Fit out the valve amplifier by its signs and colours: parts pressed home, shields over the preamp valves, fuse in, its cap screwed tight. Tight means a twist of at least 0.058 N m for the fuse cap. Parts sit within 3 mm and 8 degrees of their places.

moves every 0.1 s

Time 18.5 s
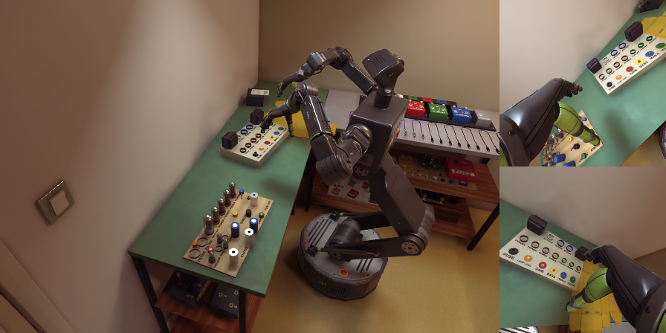C538 R548662586500600501418499557096t515488623i521606624m504606625r487607622l472604602e611632634 L530663515501600500582500443096t515512623i521394624m504394625r487393622l472396602e567645433

R501499501 L501499501
R501497501 L501497501
R501491500e499492499 L501491501e499494500
R502484500e499484499 L501483501e499486500
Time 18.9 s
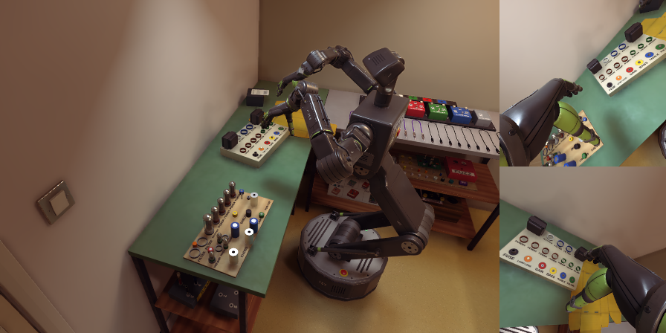C538 R548659586500600501418500557096t515488623i521606624m504606625r487607622l472604602e611630634 L530661515501600500582500443096t515512623i521394624m504394625r487393622l472396602e567644433

R502478501e500479499 L501477501e500479500
R501475501e500478498 L502474501e502477500
R501476500e500478498 L502476500e501479500
R502478500e499479499 L501478500e500481500
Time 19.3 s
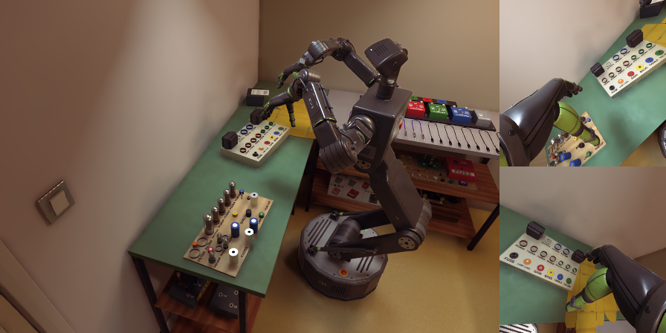C538 R548650586500600501418500557096t515488623i521606624m504606625r487607622l472604602e612621633 L530651515501600500582500443096t515512623i521394624m504394625r487393622l472396602e568634433

R501479500e499479499 L501478501e499481500
R501479501e499480499 L501479501e499481500
R501478501e499480499 L501479501e499481500
R501480501e499480500 L502479501e499482500
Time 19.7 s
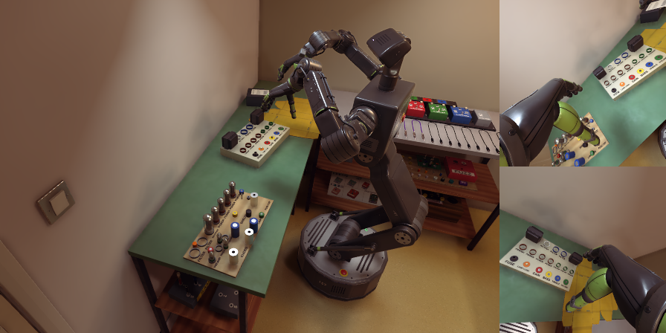C538 R548640586500600501418500557096t515488623i521606624m504606625r487607622l472604602e612612633 L530641515501600500582500443096t515512623i521394624m504394625r487393622l472396602e568624433

R502480500e499480499 L502479500e499482499
R502481500e499480500 L501481500e498485499
R502487500e499485501 L501487500e496490499
L502495501
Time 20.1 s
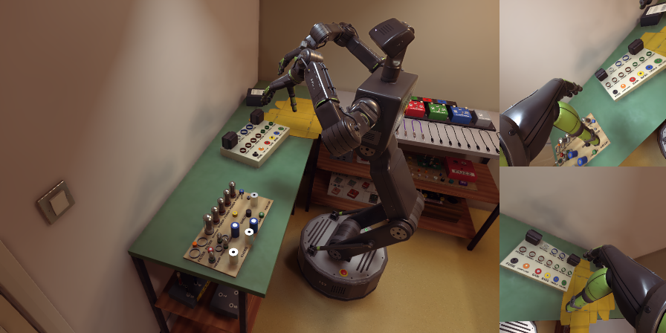C538 R548634586500600501418500557096t515488623i521606624m504606625r487607622l472604602e611604634 L530635515501600500582500443096t515512623i521394624m504394625r487393622l472396602e567617433

hold
hold
hold
hold
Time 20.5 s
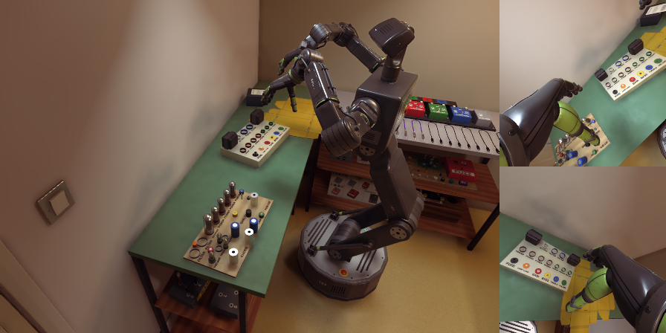C538 R548634586500600501418500557096t515488623i521606624m504606625r487607622l472604602e611604634 L530635515501600500582500443096t515512623i521394624m504394625r487393622l472396602e567617433

hold
B500504502
B499510505
B498517508
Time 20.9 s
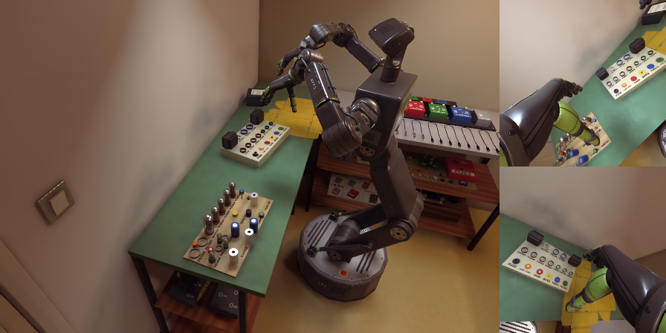C538 R546634584500600500417500556096t515488623i521606624m504606625r487607622l472604602e610604632 L529635512501600500583499444096t515512623i521394624m504394625r487393622l472396602e566617431

B498522511
B497528514
B496534517
B496539520
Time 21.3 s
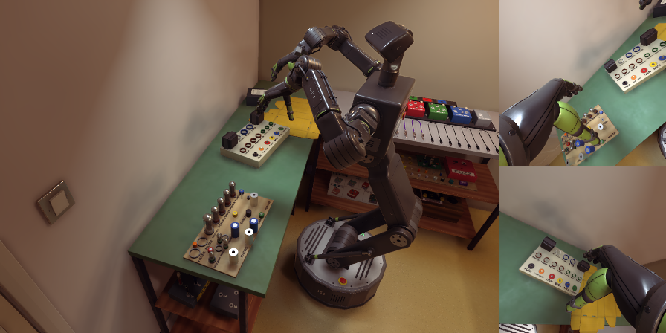C538 R538634567500600501415500553096t515488623i521606624m504606625r487607622l472604602e600604620 L524635495501600500585500448096t515512623i521394624m504394625r487393622l472396602e565618417

B496542522
B495547524
B494551526
B494554527
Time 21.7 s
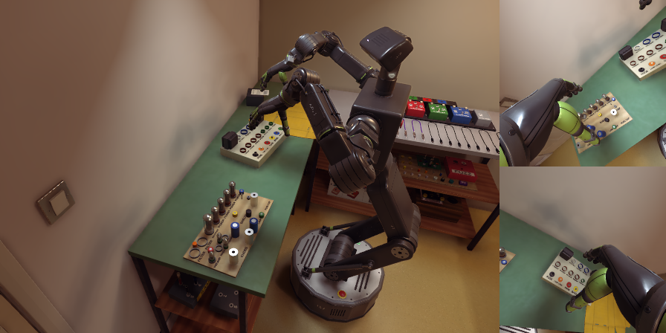C538 R526634540500600501411500546096t515488623i521606624m504606625r487607622l472604602e585604598 L518635467501600500589499455096t515512623i521394624m504394625r487393622l472396602e565618394

B494555528
B493557529
B493558530
B493559530
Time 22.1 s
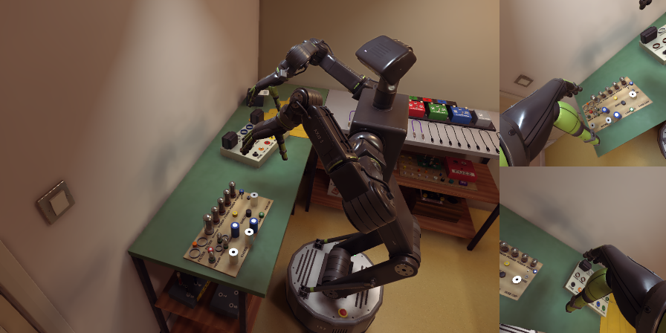C538 R515634507500600501407500538096t515488623i521606624m504606625r487607622l472604602e568604571 L513635433501600500593500463096t515512623i521394624m504394625r487393622l472396602e566617365

B493558529
B493558529
B494555528
B494554528
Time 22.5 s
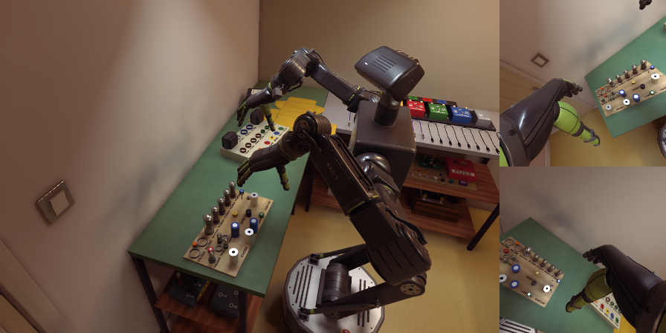C538 R506634473500600501404500530096t515488623i521606624m504606625r487607622l472604602e554604541 L511635399501600501596500471096t515512623i521394624m504394625r487393622l472396602e571617336

B494551526
B495549525
B496544522
B496539520
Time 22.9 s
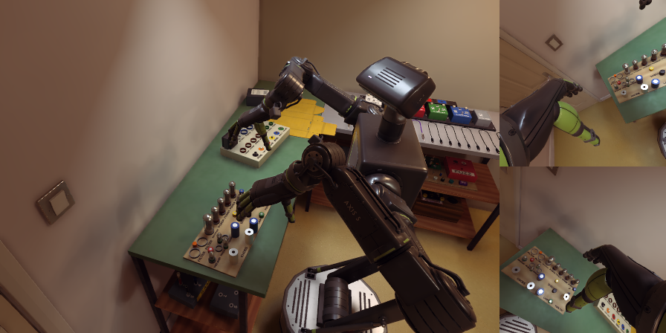C538 R502634445500600501403500522096t515488623i521606624m504606625r487607622l472604602e544604516 L512635372501600501598500478096t515512623i521394624m504394625r487393622l472396602e576617312

B496534518
B497529515
B497524512
L501498502 B498518509
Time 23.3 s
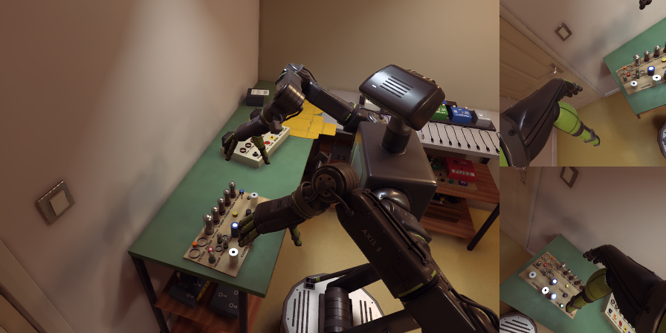C538 R500634428500600501402500518096t515488623i521606624m504606625r487607622l472604602e539604500 L514635356501600501598500482096t515512623i521394624m504394625r487393622l472396602e581616298

B499511505
B500505502
hold
hold
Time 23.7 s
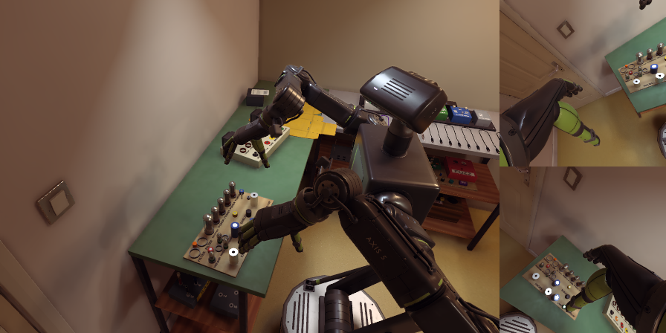C538 R500634426500600501402500518096t515488623i521606624m504606625r487607622l472604602e538604496 L514635353501600500599500483096t515512623i521394624m504394625r487393622l472396602e582616294

hold
hold
hold
hold
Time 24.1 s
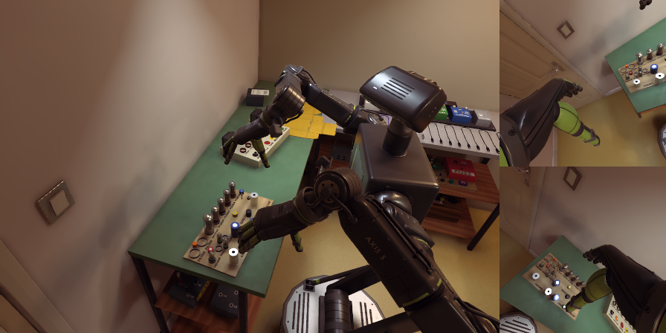C538 R500634426500600501402500518096t515488623i521606624m504606625r487607622l472604602e538604495 L514635353500600501599500483096t515512623i521394624m504394625r487393622l472396602e581618294

hold
hold
hold
hold
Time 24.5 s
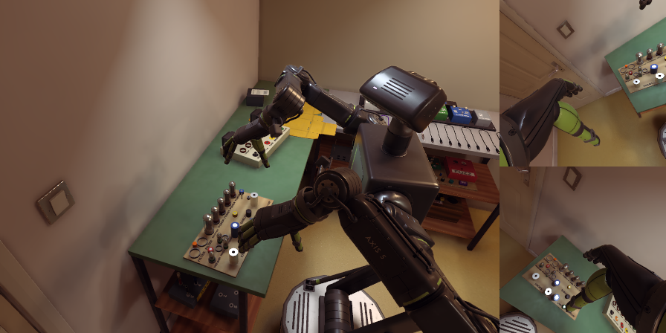C538 R500634426500600501402500518096t515488623i521606624m504606625r487607622l472604602e538604496 L514635353501600500599500483096t515512623i521394624m504394625r487393622l472396602e581617294

hold
Ri501500500r500487501l500497502
Ri502500500m501500500r500460494l502476507
Ri502500500m502500500r502440468l506444494
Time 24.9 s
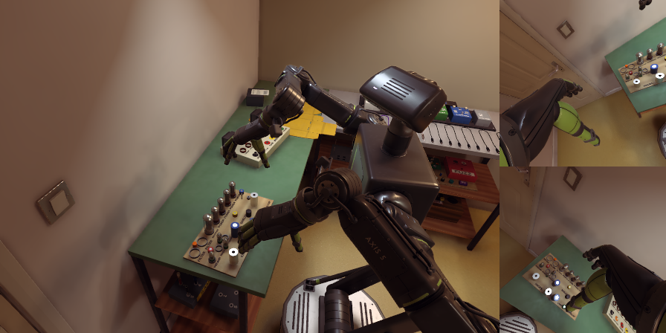C538 R500634426500600501402500518096t515488623i523605624m505606625r487576619l473587609e538604496 L514635353501600501599500483096t515512623i521394624m504394625r487393622l472396602e581617294

Rm502500500r503451451l507440465
Rr503477455l504464454
Rl501493468
Rr500500492l500501486
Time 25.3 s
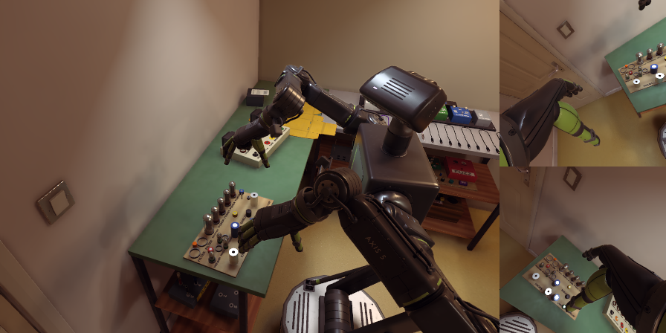C538 R500634426500600501402500518096t515488623i523606624m506606625r490540568l478539564e538604496 L514635353501600500599500483096t515512623i521394624m504394625r487393622l472396602e581617294

Rt500502501i500497501m500498500r500500497
Rt500512501i500485501m500488500l501500497 L501500497500499500500
Rt500511501 L500501491500497500500
Rt500513501i501489500m500488500 L499503483500495500500
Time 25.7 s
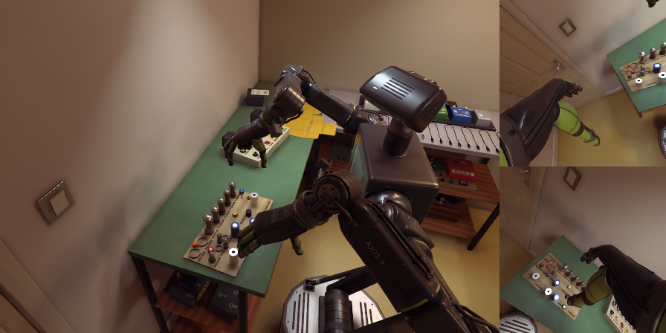C538 R500634426500600501402500518079t515499624i523591626m506595625r490540566l479539560e538604496 L514636350501600501599499486096t515512623i521394624m504394625r487393622l472396602e581620294

Rt500512500i501490500m500488500 L497505475500493501500e499527494
Rt500512500i500489500m500488500 L496506470499492500500e513514496
Rt500511500i500490500m500488500 L496508463499490500500e532497500
Ri500498500m500497500r500501499 L496510457499488500500
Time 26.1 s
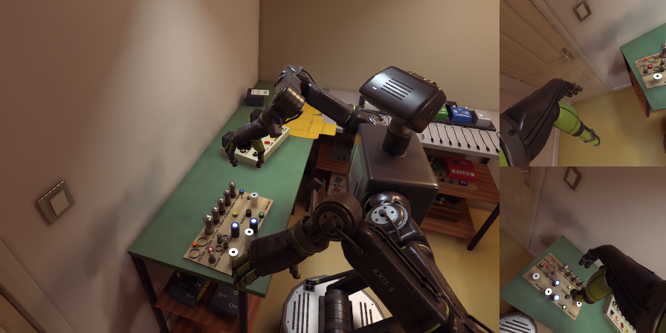C538 R500634426500600501402500518052t515513625i524579626m506581625r490540566l479539560e538604496 L511640335500600501600500500096t515512623i521394624m504394625r487393622l472396602e586626292

Rt500499500i500499500m500499500 L497509457499489500500
Rt500499500i500499500m500499500 L496508462499490500500
Rt501517497i499489498m500489498r500500499l500500499 L496507470499492501500
Rt500501500i500499500m500499500r500500501l499500500 L497505478499494501500
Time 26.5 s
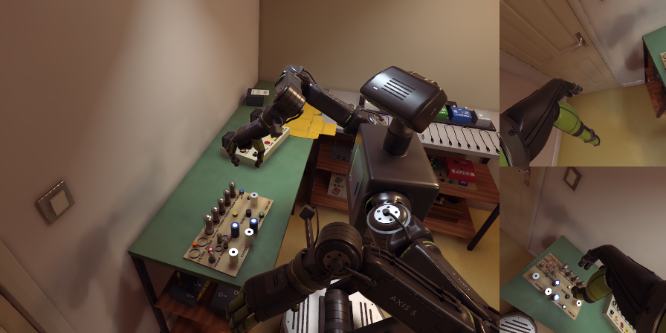C538 R500634426500600501402500518038t516521624i523573625m506575625r490540565l479539559e538604496 L509644319500600500599500514096t515512623i521394624m504394625r487393622l472396602e598623293

Rt500499500i500502500m501500500l500500501 L499502486500496500500
Rm500503501l500500501 L500501492500497500500
hold
hold
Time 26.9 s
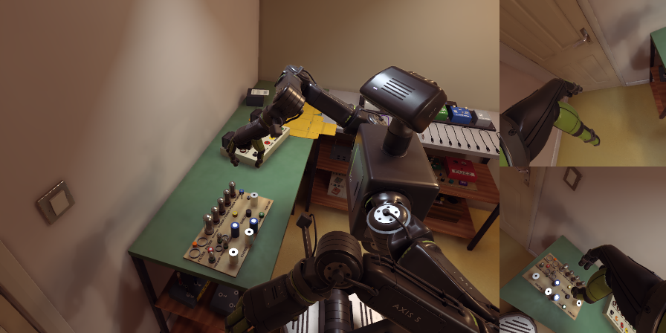C538 R500634426500600501402500518047t515516624i524578625m506578625r490540566l479539560e538604496 L509645315500600500598500517096t515512623i521394624m504394625r487393622l472396602e599623294

hold
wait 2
R502498502 L502498502
L502497503
hold
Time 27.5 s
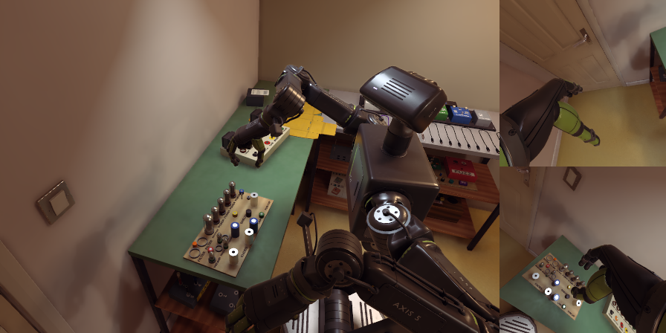C538 R500634426500600501402500518047t515516624i524578625m506578625r490540566l479539560e538604496 L509644316500600500599500517096t515512623i521394624m504394625r487393622l472396602e599623294

R502499501
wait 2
R502500500499500499500
R503502498498500498500
R505505495495499496500e498503499 L501499501
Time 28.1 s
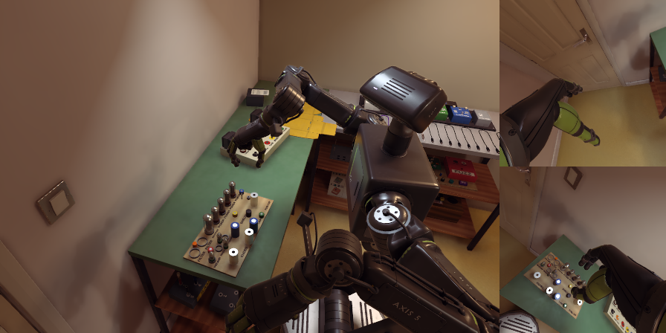C538 R501635425501600499402501518047t515516624i524578625m506578625r490540566l479539560e538604496 L509644316500600500599500517096t515512623i521394624m504394625r487393622l472396602e599623294

R507508491493499493500e498504500
R510511488491499491500e497506500
R513513485488499489500e496509501
R515513482485500486500e495511503
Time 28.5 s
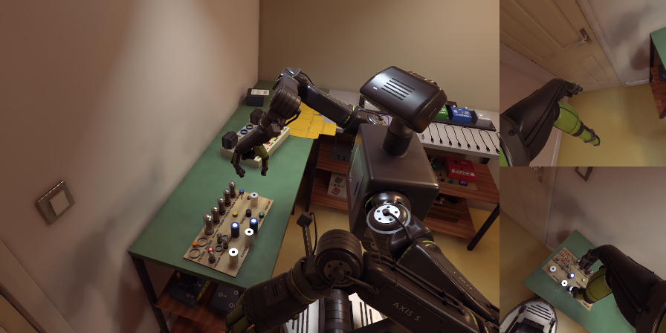C538 R505640419514598486402516515047t515516624i524578625m506578625r490540566l479539560e536607497 L509645316500600500599500517096t515512623i521394624m504394625r487393622l472396602e599623294

R518512480483501483500e495512502
R521510477481502480500e495513502
R524507474479503478500e494517503
R525501473478504475500e494518503
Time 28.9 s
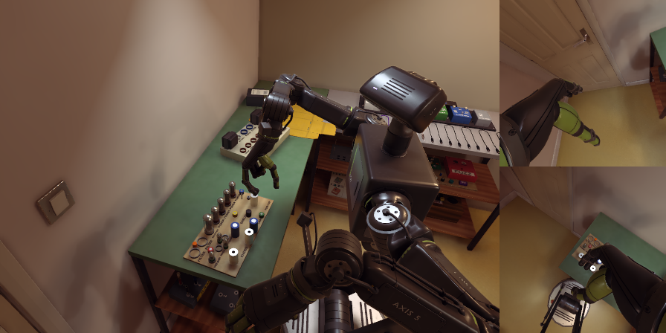C538 R514644407540582459412547508047t515516624i524578625m506578625r490540566l479539560e534613498 L509645316500600500599500517096t515512623i521394624m504394625r487393622l472396602e599623294

R525496473477505472500e494519503
R524489473476508469500e495521505
R521482474475510465500e495523505
R515475476475512462500e496525506
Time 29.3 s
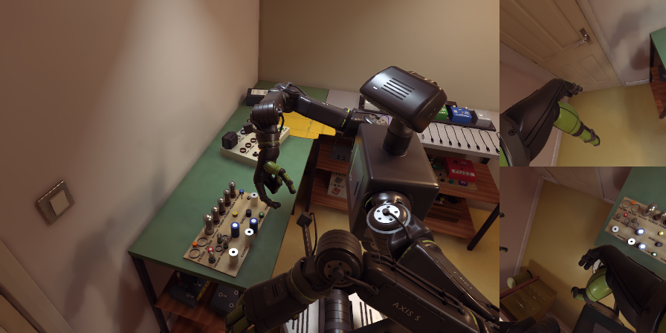C538 R525638394562536431443582492047t515516624i524578625m506578625r490540566l479539560e532622500 L509645316500600500599500517096t515512623i521394624m504394625r487393622l472396602e599623294

R507469480475514459500e496526504
R497465484476516455500e497528505
R485463490477517452500e498528505
R473464496478517449500e499528504
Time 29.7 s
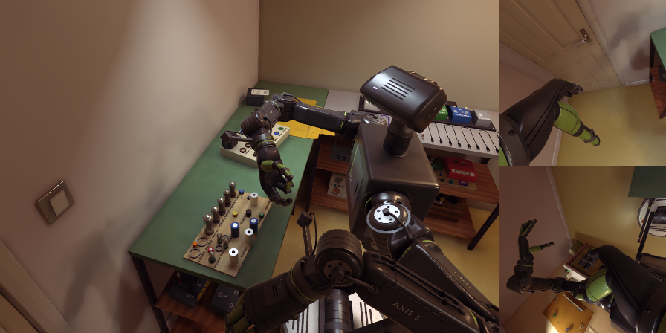C538 R525623386551478417492595470047t515516624i524578625m506578625r490540566l479539560e531633503 L509645316500600500599500517096t515512623i521394624m504394625r487393622l472396602e599623294

R460469502479518446500e500530504
R448477509480518444500e501531504
R438488515481518441500e502532502
R429503521481518436500e503533501
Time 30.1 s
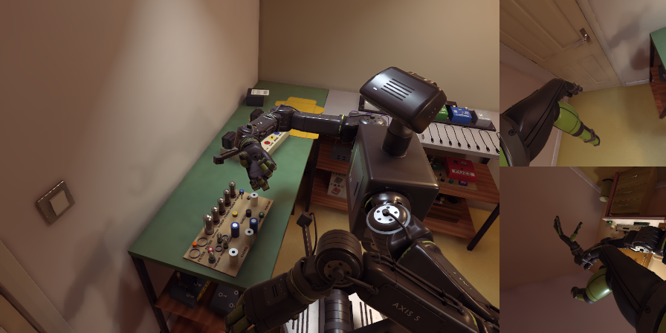C538 R498609389478434429553553434047t515516624i524578625m506578625r490540566l479539560e531646505 L509645316500600500599500517096t515512623i521394624m504394625r487393622l472396602e599623294

R426516527482518435500
R429531530483517436500
R437541531482516437500
R450547530483515440500
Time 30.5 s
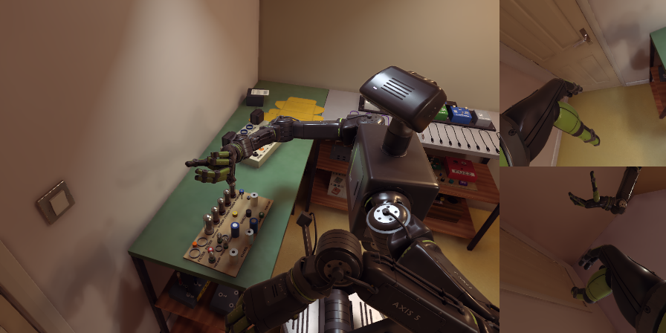C538 R464622402413475457549477416047t515516624i524578625m506578625r490540566l479539560e534659505 L509645316500600500599500517096t515512623i521394624m504394625r487393622l472396602e599623294

R463550528484514444500
R474550526484513448500e505523494
R484551523485512450500e505522492
R493549521487511454500e505518493
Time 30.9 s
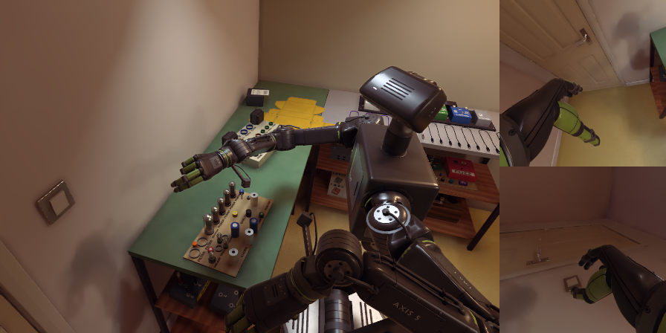C538 R451648414414542472495437423047t515516624i524578625m506578625r490540566l479539560e536668504 L509645316500600500599500517096t515512623i521394624m504394625r487393622l472396602e599623294

R500546519489510457500e504515493
R505543518492510461500e503513493
R509538517495510465500e502511492
R510533518498509470500e501508492
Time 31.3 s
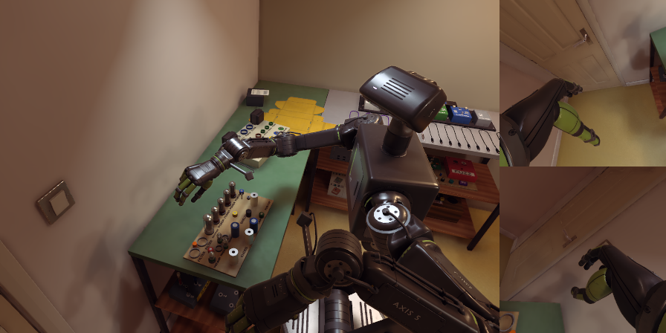C538 R453669421448581473446445436047t515516624i524578625m506578625r490540566l479539560e538674501 L509645316500600500599500517096t515512623i521394624m504394625r487393622l472396602e599623294

R510528518502508475500e501506493
R509524519505507478500e499503492
R508521520506506481500e499502492
R508517520507505485500e498501493
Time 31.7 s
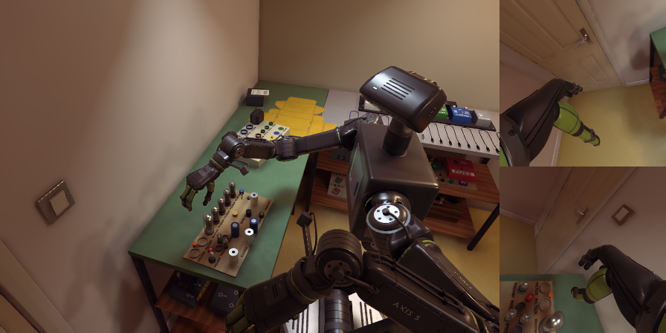C538 R458681429476595481425470441047t515516624i524578625m506578625r490540566l479539560e538676499 L509645316500600500599500517096t515512623i521394624m504394625r487393622l472396602e599623294

R507514519509504488500e498500493
R506511518509503490500e497499493
R506508516507502491500e497498494
R505506514506502493500e498498495
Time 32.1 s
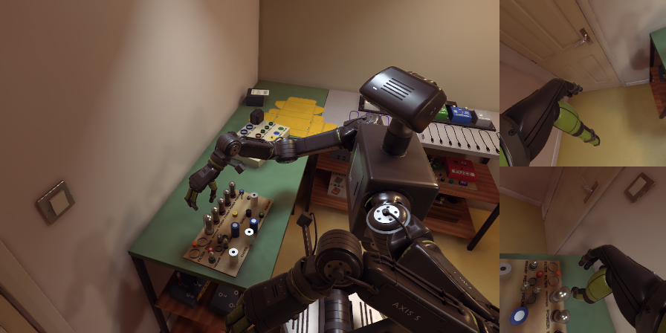C538 R461688437492599493419490443047t515516624i524578625m506578625r490540566l479539560e537677496 L509645316500600500599500517096t515512623i521394624m504394625r487393622l472396602e599623294

R504504512506502494500e498498495
R504503509504501496500e498498496
R504502506503500497500e499499498
R503500504e499499498
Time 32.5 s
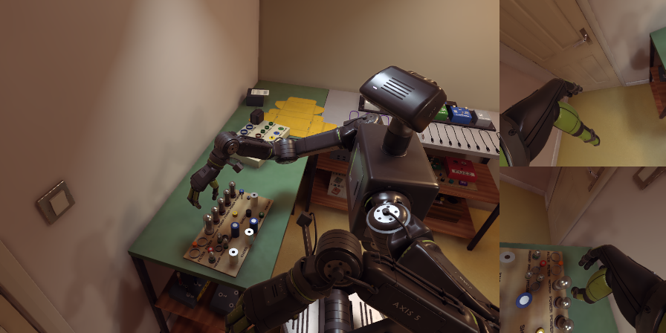C538 R462690441499600500417499444047t515516624i524578625m506578625r490540566l479539560e537676495 L509645316500600500599500517096t515512623i521394624m504394625r487393622l472396602e599623294

hold
hold
hold
R501505501
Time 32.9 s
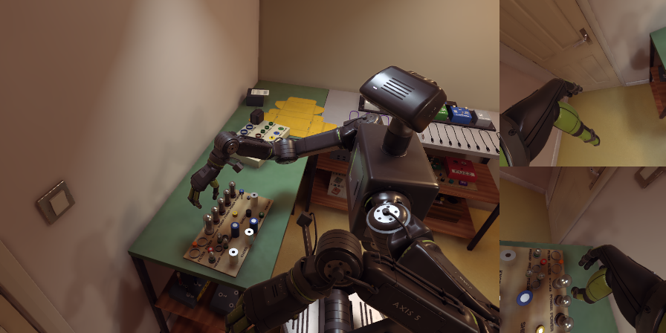C538 R463690442500600501417500444047t515516624i524578625m506578625r490540566l479539560e537676495 L509645316500600500599500517096t515512623i521394624m504394625r487393622l472396602e599623294

R501512500
R501519500
R501521500
R501517501
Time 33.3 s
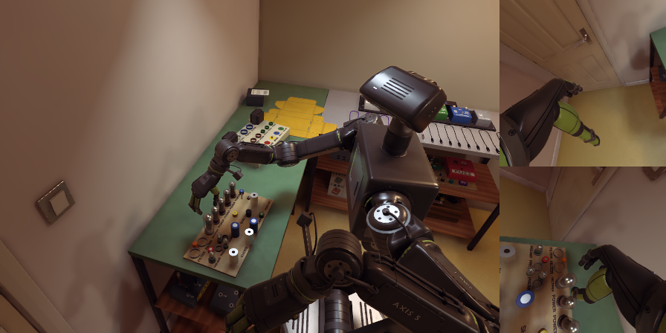C538 R462698441500600501417500444047t515516624i524578625m506578625r490540566l479539560e539680495 L509645316500600500599500517096t515512623i521394624m504394625r487393622l472396602e599623294

R501512501
R501506501
R502503500
R502501500
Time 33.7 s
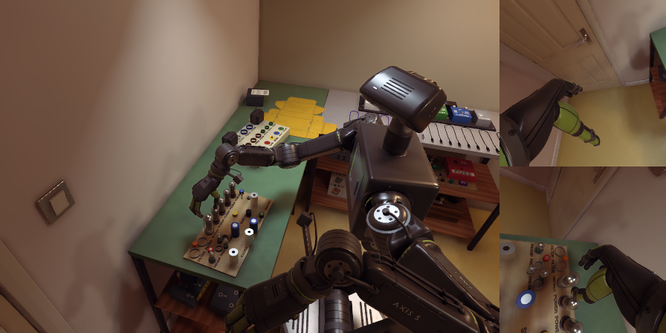C538 R463701441500600501417500444047t515516624i524578625m506578625r490540566l479539560e540682495 L509645316500600500599500517096t515512623i521394624m504394625r487393622l472396602e599623294

R501500501
hold
hold
hold
R500503501499500501500
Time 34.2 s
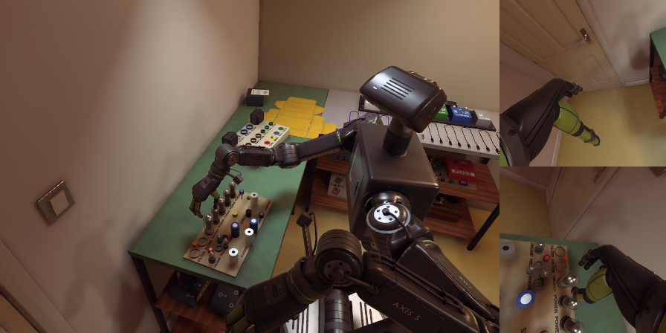C538 R462702441500600500417500444047t515516624i524578625m506578625r490540566l479539560e540682495 L509645316500600500599500517096t515512623i521394624m504394625r487393622l472396602e599623294

R499508502
R500515502499500501500
R500519501
R501520501
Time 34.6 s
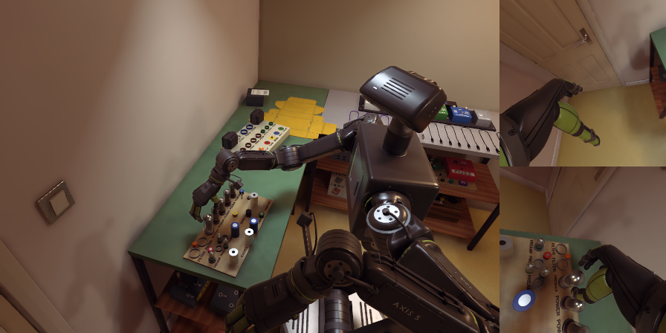C538 R462709442499600499417498444047t515516624i524578625m506578625r490540566l479539560e542685495 L509645316500600500599500517096t515512623i521394624m504394625r487393622l472396602e599623294

R502517500
R502512500
R501507501
R501503501
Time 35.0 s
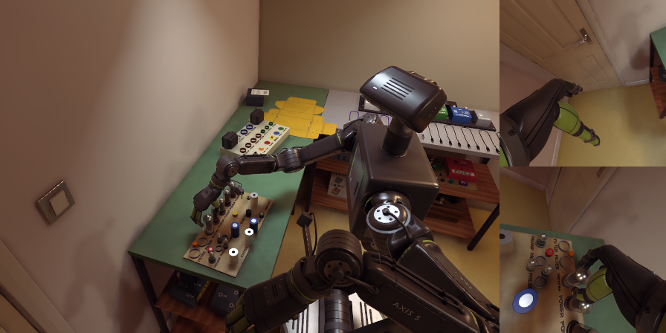C538 R462714442498600499417498444047t515516624i524578625m506578625r490540566l479539560e544687495 L509645316500600500599500517096t515512623i521394624m504394625r487393622l472396602e599623294

R501500501
hold
hold
Rt500507500i500494500m500494500
Rt500513500i500488500m500488500
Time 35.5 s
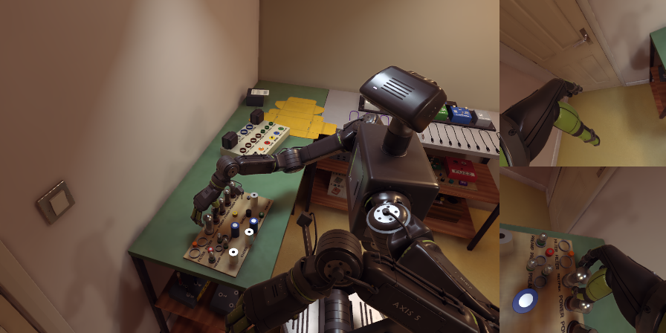C538 R462714442498600499417498444040t515519624i524574625m506574626r490540566l479539560e544687495 L509645316500600500599500517096t515512623i521394624m504394625r487393622l472396602e599623294

Rt500512500i500488500m500488500
Rt500504499i500499500m500498499r500500499l500500499
Rt501514496i499497498m500496497r500500497l500500498
Rt502525492i498492497m500491495l501500497
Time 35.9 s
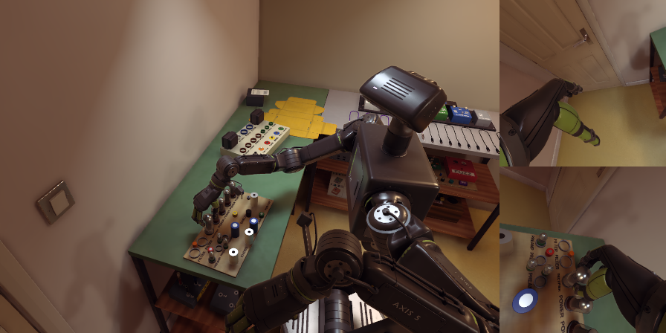C538 R462714442498600499417498444031t515524624i524571625m506571625r490540565l478539559e544687495 L509645316500600500599500517096t515512623i521394624m504394625r487393622l472396602e599623294

R501498501t502527491i498487496m500488495r500500497
R501492501i499485496m500485495r500500497l501501497
R501483501
R501470502i498486497r500500497l500500498
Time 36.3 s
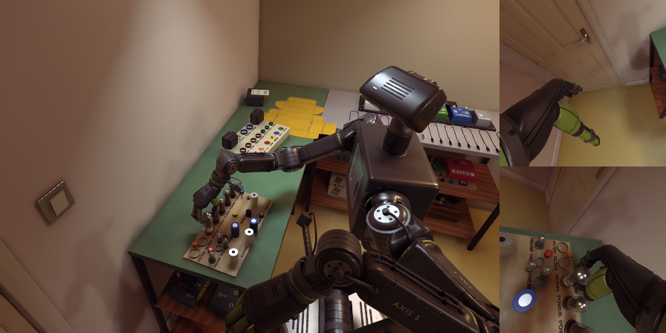C538 R462710442498600499417498444030t515525624i525570625m507570625r491540561l479540555e543686495 L509645316500600500599500517096t515512623i521394624m504394625r487393622l472396602e599623294

R502458505t502526492m499486495r500500497l500500498
R503451512500502500500
R503450520500504499500r499501497l500501498
R505455530500506499500
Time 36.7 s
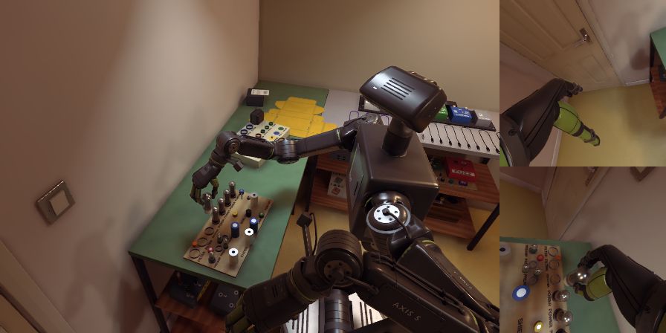C538 R463689448499600499415498447030t515525624i524570625m506570625r490541558l479541553e539679498 L509645316500600500599500517096t515512623i521394624m504394625r487393622l472396602e599623294

R506462538500509500500
R507470545500512500500r500501499l500501498
R508476548500513500500
R509483551500513500500
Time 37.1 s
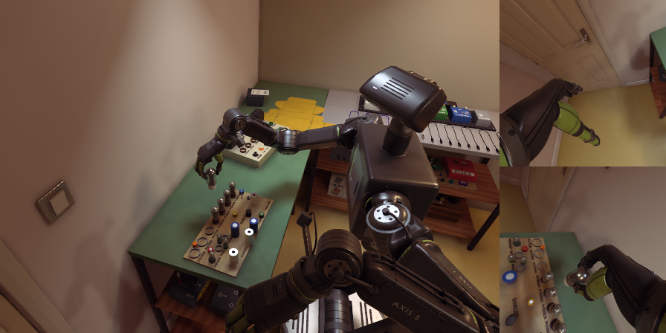C538 R466677468498600499407498463030t515525624i524570625m506570625r490542557l478542551e541674508 L509645316500600500599500517096t515512623i521394624m504394625r487393622l472396602e599623294

R509488552500514500500r500501499
R509493552500514499500
R508496552500514499500
R509498553500514500500
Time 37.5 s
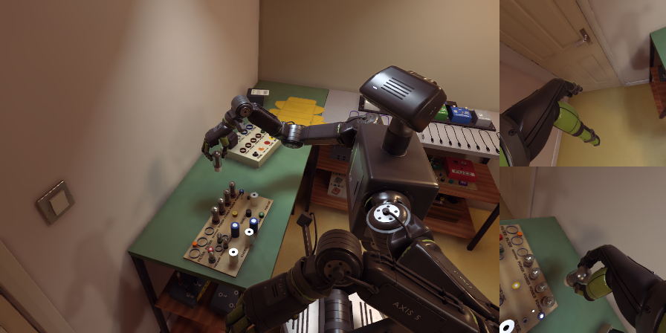C538 R469675490499600499401499484030t515525624i524570625m506570625r490543556l478542551e547674519 L509645316500600500599500517096t515512623i521394624m504394625r487393622l472396602e600623294

R509499553500514500500
R509500553500515500500
R509501552500514500500
R509500553500514500500
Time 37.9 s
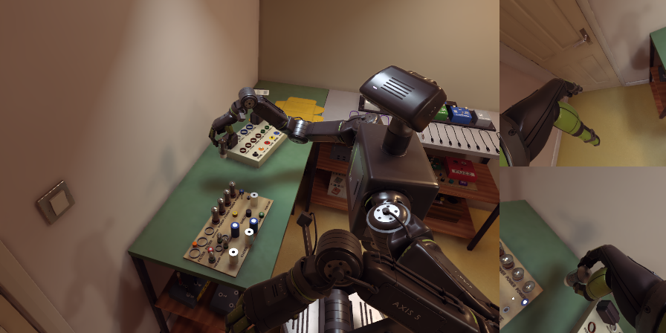C538 R473675514498600499400499505030t515525624i524570625m506570625r490543556l478542551e555674529 L509645316500600500599500517096t515512623i521394624m504394625r487393622l472396602e600623294

R509500553500514500500
R509500554501515500500
R509500552501514499500
R509500552500514500500
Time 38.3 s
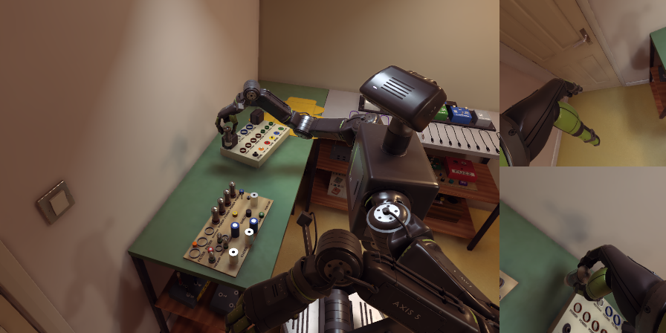C538 R476676537499600499404499527030t515525624i524570625m506570625r490543556l478542551e562672536 L509645316500600500599500517096t515512623i521394624m504394625r487393622l472396602e599623294

R509500553500514500500
R509500553500514500500
R509500552501514500500
R509501552501515500500
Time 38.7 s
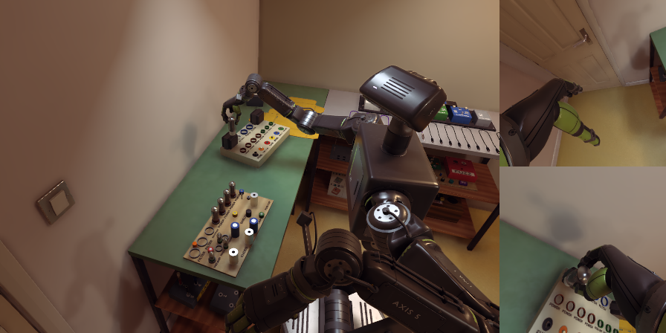C538 R480677560499600499412500547030t515525624i524570625m506570625r490543556l478542551e566669540 L509645316500600500599500517096t515512623i521394624m504394625r487393622l472396602e599623294

R509503552500515500500
R509508550500514500500e506491507
R508514548501513500500
R507522542501510500500
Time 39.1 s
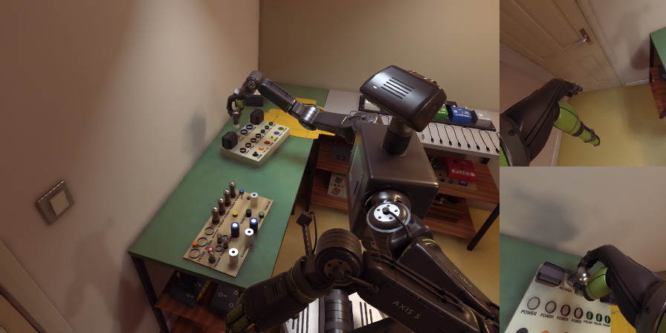C538 R483682582499600498423500564030t515525624i524570625m506570625r490543556l478542551e568665543 L509644316500600500599500517096t515512623i521394624m504394625r487393622l472396602e599623294

R506529533501507500500
R505531521501504501500
R503528510
R502521503
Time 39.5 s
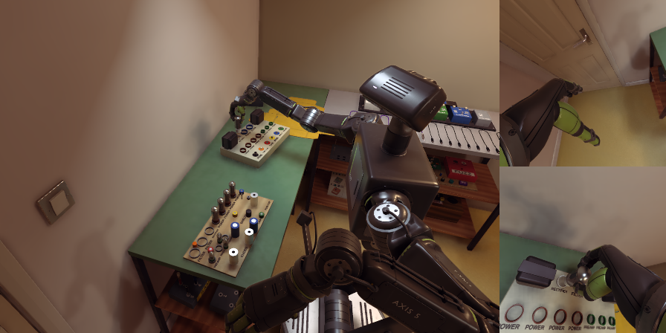C538 R485695590499600499427500568030t515525624i524570625m506570625r490543556l478542551e569668543 L509644316500600500599500517096t515512623i521394624m504394625r487393622l472396602e599623294

R501513500500500500500
R501507499
R501503499
R501501499
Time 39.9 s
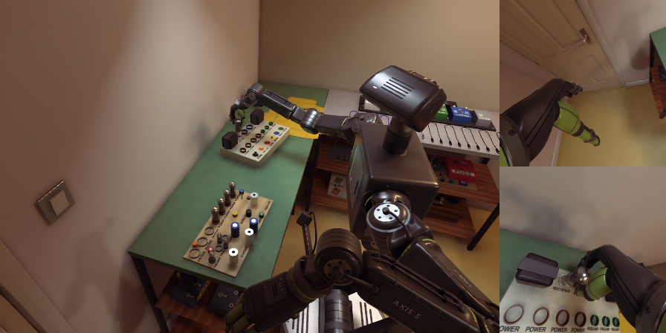C538 R485699590499600499427500568030t515525624i524570625m506570625r490543556l478542551e570670542 L509644316500600500599500517096t515512623i521394624m504394625r487393622l472396602e599623294

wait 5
R501499499
hold
R501498499
hold
hold
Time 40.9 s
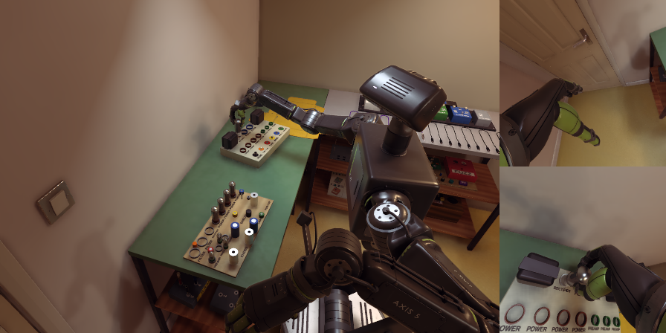C538 R485699590499600499427500568030t515525624i524570625m506570625r490543556l478542551e570670542 L509644316500600500599500517096t515512623i521394624m504394625r487393622l472396602e599623294

R500500498501500502500t503531489i498484495m500485495
R499502496501500503500t503535486i498481494m500483494
R500504497t504536485m500482493
R501504499500500501500
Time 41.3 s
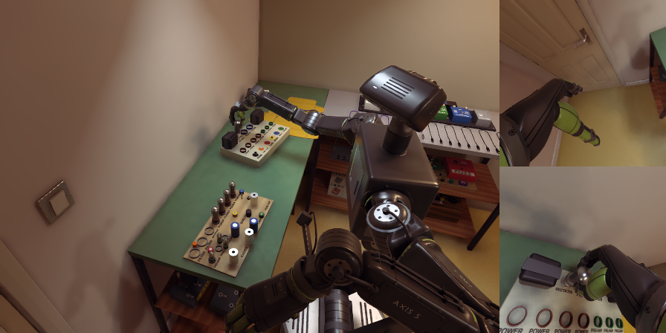C538 R484700589496600500427498568029t515526624i524570625m506570625r490543556l478542551e571672542 L509644316500600500599500517096t515512623i521394624m504394625r487393622l472396602e599623294

R501505500
R501505500
R501507499
R501510499
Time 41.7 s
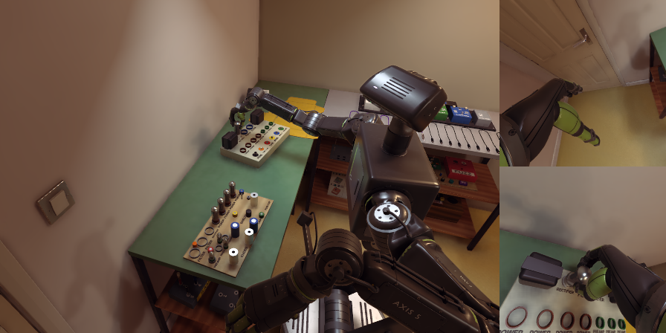C538 R484702589495600500427497568029t515526624i524570625m506570625r490543556l478542551e572673542 L509644316500600500599500517096t515512623i521394624m504394625r487393622l472396602e599623294

R502513499
R502515499
R502517500
R502519500
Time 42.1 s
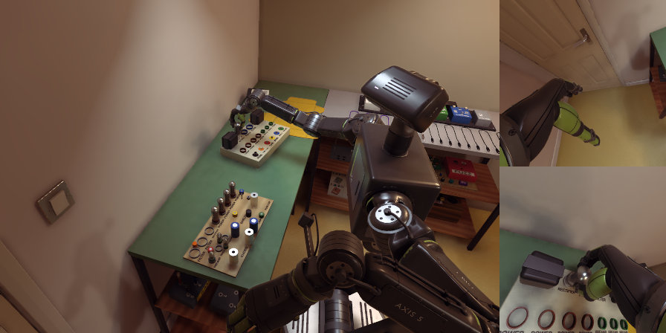C538 R484703588494600501427495568029t515526624i524570625m506570625r490543556l478542551e573674542 L510645316500600500599500517096t515512623i521394624m504394625r487393622l472396602e599623294

R502519500
R501515500
R501510500
R501505500
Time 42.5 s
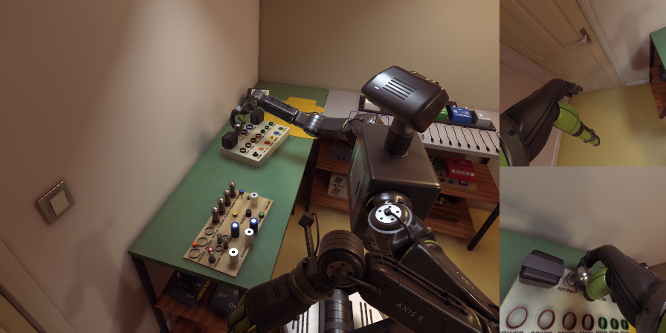C538 R484704589494600501427495568029t515526624i524570625m506570625r490543556l478542551e573674542 L510645316500600500599500517096t515512623i521394624m504394625r487393622l472396602e599623294

R500505500
hold
hold
R501503500t503528490i498486496m499486495
R501501500t501510498i499495499m500495499
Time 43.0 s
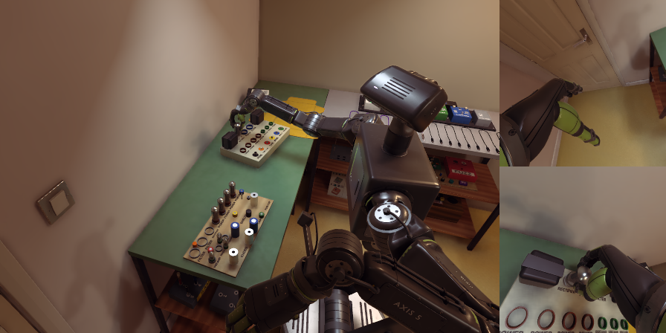C538 R484704589495600500427496568029t515526624i524570625m506570625r490543556l478542551e572674542 L509645316500600500599500517096t515512623i521394624m504394625r487393622l472396602e599623294

R500500500t500499500i500501500m500501500
R501499500t500497500i500503500m501503500
Rt500496500i500505500m500505500
R501497500t500492500i500507500m500507500r500500503l500499504
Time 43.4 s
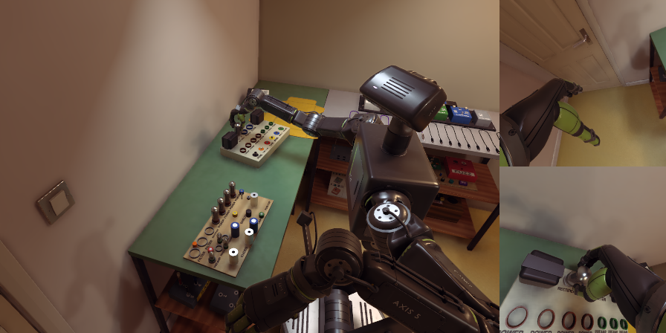C538 R484704589496600500427497568036t515522624i524573625m506574625r490543556l478542551e572674542 L509644316500600500599500517096t515512623i521394624m504394625r487393622l472396602e599623294

R501491500t500494500i499505500m500505500r500499504l500499503
R501484499t500497500i499501500m500501500r500498507l501498505
R501473497r500499504l500500503
R501464491500499500500m500498500r500500503l500500503
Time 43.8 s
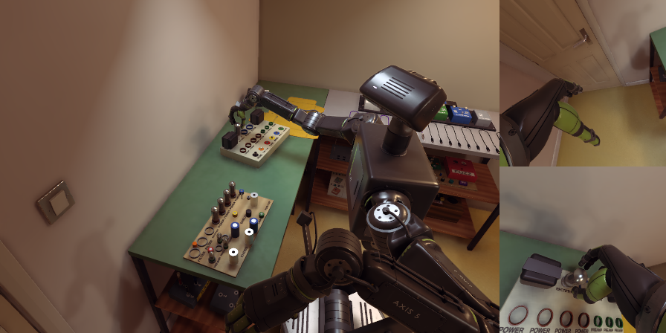C538 R484697588496600500427497568046t515517624i524577625m506577625r490541562l478540556e571672542 L509644316500600500599500517096t515512623i521394624m504394625r487393622l472396602e599623294

R501466476500496500500r500500502l500500502
R502475461500492500500r500500502
R502488453500489500500r500500502l500500501
R502499450500488499500r500500502l500500501e510510500
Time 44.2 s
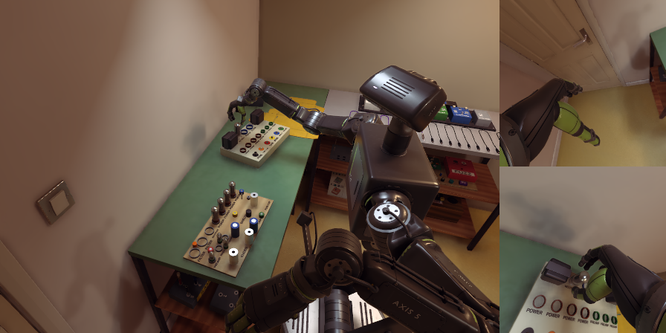C538 R485686573496600500420496560045t515517624i523577625m506576625r490541565l478540558e573672543 L509644316500600500599500517096t515512623i521394624m504394625r487393622l472396602e599623294

R502505448499487499500r500499501
R503508450499487500500r500499501
R502509449499487500500
R502508449499487499500l501499501
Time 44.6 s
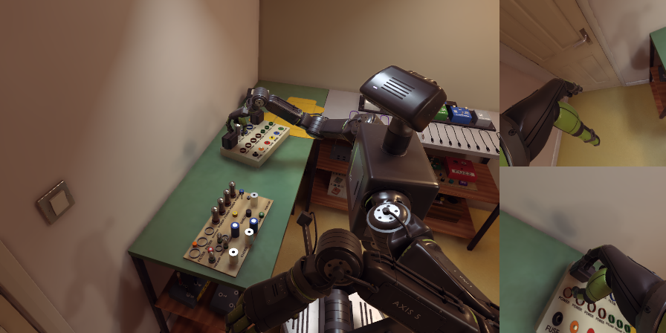C538 R485690551496600499410497543045t515517624i523577625m506576625r490540566l478540559e577678542 L509644316500600500599500517096t515512623i521394624m504394625r487393622l472396602e599623294

R502508449500487500500
R502508449500487500500 L501499500
R503508449499487500500
R503508451499487500500
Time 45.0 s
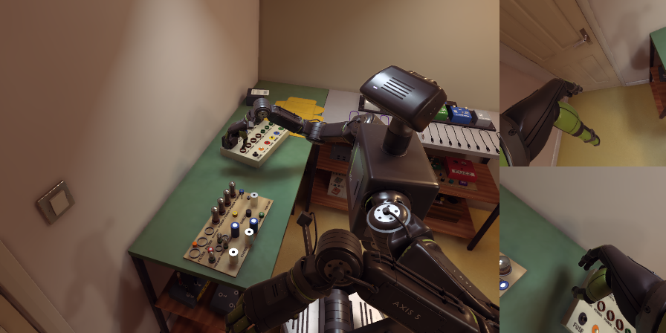C538 R486693528496600499403497525045t515517624i523577625m506576625r490540566l479539559e576683538 L509645316500600500599500517096t515512623i521394624m504394625r487393622l472396602e599623294

R502508450500487499500
R502508450500487499500
R502507450500487500500
R502508451499487500500
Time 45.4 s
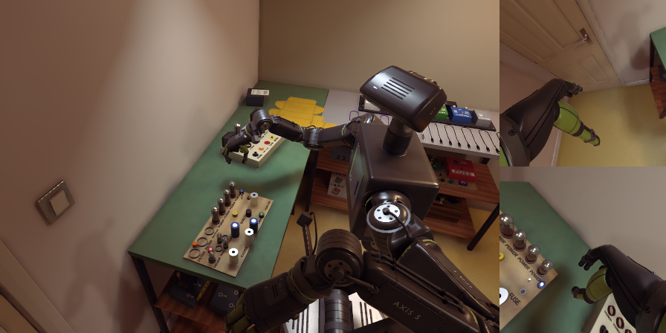C538 R486697506497600499400498505045t515517624i523577625m506576625r490540566l479539559e572687533 L509645316500600500599500517096t515512623i521394624m504394625r487393622l472396602e599623294

R502508451499487500500
R503508451500488500500
R503507450500488500500
R502507450500487500500
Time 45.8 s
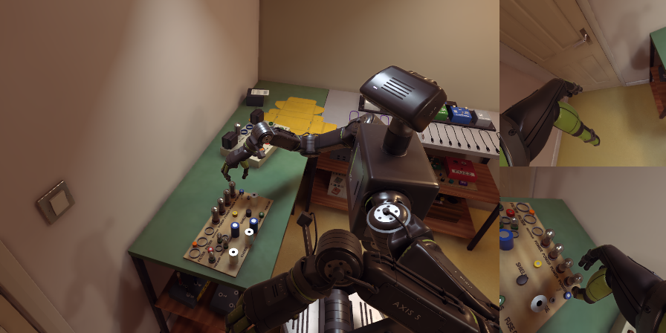C538 R487701483498600499401498486045t515517624i523577625m506576625r490540566l479539559e567691525 L509645316500600500599500517096t515512623i521394624m504394625r487393622l472396602e599623294

R502507451500487500500
R502508450500487500500
R502508451499487500500
R502507452499488500500
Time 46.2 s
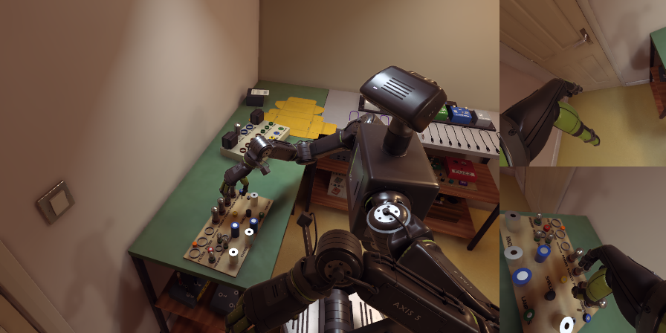C538 R487705461499600499406498467045t515517624i523577625m506576625r490540566l479539559e560694515 L509645316500600500599500517096t515512623i521394624m504394625r487393622l472396602e599623294

R503507454500489500500
R503507459500490500500
R502507467500492500500
R502507476500495500500
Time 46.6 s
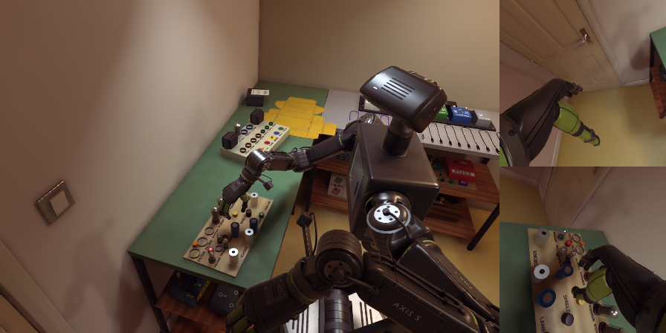C538 R487708443499600500412499453045t515517624i523577625m506576625r490540566l479539559e555695505 L509645316500600500599500517096t515512623i521394624m504394625r487393622l472396602e599623294

R502507485499497501500
R501507493
R501505497
R501503500
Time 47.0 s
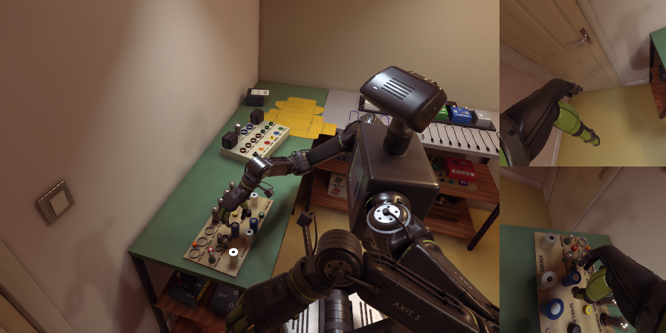C538 R487712438498600499413498451045t515517624i523577625m506576625r490540566l479539559e555697502 L509645316500600500599500517096t515512623i521394624m504394625r487393622l472396602e599623294

hold
R501500501
hold
hold
R501499501
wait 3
R501499502
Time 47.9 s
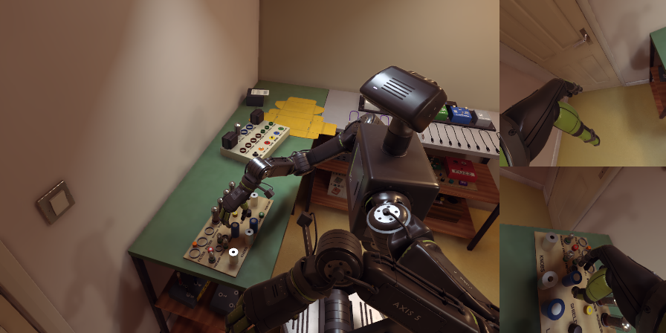C538 R487712438498600499413498451045t515517624i523577625m506576625r490540566l479539559e556697502 L509645316500600500599500517096t515512623i521394624m504394625r487393622l472396602e599623294

hold
hold
hold
R500503500
R500508500
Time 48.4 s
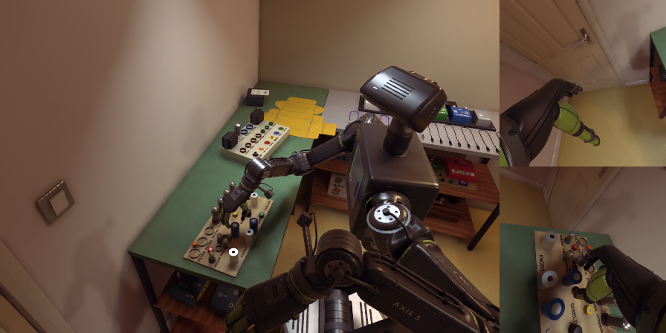C538 R487713438498600499413498451045t515517624i523577625m506576625r490540566l479539559e556697503 L509645316500600500599500517096t515512623i521394624m504394625r487393622l472396602e599623294

R500513500
R500515501
R501512501500500500500
R502507501
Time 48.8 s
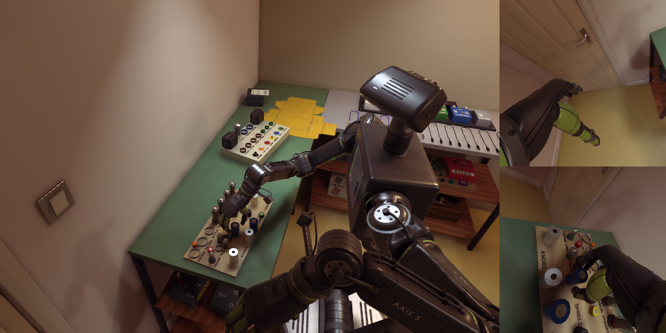C538 R487719438499600499413498451045t515517624i523577625m506576625r490540566l479539559e558699502 L509645316500600500599500517096t515512623i521394624m504394625r487393622l472396602e599623294

R501502500
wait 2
R501499501
Rt500506500i500495500m500495500
Rt500512500i500489500m500489500
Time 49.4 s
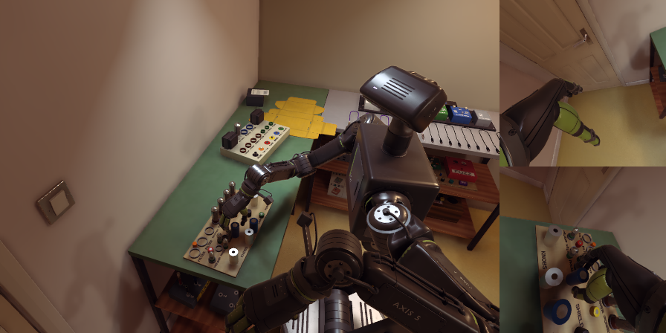C538 R487720438499600499413498451042t515518624i523575625m506575625r490540566l479539559e558699502 L509645316500600500599500517096t515512623i521394624m504394625r487393622l472396602e599623294

Rt500511500i500489500m500489500
Rt500504500i500496500m500497500
Rt501505498m500499499r500500499l500500499
Rt502517495i499495498m500495497r500500497l500500498
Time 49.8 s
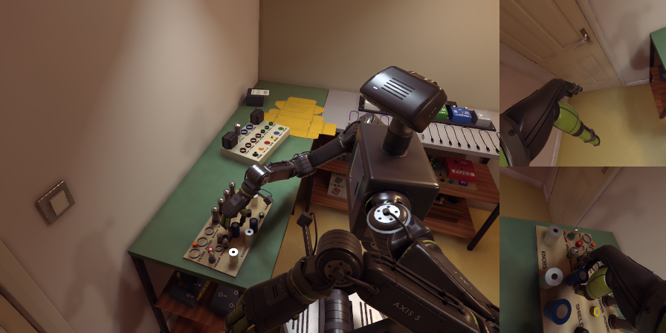C538 R487720438499600499413498451028t515525624i524568625m506568625r490540566l479539559e558699502 L509645316500600500599500517096t515512623i521394624m504394625r487393622l472396602e599623294

Rt503526491i498489496m500489495l501500497
Rt502523492r500500497
R501498501t502524492i498486496m499487495r500500497l501501497
R501492501r500500497
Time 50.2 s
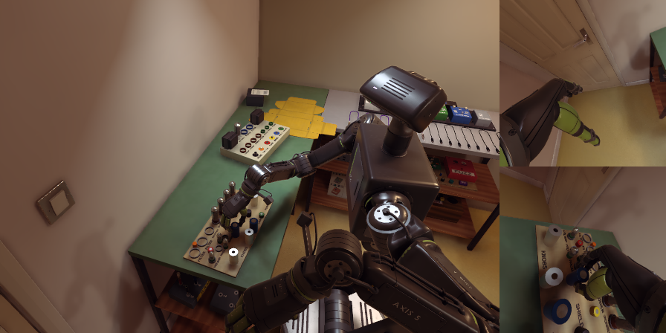C538 R487720438499600499413499451025t515528623i523568625m506567624r490540562l479540555e558699502 L509645316500600500599500517096t515512623i521394624m504394625r487393622l472396602e599623294

R501484502r500500497l500500498
R501472508t502525492r500500497l500500498
R501462516500501500500
R502462529500505500500
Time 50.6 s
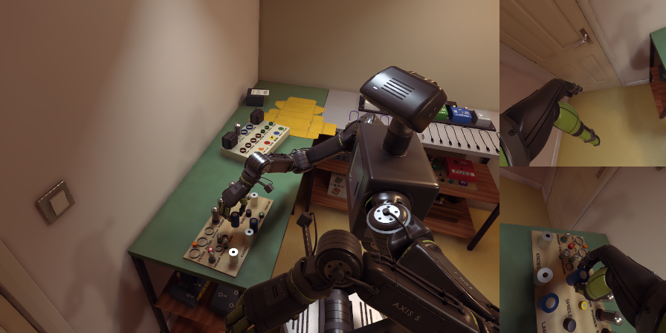C538 R487707443498600499412498452025t515527624i523568625m505567624r491540559l479540553e555696504 L509645316500600500599500517096t515512623i521394624m504394625r487393622l472396602e599623294

R503467540500509500500m500488496r500501498l500501498
R504476547500512499500
R504484550500513499500
R504491553500513500500r499501499l500501499
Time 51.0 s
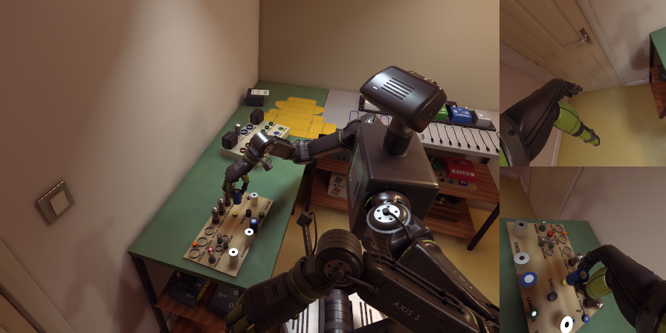C538 R489698464499600499405498469025t515528624i523568625m506567625r491540557l479541551e558692515 L509645316500600500599500517096t515512623i521394624m504394625r487393622l472396602e599623294

R504495553500513500500
R504496553501514500500
R504497552501514500500r500502499
R504497552500513500500
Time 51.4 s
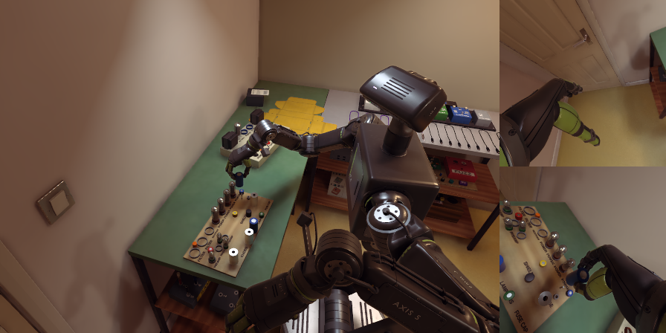C538 R490697487498600499401498489025t515528624i523568625m506567625r490542556l478542551e567691526 L509645316500600500599500517096t515512623i521394624m504394625r487393622l472396602e599623294

R505498553500513499500
R504498553500513499500
R504498553500513500500
R504497552501513500500
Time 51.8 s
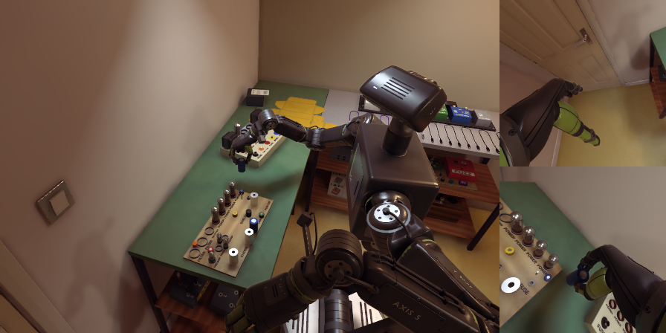C538 R492696510499600499400499509025t515528624i523568625m506567625r490543556l478542551e576688534 L509645316500600500599500517096t515512623i521394624m504394625r487393622l472396602e599623294

R504497553501513500500
R504497553501514500500
R504497553500514500500
R504497553500513500500
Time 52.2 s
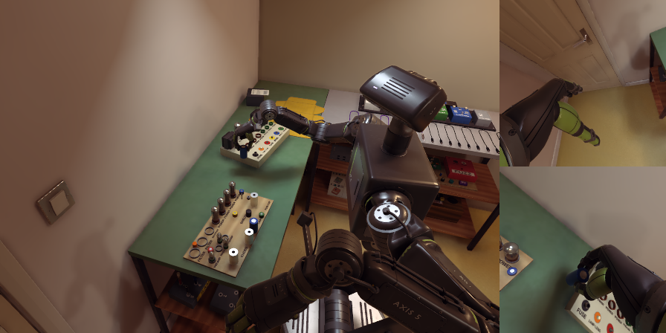C538 R493695533499600499404499529025t515528624i523568625m506567625r490543556l478542551e583684540 L509644316500600500599500517096t515512623i521394624m504394625r487393622l472396602e599623294

R504498553501513500500
R504498552501513500500
R504497553501514500500
R504496552500514500500
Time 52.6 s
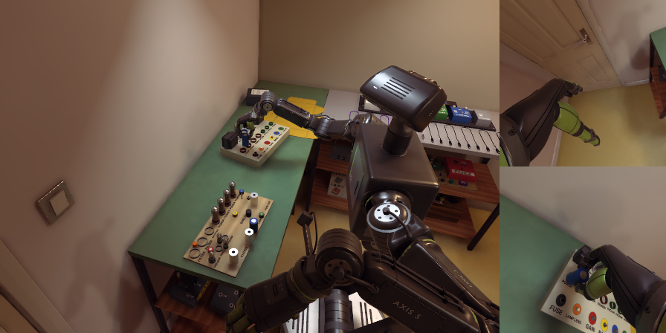C538 R495695556499600500412500548025t515528624i523568625m506567625r490543556l478542551e586680544 L509644316500600500599500517096t515512623i521394624m504394625r487393622l472396602e599623294

R504496552500513501500
R504497552501513501500
R504497552501513500500
R504497552501514500500t501524491
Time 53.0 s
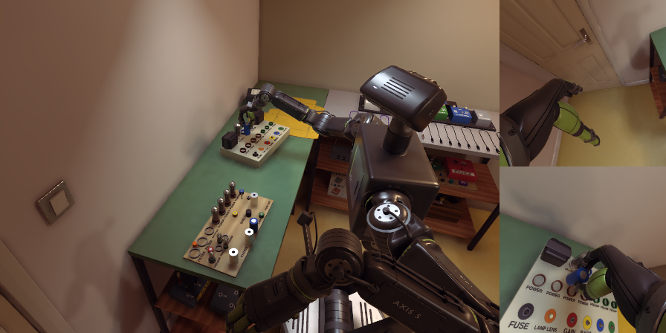C538 R497694580499600499424500564025t515528624i523568625m506567625r490543556l478542551e585676546 L509644316500600500599500517096t515512623i521394624m504394625r487393622l472396602e599623294

R504497552501514500500
R504497552501513500500
R503498552501513500500
R503503548501512500500
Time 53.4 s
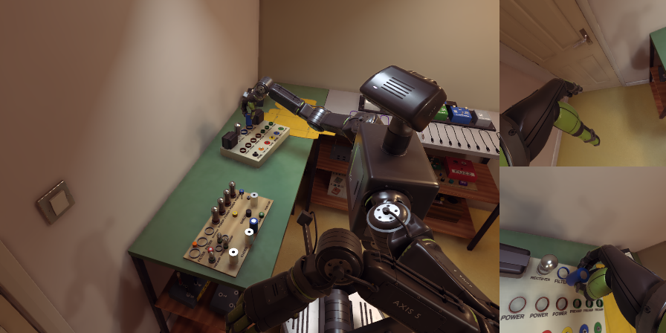C538 R498694600499600499436500577025t514528623i523568625m506567625r490543556l478542551e578669546 L509644316500600500599500517096t515512623i521394624m504394625r487393622l472396602e599623294

R503508543501511500500
R502514531501507500500
R501517520
R501515510
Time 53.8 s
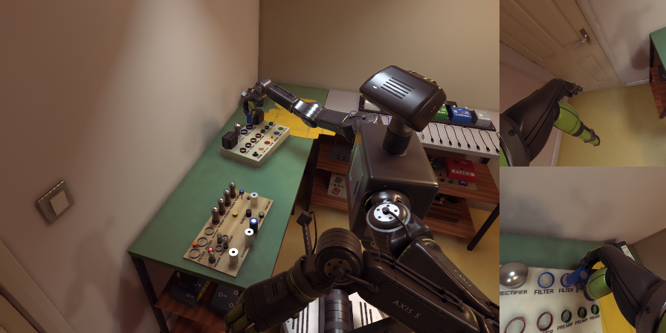C538 R499701615499600499445501583025t514528623i523568625m506567625r490543556l478542551e570663545 L509644316500600500599500517096t515512623i521394624m504394625r487393622l472396602e599623294

R501511503
R501506500
R500503499
hold
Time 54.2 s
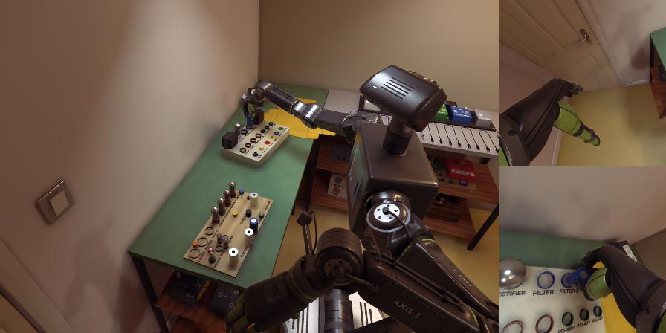C538 R499704615499600500445500583025t514528623i523568625m506567625r490543556l478542551e570664545 L509644316500600500599500517096t515512623i521394624m504394625r487393622l472396602e599623294

hold
R501499500
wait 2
Rt503524492m500487495
hold
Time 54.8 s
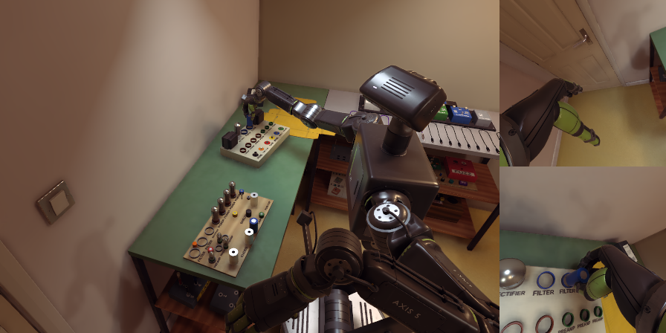C538 R499704616499600500445500583025t514527623i523567625m506567625r490543556l478542551e570664544 L509644316500600500599500517096t515512623i521394624m504394625r487393622l472396602e599623294

hold
R501497498
hold
R501498499
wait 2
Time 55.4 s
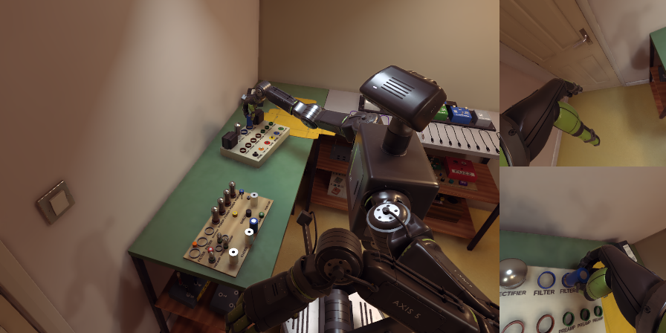C538 R499704615499600500445500583025t514527623i523567625m506567625r490543556l478542551e570664545 L509644316500600500599500517096t515512623i521394624m504394625r487393622l472396602e599623294

R501501499501500501500t504529490i499485496m500485494
R501503499t505533486i498482494m500483492
R502504500t505534486m500482492
R501504500t505536485i497480494m499480492
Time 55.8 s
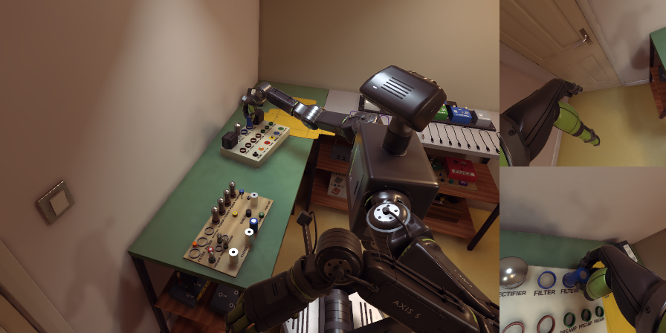C538 R499706615498600501445499583025t514528624i523567625m507567625r490543556l478542551e571666545 L509644316500600500599500517096t515512623i521394624m504394625r487393622l472396602e599623294

R501505500
R501505499
R501507499
R501510499
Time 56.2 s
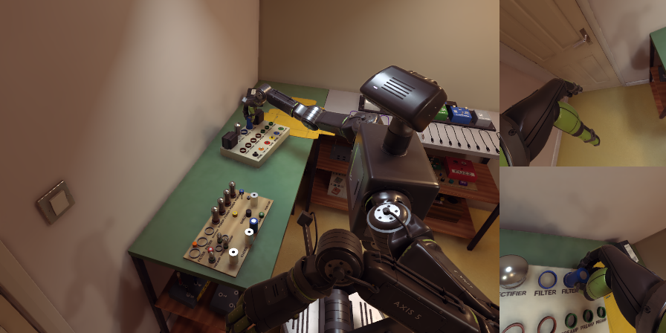C538 R499707615498600501445498583024t514527624i523566625m506566625r490543556l478542551e571666544 L509644316500600500599500517096t515512623i521394624m504394625r487393622l472396602e599623294

R502514499
R502516499
R503518499
R503521499t505537483m500482492
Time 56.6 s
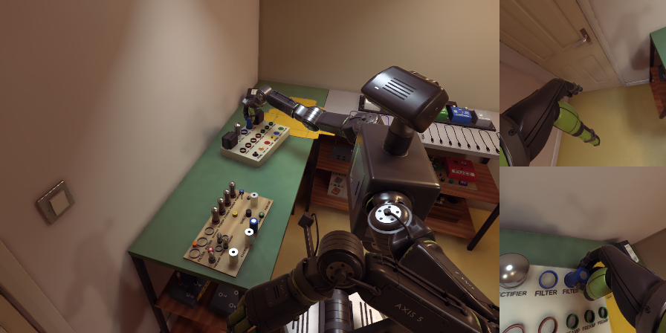C538 R499708615497600502445496583024t514527624i523566625m506566625r490543556l478542551e571667544 L510645315500600500599500517096t515512623i521394624m504394625r487393622l472396602e599623294

hold
hold
R501511499498500498500
R501506499
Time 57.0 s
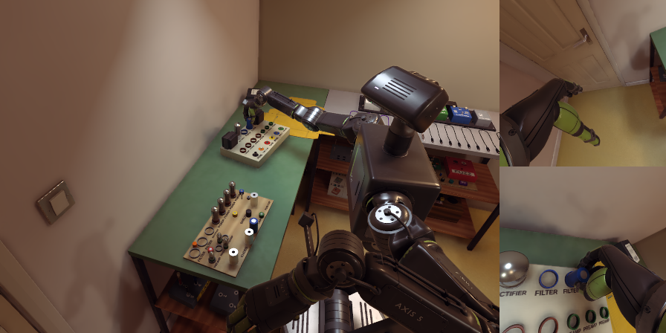C538 R499709615497600502445497583024t514528623i523567625m506567625r490543556l478542551e571667544 L510644316500600500599500517096t515512623i521394624m504394625r487393622l472396602e599623294

R501505499
hold
hold
R501503499t504529490i499485496m499485495
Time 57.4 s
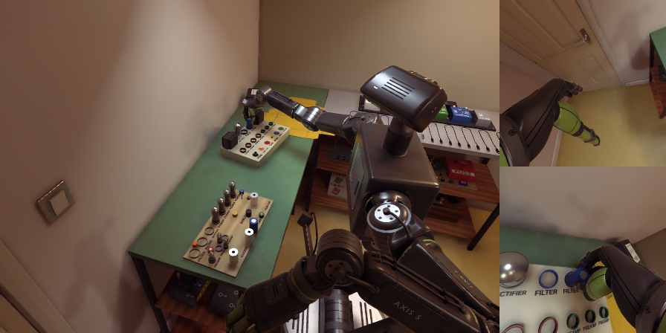C538 R499709615497600501445497583024t514528623i523567625m506567625r490543556l478542551e571667544 L509644316500600500599500517096t515512623i521394624m504394625r487393622l472396602e599623294

R501501500t501510498i500495499m500495499
R501500500t500499500i500501500m500501500
R501500499t500497500i499503500m500503500
R501499499t500496500i499505500m500505500
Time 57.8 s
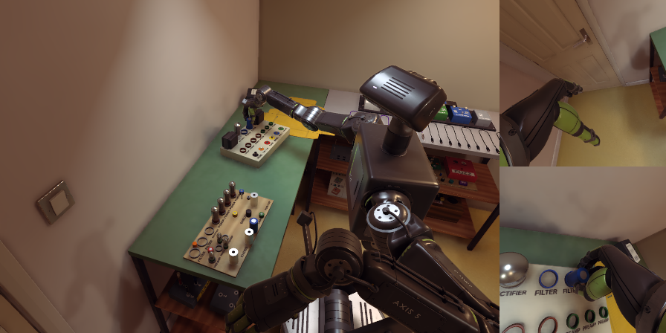C538 R499709615498600501445498583030t514525624i523570626m506569625r490543556l478542551e571667544 L509644316500600500599500517096t515512623i521394624m504394625r487393622l472396602e599623294

R501498499t500490500i499509500m500510500r500498504l500499504
R500492499t501493500i500507500m500508500r500499504l500499503
R500484498i501503500m500503500r500498507l501498505
R501473492l500500503
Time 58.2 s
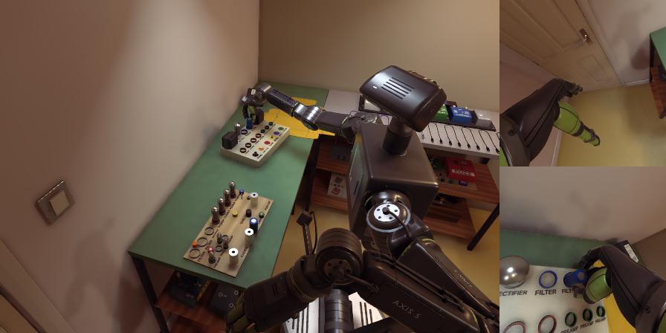C538 R499705614498600501445499583045t515517624i524577626m506577625r490541562l479540555e571666544 L509644316500600500599500517096t515512623i521394624m504394625r487393622l472396602e599623294

R501466482500498500500i500499500r500500504l500500503
R502473467500494500500t500500501r500500502l500500503e523509507
R503485454499490500500r500500502l500500502e529514507
R504495447499487500500
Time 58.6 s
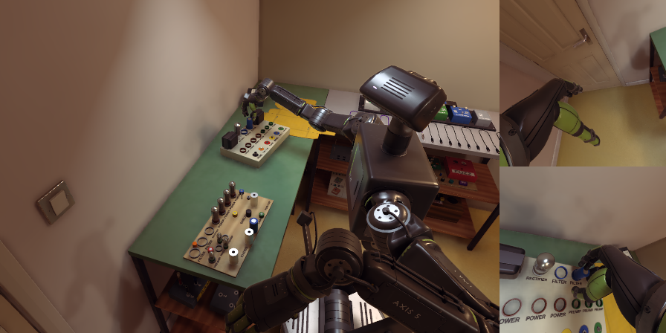C538 R500695599498600501436498577044t515517625i523576626m506576625r490540565l478540558e580670547 L509644316500600500599500517096t515512623i521394624m504394625r487393622l472396602e599623294

R503501446499487500500t500501500r500500501l501499501
R502504447499487500500
R502504447499487500500
R503505447499486499500
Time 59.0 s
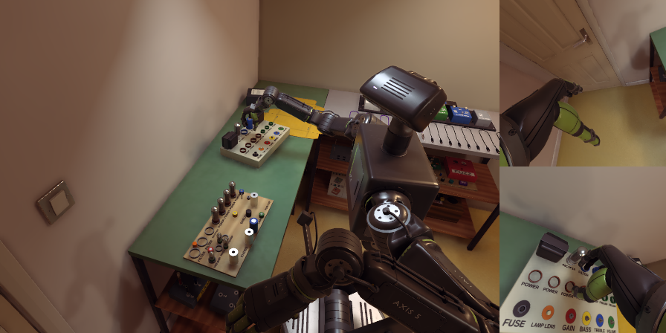C538 R500696575498600501422498563043t515518625i523576626m506576625r490540566l479539559e590676547 L509644316500600500599500517096t515512623i521394624m504394625r487393622l472396602e599623294

R503505447499486499500
R502505447499487500500
R502505446499487500500
R502505447499487500500
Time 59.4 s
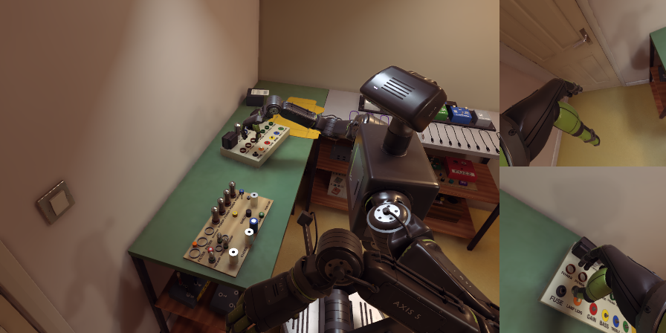C538 R501699552498600501411498546043t515518625i523576626m506576625r490540566l479539559e594681546 L509644316500600500599500517096t515512623i521394624m504394625r487393622l472396602e599623294

R502504448499487500500
R502504448499487500500
R502504448499487500500
R502505448499487500500
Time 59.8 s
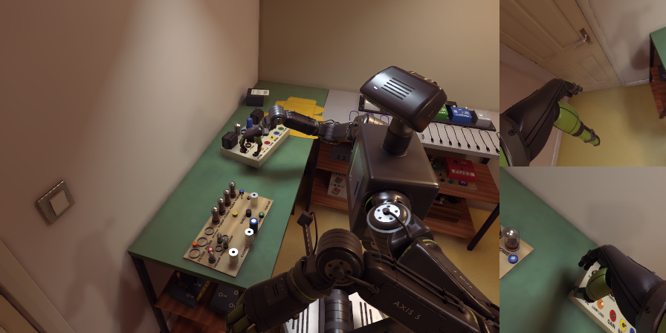C538 R502701529498600500404498528043t515518625i523576626m506576625r490540566l479539559e593685543 L509644316500600500599500517096t515512623i521394624m504394625r487393622l472396602e599623294

R502505448499487500500
R502504449500487500500
R503504448500487500500
R503504448499487499500
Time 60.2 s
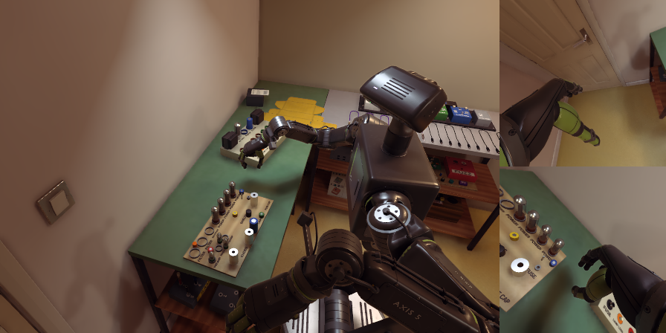C538 R503703509498600500401498511043t515518625i523576626m506576625r490540566l479539559e589690538 L509644316500600500599500517096t515512623i521394624m504394625r487393622l472396602e599623294

R502504449499487500500
R502504448500486500500
R502504448500487500500
R502504448499487500500
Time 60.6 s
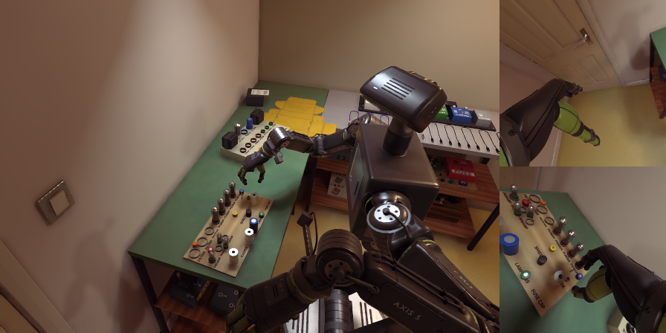C538 R503705483498600500401498489043t515518625i523576626m506576625r490540566l479539559e580695530 L509644316500600500599500517096t515512623i521394624m504394625r487393622l472396602e599623294

R503504449499487500500
R503504449500487500500
R502504450500487500500
R502504452499488500500
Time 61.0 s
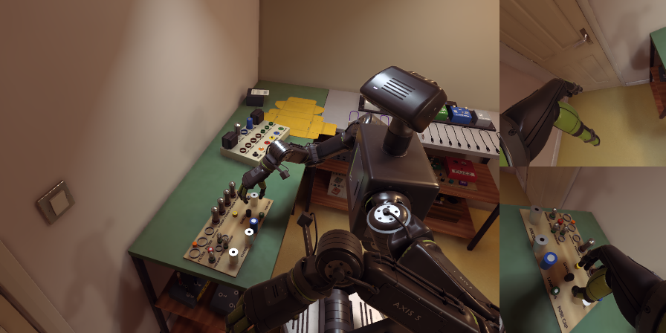C538 R504707460499600500405499469043t515518625i523576626m506576625r490540566l479539559e571699519 L509645316500600500599500517096t515512623i521394624m504394625r487393622l472396602e599623294

R502504456499489500500
R502504464500492500500
R502505473500495500500
R502506483
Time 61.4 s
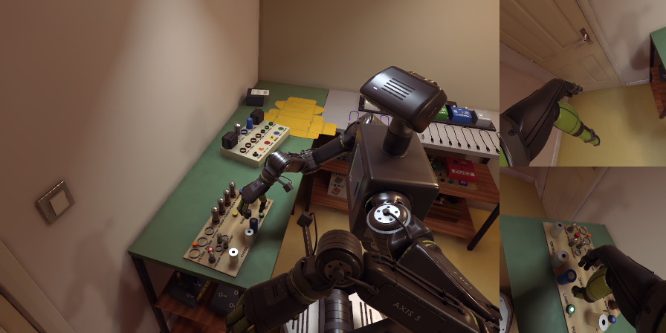C538 R504709446499600500409499460043t515518625i523576626m506576625r490540566l479539559e565701510 L509645316500600500599500517096t515512623i521394624m504394625r487393622l472396602e599623294

R502507491499499500500
R501505497
R501503500
R501502501
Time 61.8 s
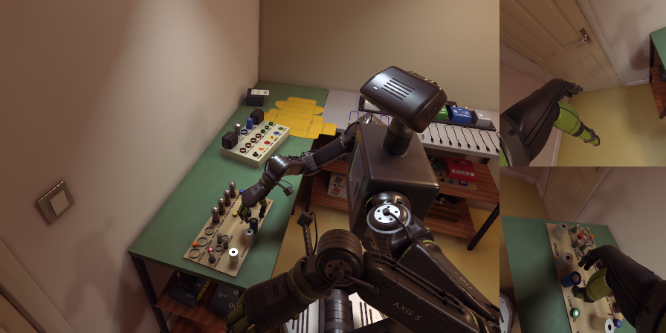C538 R504712443499600499409499459043t515518625i523576626m506576625r490540566l479539559e565702508 L509645316500600500599500517096t515512623i521394624m504394625r487393622l472396602e599623294

hold
hold
R500499501
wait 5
R501500502
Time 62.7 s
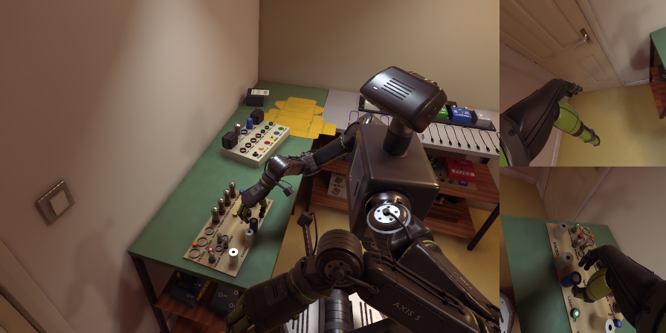C538 R504712443499600499409499459043t515518625i523576626m506576625r490540566l479539559e566702508 L509645316500600500599500517096t515512623i521394624m504394625r487393622l472396602e599623294

hold
hold
hold
R501503501
R501508500
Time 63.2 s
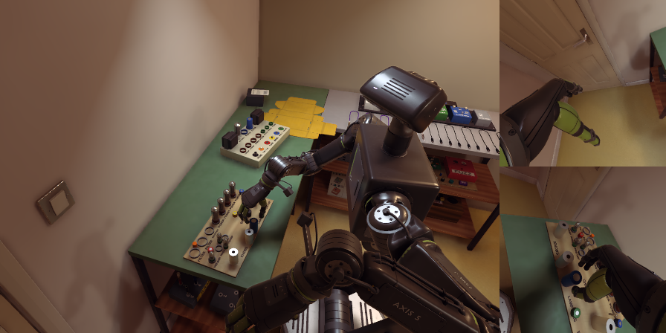C538 R504714444499600499409499459043t515518625i523576626m506576625r490540566l479539559e566702509 L509645316500600500599500517096t515512623i521394624m504394625r487393622l472396602e599623294

R501513500
R501516501
R501512501
R501507501
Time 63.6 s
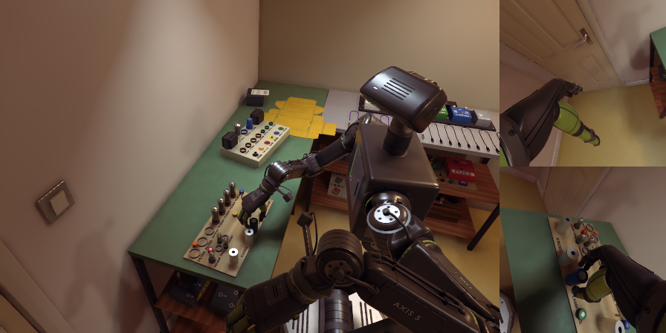C538 R504719443499600499409499459043t515518625i523576626m506576625r490540566l479539559e569704509 L509645316500600500599500517096t515512623i521394624m504394625r487393622l472396602e599623294

R501503501
hold
hold
Rt500506500i500493500m500494500
Rt500512500i500487500m500488500
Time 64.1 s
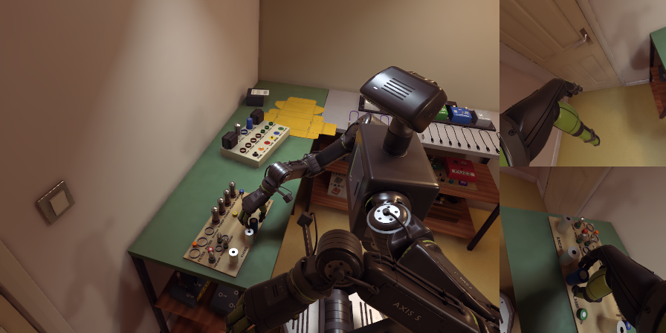C538 R504720443499600499409499459037t515521625i523572626m506573625r490540566l479539559e570704509 L509645316500600500599500517096t515512623i521394624m504394625r487393622l472396602e599623294

Rt500512500i500488500m500488500
Rt500503499i500498499m500499499
Rt501513496i499495498m500498498r500500498l500500499
Rt502520494i499492497m500495497r500500497l500500497
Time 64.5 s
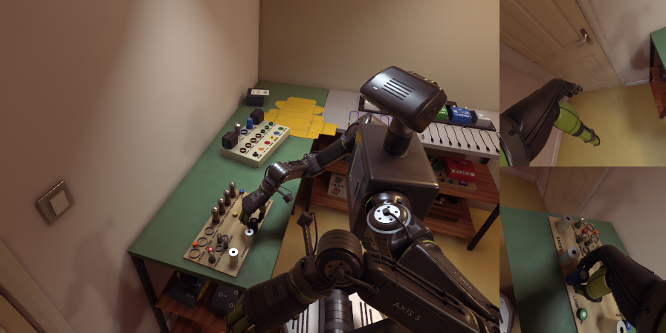C538 R504720443499600499409499459027t515527624i524568626m506569625r490540565l479539559e570704509 L509645316500600500599500517096t515512623i521394624m504394625r487393622l472396602e599623294

R501498501t502518494m500493497l501500497
R500492502t502518495i498488497m500490497r500500497
R500485504r500500497l501501498
R499474512500501501500l500500498
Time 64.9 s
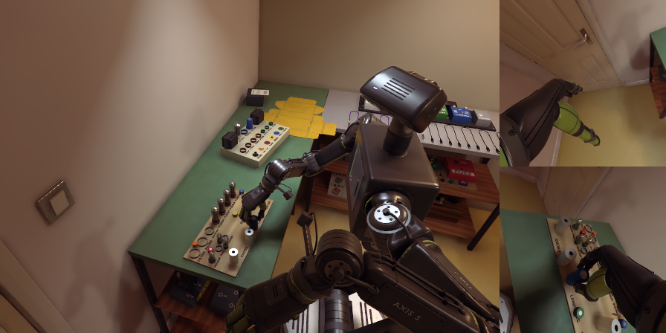C538 R505716445499600499409499459026t515527624i524568625m506568625r490540561l479540555e569703509 L509645316500600500599500517096t515512623i521394624m504394625r487393622l472396602e599623294

R498467523500503500500t502520494i499488497r500500497l500500498
R497469536500507500500t502523493i499487496m500490496l500500498
R497474546500510500500t502526492i498485496m500488496r500501497l500501498
R497480551500512500500t503527490i497485495m500488495l500501498
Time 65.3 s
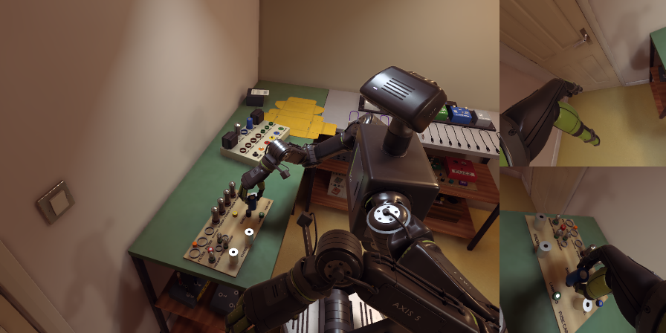C538 R503703461498600499405498470025t515527624i524567626m506567625r491541558l479540553e568698517 L509645316500600500599500517096t515512623i521394624m504394625r487393622l472396602e599623294

R497485551500512500500
R496487552500512499500r499501499l500501499
R496487552500512499500
R496487553500513500500
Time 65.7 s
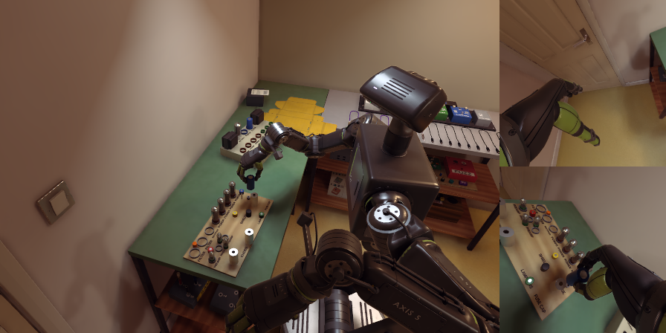C538 R501698484499600499401499488025t515527624i523568625m506567625r490542557l478541551e573693528 L509645316500600500599500517096t515512623i521394624m504394625r487393622l472396602e599623294

R496487552501512500500t502526491r500501499l500501499
R496487552501512500500
R496487552500512500500
R496487552500512500500
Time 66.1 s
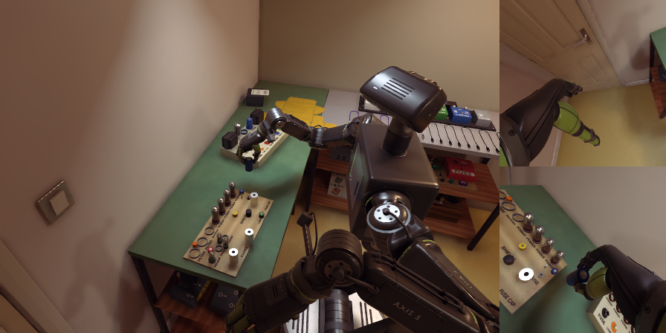C538 R499692507499600499400499507025t515527624i523567625m506567625r490542556l478542551e579688536 L509645316500600500599500517096t515512623i521394624m504394625r487393622l472396602e599623294

R496487552500513500500
R496487552500513500500
R496486553501512500500
R497486553501512500500
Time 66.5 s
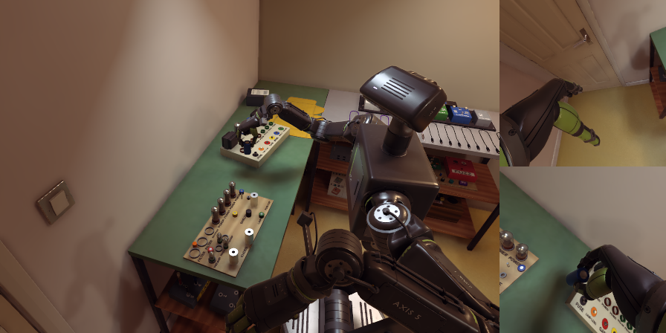C538 R498687530499600499403499525025t515527624i523567625m506567625r490542556l478542551e582682542 L509644316500600500599500517096t515512623i521394624m504394625r487393622l472396602e599623294

R497487552501512500500
R496487551501512501500
R496487551500512501500
R496487552500513500500
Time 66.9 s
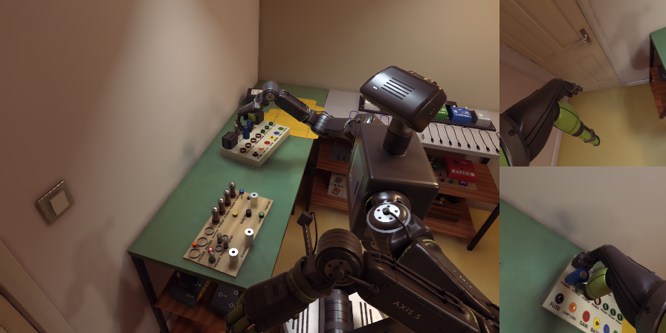C538 R496682553499600499410499543025t515527624i523567625m506567625r490542556l478542551e583676545 L509644316500600500599500517096t515512623i521394624m504394625r487393622l472396602e599623294

R496488553501513500500
R496491551501512500500
R497494552501512500500
R496498553501513500500
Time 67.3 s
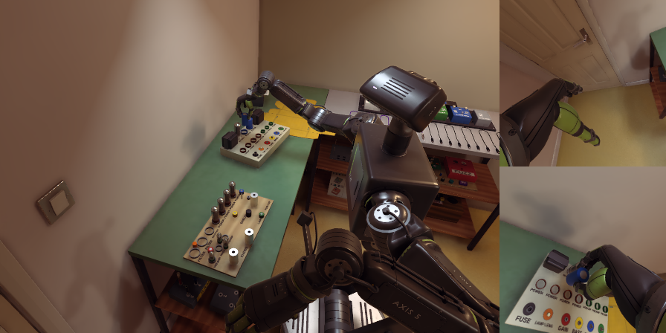C538 R494678576499600499420500559025t515527624i523567625m506567625r490542556l478542551e579670547 L509644316500600500599500517096t515512623i521394624m504394625r487393622l472396602e599623294

R496504552501513500500
R496513548501512501500
R497522544501510501500
R497531535501507500500
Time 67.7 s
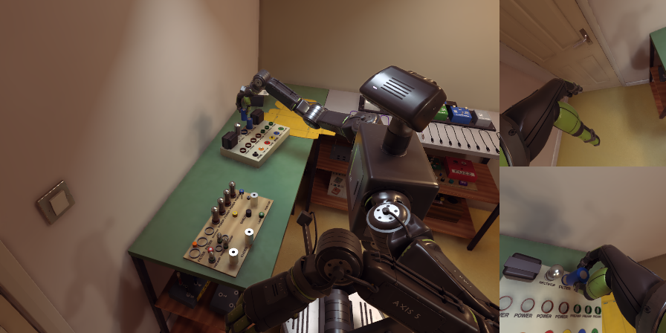C538 R493686597499600499431500572025t515527624i523567625m506567625r490542556l478542551e573665546 L509644316500600500599500517096t515512623i521394624m504394625r487393622l472396602e599623294

R498537525501504500500
R499536514501502500500
R500530506
R500521502
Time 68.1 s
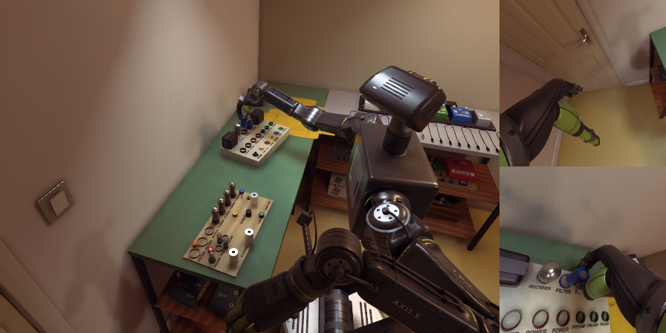C538 R492701603499600499433500574025t515527624i523567625m506567625r490542556l478542551e571668544 L509644316500600500599500517096t515512623i521394624m504394625r487393622l472396602e599623294

R501514500
R501507499
R500503499
hold
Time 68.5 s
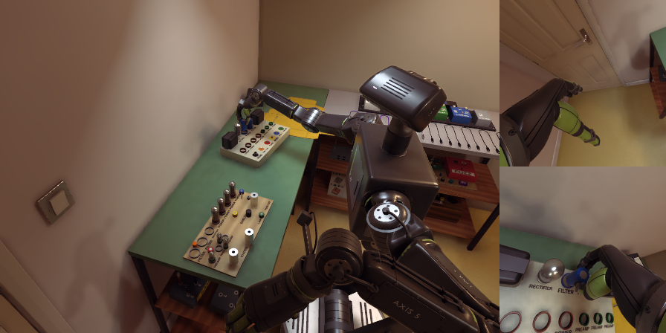C538 R492704603499600500433500574025t515527624i523567625m506567625r490542556l478542551e571669543 L509644316500600500599500517096t515512623i521394624m504394625r487393622l472396602e599623294

R501500499
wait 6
R501498499
hold
hold
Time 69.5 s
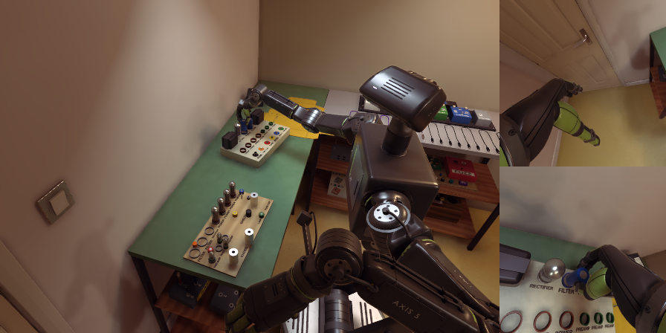C538 R492704603499600500433500574025t515527624i523567625m506567625r490542556l478542551e571669543 L509644316500600500599500517096t515512623i521394624m504394625r487393622l472396602e599623294

R502501499500500502500t503531488i498482494m499486494r500501500
R502503499t503535485i498480493m499484493
R502503500499500501500t503536484m499483493
R501504500499500501500i497480493
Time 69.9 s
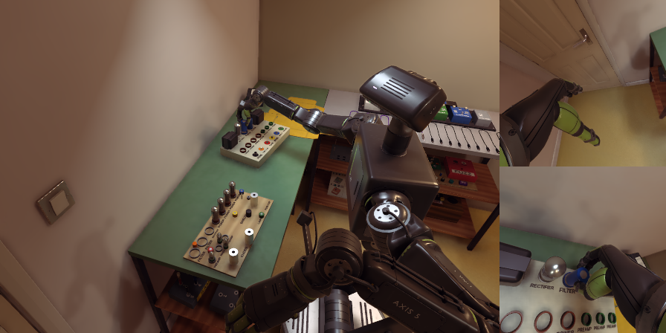C538 R492706603497600499433499574024t515528624i525567625m505567624r490543556l478542551e573671544 L509644316500600500599500517096t515512623i521394624m504394625r487393622l472396602e599623294

R500505499t504535485
R501505499
R502507499
R502510499
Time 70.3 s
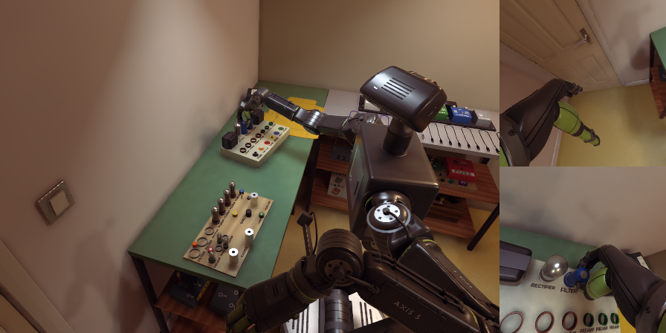C538 R492707603496600499433498574024t514528624i524567625m505567624r490543556l478542551e573672543 L509644316500600500599500517096t515512623i521394624m504394625r487393622l472396602e599623294

R501513499
R502517500
R503518500
R503520499t505536484
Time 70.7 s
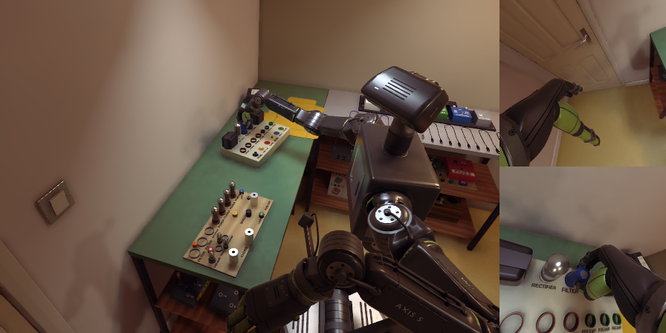C538 R492708602495600500433496574024t514528624i524567625m505567624r490543556l478542551e573672543 L510645315500600500599500517096t515512623i521394624m504394625r487393622l472396602e599623294

R502520500
R502519500
R501514500
R501509500
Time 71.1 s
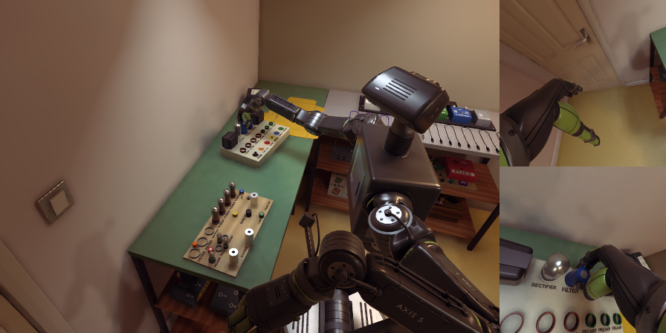C538 R492709602495600500433496574024t514528624i524567625m505567624r490543556l478542551e573673543 L510644316500600500599500517096t515512623i521394624m504394625r487393622l472396602e599623294

R501508500
hold
hold
R501512500t505538483i497479493m501482493
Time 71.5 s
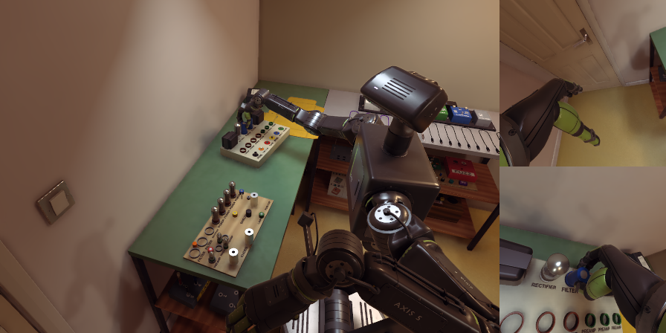C538 R492708602495600500433497574024t514528624i524567625m505567624r490543556l478542551e573672543 L509645316500600500599500517096t515512623i521394624m504394625r487393622l472396602e599623294

R502516500t506540481i497478492m500481492
R502519499i496478492m500481492
R502523499
R502525499
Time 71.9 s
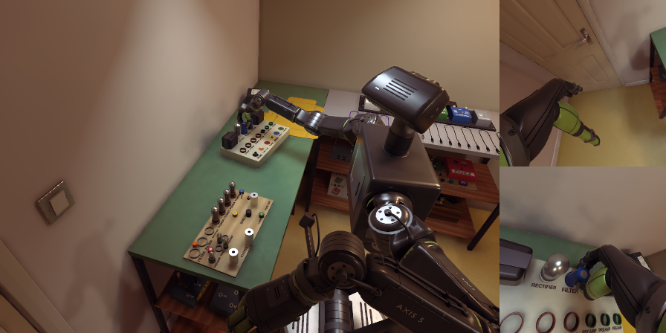C538 R492709602494600500433496574024t515528624i524567625m505567624r490543556l478542551e574673543 L510644315500600500599500517096t515512623i521394624m504394625r487393622l472396602e599623294

R502525500
R502523499
R502522499
R502518499
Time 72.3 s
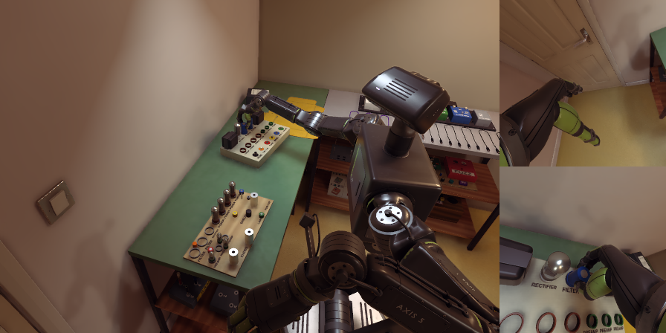C538 R492710602494600500433496574024t515529623i524568625m505567624r490543556l478542551e573673543 L510645315500600500599500517096t515512623i521394624m504394625r487393622l472396602e599623294

R501513500
R501509500
R501507500
R501506500
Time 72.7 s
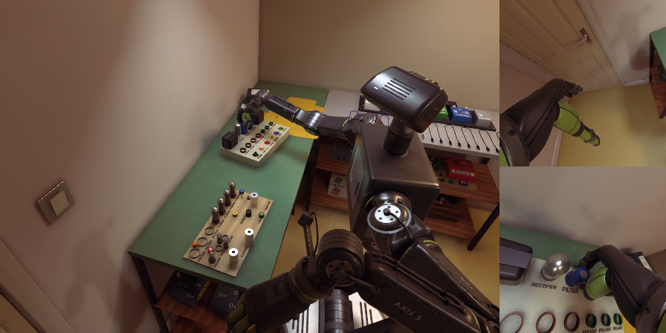C538 R492710603495600499433497574024t515529624i524568625m505567624r490543556l478542551e573673543 L509644316500600500599500517096t515512623i521394624m504394625r487393622l472396602e599623294

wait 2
R501504500t504531487i498483494m500485494
R501502500t501511497i499494498m500495498
R501501500t500499500i500501500m500501500
Rt500497500i499503500m500503500
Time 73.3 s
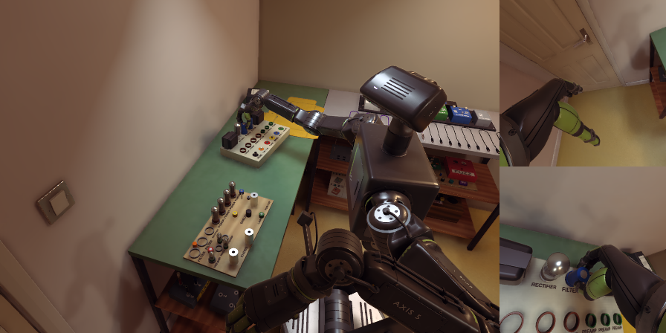C538 R492709603496600499433498574026t515527624i524569625m505568624r490543556l478542551e573672543 L509644316500600500599500517096t515512623i521394624m504394625r487393622l472396602e599623294

R501500500t500496500i500505500m500505500
R501498500t500492500i499507500m500508500r500498503l500498504
R501492500i500505500m501506500r500497504l500499503
R501484499t500496501i500501500m501501501r500500505l501498506
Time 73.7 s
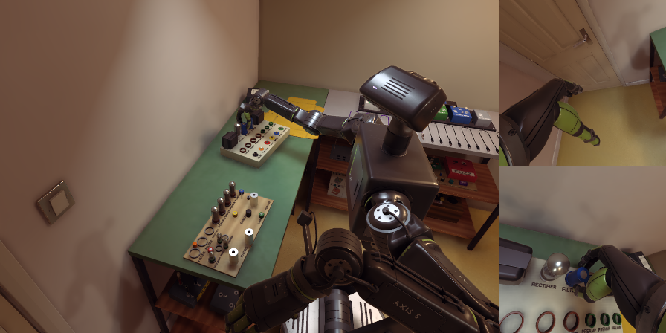C538 R492709603497600499433499574041t515520624i524576625m506576624r490541559l478541553e573672543 L509644316500600500599500517096t515512623i521394624m504394625r487393622l472396602e599623294

R500471494r500499503l500499503
R499461486500499500500r500500502l500500503
R498461473500496500500r500500502l500500502e507495505
R498469461500493500500r500500502e510501504
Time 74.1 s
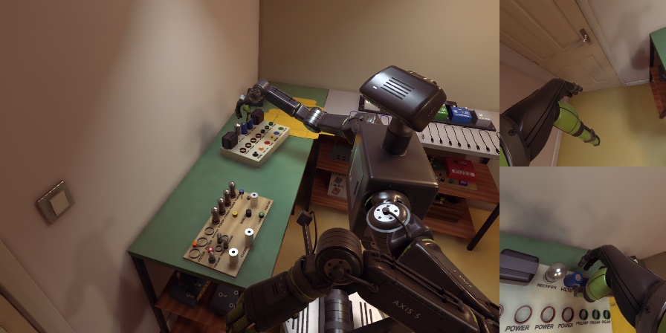C538 R491694596496600499431498572041t515519625i524575625m506575625r490541562l478540557e574670545 L509644316500600500599500517096t515512623i521394624m504394625r487393622l472396602e599623294

R497480453500490499500r500500502e509506501
R496489449500489499500r500500502l501500501
R496498446499489500500r500500502
R496504446499490500500
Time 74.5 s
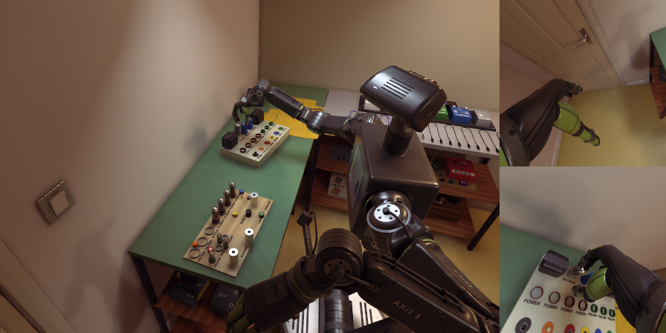C538 R490689575497600500421498561041t515519625i524575625m506575625r490541565l479540559e578673545 L509644316500600500599500517096t515512623i521394624m504394625r487393622l472396602e599623294

R496507446499490500500l500499501
R496508446499489500500
R497509448500489499500
R496509448500489499500
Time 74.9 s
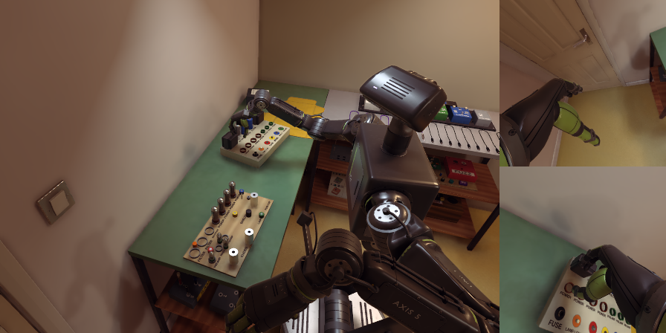C538 R488692551498600500412498548041t515519625i524575625m506575625r490541566l479539560e578680541 L509644316500600500599500517096t515512623i521394624m504394625r487393622l472396602e599623294

R496509448499490500500
R496508448499490500500
R497508447500489500500
R497508448500489500500
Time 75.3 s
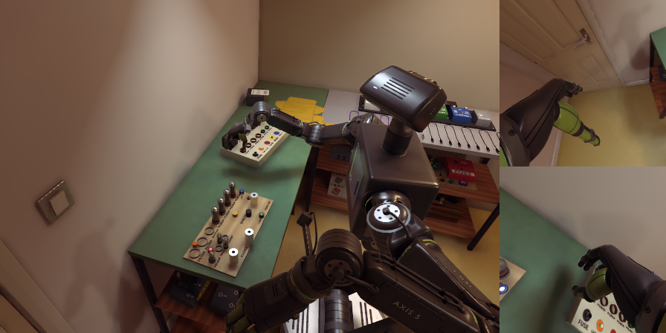C538 R485696528498600499406498533041t515519625i524575625m506575625r490541566l479539560e575685536 L509644316500600500599500517096t515512623i521394624m504394625r487393622l472396602e599623294

R496509448500490500500
R496508448500490500500
R496507452500490500500
R497507456499491500500
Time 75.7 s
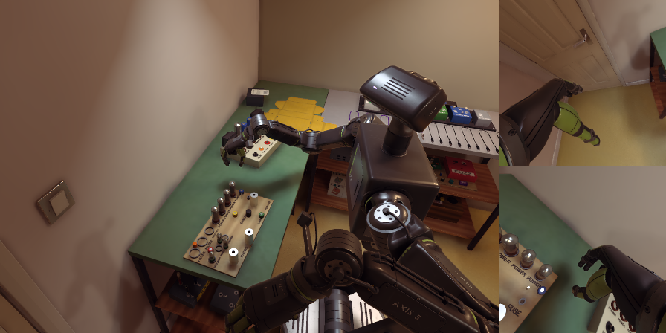C538 R483700505498600500402498518041t515519625i524575625m506575625r490541566l479539560e570690529 L509645316500600500599500517096t515512623i521394624m504394625r487393622l472396602e599623294

R498507463499493500500
R499508472500495500500
R499508483500497500500
R500508491
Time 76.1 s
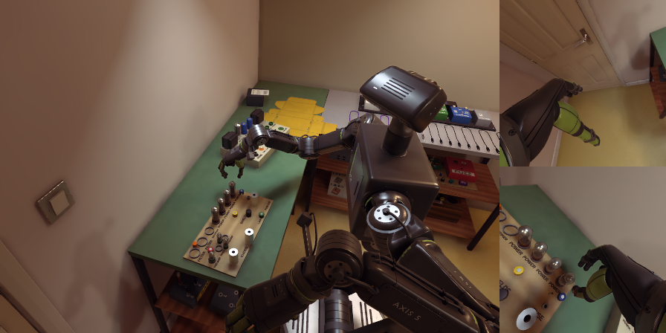C538 R482704492499600500401499510041t515519625i524575625m506575625r490541566l479539560e566692523 L509645316500600500599500517096t515512623i521394624m504394625r487393622l472396602e599623294

R501506497
R501503500
R501501501
R501501501
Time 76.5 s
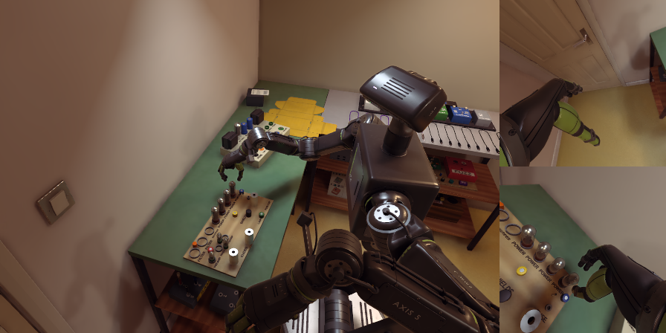C538 R482706491499600499401499510041t515519625i524575625m506575625r490541566l479539560e567693523 L509645316500600500599500517096t515512623i521394624m504394625r487393622l472396602e599623294

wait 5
R501499502
hold
R501499502
hold
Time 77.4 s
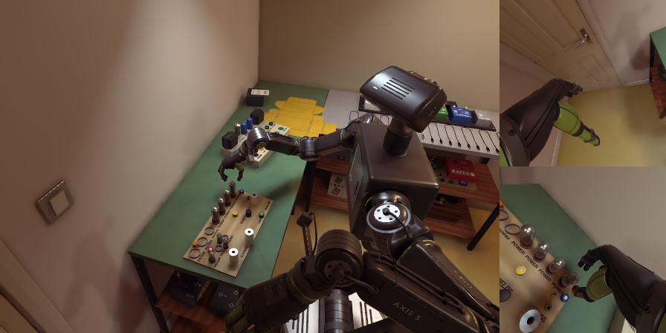C538 R482706492499600499401499510041t515519625i524575625m506575625r490541566l479539560e567693523 L509645316500600500599500517096t515512623i521394624m504394625r487393622l472396602e599623294

hold
R501505500
R501511500
R501517500
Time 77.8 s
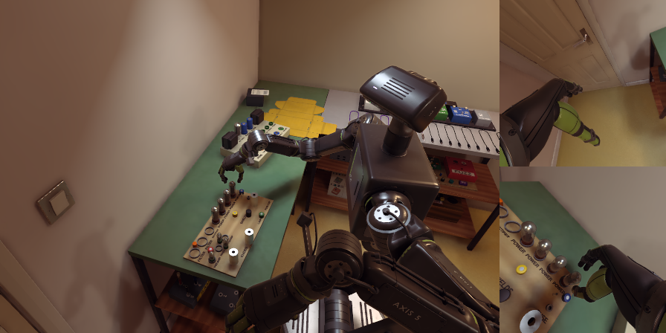C538 R482709491499600499401499510041t515519625i524575625m506575625r490541566l479539560e568694522 L509645316500600500599500517096t515512623i521394624m504394625r487393622l472396602e599623294

R501519501
R501516501
R501510501
hold
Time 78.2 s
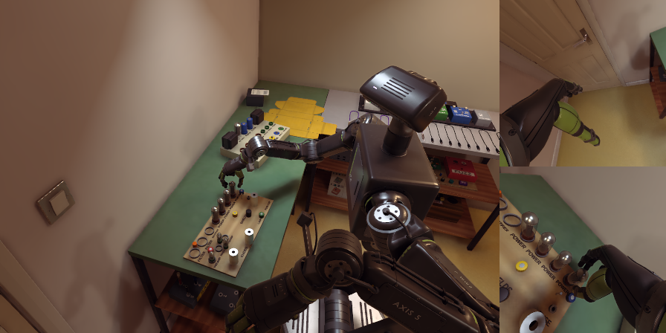C538 R482716491499600499401499510041t515519625i524575625m506575625r490541566l479539560e571696522 L509645316500600500599500517096t515512623i521394624m504394625r487393622l472396602e599623294

hold
R500499501
hold
R501499501t500507500i500494500m500494500
Rt500513500i500488500m500488500
Rt500512500i500488500m500488500
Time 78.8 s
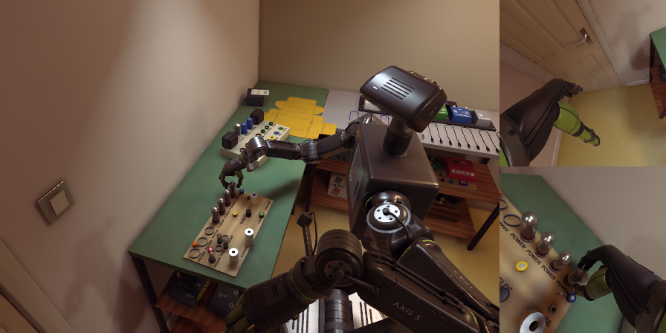C538 R482716491499600499401499510029t515525625i524569625m506569625r490541566l479539560e571697522 L509645316500600500599500517096t515512623i521394624m504394625r487393622l472396602e599623294

Rt501504499i499498500m500498499
Rt502514495i498496498m500496497r500500498l500501498
Rt503525491i498491496m499491495r500500497l501500497
R501498501t503528490i498487496m499487495l501501497
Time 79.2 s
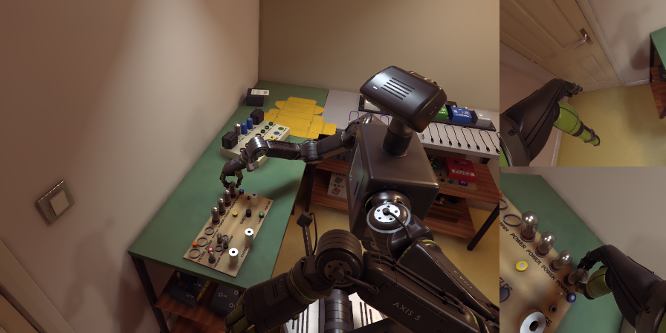C538 R482716491499600499401499510023t515529624i524568625m506567625r490541564l479539558e571697522 L509645316500600500599500517096t515512623i521394624m504394625r487393622l472396602e599623294

R501493501t502525491i498486496r500500497l501501497
R501486503t502525491i498485496m500487495r500500497e495493505
R503479512500502500500l500500498
R507474523500505500500r500500497l500500498
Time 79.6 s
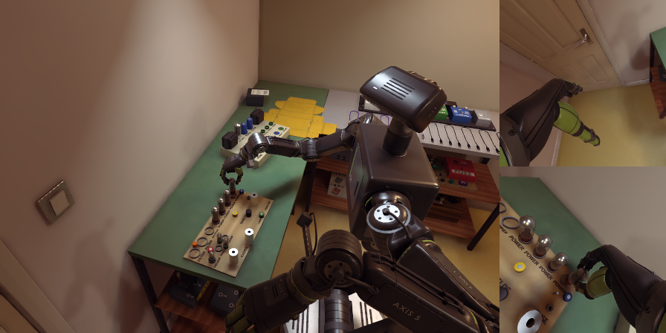C538 R482711493499600500401499511022t515529624i524567625m506566625r490541560l479540555e570694524 L509645316500600500599500517096t515512623i521394624m504394625r487393622l472396602e599623294

R511478535500508500500
R513485544500511500500t502526490r500501497l500501498
R515490548500513500500
R515491549500514500500
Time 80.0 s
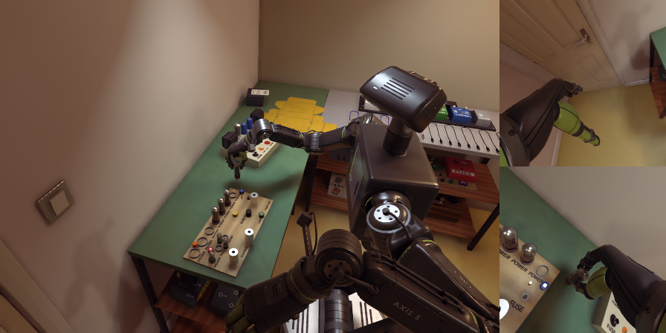C538 R487704508498600500403499524022t514529624i524567625m506566625r491541558l479541553e575690532 L509645316500600500599500517096t515512623i521394624m504394625r487393622l472396602e599623294

R514493547500514500500r499501499l500501499
R514493548500514500500
R514493548500513500500
R514492549500513500500
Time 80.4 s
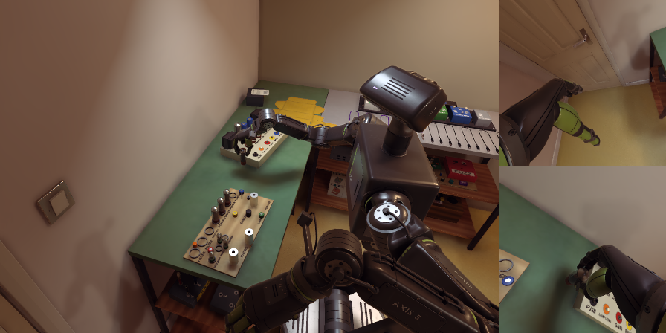C538 R493701532498600499411499546022t514529624i524567625m506566625r490542557l478542551e583687538 L509645316500600500599500517096t515512623i521394624m504394625r487393622l472396602e599623294

R514493548500513500500
R514493548501514500500
R514493548501514499500
R514492548500513500500
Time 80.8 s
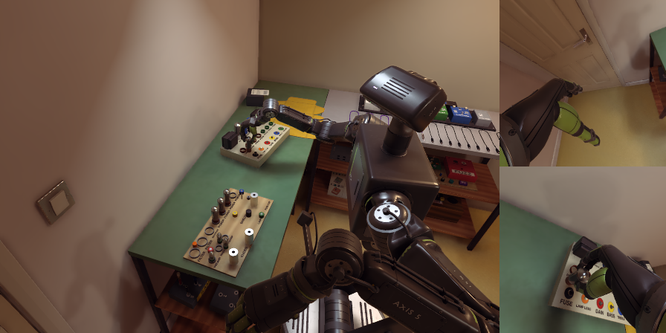C538 R500698553499600500423499563022t514529624i524567625m506566625r490542557l478542551e589683543 L509644316500600500599500517096t515512623i521394624m504394625r487393622l472396602e599623294

R514493547500513500500
R514493547501514500500
R513492547501513500500
R513493547500513500500
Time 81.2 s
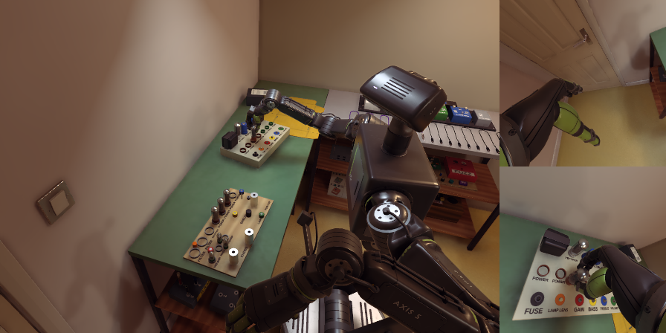C538 R506695574498600500437499577022t514529624i524567625m506566625r490542557l478542551e592679546 L509644316500600500599500517096t515512623i521394624m504394625r487393622l472396602e599623294

R513496543500512500500
R512499538501511500500
R509505529501508500500
R506509520501504500500e503497502
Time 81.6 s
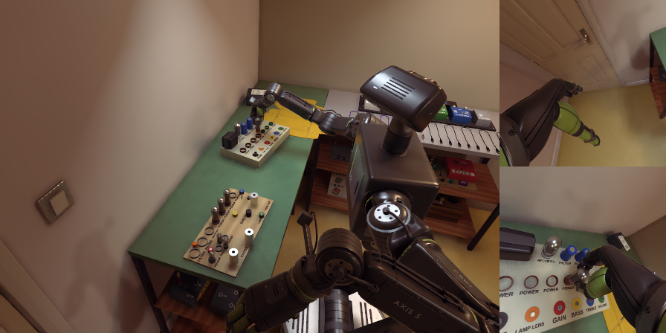C538 R510696591498600499450500586022t514529624i524567625m506566625r490542557l478542551e592676548 L509644316500600500599500517096t515512623i521394624m504394625r487393622l472396602e599623294

R504510511
R502509505500501500500
R500506500
R500503499
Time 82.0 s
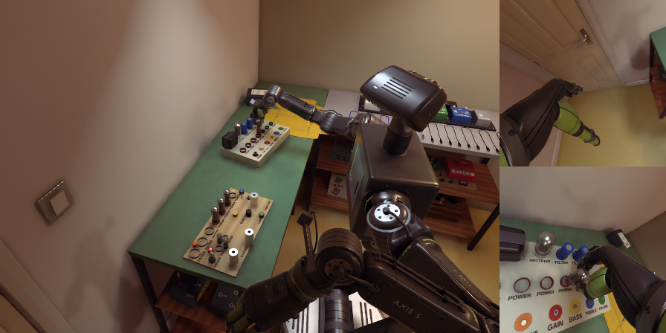C538 R511700594498600500451500587022t514529624i524567625m506566625r490542557l478542551e593676548 L509644316500600500599500517096t515512623i521394624m504394625r487393622l472396602e599623294

hold
R501500500
hold
hold
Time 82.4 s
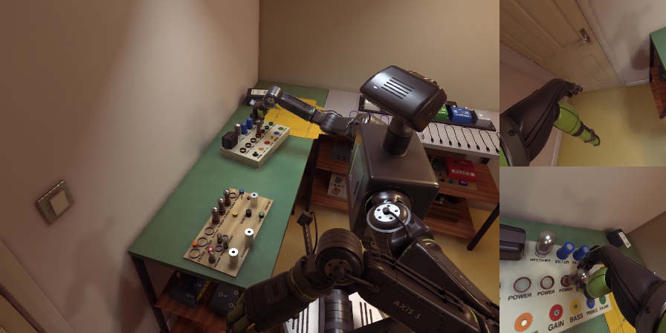C538 R511700594498600500451500587022t514529624i524567625m506566625r490542557l478542551e593676548 L509644316500600500599500517096t515512623i521394624m504394625r487393622l472396602e599623294

hold
hold
R500499499
R500499498
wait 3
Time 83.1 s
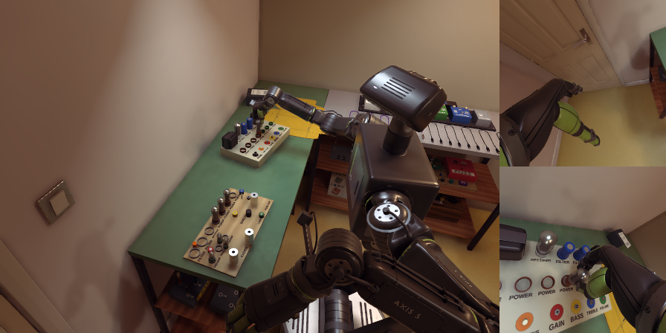C538 R511700593498600500451499587022t514529624i524567625m506566625r490542557l478542551e593676548 L509644316500600500599500517096t515512623i521394624m504394625r487393622l472396602e599623294

R501500498501500502500t504533486i498481493m500484493r500501499
R501501497501500504500t505535485m500483493
R501503498501500503500i497480493
R501504500t505535484i496481493
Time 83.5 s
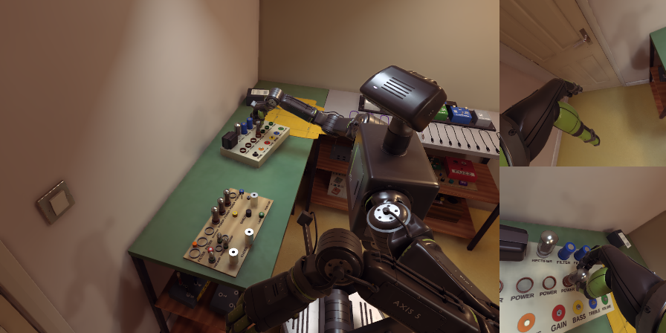C538 R511701593495600501451497587022t514529624i525566625m507566625r490543556l478542551e596678547 L509644316500600500599500517096t515512623i521394624m504394625r487393622l472396602e599623294

R500505500
R501506500
R501507499
R501509499t506535484m498482492
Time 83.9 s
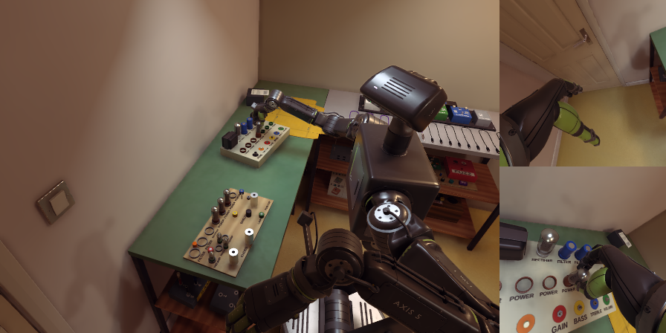C538 R511703593494600502451496587021t513530624i524566625m507566625r490543556l478542551e596678547 L509644316500600500599500517096t515512623i521394624m504394625r487393622l472396602e599623294

R501514499
R501518499
R501520498t507535484i498482494
R501523497
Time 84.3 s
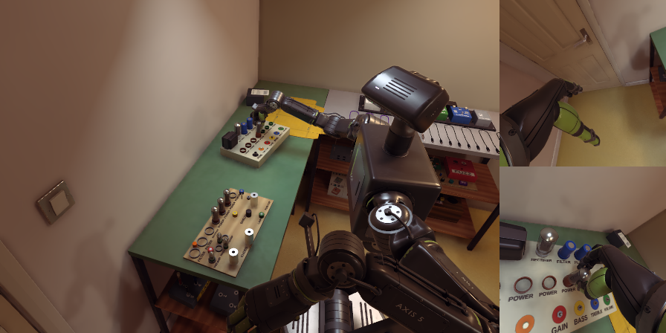C538 R512704593493600503452494587021t512532623i524567625m505568625r490543556l478542551e597679547 L510645316500600500599500517096t515512623i521394624m504394625r487393622l472396602e599623294

hold
R499521497
R498516497
R498511497
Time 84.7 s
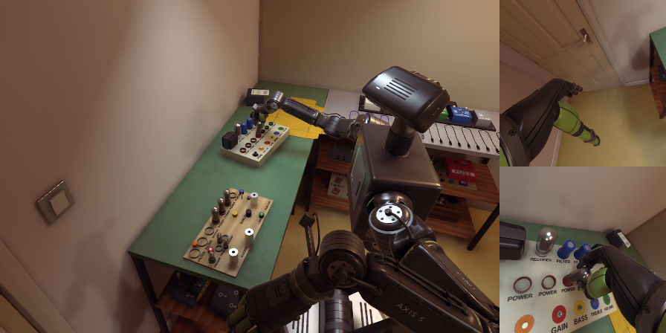C538 R512704593493600503452494587020t511533623i525567625m505568625r490543556l478542551e597679547 L510644316500600500599500517096t515512623i521394624m504394625r487393622l472396602e599623294

R499511498
hold
hold
R500515499t507535483i496479493m501479491
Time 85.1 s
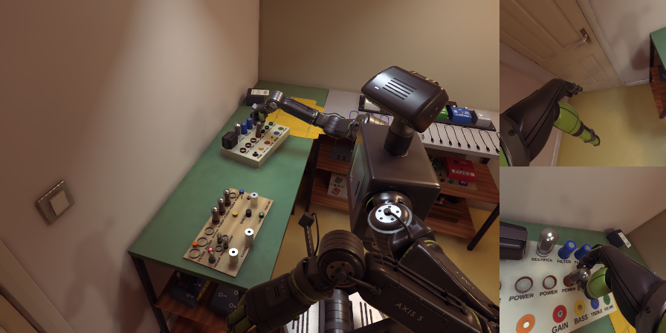C538 R512704593493600502452495587020t512533623i525567625m505568625r490543556l478542551e597679547 L510644316500600500599500517096t515512623i521394624m504394625r487393622l472396602e599623294

R500519498t508536482m500478491
R500522498t508537481i496478492m500478490
R500526497
R499527497
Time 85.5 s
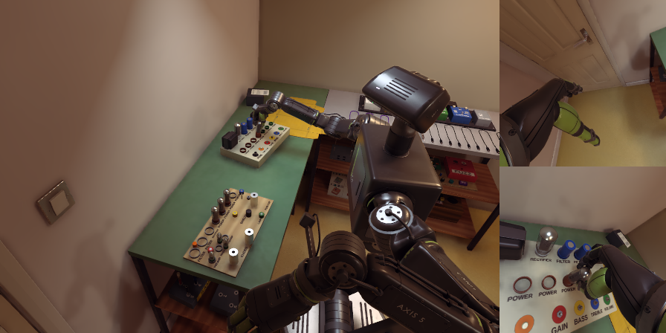C538 R512704593492600504452493588020t512533622i525568625m506569625r490543556l478542551e597679547 L510644315500600500599500517096t515512623i521394624m504394625r487393622l472396602e599623294

R499529497
hold
R498527496
R497522495497499497500
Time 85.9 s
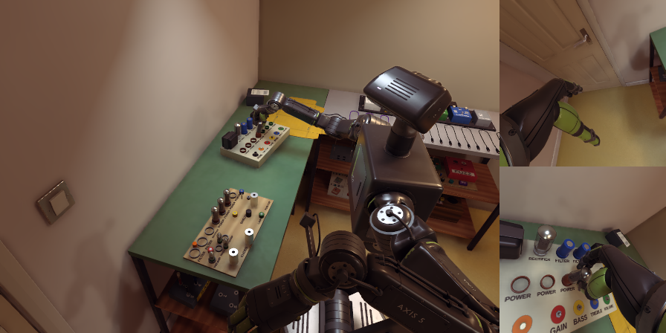C538 R513705594492600504453493588020t510533622i525566624m506569625r490543556l478542551e597680546 L510644316500600500599500517096t515512623i521394624m504394625r487393622l472396602e599623293

R496517495
R496514496
R497512497
R498512497
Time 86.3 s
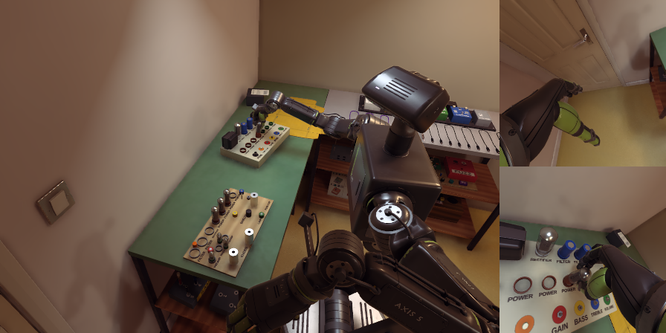C538 R512704593493600503452494588020t510532622i525566624m506568625r490543556l478542551e597679547 L510645316500600500599500517096t515512623i521394624m504394625r487393622l472396602e599623294

hold
hold
hold
R498507499t507529488i497484496m499483494
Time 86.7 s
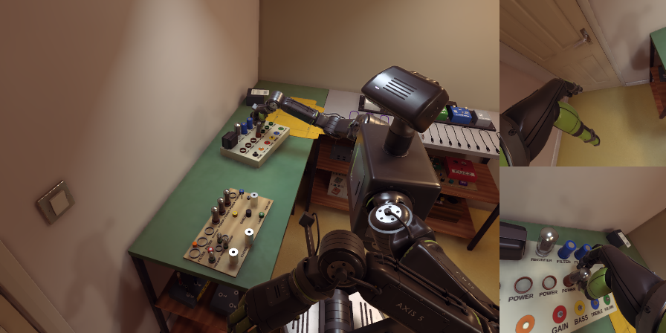C538 R512704593493600503452494587020t511532622i525566624m506568625r490543556l478542551e597679547 L510644316500600500599500517096t515512623i521394624m504394625r487393622l472396602e599623294

R498503499t502510497i499495499m500494498
R498502499t500499500i500501500m500501500
R499501499t500497500i500503500m500503500
R500497500499500499500t500496500i500505500m500505500
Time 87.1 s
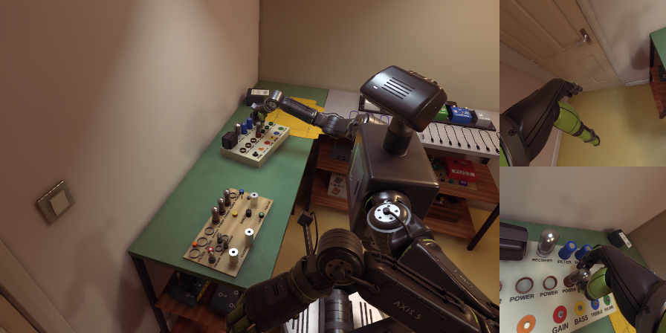C538 R511704593494600502452496587025t510529623i526568625m506570625r490543556l478542551e596679547 L509644316500600500599500517096t515512623i521394624m504394625r487393622l472396602e599623294

R501492500499500498500
R501488500t501495500i500502500m500502500r500500501l500500501
R500486500499500498500t502496501i499499500m500499500r500499502l500500502
R500489500t503496501i499500500r500498506l501498505
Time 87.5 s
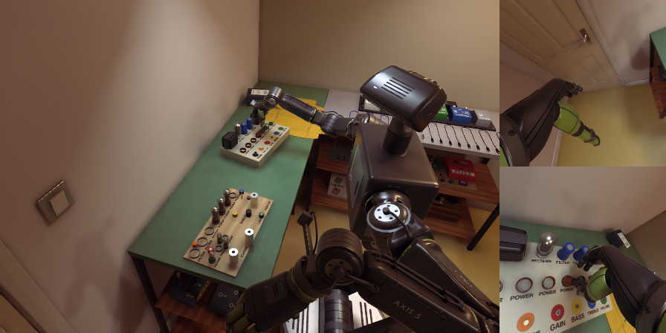C538 R511699593497600500451498587033t511524623i525571625m506573625r490542557l478542552e594677548 L509644316500600500599500517096t515512623i521394624m504394625r487393622l472396602e599623294

R500492500500500499500t503497501i499500500r500499504l500499503
R500495500l501497504
Rr500500502l501498503
R501498500i499501500l501499503
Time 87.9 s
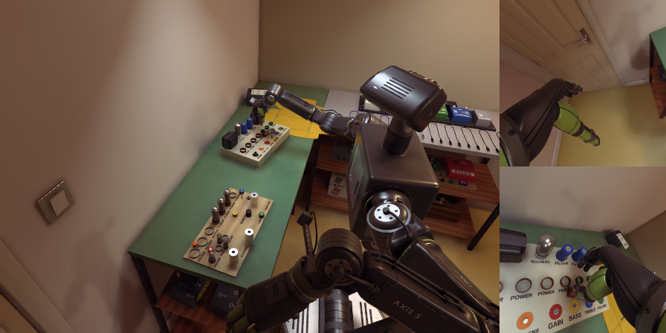C538 R511697593498600500452499587035t514522624i524571625m506572625r490541562l479539557e593676548 L509644316500600500599500517096t515512623i521394624m504394625r487393622l472396602e599623294

Rt501500500r500500502
Rr500500502
Rr500500502l500500501
hold
Rr500499501
Rt500505500i500496500m500495500r500499501
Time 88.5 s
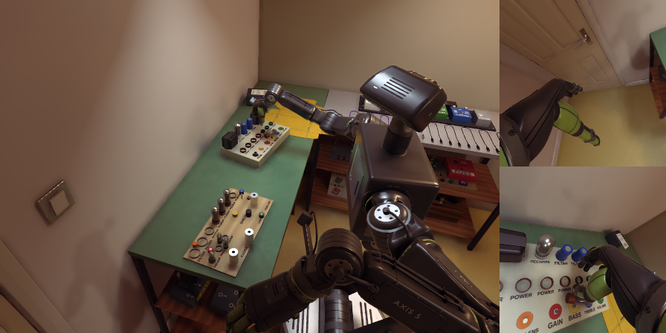C538 R511697593498600500451499587036t515522624i523572625m506572625r490541565l479539559e593676548 L509644316500600500599500517096t515512623i521394624m504394625r487393622l472396602e599623294

Rt500511500i500490500m500489500
Ri500489500m500489500
Rt500510500i500490500m500491500
Rt501508498i499497499m500497499l500500499
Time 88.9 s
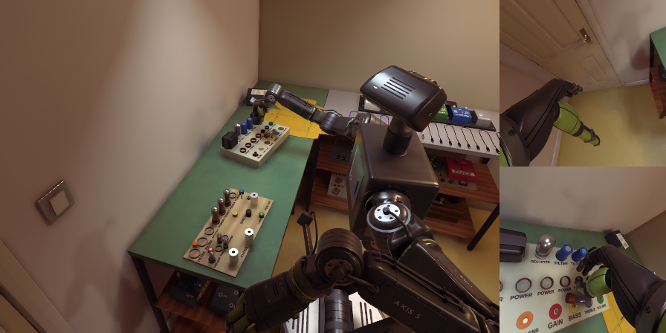C538 R511697593498600500451499587013t515533624i524561625m506560625r490540566l479539559e593676548 L509644316500600500599500517096t515512623i521394624m504394625r487393622l472396602e599623294

Rt500501500i500497500m500497500l500501500
Rt500504498i500497499m500497499
Rt502519493i499489497m500490496r500501498l501501498
Rt500502500i500499500m500499500r500501500l501500500
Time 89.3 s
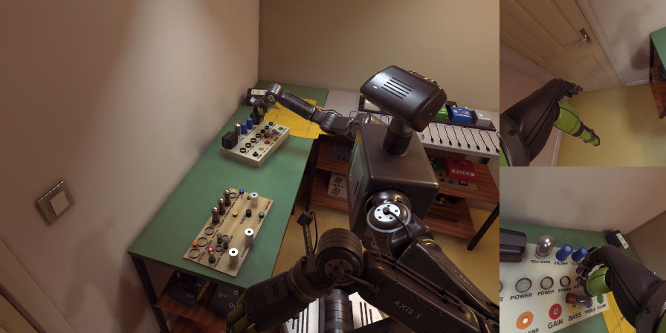C538 R511697593498600500451499587000t516542621i523555624m506555623r490540565l479540559e593676548 L509644316500600500599500517096t515512623i521394624m504394625r487393622l472396602e599623294

Rt502513495i499494498m500494497r500500498l500500499
Rt499491503i500504501m500504502r500499501l500499501
R500500500t500504499i499497499m500497499r500500499l500500499
R500502501t499492503i500503501m500503502r500500501l500500501
R501503501t501505499i500497500m500498500r500500499l500500499
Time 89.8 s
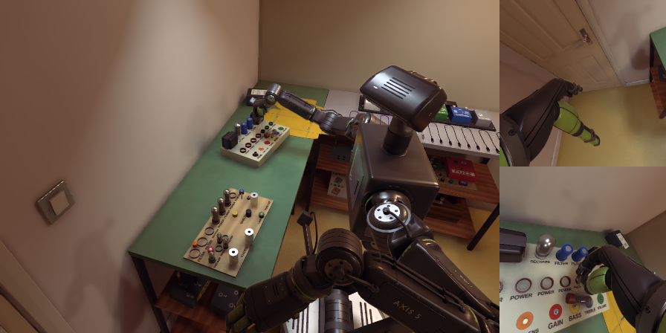C538 R511698593498600500452499587000t515543622i523555624m506554623r490540565l479539558e593676548 L509644316500600500599500517096t515512623i521394624m504394625r487393622l472396602e599623294

R501504500500500499500t500493502i501503501m500504502r500500502l500500501
R501505499i501502501
R501505499t499494502
R502504499
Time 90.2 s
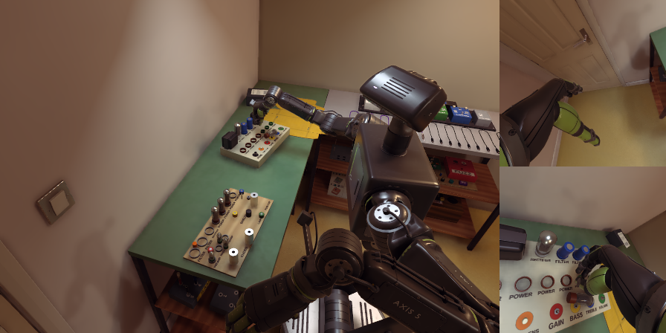C538 R512700593499600500451499587006t515537624i524557625m506557625r490540566l478539559e593677548 L509644316500600500599500517096t515512623i521394624m504394625r487393622l472396602e599623294

R502502499
hold
hold
R500494500
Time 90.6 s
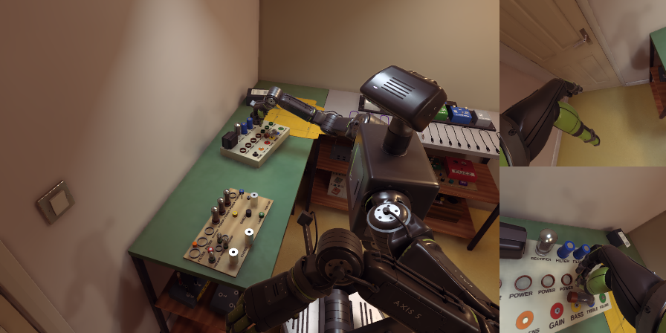C538 R512701593499600500451499587006t515536624i524558625m506557625r490540566l478539559e594677547 L509644316500600500599500517096t515512623i521394624m504394625r487393622l472396602e599623294

R499489501
R499489501
R499491500
R500494500
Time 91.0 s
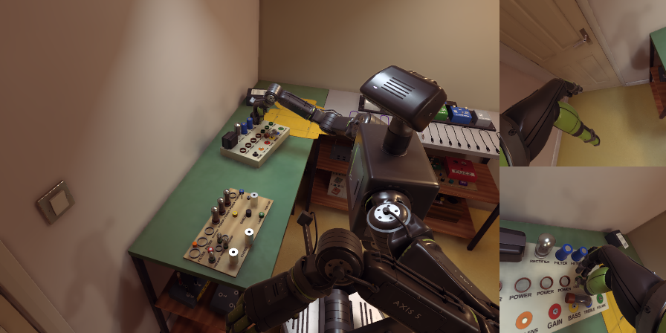C538 R511697593499600500452499587006t515536624i524558625m506557625r490540566l478539559e592675548 L509644316500600500599500517096t515512623i521394624m504394625r487393622l472396602e599623294

hold
hold
hold
R505497501499500501500t500488500i500511500m500512500
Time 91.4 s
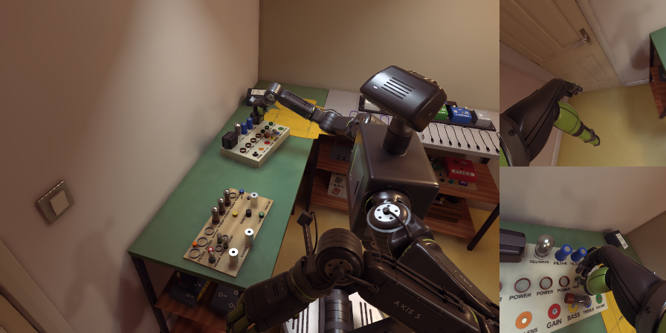C538 R512696593498600500451499587007t515536624i524558625m506558625r490540566l478539559e592675548 L509644316500600500599500517096t515512623i521394624m504394625r487393622l472396602e599623294

R510496502498499503500t500484500i500516500m500516500
R516499504495495507500i500513500
R521504506491492511500
R522506507490491513500
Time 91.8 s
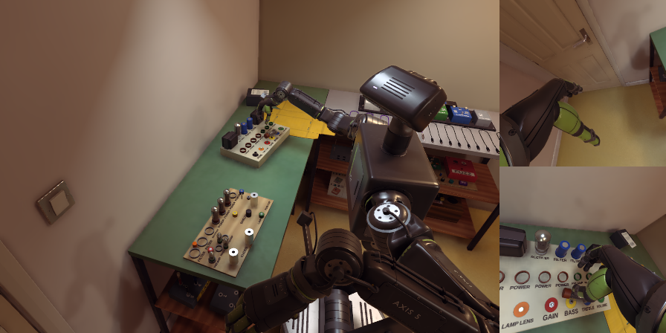C538 R519697595487599490444501583037t515521624i524573625m506573625r490540566l478539559e602676549 L509644316500600500599500517096t515512623i521394624m504394625r487393622l472396602e599623294

R521507507490491513500
R521508506490492513500
R520509506490492513500
R519511506490492512500
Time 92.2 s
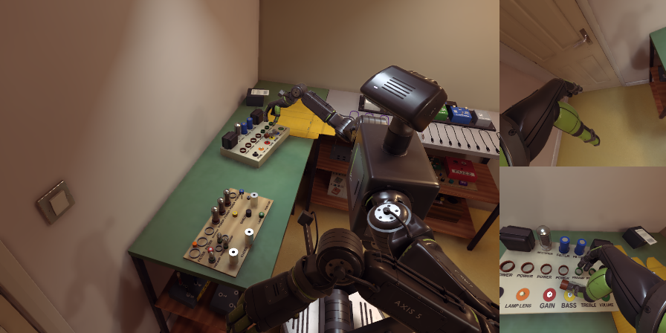C538 R527700598470591473434500575038t515520624i524573625m506573625r490540566l478539559e611682546 L509644316500600500599500517096t515512623i521394624m504394625r487393622l472396602e599623294

R516511505491492511500
R511510504494495508500
R507509502
R503506500
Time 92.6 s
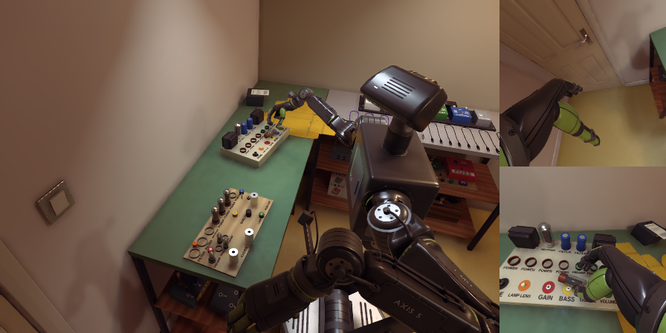C538 R531705599463586465430499571038t515520624i524573625m506573625r490540566l478539559e612686543 L509644316500600500599500517096t515512623i521394624m504394625r487393622l472396602e599623294

R501503500500499500500
R500501500
hold
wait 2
R500504499
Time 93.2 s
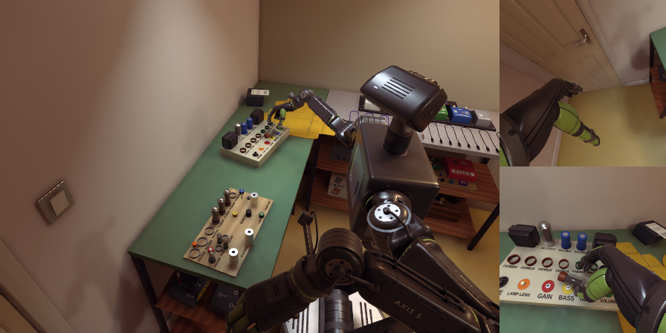C538 R531706599463586464429499570038t515520624i524573625m506573625r490540566l478539559e612686543 L509644316500600500599500517096t515512623i521394624m504394625r487393622l472396602e599623294

R500509499501501500500
R500513500
R500514500
R500515500500501500500
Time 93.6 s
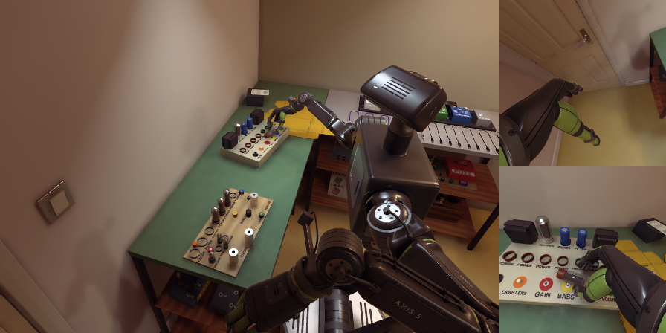C538 R532711599463586465430498571038t515520624i524573625m506573625r490540566l478539559e612688541 L509644316500600500599500517096t515512623i521394624m504394625r487393622l472396602e599623294

R500515500
R500512500
R500507500
hold
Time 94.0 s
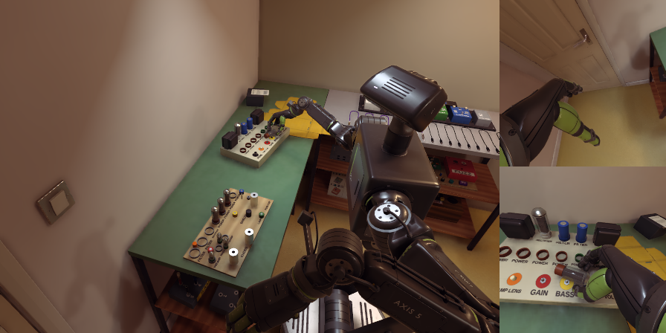C538 R532716599463586466430498572038t515520624i524573625m506573625r490540566l478539559e612690540 L509644316500600500599500517096t515512623i521394624m504394625r487393622l472396602e599623294

hold
hold
Rt500513500i500488500m500488500
hold
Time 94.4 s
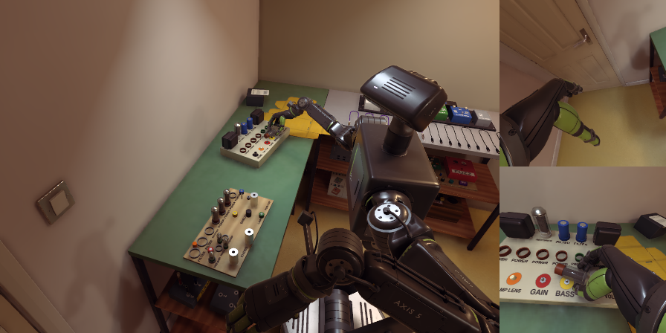C538 R532716599463586466430498572027t515526625i524568626m506567626r490540566l478539559e612690540 L509644316500600500599500517096t515512623i521394624m504394625r487393622l472396602e599623294

Rt500503499i499498499m500499499
Rt501511497i499496498m500498498r500500498l501500499
Rt502522493i498491497m500493496r500500497l501500497
Rt503527490i498486496m500488495r500500497
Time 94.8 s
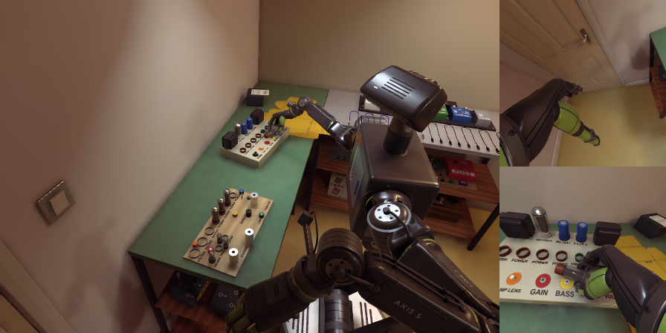C538 R532716599463586466430498572024t515528624i524568625m506568625r490540564l479539557e612690540 L509644316500600500599500517096t515512623i521394624m504394625r487393622l472396602e599623294

R500496499t503525491r500500497l500500497
R499490499t503525491i498484495m499486495r500500497
R497484499501500499500r500500497l500501498
R493480499503500497500r500500497l501501498
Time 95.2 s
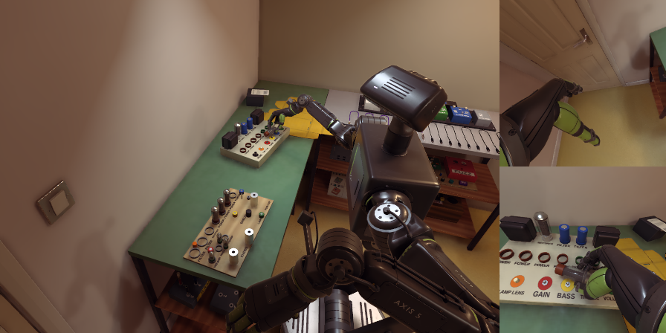C538 R531712599464587467430498572024t515529624i524567625m506567625r490540561l479540554e612689541 L509644316500600500599500517096t515512623i521394624m504394625r487393622l472396602e599623294

R492481497507501493500
R492485497510501490500r500501497l500501498
R493489496512500488500
R493490497513500487500
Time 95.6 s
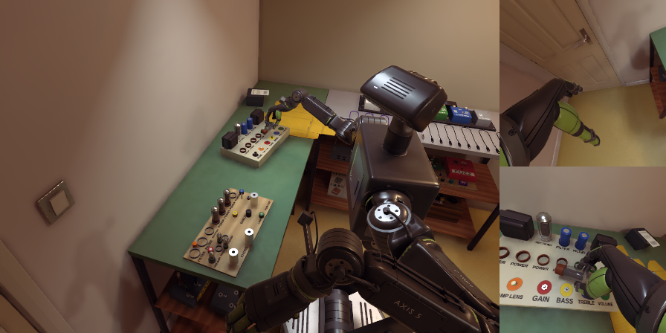C538 R528706598478596481431498572024t515529624i524567625m506567625r490541558l479541552e612684544 L509644316500600500599500517096t515512623i521394624m504394625r487393622l472396602e599623294

R492491496513500486500r499501499l500501498
R492491496513500487500
R492492497513500487500
R491492496513500487500r500501499
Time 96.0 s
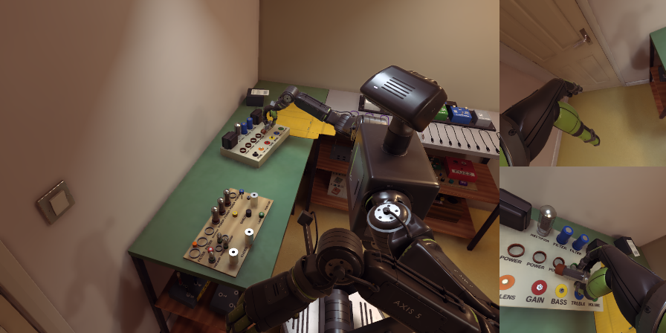C538 R525703597499600501431499572024t515529624i524567625m506567625r490542557l478542551e610678548 L509644316500600500599500517096t515512623i521394624m504394625r487393622l472396602e599623294

R491492496513500487500
R491493496513500487500
R491494496513500487500
R491494495513500487500
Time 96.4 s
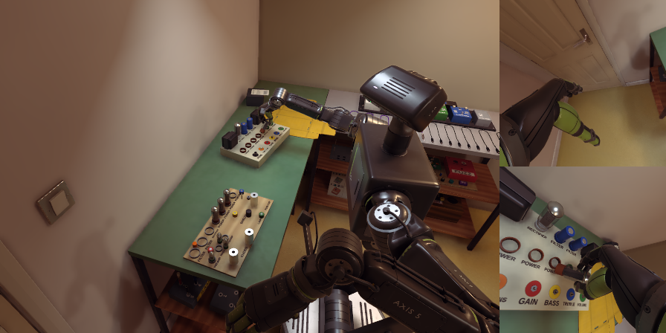C538 R522701596519596520431498572024t515529624i524567625m506567625r490542556l478542550e603673550 L509644316500600500599500517096t515512623i521394624m504394625r487393622l472396602e599623294

R490494495513500487500
R490495496513500487500
R491495496513500487500
R491496496513500487500
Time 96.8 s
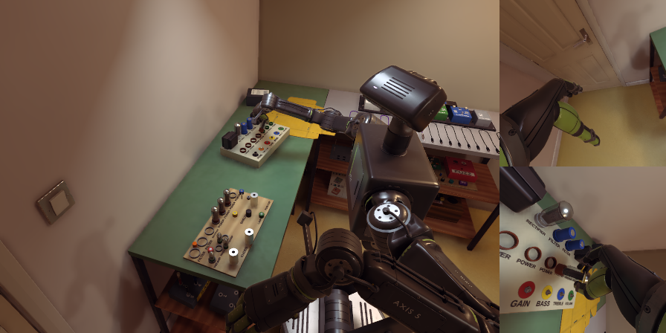C538 R518698595537585538431498572024t515529624i524567625m506567625r490542556l478542550e592673549 L509644316500600500599500517096t515512623i521394624m504394625r487393622l472396602e599623294

R491496496513500487500
R490496496513500487500
R490497496513500487500
R490498496513500487500
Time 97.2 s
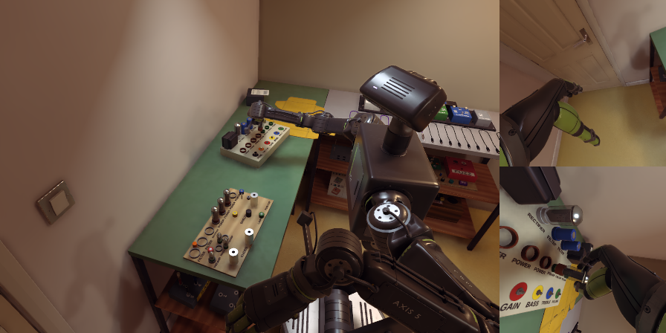C538 R514697594553566553430498572024t515529624i524567625m506567625r490542556l478542550e582675546 L509644316500600500599500517096t515512623i521394624m504394625r487393622l472396602e599623294

R490501496512500488500
R490505496510500489500
R492508497507500493500
R496509498503500497500
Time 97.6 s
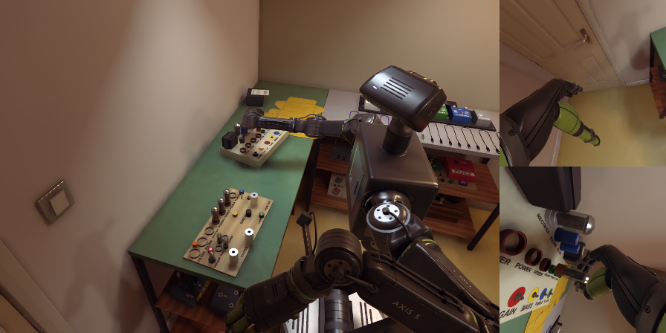C538 R510699593561551560431499572024t515529624i524567625m506567625r490542556l478542550e574676541 L509645316500600500599500517096t515512623i521394624m504394625r487393622l472396602e599623294

R500508499
R501505500
R501503500
R501501500
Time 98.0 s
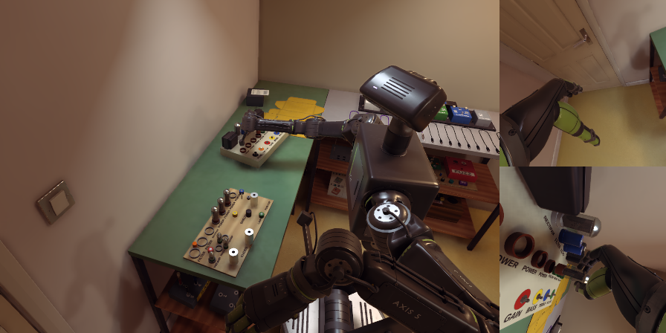C538 R510701593562551560431499572024t515529624i524567625m506567625r490542556l478542550e573677540 L509644316500600500599500517096t515512623i521394624m504394625r487393622l472396602e599623294

R501500500
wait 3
R501500500
R501502500499500501500
R501504499498500501500
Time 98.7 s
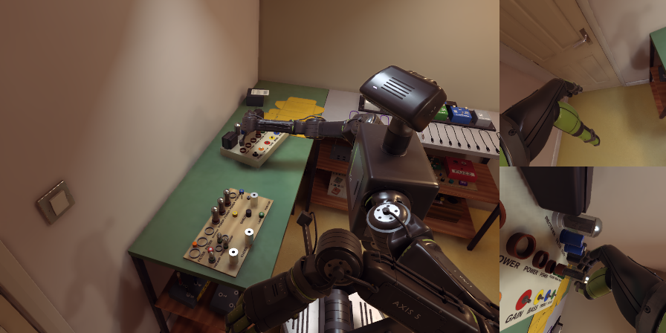C538 R510702593561551560430499572024t515529624i524567625m506567625r490542556l478542550e574678540 L509644316500600500599500517096t515512623i521394624m504394625r487393622l472396602e599623294

R501504499
R501504500499500500500
R501504500
R501504500
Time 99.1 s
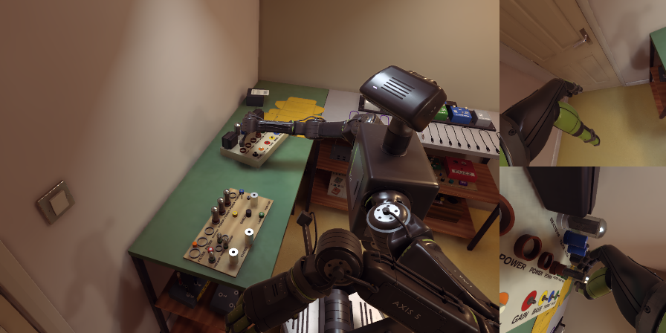C538 R510704593561553559430500572024t515529624i524567625m506567625r490542556l478542550e574678540 L509644316500600500599500517096t515512623i521394624m504394625r487393622l472396602e599623294

R501504500
R501504500
R501504500t502526490r500501500
R501504500
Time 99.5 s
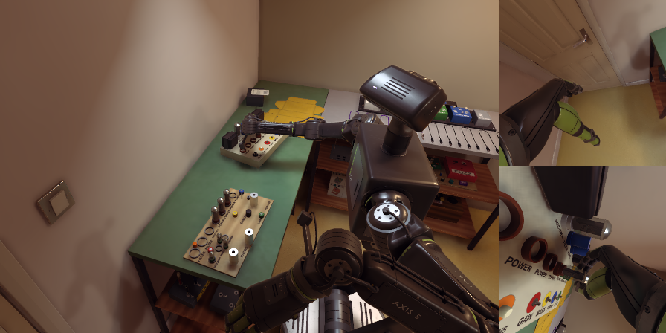C538 R510706593561553559431500572024t514529624i524567625m506567625r490543556l478542550e574679539 L509644316500600500599500517096t515512623i521394624m504394625r487393622l472396602e599623294

R501503500
R501499500
hold
hold
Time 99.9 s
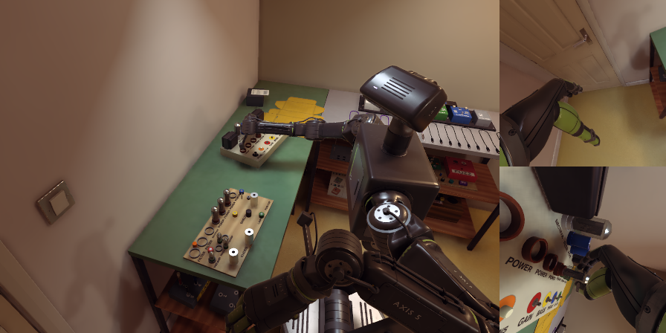C538 R510706593561553559430500572024t514529624i524567625m506567625r490543556l478542550e574679539 L509645316500600500599500517096t515512623i521394624m504394625r487393622l472396602e599623294

hold
hold
hold
Rt502519494i499489497m500491497
Rt501505499i500497499m500497499
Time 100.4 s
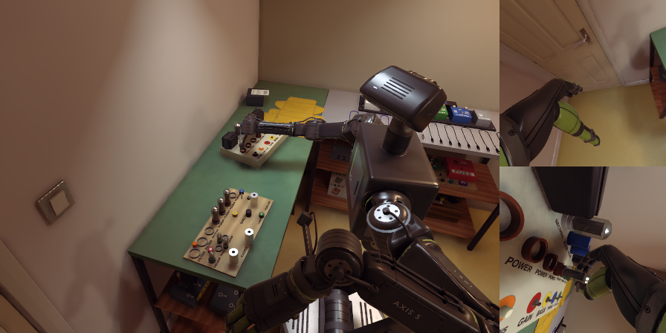C538 R510706593561553559430500572024t514528624i524567625m506567625r490543556l478542550e574679539 L509644316500600500599500517096t515512623i521394624m504394625r487393622l472396602e599623294

R501499500t500499500i500501500m500501500
Rt500497500i500504500m500503500
Rt500494500i500505500m500505500
Rt501492500i500507500m500507500r500500503l500499501
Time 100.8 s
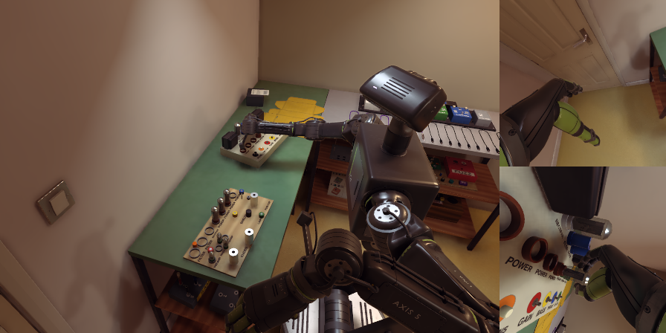C538 R510706593561553559430500572034t514523624i524572625m506571625r490543556l478542550e574679539 L509644316500600500599500517096t515512623i521394624m504394625r487393622l472396602e599623294

Rt501494500i500503500m500504500r500498506l501498505
Rt501498500r500499504l501497505
Rr500498506l500498506
R501498500
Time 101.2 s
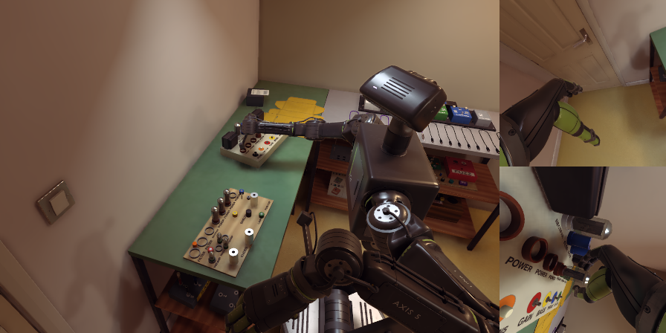C538 R510706593561553559430500572040t515519624i524574625m506575625r490541563l478539557e574679539 L509644316500600500599500517096t515512623i521394624m504394625r487393622l472396602e599623294

Rl500500503
R501497500r500500502
R501496501l501500501
R501492501
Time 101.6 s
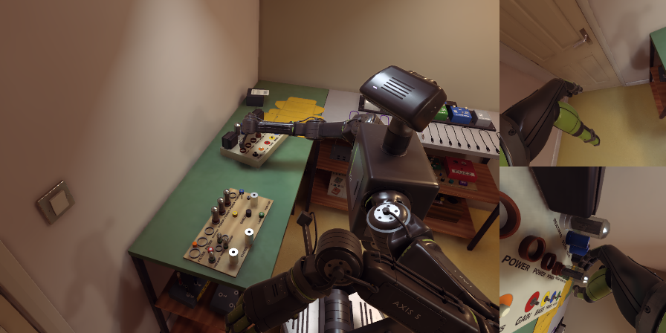C538 R510705593561553559430500572040t515520624i524574625m506575625r490541566l479539559e574679540 L509644316500600500599500517096t515512623i521394624m504394625r487393622l472396602e599623294

R501487500499500501500
R501484500497500503500
R501485501494500506500
R502488501490500510500
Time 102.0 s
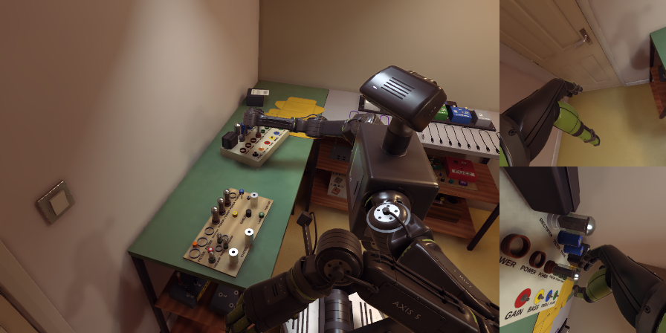C538 R510700593557561555430500572040t515520624i524574625m506575625r490541566l479539559e575677541 L509644316500600500599500517096t515512623i521394624m504394625r487393622l472396602e599623294

R503491502488500512500
R503492502487500513500
R503492502487500513500
R502493502488500513500
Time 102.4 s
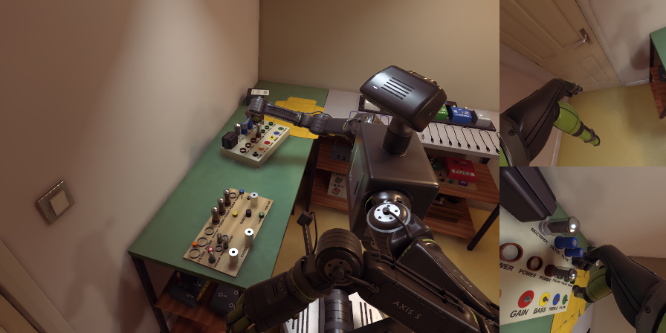C538 R511697593543580542430500571040t515520624i524574625m506575625r490541566l479539559e580675544 L509644316500600500599500517096t515512623i521394624m504394625r487393622l472396602e599623294

R502493502488500513500
R503493502487500513500
R503492502487500513500
R503493502487500513500
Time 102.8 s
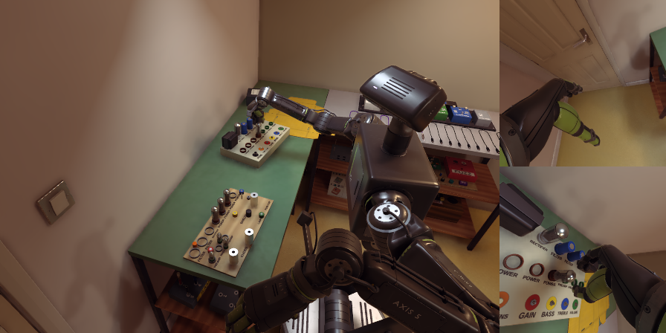C538 R511695593526593525430500571040t515520624i524574625m506575625r490541566l479539559e585674547 L509644316500600500599500517096t515512623i521394624m504394625r487393622l472396602e599623294

R503494502487500513500
R503493502487500513500
R502494502488500512500
R503497502488500512500
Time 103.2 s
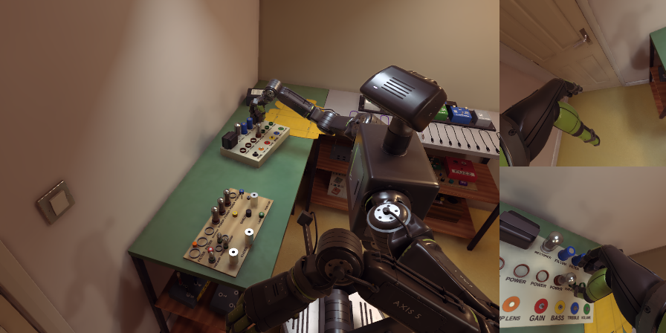C538 R511693593507600507430500571040t515520624i524574625m506575625r490541566l479539559e590675548 L509644316500600500599500517096t515512623i521394624m504394625r487393622l472396602e599623294

R503500502490500511500
R502504502494500506500
R501507501
R500506499
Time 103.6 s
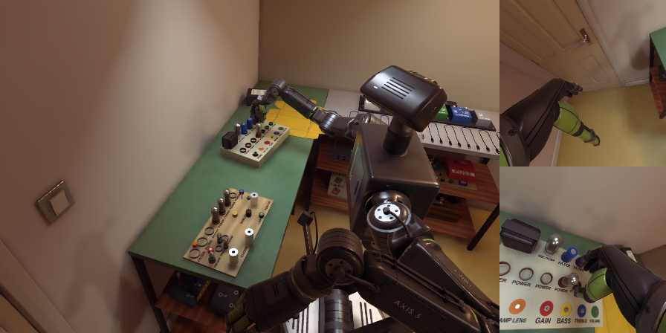C538 R511695594499600499430500571040t515520624i524574625m506575625r490541566l479539559e592676547 L509644316500600500599500517096t515512623i521394624m504394625r487393622l472396602e599623294

R500504499
hold
R500500500
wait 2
R501500500
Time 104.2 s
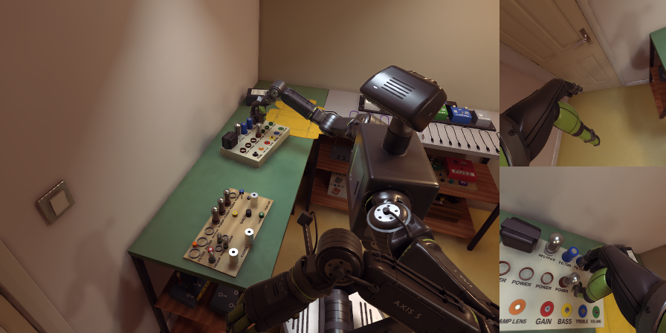C538 R511696594499600499430500571040t515520624i524574625m506575625r490541566l479539559e593677547 L509644316500600500599500517096t515512623i521394624m504394625r487393622l472396602e599623294

R501505500500501501500
R501510500501501501500
R501516500
R501519500
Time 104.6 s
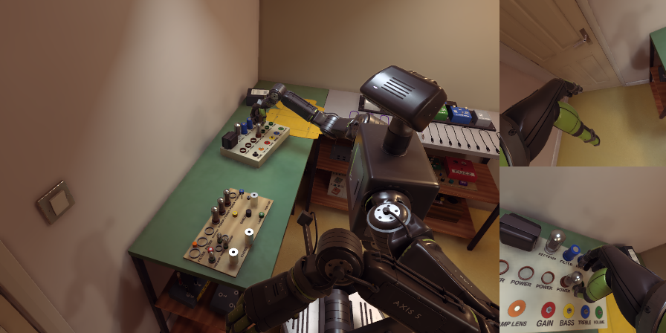C538 R511700594498600500430499572040t515520624i524574625m506575625r490541566l479539559e594679546 L509644316500600500599500517096t515512623i521394624m504394625r487393622l472396602e599623294

R500516500
R500509500
R501504499
R501501499
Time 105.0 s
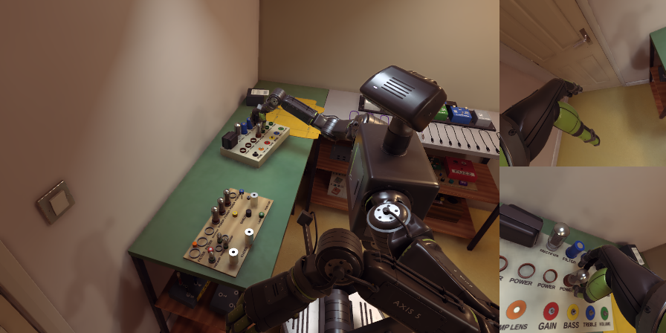C538 R511705594498600500430499572040t515520624i524574625m506575625r490541566l479539559e595681545 L509644316500600500599500517096t515512623i521394624m504394625r487393622l472396602e599623294

hold
hold
Rt500511500i500488500m500488500
hold
Rt500511500i500489500m500489500
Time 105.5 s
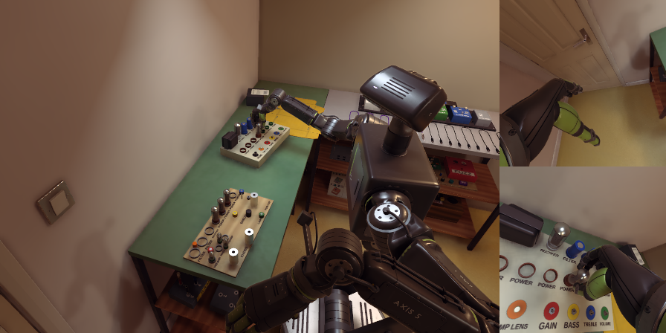C538 R511705594498600500430499572025t515526624i524566626m506566626r490541566l479539559e595681545 L509644316500600500599500517096t515512623i521394624m504394625r487393622l472396602e599623294

Rt501500500i500499500m500500499
Rt501511497i499495498m500496498r500500499l500500499
Rt502522493i498490497m500491496r500500497l500500498
Rt503528490i498486495m500487495l501500497
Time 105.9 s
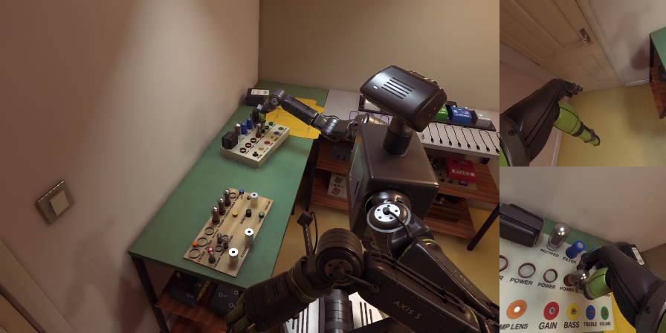C538 R511705594498600500430499572023t515527624i524565626m506565625r490541565l479539558e595681545 L509644316500600500599500517096t515512623i521394624m504394625r487393622l472396602e599623294

Rr500500497
Rt503527490i497484495m499486494r500500497l501501497
Rr500500497
Rr500500497l500500498
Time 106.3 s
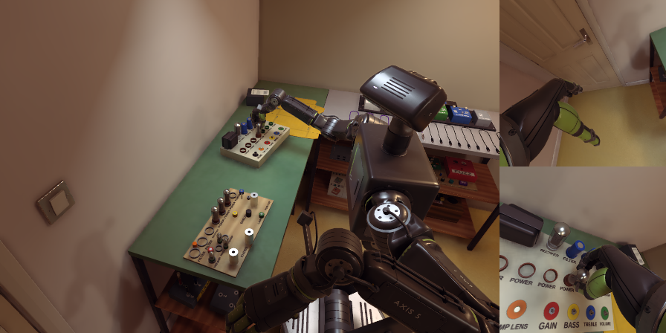C538 R511705594498600500430499572022t515528624i524565626m506565625r490540561l480540555e595681545 L509644316500600500599500517096t515512623i521394624m504394625r487393622l472396602e599623294

Rr500500497l500500498
hold
Rr500501498l500501498
hold
R501502500500500501500t504534485i497480492m500482492r499501498l500501499
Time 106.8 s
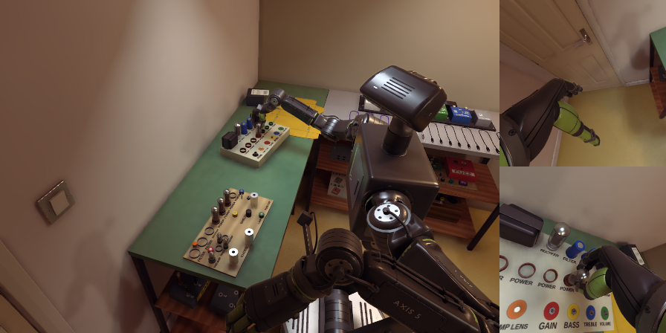C538 R511705594498600500430499572022t515528624i524565626m506565625r491541558l479540552e595681545 L509644316500600500599500517096t515512623i521394624m504394625r487393622l472396602e599623294

R502508500t504536484i497479492l500501499
R502511499500500501500m499481492r499501499
R501514498t504537484r500502499
R501516499
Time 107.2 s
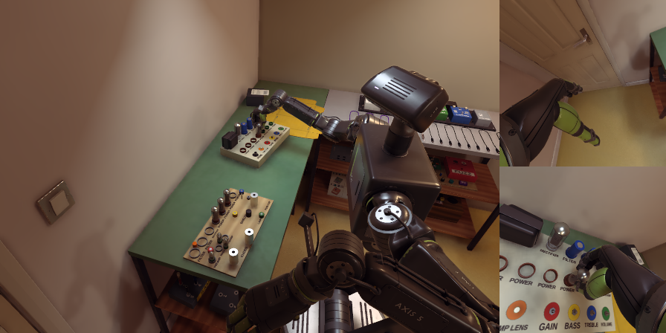C538 R512706594495600501430496572021t514529624i525565625m506565625r490542556l478541551e596682545 L510645316500600500599500517096t515512623i521394624m504394625r487393622l472396602e599623294

R501517500
R500517500
hold
R501514499
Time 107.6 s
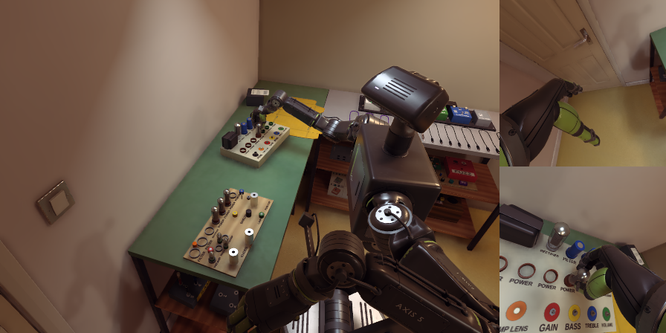C538 R511706594495600502431495572021t514529624i524565625m506565625r490543556l478541551e596683545 L510644316500600500599500517096t515512623i521394624m504394625r487393622l472396602e599623294

R501508499
R500506500
R500506500
hold
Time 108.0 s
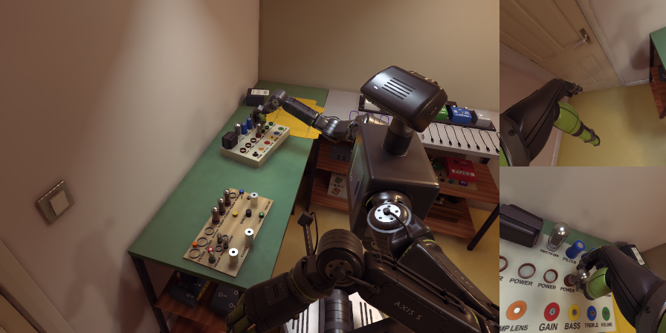C538 R511706594496600501430497572021t514529624i524565625m506565625r490543556l478541551e596682545 L509644316500600500599500517096t515512623i521394624m504394625r487393622l472396602e599623294

hold
R501503500t502519494i498489497m500490496
R500501500t500499500i500499500m500499500
R500500500t500498500i500502500m500502500
Rt500497500i500504500m500504500
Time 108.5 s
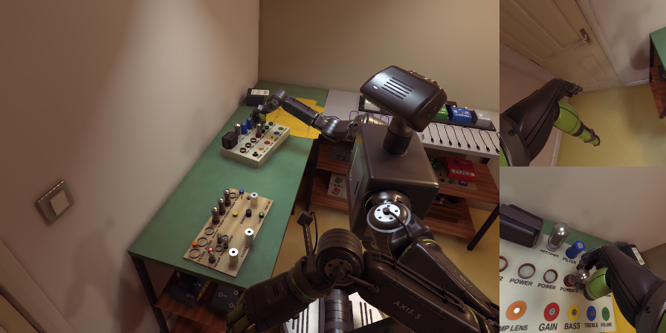C538 R511706594497600501430497572024t514526624i525566626m506565626r490543556l478541551e595682545 L509644316500600500599500517096t515512623i521394624m504394625r487393622l472396602e599623294

R501499499t500492500i500509500m500509500r500499502l500499501
R501497500t501491500i499508500m500509500r500500504l500498505
R500492500t501495500i499505500m500505500r500499503
R500485500i499501500r500498506
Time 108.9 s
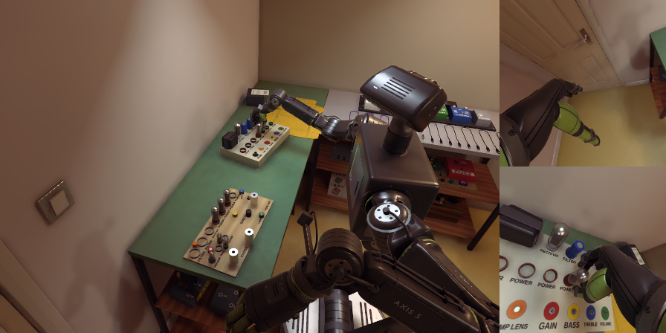C538 R511705594497600500430498572042t515518624i524575626m506575625r490543559l478539555e595681545 L509644316500600500599500517096t515512623i521394624m504394625r487393622l472396602e599623294

R499474496m500499500r500498505l501500502e498489506
R497466489r500500503
R493472473500495500500r500500502l500500502
R488485458500491500500r500500502l500500502
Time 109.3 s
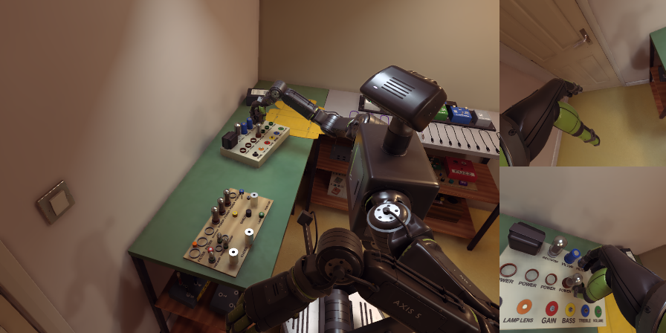C538 R510693588497600500428497570041t515519624i523575626m506574625r490541564l479539557e594678547 L509644316500600500599500517096t515512623i521394624m504394625r487393622l472396602e599623294

R486496451500489500500
R485502451500488499500l500500502
R486505451500488499500
R486505451499489500500
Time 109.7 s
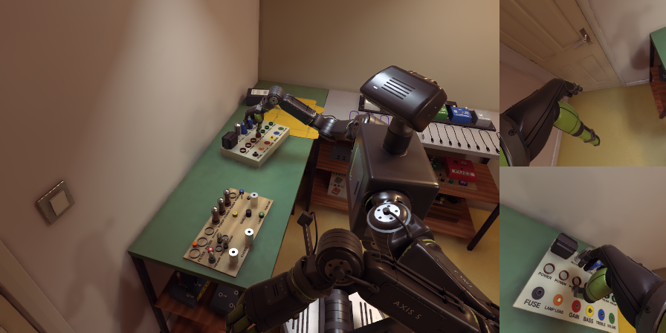C538 R503693567497600501417497556041t515519624i523575626m506574625r490541566l478539559e591682544 L509644316500600500599500517096t515512623i521394624m504394625r487393622l472396602e599623294

R486505451499489500500l501500500
R486504452500488500500
R486505451500488500500
R486505450499488500500
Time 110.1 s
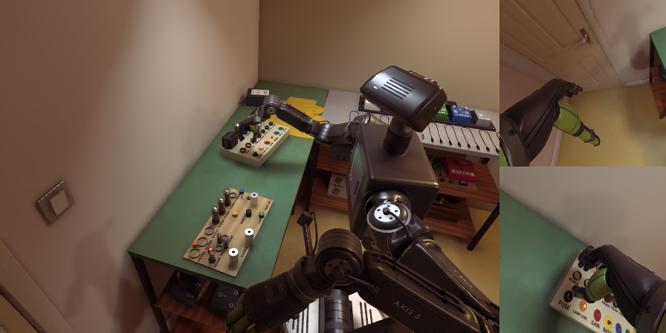C538 R497696545498600501409498541041t515519624i523575626m506574625r490541566l479539559e586686540 L509644316500600500599500517096t515512623i521394624m504394625r487393622l472396602e599623294

R486504452499489500500
R486504452500489500500
R486504451500488500500
R486505451500488500500
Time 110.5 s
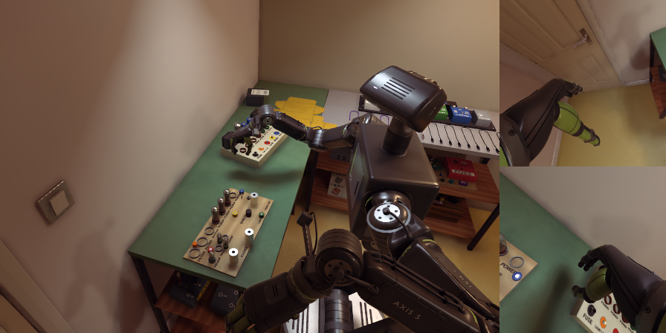C538 R490698523498600500403498524041t515519624i523575626m506574625r490541566l479539559e578690534 L509644316500600500599500517096t515512623i521394624m504394625r487393622l472396602e599623294

R486505452499489500500
R487504452499489500500
R487505451500488500500
R486505452500488500500
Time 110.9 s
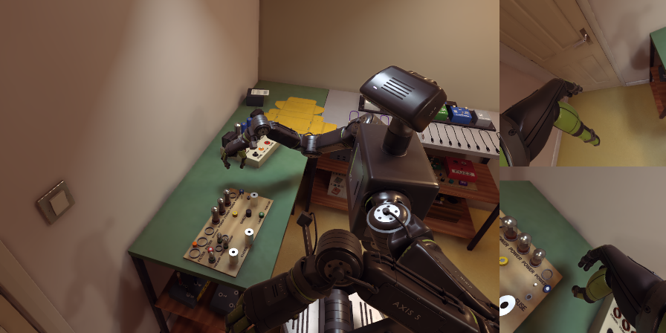C538 R484700501498600500400498507041t515519624i523575626m506574625r490541566l479539559e569692526 L509645316500600500599500517096t515512623i521394624m504394625r487393622l472396602e599623294

R487504456499490500500
R489504460499491500500
R492505469500493501500
R494506476500495501500
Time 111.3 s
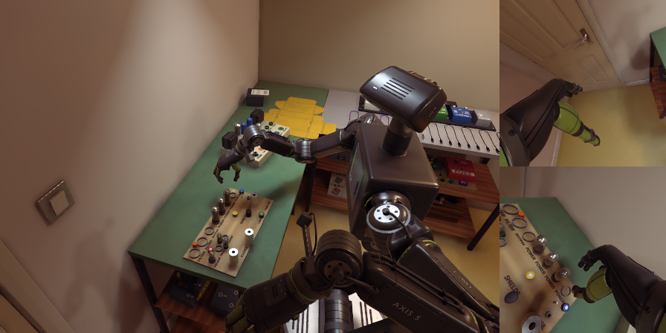C538 R478702484498600500400498493041t515519624i523575626m506574625r490541566l479539559e561693517 L509645316500600500599500517096t515512623i521394624m504394625r487393622l472396602e599623294

R497506485
R499506493
R500505498
R501503500
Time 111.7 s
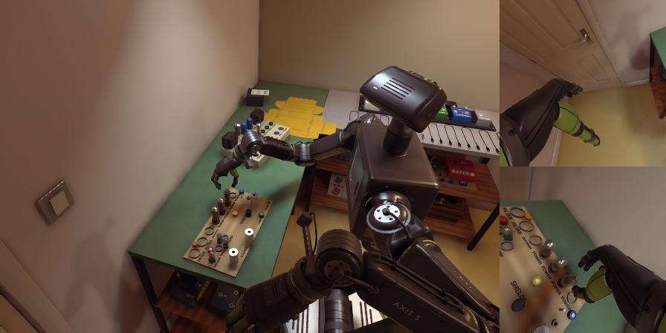C538 R477705479498600500400498491041t515519624i523575626m506574625r490541566l479539559e560694514 L509645316500600500599500517096t515512623i521394624m504394625r487393622l472396602e599623294

hold
R501500501
hold
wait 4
R502499502
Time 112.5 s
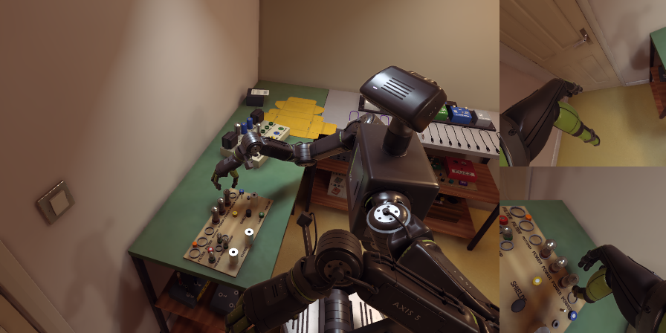C538 R477706479498600500400498491041t515519624i523575626m506574625r490541566l479539559e561695514 L509645316500600500599500517096t515512623i521394624m504394625r487393622l472396602e599623294

hold
hold
hold
R501505501
R502512501
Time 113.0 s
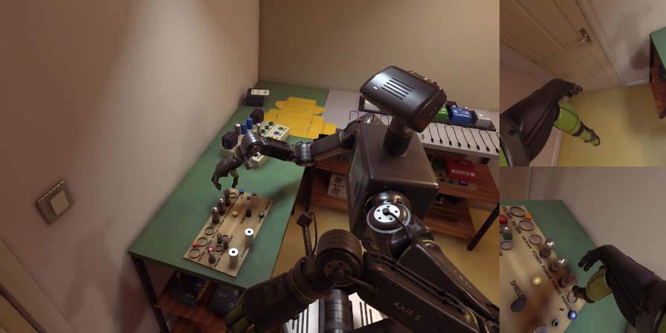C538 R477707479498600500400498491041t515519624i523575626m506574625r490541566l479539559e561695515 L509645316500600500599500517096t515512623i521394624m504394625r487393622l472396602e599623294

R502518501
R501520501500500500500
R501516500
R501510500
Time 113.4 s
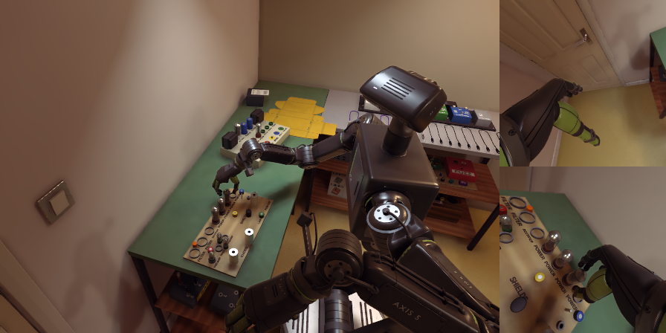C538 R477715479499600500400499491041t515519624i523575626m506574625r490541566l479539559e564698514 L509645316500600500599500517096t515512623i521394624m504394625r487393622l472396602e599623294

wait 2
R501499501
hold
Rt500505501i500493500m500494500
Rt500511501i500487500m500488500
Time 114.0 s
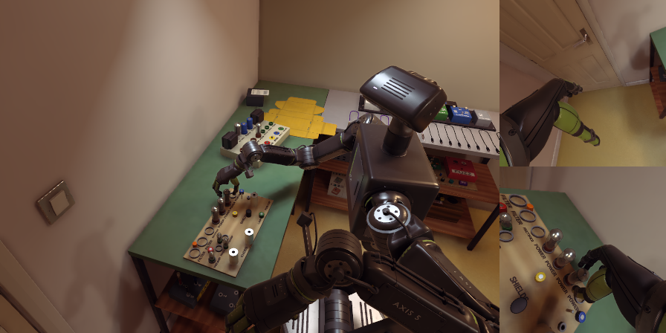C538 R477716479498600500400498491038t515520624i523573626m506573625r490541566l479539559e565698514 L509645316500600500599500517096t515512623i521394624m504394625r487393622l472396602e599623294

Rt500512500i500488500m500488500
Rt500506500m500494500
Rt500507498i499495498m500498498
Rt501518494i499491496m500494496r500500498l500500498
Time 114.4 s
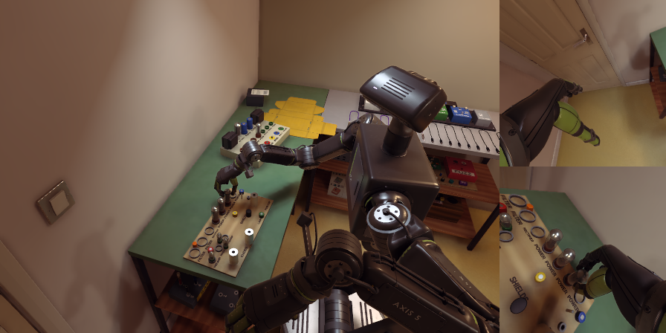C538 R477716479498600500400498491024t515525625i524564626m506564626r490541566l479539559e565698514 L509645316500600500599500517096t515512623i521394624m504394625r487393622l472396602e599623294

Rt503528490i498486495m500489495r500500497
Rt504530489i498485495m500487495l501500497
R501498501i497484495r500500497
R501492501r500500497l501500498
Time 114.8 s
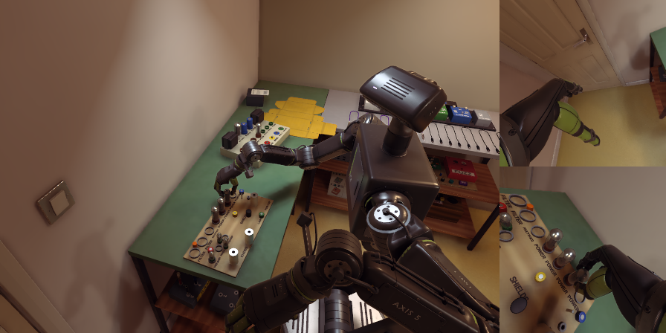C538 R477716479498600500400498491022t515528624i524565626m507564625r490541562l479539556e565698514 L509645316500600500599500517096t515512623i521394624m504394625r487393622l472396602e599623294

R502486505l500500498
R506484519500503500500r500500497l500500498
R510484534500508500500
R512486544500511500500t504528490r500501497l500501498
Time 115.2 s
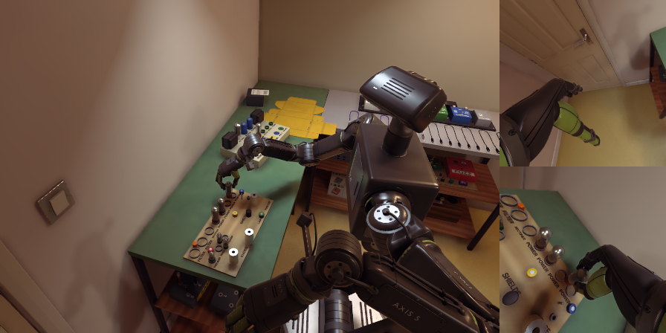C538 R479710487498600500400498497022t515528624i524565626m507565625r490540559l479539554e566696518 L509645316500600500599500517096t515512623i521394624m504394625r487393622l472396602e599623294

R514490549500513500500
R514491551500514500500
R514491551500514500500r499501498l500501499
R514491550500514500500
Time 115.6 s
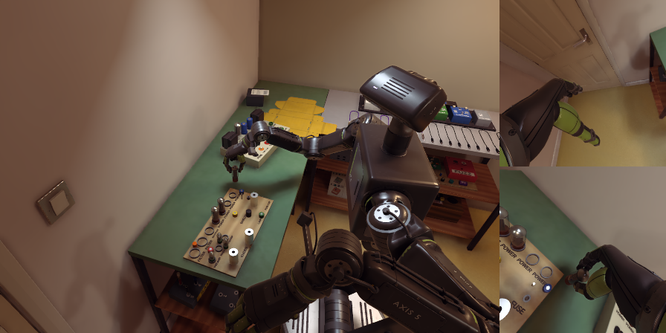C538 R485706509498600500402498517022t515528624i524565626m507564625r490542557l479541552e574694527 L509645316500600500599500517096t515512623i521394624m504394625r487393622l472396602e599623294

R514491551500515500500
R514491551500514500500
R514492552500514500500
R514492551500514500500
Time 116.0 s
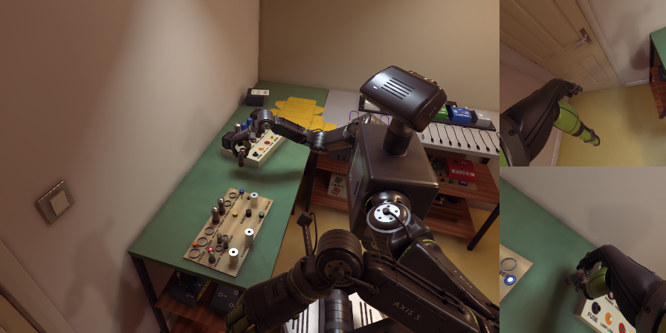C538 R491703531498600499408498538022t515528624i524565626m507564625r490542556l478541552e581691534 L509644316500600500599500517096t515512623i521394624m504394625r487393622l472396602e599623294

R514491551500515499500
R513491550500514499500
R513491550501514500500
R514491550501514500500
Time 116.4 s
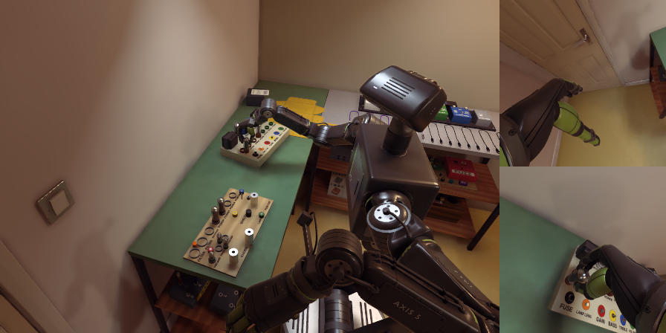C538 R497699553499600499418499558022t515528624i524565626m507564625r490542556l478541552e586686540 L509644316500600500599500517096t515512623i521394624m504394625r487393622l472396602e599623294

R514492550501514500500
R513492548500514500500
R512494544500513500500
R510498536501510500500
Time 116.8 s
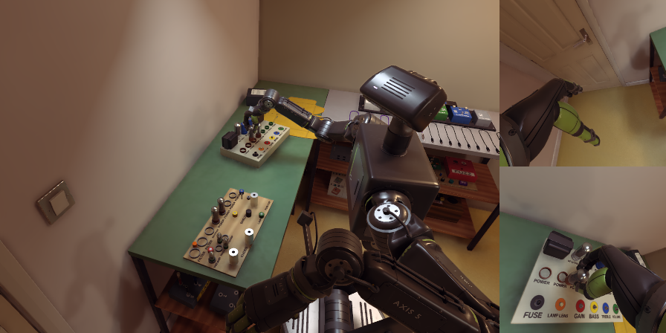C538 R503697574499600499432500573022t515528624i524565626m507564625r490542556l478541552e588682543 L509644316500600500599500517096t515512623i521394624m504394625r487393622l472396602e599623294

R507503528501507500500
R505506517
R503508508e506499502
R501506502
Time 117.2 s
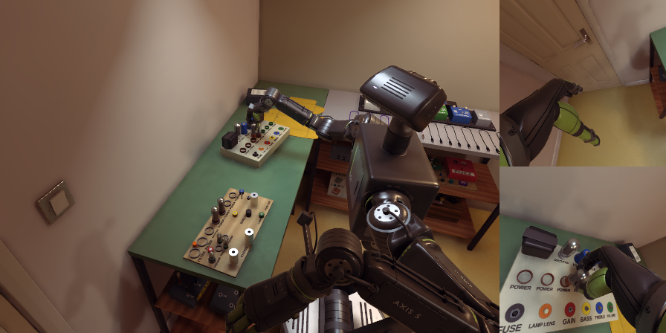C538 R505699583498600500436499577022t515528624i524565626m507564625r490542556l478541552e589681544 L509644316500600500599500517096t515512623i521394624m504394625r487393622l472396602e599623294

R501504500
hold
hold
R500499500
hold
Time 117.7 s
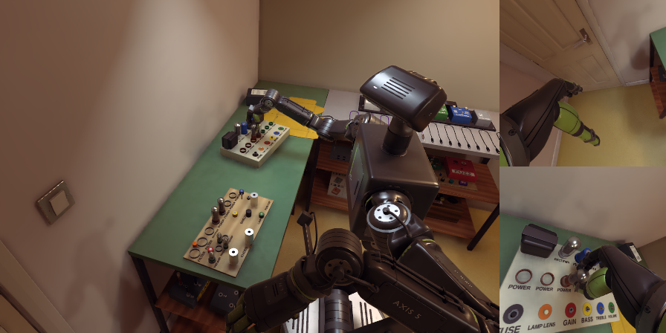C538 R505701583499600500436499577022t515528624i524565626m507564625r490542556l478541552e590681544 L509644316500600500599500517096t515512623i521394624m504394625r487393622l472396602e599623294

Rt505528490i497483494r500501500l500501499
hold
hold
hold
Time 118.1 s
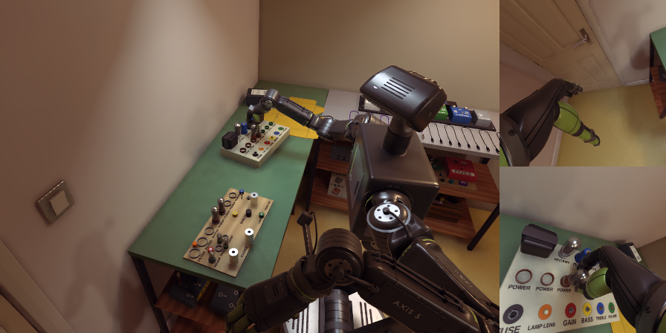C538 R505701583499600500436499577022t517527624i524565626m507564625r490543556l478542551e590681544 L509644316500600500599500517096t515512623i521394624m504394625r487393622l472396602e599623294

R500499499
R500499498
hold
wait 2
R501500500
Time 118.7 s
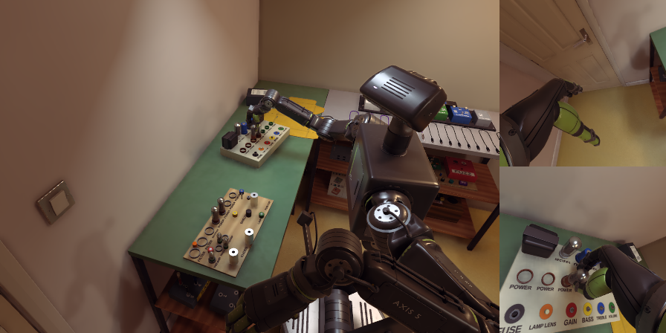C538 R505701582499600500436499577022t517527624i524565626m507564625r490543556l478542551e590681544 L509644316500600500599500517096t515512623i521394624m504394625r487393622l472396602e599623294

R501502499500500501500
R501503499t502528490i498483494
R501503500
R501503500
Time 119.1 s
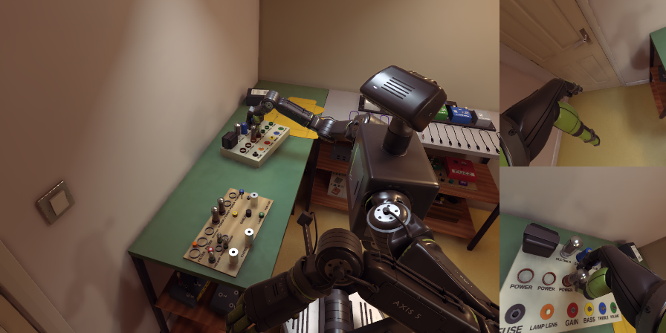C538 R505702582498600500436498577022t516527624i524565626m507564625r490543556l478542551e590682544 L509644316500600500599500517096t515512623i521394624m504394625r487393622l472396602e599623294

R501504500
R501504500
R501503500
R501504500
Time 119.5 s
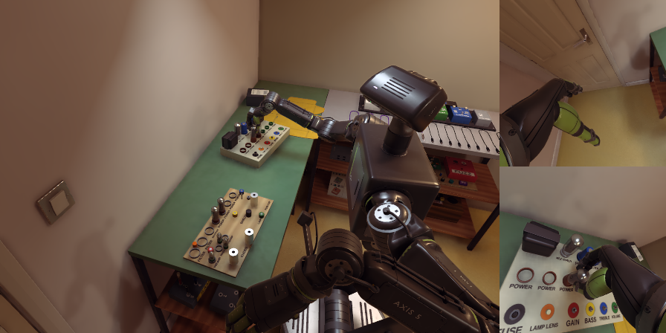C538 R505703582497600500436498577022t516527624i525564626m507564625r490543556l478542551e591682544 L509644316500600500599500517096t515512623i521394624m504394625r487393622l472396602e599623294

R500504500500500500500
R500500500
hold
hold
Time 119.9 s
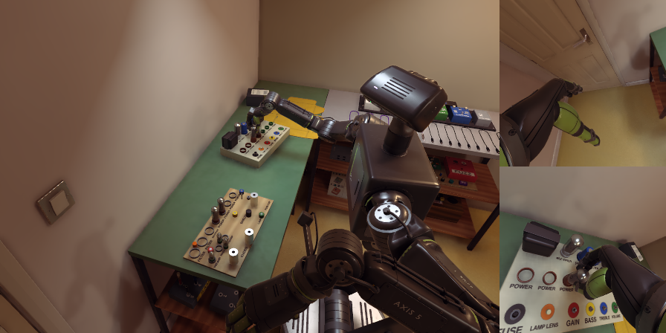C538 R505703582497600500436498577022t516527624i525564626m507564625r490543556l478542551e591683544 L509644316500600500599500517096t515512623i521394624m504394625r487393622l472396602e599623294

hold
hold
hold
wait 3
R501497500
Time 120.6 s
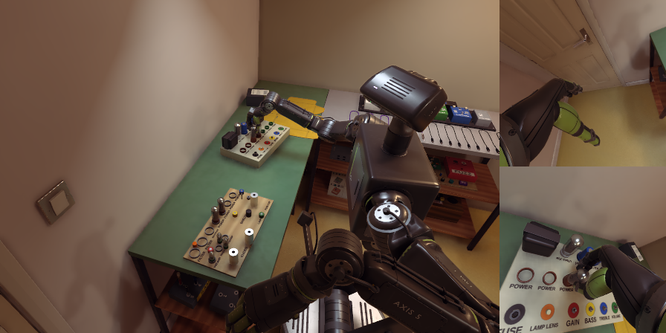C538 R505703582497600500436498577022t516527624i525564626m507564625r490543556l478542551e591682544 L509644316500600500599500517096t515512623i521394624m504394625r487393622l472396602e599623294

R501495500
R500494500
R500495500
hold
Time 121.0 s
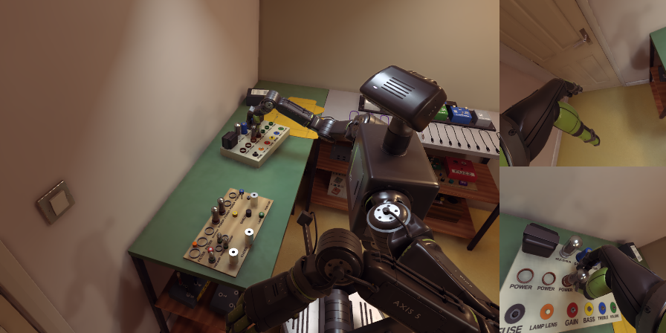C538 R505702582497600500436498577022t516527624i525564626m507564625r490543556l478542551e591682544 L509644316500600500599500517096t515512623i521394624m504394625r487393622l472396602e599623294

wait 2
R500499501
R500500503500500499500
R500501503
R501503501
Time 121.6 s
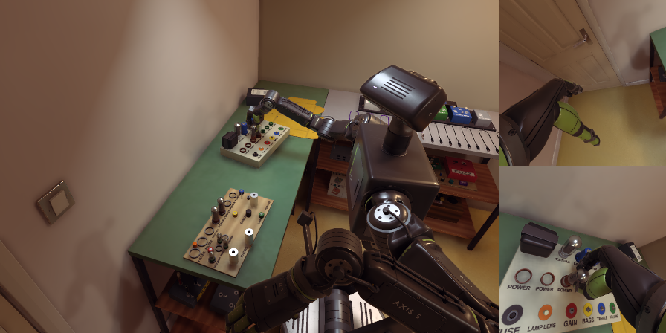C538 R505702583498600500437499577022t516527624i525564626m507564625r490543556l478542551e590682544 L509644316500600500599500517096t515512623i521394624m504394625r487393622l472396602e599623294

R501504500
R501504500
R500503500
R500503500
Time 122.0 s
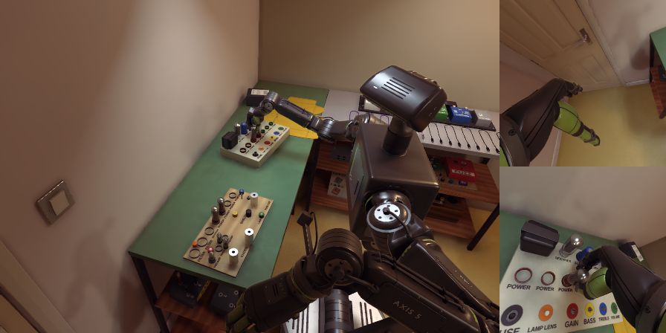C538 R505704583498600500436499577022t516527624i525564626m507564625r490543556l478542551e590682544 L509644316500600500599500517096t515512623i521394624m504394625r487393622l472396602e599623294

R500503500
hold
hold
hold
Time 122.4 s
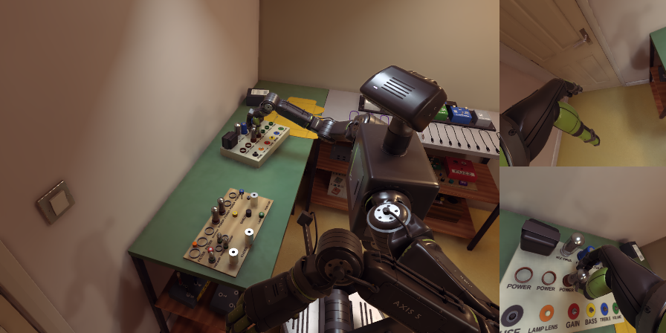C538 R505705583499600500436499577022t516527624i525564626m507564625r490543556l478542551e590683543 L509644316500600500599500517096t515512623i521394624m504394625r487393622l472396602e599623294

R501505500t504536485i496479492m499484492
R502511500t504537484m499483492
R502513500t504538483i496478492
R502515500
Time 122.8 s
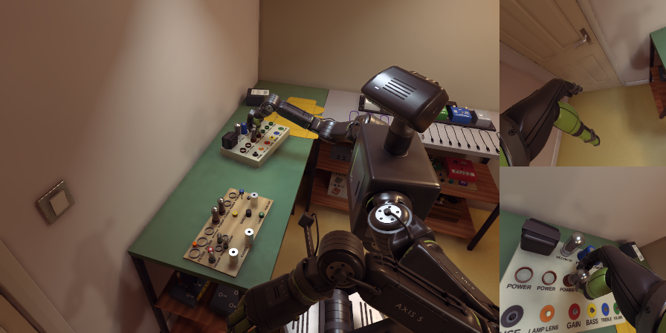C538 R505706583497600501436497577021t516528624i524564626m507564625r490543556l478542551e591683543 L510645315500600500599500517096t515512623i521394624m504394625r487393622l472396602e599623294

R502517500
R501518500
hold
R501516501
R501511501
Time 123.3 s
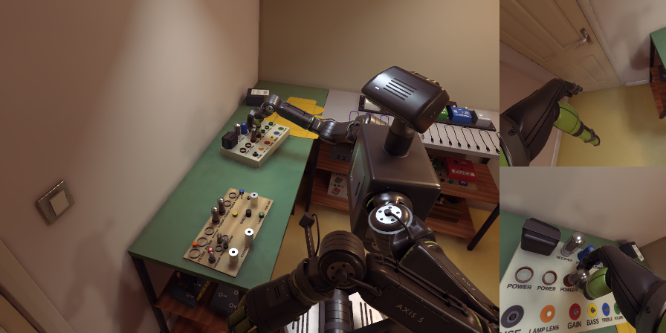C538 R505706583496600501436497577021t516528624i524565626m507564625r490543556l478542551e592684543 L510645315500600500599500517096t515512623i521394624m504394625r487393622l472396602e599623294

R501507501
R500506501
R501506501
Ri497479492
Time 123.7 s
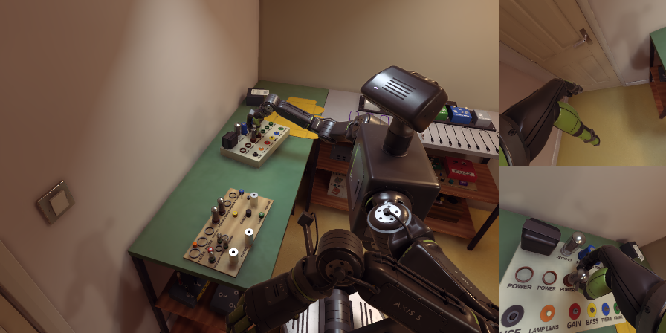C538 R505706583498600501436498577021t516528624i524564626m507564625r490543556l478542551e591683543 L509644316500600500599500517096t515512623i521394624m504394625r487393622l472396602e599623294

hold
Rt503530488i497484494m499487494
R501504501t500510497i498495498m499495498
R500502502t500499500i499501500m500501500
R500501502t500497500i500503500m500503500
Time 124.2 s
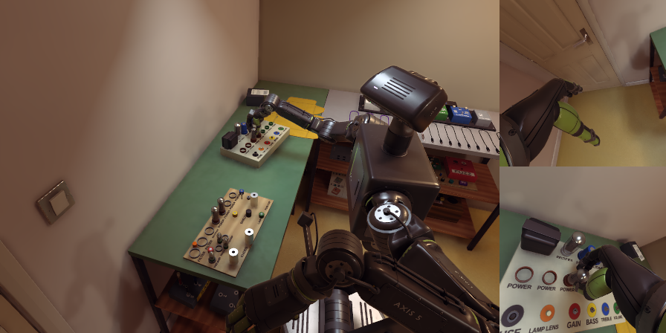C538 R505706583498600500436498577024t516526624i524565626m506564625r490543556l478542551e591683543 L509644316500600500599500517096t515512623i521394624m504394625r487393622l472396602e599623294

R501500501t500496500i500505500m501505500
Rt499492500i499511500m500511500r500499502l500498503
R501497500i499507500m500508500r500498506l500499503
R500492500t499497500r500499504l501498506
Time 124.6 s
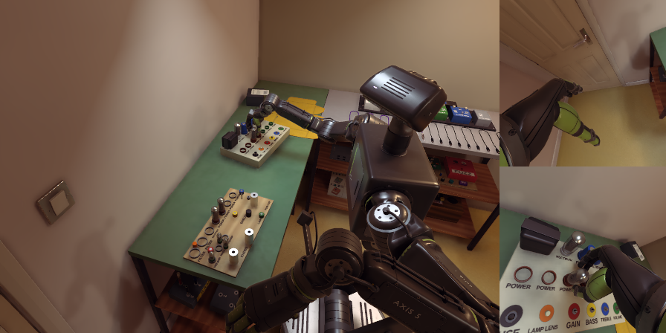C538 R505706583498600500436499577041t515519624i524575626m507574625r490541559l478541553e591683543 L509644316500600500599500517096t515512623i521394624m504394625r487393622l472396602e599623294

R500485499l501500504
R499474494r500500502l500500503
R496467486500498500500t500501500l500500502
R492473471500494500500r500500502
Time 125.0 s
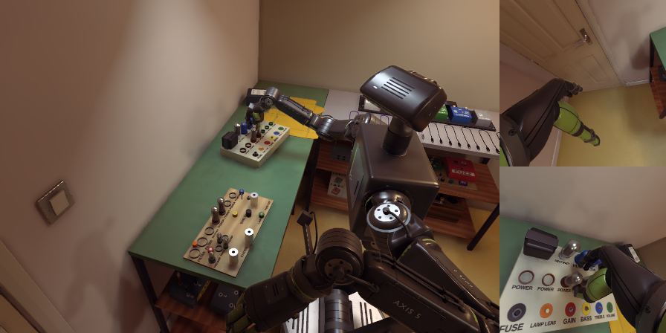C538 R504696581498600500436499577041t515519624i523575626m507575625r490541562l478540557e588680544 L509644316500600500599500517096t515512623i521394624m504394625r487393622l472396602e599623294

R489484458499490500500i500499500r500500502
R487495452499488500500r500500502l501500501
R487501450500488500500r500500502
R487505450500488500500l500499501
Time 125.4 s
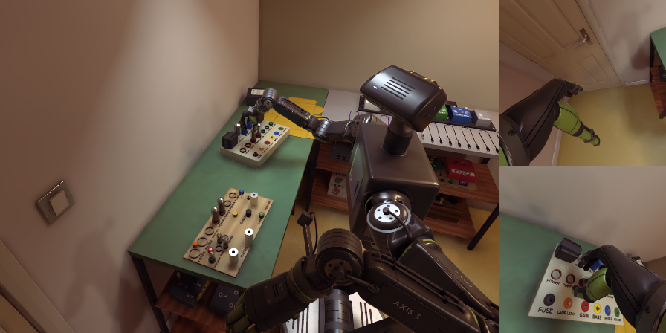C538 R498692561498600500424498565040t515519624i523574626m507575625r490541565l479540559e585683542 L509644316500600500599500517096t515512623i521394624m504394625r487393622l472396602e599623294

R487505450499487499500r500499501l500499501
R486505451499487500500r500499501
R487505451500487500500
R487505451500488500500
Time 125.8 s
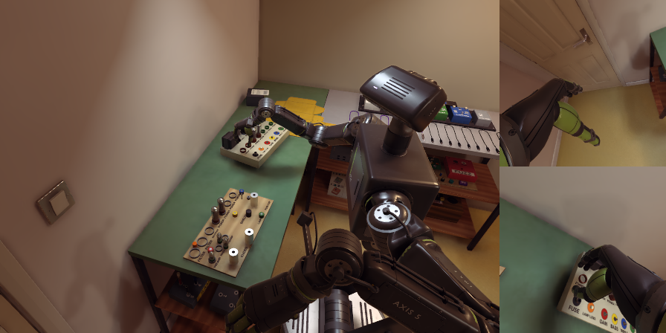C538 R492695539499600500413499549040t515519624i523574626m507575625r490540566l478539560e579687537 L509644316500600500599500517096t515512623i521394624m504394625r487393622l472396602e599623294

R487504451499488500500
R487505451499487500500
R487505451500487501500
R487505451500488501500
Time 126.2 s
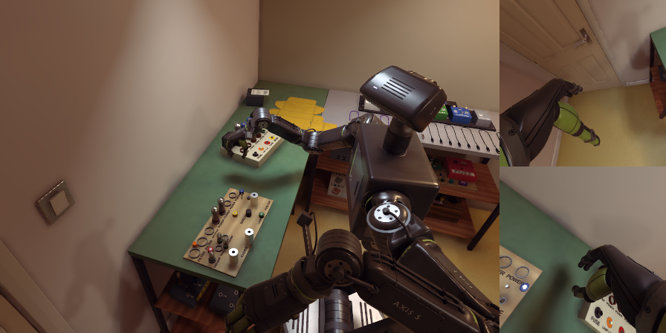C538 R486697517499600500405499532040t515519624i523574626m507575625r490540566l478539560e572690530 L509645316500600500599500517096t515512623i521394624m504394625r487393622l472396602e599623294

R487504451499488500500
R487504452499488500500
R487505452500488500500
R488505452500487500500
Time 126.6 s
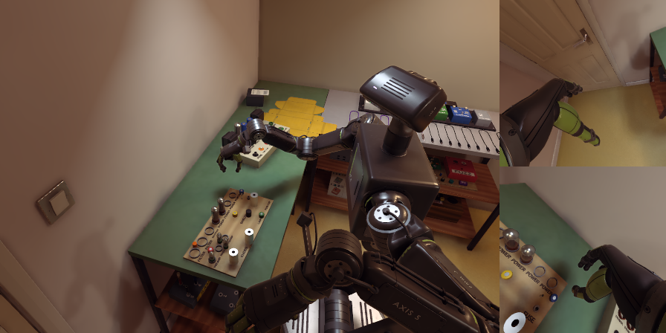C538 R480700495499600500401499514040t515519624i523574626m507575625r490540566l478539560e563692521 L509645316500600500599500517096t515512623i521394624m504394625r487393622l472396602e599623294

R488505452499487500500
R488504455499489501500
R490504461500490501500
R492504468500492500500
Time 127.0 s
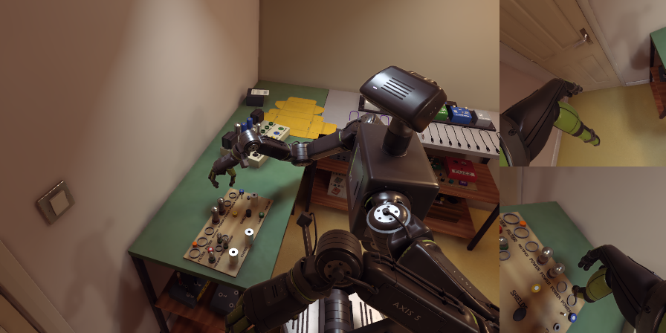C538 R474702475499600500400499496040t515519624i523574626m507575625r490540566l478539560e556692511 L509645316500600500599500517096t515512623i521394624m504394625r487393622l472396602e599623294

R495506476500495500500
R497506485499497501500
R499506492
R500505497
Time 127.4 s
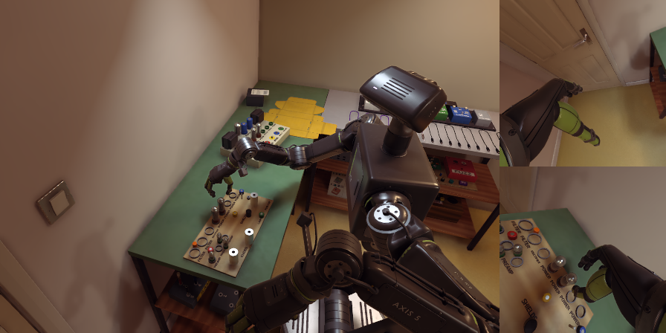C538 R472705467499600500400499491040t515519624i523574626m507575625r490540566l478539560e554693507 L509645316500600500599500517096t515512623i521394624m504394625r487393622l472396602e599623294

R501503500
R501501501
R501500501e499498503
R501500501
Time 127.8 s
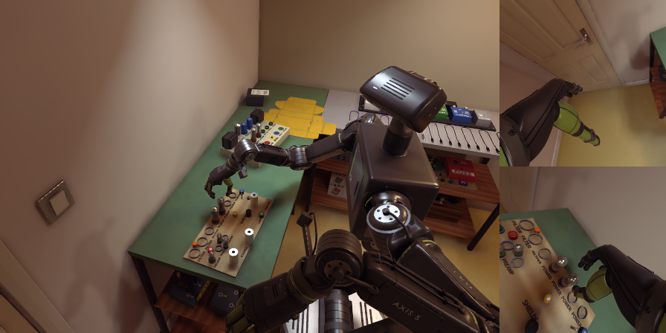C538 R472706467499600499400498491040t515519624i523574626m507575625r490540566l478539560e554693507 L509645316500600500599500517096t515512623i521394624m504394625r487393622l472396602e599623294

hold
hold
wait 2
R502499502
hold
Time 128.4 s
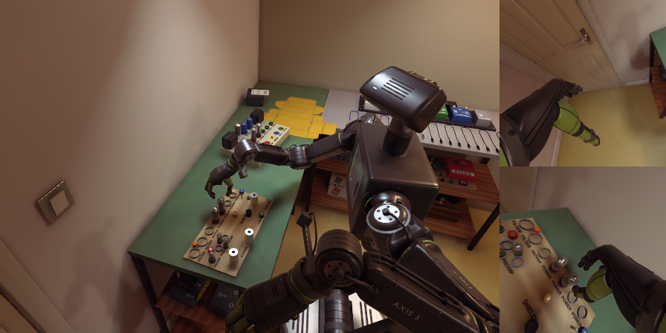C538 R472706467499600499400498491040t515519624i523574626m507575625r490540566l478539560e554693507 L509645316500600500599500517096t515512623i521394624m504394625r487393622l472396602e599623294

hold
hold
R501505501
R501511501
R502517501
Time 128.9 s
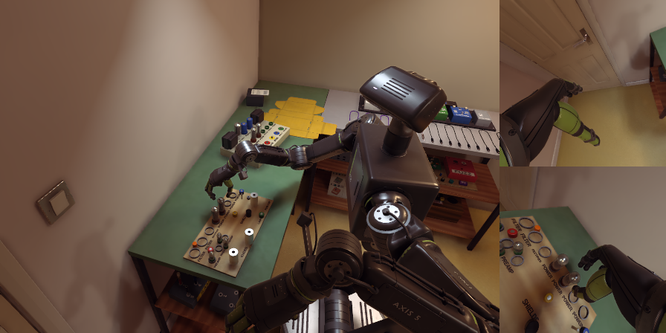C538 R472709467499600499400499491040t515519624i523574626m507575625r490540566l478539560e555694508 L509645316500600500599500517096t515512623i521394624m504394625r487393622l472396602e599623294

R502519500
R501516501
R501510501
hold
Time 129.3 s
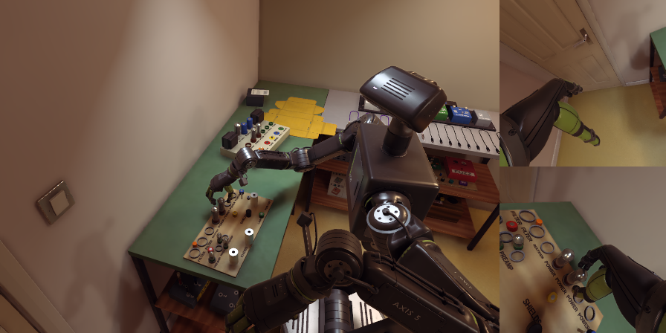C538 R472716467499600499400498491040t515519624i523574626m507575625r490540566l478539560e558696507 L509645316500600500599500517096t515512623i521394624m504394625r487393622l472396602e599623294

hold
hold
Rt500512500i500487500m500489500
hold
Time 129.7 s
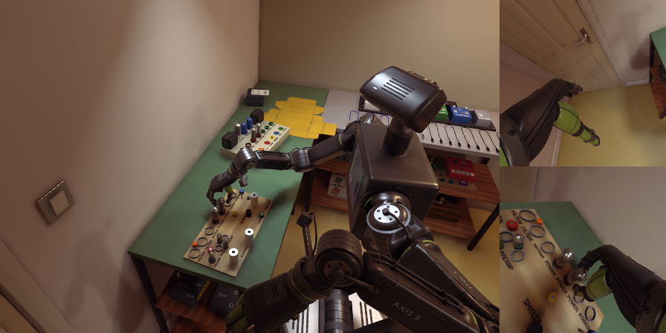C538 R472716467499600499400498491029t515525624i524567626m507569625r490540566l478539560e558697507 L509645316500600500599500517096t515512623i521394624m504394625r487393622l472396602e599623294

Rt500511500i500493499m500488500
Rt500498500i500498499m500495500
R501500500t501507498i499493498m500499499
Rt502519494i498488497m499495497r500500498l501501498
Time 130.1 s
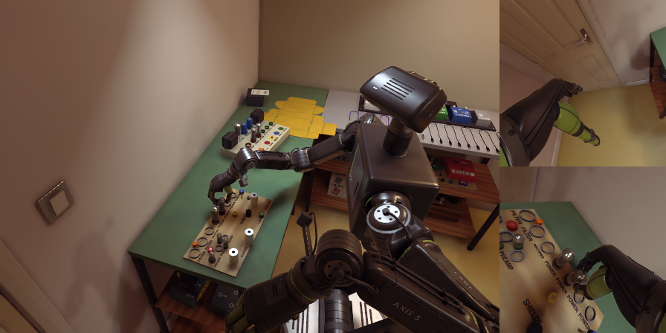C538 R472716467498600499400498491024t515525625i524565626m507564625r490540566l478539560e558697507 L509645316500600500599500517096t515512623i521394624m504394625r487393622l472396602e599623294

Rt503524493i498488497m499494497r500500497
Ri498487496m499493497r500500497l501500497
R501496501m500492497r500500497l501500497
R501490502i498486496r500500497
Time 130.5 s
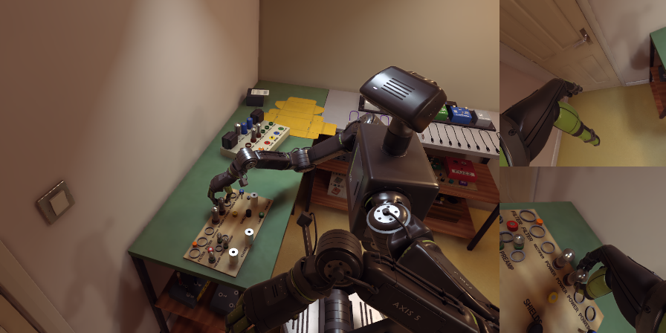C538 R472715467499600499400499491022t514527624i524565626m506564625r490540562l479540556e558697507 L509645316500600500599500517096t515512623i521394624m504394625r487393622l472396602e599623294

R503484511500502500500t503522493r500500497l500500498
R507483527500505500500t503523493i498485496m500491497r500500497l500500498
R511485541500509500500t503525492i498485495m500491496l500500498
R513489548500511500500t503527490i497483494m499489495r500501497l500501498
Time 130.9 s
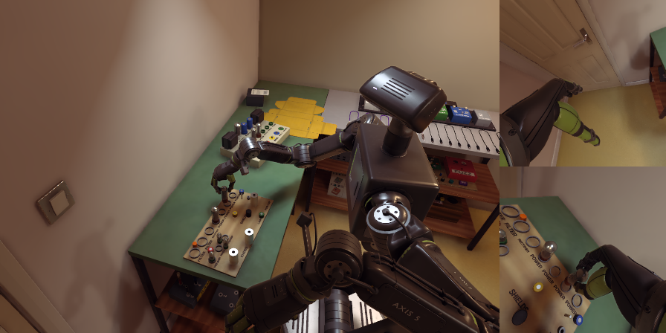C538 R475709480499600500400499501022t514527624i525564626m507564625r490540559l479540553e560695513 L509645316500600500599500517096t515512623i521394624m504394625r487393622l472396602e599623294

R513490551500512500500t503529489l500501498
R514492552500513500500
R513492551500513500500r500501499l500501499
R513492550501513500500
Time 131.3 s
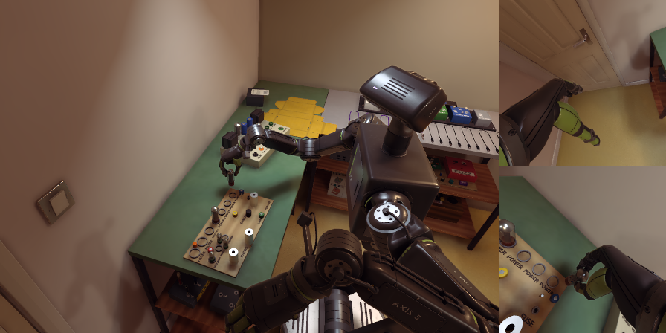C538 R481706502498600500402498520022t514528624i524565626m506564625r490541557l478541552e568694523 L509645316500600500599500517096t515512623i521394624m504394625r487393622l472396602e599623294

R513491552501513500500
R514492551500513500500t504528490r499502499l500501499
R514492552500513500500
R513492551500513500500
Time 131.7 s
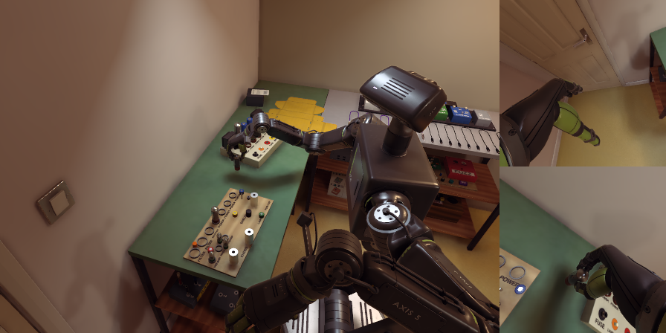C538 R487703525498600500408498539022t514528624i524565626m506564625r490543556l478542551e575691531 L509645316500600500599500517096t515512623i521394624m504394625r487393622l472396602e599623294

R513491552500513500500
R513492551500513499500
R513492551500513499500
R513492551501513500500e512487514
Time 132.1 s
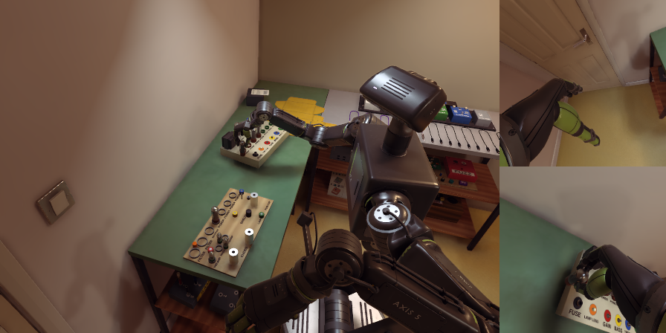C538 R492699547499600500417499556022t514528624i524565626m506564625r490543556l478542551e581687537 L509644316500600500599500517096t515512623i521394624m504394625r487393622l472396602e599623294

R513492549501513500500
R512492547500512500500
R510495540500510501500
R508499532501508500500
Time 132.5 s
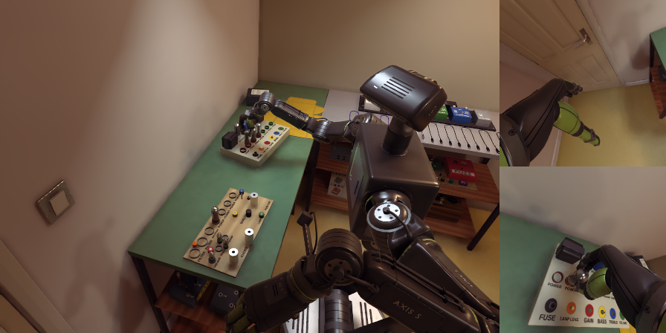C538 R497697566498600500428499569022t514528624i524565626m506564625r490543556l478542551e584682542 L509644316500600500599500517096t515512623i521394624m504394625r487393622l472396602e600623294

R507503523501505500500
R504505513
R503506506
R501504502
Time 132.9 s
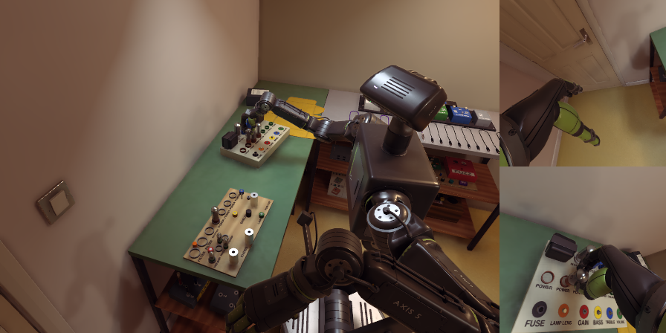C538 R498700572498600500430499571022t514528624i524565626m506564625r490543556l478542551e586682543 L509644316500600500599500517096t515512623i521394624m504394625r487393622l472396602e600623294

hold
R500501499
hold
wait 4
R501499499
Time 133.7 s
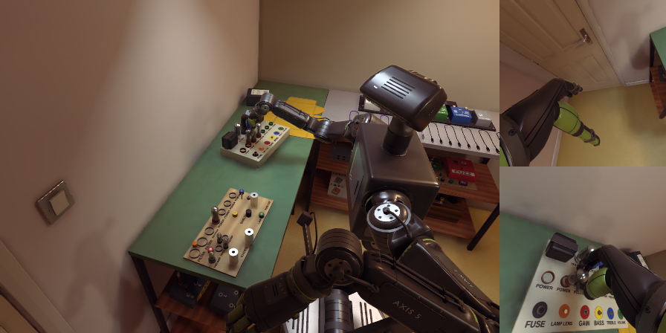C538 R498700572498600500430498571022t514528624i524565626m506564625r490543556l478542551e586682542 L509644316500600500599500517096t515512623i521394624m504394625r487393622l472396602e600623294

hold
hold
hold
R501499500499500501500
R501501500499500503500
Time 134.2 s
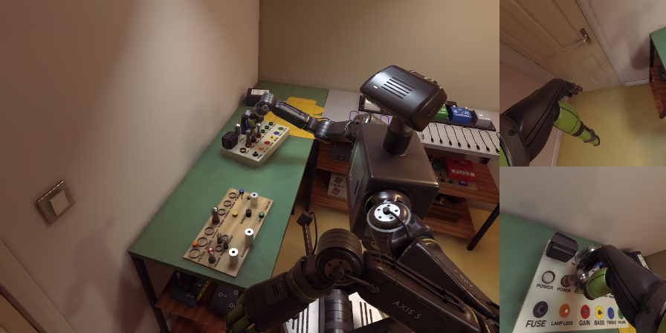C538 R498700571498600500430498571022t514528624i524565626m506564625r490543556l478542551e586683542 L509644316500600500599500517096t515512623i521394624m504394625r487393622l472396602e600623294

R501502500499500503500
R501503500
R501504500
R501504500
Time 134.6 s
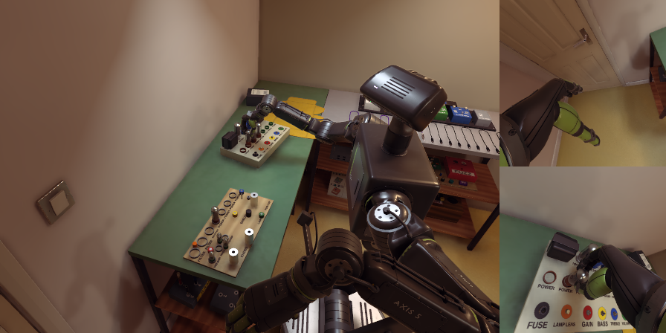C538 R498702571495600499430497571022t514528624i524565626m506564625r490543556l478542551e588684542 L509644316500600500599500517096t515512623i521394624m504394625r487393622l472396602e600623294

R501503500
R501503500
R501503500
hold
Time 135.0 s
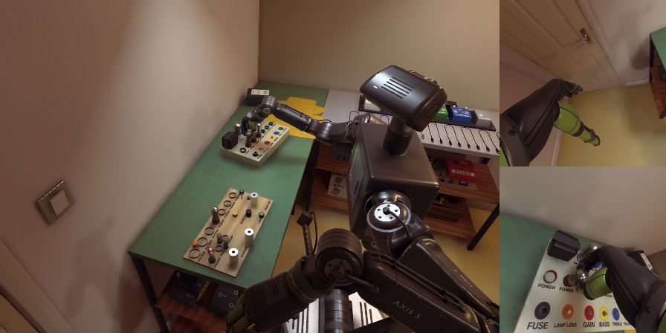C538 R498704571495600499430497571022t514528624i524565626m506564625r490543556l478542551e589684542 L509644316500600500599500517096t515512623i521394624m504394625r487393622l472396602e600623294

hold
hold
R501505499t505535485i497478492m500485494
R501511499t506537483i497477491m500484493
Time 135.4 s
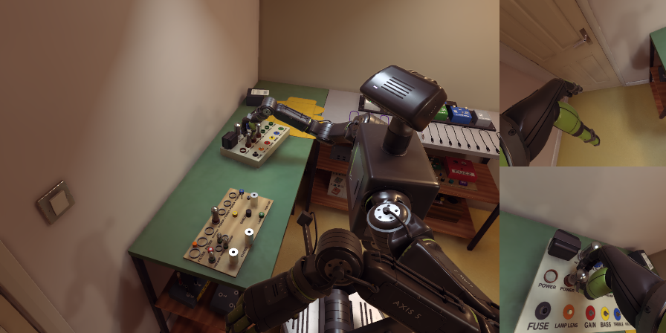C538 R498705571495600499430497571021t514528624i524565626m506564625r490543556l478542551e589685541 L509644316500600500599500517096t515512623i521394624m504394625r487393622l472396602e600623294

R501511499
R502513498i496477491
R501515499
R501516499
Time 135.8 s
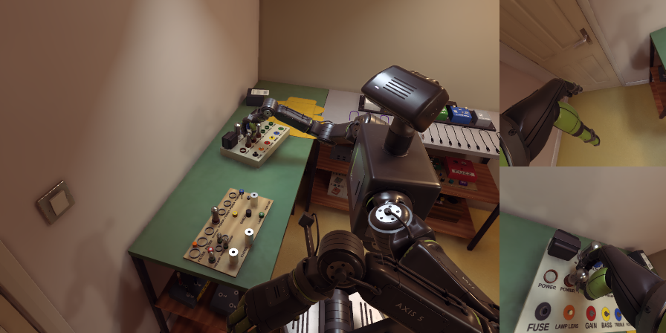C538 R499705571493600500430495571021t514528624i525564626m506564624r490543556l478542551e590685541 L510645316500600500599500517096t515512623i521394624m504394625r487393622l472396602e600623294

hold
R501514499
R501509499
R500505499
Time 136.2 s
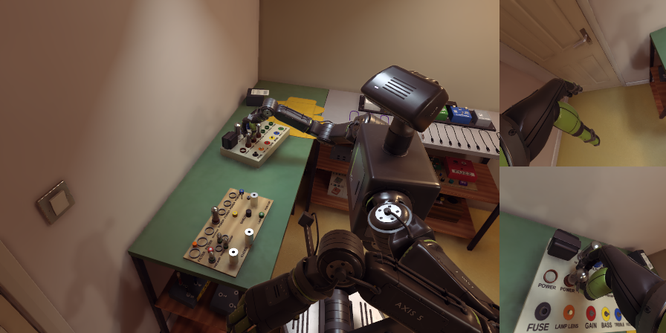C538 R499705571494600500430496572021t514529624i526564626m506564625r490543556l478542551e590685541 L510644316500600500599500517096t515512623i521394624m504394625r487393622l472396602e600623294

R500504499
hold
R501504498
hold
Rt504529489i496483494m499487494
R501502498t501510498i499494499m500495499
R500501498t500499500i500501500m500501500
R500500499t500497500i500503500m500503500
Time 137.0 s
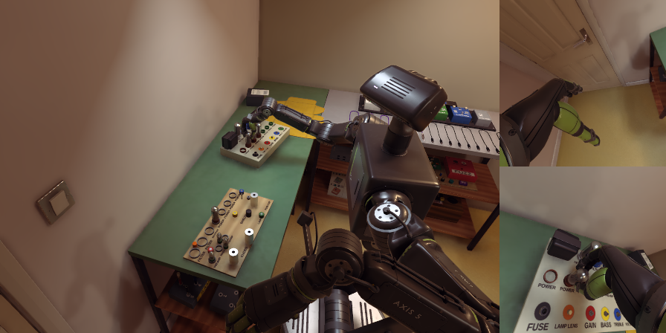C538 R498705571495600499430497572023t513527624i526566626m506566625r490543556l478542551e589685541 L509644316500600500599500517096t515512623i521394624m504394625r487393622l472396602e600623294

Rt500495500i500504500m500504500
R501499499t501491500i499510499m500510500r500498504l501498503
R501497499t502493500i499508499m500510500r500499504l501497505
R500491500t501496500i499504499m500504500r500498507l500499503
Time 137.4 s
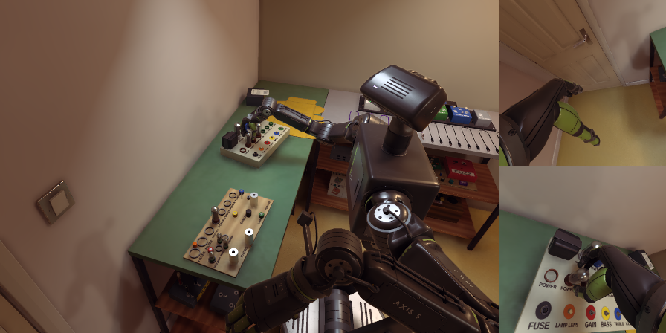C538 R498705571495600499430497571040t514520624i525575626m506575625r490541559l478540553e589685541 L509644316500600500599500517096t515512623i521394624m504394625r487393622l472396602e600623294

R500484499t501500500i499500500r500500504l500499505
R498475493500499500500m500498500r500500503
R496468484500498500500r500500502l501499504
R493473470500493500500i500499500r500500502
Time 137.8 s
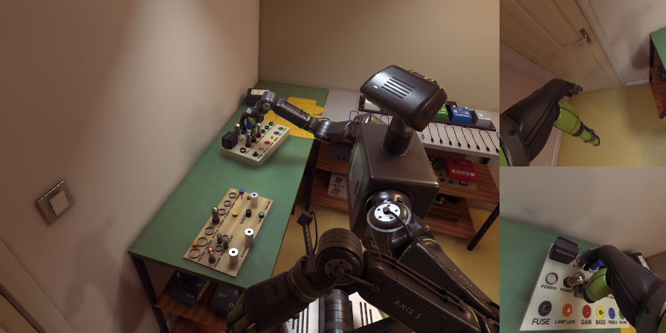C538 R497695568495600499429497570040t515519624i524575625m506575625r490541564l478539558e586682542 L509644316500600500599500517096t515512623i521394624m504394625r487393622l472396602e600623294

R489484458500488500500r500500502
R488495452500486499500
R488501451500485499500r500499501
R487504451500485500500
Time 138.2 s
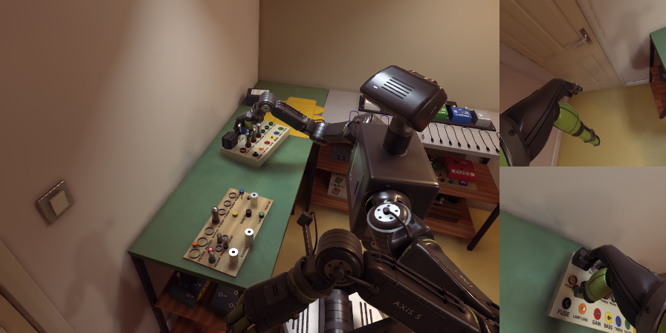C538 R492692548496600499416497555040t515519624i524574625m506575625r490541566l479539560e580684539 L509644316500600500599500517096t515512623i521394624m504394625r487393622l472396602e600623294

R488505451500485500500
R488506451500485500500
R488505452500486500500
R488505451500486500500
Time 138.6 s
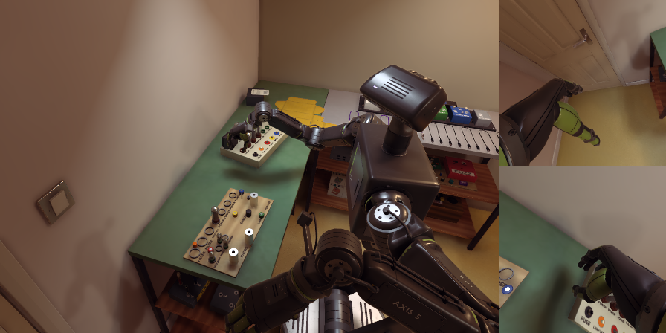C538 R486694526497600499406497535040t515519624i524574625m506575625r490540566l479539560e574687534 L509644316500600500599500517096t515512623i521394624m504394625r487393622l472396602e599623294

R488505452500485500500
R488505452500485500500
R488505451500486500500
R488505452500486500500
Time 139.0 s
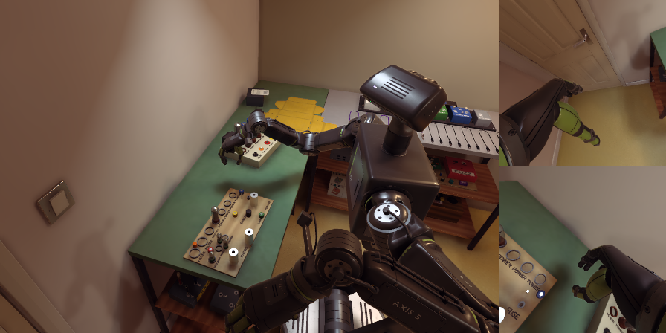C538 R480697504497600499401498513040t515519624i524574625m506575625r490540566l479539560e566690526 L509645316500600500599500517096t515512623i521394624m504394625r487393622l472396602e600623294

R488505453500485500500
R488505452499485500500
R488505452499486500500
R488504453500486500500
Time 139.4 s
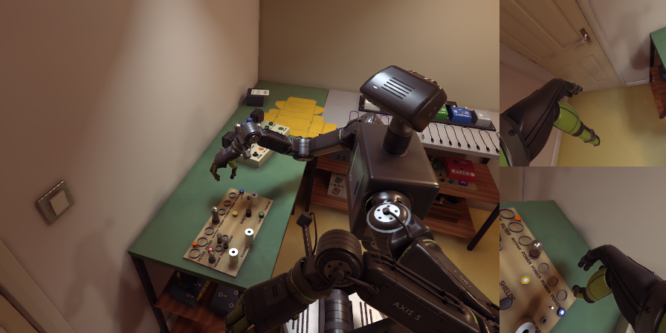C538 R474700483498600499400498491040t515519624i524574625m506575625r490540566l479539560e558690517 L509645316500600500599500517096t515512623i521394624m504394625r487393622l472396602e600623294

R489505452500485500500
R490504456500487500500
R491504461500488500500
R492505468500491500500
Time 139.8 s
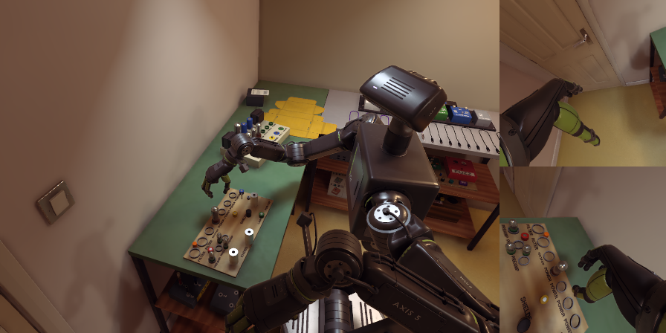C538 R469702463499600500404499471040t515519624i524574625m506575625r490540566l479539560e550689506 L509645316500600500599500517096t515512623i521394624m504394625r487393622l472396602e600623294

R495506476500494500500
R497506485
R499506493499499501500
R500505497
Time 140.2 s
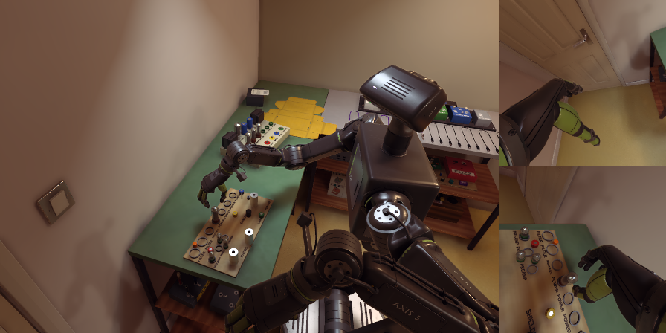C538 R467705455499600500406499465040t515519624i524574625m506575625r490540566l479539560e548689502 L509645316500600500599500517096t515512623i521394624m504394625r487393622l472396602e600623294

R501503500
R501501501500500500500
R501500501
hold
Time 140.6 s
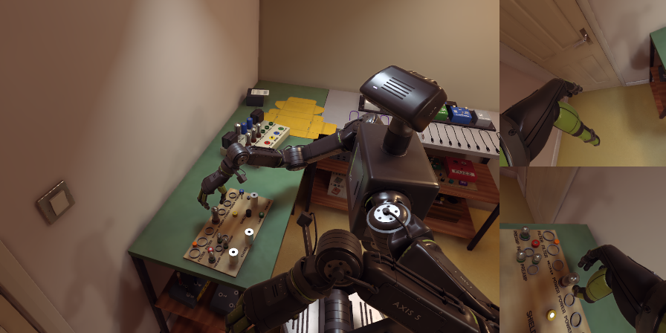C538 R467706454499600500406499465040t515519624i524574625m506575625r490540566l479539560e549690502 L509645316500600500599500517096t515512623i521394624m504394625r487393622l472396602e600623294

hold
hold
hold
R502499502
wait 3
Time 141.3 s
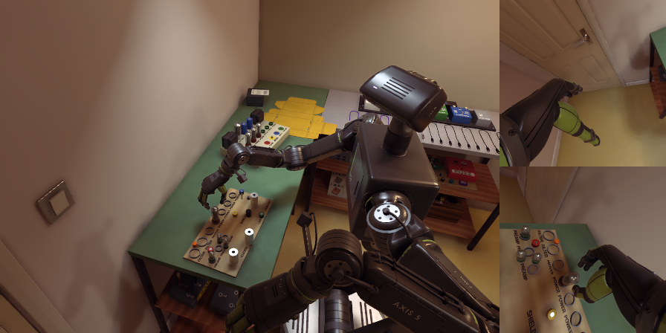C538 R467706455499600499406499465040t515519624i524574625m506575625r490540566l479539560e549690502 L509645316500600500599500517096t515512623i521394624m504394625r487393622l472396602e600623294

R500505501
R500511500
R501517500
R501519500
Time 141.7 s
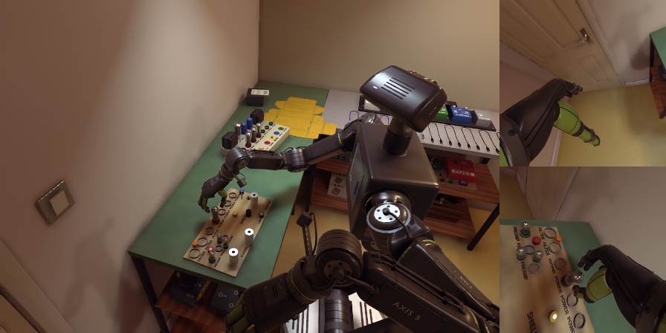C538 R467712455499600499406499465040t515519624i524574625m506575625r490540566l479539560e550692501 L509645316500600500599500517096t515512623i521394624m504394625r487393622l472396602e600623294

R501516501
R501509501
R501504501
hold
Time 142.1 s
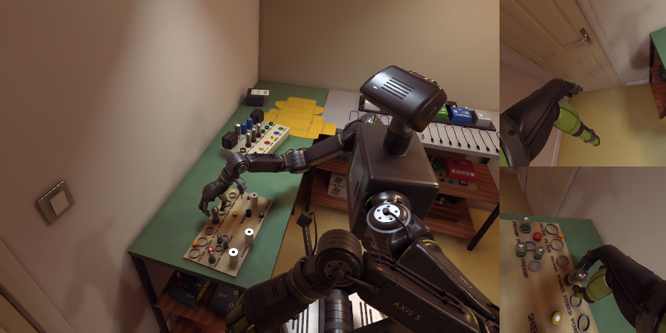C538 R467716455499600500406499465040t515519624i524574625m506575625r490540566l479539560e552693501 L509645316500600500599500517096t515512623i521394624m504394625r487393622l472396602e600623294

hold
hold
Rt500511500i500488500m500489500
hold
Rt500510501i500492500m500489500
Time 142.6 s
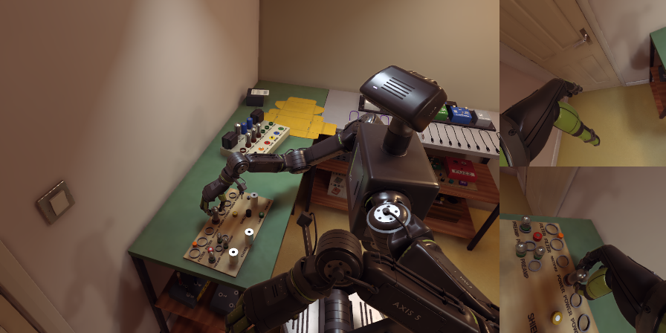C538 R467716455499600500406499465025t515526624i524566626m506566625r490540566l479539560e552693501 L509645316500600500599500517096t515512623i521394624m504394625r487393622l472396602e599623294

Rt500499500m500499500
Rt501510497i499493498m500497498r500500499l500500499
Rt502521493i498488496m500492496r500500497l501500497
Rt503529490i497485495m499488495
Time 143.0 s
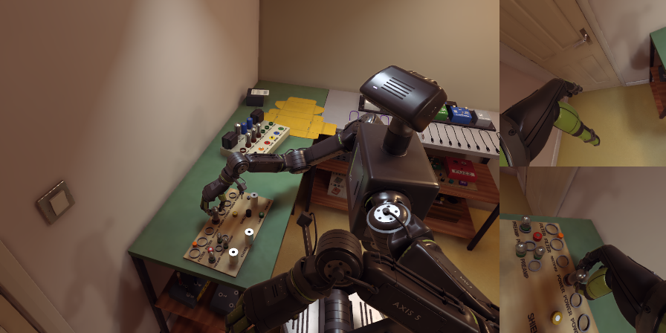C538 R467716455499600500406499465023t514527624i524565626m506565625r490540564l479539558e552693501 L509645316500600500599500517096t515512623i521394624m504394625r487393622l472396602e599623294

Rt503527490r500500497l501501497
R502495501t504528490i497484495m499487495r500500497l501500497
R502489502l500500498
R503485511500502500500r500500497l500500498
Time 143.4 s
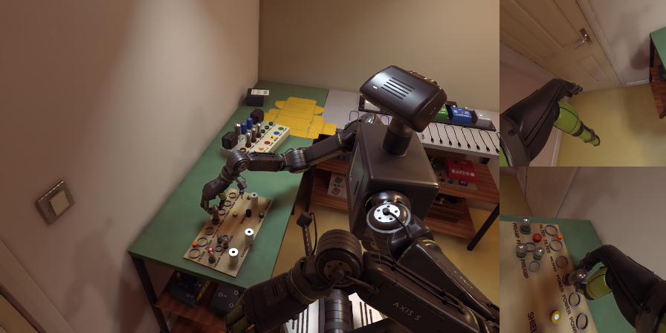C538 R467714455499600499406499466022t515528624i523565626m505564625r490540561l479539555e551693501 L509645316500600500599500517096t515512623i521394624m504394625r487393622l472396602e599623294

R506484527500506500500e504496518
R510486541500510500500i498483494r500501497l500501498
R512489548500512500500
R513491551500514500500
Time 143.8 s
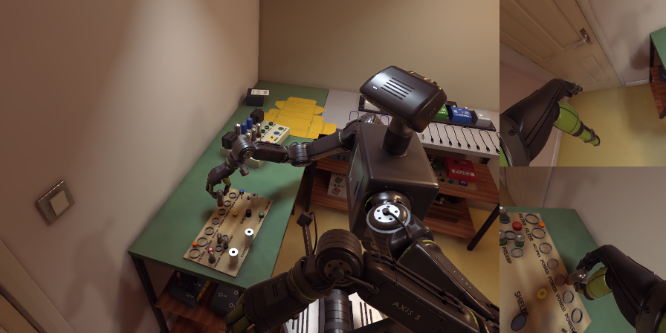C538 R471709473499600500402499481022t515528624i524565626m505564625r490541558l478540552e556692511 L509644316500600500599500517096t515512623i521394624m504394625r487393622l472396602e599623294

R513492552500514500500r500501499l500501499
R513492552500514500500
R512492552500514500500
R512492551500514500500r500501499l500501499
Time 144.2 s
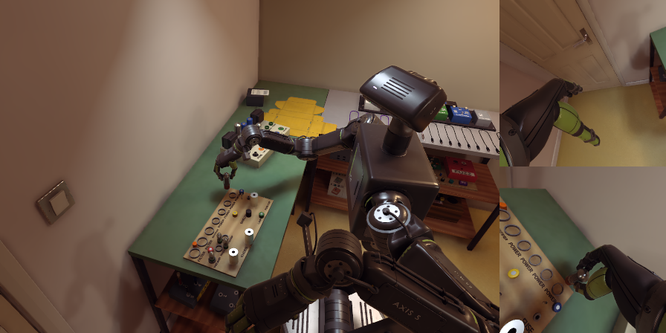C538 R476706493498600499400498499022t515528624i524565626m505564625r490542557l478541552e564692521 L509645316500600500599500517096t515512623i521394624m504394625r487393622l472396602e599623294

R513492551500514500500
R513493552501514500500
R512492552501514500500
R513492552500515500500
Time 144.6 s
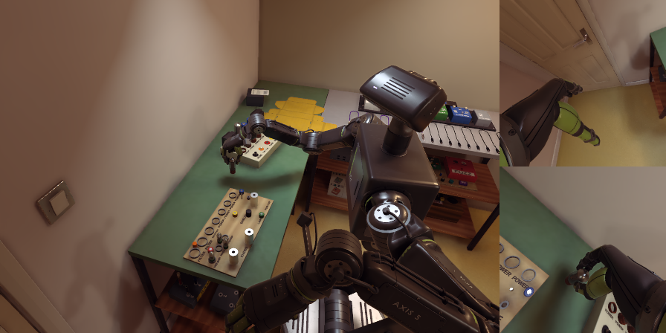C538 R482702518498600500403498523022t515528624i524565626m505564625r490542556l478542551e572690530 L509645316500600500599500517096t515512623i521394624m504394625r487393622l472396602e599623294

R513492552500515500500
R513493551500514499500
R512493551500514500500
R512492550501514500500
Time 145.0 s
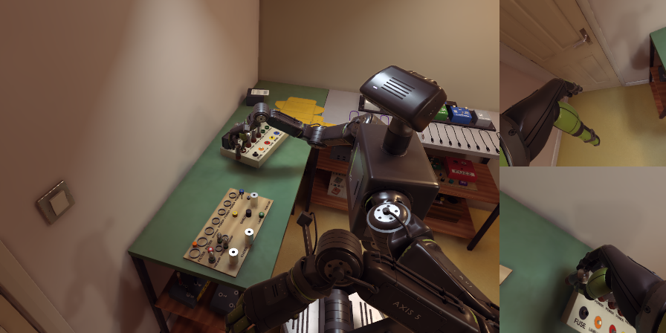C538 R487700541498600500410498544022t515528624i524565626m505564625r490542556l478542551e578686536 L509644316500600500599500517096t515512623i521394624m504394625r487393622l472396602e599623294

R511493546501512500500
R510494540500511500500
R508497533500509500500
R506500525501506500500
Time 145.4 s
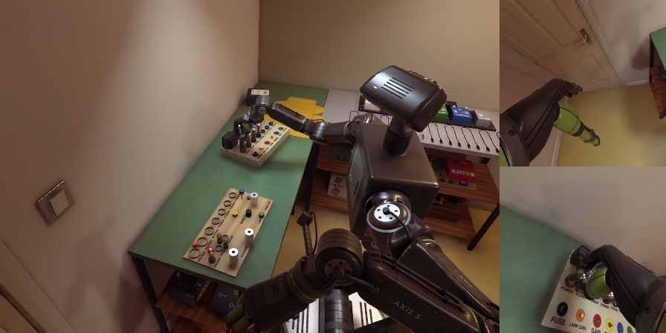C538 R491698557498600500418499557022t515528624i524565626m505564625r490542556l478542551e581683540 L509644316500600500599500517096t515512623i521394624m504394625r487393622l472396602e599623294

R504503515
R503505507
R502504503500500500500
R501502501
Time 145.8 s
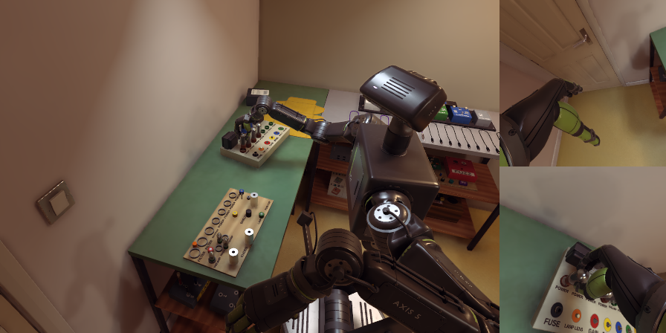C538 R492700561498600500419499558022t515528624i524565626m505564625r490542556l478542551e583683541 L509644316500600500599500517096t515512623i521394624m504394625r487393622l472396602e599623294

hold
R500500499
hold
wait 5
R501499499
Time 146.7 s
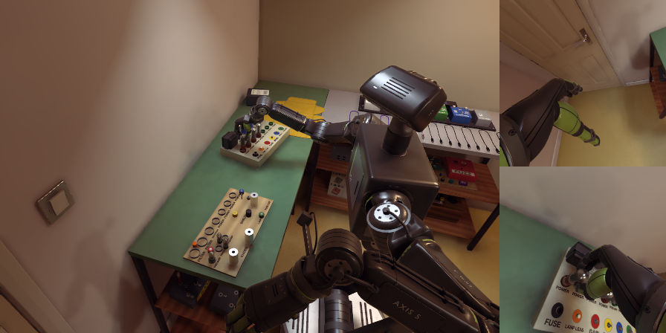C538 R492701560498600500419499558022t515528624i524565626m505564625r490542556l478542551e583683541 L509644316500600500599500517096t515512623i521394624m504394625r487393622l472396602e599623294

hold
hold
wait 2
R501501500499500501500t503528490m501489496r499501499
R501503500
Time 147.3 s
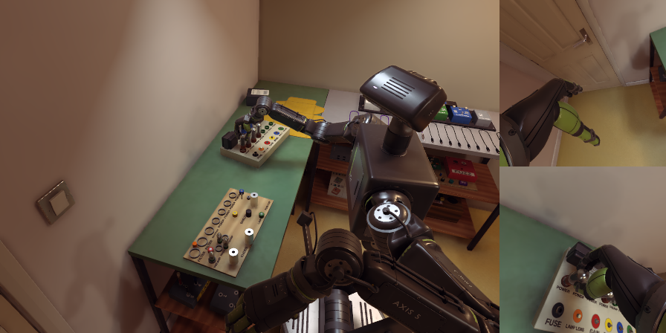C538 R492701560498600500419498558022t515528624i524565626m506564625r490543556l478542551e583684541 L509644316500600500599500517096t515512623i521394624m504394625r487393622l472396602e599623294

R501504500
R501503500
R501503500
R500503500
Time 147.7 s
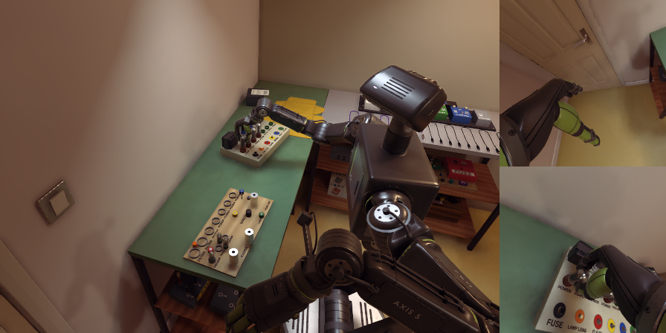C538 R492703560498600499419498558022t514528624i524564626m507564625r490543556l478542551e584684540 L509644316500600500599500517096t515512623i521394624m504394625r487393622l472396602e599623294

R500504500
R501503500
hold
hold
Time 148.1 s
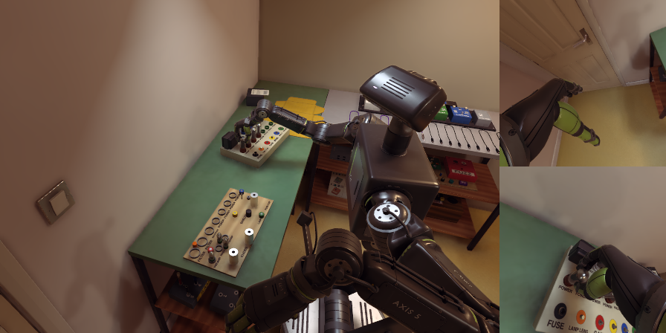C538 R492704560497600500419498558022t514528624i524564626m507564625r490543556l478542551e584685540 L509644316500600500599500517096t515512623i521394624m504394625r487393622l472396602e599623294

hold
R501506499t505535485i496479492m499484493
R502512499t505537483m498483492
R502511499t506537483i496478491
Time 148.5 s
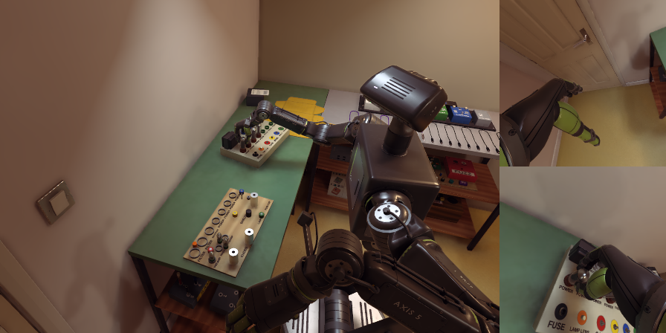C538 R492705560496600500419497558021t514529624i524565626m506564625r490543556l478542551e585685540 L509644316500600500599500517096t515512623i521394624m504394625r487393622l472396602e599623294

R502513499
R502515499
R502516499
Rt506536484i498478492m501482492
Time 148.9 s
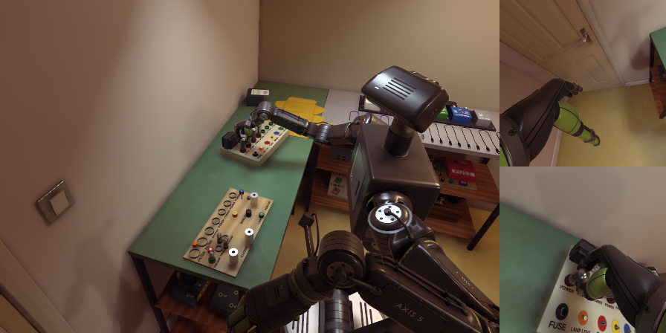C538 R492706560495600501419496558021t514529623i523565626m505564625r490543556l478542551e585686540 L510644316500600500599500517096t515512623i521394624m504394625r487393622l472396602e599623294

R502514500
R501509499
R500505499
R500504498
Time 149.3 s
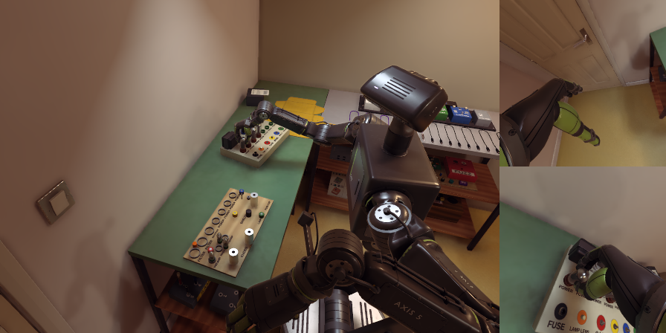C538 R492706560497600500419497559021t515528624i526565626m507564625r490543556l478542551e585686540 L509644316500600500599500517096t515512623i521394624m504394625r487393622l472396602e599623294

hold
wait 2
R501502498t502519494i497489497m499490496
R500500498t500499500i500499500m500499500
R500500498t500498500i500502500m500502500
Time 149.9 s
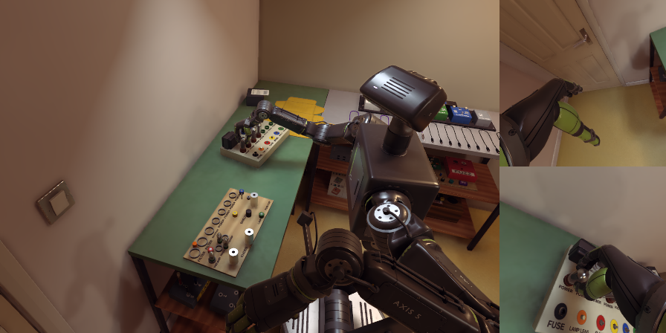C538 R492706560497600500419498558024t515526624i526566626m507565625r490543556l478542551e585685540 L509644316500600500599500517096t515512623i521394624m504394625r487393622l472396602e599623294

R500499498t500496500i501504500m500504500
Rt500493500i500509499m500508500r500499502l500499501
R501497499t500494500i499507499m500508500r501497503l501497503
R501491500t500497501i498503500m500505500r500498506l500499504
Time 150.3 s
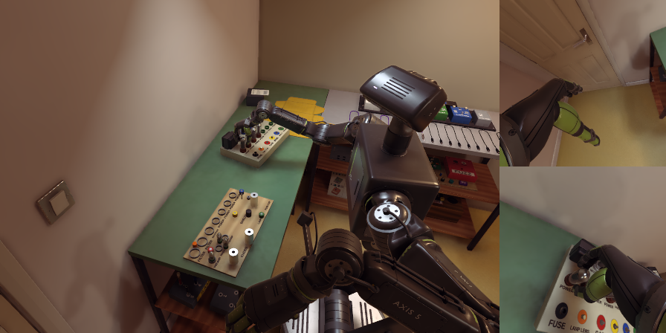C538 R492705560498600499419498558039t515520624i525574625m507574625r490541558l478540553e584685540 L509644316500600500599500517096t515512623i521394624m504394625r487393622l472396602e599623294

R500484500m500501500r500499504l501499503
R499474494t500501500i499499500m500499500l501499505
R499467486500498500500r500500502e490488504
R497474471500493500500m500499500r500500502l500500504
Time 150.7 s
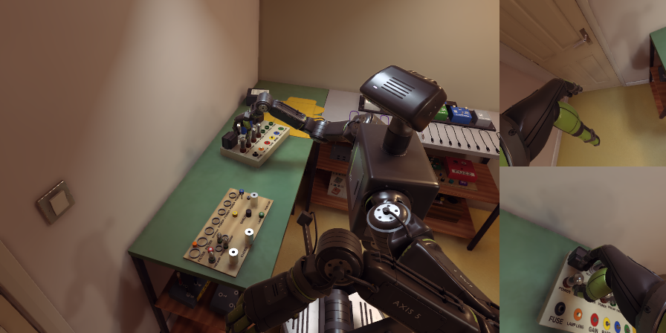C538 R491694555497600500417498556037t515521624i524573625m507573625r490540562l479539558e581682541 L509644316500600500599500517096t515512623i521394624m504394625r487393622l472396602e599623294

R495488457500489500500r500500502l500500502
R494499450500486500500r500500502
R493505449500485500500r500500502
R494508450500485500500r500500502
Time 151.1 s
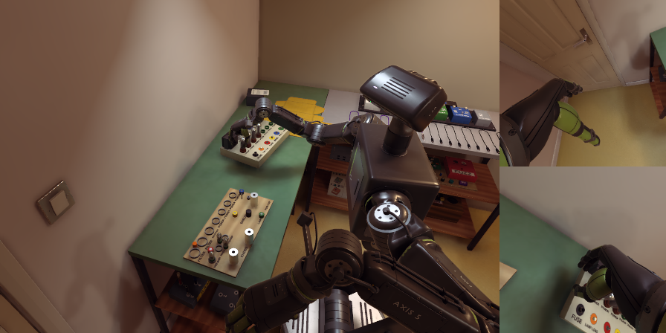C538 R488694534497600500407498538037t515521624i524573625m507573625r490540565l478539559e577684538 L509644316500600500599500517096t515512623i521394624m504394625r487393622l472396602e599623294

R494508450500486500500
R494508449499486500500
R494508450499485500500
R494508451500485500500
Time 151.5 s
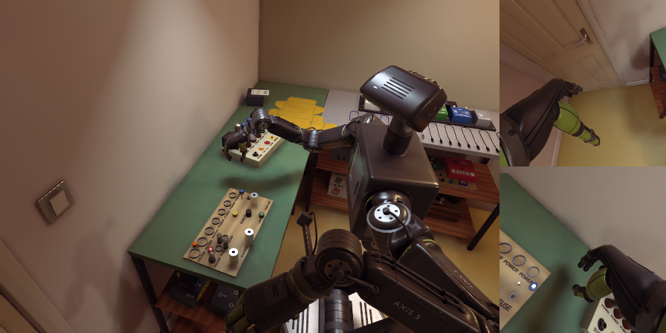C538 R485698511498600500401498516037t515521624i524573625m507573625r490540566l478539560e573688532 L509644316500600500599500517096t515512623i521394624m504394625r487393622l472396602e599623294

R494507451500486500500
R494507451500486500500
R494508451500485500500
R494508451499486500500
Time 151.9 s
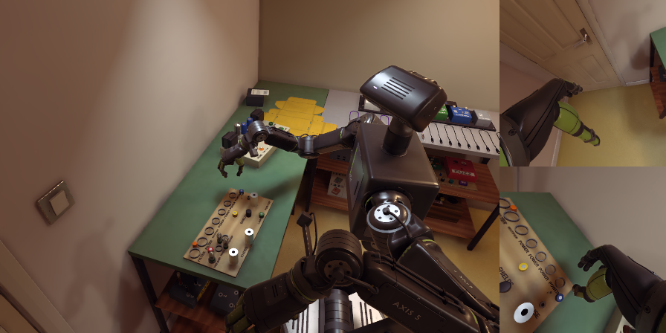C538 R481701489498600500400498494037t515521624i524573625m507573625r490540566l478539560e566691524 L509645316500600500599500517096t515512623i521394624m504394625r487393622l472396602e599623294

R494508451499486500500
R494508452500486500500
R494508451500485500500
R494507451499486500500
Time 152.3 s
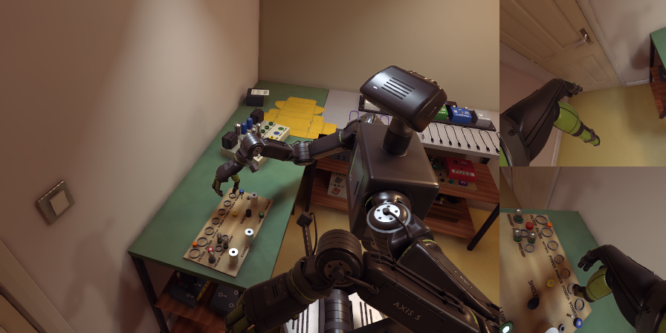C538 R478705467499600500404499473037t515521624i524573625m507573625r490540566l478539560e558693514 L509645316500600500599500517096t515512623i521394624m504394625r487393622l472396602e599623294

R494508451499486500500
R494508451500485501500
R495507452500486501500
R495506454500487500500
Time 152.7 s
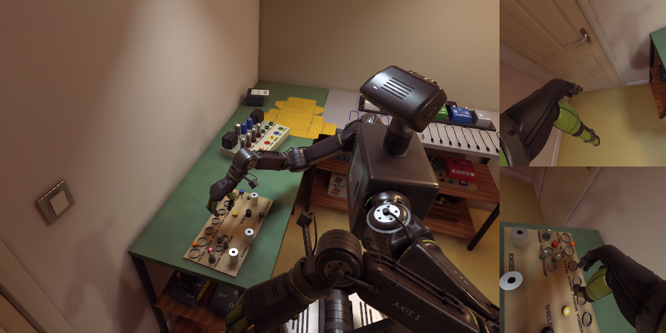C538 R475709445499600500412499453037t515521624i524573625m507573625r490540566l478539560e552693503 L509645316500600500599500517096t515512623i521394624m504394625r487393622l472396602e599623294

R496507458499488500500
R497507467499491500500
R498507475500494501500
R499507484500497501500
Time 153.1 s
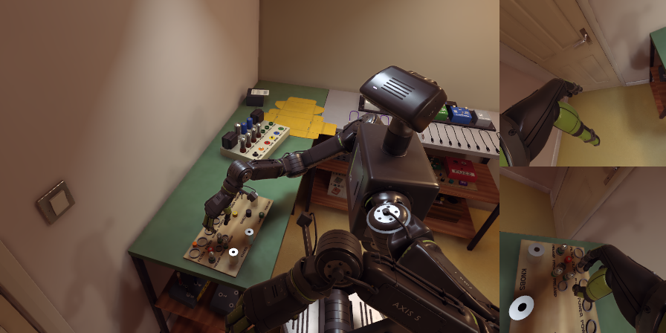C538 R473713431499600500418499442037t515521624i524573625m507573625r490540566l478539560e547692493 L509645316500600500599500517096t515512623i521394624m504394625r487393622l472396602e599623294

R500507492
R501505498
R501503500
R501501501
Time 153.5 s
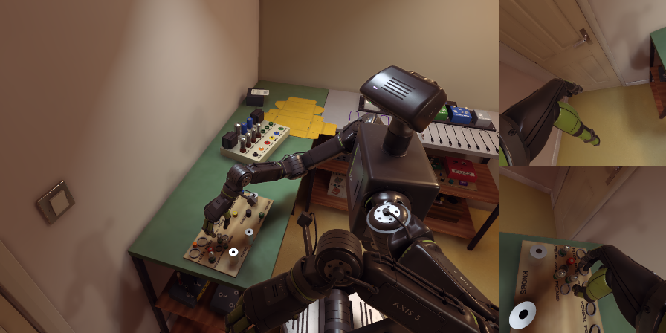C538 R473715430499600500418499442037t515521624i524573625m507573625r490540566l478539560e547692491 L509645316500600500599500517096t515512623i521394624m504394625r487393622l472396602e599623294

R501500501
hold
hold
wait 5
R501503500
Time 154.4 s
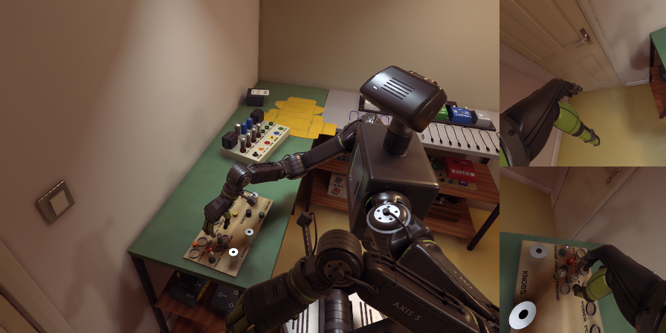C538 R473715430499600500418499443037t515521624i524573625m507573625r490540566l478539560e548692491 L509645316500600500599500517096t515512623i521394624m504394625r487393622l472396602e599623294

R500508499
R501514499
R501516500
R501513501
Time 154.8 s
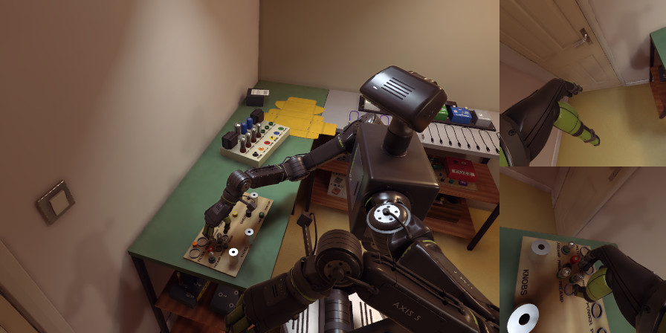C538 R473722429499600500418499442037t515521624i524573625m507573625r490540566l478539560e549694491 L509645316500600500599500517096t515512623i521394624m504394625r487393622l472396602e599623294

R501508501
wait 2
R501499501
hold
Rt500504500i500495500m500495500
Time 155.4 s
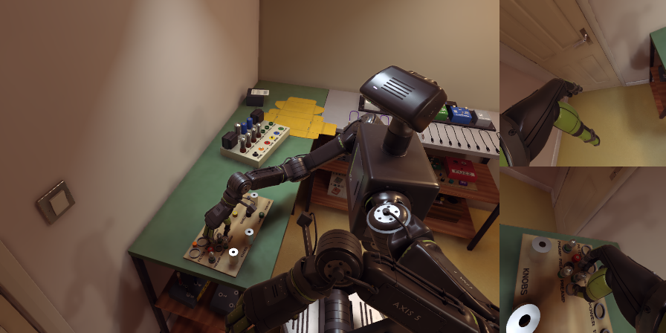C538 R473723429499600500418499443037t515521624i524573625m507573625r490540566l478539560e550695491 L509645316500600500599500517096t515512623i521394624m504394625r487393622l472396602e599623294

hold
Rt500504500i500495500m500495500
Rt500503500i500495500m500495500
Rt500503500i500495500m500495500
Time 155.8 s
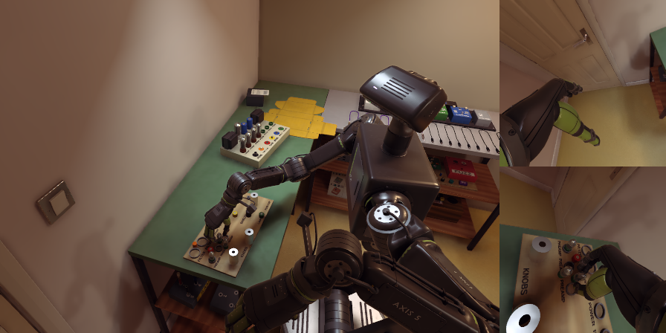C538 R473723429499600500418499443025t515526624i524566625m507566625r490540566l478539560e550695491 L509645316500600500599500517096t515512623i521394624m504394625r487393622l472396602e599623294

Rt500503500i500495500m500495500
Rt500503500i500495500m500495500
Rt500504500i500495500m500495500
Rt500504500i500495500m500495500
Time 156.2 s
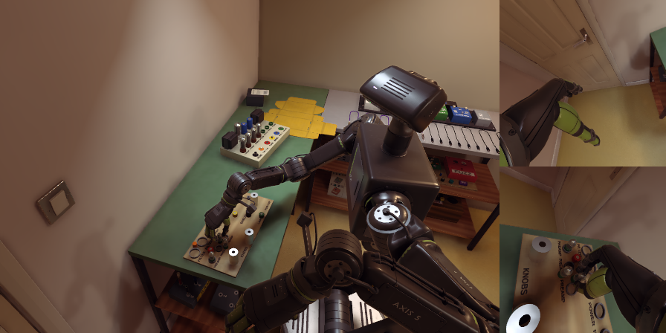C538 R473723429499600500418499443015t515529624i524560626m507560626r490540566l478539560e550695491 L509645316500600500599500517096t515512623i521394624m504394625r487393622l472396602e599623294

Rt500502499i499498499m500498499
Rt501511497i499495498m499495497r500500498l500501498
Rt502519494i498492497m499492496r500500497l501500497
R501498501t502522493i498491497m499491496r500500497l501501497
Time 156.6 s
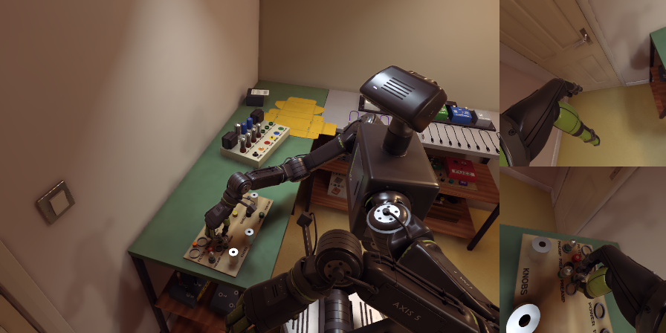C538 R473723429499600500418499443012t516532624i524558625m506559625r490540563l479539557e550695491 L509645316500600500599500517096t515512623i521394624m504394625r487393622l472396602e599623294

R502493503i498489497m500490496r500500497l501501497
R503487507t501520493i498488496r500500497
R506485520499503500500m500489495r500500497l500500498
R510485535499506500500t501517494i498490496m499491496r500500497l500500498
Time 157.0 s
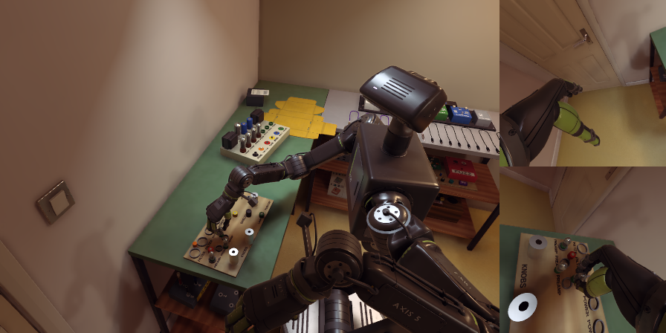C538 R474718435498600499416498445012t516532624i524558625m507559625r490540560l479540554e550695494 L509645316500600500599500517096t515512623i521394624m504394625r487393622l472396602e599623294

R514487545500510500500i498491496l500500498
R515489549500513500500t501518494i498490496m499490496r500501497l500501498
R515491551500514500500t501521493i498489496m499489495l500501498
R515491551500514499500
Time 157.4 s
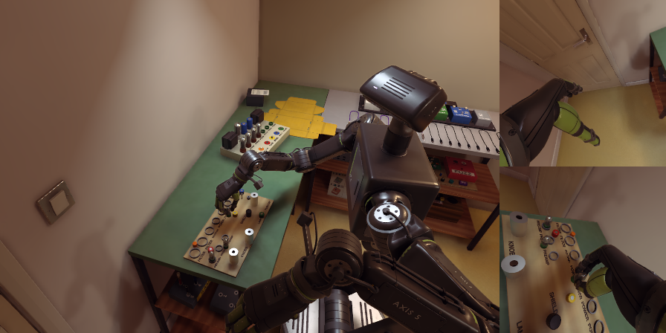C538 R481714457498600499408498462011t515532624i523558625m506558625r490541557l478541552e559697507 L509645316500600500599500517096t515512623i521394624m504394625r487393622l472396602e599623294

R515491550500514499500r500501499l500501499
R515491550500513500500m500490495
R515491551501513500500
R515491551501514499500r499502499e521493528
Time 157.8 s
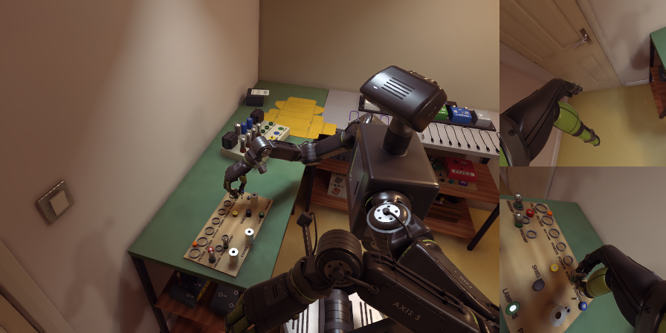C538 R487710479498600499402498482011t515532624i523558625m506558625r490542556l478542551e568697519 L509645316500600500599500517096t515512623i521394624m504394625r487393622l472396602e599623294

R515490551500514499500e521492527
R515491550500514500500
R515491551500514500500
R515491551500514500500
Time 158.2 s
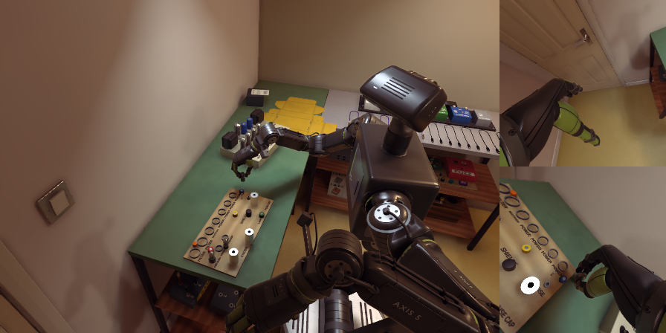C538 R493707501498600499400498503011t515532624i523558625m506558625r490543556l478542551e579694530 L509645316500600500599500517096t515512623i521394624m504394625r487393622l472396602e599623294

R515491551500514499500
R514491550500513499500
R514491550501513500500
R515491550501514500500
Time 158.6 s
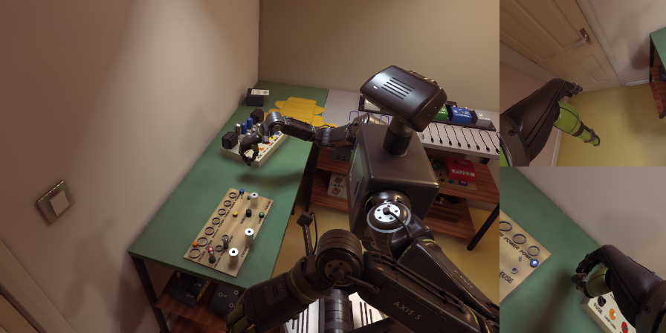C538 R500703523498600500403498524011t515532624i523558625m506558625r490543556l478542551e589689539 L509644316500600500599500517096t515512623i521394624m504394625r487393622l472396602e599623294

R515491550500514500500
R515491551500514500500
R514491550500514500500t500520493
R514491551500514499500
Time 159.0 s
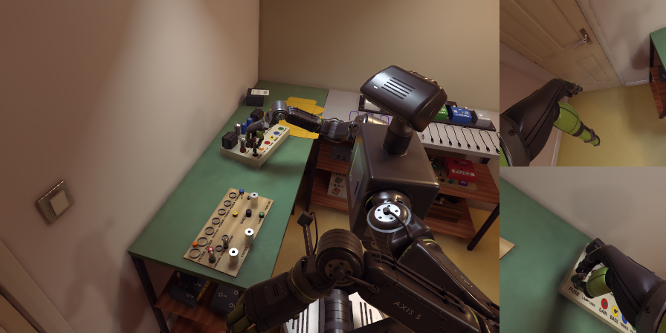C538 R506699545498600499410499544011t515532624i523558625m506558625r490543556l478542551e598683544 L509644316500600500599500517096t515512623i521394624m504394625r487393622l472396602e599623294

R514491551501514499500
R515491550501514500500
R515491550500513500500
R514491550500513500500
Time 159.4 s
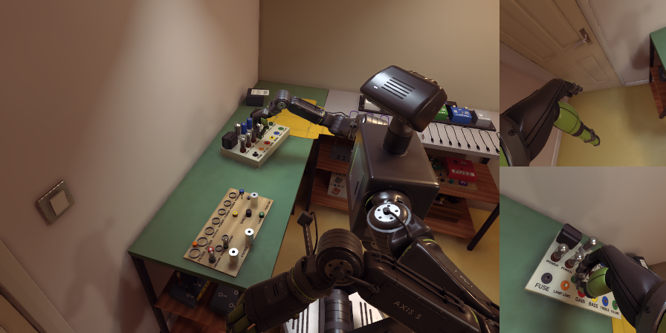C538 R513695567498600499421499561011t515532624i523558625m506558625r490543556l478542551e603678548 L509644316500600500599500517096t515512623i521394624m504394625r487393622l472396602e599623294

R514490550501514500500
R514491550501514500500
R514490550501514500500
R514491550501514500500
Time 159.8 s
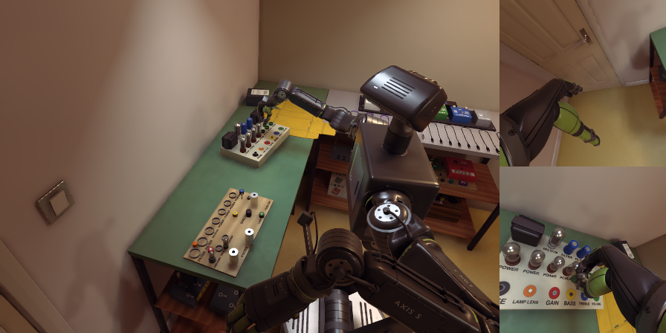C538 R519692589498600500436499577011t515532624i523558625m506558625r490543556l478542551e604673550 L509644316500600500599500517096t515512623i521394624m504394625r487393622l472396602e599623294

R514492550501514500500
R515495550500514500500
R515500550500514500500
R514506548501513500500
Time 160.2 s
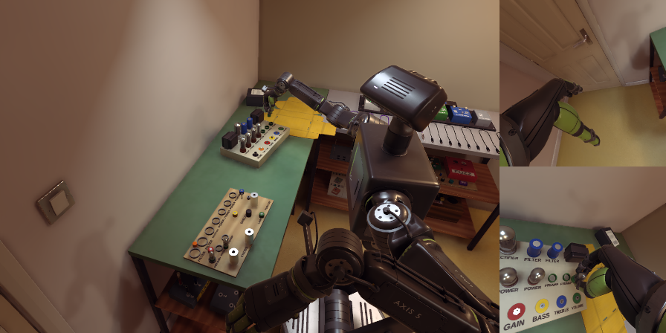C538 R526691612498600499453500588011t515532624i523558625m506558625r490543556l478542551e600669552 L509644316500600500599500517096t515512623i521394624m504394625r487393622l472396602e599623294

R512516542501511500500
R509524534501508500500
R506527521
R503526511
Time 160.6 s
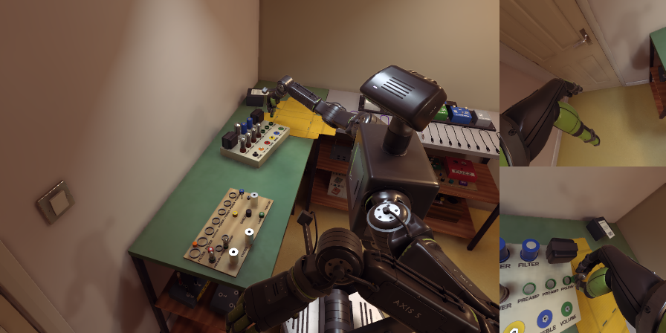C538 R530702625498600499462500592011t515532624i523558625m506558625r490543556l478542551e595668552 L509644317500600500599500517096t515512623i521394624m504394625r487393622l472396602e599623294

R501520504
R500513500
R500507499
R500504499
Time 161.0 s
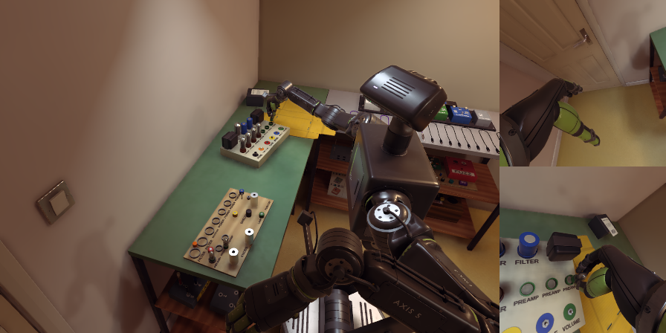C538 R530707625498600500462499592011t515532624i523558625m506558625r490543556l478542551e595670551 L509644316500600500599500517096t515512623i521394624m504394625r487393622l472396602e599623294

hold
R500500499
hold
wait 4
R499499498
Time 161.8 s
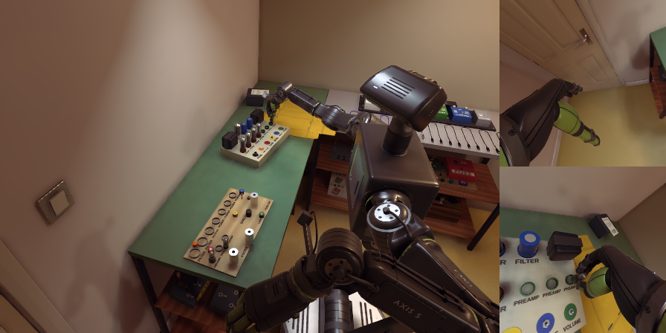C538 R530708625498600500462499592011t515532624i523558625m506558625r490543556l478542551e595671551 L509644316500600500599500517096t515512623i521394624m504394625r487393622l472396602e599623294

hold
hold
hold
R500500500
R499502499501500500500
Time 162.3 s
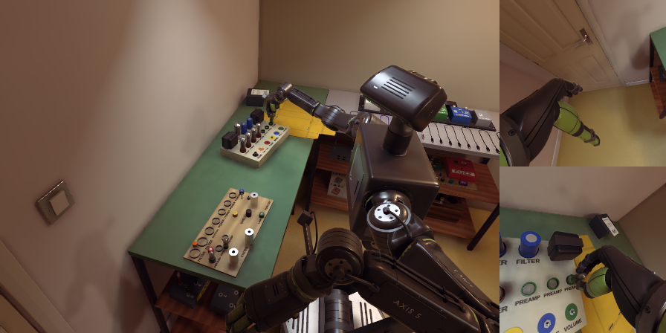C538 R529708625498600500462499592011t515532624i523558625m506558625r490543556l478542551e595671550 L509644316500600500599500517096t515512623i521394624m504394625r487393622l472396602e599623294

R499504499502500500500
R499504499
R500503500
R501504500
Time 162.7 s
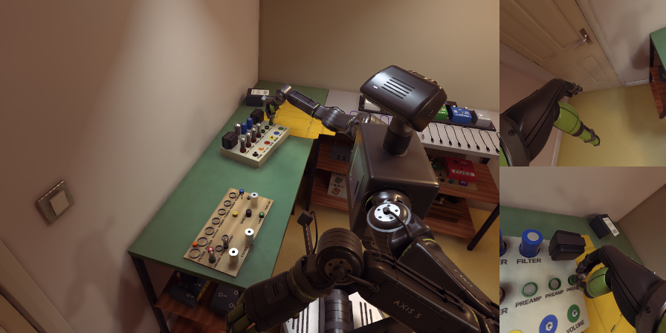C538 R529710625498600502462498592011t515532624i523558625m506558625r490543556l478542551e595672550 L509644316500600500599500517096t515512623i521394624m504394625r487393622l472396602e599623294

R501504499
R500504499
R500505499
hold
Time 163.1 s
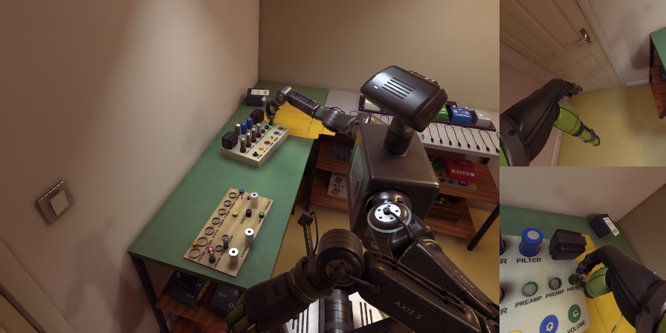C538 R529711625498600502462497592011t514532624i523558625m506559625r490543556l478542551e595673550 L509644316500600500599500517096t515512623i521394624m504394625r487393622l472396602e599623294

R500500500500500500500
hold
hold
hold
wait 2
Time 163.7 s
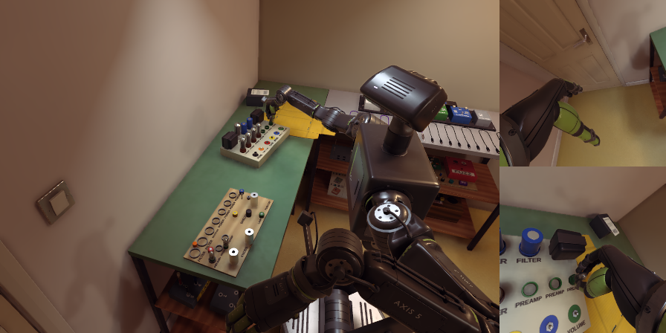C538 R529711625498600502462497592011t514532624i523558625m506559625r490543556l478542551e595673550 L509644316500600500599500517096t515512623i521394624m504394625r487393622l472396602e599623294

hold
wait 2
R500497499
R500495499
R500494500
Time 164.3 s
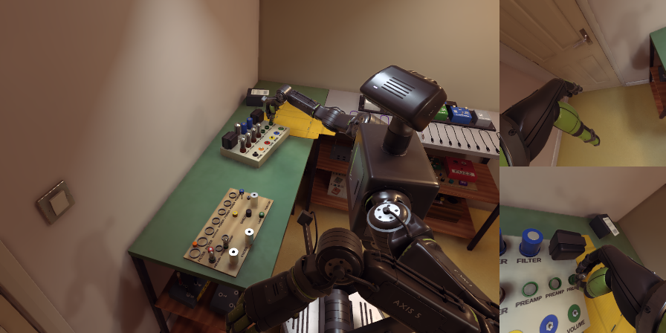C538 R529710625498600502462497592011t514532624i523558625m506559625r490543556l478542551e595672550 L509644316500600500599500517096t515512623i521394624m504394625r487393622l472396602e599623294

R500495500
hold
R501498500
hold
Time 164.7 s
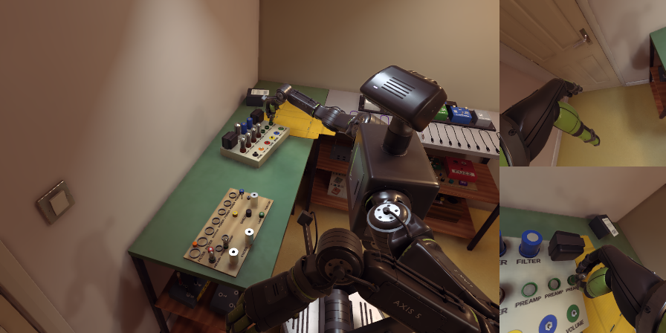C538 R529709625498600502462497592011t514532624i523558625m506559625r490543556l478542551e595672550 L509644316500600500599500517096t515512623i521394624m504394625r487393622l472396602e599623294

hold
R500499499
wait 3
R501500500499500501500
R502501500498500502500
R502502500499500502500
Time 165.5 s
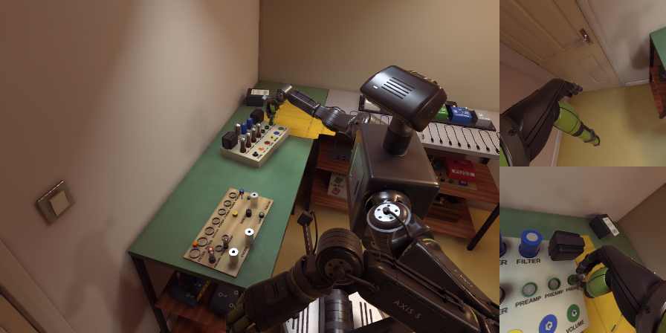C538 R529710625496600501462498592011t514532624i523558625m506559625r490543556l478542551e596672550 L509644316500600500599500517096t515512623i521394624m504394625r487393622l472396602e599623294

R501502500
R500503500
R500503499
R500504499
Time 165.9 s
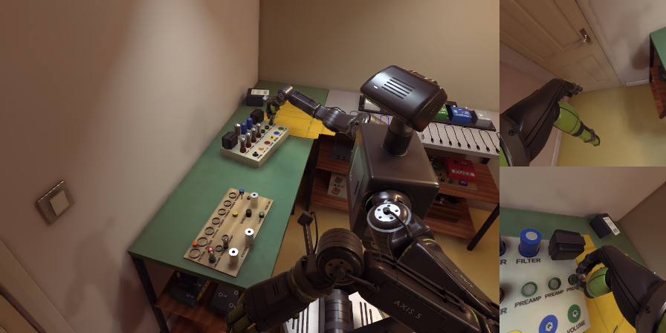C538 R529711625495600501462497592011t514532624i523558625m506559625r490543556l478542551e596673550 L509644316500600500599500517096t515512623i521394624m504394625r487393622l472396602e599623294

R500505499
hold
R500500500500500500500
hold
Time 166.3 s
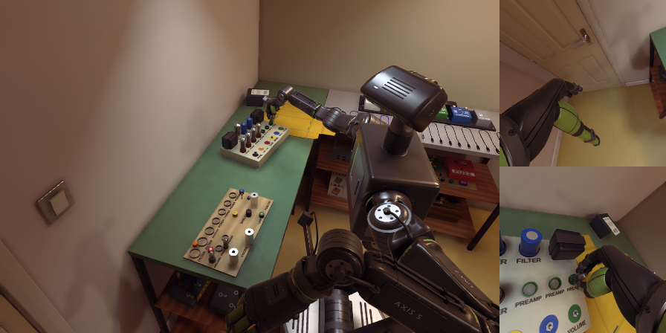C538 R529711625495600501462497592011t514532624i523558625m506559625r490543556l478542551e596673550 L509644316500600500599500517096t515512623i521394624m504394625r487393622l472396602e599623294

hold
hold
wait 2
R500500499499500500500
hold
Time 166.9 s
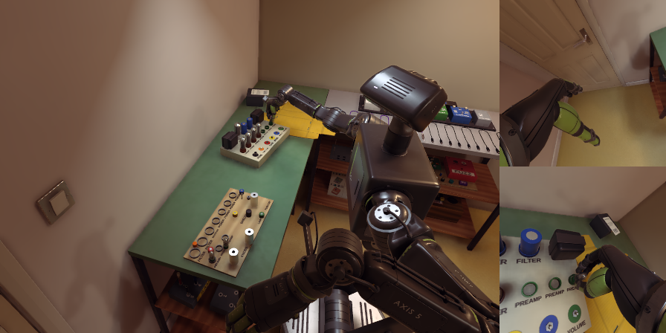C538 R529711625495600501462497592011t514532624i523558625m506559625r490543556l478542551e596673550 L509644316500600500599500517096t515512623i521394624m504394625r487393622l472396602e599623294

R500500500
hold
hold
R500498499
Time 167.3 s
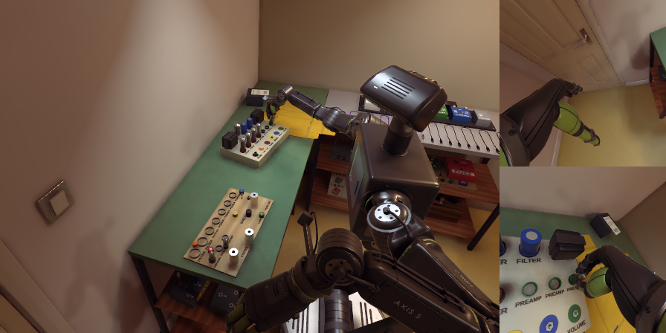C538 R529711625495600500462498592011t514532624i523558625m506559625r490543556l478542551e596673550 L509644316500600500599500517096t515512623i521394624m504394625r487393622l472396602e599623294

R500495499
R500494500
hold
R501497500
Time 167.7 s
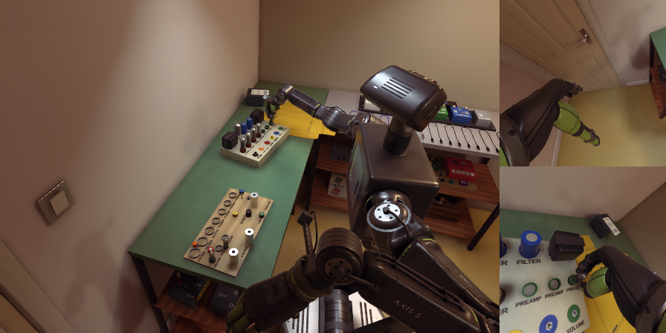C538 R529710625495600500462498592011t514532624i523558625m506559625r490543556l478542551e596672550 L509644316500600500599500517096t515512623i521394624m504394625r487393622l472396602e599623294

hold
hold
R500498499
hold
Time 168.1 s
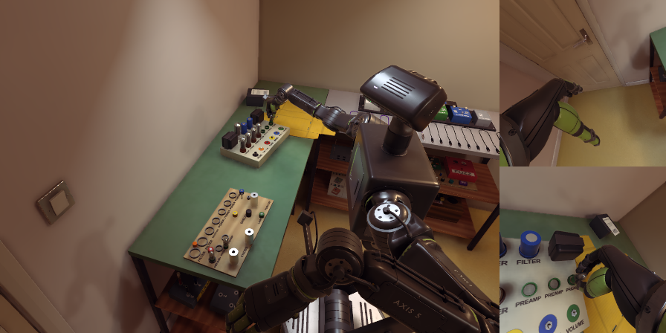C538 R529709625495600500462498592011t514532624i523558625m506559625r490543556l478542551e596672550 L509644316500600500599500517096t515512623i521394624m504394625r487393622l472396602e599623294

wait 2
R500500500
Rt502520493i498488496m500490496
R500502499
R500503499
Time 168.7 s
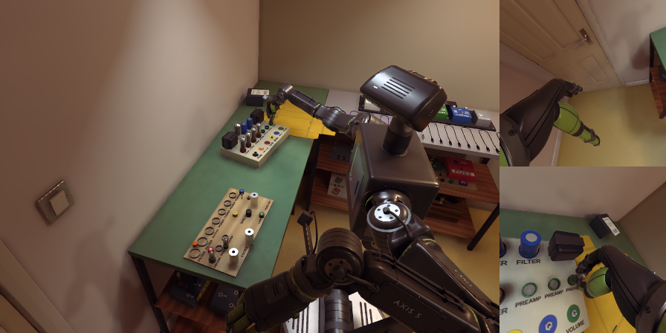C538 R529710625495600500462498592011t514532624i524558626m506559625r490543556l478542551e596672550 L509644316500600500599500517096t515512623i521394624m504394625r487393622l472396602e599623294

R500504500
R501505500
R501505499
R500504499
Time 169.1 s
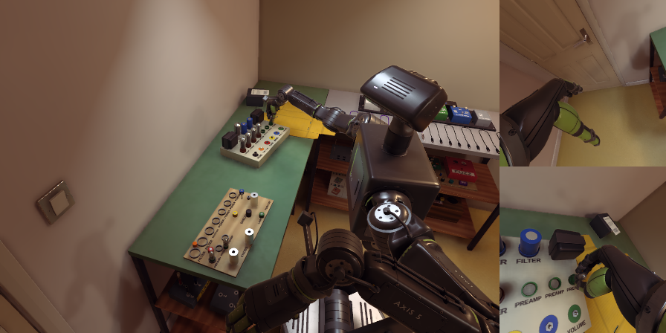C538 R529711625495600501462497592011t514532624i524557626m506559625r490543556l478542551e596673550 L509644316500600500599500517096t515512623i521394624m504394625r487393622l472396602e599623294

R500500500
hold
R500500500
hold
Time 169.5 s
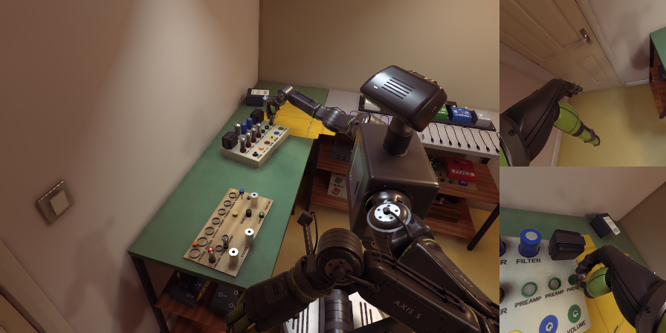C538 R529711625495600500462498592011t514532624i523557625m506559625r490543556l478542551e596673550 L509644316500600500599500517096t515512623i521394624m504394625r487393622l472396602e599623294

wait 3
Rt503520493i497488495
hold
hold
R500498499
R500496499
R500495500t503517494i498490496m500491496
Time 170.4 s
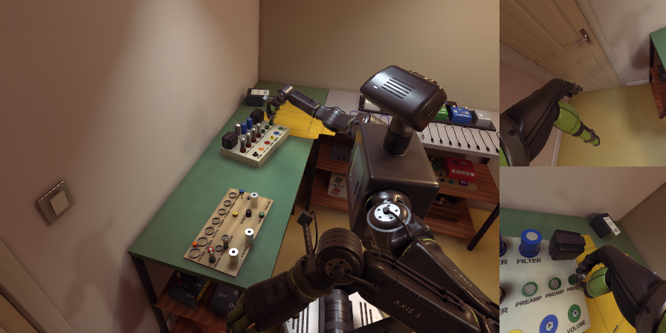C538 R529710625495600500462498592011t515532624i523558625m506559625r490543556l478542551e596672550 L509644316500600500599500517096t515512623i521394624m504394625r487393622l472396602e599623294

R500494500t502514496i499492497m500493497
hold
hold
hold
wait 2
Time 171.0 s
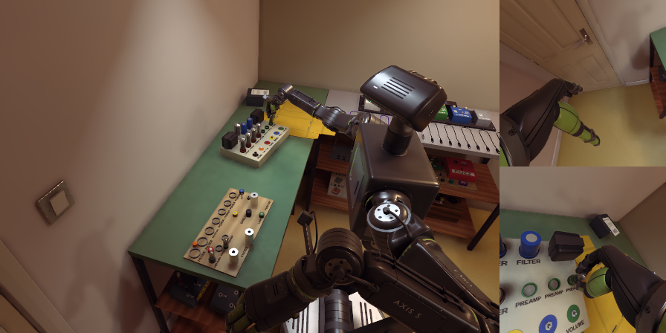C538 R529709625495600500462498592012t515531624i524558625m507559625r490543556l478542551e596672550 L509644316500600500599500517096t515512623i521394624m504394625r487393622l472396602e599623294

R501499499501500500500
R501500499
R501502500501500499500
R500503500
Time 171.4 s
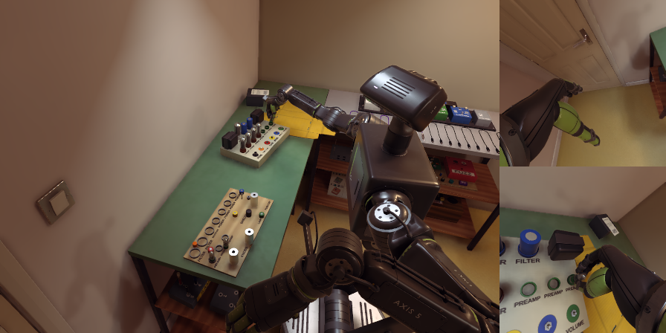C538 R529710625496600502462497592012t515531624i524558625m507559625r490543556l478542551e596672550 L509644316500600500599500517096t515512623i521394624m504394625r487393622l472396602e599623294

R500504499
R500504499
R500504499t502516495i498491497
Rt503518494i498490496m499492497
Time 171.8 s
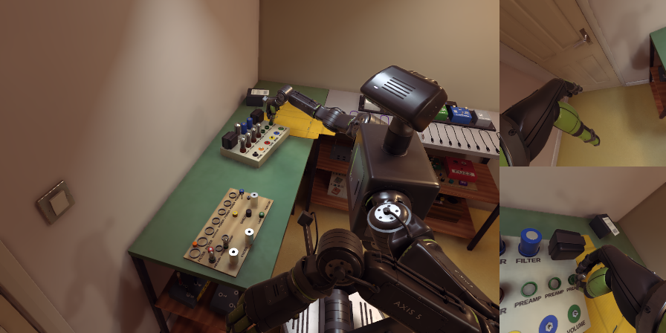C538 R529711625496600502462497592012t515531624i524558625m506558625r490543556l478542551e596673550 L509644316500600500599500517096t515512623i521394624m504394625r487393622l472396602e599623294

Rt503520493i498489496m499491496
Rt503521492i498489495
Rm500490495
R501507499t504530487i497484493m499486493
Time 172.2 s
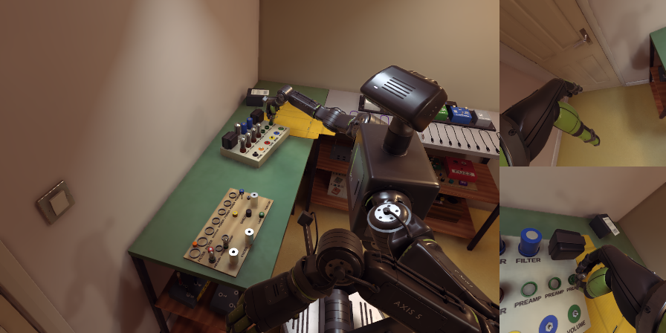C538 R529711625496600502462497592011t515532624i524557625m506558625r490543556l478542551e596673550 L509644316500600500599500517096t515512623i521394624m504394625r487393622l472396602e599623294

R501513499t504532485i496482492m499484492
R501516499t504533485
R501516498
R501518499
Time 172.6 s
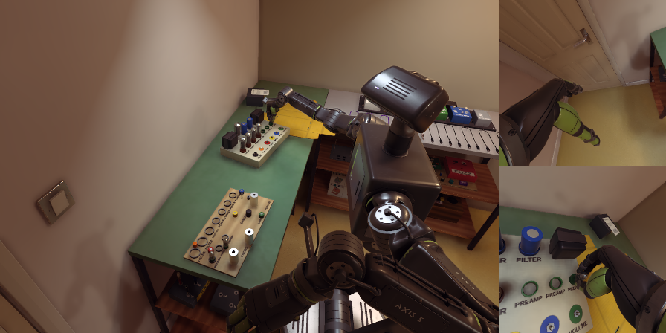C538 R529712625495600503462495592010t514533623i521558625m505558625r490543556l478542551e596674549 L510645315500600500599500517096t515512623i521394624m504394625r487393622l472396602e599623294

R501519499i499483493m501484492
R501518499
hold
R500512498
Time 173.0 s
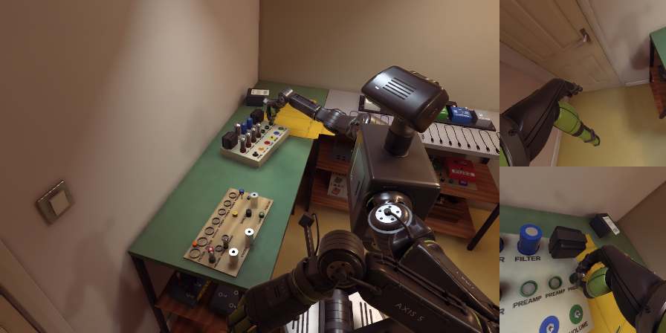C538 R530713625495600503462495592011t517533623i524558625m509559625r490543556l478542551e596674549 L510644316500600500599500517096t515512623i521394624m504394625r487393622l472396602e599623294

R499507498
R499505499
R499504499
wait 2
R499503499t501517494i498491497m498491496
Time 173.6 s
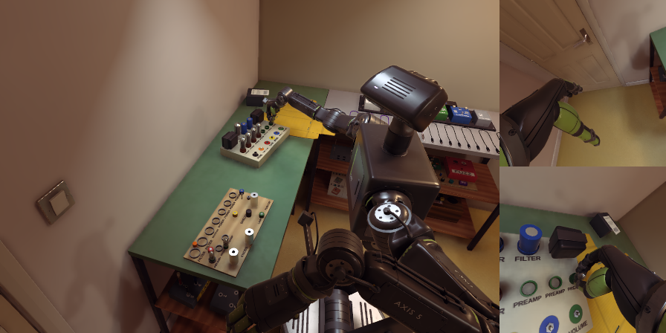C538 R530713625496600502462496593011t517533624i524558625m509559625r490543556l478542551e596674549 L509644316500600500599500517096t515512623i521394624m504394625r487393622l472396602e599623294

R499501499t500501500i500499500m500499500
R499500499t500498500i500502500m500502500
Rt500496500i500504500m501505500
R499500498t499492500i500510500m501511500r500499502l500499501
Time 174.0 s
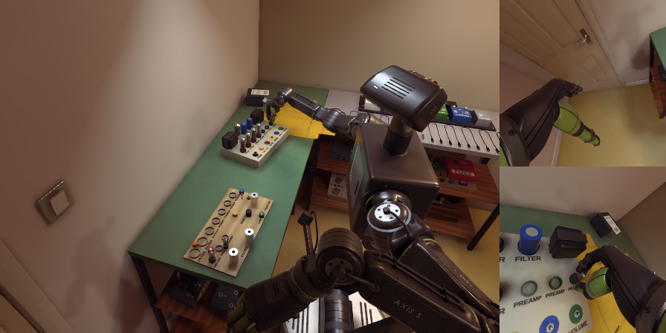C538 R529713625496600502462497592019t517529624i524562625m509563625r490543556l478542551e596674549 L509644316500600500599500517096t515512623i521394624m504394625r487393622l472396602e599623294

R500497499t499492500i500510499m500511499r501496504l501498505
R500491499t499497501i500506500m498506500r500499505l500499503
R500483498t499500500i499501500m497500500r500499503l501499505
R498471492r500501504l501499504
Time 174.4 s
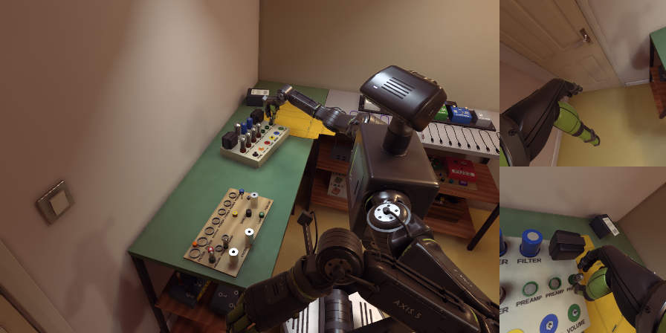C538 R529708624496600502462497592031t516524624i524569625m507570625r490541561l478540556e596673550 L509644316500600500599500517096t515512623i521394624m504394625r487393622l472396602e599623294

R496463483500499500500t499501500i500499500
R493465470500494500500r500501503l500499502
R491472459500489500500r500500502
R489482452500487500500l500500501
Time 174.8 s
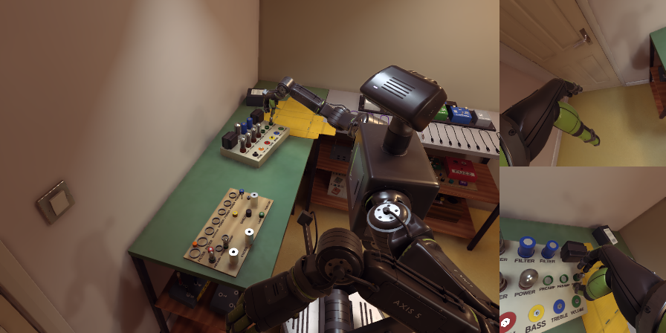C538 R526695610496600502452496588029t515525624i524569625m506569625r490541565l478539559e602671551 L509644316500600500599500517096t515512623i521394624m504394625r487393622l472396602e599623294

R488491449500486499500r500499501
R488498448499485499500r500499501
R487502448499484500500
R487505448499484500500
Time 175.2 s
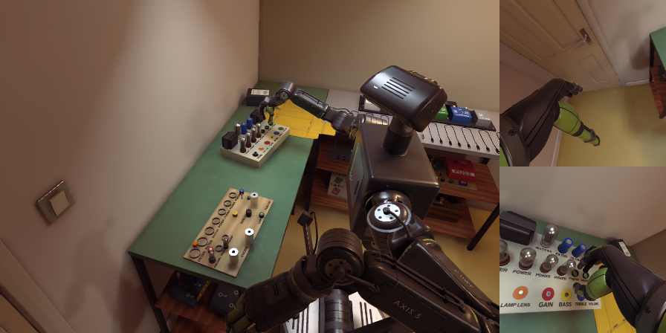C538 R520694588496600502434496575029t515525624i524569625m506569625r490540566l478539559e606675549 L509644316500600500599500517096t515512623i521394624m504394625r487393622l472396602e599623294

R488506447499485500500
R488506448499485500500e502507496
R487505449500485500500
R487505449500485499500
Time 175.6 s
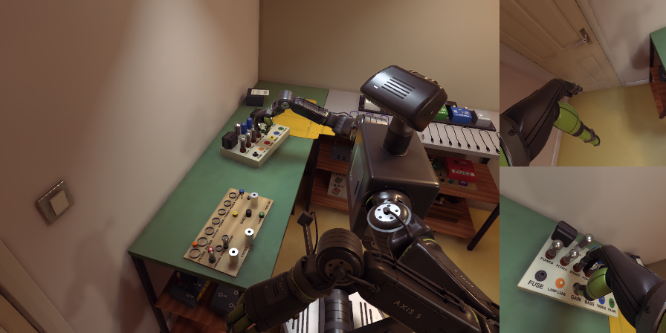C538 R514697565496600502419496558029t515525624i524569625m506569625r490540566l478539559e607678548 L509644316500600500599500517096t515512623i521394624m504394625r487393622l472396602e599623294

R488506449499485499500
R488505448499485500500
R488505449500485500500
R488505449500485500500
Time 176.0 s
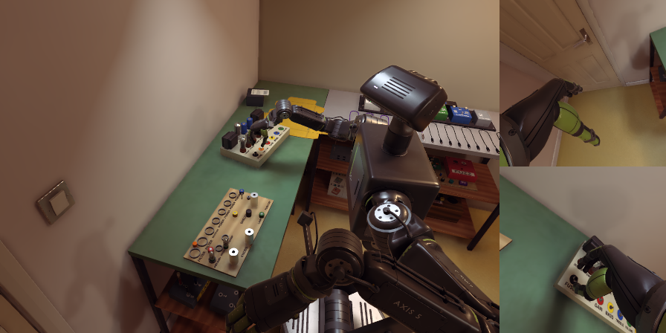C538 R509699542497600501407497538029t515525624i524569625m506569625r490540566l478539559e603682545 L509644316500600500599500517096t515512623i521394624m504394625r487393622l472396602e599623294

R487505450499486500500
R487505450499486500500
R488505449500485500500
R488505449500485500500
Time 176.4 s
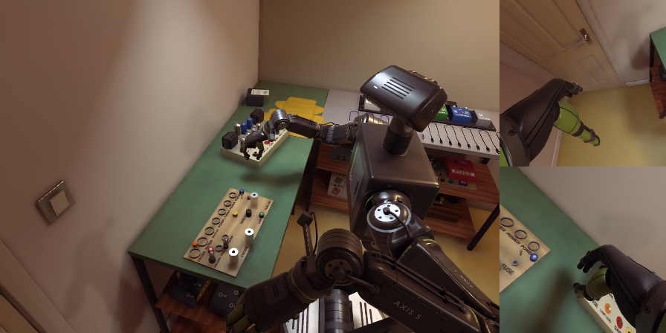C538 R503702519497600501401497516029t515525624i524569625m506569625r490540566l478539559e594687541 L509644316500600500599500517096t515512623i521394624m504394625r487393622l472396602e599623294

R488505450499485500500
R488505449499485500500
R488505449500485500500
R488505450500486500500
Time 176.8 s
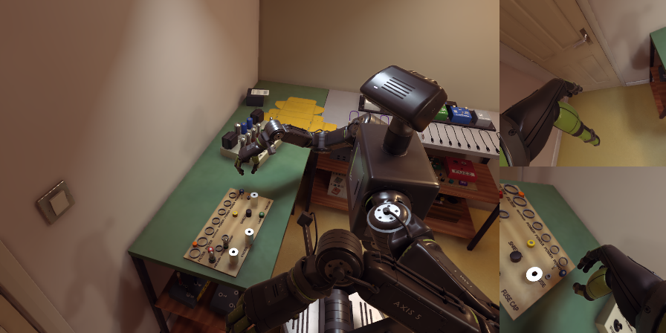C538 R497704496497600501400497494029t515525624i524569625m506569625r490540566l478539559e582692534 L509644316500600500599500517096t515512623i521394624m504394625r487393622l472396602e599623294

R488505450499486500500
R489505450499485500500
R489505450500485500500
R488504451500485500500
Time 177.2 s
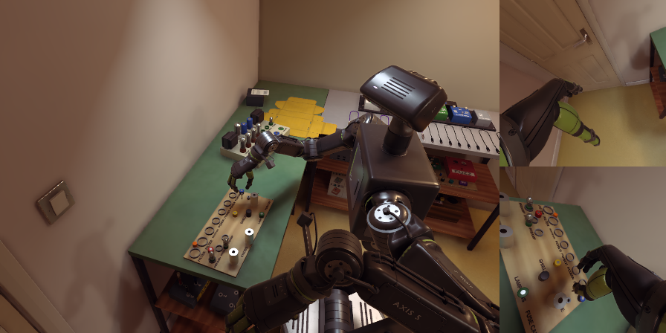C538 R492706474498600500404498472029t515525624i524569625m506569625r490540566l478539559e571695524 L509645316500600500599500517096t515512623i521394624m504394625r487393622l472396602e599623294

R488504450499485500500
R488505450499485500500
R489505450500485500500
R489504450500486500500
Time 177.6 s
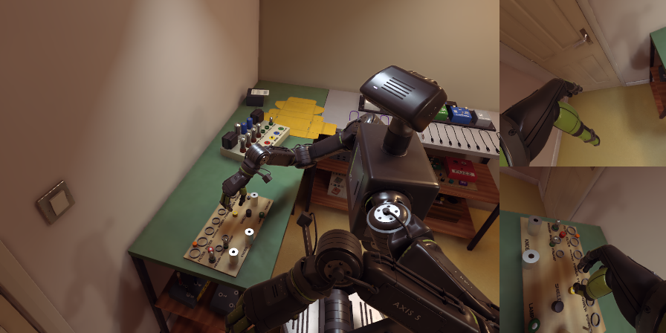C538 R486709451499600500413499451029t515525624i524569625m506569625r490540566l478539559e559695511 L509645316500600500599500517096t515512623i521394624m504394625r487393622l472396602e599623294

R489504449499486501500
R489504453499486501500
R490504456500487500500
R492505464500491500500
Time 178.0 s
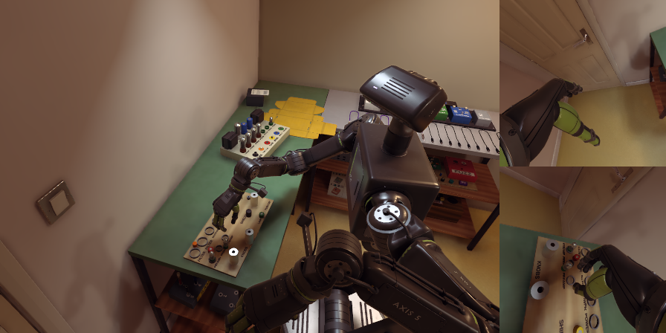C538 R481711431499600500425499434029t515525624i524569625m506569625r490540566l478539559e550693498 L509645316500600500599500517096t515512623i521394624m504394625r487393622l472396602e599623294

R495506472499494500500
R497506483499497501500
R499506491
R500505497
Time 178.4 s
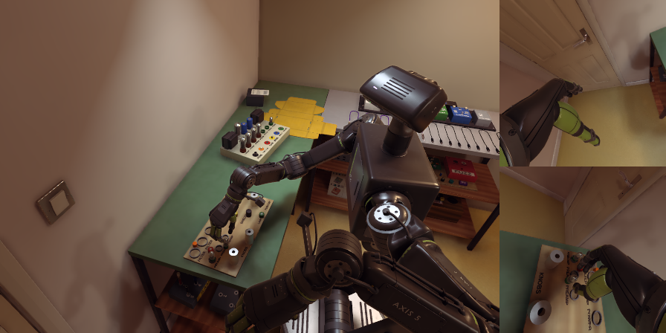C538 R479714423499600500427499431029t515525624i524569625m506569625r490540566l478539559e547692491 L509645316500600500599500517096t515512623i521394624m504394625r487393622l472396602e599623294

R501503500
R501501501
R501500501
hold
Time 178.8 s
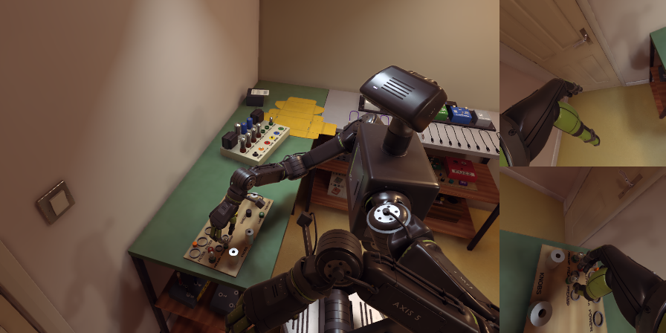C538 R479715423498600499427498432029t515525624i524569625m506569625r490540566l478539559e548693491 L509645316500600500599500517096t515512623i521394624m504394625r487393622l472396602e599623294

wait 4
R501499502
R502499502
hold
hold
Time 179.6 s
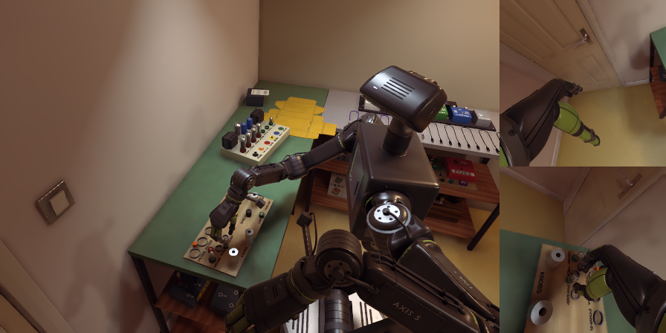C538 R479716424498600499427498432029t515525624i524569625m506569625r490540566l478539559e548693491 L509645316500600500599500517096t515512623i521394624m504394625r487393622l472396602e599623294

hold
R501503501
R501508500
R501514500
R501516500
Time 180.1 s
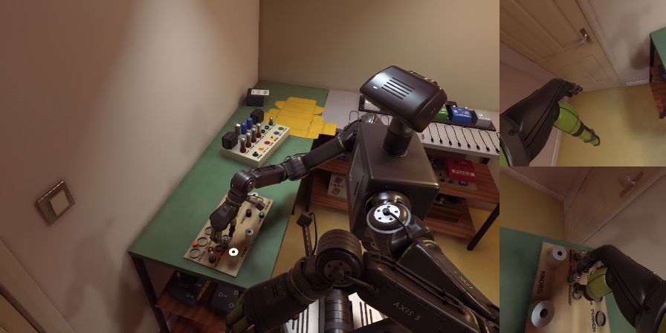C538 R479719424498600500427498432029t515525624i524569625m506569625r490540566l478539559e549694491 L509645316500600500599500517096t515512623i521394624m504394625r487393622l472396602e599623294

R501512501
R501507501
R501503501
hold
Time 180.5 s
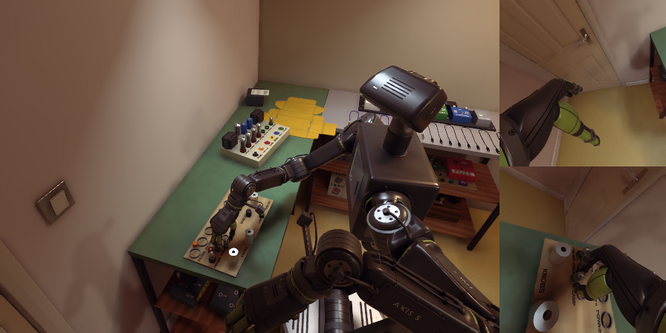C538 R479723424498600499427498432029t515525624i524569625m506569625r490540566l478539559e550695491 L509645316500600500599500517096t515512623i521394624m504394625r487393622l472396602e599623294

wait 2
Rt500505500i500495500m500495500
hold
Rt500505500i500495500m500495500
Rt500504500i500495500m500495500
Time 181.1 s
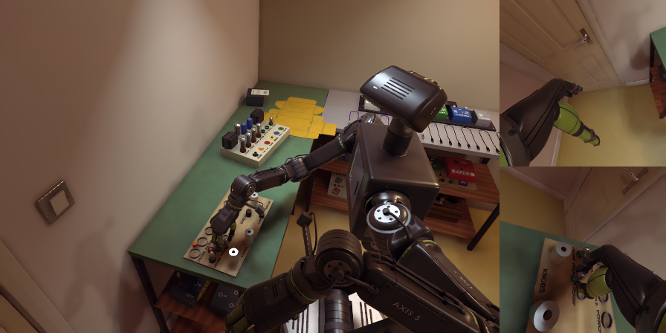C538 R479723424498600499427498432020t515529624i524564625m506564625r490540566l478539559e550696491 L509645316500600500599500517096t515512623i521394624m504394625r487393622l472396602e599623294

Rt500504500i500495500m500495500
Rt500504500i500495500m500495500
Rt500501500i500499500m500499500
Rt501509497i499496498m500497498r500500499l501500499
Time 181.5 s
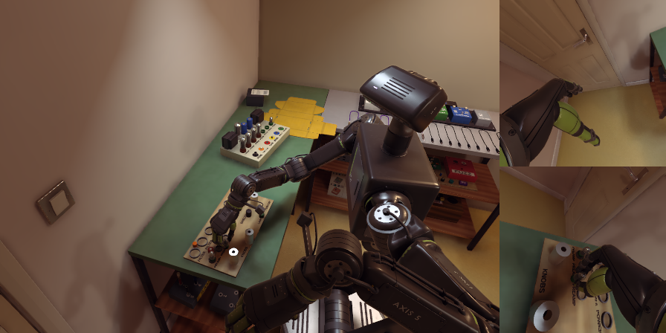C538 R479723424498600499427498432014t515531625i524560626m506560626r490540566l478539559e550696491 L509645316500600500599500517096t515512623i521394624m504394625r487393622l472396602e599623294

Rt502518494i498493497m499493496r500500497l501500497
Rt502523491i498489496m499490495
R502496502t502521492r500500497l501500497
R502491504i498488496m500490496r500500497l501500498
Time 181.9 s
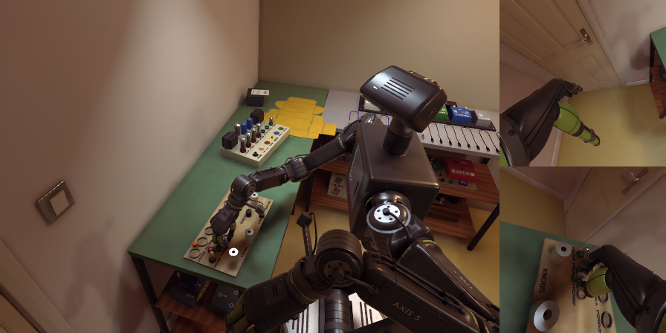C538 R479723424498600499427498432011t515534624i524560625m506560625r490540563l479539556e550696491 L509645316500600500599500517096t515512623i521394624m504394625r487393622l472396602e599623294

R504487514500502500500l500500498
R507486528500506500500r500500497l500500498
R510487541499509500500
R512489547499512500500r500501497l500501498
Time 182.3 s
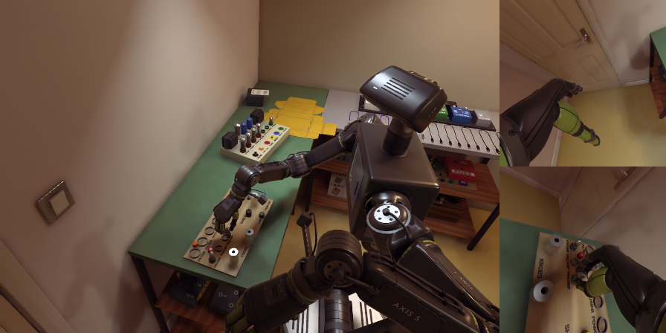C538 R482718435498600499422498438011t515534624i524560625m506560625r490540559l479539554e554696499 L509645316500600500599500517096t515512623i521394624m504394625r487393622l472396602e599623294

R512490549500514500500
R512490550501514500500
R512490549500514499500r499501499l500501499
R512489549500515499500
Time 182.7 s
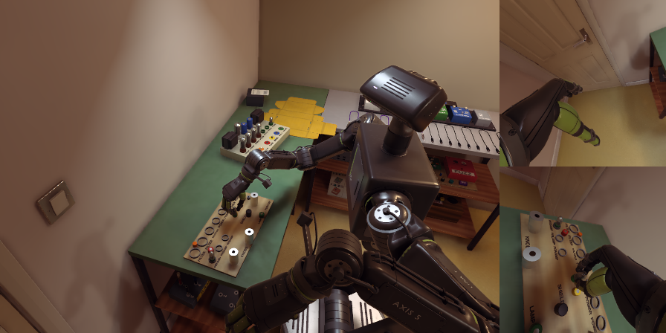C538 R487714456498600499410498455011t515534624i524560625m506560625r490541557l479540552e563697513 L509645316500600500599500517096t515512623i521394624m504394625r487393622l472396602e599623294

R512490550500515500500
R512490550500514500500r500501499l500501499
R512490550500514499500
R512490550500514499500
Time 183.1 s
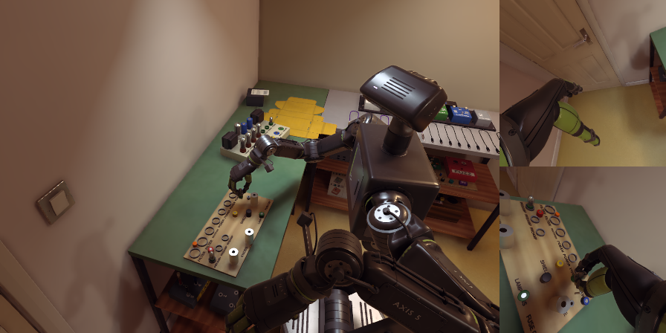C538 R491710475498600499404498474011t515534624i524560625m506560625r490542556l478542551e573696524 L509645316500600500599500517096t515512623i521394624m504394625r487393622l472396602e599623294

R511490550501514500500
R511490550501515500500
R512490550500515500500
R512490550500514500500
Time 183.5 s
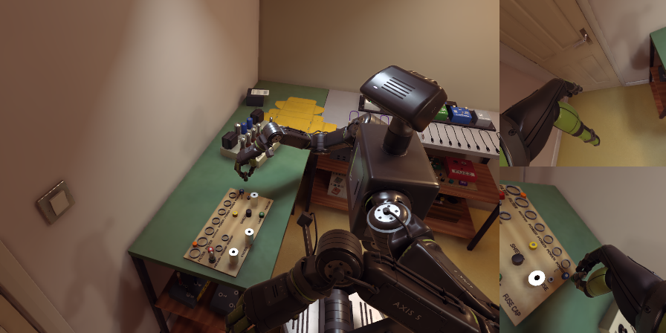C538 R497705500498600499400498499011t515534624i524560625m506560625r490542556l478542551e582692534 L509645316500600500599500517096t515512623i521394624m504394625r487393622l472396602e600623294

R512490550500514500500
R511490550500514500500
R511490550500515499500
R512490550500515499500
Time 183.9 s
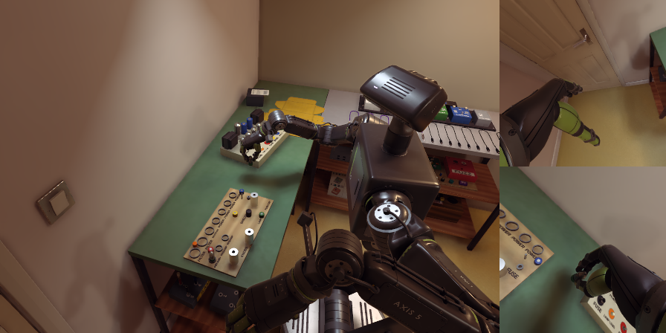C538 R501701519497600499402498517011t515534624i524560625m506560625r490542556l478542551e592686541 L509644316500600500599500517096t515512623i521394624m504394625r487393622l472396602e600623294

R512490549500514500500
R511490549501514500500
R511490549501514500500
R512491550500515500500
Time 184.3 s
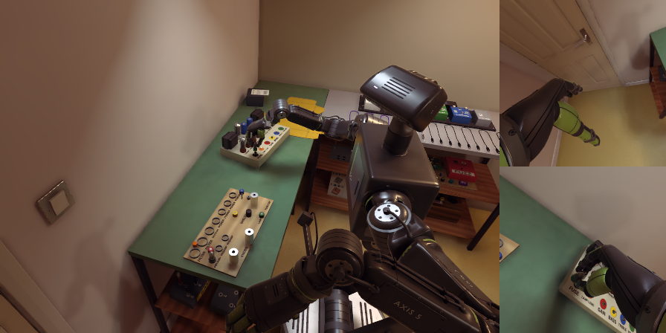C538 R507697543498600500409498541011t515534624i524560625m506560625r490542556l478542551e599681546 L509644316500600500599500517096t515512623i521394624m504394625r487393622l472396602e600623294

R512491549500515500500
R511490549501514500500
R511489550501514499500
R511490549500514500500
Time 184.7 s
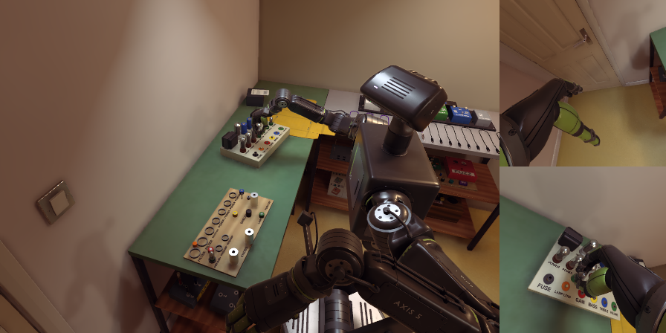C538 R512693565498600500420499560011t515534624i524560625m506560625r490542556l478542551e603676549 L509644316500600500599500517096t515512623i521394624m504394625r487393622l472396602e600623294

R511490549500515500500
R511491548500515500500
R511492549501514500500
R511495549501514500500
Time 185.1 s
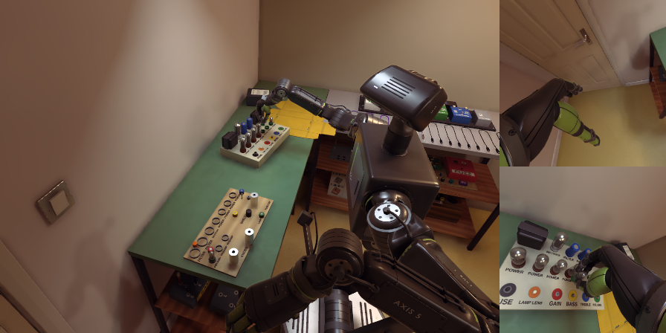C538 R517689587498600499435499576011t515534624i524560625m506560625r490542556l478542551e603671551 L509644316500600500599500517096t515512623i521394624m504394625r487393622l472396602e600623294

R512500550501515500500
R511507548501515500500
R510516543501512500500
R508525533501508500500
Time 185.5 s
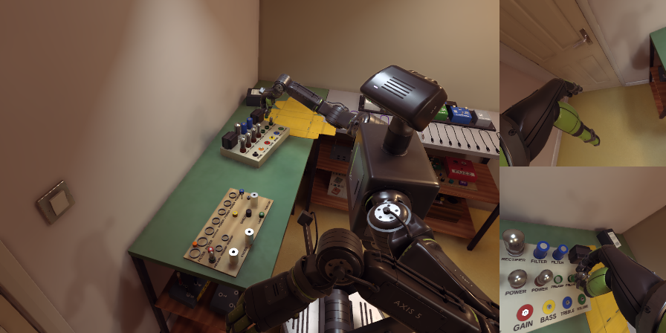C538 R522693608498600500452499588011t515534624i524560625m506560625r490542556l478542551e599669552 L509644316500600500599500517096t515512623i521394624m504394625r487393622l472396602e600623294

R506530523501504500500
R503528512
R501522505
R500515502
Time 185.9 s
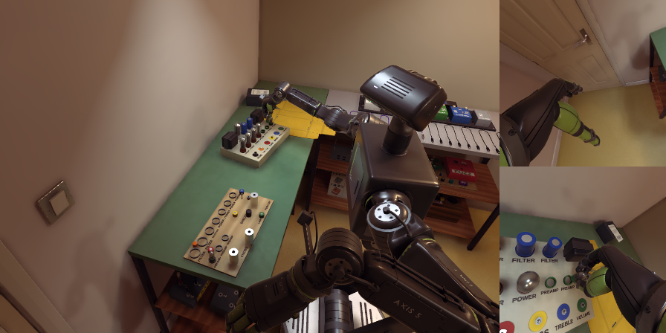C538 R524705615498600500455499590011t515534624i524560625m506560625r490542556l478542551e598672550 L509644316500600500599500517096t515512623i521394624m504394625r487393622l472396602e600623294

R500509500500500500500
R500505499
R500502499
R500501499
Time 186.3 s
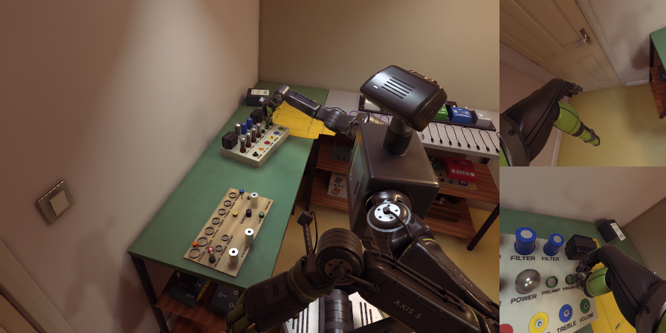C538 R524708615498600500456499590011t515534624i524560625m506560625r490542556l478542551e598673550 L509644316500600500599500517096t515512623i521394624m504394625r487393622l472396602e600623294

hold
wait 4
R500498499
R499499498
R500499499
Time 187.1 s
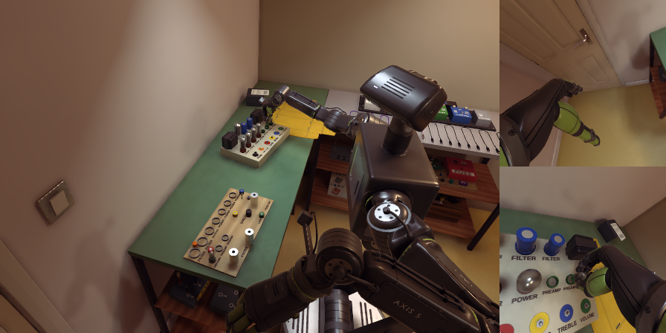C538 R524708615498600500456499590011t515534624i524560625m506560625r490542556l478542551e598673550 L509644316500600500599500517096t515512623i521394624m504394625r487393622l472396602e599623294

hold
hold
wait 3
R500501499502500502500t503529487i496483493m499485492r500501500
R501504498503500503500t503532485i496482492m499484491
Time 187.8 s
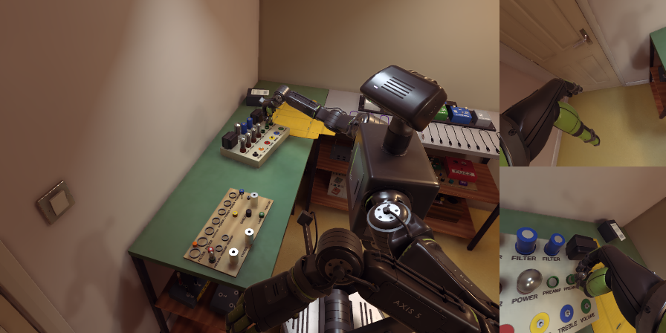C538 R523708615496600501456497590011t515534624i524560625m506560625r490543556l478542551e599674549 L509644316500600500599500517096t515512623i521394624m504394625r487393622l472396602e600623294

R501505499502500502500i496481492m499483491
R501505500t504532485
R501505500
R500506499
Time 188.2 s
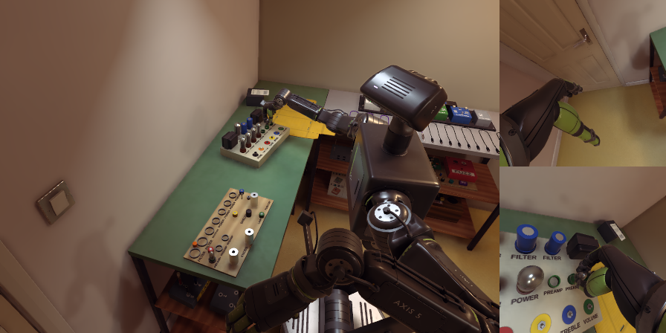C538 R524711615495600503456495589011t515534624i523559625m507560625r490543556l478542551e600675549 L509644316500600500599500517096t515512623i521394624m504394625r487393622l472396602e599623294

R500508499
R501511499
R501514498
R501516498
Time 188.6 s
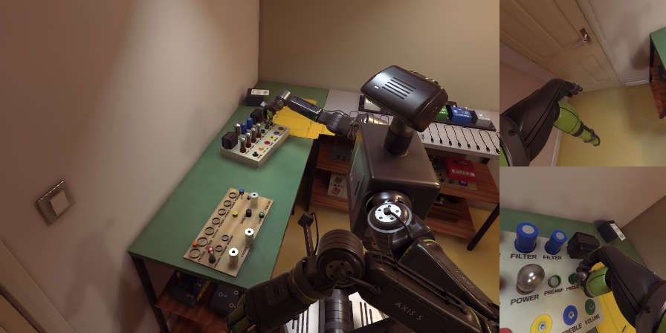C538 R524712615494600504456493589011t515534624i523560625m508560625r490543556l478542551e601676549 L510644316500600500599500517096t515512623i521394624m504394625r487393622l472396602e600623294

R501519498
R501521498t504534484i498482493m498483492
hold
hold
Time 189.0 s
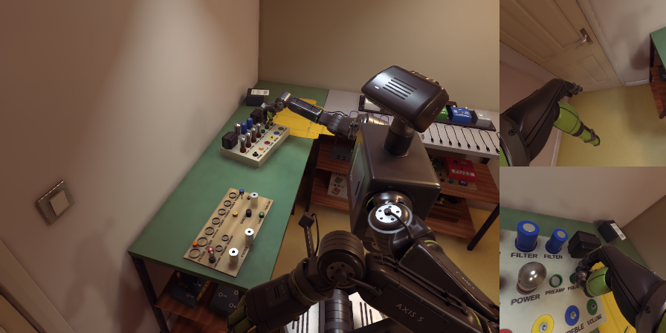C538 R524713615493600505456493589010t516535624i525559625m508560625r490543556l478542551e601677548 L510645316500600500599500517096t515512623i521394624m504394625r487393622l472396602e600623294

R501511499
R500507499
R500506499
R500506499
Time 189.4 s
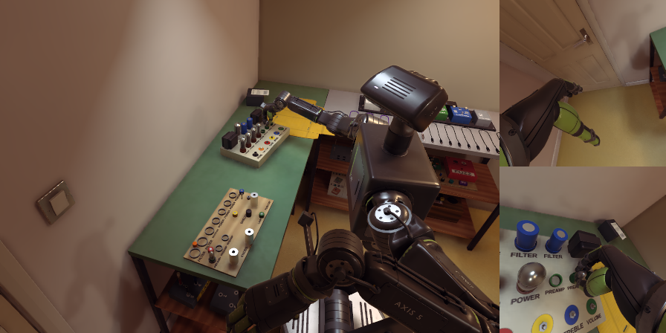C538 R524713615494600504456494590010t516535624i526559625m508561625r490543556l478542551e601677548 L509644316500600500599500517096t515512623i521394624m504394625r487393622l472396602e599623294

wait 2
R500504499t501518494i497491497m498491496
R500502500t500499500i500499500m500499500
R500501500t500498500i500502500m500502500
R500500499t500497500i500504500m501505500
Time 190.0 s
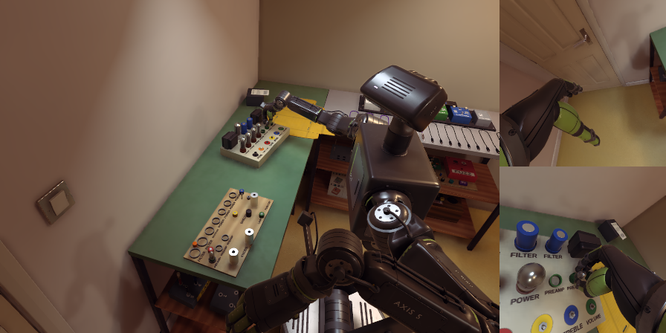C538 R524713615494600503456495590014t516532624i526561626m508561625r490543556l478542551e600676548 L509644316500600500599500517096t515512623i521394624m504394625r487393622l472396602e599623294

Rt500492500i500509500m500509500r500499502l500499501
R500498499t499491500i499509500m499509500r500500504l501497503
R500492499t499495500i498505500m498504500r500499504l500499504
R499484498i498501500r500499503l500499503
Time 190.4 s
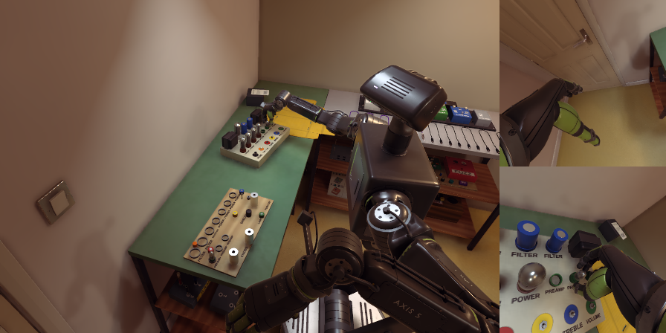C538 R524712614495600503456495590031t515524624i525570626m507570625r490542560l478540554e600676549 L509644316500600500599500517096t515512623i521394624m504394625r487393622l472396602e599623294

R498473493m499499500r500497504l500501504
R496464485500499500500m500499500r500498504
R493464473500495500500r500499504
R490470462500491500500l500500501
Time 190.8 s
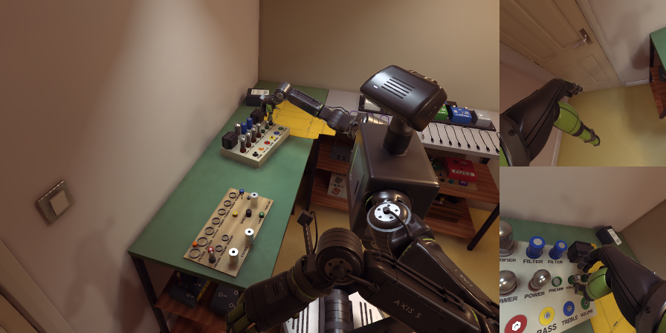C538 R522699608494600503453495588030t515525624i524569626m506569625r490540564l478541558e602673550 L509644316500600500599500517096t515512623i521394624m504394625r487393622l472396602e599623294

R489481455500488500500
R488490451500486499500e507501500
R487497449499486499500l501499501e505503499
R486501449499486500500
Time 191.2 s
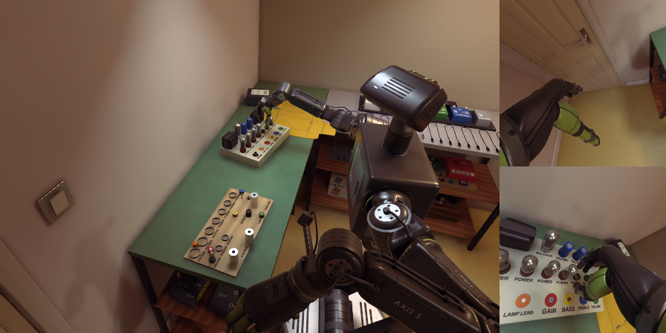C538 R516693587495600503437494577030t515525624i524569626m507569625r490540565l478540558e605673550 L509644316500600500599500517096t515512623i521394624m504394625r487393622l472396602e599623294

R486504450499486500500
R487505450500486499500l500499501
R487505450500486499500
R487505450499485500500
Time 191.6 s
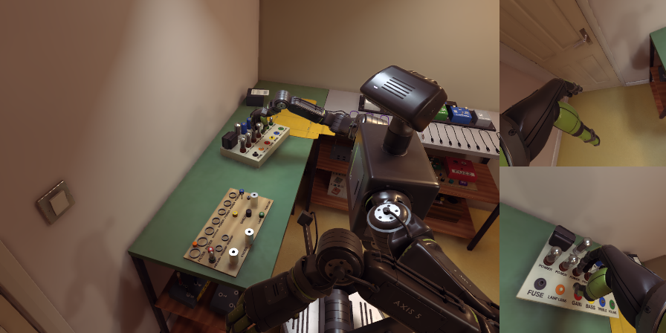C538 R510695565495600502422495562030t515525624i524569626m507569625r490540566l479539560e603677548 L509644316500600500599500517096t515512623i521394624m504394625r487393622l472396602e599623294

R487505451499486500500
R487505451500486500500
R487504451500486500500
R487504450499486500500
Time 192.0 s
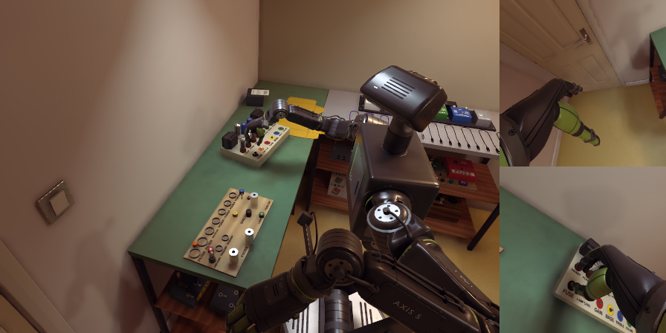C538 R504698543495600502410495544030t515525624i524569626m507569625r490540566l478539560e598682545 L509644316500600500599500517096t515512623i521394624m504394625r487393622l472396602e599623294

R487504450499486500500
R487505451500486500500
R487505451500486499500
R487504450500486500500
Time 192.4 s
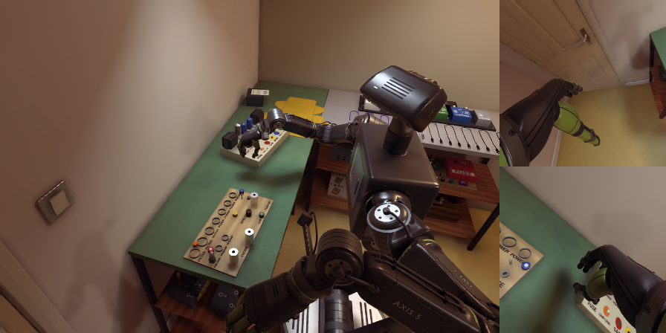C538 R498700521496600501403496524030t515525624i524569626m507569625r490540566l478539560e588687540 L509644316500600500599500517096t515512623i521394624m504394625r487393622l472396602e599623294

R487504451500486500500
R487505452499486500500
R487505452499486500500
R488505451500486500500
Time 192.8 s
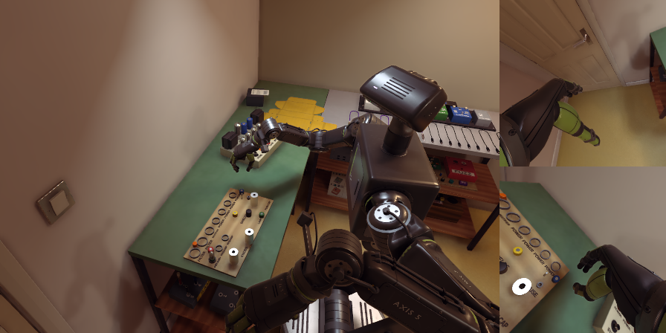C538 R492702499496600500400496502030t515525624i524569626m507569625r490540566l478539560e577691532 L509644316500600500599500517096t515512623i521394624m504394625r487393622l472396602e599623294

R488504451500486500500
R487504450500486500500
R488504452500486500500
R488504451499486500500
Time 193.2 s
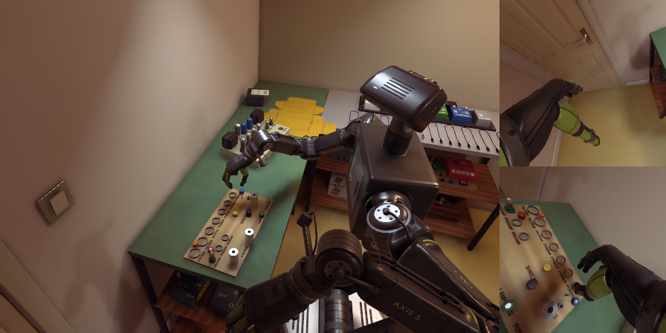C538 R486704477496600500402497481030t515525624i524569626m507569625r490540566l478539560e566693522 L509645316500600500599500517096t515512623i521394624m504394625r487393622l472396602e599623294

R488504452499486500500
R487504451500486500500
R488504451500486500500
R488504452500486500500
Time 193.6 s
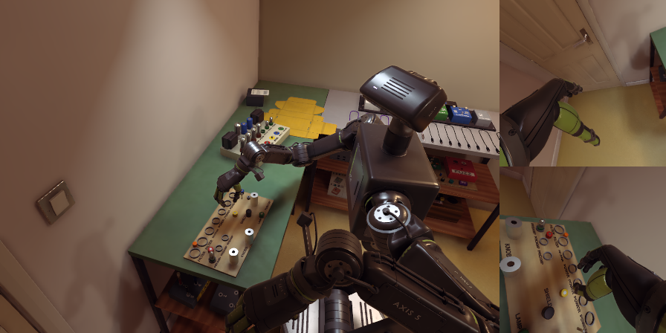C538 R480707455497600500408497461030t515525624i524569626m507569625r490540566l478539560e555693510 L509645316500600500599500517096t515512623i521394624m504394625r487393622l472396602e599623294

R488505451500486500500
R488504451499486500500
R488504451499486500500
R488504453500487500500
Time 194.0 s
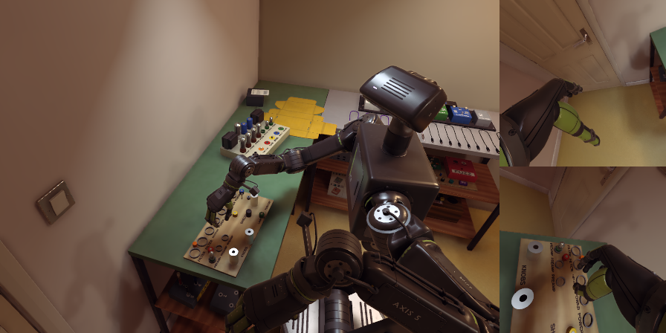C538 R474709433498600499419498442030t515525624i524569626m507569625r490540566l478539560e546690496 L509645316500600500599500517096t515512623i521394624m504394625r487393622l472396602e599623294

R489503455500487500500
R490503459500488501500
R492504467499492501500e488486478
R494505474499496501500e489485485
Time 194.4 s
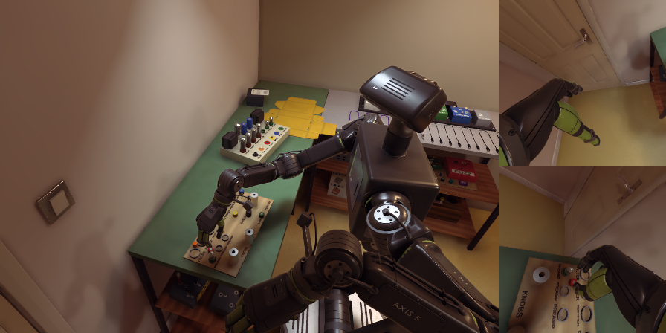C538 R469711414499600500430499429030t515525624i524569626m507569625r490540566l478539560e539684483 L509645316500600500599500517096t515512623i521394624m504394625r487393622l472396602e599623294

R496505485e493490491
R499506493500499500500e496494496
R500505498e498496500
R501502500e498496501
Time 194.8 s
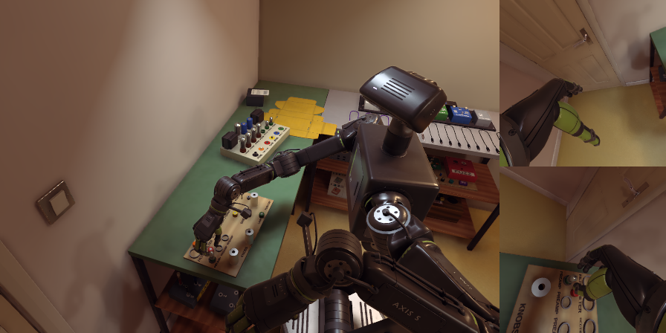C538 R468714409499600500431499427030t515525624i524569626m507569625r490540566l478539560e537680481 L509645316500600500599500517096t515512623i521394624m504394625r487393622l472396602e599623294

R501501501e499497503
Re498496503
hold
hold
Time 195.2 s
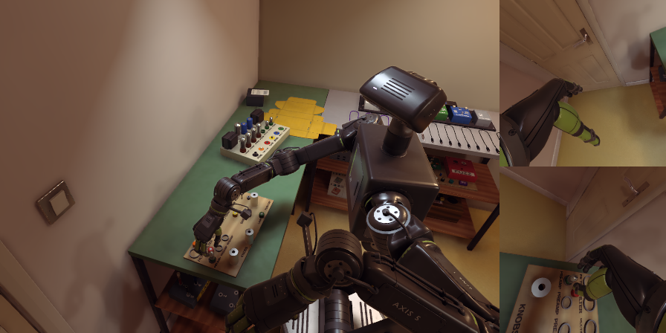C538 R468715409499600500431499428030t515525624i524569626m507569625r490540566l478539560e536679482 L509645316500600500599500517096t515512623i521394624m504394625r487393622l472396602e599623294

hold
hold
hold
R502499501
R502499502
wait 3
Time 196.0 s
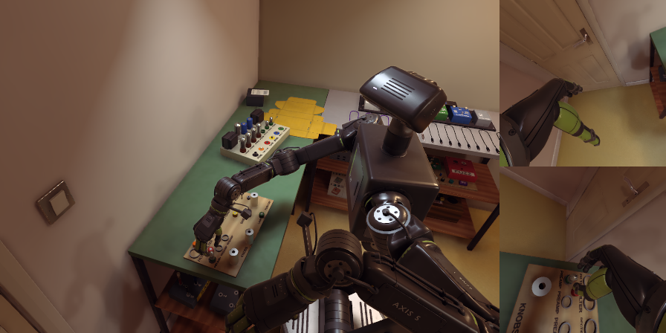C538 R468715410499600500431499428030t515525624i524569626m507569625r490540566l478539560e537679482 L509645316500600500599500517096t515512623i521394624m504394625r487393622l472396602e599623294

R501504500
R502509499e500499501
R502514500e499496504
R501515501499501501500e499497504
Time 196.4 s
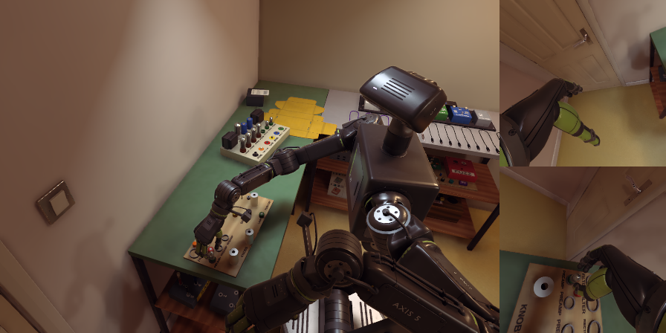C538 R468719409499600500431499428030t515525624i524569626m507569625r490540566l478539560e536679483 L509645316500600500599500517096t515512623i521394624m504394625r487393622l472396602e599623294

R501513501e500499502
R501508501e498498500
R501503501
hold
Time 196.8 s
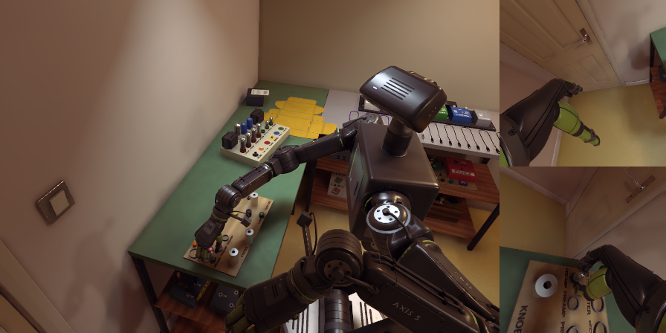C538 R468723409498600499430498428030t515525624i524569626m507569625r490540566l478539560e536678484 L509645316500600500599500517096t515512623i521394624m504394625r487393622l472396602e599623294

hold
hold
Rt500504500i500494500m500495500
hold
Ri500494500m500495500
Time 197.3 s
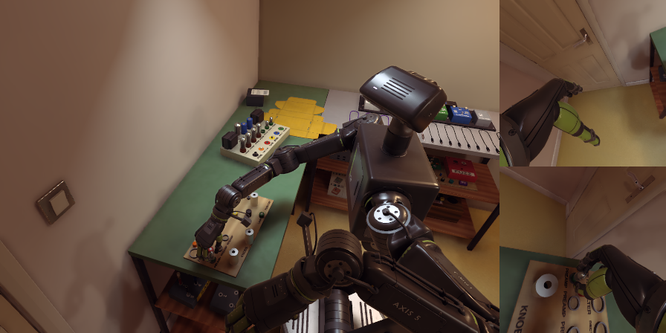C538 R468723409498600499430498428022t515528624i524564626m507565625r490540566l478539560e536678484 L509645316500600500599500517096t515512623i521394624m504394625r487393622l472396602e599623294

Rt500503501i500494500m500495500
Rt500503501i500494500m500495500
Rt500504500i500494500m500495500
Ri500498500m500495500
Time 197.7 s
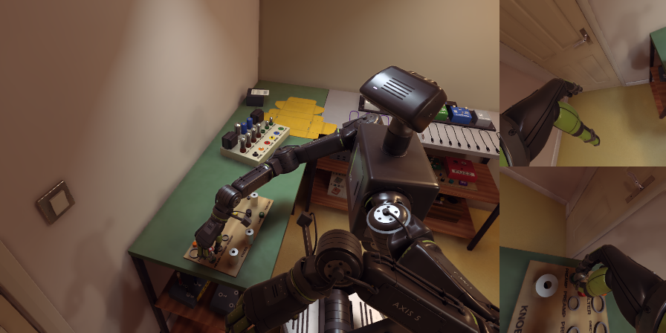C538 R468723409498600499430498428015t515530625i524559626m507560626r490540566l478539560e536678484 L509645316500600500599500517096t515512623i521394624m504394625r487393622l472396602e599623294

Rt500510497i499495498m500497498l500500499
Rt501518494i498491496m499494496r500500497l501500497
Rt502521493i498490496m499492495
R501495501i498490496m499491496r500500497l501501497
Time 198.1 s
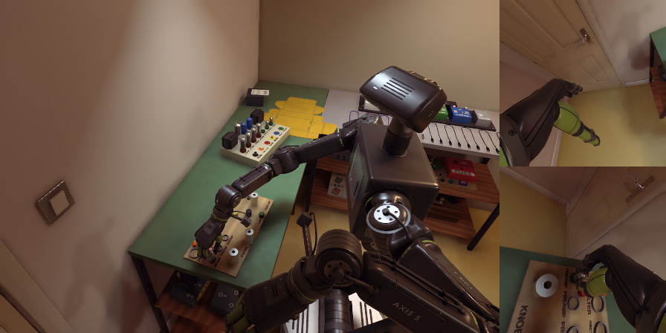C538 R468723409498600499430498428012t515532624i524558625m506559625r490540563l479539557e536678484 L509645316500600500599500517096t515512623i521394624m504394625r487393622l472396602e599623294

R501489501i498489496r500500497l501501497
R503482508t503520493m500491496
R506477521500502500500r500500497l500500498
R509477534500506499500
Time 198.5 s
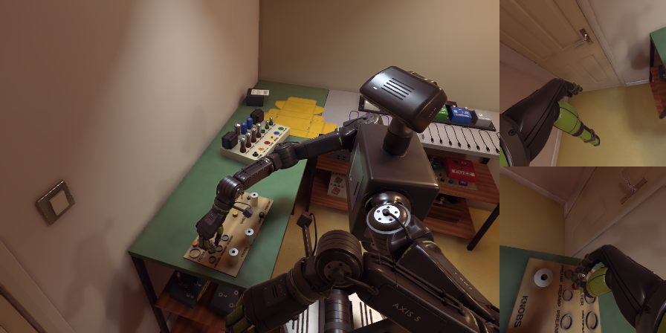C538 R469715415498600499429498430011t515532624i525558625m506559625r490540560l479540554e536677489 L509645316500600500599500517096t515512623i521394624m504394625r487393622l472396602e599623294

R511483544500510499500t503522492i497488495m499490495r500501497l500500498
R513487548500513500500l500501498
R514489549500514500500
R513489549500514500500i497488496m500490496r499501499l500501499
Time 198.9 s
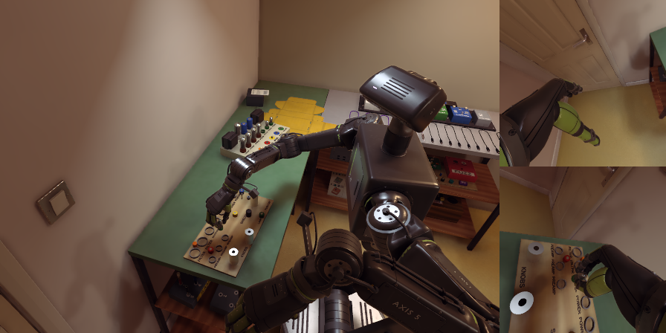C538 R475710436498600499416497445011t515532624i524558625m506559624r490541557l479541552e542678507 L509644316500600500599500517096t515512623i521394624m504394625r487393622l472396602e599623294

R513489549500514499500e517497536
R513488550500514499500e518494535
R513488549500514500500r500501499l500501499
R513489549501514500500
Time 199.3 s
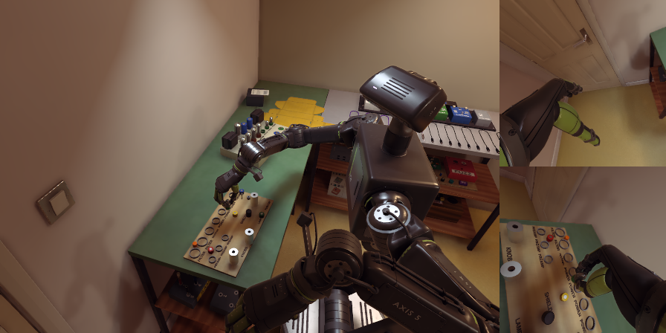C538 R480705458498600499407497464011t515532624i524558626m506559625r490542556l478542551e551677523 L509645316500600500599500517096t515512623i521394624m504394625r487393622l472396602e599623294

R513489550501514499500
R513488550500514499500
R513489550500514500500
R513490549500514500500
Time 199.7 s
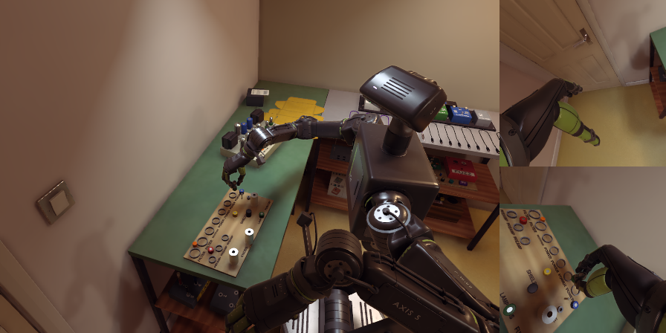C538 R486701480498600499401498485011t515532624i524558626m506559625r490542556l478542551e562674535 L509645316500600500599500517096t515512623i521394624m504394625r487393622l472396602e599623294

R513489549500514500500
R513488550500514500500e526485523
R513489550500514499500e527483522
R513489550500513499500
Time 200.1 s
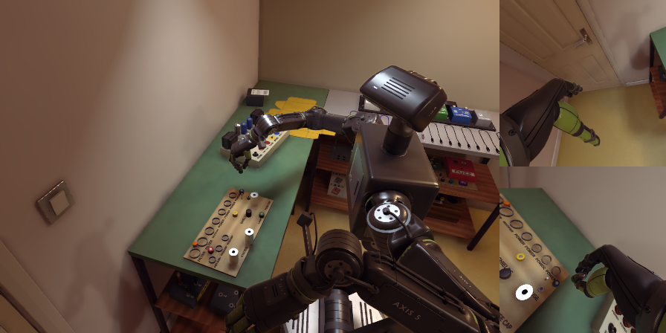C538 R491696501498600499400498506011t515532624i524558626m506559625r490542556l478542551e574668545 L509644316500600500599500517096t515512623i521394624m504394625r487393622l472396602e599623294

R513489550500513500500
R513489550500514500500
R513489549500514500500
R513488550501514500500
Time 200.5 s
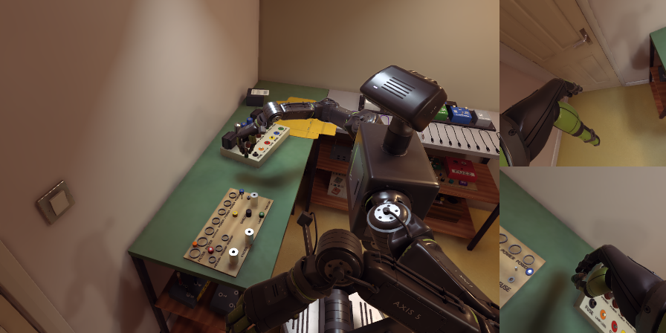C538 R497691523498600499404498527011t515532624i524558626m506559625r490542556l478542551e587662552 L509644316500600500599500517096t515512623i521394624m504394625r487393622l472396602e600623294

R513488550501514500500
R513489549500514499500
R512489549500514500500
R512489548500514500500
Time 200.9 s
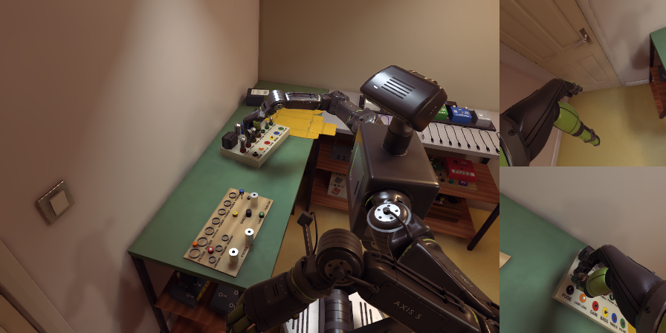C538 R502687545498600500412498547011t515532624i524558626m506559625r490542556l478542551e597655555 L509644316500600500599500517096t515512623i521394624m504394625r487393622l472396602e600623294

R513490548500514500500
R513490550501514500500
R512490550501514500500
R512491550500514500500
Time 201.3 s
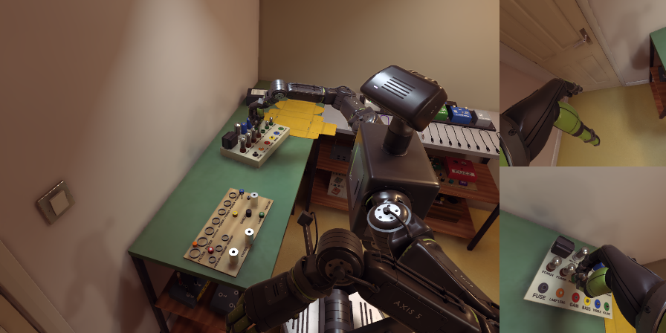C538 R508683567498600500424498565011t515532624i524558626m506559625r490542556l478542551e603650557 L509644316500600500599500517096t515512623i521394624m504394625r487393622l472396602e600623294

R513494549500514500500t504522492i497487494r500501500
R513499549501514500500
R513504549501514500500
R512512547500514500500
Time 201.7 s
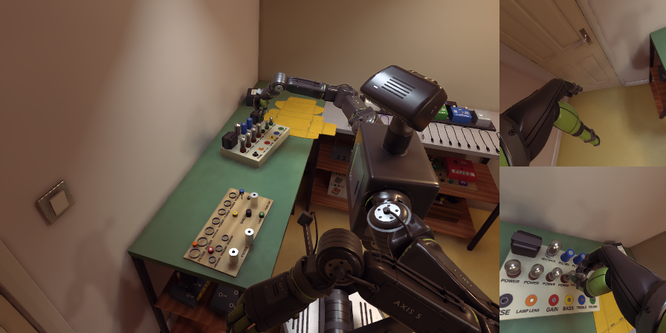C538 R514683589498600500439499579011t515532624i524558625m506559625r490543556l478542551e605648557 L509644316500600500599500517096t515512623i521394624m504394625r487393622l472396602e600623294

R511521544500513500500
R509529536501510500500
R507535527501505500500
R505535516501502500500e498504500
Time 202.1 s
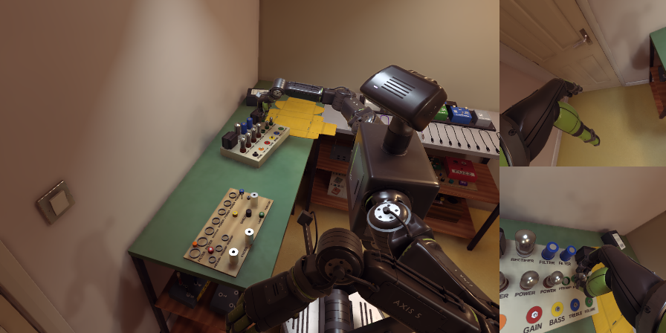C538 R517697603498600500449499586011t515532624i524558625m506559625r490543556l478542551e604651557 L509644316500600500599500517096t515512623i521394624m504394625r487393622l472396602e600623294

R503531508500501500500
R502522503
R501516500
R500509500
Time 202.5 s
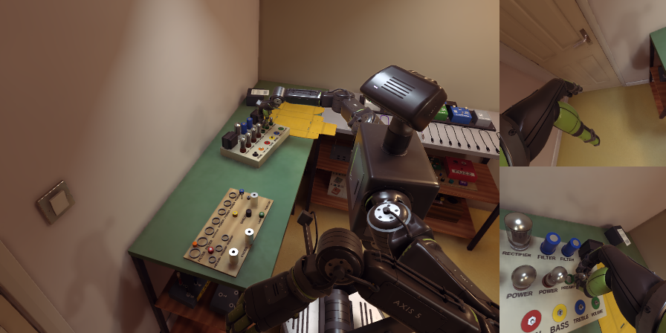C538 R518707605498600500450499587011t515532624i524558625m506559625r490543556l478542551e603653556 L509644316500600500599500517096t515512623i521394624m504394625r487393622l472396602e599623294

R500505500
R500502499
R500501499
hold
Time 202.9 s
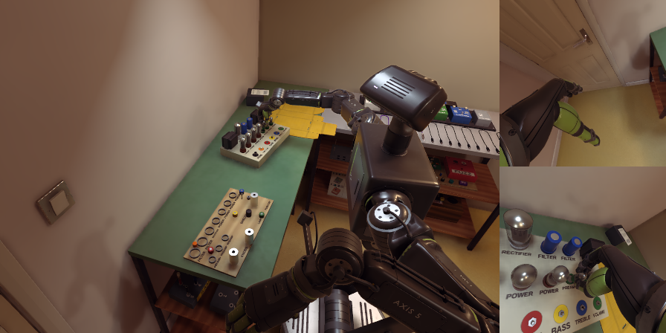C538 R518708605498600500450499587011t515532624i524558625m506559625r490543556l478542551e603654556 L509644316500600500599500517096t515512623i521394624m504394625r487393622l472396602e599623294

hold
hold
hold
hold
R500499498
hold
R500499499
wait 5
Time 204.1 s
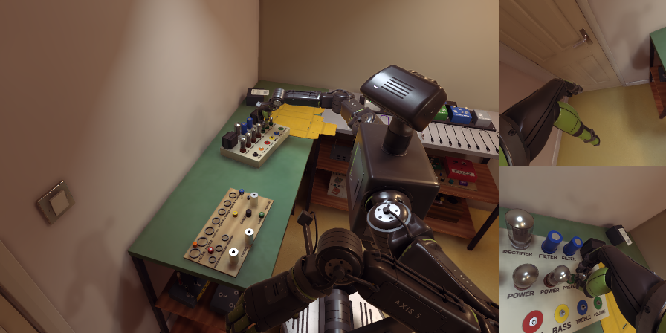C538 R518708604498600500450499587011t515532624i524558625m506559625r490543556l478542551e603654556 L509644316500600500599500517096t515512623i521394624m504394625r487393622l472396602e599623294

R499501500t504531487i497483493m499485493
R498503500500500501500t505534484i496481492m499484491
R498504500
R500504500
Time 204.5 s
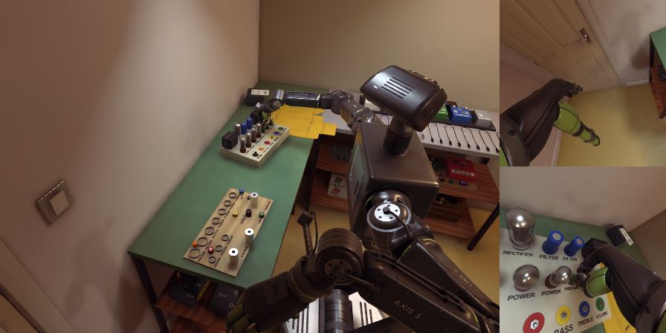C538 R517710605497600500450499586011t516533624i520559626m505559625r490543556l478542551e602654556 L509644316500600500599500517096t515512623i521394624m504394625r487393622l472396602e599623294

R500505499i499479491
R500506499t503533485
R501507499
R501510499
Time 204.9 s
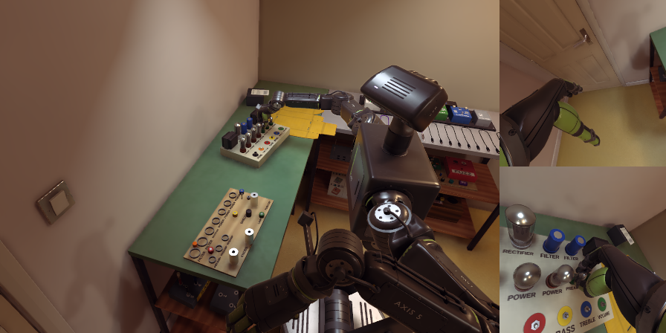C538 R517711604497600500450498587010t516533624i524558626m506559625r490543556l478542551e602655556 L509644316500600500599500517096t515512623i521394624m504394625r487393622l472396602e599623294

R501513499
R501516499
R501518499
R502520499t503534483i497481492m500484492
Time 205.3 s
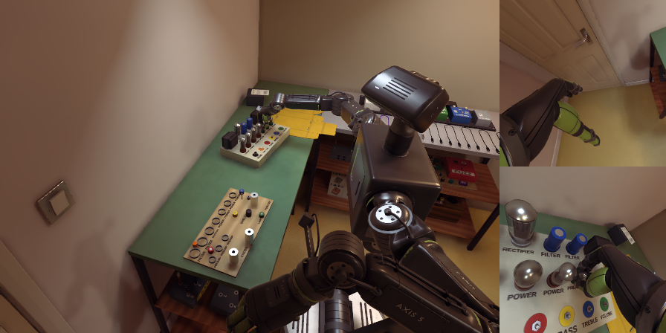C538 R517713604496600501450497587010t516533624i524558625m506559624r490543556l478542551e602656556 L510645316500600500599500517096t515512623i521394624m504394625r487393622l472396602e600623294

R501517499
R500515499
R499510498t501534484i493484493m497484492
R498506498
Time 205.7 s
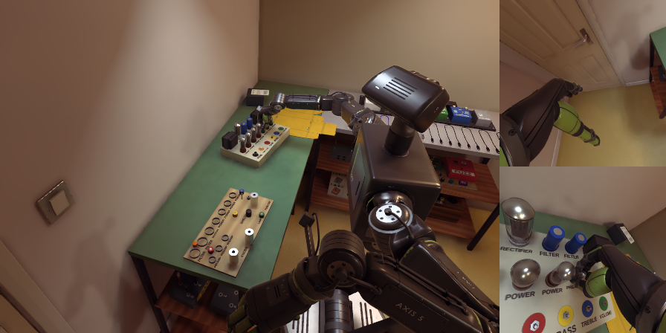C538 R518713605496600501450497587010t518533624i527557625m508559625r490543556l478542551e602656556 L510644316500600500599500517096t515512623i521394624m504394625r487393622l472396602e599623294

R498505498
hold
hold
R499503499t501518494i496491497m498492497
R499500499t500499500i500499500m500499500
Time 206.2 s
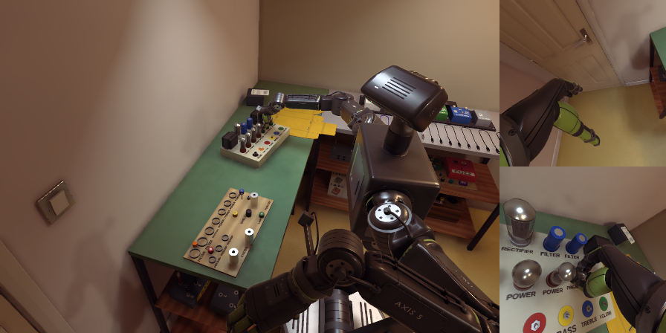C538 R517713605497600500450498587011t517533624i526558626m507559625r490543556l478542551e602656556 L510644316500600500599500517096t515512623i521394624m504394625r487393622l472396602e599623294

R499500500t500498500i501502500m501502500
R499499500t500496500i501504500m501504500
Rt500492500i501512499m500511500r500499502l500499501
R500497499t499491500i499511500m499511500r500499504l501497503
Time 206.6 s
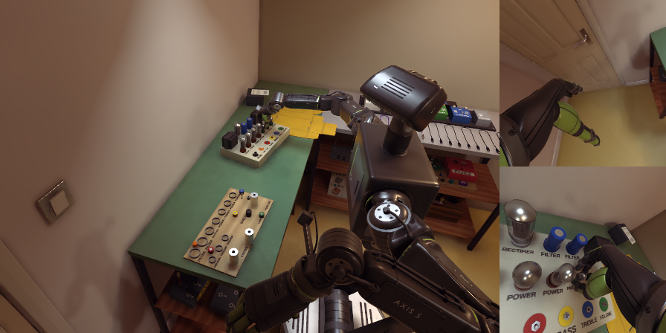C538 R517713605497600500450499586026t517526624i527566625m508567625r490542557l478541551e602656556 L509644316500600500599500517096t515512623i521394624m504394625r487393622l472396602e600623294

R500492499t498495500i498507500m499506500l500499504
R500485499t498499500i497502500r500499506l500499503
R499474495t499501500l500501504
R498464490r500499505l501499504
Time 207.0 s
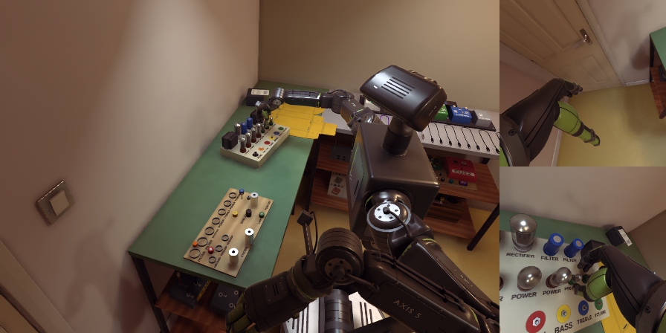C538 R516705603497600500450499587032t515523624i524570625m507571625r490541564l478540556e603654556 L509644316500600500599500517096t515512623i521394624m504394625r487393622l472396602e599623294

R495460479500499500500r500500502l501499504
R493465467500497500500r500500502
R491476458500495499500
R489487453500495499500
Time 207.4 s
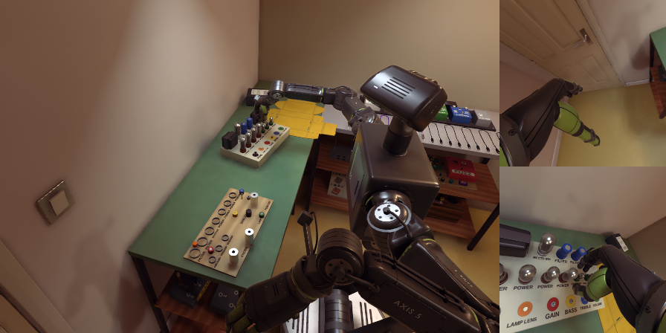C538 R513692588498600500445499584032t515523624i524570625m507571625r490541566l479539559e604650557 L509644316500600500599500517096t515512623i521394624m504394625r487393622l472396602e599623294

R488497450500495500500
R488504450500495500500
R489510451499495500500
R489513451499495500500e488508498
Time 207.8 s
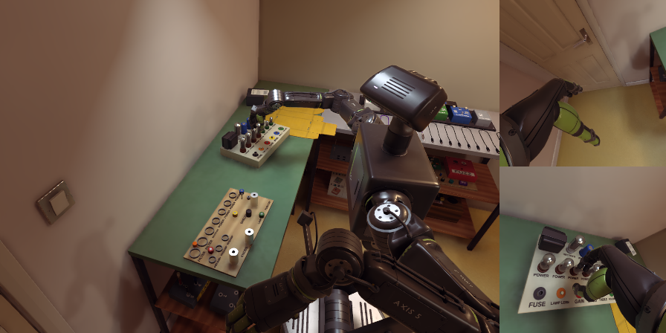C538 R508695566497600500439499580032t515523624i524570625m507571625r490541566l479539559e601653556 L509644316500600500599500517096t515512623i521394624m504394625r487393622l472396602e599623294

R490514452500495500500e486510497
R489514452500495500500
R490516452500495499500
R489515452500495499500
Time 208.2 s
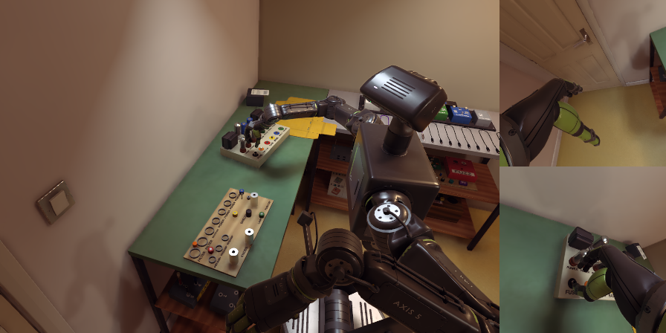C538 R503701545498600500434498575032t515523624i524570625m507571625r490541566l479539559e594660554 L509644316500600500599500517096t515512623i521394624m504394625r487393622l472396602e599623294

R489515451500495500500
R489515452500495500500
R490515452499495500500
R490515452499495500500
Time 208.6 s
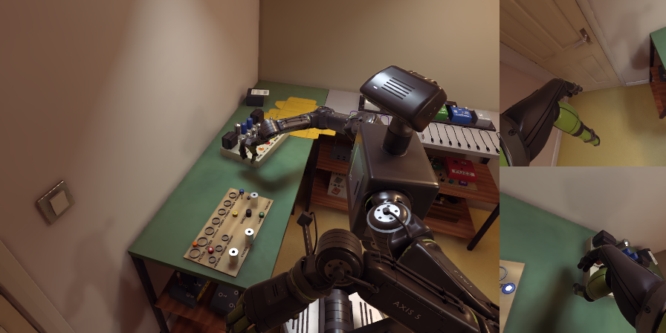C538 R498708524498600500428499570032t515523624i524570625m507571625r490541566l479539559e583669548 L509644316500600500599500517096t515512623i521394624m504394625r487393622l472396602e599623294

R490515452500495500500
R489515453500495500500e473517479
R490514457500495500500e476514480
R492515462500496500500e480514480
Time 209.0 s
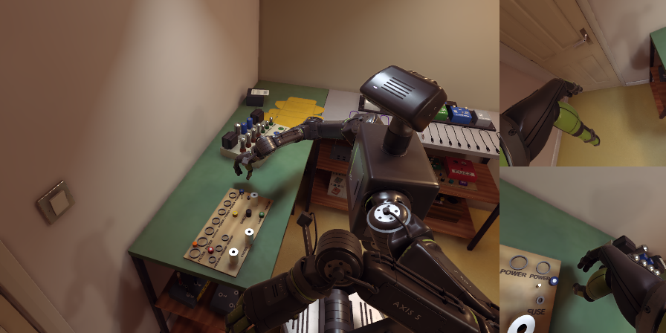C538 R493715503499600500423499564032t515523624i524570625m507571625r490541566l479539559e572677539 L509645316500600500599500517096t515512623i521394624m504394625r487393622l472396602e599623294

R495514472500498500500e486512484
R497514481500498500500
R498512490
R500509496
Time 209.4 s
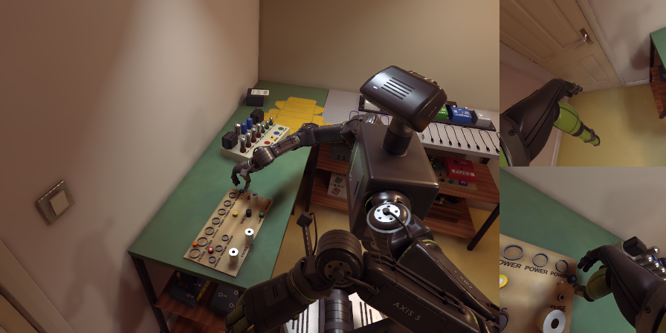C538 R491721496499600500422499562032t515523624i524570625m507571625r490541566l479539559e567681534 L509645316500600500599500517096t515512623i521394624m504394625r487393622l472396602e599623294

R501506499
R501503500
R501501501
hold
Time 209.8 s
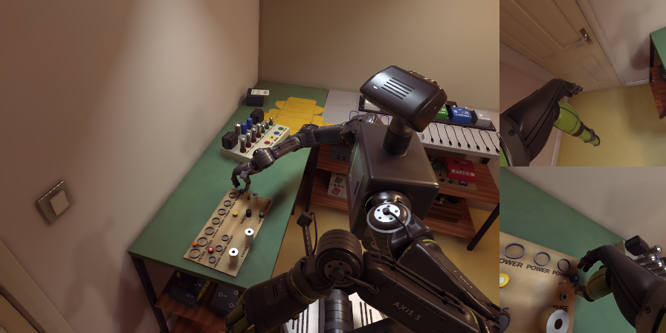C538 R491722495499600500422499562032t515523624i524570625m507571625r490541566l479539559e567682533 L509645316500600500599500517096t515512623i521394624m504394625r487393622l472396602e599623294

R501500501
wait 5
R501499502
hold
hold
hold
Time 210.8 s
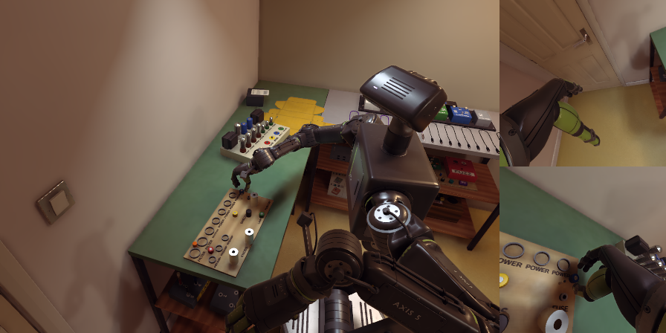C538 R491722496499600500422499562032t515523624i524570625m507571625r490541566l479539559e568682533 L509645316500600500599500517096t515512623i521394624m504394625r487393622l472396602e599623294

R501502501
R501505501
R501509501499500500500
R501511500
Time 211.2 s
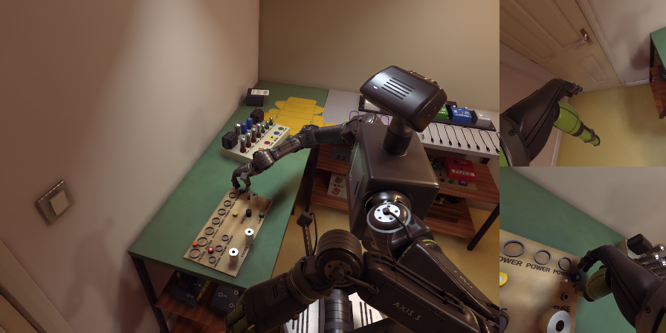C538 R491726496499600499422499563032t515523624i524570625m507571625r490541566l479539559e568683533 L509645316500600500599500517096t515512623i521394624m504394625r487393622l472396602e599623294

R501509501
R501505501
hold
hold
hold
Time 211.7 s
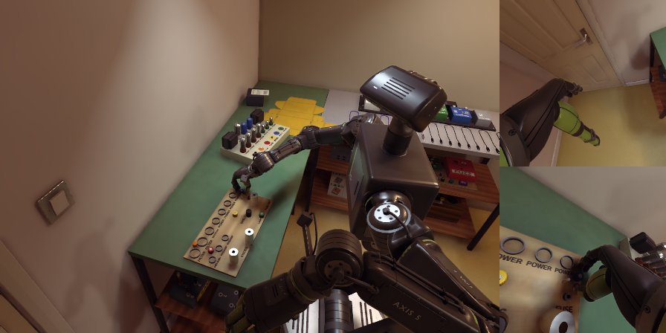C538 R491728496499600499422499563032t515523624i524570625m507571625r490541566l479539559e569684533 L509645316500600500599500517096t515512623i521394624m504394625r487393622l472396602e599623294

Rt500511500i500489500m499489500
hold
Rt500511500i500489500m500488500
Rt500498500i500499500m500495500
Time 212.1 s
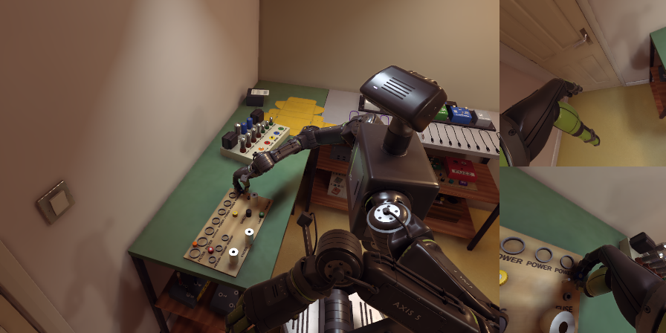C538 R491728496499600499422499563014t515531625i525561626m506559626r490541566l479539559e569684533 L509645316500600500599500517096t515512623i521394624m504394625r487393622l472396602e599623294

Rt500503499i499497499m500499499
Rt501513496i498494498m500497498r500500498l500501498
Rt502518494i498492497m500495497r500500497l501500497
Rt502516495l501500497
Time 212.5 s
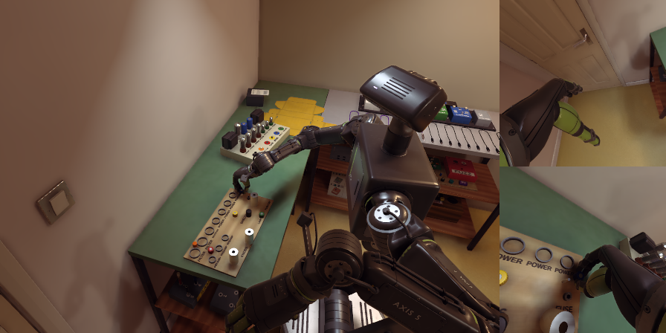C538 R491728496499600499422499563012t515533624i524561626m506559625r490541564l479539557e569684533 L509645316500600500599500517096t515512623i521394624m504394625r487393622l472396602e599623294

R501497501i499491497m499493497r500500497l501500497
R501491502r500500497
R503483508500501500500r500500497l500500498
R507476518500504500500i498491497r500500497l500500498
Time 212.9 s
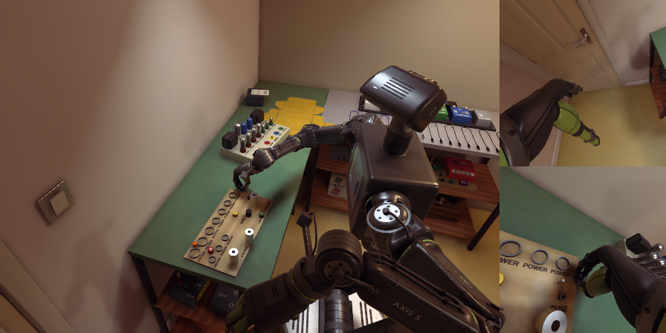C538 R492723498499600500423499564012t515533624i525560625m506559625r490540561l479539554e569683534 L509645316500600500599500517096t515512623i521394624m504394625r487393622l472396602e599623294

R513476529500509500500
R517481539500513500500r500501497l500501498e516485519
R519487544500516500500e520485520
R519490546500517500500
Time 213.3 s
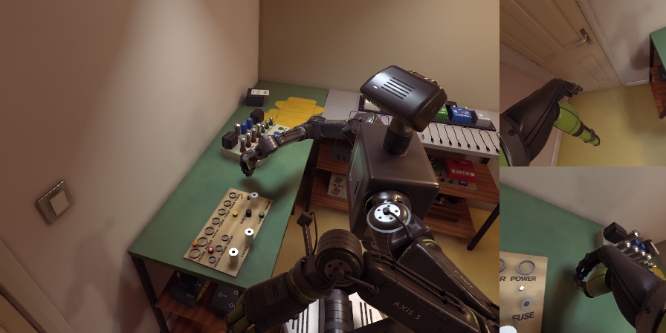C538 R499715515498600500437499578012t515533624i524560625m506559625r491541557l479540552e576677542 L509645316500600500599500517096t515512623i521394624m504394625r487393622l472396602e599623294

R520493546500517500500r499501499l500501499
R519493545500517500500
R519492546500517500500
R519492546500517500500r500501499l500501499
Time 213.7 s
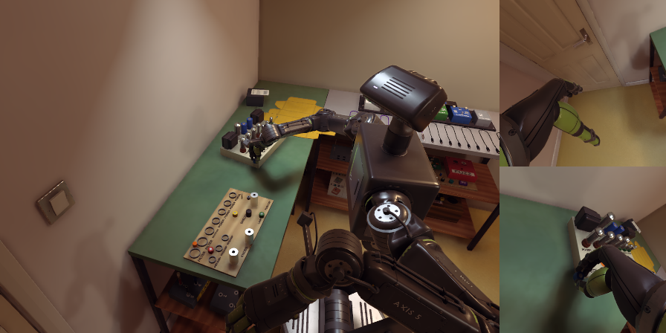C538 R508712535498600499459500591012t515533624i524560625m506559625r490542557l478541551e586672548 L509644316500600500599500517096t515512623i521394624m504394625r487393622l472396602e600623294

R520493546501518500500
R519493546501518500500e518483511
R519493545500517500500
R519492545500517500500
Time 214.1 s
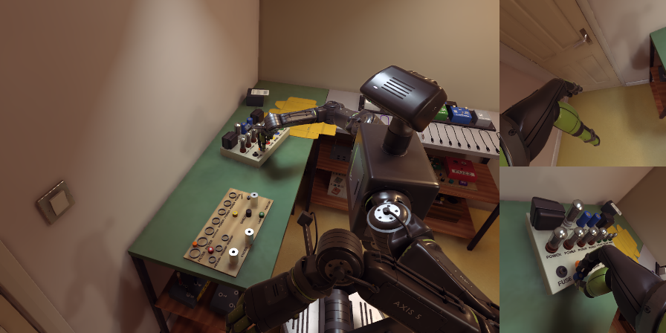C538 R516710555498600500485500599012t515533624i524560625m506559625r490543556l478542551e594665553 L509644316500600500599500517096t515512623i521394624m504394625r487393622l472396602e599623294

R519492544500517499500
R519492545500517500500
R519493545500516500500
R519493545501517500500
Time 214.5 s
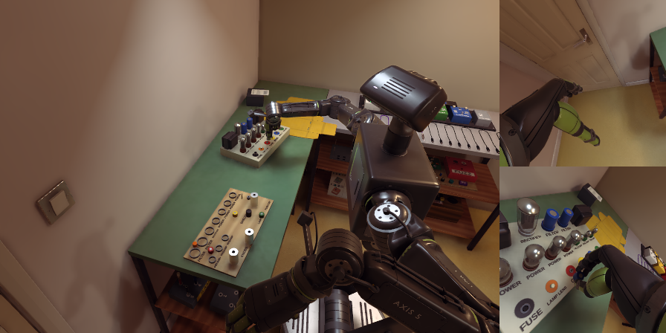C538 R524707575498600499511501599012t515533624i524560625m506559625r490543556l478542551e600660555 L509644316500600500599500517096t515512623i521394624m504394625r487393622l472396602e599623294

R519493544501517500500
R519493545500517500500
R518495543500516500500
R516500538500515500500t502516495i498490497
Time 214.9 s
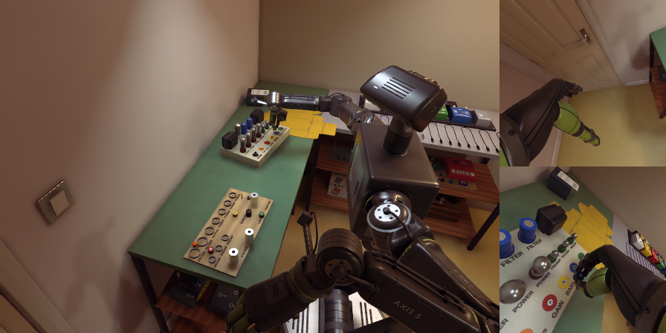C538 R533705594498600500535501594012t515533624i524560625m506559625r490543556l478542551e601657555 L509644316500600500599500517096t515512623i521394624m504394625r487393622l472396602e599623294

R513506531501511500500t502518494i498489497m500492497
R509511522501506500500t502521493i497488496m500491496
R506513513t502522492
R503511505i497488495
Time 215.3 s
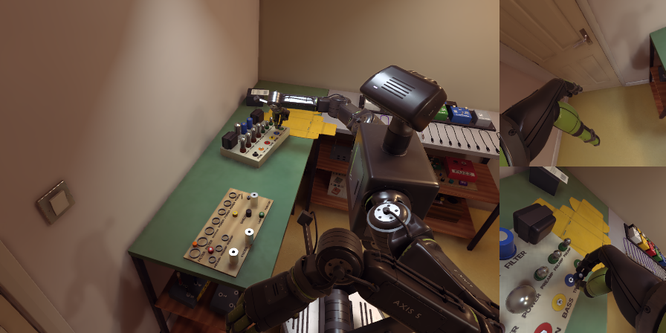C538 R536710603498600500543501590011t515533624i524560626m506559625r490543556l478542551e600659555 L509644316500600500599500517096t515512623i521394624m504394625r487393622l472396602e599623294

R501507501t502518494i498489496m500492496
R500504500t502514495i499491497m500494497
R500502499500501500500t502515495
R500501499
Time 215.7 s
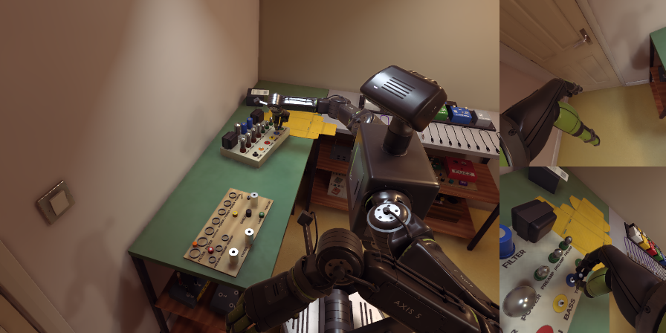C538 R536712603498600500544501590012t515533624i524560626m506559625r490543556l478542551e600660555 L509644316500600500599500517096t515512623i521394624m504394625r487393622l472396602e599623294

hold
hold
hold
hold
hold
R500499499
hold
R500499499
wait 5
R499500499501500499500
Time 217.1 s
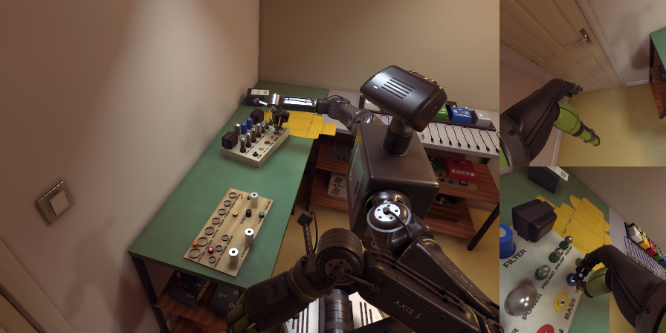C538 R536712602498600500544501590012t515533624i524560626m506559625r490543556l478542551e599660555 L509644316500600500599500517096t515512623i521394624m504394625r487393622l472396602e599623294

R498502498502500499500
R499503498502500499500
R500503499t503515495i498490497
R500503499
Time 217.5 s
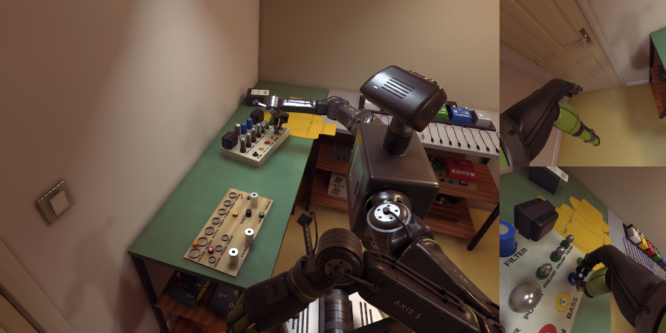C538 R536713602499600502544498590012t515533624i525560626m506559625r490543556l478542551e598661554 L509644316500600500599500517096t515512623i521394624m504394625r487393622l472396602e599623294

R501504499
R501503500
R500503500
hold
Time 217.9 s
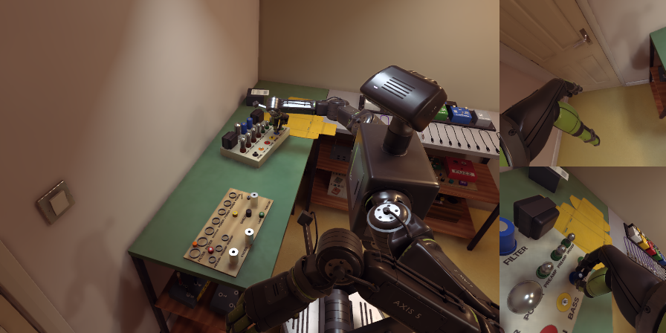C538 R536715602499600502544498590012t515533624i525560626m506559625r490543556l478542551e598662554 L509644316500600500599500517096t515512623i521394624m504394625r487393622l472396602e599623294

hold
hold
R501506499t503521493i497487495m500491496e500500500
R501512498t503522492e499501500
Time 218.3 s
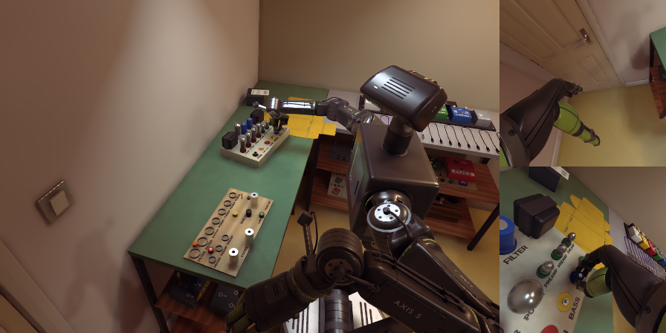C538 R536716602499600502544498590011t515533624i525560626m506559625r490543556l478542551e598662554 L509644316500600500599500517096t515512623i521394624m504394625r487393622l472396602e599623294

R501511498i497487495
R501513498t504526490i496485494m499489495
R501515498t504528488i496483493m499488494
R501516498t503531486m499486493
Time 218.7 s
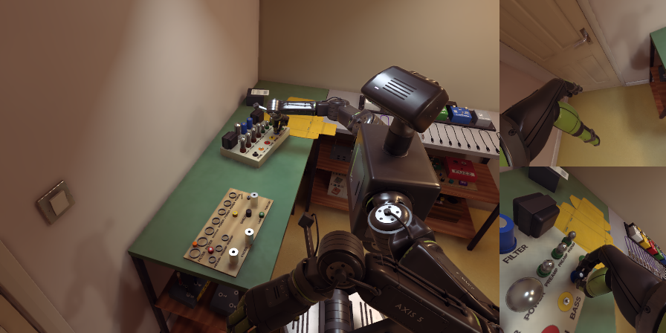C538 R536717601498600504544498590011t516534624i524561626m505558624r490543556l478542551e598662554 L510645315500600500599500517096t515512623i521394624m504394625r487393622l472396602e599623294

hold
R501514499
R501510499498500498500m501487494
R501505500
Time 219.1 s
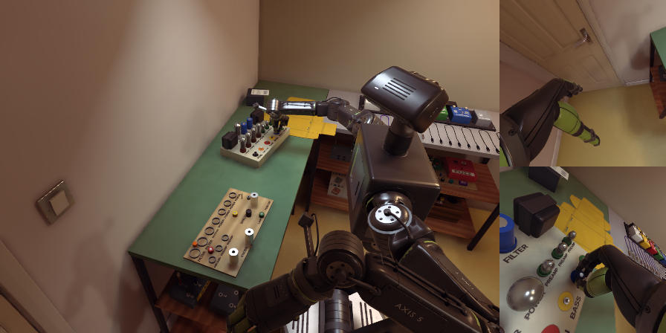C538 R536717601499600503544498590010t515534623i524561626m505558624r490543556l478542551e598662554 L510645316500600500599500517096t515512623i521394624m504394625r487393622l472396602e599623294

R500505500
hold
hold
R501509499
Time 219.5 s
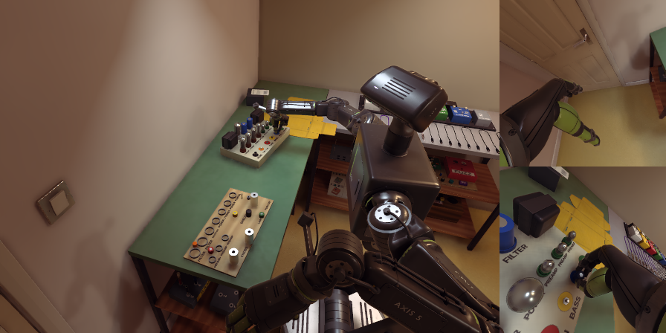C538 R536717601499600503544498590010t515534623i524561626m505558624r490543556l478542551e598662554 L509644316500600500599500517096t515512623i521394624m504394625r487393622l472396602e599623294

R501512499
R501515499
R501518498
R501520498
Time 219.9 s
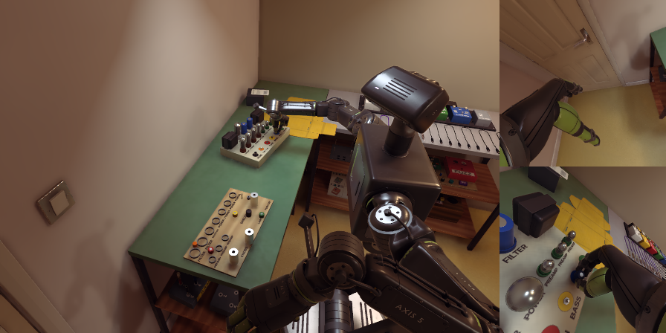C538 R536717601498600504544497590010t515535623i525561626m505558624r490543556l478542551e598662554 L510645315500600500599500517096t515512623i521394624m504394625r487393622l472396602e599623294

R501521498
hold
R501519498
R501515499
R501511499
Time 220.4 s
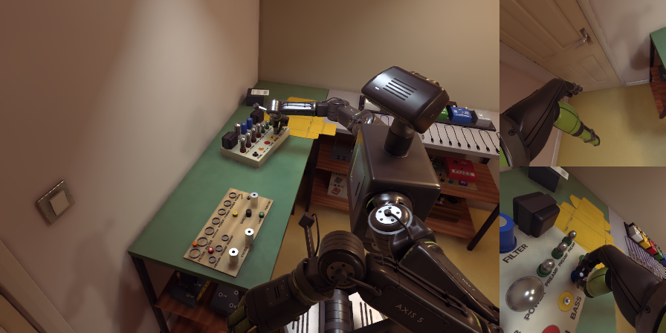C538 R536717601498600504544498590010t515535623i525561626m505558624r490543556l478542551e598662554 L510645316500600500599500517096t515512623i521394624m504394625r487393622l472396602e599623294

R500508499
R500506500
hold
hold
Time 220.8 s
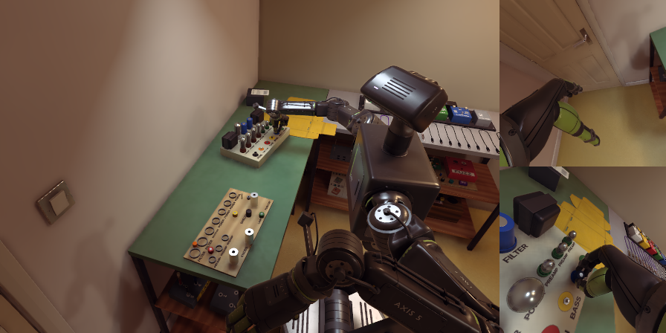C538 R536717601499600503544498590010t515535623i525561626m505558624r490543556l478542551e598662554 L509644316500600500599500517096t515512623i521394624m504394625r487393622l472396602e599623294

R500502500t503523491i497486495m500489495
R500500501t501508498i499495499m500496499
R500499501t500499500i500501500m500501500
R500499500t500497500i500503500m500503500
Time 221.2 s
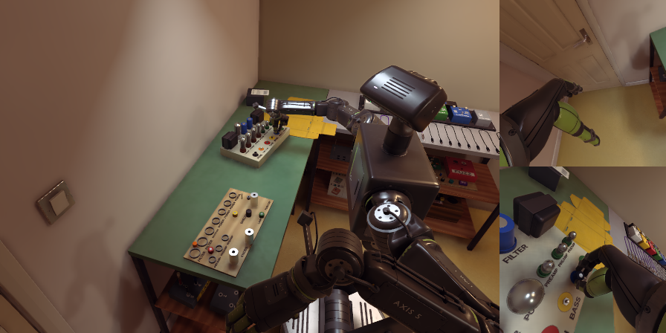C538 R536717602500600502544498590014t515532624i525562626m505560625r490543556l478542551e598662554 L509644316500600500599500517096t515512623i521394624m504394625r487393622l472396602e599623294

R500498500t500496500i500505500m500505500
R500497500t500492500i500509500m500510500r500500503l500498504
R500491499m501509500r500499504l500499503
R499486496i499503499m501505500r500498507l501498506
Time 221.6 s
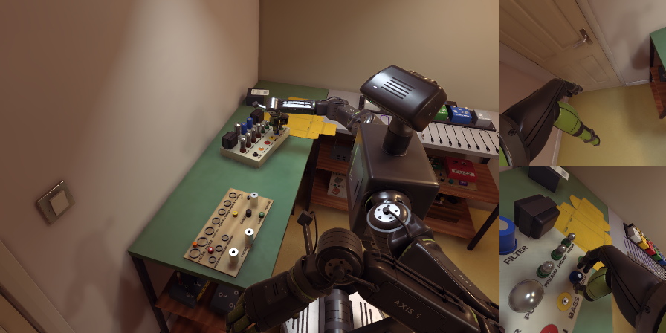C538 R535714601499600502544498590031t515524624i525571626m506569625r490542559l478541554e598661554 L509644316500600500599500517096t515512623i521394624m504394625r487393622l472396602e599623294

R495481485500497500500i499500500l501499503
R490480472500492500500r500501503l500500503
R486486461500487500500r500500502l500500502
R484495454500483500500m500500501r500500502l501499502
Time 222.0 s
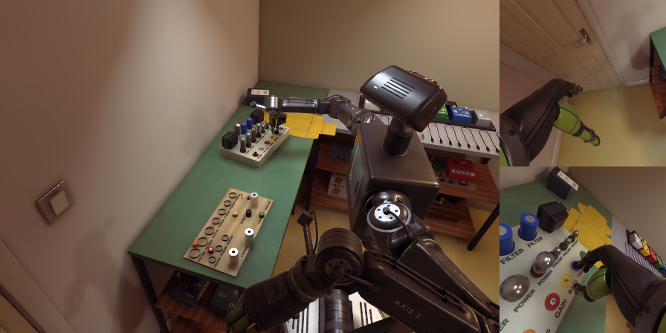C538 R530708588499600503530498595031t515524624i524570626m506570625r490541564l478540558e600659555 L509644316500600500599500517096t515512623i521394624m504394625r487393622l472396602e599623294

R484500451499481500500l501499502
R483502451499481500500r500499501e499500500
R483502451499481500500e494505498
R483502452499481500500e492508497
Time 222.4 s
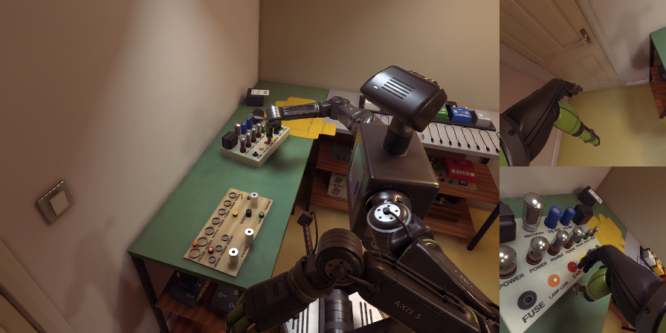C538 R523708566499600502502498600031t515524624i524570626m506570626r490540566l479539559e599660555 L509644316500600500599500517096t515512623i521394624m504394625r487393622l472396602e599623294

R483503451499481500500e489510496
R483502451499481500500
R483502452499481500500
R483501452499481500500
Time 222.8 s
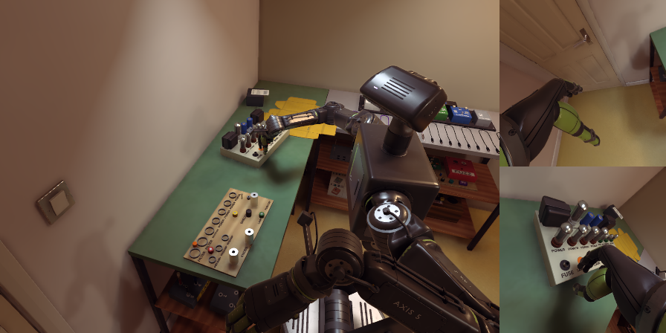C538 R515709545498600501473498596031t515524624i524570626m506570626r490540566l479539559e594665552 L509644316500600500599500517096t515512623i521394624m504394625r487393622l472396602e599623294

R483502452500482500500
R483502452500481500500
R483502452499481500500
R483502452499482500500e477510488
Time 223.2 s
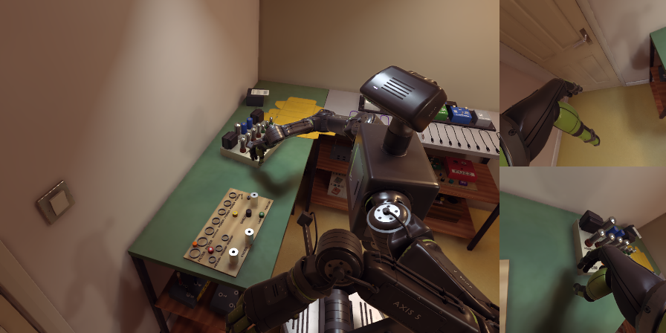C538 R507710523498600501447498585031t515524624i524570626m506570626r490540566l479539559e585672548 L509644316500600500599500517096t515512623i521394624m504394625r487393622l472396602e599623294

R483502452499481500500
R483501453499481500500
R484502452499481500500
R484502452500481500500
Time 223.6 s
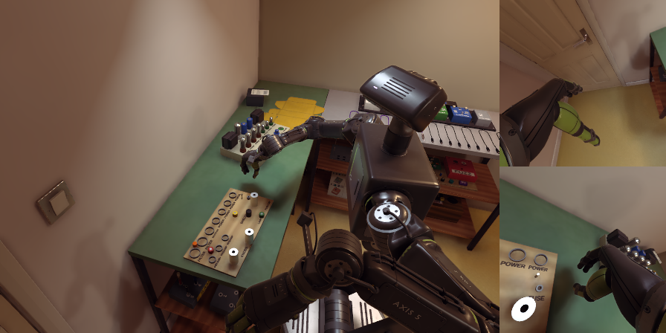C538 R500711502499600500425499566031t515524624i524570626m506570626r490540566l479539559e574677541 L509645316500600500599500517096t515512623i521394624m504394625r487393622l472396602e599623294

R483502453500481500500
R483502452499481500500e475505480
R484502453499482500500e476503480
R484502453499482500500e477504478
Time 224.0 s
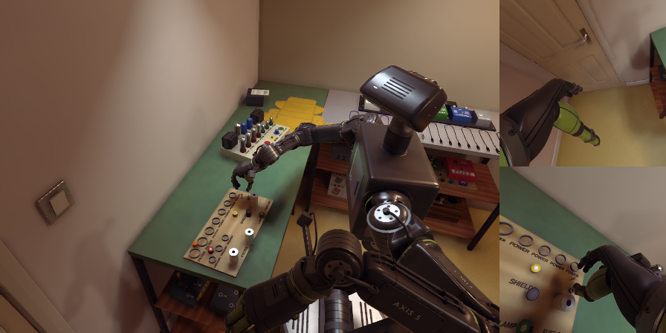C538 R492712481499600500409499542031t515524624i524570626m506570626r490540566l479539559e563680532 L509645316500600500599500517096t515512623i521394624m504394625r487393622l472396602e599623294

R485505455499482501500e480505478
R487509460499484501500
R490513470499489500500
R493516479500495500500
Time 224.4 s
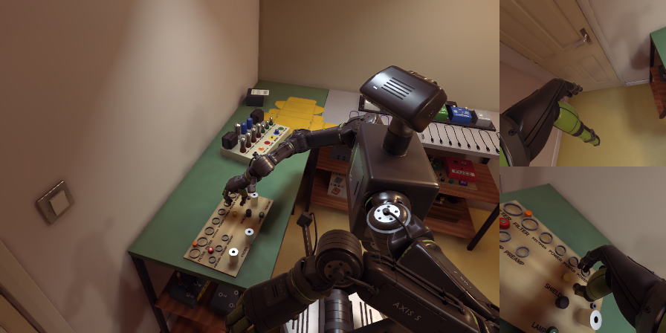C538 R486717464499600500403499523031t515524624i524570626m506570626r490540566l479539559e555682523 L509645316500600500599500517096t515512623i521394624m504394625r487393622l472396602e599623294

R497516489500498500500
R500512496
R501507500
R501504501
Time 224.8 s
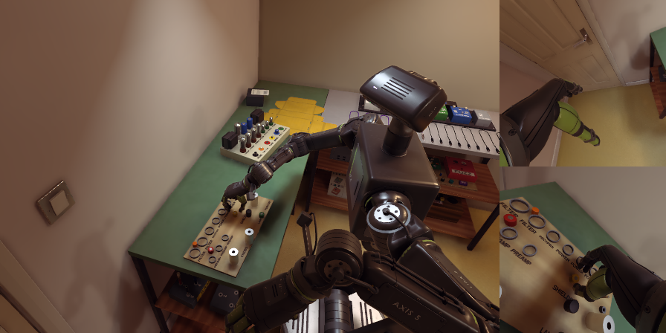C538 R485722462499600500402499522031t515524624i524570626m506570626r490540566l479539559e555685520 L509645316500600500599500517096t515512623i521394624m504394625r487393622l472396602e599623294

hold
R501500501
hold
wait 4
R502499502
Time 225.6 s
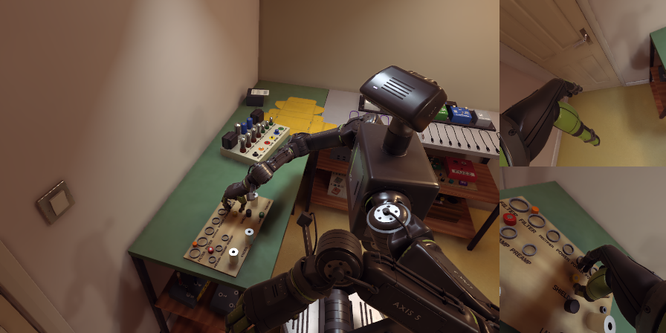C538 R485723462499600500402499522031t515524624i524570626m506570626r490540566l479539559e555685520 L509645316500600500599500517096t515512623i521394624m504394625r487393622l472396602e599623294

hold
hold
hold
Re502505498
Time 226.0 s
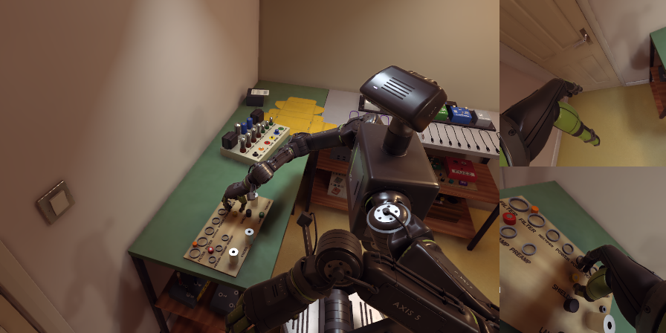C538 R486723463499600500402499522031t515524624i524570626m506570626r490540566l479539559e556685520 L509645316500600500599500517096t515512623i521394624m504394625r487393622l472396602e599623294

Re507515491
R501499500e511523485
R501499500e512525482
Re513524481
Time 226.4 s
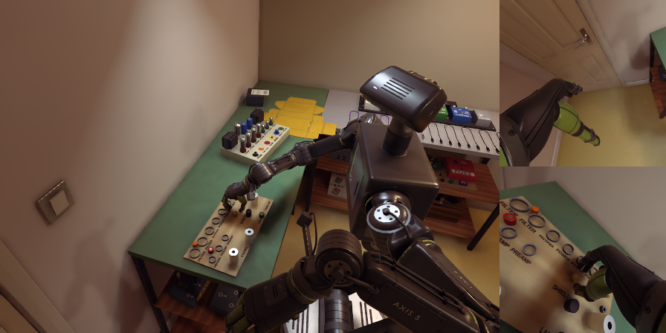C538 R486723463499600500402499522031t515524624i524570626m506570626r490540566l479539559e560693515 L509645316500600500599500517096t515512623i521394624m504394625r487393622l472396602e599623294

R501499500e513523479
Re511519480
R501500501
hold
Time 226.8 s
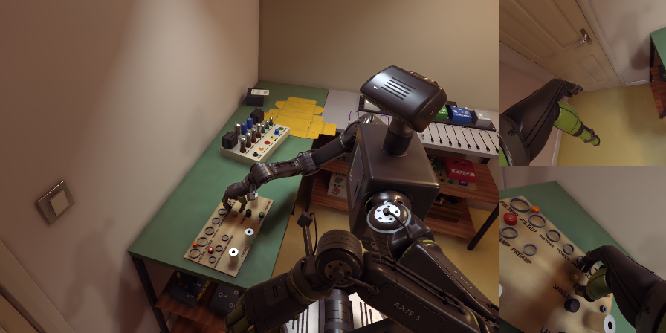C538 R486723463499600500402499522031t515524624i524570626m506570626r490540566l479539559e564701507 L509645316500600500599500517096t515512623i521394624m504394625r487393622l472396602e599623294

hold
hold
R501505500
R501511500499500501500
R501512501
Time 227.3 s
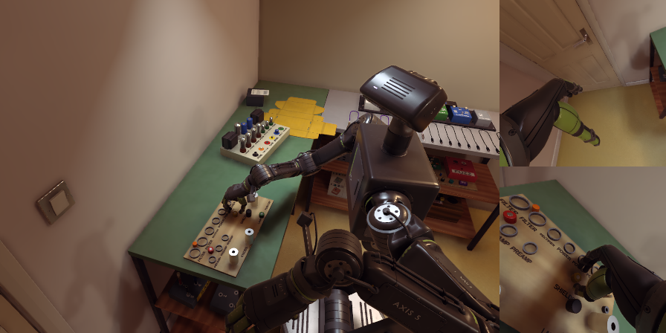C538 R485725463498600500402499522031t515524624i524570626m506570626r490540566l479539559e565702507 L509645316500600500599500517096t515512623i521394624m504394625r487393622l472396602e599623294

R501509501
R501504501
hold
hold
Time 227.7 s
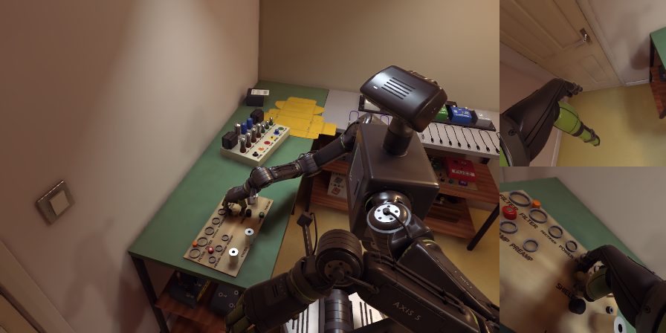C538 R486728463498600499403498522031t515524624i524570626m506570626r490540566l479539559e566702507 L509645316500600500599500517096t515512623i521394624m504394625r487393622l472396602e599623294

Rt500511501i500487500m500487500
hold
Rt500511500i500492499m500493499
Rt500502499i500497499m500498499
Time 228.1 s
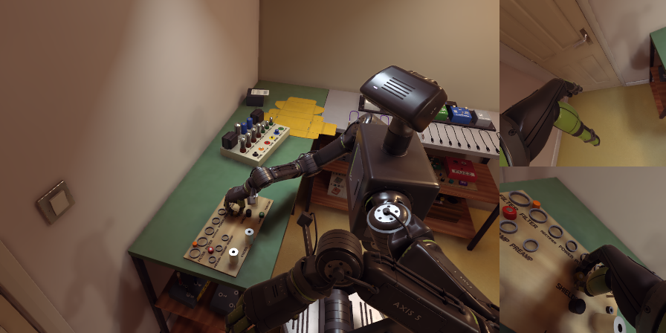C538 R486728463498600499403498522015t514531625i524560626m506560626r490540566l479539559e566702507 L509645316500600500599500517096t515512623i521394624m504394625r487393622l472396602e599623294

Rt501510497i499494498m500495498r500500499l500500499
Rt502518494i498489497m499490496r500500497l500500498
Rt503524491i497487496m499488495l501500497
Rr500500497
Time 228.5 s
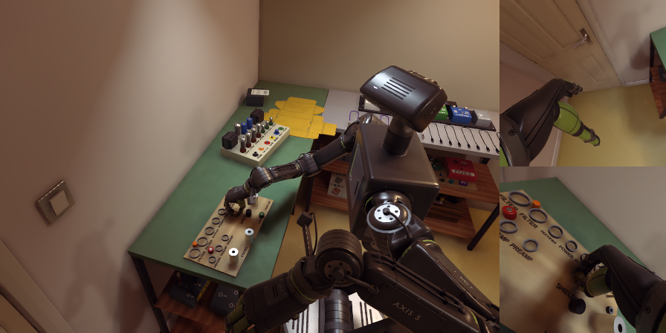C538 R486728463498600499403498522012t515532624i524559626m506558625r490540563l479539557e566702507 L509645316500600500599500517096t515512623i521394624m504394625r487393622l472396602e599623294

R501496501t503524491i497487495m500489495r500500497l501501497
R501490501i497486495r500500497
R502482507r500500497l500500498
R506474517500502500500r500501497l500500498
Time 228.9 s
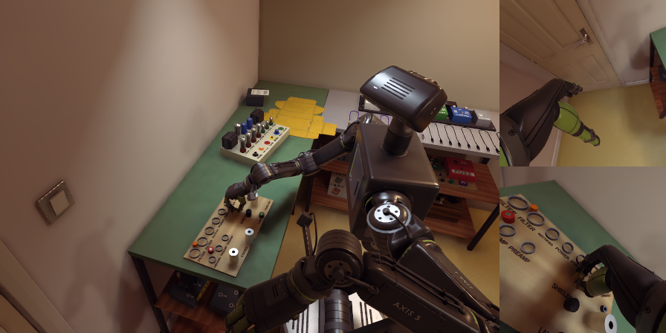C538 R486723465498600499403498523012t515532624i523560626m506559625r490540560l479539554e565701508 L509645316500600500599500517096t515512623i521394624m504394625r487393622l472396602e599623294

R510472529500505500500
R514479540500509500500
R516487547500512500500r499501498l500501499
R517493548500512500500
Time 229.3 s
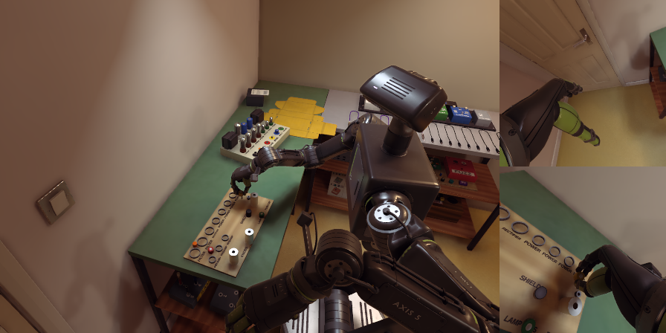C538 R492715482498600499407498536012t515532624i523560626m506559625r490541557l479540552e570699517 L509645316500600500599500517096t515512623i521394624m504394625r487393622l472396602e599623294

R517495549500512499500
R517497549500513499500t502523491r500501499l500501499
R517497550500513500500
R517497549500513500500e524491524
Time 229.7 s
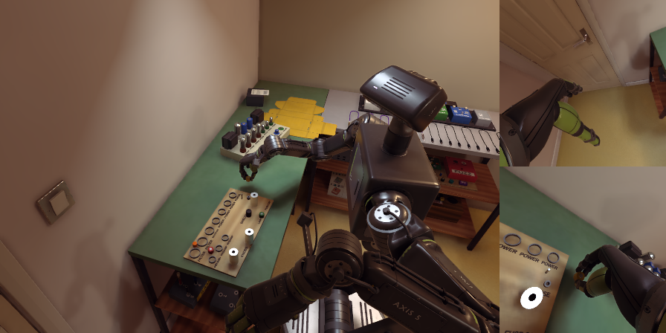C538 R500713504498600499416499554012t515532624i523560626m506559625r490542556l478541551e581697527 L509645316500600500599500517096t515512623i521394624m504394625r487393622l472396602e599623294

R517497550500513500500
R517497549500512500500
R517496549501512500500
R517496549501513500500
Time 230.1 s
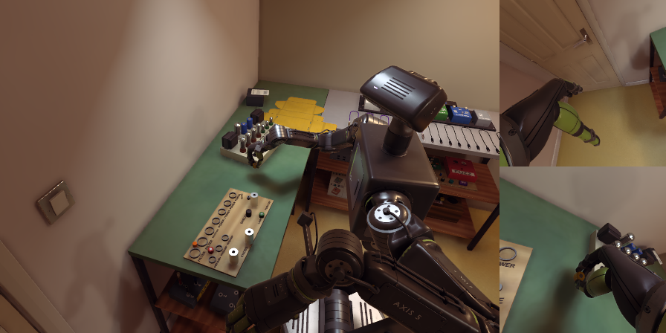C538 R507712525498600500427498569012t514532624i523560626m506559625r490542556l478541551e591693536 L509644316500600500599500517096t515512623i521394624m504394625r487393622l472396602e599623294

R516497549500513500500
R516497549500512500500
R517497550500512499500
R517497549500513499500
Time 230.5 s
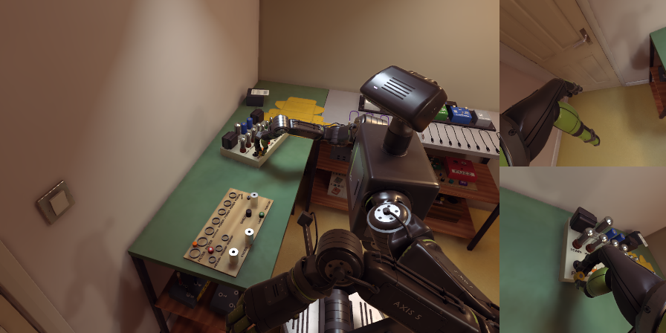C538 R514711547498600499441500581012t514532624i523560626m506559625r490542556l478541551e601688542 L509644316500600500599500517096t515512623i521394624m504394625r487393622l472396602e599623294

R516497549500513500500e516486510
R516497549501513500500e515486510
R516497549501513500500
R516497548500512500500
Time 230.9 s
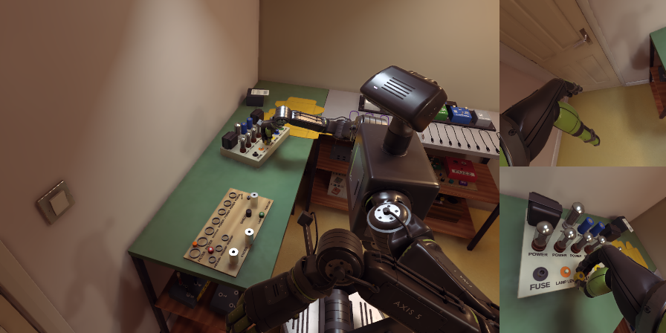C538 R521710568498600500458499591012t514532624i523560626m506559625r490542556l478541551e607682545 L509644316500600500599500517096t515512623i521394624m504394625r487393622l472396602e599623294

R516496546500512500500
R515497543501511500500
R512498537501509500500
R510501529500507500500
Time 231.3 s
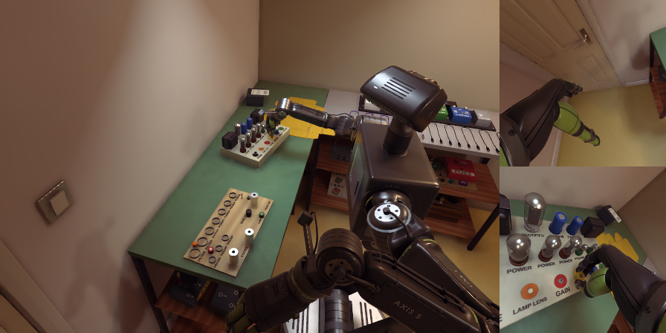C538 R528709586498600499473500596012t514532624i523560626m506559625r490542556l478541551e609679547 L509644316500600500599500517096t515512623i521394624m504394625r487393622l472396602e599623294

R507503521500504500500
R504505512
R502505505
R501504501
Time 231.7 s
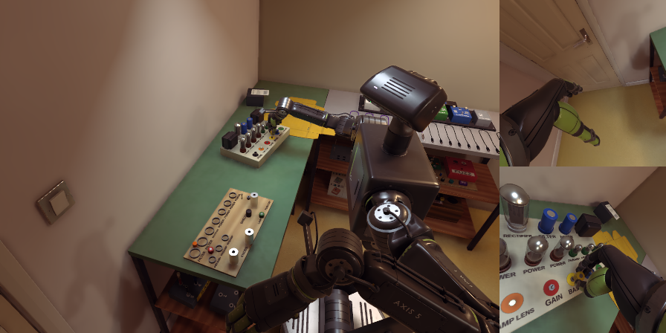C538 R529712591498600500475500597012t514532624i523560626m506559625r490542556l478541551e610679547 L509644316500600500599500517096t515512623i521394624m504394625r487393622l472396602e599623294

R500502500501501500500
R500501500
hold
hold
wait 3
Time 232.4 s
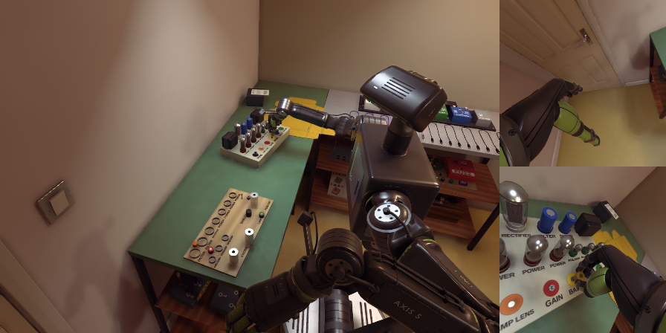C538 R529712591498600500475499597012t514532624i523560626m506559625r490542556l478541551e610679547 L509644316500600500599500517096t515512623i521394624m504394625r487393622l472396602e599623294

R499500499
hold
R500499499
hold
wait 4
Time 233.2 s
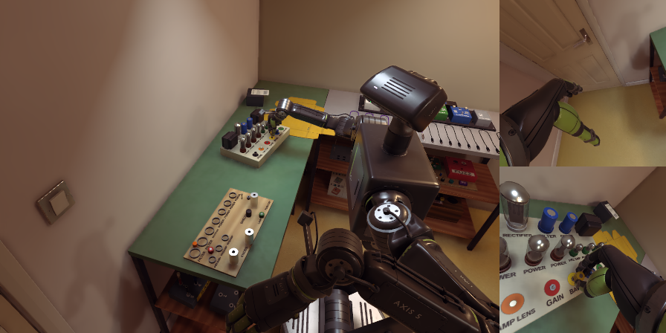C538 R529712591498600500475499597012t514532624i523560626m506559625r490542556l478541551e610680547 L509644316500600500599500517096t515512623i521394624m504394625r487393622l472396602e599623294

R500500500500500501500
R501502500500500503500
R501504500501500504500
R501504500
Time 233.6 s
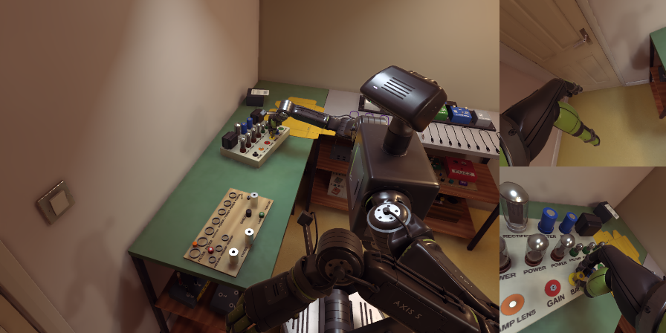C538 R529714591494600501476497597012t514532624i523560626m506559625r490542556l478541551e611681546 L509644316500600500599500517096t515512623i521394624m504394625r487393622l472396602e599623294

R501503500t502523492i498485494r500501500
R500503500
R500503500
R500503500
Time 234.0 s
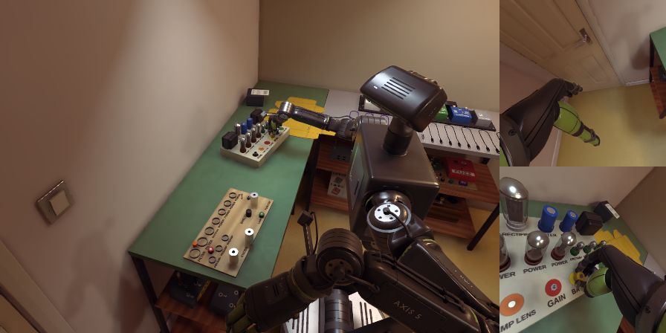C538 R529715591494600501476497597011t514532624i525558626m506558625r490543556l478541551e612681546 L509644316500600500599500517096t515512623i521394624m504394625r487393622l472396602e599623294

R500502500
R500501500
hold
hold
hold
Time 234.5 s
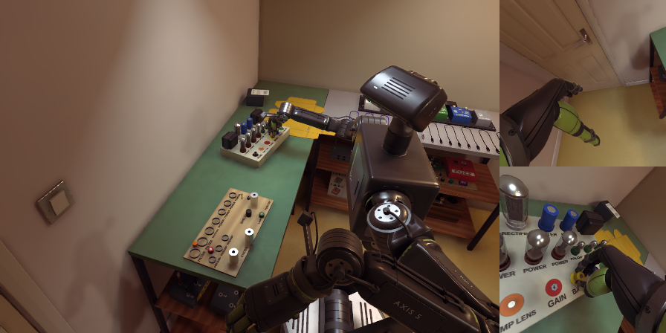C538 R529716591494600501476497597011t513532624i525558626m506558625r490543556l478541551e612682545 L509644316500600500599500517096t515512623i521394624m504394625r487393622l472396602e599623294

R501507499t505531486i496483493m499486493
R501514498t506533485i496482492m499485492
R502516498t506533485i495482492
R502519498m500484492e503503498
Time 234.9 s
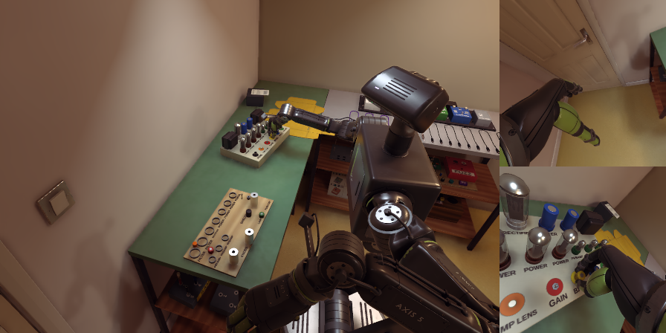C538 R529717590492600503476495597010t514534624i525558626m505559625r490543556l478541551e612683545 L510645315500600500599500517096t515512623i521394624m504394625r487393622l472396602e599623294

R502520499
R502520499
R502520499
R502519498
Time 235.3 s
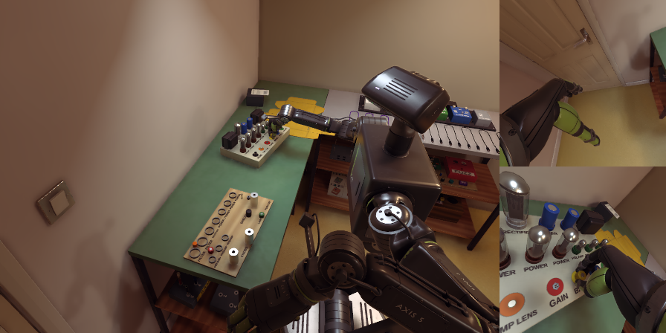C538 R529718591492600503476495597010t514534624i524559626m506559625r490543556l478541551e613682545 L510645315500600500599500517096t515512623i521394624m504394625r487393622l472396602e599623294

R502515499
R501511499
R501508500
R501505500
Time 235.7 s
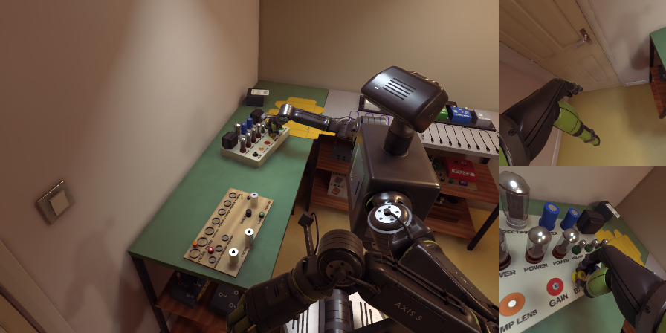C538 R529717591493600502476496597011t514533624i524559626m506559625r490543556l478541551e613682545 L510644316500600500599500517096t515512623i521394624m504394625r487393622l472396602e599623294

hold
hold
R501506500499500499500
hold
R501505500t503525490i498486495m499487494
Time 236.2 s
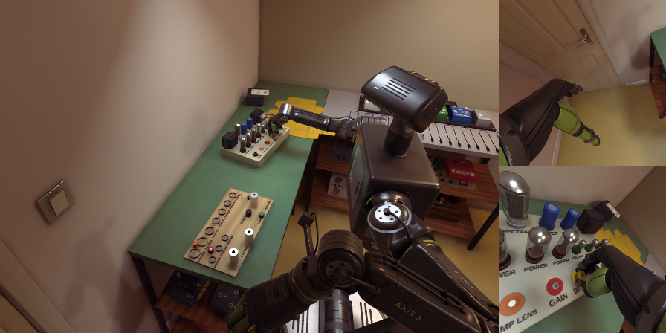C538 R529717591493600502475497597011t514533624i524559626m506559625r490543556l478541551e612682545 L509644316500600500599500517096t515512623i521394624m504394625r487393622l472396602e599623294

R500502500t501509497i499495498m500495498
R500500501t500499500i499501500m500501500
R500499501t500497500i499503500m501503500
R500498500t500495500i500505500m500505500
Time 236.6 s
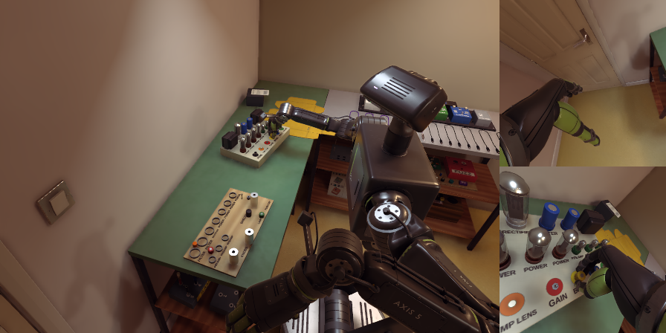C538 R529717591494600501476498597016t514530624i524562626m506562625r490543556l478541551e612682546 L509644316500600500599500517096t515512623i521394624m504394625r487393622l472396602e599623294

R500495500500500499500t500493500i500509499m501508500r500499502l500499501
R500491500499500498500i499507499r500498506l501498505
R500490499499500497500t501498500i499503500m500503500r500499504l500499504
R500491499l500499503
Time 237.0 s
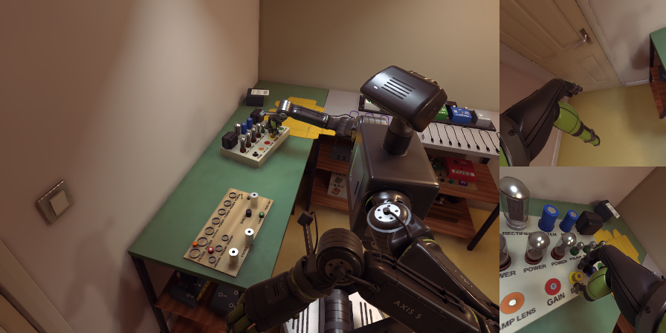C538 R529713590497600500476499597029t515525624i523569625m506568625r490541561l478540555e611680547 L509644316500600500599500517096t515512623i521394624m504394625r487393622l472396602e599623294

R500494499500500499500i500499500r500500502l500500502
R500496499500500499500
Rr500500502l501500502
Rr500500502
R500499500r500500502l500500502
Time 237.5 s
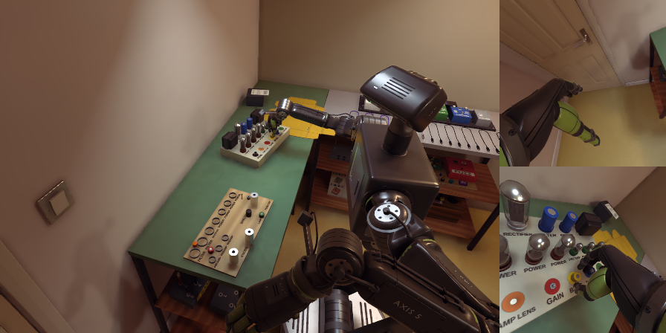C538 R529712590498600500475499597028t515525624i523568625m506568625r490541564l479539558e610679547 L509644316500600500599500517096t515512623i521394624m504394625r487393622l472396602e599623294

Rr500500502l500500502
hold
Rr500499501
Rt500504500i500496500m500495500r500499501
hold
Ri500496500m500495500
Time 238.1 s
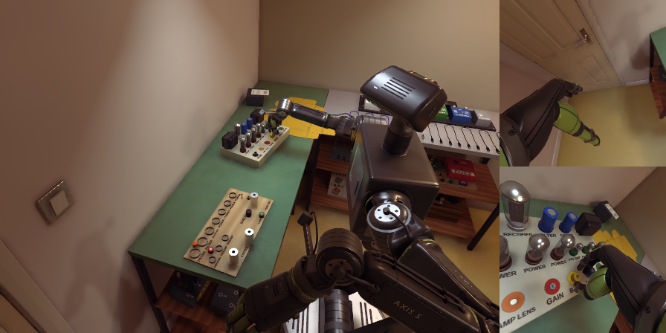C538 R529712590498600500475499597022t515528624i523565625m506565625r490540566l478539560e610679547 L509644316500600500599500517096t515512623i521394624m504394625r487393622l472396602e599623294

Rt500503500i500496500m500495500
Ri500496500m500495500
Rt500503500i500496500m500495500
Rt500503500i500496500m500496500
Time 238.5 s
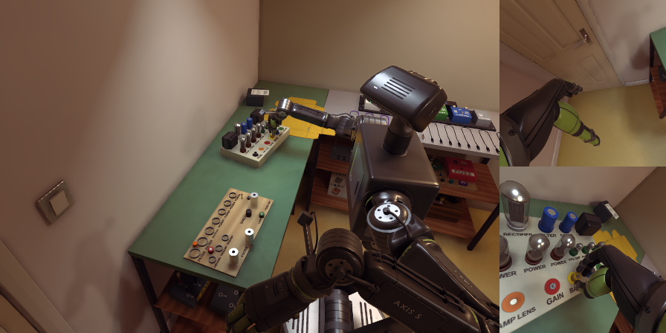C538 R529712590498600500475499597014t515531624i523560625m506559625r490540566l478539560e610679547 L509644316500600500599500517096t515512623i521394624m504394625r487393622l472396602e599623294

Rt500503500i500496500
Rt500503500
Rt500503500
Rt500504500
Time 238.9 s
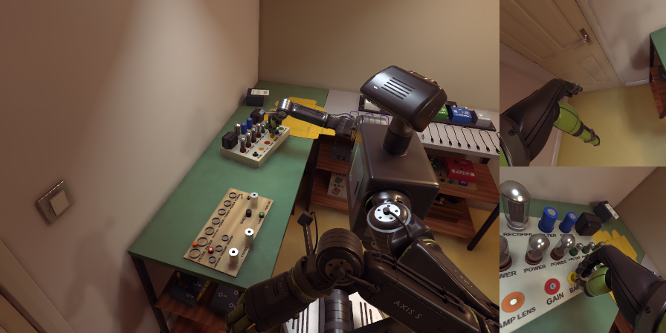C538 R529712590498600500475499597007t515535624i523556625m506556625r490540566l478539560e610679547 L509644316500600500599500517096t515512623i521394624m504394625r487393622l472396602e599623294

Rt500503499i500498499m500498499
Rt501513496i499493498m500493497r500500498l501500498
Rt500503499i500498499m500498499r500500499l501500500
Rt501510497i499496499m500496498r500500498l500500498
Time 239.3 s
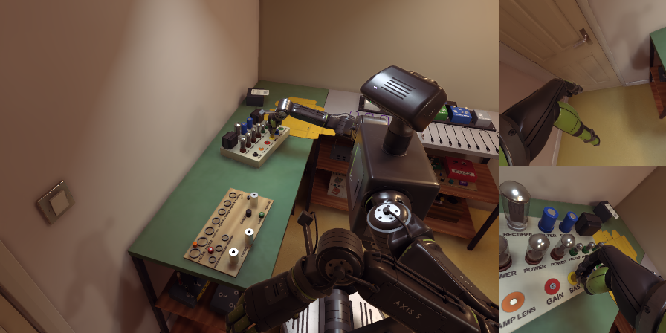C538 R529712590498600500475499597000t516542622i523553624m506552624r490540565l479539559e610679547 L509644316500600500599500517096t515512623i521394624m504394625r487393622l472396602e599623294

R500501500t499495502i501503501m500504501r500500501l500500501
R500502500
R500504500m500503502
R501505500t500498501
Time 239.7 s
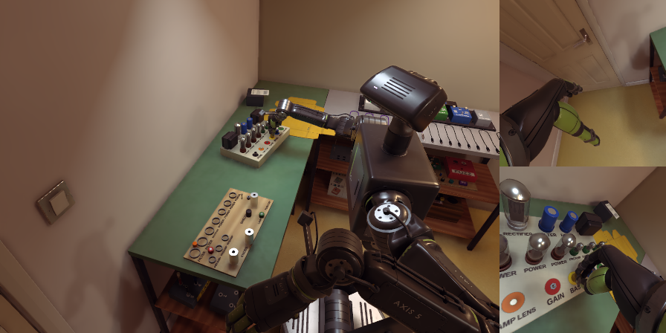C538 R529713590498600500475499597002t515538624i524555625m506556625r490540566l479539559e610680547 L509644316500600500599500517096t515512623i521394624m504394625r487393622l472396602e599623294

R501506499
R502508499i500502501
R502510499m500501501
R502511498
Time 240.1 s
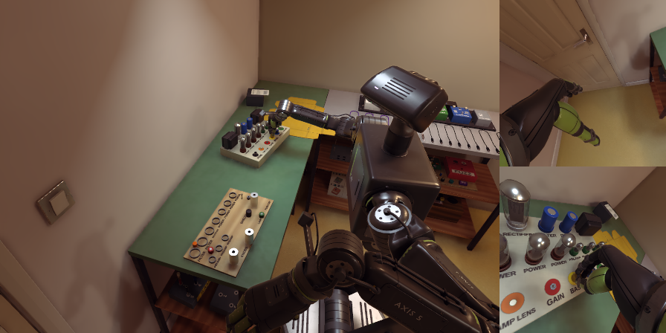C538 R529713590497600501475498597002t515538624i524555625m506555625r490540566l479539559e610680547 L509644316500600500599500517096t515512623i521394624m504394625r487393622l472396602e599623294

Ri500503501m501502501
hold
hold
R502511499498500498500m500502501
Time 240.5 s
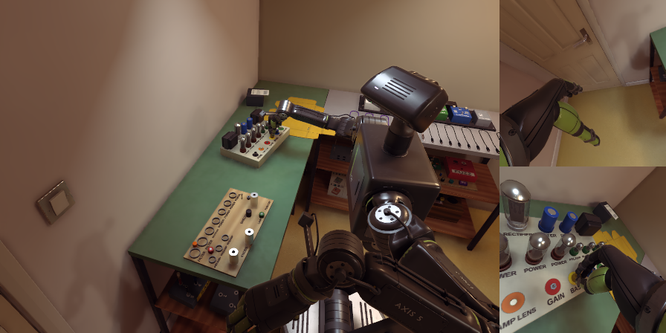C538 R529713590497600502475497597003t515538624i523556625m507555625r490540566l479539559e611680547 L510645316500600500599500517096t515512623i521394624m504394625r487393622l472396602e599623294

Rm500503501
hold
R502512499
R502514499
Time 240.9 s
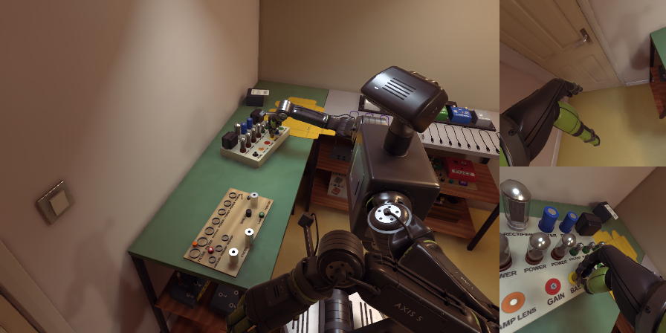C538 R529713590497600502475498597004t515538624i523556625m507556625r490540566l479539559e611680547 L509645316500600500599500517096t515512623i521394624m504394625r487393622l472396602e599623294

R502516499
R502516498
R502516498i501502501m500503502
R502517498
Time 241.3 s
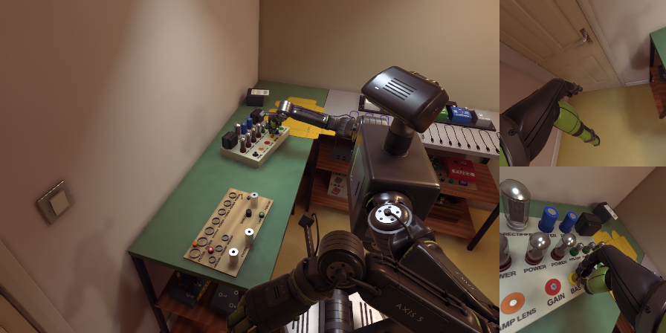C538 R529713590496600502476497597004t515538624i523556625m507556624r490540566l479539559e611680546 L510644316500600500599500517096t515512623i521394624m504394625r487393622l472396602e599623294

hold
hold
R503519498
R503520498m499503503
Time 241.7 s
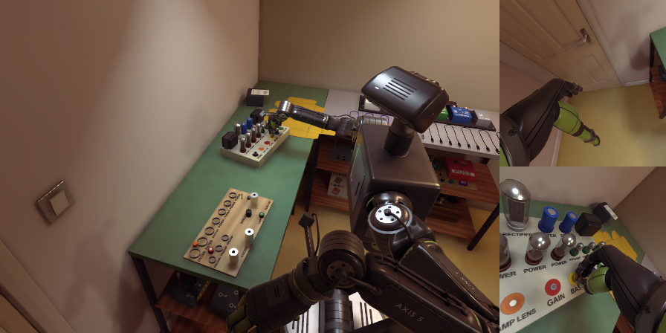C538 R529713590496600503475496597003t515538624i524556625m506556624r490540566l479539559e611680546 L510644316500600500599500517096t515512623i521394624m504394625r487393622l472396602e599623294

R503522498
R503522498
Ri500501501m500505505
R503522498m501506505
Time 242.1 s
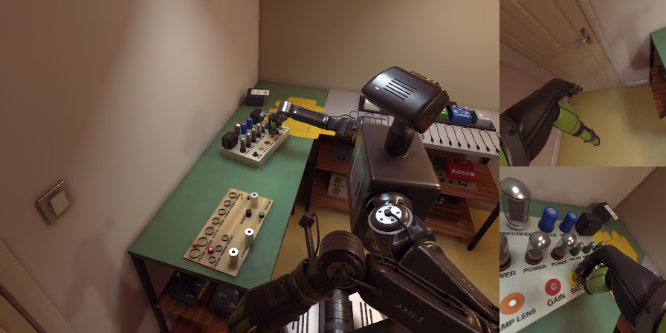C538 R529714590496600503475496597004t515537625i524556626m506554623r490540566l479539559e611681546 L510645315500600500599500517096t515512623i521394624m504394625r487393622l472396602e599623294

hold
Rt501502499m501507506
Rm501508506
hold
R503521497i500502500m501509507
R503517497t500503500m501510507
R502512498m501510507
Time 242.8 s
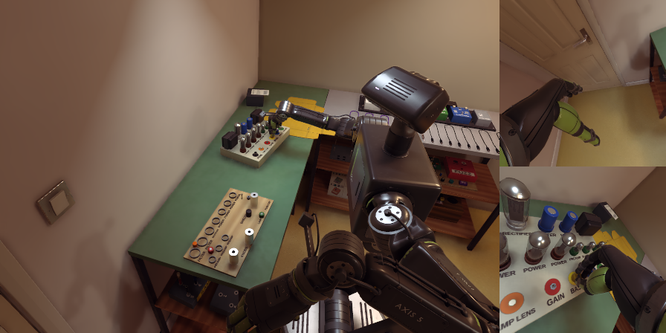C538 R530714590497600502475497597003t515537624i524557626m506554624r490540566l479539559e611680546 L510645316500600500599500517096t515512623i521394624m504394625r487393622l472396602e599623294

R501505499i500501500m501511507
R500499499
R500496500t500499500i500499499
R499495501
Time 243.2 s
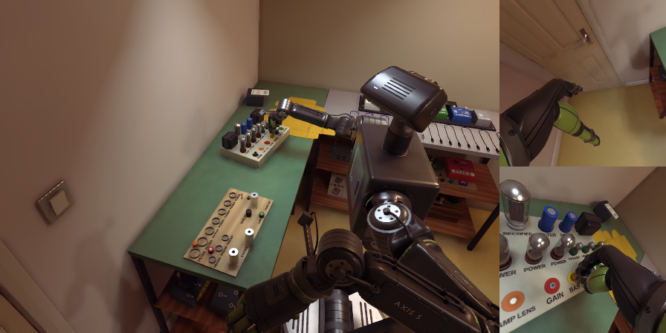C538 R530712590498600500476499597006t515538624i524557625m507563630r490540566l479539559e610680547 L509644316500600500599500517096t515512623i521394624m504394625r487393622l472396602e599623294

Ri500499500m500504500
R500498500m499494496
Rm499492495
hold
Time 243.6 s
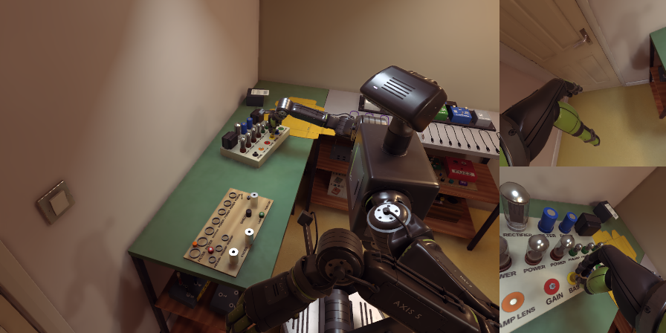C538 R529711590498600500475500597004t515538624i524556626m506558626r490540566l479539559e610679547 L509644316500600500599500517096t515512623i521394624m504394625r487393622l472396602e599623294

R500499499t500494500i500505500m500503498
R500496496t500486500i500514500m500513499
R499492491500499500500m500512500
R497492479500493500500i500508500e506497501
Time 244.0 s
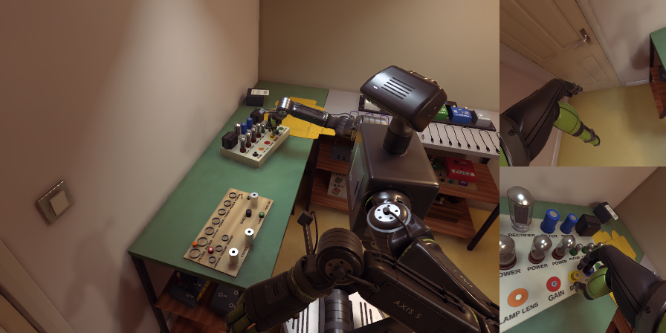C538 R529709587498600500474499596028t515526624i524569626m506569625r490540566l479539559e610679547 L509644316500600500599500517096t515512623i521394624m504394625r487393622l472396602e599623294

R496495468500487500500e511498500
R496498462500484500500
R495500460500482500500
R495501460499482500500
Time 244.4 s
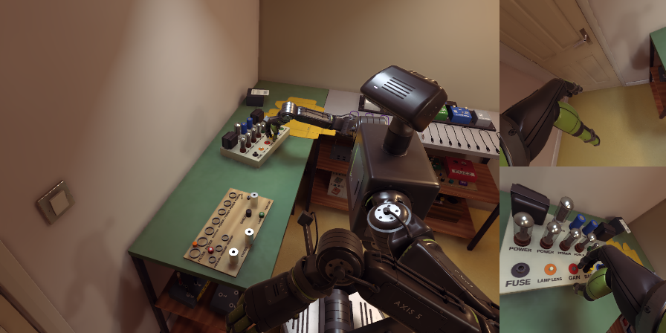C538 R527709570498600501450499587031t515524624i524570626m506569625r490540566l479539559e615679547 L509644316500600500599500517096t515512623i521394624m504394625r487393622l472396602e599623294

R495501460499482500500
R495501460500481500500
R495501460500481500500
R495501459499482500500
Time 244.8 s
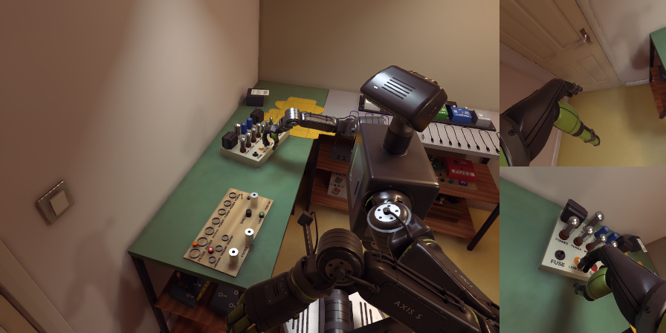C538 R525709553498600501428498570031t515524624i524570626m506569625r490540566l479539559e617680546 L509644316500600500599500517096t515512623i521394624m504394625r487393622l472396602e599623294

R495500459499482500500e500498501
R495500459499482500500
R495500460499481500500
R495501460499481500500
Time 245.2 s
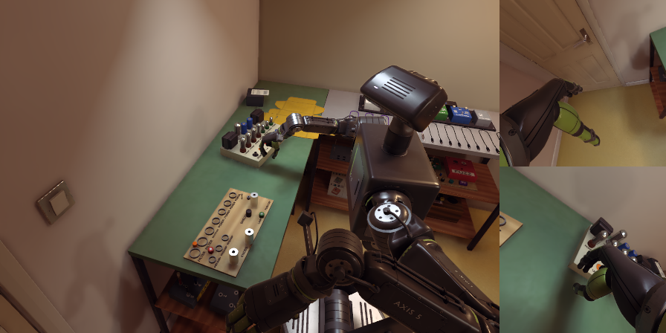C538 R522710534499600500412499547031t515524624i524570626m506569625r490540566l479539559e616680546 L509644316500600500599500517096t515512623i521394624m504394625r487393622l472396602e599623294

R495501461500482500500
R495500461500482500500
R495500459499482500500
R495501460499482500500
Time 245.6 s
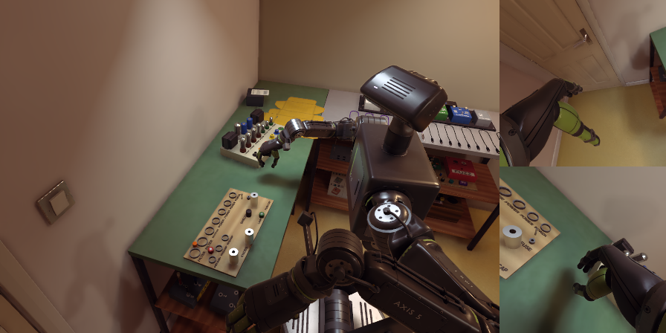C538 R520710516499600500402499521031t515524624i524570626m506569625r490540566l479539559e612682545 L509644316500600500599500517096t515512623i521394624m504394625r487393622l472396602e599623294

R495501460499481500500
R495500460499482500500
R495500460500482500500
R495500460500481500500
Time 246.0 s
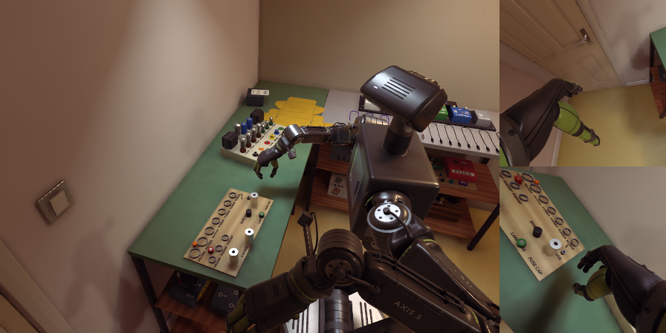C538 R518710498499600500400499493031t515524624i524570626m506569625r490540566l479539559e603687542 L509644316500600500599500517096t515512623i521394624m504394625r487393622l472396602e599623294

R495500461499482500500
R495501461499482500500
R495501461499482500500
R495501460499481500500
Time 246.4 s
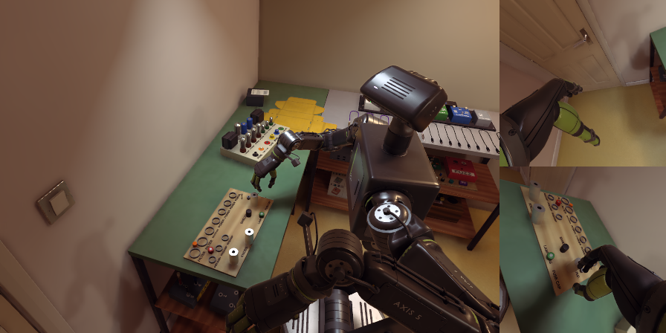C538 R515711481499600500406499466031t515524624i524570626m506569625r490540566l479539559e593692537 L509644316500600500599500517096t515512623i521394624m504394625r487393622l472396602e599623294

R495503460500482500500
R496508462500483501500
R497513466499485501500
R498517476499490500500
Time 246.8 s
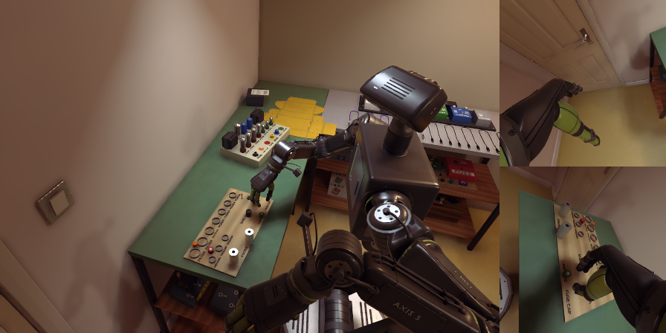C538 R513715465499600500417499444031t515524624i524570626m506569625r490540566l479539559e583696530 L509645316500600500599500517096t515512623i521394624m504394625r487393622l472396602e599623294

R499519484
R500516492
R500512498
R500507501
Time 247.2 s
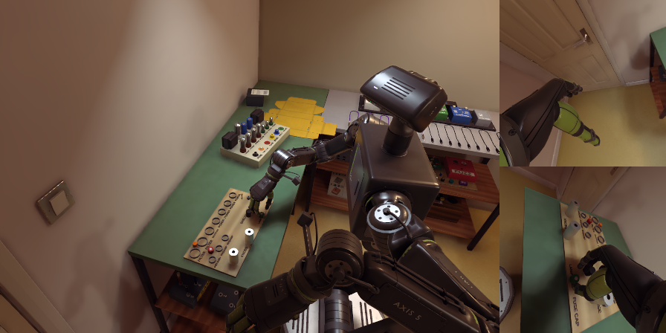C538 R513722461499600499418499443031t515524624i524570626m506569625r490540566l479539559e584699526 L509644316500600500599500517096t515512623i521394624m504394625r487393622l472396602e599623294

R501504501
hold
hold
R500500501
hold
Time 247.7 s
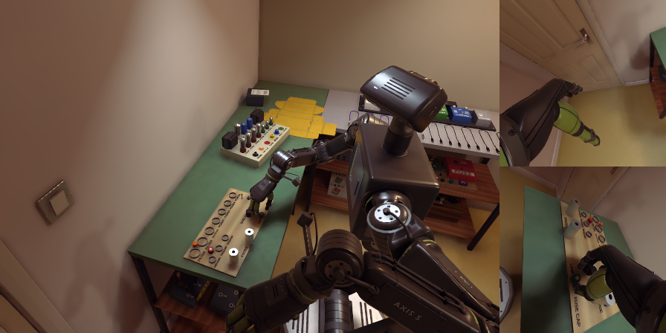C538 R513723461499600499418499443031t515524624i524570626m506569625r490540566l479539559e584700526 L509645316500600500599500517096t515512623i521394624m504394625r487393622l472396602e599623294

R500499501500499500500
R501499501
hold
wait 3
R500499502
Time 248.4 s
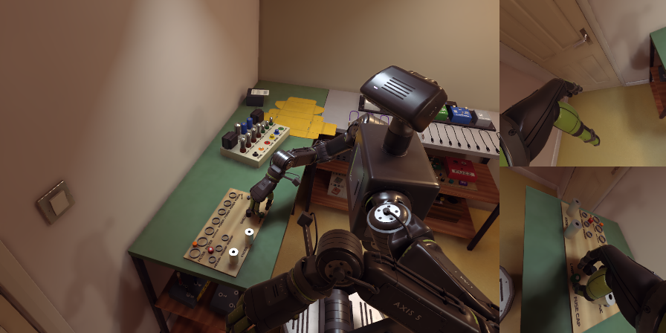C538 R513723461499600499419499442031t515524624i524570626m506569625r490540566l479539559e584699526 L509645316500600500599500517096t515512623i521394624m504394625r487393622l472396602e599623294

hold
hold
hold
R500505501500501500500
R499511501
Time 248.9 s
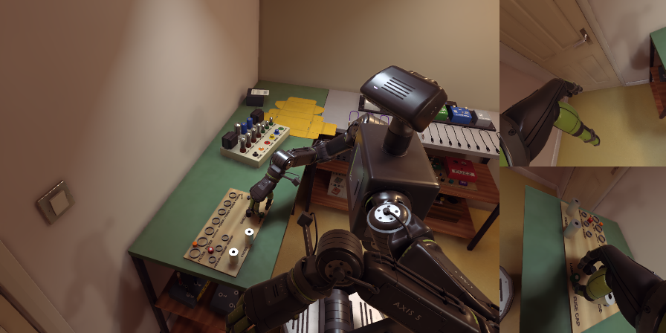C538 R513724462499600500418499442031t515524624i524570626m506569625r490540566l479539559e585699527 L509645316500600500599500517096t515512623i521394624m504394625r487393622l472396602e599623294

R500512500
R500509500
hold
R501501501
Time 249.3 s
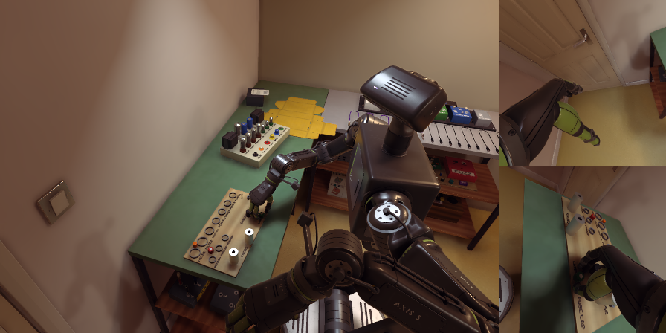C538 R512728462499600500418499443031t515524624i524570626m506569625r490540566l479539559e586700526 L509645316500600500599500517096t515512623i521394624m504394625r487393622l472396602e599623294

hold
hold
Rt500506500i500493500m500494500
Rt500512500i500487500m500488500
Rt500512500i500488500m500488500
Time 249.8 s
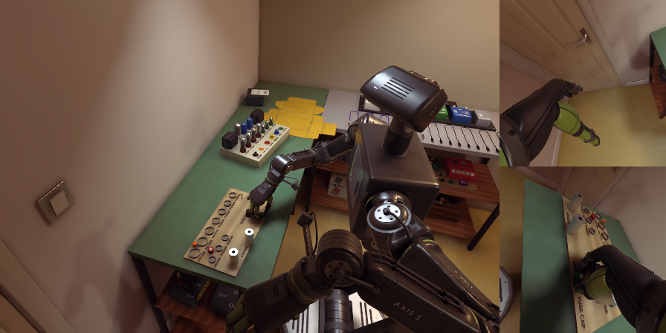C538 R512728462499600500418499443019t515529624i524563626m506564626r490540566l479539559e586700526 L509645316500600500599500517096t515512623i521394624m504394625r487393622l472396602e599623294

Rt500505499i499497499m500498499
Rt501513495i499496497m500496497r500500498l500500498
Rt502521492i498492496m499492495r500500497
R500499501t502521492i498490496l501500497
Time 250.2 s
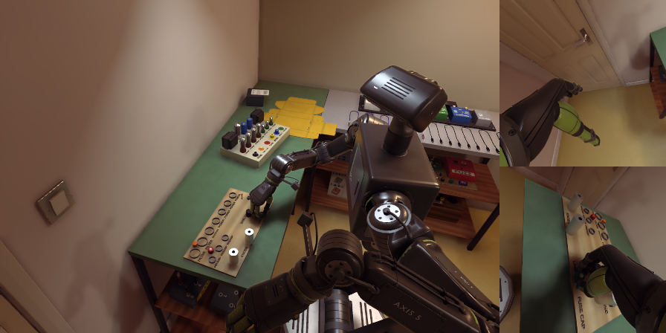C538 R512728462499600500418499443012t515534624i524561625m506561625r490540564l479539558e586700526 L509645316500600500599500517096t515512623i521394624m504394625r487393622l472396602e599623294

R500493502i498488496m499489495r500500497
R501485503r500500497l501501498
R502474511500502500500r500500497l500500498
R503466520500504500500r500500497l500500498
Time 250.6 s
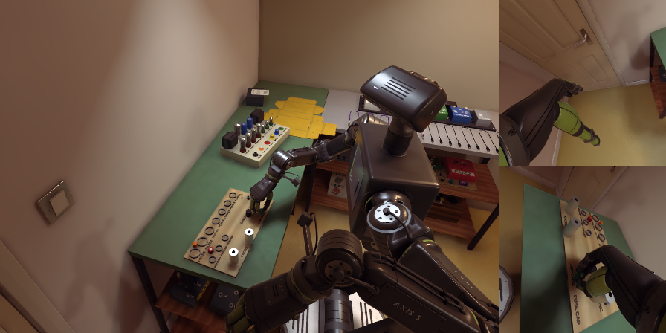C538 R513722464499600500417499444012t515534624i524561625m505561625r490540561l479540555e585699528 L509645316500600500599500517096t515512623i521394624m504394625r487393622l472396602e599623294

R506469532500510500500
R508478539500516500500r500501497l500501498
R509487542500519500500
R509492543500519500500
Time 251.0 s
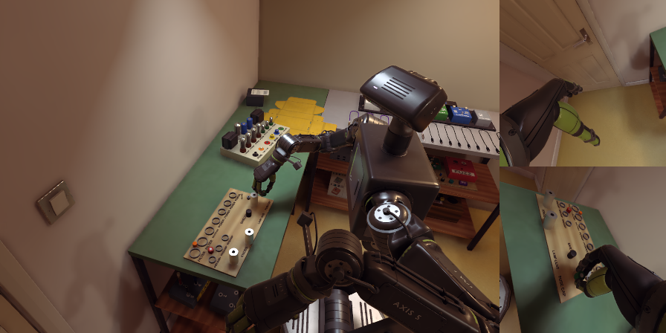C538 R516711479499600499407498462011t515534624i524560625m505561625r491541558l479541553e592692537 L509644316500600500599500517096t515512623i521394624m504394625r487393622l472396602e599623294

R509496543500519500500r499501499l500501498
R508498543500519500500
R508499543500519500500e528487512
R509499543500519500500r500502499
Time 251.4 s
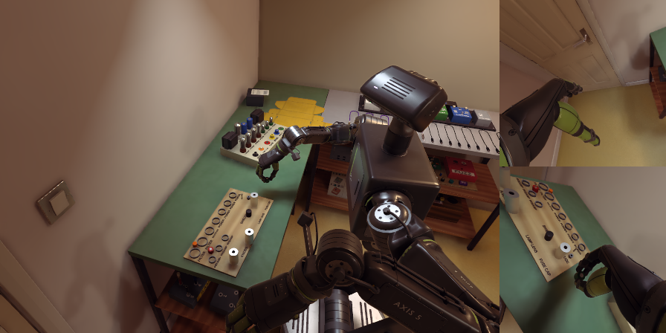C538 R520710498498600499400498490011t515534624i524560625m505561625r490542557l478541551e604686543 L509644316500600500599500517096t515512623i521394624m504394625r487393622l472396602e599623294

R509499543500519500500
R508498543501519500500
R508499543501519499500
R508499543500519499500
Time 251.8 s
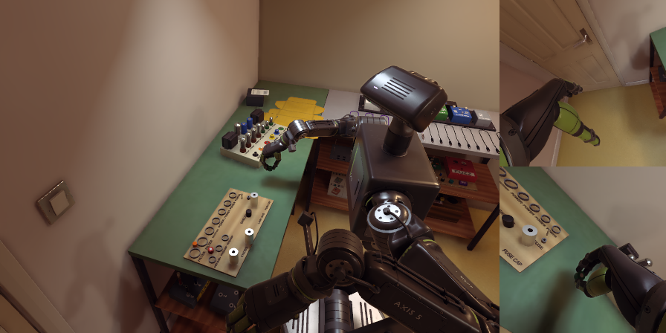C538 R523710517498600499402498519011t515534624i524560625m505561625r490543556l478542551e615678547 L509644316500600500599500517096t515512623i521394624m504394625r487393622l472396602e599623294

R508499543500519500500e518494500
R508499543501519500500e516499497
R508499542501519500500
R508498542500519500500
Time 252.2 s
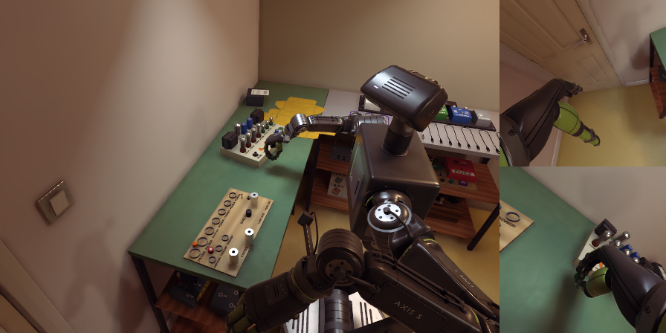C538 R527709536498600499412498547011t515534624i524560625m505561625r490543556l478542551e622677546 L509644316500600500599500517096t515512623i521394624m504394625r487393622l472396602e600622294

R508499542500518499500
R508499542501518499500
R508499542501519500500
R508499542500520500500
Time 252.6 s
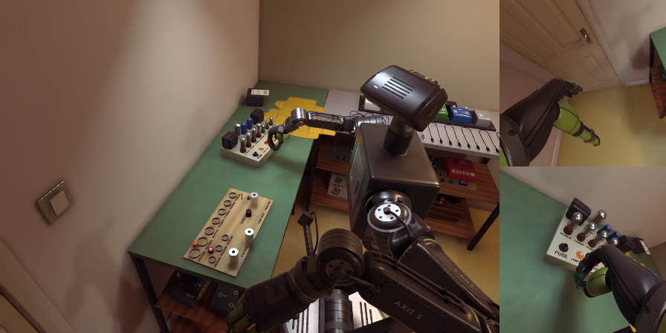C538 R531709554498600499428499570011t515534624i524560625m505561625r490543556l478542551e625678545 L509644316500600500599500517096t515512623i521394624m504394625r487393622l472396602e600623294

R508498542500519500500
R508498542501518500500
R508499543501519500500e495494505
R508498543501519500500t501519493e493493506
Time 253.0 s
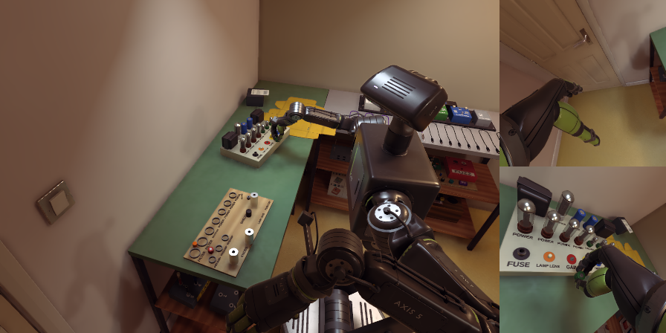C538 R535709573498600499451500587011t515534624i524560625m505561625r490543556l478542551e623677546 L509644316500600500599500517096t515512623i521394624m504394625r487393622l472396602e600623294

R508497543501519500500
R508498542500519500500
R508499542500519499500
R508498542501519499500
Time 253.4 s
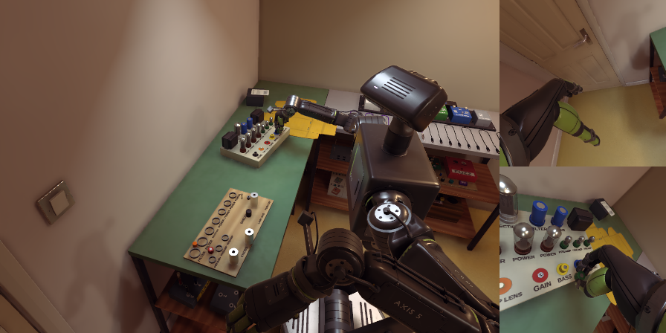C538 R539708592498600499478500598011t515534624i524560625m505561625r490543556l478542551e618675548 L509644316500600500599500517096t515512623i521394624m504394625r487393622l472396602e599623294

R508498541501519500500
R508499539501517500500
R507501534501514500500
R505504527500510500500e487494503
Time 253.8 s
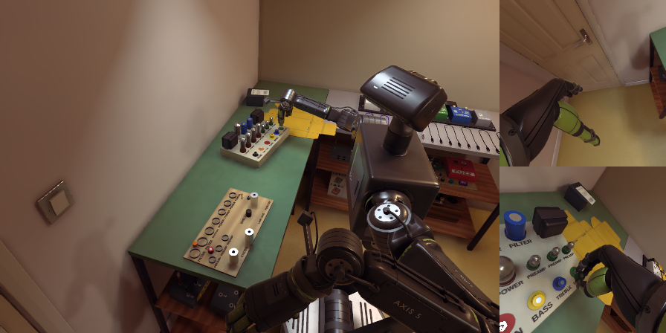C538 R542708609498600500504500600011t515534624i524560625m505561625r490543556l478542551e611673550 L509644316500600500599500517096t515512623i521394624m504394625r487393622l472396602e599623294

R503506517500505500500
R502507509
R501506503501500500500
R500503501
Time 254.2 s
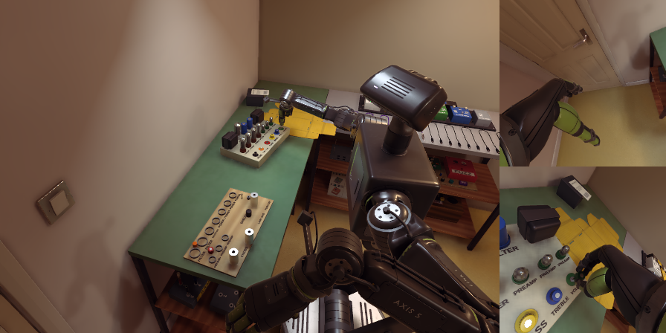C538 R543711614498600500508500600011t515534624i524560625m505561625r490543556l478542551e608672551 L509644316500600500599500517096t515512623i521394624m504394625r487393622l472396602e600623294

R500502499
R500501499
hold
hold
hold
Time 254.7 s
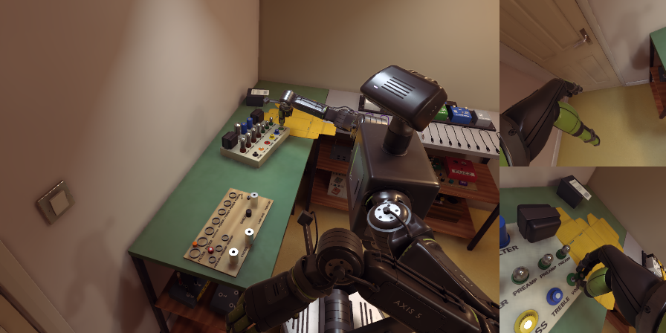C538 R543712614498600500508500600011t515534624i524560625m505561625r490543556l478542551e609672550 L509644316500600500599500517096t515512623i521394624m504394625r487393622l472396602e600623294

hold
R499499498
hold
R500499499
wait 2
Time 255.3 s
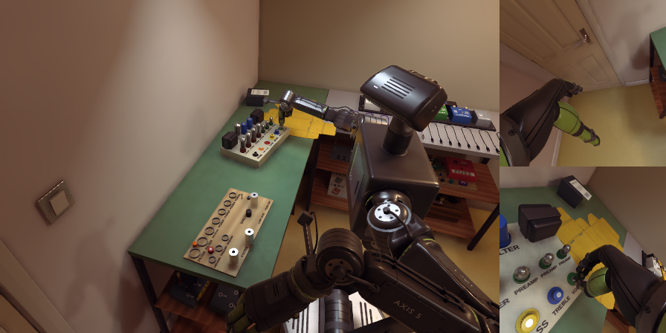C538 R543712614498600500508500600011t515534624i524560625m505561625r490543556l478542551e609673550 L509644316500600500599500517096t515512623i521394624m504394625r487393622l472396602e599623294

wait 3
R499500499501500500500
R499502498502500500500
R499504498
R499503499501500500500
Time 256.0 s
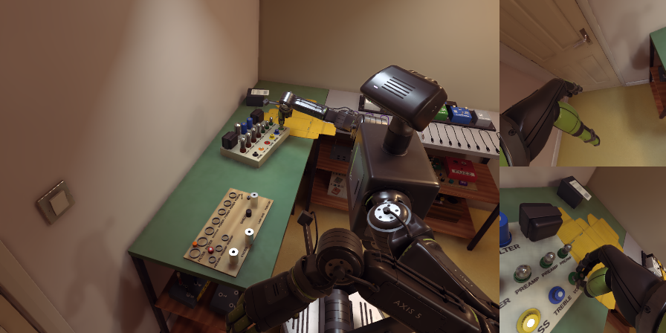C538 R543713613498600502508498600011t515534624i524560625m505561625r490543556l478542551e609673550 L509644316500600500599500517096t515512623i521394624m504394625r487393622l472396602e599623294

R499503500
R500503500
R500503499
R500503499
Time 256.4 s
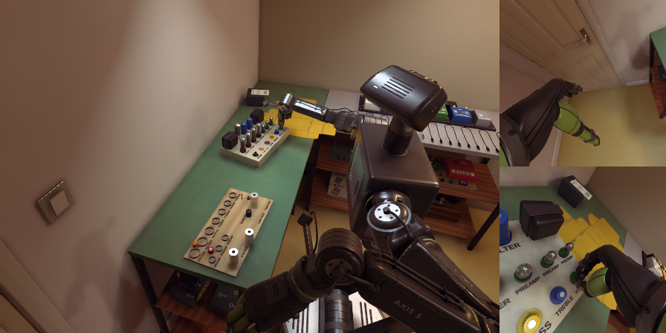C538 R542715613498600502508498600011t515534624i524560625m505561625r490543556l478542551e609674550 L509644316500600500599500517096t515512623i521394624m504394625r487393622l472396602e599623294

R500502500
hold
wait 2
R500498499t500510497i499494498m500495498
Rt500499500i500499500m500499500
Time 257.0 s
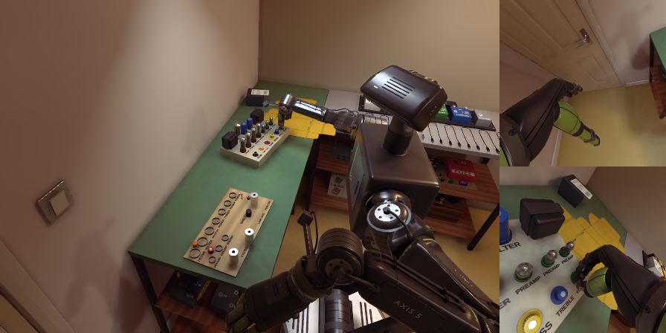C538 R542716613498600502508498600012t515534624i524560625m505561625r490543556l478542551e609674550 L509644316500600500599500517096t515512623i521394624m504394625r487393622l472396602e599623294

R500497500t500498500i500502500m500502500
R500497500t500497500i500504500m500504500
R501495499t500495500i500506500m500506500r500499502l500499501
R501493499499500500500t501495500i500506500m500505500r500497503l500498505
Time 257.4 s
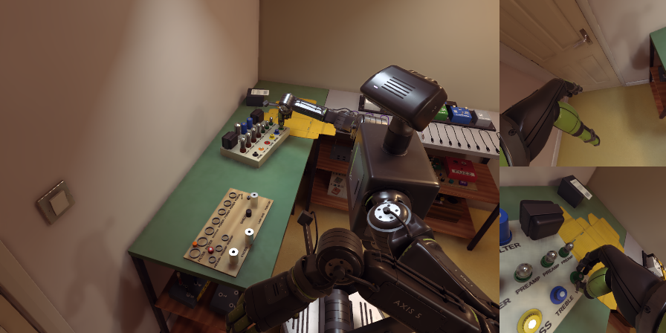C538 R543715613498600502508498600020t514530624i524564625m505565625r490543556l478541551e609674550 L509644316500600500599500517096t515512623i521394624m504394625r487393622l472396602e599623294

R501494500i500503500m501503500r500499505l501498505
R501495500499500500500r500499503l501498504
R501496500r500500502l501500504
R500497500r500500502
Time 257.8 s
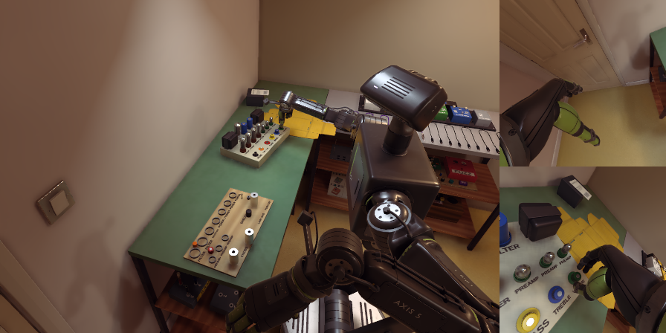C538 R543713613498600501508500600027t515526624i524568625m506568625r490541561l479539557e609673550 L509644316500600500599500517096t515512623i521394624m504394625r487393622l472396602e599623294

R500498499r500500502l500500503
R500498499r500500502
Rr500500502l500500501
Rr500500502
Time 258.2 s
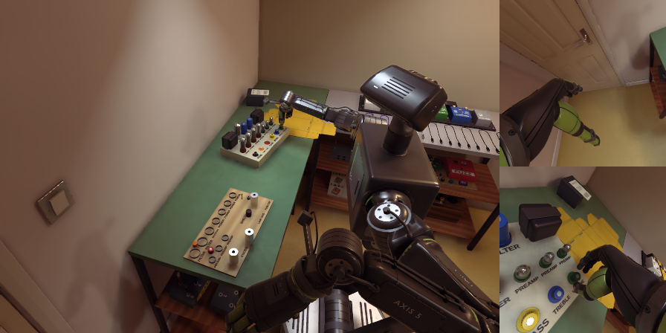C538 R543712613498600501508499600027t515526624i524568625m506568625r490541564l478539560e609673550 L509644316500600500599500517096t515512623i521394624m504394625r487393622l472396602e599623294

Rr500500502
hold
Rt500503500i499496500m500495500r500499501
hold
Rt500503500i500496500m500495500
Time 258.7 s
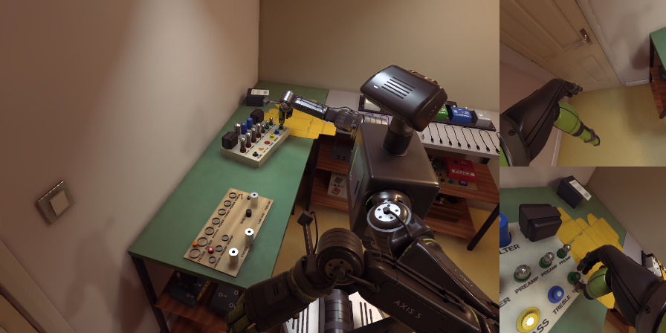C538 R543712613498600501508499600020t515529624i523564625m506564625r490540566l479539560e609673550 L509644316500600500599500517096t515512623i521394624m504394625r487393622l472396602e599623294

Rt500503500i500496500m500495500
Ri500496500m500495500
Rt500503500i500495500m500495500
Rt499503500i500495500m500496500
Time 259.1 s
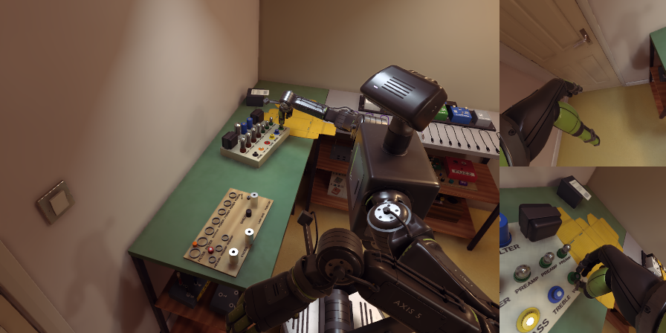C538 R543712613498600501508499600012t516532624i524559625m506558625r490540566l479539560e609673550 L509644316500600500599500517096t515512623i521394624m504394625r487393622l472396602e599623294

Rt499503500
Rt500503500
Rt500503500
Rt500504500
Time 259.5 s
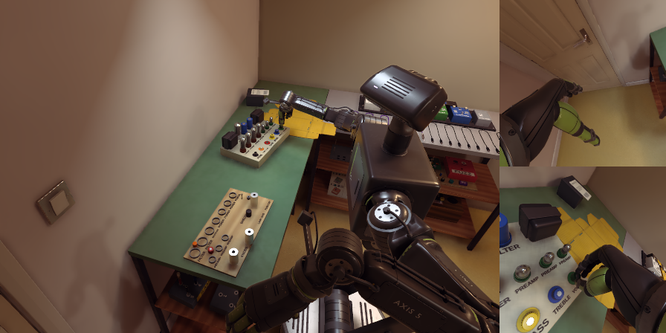C538 R543712613498600501508500600006t515535624i524556625m506556625r490540566l479539560e609673550 L509644316500600500599500517096t515512623i521394624m504394625r487393622l472396602e599623294

Rt501507498i499496499m500496498r500500499l500500499
Rt500502500i500499500m500501500r500501500l501500500
R500500500499500499500t501507498i499496499m500496499r500500499l500500499
R500502500t500497501i501502500m500502501r500500501l500500501
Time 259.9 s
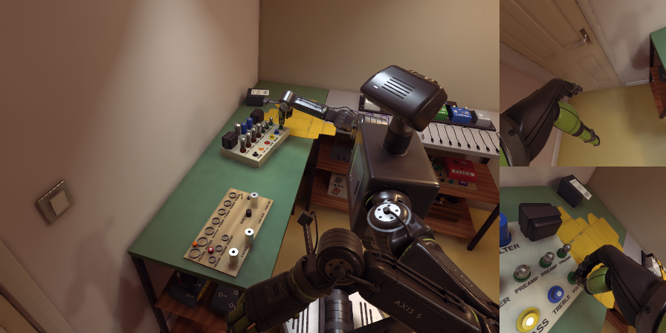C538 R543712613499600500508500600000t516541623i523553625m506554624r490540565l479539559e609673550 L509644316500600500599500517096t515512623i521394624m504394625r487393622l472396602e599623294

R500503499500500500500t499497502
R500505499t499496502
R501506499i500502501
R501508499
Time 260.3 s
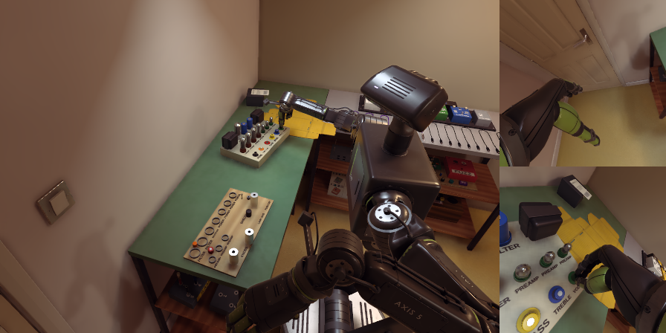C538 R543713613498600501508499600003t515537625i523554624m506555625r490540566l478539560e609673550 L509644316500600500599500517096t515512623i521394624m504394625r487393622l472396602e599623294

R501509499m500502501
R501510498i500503501
R501511498i501503502
Ri501503502
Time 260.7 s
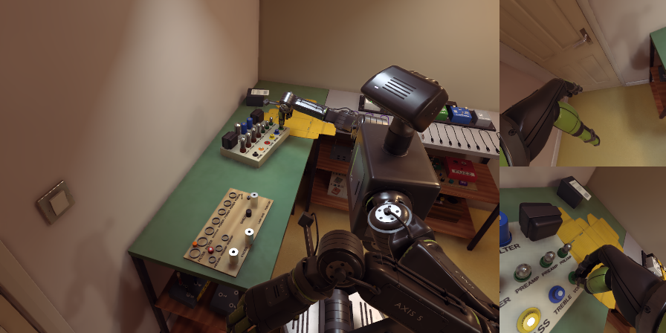C538 R543713613498600502509498600003t515537625i523554625m506556625r490540566l478539560e609674550 L510645316500600500599500517096t515512623i521394624m504394625r487393622l472396602e600623294

R501511499i501504502
Rm500502501
hold
Ri501504501
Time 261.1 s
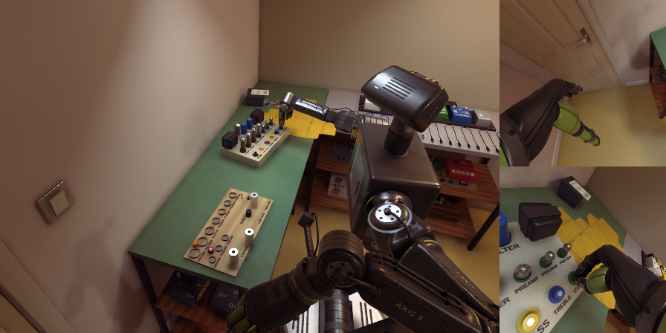C538 R543713613498600502509498600004t515537625i523555625m506556625r490540566l478539560e609674550 L510644316500600500599500517096t515512623i521394624m504394625r487393622l472396602e600623294

hold
R501512499m500501501
R501514499i501504501
R501515499i501505501
R501516498m500502502
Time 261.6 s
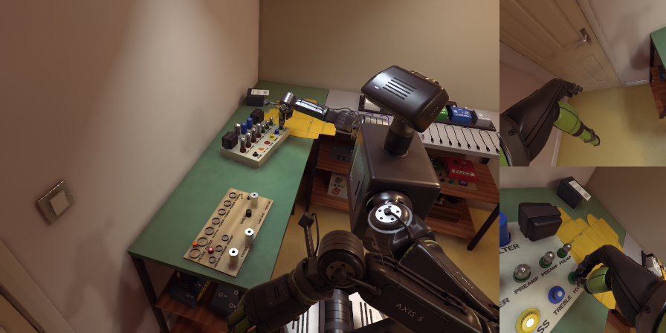C538 R543713613497600502509498600003t515537625i523555625m506556625r490540566l478539560e609674550 L510645316500600500599500517096t515512623i521394624m504394625r487393622l472396602e600623294

Rt500501499
hold
hold
Ri501506502
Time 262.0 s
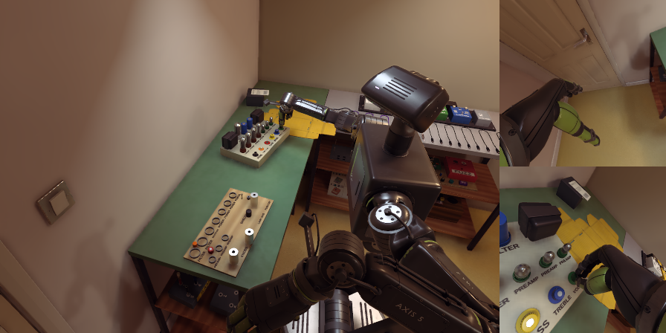C538 R543713613497600502509498600003t515537624i523555625m506555625r490540566l478539560e609674550 L510644316500600500599500517096t515512623i521394624m504394625r487393622l472396602e599623294

hold
Rm501503503
R500516498
R500518498
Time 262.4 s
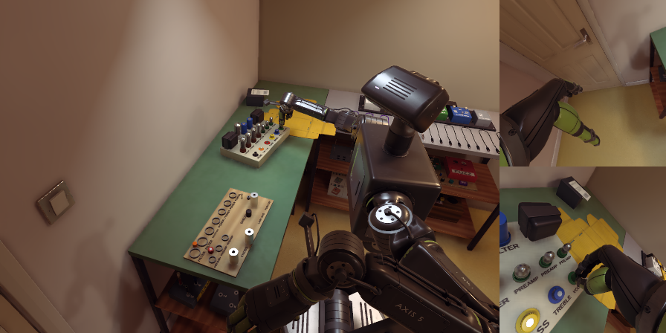C538 R543713613497600502509498600003t515537624i523555625m506555625r490540566l478539560e609674550 L510644316500600500599500517096t515512623i521394624m504394625r487393622l472396602e599623294

R500520498i502506503
R500522498m500505503
R500523497
R500524497t500501500i502507502
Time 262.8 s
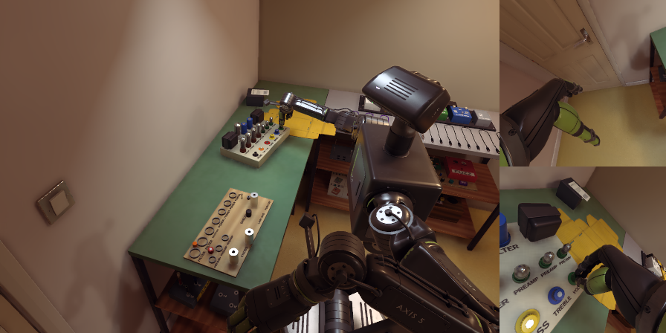C538 R543713614497600503509497600003t515537624i523555626m506555625r490540566l478539560e609674550 L510645315500600501599500517096t515512623i521394624m504394625r487393622l472396602e599623294

hold
Ri502508501m500506503
hold
Rm500507504
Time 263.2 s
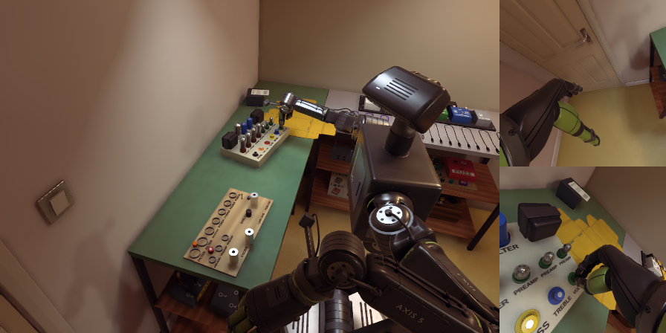C538 R543714614497600503509497600003t515537624i523555625m506554624r490540566l478539560e608674550 L510645315500600500599500517096t515512623i521394624m504394625r487393622l472396602e599623294

Rt500501500i502508502
Ri502508503
R501524497m500508505
R501525496
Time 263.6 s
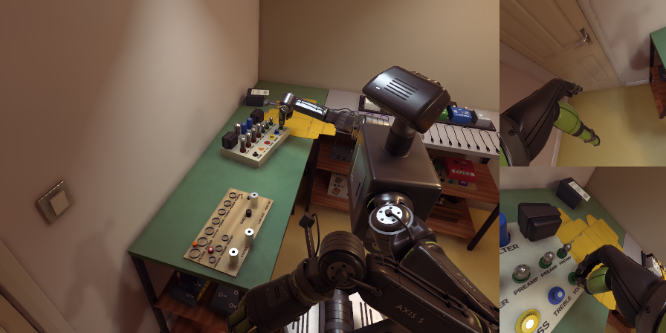C538 R543714614497600503509497600003t515537624i523555625m506555624r490540566l478539560e609674550 L510645315500600500599500517096t515512623i521394624m504394625r487393622l472396602e599623294

R501526496i503509503
R501527496m501508505
Rm501509505
Rt501500500
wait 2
R501528497
R501529497
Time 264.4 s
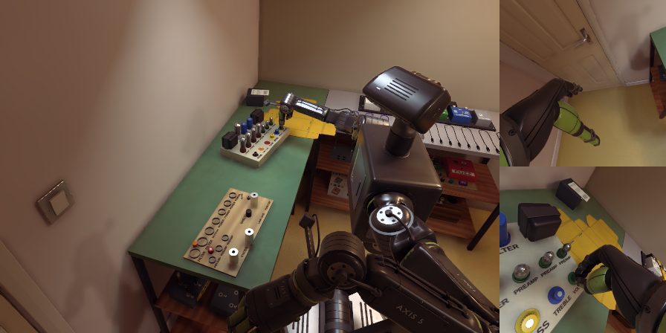C538 R543714613497600504509496600003t515538624i524555625m507555625r490540566l478539560e609674550 L510645315500600500599500517096t515512623i521394624m504394625r487393622l472396602e599623294

R501529496m500510505
R501530496
hold
hold
Ri503510502m500511505
Rt500500501
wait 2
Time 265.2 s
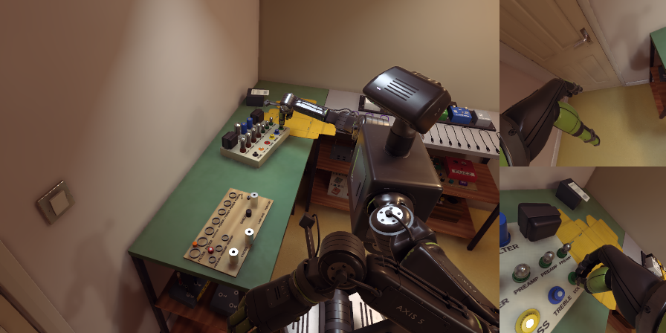C538 R543714613497600504509496600003t515538625i524556625m506555624r490540566l478539560e609675549 L510645315500600500599500517096t515512623i521394624m504394625r487393622l472396602e599623294

R501524497m500511506
R500518498t500500499
R499509499i502508503m500511506
R499500500t500499499i501503502
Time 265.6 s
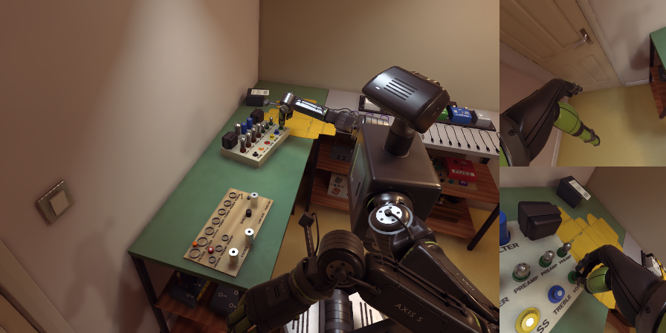C538 R543714613498600502509498600007t515538625i526565627m506555625r490540566l478539560e608674550 L510644316500600500599500517096t515512623i521394624m504394625r487393622l472396602e599623294

R499495500i498494499
R499495500i498492497
R499496500i498493498m500499499
Ri499497499m500491495
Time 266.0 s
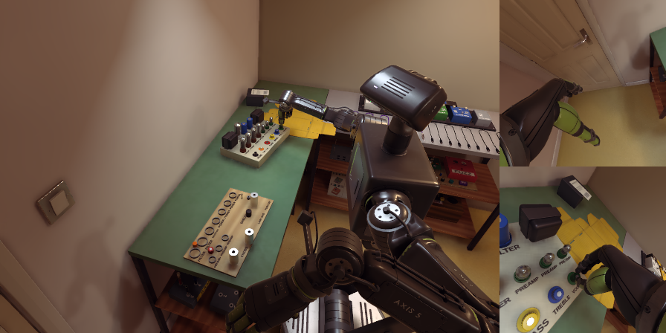C538 R543712613499600500508500600009t515537624i524557626m506566630r490540566l478539560e608673550 L509644316500600500599500517096t515512623i521394624m504394625r487393622l472396602e600623294

Rm500491496
Rm500494497
hold
R499501500499500499500
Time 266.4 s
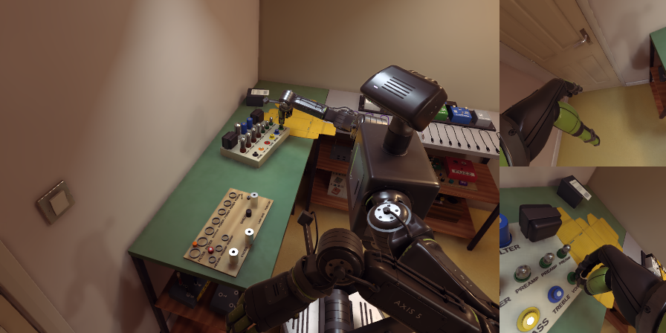C538 R543712613499600500508500600004t515537624i524556625m506556626r490540566l478539560e608673550 L509644316500600500599500517096t515512623i521394624m504394625r487393622l472396602e600623294

R498502500
R498503499499500499500
R500503499
R501504499
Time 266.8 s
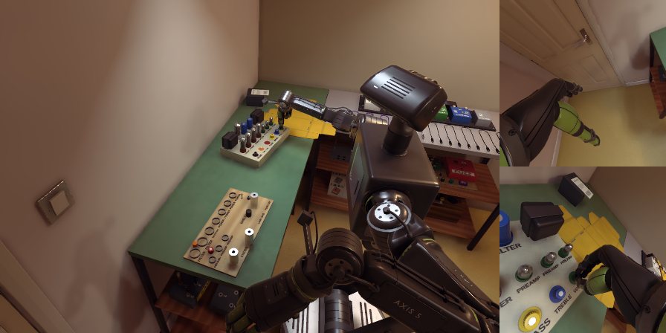C538 R542713613500600499508501600004t515537624i523556625m506556625r490540566l478539560e607673550 L509644316500600500599500517096t515512623i521394624m504394625r487393622l472396602e599623294

R501505499
R500507499
R501510499
R501511498
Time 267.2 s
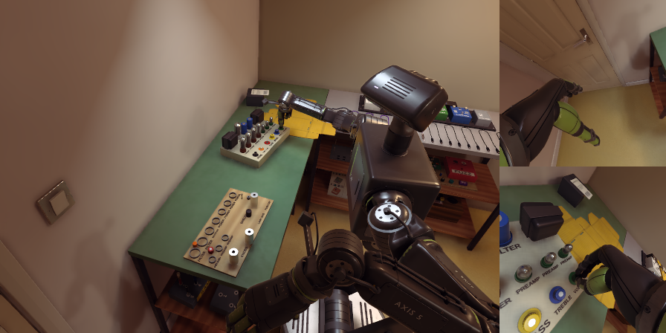C538 R542713614499600500509500600003t515537624i523555625m506555625r490540566l478539560e607674550 L509644316500600500599500517096t515512623i521394624m504394625r487393622l472396602e599623294

R501512497i501502501
Rm500501501
hold
Rm500501501
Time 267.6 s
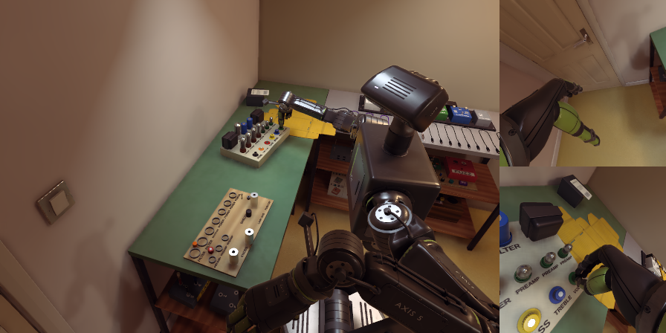C538 R542713613499600501509499600003t515537624i524555625m506556625r490540566l478539560e607674550 L510644316500600500599500517096t515512623i521394624m504394625r487393622l472396602e599623294

Ri500502501
R500513497
R500516497
R500519497i501502500
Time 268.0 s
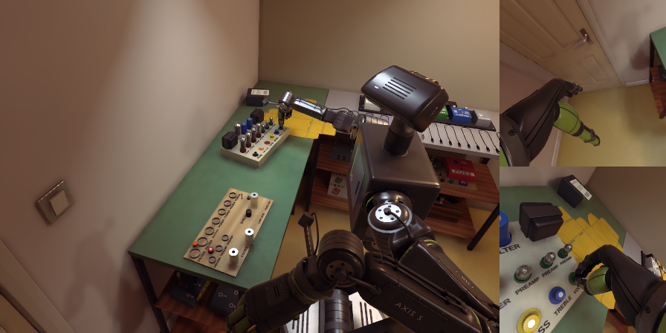C538 R542713614499600501509499600004t515537624i523556626m506556625r490540566l478539560e607674550 L510644316500600500599500517096t515512623i521394624m504394625r487393622l472396602e599623294

R501521496
R501522495
R500523495t500504499i500499500m500499500r500500499l500500499
R500523496t501511497i499495499m500496499r500500497l501500497
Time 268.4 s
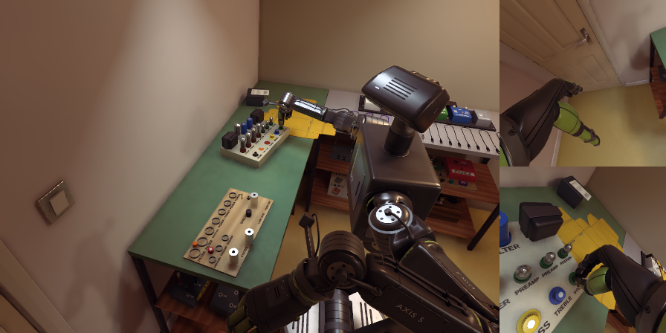C538 R542714614499600502509498600003t515537624i524555625m506555624r490540566l478539560e607674550 L510644315500600500599500517096t515512623i521394624m504394625r487393622l472396602e599623294

Rt502519493i498491497m499492497
Rt502518492i498491497m499492496r500500497l501501497
R501523495t502514494i498492497m500497498r500500497l501500497
Rt501510496i499494498m500501500r500500497l500500498
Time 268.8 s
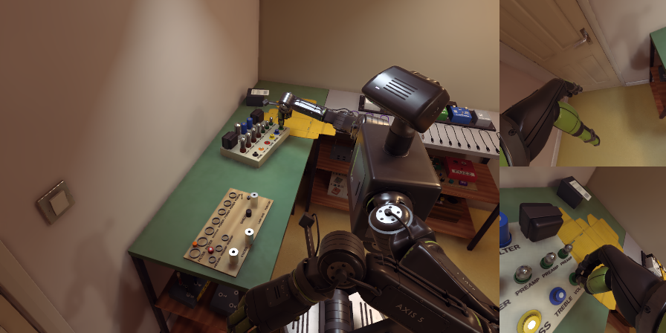C538 R542714614498600502509498600000t515541623i524555625m506549622r490540562l479540556e607674550 L510645315500600500599500517096t515512623i521394624m504394625r487393622l472396602e599623294

R501522495t501506498i499496499m500503502r500500497l500500498
R501518496t501505498r500500497l500500498
R500513496l500501498
R500506497t501504498i499497499r500501498l500501498e500497502
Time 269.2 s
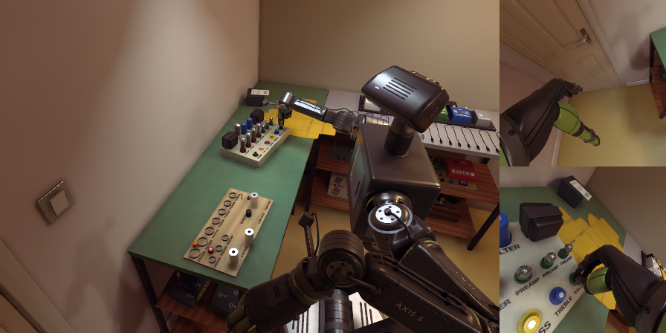C538 R542714614499600501509499600000t515542623i523555625m506552624r491540559l479540553e607674550 L510644316500600500599500517096t515512623i521394624m504394625r487393622l472396602e599623294

R500499498t501502499m501501500
R500495498t500494503i500501501m501504502r500500504l501498504
R500493499l500499504
hold
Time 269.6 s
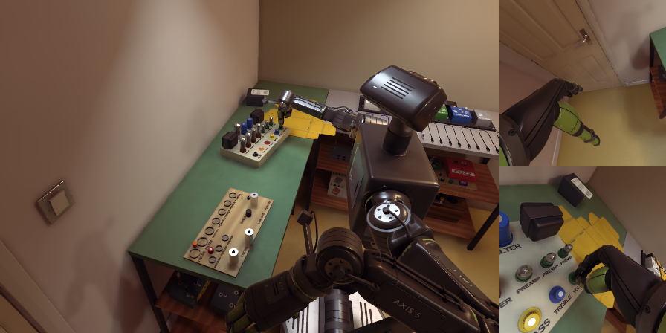C538 R542712613500600499508501600002t515539624i523556625m506556625r491540561l479539556e607672551 L509644316500600500599500517096t515512623i521394624m504394625r487393622l472396602e599623294

Rr499500502l500500502
Rr499500502l501499502
R500498499t500493500i500507500m500507500r500500502l500500502
R499493497t500489500i500512500m500511500r500500502l500500502
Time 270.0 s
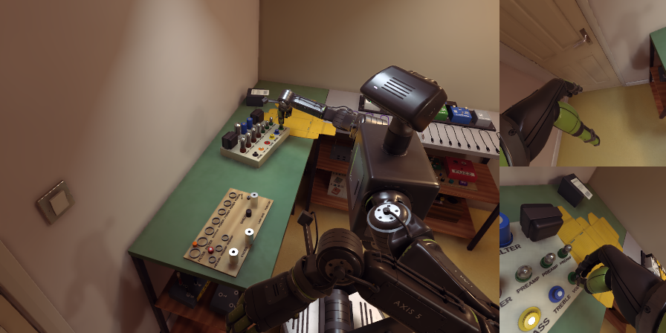C538 R542712613500600499508501600007t515536625i523557626m507558626r490540564l479539558e607672551 L509644316500600500599500517096t515512623i521394624m504394625r487393622l472396602e599623294

R496488491500499500500r500500502
R489488478500496500500
R483491465500492500500m500502500
R480497457500489500500
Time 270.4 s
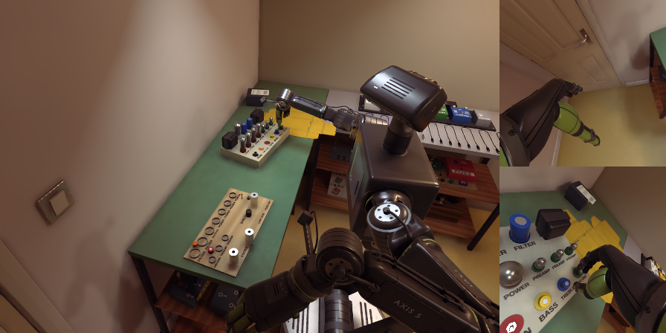C538 R538707604500600499502501600026t515527625i523568626m507567626r490540566l479539559e608672551 L509644316500600500599500517096t515512623i521394624m504394625r487393622l472396602e599623294

R478501454500486500500
R477503453500485500500
R478503453499485500500
R478502453499485500500e495506497
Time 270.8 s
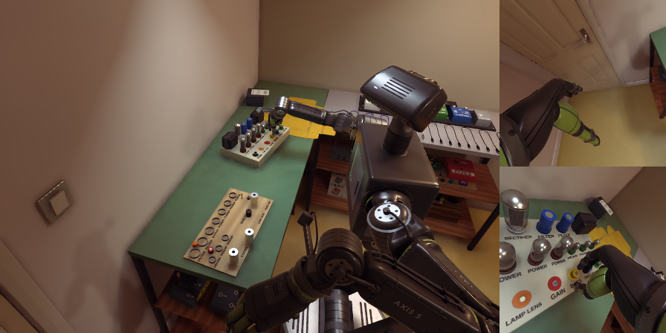C538 R528708584500600499481501598026t515526625i523568626m507568626r490540566l479539559e607677549 L509644316500600500599500517096t515512623i521394624m504394625r487393622l472396602e599623294

R477502453499485501500
R478502454499485501500
R478503453499485500500
R478502453500485500500
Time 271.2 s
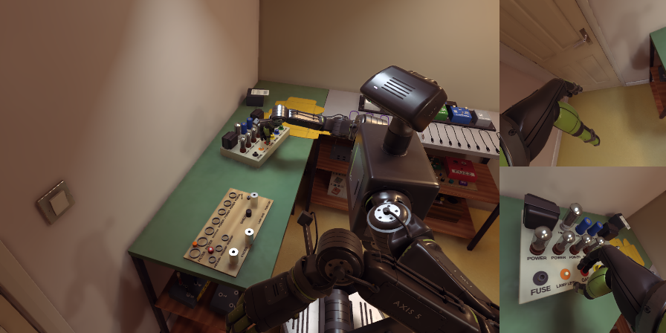C538 R518709563500600499459501591026t515526625i523568626m507568626r490540566l479539559e603681546 L509644316500600500599500517096t515512623i521394624m504394625r487393622l472396602e599623294

R477502454500485500500
R477502454499485501500
R478503453499485501500
R478503453500485500500
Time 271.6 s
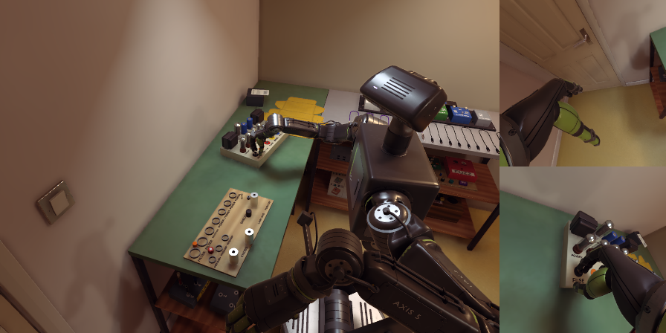C538 R508710542500600500439500579026t515526625i523568626m507568626r490540566l479539559e594686542 L509644316500600500599500517096t515512623i521394624m504394625r487393622l472396602e599623294

R478502454500486500500
R478502454499486501500e477508487
R478502454499485501500
R479502455499485500500
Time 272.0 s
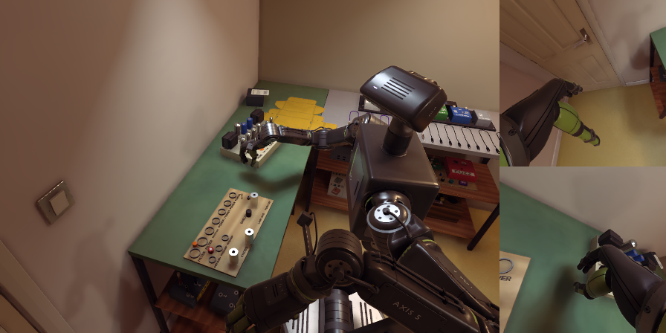C538 R498711522500600500423500564026t515526625i523568626m507568626r490540566l479539559e583690536 L509644316500600500599500517096t515512623i521394624m504394625r487393622l472396602e599623294

R479503454499485500500
R478503454500485501500
R478502455500485501500
R478502454499485500500
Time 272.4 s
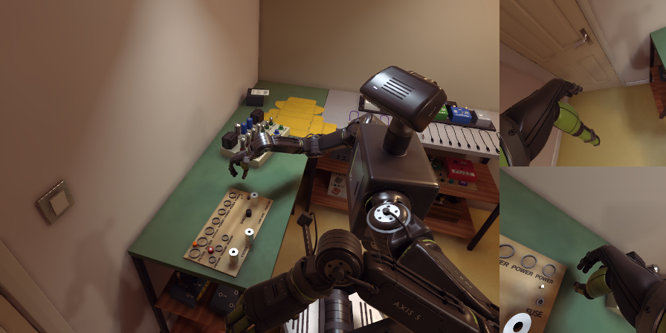C538 R488713501500600500411500545026t515526625i523568626m507568626r490540566l479539559e572693527 L509645316500600500599500517096t515512623i521394624m504394625r487393622l472396602e599623294

R479502455499486500500
R479502454500486501500
R479502454500485501500e476498478
R478502454499485501500e476496478
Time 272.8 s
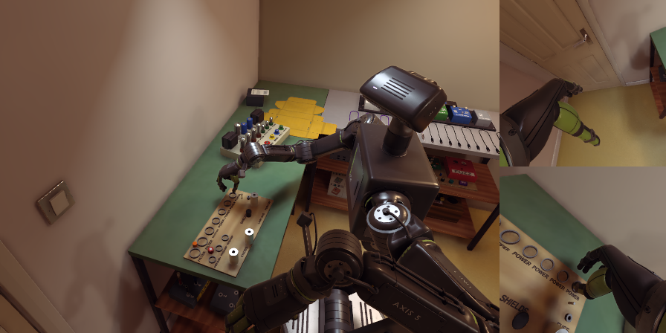C538 R478714481500600500403500524026t515526625i523568626m507568626r490540566l479539559e561694516 L509645316500600500599500517096t515512623i521394624m504394625r487393622l472396602e599623294

R478502455499485501500
R479501455500485501500
R479501454500485501500
R479502454499485501500
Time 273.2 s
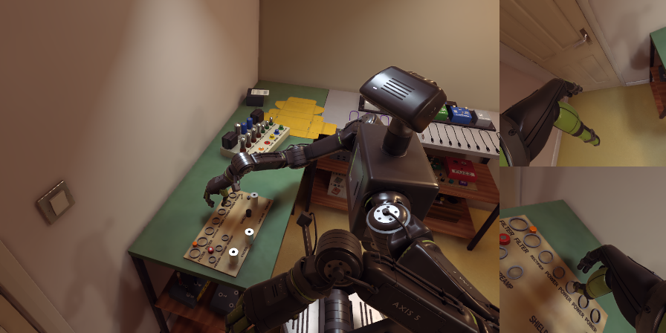C538 R467715460499600500400499501026t515526625i523568626m507568626r490540566l479539559e551691505 L509645316500600500599500517096t515512623i521394624m504394625r487393622l472396602e599623294

R479502454499485501500
R479501454499486501500
R479502455500486500500
R480503459500487501500
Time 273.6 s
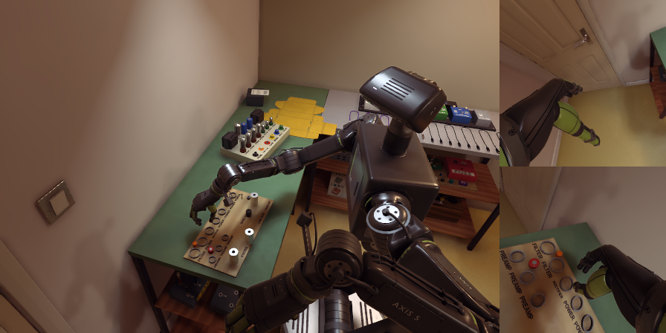C538 R458717440499600500402499479026t515526625i523568626m507568626r490540566l479539559e542686490 L509645316500600500599500517096t515512623i521394624m504394625r487393622l472396602e599623294

R483504463499488501500e484480473
R487507471499492501500e486479480
R491508480e490484484
R495510489e495492489
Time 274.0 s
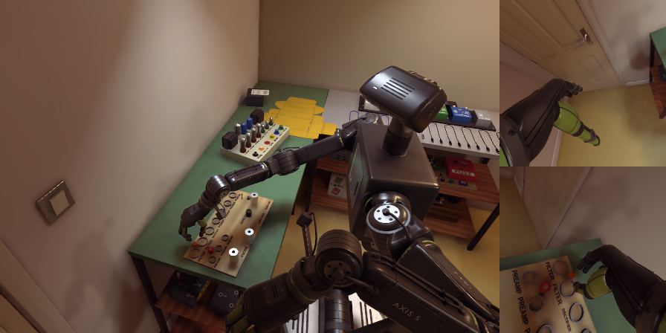C538 R451720426499600500406499467026t515526625i523568626m507568626r490540566l479539559e536678480 L509645316500600500599500517096t515512623i521394624m504394625r487393622l472396602e599623294

R498508496499500500500e497496495
R500505501e498497499
R501502501e499497501
R501501501e498496501
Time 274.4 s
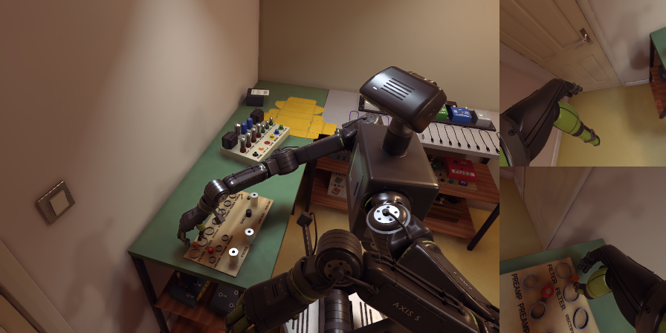C538 R450723424499600499406498467026t515526625i523568626m507568626r490540566l479539559e535676480 L509644316500600500599500517096t515512623i521394624m504394625r487393622l472396602e599623294

Re498496501
hold
hold
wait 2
R502498502
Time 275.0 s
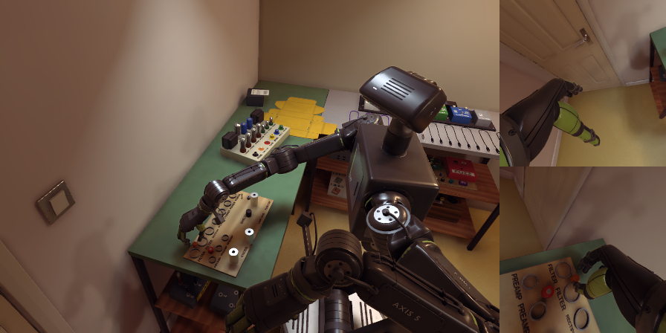C538 R450723424499600499406498467026t515526625i523568626m507568626r490540566l479539559e535675481 L509645316500600500599500517096t515512623i521394624m504394625r487393622l472396602e599623294

R503498502
hold
hold
R501504501
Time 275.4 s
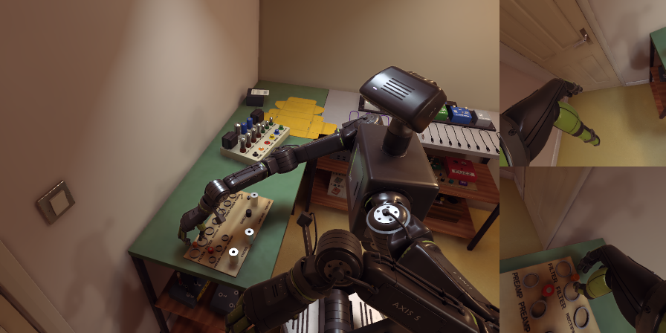C538 R451723425499600499406498467026t515526625i523568626m507568626r490540566l479539559e535676481 L509645316500600500599500517096t515512623i521394624m504394625r487393622l472396602e599623294

R501509500
R501509500e499498498
R502507500e498496499
Re498497499
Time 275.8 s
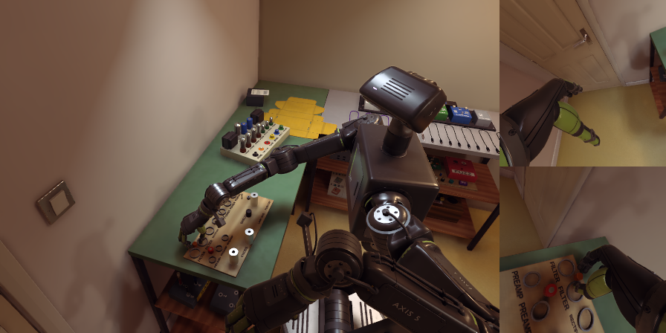C538 R450727425499600499406498467026t515526625i523568626m507568626r490540566l479539559e535675481 L509645316500600500599500517096t515512623i521394624m504394625r487393622l472396602e599623294

R501500501
hold
hold
Rt500507500i500494500m500494500
hold
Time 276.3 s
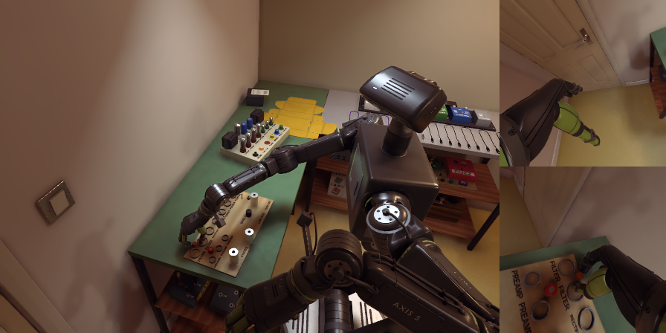C538 R450727425499600499405498467024t515528625i523567626m507566626r490540566l479539559e535675481 L509645316500600500599500517096t515512623i521394624m504394625r487393622l472396602e599623294

Rt500507500i500494500m500494500
Rt500502499i500493499m500494499
Ri500494499m500494499
Ri500494500m500495500
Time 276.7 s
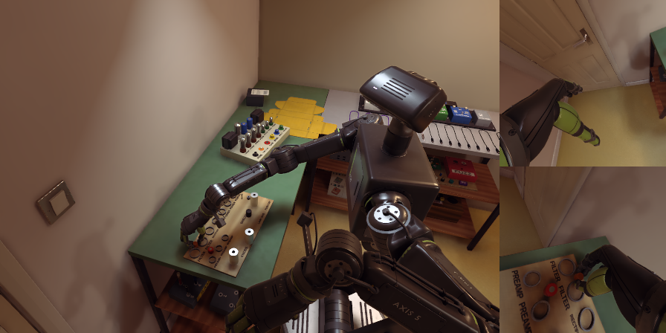C538 R450727425499600499406498467012t515532625i524559625m507559625r490540566l479539559e535675481 L509645316500600500599500517096t515512623i521394624m504394625r487393622l472396602e599623294

Rt500505499i500499500m500499500
Rt501514496i499496498m499496497r500501498l500501498
Rt502521493i498493496m499493495r500500497l501500497
Rt502522492i498490496m499491495r500500497l501501497
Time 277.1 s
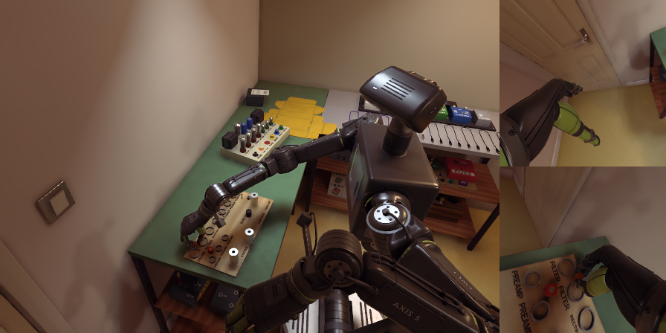C538 R450727425499600499406498467008t515535624i524558625m506558625r490540564l479539558e535675481 L509645316500600500599500517096t515512623i521394624m504394625r487393622l472396602e599623294

R501498501t502520493i498489496r500500497l501501497
R502492502t502519493r500500497e496494503
R503486506r500500497l500500498e496490511
R509484519500504500500r500500497l500500498e500495525
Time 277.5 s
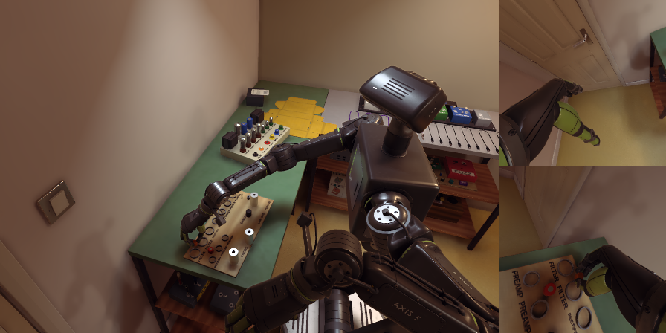C538 R451724425499600499406498467007t515535624i524558625m506558624r490540560l479540555e534673484 L509645316500600500599500517096t515512623i521394624m504394625r487393622l472396602e599623294

R515485533500509500500e506501537
R520489543500513500500r500501498l500501498
R522492547500515500500
R523495548500516500500
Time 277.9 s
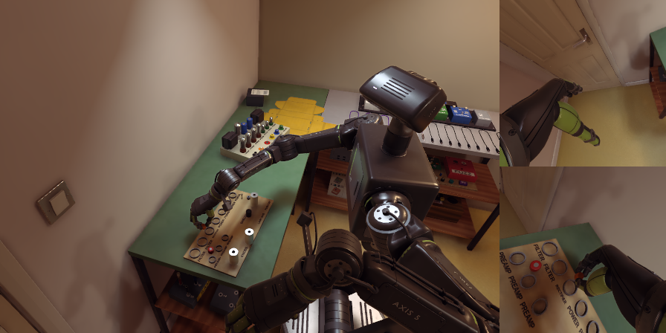C538 R459720442498600499401498484007t515536624i524558625m506558624r490541558l478541552e539675502 L509644316500600500599500517096t515512623i521394624m504394625r487393622l472396602e599623294

R522495548500517500500r500501499l500501499
R522494548500517499500
R522494549500517499500
R522495549500516500500r499501499
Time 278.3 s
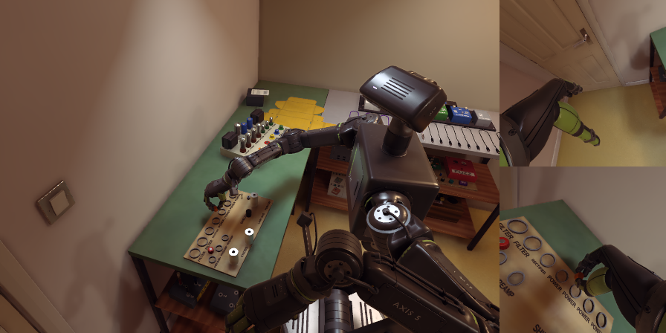C538 R468718463498600499401498510007t515536624i524558625m506558624r490542557l478542551e548678517 L509645316500600500599500517096t515512623i521394624m504394625r487393622l472396602e599623294

R522495548500516500500
R523495549501517499500
R522494548500517499500
R522494549500517499500
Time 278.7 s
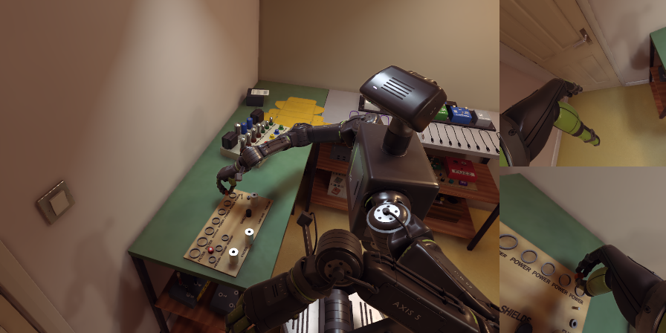C538 R478716484498600499406498534007t515536624i524558625m506558624r490542556l478542551e558678529 L509645316500600500599500517096t515512623i521394624m504394625r487393622l472396602e599623294

R522494548500516500500
R522494548500516500500
R522495548500516500500e524490522
R522495548500516500500e524488521
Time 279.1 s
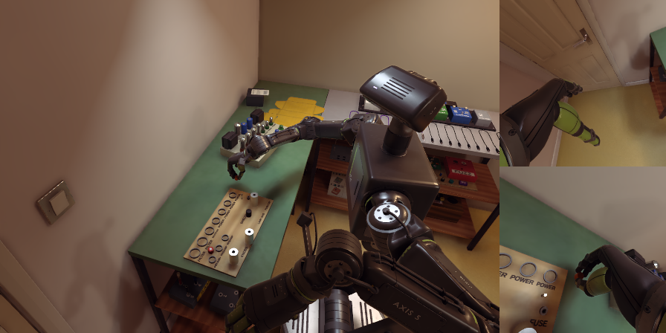C538 R487713505497600499417498556007t515536624i524558625m506558624r490542556l478542551e570675539 L509645316500600500599500517096t515512623i521394624m504394625r487393622l472396602e599623294

R523495548500517499500t502518493i497488495e525489519
R523494548501517499500e524489517
R521494548501516500500e524488516
R522495548500516500500e525486515
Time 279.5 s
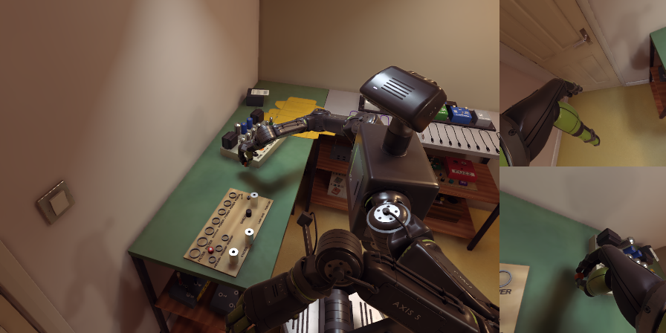C538 R497712526498600500434498575008t515535624i523558625m506557624r490542556l478542551e581670547 L509645316500600500599500517096t515512623i521394624m504394625r487393622l472396602e599623294

R522494548500516500500
R522494548500517500500
R521495547500516500500
R520495545500515500500
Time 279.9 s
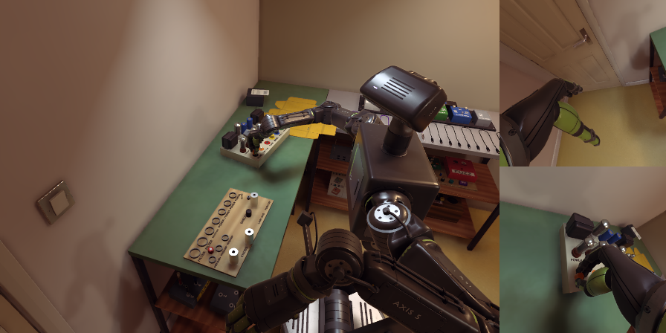C538 R506709547498600500455499589008t515535624i523558625m506557624r490542556l478542551e591664552 L509644316500600500599500517096t515512623i521394624m504394625r487393622l472396602e599623294

R519496541500514499500
R516499535501511499500
R512502527501508500500
R508505517
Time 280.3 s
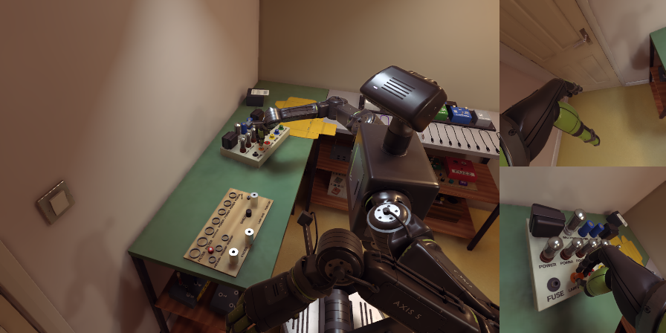C538 R513709563498600500471499596008t515535624i523558625m506557624r490542556l478542551e597660554 L509644316500600500599500517096t515512623i521394624m504394625r487393622l472396602e599623294

R505507509500501500500
R502506503
R501503501
R500502500
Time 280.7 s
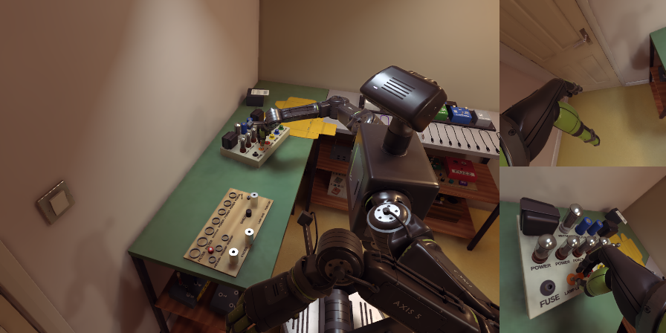C538 R515712565498600500472499596008t515535624i523558625m506557624r490542556l478542551e599660555 L509644316500600500599500517096t515512623i521394624m504394625r487393622l472396602e599623294

hold
hold
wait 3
R500500499
hold
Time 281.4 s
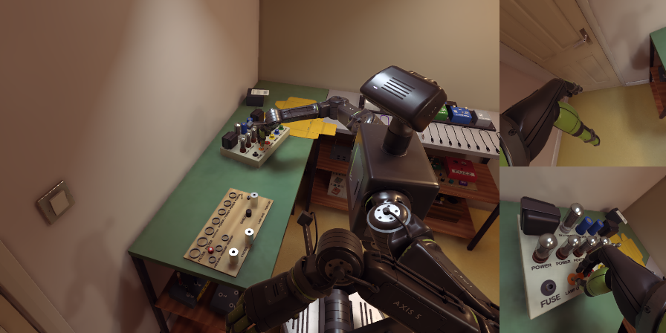C538 R514712565498600500472499596008t515535624i523558625m506557624r490542556l478542551e599660555 L509644316500600500599500517096t515512623i521394624m504394625r487393622l472396602e599623294

hold
R500499500
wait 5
R500501499500500501500
R500503498499500503500
R501504499499500503500
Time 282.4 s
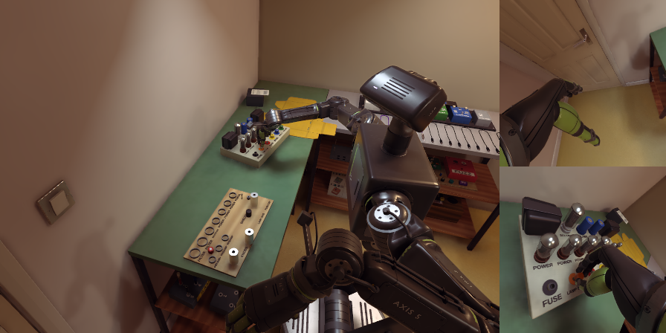C538 R514713565496600500472499596008t515535624i523558625m506557624r490542556l478542551e599660555 L509644316500600500599500517096t515512623i521394624m504394625r487393622l472396602e599623294

R501503500
R500503500
R500504500
R500504500
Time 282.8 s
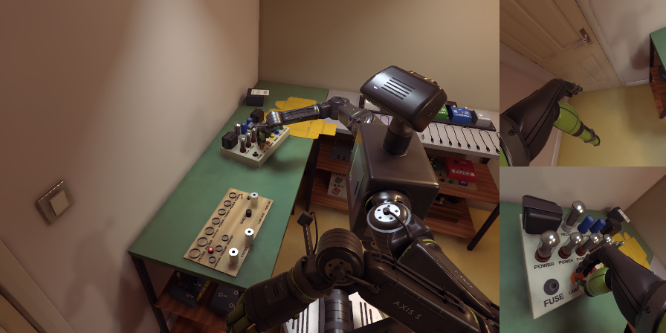C538 R514715565495600499472499596008t515535624i523558625m506557624r490542556l478542551e600660555 L509644316500600500599500517096t515512623i521394624m504394625r487393622l472396602e599623294

R500503500
R501502500
R501501500
hold
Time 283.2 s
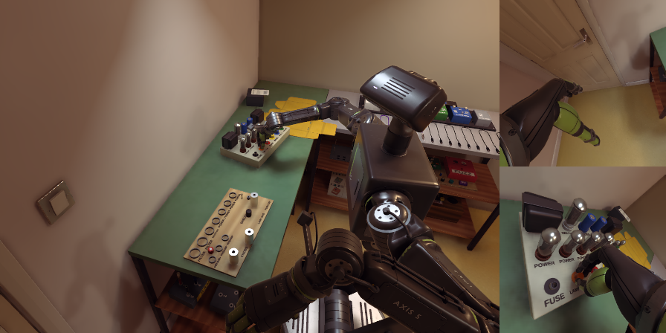C538 R514716565495600499472499596008t515535624i523558625m506557624r490542556l478542551e600661555 L509644316500600500599500517096t515512623i521394624m504394625r487393622l472396602e599623294

hold
R500505500t503527489i497483493m500488495
R501511500t503529487i497482492m500487494
R502512499
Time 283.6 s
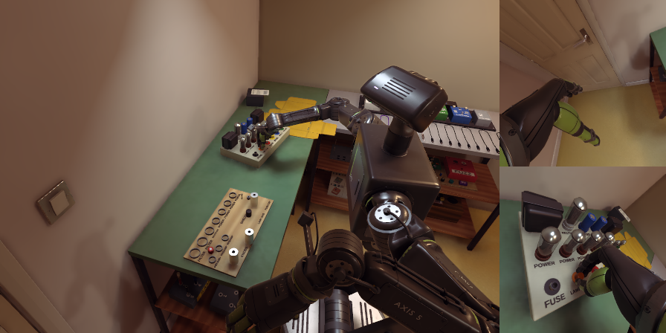C538 R514717565494600500472498596007t514535624i523558625m506557624r490542556l478542551e600661554 L510644316500600500599500517096t515512623i521394624m504394625r487393622l472396602e599623294

R502514498
R502515498i497482492
R502516498t505531486i497485494m499486493
Rt505531485
R501515499
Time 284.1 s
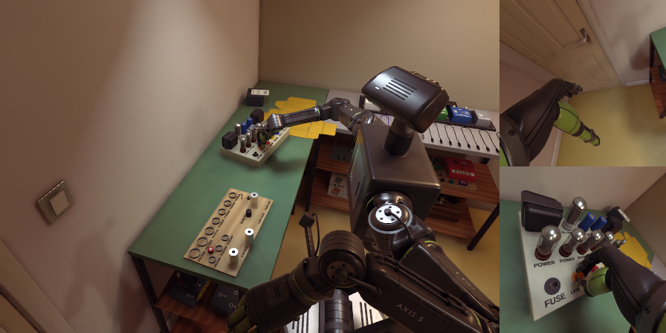C538 R514717565493600501472497596007t514536624i523558625m507558624r490542556l478542551e600661554 L510644316500600500599500517096t515512623i521394624m504394625r487393622l472396602e599623294

R501510499
R500506499
R500505500
hold
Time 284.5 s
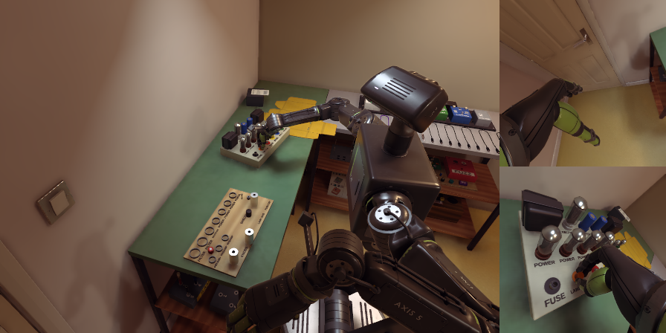C538 R514717565494600500472498596007t515536623i523559625m507558625r490542556l478542551e600661554 L509644316500600500599500517096t515512623i521394624m504394625r487393622l472396602e599623294

hold
hold
R500503500t503523490i498487495m499489494
R499500500t501508498i500496499m500496499
R499500501t500499500i500501500m500501500
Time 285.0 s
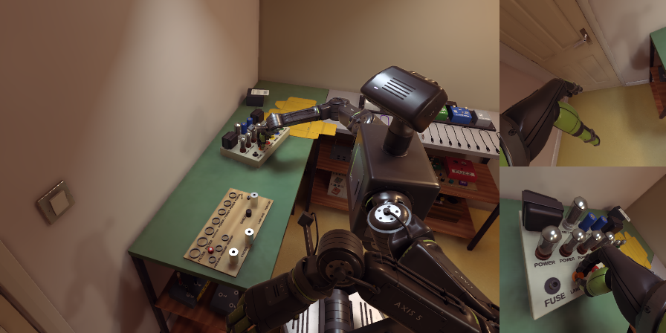C538 R514717565495600500472499596008t515535624i523559625m506558625r490542556l478542551e600661554 L509644316500600500599500517096t515512623i521394624m504394625r487393622l472396602e599623294

R499500501t500497500i499503500m500503500
R500499500t500496499i500506500m500505500
R500497500t501492500i500510500m500510500r500500503l501498502
R500492499i501507500r500499504l500499503
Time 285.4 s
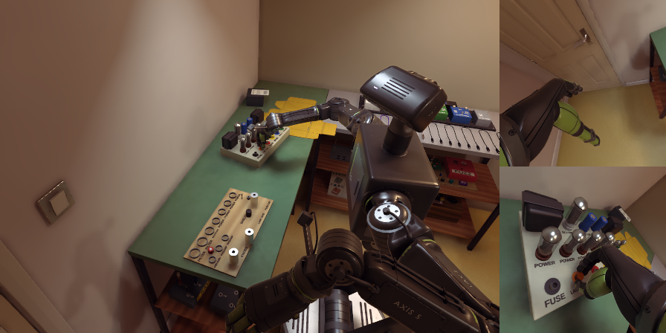C538 R514717565495600500472499596020t515530623i523565625m506564625r490542557l478541552e600661554 L509644316500600500599500517096t515512623i521394624m504394625r487393622l472396602e599623294

R499487497500499500500t500496501i500503500m500504500r500498507l501498505
R496484487500494500500r500500504l500499504
R493484475501488500500i500499500r500501503l500500502
R490490468501484500500r500500502l500500502e496498500
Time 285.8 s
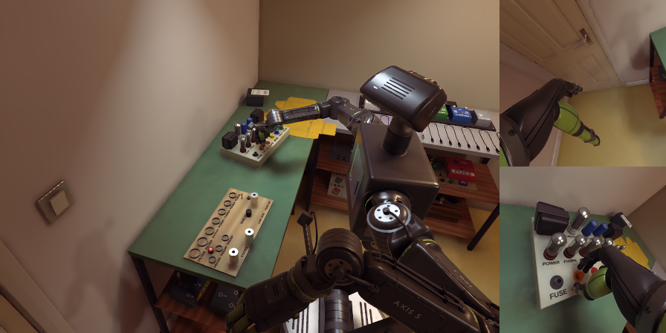C538 R512711559495600500463498593027t515526624i523568625m506568625r490542563l478540557e599660555 L509644316500600500599500517096t515512623i521394624m504394625r487393622l472396602e599623294

R488496465500482500500r500500502
R489501465500482500500
R490502466500483500500r500499501l501500501
R491501471500485500500r500499501l501500501
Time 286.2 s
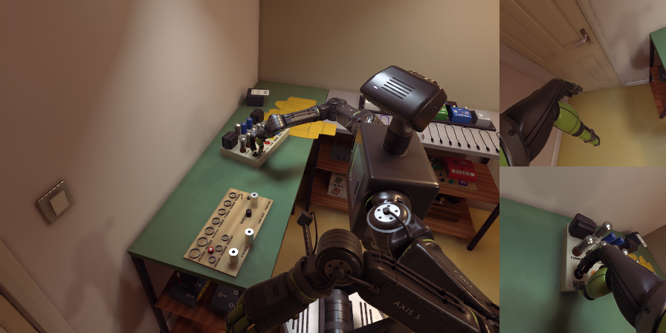C538 R508710545495600500442497582027t515526624i523568625m506568625r490541565l478540558e596662554 L509644316500600500599500517096t515512623i521394624m504394625r487393622l472396602e599623294

R492501476500488501500
R495501484500492501500
R498500490500496500500
R499499496
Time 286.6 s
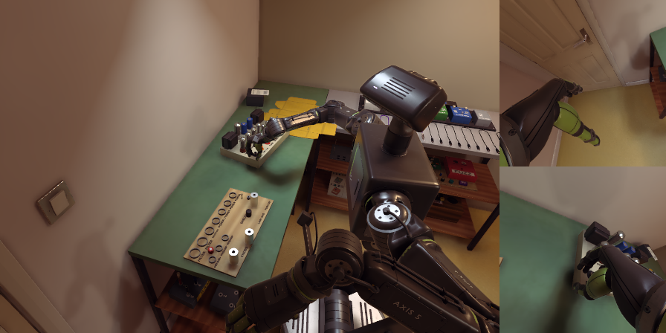C538 R505711536495600500430497571027t515526624i523568625m506568625r490540566l479539559e594664553 L509644316500600500599500517096t515512623i521394624m504394625r487393622l472396602e599623294

R500500499
hold
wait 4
R501499501
hold
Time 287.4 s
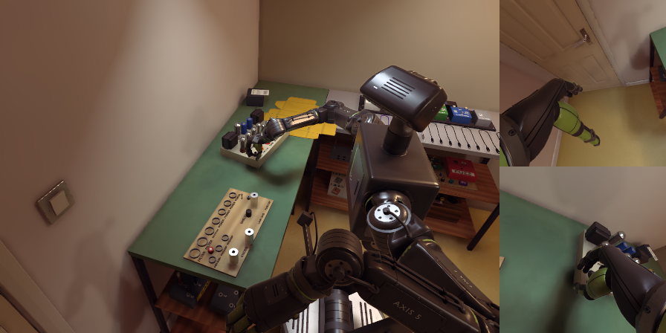C538 R505711535495600499430497571027t515526624i523568625m506568625r490540566l479539559e594664553 L509644316500600500599500517096t515512623i521394624m504394625r487393622l472396602e599623294

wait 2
Rt500499500i500502500m500499500
Rt500491501i499511502m499492496
Rt500478502i497525502m499479478
Rt500469499i494530499m499478462
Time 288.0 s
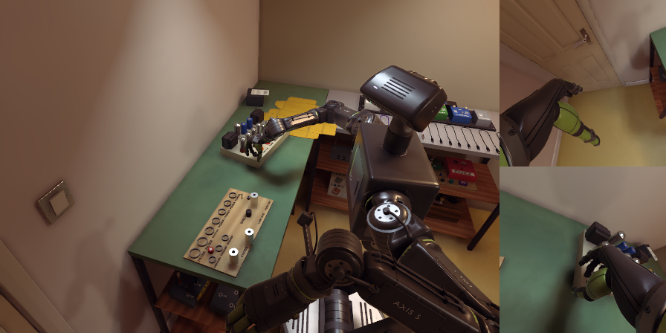C538 R505711535495600499430497571043t515511626i522587628m504551610r490540566l479539559e594664553 L509644316500600500599500517096t515512623i521394624m504394625r487393622l472396602e599623294

Rt501472497i493525496m502489461
Rm501499476
Rm500499489
Rm500498495
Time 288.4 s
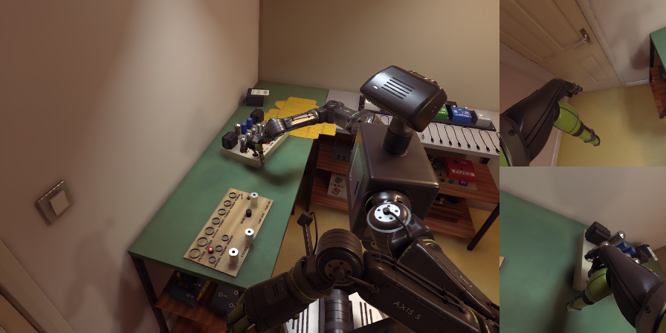C538 R505711535495600499430497571071t516488623i516605624m506544577r490540566l479539559e594664553 L509644316500600500599500517096t515512623i521394624m504394625r487393622l472396602e599623294

hold
hold
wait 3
R499495497t499512502i499488502
R497491492500499500500t499517502i499483502
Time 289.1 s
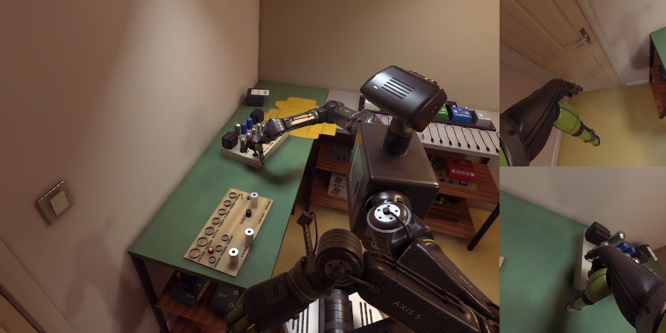C538 R504710535495600499430497571067t515491624i515602625m506543575r490540566l479539559e594664553 L509644316500600500599500517096t515512623i521394624m504394625r487393622l472396602e599623294

R494492481500493500500t500515501i500485501
R491496471500487500500t500510500i500489500
R489499465501483500500t500509500i500490500
R488501464501482500500t500512500i500489500e484506494
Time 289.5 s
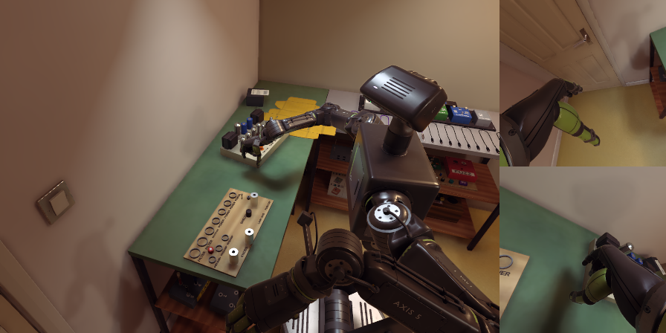C538 R501708524495600500419496558040t515508625i515583626m506543575r490540566l479539559e589667551 L509644316500600500599500517096t515512623i521394624m504394625r487393622l472396602e599623294

R488502464500482500500t500510500i500489500
R489502464500481500500t500509500i500495500
R489503464500481500500t500508500i500494500
R489503465500482500500t500502499i500493499m500500499
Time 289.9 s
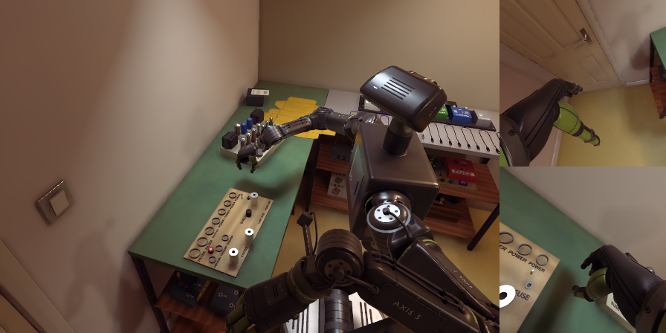C538 R495709508495600499406496533023t515520625i515574626m506543575r490540566l479539559e582670548 L509644316500600500599500517096t515512623i521394624m504394625r487393622l472396602e599623294

R489502464500482500500t501513497i502481496m500500497r500500498l500500499
R489502464500481500500t501506499i501493499m500501500r500499500l500499500
R489502465500481500500t501516497i501488497m500501498r500500498l500500499
R489502465500482500500t500495501i499509502m500500502r500500501l500500501
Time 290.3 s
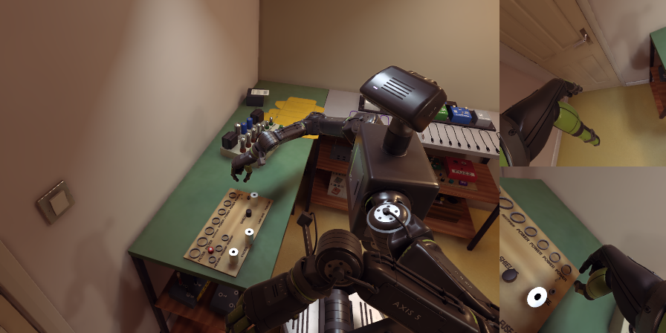C538 R490711492496600499400496506006t516531623i516560624m506544573r490540565l478539559e573673542 L509645316500600500599500517096t515512623i521394624m504394625r487393622l472396602e599623294

R489502464500482500500
R489502465500482500500t499491502i499510502m500500502e479501486
R489502465500482500500r500500501
R489501465499482500500
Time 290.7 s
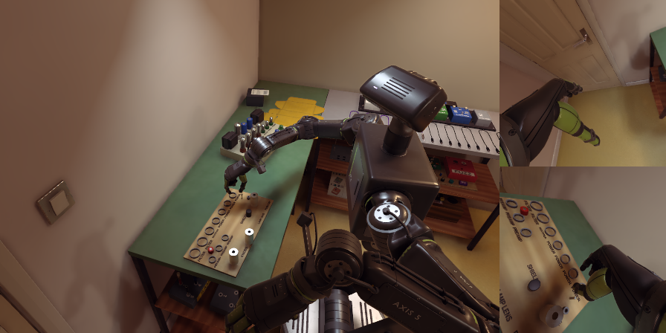C538 R485712476497600499403497478017t515524624i515569625m506544574r490540566l478539559e564675536 L509645316500600500599500517096t515512623i521394624m504394625r487393622l472396602e599623294

R489501465499482500500
R489502465500481500500
R490502465500481500500
R490501465500482500500
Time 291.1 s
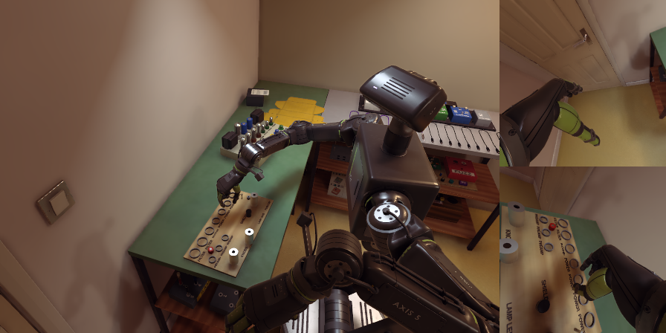C538 R480713462497600499411497455018t515524625i515569625m506544575r490540566l478539559e554675527 L509645316500600500599500517096t515512623i521394624m504394625r487393622l472396602e599623294

R490501465500482500500
R489502464500482500500
R489502465500482500500
R490501465500481501500
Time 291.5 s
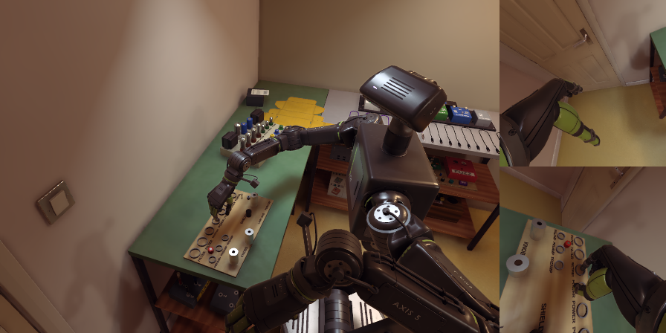C538 R474714444499600499429498430018t515524625i515569625m506544575r490540566l478539559e545675515 L509645316500600500599500517096t515512623i521394624m504394625r487393622l472396602e599623294

R490501465500482501500
R489502465500482500500
R489503466500482500500
R491505467500483500500
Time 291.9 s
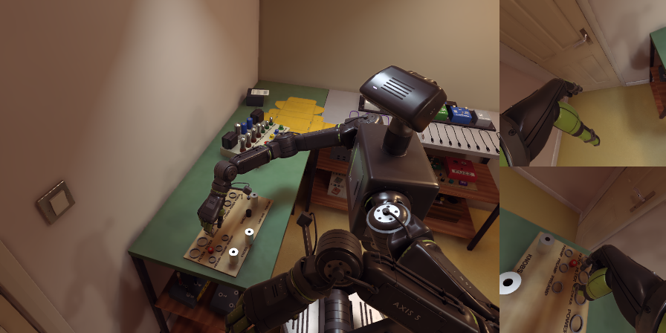C538 R469716428499600499451499413018t515524625i515569625m506544575r490540566l478539559e537673499 L509645316500600500599500517096t515512623i521394624m504394625r487393622l472396602e599623294

R493508473500487501500
R494511481500492501500
R497511490
R500509496
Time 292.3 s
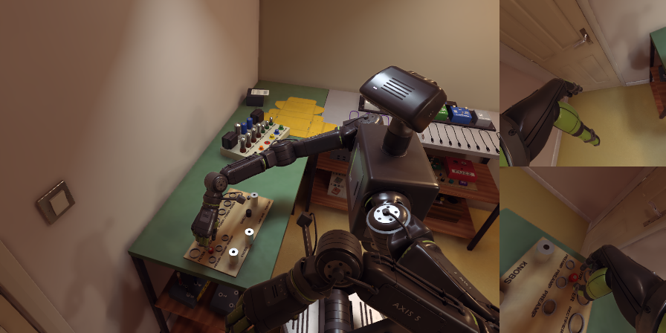C538 R466720419499600499463499407018t515524625i515569625m506544575r490540566l478539559e534672487 L509645316500600500599500517096t515512623i521394624m504394625r487393622l472396602e599623294

R501506500
R501503500
R501501500
hold
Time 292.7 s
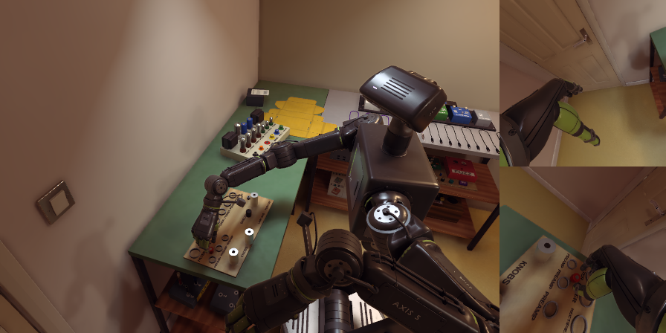C538 R466723418498600499463499407018t515524625i515569625m506544575r490540566l478539559e534673486 L509645316500600500599500517096t515512623i521394624m504394625r487393622l472396602e599623294

R501499501
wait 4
R501498501
hold
R502498501
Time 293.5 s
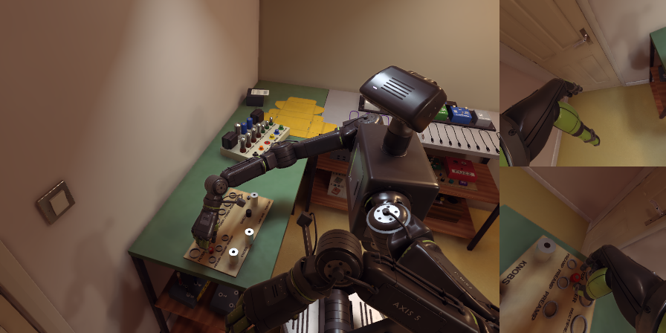C538 R465723418498600499463499407018t515524625i515569625m506544575r490540566l478539559e534673486 L509645316500600500599500517096t515512623i521394624m504394625r487393622l472396602e599623294

hold
hold
R500504500
R500509499
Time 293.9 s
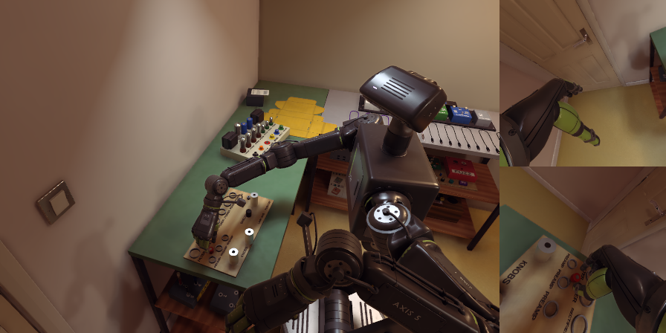C538 R465723418498600499463499407018t515524625i515569625m506544575r490540566l478539559e534674486 L509645316500600500599500517096t515512623i521394624m504394625r487393622l472396602e599623294

R501510499
R501508500
R501505501
hold
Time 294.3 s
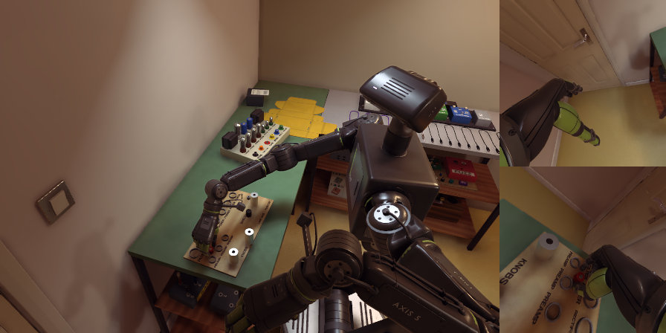C538 R465727418499600499463499407018t515524625i515569625m506544575r490540566l478539559e535675484 L509645316500600500599500517096t515512623i521394624m504394625r487393622l472396602e599623294

hold
hold
Rt500513500i500488500
hold
Rt500507500i500493500
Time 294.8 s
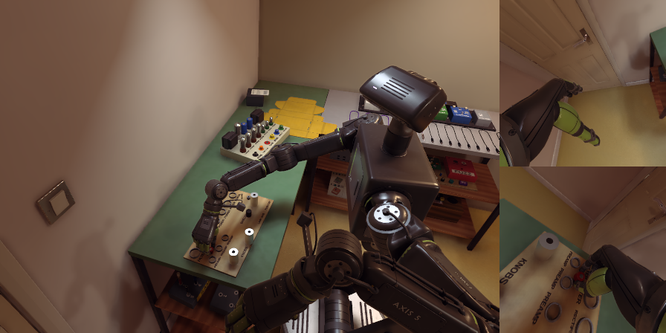C538 R465727418498600499463499407007t515531625i515563626m506544574r490540566l478539559e535675484 L509645316500600500599500517096t515512623i521394624m504394625r487393622l472396602e599623294

Rt501507497i501493497m500500499r500500499
Rt502516494i503485494m500500497r500500497l501500497
Rt503523491i504478491
R501496502i504479492m500500497r500500497e499497503
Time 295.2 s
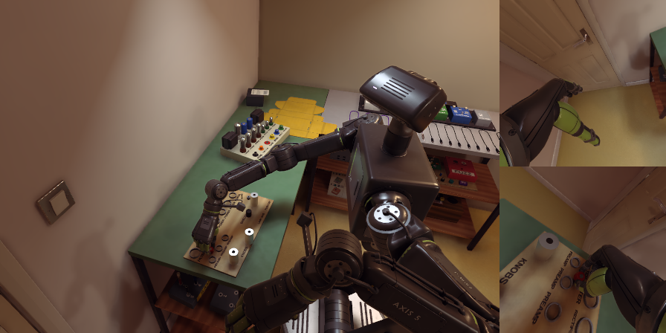C538 R465727418498600499463499407006t515532624i516562625m506544572r490540564l479539557e535675484 L509645316500600500599500517096t515512623i521394624m504394625r487393622l472396602e599623294

R502490504t502523491i503478491m500500497r500500497l501501498e498494507
R505486512500503500500t502522492i503478491m500500497l501501498
R509487522500508500500t503522492m500500497r500500497l500500498
R512490530499513500500m500500497l500500498
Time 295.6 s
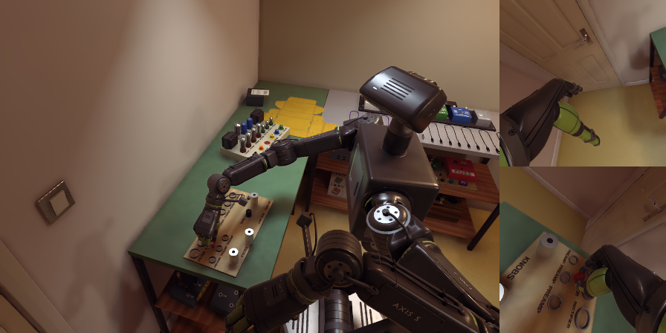C538 R467723423498600500458499409005t515533624i515562625m506544569r490540561l479540555e536674493 L509645316500600500599500517096t515512623i521394624m504394625r487393622l472396602e599623294

R512493532499516500500m500500497r500501497l500500498
R512495533500518500500
R512496532500519500500m500500497r500501498l500501498
R513496532500519499500
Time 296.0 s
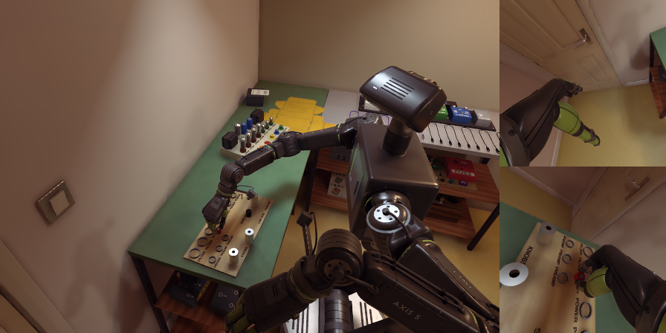C538 R472721437498600499436498423005t515533624i516562625m506544565r490541558l479540552e542676509 L509645316500600500599500517096t515512623i521394624m504394625r487393622l472396602e599623294

R513496533500519499500
R512496533500519500500m500501498r500501499l500501499
R512496532500519500500
R511496532500518500500
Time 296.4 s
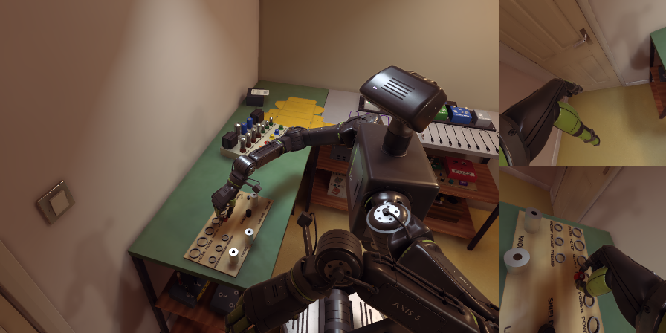C538 R477719451498600499417498445006t515533624i516562625m506545563r490542557l478542551e551678521 L509645316500600500599500517096t515512623i521394624m504394625r487393622l472396602e599623294

R512496532500518499500r499501499e516499520
R512495532500519499500e516498519
R512496532500519500500e517499518
R512496532500518500500
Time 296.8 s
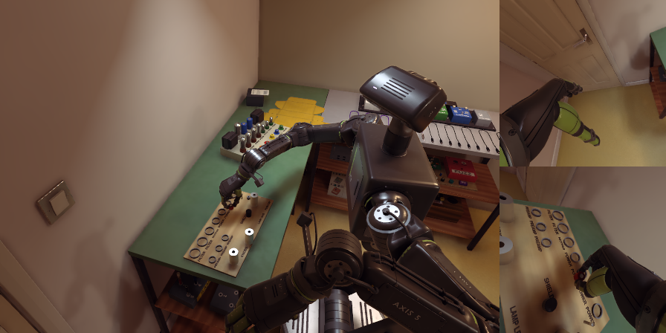C538 R482718465498600499405498470006t515533624i516562625m506545562r490543556l478542551e558678530 L509645316500600500599500517096t515512623i521394624m504394625r487393622l472396602e599623294

R512496533500518500500
R512495533500519500500
R512495532500519500500
R512496532501518499500
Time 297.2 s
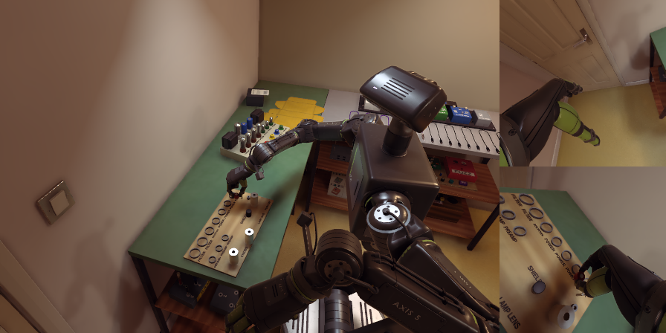C538 R487716479498600499400498498006t515533624i516562625m506545562r490543556l478542551e566677536 L509645316500600500599500517096t515512623i521394624m504394625r487393622l472396602e599623294

R512496532501518499500
R512496532500518500500
R512496533500518500500
R512496533500519500500
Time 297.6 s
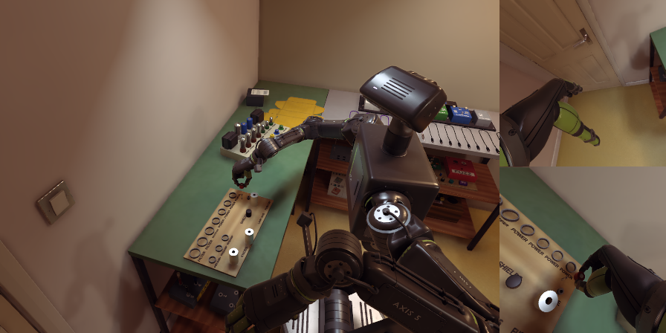C538 R492715493498600499403498525006t515533624i516562625m506545562r490543556l478542551e573676541 L509645316500600500599500517096t515512623i521394624m504394625r487393622l472396602e599623294

R512496533500519500500e512493510
R512496532500518500500
R512496532500518499500
R512496532500519499500t504523492
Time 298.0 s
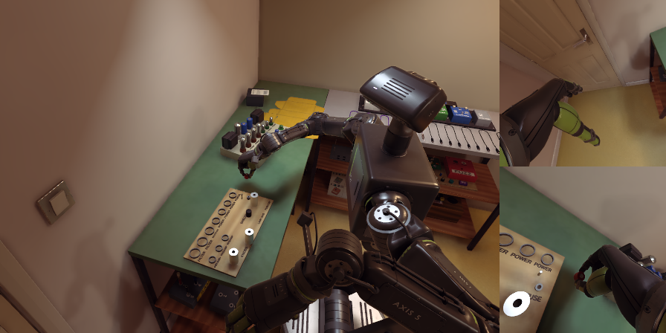C538 R497714507498600499414499552006t515533624i516562625m506545562r490543556l478542551e578674545 L509644316500600500599500517096t515512623i521394624m504394625r487393622l472396602e599623294

R512496532501519500500
R512496532501518500500
R512496533500518500500
R511496532500518500500
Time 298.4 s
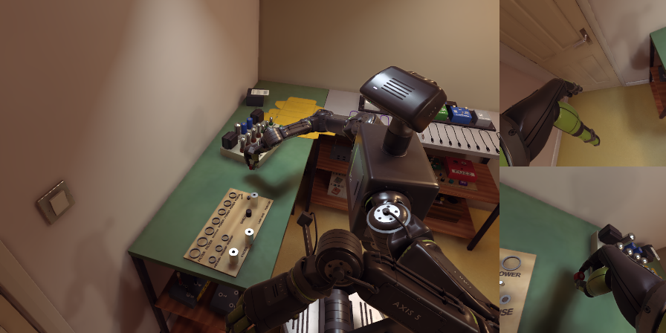C538 R502712521498600499432499574006t515533624i516562625m506545562r490543556l478542551e584672548 L509644316500600500599500517096t515512623i521394624m504394625r487393622l472396602e599623294

R511496532500519500500
R512496532500519500500e507491505
R512496532500518500500
R512496532500518500500
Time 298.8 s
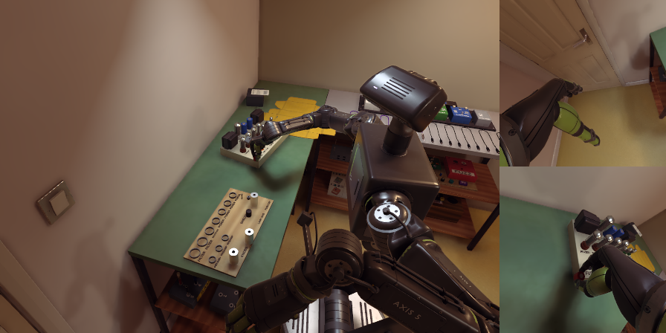C538 R507710535498600499456500590006t515533624i516562625m506545562r490543556l478542551e587668550 L509644316500600500599500517096t515512623i521394624m504394625r487393622l472396602e599623294

R512497532500518499500
R511496532501519499500
R511495532501519500500
R512496531500518500500
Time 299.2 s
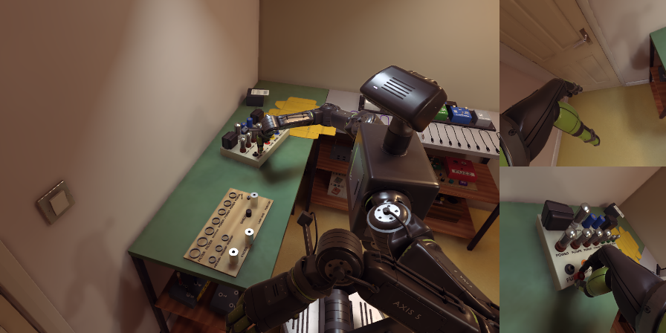C538 R512709549498600500483500599006t515533624i516562625m506545562r490543556l478542551e590667551 L509644316500600500599500517096t515512623i521394624m504394625r487393622l472396602e599623294

R512496531500518500500
R512496532501518500500
R511496532501518500500
R511496531500518500500
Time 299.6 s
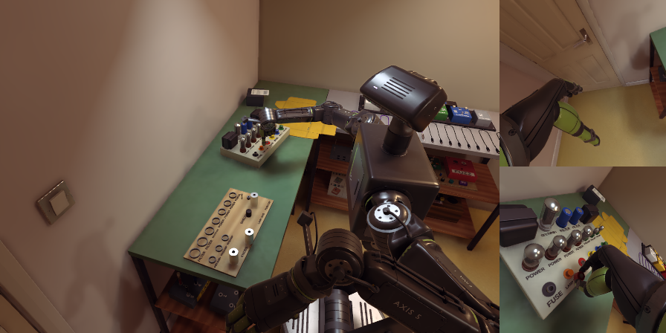C538 R518708563498600500511500599006t515533624i516562625m506545562r490543556l478542551e591665552 L509644316500600500599500517096t515512623i521394624m504394625r487393622l472396602e599623294

R511497531500518500500
R511499530500516500500e500494502
R510503526501511500500
R507506519501506500500
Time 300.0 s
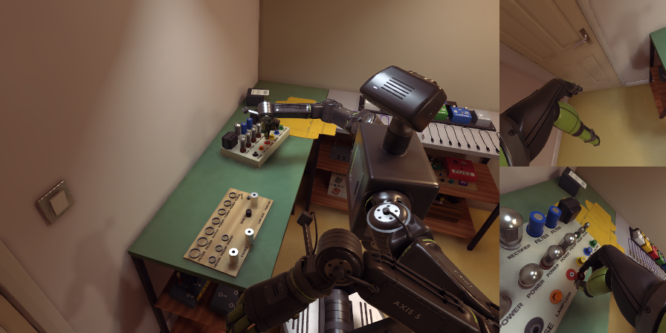C538 R522708576498600500533501594006t515533624i516562625m506545562r490543556l478542551e592663553 L509644316500600500599500517096t515512623i521394624m504394625r487393622l472396602e599623294

R504508510
R502507504
R501505501500500500500
hold
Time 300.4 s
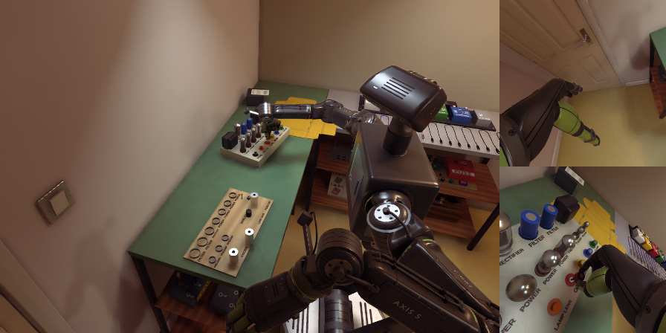C538 R523711579498600500535501594006t515533624i516562625m506545562r490543556l478542551e592664553 L509644316500600500599500517096t515512623i521394624m504394625r487393622l472396602e599623294

R500501499
hold
hold
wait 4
R500499499
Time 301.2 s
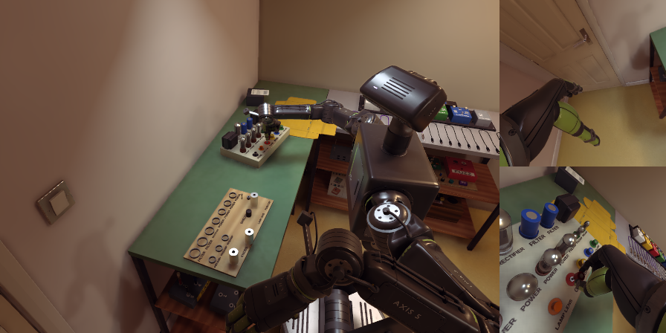C538 R523712579498600500535501594006t515533624i516562625m506545562r490543556l478542551e592664552 L509644316500600500599500517096t515512623i521394624m504394625r487393622l472396602e599623294

hold
hold
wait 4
R500501500
R499503500
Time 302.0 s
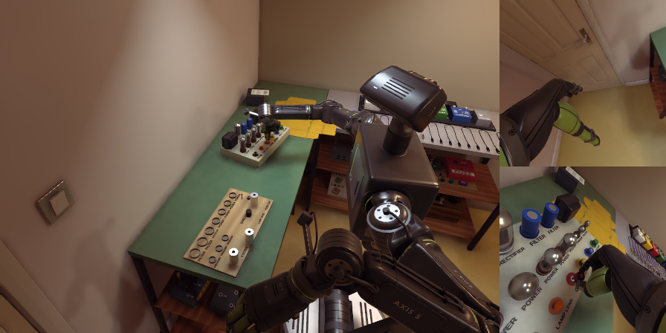C538 R523712579498600500535501594006t515533624i516562625m506545562r490543556l478542551e592664552 L509644316500600500599500517096t515512623i521394624m504394625r487393622l472396602e599623294

R498504500499500500500
R498503500
R499503500
R500503500
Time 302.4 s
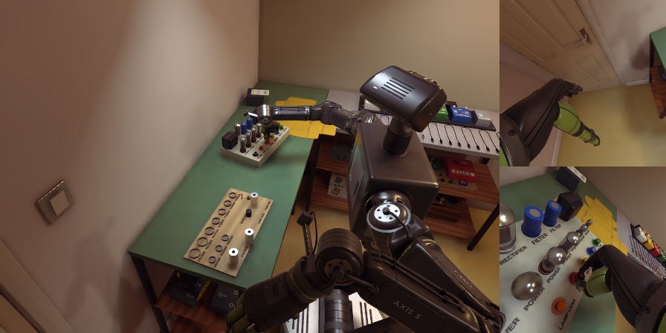C538 R522714579498600499535501594006t515533624i516562625m506545562r490543556l478542551e591665552 L509644316500600500599500517096t515512623i521394624m504394625r487393622l472396602e599623294

R501504500
R501503500
R501503500
hold
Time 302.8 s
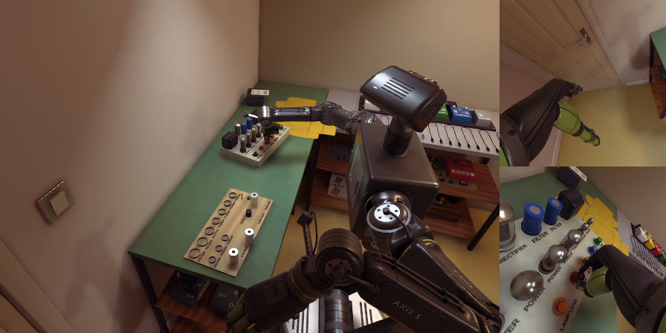C538 R522716579498600499535501594006t515533624i516562625m506545562r490543556l478542551e591666552 L509644316500600500599500517096t515512623i521394624m504394625r487393622l472396602e599623294

hold
hold
R501507499t504530487i505471487
R502514499t505532485i506469485
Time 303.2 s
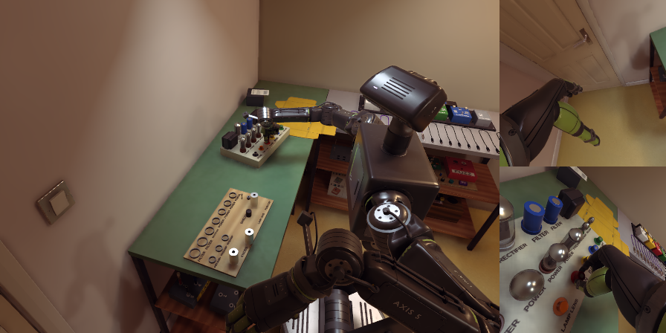C538 R522717579498600500535501594006t515533624i516562625m506545562r490543556l478542551e591666552 L509644316500600500599500517096t515512623i521394624m504394625r487393622l472396602e599623294

R502515498t505533485
R502517499
R502517499t502531486
R502518499
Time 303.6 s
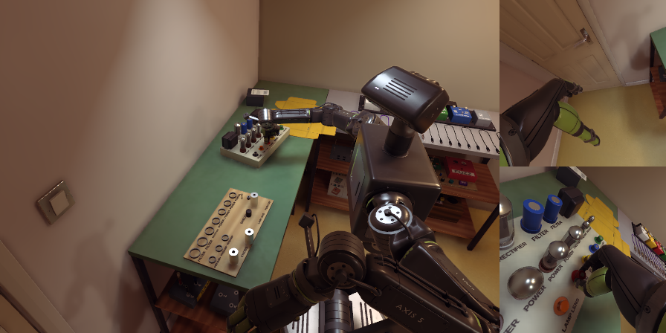C538 R522718578496600501535501594004t517534624i515562625m506545562r490543556l478542551e591667551 L510645315500600500599500517096t515512623i521394624m504394625r487393622l472396602e599623294

hold
hold
R501512499
R501508499
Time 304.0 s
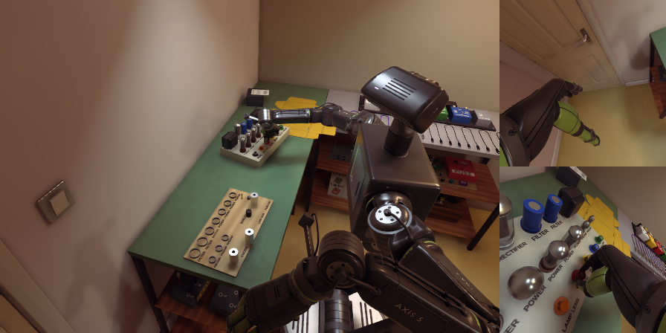C538 R522718579497600501535501594005t517534624i515562625m506545562r490543556l478542551e591667551 L510645316500600500599500517096t515512623i521394624m504394625r487393622l472396602e599623294

R501505500
R501503500
R501503500
hold
R501503499
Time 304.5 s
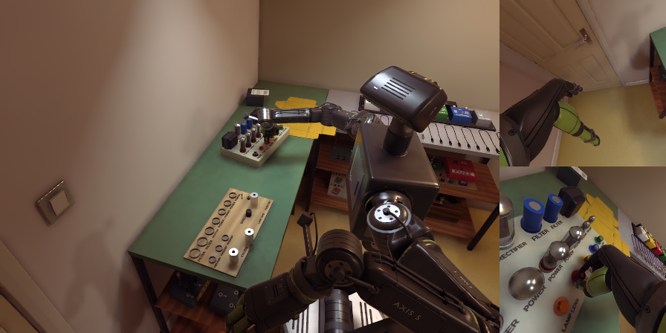C538 R522718579498600500535501594005t517534624i515562625m506545562r490543556l478542551e591667551 L509644316500600500599500517096t515512623i521394624m504394625r487393622l472396602e599623294

hold
R501503500t502525490i505476490
R501501500t500509498i501491498
R500499500t500499500i500501500
R500499500t500497500i500503500
R501499500t500496500i500504500
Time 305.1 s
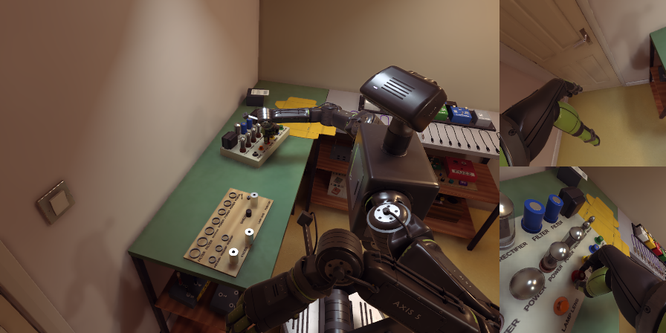C538 R522718579498600499535501594009t516531624i515564625m506545562r490543556l478542551e591667551 L509644316500600500599500517096t515512623i521394624m504394625r487393622l472396602e599623294

R501498500t500486500i500513500m500499505r500500503l500498504
R501496500t499488500i500511500m500499504r500499504l500499503
R500491500t499492500i500506500m500500506r500498507l501498506
R500485498m500500506r500499504l501500503
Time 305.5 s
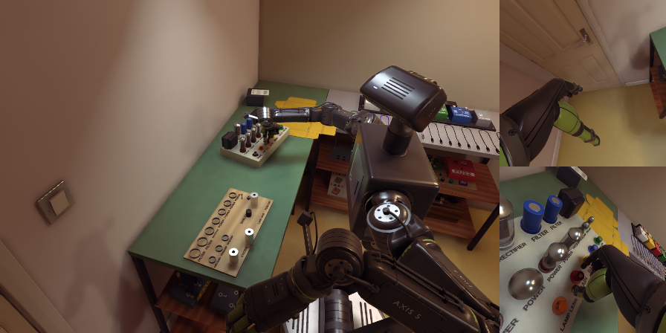C538 R522716579498600499535501594026t516519624i515575626m506544567r490541560l478540555e591666552 L509644316500600500599500517096t515512623i521394624m504394625r487393622l472396602e599623294

R499478490500497500500m500500506r500501503l500500503
R497475480500493500500m500499505r500500502l500500502
R495482472500487500500r500500502
R495492466500483500500
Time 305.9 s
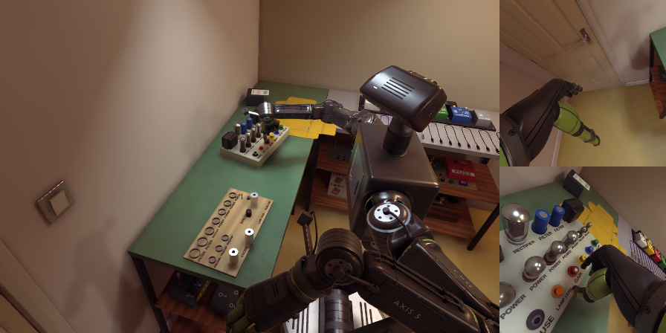C538 R521707571498600499524501597026t515518624i515575626m506543574r490541564l478540558e592664553 L509644316500600500599500517096t515512623i521394624m504394625r487393622l472396602e599623294

R495498464500482500500r500500501l501500501
R494500464500481500500r500499501
R494501464499480500500e501500500
R494501464499481500500r500499501e499499500
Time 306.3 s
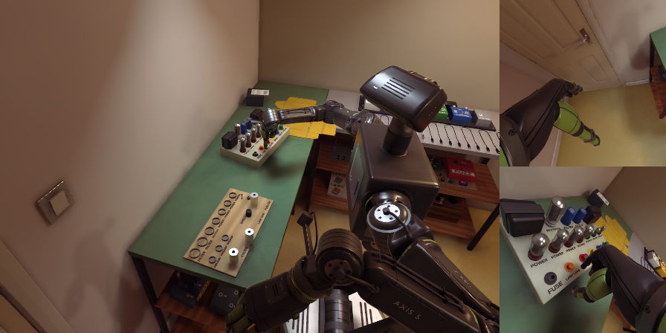C538 R518707555498600500496500600026t515518624i515575626m506543574r490540565l479540559e593664553 L509644316500600500599500517096t515512623i521394624m504394625r487393622l472396602e599623294

R494501465500481500500
R495501464500481500500
R495501465499481500500l500499500
R494501465499481500500
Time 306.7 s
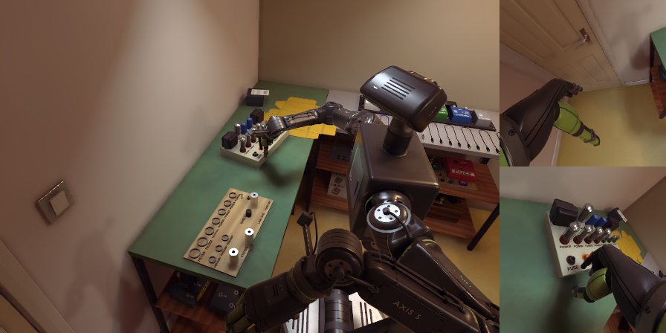C538 R515707539498600500467500594026t515518624i515575626m506543574r490540566l479539559e592666552 L509644316500600500599500517096t515512623i521394624m504394625r487393622l472396602e599623294

R494501465500481500500
R494501464500481500500
R495501464500481500500
R495501464499481500500
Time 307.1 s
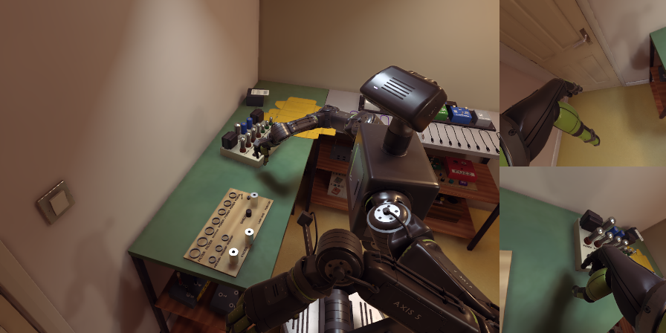C538 R513708523499600500442499581026t515518624i515575626m506543574r490540566l478539559e589669550 L509644316500600500599500517096t515512623i521394624m504394625r487393622l472396602e599623294

R494501465499481500500e489504495
R494501465500481500500
R494500465500481501500
R495501464499481500500
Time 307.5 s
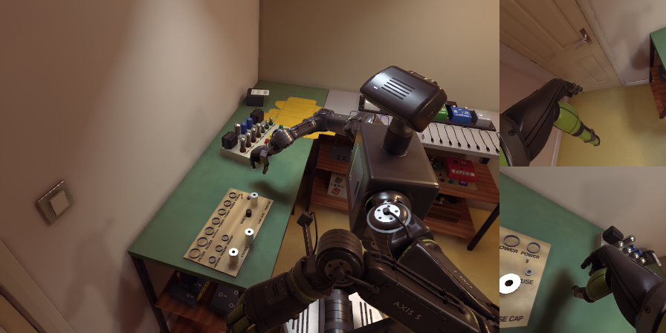C538 R510709507499600500421499561026t515518624i515575626m506543574r490540566l478539559e583672547 L509644316500600500599500517096t515512623i521394624m504394625r487393622l472396602e599623294

R495501465499481500500
R494501465500481500500
R494500465500482500500
R495501466500482500500
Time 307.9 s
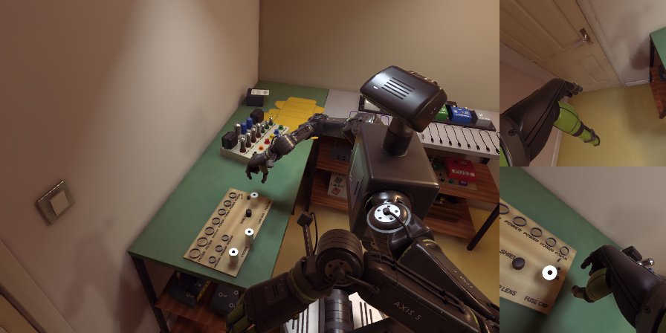C538 R507709491499600500407499536026t515518624i515575626m506543574r490540566l478539559e577676543 L509644316500600500599500517096t515512623i521394624m504394625r487393622l472396602e599623294

R496502470499484500500e488503493
R496504475499487500500
R498506483500492501500
R499506490
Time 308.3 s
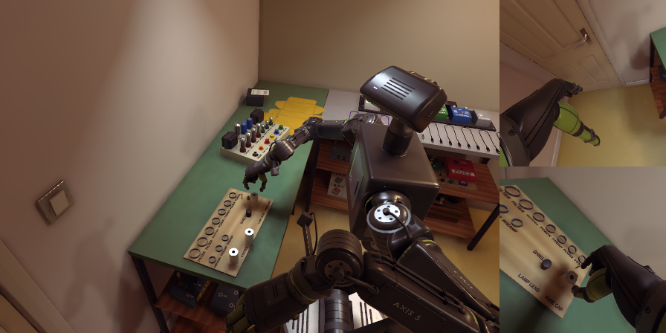C538 R505711480499600500401499517026t515518624i515575626m506543574r490540566l478539559e572678540 L509645316500600500599500517096t515512623i521394624m504394625r487393622l472396602e599623294

R500505496
R501504500
R501503502
hold
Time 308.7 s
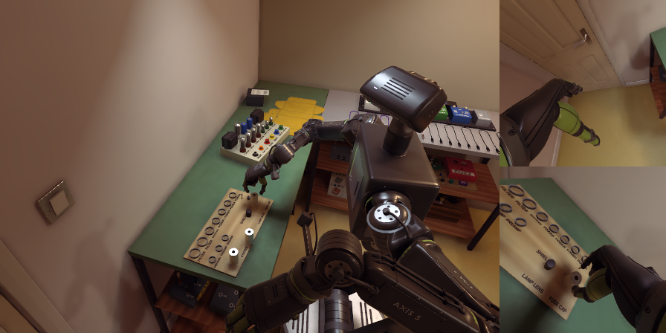C538 R505713479498600500401498517026t515518624i515575626m506543574r490540566l478539559e572679539 L509645316500600500599500517096t515512623i521394624m504394625r487393622l472396602e599623294

hold
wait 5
R501503501
R502507501
R502511501499500500500
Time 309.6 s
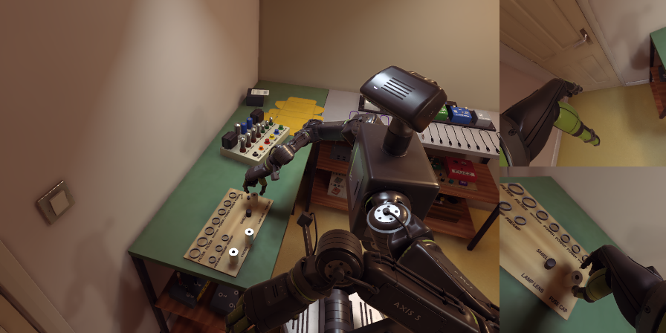C538 R505715479498600500401498517026t515518624i515575626m506543574r490540566l478539559e573679539 L509645316500600500599500517096t515512623i521394624m504394625r487393622l472396602e599623294

R501513501
R501510501
R500506501
hold
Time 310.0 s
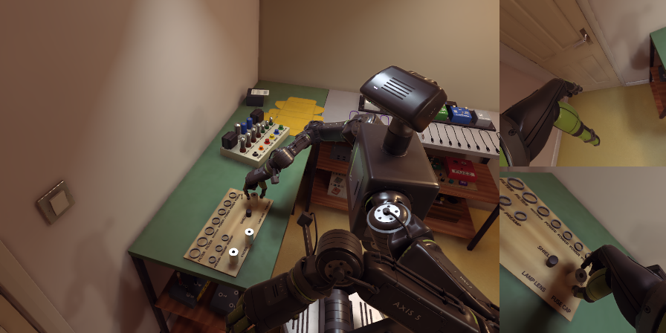C538 R505719479498600499401498517026t515518624i515575626m506543574r490540566l478539559e574681539 L509645316500600500599500517096t515512623i521394624m504394625r487393622l472396602e599623294

R501501500
hold
hold
Rt500506500i500493500
Rt500512500i500487500
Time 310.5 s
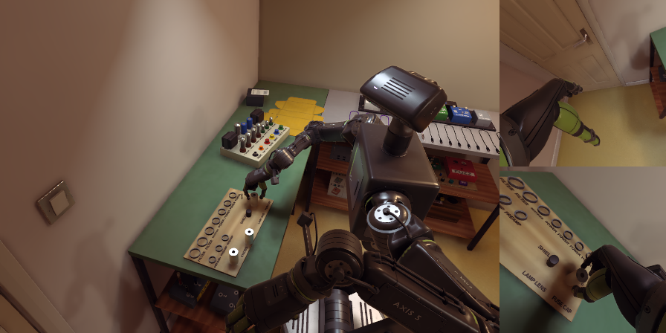C538 R505720479498600499401498517024t515520624i515573626m506543574r490540566l478539559e574681538 L509645316500600500599500517096t515512623i521394624m504394625r487393622l472396602e599623294

Rt500512500i500488500
Rt500504499i500496499
Rt501511497i502489496m500500498r500501498l501501498
Rt501519494i503480493m500500497r500500497
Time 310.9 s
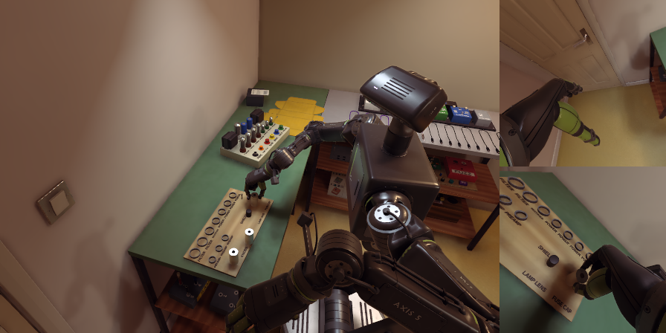C538 R505720479498600499401498517015t515525625i515567626m506543574r490540566l479539559e574681538 L509645316500600500599500517096t515512623i521394624m504394625r487393622l472396602e599623294

R501498501t502522493i504478492m500500497r500500497l501501497
R501493503t502523492i504477492m500500497r500500497
R501487507t502523493m500500497r500500497l500500498
R503484519500503500500i502477492m500500497r500500497l500500498
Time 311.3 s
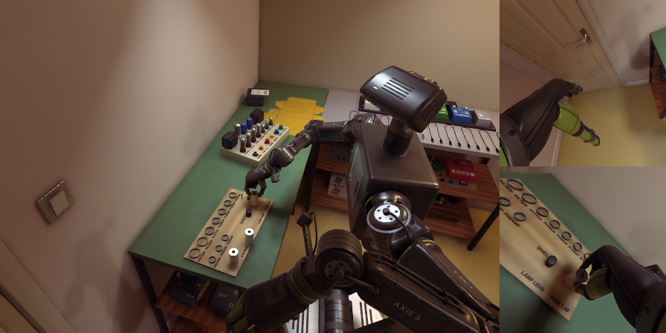C538 R505717480498600499401499517013t515527624i517566625m507543570r490540562l479540556e575680539 L509645316500600500599500517096t515512623i521394624m504394625r487393622l472396602e599623294

R506483532500508500500m500500497r500500497l500500498
R508486543500512500500
R509490549500514500500t503523493m500500497r500501497l500501498e525478520
R509491551500515500500e527477519
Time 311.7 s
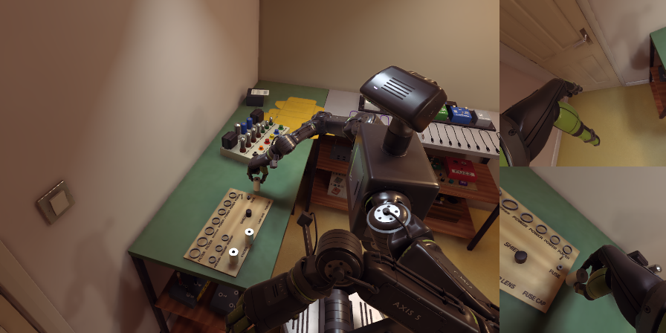C538 R508711497498600499405499532013t515526624i515566625m507543566r490540559l478540553e584672547 L509644316500600500599500517096t515512623i521394624m504394625r487393622l472396602e599623294

R508491551500516500500m500500497l500501498e526478516
R508492550500516500500e525479513
R509492549500516500500m500501498r500501499l500501499e524478511
R509491550501516500500
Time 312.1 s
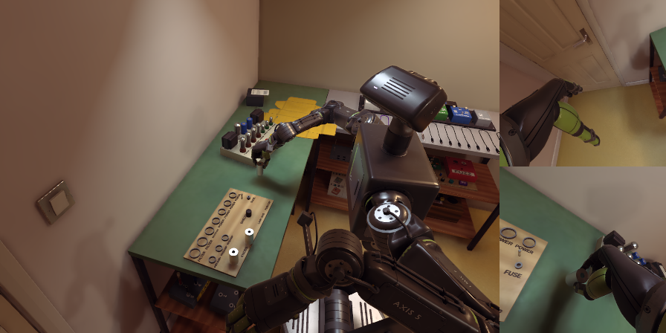C538 R512708519498600499416499554014t515526624i515566625m507544563r490541557l478541551e595662554 L509644316500600500599500517096t515512623i521394624m504394625r487393622l472396602e599623294

R509492550501516499500
R509492550500516499500m500501500r499502499
R508492550500516500500
R508491551500515500500
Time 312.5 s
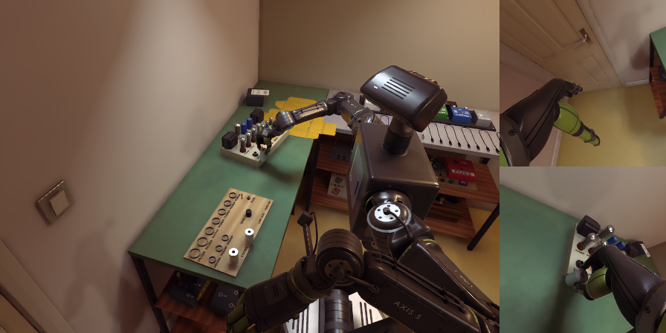C538 R516704541498600500432499573014t515526624i515566625m507545563r490543556l478542551e604654556 L509644316500600500599500517096t515512623i521394624m504394625r487393622l472396602e599623294

R508491550500515500500
R508491549501516500500
R509492549501516500500
R509492550500516500500 L500499500
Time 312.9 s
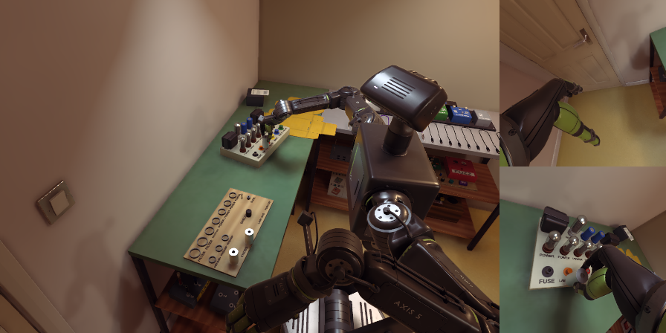C538 R520701563498600500451499587014t515526624i515566625m507545563r489543556l478542551e608648557 L509644316500600500599500517096t515512623i521394624m504394625r487393622l472396602e599623294

R508492550500516500500
R508491550501516500500
R508491550501516500500
R508491549501515500500
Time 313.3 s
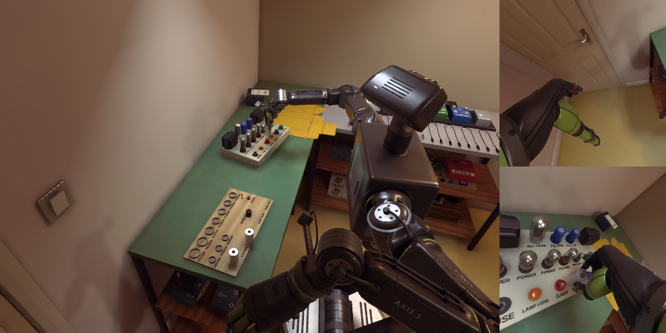C538 R523697585498600500473500596014t515526624i515566625m507545563r489543556l478542551e608648557 L509644316500600500599500517096t515512623i521394624m504394625r487393622l472396602e599623294

R508491549501515500500
R508491549501516500500
R508491549501516500500
R507492546501515501500e477507498
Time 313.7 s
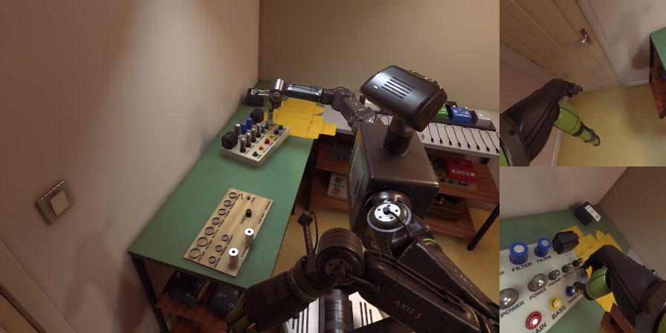C538 R527694607498600500497500600014t515526624i515566625m507545563r489543556l478542551e602652556 L509644316500600500599500517096t515512623i521394624m504394625r487393622l472396602e599623294

R506493541501513500500e475504497
R505495533501510500500
R504497525501507500500
R503501517
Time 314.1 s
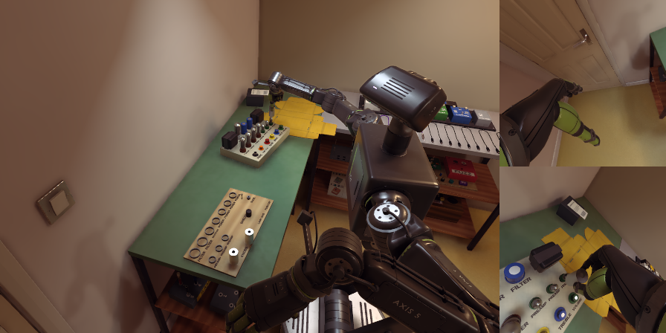C538 R530693622498600500513501599014t515526624i515566625m507545563r489543556l478542551e592653555 L509644316500600500599500517096t515512623i521394624m504394625r487393622l472396602e599623294

R502504510
R501504504
R500502500
R500501499
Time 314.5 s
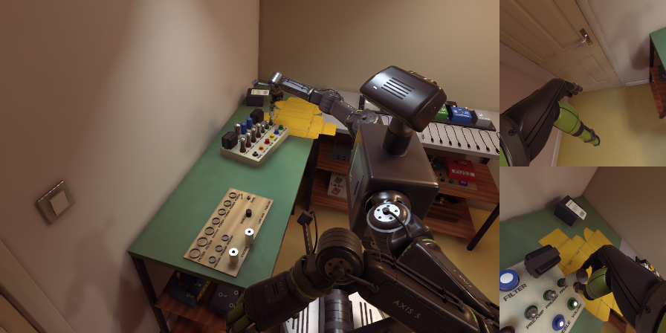C538 R530695625498600500513500599014t515526624i515566625m507545563r489543556l478542551e590654555 L509644316500600500599500517096t515512623i521394624m504394625r487393622l472396602e599623294

hold
hold
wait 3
R500498498
hold
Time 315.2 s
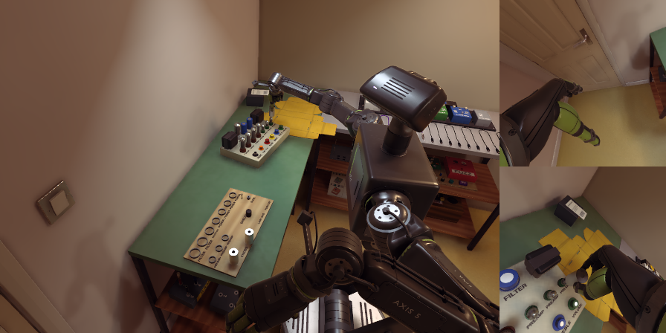C538 R530695625498600501513500599014t515526624i515566625m507545563r489543556l478542551e590654555 L509644316500600500599500517096t515512623i521394624m504394625r487393622l472396602e599623294

hold
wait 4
R500501500499500501500t503533487i506469487
R499504500t504535485i507466485
R499508500t504536485i507465484
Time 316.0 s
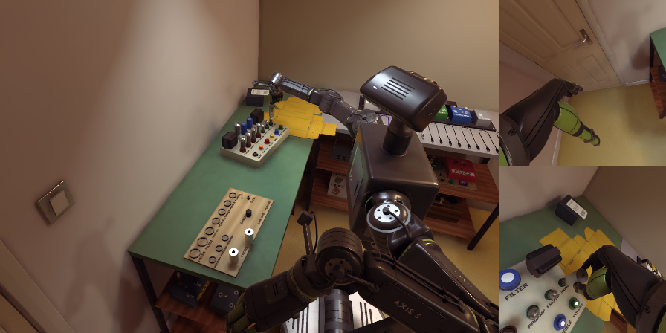C538 R530696625497600500513501599014t515527624i515566625m507545563r489543556l478542551e590654555 L509644316500600500599500517096t515512623i521394624m504394625r487393622l472396602e599623294

R499510499
R500513499
R501515499
R501515500
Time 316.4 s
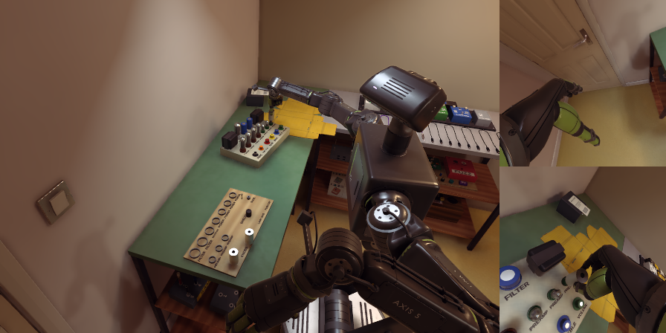C538 R529702625497600500513501599013t515527624i515566625m507545563r489543556l478542551e590656554 L509644316500600500599500517096t515512623i521394624m504394625r487393622l472396602e599623294

R501513500
R501509499
R500505499
R500504499
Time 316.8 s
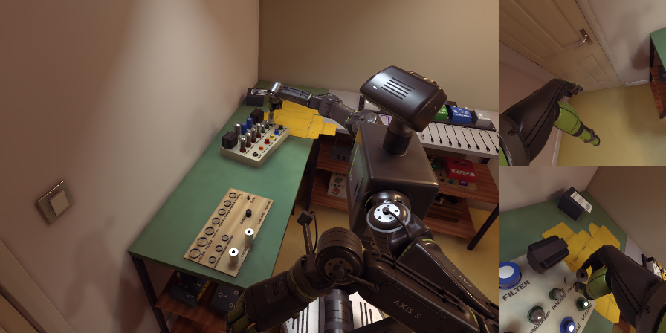C538 R530706625497600500513501599013t515527624i515566625m507545563r489543556l478542551e589658554 L509644316500600500599500517096t515512623i521394624m504394625r487393622l472396602e599623294

R500505499
R501506499
R501507499
R501508499
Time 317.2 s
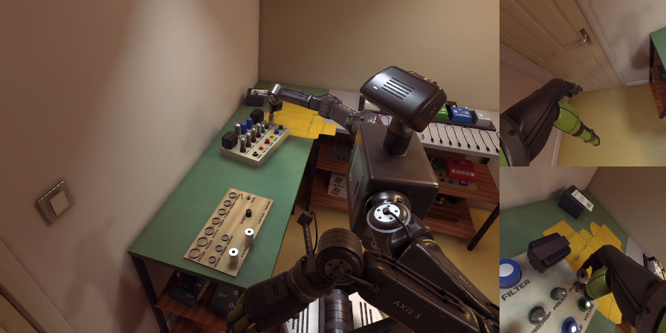C538 R530709625497600500513501599013t515527624i515566625m507545563r489543556l478542551e589659553 L509644316500600500599500517096t515512623i521394624m504394625r487393622l472396602e599623294

R501508499
R501510499
R501512499
R502512499
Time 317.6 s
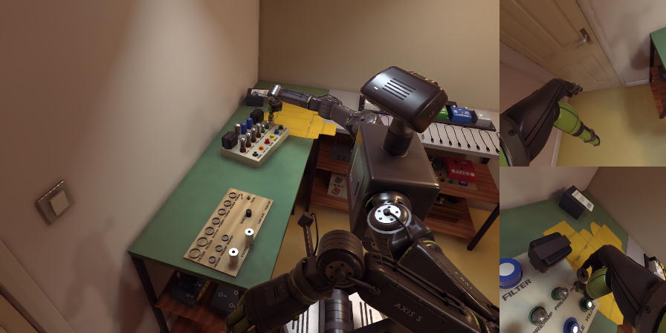C538 R529710625496600501513500599013t516528624i515566625m507545563r489543556l478542551e589659553 L509644316500600500599500517096t515512623i521394624m504394625r487393622l472396602e599623294

hold
R501507500
R501503500
hold
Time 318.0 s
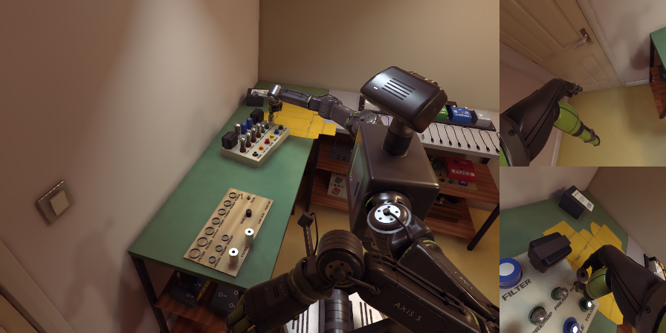C538 R529710625497600500513500599013t516528624i515566625m507545563r489543556l478542551e589659553 L509644316500600500599500517096t515512623i521394624m504394625r487393622l472396602e599623294

hold
hold
R501501500t502527490i505472489
R501499500t501510498i502490498
R501498500t500499500i500501500
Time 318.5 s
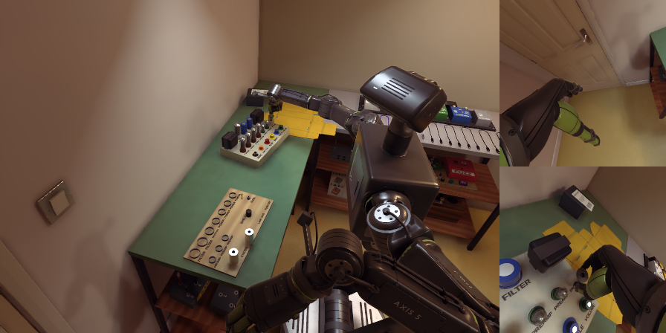C538 R529709625497600500513500599014t516527624i515567625m507545563r489543556l478542551e589659553 L509644316500600500599500517096t515512623i521394624m504394625r487393622l472396602e599623294

Rt500497500i500503500
R501498500t500496500i500505500
R500496500t500491500i500509500m500499505r500498504l501498503
R500491499t500493500i500506500m500499506r500499503l500499503
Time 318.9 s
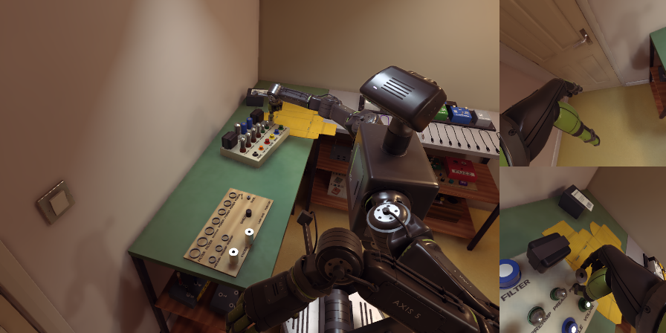C538 R530709625497600500513501599022t516521624i515573626m507545564r490543557l478541552e589659553 L509644316500600500599500517096t515512623i521394624m504394625r487393622l472396602e599623294

R500484498t500497500i500502500m500500506r500498507l500499504
R499473492m500500506r500500504
R498466482500499500500m500499505r500500504
R496473467500494500500r500500502l501498503
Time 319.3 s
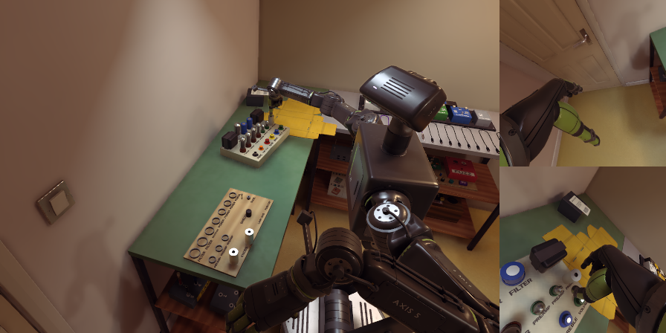C538 R529699621497600500512500599026t516518624i515575625m507544572r490541563l478540556e592656555 L509644317500600500599500517096t515512623i521394624m504394625r487393622l472396602e599623294

R494486454500489500500t499500500r500500502e530486506
R493496448500486500500m500500501r500500502l501499503e528486505
R494502447499485500500
R493505446499485500500r500499501
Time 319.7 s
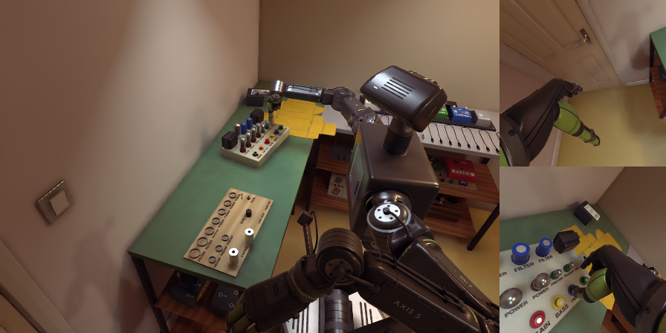C538 R526695600497600500493499600026t515518624i515575625m507543574r490541565l479539559e604650557 L509644316500600500599500517096t515512623i521394624m504394625r487393622l472396602e599623294

R493505447499486500500
R493505447499486500500
R492504447499485500500
R492504447500485500500
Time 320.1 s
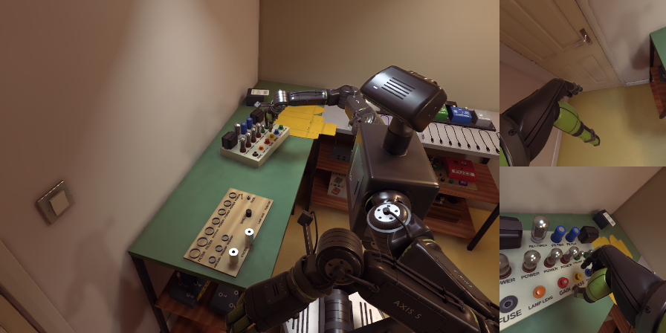C538 R522697577497600500472499596026t515518624i515575625m507543574r490540566l479539559e608648557 L509644316500600500599500517096t515512623i521394624m504394625r487393622l472396602e599623294

R492504448500486500500
R492504447499485500500
R492504448499485500500
R493504448499486499500
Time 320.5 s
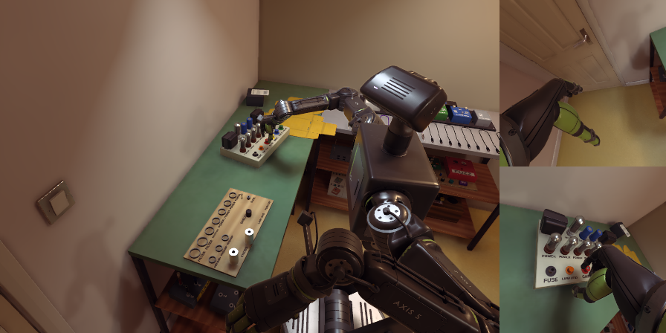C538 R519699554497600500451499587026t515518624i515575625m507543574r490540566l479539559e606651557 L509644316500600500599500517096t515512623i521394624m504394625r487393622l472396602e599623294

R493504448500486499500
R492503449500486500500
R492504448500485500500e479516495
R492504449499485500500
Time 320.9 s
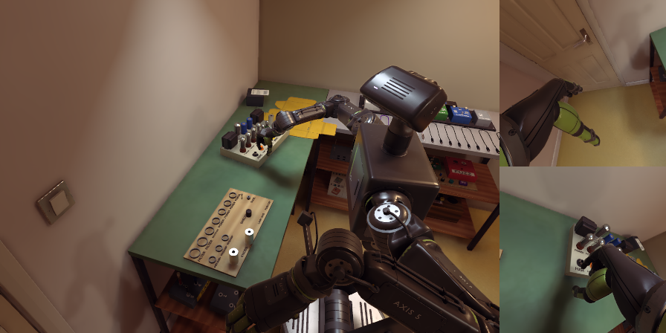C538 R515701530498600500433499575026t515518624i515575625m507543574r490540566l479539559e597659555 L509644316500600500599500517096t515512623i521394624m504394625r487393622l472396602e599623294

R492503449499486500500
R493504447500486500500
R493504449500486500500
R493504448500486500500
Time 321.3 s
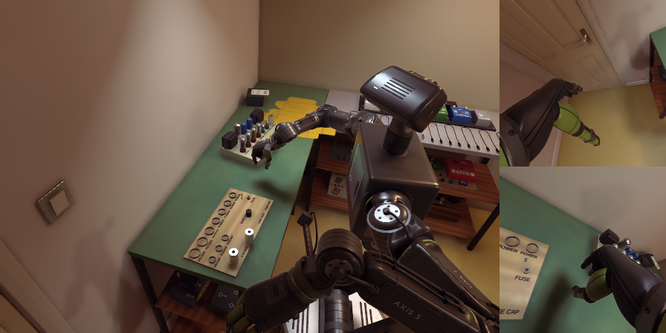C538 R512703507498600500419499559026t515518624i515575625m507543574r490540566l479539559e585669549 L509644316500600500599500517096t515512623i521394624m504394625r487393622l472396602e599623294

R493504449500486500500
R493503449499485500500e468514478
R493504448499485500500
R492504449500486500500
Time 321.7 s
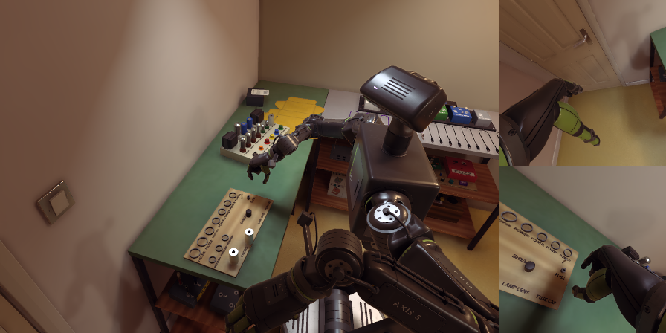C538 R508705484498600499408499539026t515518624i515575625m507543574r490540566l479539559e571676539 L509644316500600500599500517096t515512623i521394624m504394625r487393622l472396602e599623294

R493504449500486500500
R493503449500486501500
R493504449499486500500e473507470
R493504449499486500500e474504469
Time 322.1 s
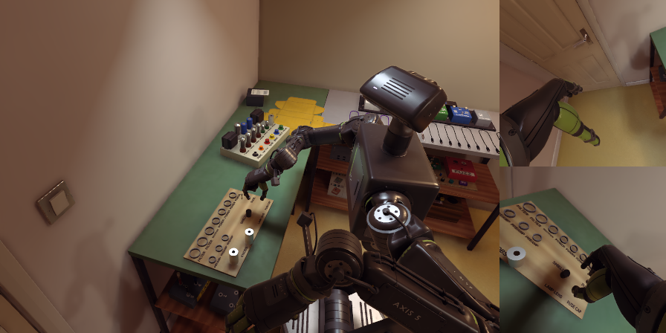C538 R505707461499600500402499519026t515518624i515575625m507543574r490540566l479539559e557681526 L509644316500600500599500517096t515512623i521394624m504394625r487393622l472396602e599623294

R494503450500486500500e476504468
R494503452500486500500e479504468
R494503456499487500500e482502470
R496504463499491501500
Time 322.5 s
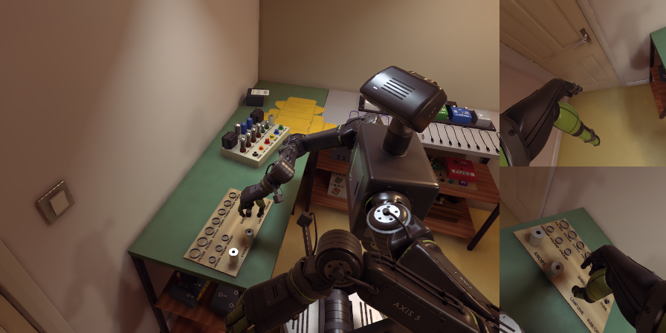C538 R502709440499600500400499498026t515518624i515575625m507543574r490540566l479539559e548683512 L509644316500600500599500517096t515512623i521394624m504394625r487393622l472396602e599623294

R497505471499494501500
R498506482
R500506491
R501505497500500500500
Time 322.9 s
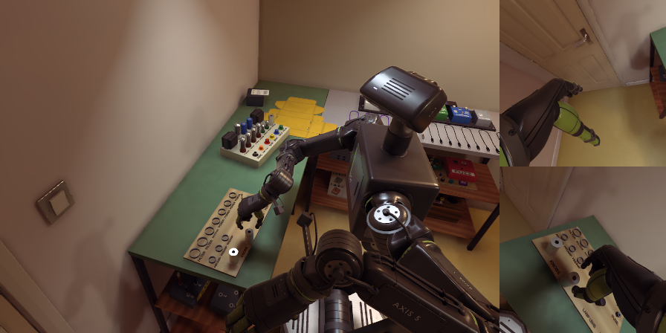C538 R500712430499600499400499493026t515518624i515575625m507543574r490540566l479539559e545684505 L509644316500600500599500517096t515512623i521394624m504394625r487393622l472396602e599623294

R501503500
R501501501
R501500501
R501500501
hold
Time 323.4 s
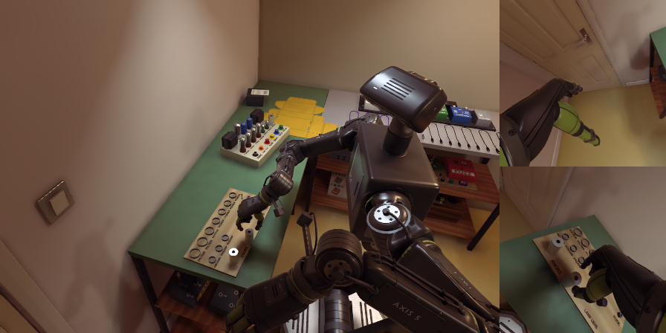C538 R500713430499600499400499493026t515518624i515575625m507543574r490540566l479539559e546685505 L509644316500600500599500517096t515512623i521394624m504394625r487393622l472396602e599623294

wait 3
R501499502
hold
R501499502
hold
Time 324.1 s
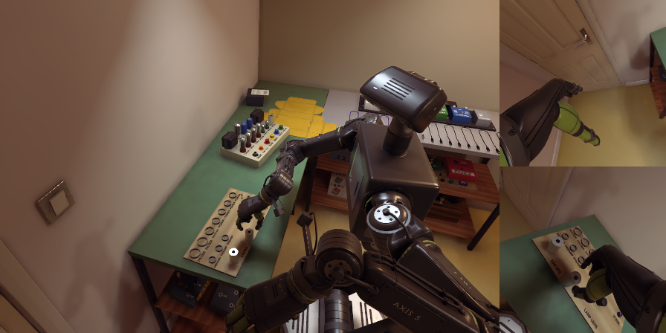C538 R500713431499600499400499493026t515518624i515575625m507543574r490540566l479539559e546685505 L509644316500600500599500517096t515512623i521394624m504394625r487393622l472396602e599623294

hold
hold
R502503500
R502507500
R501511501
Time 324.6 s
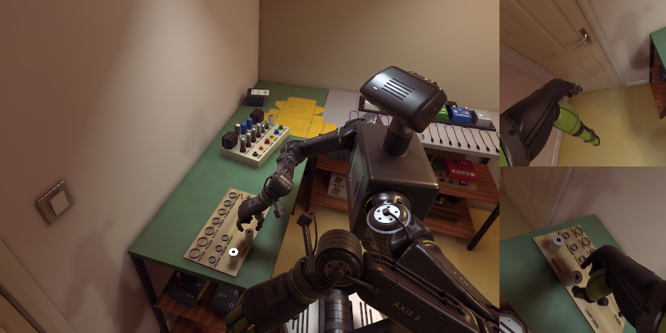C538 R501715430499600499400499493026t515518624i515575625m507543574r490540566l479539559e546685505 L509644316500600500599500517096t515512623i521394624m504394625r487393622l472396602e599623294

R501513501
R501510501
R501506501
hold
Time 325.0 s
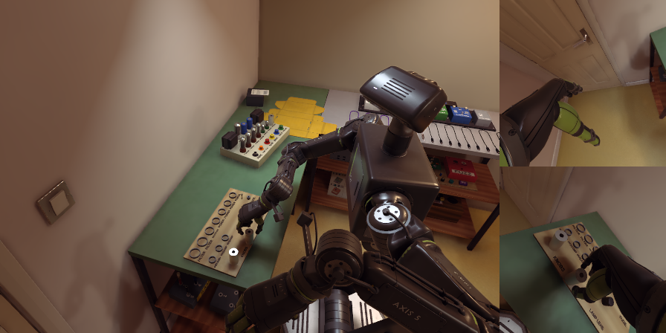C538 R501719431499600499400499493026t515518624i515575625m507543574r490540566l479539559e548687506 L509644316500600500599500517096t515512623i521394624m504394625r487393622l472396602e599623294

hold
hold
Rt500512500i500488500
hold
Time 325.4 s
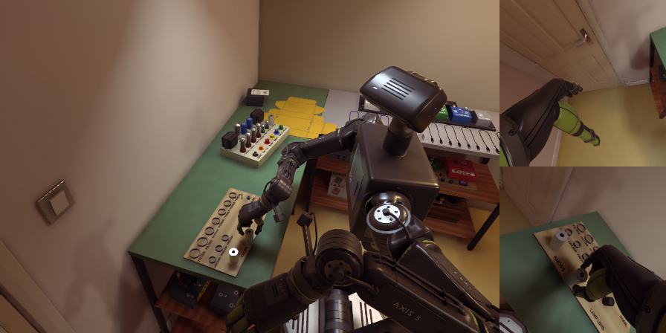C538 R501720431499600499400499493017t515524625i515569626m507543574r490540566l479539559e548687506 L509644316500600500599500517096t515512623i521394624m504394625r487393622l472396602e599623294

Rt500511500i500492500
Rt501503499i501495499
Rt501511497i502486496m500500498r500500498l500501499
Rt502519494i504477492m500500497r500500497l501500497
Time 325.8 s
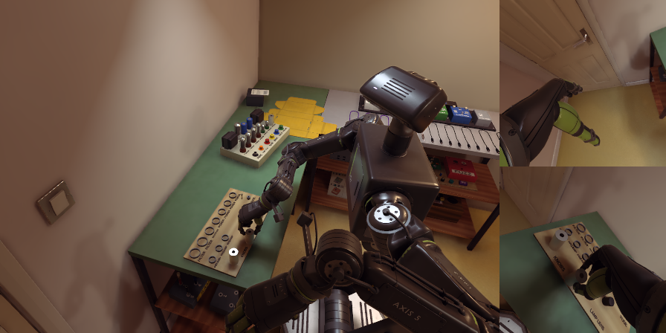C538 R501720431499600499400499493014t515526625i515566626m507543573r490540565l478539559e548687506 L509644316500600500599500517096t515512623i521394624m504394625r487393622l472396602e599623294

R501496501t502523492i504476491m500500497l501501497
R501490503t502524492m500500497r500500497
R502484512500501500500m500500497r500500497l501500498e498491509
R504481527500504500500m500500497l500500498e502489520
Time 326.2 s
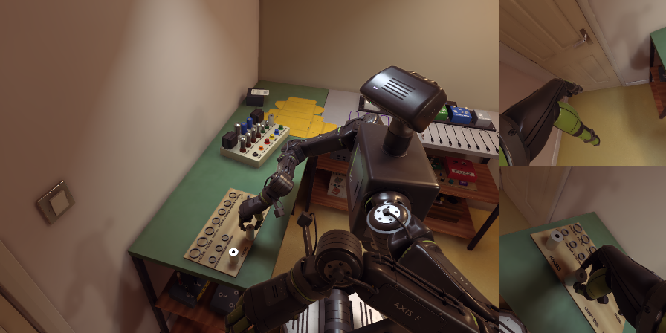C538 R501715434499600500400499494013t515526624i517566626m507543569r490540561l479540555e548686507 L509644316500600500599500517096t515512623i521394624m504394625r487393622l472396602e599623294

R505481540500507500500m500500497r500500497l500500498
R507486549500510500500
R507489553500513500500t503523493m500500497r500501497l500501498
R507491552500513500500
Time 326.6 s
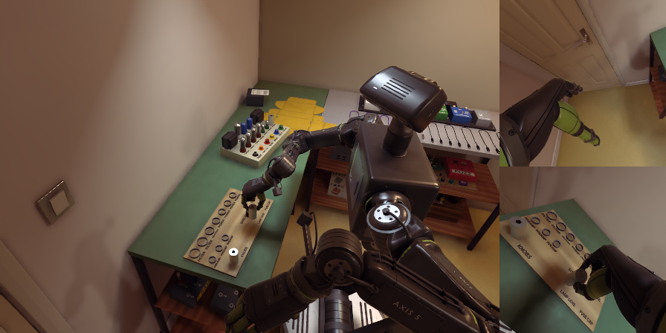C538 R504709455498600499401498510013t515526624i517566626m507544566r490541558l478540553e554683521 L509644316500600500599500517096t515512623i521394624m504394625r487393622l472396602e599623294

R507491552500513500500e522489533
R507491552500513499500m500501498r500501498l500501498
R507490552500513500500
R508491553500513500500
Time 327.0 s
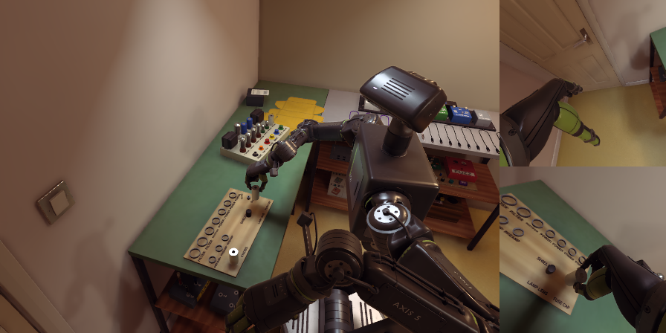C538 R507705478498600499405499530014t515526624i517566626m507544563r490542556l478542551e566678535 L509644316500600500599500517096t515512623i521394624m504394625r487393622l472396602e599623294

R507491553500513500500m500501499r500502499
R507491552500513500500
R507490553501513499500e529479523
R507491553501513499500e530476522
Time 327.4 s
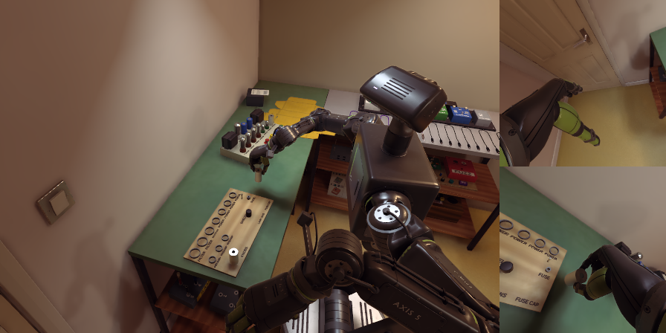C538 R510701501499600500412499548014t515526624i517566626m507545563r490543555l478542551e579670547 L509644316500600500599500517096t515512623i521394624m504394625r487393622l472396602e599623294

R506491552500513500500
R507491553500513500500t504524493
R507491552501513500500
R507491552501513500500
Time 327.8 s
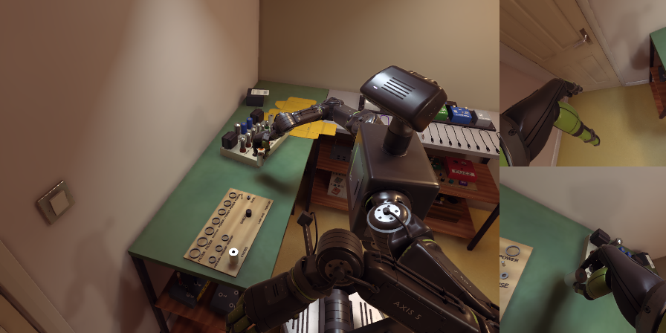C538 R513698524499600500424499565014t516526624i517566626m507545563r490543555l478542551e593661554 L509644316500600500599500517096t515512623i521394624m504394625r487393622l472396602e599623294

R507491552500513500500
R507490552500513500500
R506491552500513500500
R506491553500513500500
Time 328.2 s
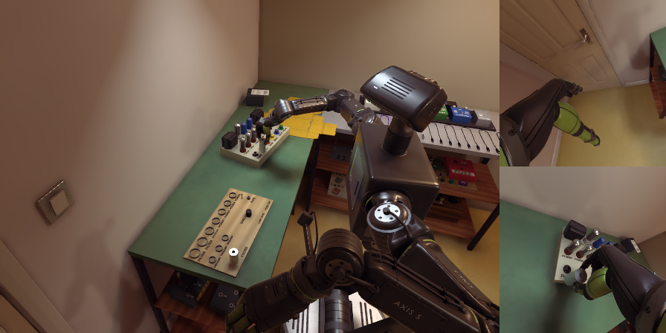C538 R515694547499600499438500578014t516526624i517566626m507545563r490543555l478542551e603653556 L509644316500600500599500517096t515512623i521394624m504394625r487393622l472396602e599623294

R507491552501513500500
R507490552501513500500
R507491552500513500500
R506491551500513501500
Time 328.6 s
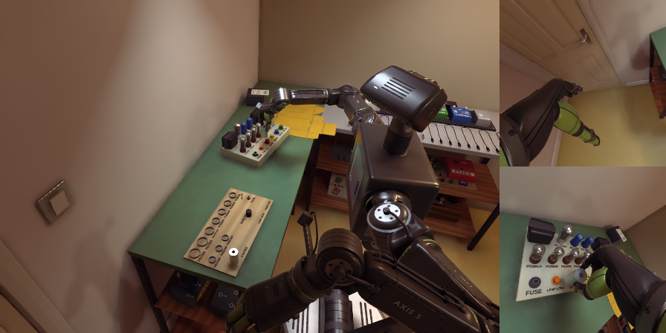C538 R519690570498600499455500589014t516526624i517566626m507545563r490543555l478542551e607648557 L509644316500600500599500517096t515512623i521394624m504394625r487393622l472396602e599623294

R506490552501513501500
R506490551501513500500
R506491551501513500500
R506491552501513500500
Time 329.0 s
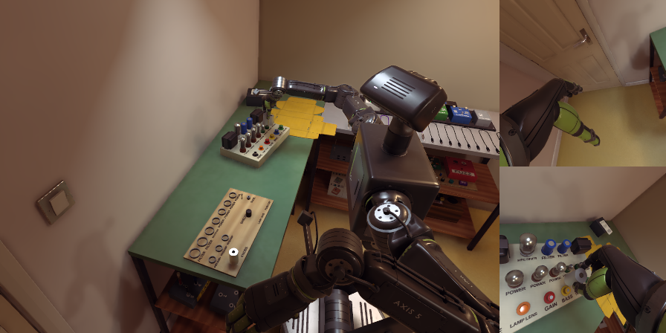C538 R521686594498600500473500596014t516526624i517566626m507545563r490543555l478542551e605649557 L509644316500600500599500517096t515512623i521394624m504394625r487393622l472396602e599623294

R506495549500513500500e484505499
R505500546500512500500
R505507539501509500500
R503514526
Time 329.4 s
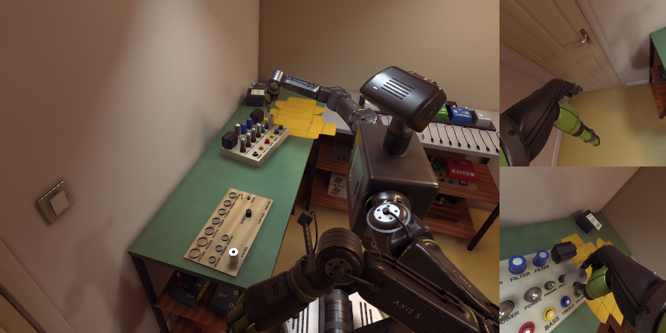C538 R524688612498600499488501599014t516526624i517566626m507545563r490543555l478542551e598651556 L509644316500600500599500517096t515512623i521394624m504394625r487393622l472396602e599623294

R502516516502502500500
R501514507
R501510501
R500505499
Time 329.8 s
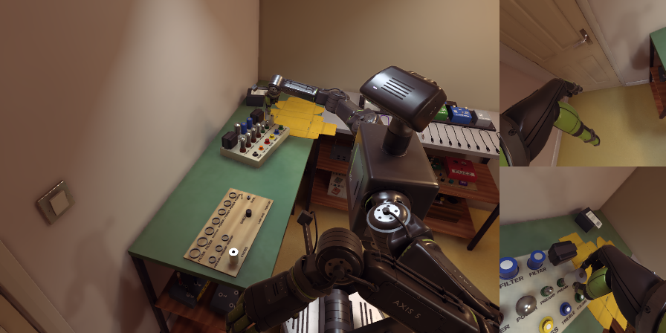C538 R524694615498600500489499599014t516526624i517566626m507545563r490543555l478542551e597653556 L509644316500600500599500517096t515512623i521394624m504394625r487393622l472396602e599623294

R500501499
R500500499
R500500500
hold
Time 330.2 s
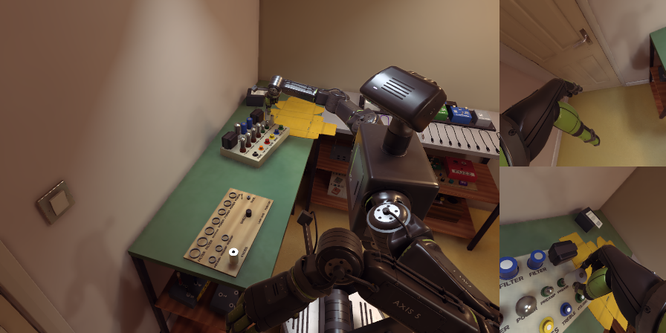C538 R524695615498600501489499599014t516526624i517566626m507545563r490543555l478542551e597653556 L509644316500600500599500517096t515512623i521394624m504394625r487393622l472396602e599623294

R500499499
hold
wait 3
R500499498
R500498498499500500500
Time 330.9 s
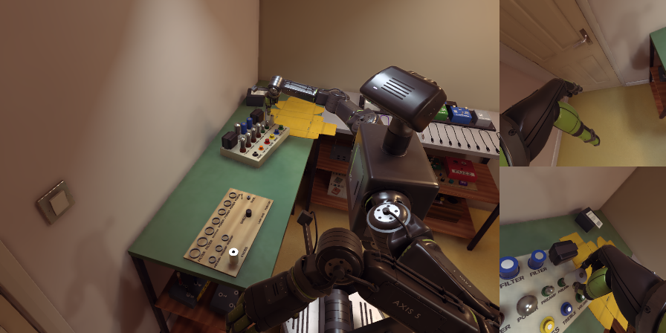C538 R524695615498600501489499599014t516526624i517566626m507545563r490543555l478542551e597653556 L509644316500600500599500517096t515512623i521394624m504394625r487393622l472396602e599623294

hold
hold
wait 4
R500501500t504533487i504468486
R499503500t504536485i505465484
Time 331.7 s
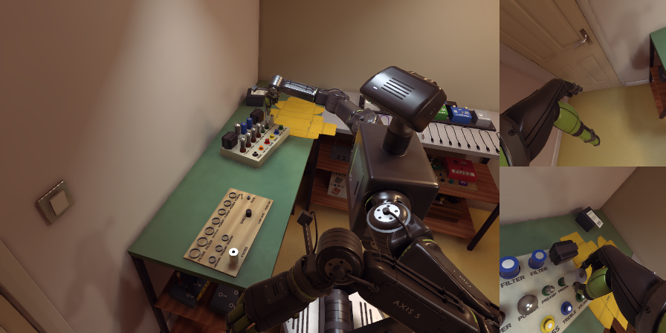C538 R524695615498600500489500599014t516526624i516566625m507545563r490543555l478542551e596654556 L509644316500600500599500517096t515512623i521394624m504394625r487393622l472396602e599623294

R500507500500500499500
R501510500
R501513500t504536484
R500515500
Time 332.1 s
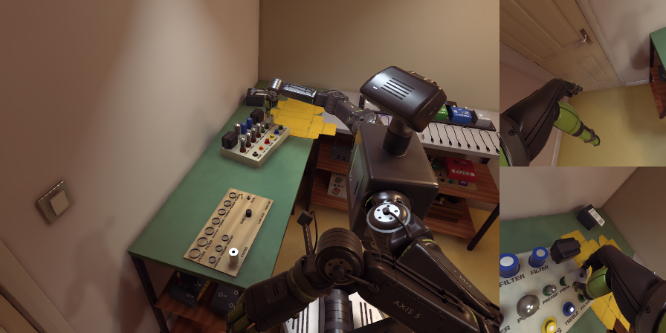C538 R524699615499600500489500599014t517527624i515566625m507545563r490543555l478542551e596655555 L509644316500600500599500517096t515512623i521394624m504394625r487393622l472396602e599623294

R500515499
R501513499
R501509499t501535485i507464483
R500506499
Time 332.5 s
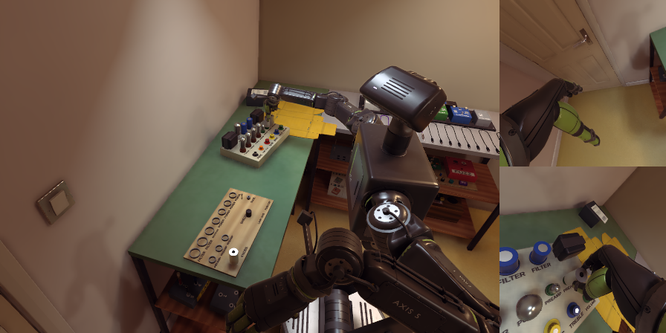C538 R524706615499600500489500599013t518528624i515566626m507545563r490543555l478542551e596657555 L509644316500600500599500517096t515512623i521394624m504394625r487393622l472396602e599623294

R500505500
R500505500
R501506499
R501507499
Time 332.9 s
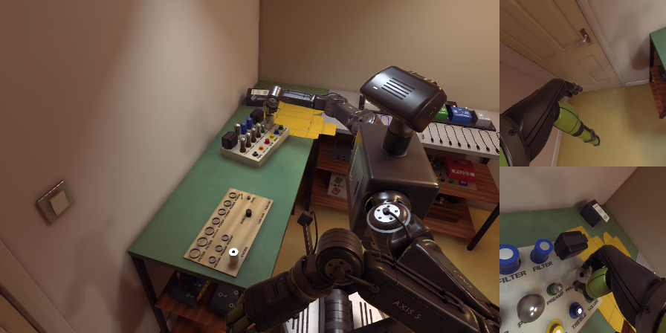C538 R524708615499600500489500599013t517528624i515566626m507545563r490543555l478542551e596658555 L509644316500600500599500517096t515512623i521394624m504394625r487393622l472396602e599623294

R501508500
R501509499
R502510499
R501512500
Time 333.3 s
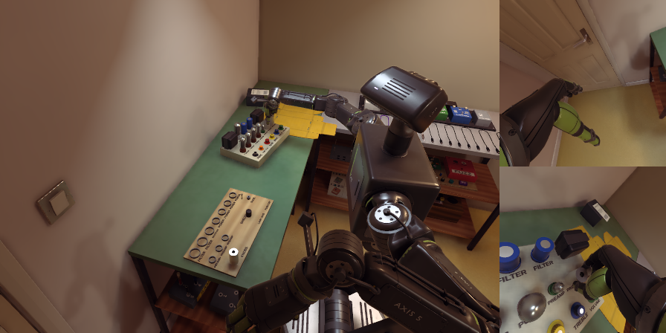C538 R524709615498600501489499599013t517528624i515566625m507545563r490543555l478542551e596658555 L509644316500600500599500517096t515512623i521394624m504394625r487393622l472396602e599623294

R501512500t500534485i507463483
Rt502535485
R501508500
R501504500
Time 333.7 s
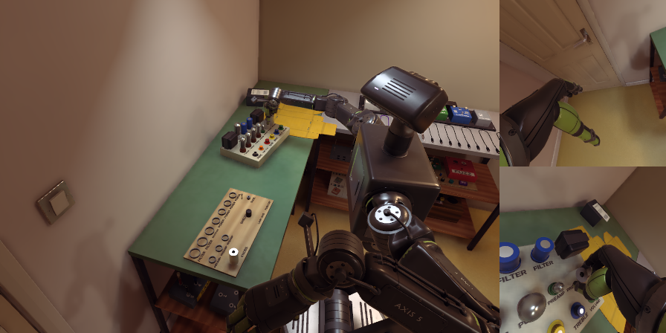C538 R524709615498600500489499599013t517528624i515566625m507545563r490543555l478542551e596658555 L509644316500600500599500517096t515512623i521394624m504394625r487393622l472396602e599623294

R501503500
hold
R501504500
hold
Rt501527490i505471489
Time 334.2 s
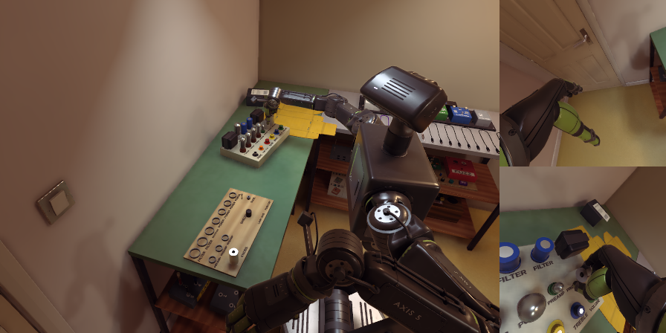C538 R524709615498600500489500599013t517527624i515566626m507545563r490543555l478542551e596658555 L509644316500600500599500517096t515512623i521394624m504394625r487393622l472396602e599623294

R501502500t500509498i501490498
R501500501t500499500i500501500
R501499501t500497500i500503500
R501499500500500500500t500496500i500505500
R500498500t498492500i500509500m500499505r500498504l500499504
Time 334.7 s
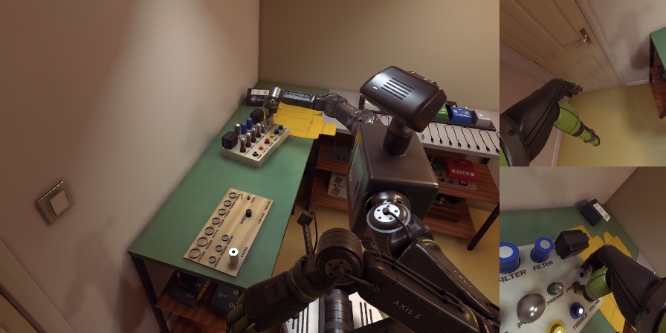C538 R524709615499600500489500599019t517524624i515570626m507545563r490543555l478542551e596658555 L509644316500600500599500517096t515512623i521394624m504394625r487393622l472396602e599623294

R500496500i500506500m500498507r500499503l500499503
R500490499t498496500i500503500m500498507r500498506l501498505
R500484497t499500500m499500506l500500503
R498474488500499500500i500499500m499500505l500500503
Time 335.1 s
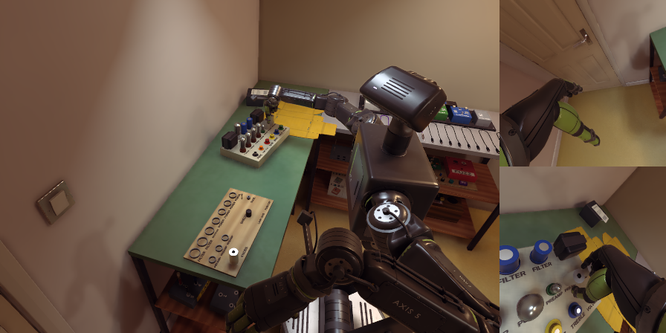C538 R524706615499600500489500599027t515518624i515576626m507543571r490541561l478540556e596657555 L509644316500600500599500517096t515512623i521394624m504394625r487393622l472396602e599623294

R496468476500497500500r500500502l500500503
R494472464500492500500r500500502l500500502
R493482454500487500500r500500502l501500501
R492491449500484500500r500500502l501500501e516486503
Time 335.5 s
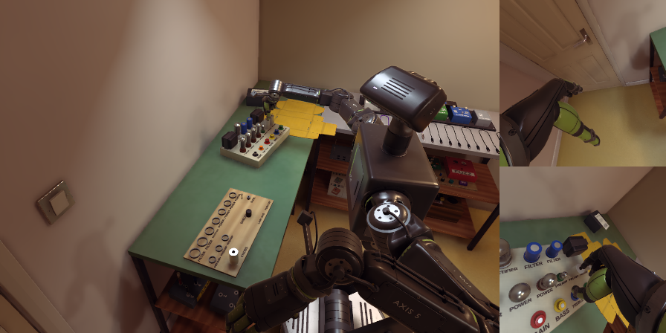C538 R521695600499600501478499598026t515518624i515575626m506543574r490541564l478540558e602652556 L509644316500600500599500517096t515512623i521394624m504394625r487393622l472396602e599623294

R492498447499483500500
R491503447499483500500r500500502l500499501
R491505447499483500500
R491504448499484500500
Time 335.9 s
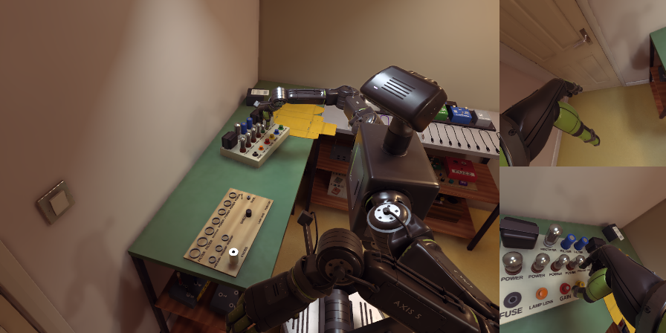C538 R517695577499600501454499589026t515518624i515575626m506543574r490541566l478539560e607649557 L509644316500600500599500517096t515512623i521394624m504394625r487393622l472396602e599623294

R491504449499484500500
R491504448499484500500
R491504448499483500500
R491504449500483500500
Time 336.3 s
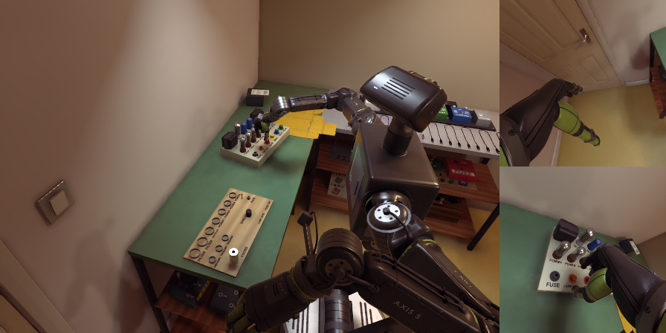C538 R513697554499600500434499575026t515518624i515575626m506543574r490541566l478539560e605651557 L509644316500600500599500517096t515512623i521394624m504394625r487393622l472396602e599623294

R491504448500484500500
R491504448499484500500
R491504448499484500500
R491504449499484500500
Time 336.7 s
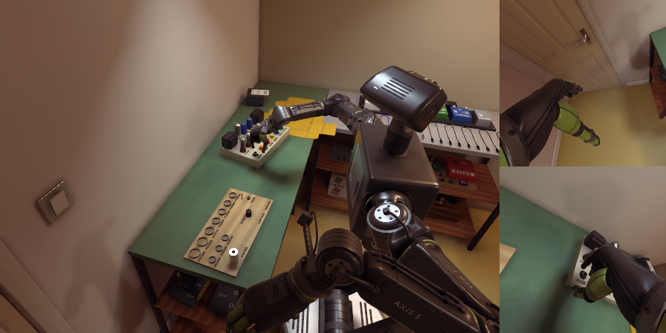C538 R509699531498600500417499556026t515518624i515575626m506543574r490541566l478539560e598658555 L509644316500600500599500517096t515512623i521394624m504394625r487393622l472396602e599623294

R491504449500483500500e476515492
R491504449500483500500
R491504448499484500500
R492504448499484500500
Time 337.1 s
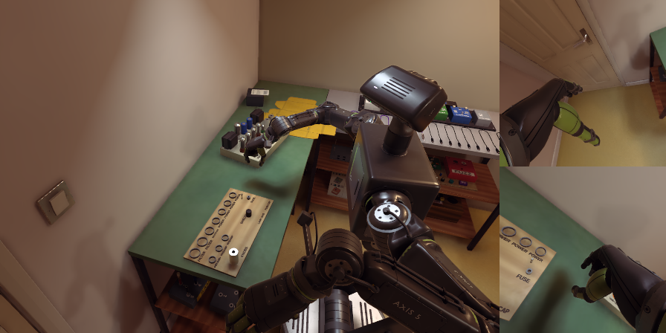C538 R505701508499600500406499534026t515518624i515575626m506543574r490541566l478539560e586666551 L509644316500600500599500517096t515512623i521394624m504394625r487393622l472396602e599623294

R492504448500483500500
R491504448500483500500
R491504449500484500500e469513480
R492504449499484501500e471511479
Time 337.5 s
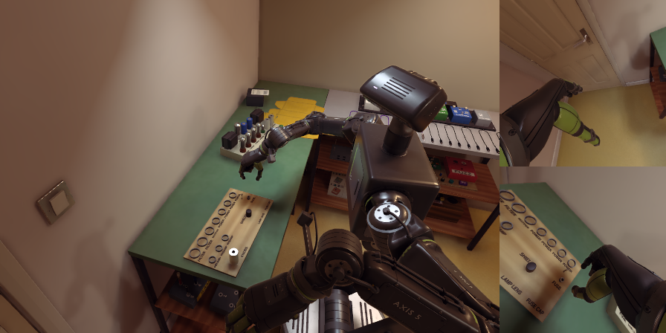C538 R501703485499600500400499509026t515518624i515575626m506543574r490541566l478539560e572673542 L509644316500600500599500517096t515512623i521394624m504394625r487393622l472396602e599623294

R492503450499484501500e472511477
R492503450500484500500e471510474
R492504449500484500500e471508472
R492504449499484500500
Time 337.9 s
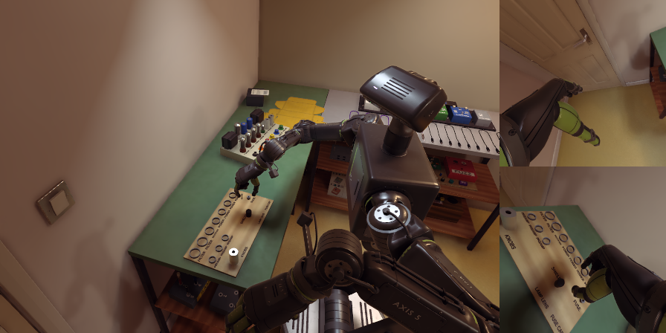C538 R497705462499600500401499485026t515518624i515575626m506543574r490541566l478539560e559677531 L509644316500600500599500517096t515512623i521394624m504394625r487393622l472396602e599623294

R492504449499484500500
R492503450499484501500
R492503450499484501500
R492504449500483500500
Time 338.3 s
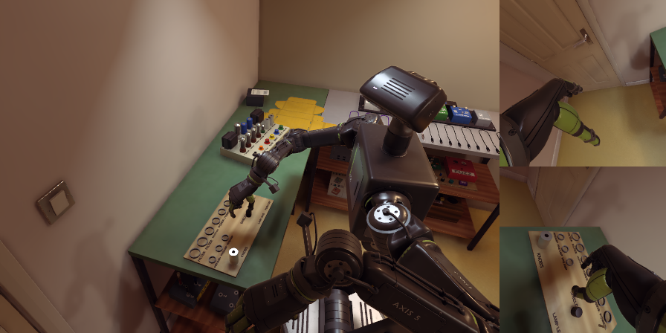C538 R492707439499600499408499461026t515518624i515575626m506543574r490541566l478539560e548680516 L509644316500600500599500517096t515512623i521394624m504394625r487393622l472396602e599623294

R492503450500484501500
R493503451499485501500e481496466
R494503456499486501500
R495503464499489500500
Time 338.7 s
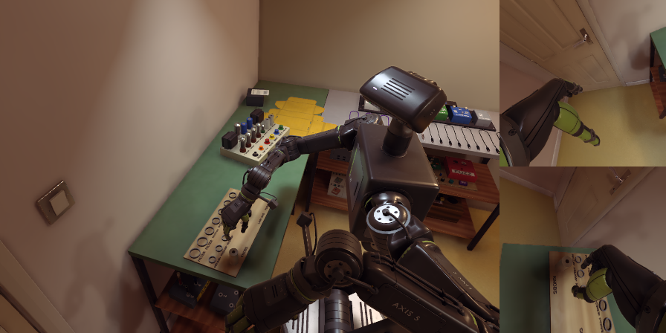C538 R489709418499600499420499441026t515518624i515575626m506543574r490541566l478539560e540678501 L509645316500600500599500517096t515512623i521394624m504394625r487393622l472396602e599623294

R496505472500493500500
R497506481
R499506490
R501505497499500501500
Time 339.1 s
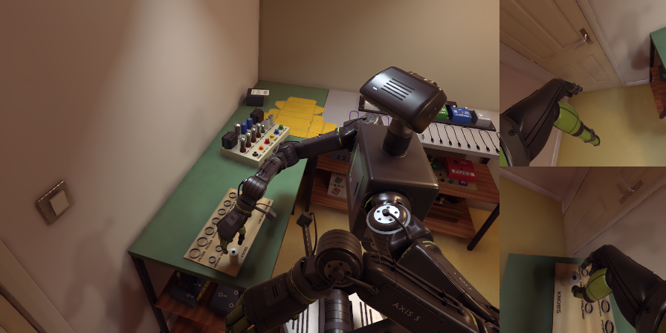C538 R487712408499600500424499436026t515518624i515575626m506543574r490541566l478539560e538679493 L509645316500600500599500517096t515512623i521394624m504394625r487393622l472396602e599623294

R501503500
R501501501
R501501501
hold
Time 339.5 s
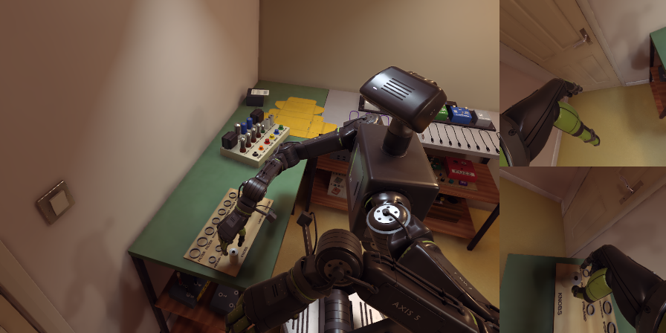C538 R487713408498600499424498435026t515518624i515575626m506543574r490541566l478539560e538679493 L509644316500600500599500517096t515512623i521394624m504394625r487393622l472396602e599623294

hold
hold
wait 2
R502498502
hold
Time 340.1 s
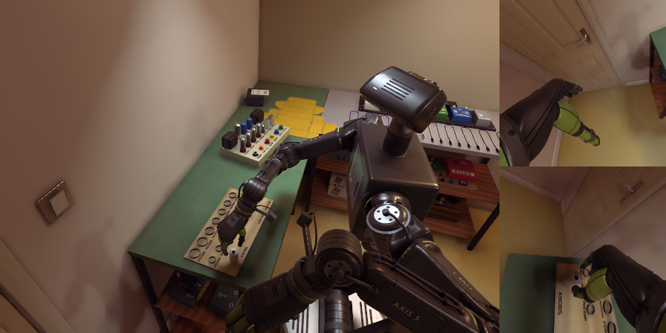C538 R487713408498600499424498435026t515518624i515575626m506543574r490541566l478539560e538679493 L509644316500600500599500517096t515512623i521394624m504394625r487393622l472396602e599623294

R501499502
hold
hold
R501502501
R501507500
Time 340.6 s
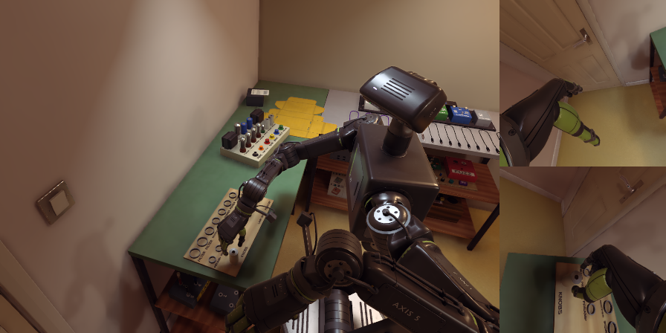C538 R487714409498600499424498436026t515518624i515575626m506543574r490541566l478539560e539680494 L509644316500600500599500517096t515512623i521394624m504394625r487393622l472396602e599623294

R501511500
R501512500
R501509501
R502505501
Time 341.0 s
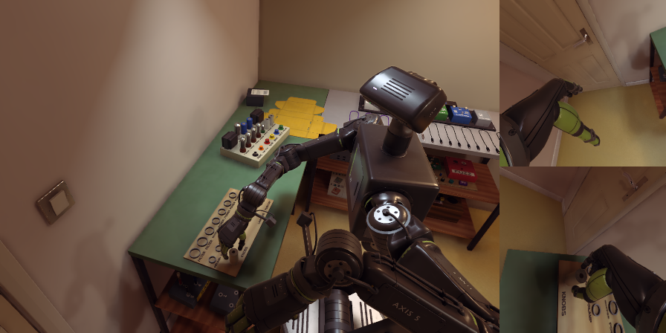C538 R487719408498600499424498436026t515518624i515575626m506543574r490541566l478539560e540682493 L509644316500600500599500517096t515512623i521394624m504394625r487393622l472396602e599623294

R501502501
R501500501
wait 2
Rt500506500i500492500
Rt500512500i501486500
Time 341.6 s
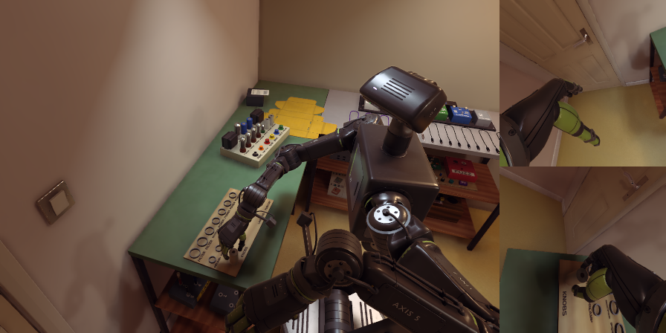C538 R487720408498600499424498436021t515522624i515571626m506543574r490541566l478539560e540682493 L509644316500600500599500517096t515512623i521394624m504394625r487393622l472396602e599623294

Rt499512500i500490500
Rt499503500i500493499
Rt501506498i501489497m500500499r500500499l501500499
Rt502515495i503481493m500500497r500500497l501500497
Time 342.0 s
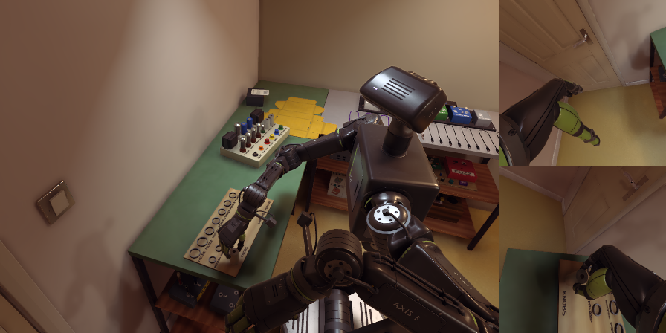C538 R487719408498600499424498436015t515524625i515566626m506543573r490541566l479539559e540682493 L509644316500600500599500517096t515512623i521394624m504394625r487393622l472396602e599623294

R501498501t503523492i504476491
R501494503i503478492m500500497r500500497l501500497
R502488508t502525492m500500497r500500497l501500497
R504486522500504500500t502524493i504478492m500500497
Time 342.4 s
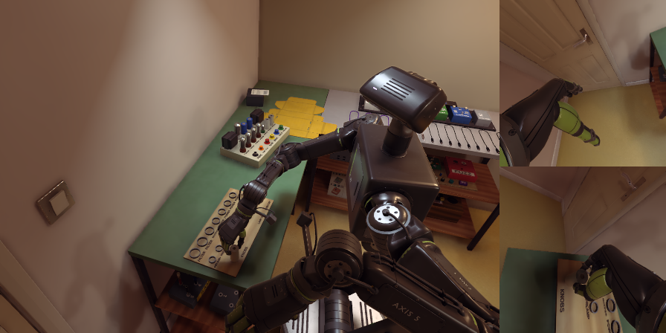C538 R487716411498600499423498436014t515525624i515565625m506543569r491540562l480539555e540682495 L509645316500600500599500517096t515512623i521394624m504394625r487393622l472396602e599623294

R506487535500508499500m500500497r499500497l500500498
R508488544500512499500
R509489549500514500500m500500497r500500497l500501498e514498535
R509490550500515500500e516497535
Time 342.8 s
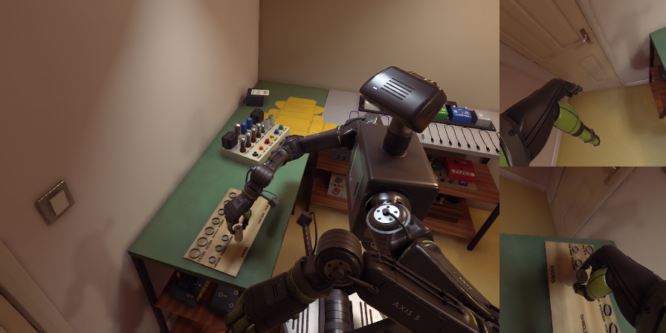C538 R491712431498600499413498451014t515525624i516564625m506543566r490540559l479540553e545681509 L509644316500600500599500517096t515512623i521394624m504394625r487393622l472396602e599623294

R508489550500516500500m500500497r500501498l500501498e517496533
R508490550500516500500
R508490550500516500500
R509490550501516499500m500501499r500501499l500501499
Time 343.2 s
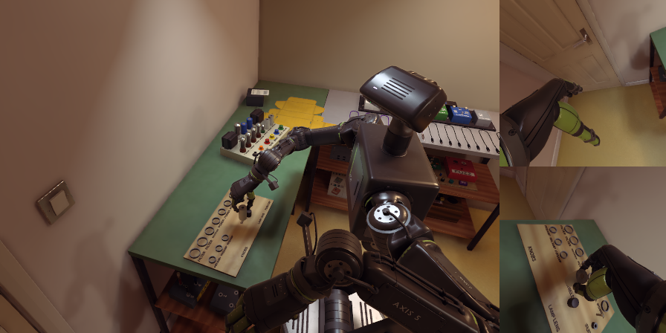C538 R494708452498600499403498474014t515525624i516564625m506543564r490541557l479541551e554680523 L509644316500600500599500517096t515512623i521394624m504394625r487393622l472396602e599623294

R509490551501516499500
R508490551500516500500
R508490549500516500500t503524493i503478492m500501500r499501499
R508490549500516500500e523486525
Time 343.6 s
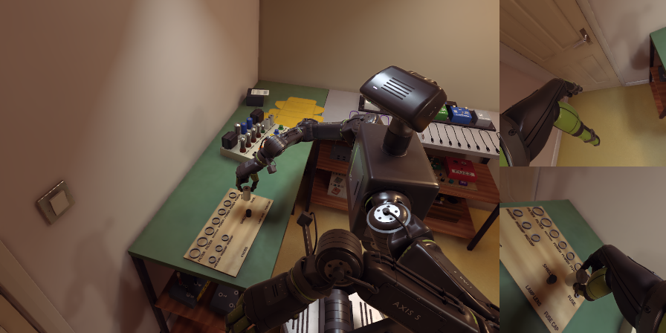C538 R497704474498600499400498498015t515525624i515564625m506545563r490542556l478541551e564677535 L509644316500600500599500517096t515512623i521394624m504394625r487393622l472396602e599623294

R508490550500516500500
R508489551500516500500
R509490550500515499500
R509490550501516499500
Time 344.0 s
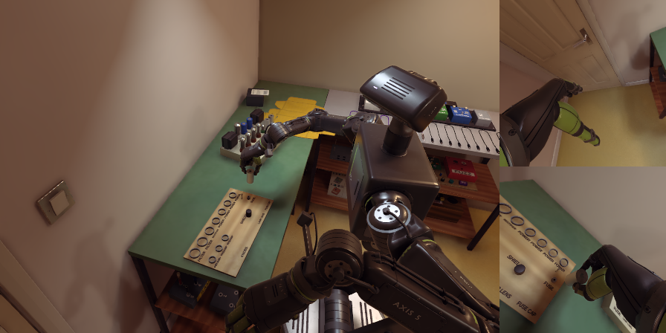C538 R501699496498600499403499522015t516525624i515564625m506545563r490542556l478541551e576670545 L509644316500600500599500517096t515512623i521394624m504394625r487393622l472396602e599623294

R508490550501516500500
R508490550500515500500
R508490551500516500500
R508491549500516500500
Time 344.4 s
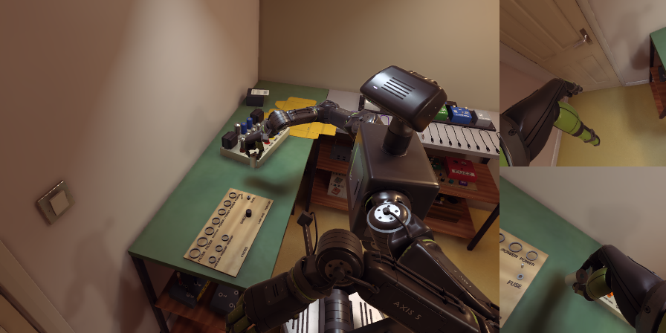C538 R504695518498600499411499545015t516525624i515564625m506545563r490542556l478541551e587664552 L509644316500600500599500517096t515512623i521394624m504394625r487393622l472396602e599623294

R508490550500516500500
R508490549500516500500
R508490550501516500500
R508490550501516500500e514483505
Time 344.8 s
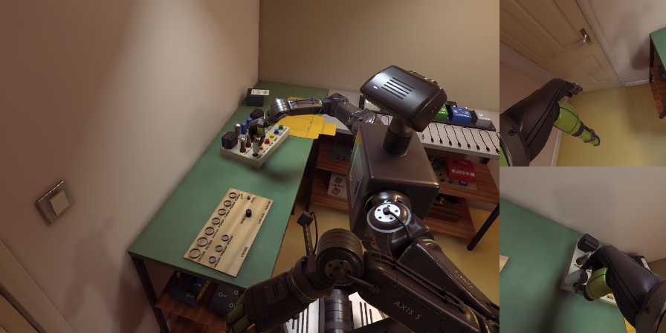C538 R508691540498600500424499565015t516525624i515564625m506545563r490542556l478541551e596657555 L509644316500600500599500517096t515512623i521394624m504394625r487393622l472396602e599623294

R508490550500516500500
R508490549500516500500
R508490549500515500500
R507490549501515500500
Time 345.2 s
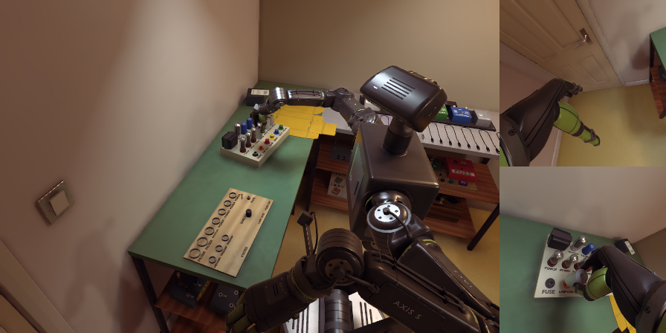C538 R511687562498600499442499581015t516525624i515564625m506545563r490542556l478541551e602651556 L509644316500600500599500517096t515512623i521394624m504394625r487393622l472396602e599623294

R507490549501516500500
R508490549500516500500
R508490549500516500500t501524492r500501500
R507493549501516500500
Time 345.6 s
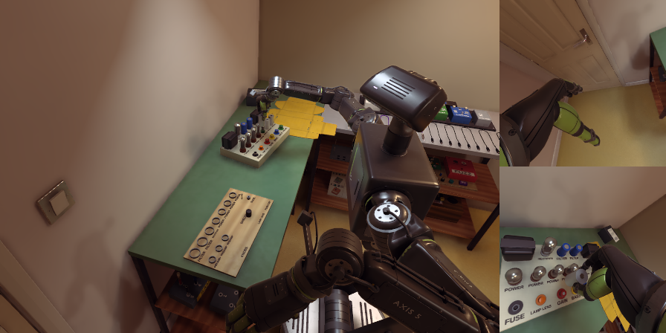C538 R515683584498600499463500593015t515525624i515565625m506545563r490543556l478541551e601651557 L509644316500600500599500517096t515512623i521394624m504394625r487393622l472396602e599623294

R507497548501515500500
R507504545501514500500
R506512538501511500500
R504518526501506500500
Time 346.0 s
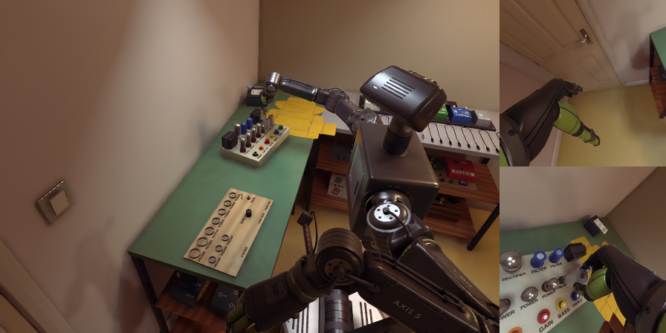C538 R518687602498600499482500598015t515525624i515565625m506545563r490543556l478541551e596653556 L509644316500600500599500517096t515512623i521394624m504394625r487393622l472396602e599623294

R503520515
R502517506
R501511501
R500506500
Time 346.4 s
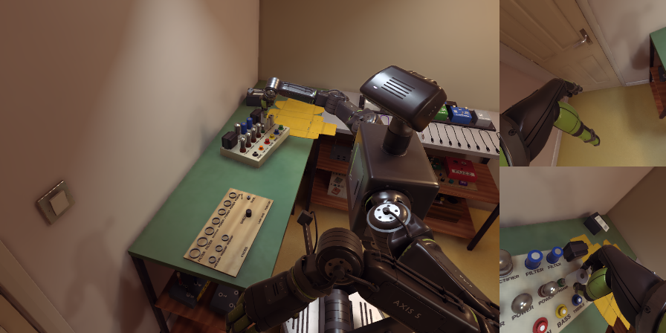C538 R518694605498600500482500598015t515525624i515565625m506545563r490543556l478541551e596655555 L509644316500600500599500517096t515512623i521394624m504394625r487393622l472396602e599623294

R500503499
R500502499
hold
hold
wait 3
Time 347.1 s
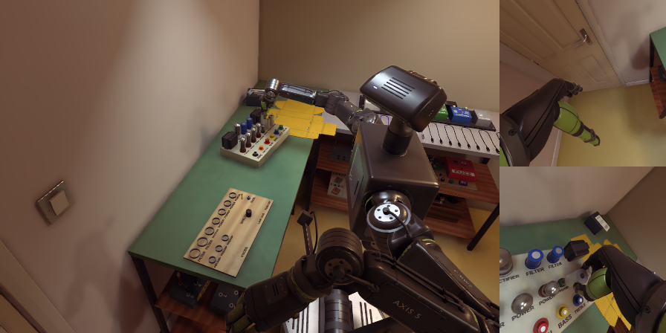C538 R518695605498600500482499598015t515525624i515565625m506545563r490543556l478541551e596655555 L509644316500600500599500517096t515512623i521394624m504394625r487393622l472396602e599623294

R500499498
hold
R500499499
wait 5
R499501500t503533488i506469487
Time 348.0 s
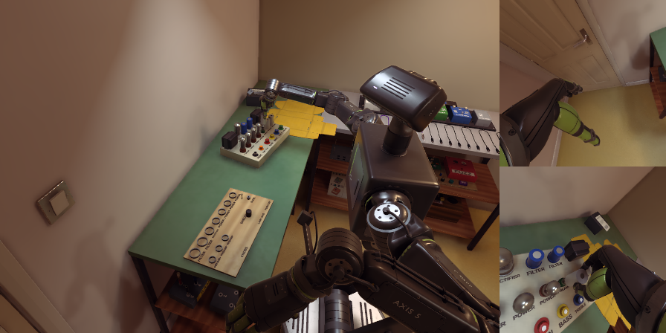C538 R518695605498600500482499598015t515525624i515565625m506545563r490543556l478541551e596655555 L509644316500600500599500517096t515512623i521394624m504394625r487393622l472396602e599623294

R498503501t504536486i507466485
R499507501t504536485i507466484
R500510500
R501513499e502500500
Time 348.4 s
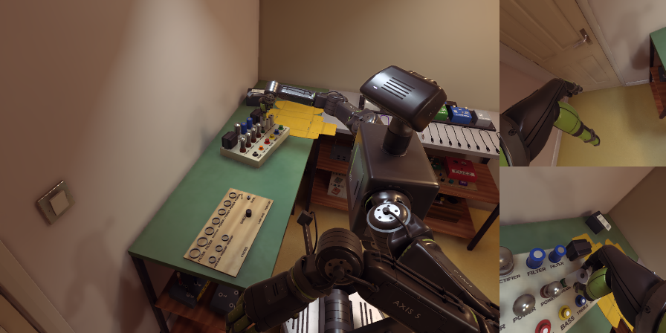C538 R517698605498600500482499598014t515526624i515565625m506545563r490543556l478541551e595656555 L509644316500600500599500517096t515512623i521394624m504394625r487393622l472396602e599623294

R501515499
R501515500i507465483
R501513499
R501509500
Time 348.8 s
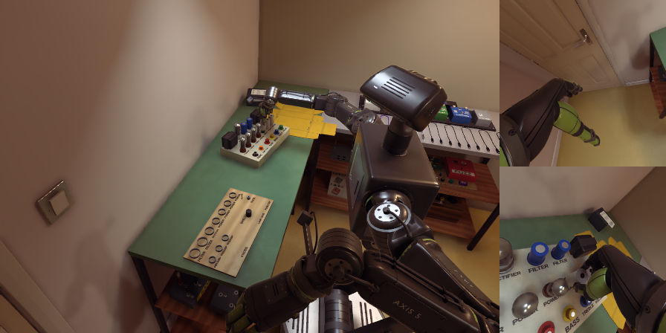C538 R517705605498600500482500598014t515526624i515565625m506545563r490543556l478541551e596657555 L509644316500600500599500517096t515512623i521394624m504394625r487393622l472396602e599623294

R500506500
R500505500
R501505499
R501506499
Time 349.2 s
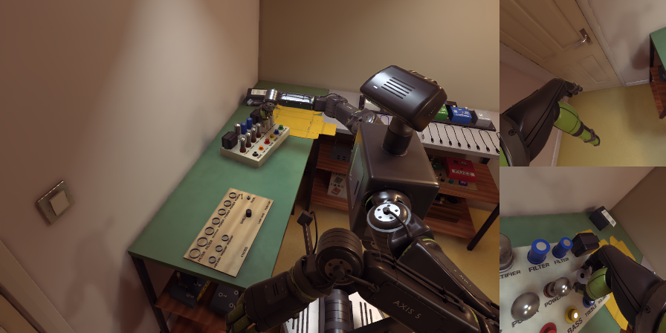C538 R517708605498600500482499598014t515526624i515565625m506545563r490543556l478541551e596658555 L509644316500600500599500517096t515512623i521394624m504394625r487393622l472396602e599623294

R501507499
R501508499
R501509499
R501510499
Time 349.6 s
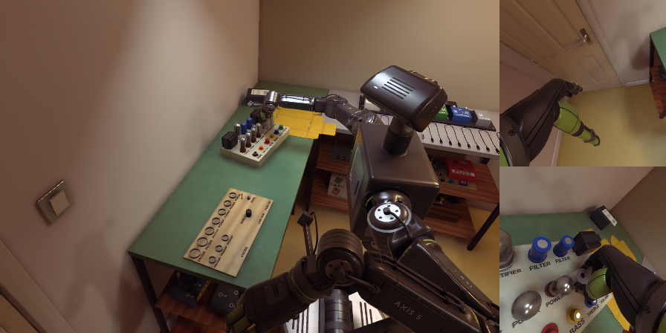C538 R517709605497600501482499598014t515526624i515565625m506545563r490543556l478541551e596659555 L509644316500600500599500517096t515512623i521394624m504394625r487393622l472396602e599623294

R501512499
R501512500
R501511500
R501507500
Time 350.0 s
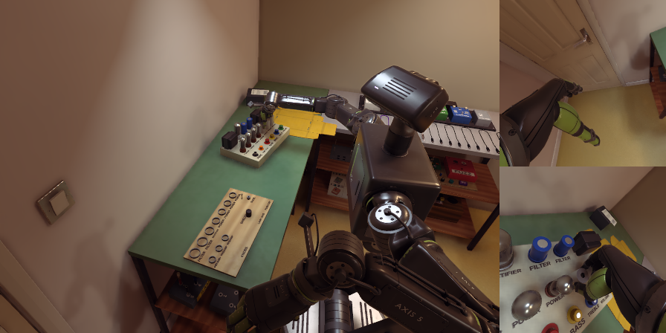C538 R517710605497600501482498598014t515527624i515565625m506545563r490543556l478541551e596659554 L510644316500600500599500517096t515512623i521394624m504394625r487393622l472396602e599623294

R501504500
R500503500
hold
R501504500
hold
Rt503527491i505472489
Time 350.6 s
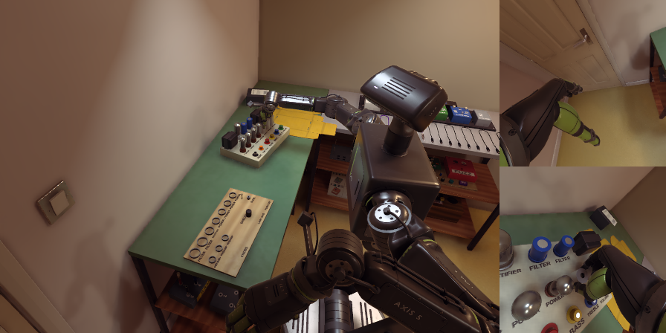C538 R517709605498600501482499598014t515526624i515565625m506545563r490543556l478541551e596659555 L509644316500600500599500517096t515512623i521394624m504394625r487393622l472396602e599623294

R501502500t501509498i502490498
R500500500t500499500i500501500
R500499500t500497500i500503500
Rt500496500i500505500
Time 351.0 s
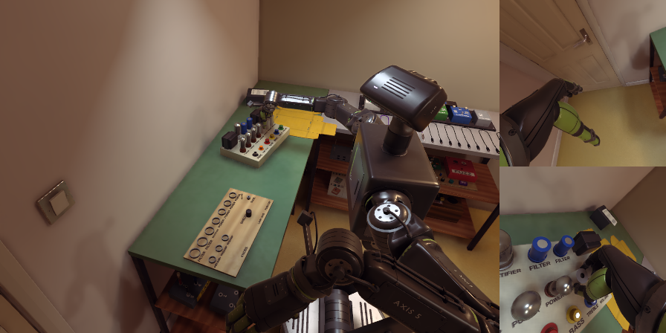C538 R517709605498600500482499598018t515523624i515568626m506545563r490543556l478541551e596659555 L509644316500600500599500517096t515512623i521394624m504394625r487393622l472396602e599623294

R500498500t500494500i500507500m500499505r500498503l500499503
R500496500t500496500m500500506r500499503
R500491499t500498500i500502499m500500506r500498506l501498506
R500484498t500501500m500500506r500500504l501499503
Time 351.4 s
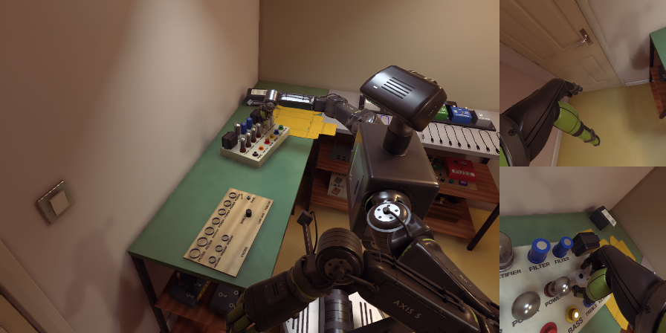C538 R517707605498600500482499598025t515519624i515573625m506545570r490541561l478539555e596658555 L509644316500600500599500517096t515512623i521394624m504394625r487393622l472396602e599623294

R499474492m500499505r500500504l500500502
R497465484500499500500r500500502l500500502
R494467471500496500500r500500502
R492477459500493500500m500500501r500500502
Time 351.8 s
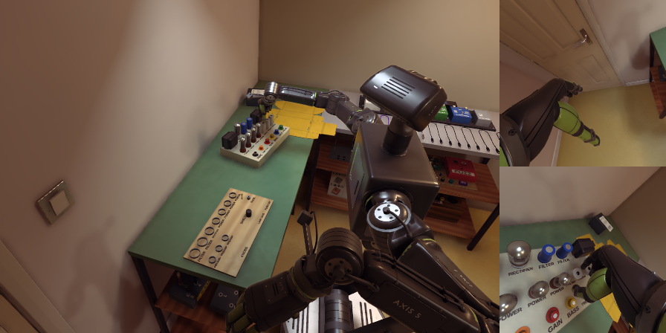C538 R515694595498600500478499598023t515520624i515573625m506544574r490541564l478539558e597655555 L509644316500600500599500517096t515512623i521394624m504394625r487393622l472396602e599623294

R490488452500492500500l501500502
R490498449500492499500r500499501e499500500
R489506448499492499500r500499501
R490509450499492500500
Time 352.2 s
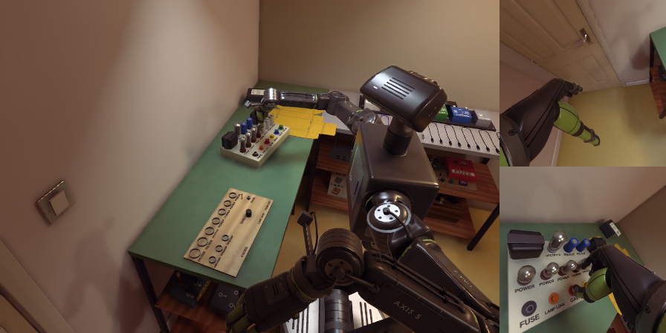C538 R510694573498600500466499594023t515520624i515573625m506544574r490540566l479539559e597655555 L509644316500600500599500517096t515512623i521394624m504394625r487393622l472396602e599623294

R490512450499492500500
R490513449500492500500
R490512450500492500500
R490512450499492500500
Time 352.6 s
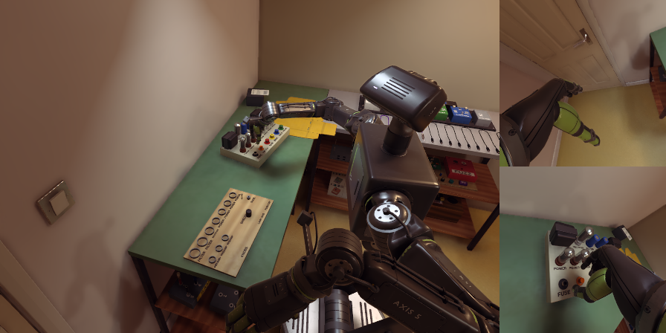C538 R506700551498600500455499589023t515520624i515573625m506544574r490540566l479539560e592661553 L509644316500600500599500517096t515512623i521394624m504394625r487393622l472396602e599623294

R489512450499492500500
R490512450500492500500e479514490
R490512451500492500500
R490512451499492500500
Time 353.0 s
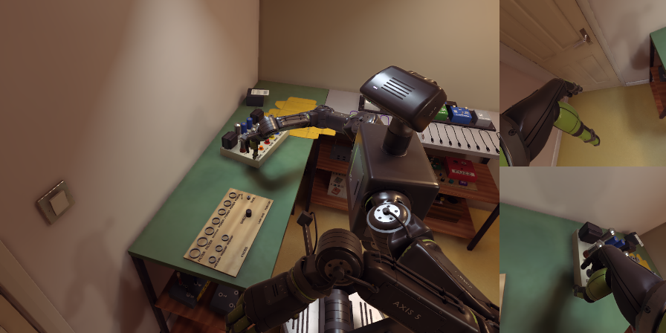C538 R501705529498600500444499583023t515520624i515573625m506544574r490540566l479539560e582668549 L509644316500600500599500517096t515512623i521394624m504394625r487393622l472396602e599623294

R490512450499492500500
R490512450500492500500
R490511450500492500500
R490511451500492500500e475513478
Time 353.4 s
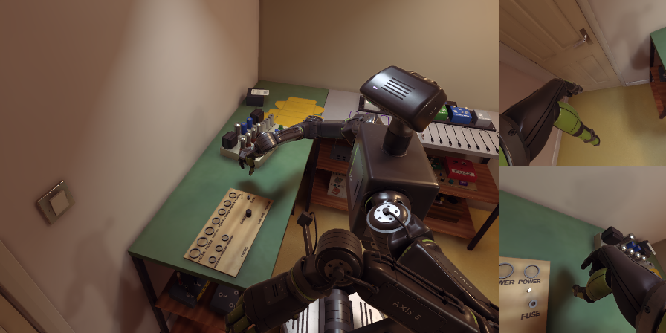C538 R496711506499600500435499576023t515520624i515573625m506544574r490540566l479539560e571676540 L509644316500600500599500517096t515512623i521394624m504394625r487393622l472396602e599623294

R491511455500493500500e477511478
R492511459499493500500e480511478
R494510467499495500500e485510482
R496509475500497501500
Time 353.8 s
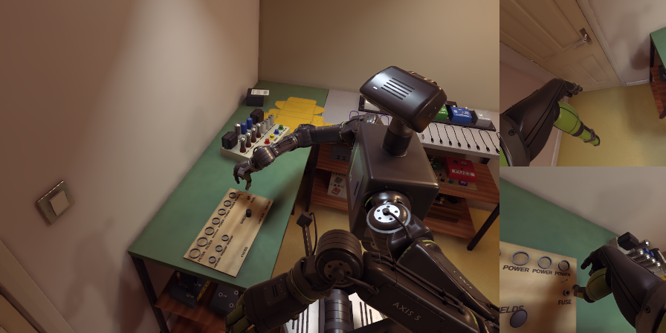C538 R492716489499600500428499570023t515520624i515573625m506544574r490540566l479539560e562681530 L509645316500600500599500517096t515512623i521394624m504394625r487393622l472396602e599623294

R498508486500498501500
R500508493
R501506498
R501504500
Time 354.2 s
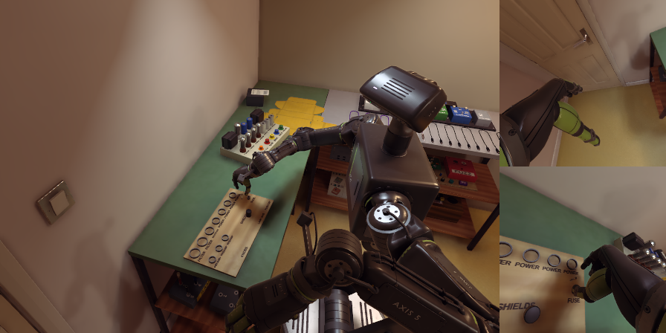C538 R492719486498600500428499569023t515520624i515573625m506544574r490540566l479539560e561683528 L509644316500600500599500517096t515512623i521394624m504394625r487393622l472396602e599623294

hold
hold
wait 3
R501500502
hold
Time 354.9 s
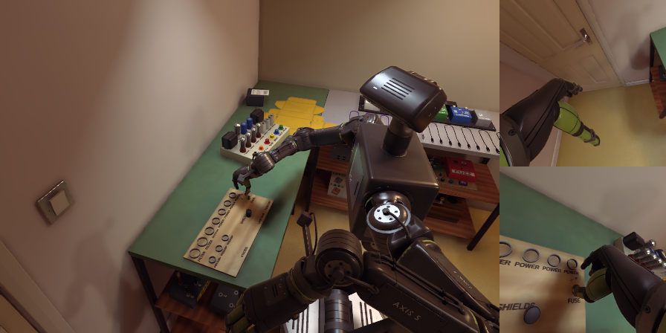C538 R492719487498600500428499569023t515520624i515573625m506544574r490540566l479539560e561683528 L509644316500600500599500517096t515512623i521394624m504394625r487393622l472396602e599623294

hold
hold
Rt500510500i500490500
Rt500508499i500493499m500500499r500500499l500500499
Rt500502500i500498500m500500501r501500500l500499500
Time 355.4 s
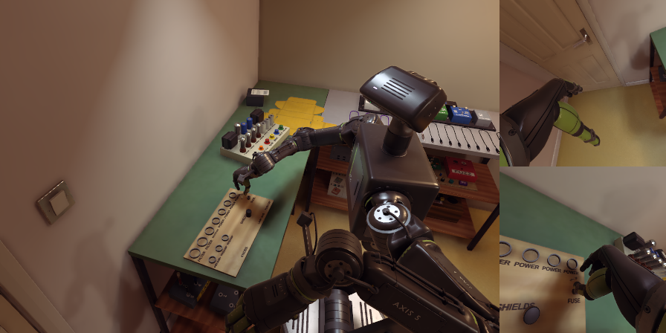C538 R492719487498600500428499569013t515527624i516566624m506544574r490540566l479539559e561683528 L509644316500600500599500517096t515512623i521394624m504394625r487393622l472396602e599623294

Rt500502501i500497501m500500501r500500501l500500501
R501499501i500498501r500500501l500500501
Rt500503500i500496500
Rt500510497i501490497m500500499r500500499l500500499
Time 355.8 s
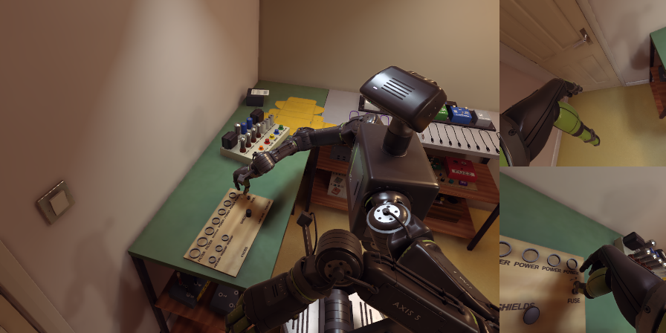C538 R492719487498600500428499569010t516529624i516564625m506543575r490540567l478539560e561683528 L509644316500600500599500517096t515512623i521394624m504394625r487393622l472396602e599623294

Rt502522492i503478492m500500497r500500497l501500497
R502501501t500505499i500496499m500500499r500500499l500500499
R502504502t501508498i501493498m500500498r500500498l500501498
R502507502t499490504i498511504m500500502r500500502l500500502
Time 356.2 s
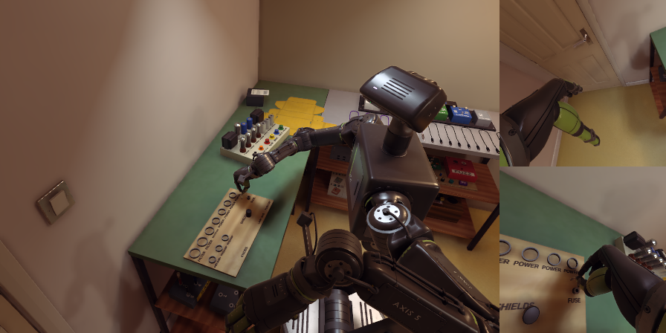C538 R492721487498600500428499569000t516540621i517553622m506544572r490540564l478539558e562684528 L509644316500600500599500517096t515512623i521394624m504394625r487393622l472396602e599623294

R502510501
R501510501t499491502
R501507501
R501503500i500501500
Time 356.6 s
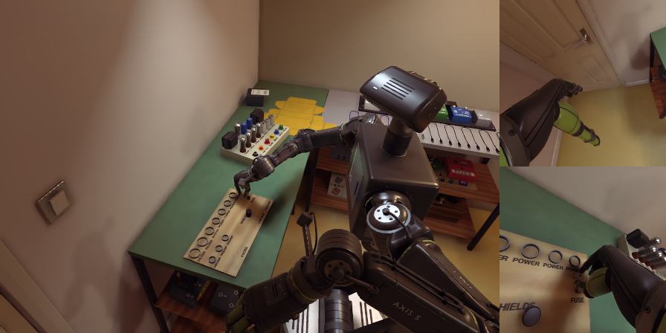C538 R492725487498600500428499569007t515531624i515563626m506544575r490540566l479539560e563685528 L509644316500600500599500517096t515512623i521394624m504394625r487393622l472396602e599623294

R501501501
hold
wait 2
Rt500504500i501495500
hold
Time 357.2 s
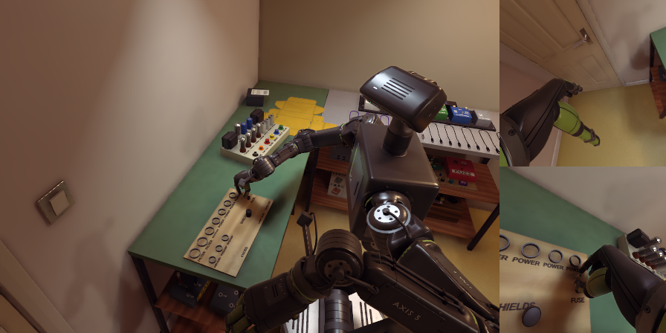C538 R492725487498600500428499569005t515532624i516561626m506544575r490540566l479539560e563685528 L509644316500600500599500517096t515512623i521394624m504394625r487393622l472396602e599623294

Rt500504500i500494500
Rt500504500i500494500
Ri501494500
Rt500504500i501494499
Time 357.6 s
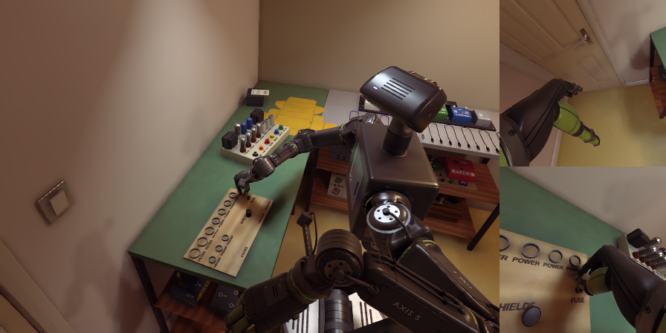C538 R492725487498600500428499569000t515536624i516554626m506544575r490540566l479539560e563685528 L509644316500600500599500517096t515512623i521394624m504394625r487393622l472396602e599623294

Rt500502500i500497499
Rt500504498i500495498m500500499r500500499l500500499
Rt501508497i502491497m500500497r500500497l501500497
hold
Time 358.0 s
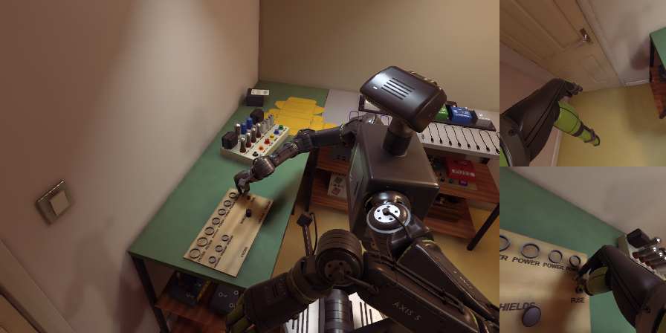C538 R492725487498600500428499569000t515537624i517552625m506544573r490540565l479539558e563685528 L509644316500600500599500517096t515512623i521394624m504394625r487393622l472396602e599623294

R501496501i501492497m500500497r500500497l501501497
R501492504t501504499i500496499m500500497r500500497l500500497
R503487513500501500500i500497499m500500497r500500497
R507485526500503500500m500500497l500501498
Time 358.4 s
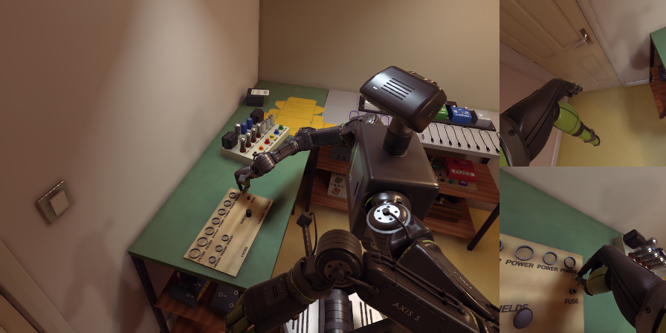C538 R493721491498600500428499570000t515537624i517552626m506544569r490540561l479539555e564684529 L509645316500600500599500517096t515512623i521394624m504394625r487393622l472396602e599623294

R509485537500505500500i501495498m500500497r500501498e516486523
R511487545500506500500e520483525
R511487548500507500500e523483525
R512487549500507499500
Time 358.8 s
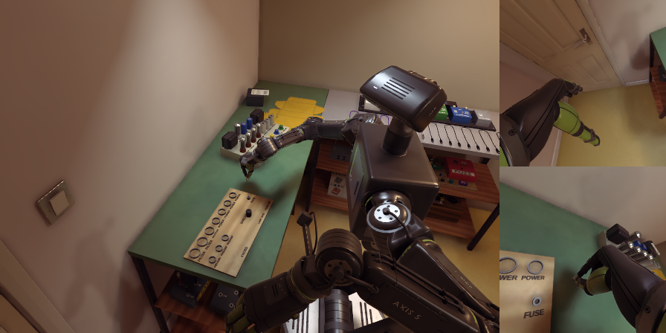C538 R498715510498600500435499576000t515537624i517552625m506544567r491541560l479540554e572677540 L509644316500600500599500517096t515512623i521394624m504394625r487393622l472396602e599623294

R512487548500507499500
R511487549500507500500
R511487549500507500500
R512487549500507500500
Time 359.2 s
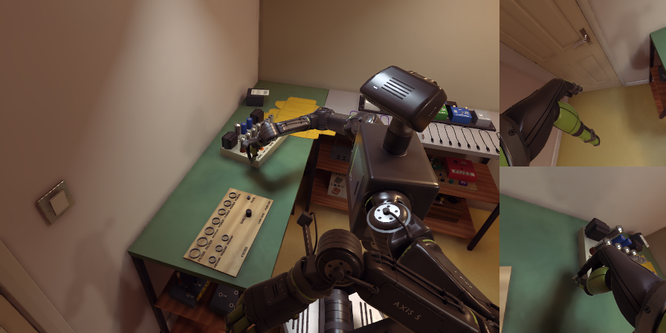C538 R502710532499600500444499583000t516537624i517552625m506544567r491541560l479540554e583670548 L509644316500600500599500517096t515512623i521394624m504394625r487393622l472396602e599623294

R511488545500507500500
R510489541500506500500
R508492534500505500500
R506495528501504501500
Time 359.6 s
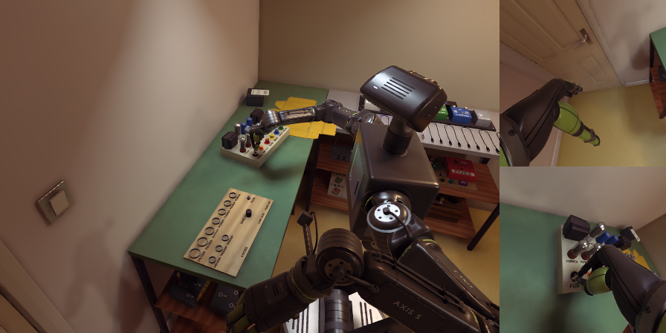C538 R506706549498600500451500587000t516537624i517552625m506544567r491541560l479540554e592664553 L509644316500600500599500517096t515512623i521394624m504394625r487393622l472396602e599623294

R505499520501503500500
R503503511500501500500e506494503
R502504506
R501503502
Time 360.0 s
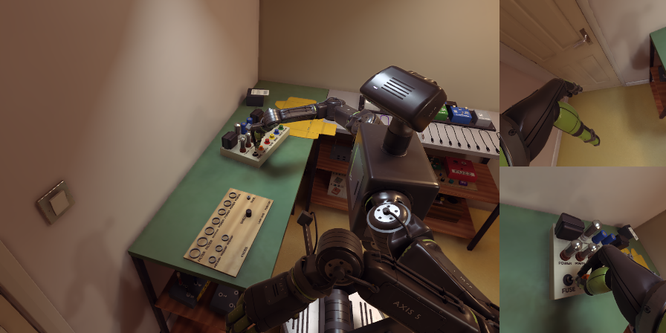C538 R507707553498600500452499588000t516537624i517552625m506544567r491541560l479540554e594661554 L509644316500600500599500517096t515512623i521394624m504394625r487393622l472396602e599623294

R500502500
Rt500505499i500496499
hold
R501500500
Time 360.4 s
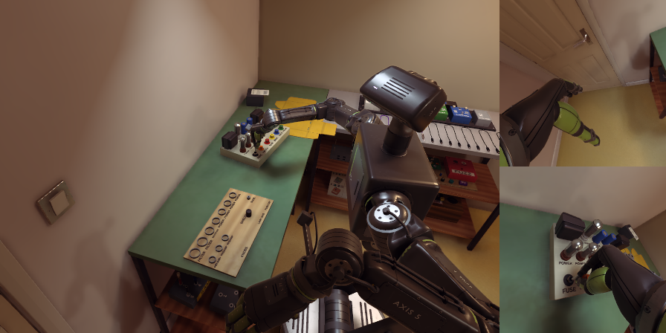C538 R507708553498600500452499588000t515538624i516552626m506544567r491541560l479540554e594661554 L509644316500600500599500517096t515512623i521394624m504394625r487393622l472396602e599623294

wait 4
R500499500
R500499499
hold
hold
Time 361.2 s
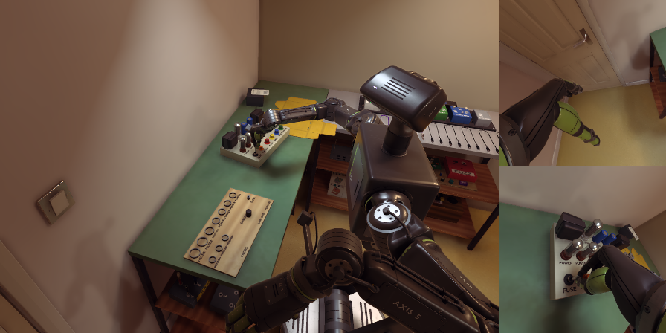C538 R507708553498600500452499588000t515538624i516552626m506544567r491541560l479540554e594661554 L509644316500600500599500517096t515512623i521394624m504394625r487393622l472396602e599623294

hold
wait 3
R501500500502500501500
R501501500504500504500
R502502500506500505500
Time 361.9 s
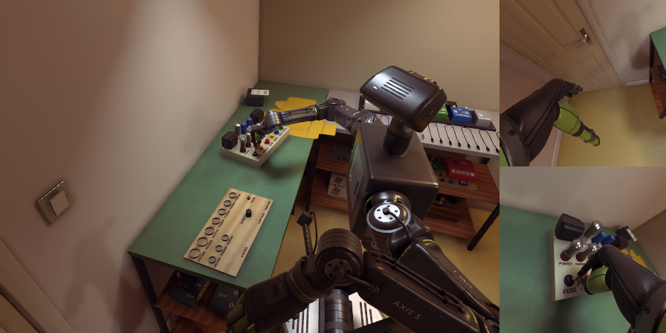C538 R507708553495600504453494588000t515538624i516552626m506544567r491541560l479540554e595662554 L509644316500600500599500517096t515512623i521394624m504394625r487393622l472396602e599623294

R502502500506500504500
R501502500504500503500
R501503500
R501504500t502505498
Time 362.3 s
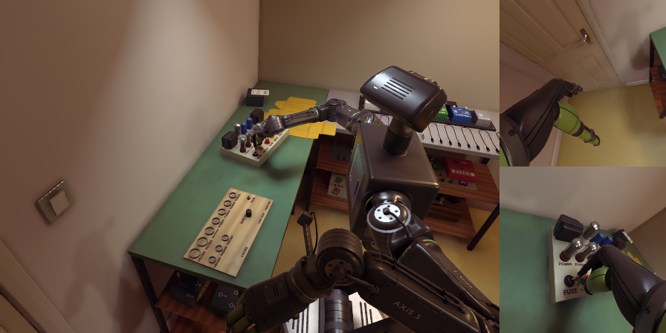C538 R508710553491599509453488587000t515538624i516552626m506544567r491541560l479540554e596662554 L509644316500600500599500517096t515512623i521394624m504394625r487393622l472396602e599623294

R500505501
R500505501
R501504500
R501504500t499504499i501494498r499501499
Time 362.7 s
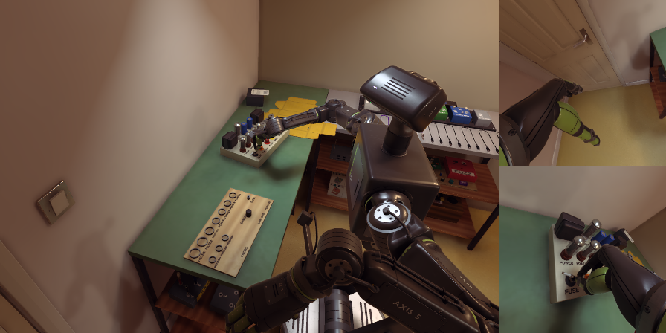C538 R508712553491599509453488587000t517540623i517551625m506544567r491541560l479540554e596663554 L509644316500600500599500517096t515512623i521394624m504394625r487393622l472396602e599623294

R501505500t499505499i501492497m500501499l500500499
Rt500506498i502491497m500501498r500501498l500501498
R500500500t500508498i502491497m500501498r500501498
Rt501509497i502490496m500500498r500501498
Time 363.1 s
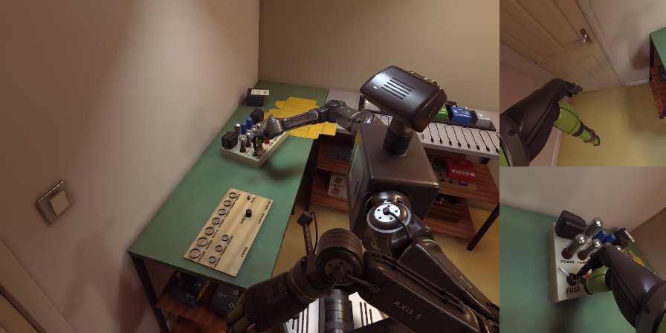C538 R508713553491599509453488587000t516540624i518550625m506545564r490542557l478541552e596663553 L509644316500600500599500517096t515512623i521394624m504394625r487393622l472396602e599623294

Rt500508497m500500498r500501498l500501499
R501500500t500501499i500497499l500500499
Rm500500501r500500501l500499501
Ri500497499m500499503r500499503l501499502
Rm500499504l501499503
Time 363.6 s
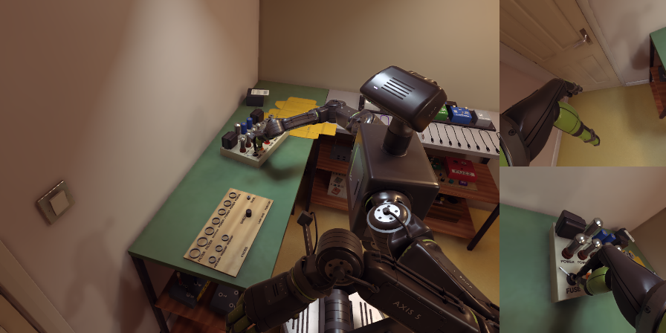C538 R508713553491599509453488587000t516538623i517550625m506544565r490542558l478541552e596663553 L509644316500600500599500517096t515512623i521394624m504394625r487393622l472396602e599623294

Rr500499502
hold
R500497501m500500501r500500501
R500492501
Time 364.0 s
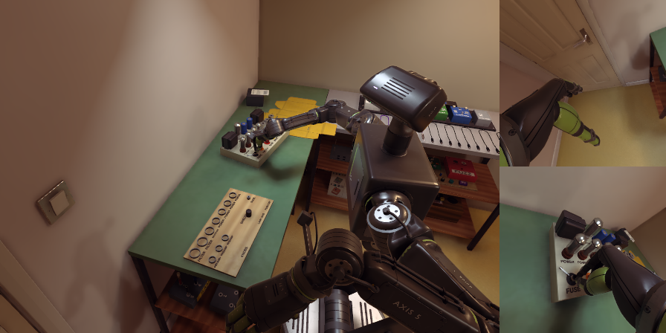C538 R508713553491599509453488587000t516538623i517550625m506544567r490541560l479540554e596663553 L509644316500600500599500517096t515512623i521394624m504394625r487393622l472396602e599623294

R500484500
R500473499499501500500
R499466499499502500500
R499468500
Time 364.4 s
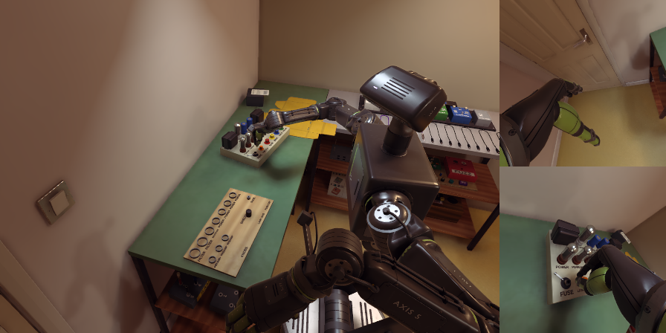C538 R508703553491599508454489588000t516538623i517550625m506544568r490542560l479540554e596661554 L509644316500600500599500517096t515512623i521394624m504394625r487393622l472396602e599623294

R499475500499501500500
R500487500
R500496500500501500500
R500499500
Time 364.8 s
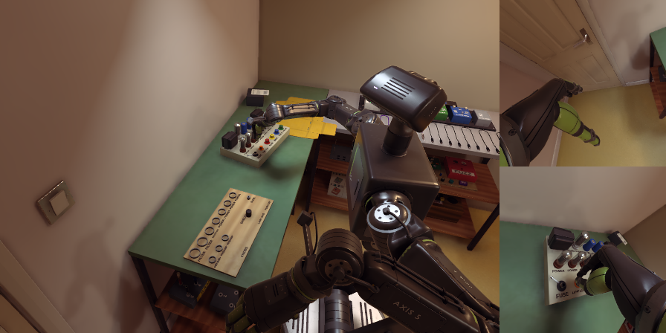C538 R507696553492599508455489589000t516538623i517550625m506544568r490542560l479540554e595659554 L509644316500600500599500517096t515512623i521394624m504394625r487393622l472396602e599623294

hold
hold
hold
Rt499500500i500502500
Rt499489502i498517503m500500502r500499501l500500501
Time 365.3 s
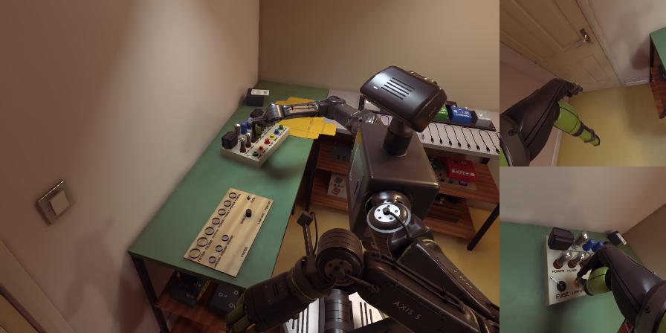C538 R507696553492599508456489589000t515538624i517552625m506544568r490542560l479540554e594660554 L509644316500600500599500517096t515512623i521394624m504394625r487393622l472396602e599623294

Rt499471504i498539503m500500504r500500502
Rt500460501i498549498m500500505r500498503l500500502
Rt501462497i500535496m500499503r500498503
Rt500476496i500518496m500500503r500499503l500500502
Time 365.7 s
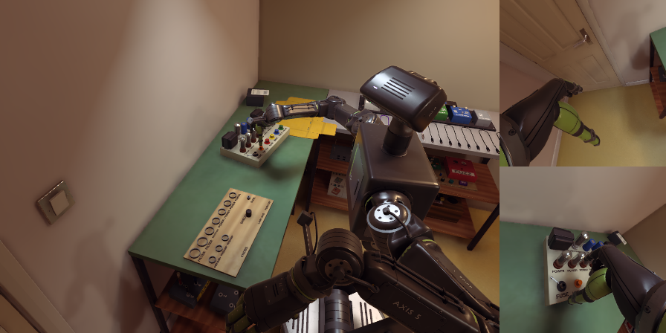C538 R507696553492599508456489589063t515495625i515602625m506543573r490539564l478540556e594660554 L509644316500600500599500517096t515512623i521394624m504394625r487393622l472396602e599623294

Rt500488497
Rl500500502
Rr500500501
Rl500499501
Rl501499501
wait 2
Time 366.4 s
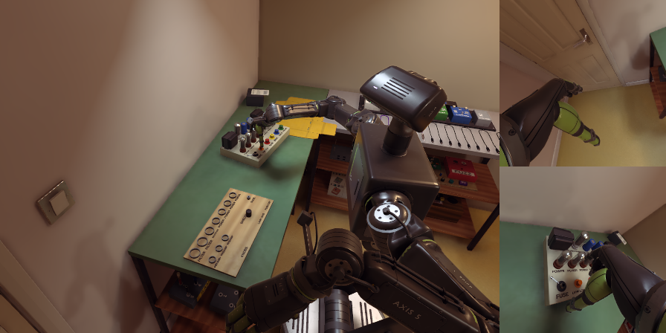C538 R507696553492599508456489589071t515488623i515604624m506544575r490540566l479539559e594660554 L509644316500600500599500517096t515512623i521394624m504394625r487393622l472396602e599623294

R500494500t500515501i500489501
R498492499499501500500t500517499i500488501
R495505497497506499500t500515496i500488498
R493523497496512499500t500511490i500489489
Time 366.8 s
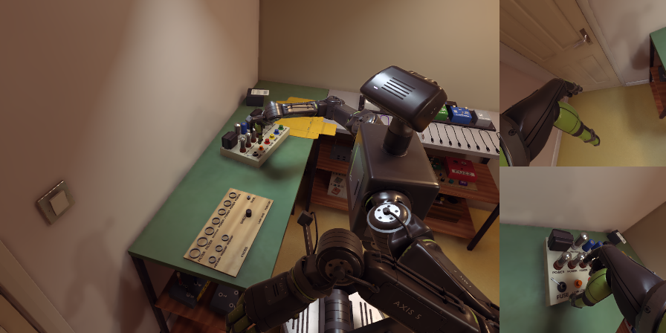C538 R506696552492600506459491591048t515505622i515591625m506544575r490540566l479539559e592661553 L509644316500600500599500517096t515512623i521394624m504394625r487393622l472396602e599623294

R492531497495515499500t501511485i501487483
R494532498494515499500t501512487i501490485
R497528499496510499500t501513492i501491492
R499523499498505499500i501490498e495507496
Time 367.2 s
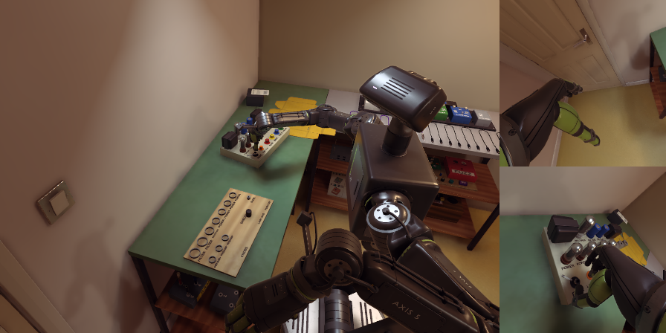C538 R503709551495600500478499597025t516520607i516575607m506544575r490540566l479539559e585669549 L509644316500600500599500517096t515512623i521394624m504394625r487393622l472396602e599623294

R500515499t501511499i501488500
R500509500t501507500i501493501
R501506500i501495500
R501503500i500499500
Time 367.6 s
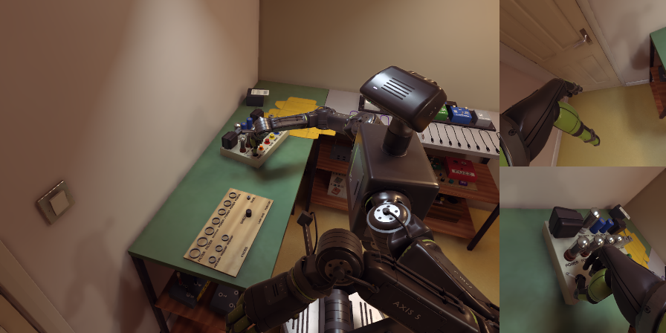C538 R503715551495600499479500598009t517530606i518565608m506544575r490540566l479539559e585670549 L509644316500600500599500517096t515512623i521394624m504394625r487393622l472396602e599623294

R500501500t499496500i500497499m500500499
Rt500499500i500499500m499500500
Rt500500499i500498499
Rt501504499i501497499m500500498r500501498l500500499
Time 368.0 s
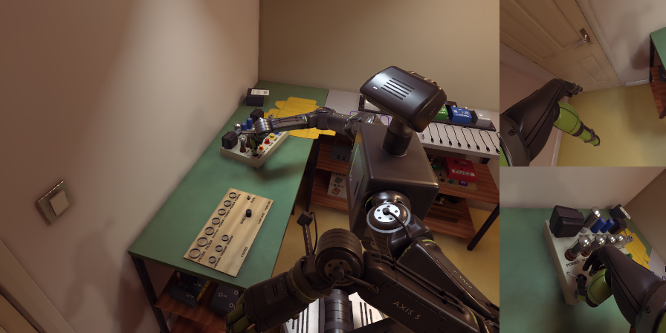C538 R503715551495600499479500598009t517529606i518563607m506543574r490540566l479539559e585670549 L509644316500600500599500517096t515512623i521394624m504394625r487393622l472396602e599623294

Rt500501500i500499500m501500500r500501500l500499500
Rt500502499i500498499m500500499r499500500l500500499
R501500500t500501500i499500500m500500501l500500501
R501503501i500501501r500500501
R501507501t500500501
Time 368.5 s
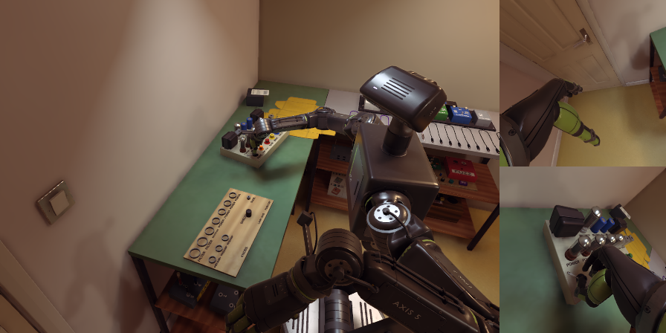C538 R503716551495600499479500598006t518532606i518561607m506543574r490540566l479539559e585670549 L509644316500600500599500517096t515512623i521394624m504394625r487393622l472396602e599623294

R501511501
R500513501
R500510501
R501505501500499501500
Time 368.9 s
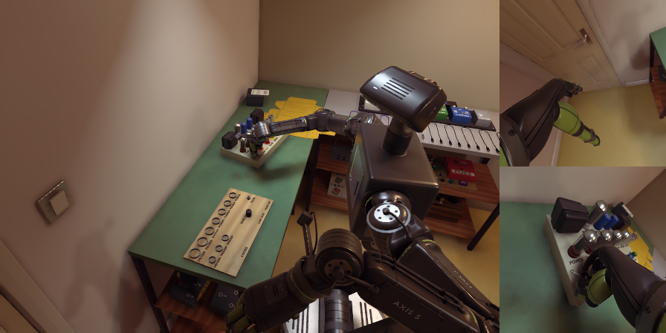C538 R503721551495600499479500598006t517531606i518562608m506543574r490540566l479539560e585672548 L509644316500600500599500517096t515512623i521394624m504394625r487393622l472396602e599623294

R501502500
R501500500500500500500
hold
hold
R500500501
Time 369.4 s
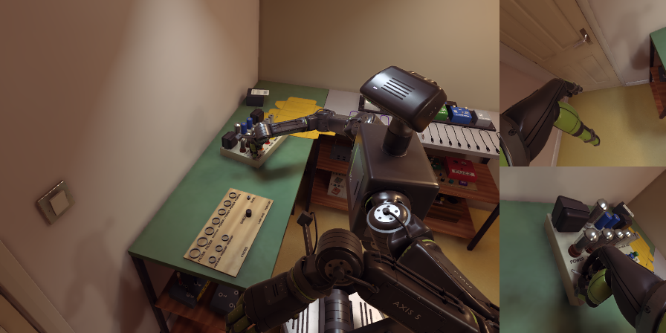C538 R503721551495600499478500598006t517531606i518562608m506543574r490540566l479539560e585672548 L509644316500600500599500517096t515512623i521394624m504394625r487393622l472396602e599623294

R500501501
R500502500
R500503500
R501503500
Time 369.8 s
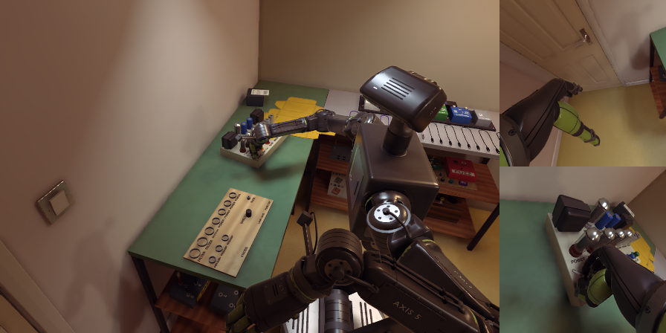C538 R503723551495600499478500598006t517531606i518562608m506543574r490540566l479539560e585672548 L509644316500600500599500517096t515512623i521394624m504394625r487393622l472396602e599623294

R501503500
R501499500
hold
hold
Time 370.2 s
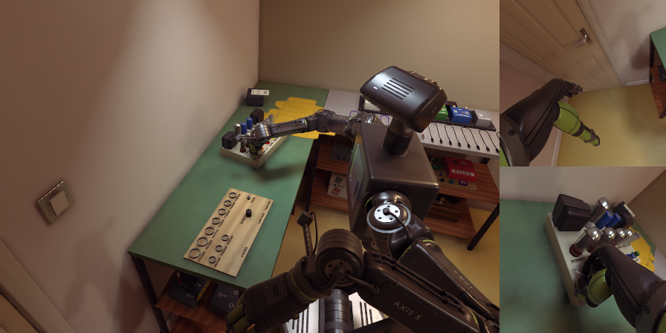C538 R503723551495600499478500598006t517531606i518562608m506543574r490540566l479539560e585673548 L509644316500600500599500517096t515512623i521394624m504394625r487393622l472396602e599623294

hold
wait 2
Rt500505500i500495500
hold
Ri500495500
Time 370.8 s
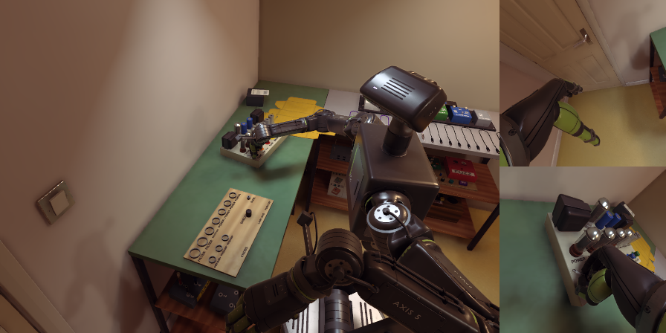C538 R503723551495600499478500598000t517536606i518558608m506543574r490540566l479539560e585672548 L509644316500600500599500517096t515512623i521394624m504394625r487393622l472396602e599623294

Ri501495500
Rt500501500i501495500
Rt500501500i501495500
Rt500499499i500499499
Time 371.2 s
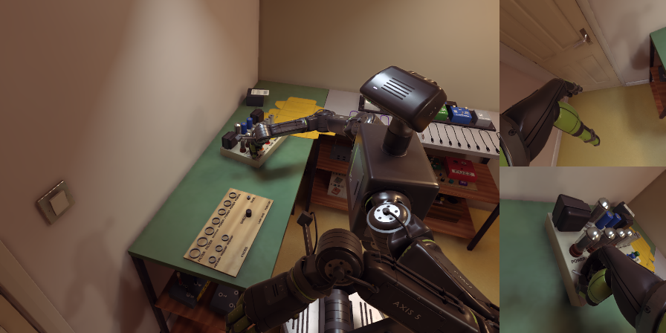C538 R503723551495600499478500598000t517537607i519553608m506543574r490540566l479539560e585672548 L509644316500600500599500517096t515512623i521394624m504394625r487393622l472396602e599623294

Rt500502498i500497498m500500498r500500498l500500498
R500501500m500500497r500500497
Rt501503499m500500497l501500497
R501501500i501497499m500500497r500500497
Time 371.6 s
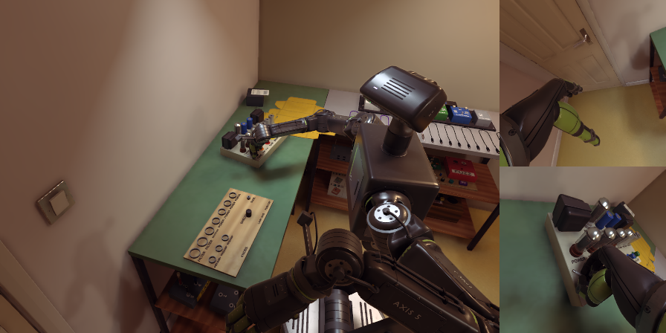C538 R503723551495600499478500598000t518537606i519553607m506543571r490540563l479539557e585673548 L509644316500600500599500517096t515512623i521394624m504394625r487393622l472396602e599623294

R501502500m500500497r500500497l501501497
Rt500503499m500500497r500500497
Rm500500497r500500497l500500498
R500501500m500500497l500500498
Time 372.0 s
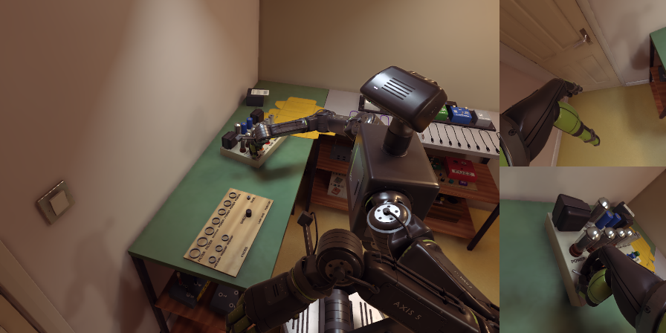C538 R503723551495600499479500598000t518537606i520553607m506544567r491540560l479540554e585673548 L509644316500600500599500517096t515512623i521394624m504394625r487393622l472396602e599623294

hold
Rm500501498r499501499l500501499
hold
hold
Rr500501499l500501499
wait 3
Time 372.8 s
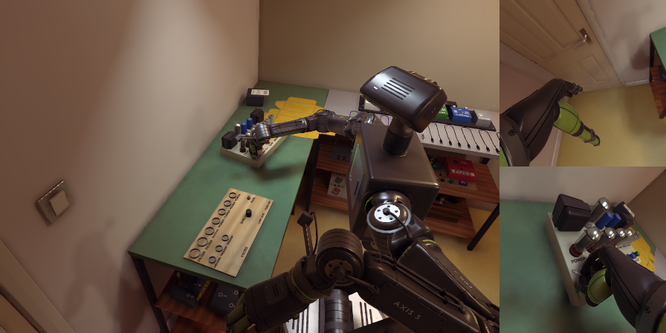C538 R503723551495600499479500598000t518537606i520553608m506544564r490542558l478542552e585673548 L509644316500600500599500517096t515512623i521394624m504394625r487393622l472396602e599623294

hold
R501497500
R501494500
R500491500t500503499i500496498r500501500
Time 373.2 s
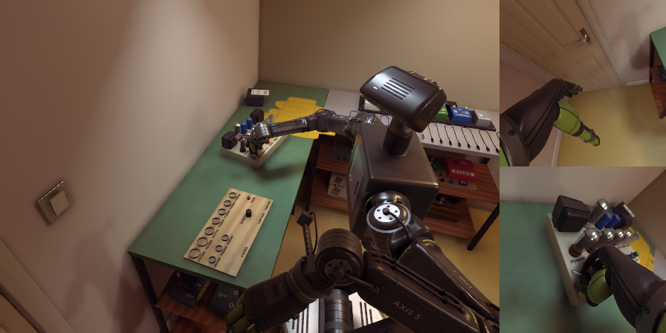C538 R503721551495600499478500598000t518537606i520553608m506544564r490542558l478542552e585672548 L509644316500600500599500517096t515512623i521394624m504394625r487393622l472396602e599623294

R500490500
R501491500
R501492500
R500494501
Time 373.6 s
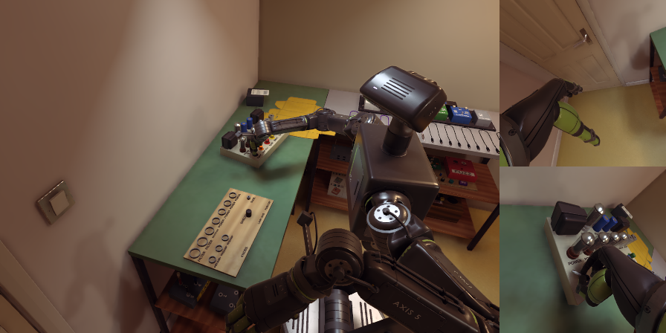C538 R503718551495600499478500598000t517537606i519552608m506544564r490542558l478542552e585671548 L509644316500600500599500517096t515512623i521394624m504394625r487393622l472396602e599623294

R500496501
hold
R501499500
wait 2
R501493500
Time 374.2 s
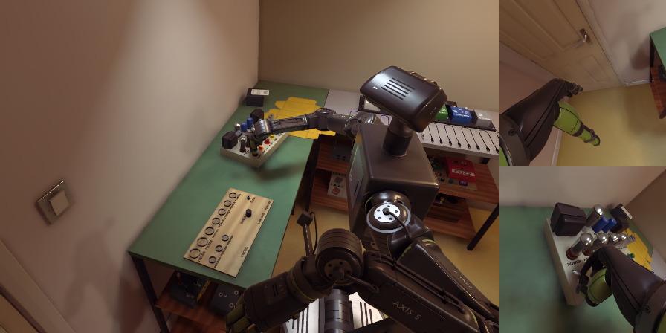C538 R503717551495600499478500598000t517537606i519552608m506544564r490542558l478542552e585671548 L509644316500600500599500517096t515512623i521394624m504394625r487393622l472396602e599623294

R500485500
R498473498
R497467495500499500500
R493474489499494501500
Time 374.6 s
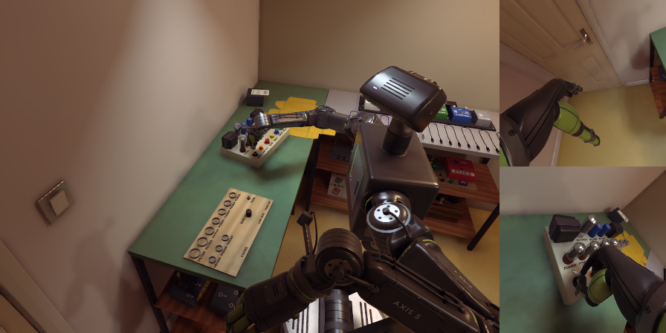C538 R502707550495600499478500598000t517537606i519552608m506544564r490542558l478542552e584668549 L509644316500600500599500517096t515512623i521394624m504394625r487393622l472396602e599623294

R490488485498488501500
R490503485498484502500
R491513486498482502500
R492519487498481502500
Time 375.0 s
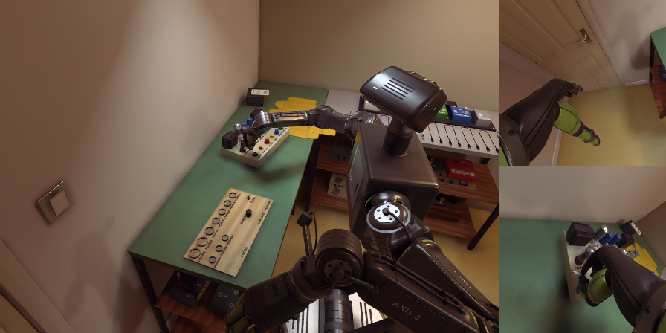C538 R497707544493600495457501590000t517537606i519552608m506544564r490542558l478542552e584669549 L509644316500600500599500517096t515512623i521394624m504394625r487393622l472396602e599623294

R493520488498481503500
R494520489498481503500e511500503
R494520490498482503500e509499503
R493520490498482503500
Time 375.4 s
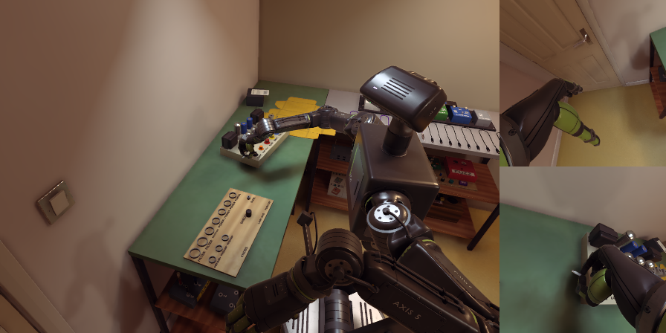C538 R494716538491599491433501574000t517537606i519552608m506544564r490542558l478542552e588669550 L509644316500600500599500517096t515512623i521394624m504394625r487393622l472396602e599623294

R493520489498481502500
R493520489498481502500
R493520489498482503500
R495520491498483503500
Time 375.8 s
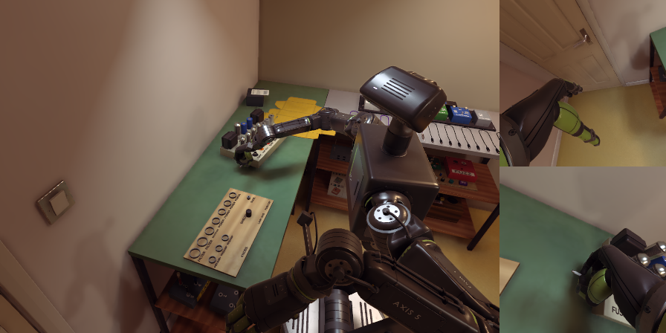C538 R490725533491599486415500553000t517537606i519552608m506544564r490542558l478542552e590671549 L509644316500600500599500517096t515512623i521394624m504394625r487393622l472396602e599623294

R496519492498485502500
R497515495499491501500
R498511497
R500507499
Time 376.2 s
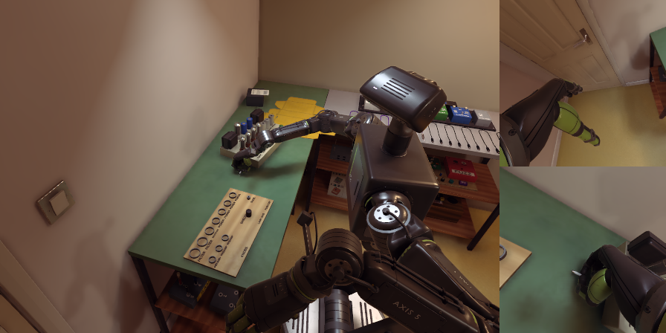C538 R489732531492598484408499540000t517537606i519552608m506544564r490542558l478542552e589673548 L509644316500600500599500517096t515512623i521394624m504394625r487393622l472396602e599623294

R500504499
hold
R500500500
R501500501
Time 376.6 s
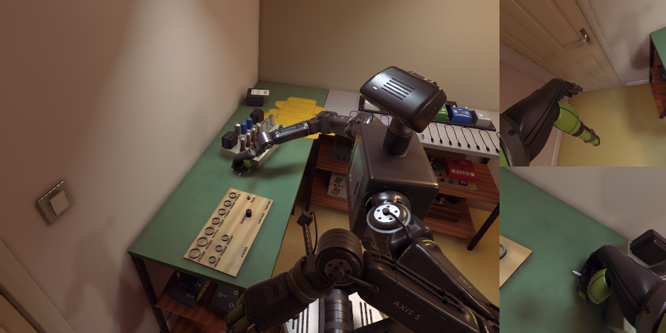C538 R488733530492598484408499540000t517537606i519552608m506544564r490542558l478542552e589674548 L509644316500600500599500517096t515512623i521394624m504394625r487393622l472396602e599623294

hold
Ri501495497
hold
R500499500
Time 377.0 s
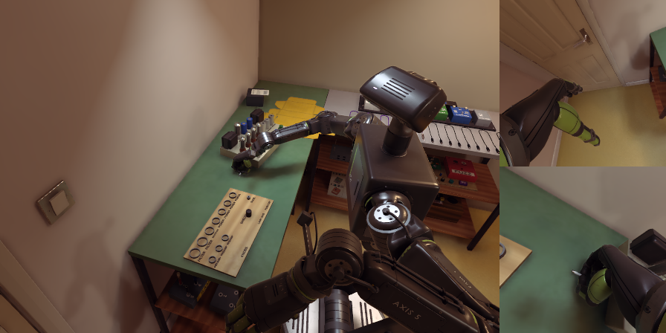C538 R489734531492598484408499540000t517537606i519552608m506544564r490542558l478542552e589674548 L509644316500600500599500517096t515512623i521394624m504394625r487393622l472396602e599623294

R500500500
R499501501499500501500
R500503501
R500503500
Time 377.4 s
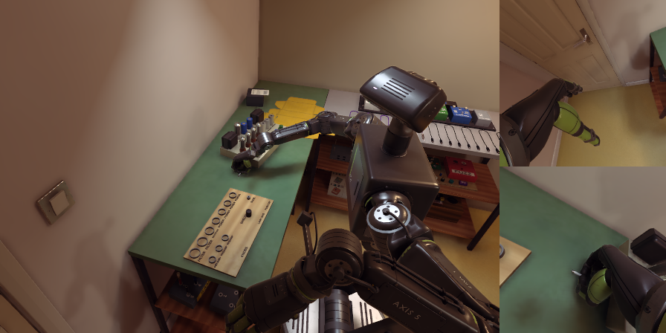C538 R488734531491598483408498540000t517537606i519552608m506544564r490542558l478542552e589675548 L509644316500600500599500517096t515512623i521394624m504394625r487393622l472396602e599623294

R500504500
R501504500
R501499500
hold
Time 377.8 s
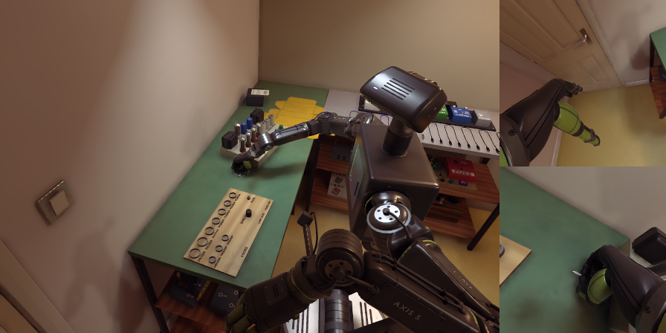C538 R488735531491598483408498540000t517537606i519552608m506544564r490542558l478542552e589675548 L509644316500600500599500517096t515512623i521394624m504394625r487393622l472396602e599623294

hold
hold
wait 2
Rt500503500i501496497
Rt500501500i500498499
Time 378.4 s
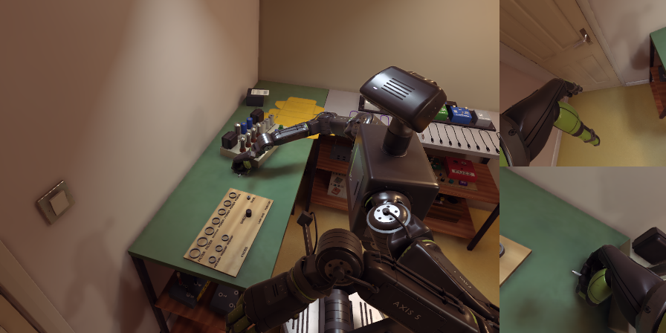C538 R488735531491598483408498540000t517537606i519552608m506544564r490542558l478542552e589675548 L509644316500600500599500517096t515512623i521394624m504394625r487393622l472396602e599623294

Rt500499500i500501500
Rt500497500i500502500
Rt500495500i499505500
Rt500492500i499511500m500500502r500500502l500499501
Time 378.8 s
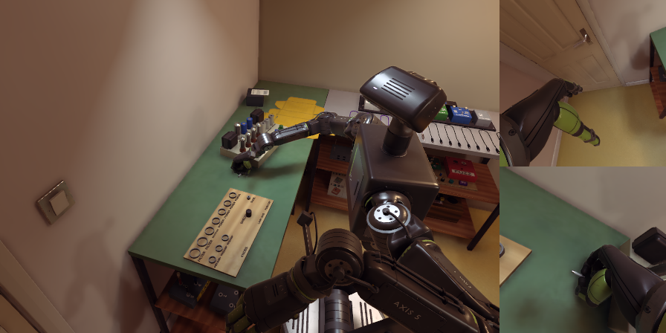C538 R488735531491598483408498540003t517533606i519556608m506544564r490542558l478542552e589675548 L509644316500600500599500517096t515512623i521394624m504394625r487393622l472396602e599623294

Rt500496500i499509500m500499505r500498503
Rt500499500m500500506r500498504l501498503
Rm500500506r500499502l501498504
Rm500500505r500500502l501498503
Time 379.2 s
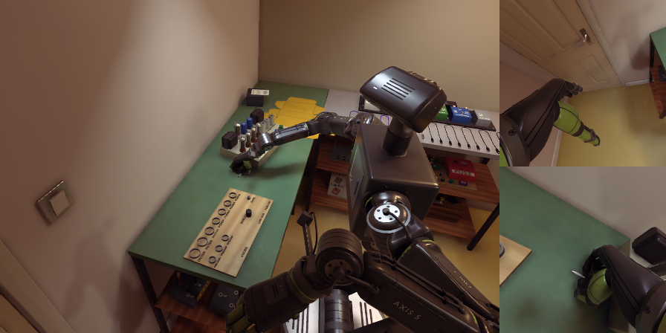C538 R488735531491598483408498540008t517530606i518563608m506544572r490541562l479539556e589675548 L509644316500600500599500517096t515512623i521394624m504394625r487393622l472396602e599623294

Rr500500502l500499503
Rr500500502
Rr500500502
Rt500501500i500499500r500500503l500501502
R501498500502500499500
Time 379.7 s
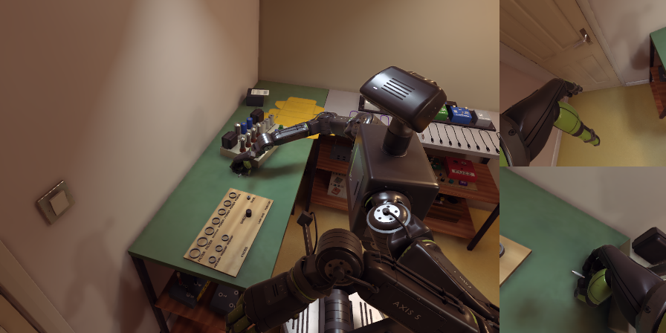C538 R488735531491598483408498540008t517531606i518563608m506544574r490540565l478539559e589675548 L509644316500600500599500517096t515512623i521394624m504394625r487393622l472396602e599623294

R500494499505500498500
R500492497509500496500
R499492496514500494500
R499493496517500493500
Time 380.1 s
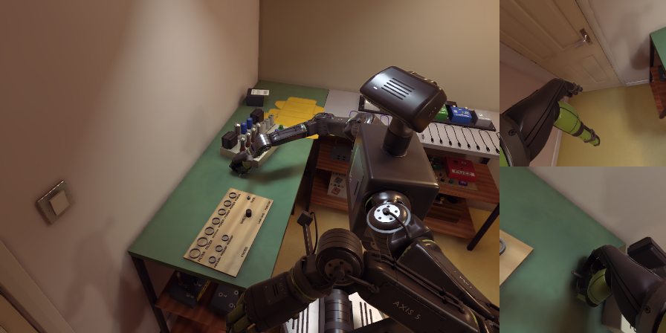C538 R488732530498600500408498540007t517531606i518563608m506544574r490540566l478539560e585675546 L509644316500600500599500517096t515512623i521394624m504394625r487393622l472396602e599623294

R499493497517500493500
R499493497517500493500
R499493496517500493500
R499494496517500493500
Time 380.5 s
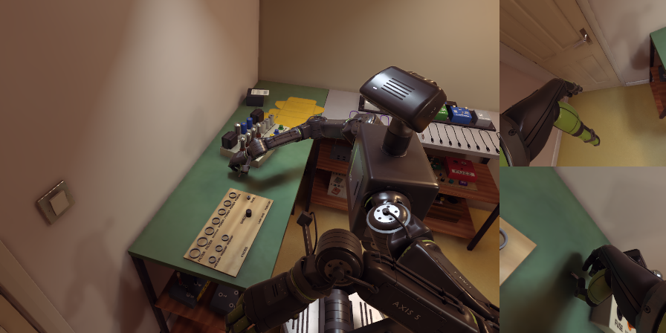C538 R488730529509596525408498540007t517531606i518563608m506544574r490540566l478539560e577677542 L509644316500600500599500517096t515512623i521394624m504394625r487393622l472396602e599623294

R499494497517500493500
R500494497517500493500
R500495497517500493500
R500495497517499493500
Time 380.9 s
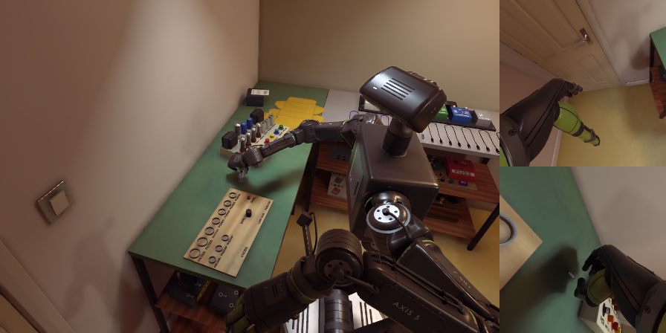C538 R488728529519585549408498539007t517531606i518563608m506544574r490540566l478539560e568679537 L509644316500600500599500517096t515512623i521394624m504394625r487393622l472396602e599623294

R500495497516499493500
R500495498514500494500
R500497498511500495500e486498490
R500499499507500497500
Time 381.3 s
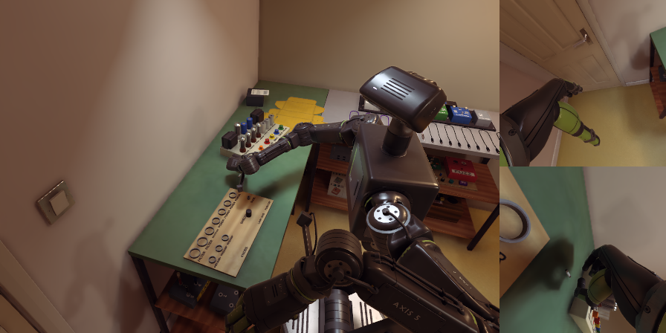C538 R488726528526572564408499539007t517531606i518563608m506544574r490540566l478539560e561679531 L509644316500600500599500517096t515512623i521394624m504394625r487393622l472396602e599623294

R501501500
hold
R501501501
hold
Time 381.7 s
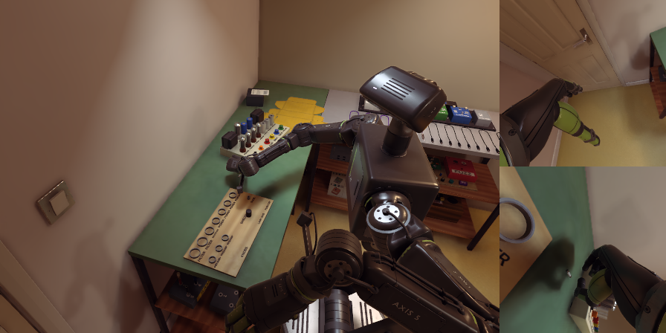C538 R488726528526571565408498539007t517531606i518563608m506544574r490540566l478539560e560679531 L509644316500600500599500517096t515512623i521394624m504394625r487393622l472396602e599623294

hold
R501500500
R501503500
R502507501
R502512501
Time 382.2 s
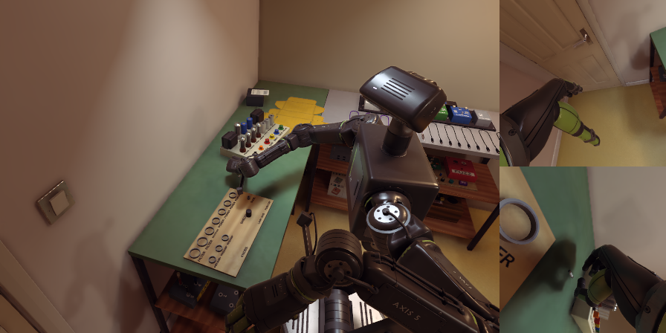C538 R488728528526571565408499539007t517531606i518563608m506544574r490540566l478539560e561680530 L509644316500600500599500517096t515512623i521394624m504394625r487393622l472396602e599623294

R501514500
R501511500500500499500
R501506500
hold
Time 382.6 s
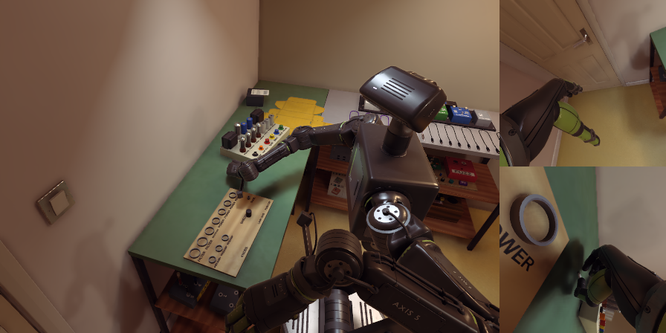C538 R488733528527571565408500539007t517531606i518563608m506544574r490540566l478539560e561682529 L509644316500600500599500517096t515512623i521394624m504394625r487393622l472396602e599623294

R501500501
hold
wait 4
R502499501
hold
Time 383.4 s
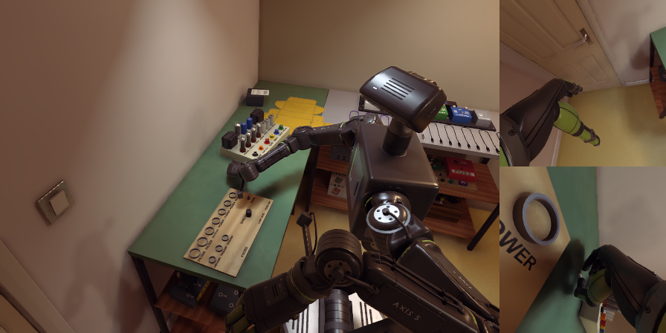C538 R488733528527571565408499539007t517531606i518563608m506544574r490540566l478539560e561682529 L509644316500600500599500517096t515512623i521394624m504394625r487393622l472396602e599623294

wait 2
R500500501
R500502501
R500503501
R501503501
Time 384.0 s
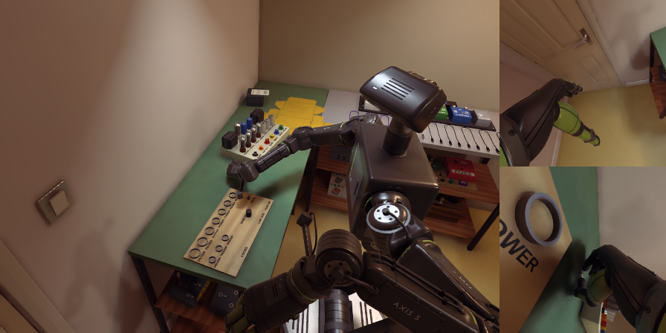C538 R488734528527571565408499539007t517531606i518563608m506544574r490540566l478539560e561682528 L509644316500600500599500517096t515512623i521394624m504394625r487393622l472396602e599623294

R501502501
R501499501
hold
R501499501
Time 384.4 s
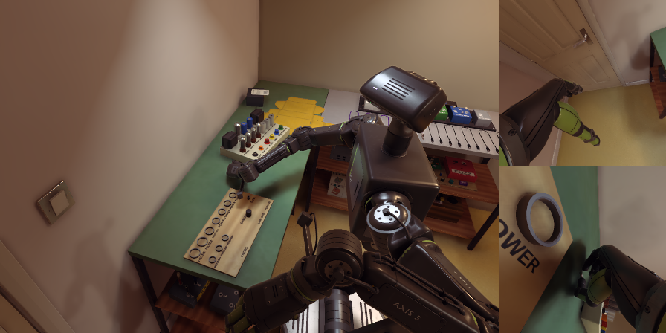C538 R488734528527571565408499539007t517531606i518563608m507544574r490540566l478539560e561682528 L509644316500600500599500517096t515512623i521394624m504394625r487393622l472396602e599623294

hold
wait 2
Rt500503500i500496500
Rt500504500i500495500
Rt500504500i500495500
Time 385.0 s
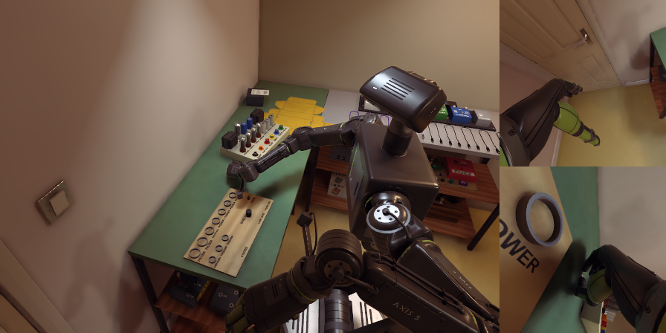C538 R488734528527571565408499539003t517534606i518560608m507544574r490540566l478539560e561682528 L509644316500600500599500517096t515512623i521394624m504394625r487393622l472396602e599623294

Ri501495500
Rt500502500i501495500
Rt500502500i501495500
Rt500498500i500499500
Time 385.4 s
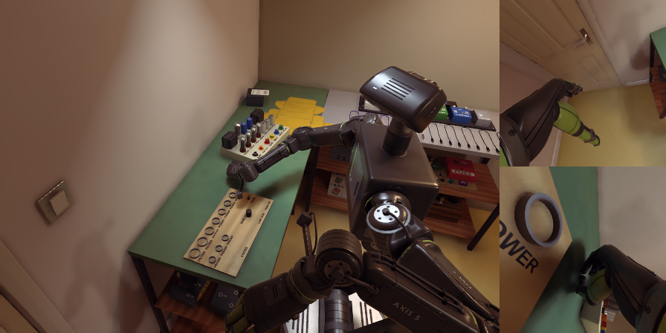C538 R488734528527571565408499539000t517537606i519554608m507544574r490540566l478539560e561682528 L509644316500600500599500517096t515512623i521394624m504394625r487393622l472396602e599623294

Rt500501498i500497498m500500499r500500498l501500499
R502501501t500502499m500500497r500500497l501500497
Rr500500497
Rm500500497r500500497l500500497
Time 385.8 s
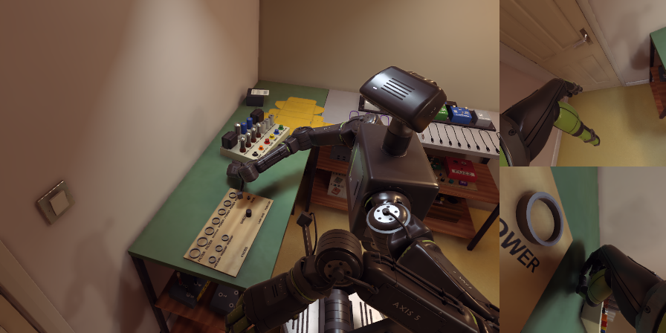C538 R488734528527571565408499539000t517537606i519553607m507544571r490540564l479539557e561682528 L509644316500600500599500517096t515512623i521394624m504394625r487393622l472396602e599623294

R501501501m500500497r500500497
Rt501503499i501497499m500500497r500500497l500501498
Rm500500497l500501498
Rm500500497r500501498l500501498
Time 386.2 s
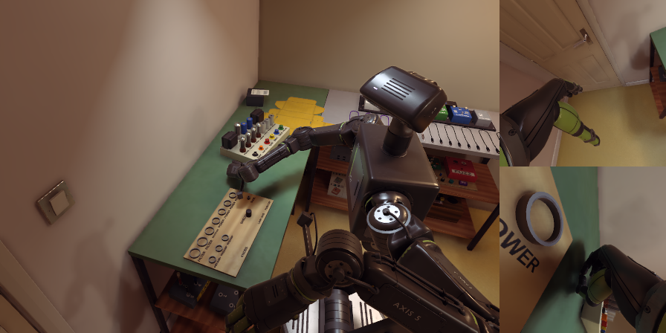C538 R488734528527571565408499539000t517537606i520553607m507544568r490540560l479540554e561682528 L509644316500600500599500517096t515512623i521394624m504394625r487393622l472396602e599623294

R501501500l500501498
Rm500501498r500501498
R501500500
hold
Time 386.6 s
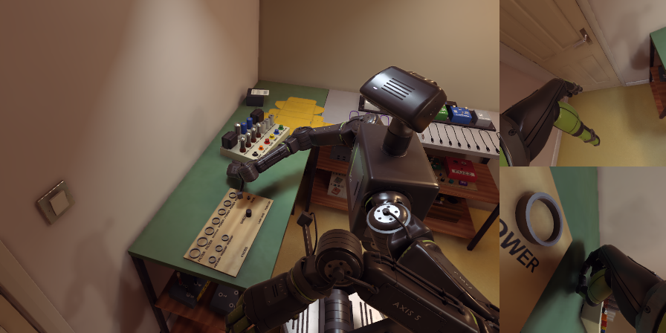C538 R488734528527571565408499539000t518537606i520553607m507545565r490541558l478541553e561682528 L509644316500600500599500517096t515512623i521394624m504394625r487393622l472396602e599623294

hold
R501501501
hold
hold
hold
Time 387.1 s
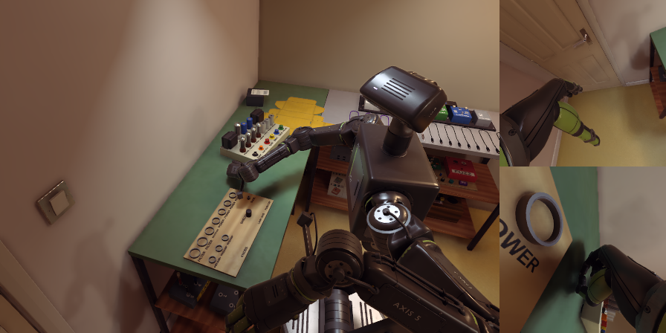C538 R488734528527571565408499539000t518537606i520552607m507545565r490541558l478541552e561682528 L509644316500600500599500517096t515512623i521394624m504394625r487393622l472396602e599623294

R501496501t501504498i500497499r499501499
R501493501
R500490501
R500490500t500503499
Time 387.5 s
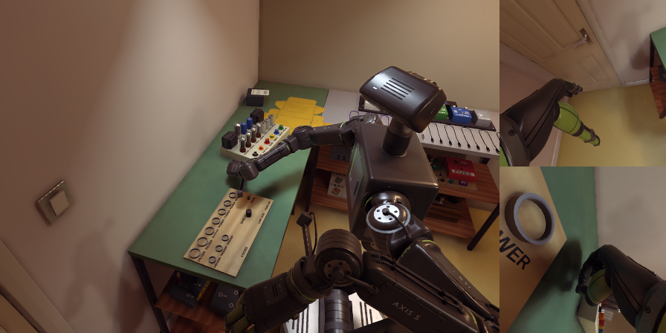C538 R488731528527571565408500539000t518537606i519552608m507545565r490542557l478541552e561682529 L509644316500600500599500517096t515512623i521394624m504394625r487393622l472396602e599623294

R501490500t500502499i500498499m500499501r500500501l501500501
R501491501m500499502r500499502l501499502
R501494501m500499502r500499502
R501497501t500503499m500500502
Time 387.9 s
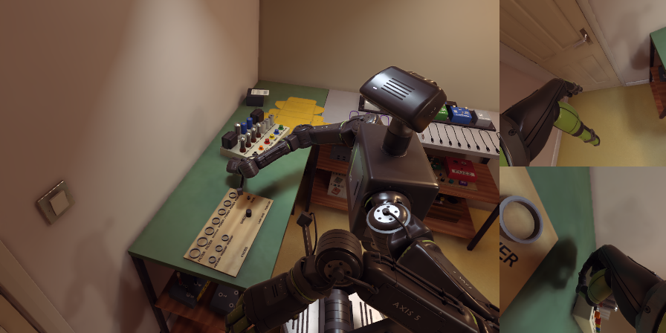C538 R488729528527571565408499539000t518537606i519552608m507544567r490541559l479540554e561680530 L509644316500600500599500517096t515512623i521394624m504394625r487393622l472396602e599623294

R501498501
hold
hold
hold
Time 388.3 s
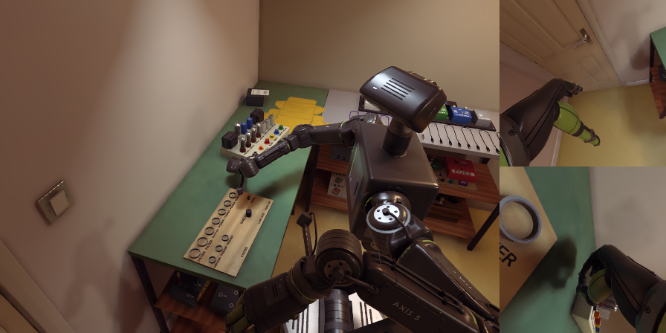C538 R488728528527571565408499539000t517537606i519553608m507544567r490541560l479540554e561680530 L509644316500600500599500517096t515512623i521394624m504394625r487393622l472396602e599623294

R502494502
R503488504500501501500
R505486507498504505500
R507488509496506509500
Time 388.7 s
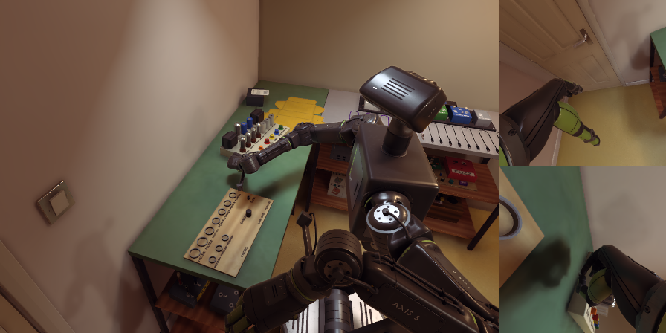C538 R489724530525574563409496542000t517537606i519553608m507544567r490541560l479540554e562679532 L509644316500600500599500517096t515512623i521394624m504394625r487393622l472396602e599623294

R507491509495508511500
R506492509494510513500
R506492508494511514500
R506493508494511514500
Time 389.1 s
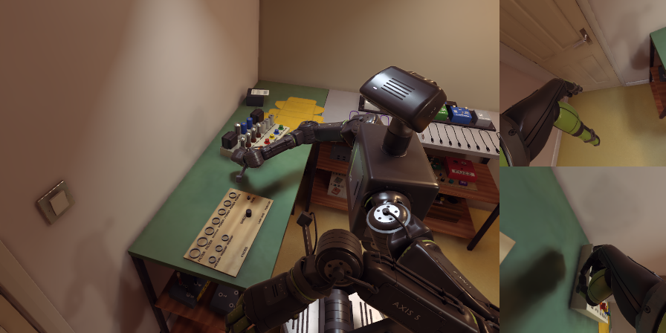C538 R491721533518583552419483556000t517537606i519553608m507544567r490541560l479540554e567679535 L509644316500600500599500517096t515512623i521394624m504394625r487393622l472396602e599623294

R506494509494511514500
R507494509495511514500
R506494508495511514500e510499507
R506494508494510514500
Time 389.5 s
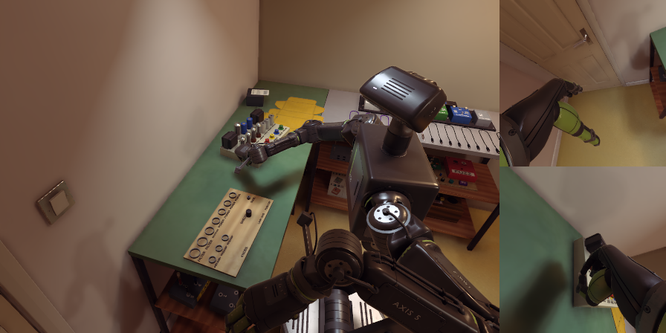C538 R493719536507590542434472570000t517537606i519553608m507544567r490541560l479540554e572680538 L509644316500600500599500517096t515512623i521394624m504394625r487393622l472396602e599623294

R506494508494510513500
R507495508494511513500
R507495508494511514500
R507495509494510514500
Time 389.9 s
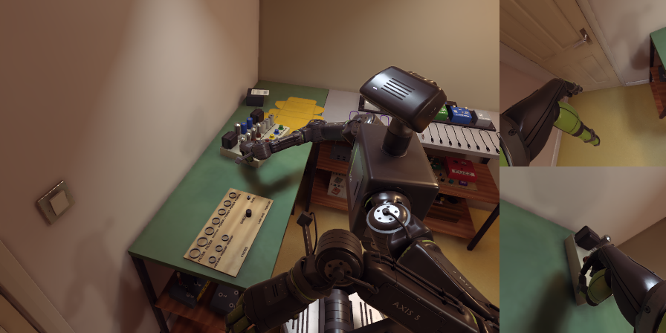C538 R495717539494594533453468582000t517537606i519553608m507544567r490541560l479540554e577681540 L509644316500600500599500517096t515512623i521394624m504394625r487393622l472396602e599623294

R507494508494510514500
R507495507495511514500
R507495508495511514500
R506495508494510514500
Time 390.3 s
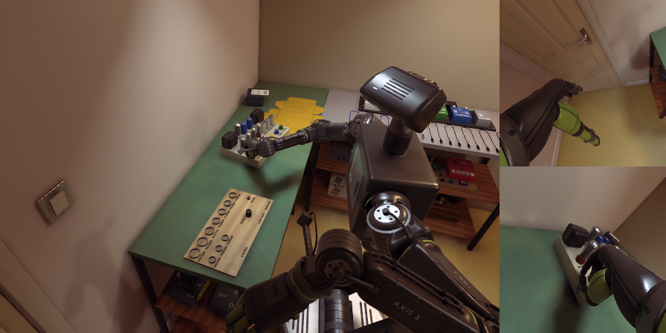C538 R498715542478594527474467591000t517537606i519553608m507544567r490541560l479540554e582682542 L509644316500600500599500517096t515512623i521394624m504394625r487393622l472396602e599623294

R506495508494510514500
R507496508494511513500
R507496508494511513500
R506495507494510514500e510499503
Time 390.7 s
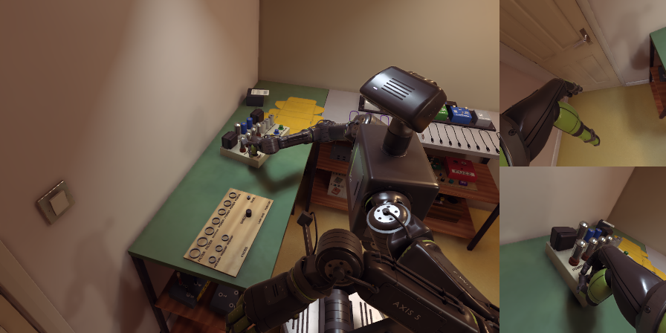C538 R500713545463590523495473596000t517537606i519553608m507544567r490541560l479540554e587683543 L509644316500600500599500517096t515512623i521394624m504394625r487393622l472396602e599623294

R506495507494510514500
R507496507494511514500
R507497507494511514500
R507497507494511514500
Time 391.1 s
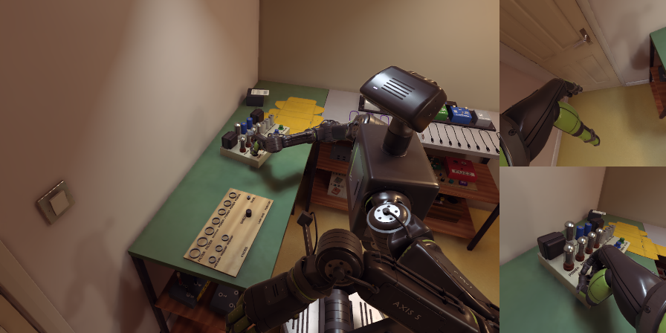C538 R502711548448583522516484597000t517537606i519553608m507544567r490541560l479540554e592683543 L509644316500600500599500517096t515512623i521394624m504394625r487393622l472396602e599623294

R507497507495510514500
R506497508495510514500
R506498508494511513500
R506500507494510513500
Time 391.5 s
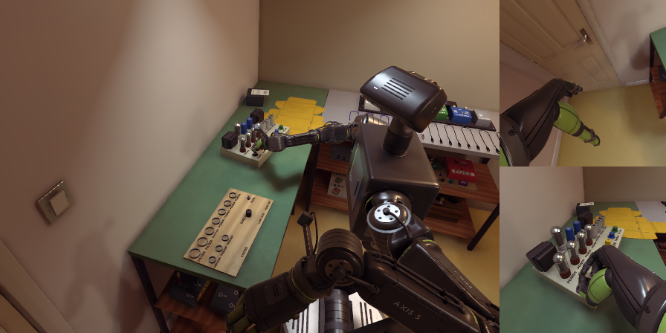C538 R504710551436573525533497594000t517537606i519553608m507544567r490541560l479540554e596685543 L509644316500600500599500517096t515512623i521394624m504394625r487393622l472396602e599623294

R506502506497506508500
R505504506499502503500e506497503
R502504504
R501504501
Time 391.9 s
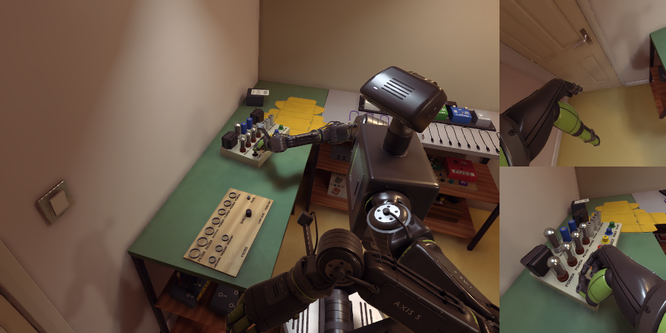C538 R505712553433570526536501593000t517537606i519553608m507544567r490541560l479540554e599685543 L509644316500600500599500517096t515512623i521394624m504394625r487393622l472396602e599623294

R500502500
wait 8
R500500500
hold
hold
hold
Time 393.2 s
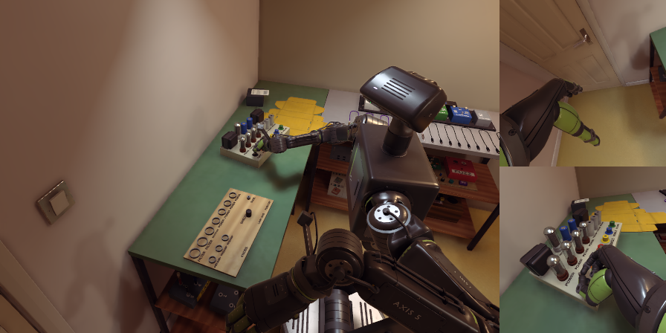C538 R505712553433570526536501593000t517537606i519553608m507544567r490541560l479540554e599686543 L509644316500600500599500517096t515512623i521394624m504394625r487393622l472396602e599623294

R501500501499497500500
R502500502499493500500
R503500502499490501500
R503500501498488501500
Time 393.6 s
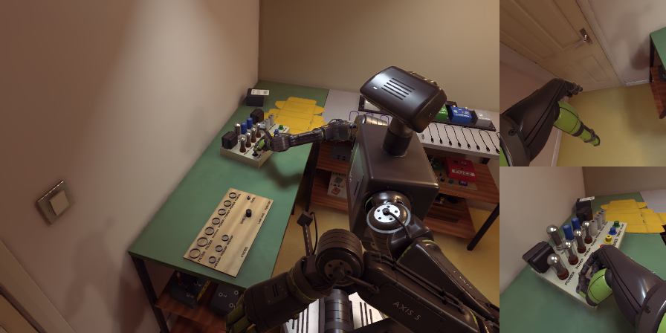C538 R506712553431569519528502596000t517537606i519553608m507544567r490541560l479540554e603682546 L509644316500600500599500517096t515512623i521394624m504394625r487393622l472396602e599623294

R503500502498487501500
R503500502498488501500
R502500501499490500500
R501500500499493500500
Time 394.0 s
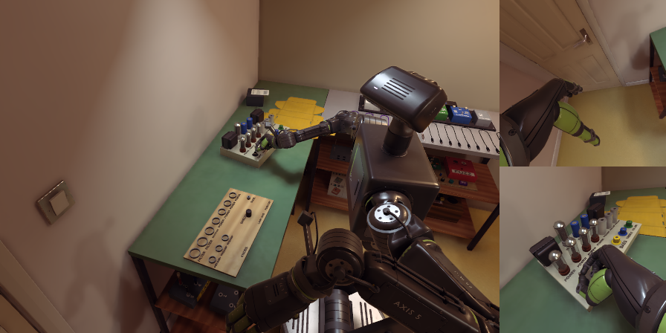C538 R507713553428569505511504599000t517537606i519553608m507544567r490541560l479540554e610674550 L509644316500600500599500517096t515512623i521394624m504394625r487393622l472396602e599623294

hold
hold
hold
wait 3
R501500501501500501500
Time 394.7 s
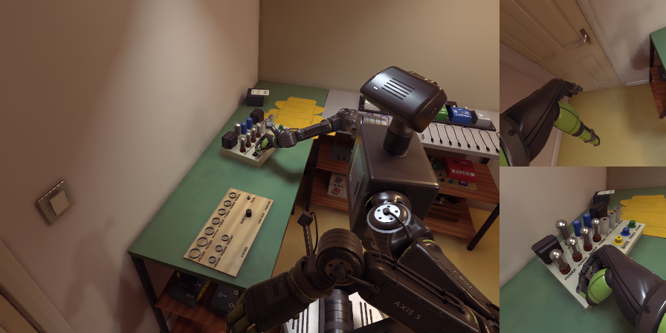C538 R507713553428569503508505600000t517537606i519553608m507544567r490541560l479540554e611672551 L509644316500600500599500517096t515512623i521394624m504394625r487393622l472396602e599623294

R501501501503500504500
R500502500503500505500
R500502500
R500502500
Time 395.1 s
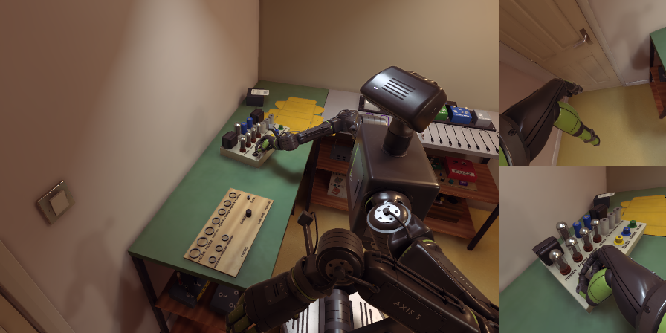C538 R507713553424565505508502600000t517537606i519553608m507544567r490541560l479540554e612673550 L509644316500600500599500517096t515512623i521394624m504394625r487393622l472396602e599623294

R500502500
R500502500
R500502500
Re499498501
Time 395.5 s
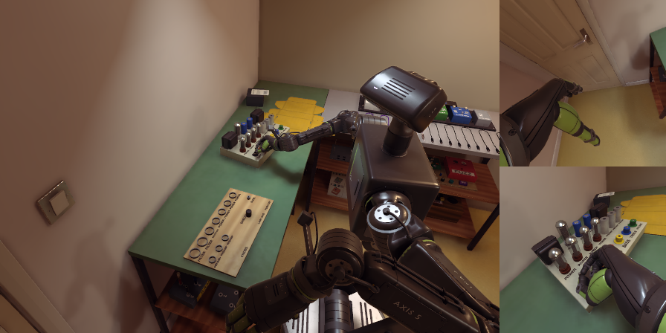C538 R507714553424565505508502600000t517537606i519553608m507544567r490541560l479540554e612674550 L509644316500600500599500517096t515512623i521394624m504394625r487393622l472396602e599623294

R500501500
hold
hold
hold
R501501501
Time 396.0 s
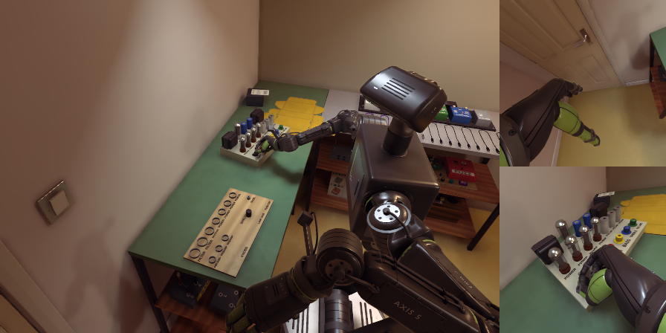C538 R507715553424565505508502600000t517537606i519553608m507544567r490541560l479540554e612674550 L509644316500600500599500517096t515512623i521394624m504394625r487393622l472396602e599623294

R501502501
R500503500
R500504500
R500504500
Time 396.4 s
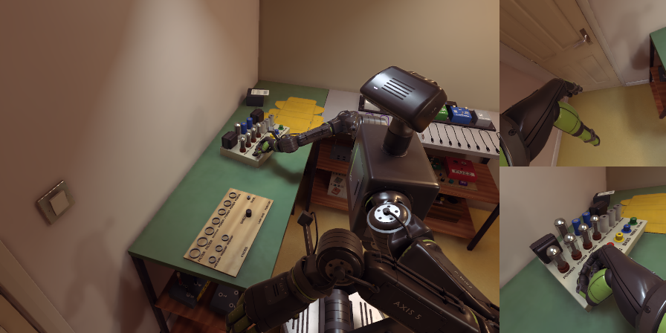C538 R507716553424565505508502600000t517537606i519553608m507544567r490541560l479540554e612674550 L509644316500600500599500517096t515512623i521394624m504394625r487393622l472396602e599623294

R500503500
R500502500
R500502500
hold
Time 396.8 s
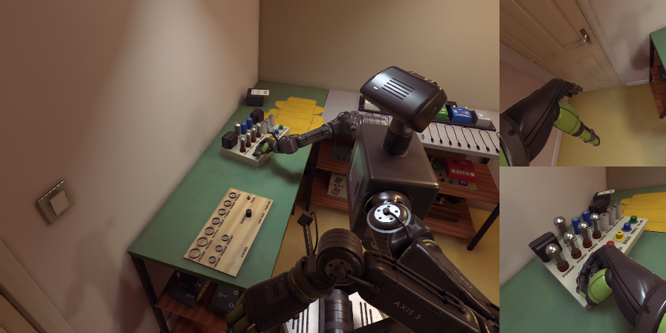C538 R507718553424565505508502600000t517537606i519553608m507544567r490541560l479540554e612675549 L509644316500600500599500517096t515512623i521394624m504394625r487393622l472396602e599623294

hold
R500500501
hold
hold
Rt500501499
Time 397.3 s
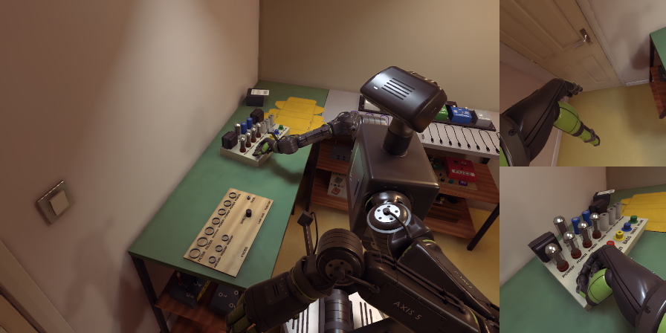C538 R507718553424565505508502600000t517537606i519553608m507544567r490541560l479540554e612675549 L509644316500600500599500517096t515512623i521394624m504394625r487393622l472396602e599623294

R500499500t499500500i500499500
Rt500498500i500502500
Rt500495501i499505500
Rt501492500i499511500m500500502r500500502l500500501
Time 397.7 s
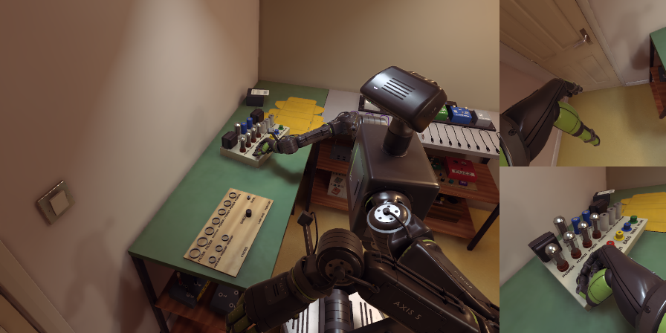C538 R507718553424565505508502600000t517535606i519555608m507544568r490541560l479540554e612675549 L509644316500600500599500517096t515512623i521394624m504394625r487393622l472396602e599623294

Rt501495501m500499503r500499503l500500502
Rt500498500m500499504r500498503l500500503
Rm499500504r500499503l500500502
Rl500500502
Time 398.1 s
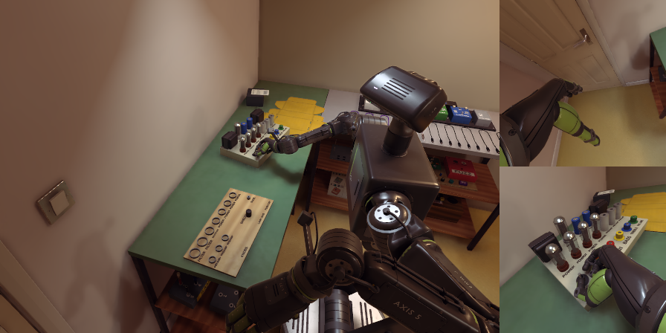C538 R507718553424565505508502600008t518531607i518564608m506543572r490540563l478540557e612675549 L509644316500600500599500517096t515512623i521394624m504394625r487393622l472396602e599623294

R500499500m500501502r500500502
R500498500r500500502
Rm500500501l501500501
R500495501
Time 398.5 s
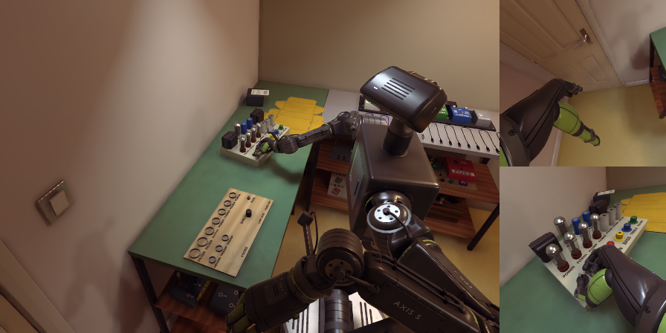C538 R507717553424565505508502600008t517531607i518564608m506544574r490540566l478540558e612675549 L509644316500600500599500517096t515512623i521394624m504394625r487393622l472396602e599623294

R500491500l500499501
R500488494501498498500l500499501
R499487483502494496500
R498489476504491494500
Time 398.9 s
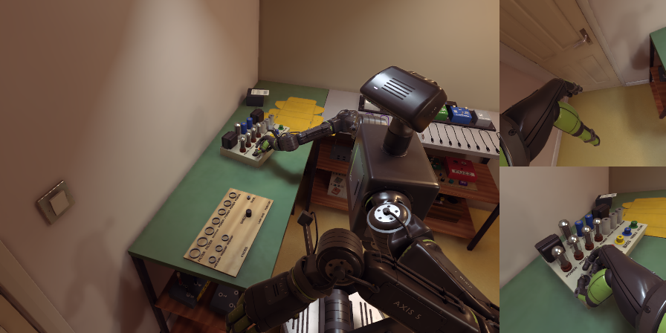C538 R507713550426567503504500600008t517531607i518564608m506543574r490540566l479539560e612673550 L509644316500600500599500517096t515512623i521394624m504394625r487393622l472396602e599623294

R497493472504489493500
R497496473504490493500e491503499
R497498478503492494500e491502499
R498498484502494496500e494502499
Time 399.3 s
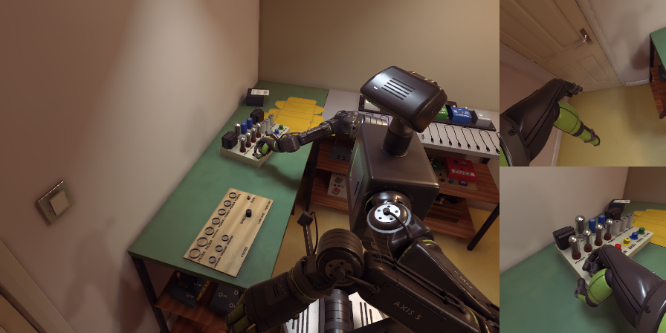C538 R506711538433575497489494599008t517531607i518564608m506543574r490540566l479539560e608674550 L509644316500600500599500517096t515512623i521394624m504394625r487393622l472396602e599623294

R499499490501496497500
R500500495501498499500
hold
hold
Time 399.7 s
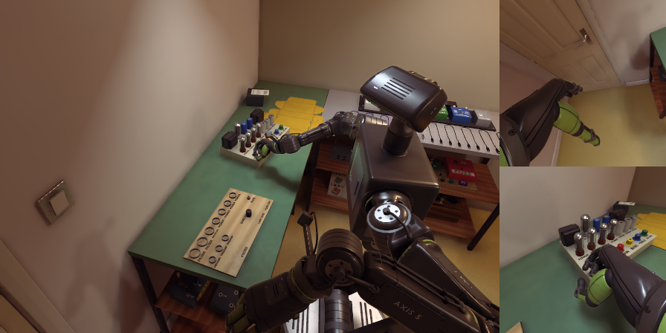C538 R505711535435576496486493599008t517531607i518564608m506543574r490540566l479539560e607675549 L509644316500600500599500517096t515512623i521394624m504394625r487393622l472396602e599623294

R500499500
hold
Rt500499501i499501502
Rt501493509i498509511
Rt501478517i497525517
Rt499465515i498533512
Rt500467507i500526504
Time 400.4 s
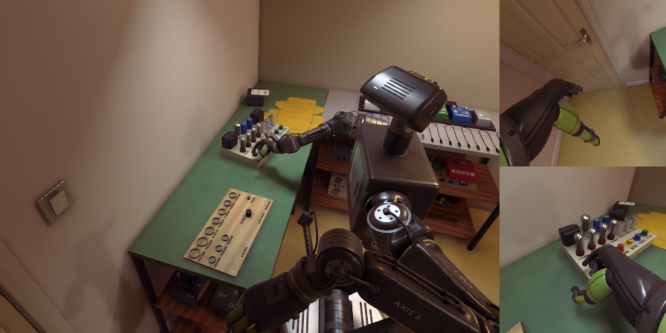C538 R505711535435576496486493599043t518509624i515589625m506544574r490540566l479539560e607675549 L509644316500600500599500517096t515512623i521394624m504394625r487393622l472396602e599623294

Rt498480499i501516498
Rt498492498
Rt498497499
hold
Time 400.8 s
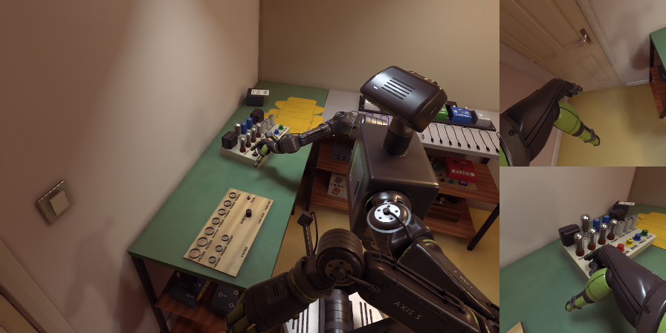C538 R505711535435576496486493599069t516489623i516601625m506544574r490540566l479539560e607675549 L509644316500600500599500517096t515512623i521394624m504394625r487393622l472396602e599623294

hold
hold
R500500495500499499500t500512501i500489500
R499500488501497498500
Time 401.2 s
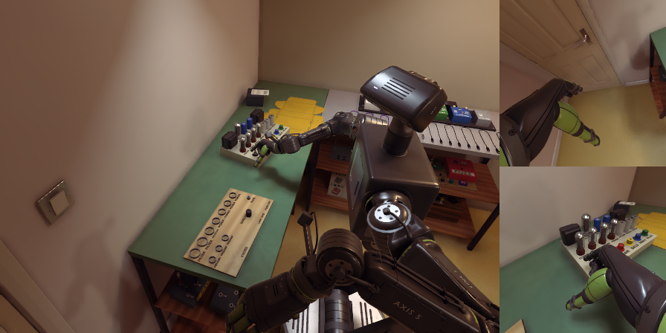C538 R505711534436577495484493599060t515495624i515595626m506544574r490540566l479539560e607676549 L509644316500600500599500517096t515512623i521394624m504394625r487393622l472396602e599623294

R498501479503493495500t500514501i500490500
R497502471504489492500t500512500i500490499
R496502466505487491500t499513500i499488500
R496501464505486491500t500512500i500488500
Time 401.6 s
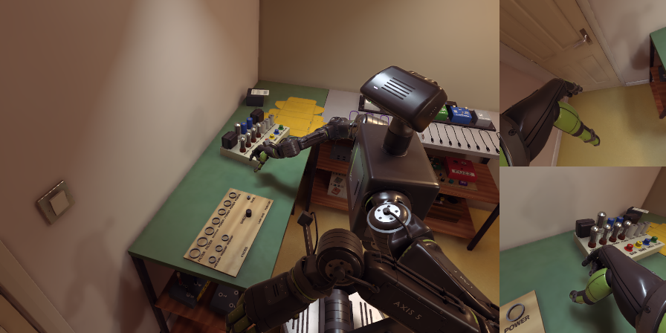C538 R504712520446584491467489594037t515510624i515581625m506544574r490540566l479539560e601681546 L509644316500600500599500517096t515512623i521394624m504394625r487393622l472396602e599623294

R496501464505486491500t500511500i500488500e478511491
R496502464506487491500t500510500i500495500e475511490
R496502463506487490500t500508500i500495500
R496502464505486490500t500501499i500495499m500500499r500501499l500500499
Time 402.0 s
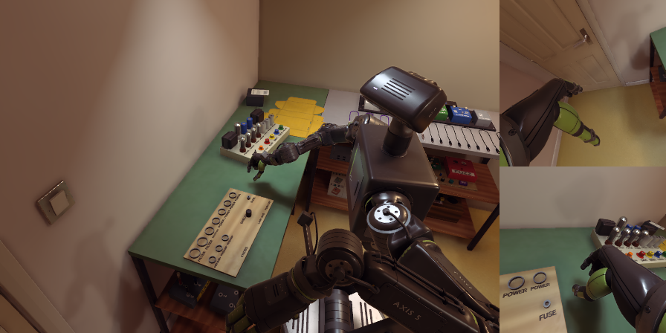C538 R503713504461592490447487584021t515522624i515572625m506543574r490540566l479539560e591686541 L509644316500600500599500517096t515512623i521394624m504394625r487393622l472396602e599623294

R496502464505486491500t500502500i500498500m500500501r500501500l501500500
R496502463505486491500t500503500i500497500m500501500
R496502463505486490500t500502500i500501500m500500501r500500501e470505482
R496502464505486490500t500503499i500496499m500500499r500500499l500500499
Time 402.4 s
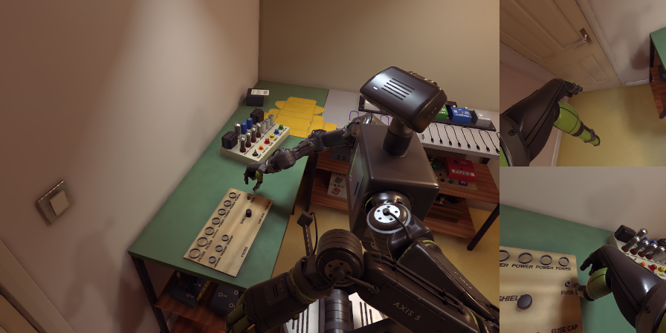C538 R501715487477597491429490570018t515524624i516570625m506544574r490540566l479539560e579690534 L509644316500600500599500517096t515512623i521394624m504394625r487393622l472396602e599623294

R496502464505486491500t500499500i500501500m500500501r500499500l499500500
R497502464505487491500r500500501
R497502464505487491500r500500501
R497503467505488492500l501500500
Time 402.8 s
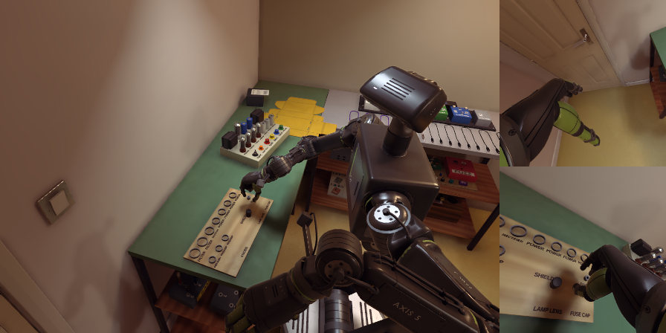C538 R500716471492600496416495553019t515523624i516571625m506544575r490540566l478539560e566692524 L509644316500600500599500517096t515512623i521394624m504394625r487393622l472396602e599623294

R497504473504490493500e479498481
R498505479503492495500e484498486
R500505488m500500499
R501506494500499499500
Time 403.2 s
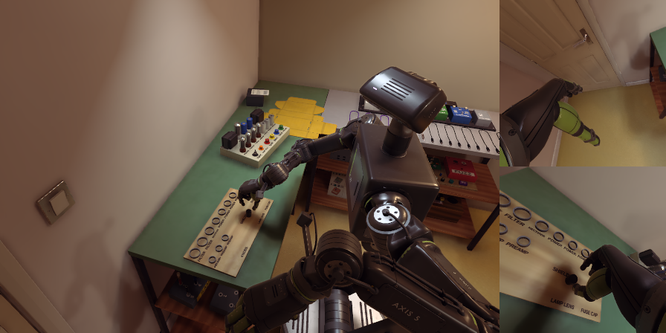C538 R499718463498600500411499545019t515523624i516571625m506544575r490540566l479539559e559692517 L509645316500600500599500517096t515512623i521394624m504394625r487393622l472396602e599623294

R501504498
R501503500
hold
R500501501
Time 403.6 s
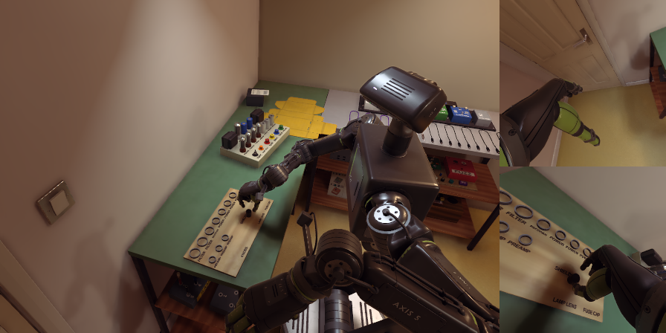C538 R499720463499600500411499545020t515523624i516571625m506544574r490540566l479539559e559692517 L509644316500600500599500517096t515512623i521394624m504394625r487393622l472396602e599623294

hold
hold
hold
R502502500
R502506500500499501500
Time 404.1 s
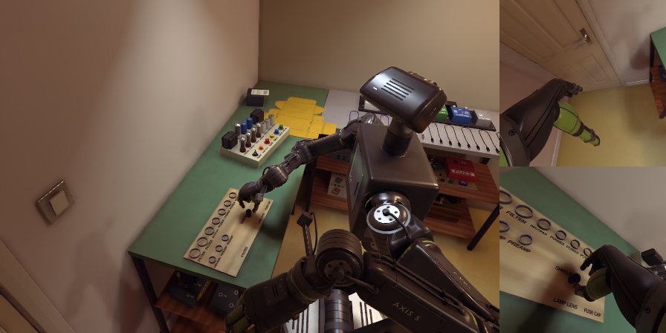C538 R499721462499600500411499545020t515523624i516571625m506544574r490540566l479539559e560693517 L509644316500600500599500517096t515512623i521394624m504394625r487393622l472396602e599623294

R502510501
R501511501
R501509501
R501506500
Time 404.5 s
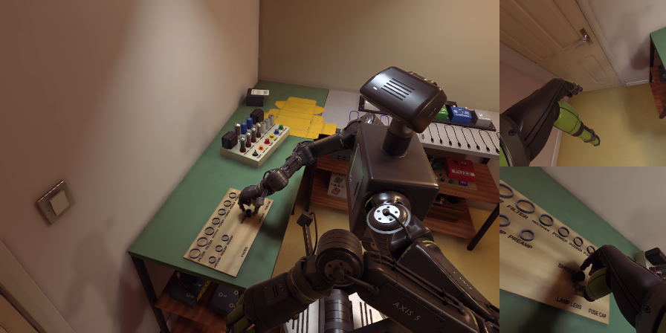C538 R500726462498600500410499544020t515523624i516571625m506544574r490540566l479539559e562694517 L509644316500600500599500517096t515512623i521394624m504394625r487393622l472396602e599623294

hold
hold
hold
Rt500512500i500489500
hold
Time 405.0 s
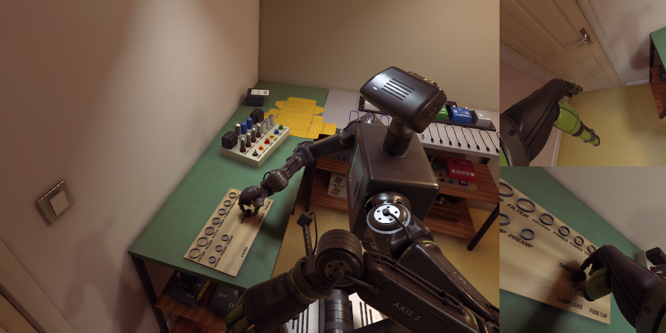C538 R500726462498600500410499544016t515525624i516568626m506544574r490540566l479539559e562694517 L509644316500600500599500517096t515512623i521394624m504394625r487393622l472396602e599623294

Rt500511500i500489500
Rt501504498i501495498r500500499
Rt502511496i502488495m500500497r500500497l500500498
Rt502519493i503482492
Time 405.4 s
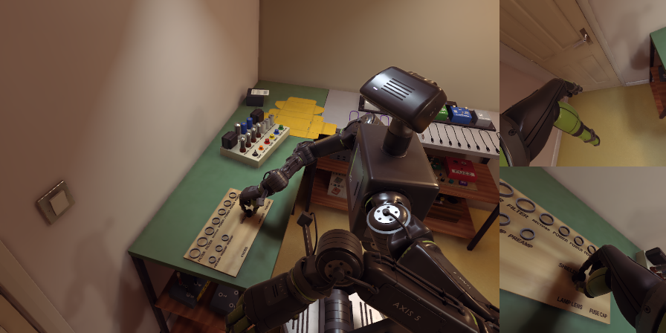C538 R500726462498600500410499544008t515530624i516562625m506544573r490540565l479539559e562694517 L509644316500600500599500517096t515512623i521394624m504394625r487393622l472396602e599623294

R501497503m500500497r500500497l501500497
R501492505t502520493i503483494m500500497r500500497
R501488513m500500497r500500497l501501497
R502486527m500500497r500500497
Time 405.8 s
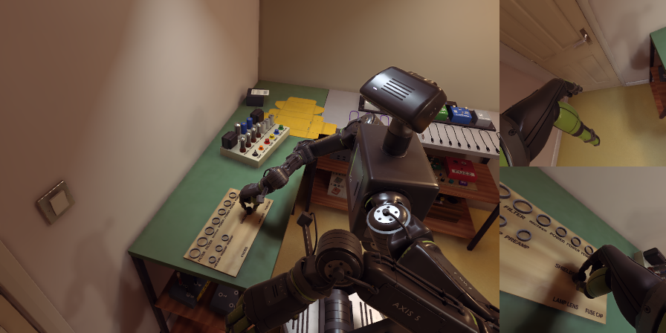C538 R500723465498600500410498544006t514532624i516562625m506544569r490540562l479539556e562693519 L509644316500600500599500517096t515512623i521394624m504394625r487393622l472396602e599623294

R504486539e515485531
R505487547t503518494i502482494m500500497r500501497l500500498
R504488550
R504488550500499499500
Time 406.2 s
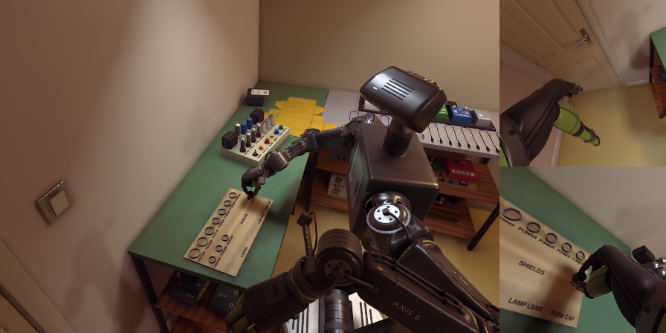C538 R501718484498600500410498544006t514532624i515562625m506544566r490541558l479540553e571686533 L509644316500600500599500517096t515512623i521394624m504394625r487393622l472396602e599623294

R505488551t504518494m500500497r499501498l500501498
R504488550
R504488551e530471528
R505488551500499500500i503482493m500501499r500502499l500501499
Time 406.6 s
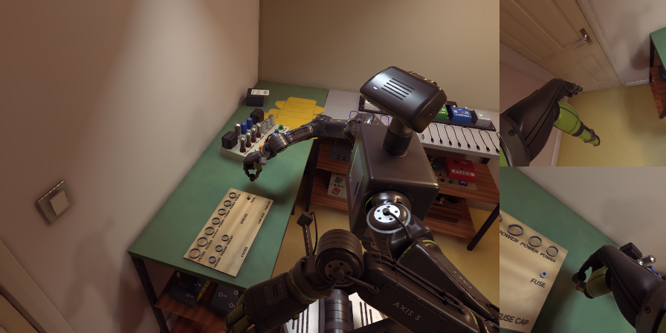C538 R503713506499600500410499543006t515532624i515562625m507544563r490541556l478541551e584675546 L509644316500600500599500517096t515512623i521394624m504394625r487393622l472396602e599623294

R505488551
R504489551
R504488551
R504488550
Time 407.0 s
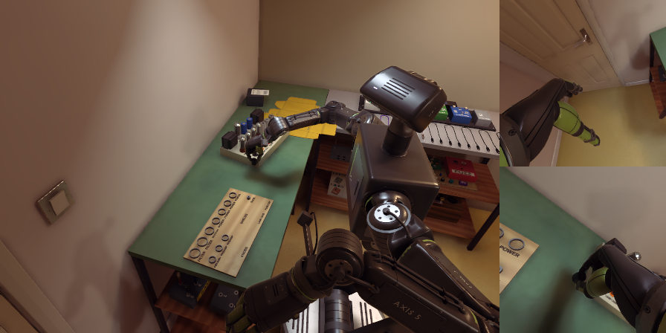C538 R505708529499600500410499543007t515532624i515562625m507545562r490543556l478542550e597663554 L509644316500600500599500517096t515512623i521394624m504394625r487393622l472396602e599623294

R504489547500499500500
R504490544
R503492536
R502496528
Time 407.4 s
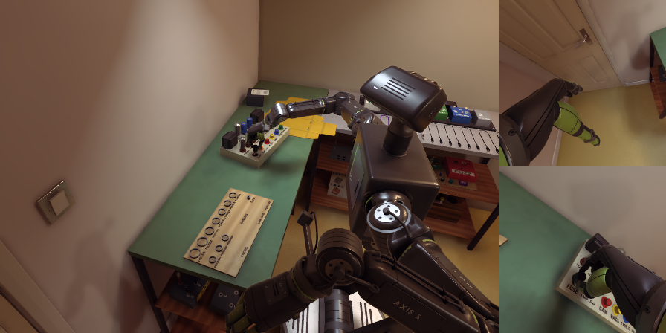C538 R506704547498600500409499542007t515532624i515562625m507545562r490543556l478542550e604655556 L509644316500600500599500517096t515512623i521394624m504394625r487393622l472396602e599623294

R502500520
R502503512
R501504505
R500504501
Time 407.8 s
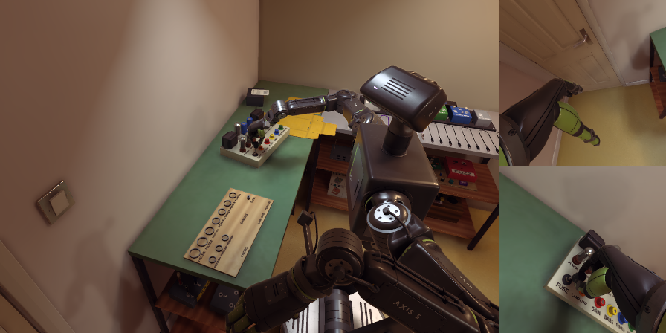C538 R507705554498600500409498542007t515532624i515562625m507545562r490543556l478542550e606653556 L509644316500600500599500517096t515512623i521394624m504394625r487393622l472396602e599623294

R500503500
hold
hold
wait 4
R500500499
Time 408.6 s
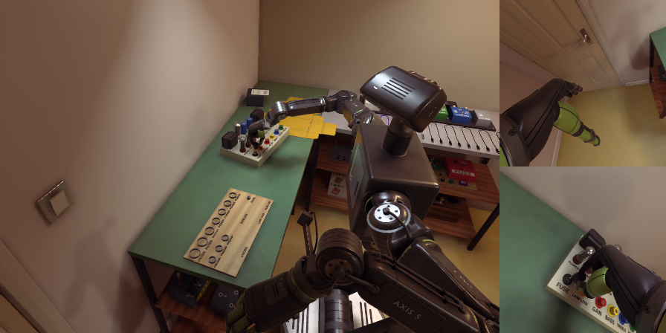C538 R507706554498600500409498542007t515532624i515562625m507545562r490543556l478542550e606654556 L509644316500600500599500517096t515512623i521394624m504394625r487393622l472396602e599623294

R499501497501500502500
R498503496502500502500
R499503498
R500504499
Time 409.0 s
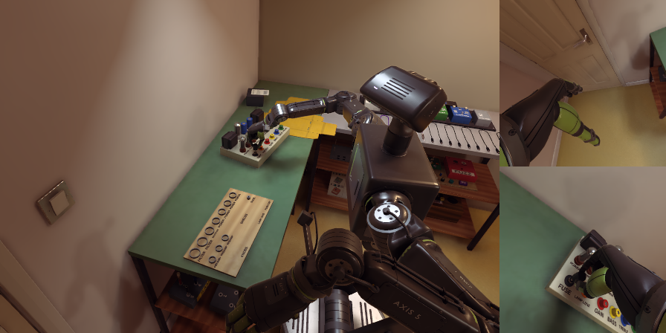C538 R506707552497600502409496542007t515532624i515562625m507545562r490543556l478542550e606654556 L509644316500600500599500517096t515512623i521394624m504394625r487393622l472396602e599623294

R500505500
R500505500
R501504500
R501504500
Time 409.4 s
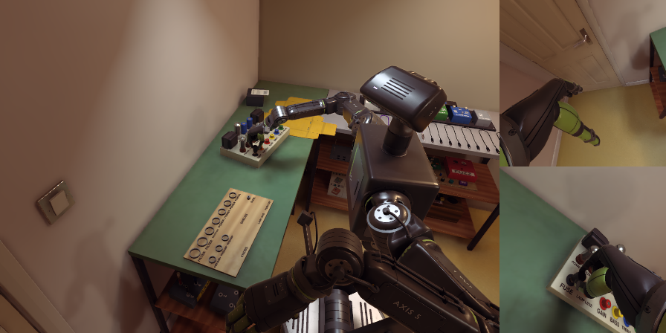C538 R506709552497600502409496542007t515532624i515562625m507545562r490543556l478542550e606655556 L509644316500600500599500517096t515512623i521394624m504394625r487393622l472396602e599623294

R500504500
R500504500
R500504500
R500504500
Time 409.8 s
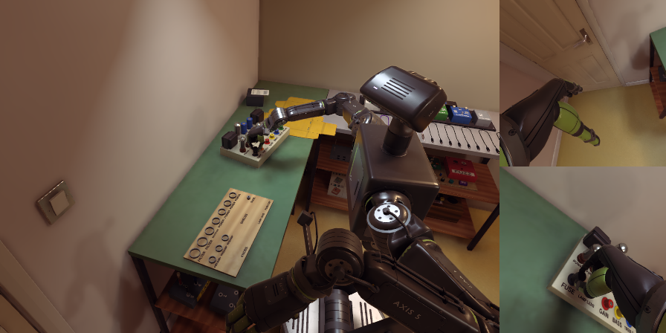C538 R506711552497600502409496542007t515532624i515562625m507545562r490543556l478542550e605656556 L509644316500600500599500517096t515512623i521394624m504394625r487393622l472396602e599623294

R501504500
R501504500
R500504500
R501505500
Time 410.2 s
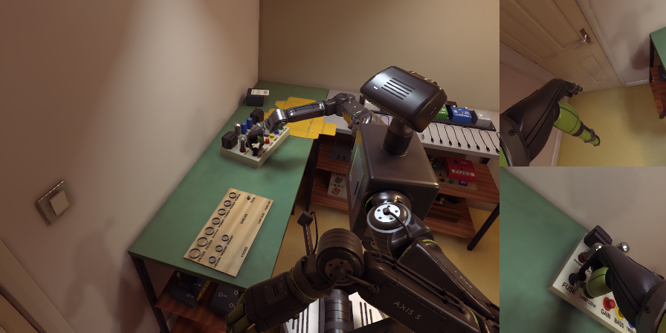C538 R506713552496600502409496542007t515532624i515562625m507545562r490543556l478542550e605656556 L509644316500600500599500517096t515512623i521394624m504394625r487393622l472396602e599623294

R501499500
hold
hold
hold
Rt501518494
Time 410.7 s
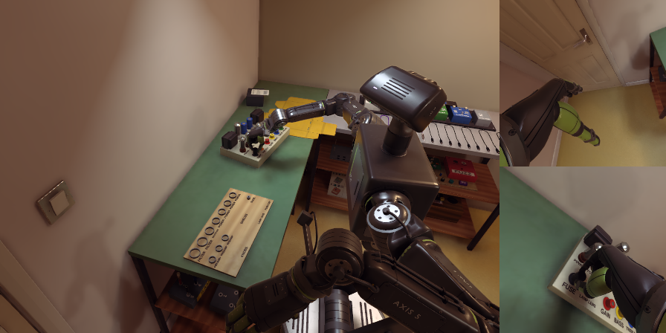C538 R506713552497600502409496542007t515532624i515562625m507545562r490543556l478542550e605656556 L509644316500600500599500517096t515512623i521394624m504394625r487393622l472396602e599623294

hold
Rt501508498i501492498m500500501r500500501l500500501
Rt501496500i500504500m500500502r500499502
Rt499495500i501505500m500500503r500499502l500499502
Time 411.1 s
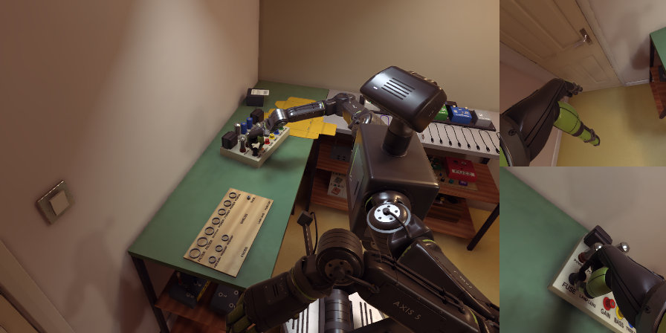C538 R506713552497600502409496542009t515531624i515564625m507545563r490543557l478542551e605656556 L509644316500600500599500517096t515512623i521394624m504394625r487393622l472396602e599623294

Rt495497500i506503500r500499502l501499502
Rt489501500i510498500m500500502r500500502
Rt487506500i512494500m500499502r500500502l501500502
Rt491507500i508493500
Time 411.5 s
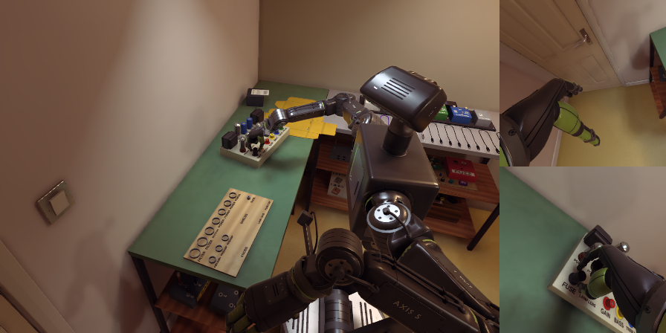C538 R506713553497600502409496542010t504530624i526564625m507545566r490542559l479541553e605656556 L509644316500600500599500517096t515512623i521394624m504394625r487393622l472396602e599623294

Rt499509500i502492499m500500502r500500501
Rt507512499i496489497r500500501
Rt511513498i494487496
Rt512508499i494490497l500500501
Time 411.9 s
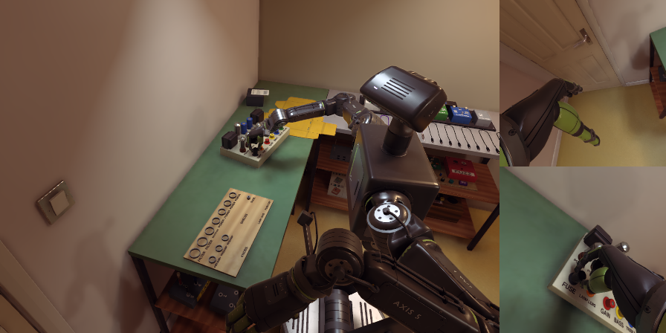C538 R506713553497600502409496542000t503537624i528557625m507545568r490542561l479541554e606656556 L509644316500600500599500517096t515512623i521394624m504394625r487393622l472396602e599623294

Rt512508498
Ri495490496r500500501
Rt511510496i495490495m500500501
Rt511512496i494489495
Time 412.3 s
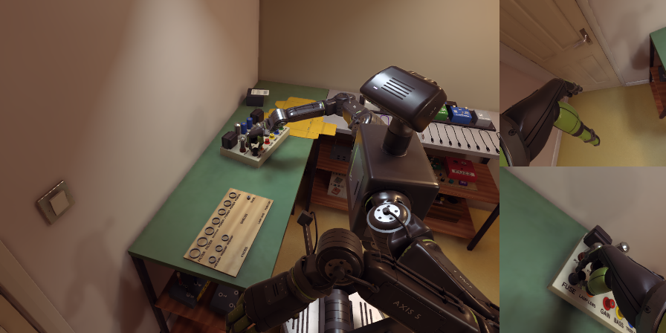C538 R506713553496600502409496542003t507534624i524559625m507545568r490542561l478541555e606656556 L509644316500600500599500517096t515512623i521394624m504394625r487393622l472396602e599623294

Rt512513496
Rt511514495i496487495
Rt510515495
Ri499486495
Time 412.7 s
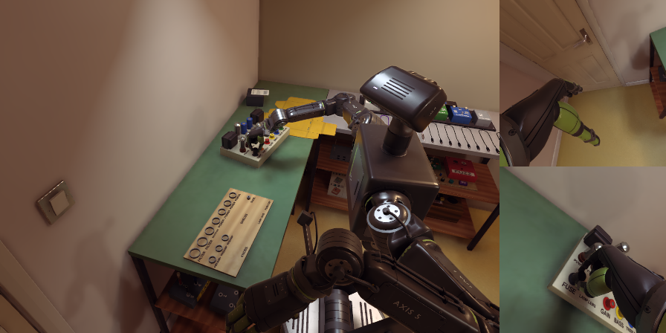C538 R506713553497600502409496542007t513531624i517562625m507545569r490542562l478541555e605656556 L509644316500600500599500517096t515512623i521394624m504394625r487393622l472396602e599623294

Rt503500499i498500499
Rt502497499i498503500
Rt501497499i499504500
Rt497498500i502502500
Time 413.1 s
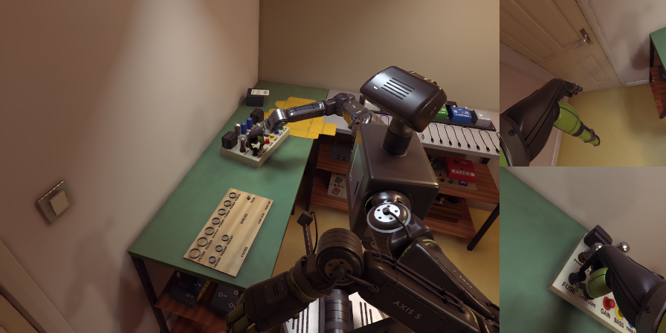C538 R506713552497600502409496542012t516528624i515566625m507545569r490542562l478541555e605656556 L509644316500600500599500517096t515512623i521394624m504394625r487393622l472396602e599623294

Rt491500500i508500500
Rt487504500i513496500
Rt487507500i512494500
Rt494508500i505492499
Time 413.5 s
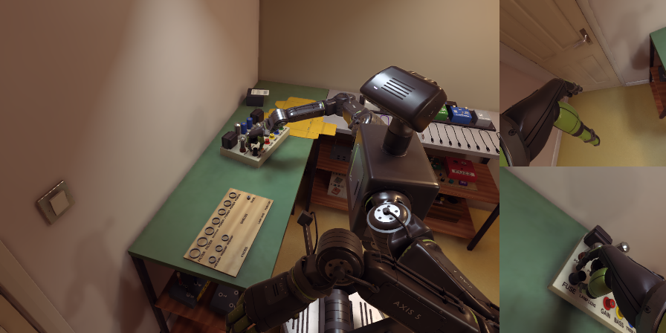C538 R506713552497600502409496542008t503531624i528563625m507545569r490542562l478541555e605656556 L509644316500600500599500517096t515512623i521394624m504394625r487393622l472396602e599623294

Rt503511499i498490498
Rt510513498i494487496
Rt513509499
Ri495491497
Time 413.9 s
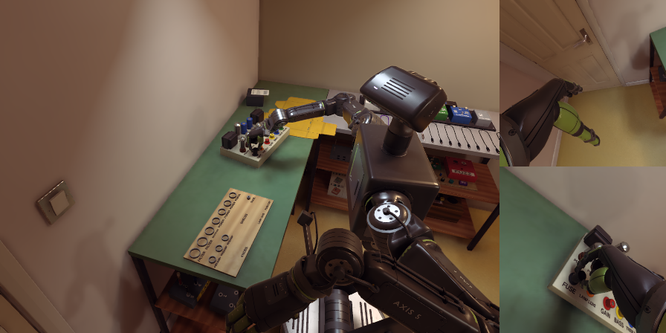C538 R506713553497600502409496542000t504536624i527558625m507545569r490542562l478541555e605656556 L509644316500600500599500517096t515512623i521394624m504394625r487393622l472396602e599623294

Rt512509498
Rt511510497i495490496
Rt510511496i494489495
Rt510512496
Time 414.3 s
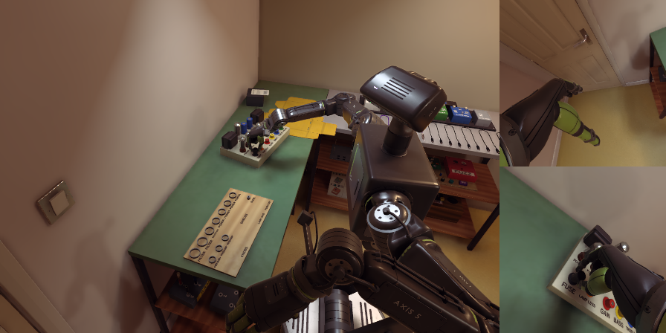C538 R506713553496600502409496542004t509533625i523560626m507545569r490542562l478541555e606656556 L509644316500600500599500517096t515512623i521394624m504394625r487393622l472396602e599623294

Rt510514495i495488495
Rt509515495i497487495
hold
Rt502500499i498500500
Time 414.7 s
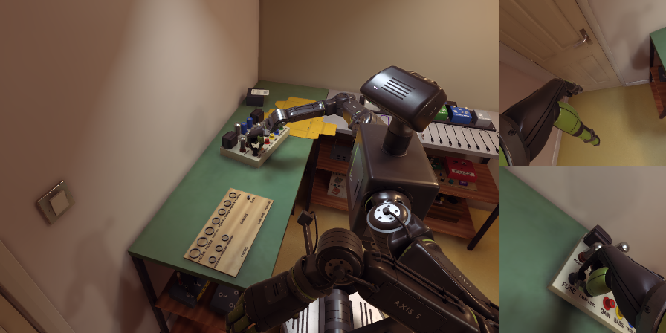C538 R506713553497600502409496542007t515532625i516562625m507545569r490542562l478541555e606656556 L509644316500600500599500517096t515512623i521394624m504394625r487393622l472396602e599623294

Rt501498499i499502500
Rt501496499i499504500
Rt499497500i500503500
Rt493499500i506501500
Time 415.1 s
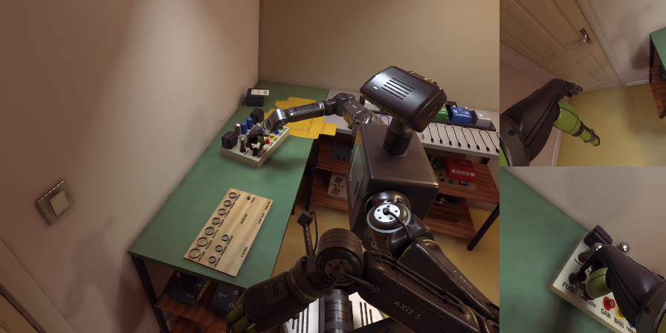C538 R506713552497600502409496542012t516528624i515566625m507545569r490542562l478541555e605656556 L509644316500600500599500517096t515512623i521394624m504394625r487393622l472396602e599623294

Rt488503500i512498500
Rt486506500i513494500
Rt491507500i508493499
Rt500509499i500491498
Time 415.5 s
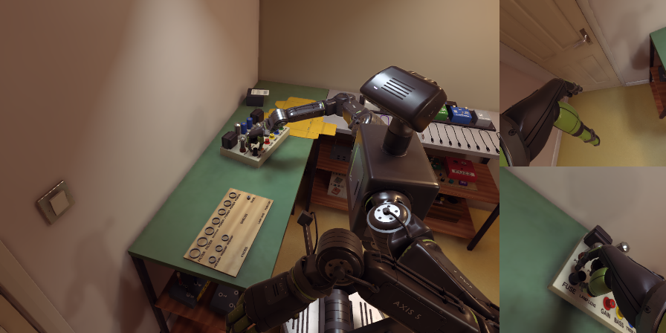C538 R506713552497600502409496542005t501533624i529561625m507545569r490542562l478541555e605656556 L509644316500600500599500517096t515512623i521394624m504394625r487393622l472396602e599623294

Rt508512499i495488497
Rt511513498i494487496
Rt512509499i495491497
hold
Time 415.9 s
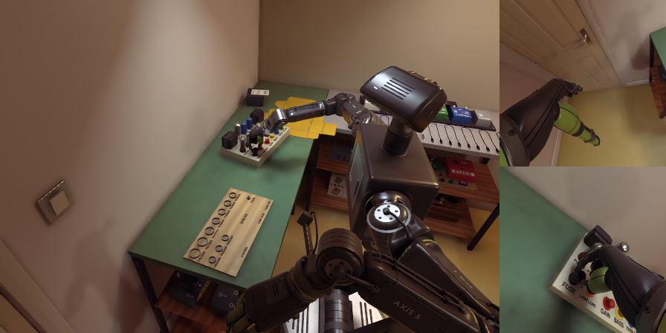C538 R506713552496600502409496542000t504536624i527557625m507545569r490542562l478541555e605656556 L509644316500600500599500517096t515512623i521394624m504394625r487393622l472396602e599623294

R500500500t512509497i495491496
Ri495490495
Rt511512496i494489495
Rt511513495
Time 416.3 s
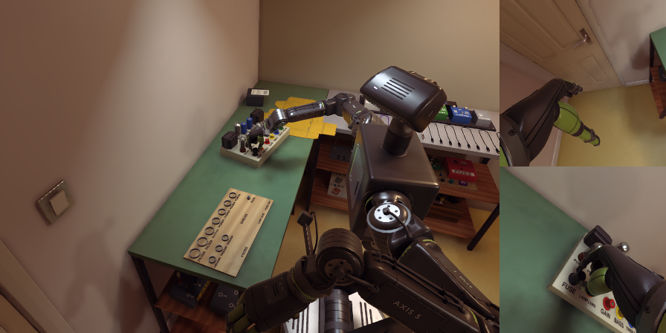C538 R506713553496600502409496542005t508533624i522560625m507545569r490542562l478541555e605656556 L509644316500600500599500517096t515512623i521394624m504394625r487393622l472396602e599623294

Rt511514495i496488495
hold
Ri499486496
Rt503500499i499501500
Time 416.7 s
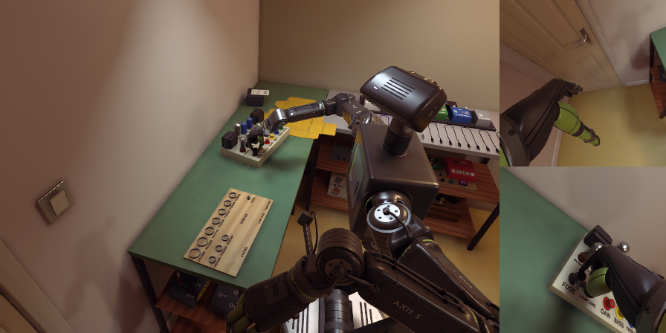C538 R506713553497600502409496542007t515531624i516563625m507545569r490542562l478541555e605656556 L509644316500600500599500517096t515512623i521394624m504394625r487393622l472396602e599623294

Rt502496499i499504500
Rt500496499
Rt495498500i503502500
Rt489501500i509499500
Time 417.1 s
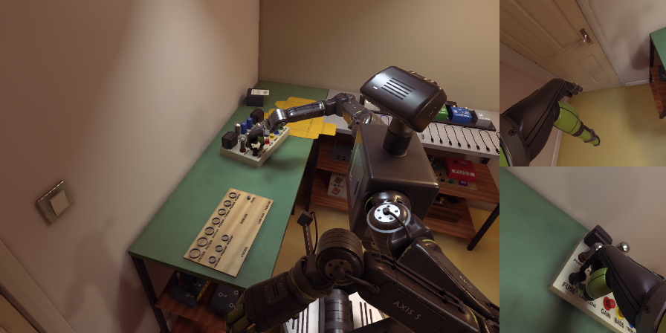C538 R506713552497600502409496542013t515528624i516566625m507545569r490542562l478541555e605656556 L509644316500600500599500517096t515512623i521394624m504394625r487393622l472396602e599623294

Rt486505500i513495500
Rt488507500i511494500
Rt497509500i504492499
Rt506511499i497489497
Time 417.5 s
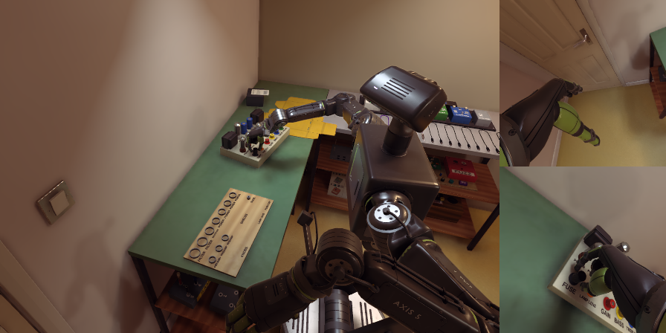C538 R506713552497600502409496542003t501534624i529560625m507545569r490542562l478541555e605656556 L509644316500600500599500517096t515512623i521394624m504394625r487393622l472396602e599623294

Rt511513498i493487496
Rt512509499i494490497
Rt512509499
Rt512509498i495490496
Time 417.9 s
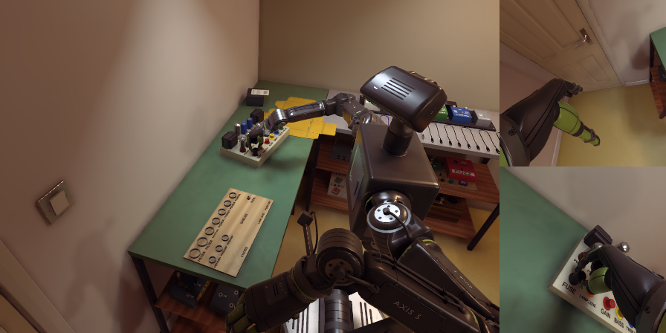C538 R506713552496600502409496542001t505535624i526559625m507545569r490542562l478541555e605656556 L509644316500600500599500517096t515512623i521394624m504394625r487393622l472396602e599623294

Rt512510497
Rt512511496i495489495
Rt512513495i495488495
Ri495488495
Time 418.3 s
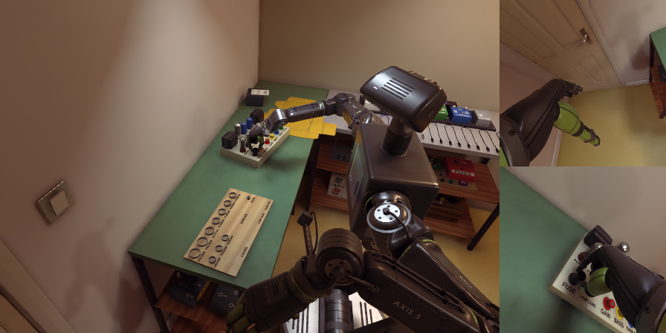C538 R506713553497600502409496542006t511532625i521561626m507545569r490542562l478541555e605656556 L509644316500600500599500517096t515512623i521394624m504394625r487393622l472396602e599623294

Rt509515495i496487495
Rt507516495
Rt501500499i498500499
Rt500497499i500503500
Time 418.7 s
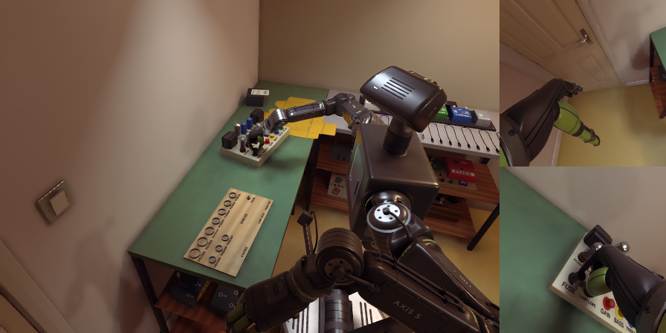C538 R506713553497600502409496542008t518531624i515563625m507545569r490542562l478541555e605656556 L509644316500600500599500517096t515512623i521394624m504394625r487393622l472396602e599623294

Rt499496499i499504500
Rt497497500i502503500
Rt491500500i507501500
Rt487504500i512497500
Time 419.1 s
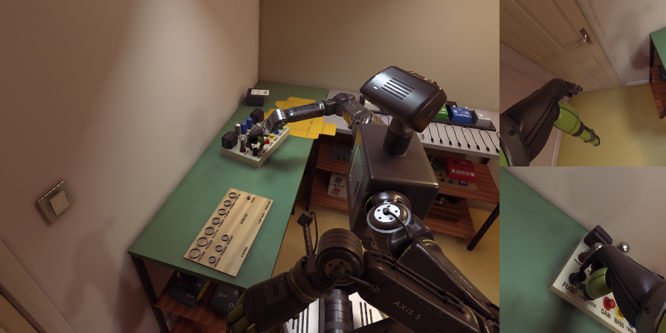C538 R506713552497600502409496542013t513527624i518567625m507545569r490542562l478541555e605656556 L509644316500600500599500517096t515512623i521394624m504394625r487393622l472396602e599623294

Rt486507500i512494500
Rt493508500i507493499
Rt502510499i500490498
Rt509513498i494487496
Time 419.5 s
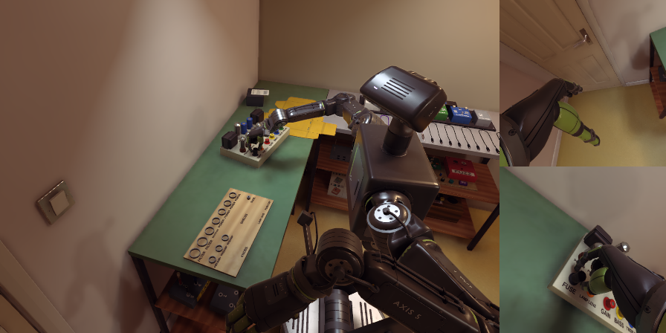C538 R506713552497600502409496542001t502536624i529558624m507545569r490542562l478541555e605656556 L509644316500600500599500517096t515512623i521394624m504394625r487393622l472396602e599623294

Rt510513498i493487496
Rt512508499i495491497
Ri495491497
Rt512509497i495491496
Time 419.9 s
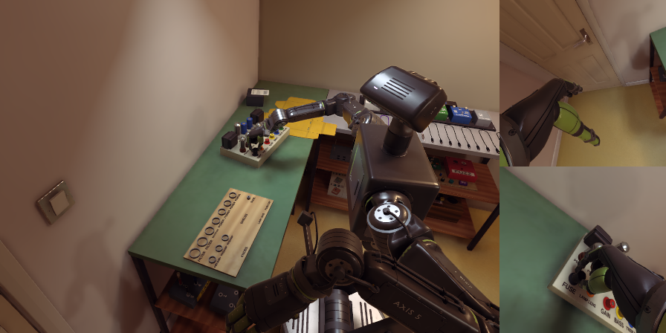C538 R506713553496600502409496542001t505535625i526558625m507545569r490542562l478541555e605656556 L509644316500600500599500517096t515512623i521394624m504394625r487393622l472396602e599623294

Rt512511496i495490495
Ri495489495
Rt511513495
Rt510514495i496487496
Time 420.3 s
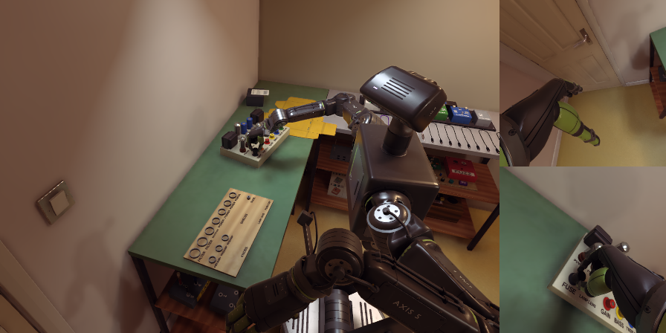C538 R506713553496600502409496542006t511532624i520561625m507545569r490542562l478541555e605656556 L509644316500600500599500517096t515512623i521394624m504394625r487393622l472396602e599623294

Rt509515495
hold
Rt501499499i499502499
Rt501496499i500504499
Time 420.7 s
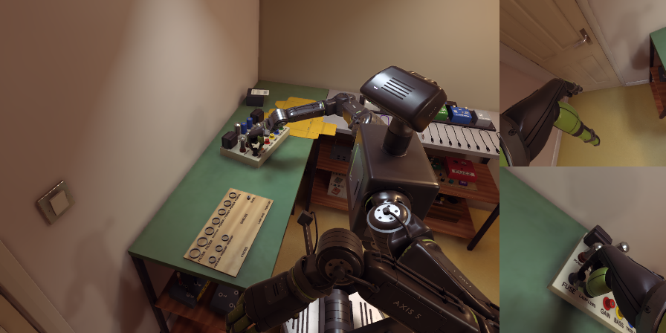C538 R506713553496600502409496542008t516531624i515563625m507545569r490542562l478541555e605656556 L509644316500600500599500517096t515512623i521394624m504394625r487393622l472396602e599623294

Rt499497499i500504499
Rt494498500i504502500
Rt488502500i510499500
Rt486506500i513495500
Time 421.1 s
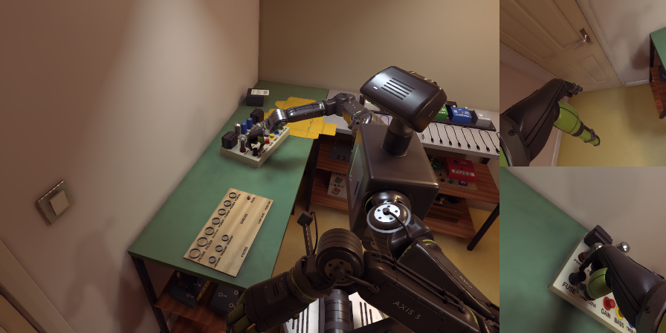C538 R506713552497600502409496542013t510528624i520566625m507545569r490542562l478541555e605656556 L509644316500600500599500517096t515512623i521394624m504394625r487393622l472396602e599623294

Rt490508500i510493500
R500500500t498509500i502491499
Rt507511499i496488498
Rt511513498i494487496
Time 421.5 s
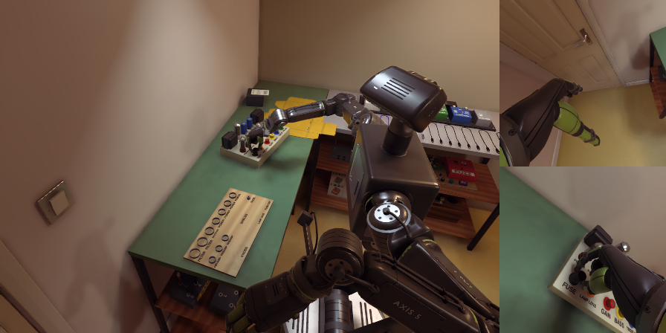C538 R506713552497600502409496542000t502536624i528557624m507545569r490542562l478541555e605656556 L509644316500600500599500517096t515512623i521394624m504394625r487393622l472396602e599623294

Rt512509499i494490497
Rt512509498
Rt512509498i495491496
Rt512511497i495490496
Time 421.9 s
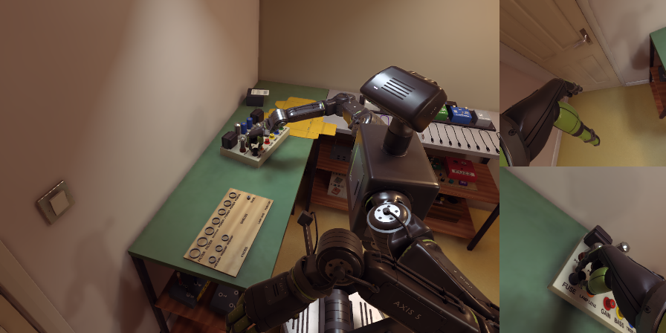C538 R506713552496600502409496542003t505534624i525559626m507545569r490542562l478541555e605656556 L509644316500600500599500517096t515512623i521394624m504394625r487393622l472396602e599623294

Rt512512496i495489495
Rt512513495i495488495
Rt511514495i496487495
Rt509516495i497486495
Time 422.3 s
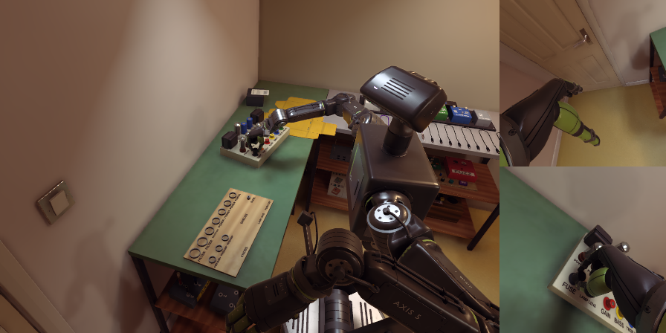C538 R506713553497600502409496542007t513531625i518562625m507545569r490542562l478541555e605656556 L509644316500600500599500517096t515512623i521394624m504394625r487393622l472396602e599623294

Ri499486495
Rt501500499i498501500
Rt500497499i500504500
Rt500496499i500504499
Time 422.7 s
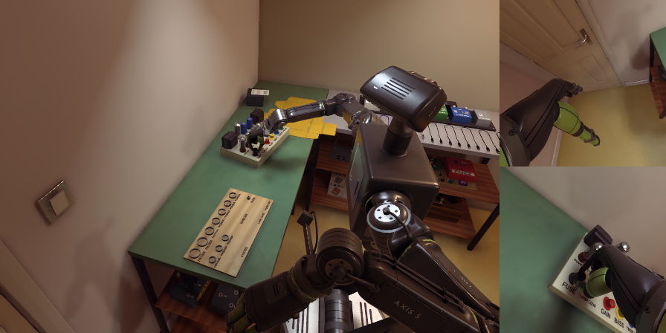C538 R506713553497600502409496542010t517530624i515564625m507545569r490542562l478541555e605656556 L509644316500600500599500517096t515512623i521394624m504394625r487393622l472396602e599623294

Rt496498500i502503500
Rt490500500i508500500
Rt486504500i512496500
Rt487507500i512493500
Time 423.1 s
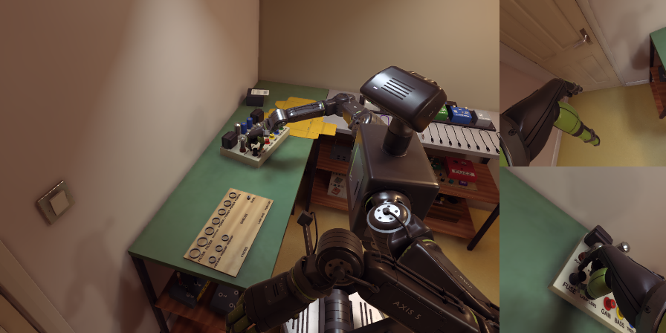C538 R506713552497600502409496542011t507529624i523565625m507545569r490542562l478541555e605656556 L509644316500600500599500517096t515512623i521394624m504394625r487393622l472396602e599623294

Rt495508500i506493499
Rt504511499i498490498
Rt510513498i493487496
Rt512509499
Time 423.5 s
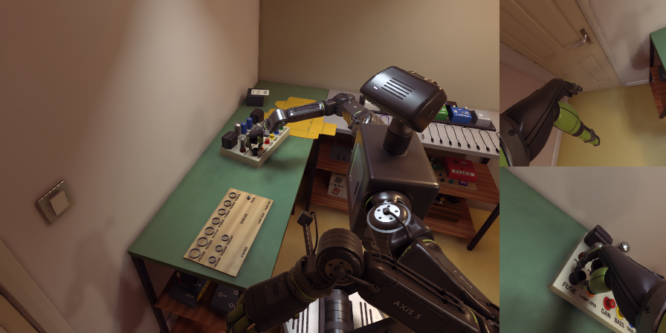C538 R506713552497600502409496542000t503536624i527557624m507545569r490542562l478541555e605656556 L509644316500600500599500517096t515512623i521394624m504394625r487393622l472396602e599623294

Ri495491497
Rt512509498i496491497
Rt511510497i495491496
Rt511512496i495490495
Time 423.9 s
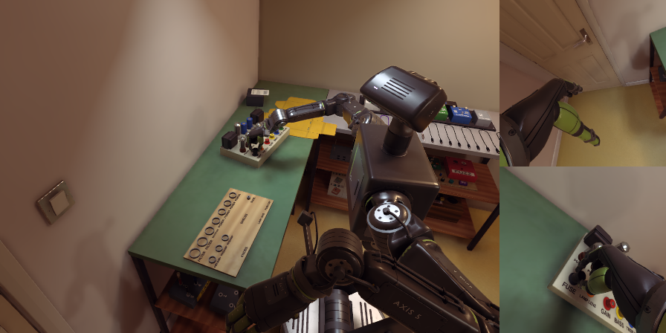C538 R506713553496600502409496542003t507534625i524559625m507545569r490542562l478541555e605656556 L509644316500600500599500517096t515512623i521394624m504394625r487393622l472396602e599623294

Rt511513495i495489495
Rt510514495i496488495
Ri497487496
Rt508515495
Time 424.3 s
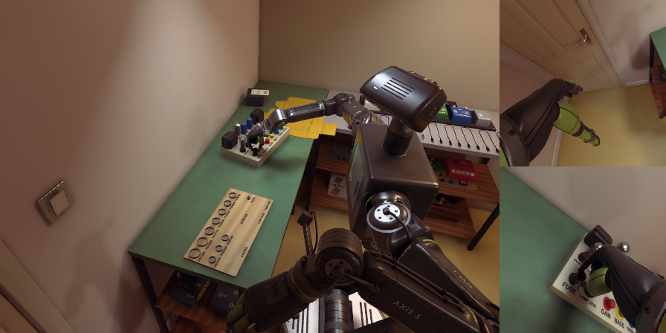C538 R506713553497600502409496542007t513532625i517562625m507545569r490542562l478541555e605656556 L509644316500600500599500517096t515512623i521394624m504394625r487393622l472396602e599623294

Rt503501499i498500500
Rt502498499i499502499
Rt502496499i499504499
Rt499497500i500503500
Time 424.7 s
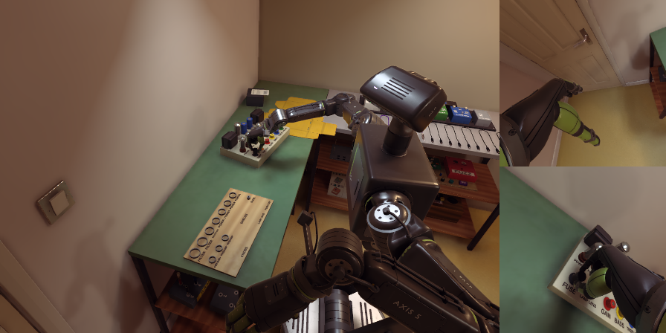C538 R506713552497600502409496542011t516529624i515565625m507545569r490542562l478541555e605656556 L509644316500600500599500517096t515512623i521394624m504394625r487393622l472396602e599623294

Rt493499500i505501500
Rt487503500i511498500
Rt486507500i513494500
Rt492508500i509493500
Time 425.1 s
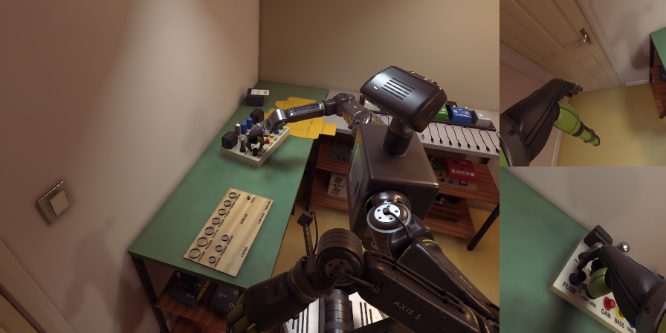C538 R506713552497600502409496542009t504530624i526564625m507545569r490542562l478541555e605656556 L509644316500600500599500517096t515512623i521394624m504394625r487393622l472396602e599623294

Rt500509500i501491499
Rt508512499i495488497
Rt511513498i493487496
Rt512509499i494491497
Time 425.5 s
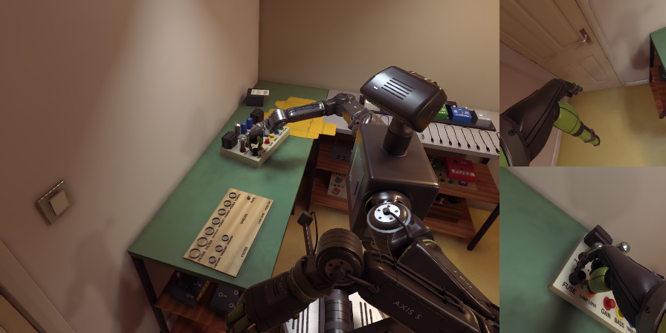C538 R506713552497600502409496542000t503537624i527557625m507545569r490542562l478541555e605656556 L509644316500600500599500517096t515512623i521394624m504394625r487393622l472396602e599623294

Rt512509498
Rt512509497i495490496
Rt512511496
Ri495489495
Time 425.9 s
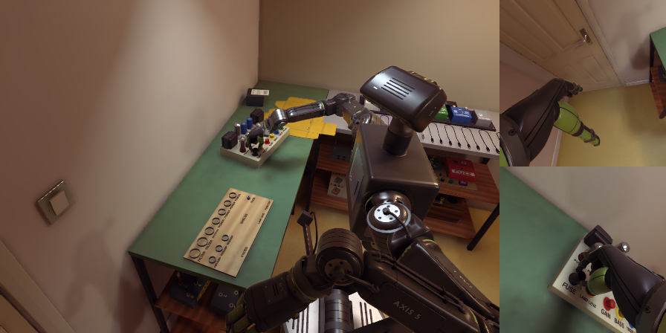C538 R506713553496600502409496542004t507533625i523560626m507545569r490542562l478541555e605656556 L509644316500600500599500517096t515512623i521394624m504394625r487393622l472396602e599623294

Rt511514495
Rt511515495i496488495
hold
Rt509516495i499486495
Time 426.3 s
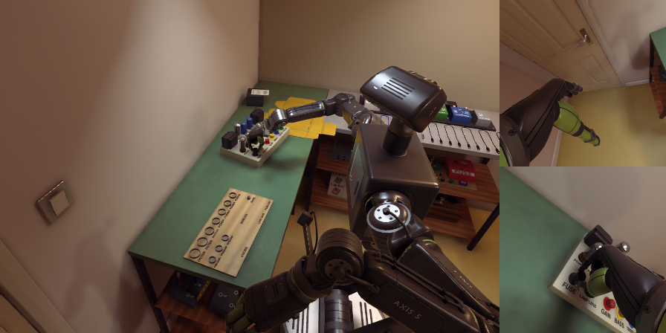C538 R506713553497600502409496542007t513531625i517563625m507545569r490542562l478541555e605656556 L509644316500600500599500517096t515512623i521394624m504394625r487393622l472396602e599623294

Rt504500499i498501499
Rt502497499i498504499
Rt500497499
Rt495498500i503502500
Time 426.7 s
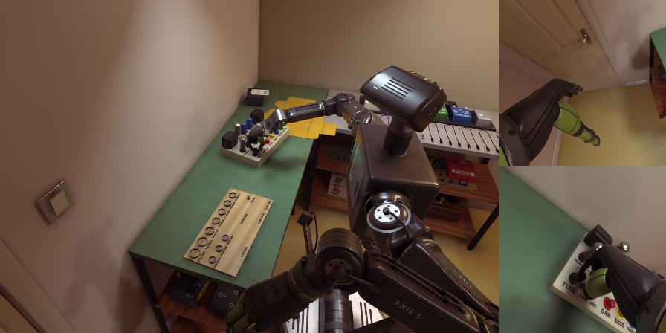C538 R506713552497600502409496542012t516528624i515566625m507545569r490542562l478541555e605656556 L509644316500600500599500517096t515512623i521394624m504394625r487393622l472396602e599623294

Rt489501500i509499500
Rt486505500i513495500
Rt488507500i511494500
Rt497508500i504492500
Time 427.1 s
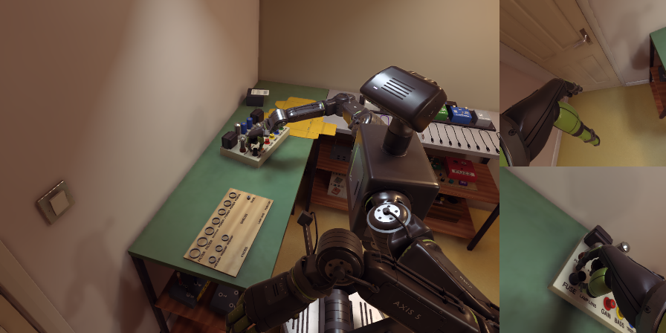C538 R506713552497600502409496542007t502532624i528563625m507545569r490542562l478541555e605656556 L509644316500600500599500517096t515512623i521394624m504394625r487393622l472396602e599623294

Rt505511499i497489498
Rt510513498i493486496
Rt512509499i494491497
hold
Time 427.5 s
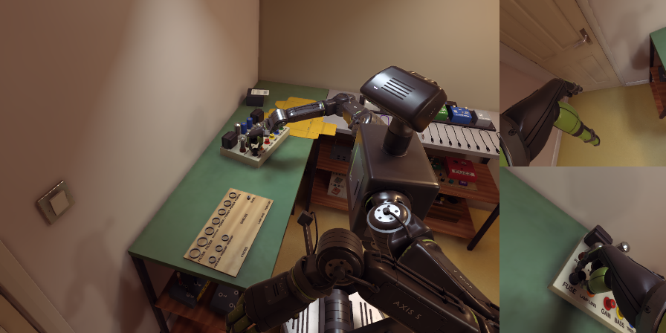C538 R506713552497600502409496542000t504536624i526557625m507545569r490542562l478541555e605656556 L509644316500600500599500517096t515512623i521394624m504394625r487393622l472396602e599623294

Rt512510497
Ri496490496
Rt511512496i495490495
Rt511513495i495489495
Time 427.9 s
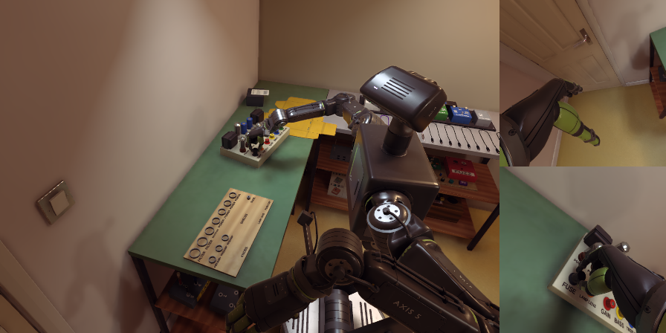C538 R506713553496600502409496542005t509533625i522560625m507545569r490542562l478541555e605656556 L509644316500600500599500517096t515512623i521394624m504394625r487393622l472396602e599623294

Rt510514495i496488495
Ri497487495
Rt507515495
Rt502500499i498501500
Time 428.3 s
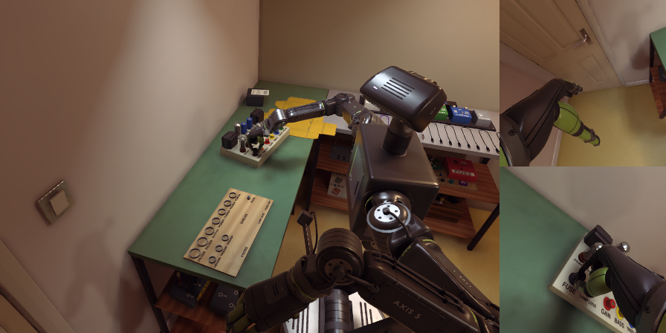C538 R506713553497600502409496542007t516532625i515562625m507545569r490542562l478541555e605656556 L509644316500600500599500517096t515512623i521394624m504394625r487393622l472396602e599623294

Rt501497499i499503500
Rt501496499i500505500
Rt498497500i501503500
Rt492500500i507501500
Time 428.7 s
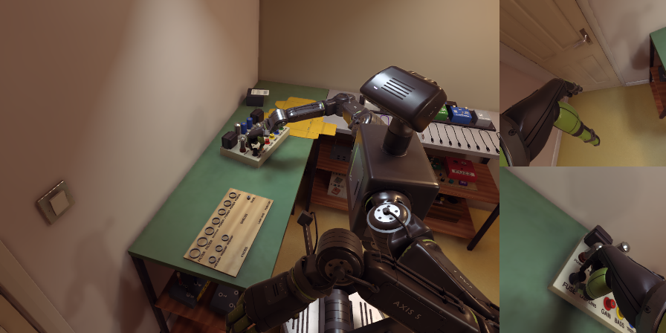C538 R506713552497600502409496542012t516528624i515566625m507545569r490542562l478541555e605656556 L509644316500600500599500517096t515512623i521394624m504394625r487393622l472396602e599623294

Rt487504500i512496500
Rt487507500i513494500
Rt493508500i507493499
Rt501510499i499491498
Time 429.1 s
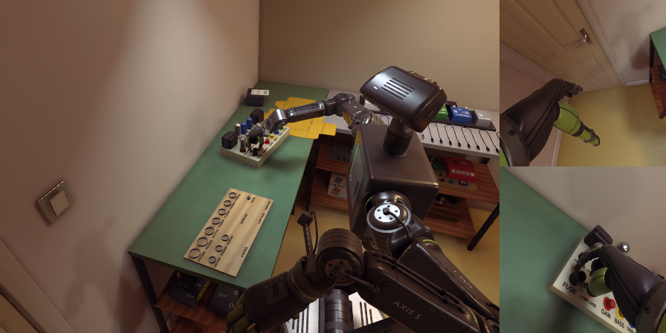C538 R506713552497600502409496542004t501533624i530561625m507545569r490542562l478541555e605656556 L509644316500600500599500517096t515512623i521394624m504394625r487393622l472396602e599623294

Rt509513498i494487496
Rt511513498i494487496
Rt512509499i495491497
R500500500i495491497
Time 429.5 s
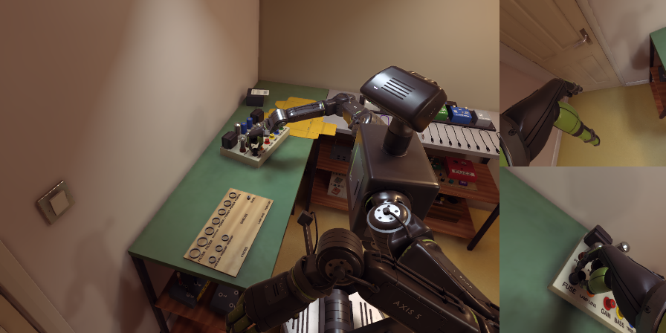C538 R506713553496600502409496542000t504536624i527557625m507545569r490542562l478541555e605656556 L509644316500600500599500517096t515512623i521394624m504394625r487393622l472396602e599623294

Rt512509497i495491496
Rt512511496i495490495
Rt512512495i494489495
Rt512513495
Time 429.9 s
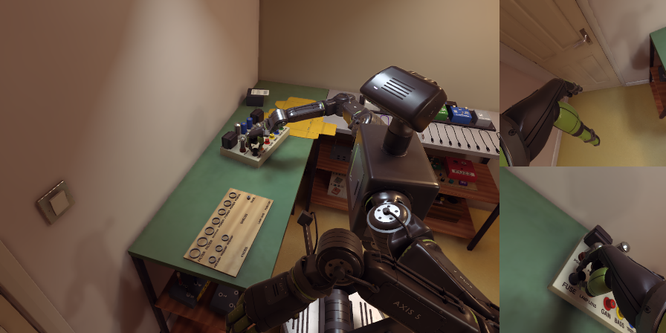C538 R506713553496600502409496542005t509533624i522560625m507545569r490542562l478541555e605656556 L509644316500600500599500517096t515512623i521394624m504394625r487393622l472396602e599623294

Ri496488495
Rt509516495i498487496
hold
Rt503499499i499502500
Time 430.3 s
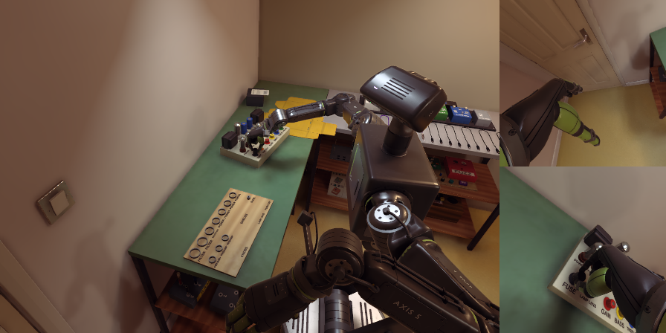C538 R506713553496600502409496542008t515531624i515563625m507545569r490542562l478541555e605656556 L509644316500600500599500517096t515512623i521394624m504394625r487393622l472396602e599623294

Rt502496500i500504500
Rt500496500
Rt494498500i504502500
Rt488502500i510498500
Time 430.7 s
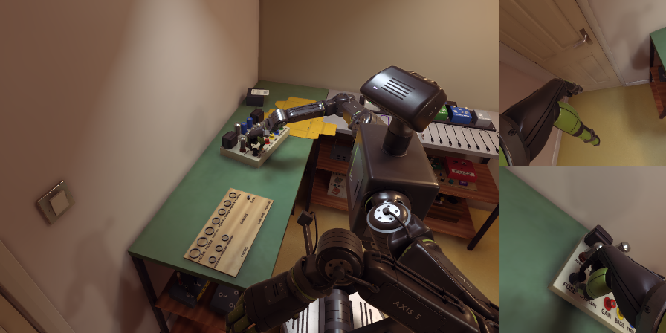C538 R506713552497600502409496542013t515527624i516566625m507545569r490542562l478541555e605656556 L509644316500600500599500517096t515512623i521394624m504394625r487393622l472396602e599623294

Rt486506500i513495500
Rt490508499i509493499
Rt498509499i502492498
Rt507512499i496489497
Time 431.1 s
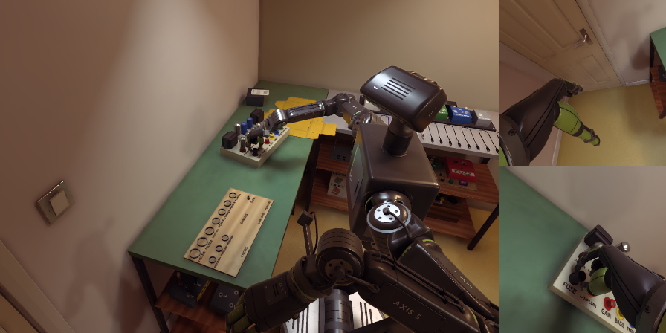C538 R506713552497600502409496542002t501535624i529559624m507545569r490542562l478541555e605656556 L509644316500600500599500517096t515512623i521394624m504394625r487393622l472396602e599623294

Rt511513498i494487496
Rt512509499i495490497
hold
Rt512509498i495490496
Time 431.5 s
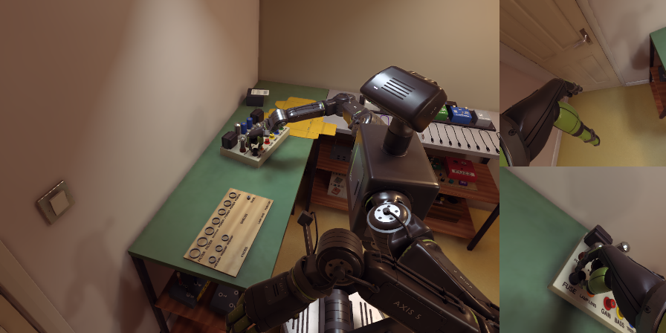C538 R506713552496600502409496542001t505535624i526558625m507545569r490542562l478541555e605656556 L509644316500600500599500517096t515512623i521394624m504394625r487393622l472396602e599623294

Rt511511497i494490496
Rt512512496
Rt512513495i495489495
Rt511515495i496488495
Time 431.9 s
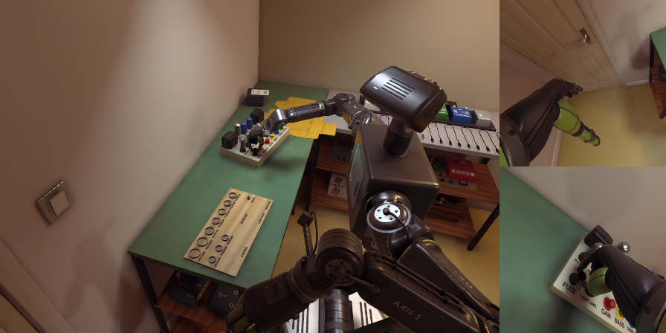C538 R506713552497600502409496542006t510532625i521561625m507545569r490542562l478541555e605656556 L509644316500600500599500517096t515512623i521394624m504394625r487393622l472396602e599623294

Ri496487495
Rt507516494
Rt501500499i498501500
Rt500497499i500504500
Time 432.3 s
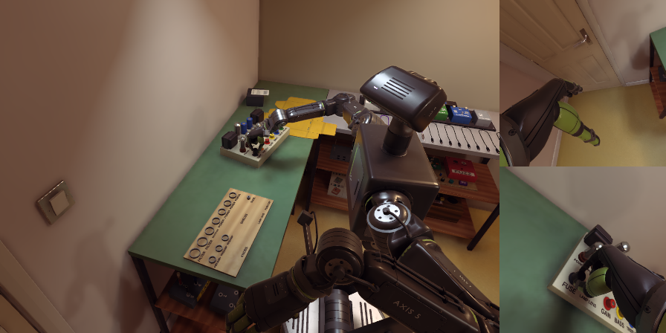C538 R506713553497600502409496542008t517531624i515563625m507545569r490542562l478541555e605656556 L509644316500600500599500517096t515512623i521394624m504394625r487393622l472396602e599623294

Rt499496500i499504500
Rt496498500i503503500
Rt490500500i508500500
Rt486504500i512496500
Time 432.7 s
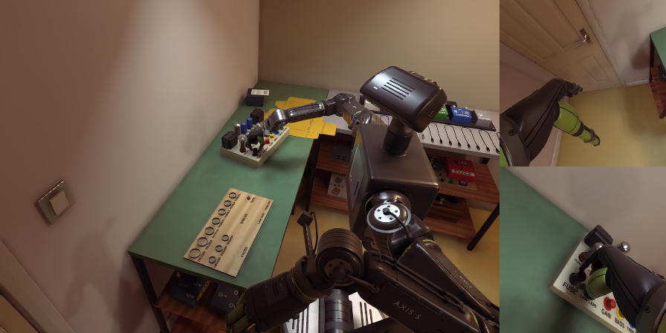C538 R506713552497600502409496542013t512528624i519567625m507545569r490542562l478541555e605656556 L509644316500600500599500517096t515512623i521394624m504394625r487393622l472396602e599623294

Rt487507500i511494500
Rt494508499i505493499
Rt504511499i499490498
Rt510513498i494487496
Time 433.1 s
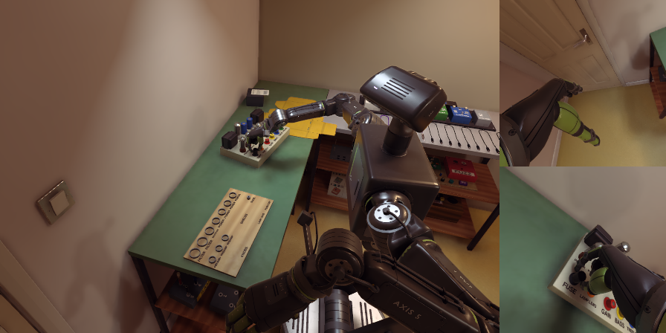C538 R506713552497600502409496542000t502536624i528558624m507545569r490542562l478541555e605656556 L509644316500600500599500517096t515512623i521394624m504394625r487393622l472396602e599623294

Rt512509499
Rt511509499i495491497
Rt511509498
Rt511510497i495490496
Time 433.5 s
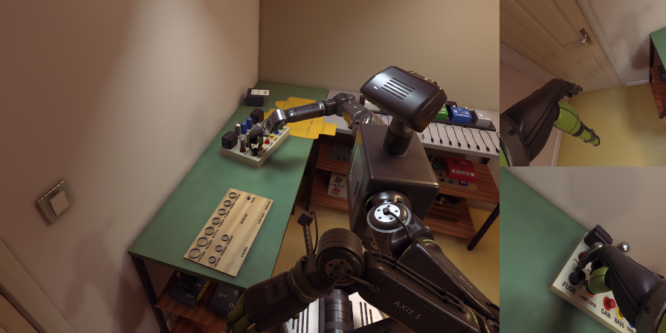C538 R506713553496600502409496542002t505535625i526558625m507545569r490542562l478541555e605656556 L509644316500600500599500517096t515512623i521394624m504394625r487393622l472396602e599623294

Rt512511496i495490495
Ri495489495
Rt512513495i495489495
Ri496488496
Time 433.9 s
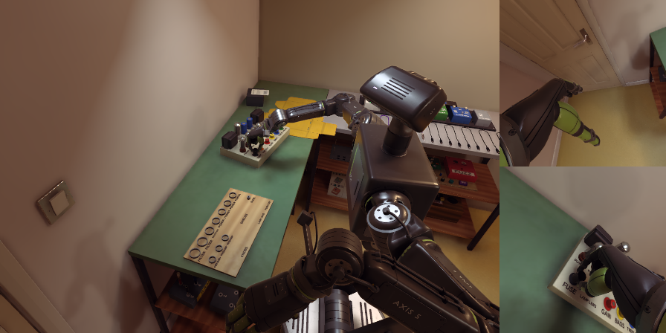C538 R506713552496600502409496542005t509533624i520561625m507545569r490542562l478541555e605656556 L509644316500600500599500517096t515512623i521394624m504394625r487393622l472396602e599623294

Rt511515495
Rt506500500i497501500
Rt506498500i498503500
Rt506496500i498505500
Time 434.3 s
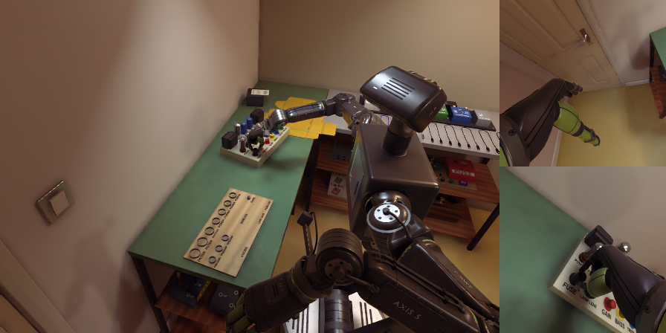C538 R506713552496600502409496542009t513530624i516563625m507545569r490542562l478541555e605656556 L509644316500600500599500517096t515512623i521394624m504394625r487393622l472396602e599623294

Rt502497500i500504500
Rt495499500i506502500
Rt488503500i511498500
Rt486506500i513494500
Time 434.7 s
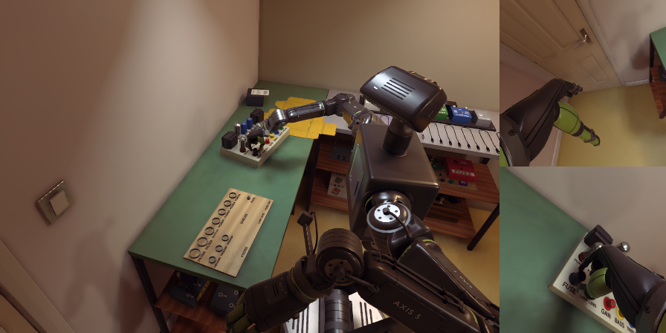C538 R506713553497600502409496542012t510528624i522566625m507545569r490542562l478541555e605656556 L509644316500600500599500517096t515512623i521394624m504394625r487393622l472396602e599623294

Rt491508499i508493499
Rt500510499i501491498
Rt508512498i495488497
Rt511513498i493487496
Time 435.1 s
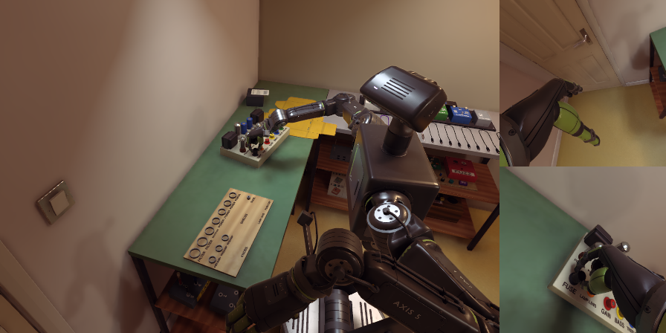C538 R506713553497600502409496542000t503537624i528557624m507545569r490542562l478541555e605656556 L509644316500600500599500517096t515512623i521394624m504394625r487393622l472396602e599623294

Rt512508499i495491497
Rt512508499i495491497
Rt512509498
Rt513510497i495491496
Rt514510496i494491495
Rt515511496
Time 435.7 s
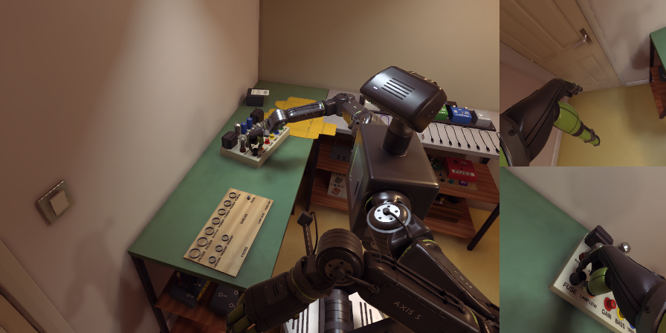C538 R506713552496600502409496541001t502535623i523558625m507545569r490542562l478541555e605656556 L509644316500600500599500517096t515512623i521394624m504394625r487393622l472396602e599623294

Rt516512497i495490496
Rt518513497
hold
Rt514510498i500491497
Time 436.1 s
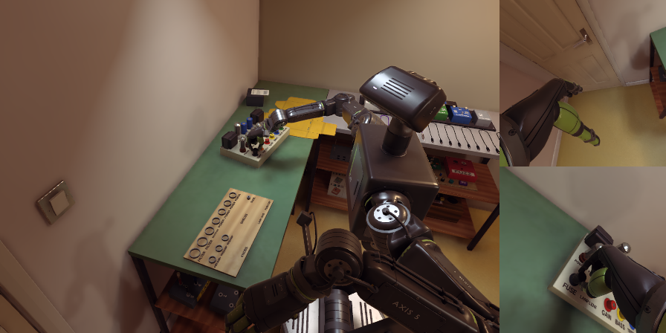C538 R506713552496600502409496541003t504534623i517560625m507545569r490542562l478541555e605656556 L509644316500600500599500517096t515512623i521394624m504394625r487393622l472396602e599623294

Rt513501500i499499499
Rt513494501i498506500
Rt512494501i498506500
hold
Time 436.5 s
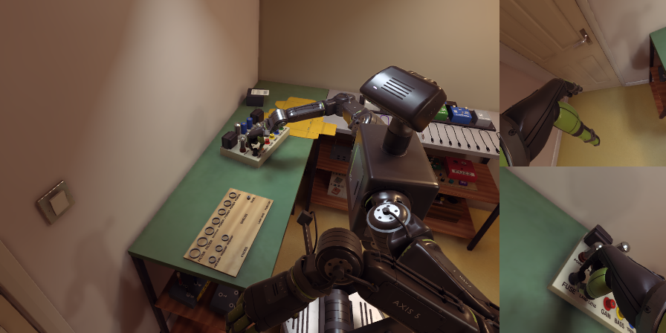C538 R506713553496600502409496542011t515529624i515565625m507545569r490542562l478541555e605656556 L509644316500600500599500517096t515512623i521394624m504394625r487393622l472396602e599623294

Rt501499500
hold
hold
Rm500500502r500500501
Rt499499501i500500501r500498504l500500502
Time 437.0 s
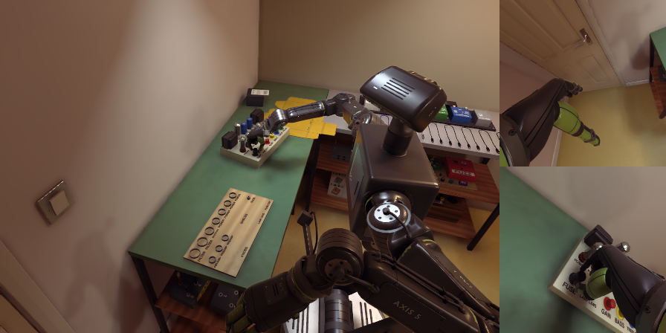C538 R506713552497600502409496542013t516527624i515567625m507544570r490542562l478541556e605656556 L509644316500600500599500517096t515512623i521394624m504394625r487393622l472396602e599623294

Rm500500502
Rt499504500i500496500m500499504r500499503l501498504
Rt499506500i500494500
Rt500506500i500494500
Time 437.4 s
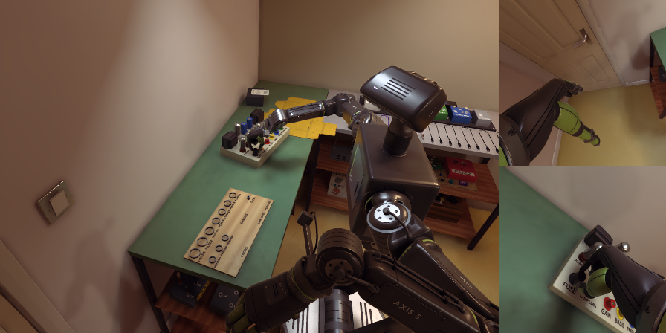C538 R506713552497600502409496542009t515530625i515564626m507543574r490540566l479539560e605656556 L509644316500600500599500517096t515512623i521394624m504394625r487393622l472396602e599623294

Rt500501500i500498500
Rt501509497i501490497m500500499r500500499l500500499
Rt502518493i503482493m500500497r500500497l500500497
Rt503523491i504478491
Rt503522492m500500497r500500497l501500497
R501499500500502501500t503523492i504479492m500500497r500500497l501501497
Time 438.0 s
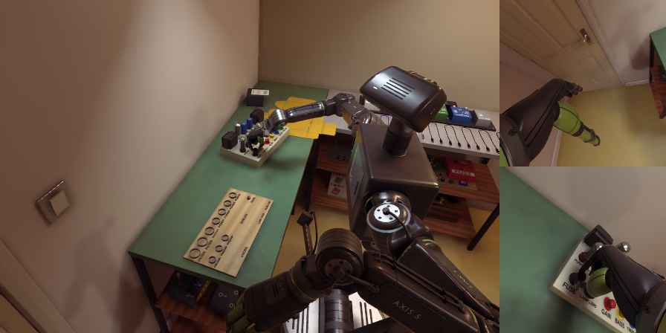C538 R506713552497600502409496542006t514531624i515562625m507544571r490540563l479539557e605656556 L509644316500600500599500517096t515512623i521394624m504394625r487393622l472396602e599623294

R501499500500505501500m500500497r500500497
R500499500500508500500m500500497r500500497l500500498
R500499500500511500500t503522492m500500497r500500497l500500498
R500499500500513500500
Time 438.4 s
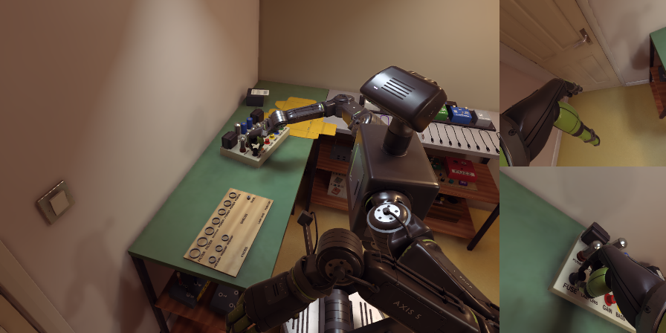C538 R506713553496600502415496552006t514532624i517562625m507544567r491540559l479540554e604658555 L509644316500600500599500517096t515512623i521394624m504394625r487393622l472396602e599623294

R500499500500514500500t505522492m500500497r499501498l500501498
R500499500500514501500
R500499500500513501500
R501499501500510500500t509522492m500501498r500501499l500501499
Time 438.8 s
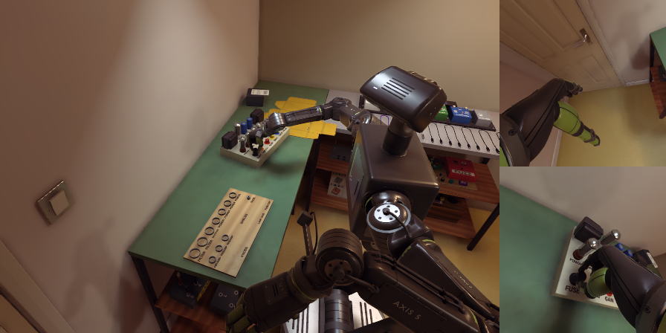C538 R506713552496600502427495568006t511532624i518562625m507544564r490541557l479540552e601662554 L509644316500600500599500517096t515512623i521394624m504394625r487393622l472396602e599623294

R501499501500506500500
Rt511522492r500501499l500501499
R501499500500500500500
hold
Rt511523492r500501499
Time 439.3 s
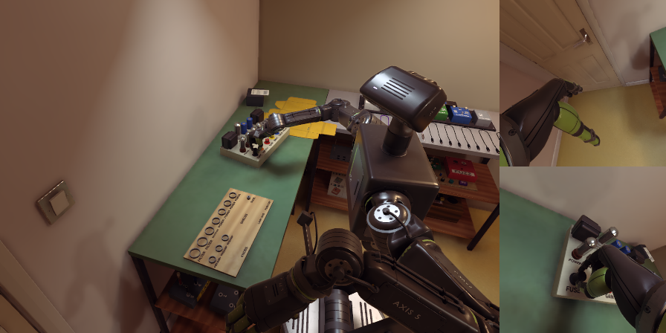C538 R506713552496600502430495571007t512532624i518562625m507545563r490542556l478542551e601663554 L509644316500600500599500517096t515512623i521394624m504394625r487393622l472396602e599623294

R501499500500500500500
hold
Rt509518495i501483494
Rt503506499i500494499
Rt500499500i500501500
Rt500497500i500503500
Rt501495500i500504500
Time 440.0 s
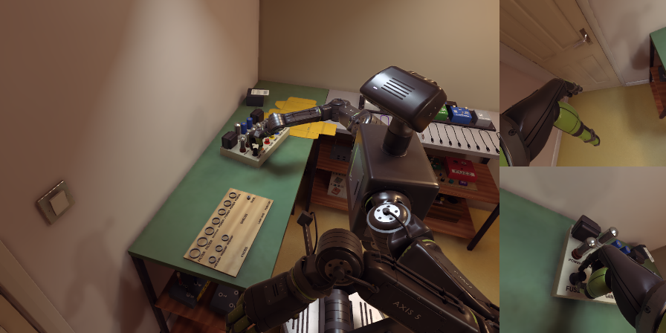C538 R506713552496600502430495571011t512529624i519565626m507545563r490543556l478542551e601662554 L509644316500600500599500517096t515512623i521394624m504394625r487393622l472396602e599623294

Rt502489500i498510500m500499505r500499504l500499504
Rt502492500i497509499m500498507l500499503
Rt502495500i497504499m500498507r500498507l501498505
Rt502499500m499500506r500499504l500499502
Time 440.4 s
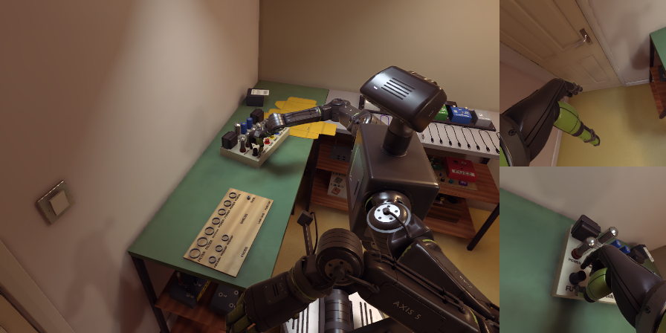C538 R506713552496600502430495571022t514521624i516573625m507542570r490541562l478540555e601662554 L509644316500600500599500517096t515512623i521394624m504394625r487393622l472396602e599623294

Rt501500500r500500504l500500502
Rm500501503r500500502l500500502
R500499500r500500502
R500498501r500500502
Rr500500502l500500502
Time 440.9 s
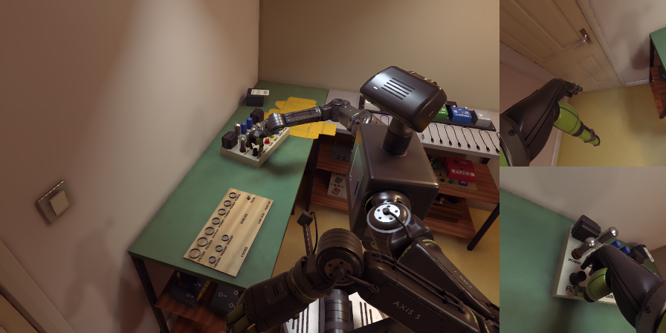C538 R506713552496600502430495571023t515521624i515573625m507543574r490541565l478540557e601662554 L509644316500600500599500517096t515512623i521394624m504394625r487393622l472396602e599623294

R500497500
R501493499
R502487498l501500501
R504477495l501499501
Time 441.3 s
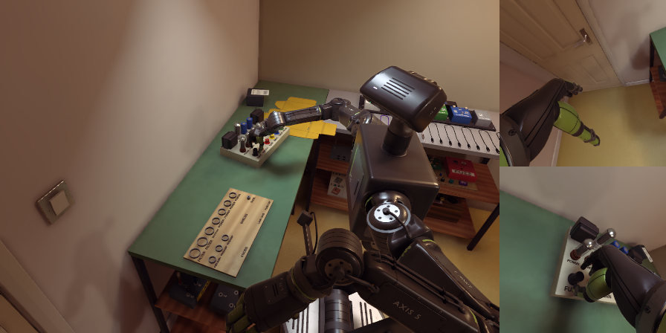C538 R507710552496600502430495571023t515521624i515573625m507543574r490541566l478540559e601661554 L509644316500600500599500517096t515512623i521394624m504394625r487393622l472396602e599623294

R507469490
R513464484
R517463479
R517466479
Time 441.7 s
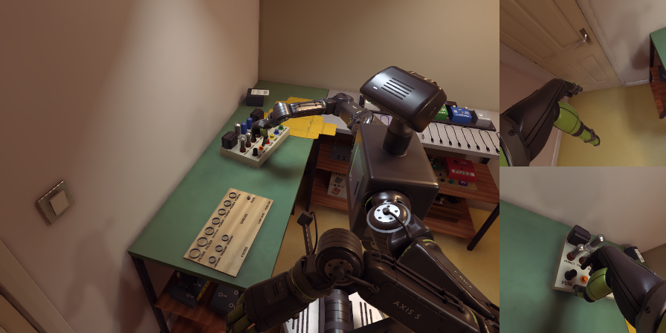C538 R512696545495600503430495571023t515521624i515573625m507543574r490540566l479539560e603656556 L509644316500600500599500517096t515512623i521394624m504394625r487393622l472396602e599623294

R515471480
R513477484
R510482487
R506488492
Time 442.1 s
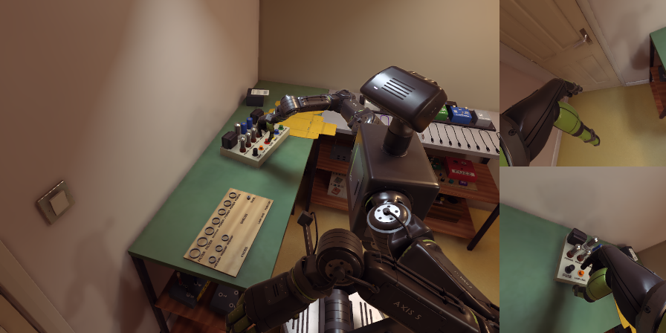C538 R518685538496600503430495571023t515521624i515573625m507543574r490540566l479539560e603653556 L509644316500600500599500517096t515512623i521394624m504394625r487393622l472396602e599623294

R504493495
R502497498
hold
hold
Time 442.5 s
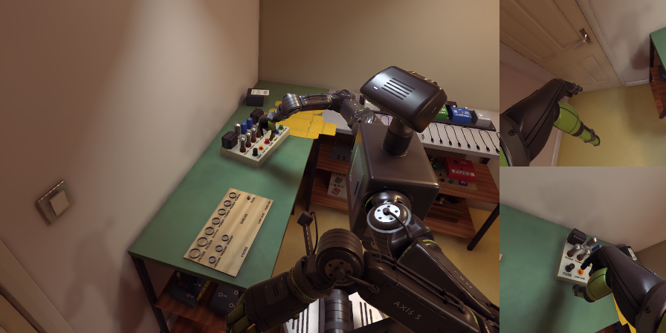C538 R519683536496600502430495571023t515521624i515573625m507543574r490540566l479539560e603653556 L509644316500600500599500517096t515512623i521394624m504394625r487393622l472396602e599623294

R500499500
hold
hold
hold
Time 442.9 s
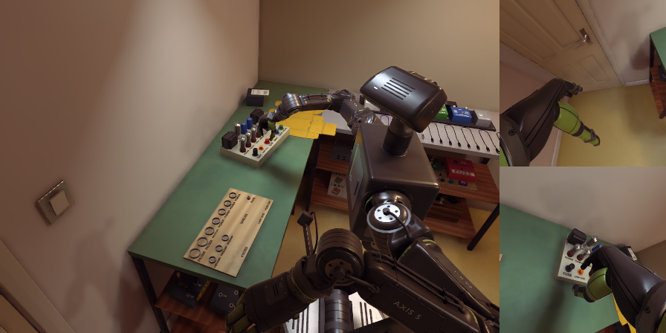C538 R519683536496600502430496571023t515521624i515573625m507543574r490540566l479539560e603653556 L509644316500600500599500517096t515512623i521394624m504394625r487393622l472396602e599623294

hold
hold
hold
hold
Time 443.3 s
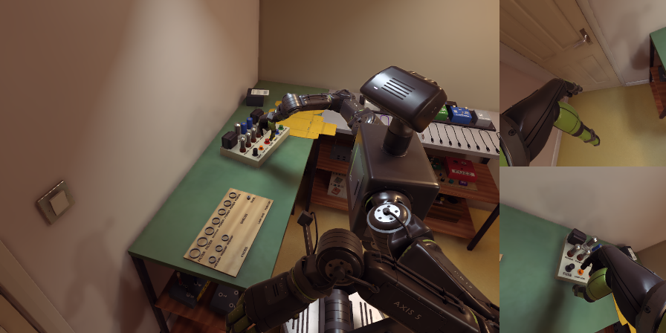C538 R519683536496600502430495571023t515521624i515573625m507543574r490540566l479539560e603653556 L509644316500600500599500517096t515512623i521394624m504394625r487393622l472396602e599623294

done
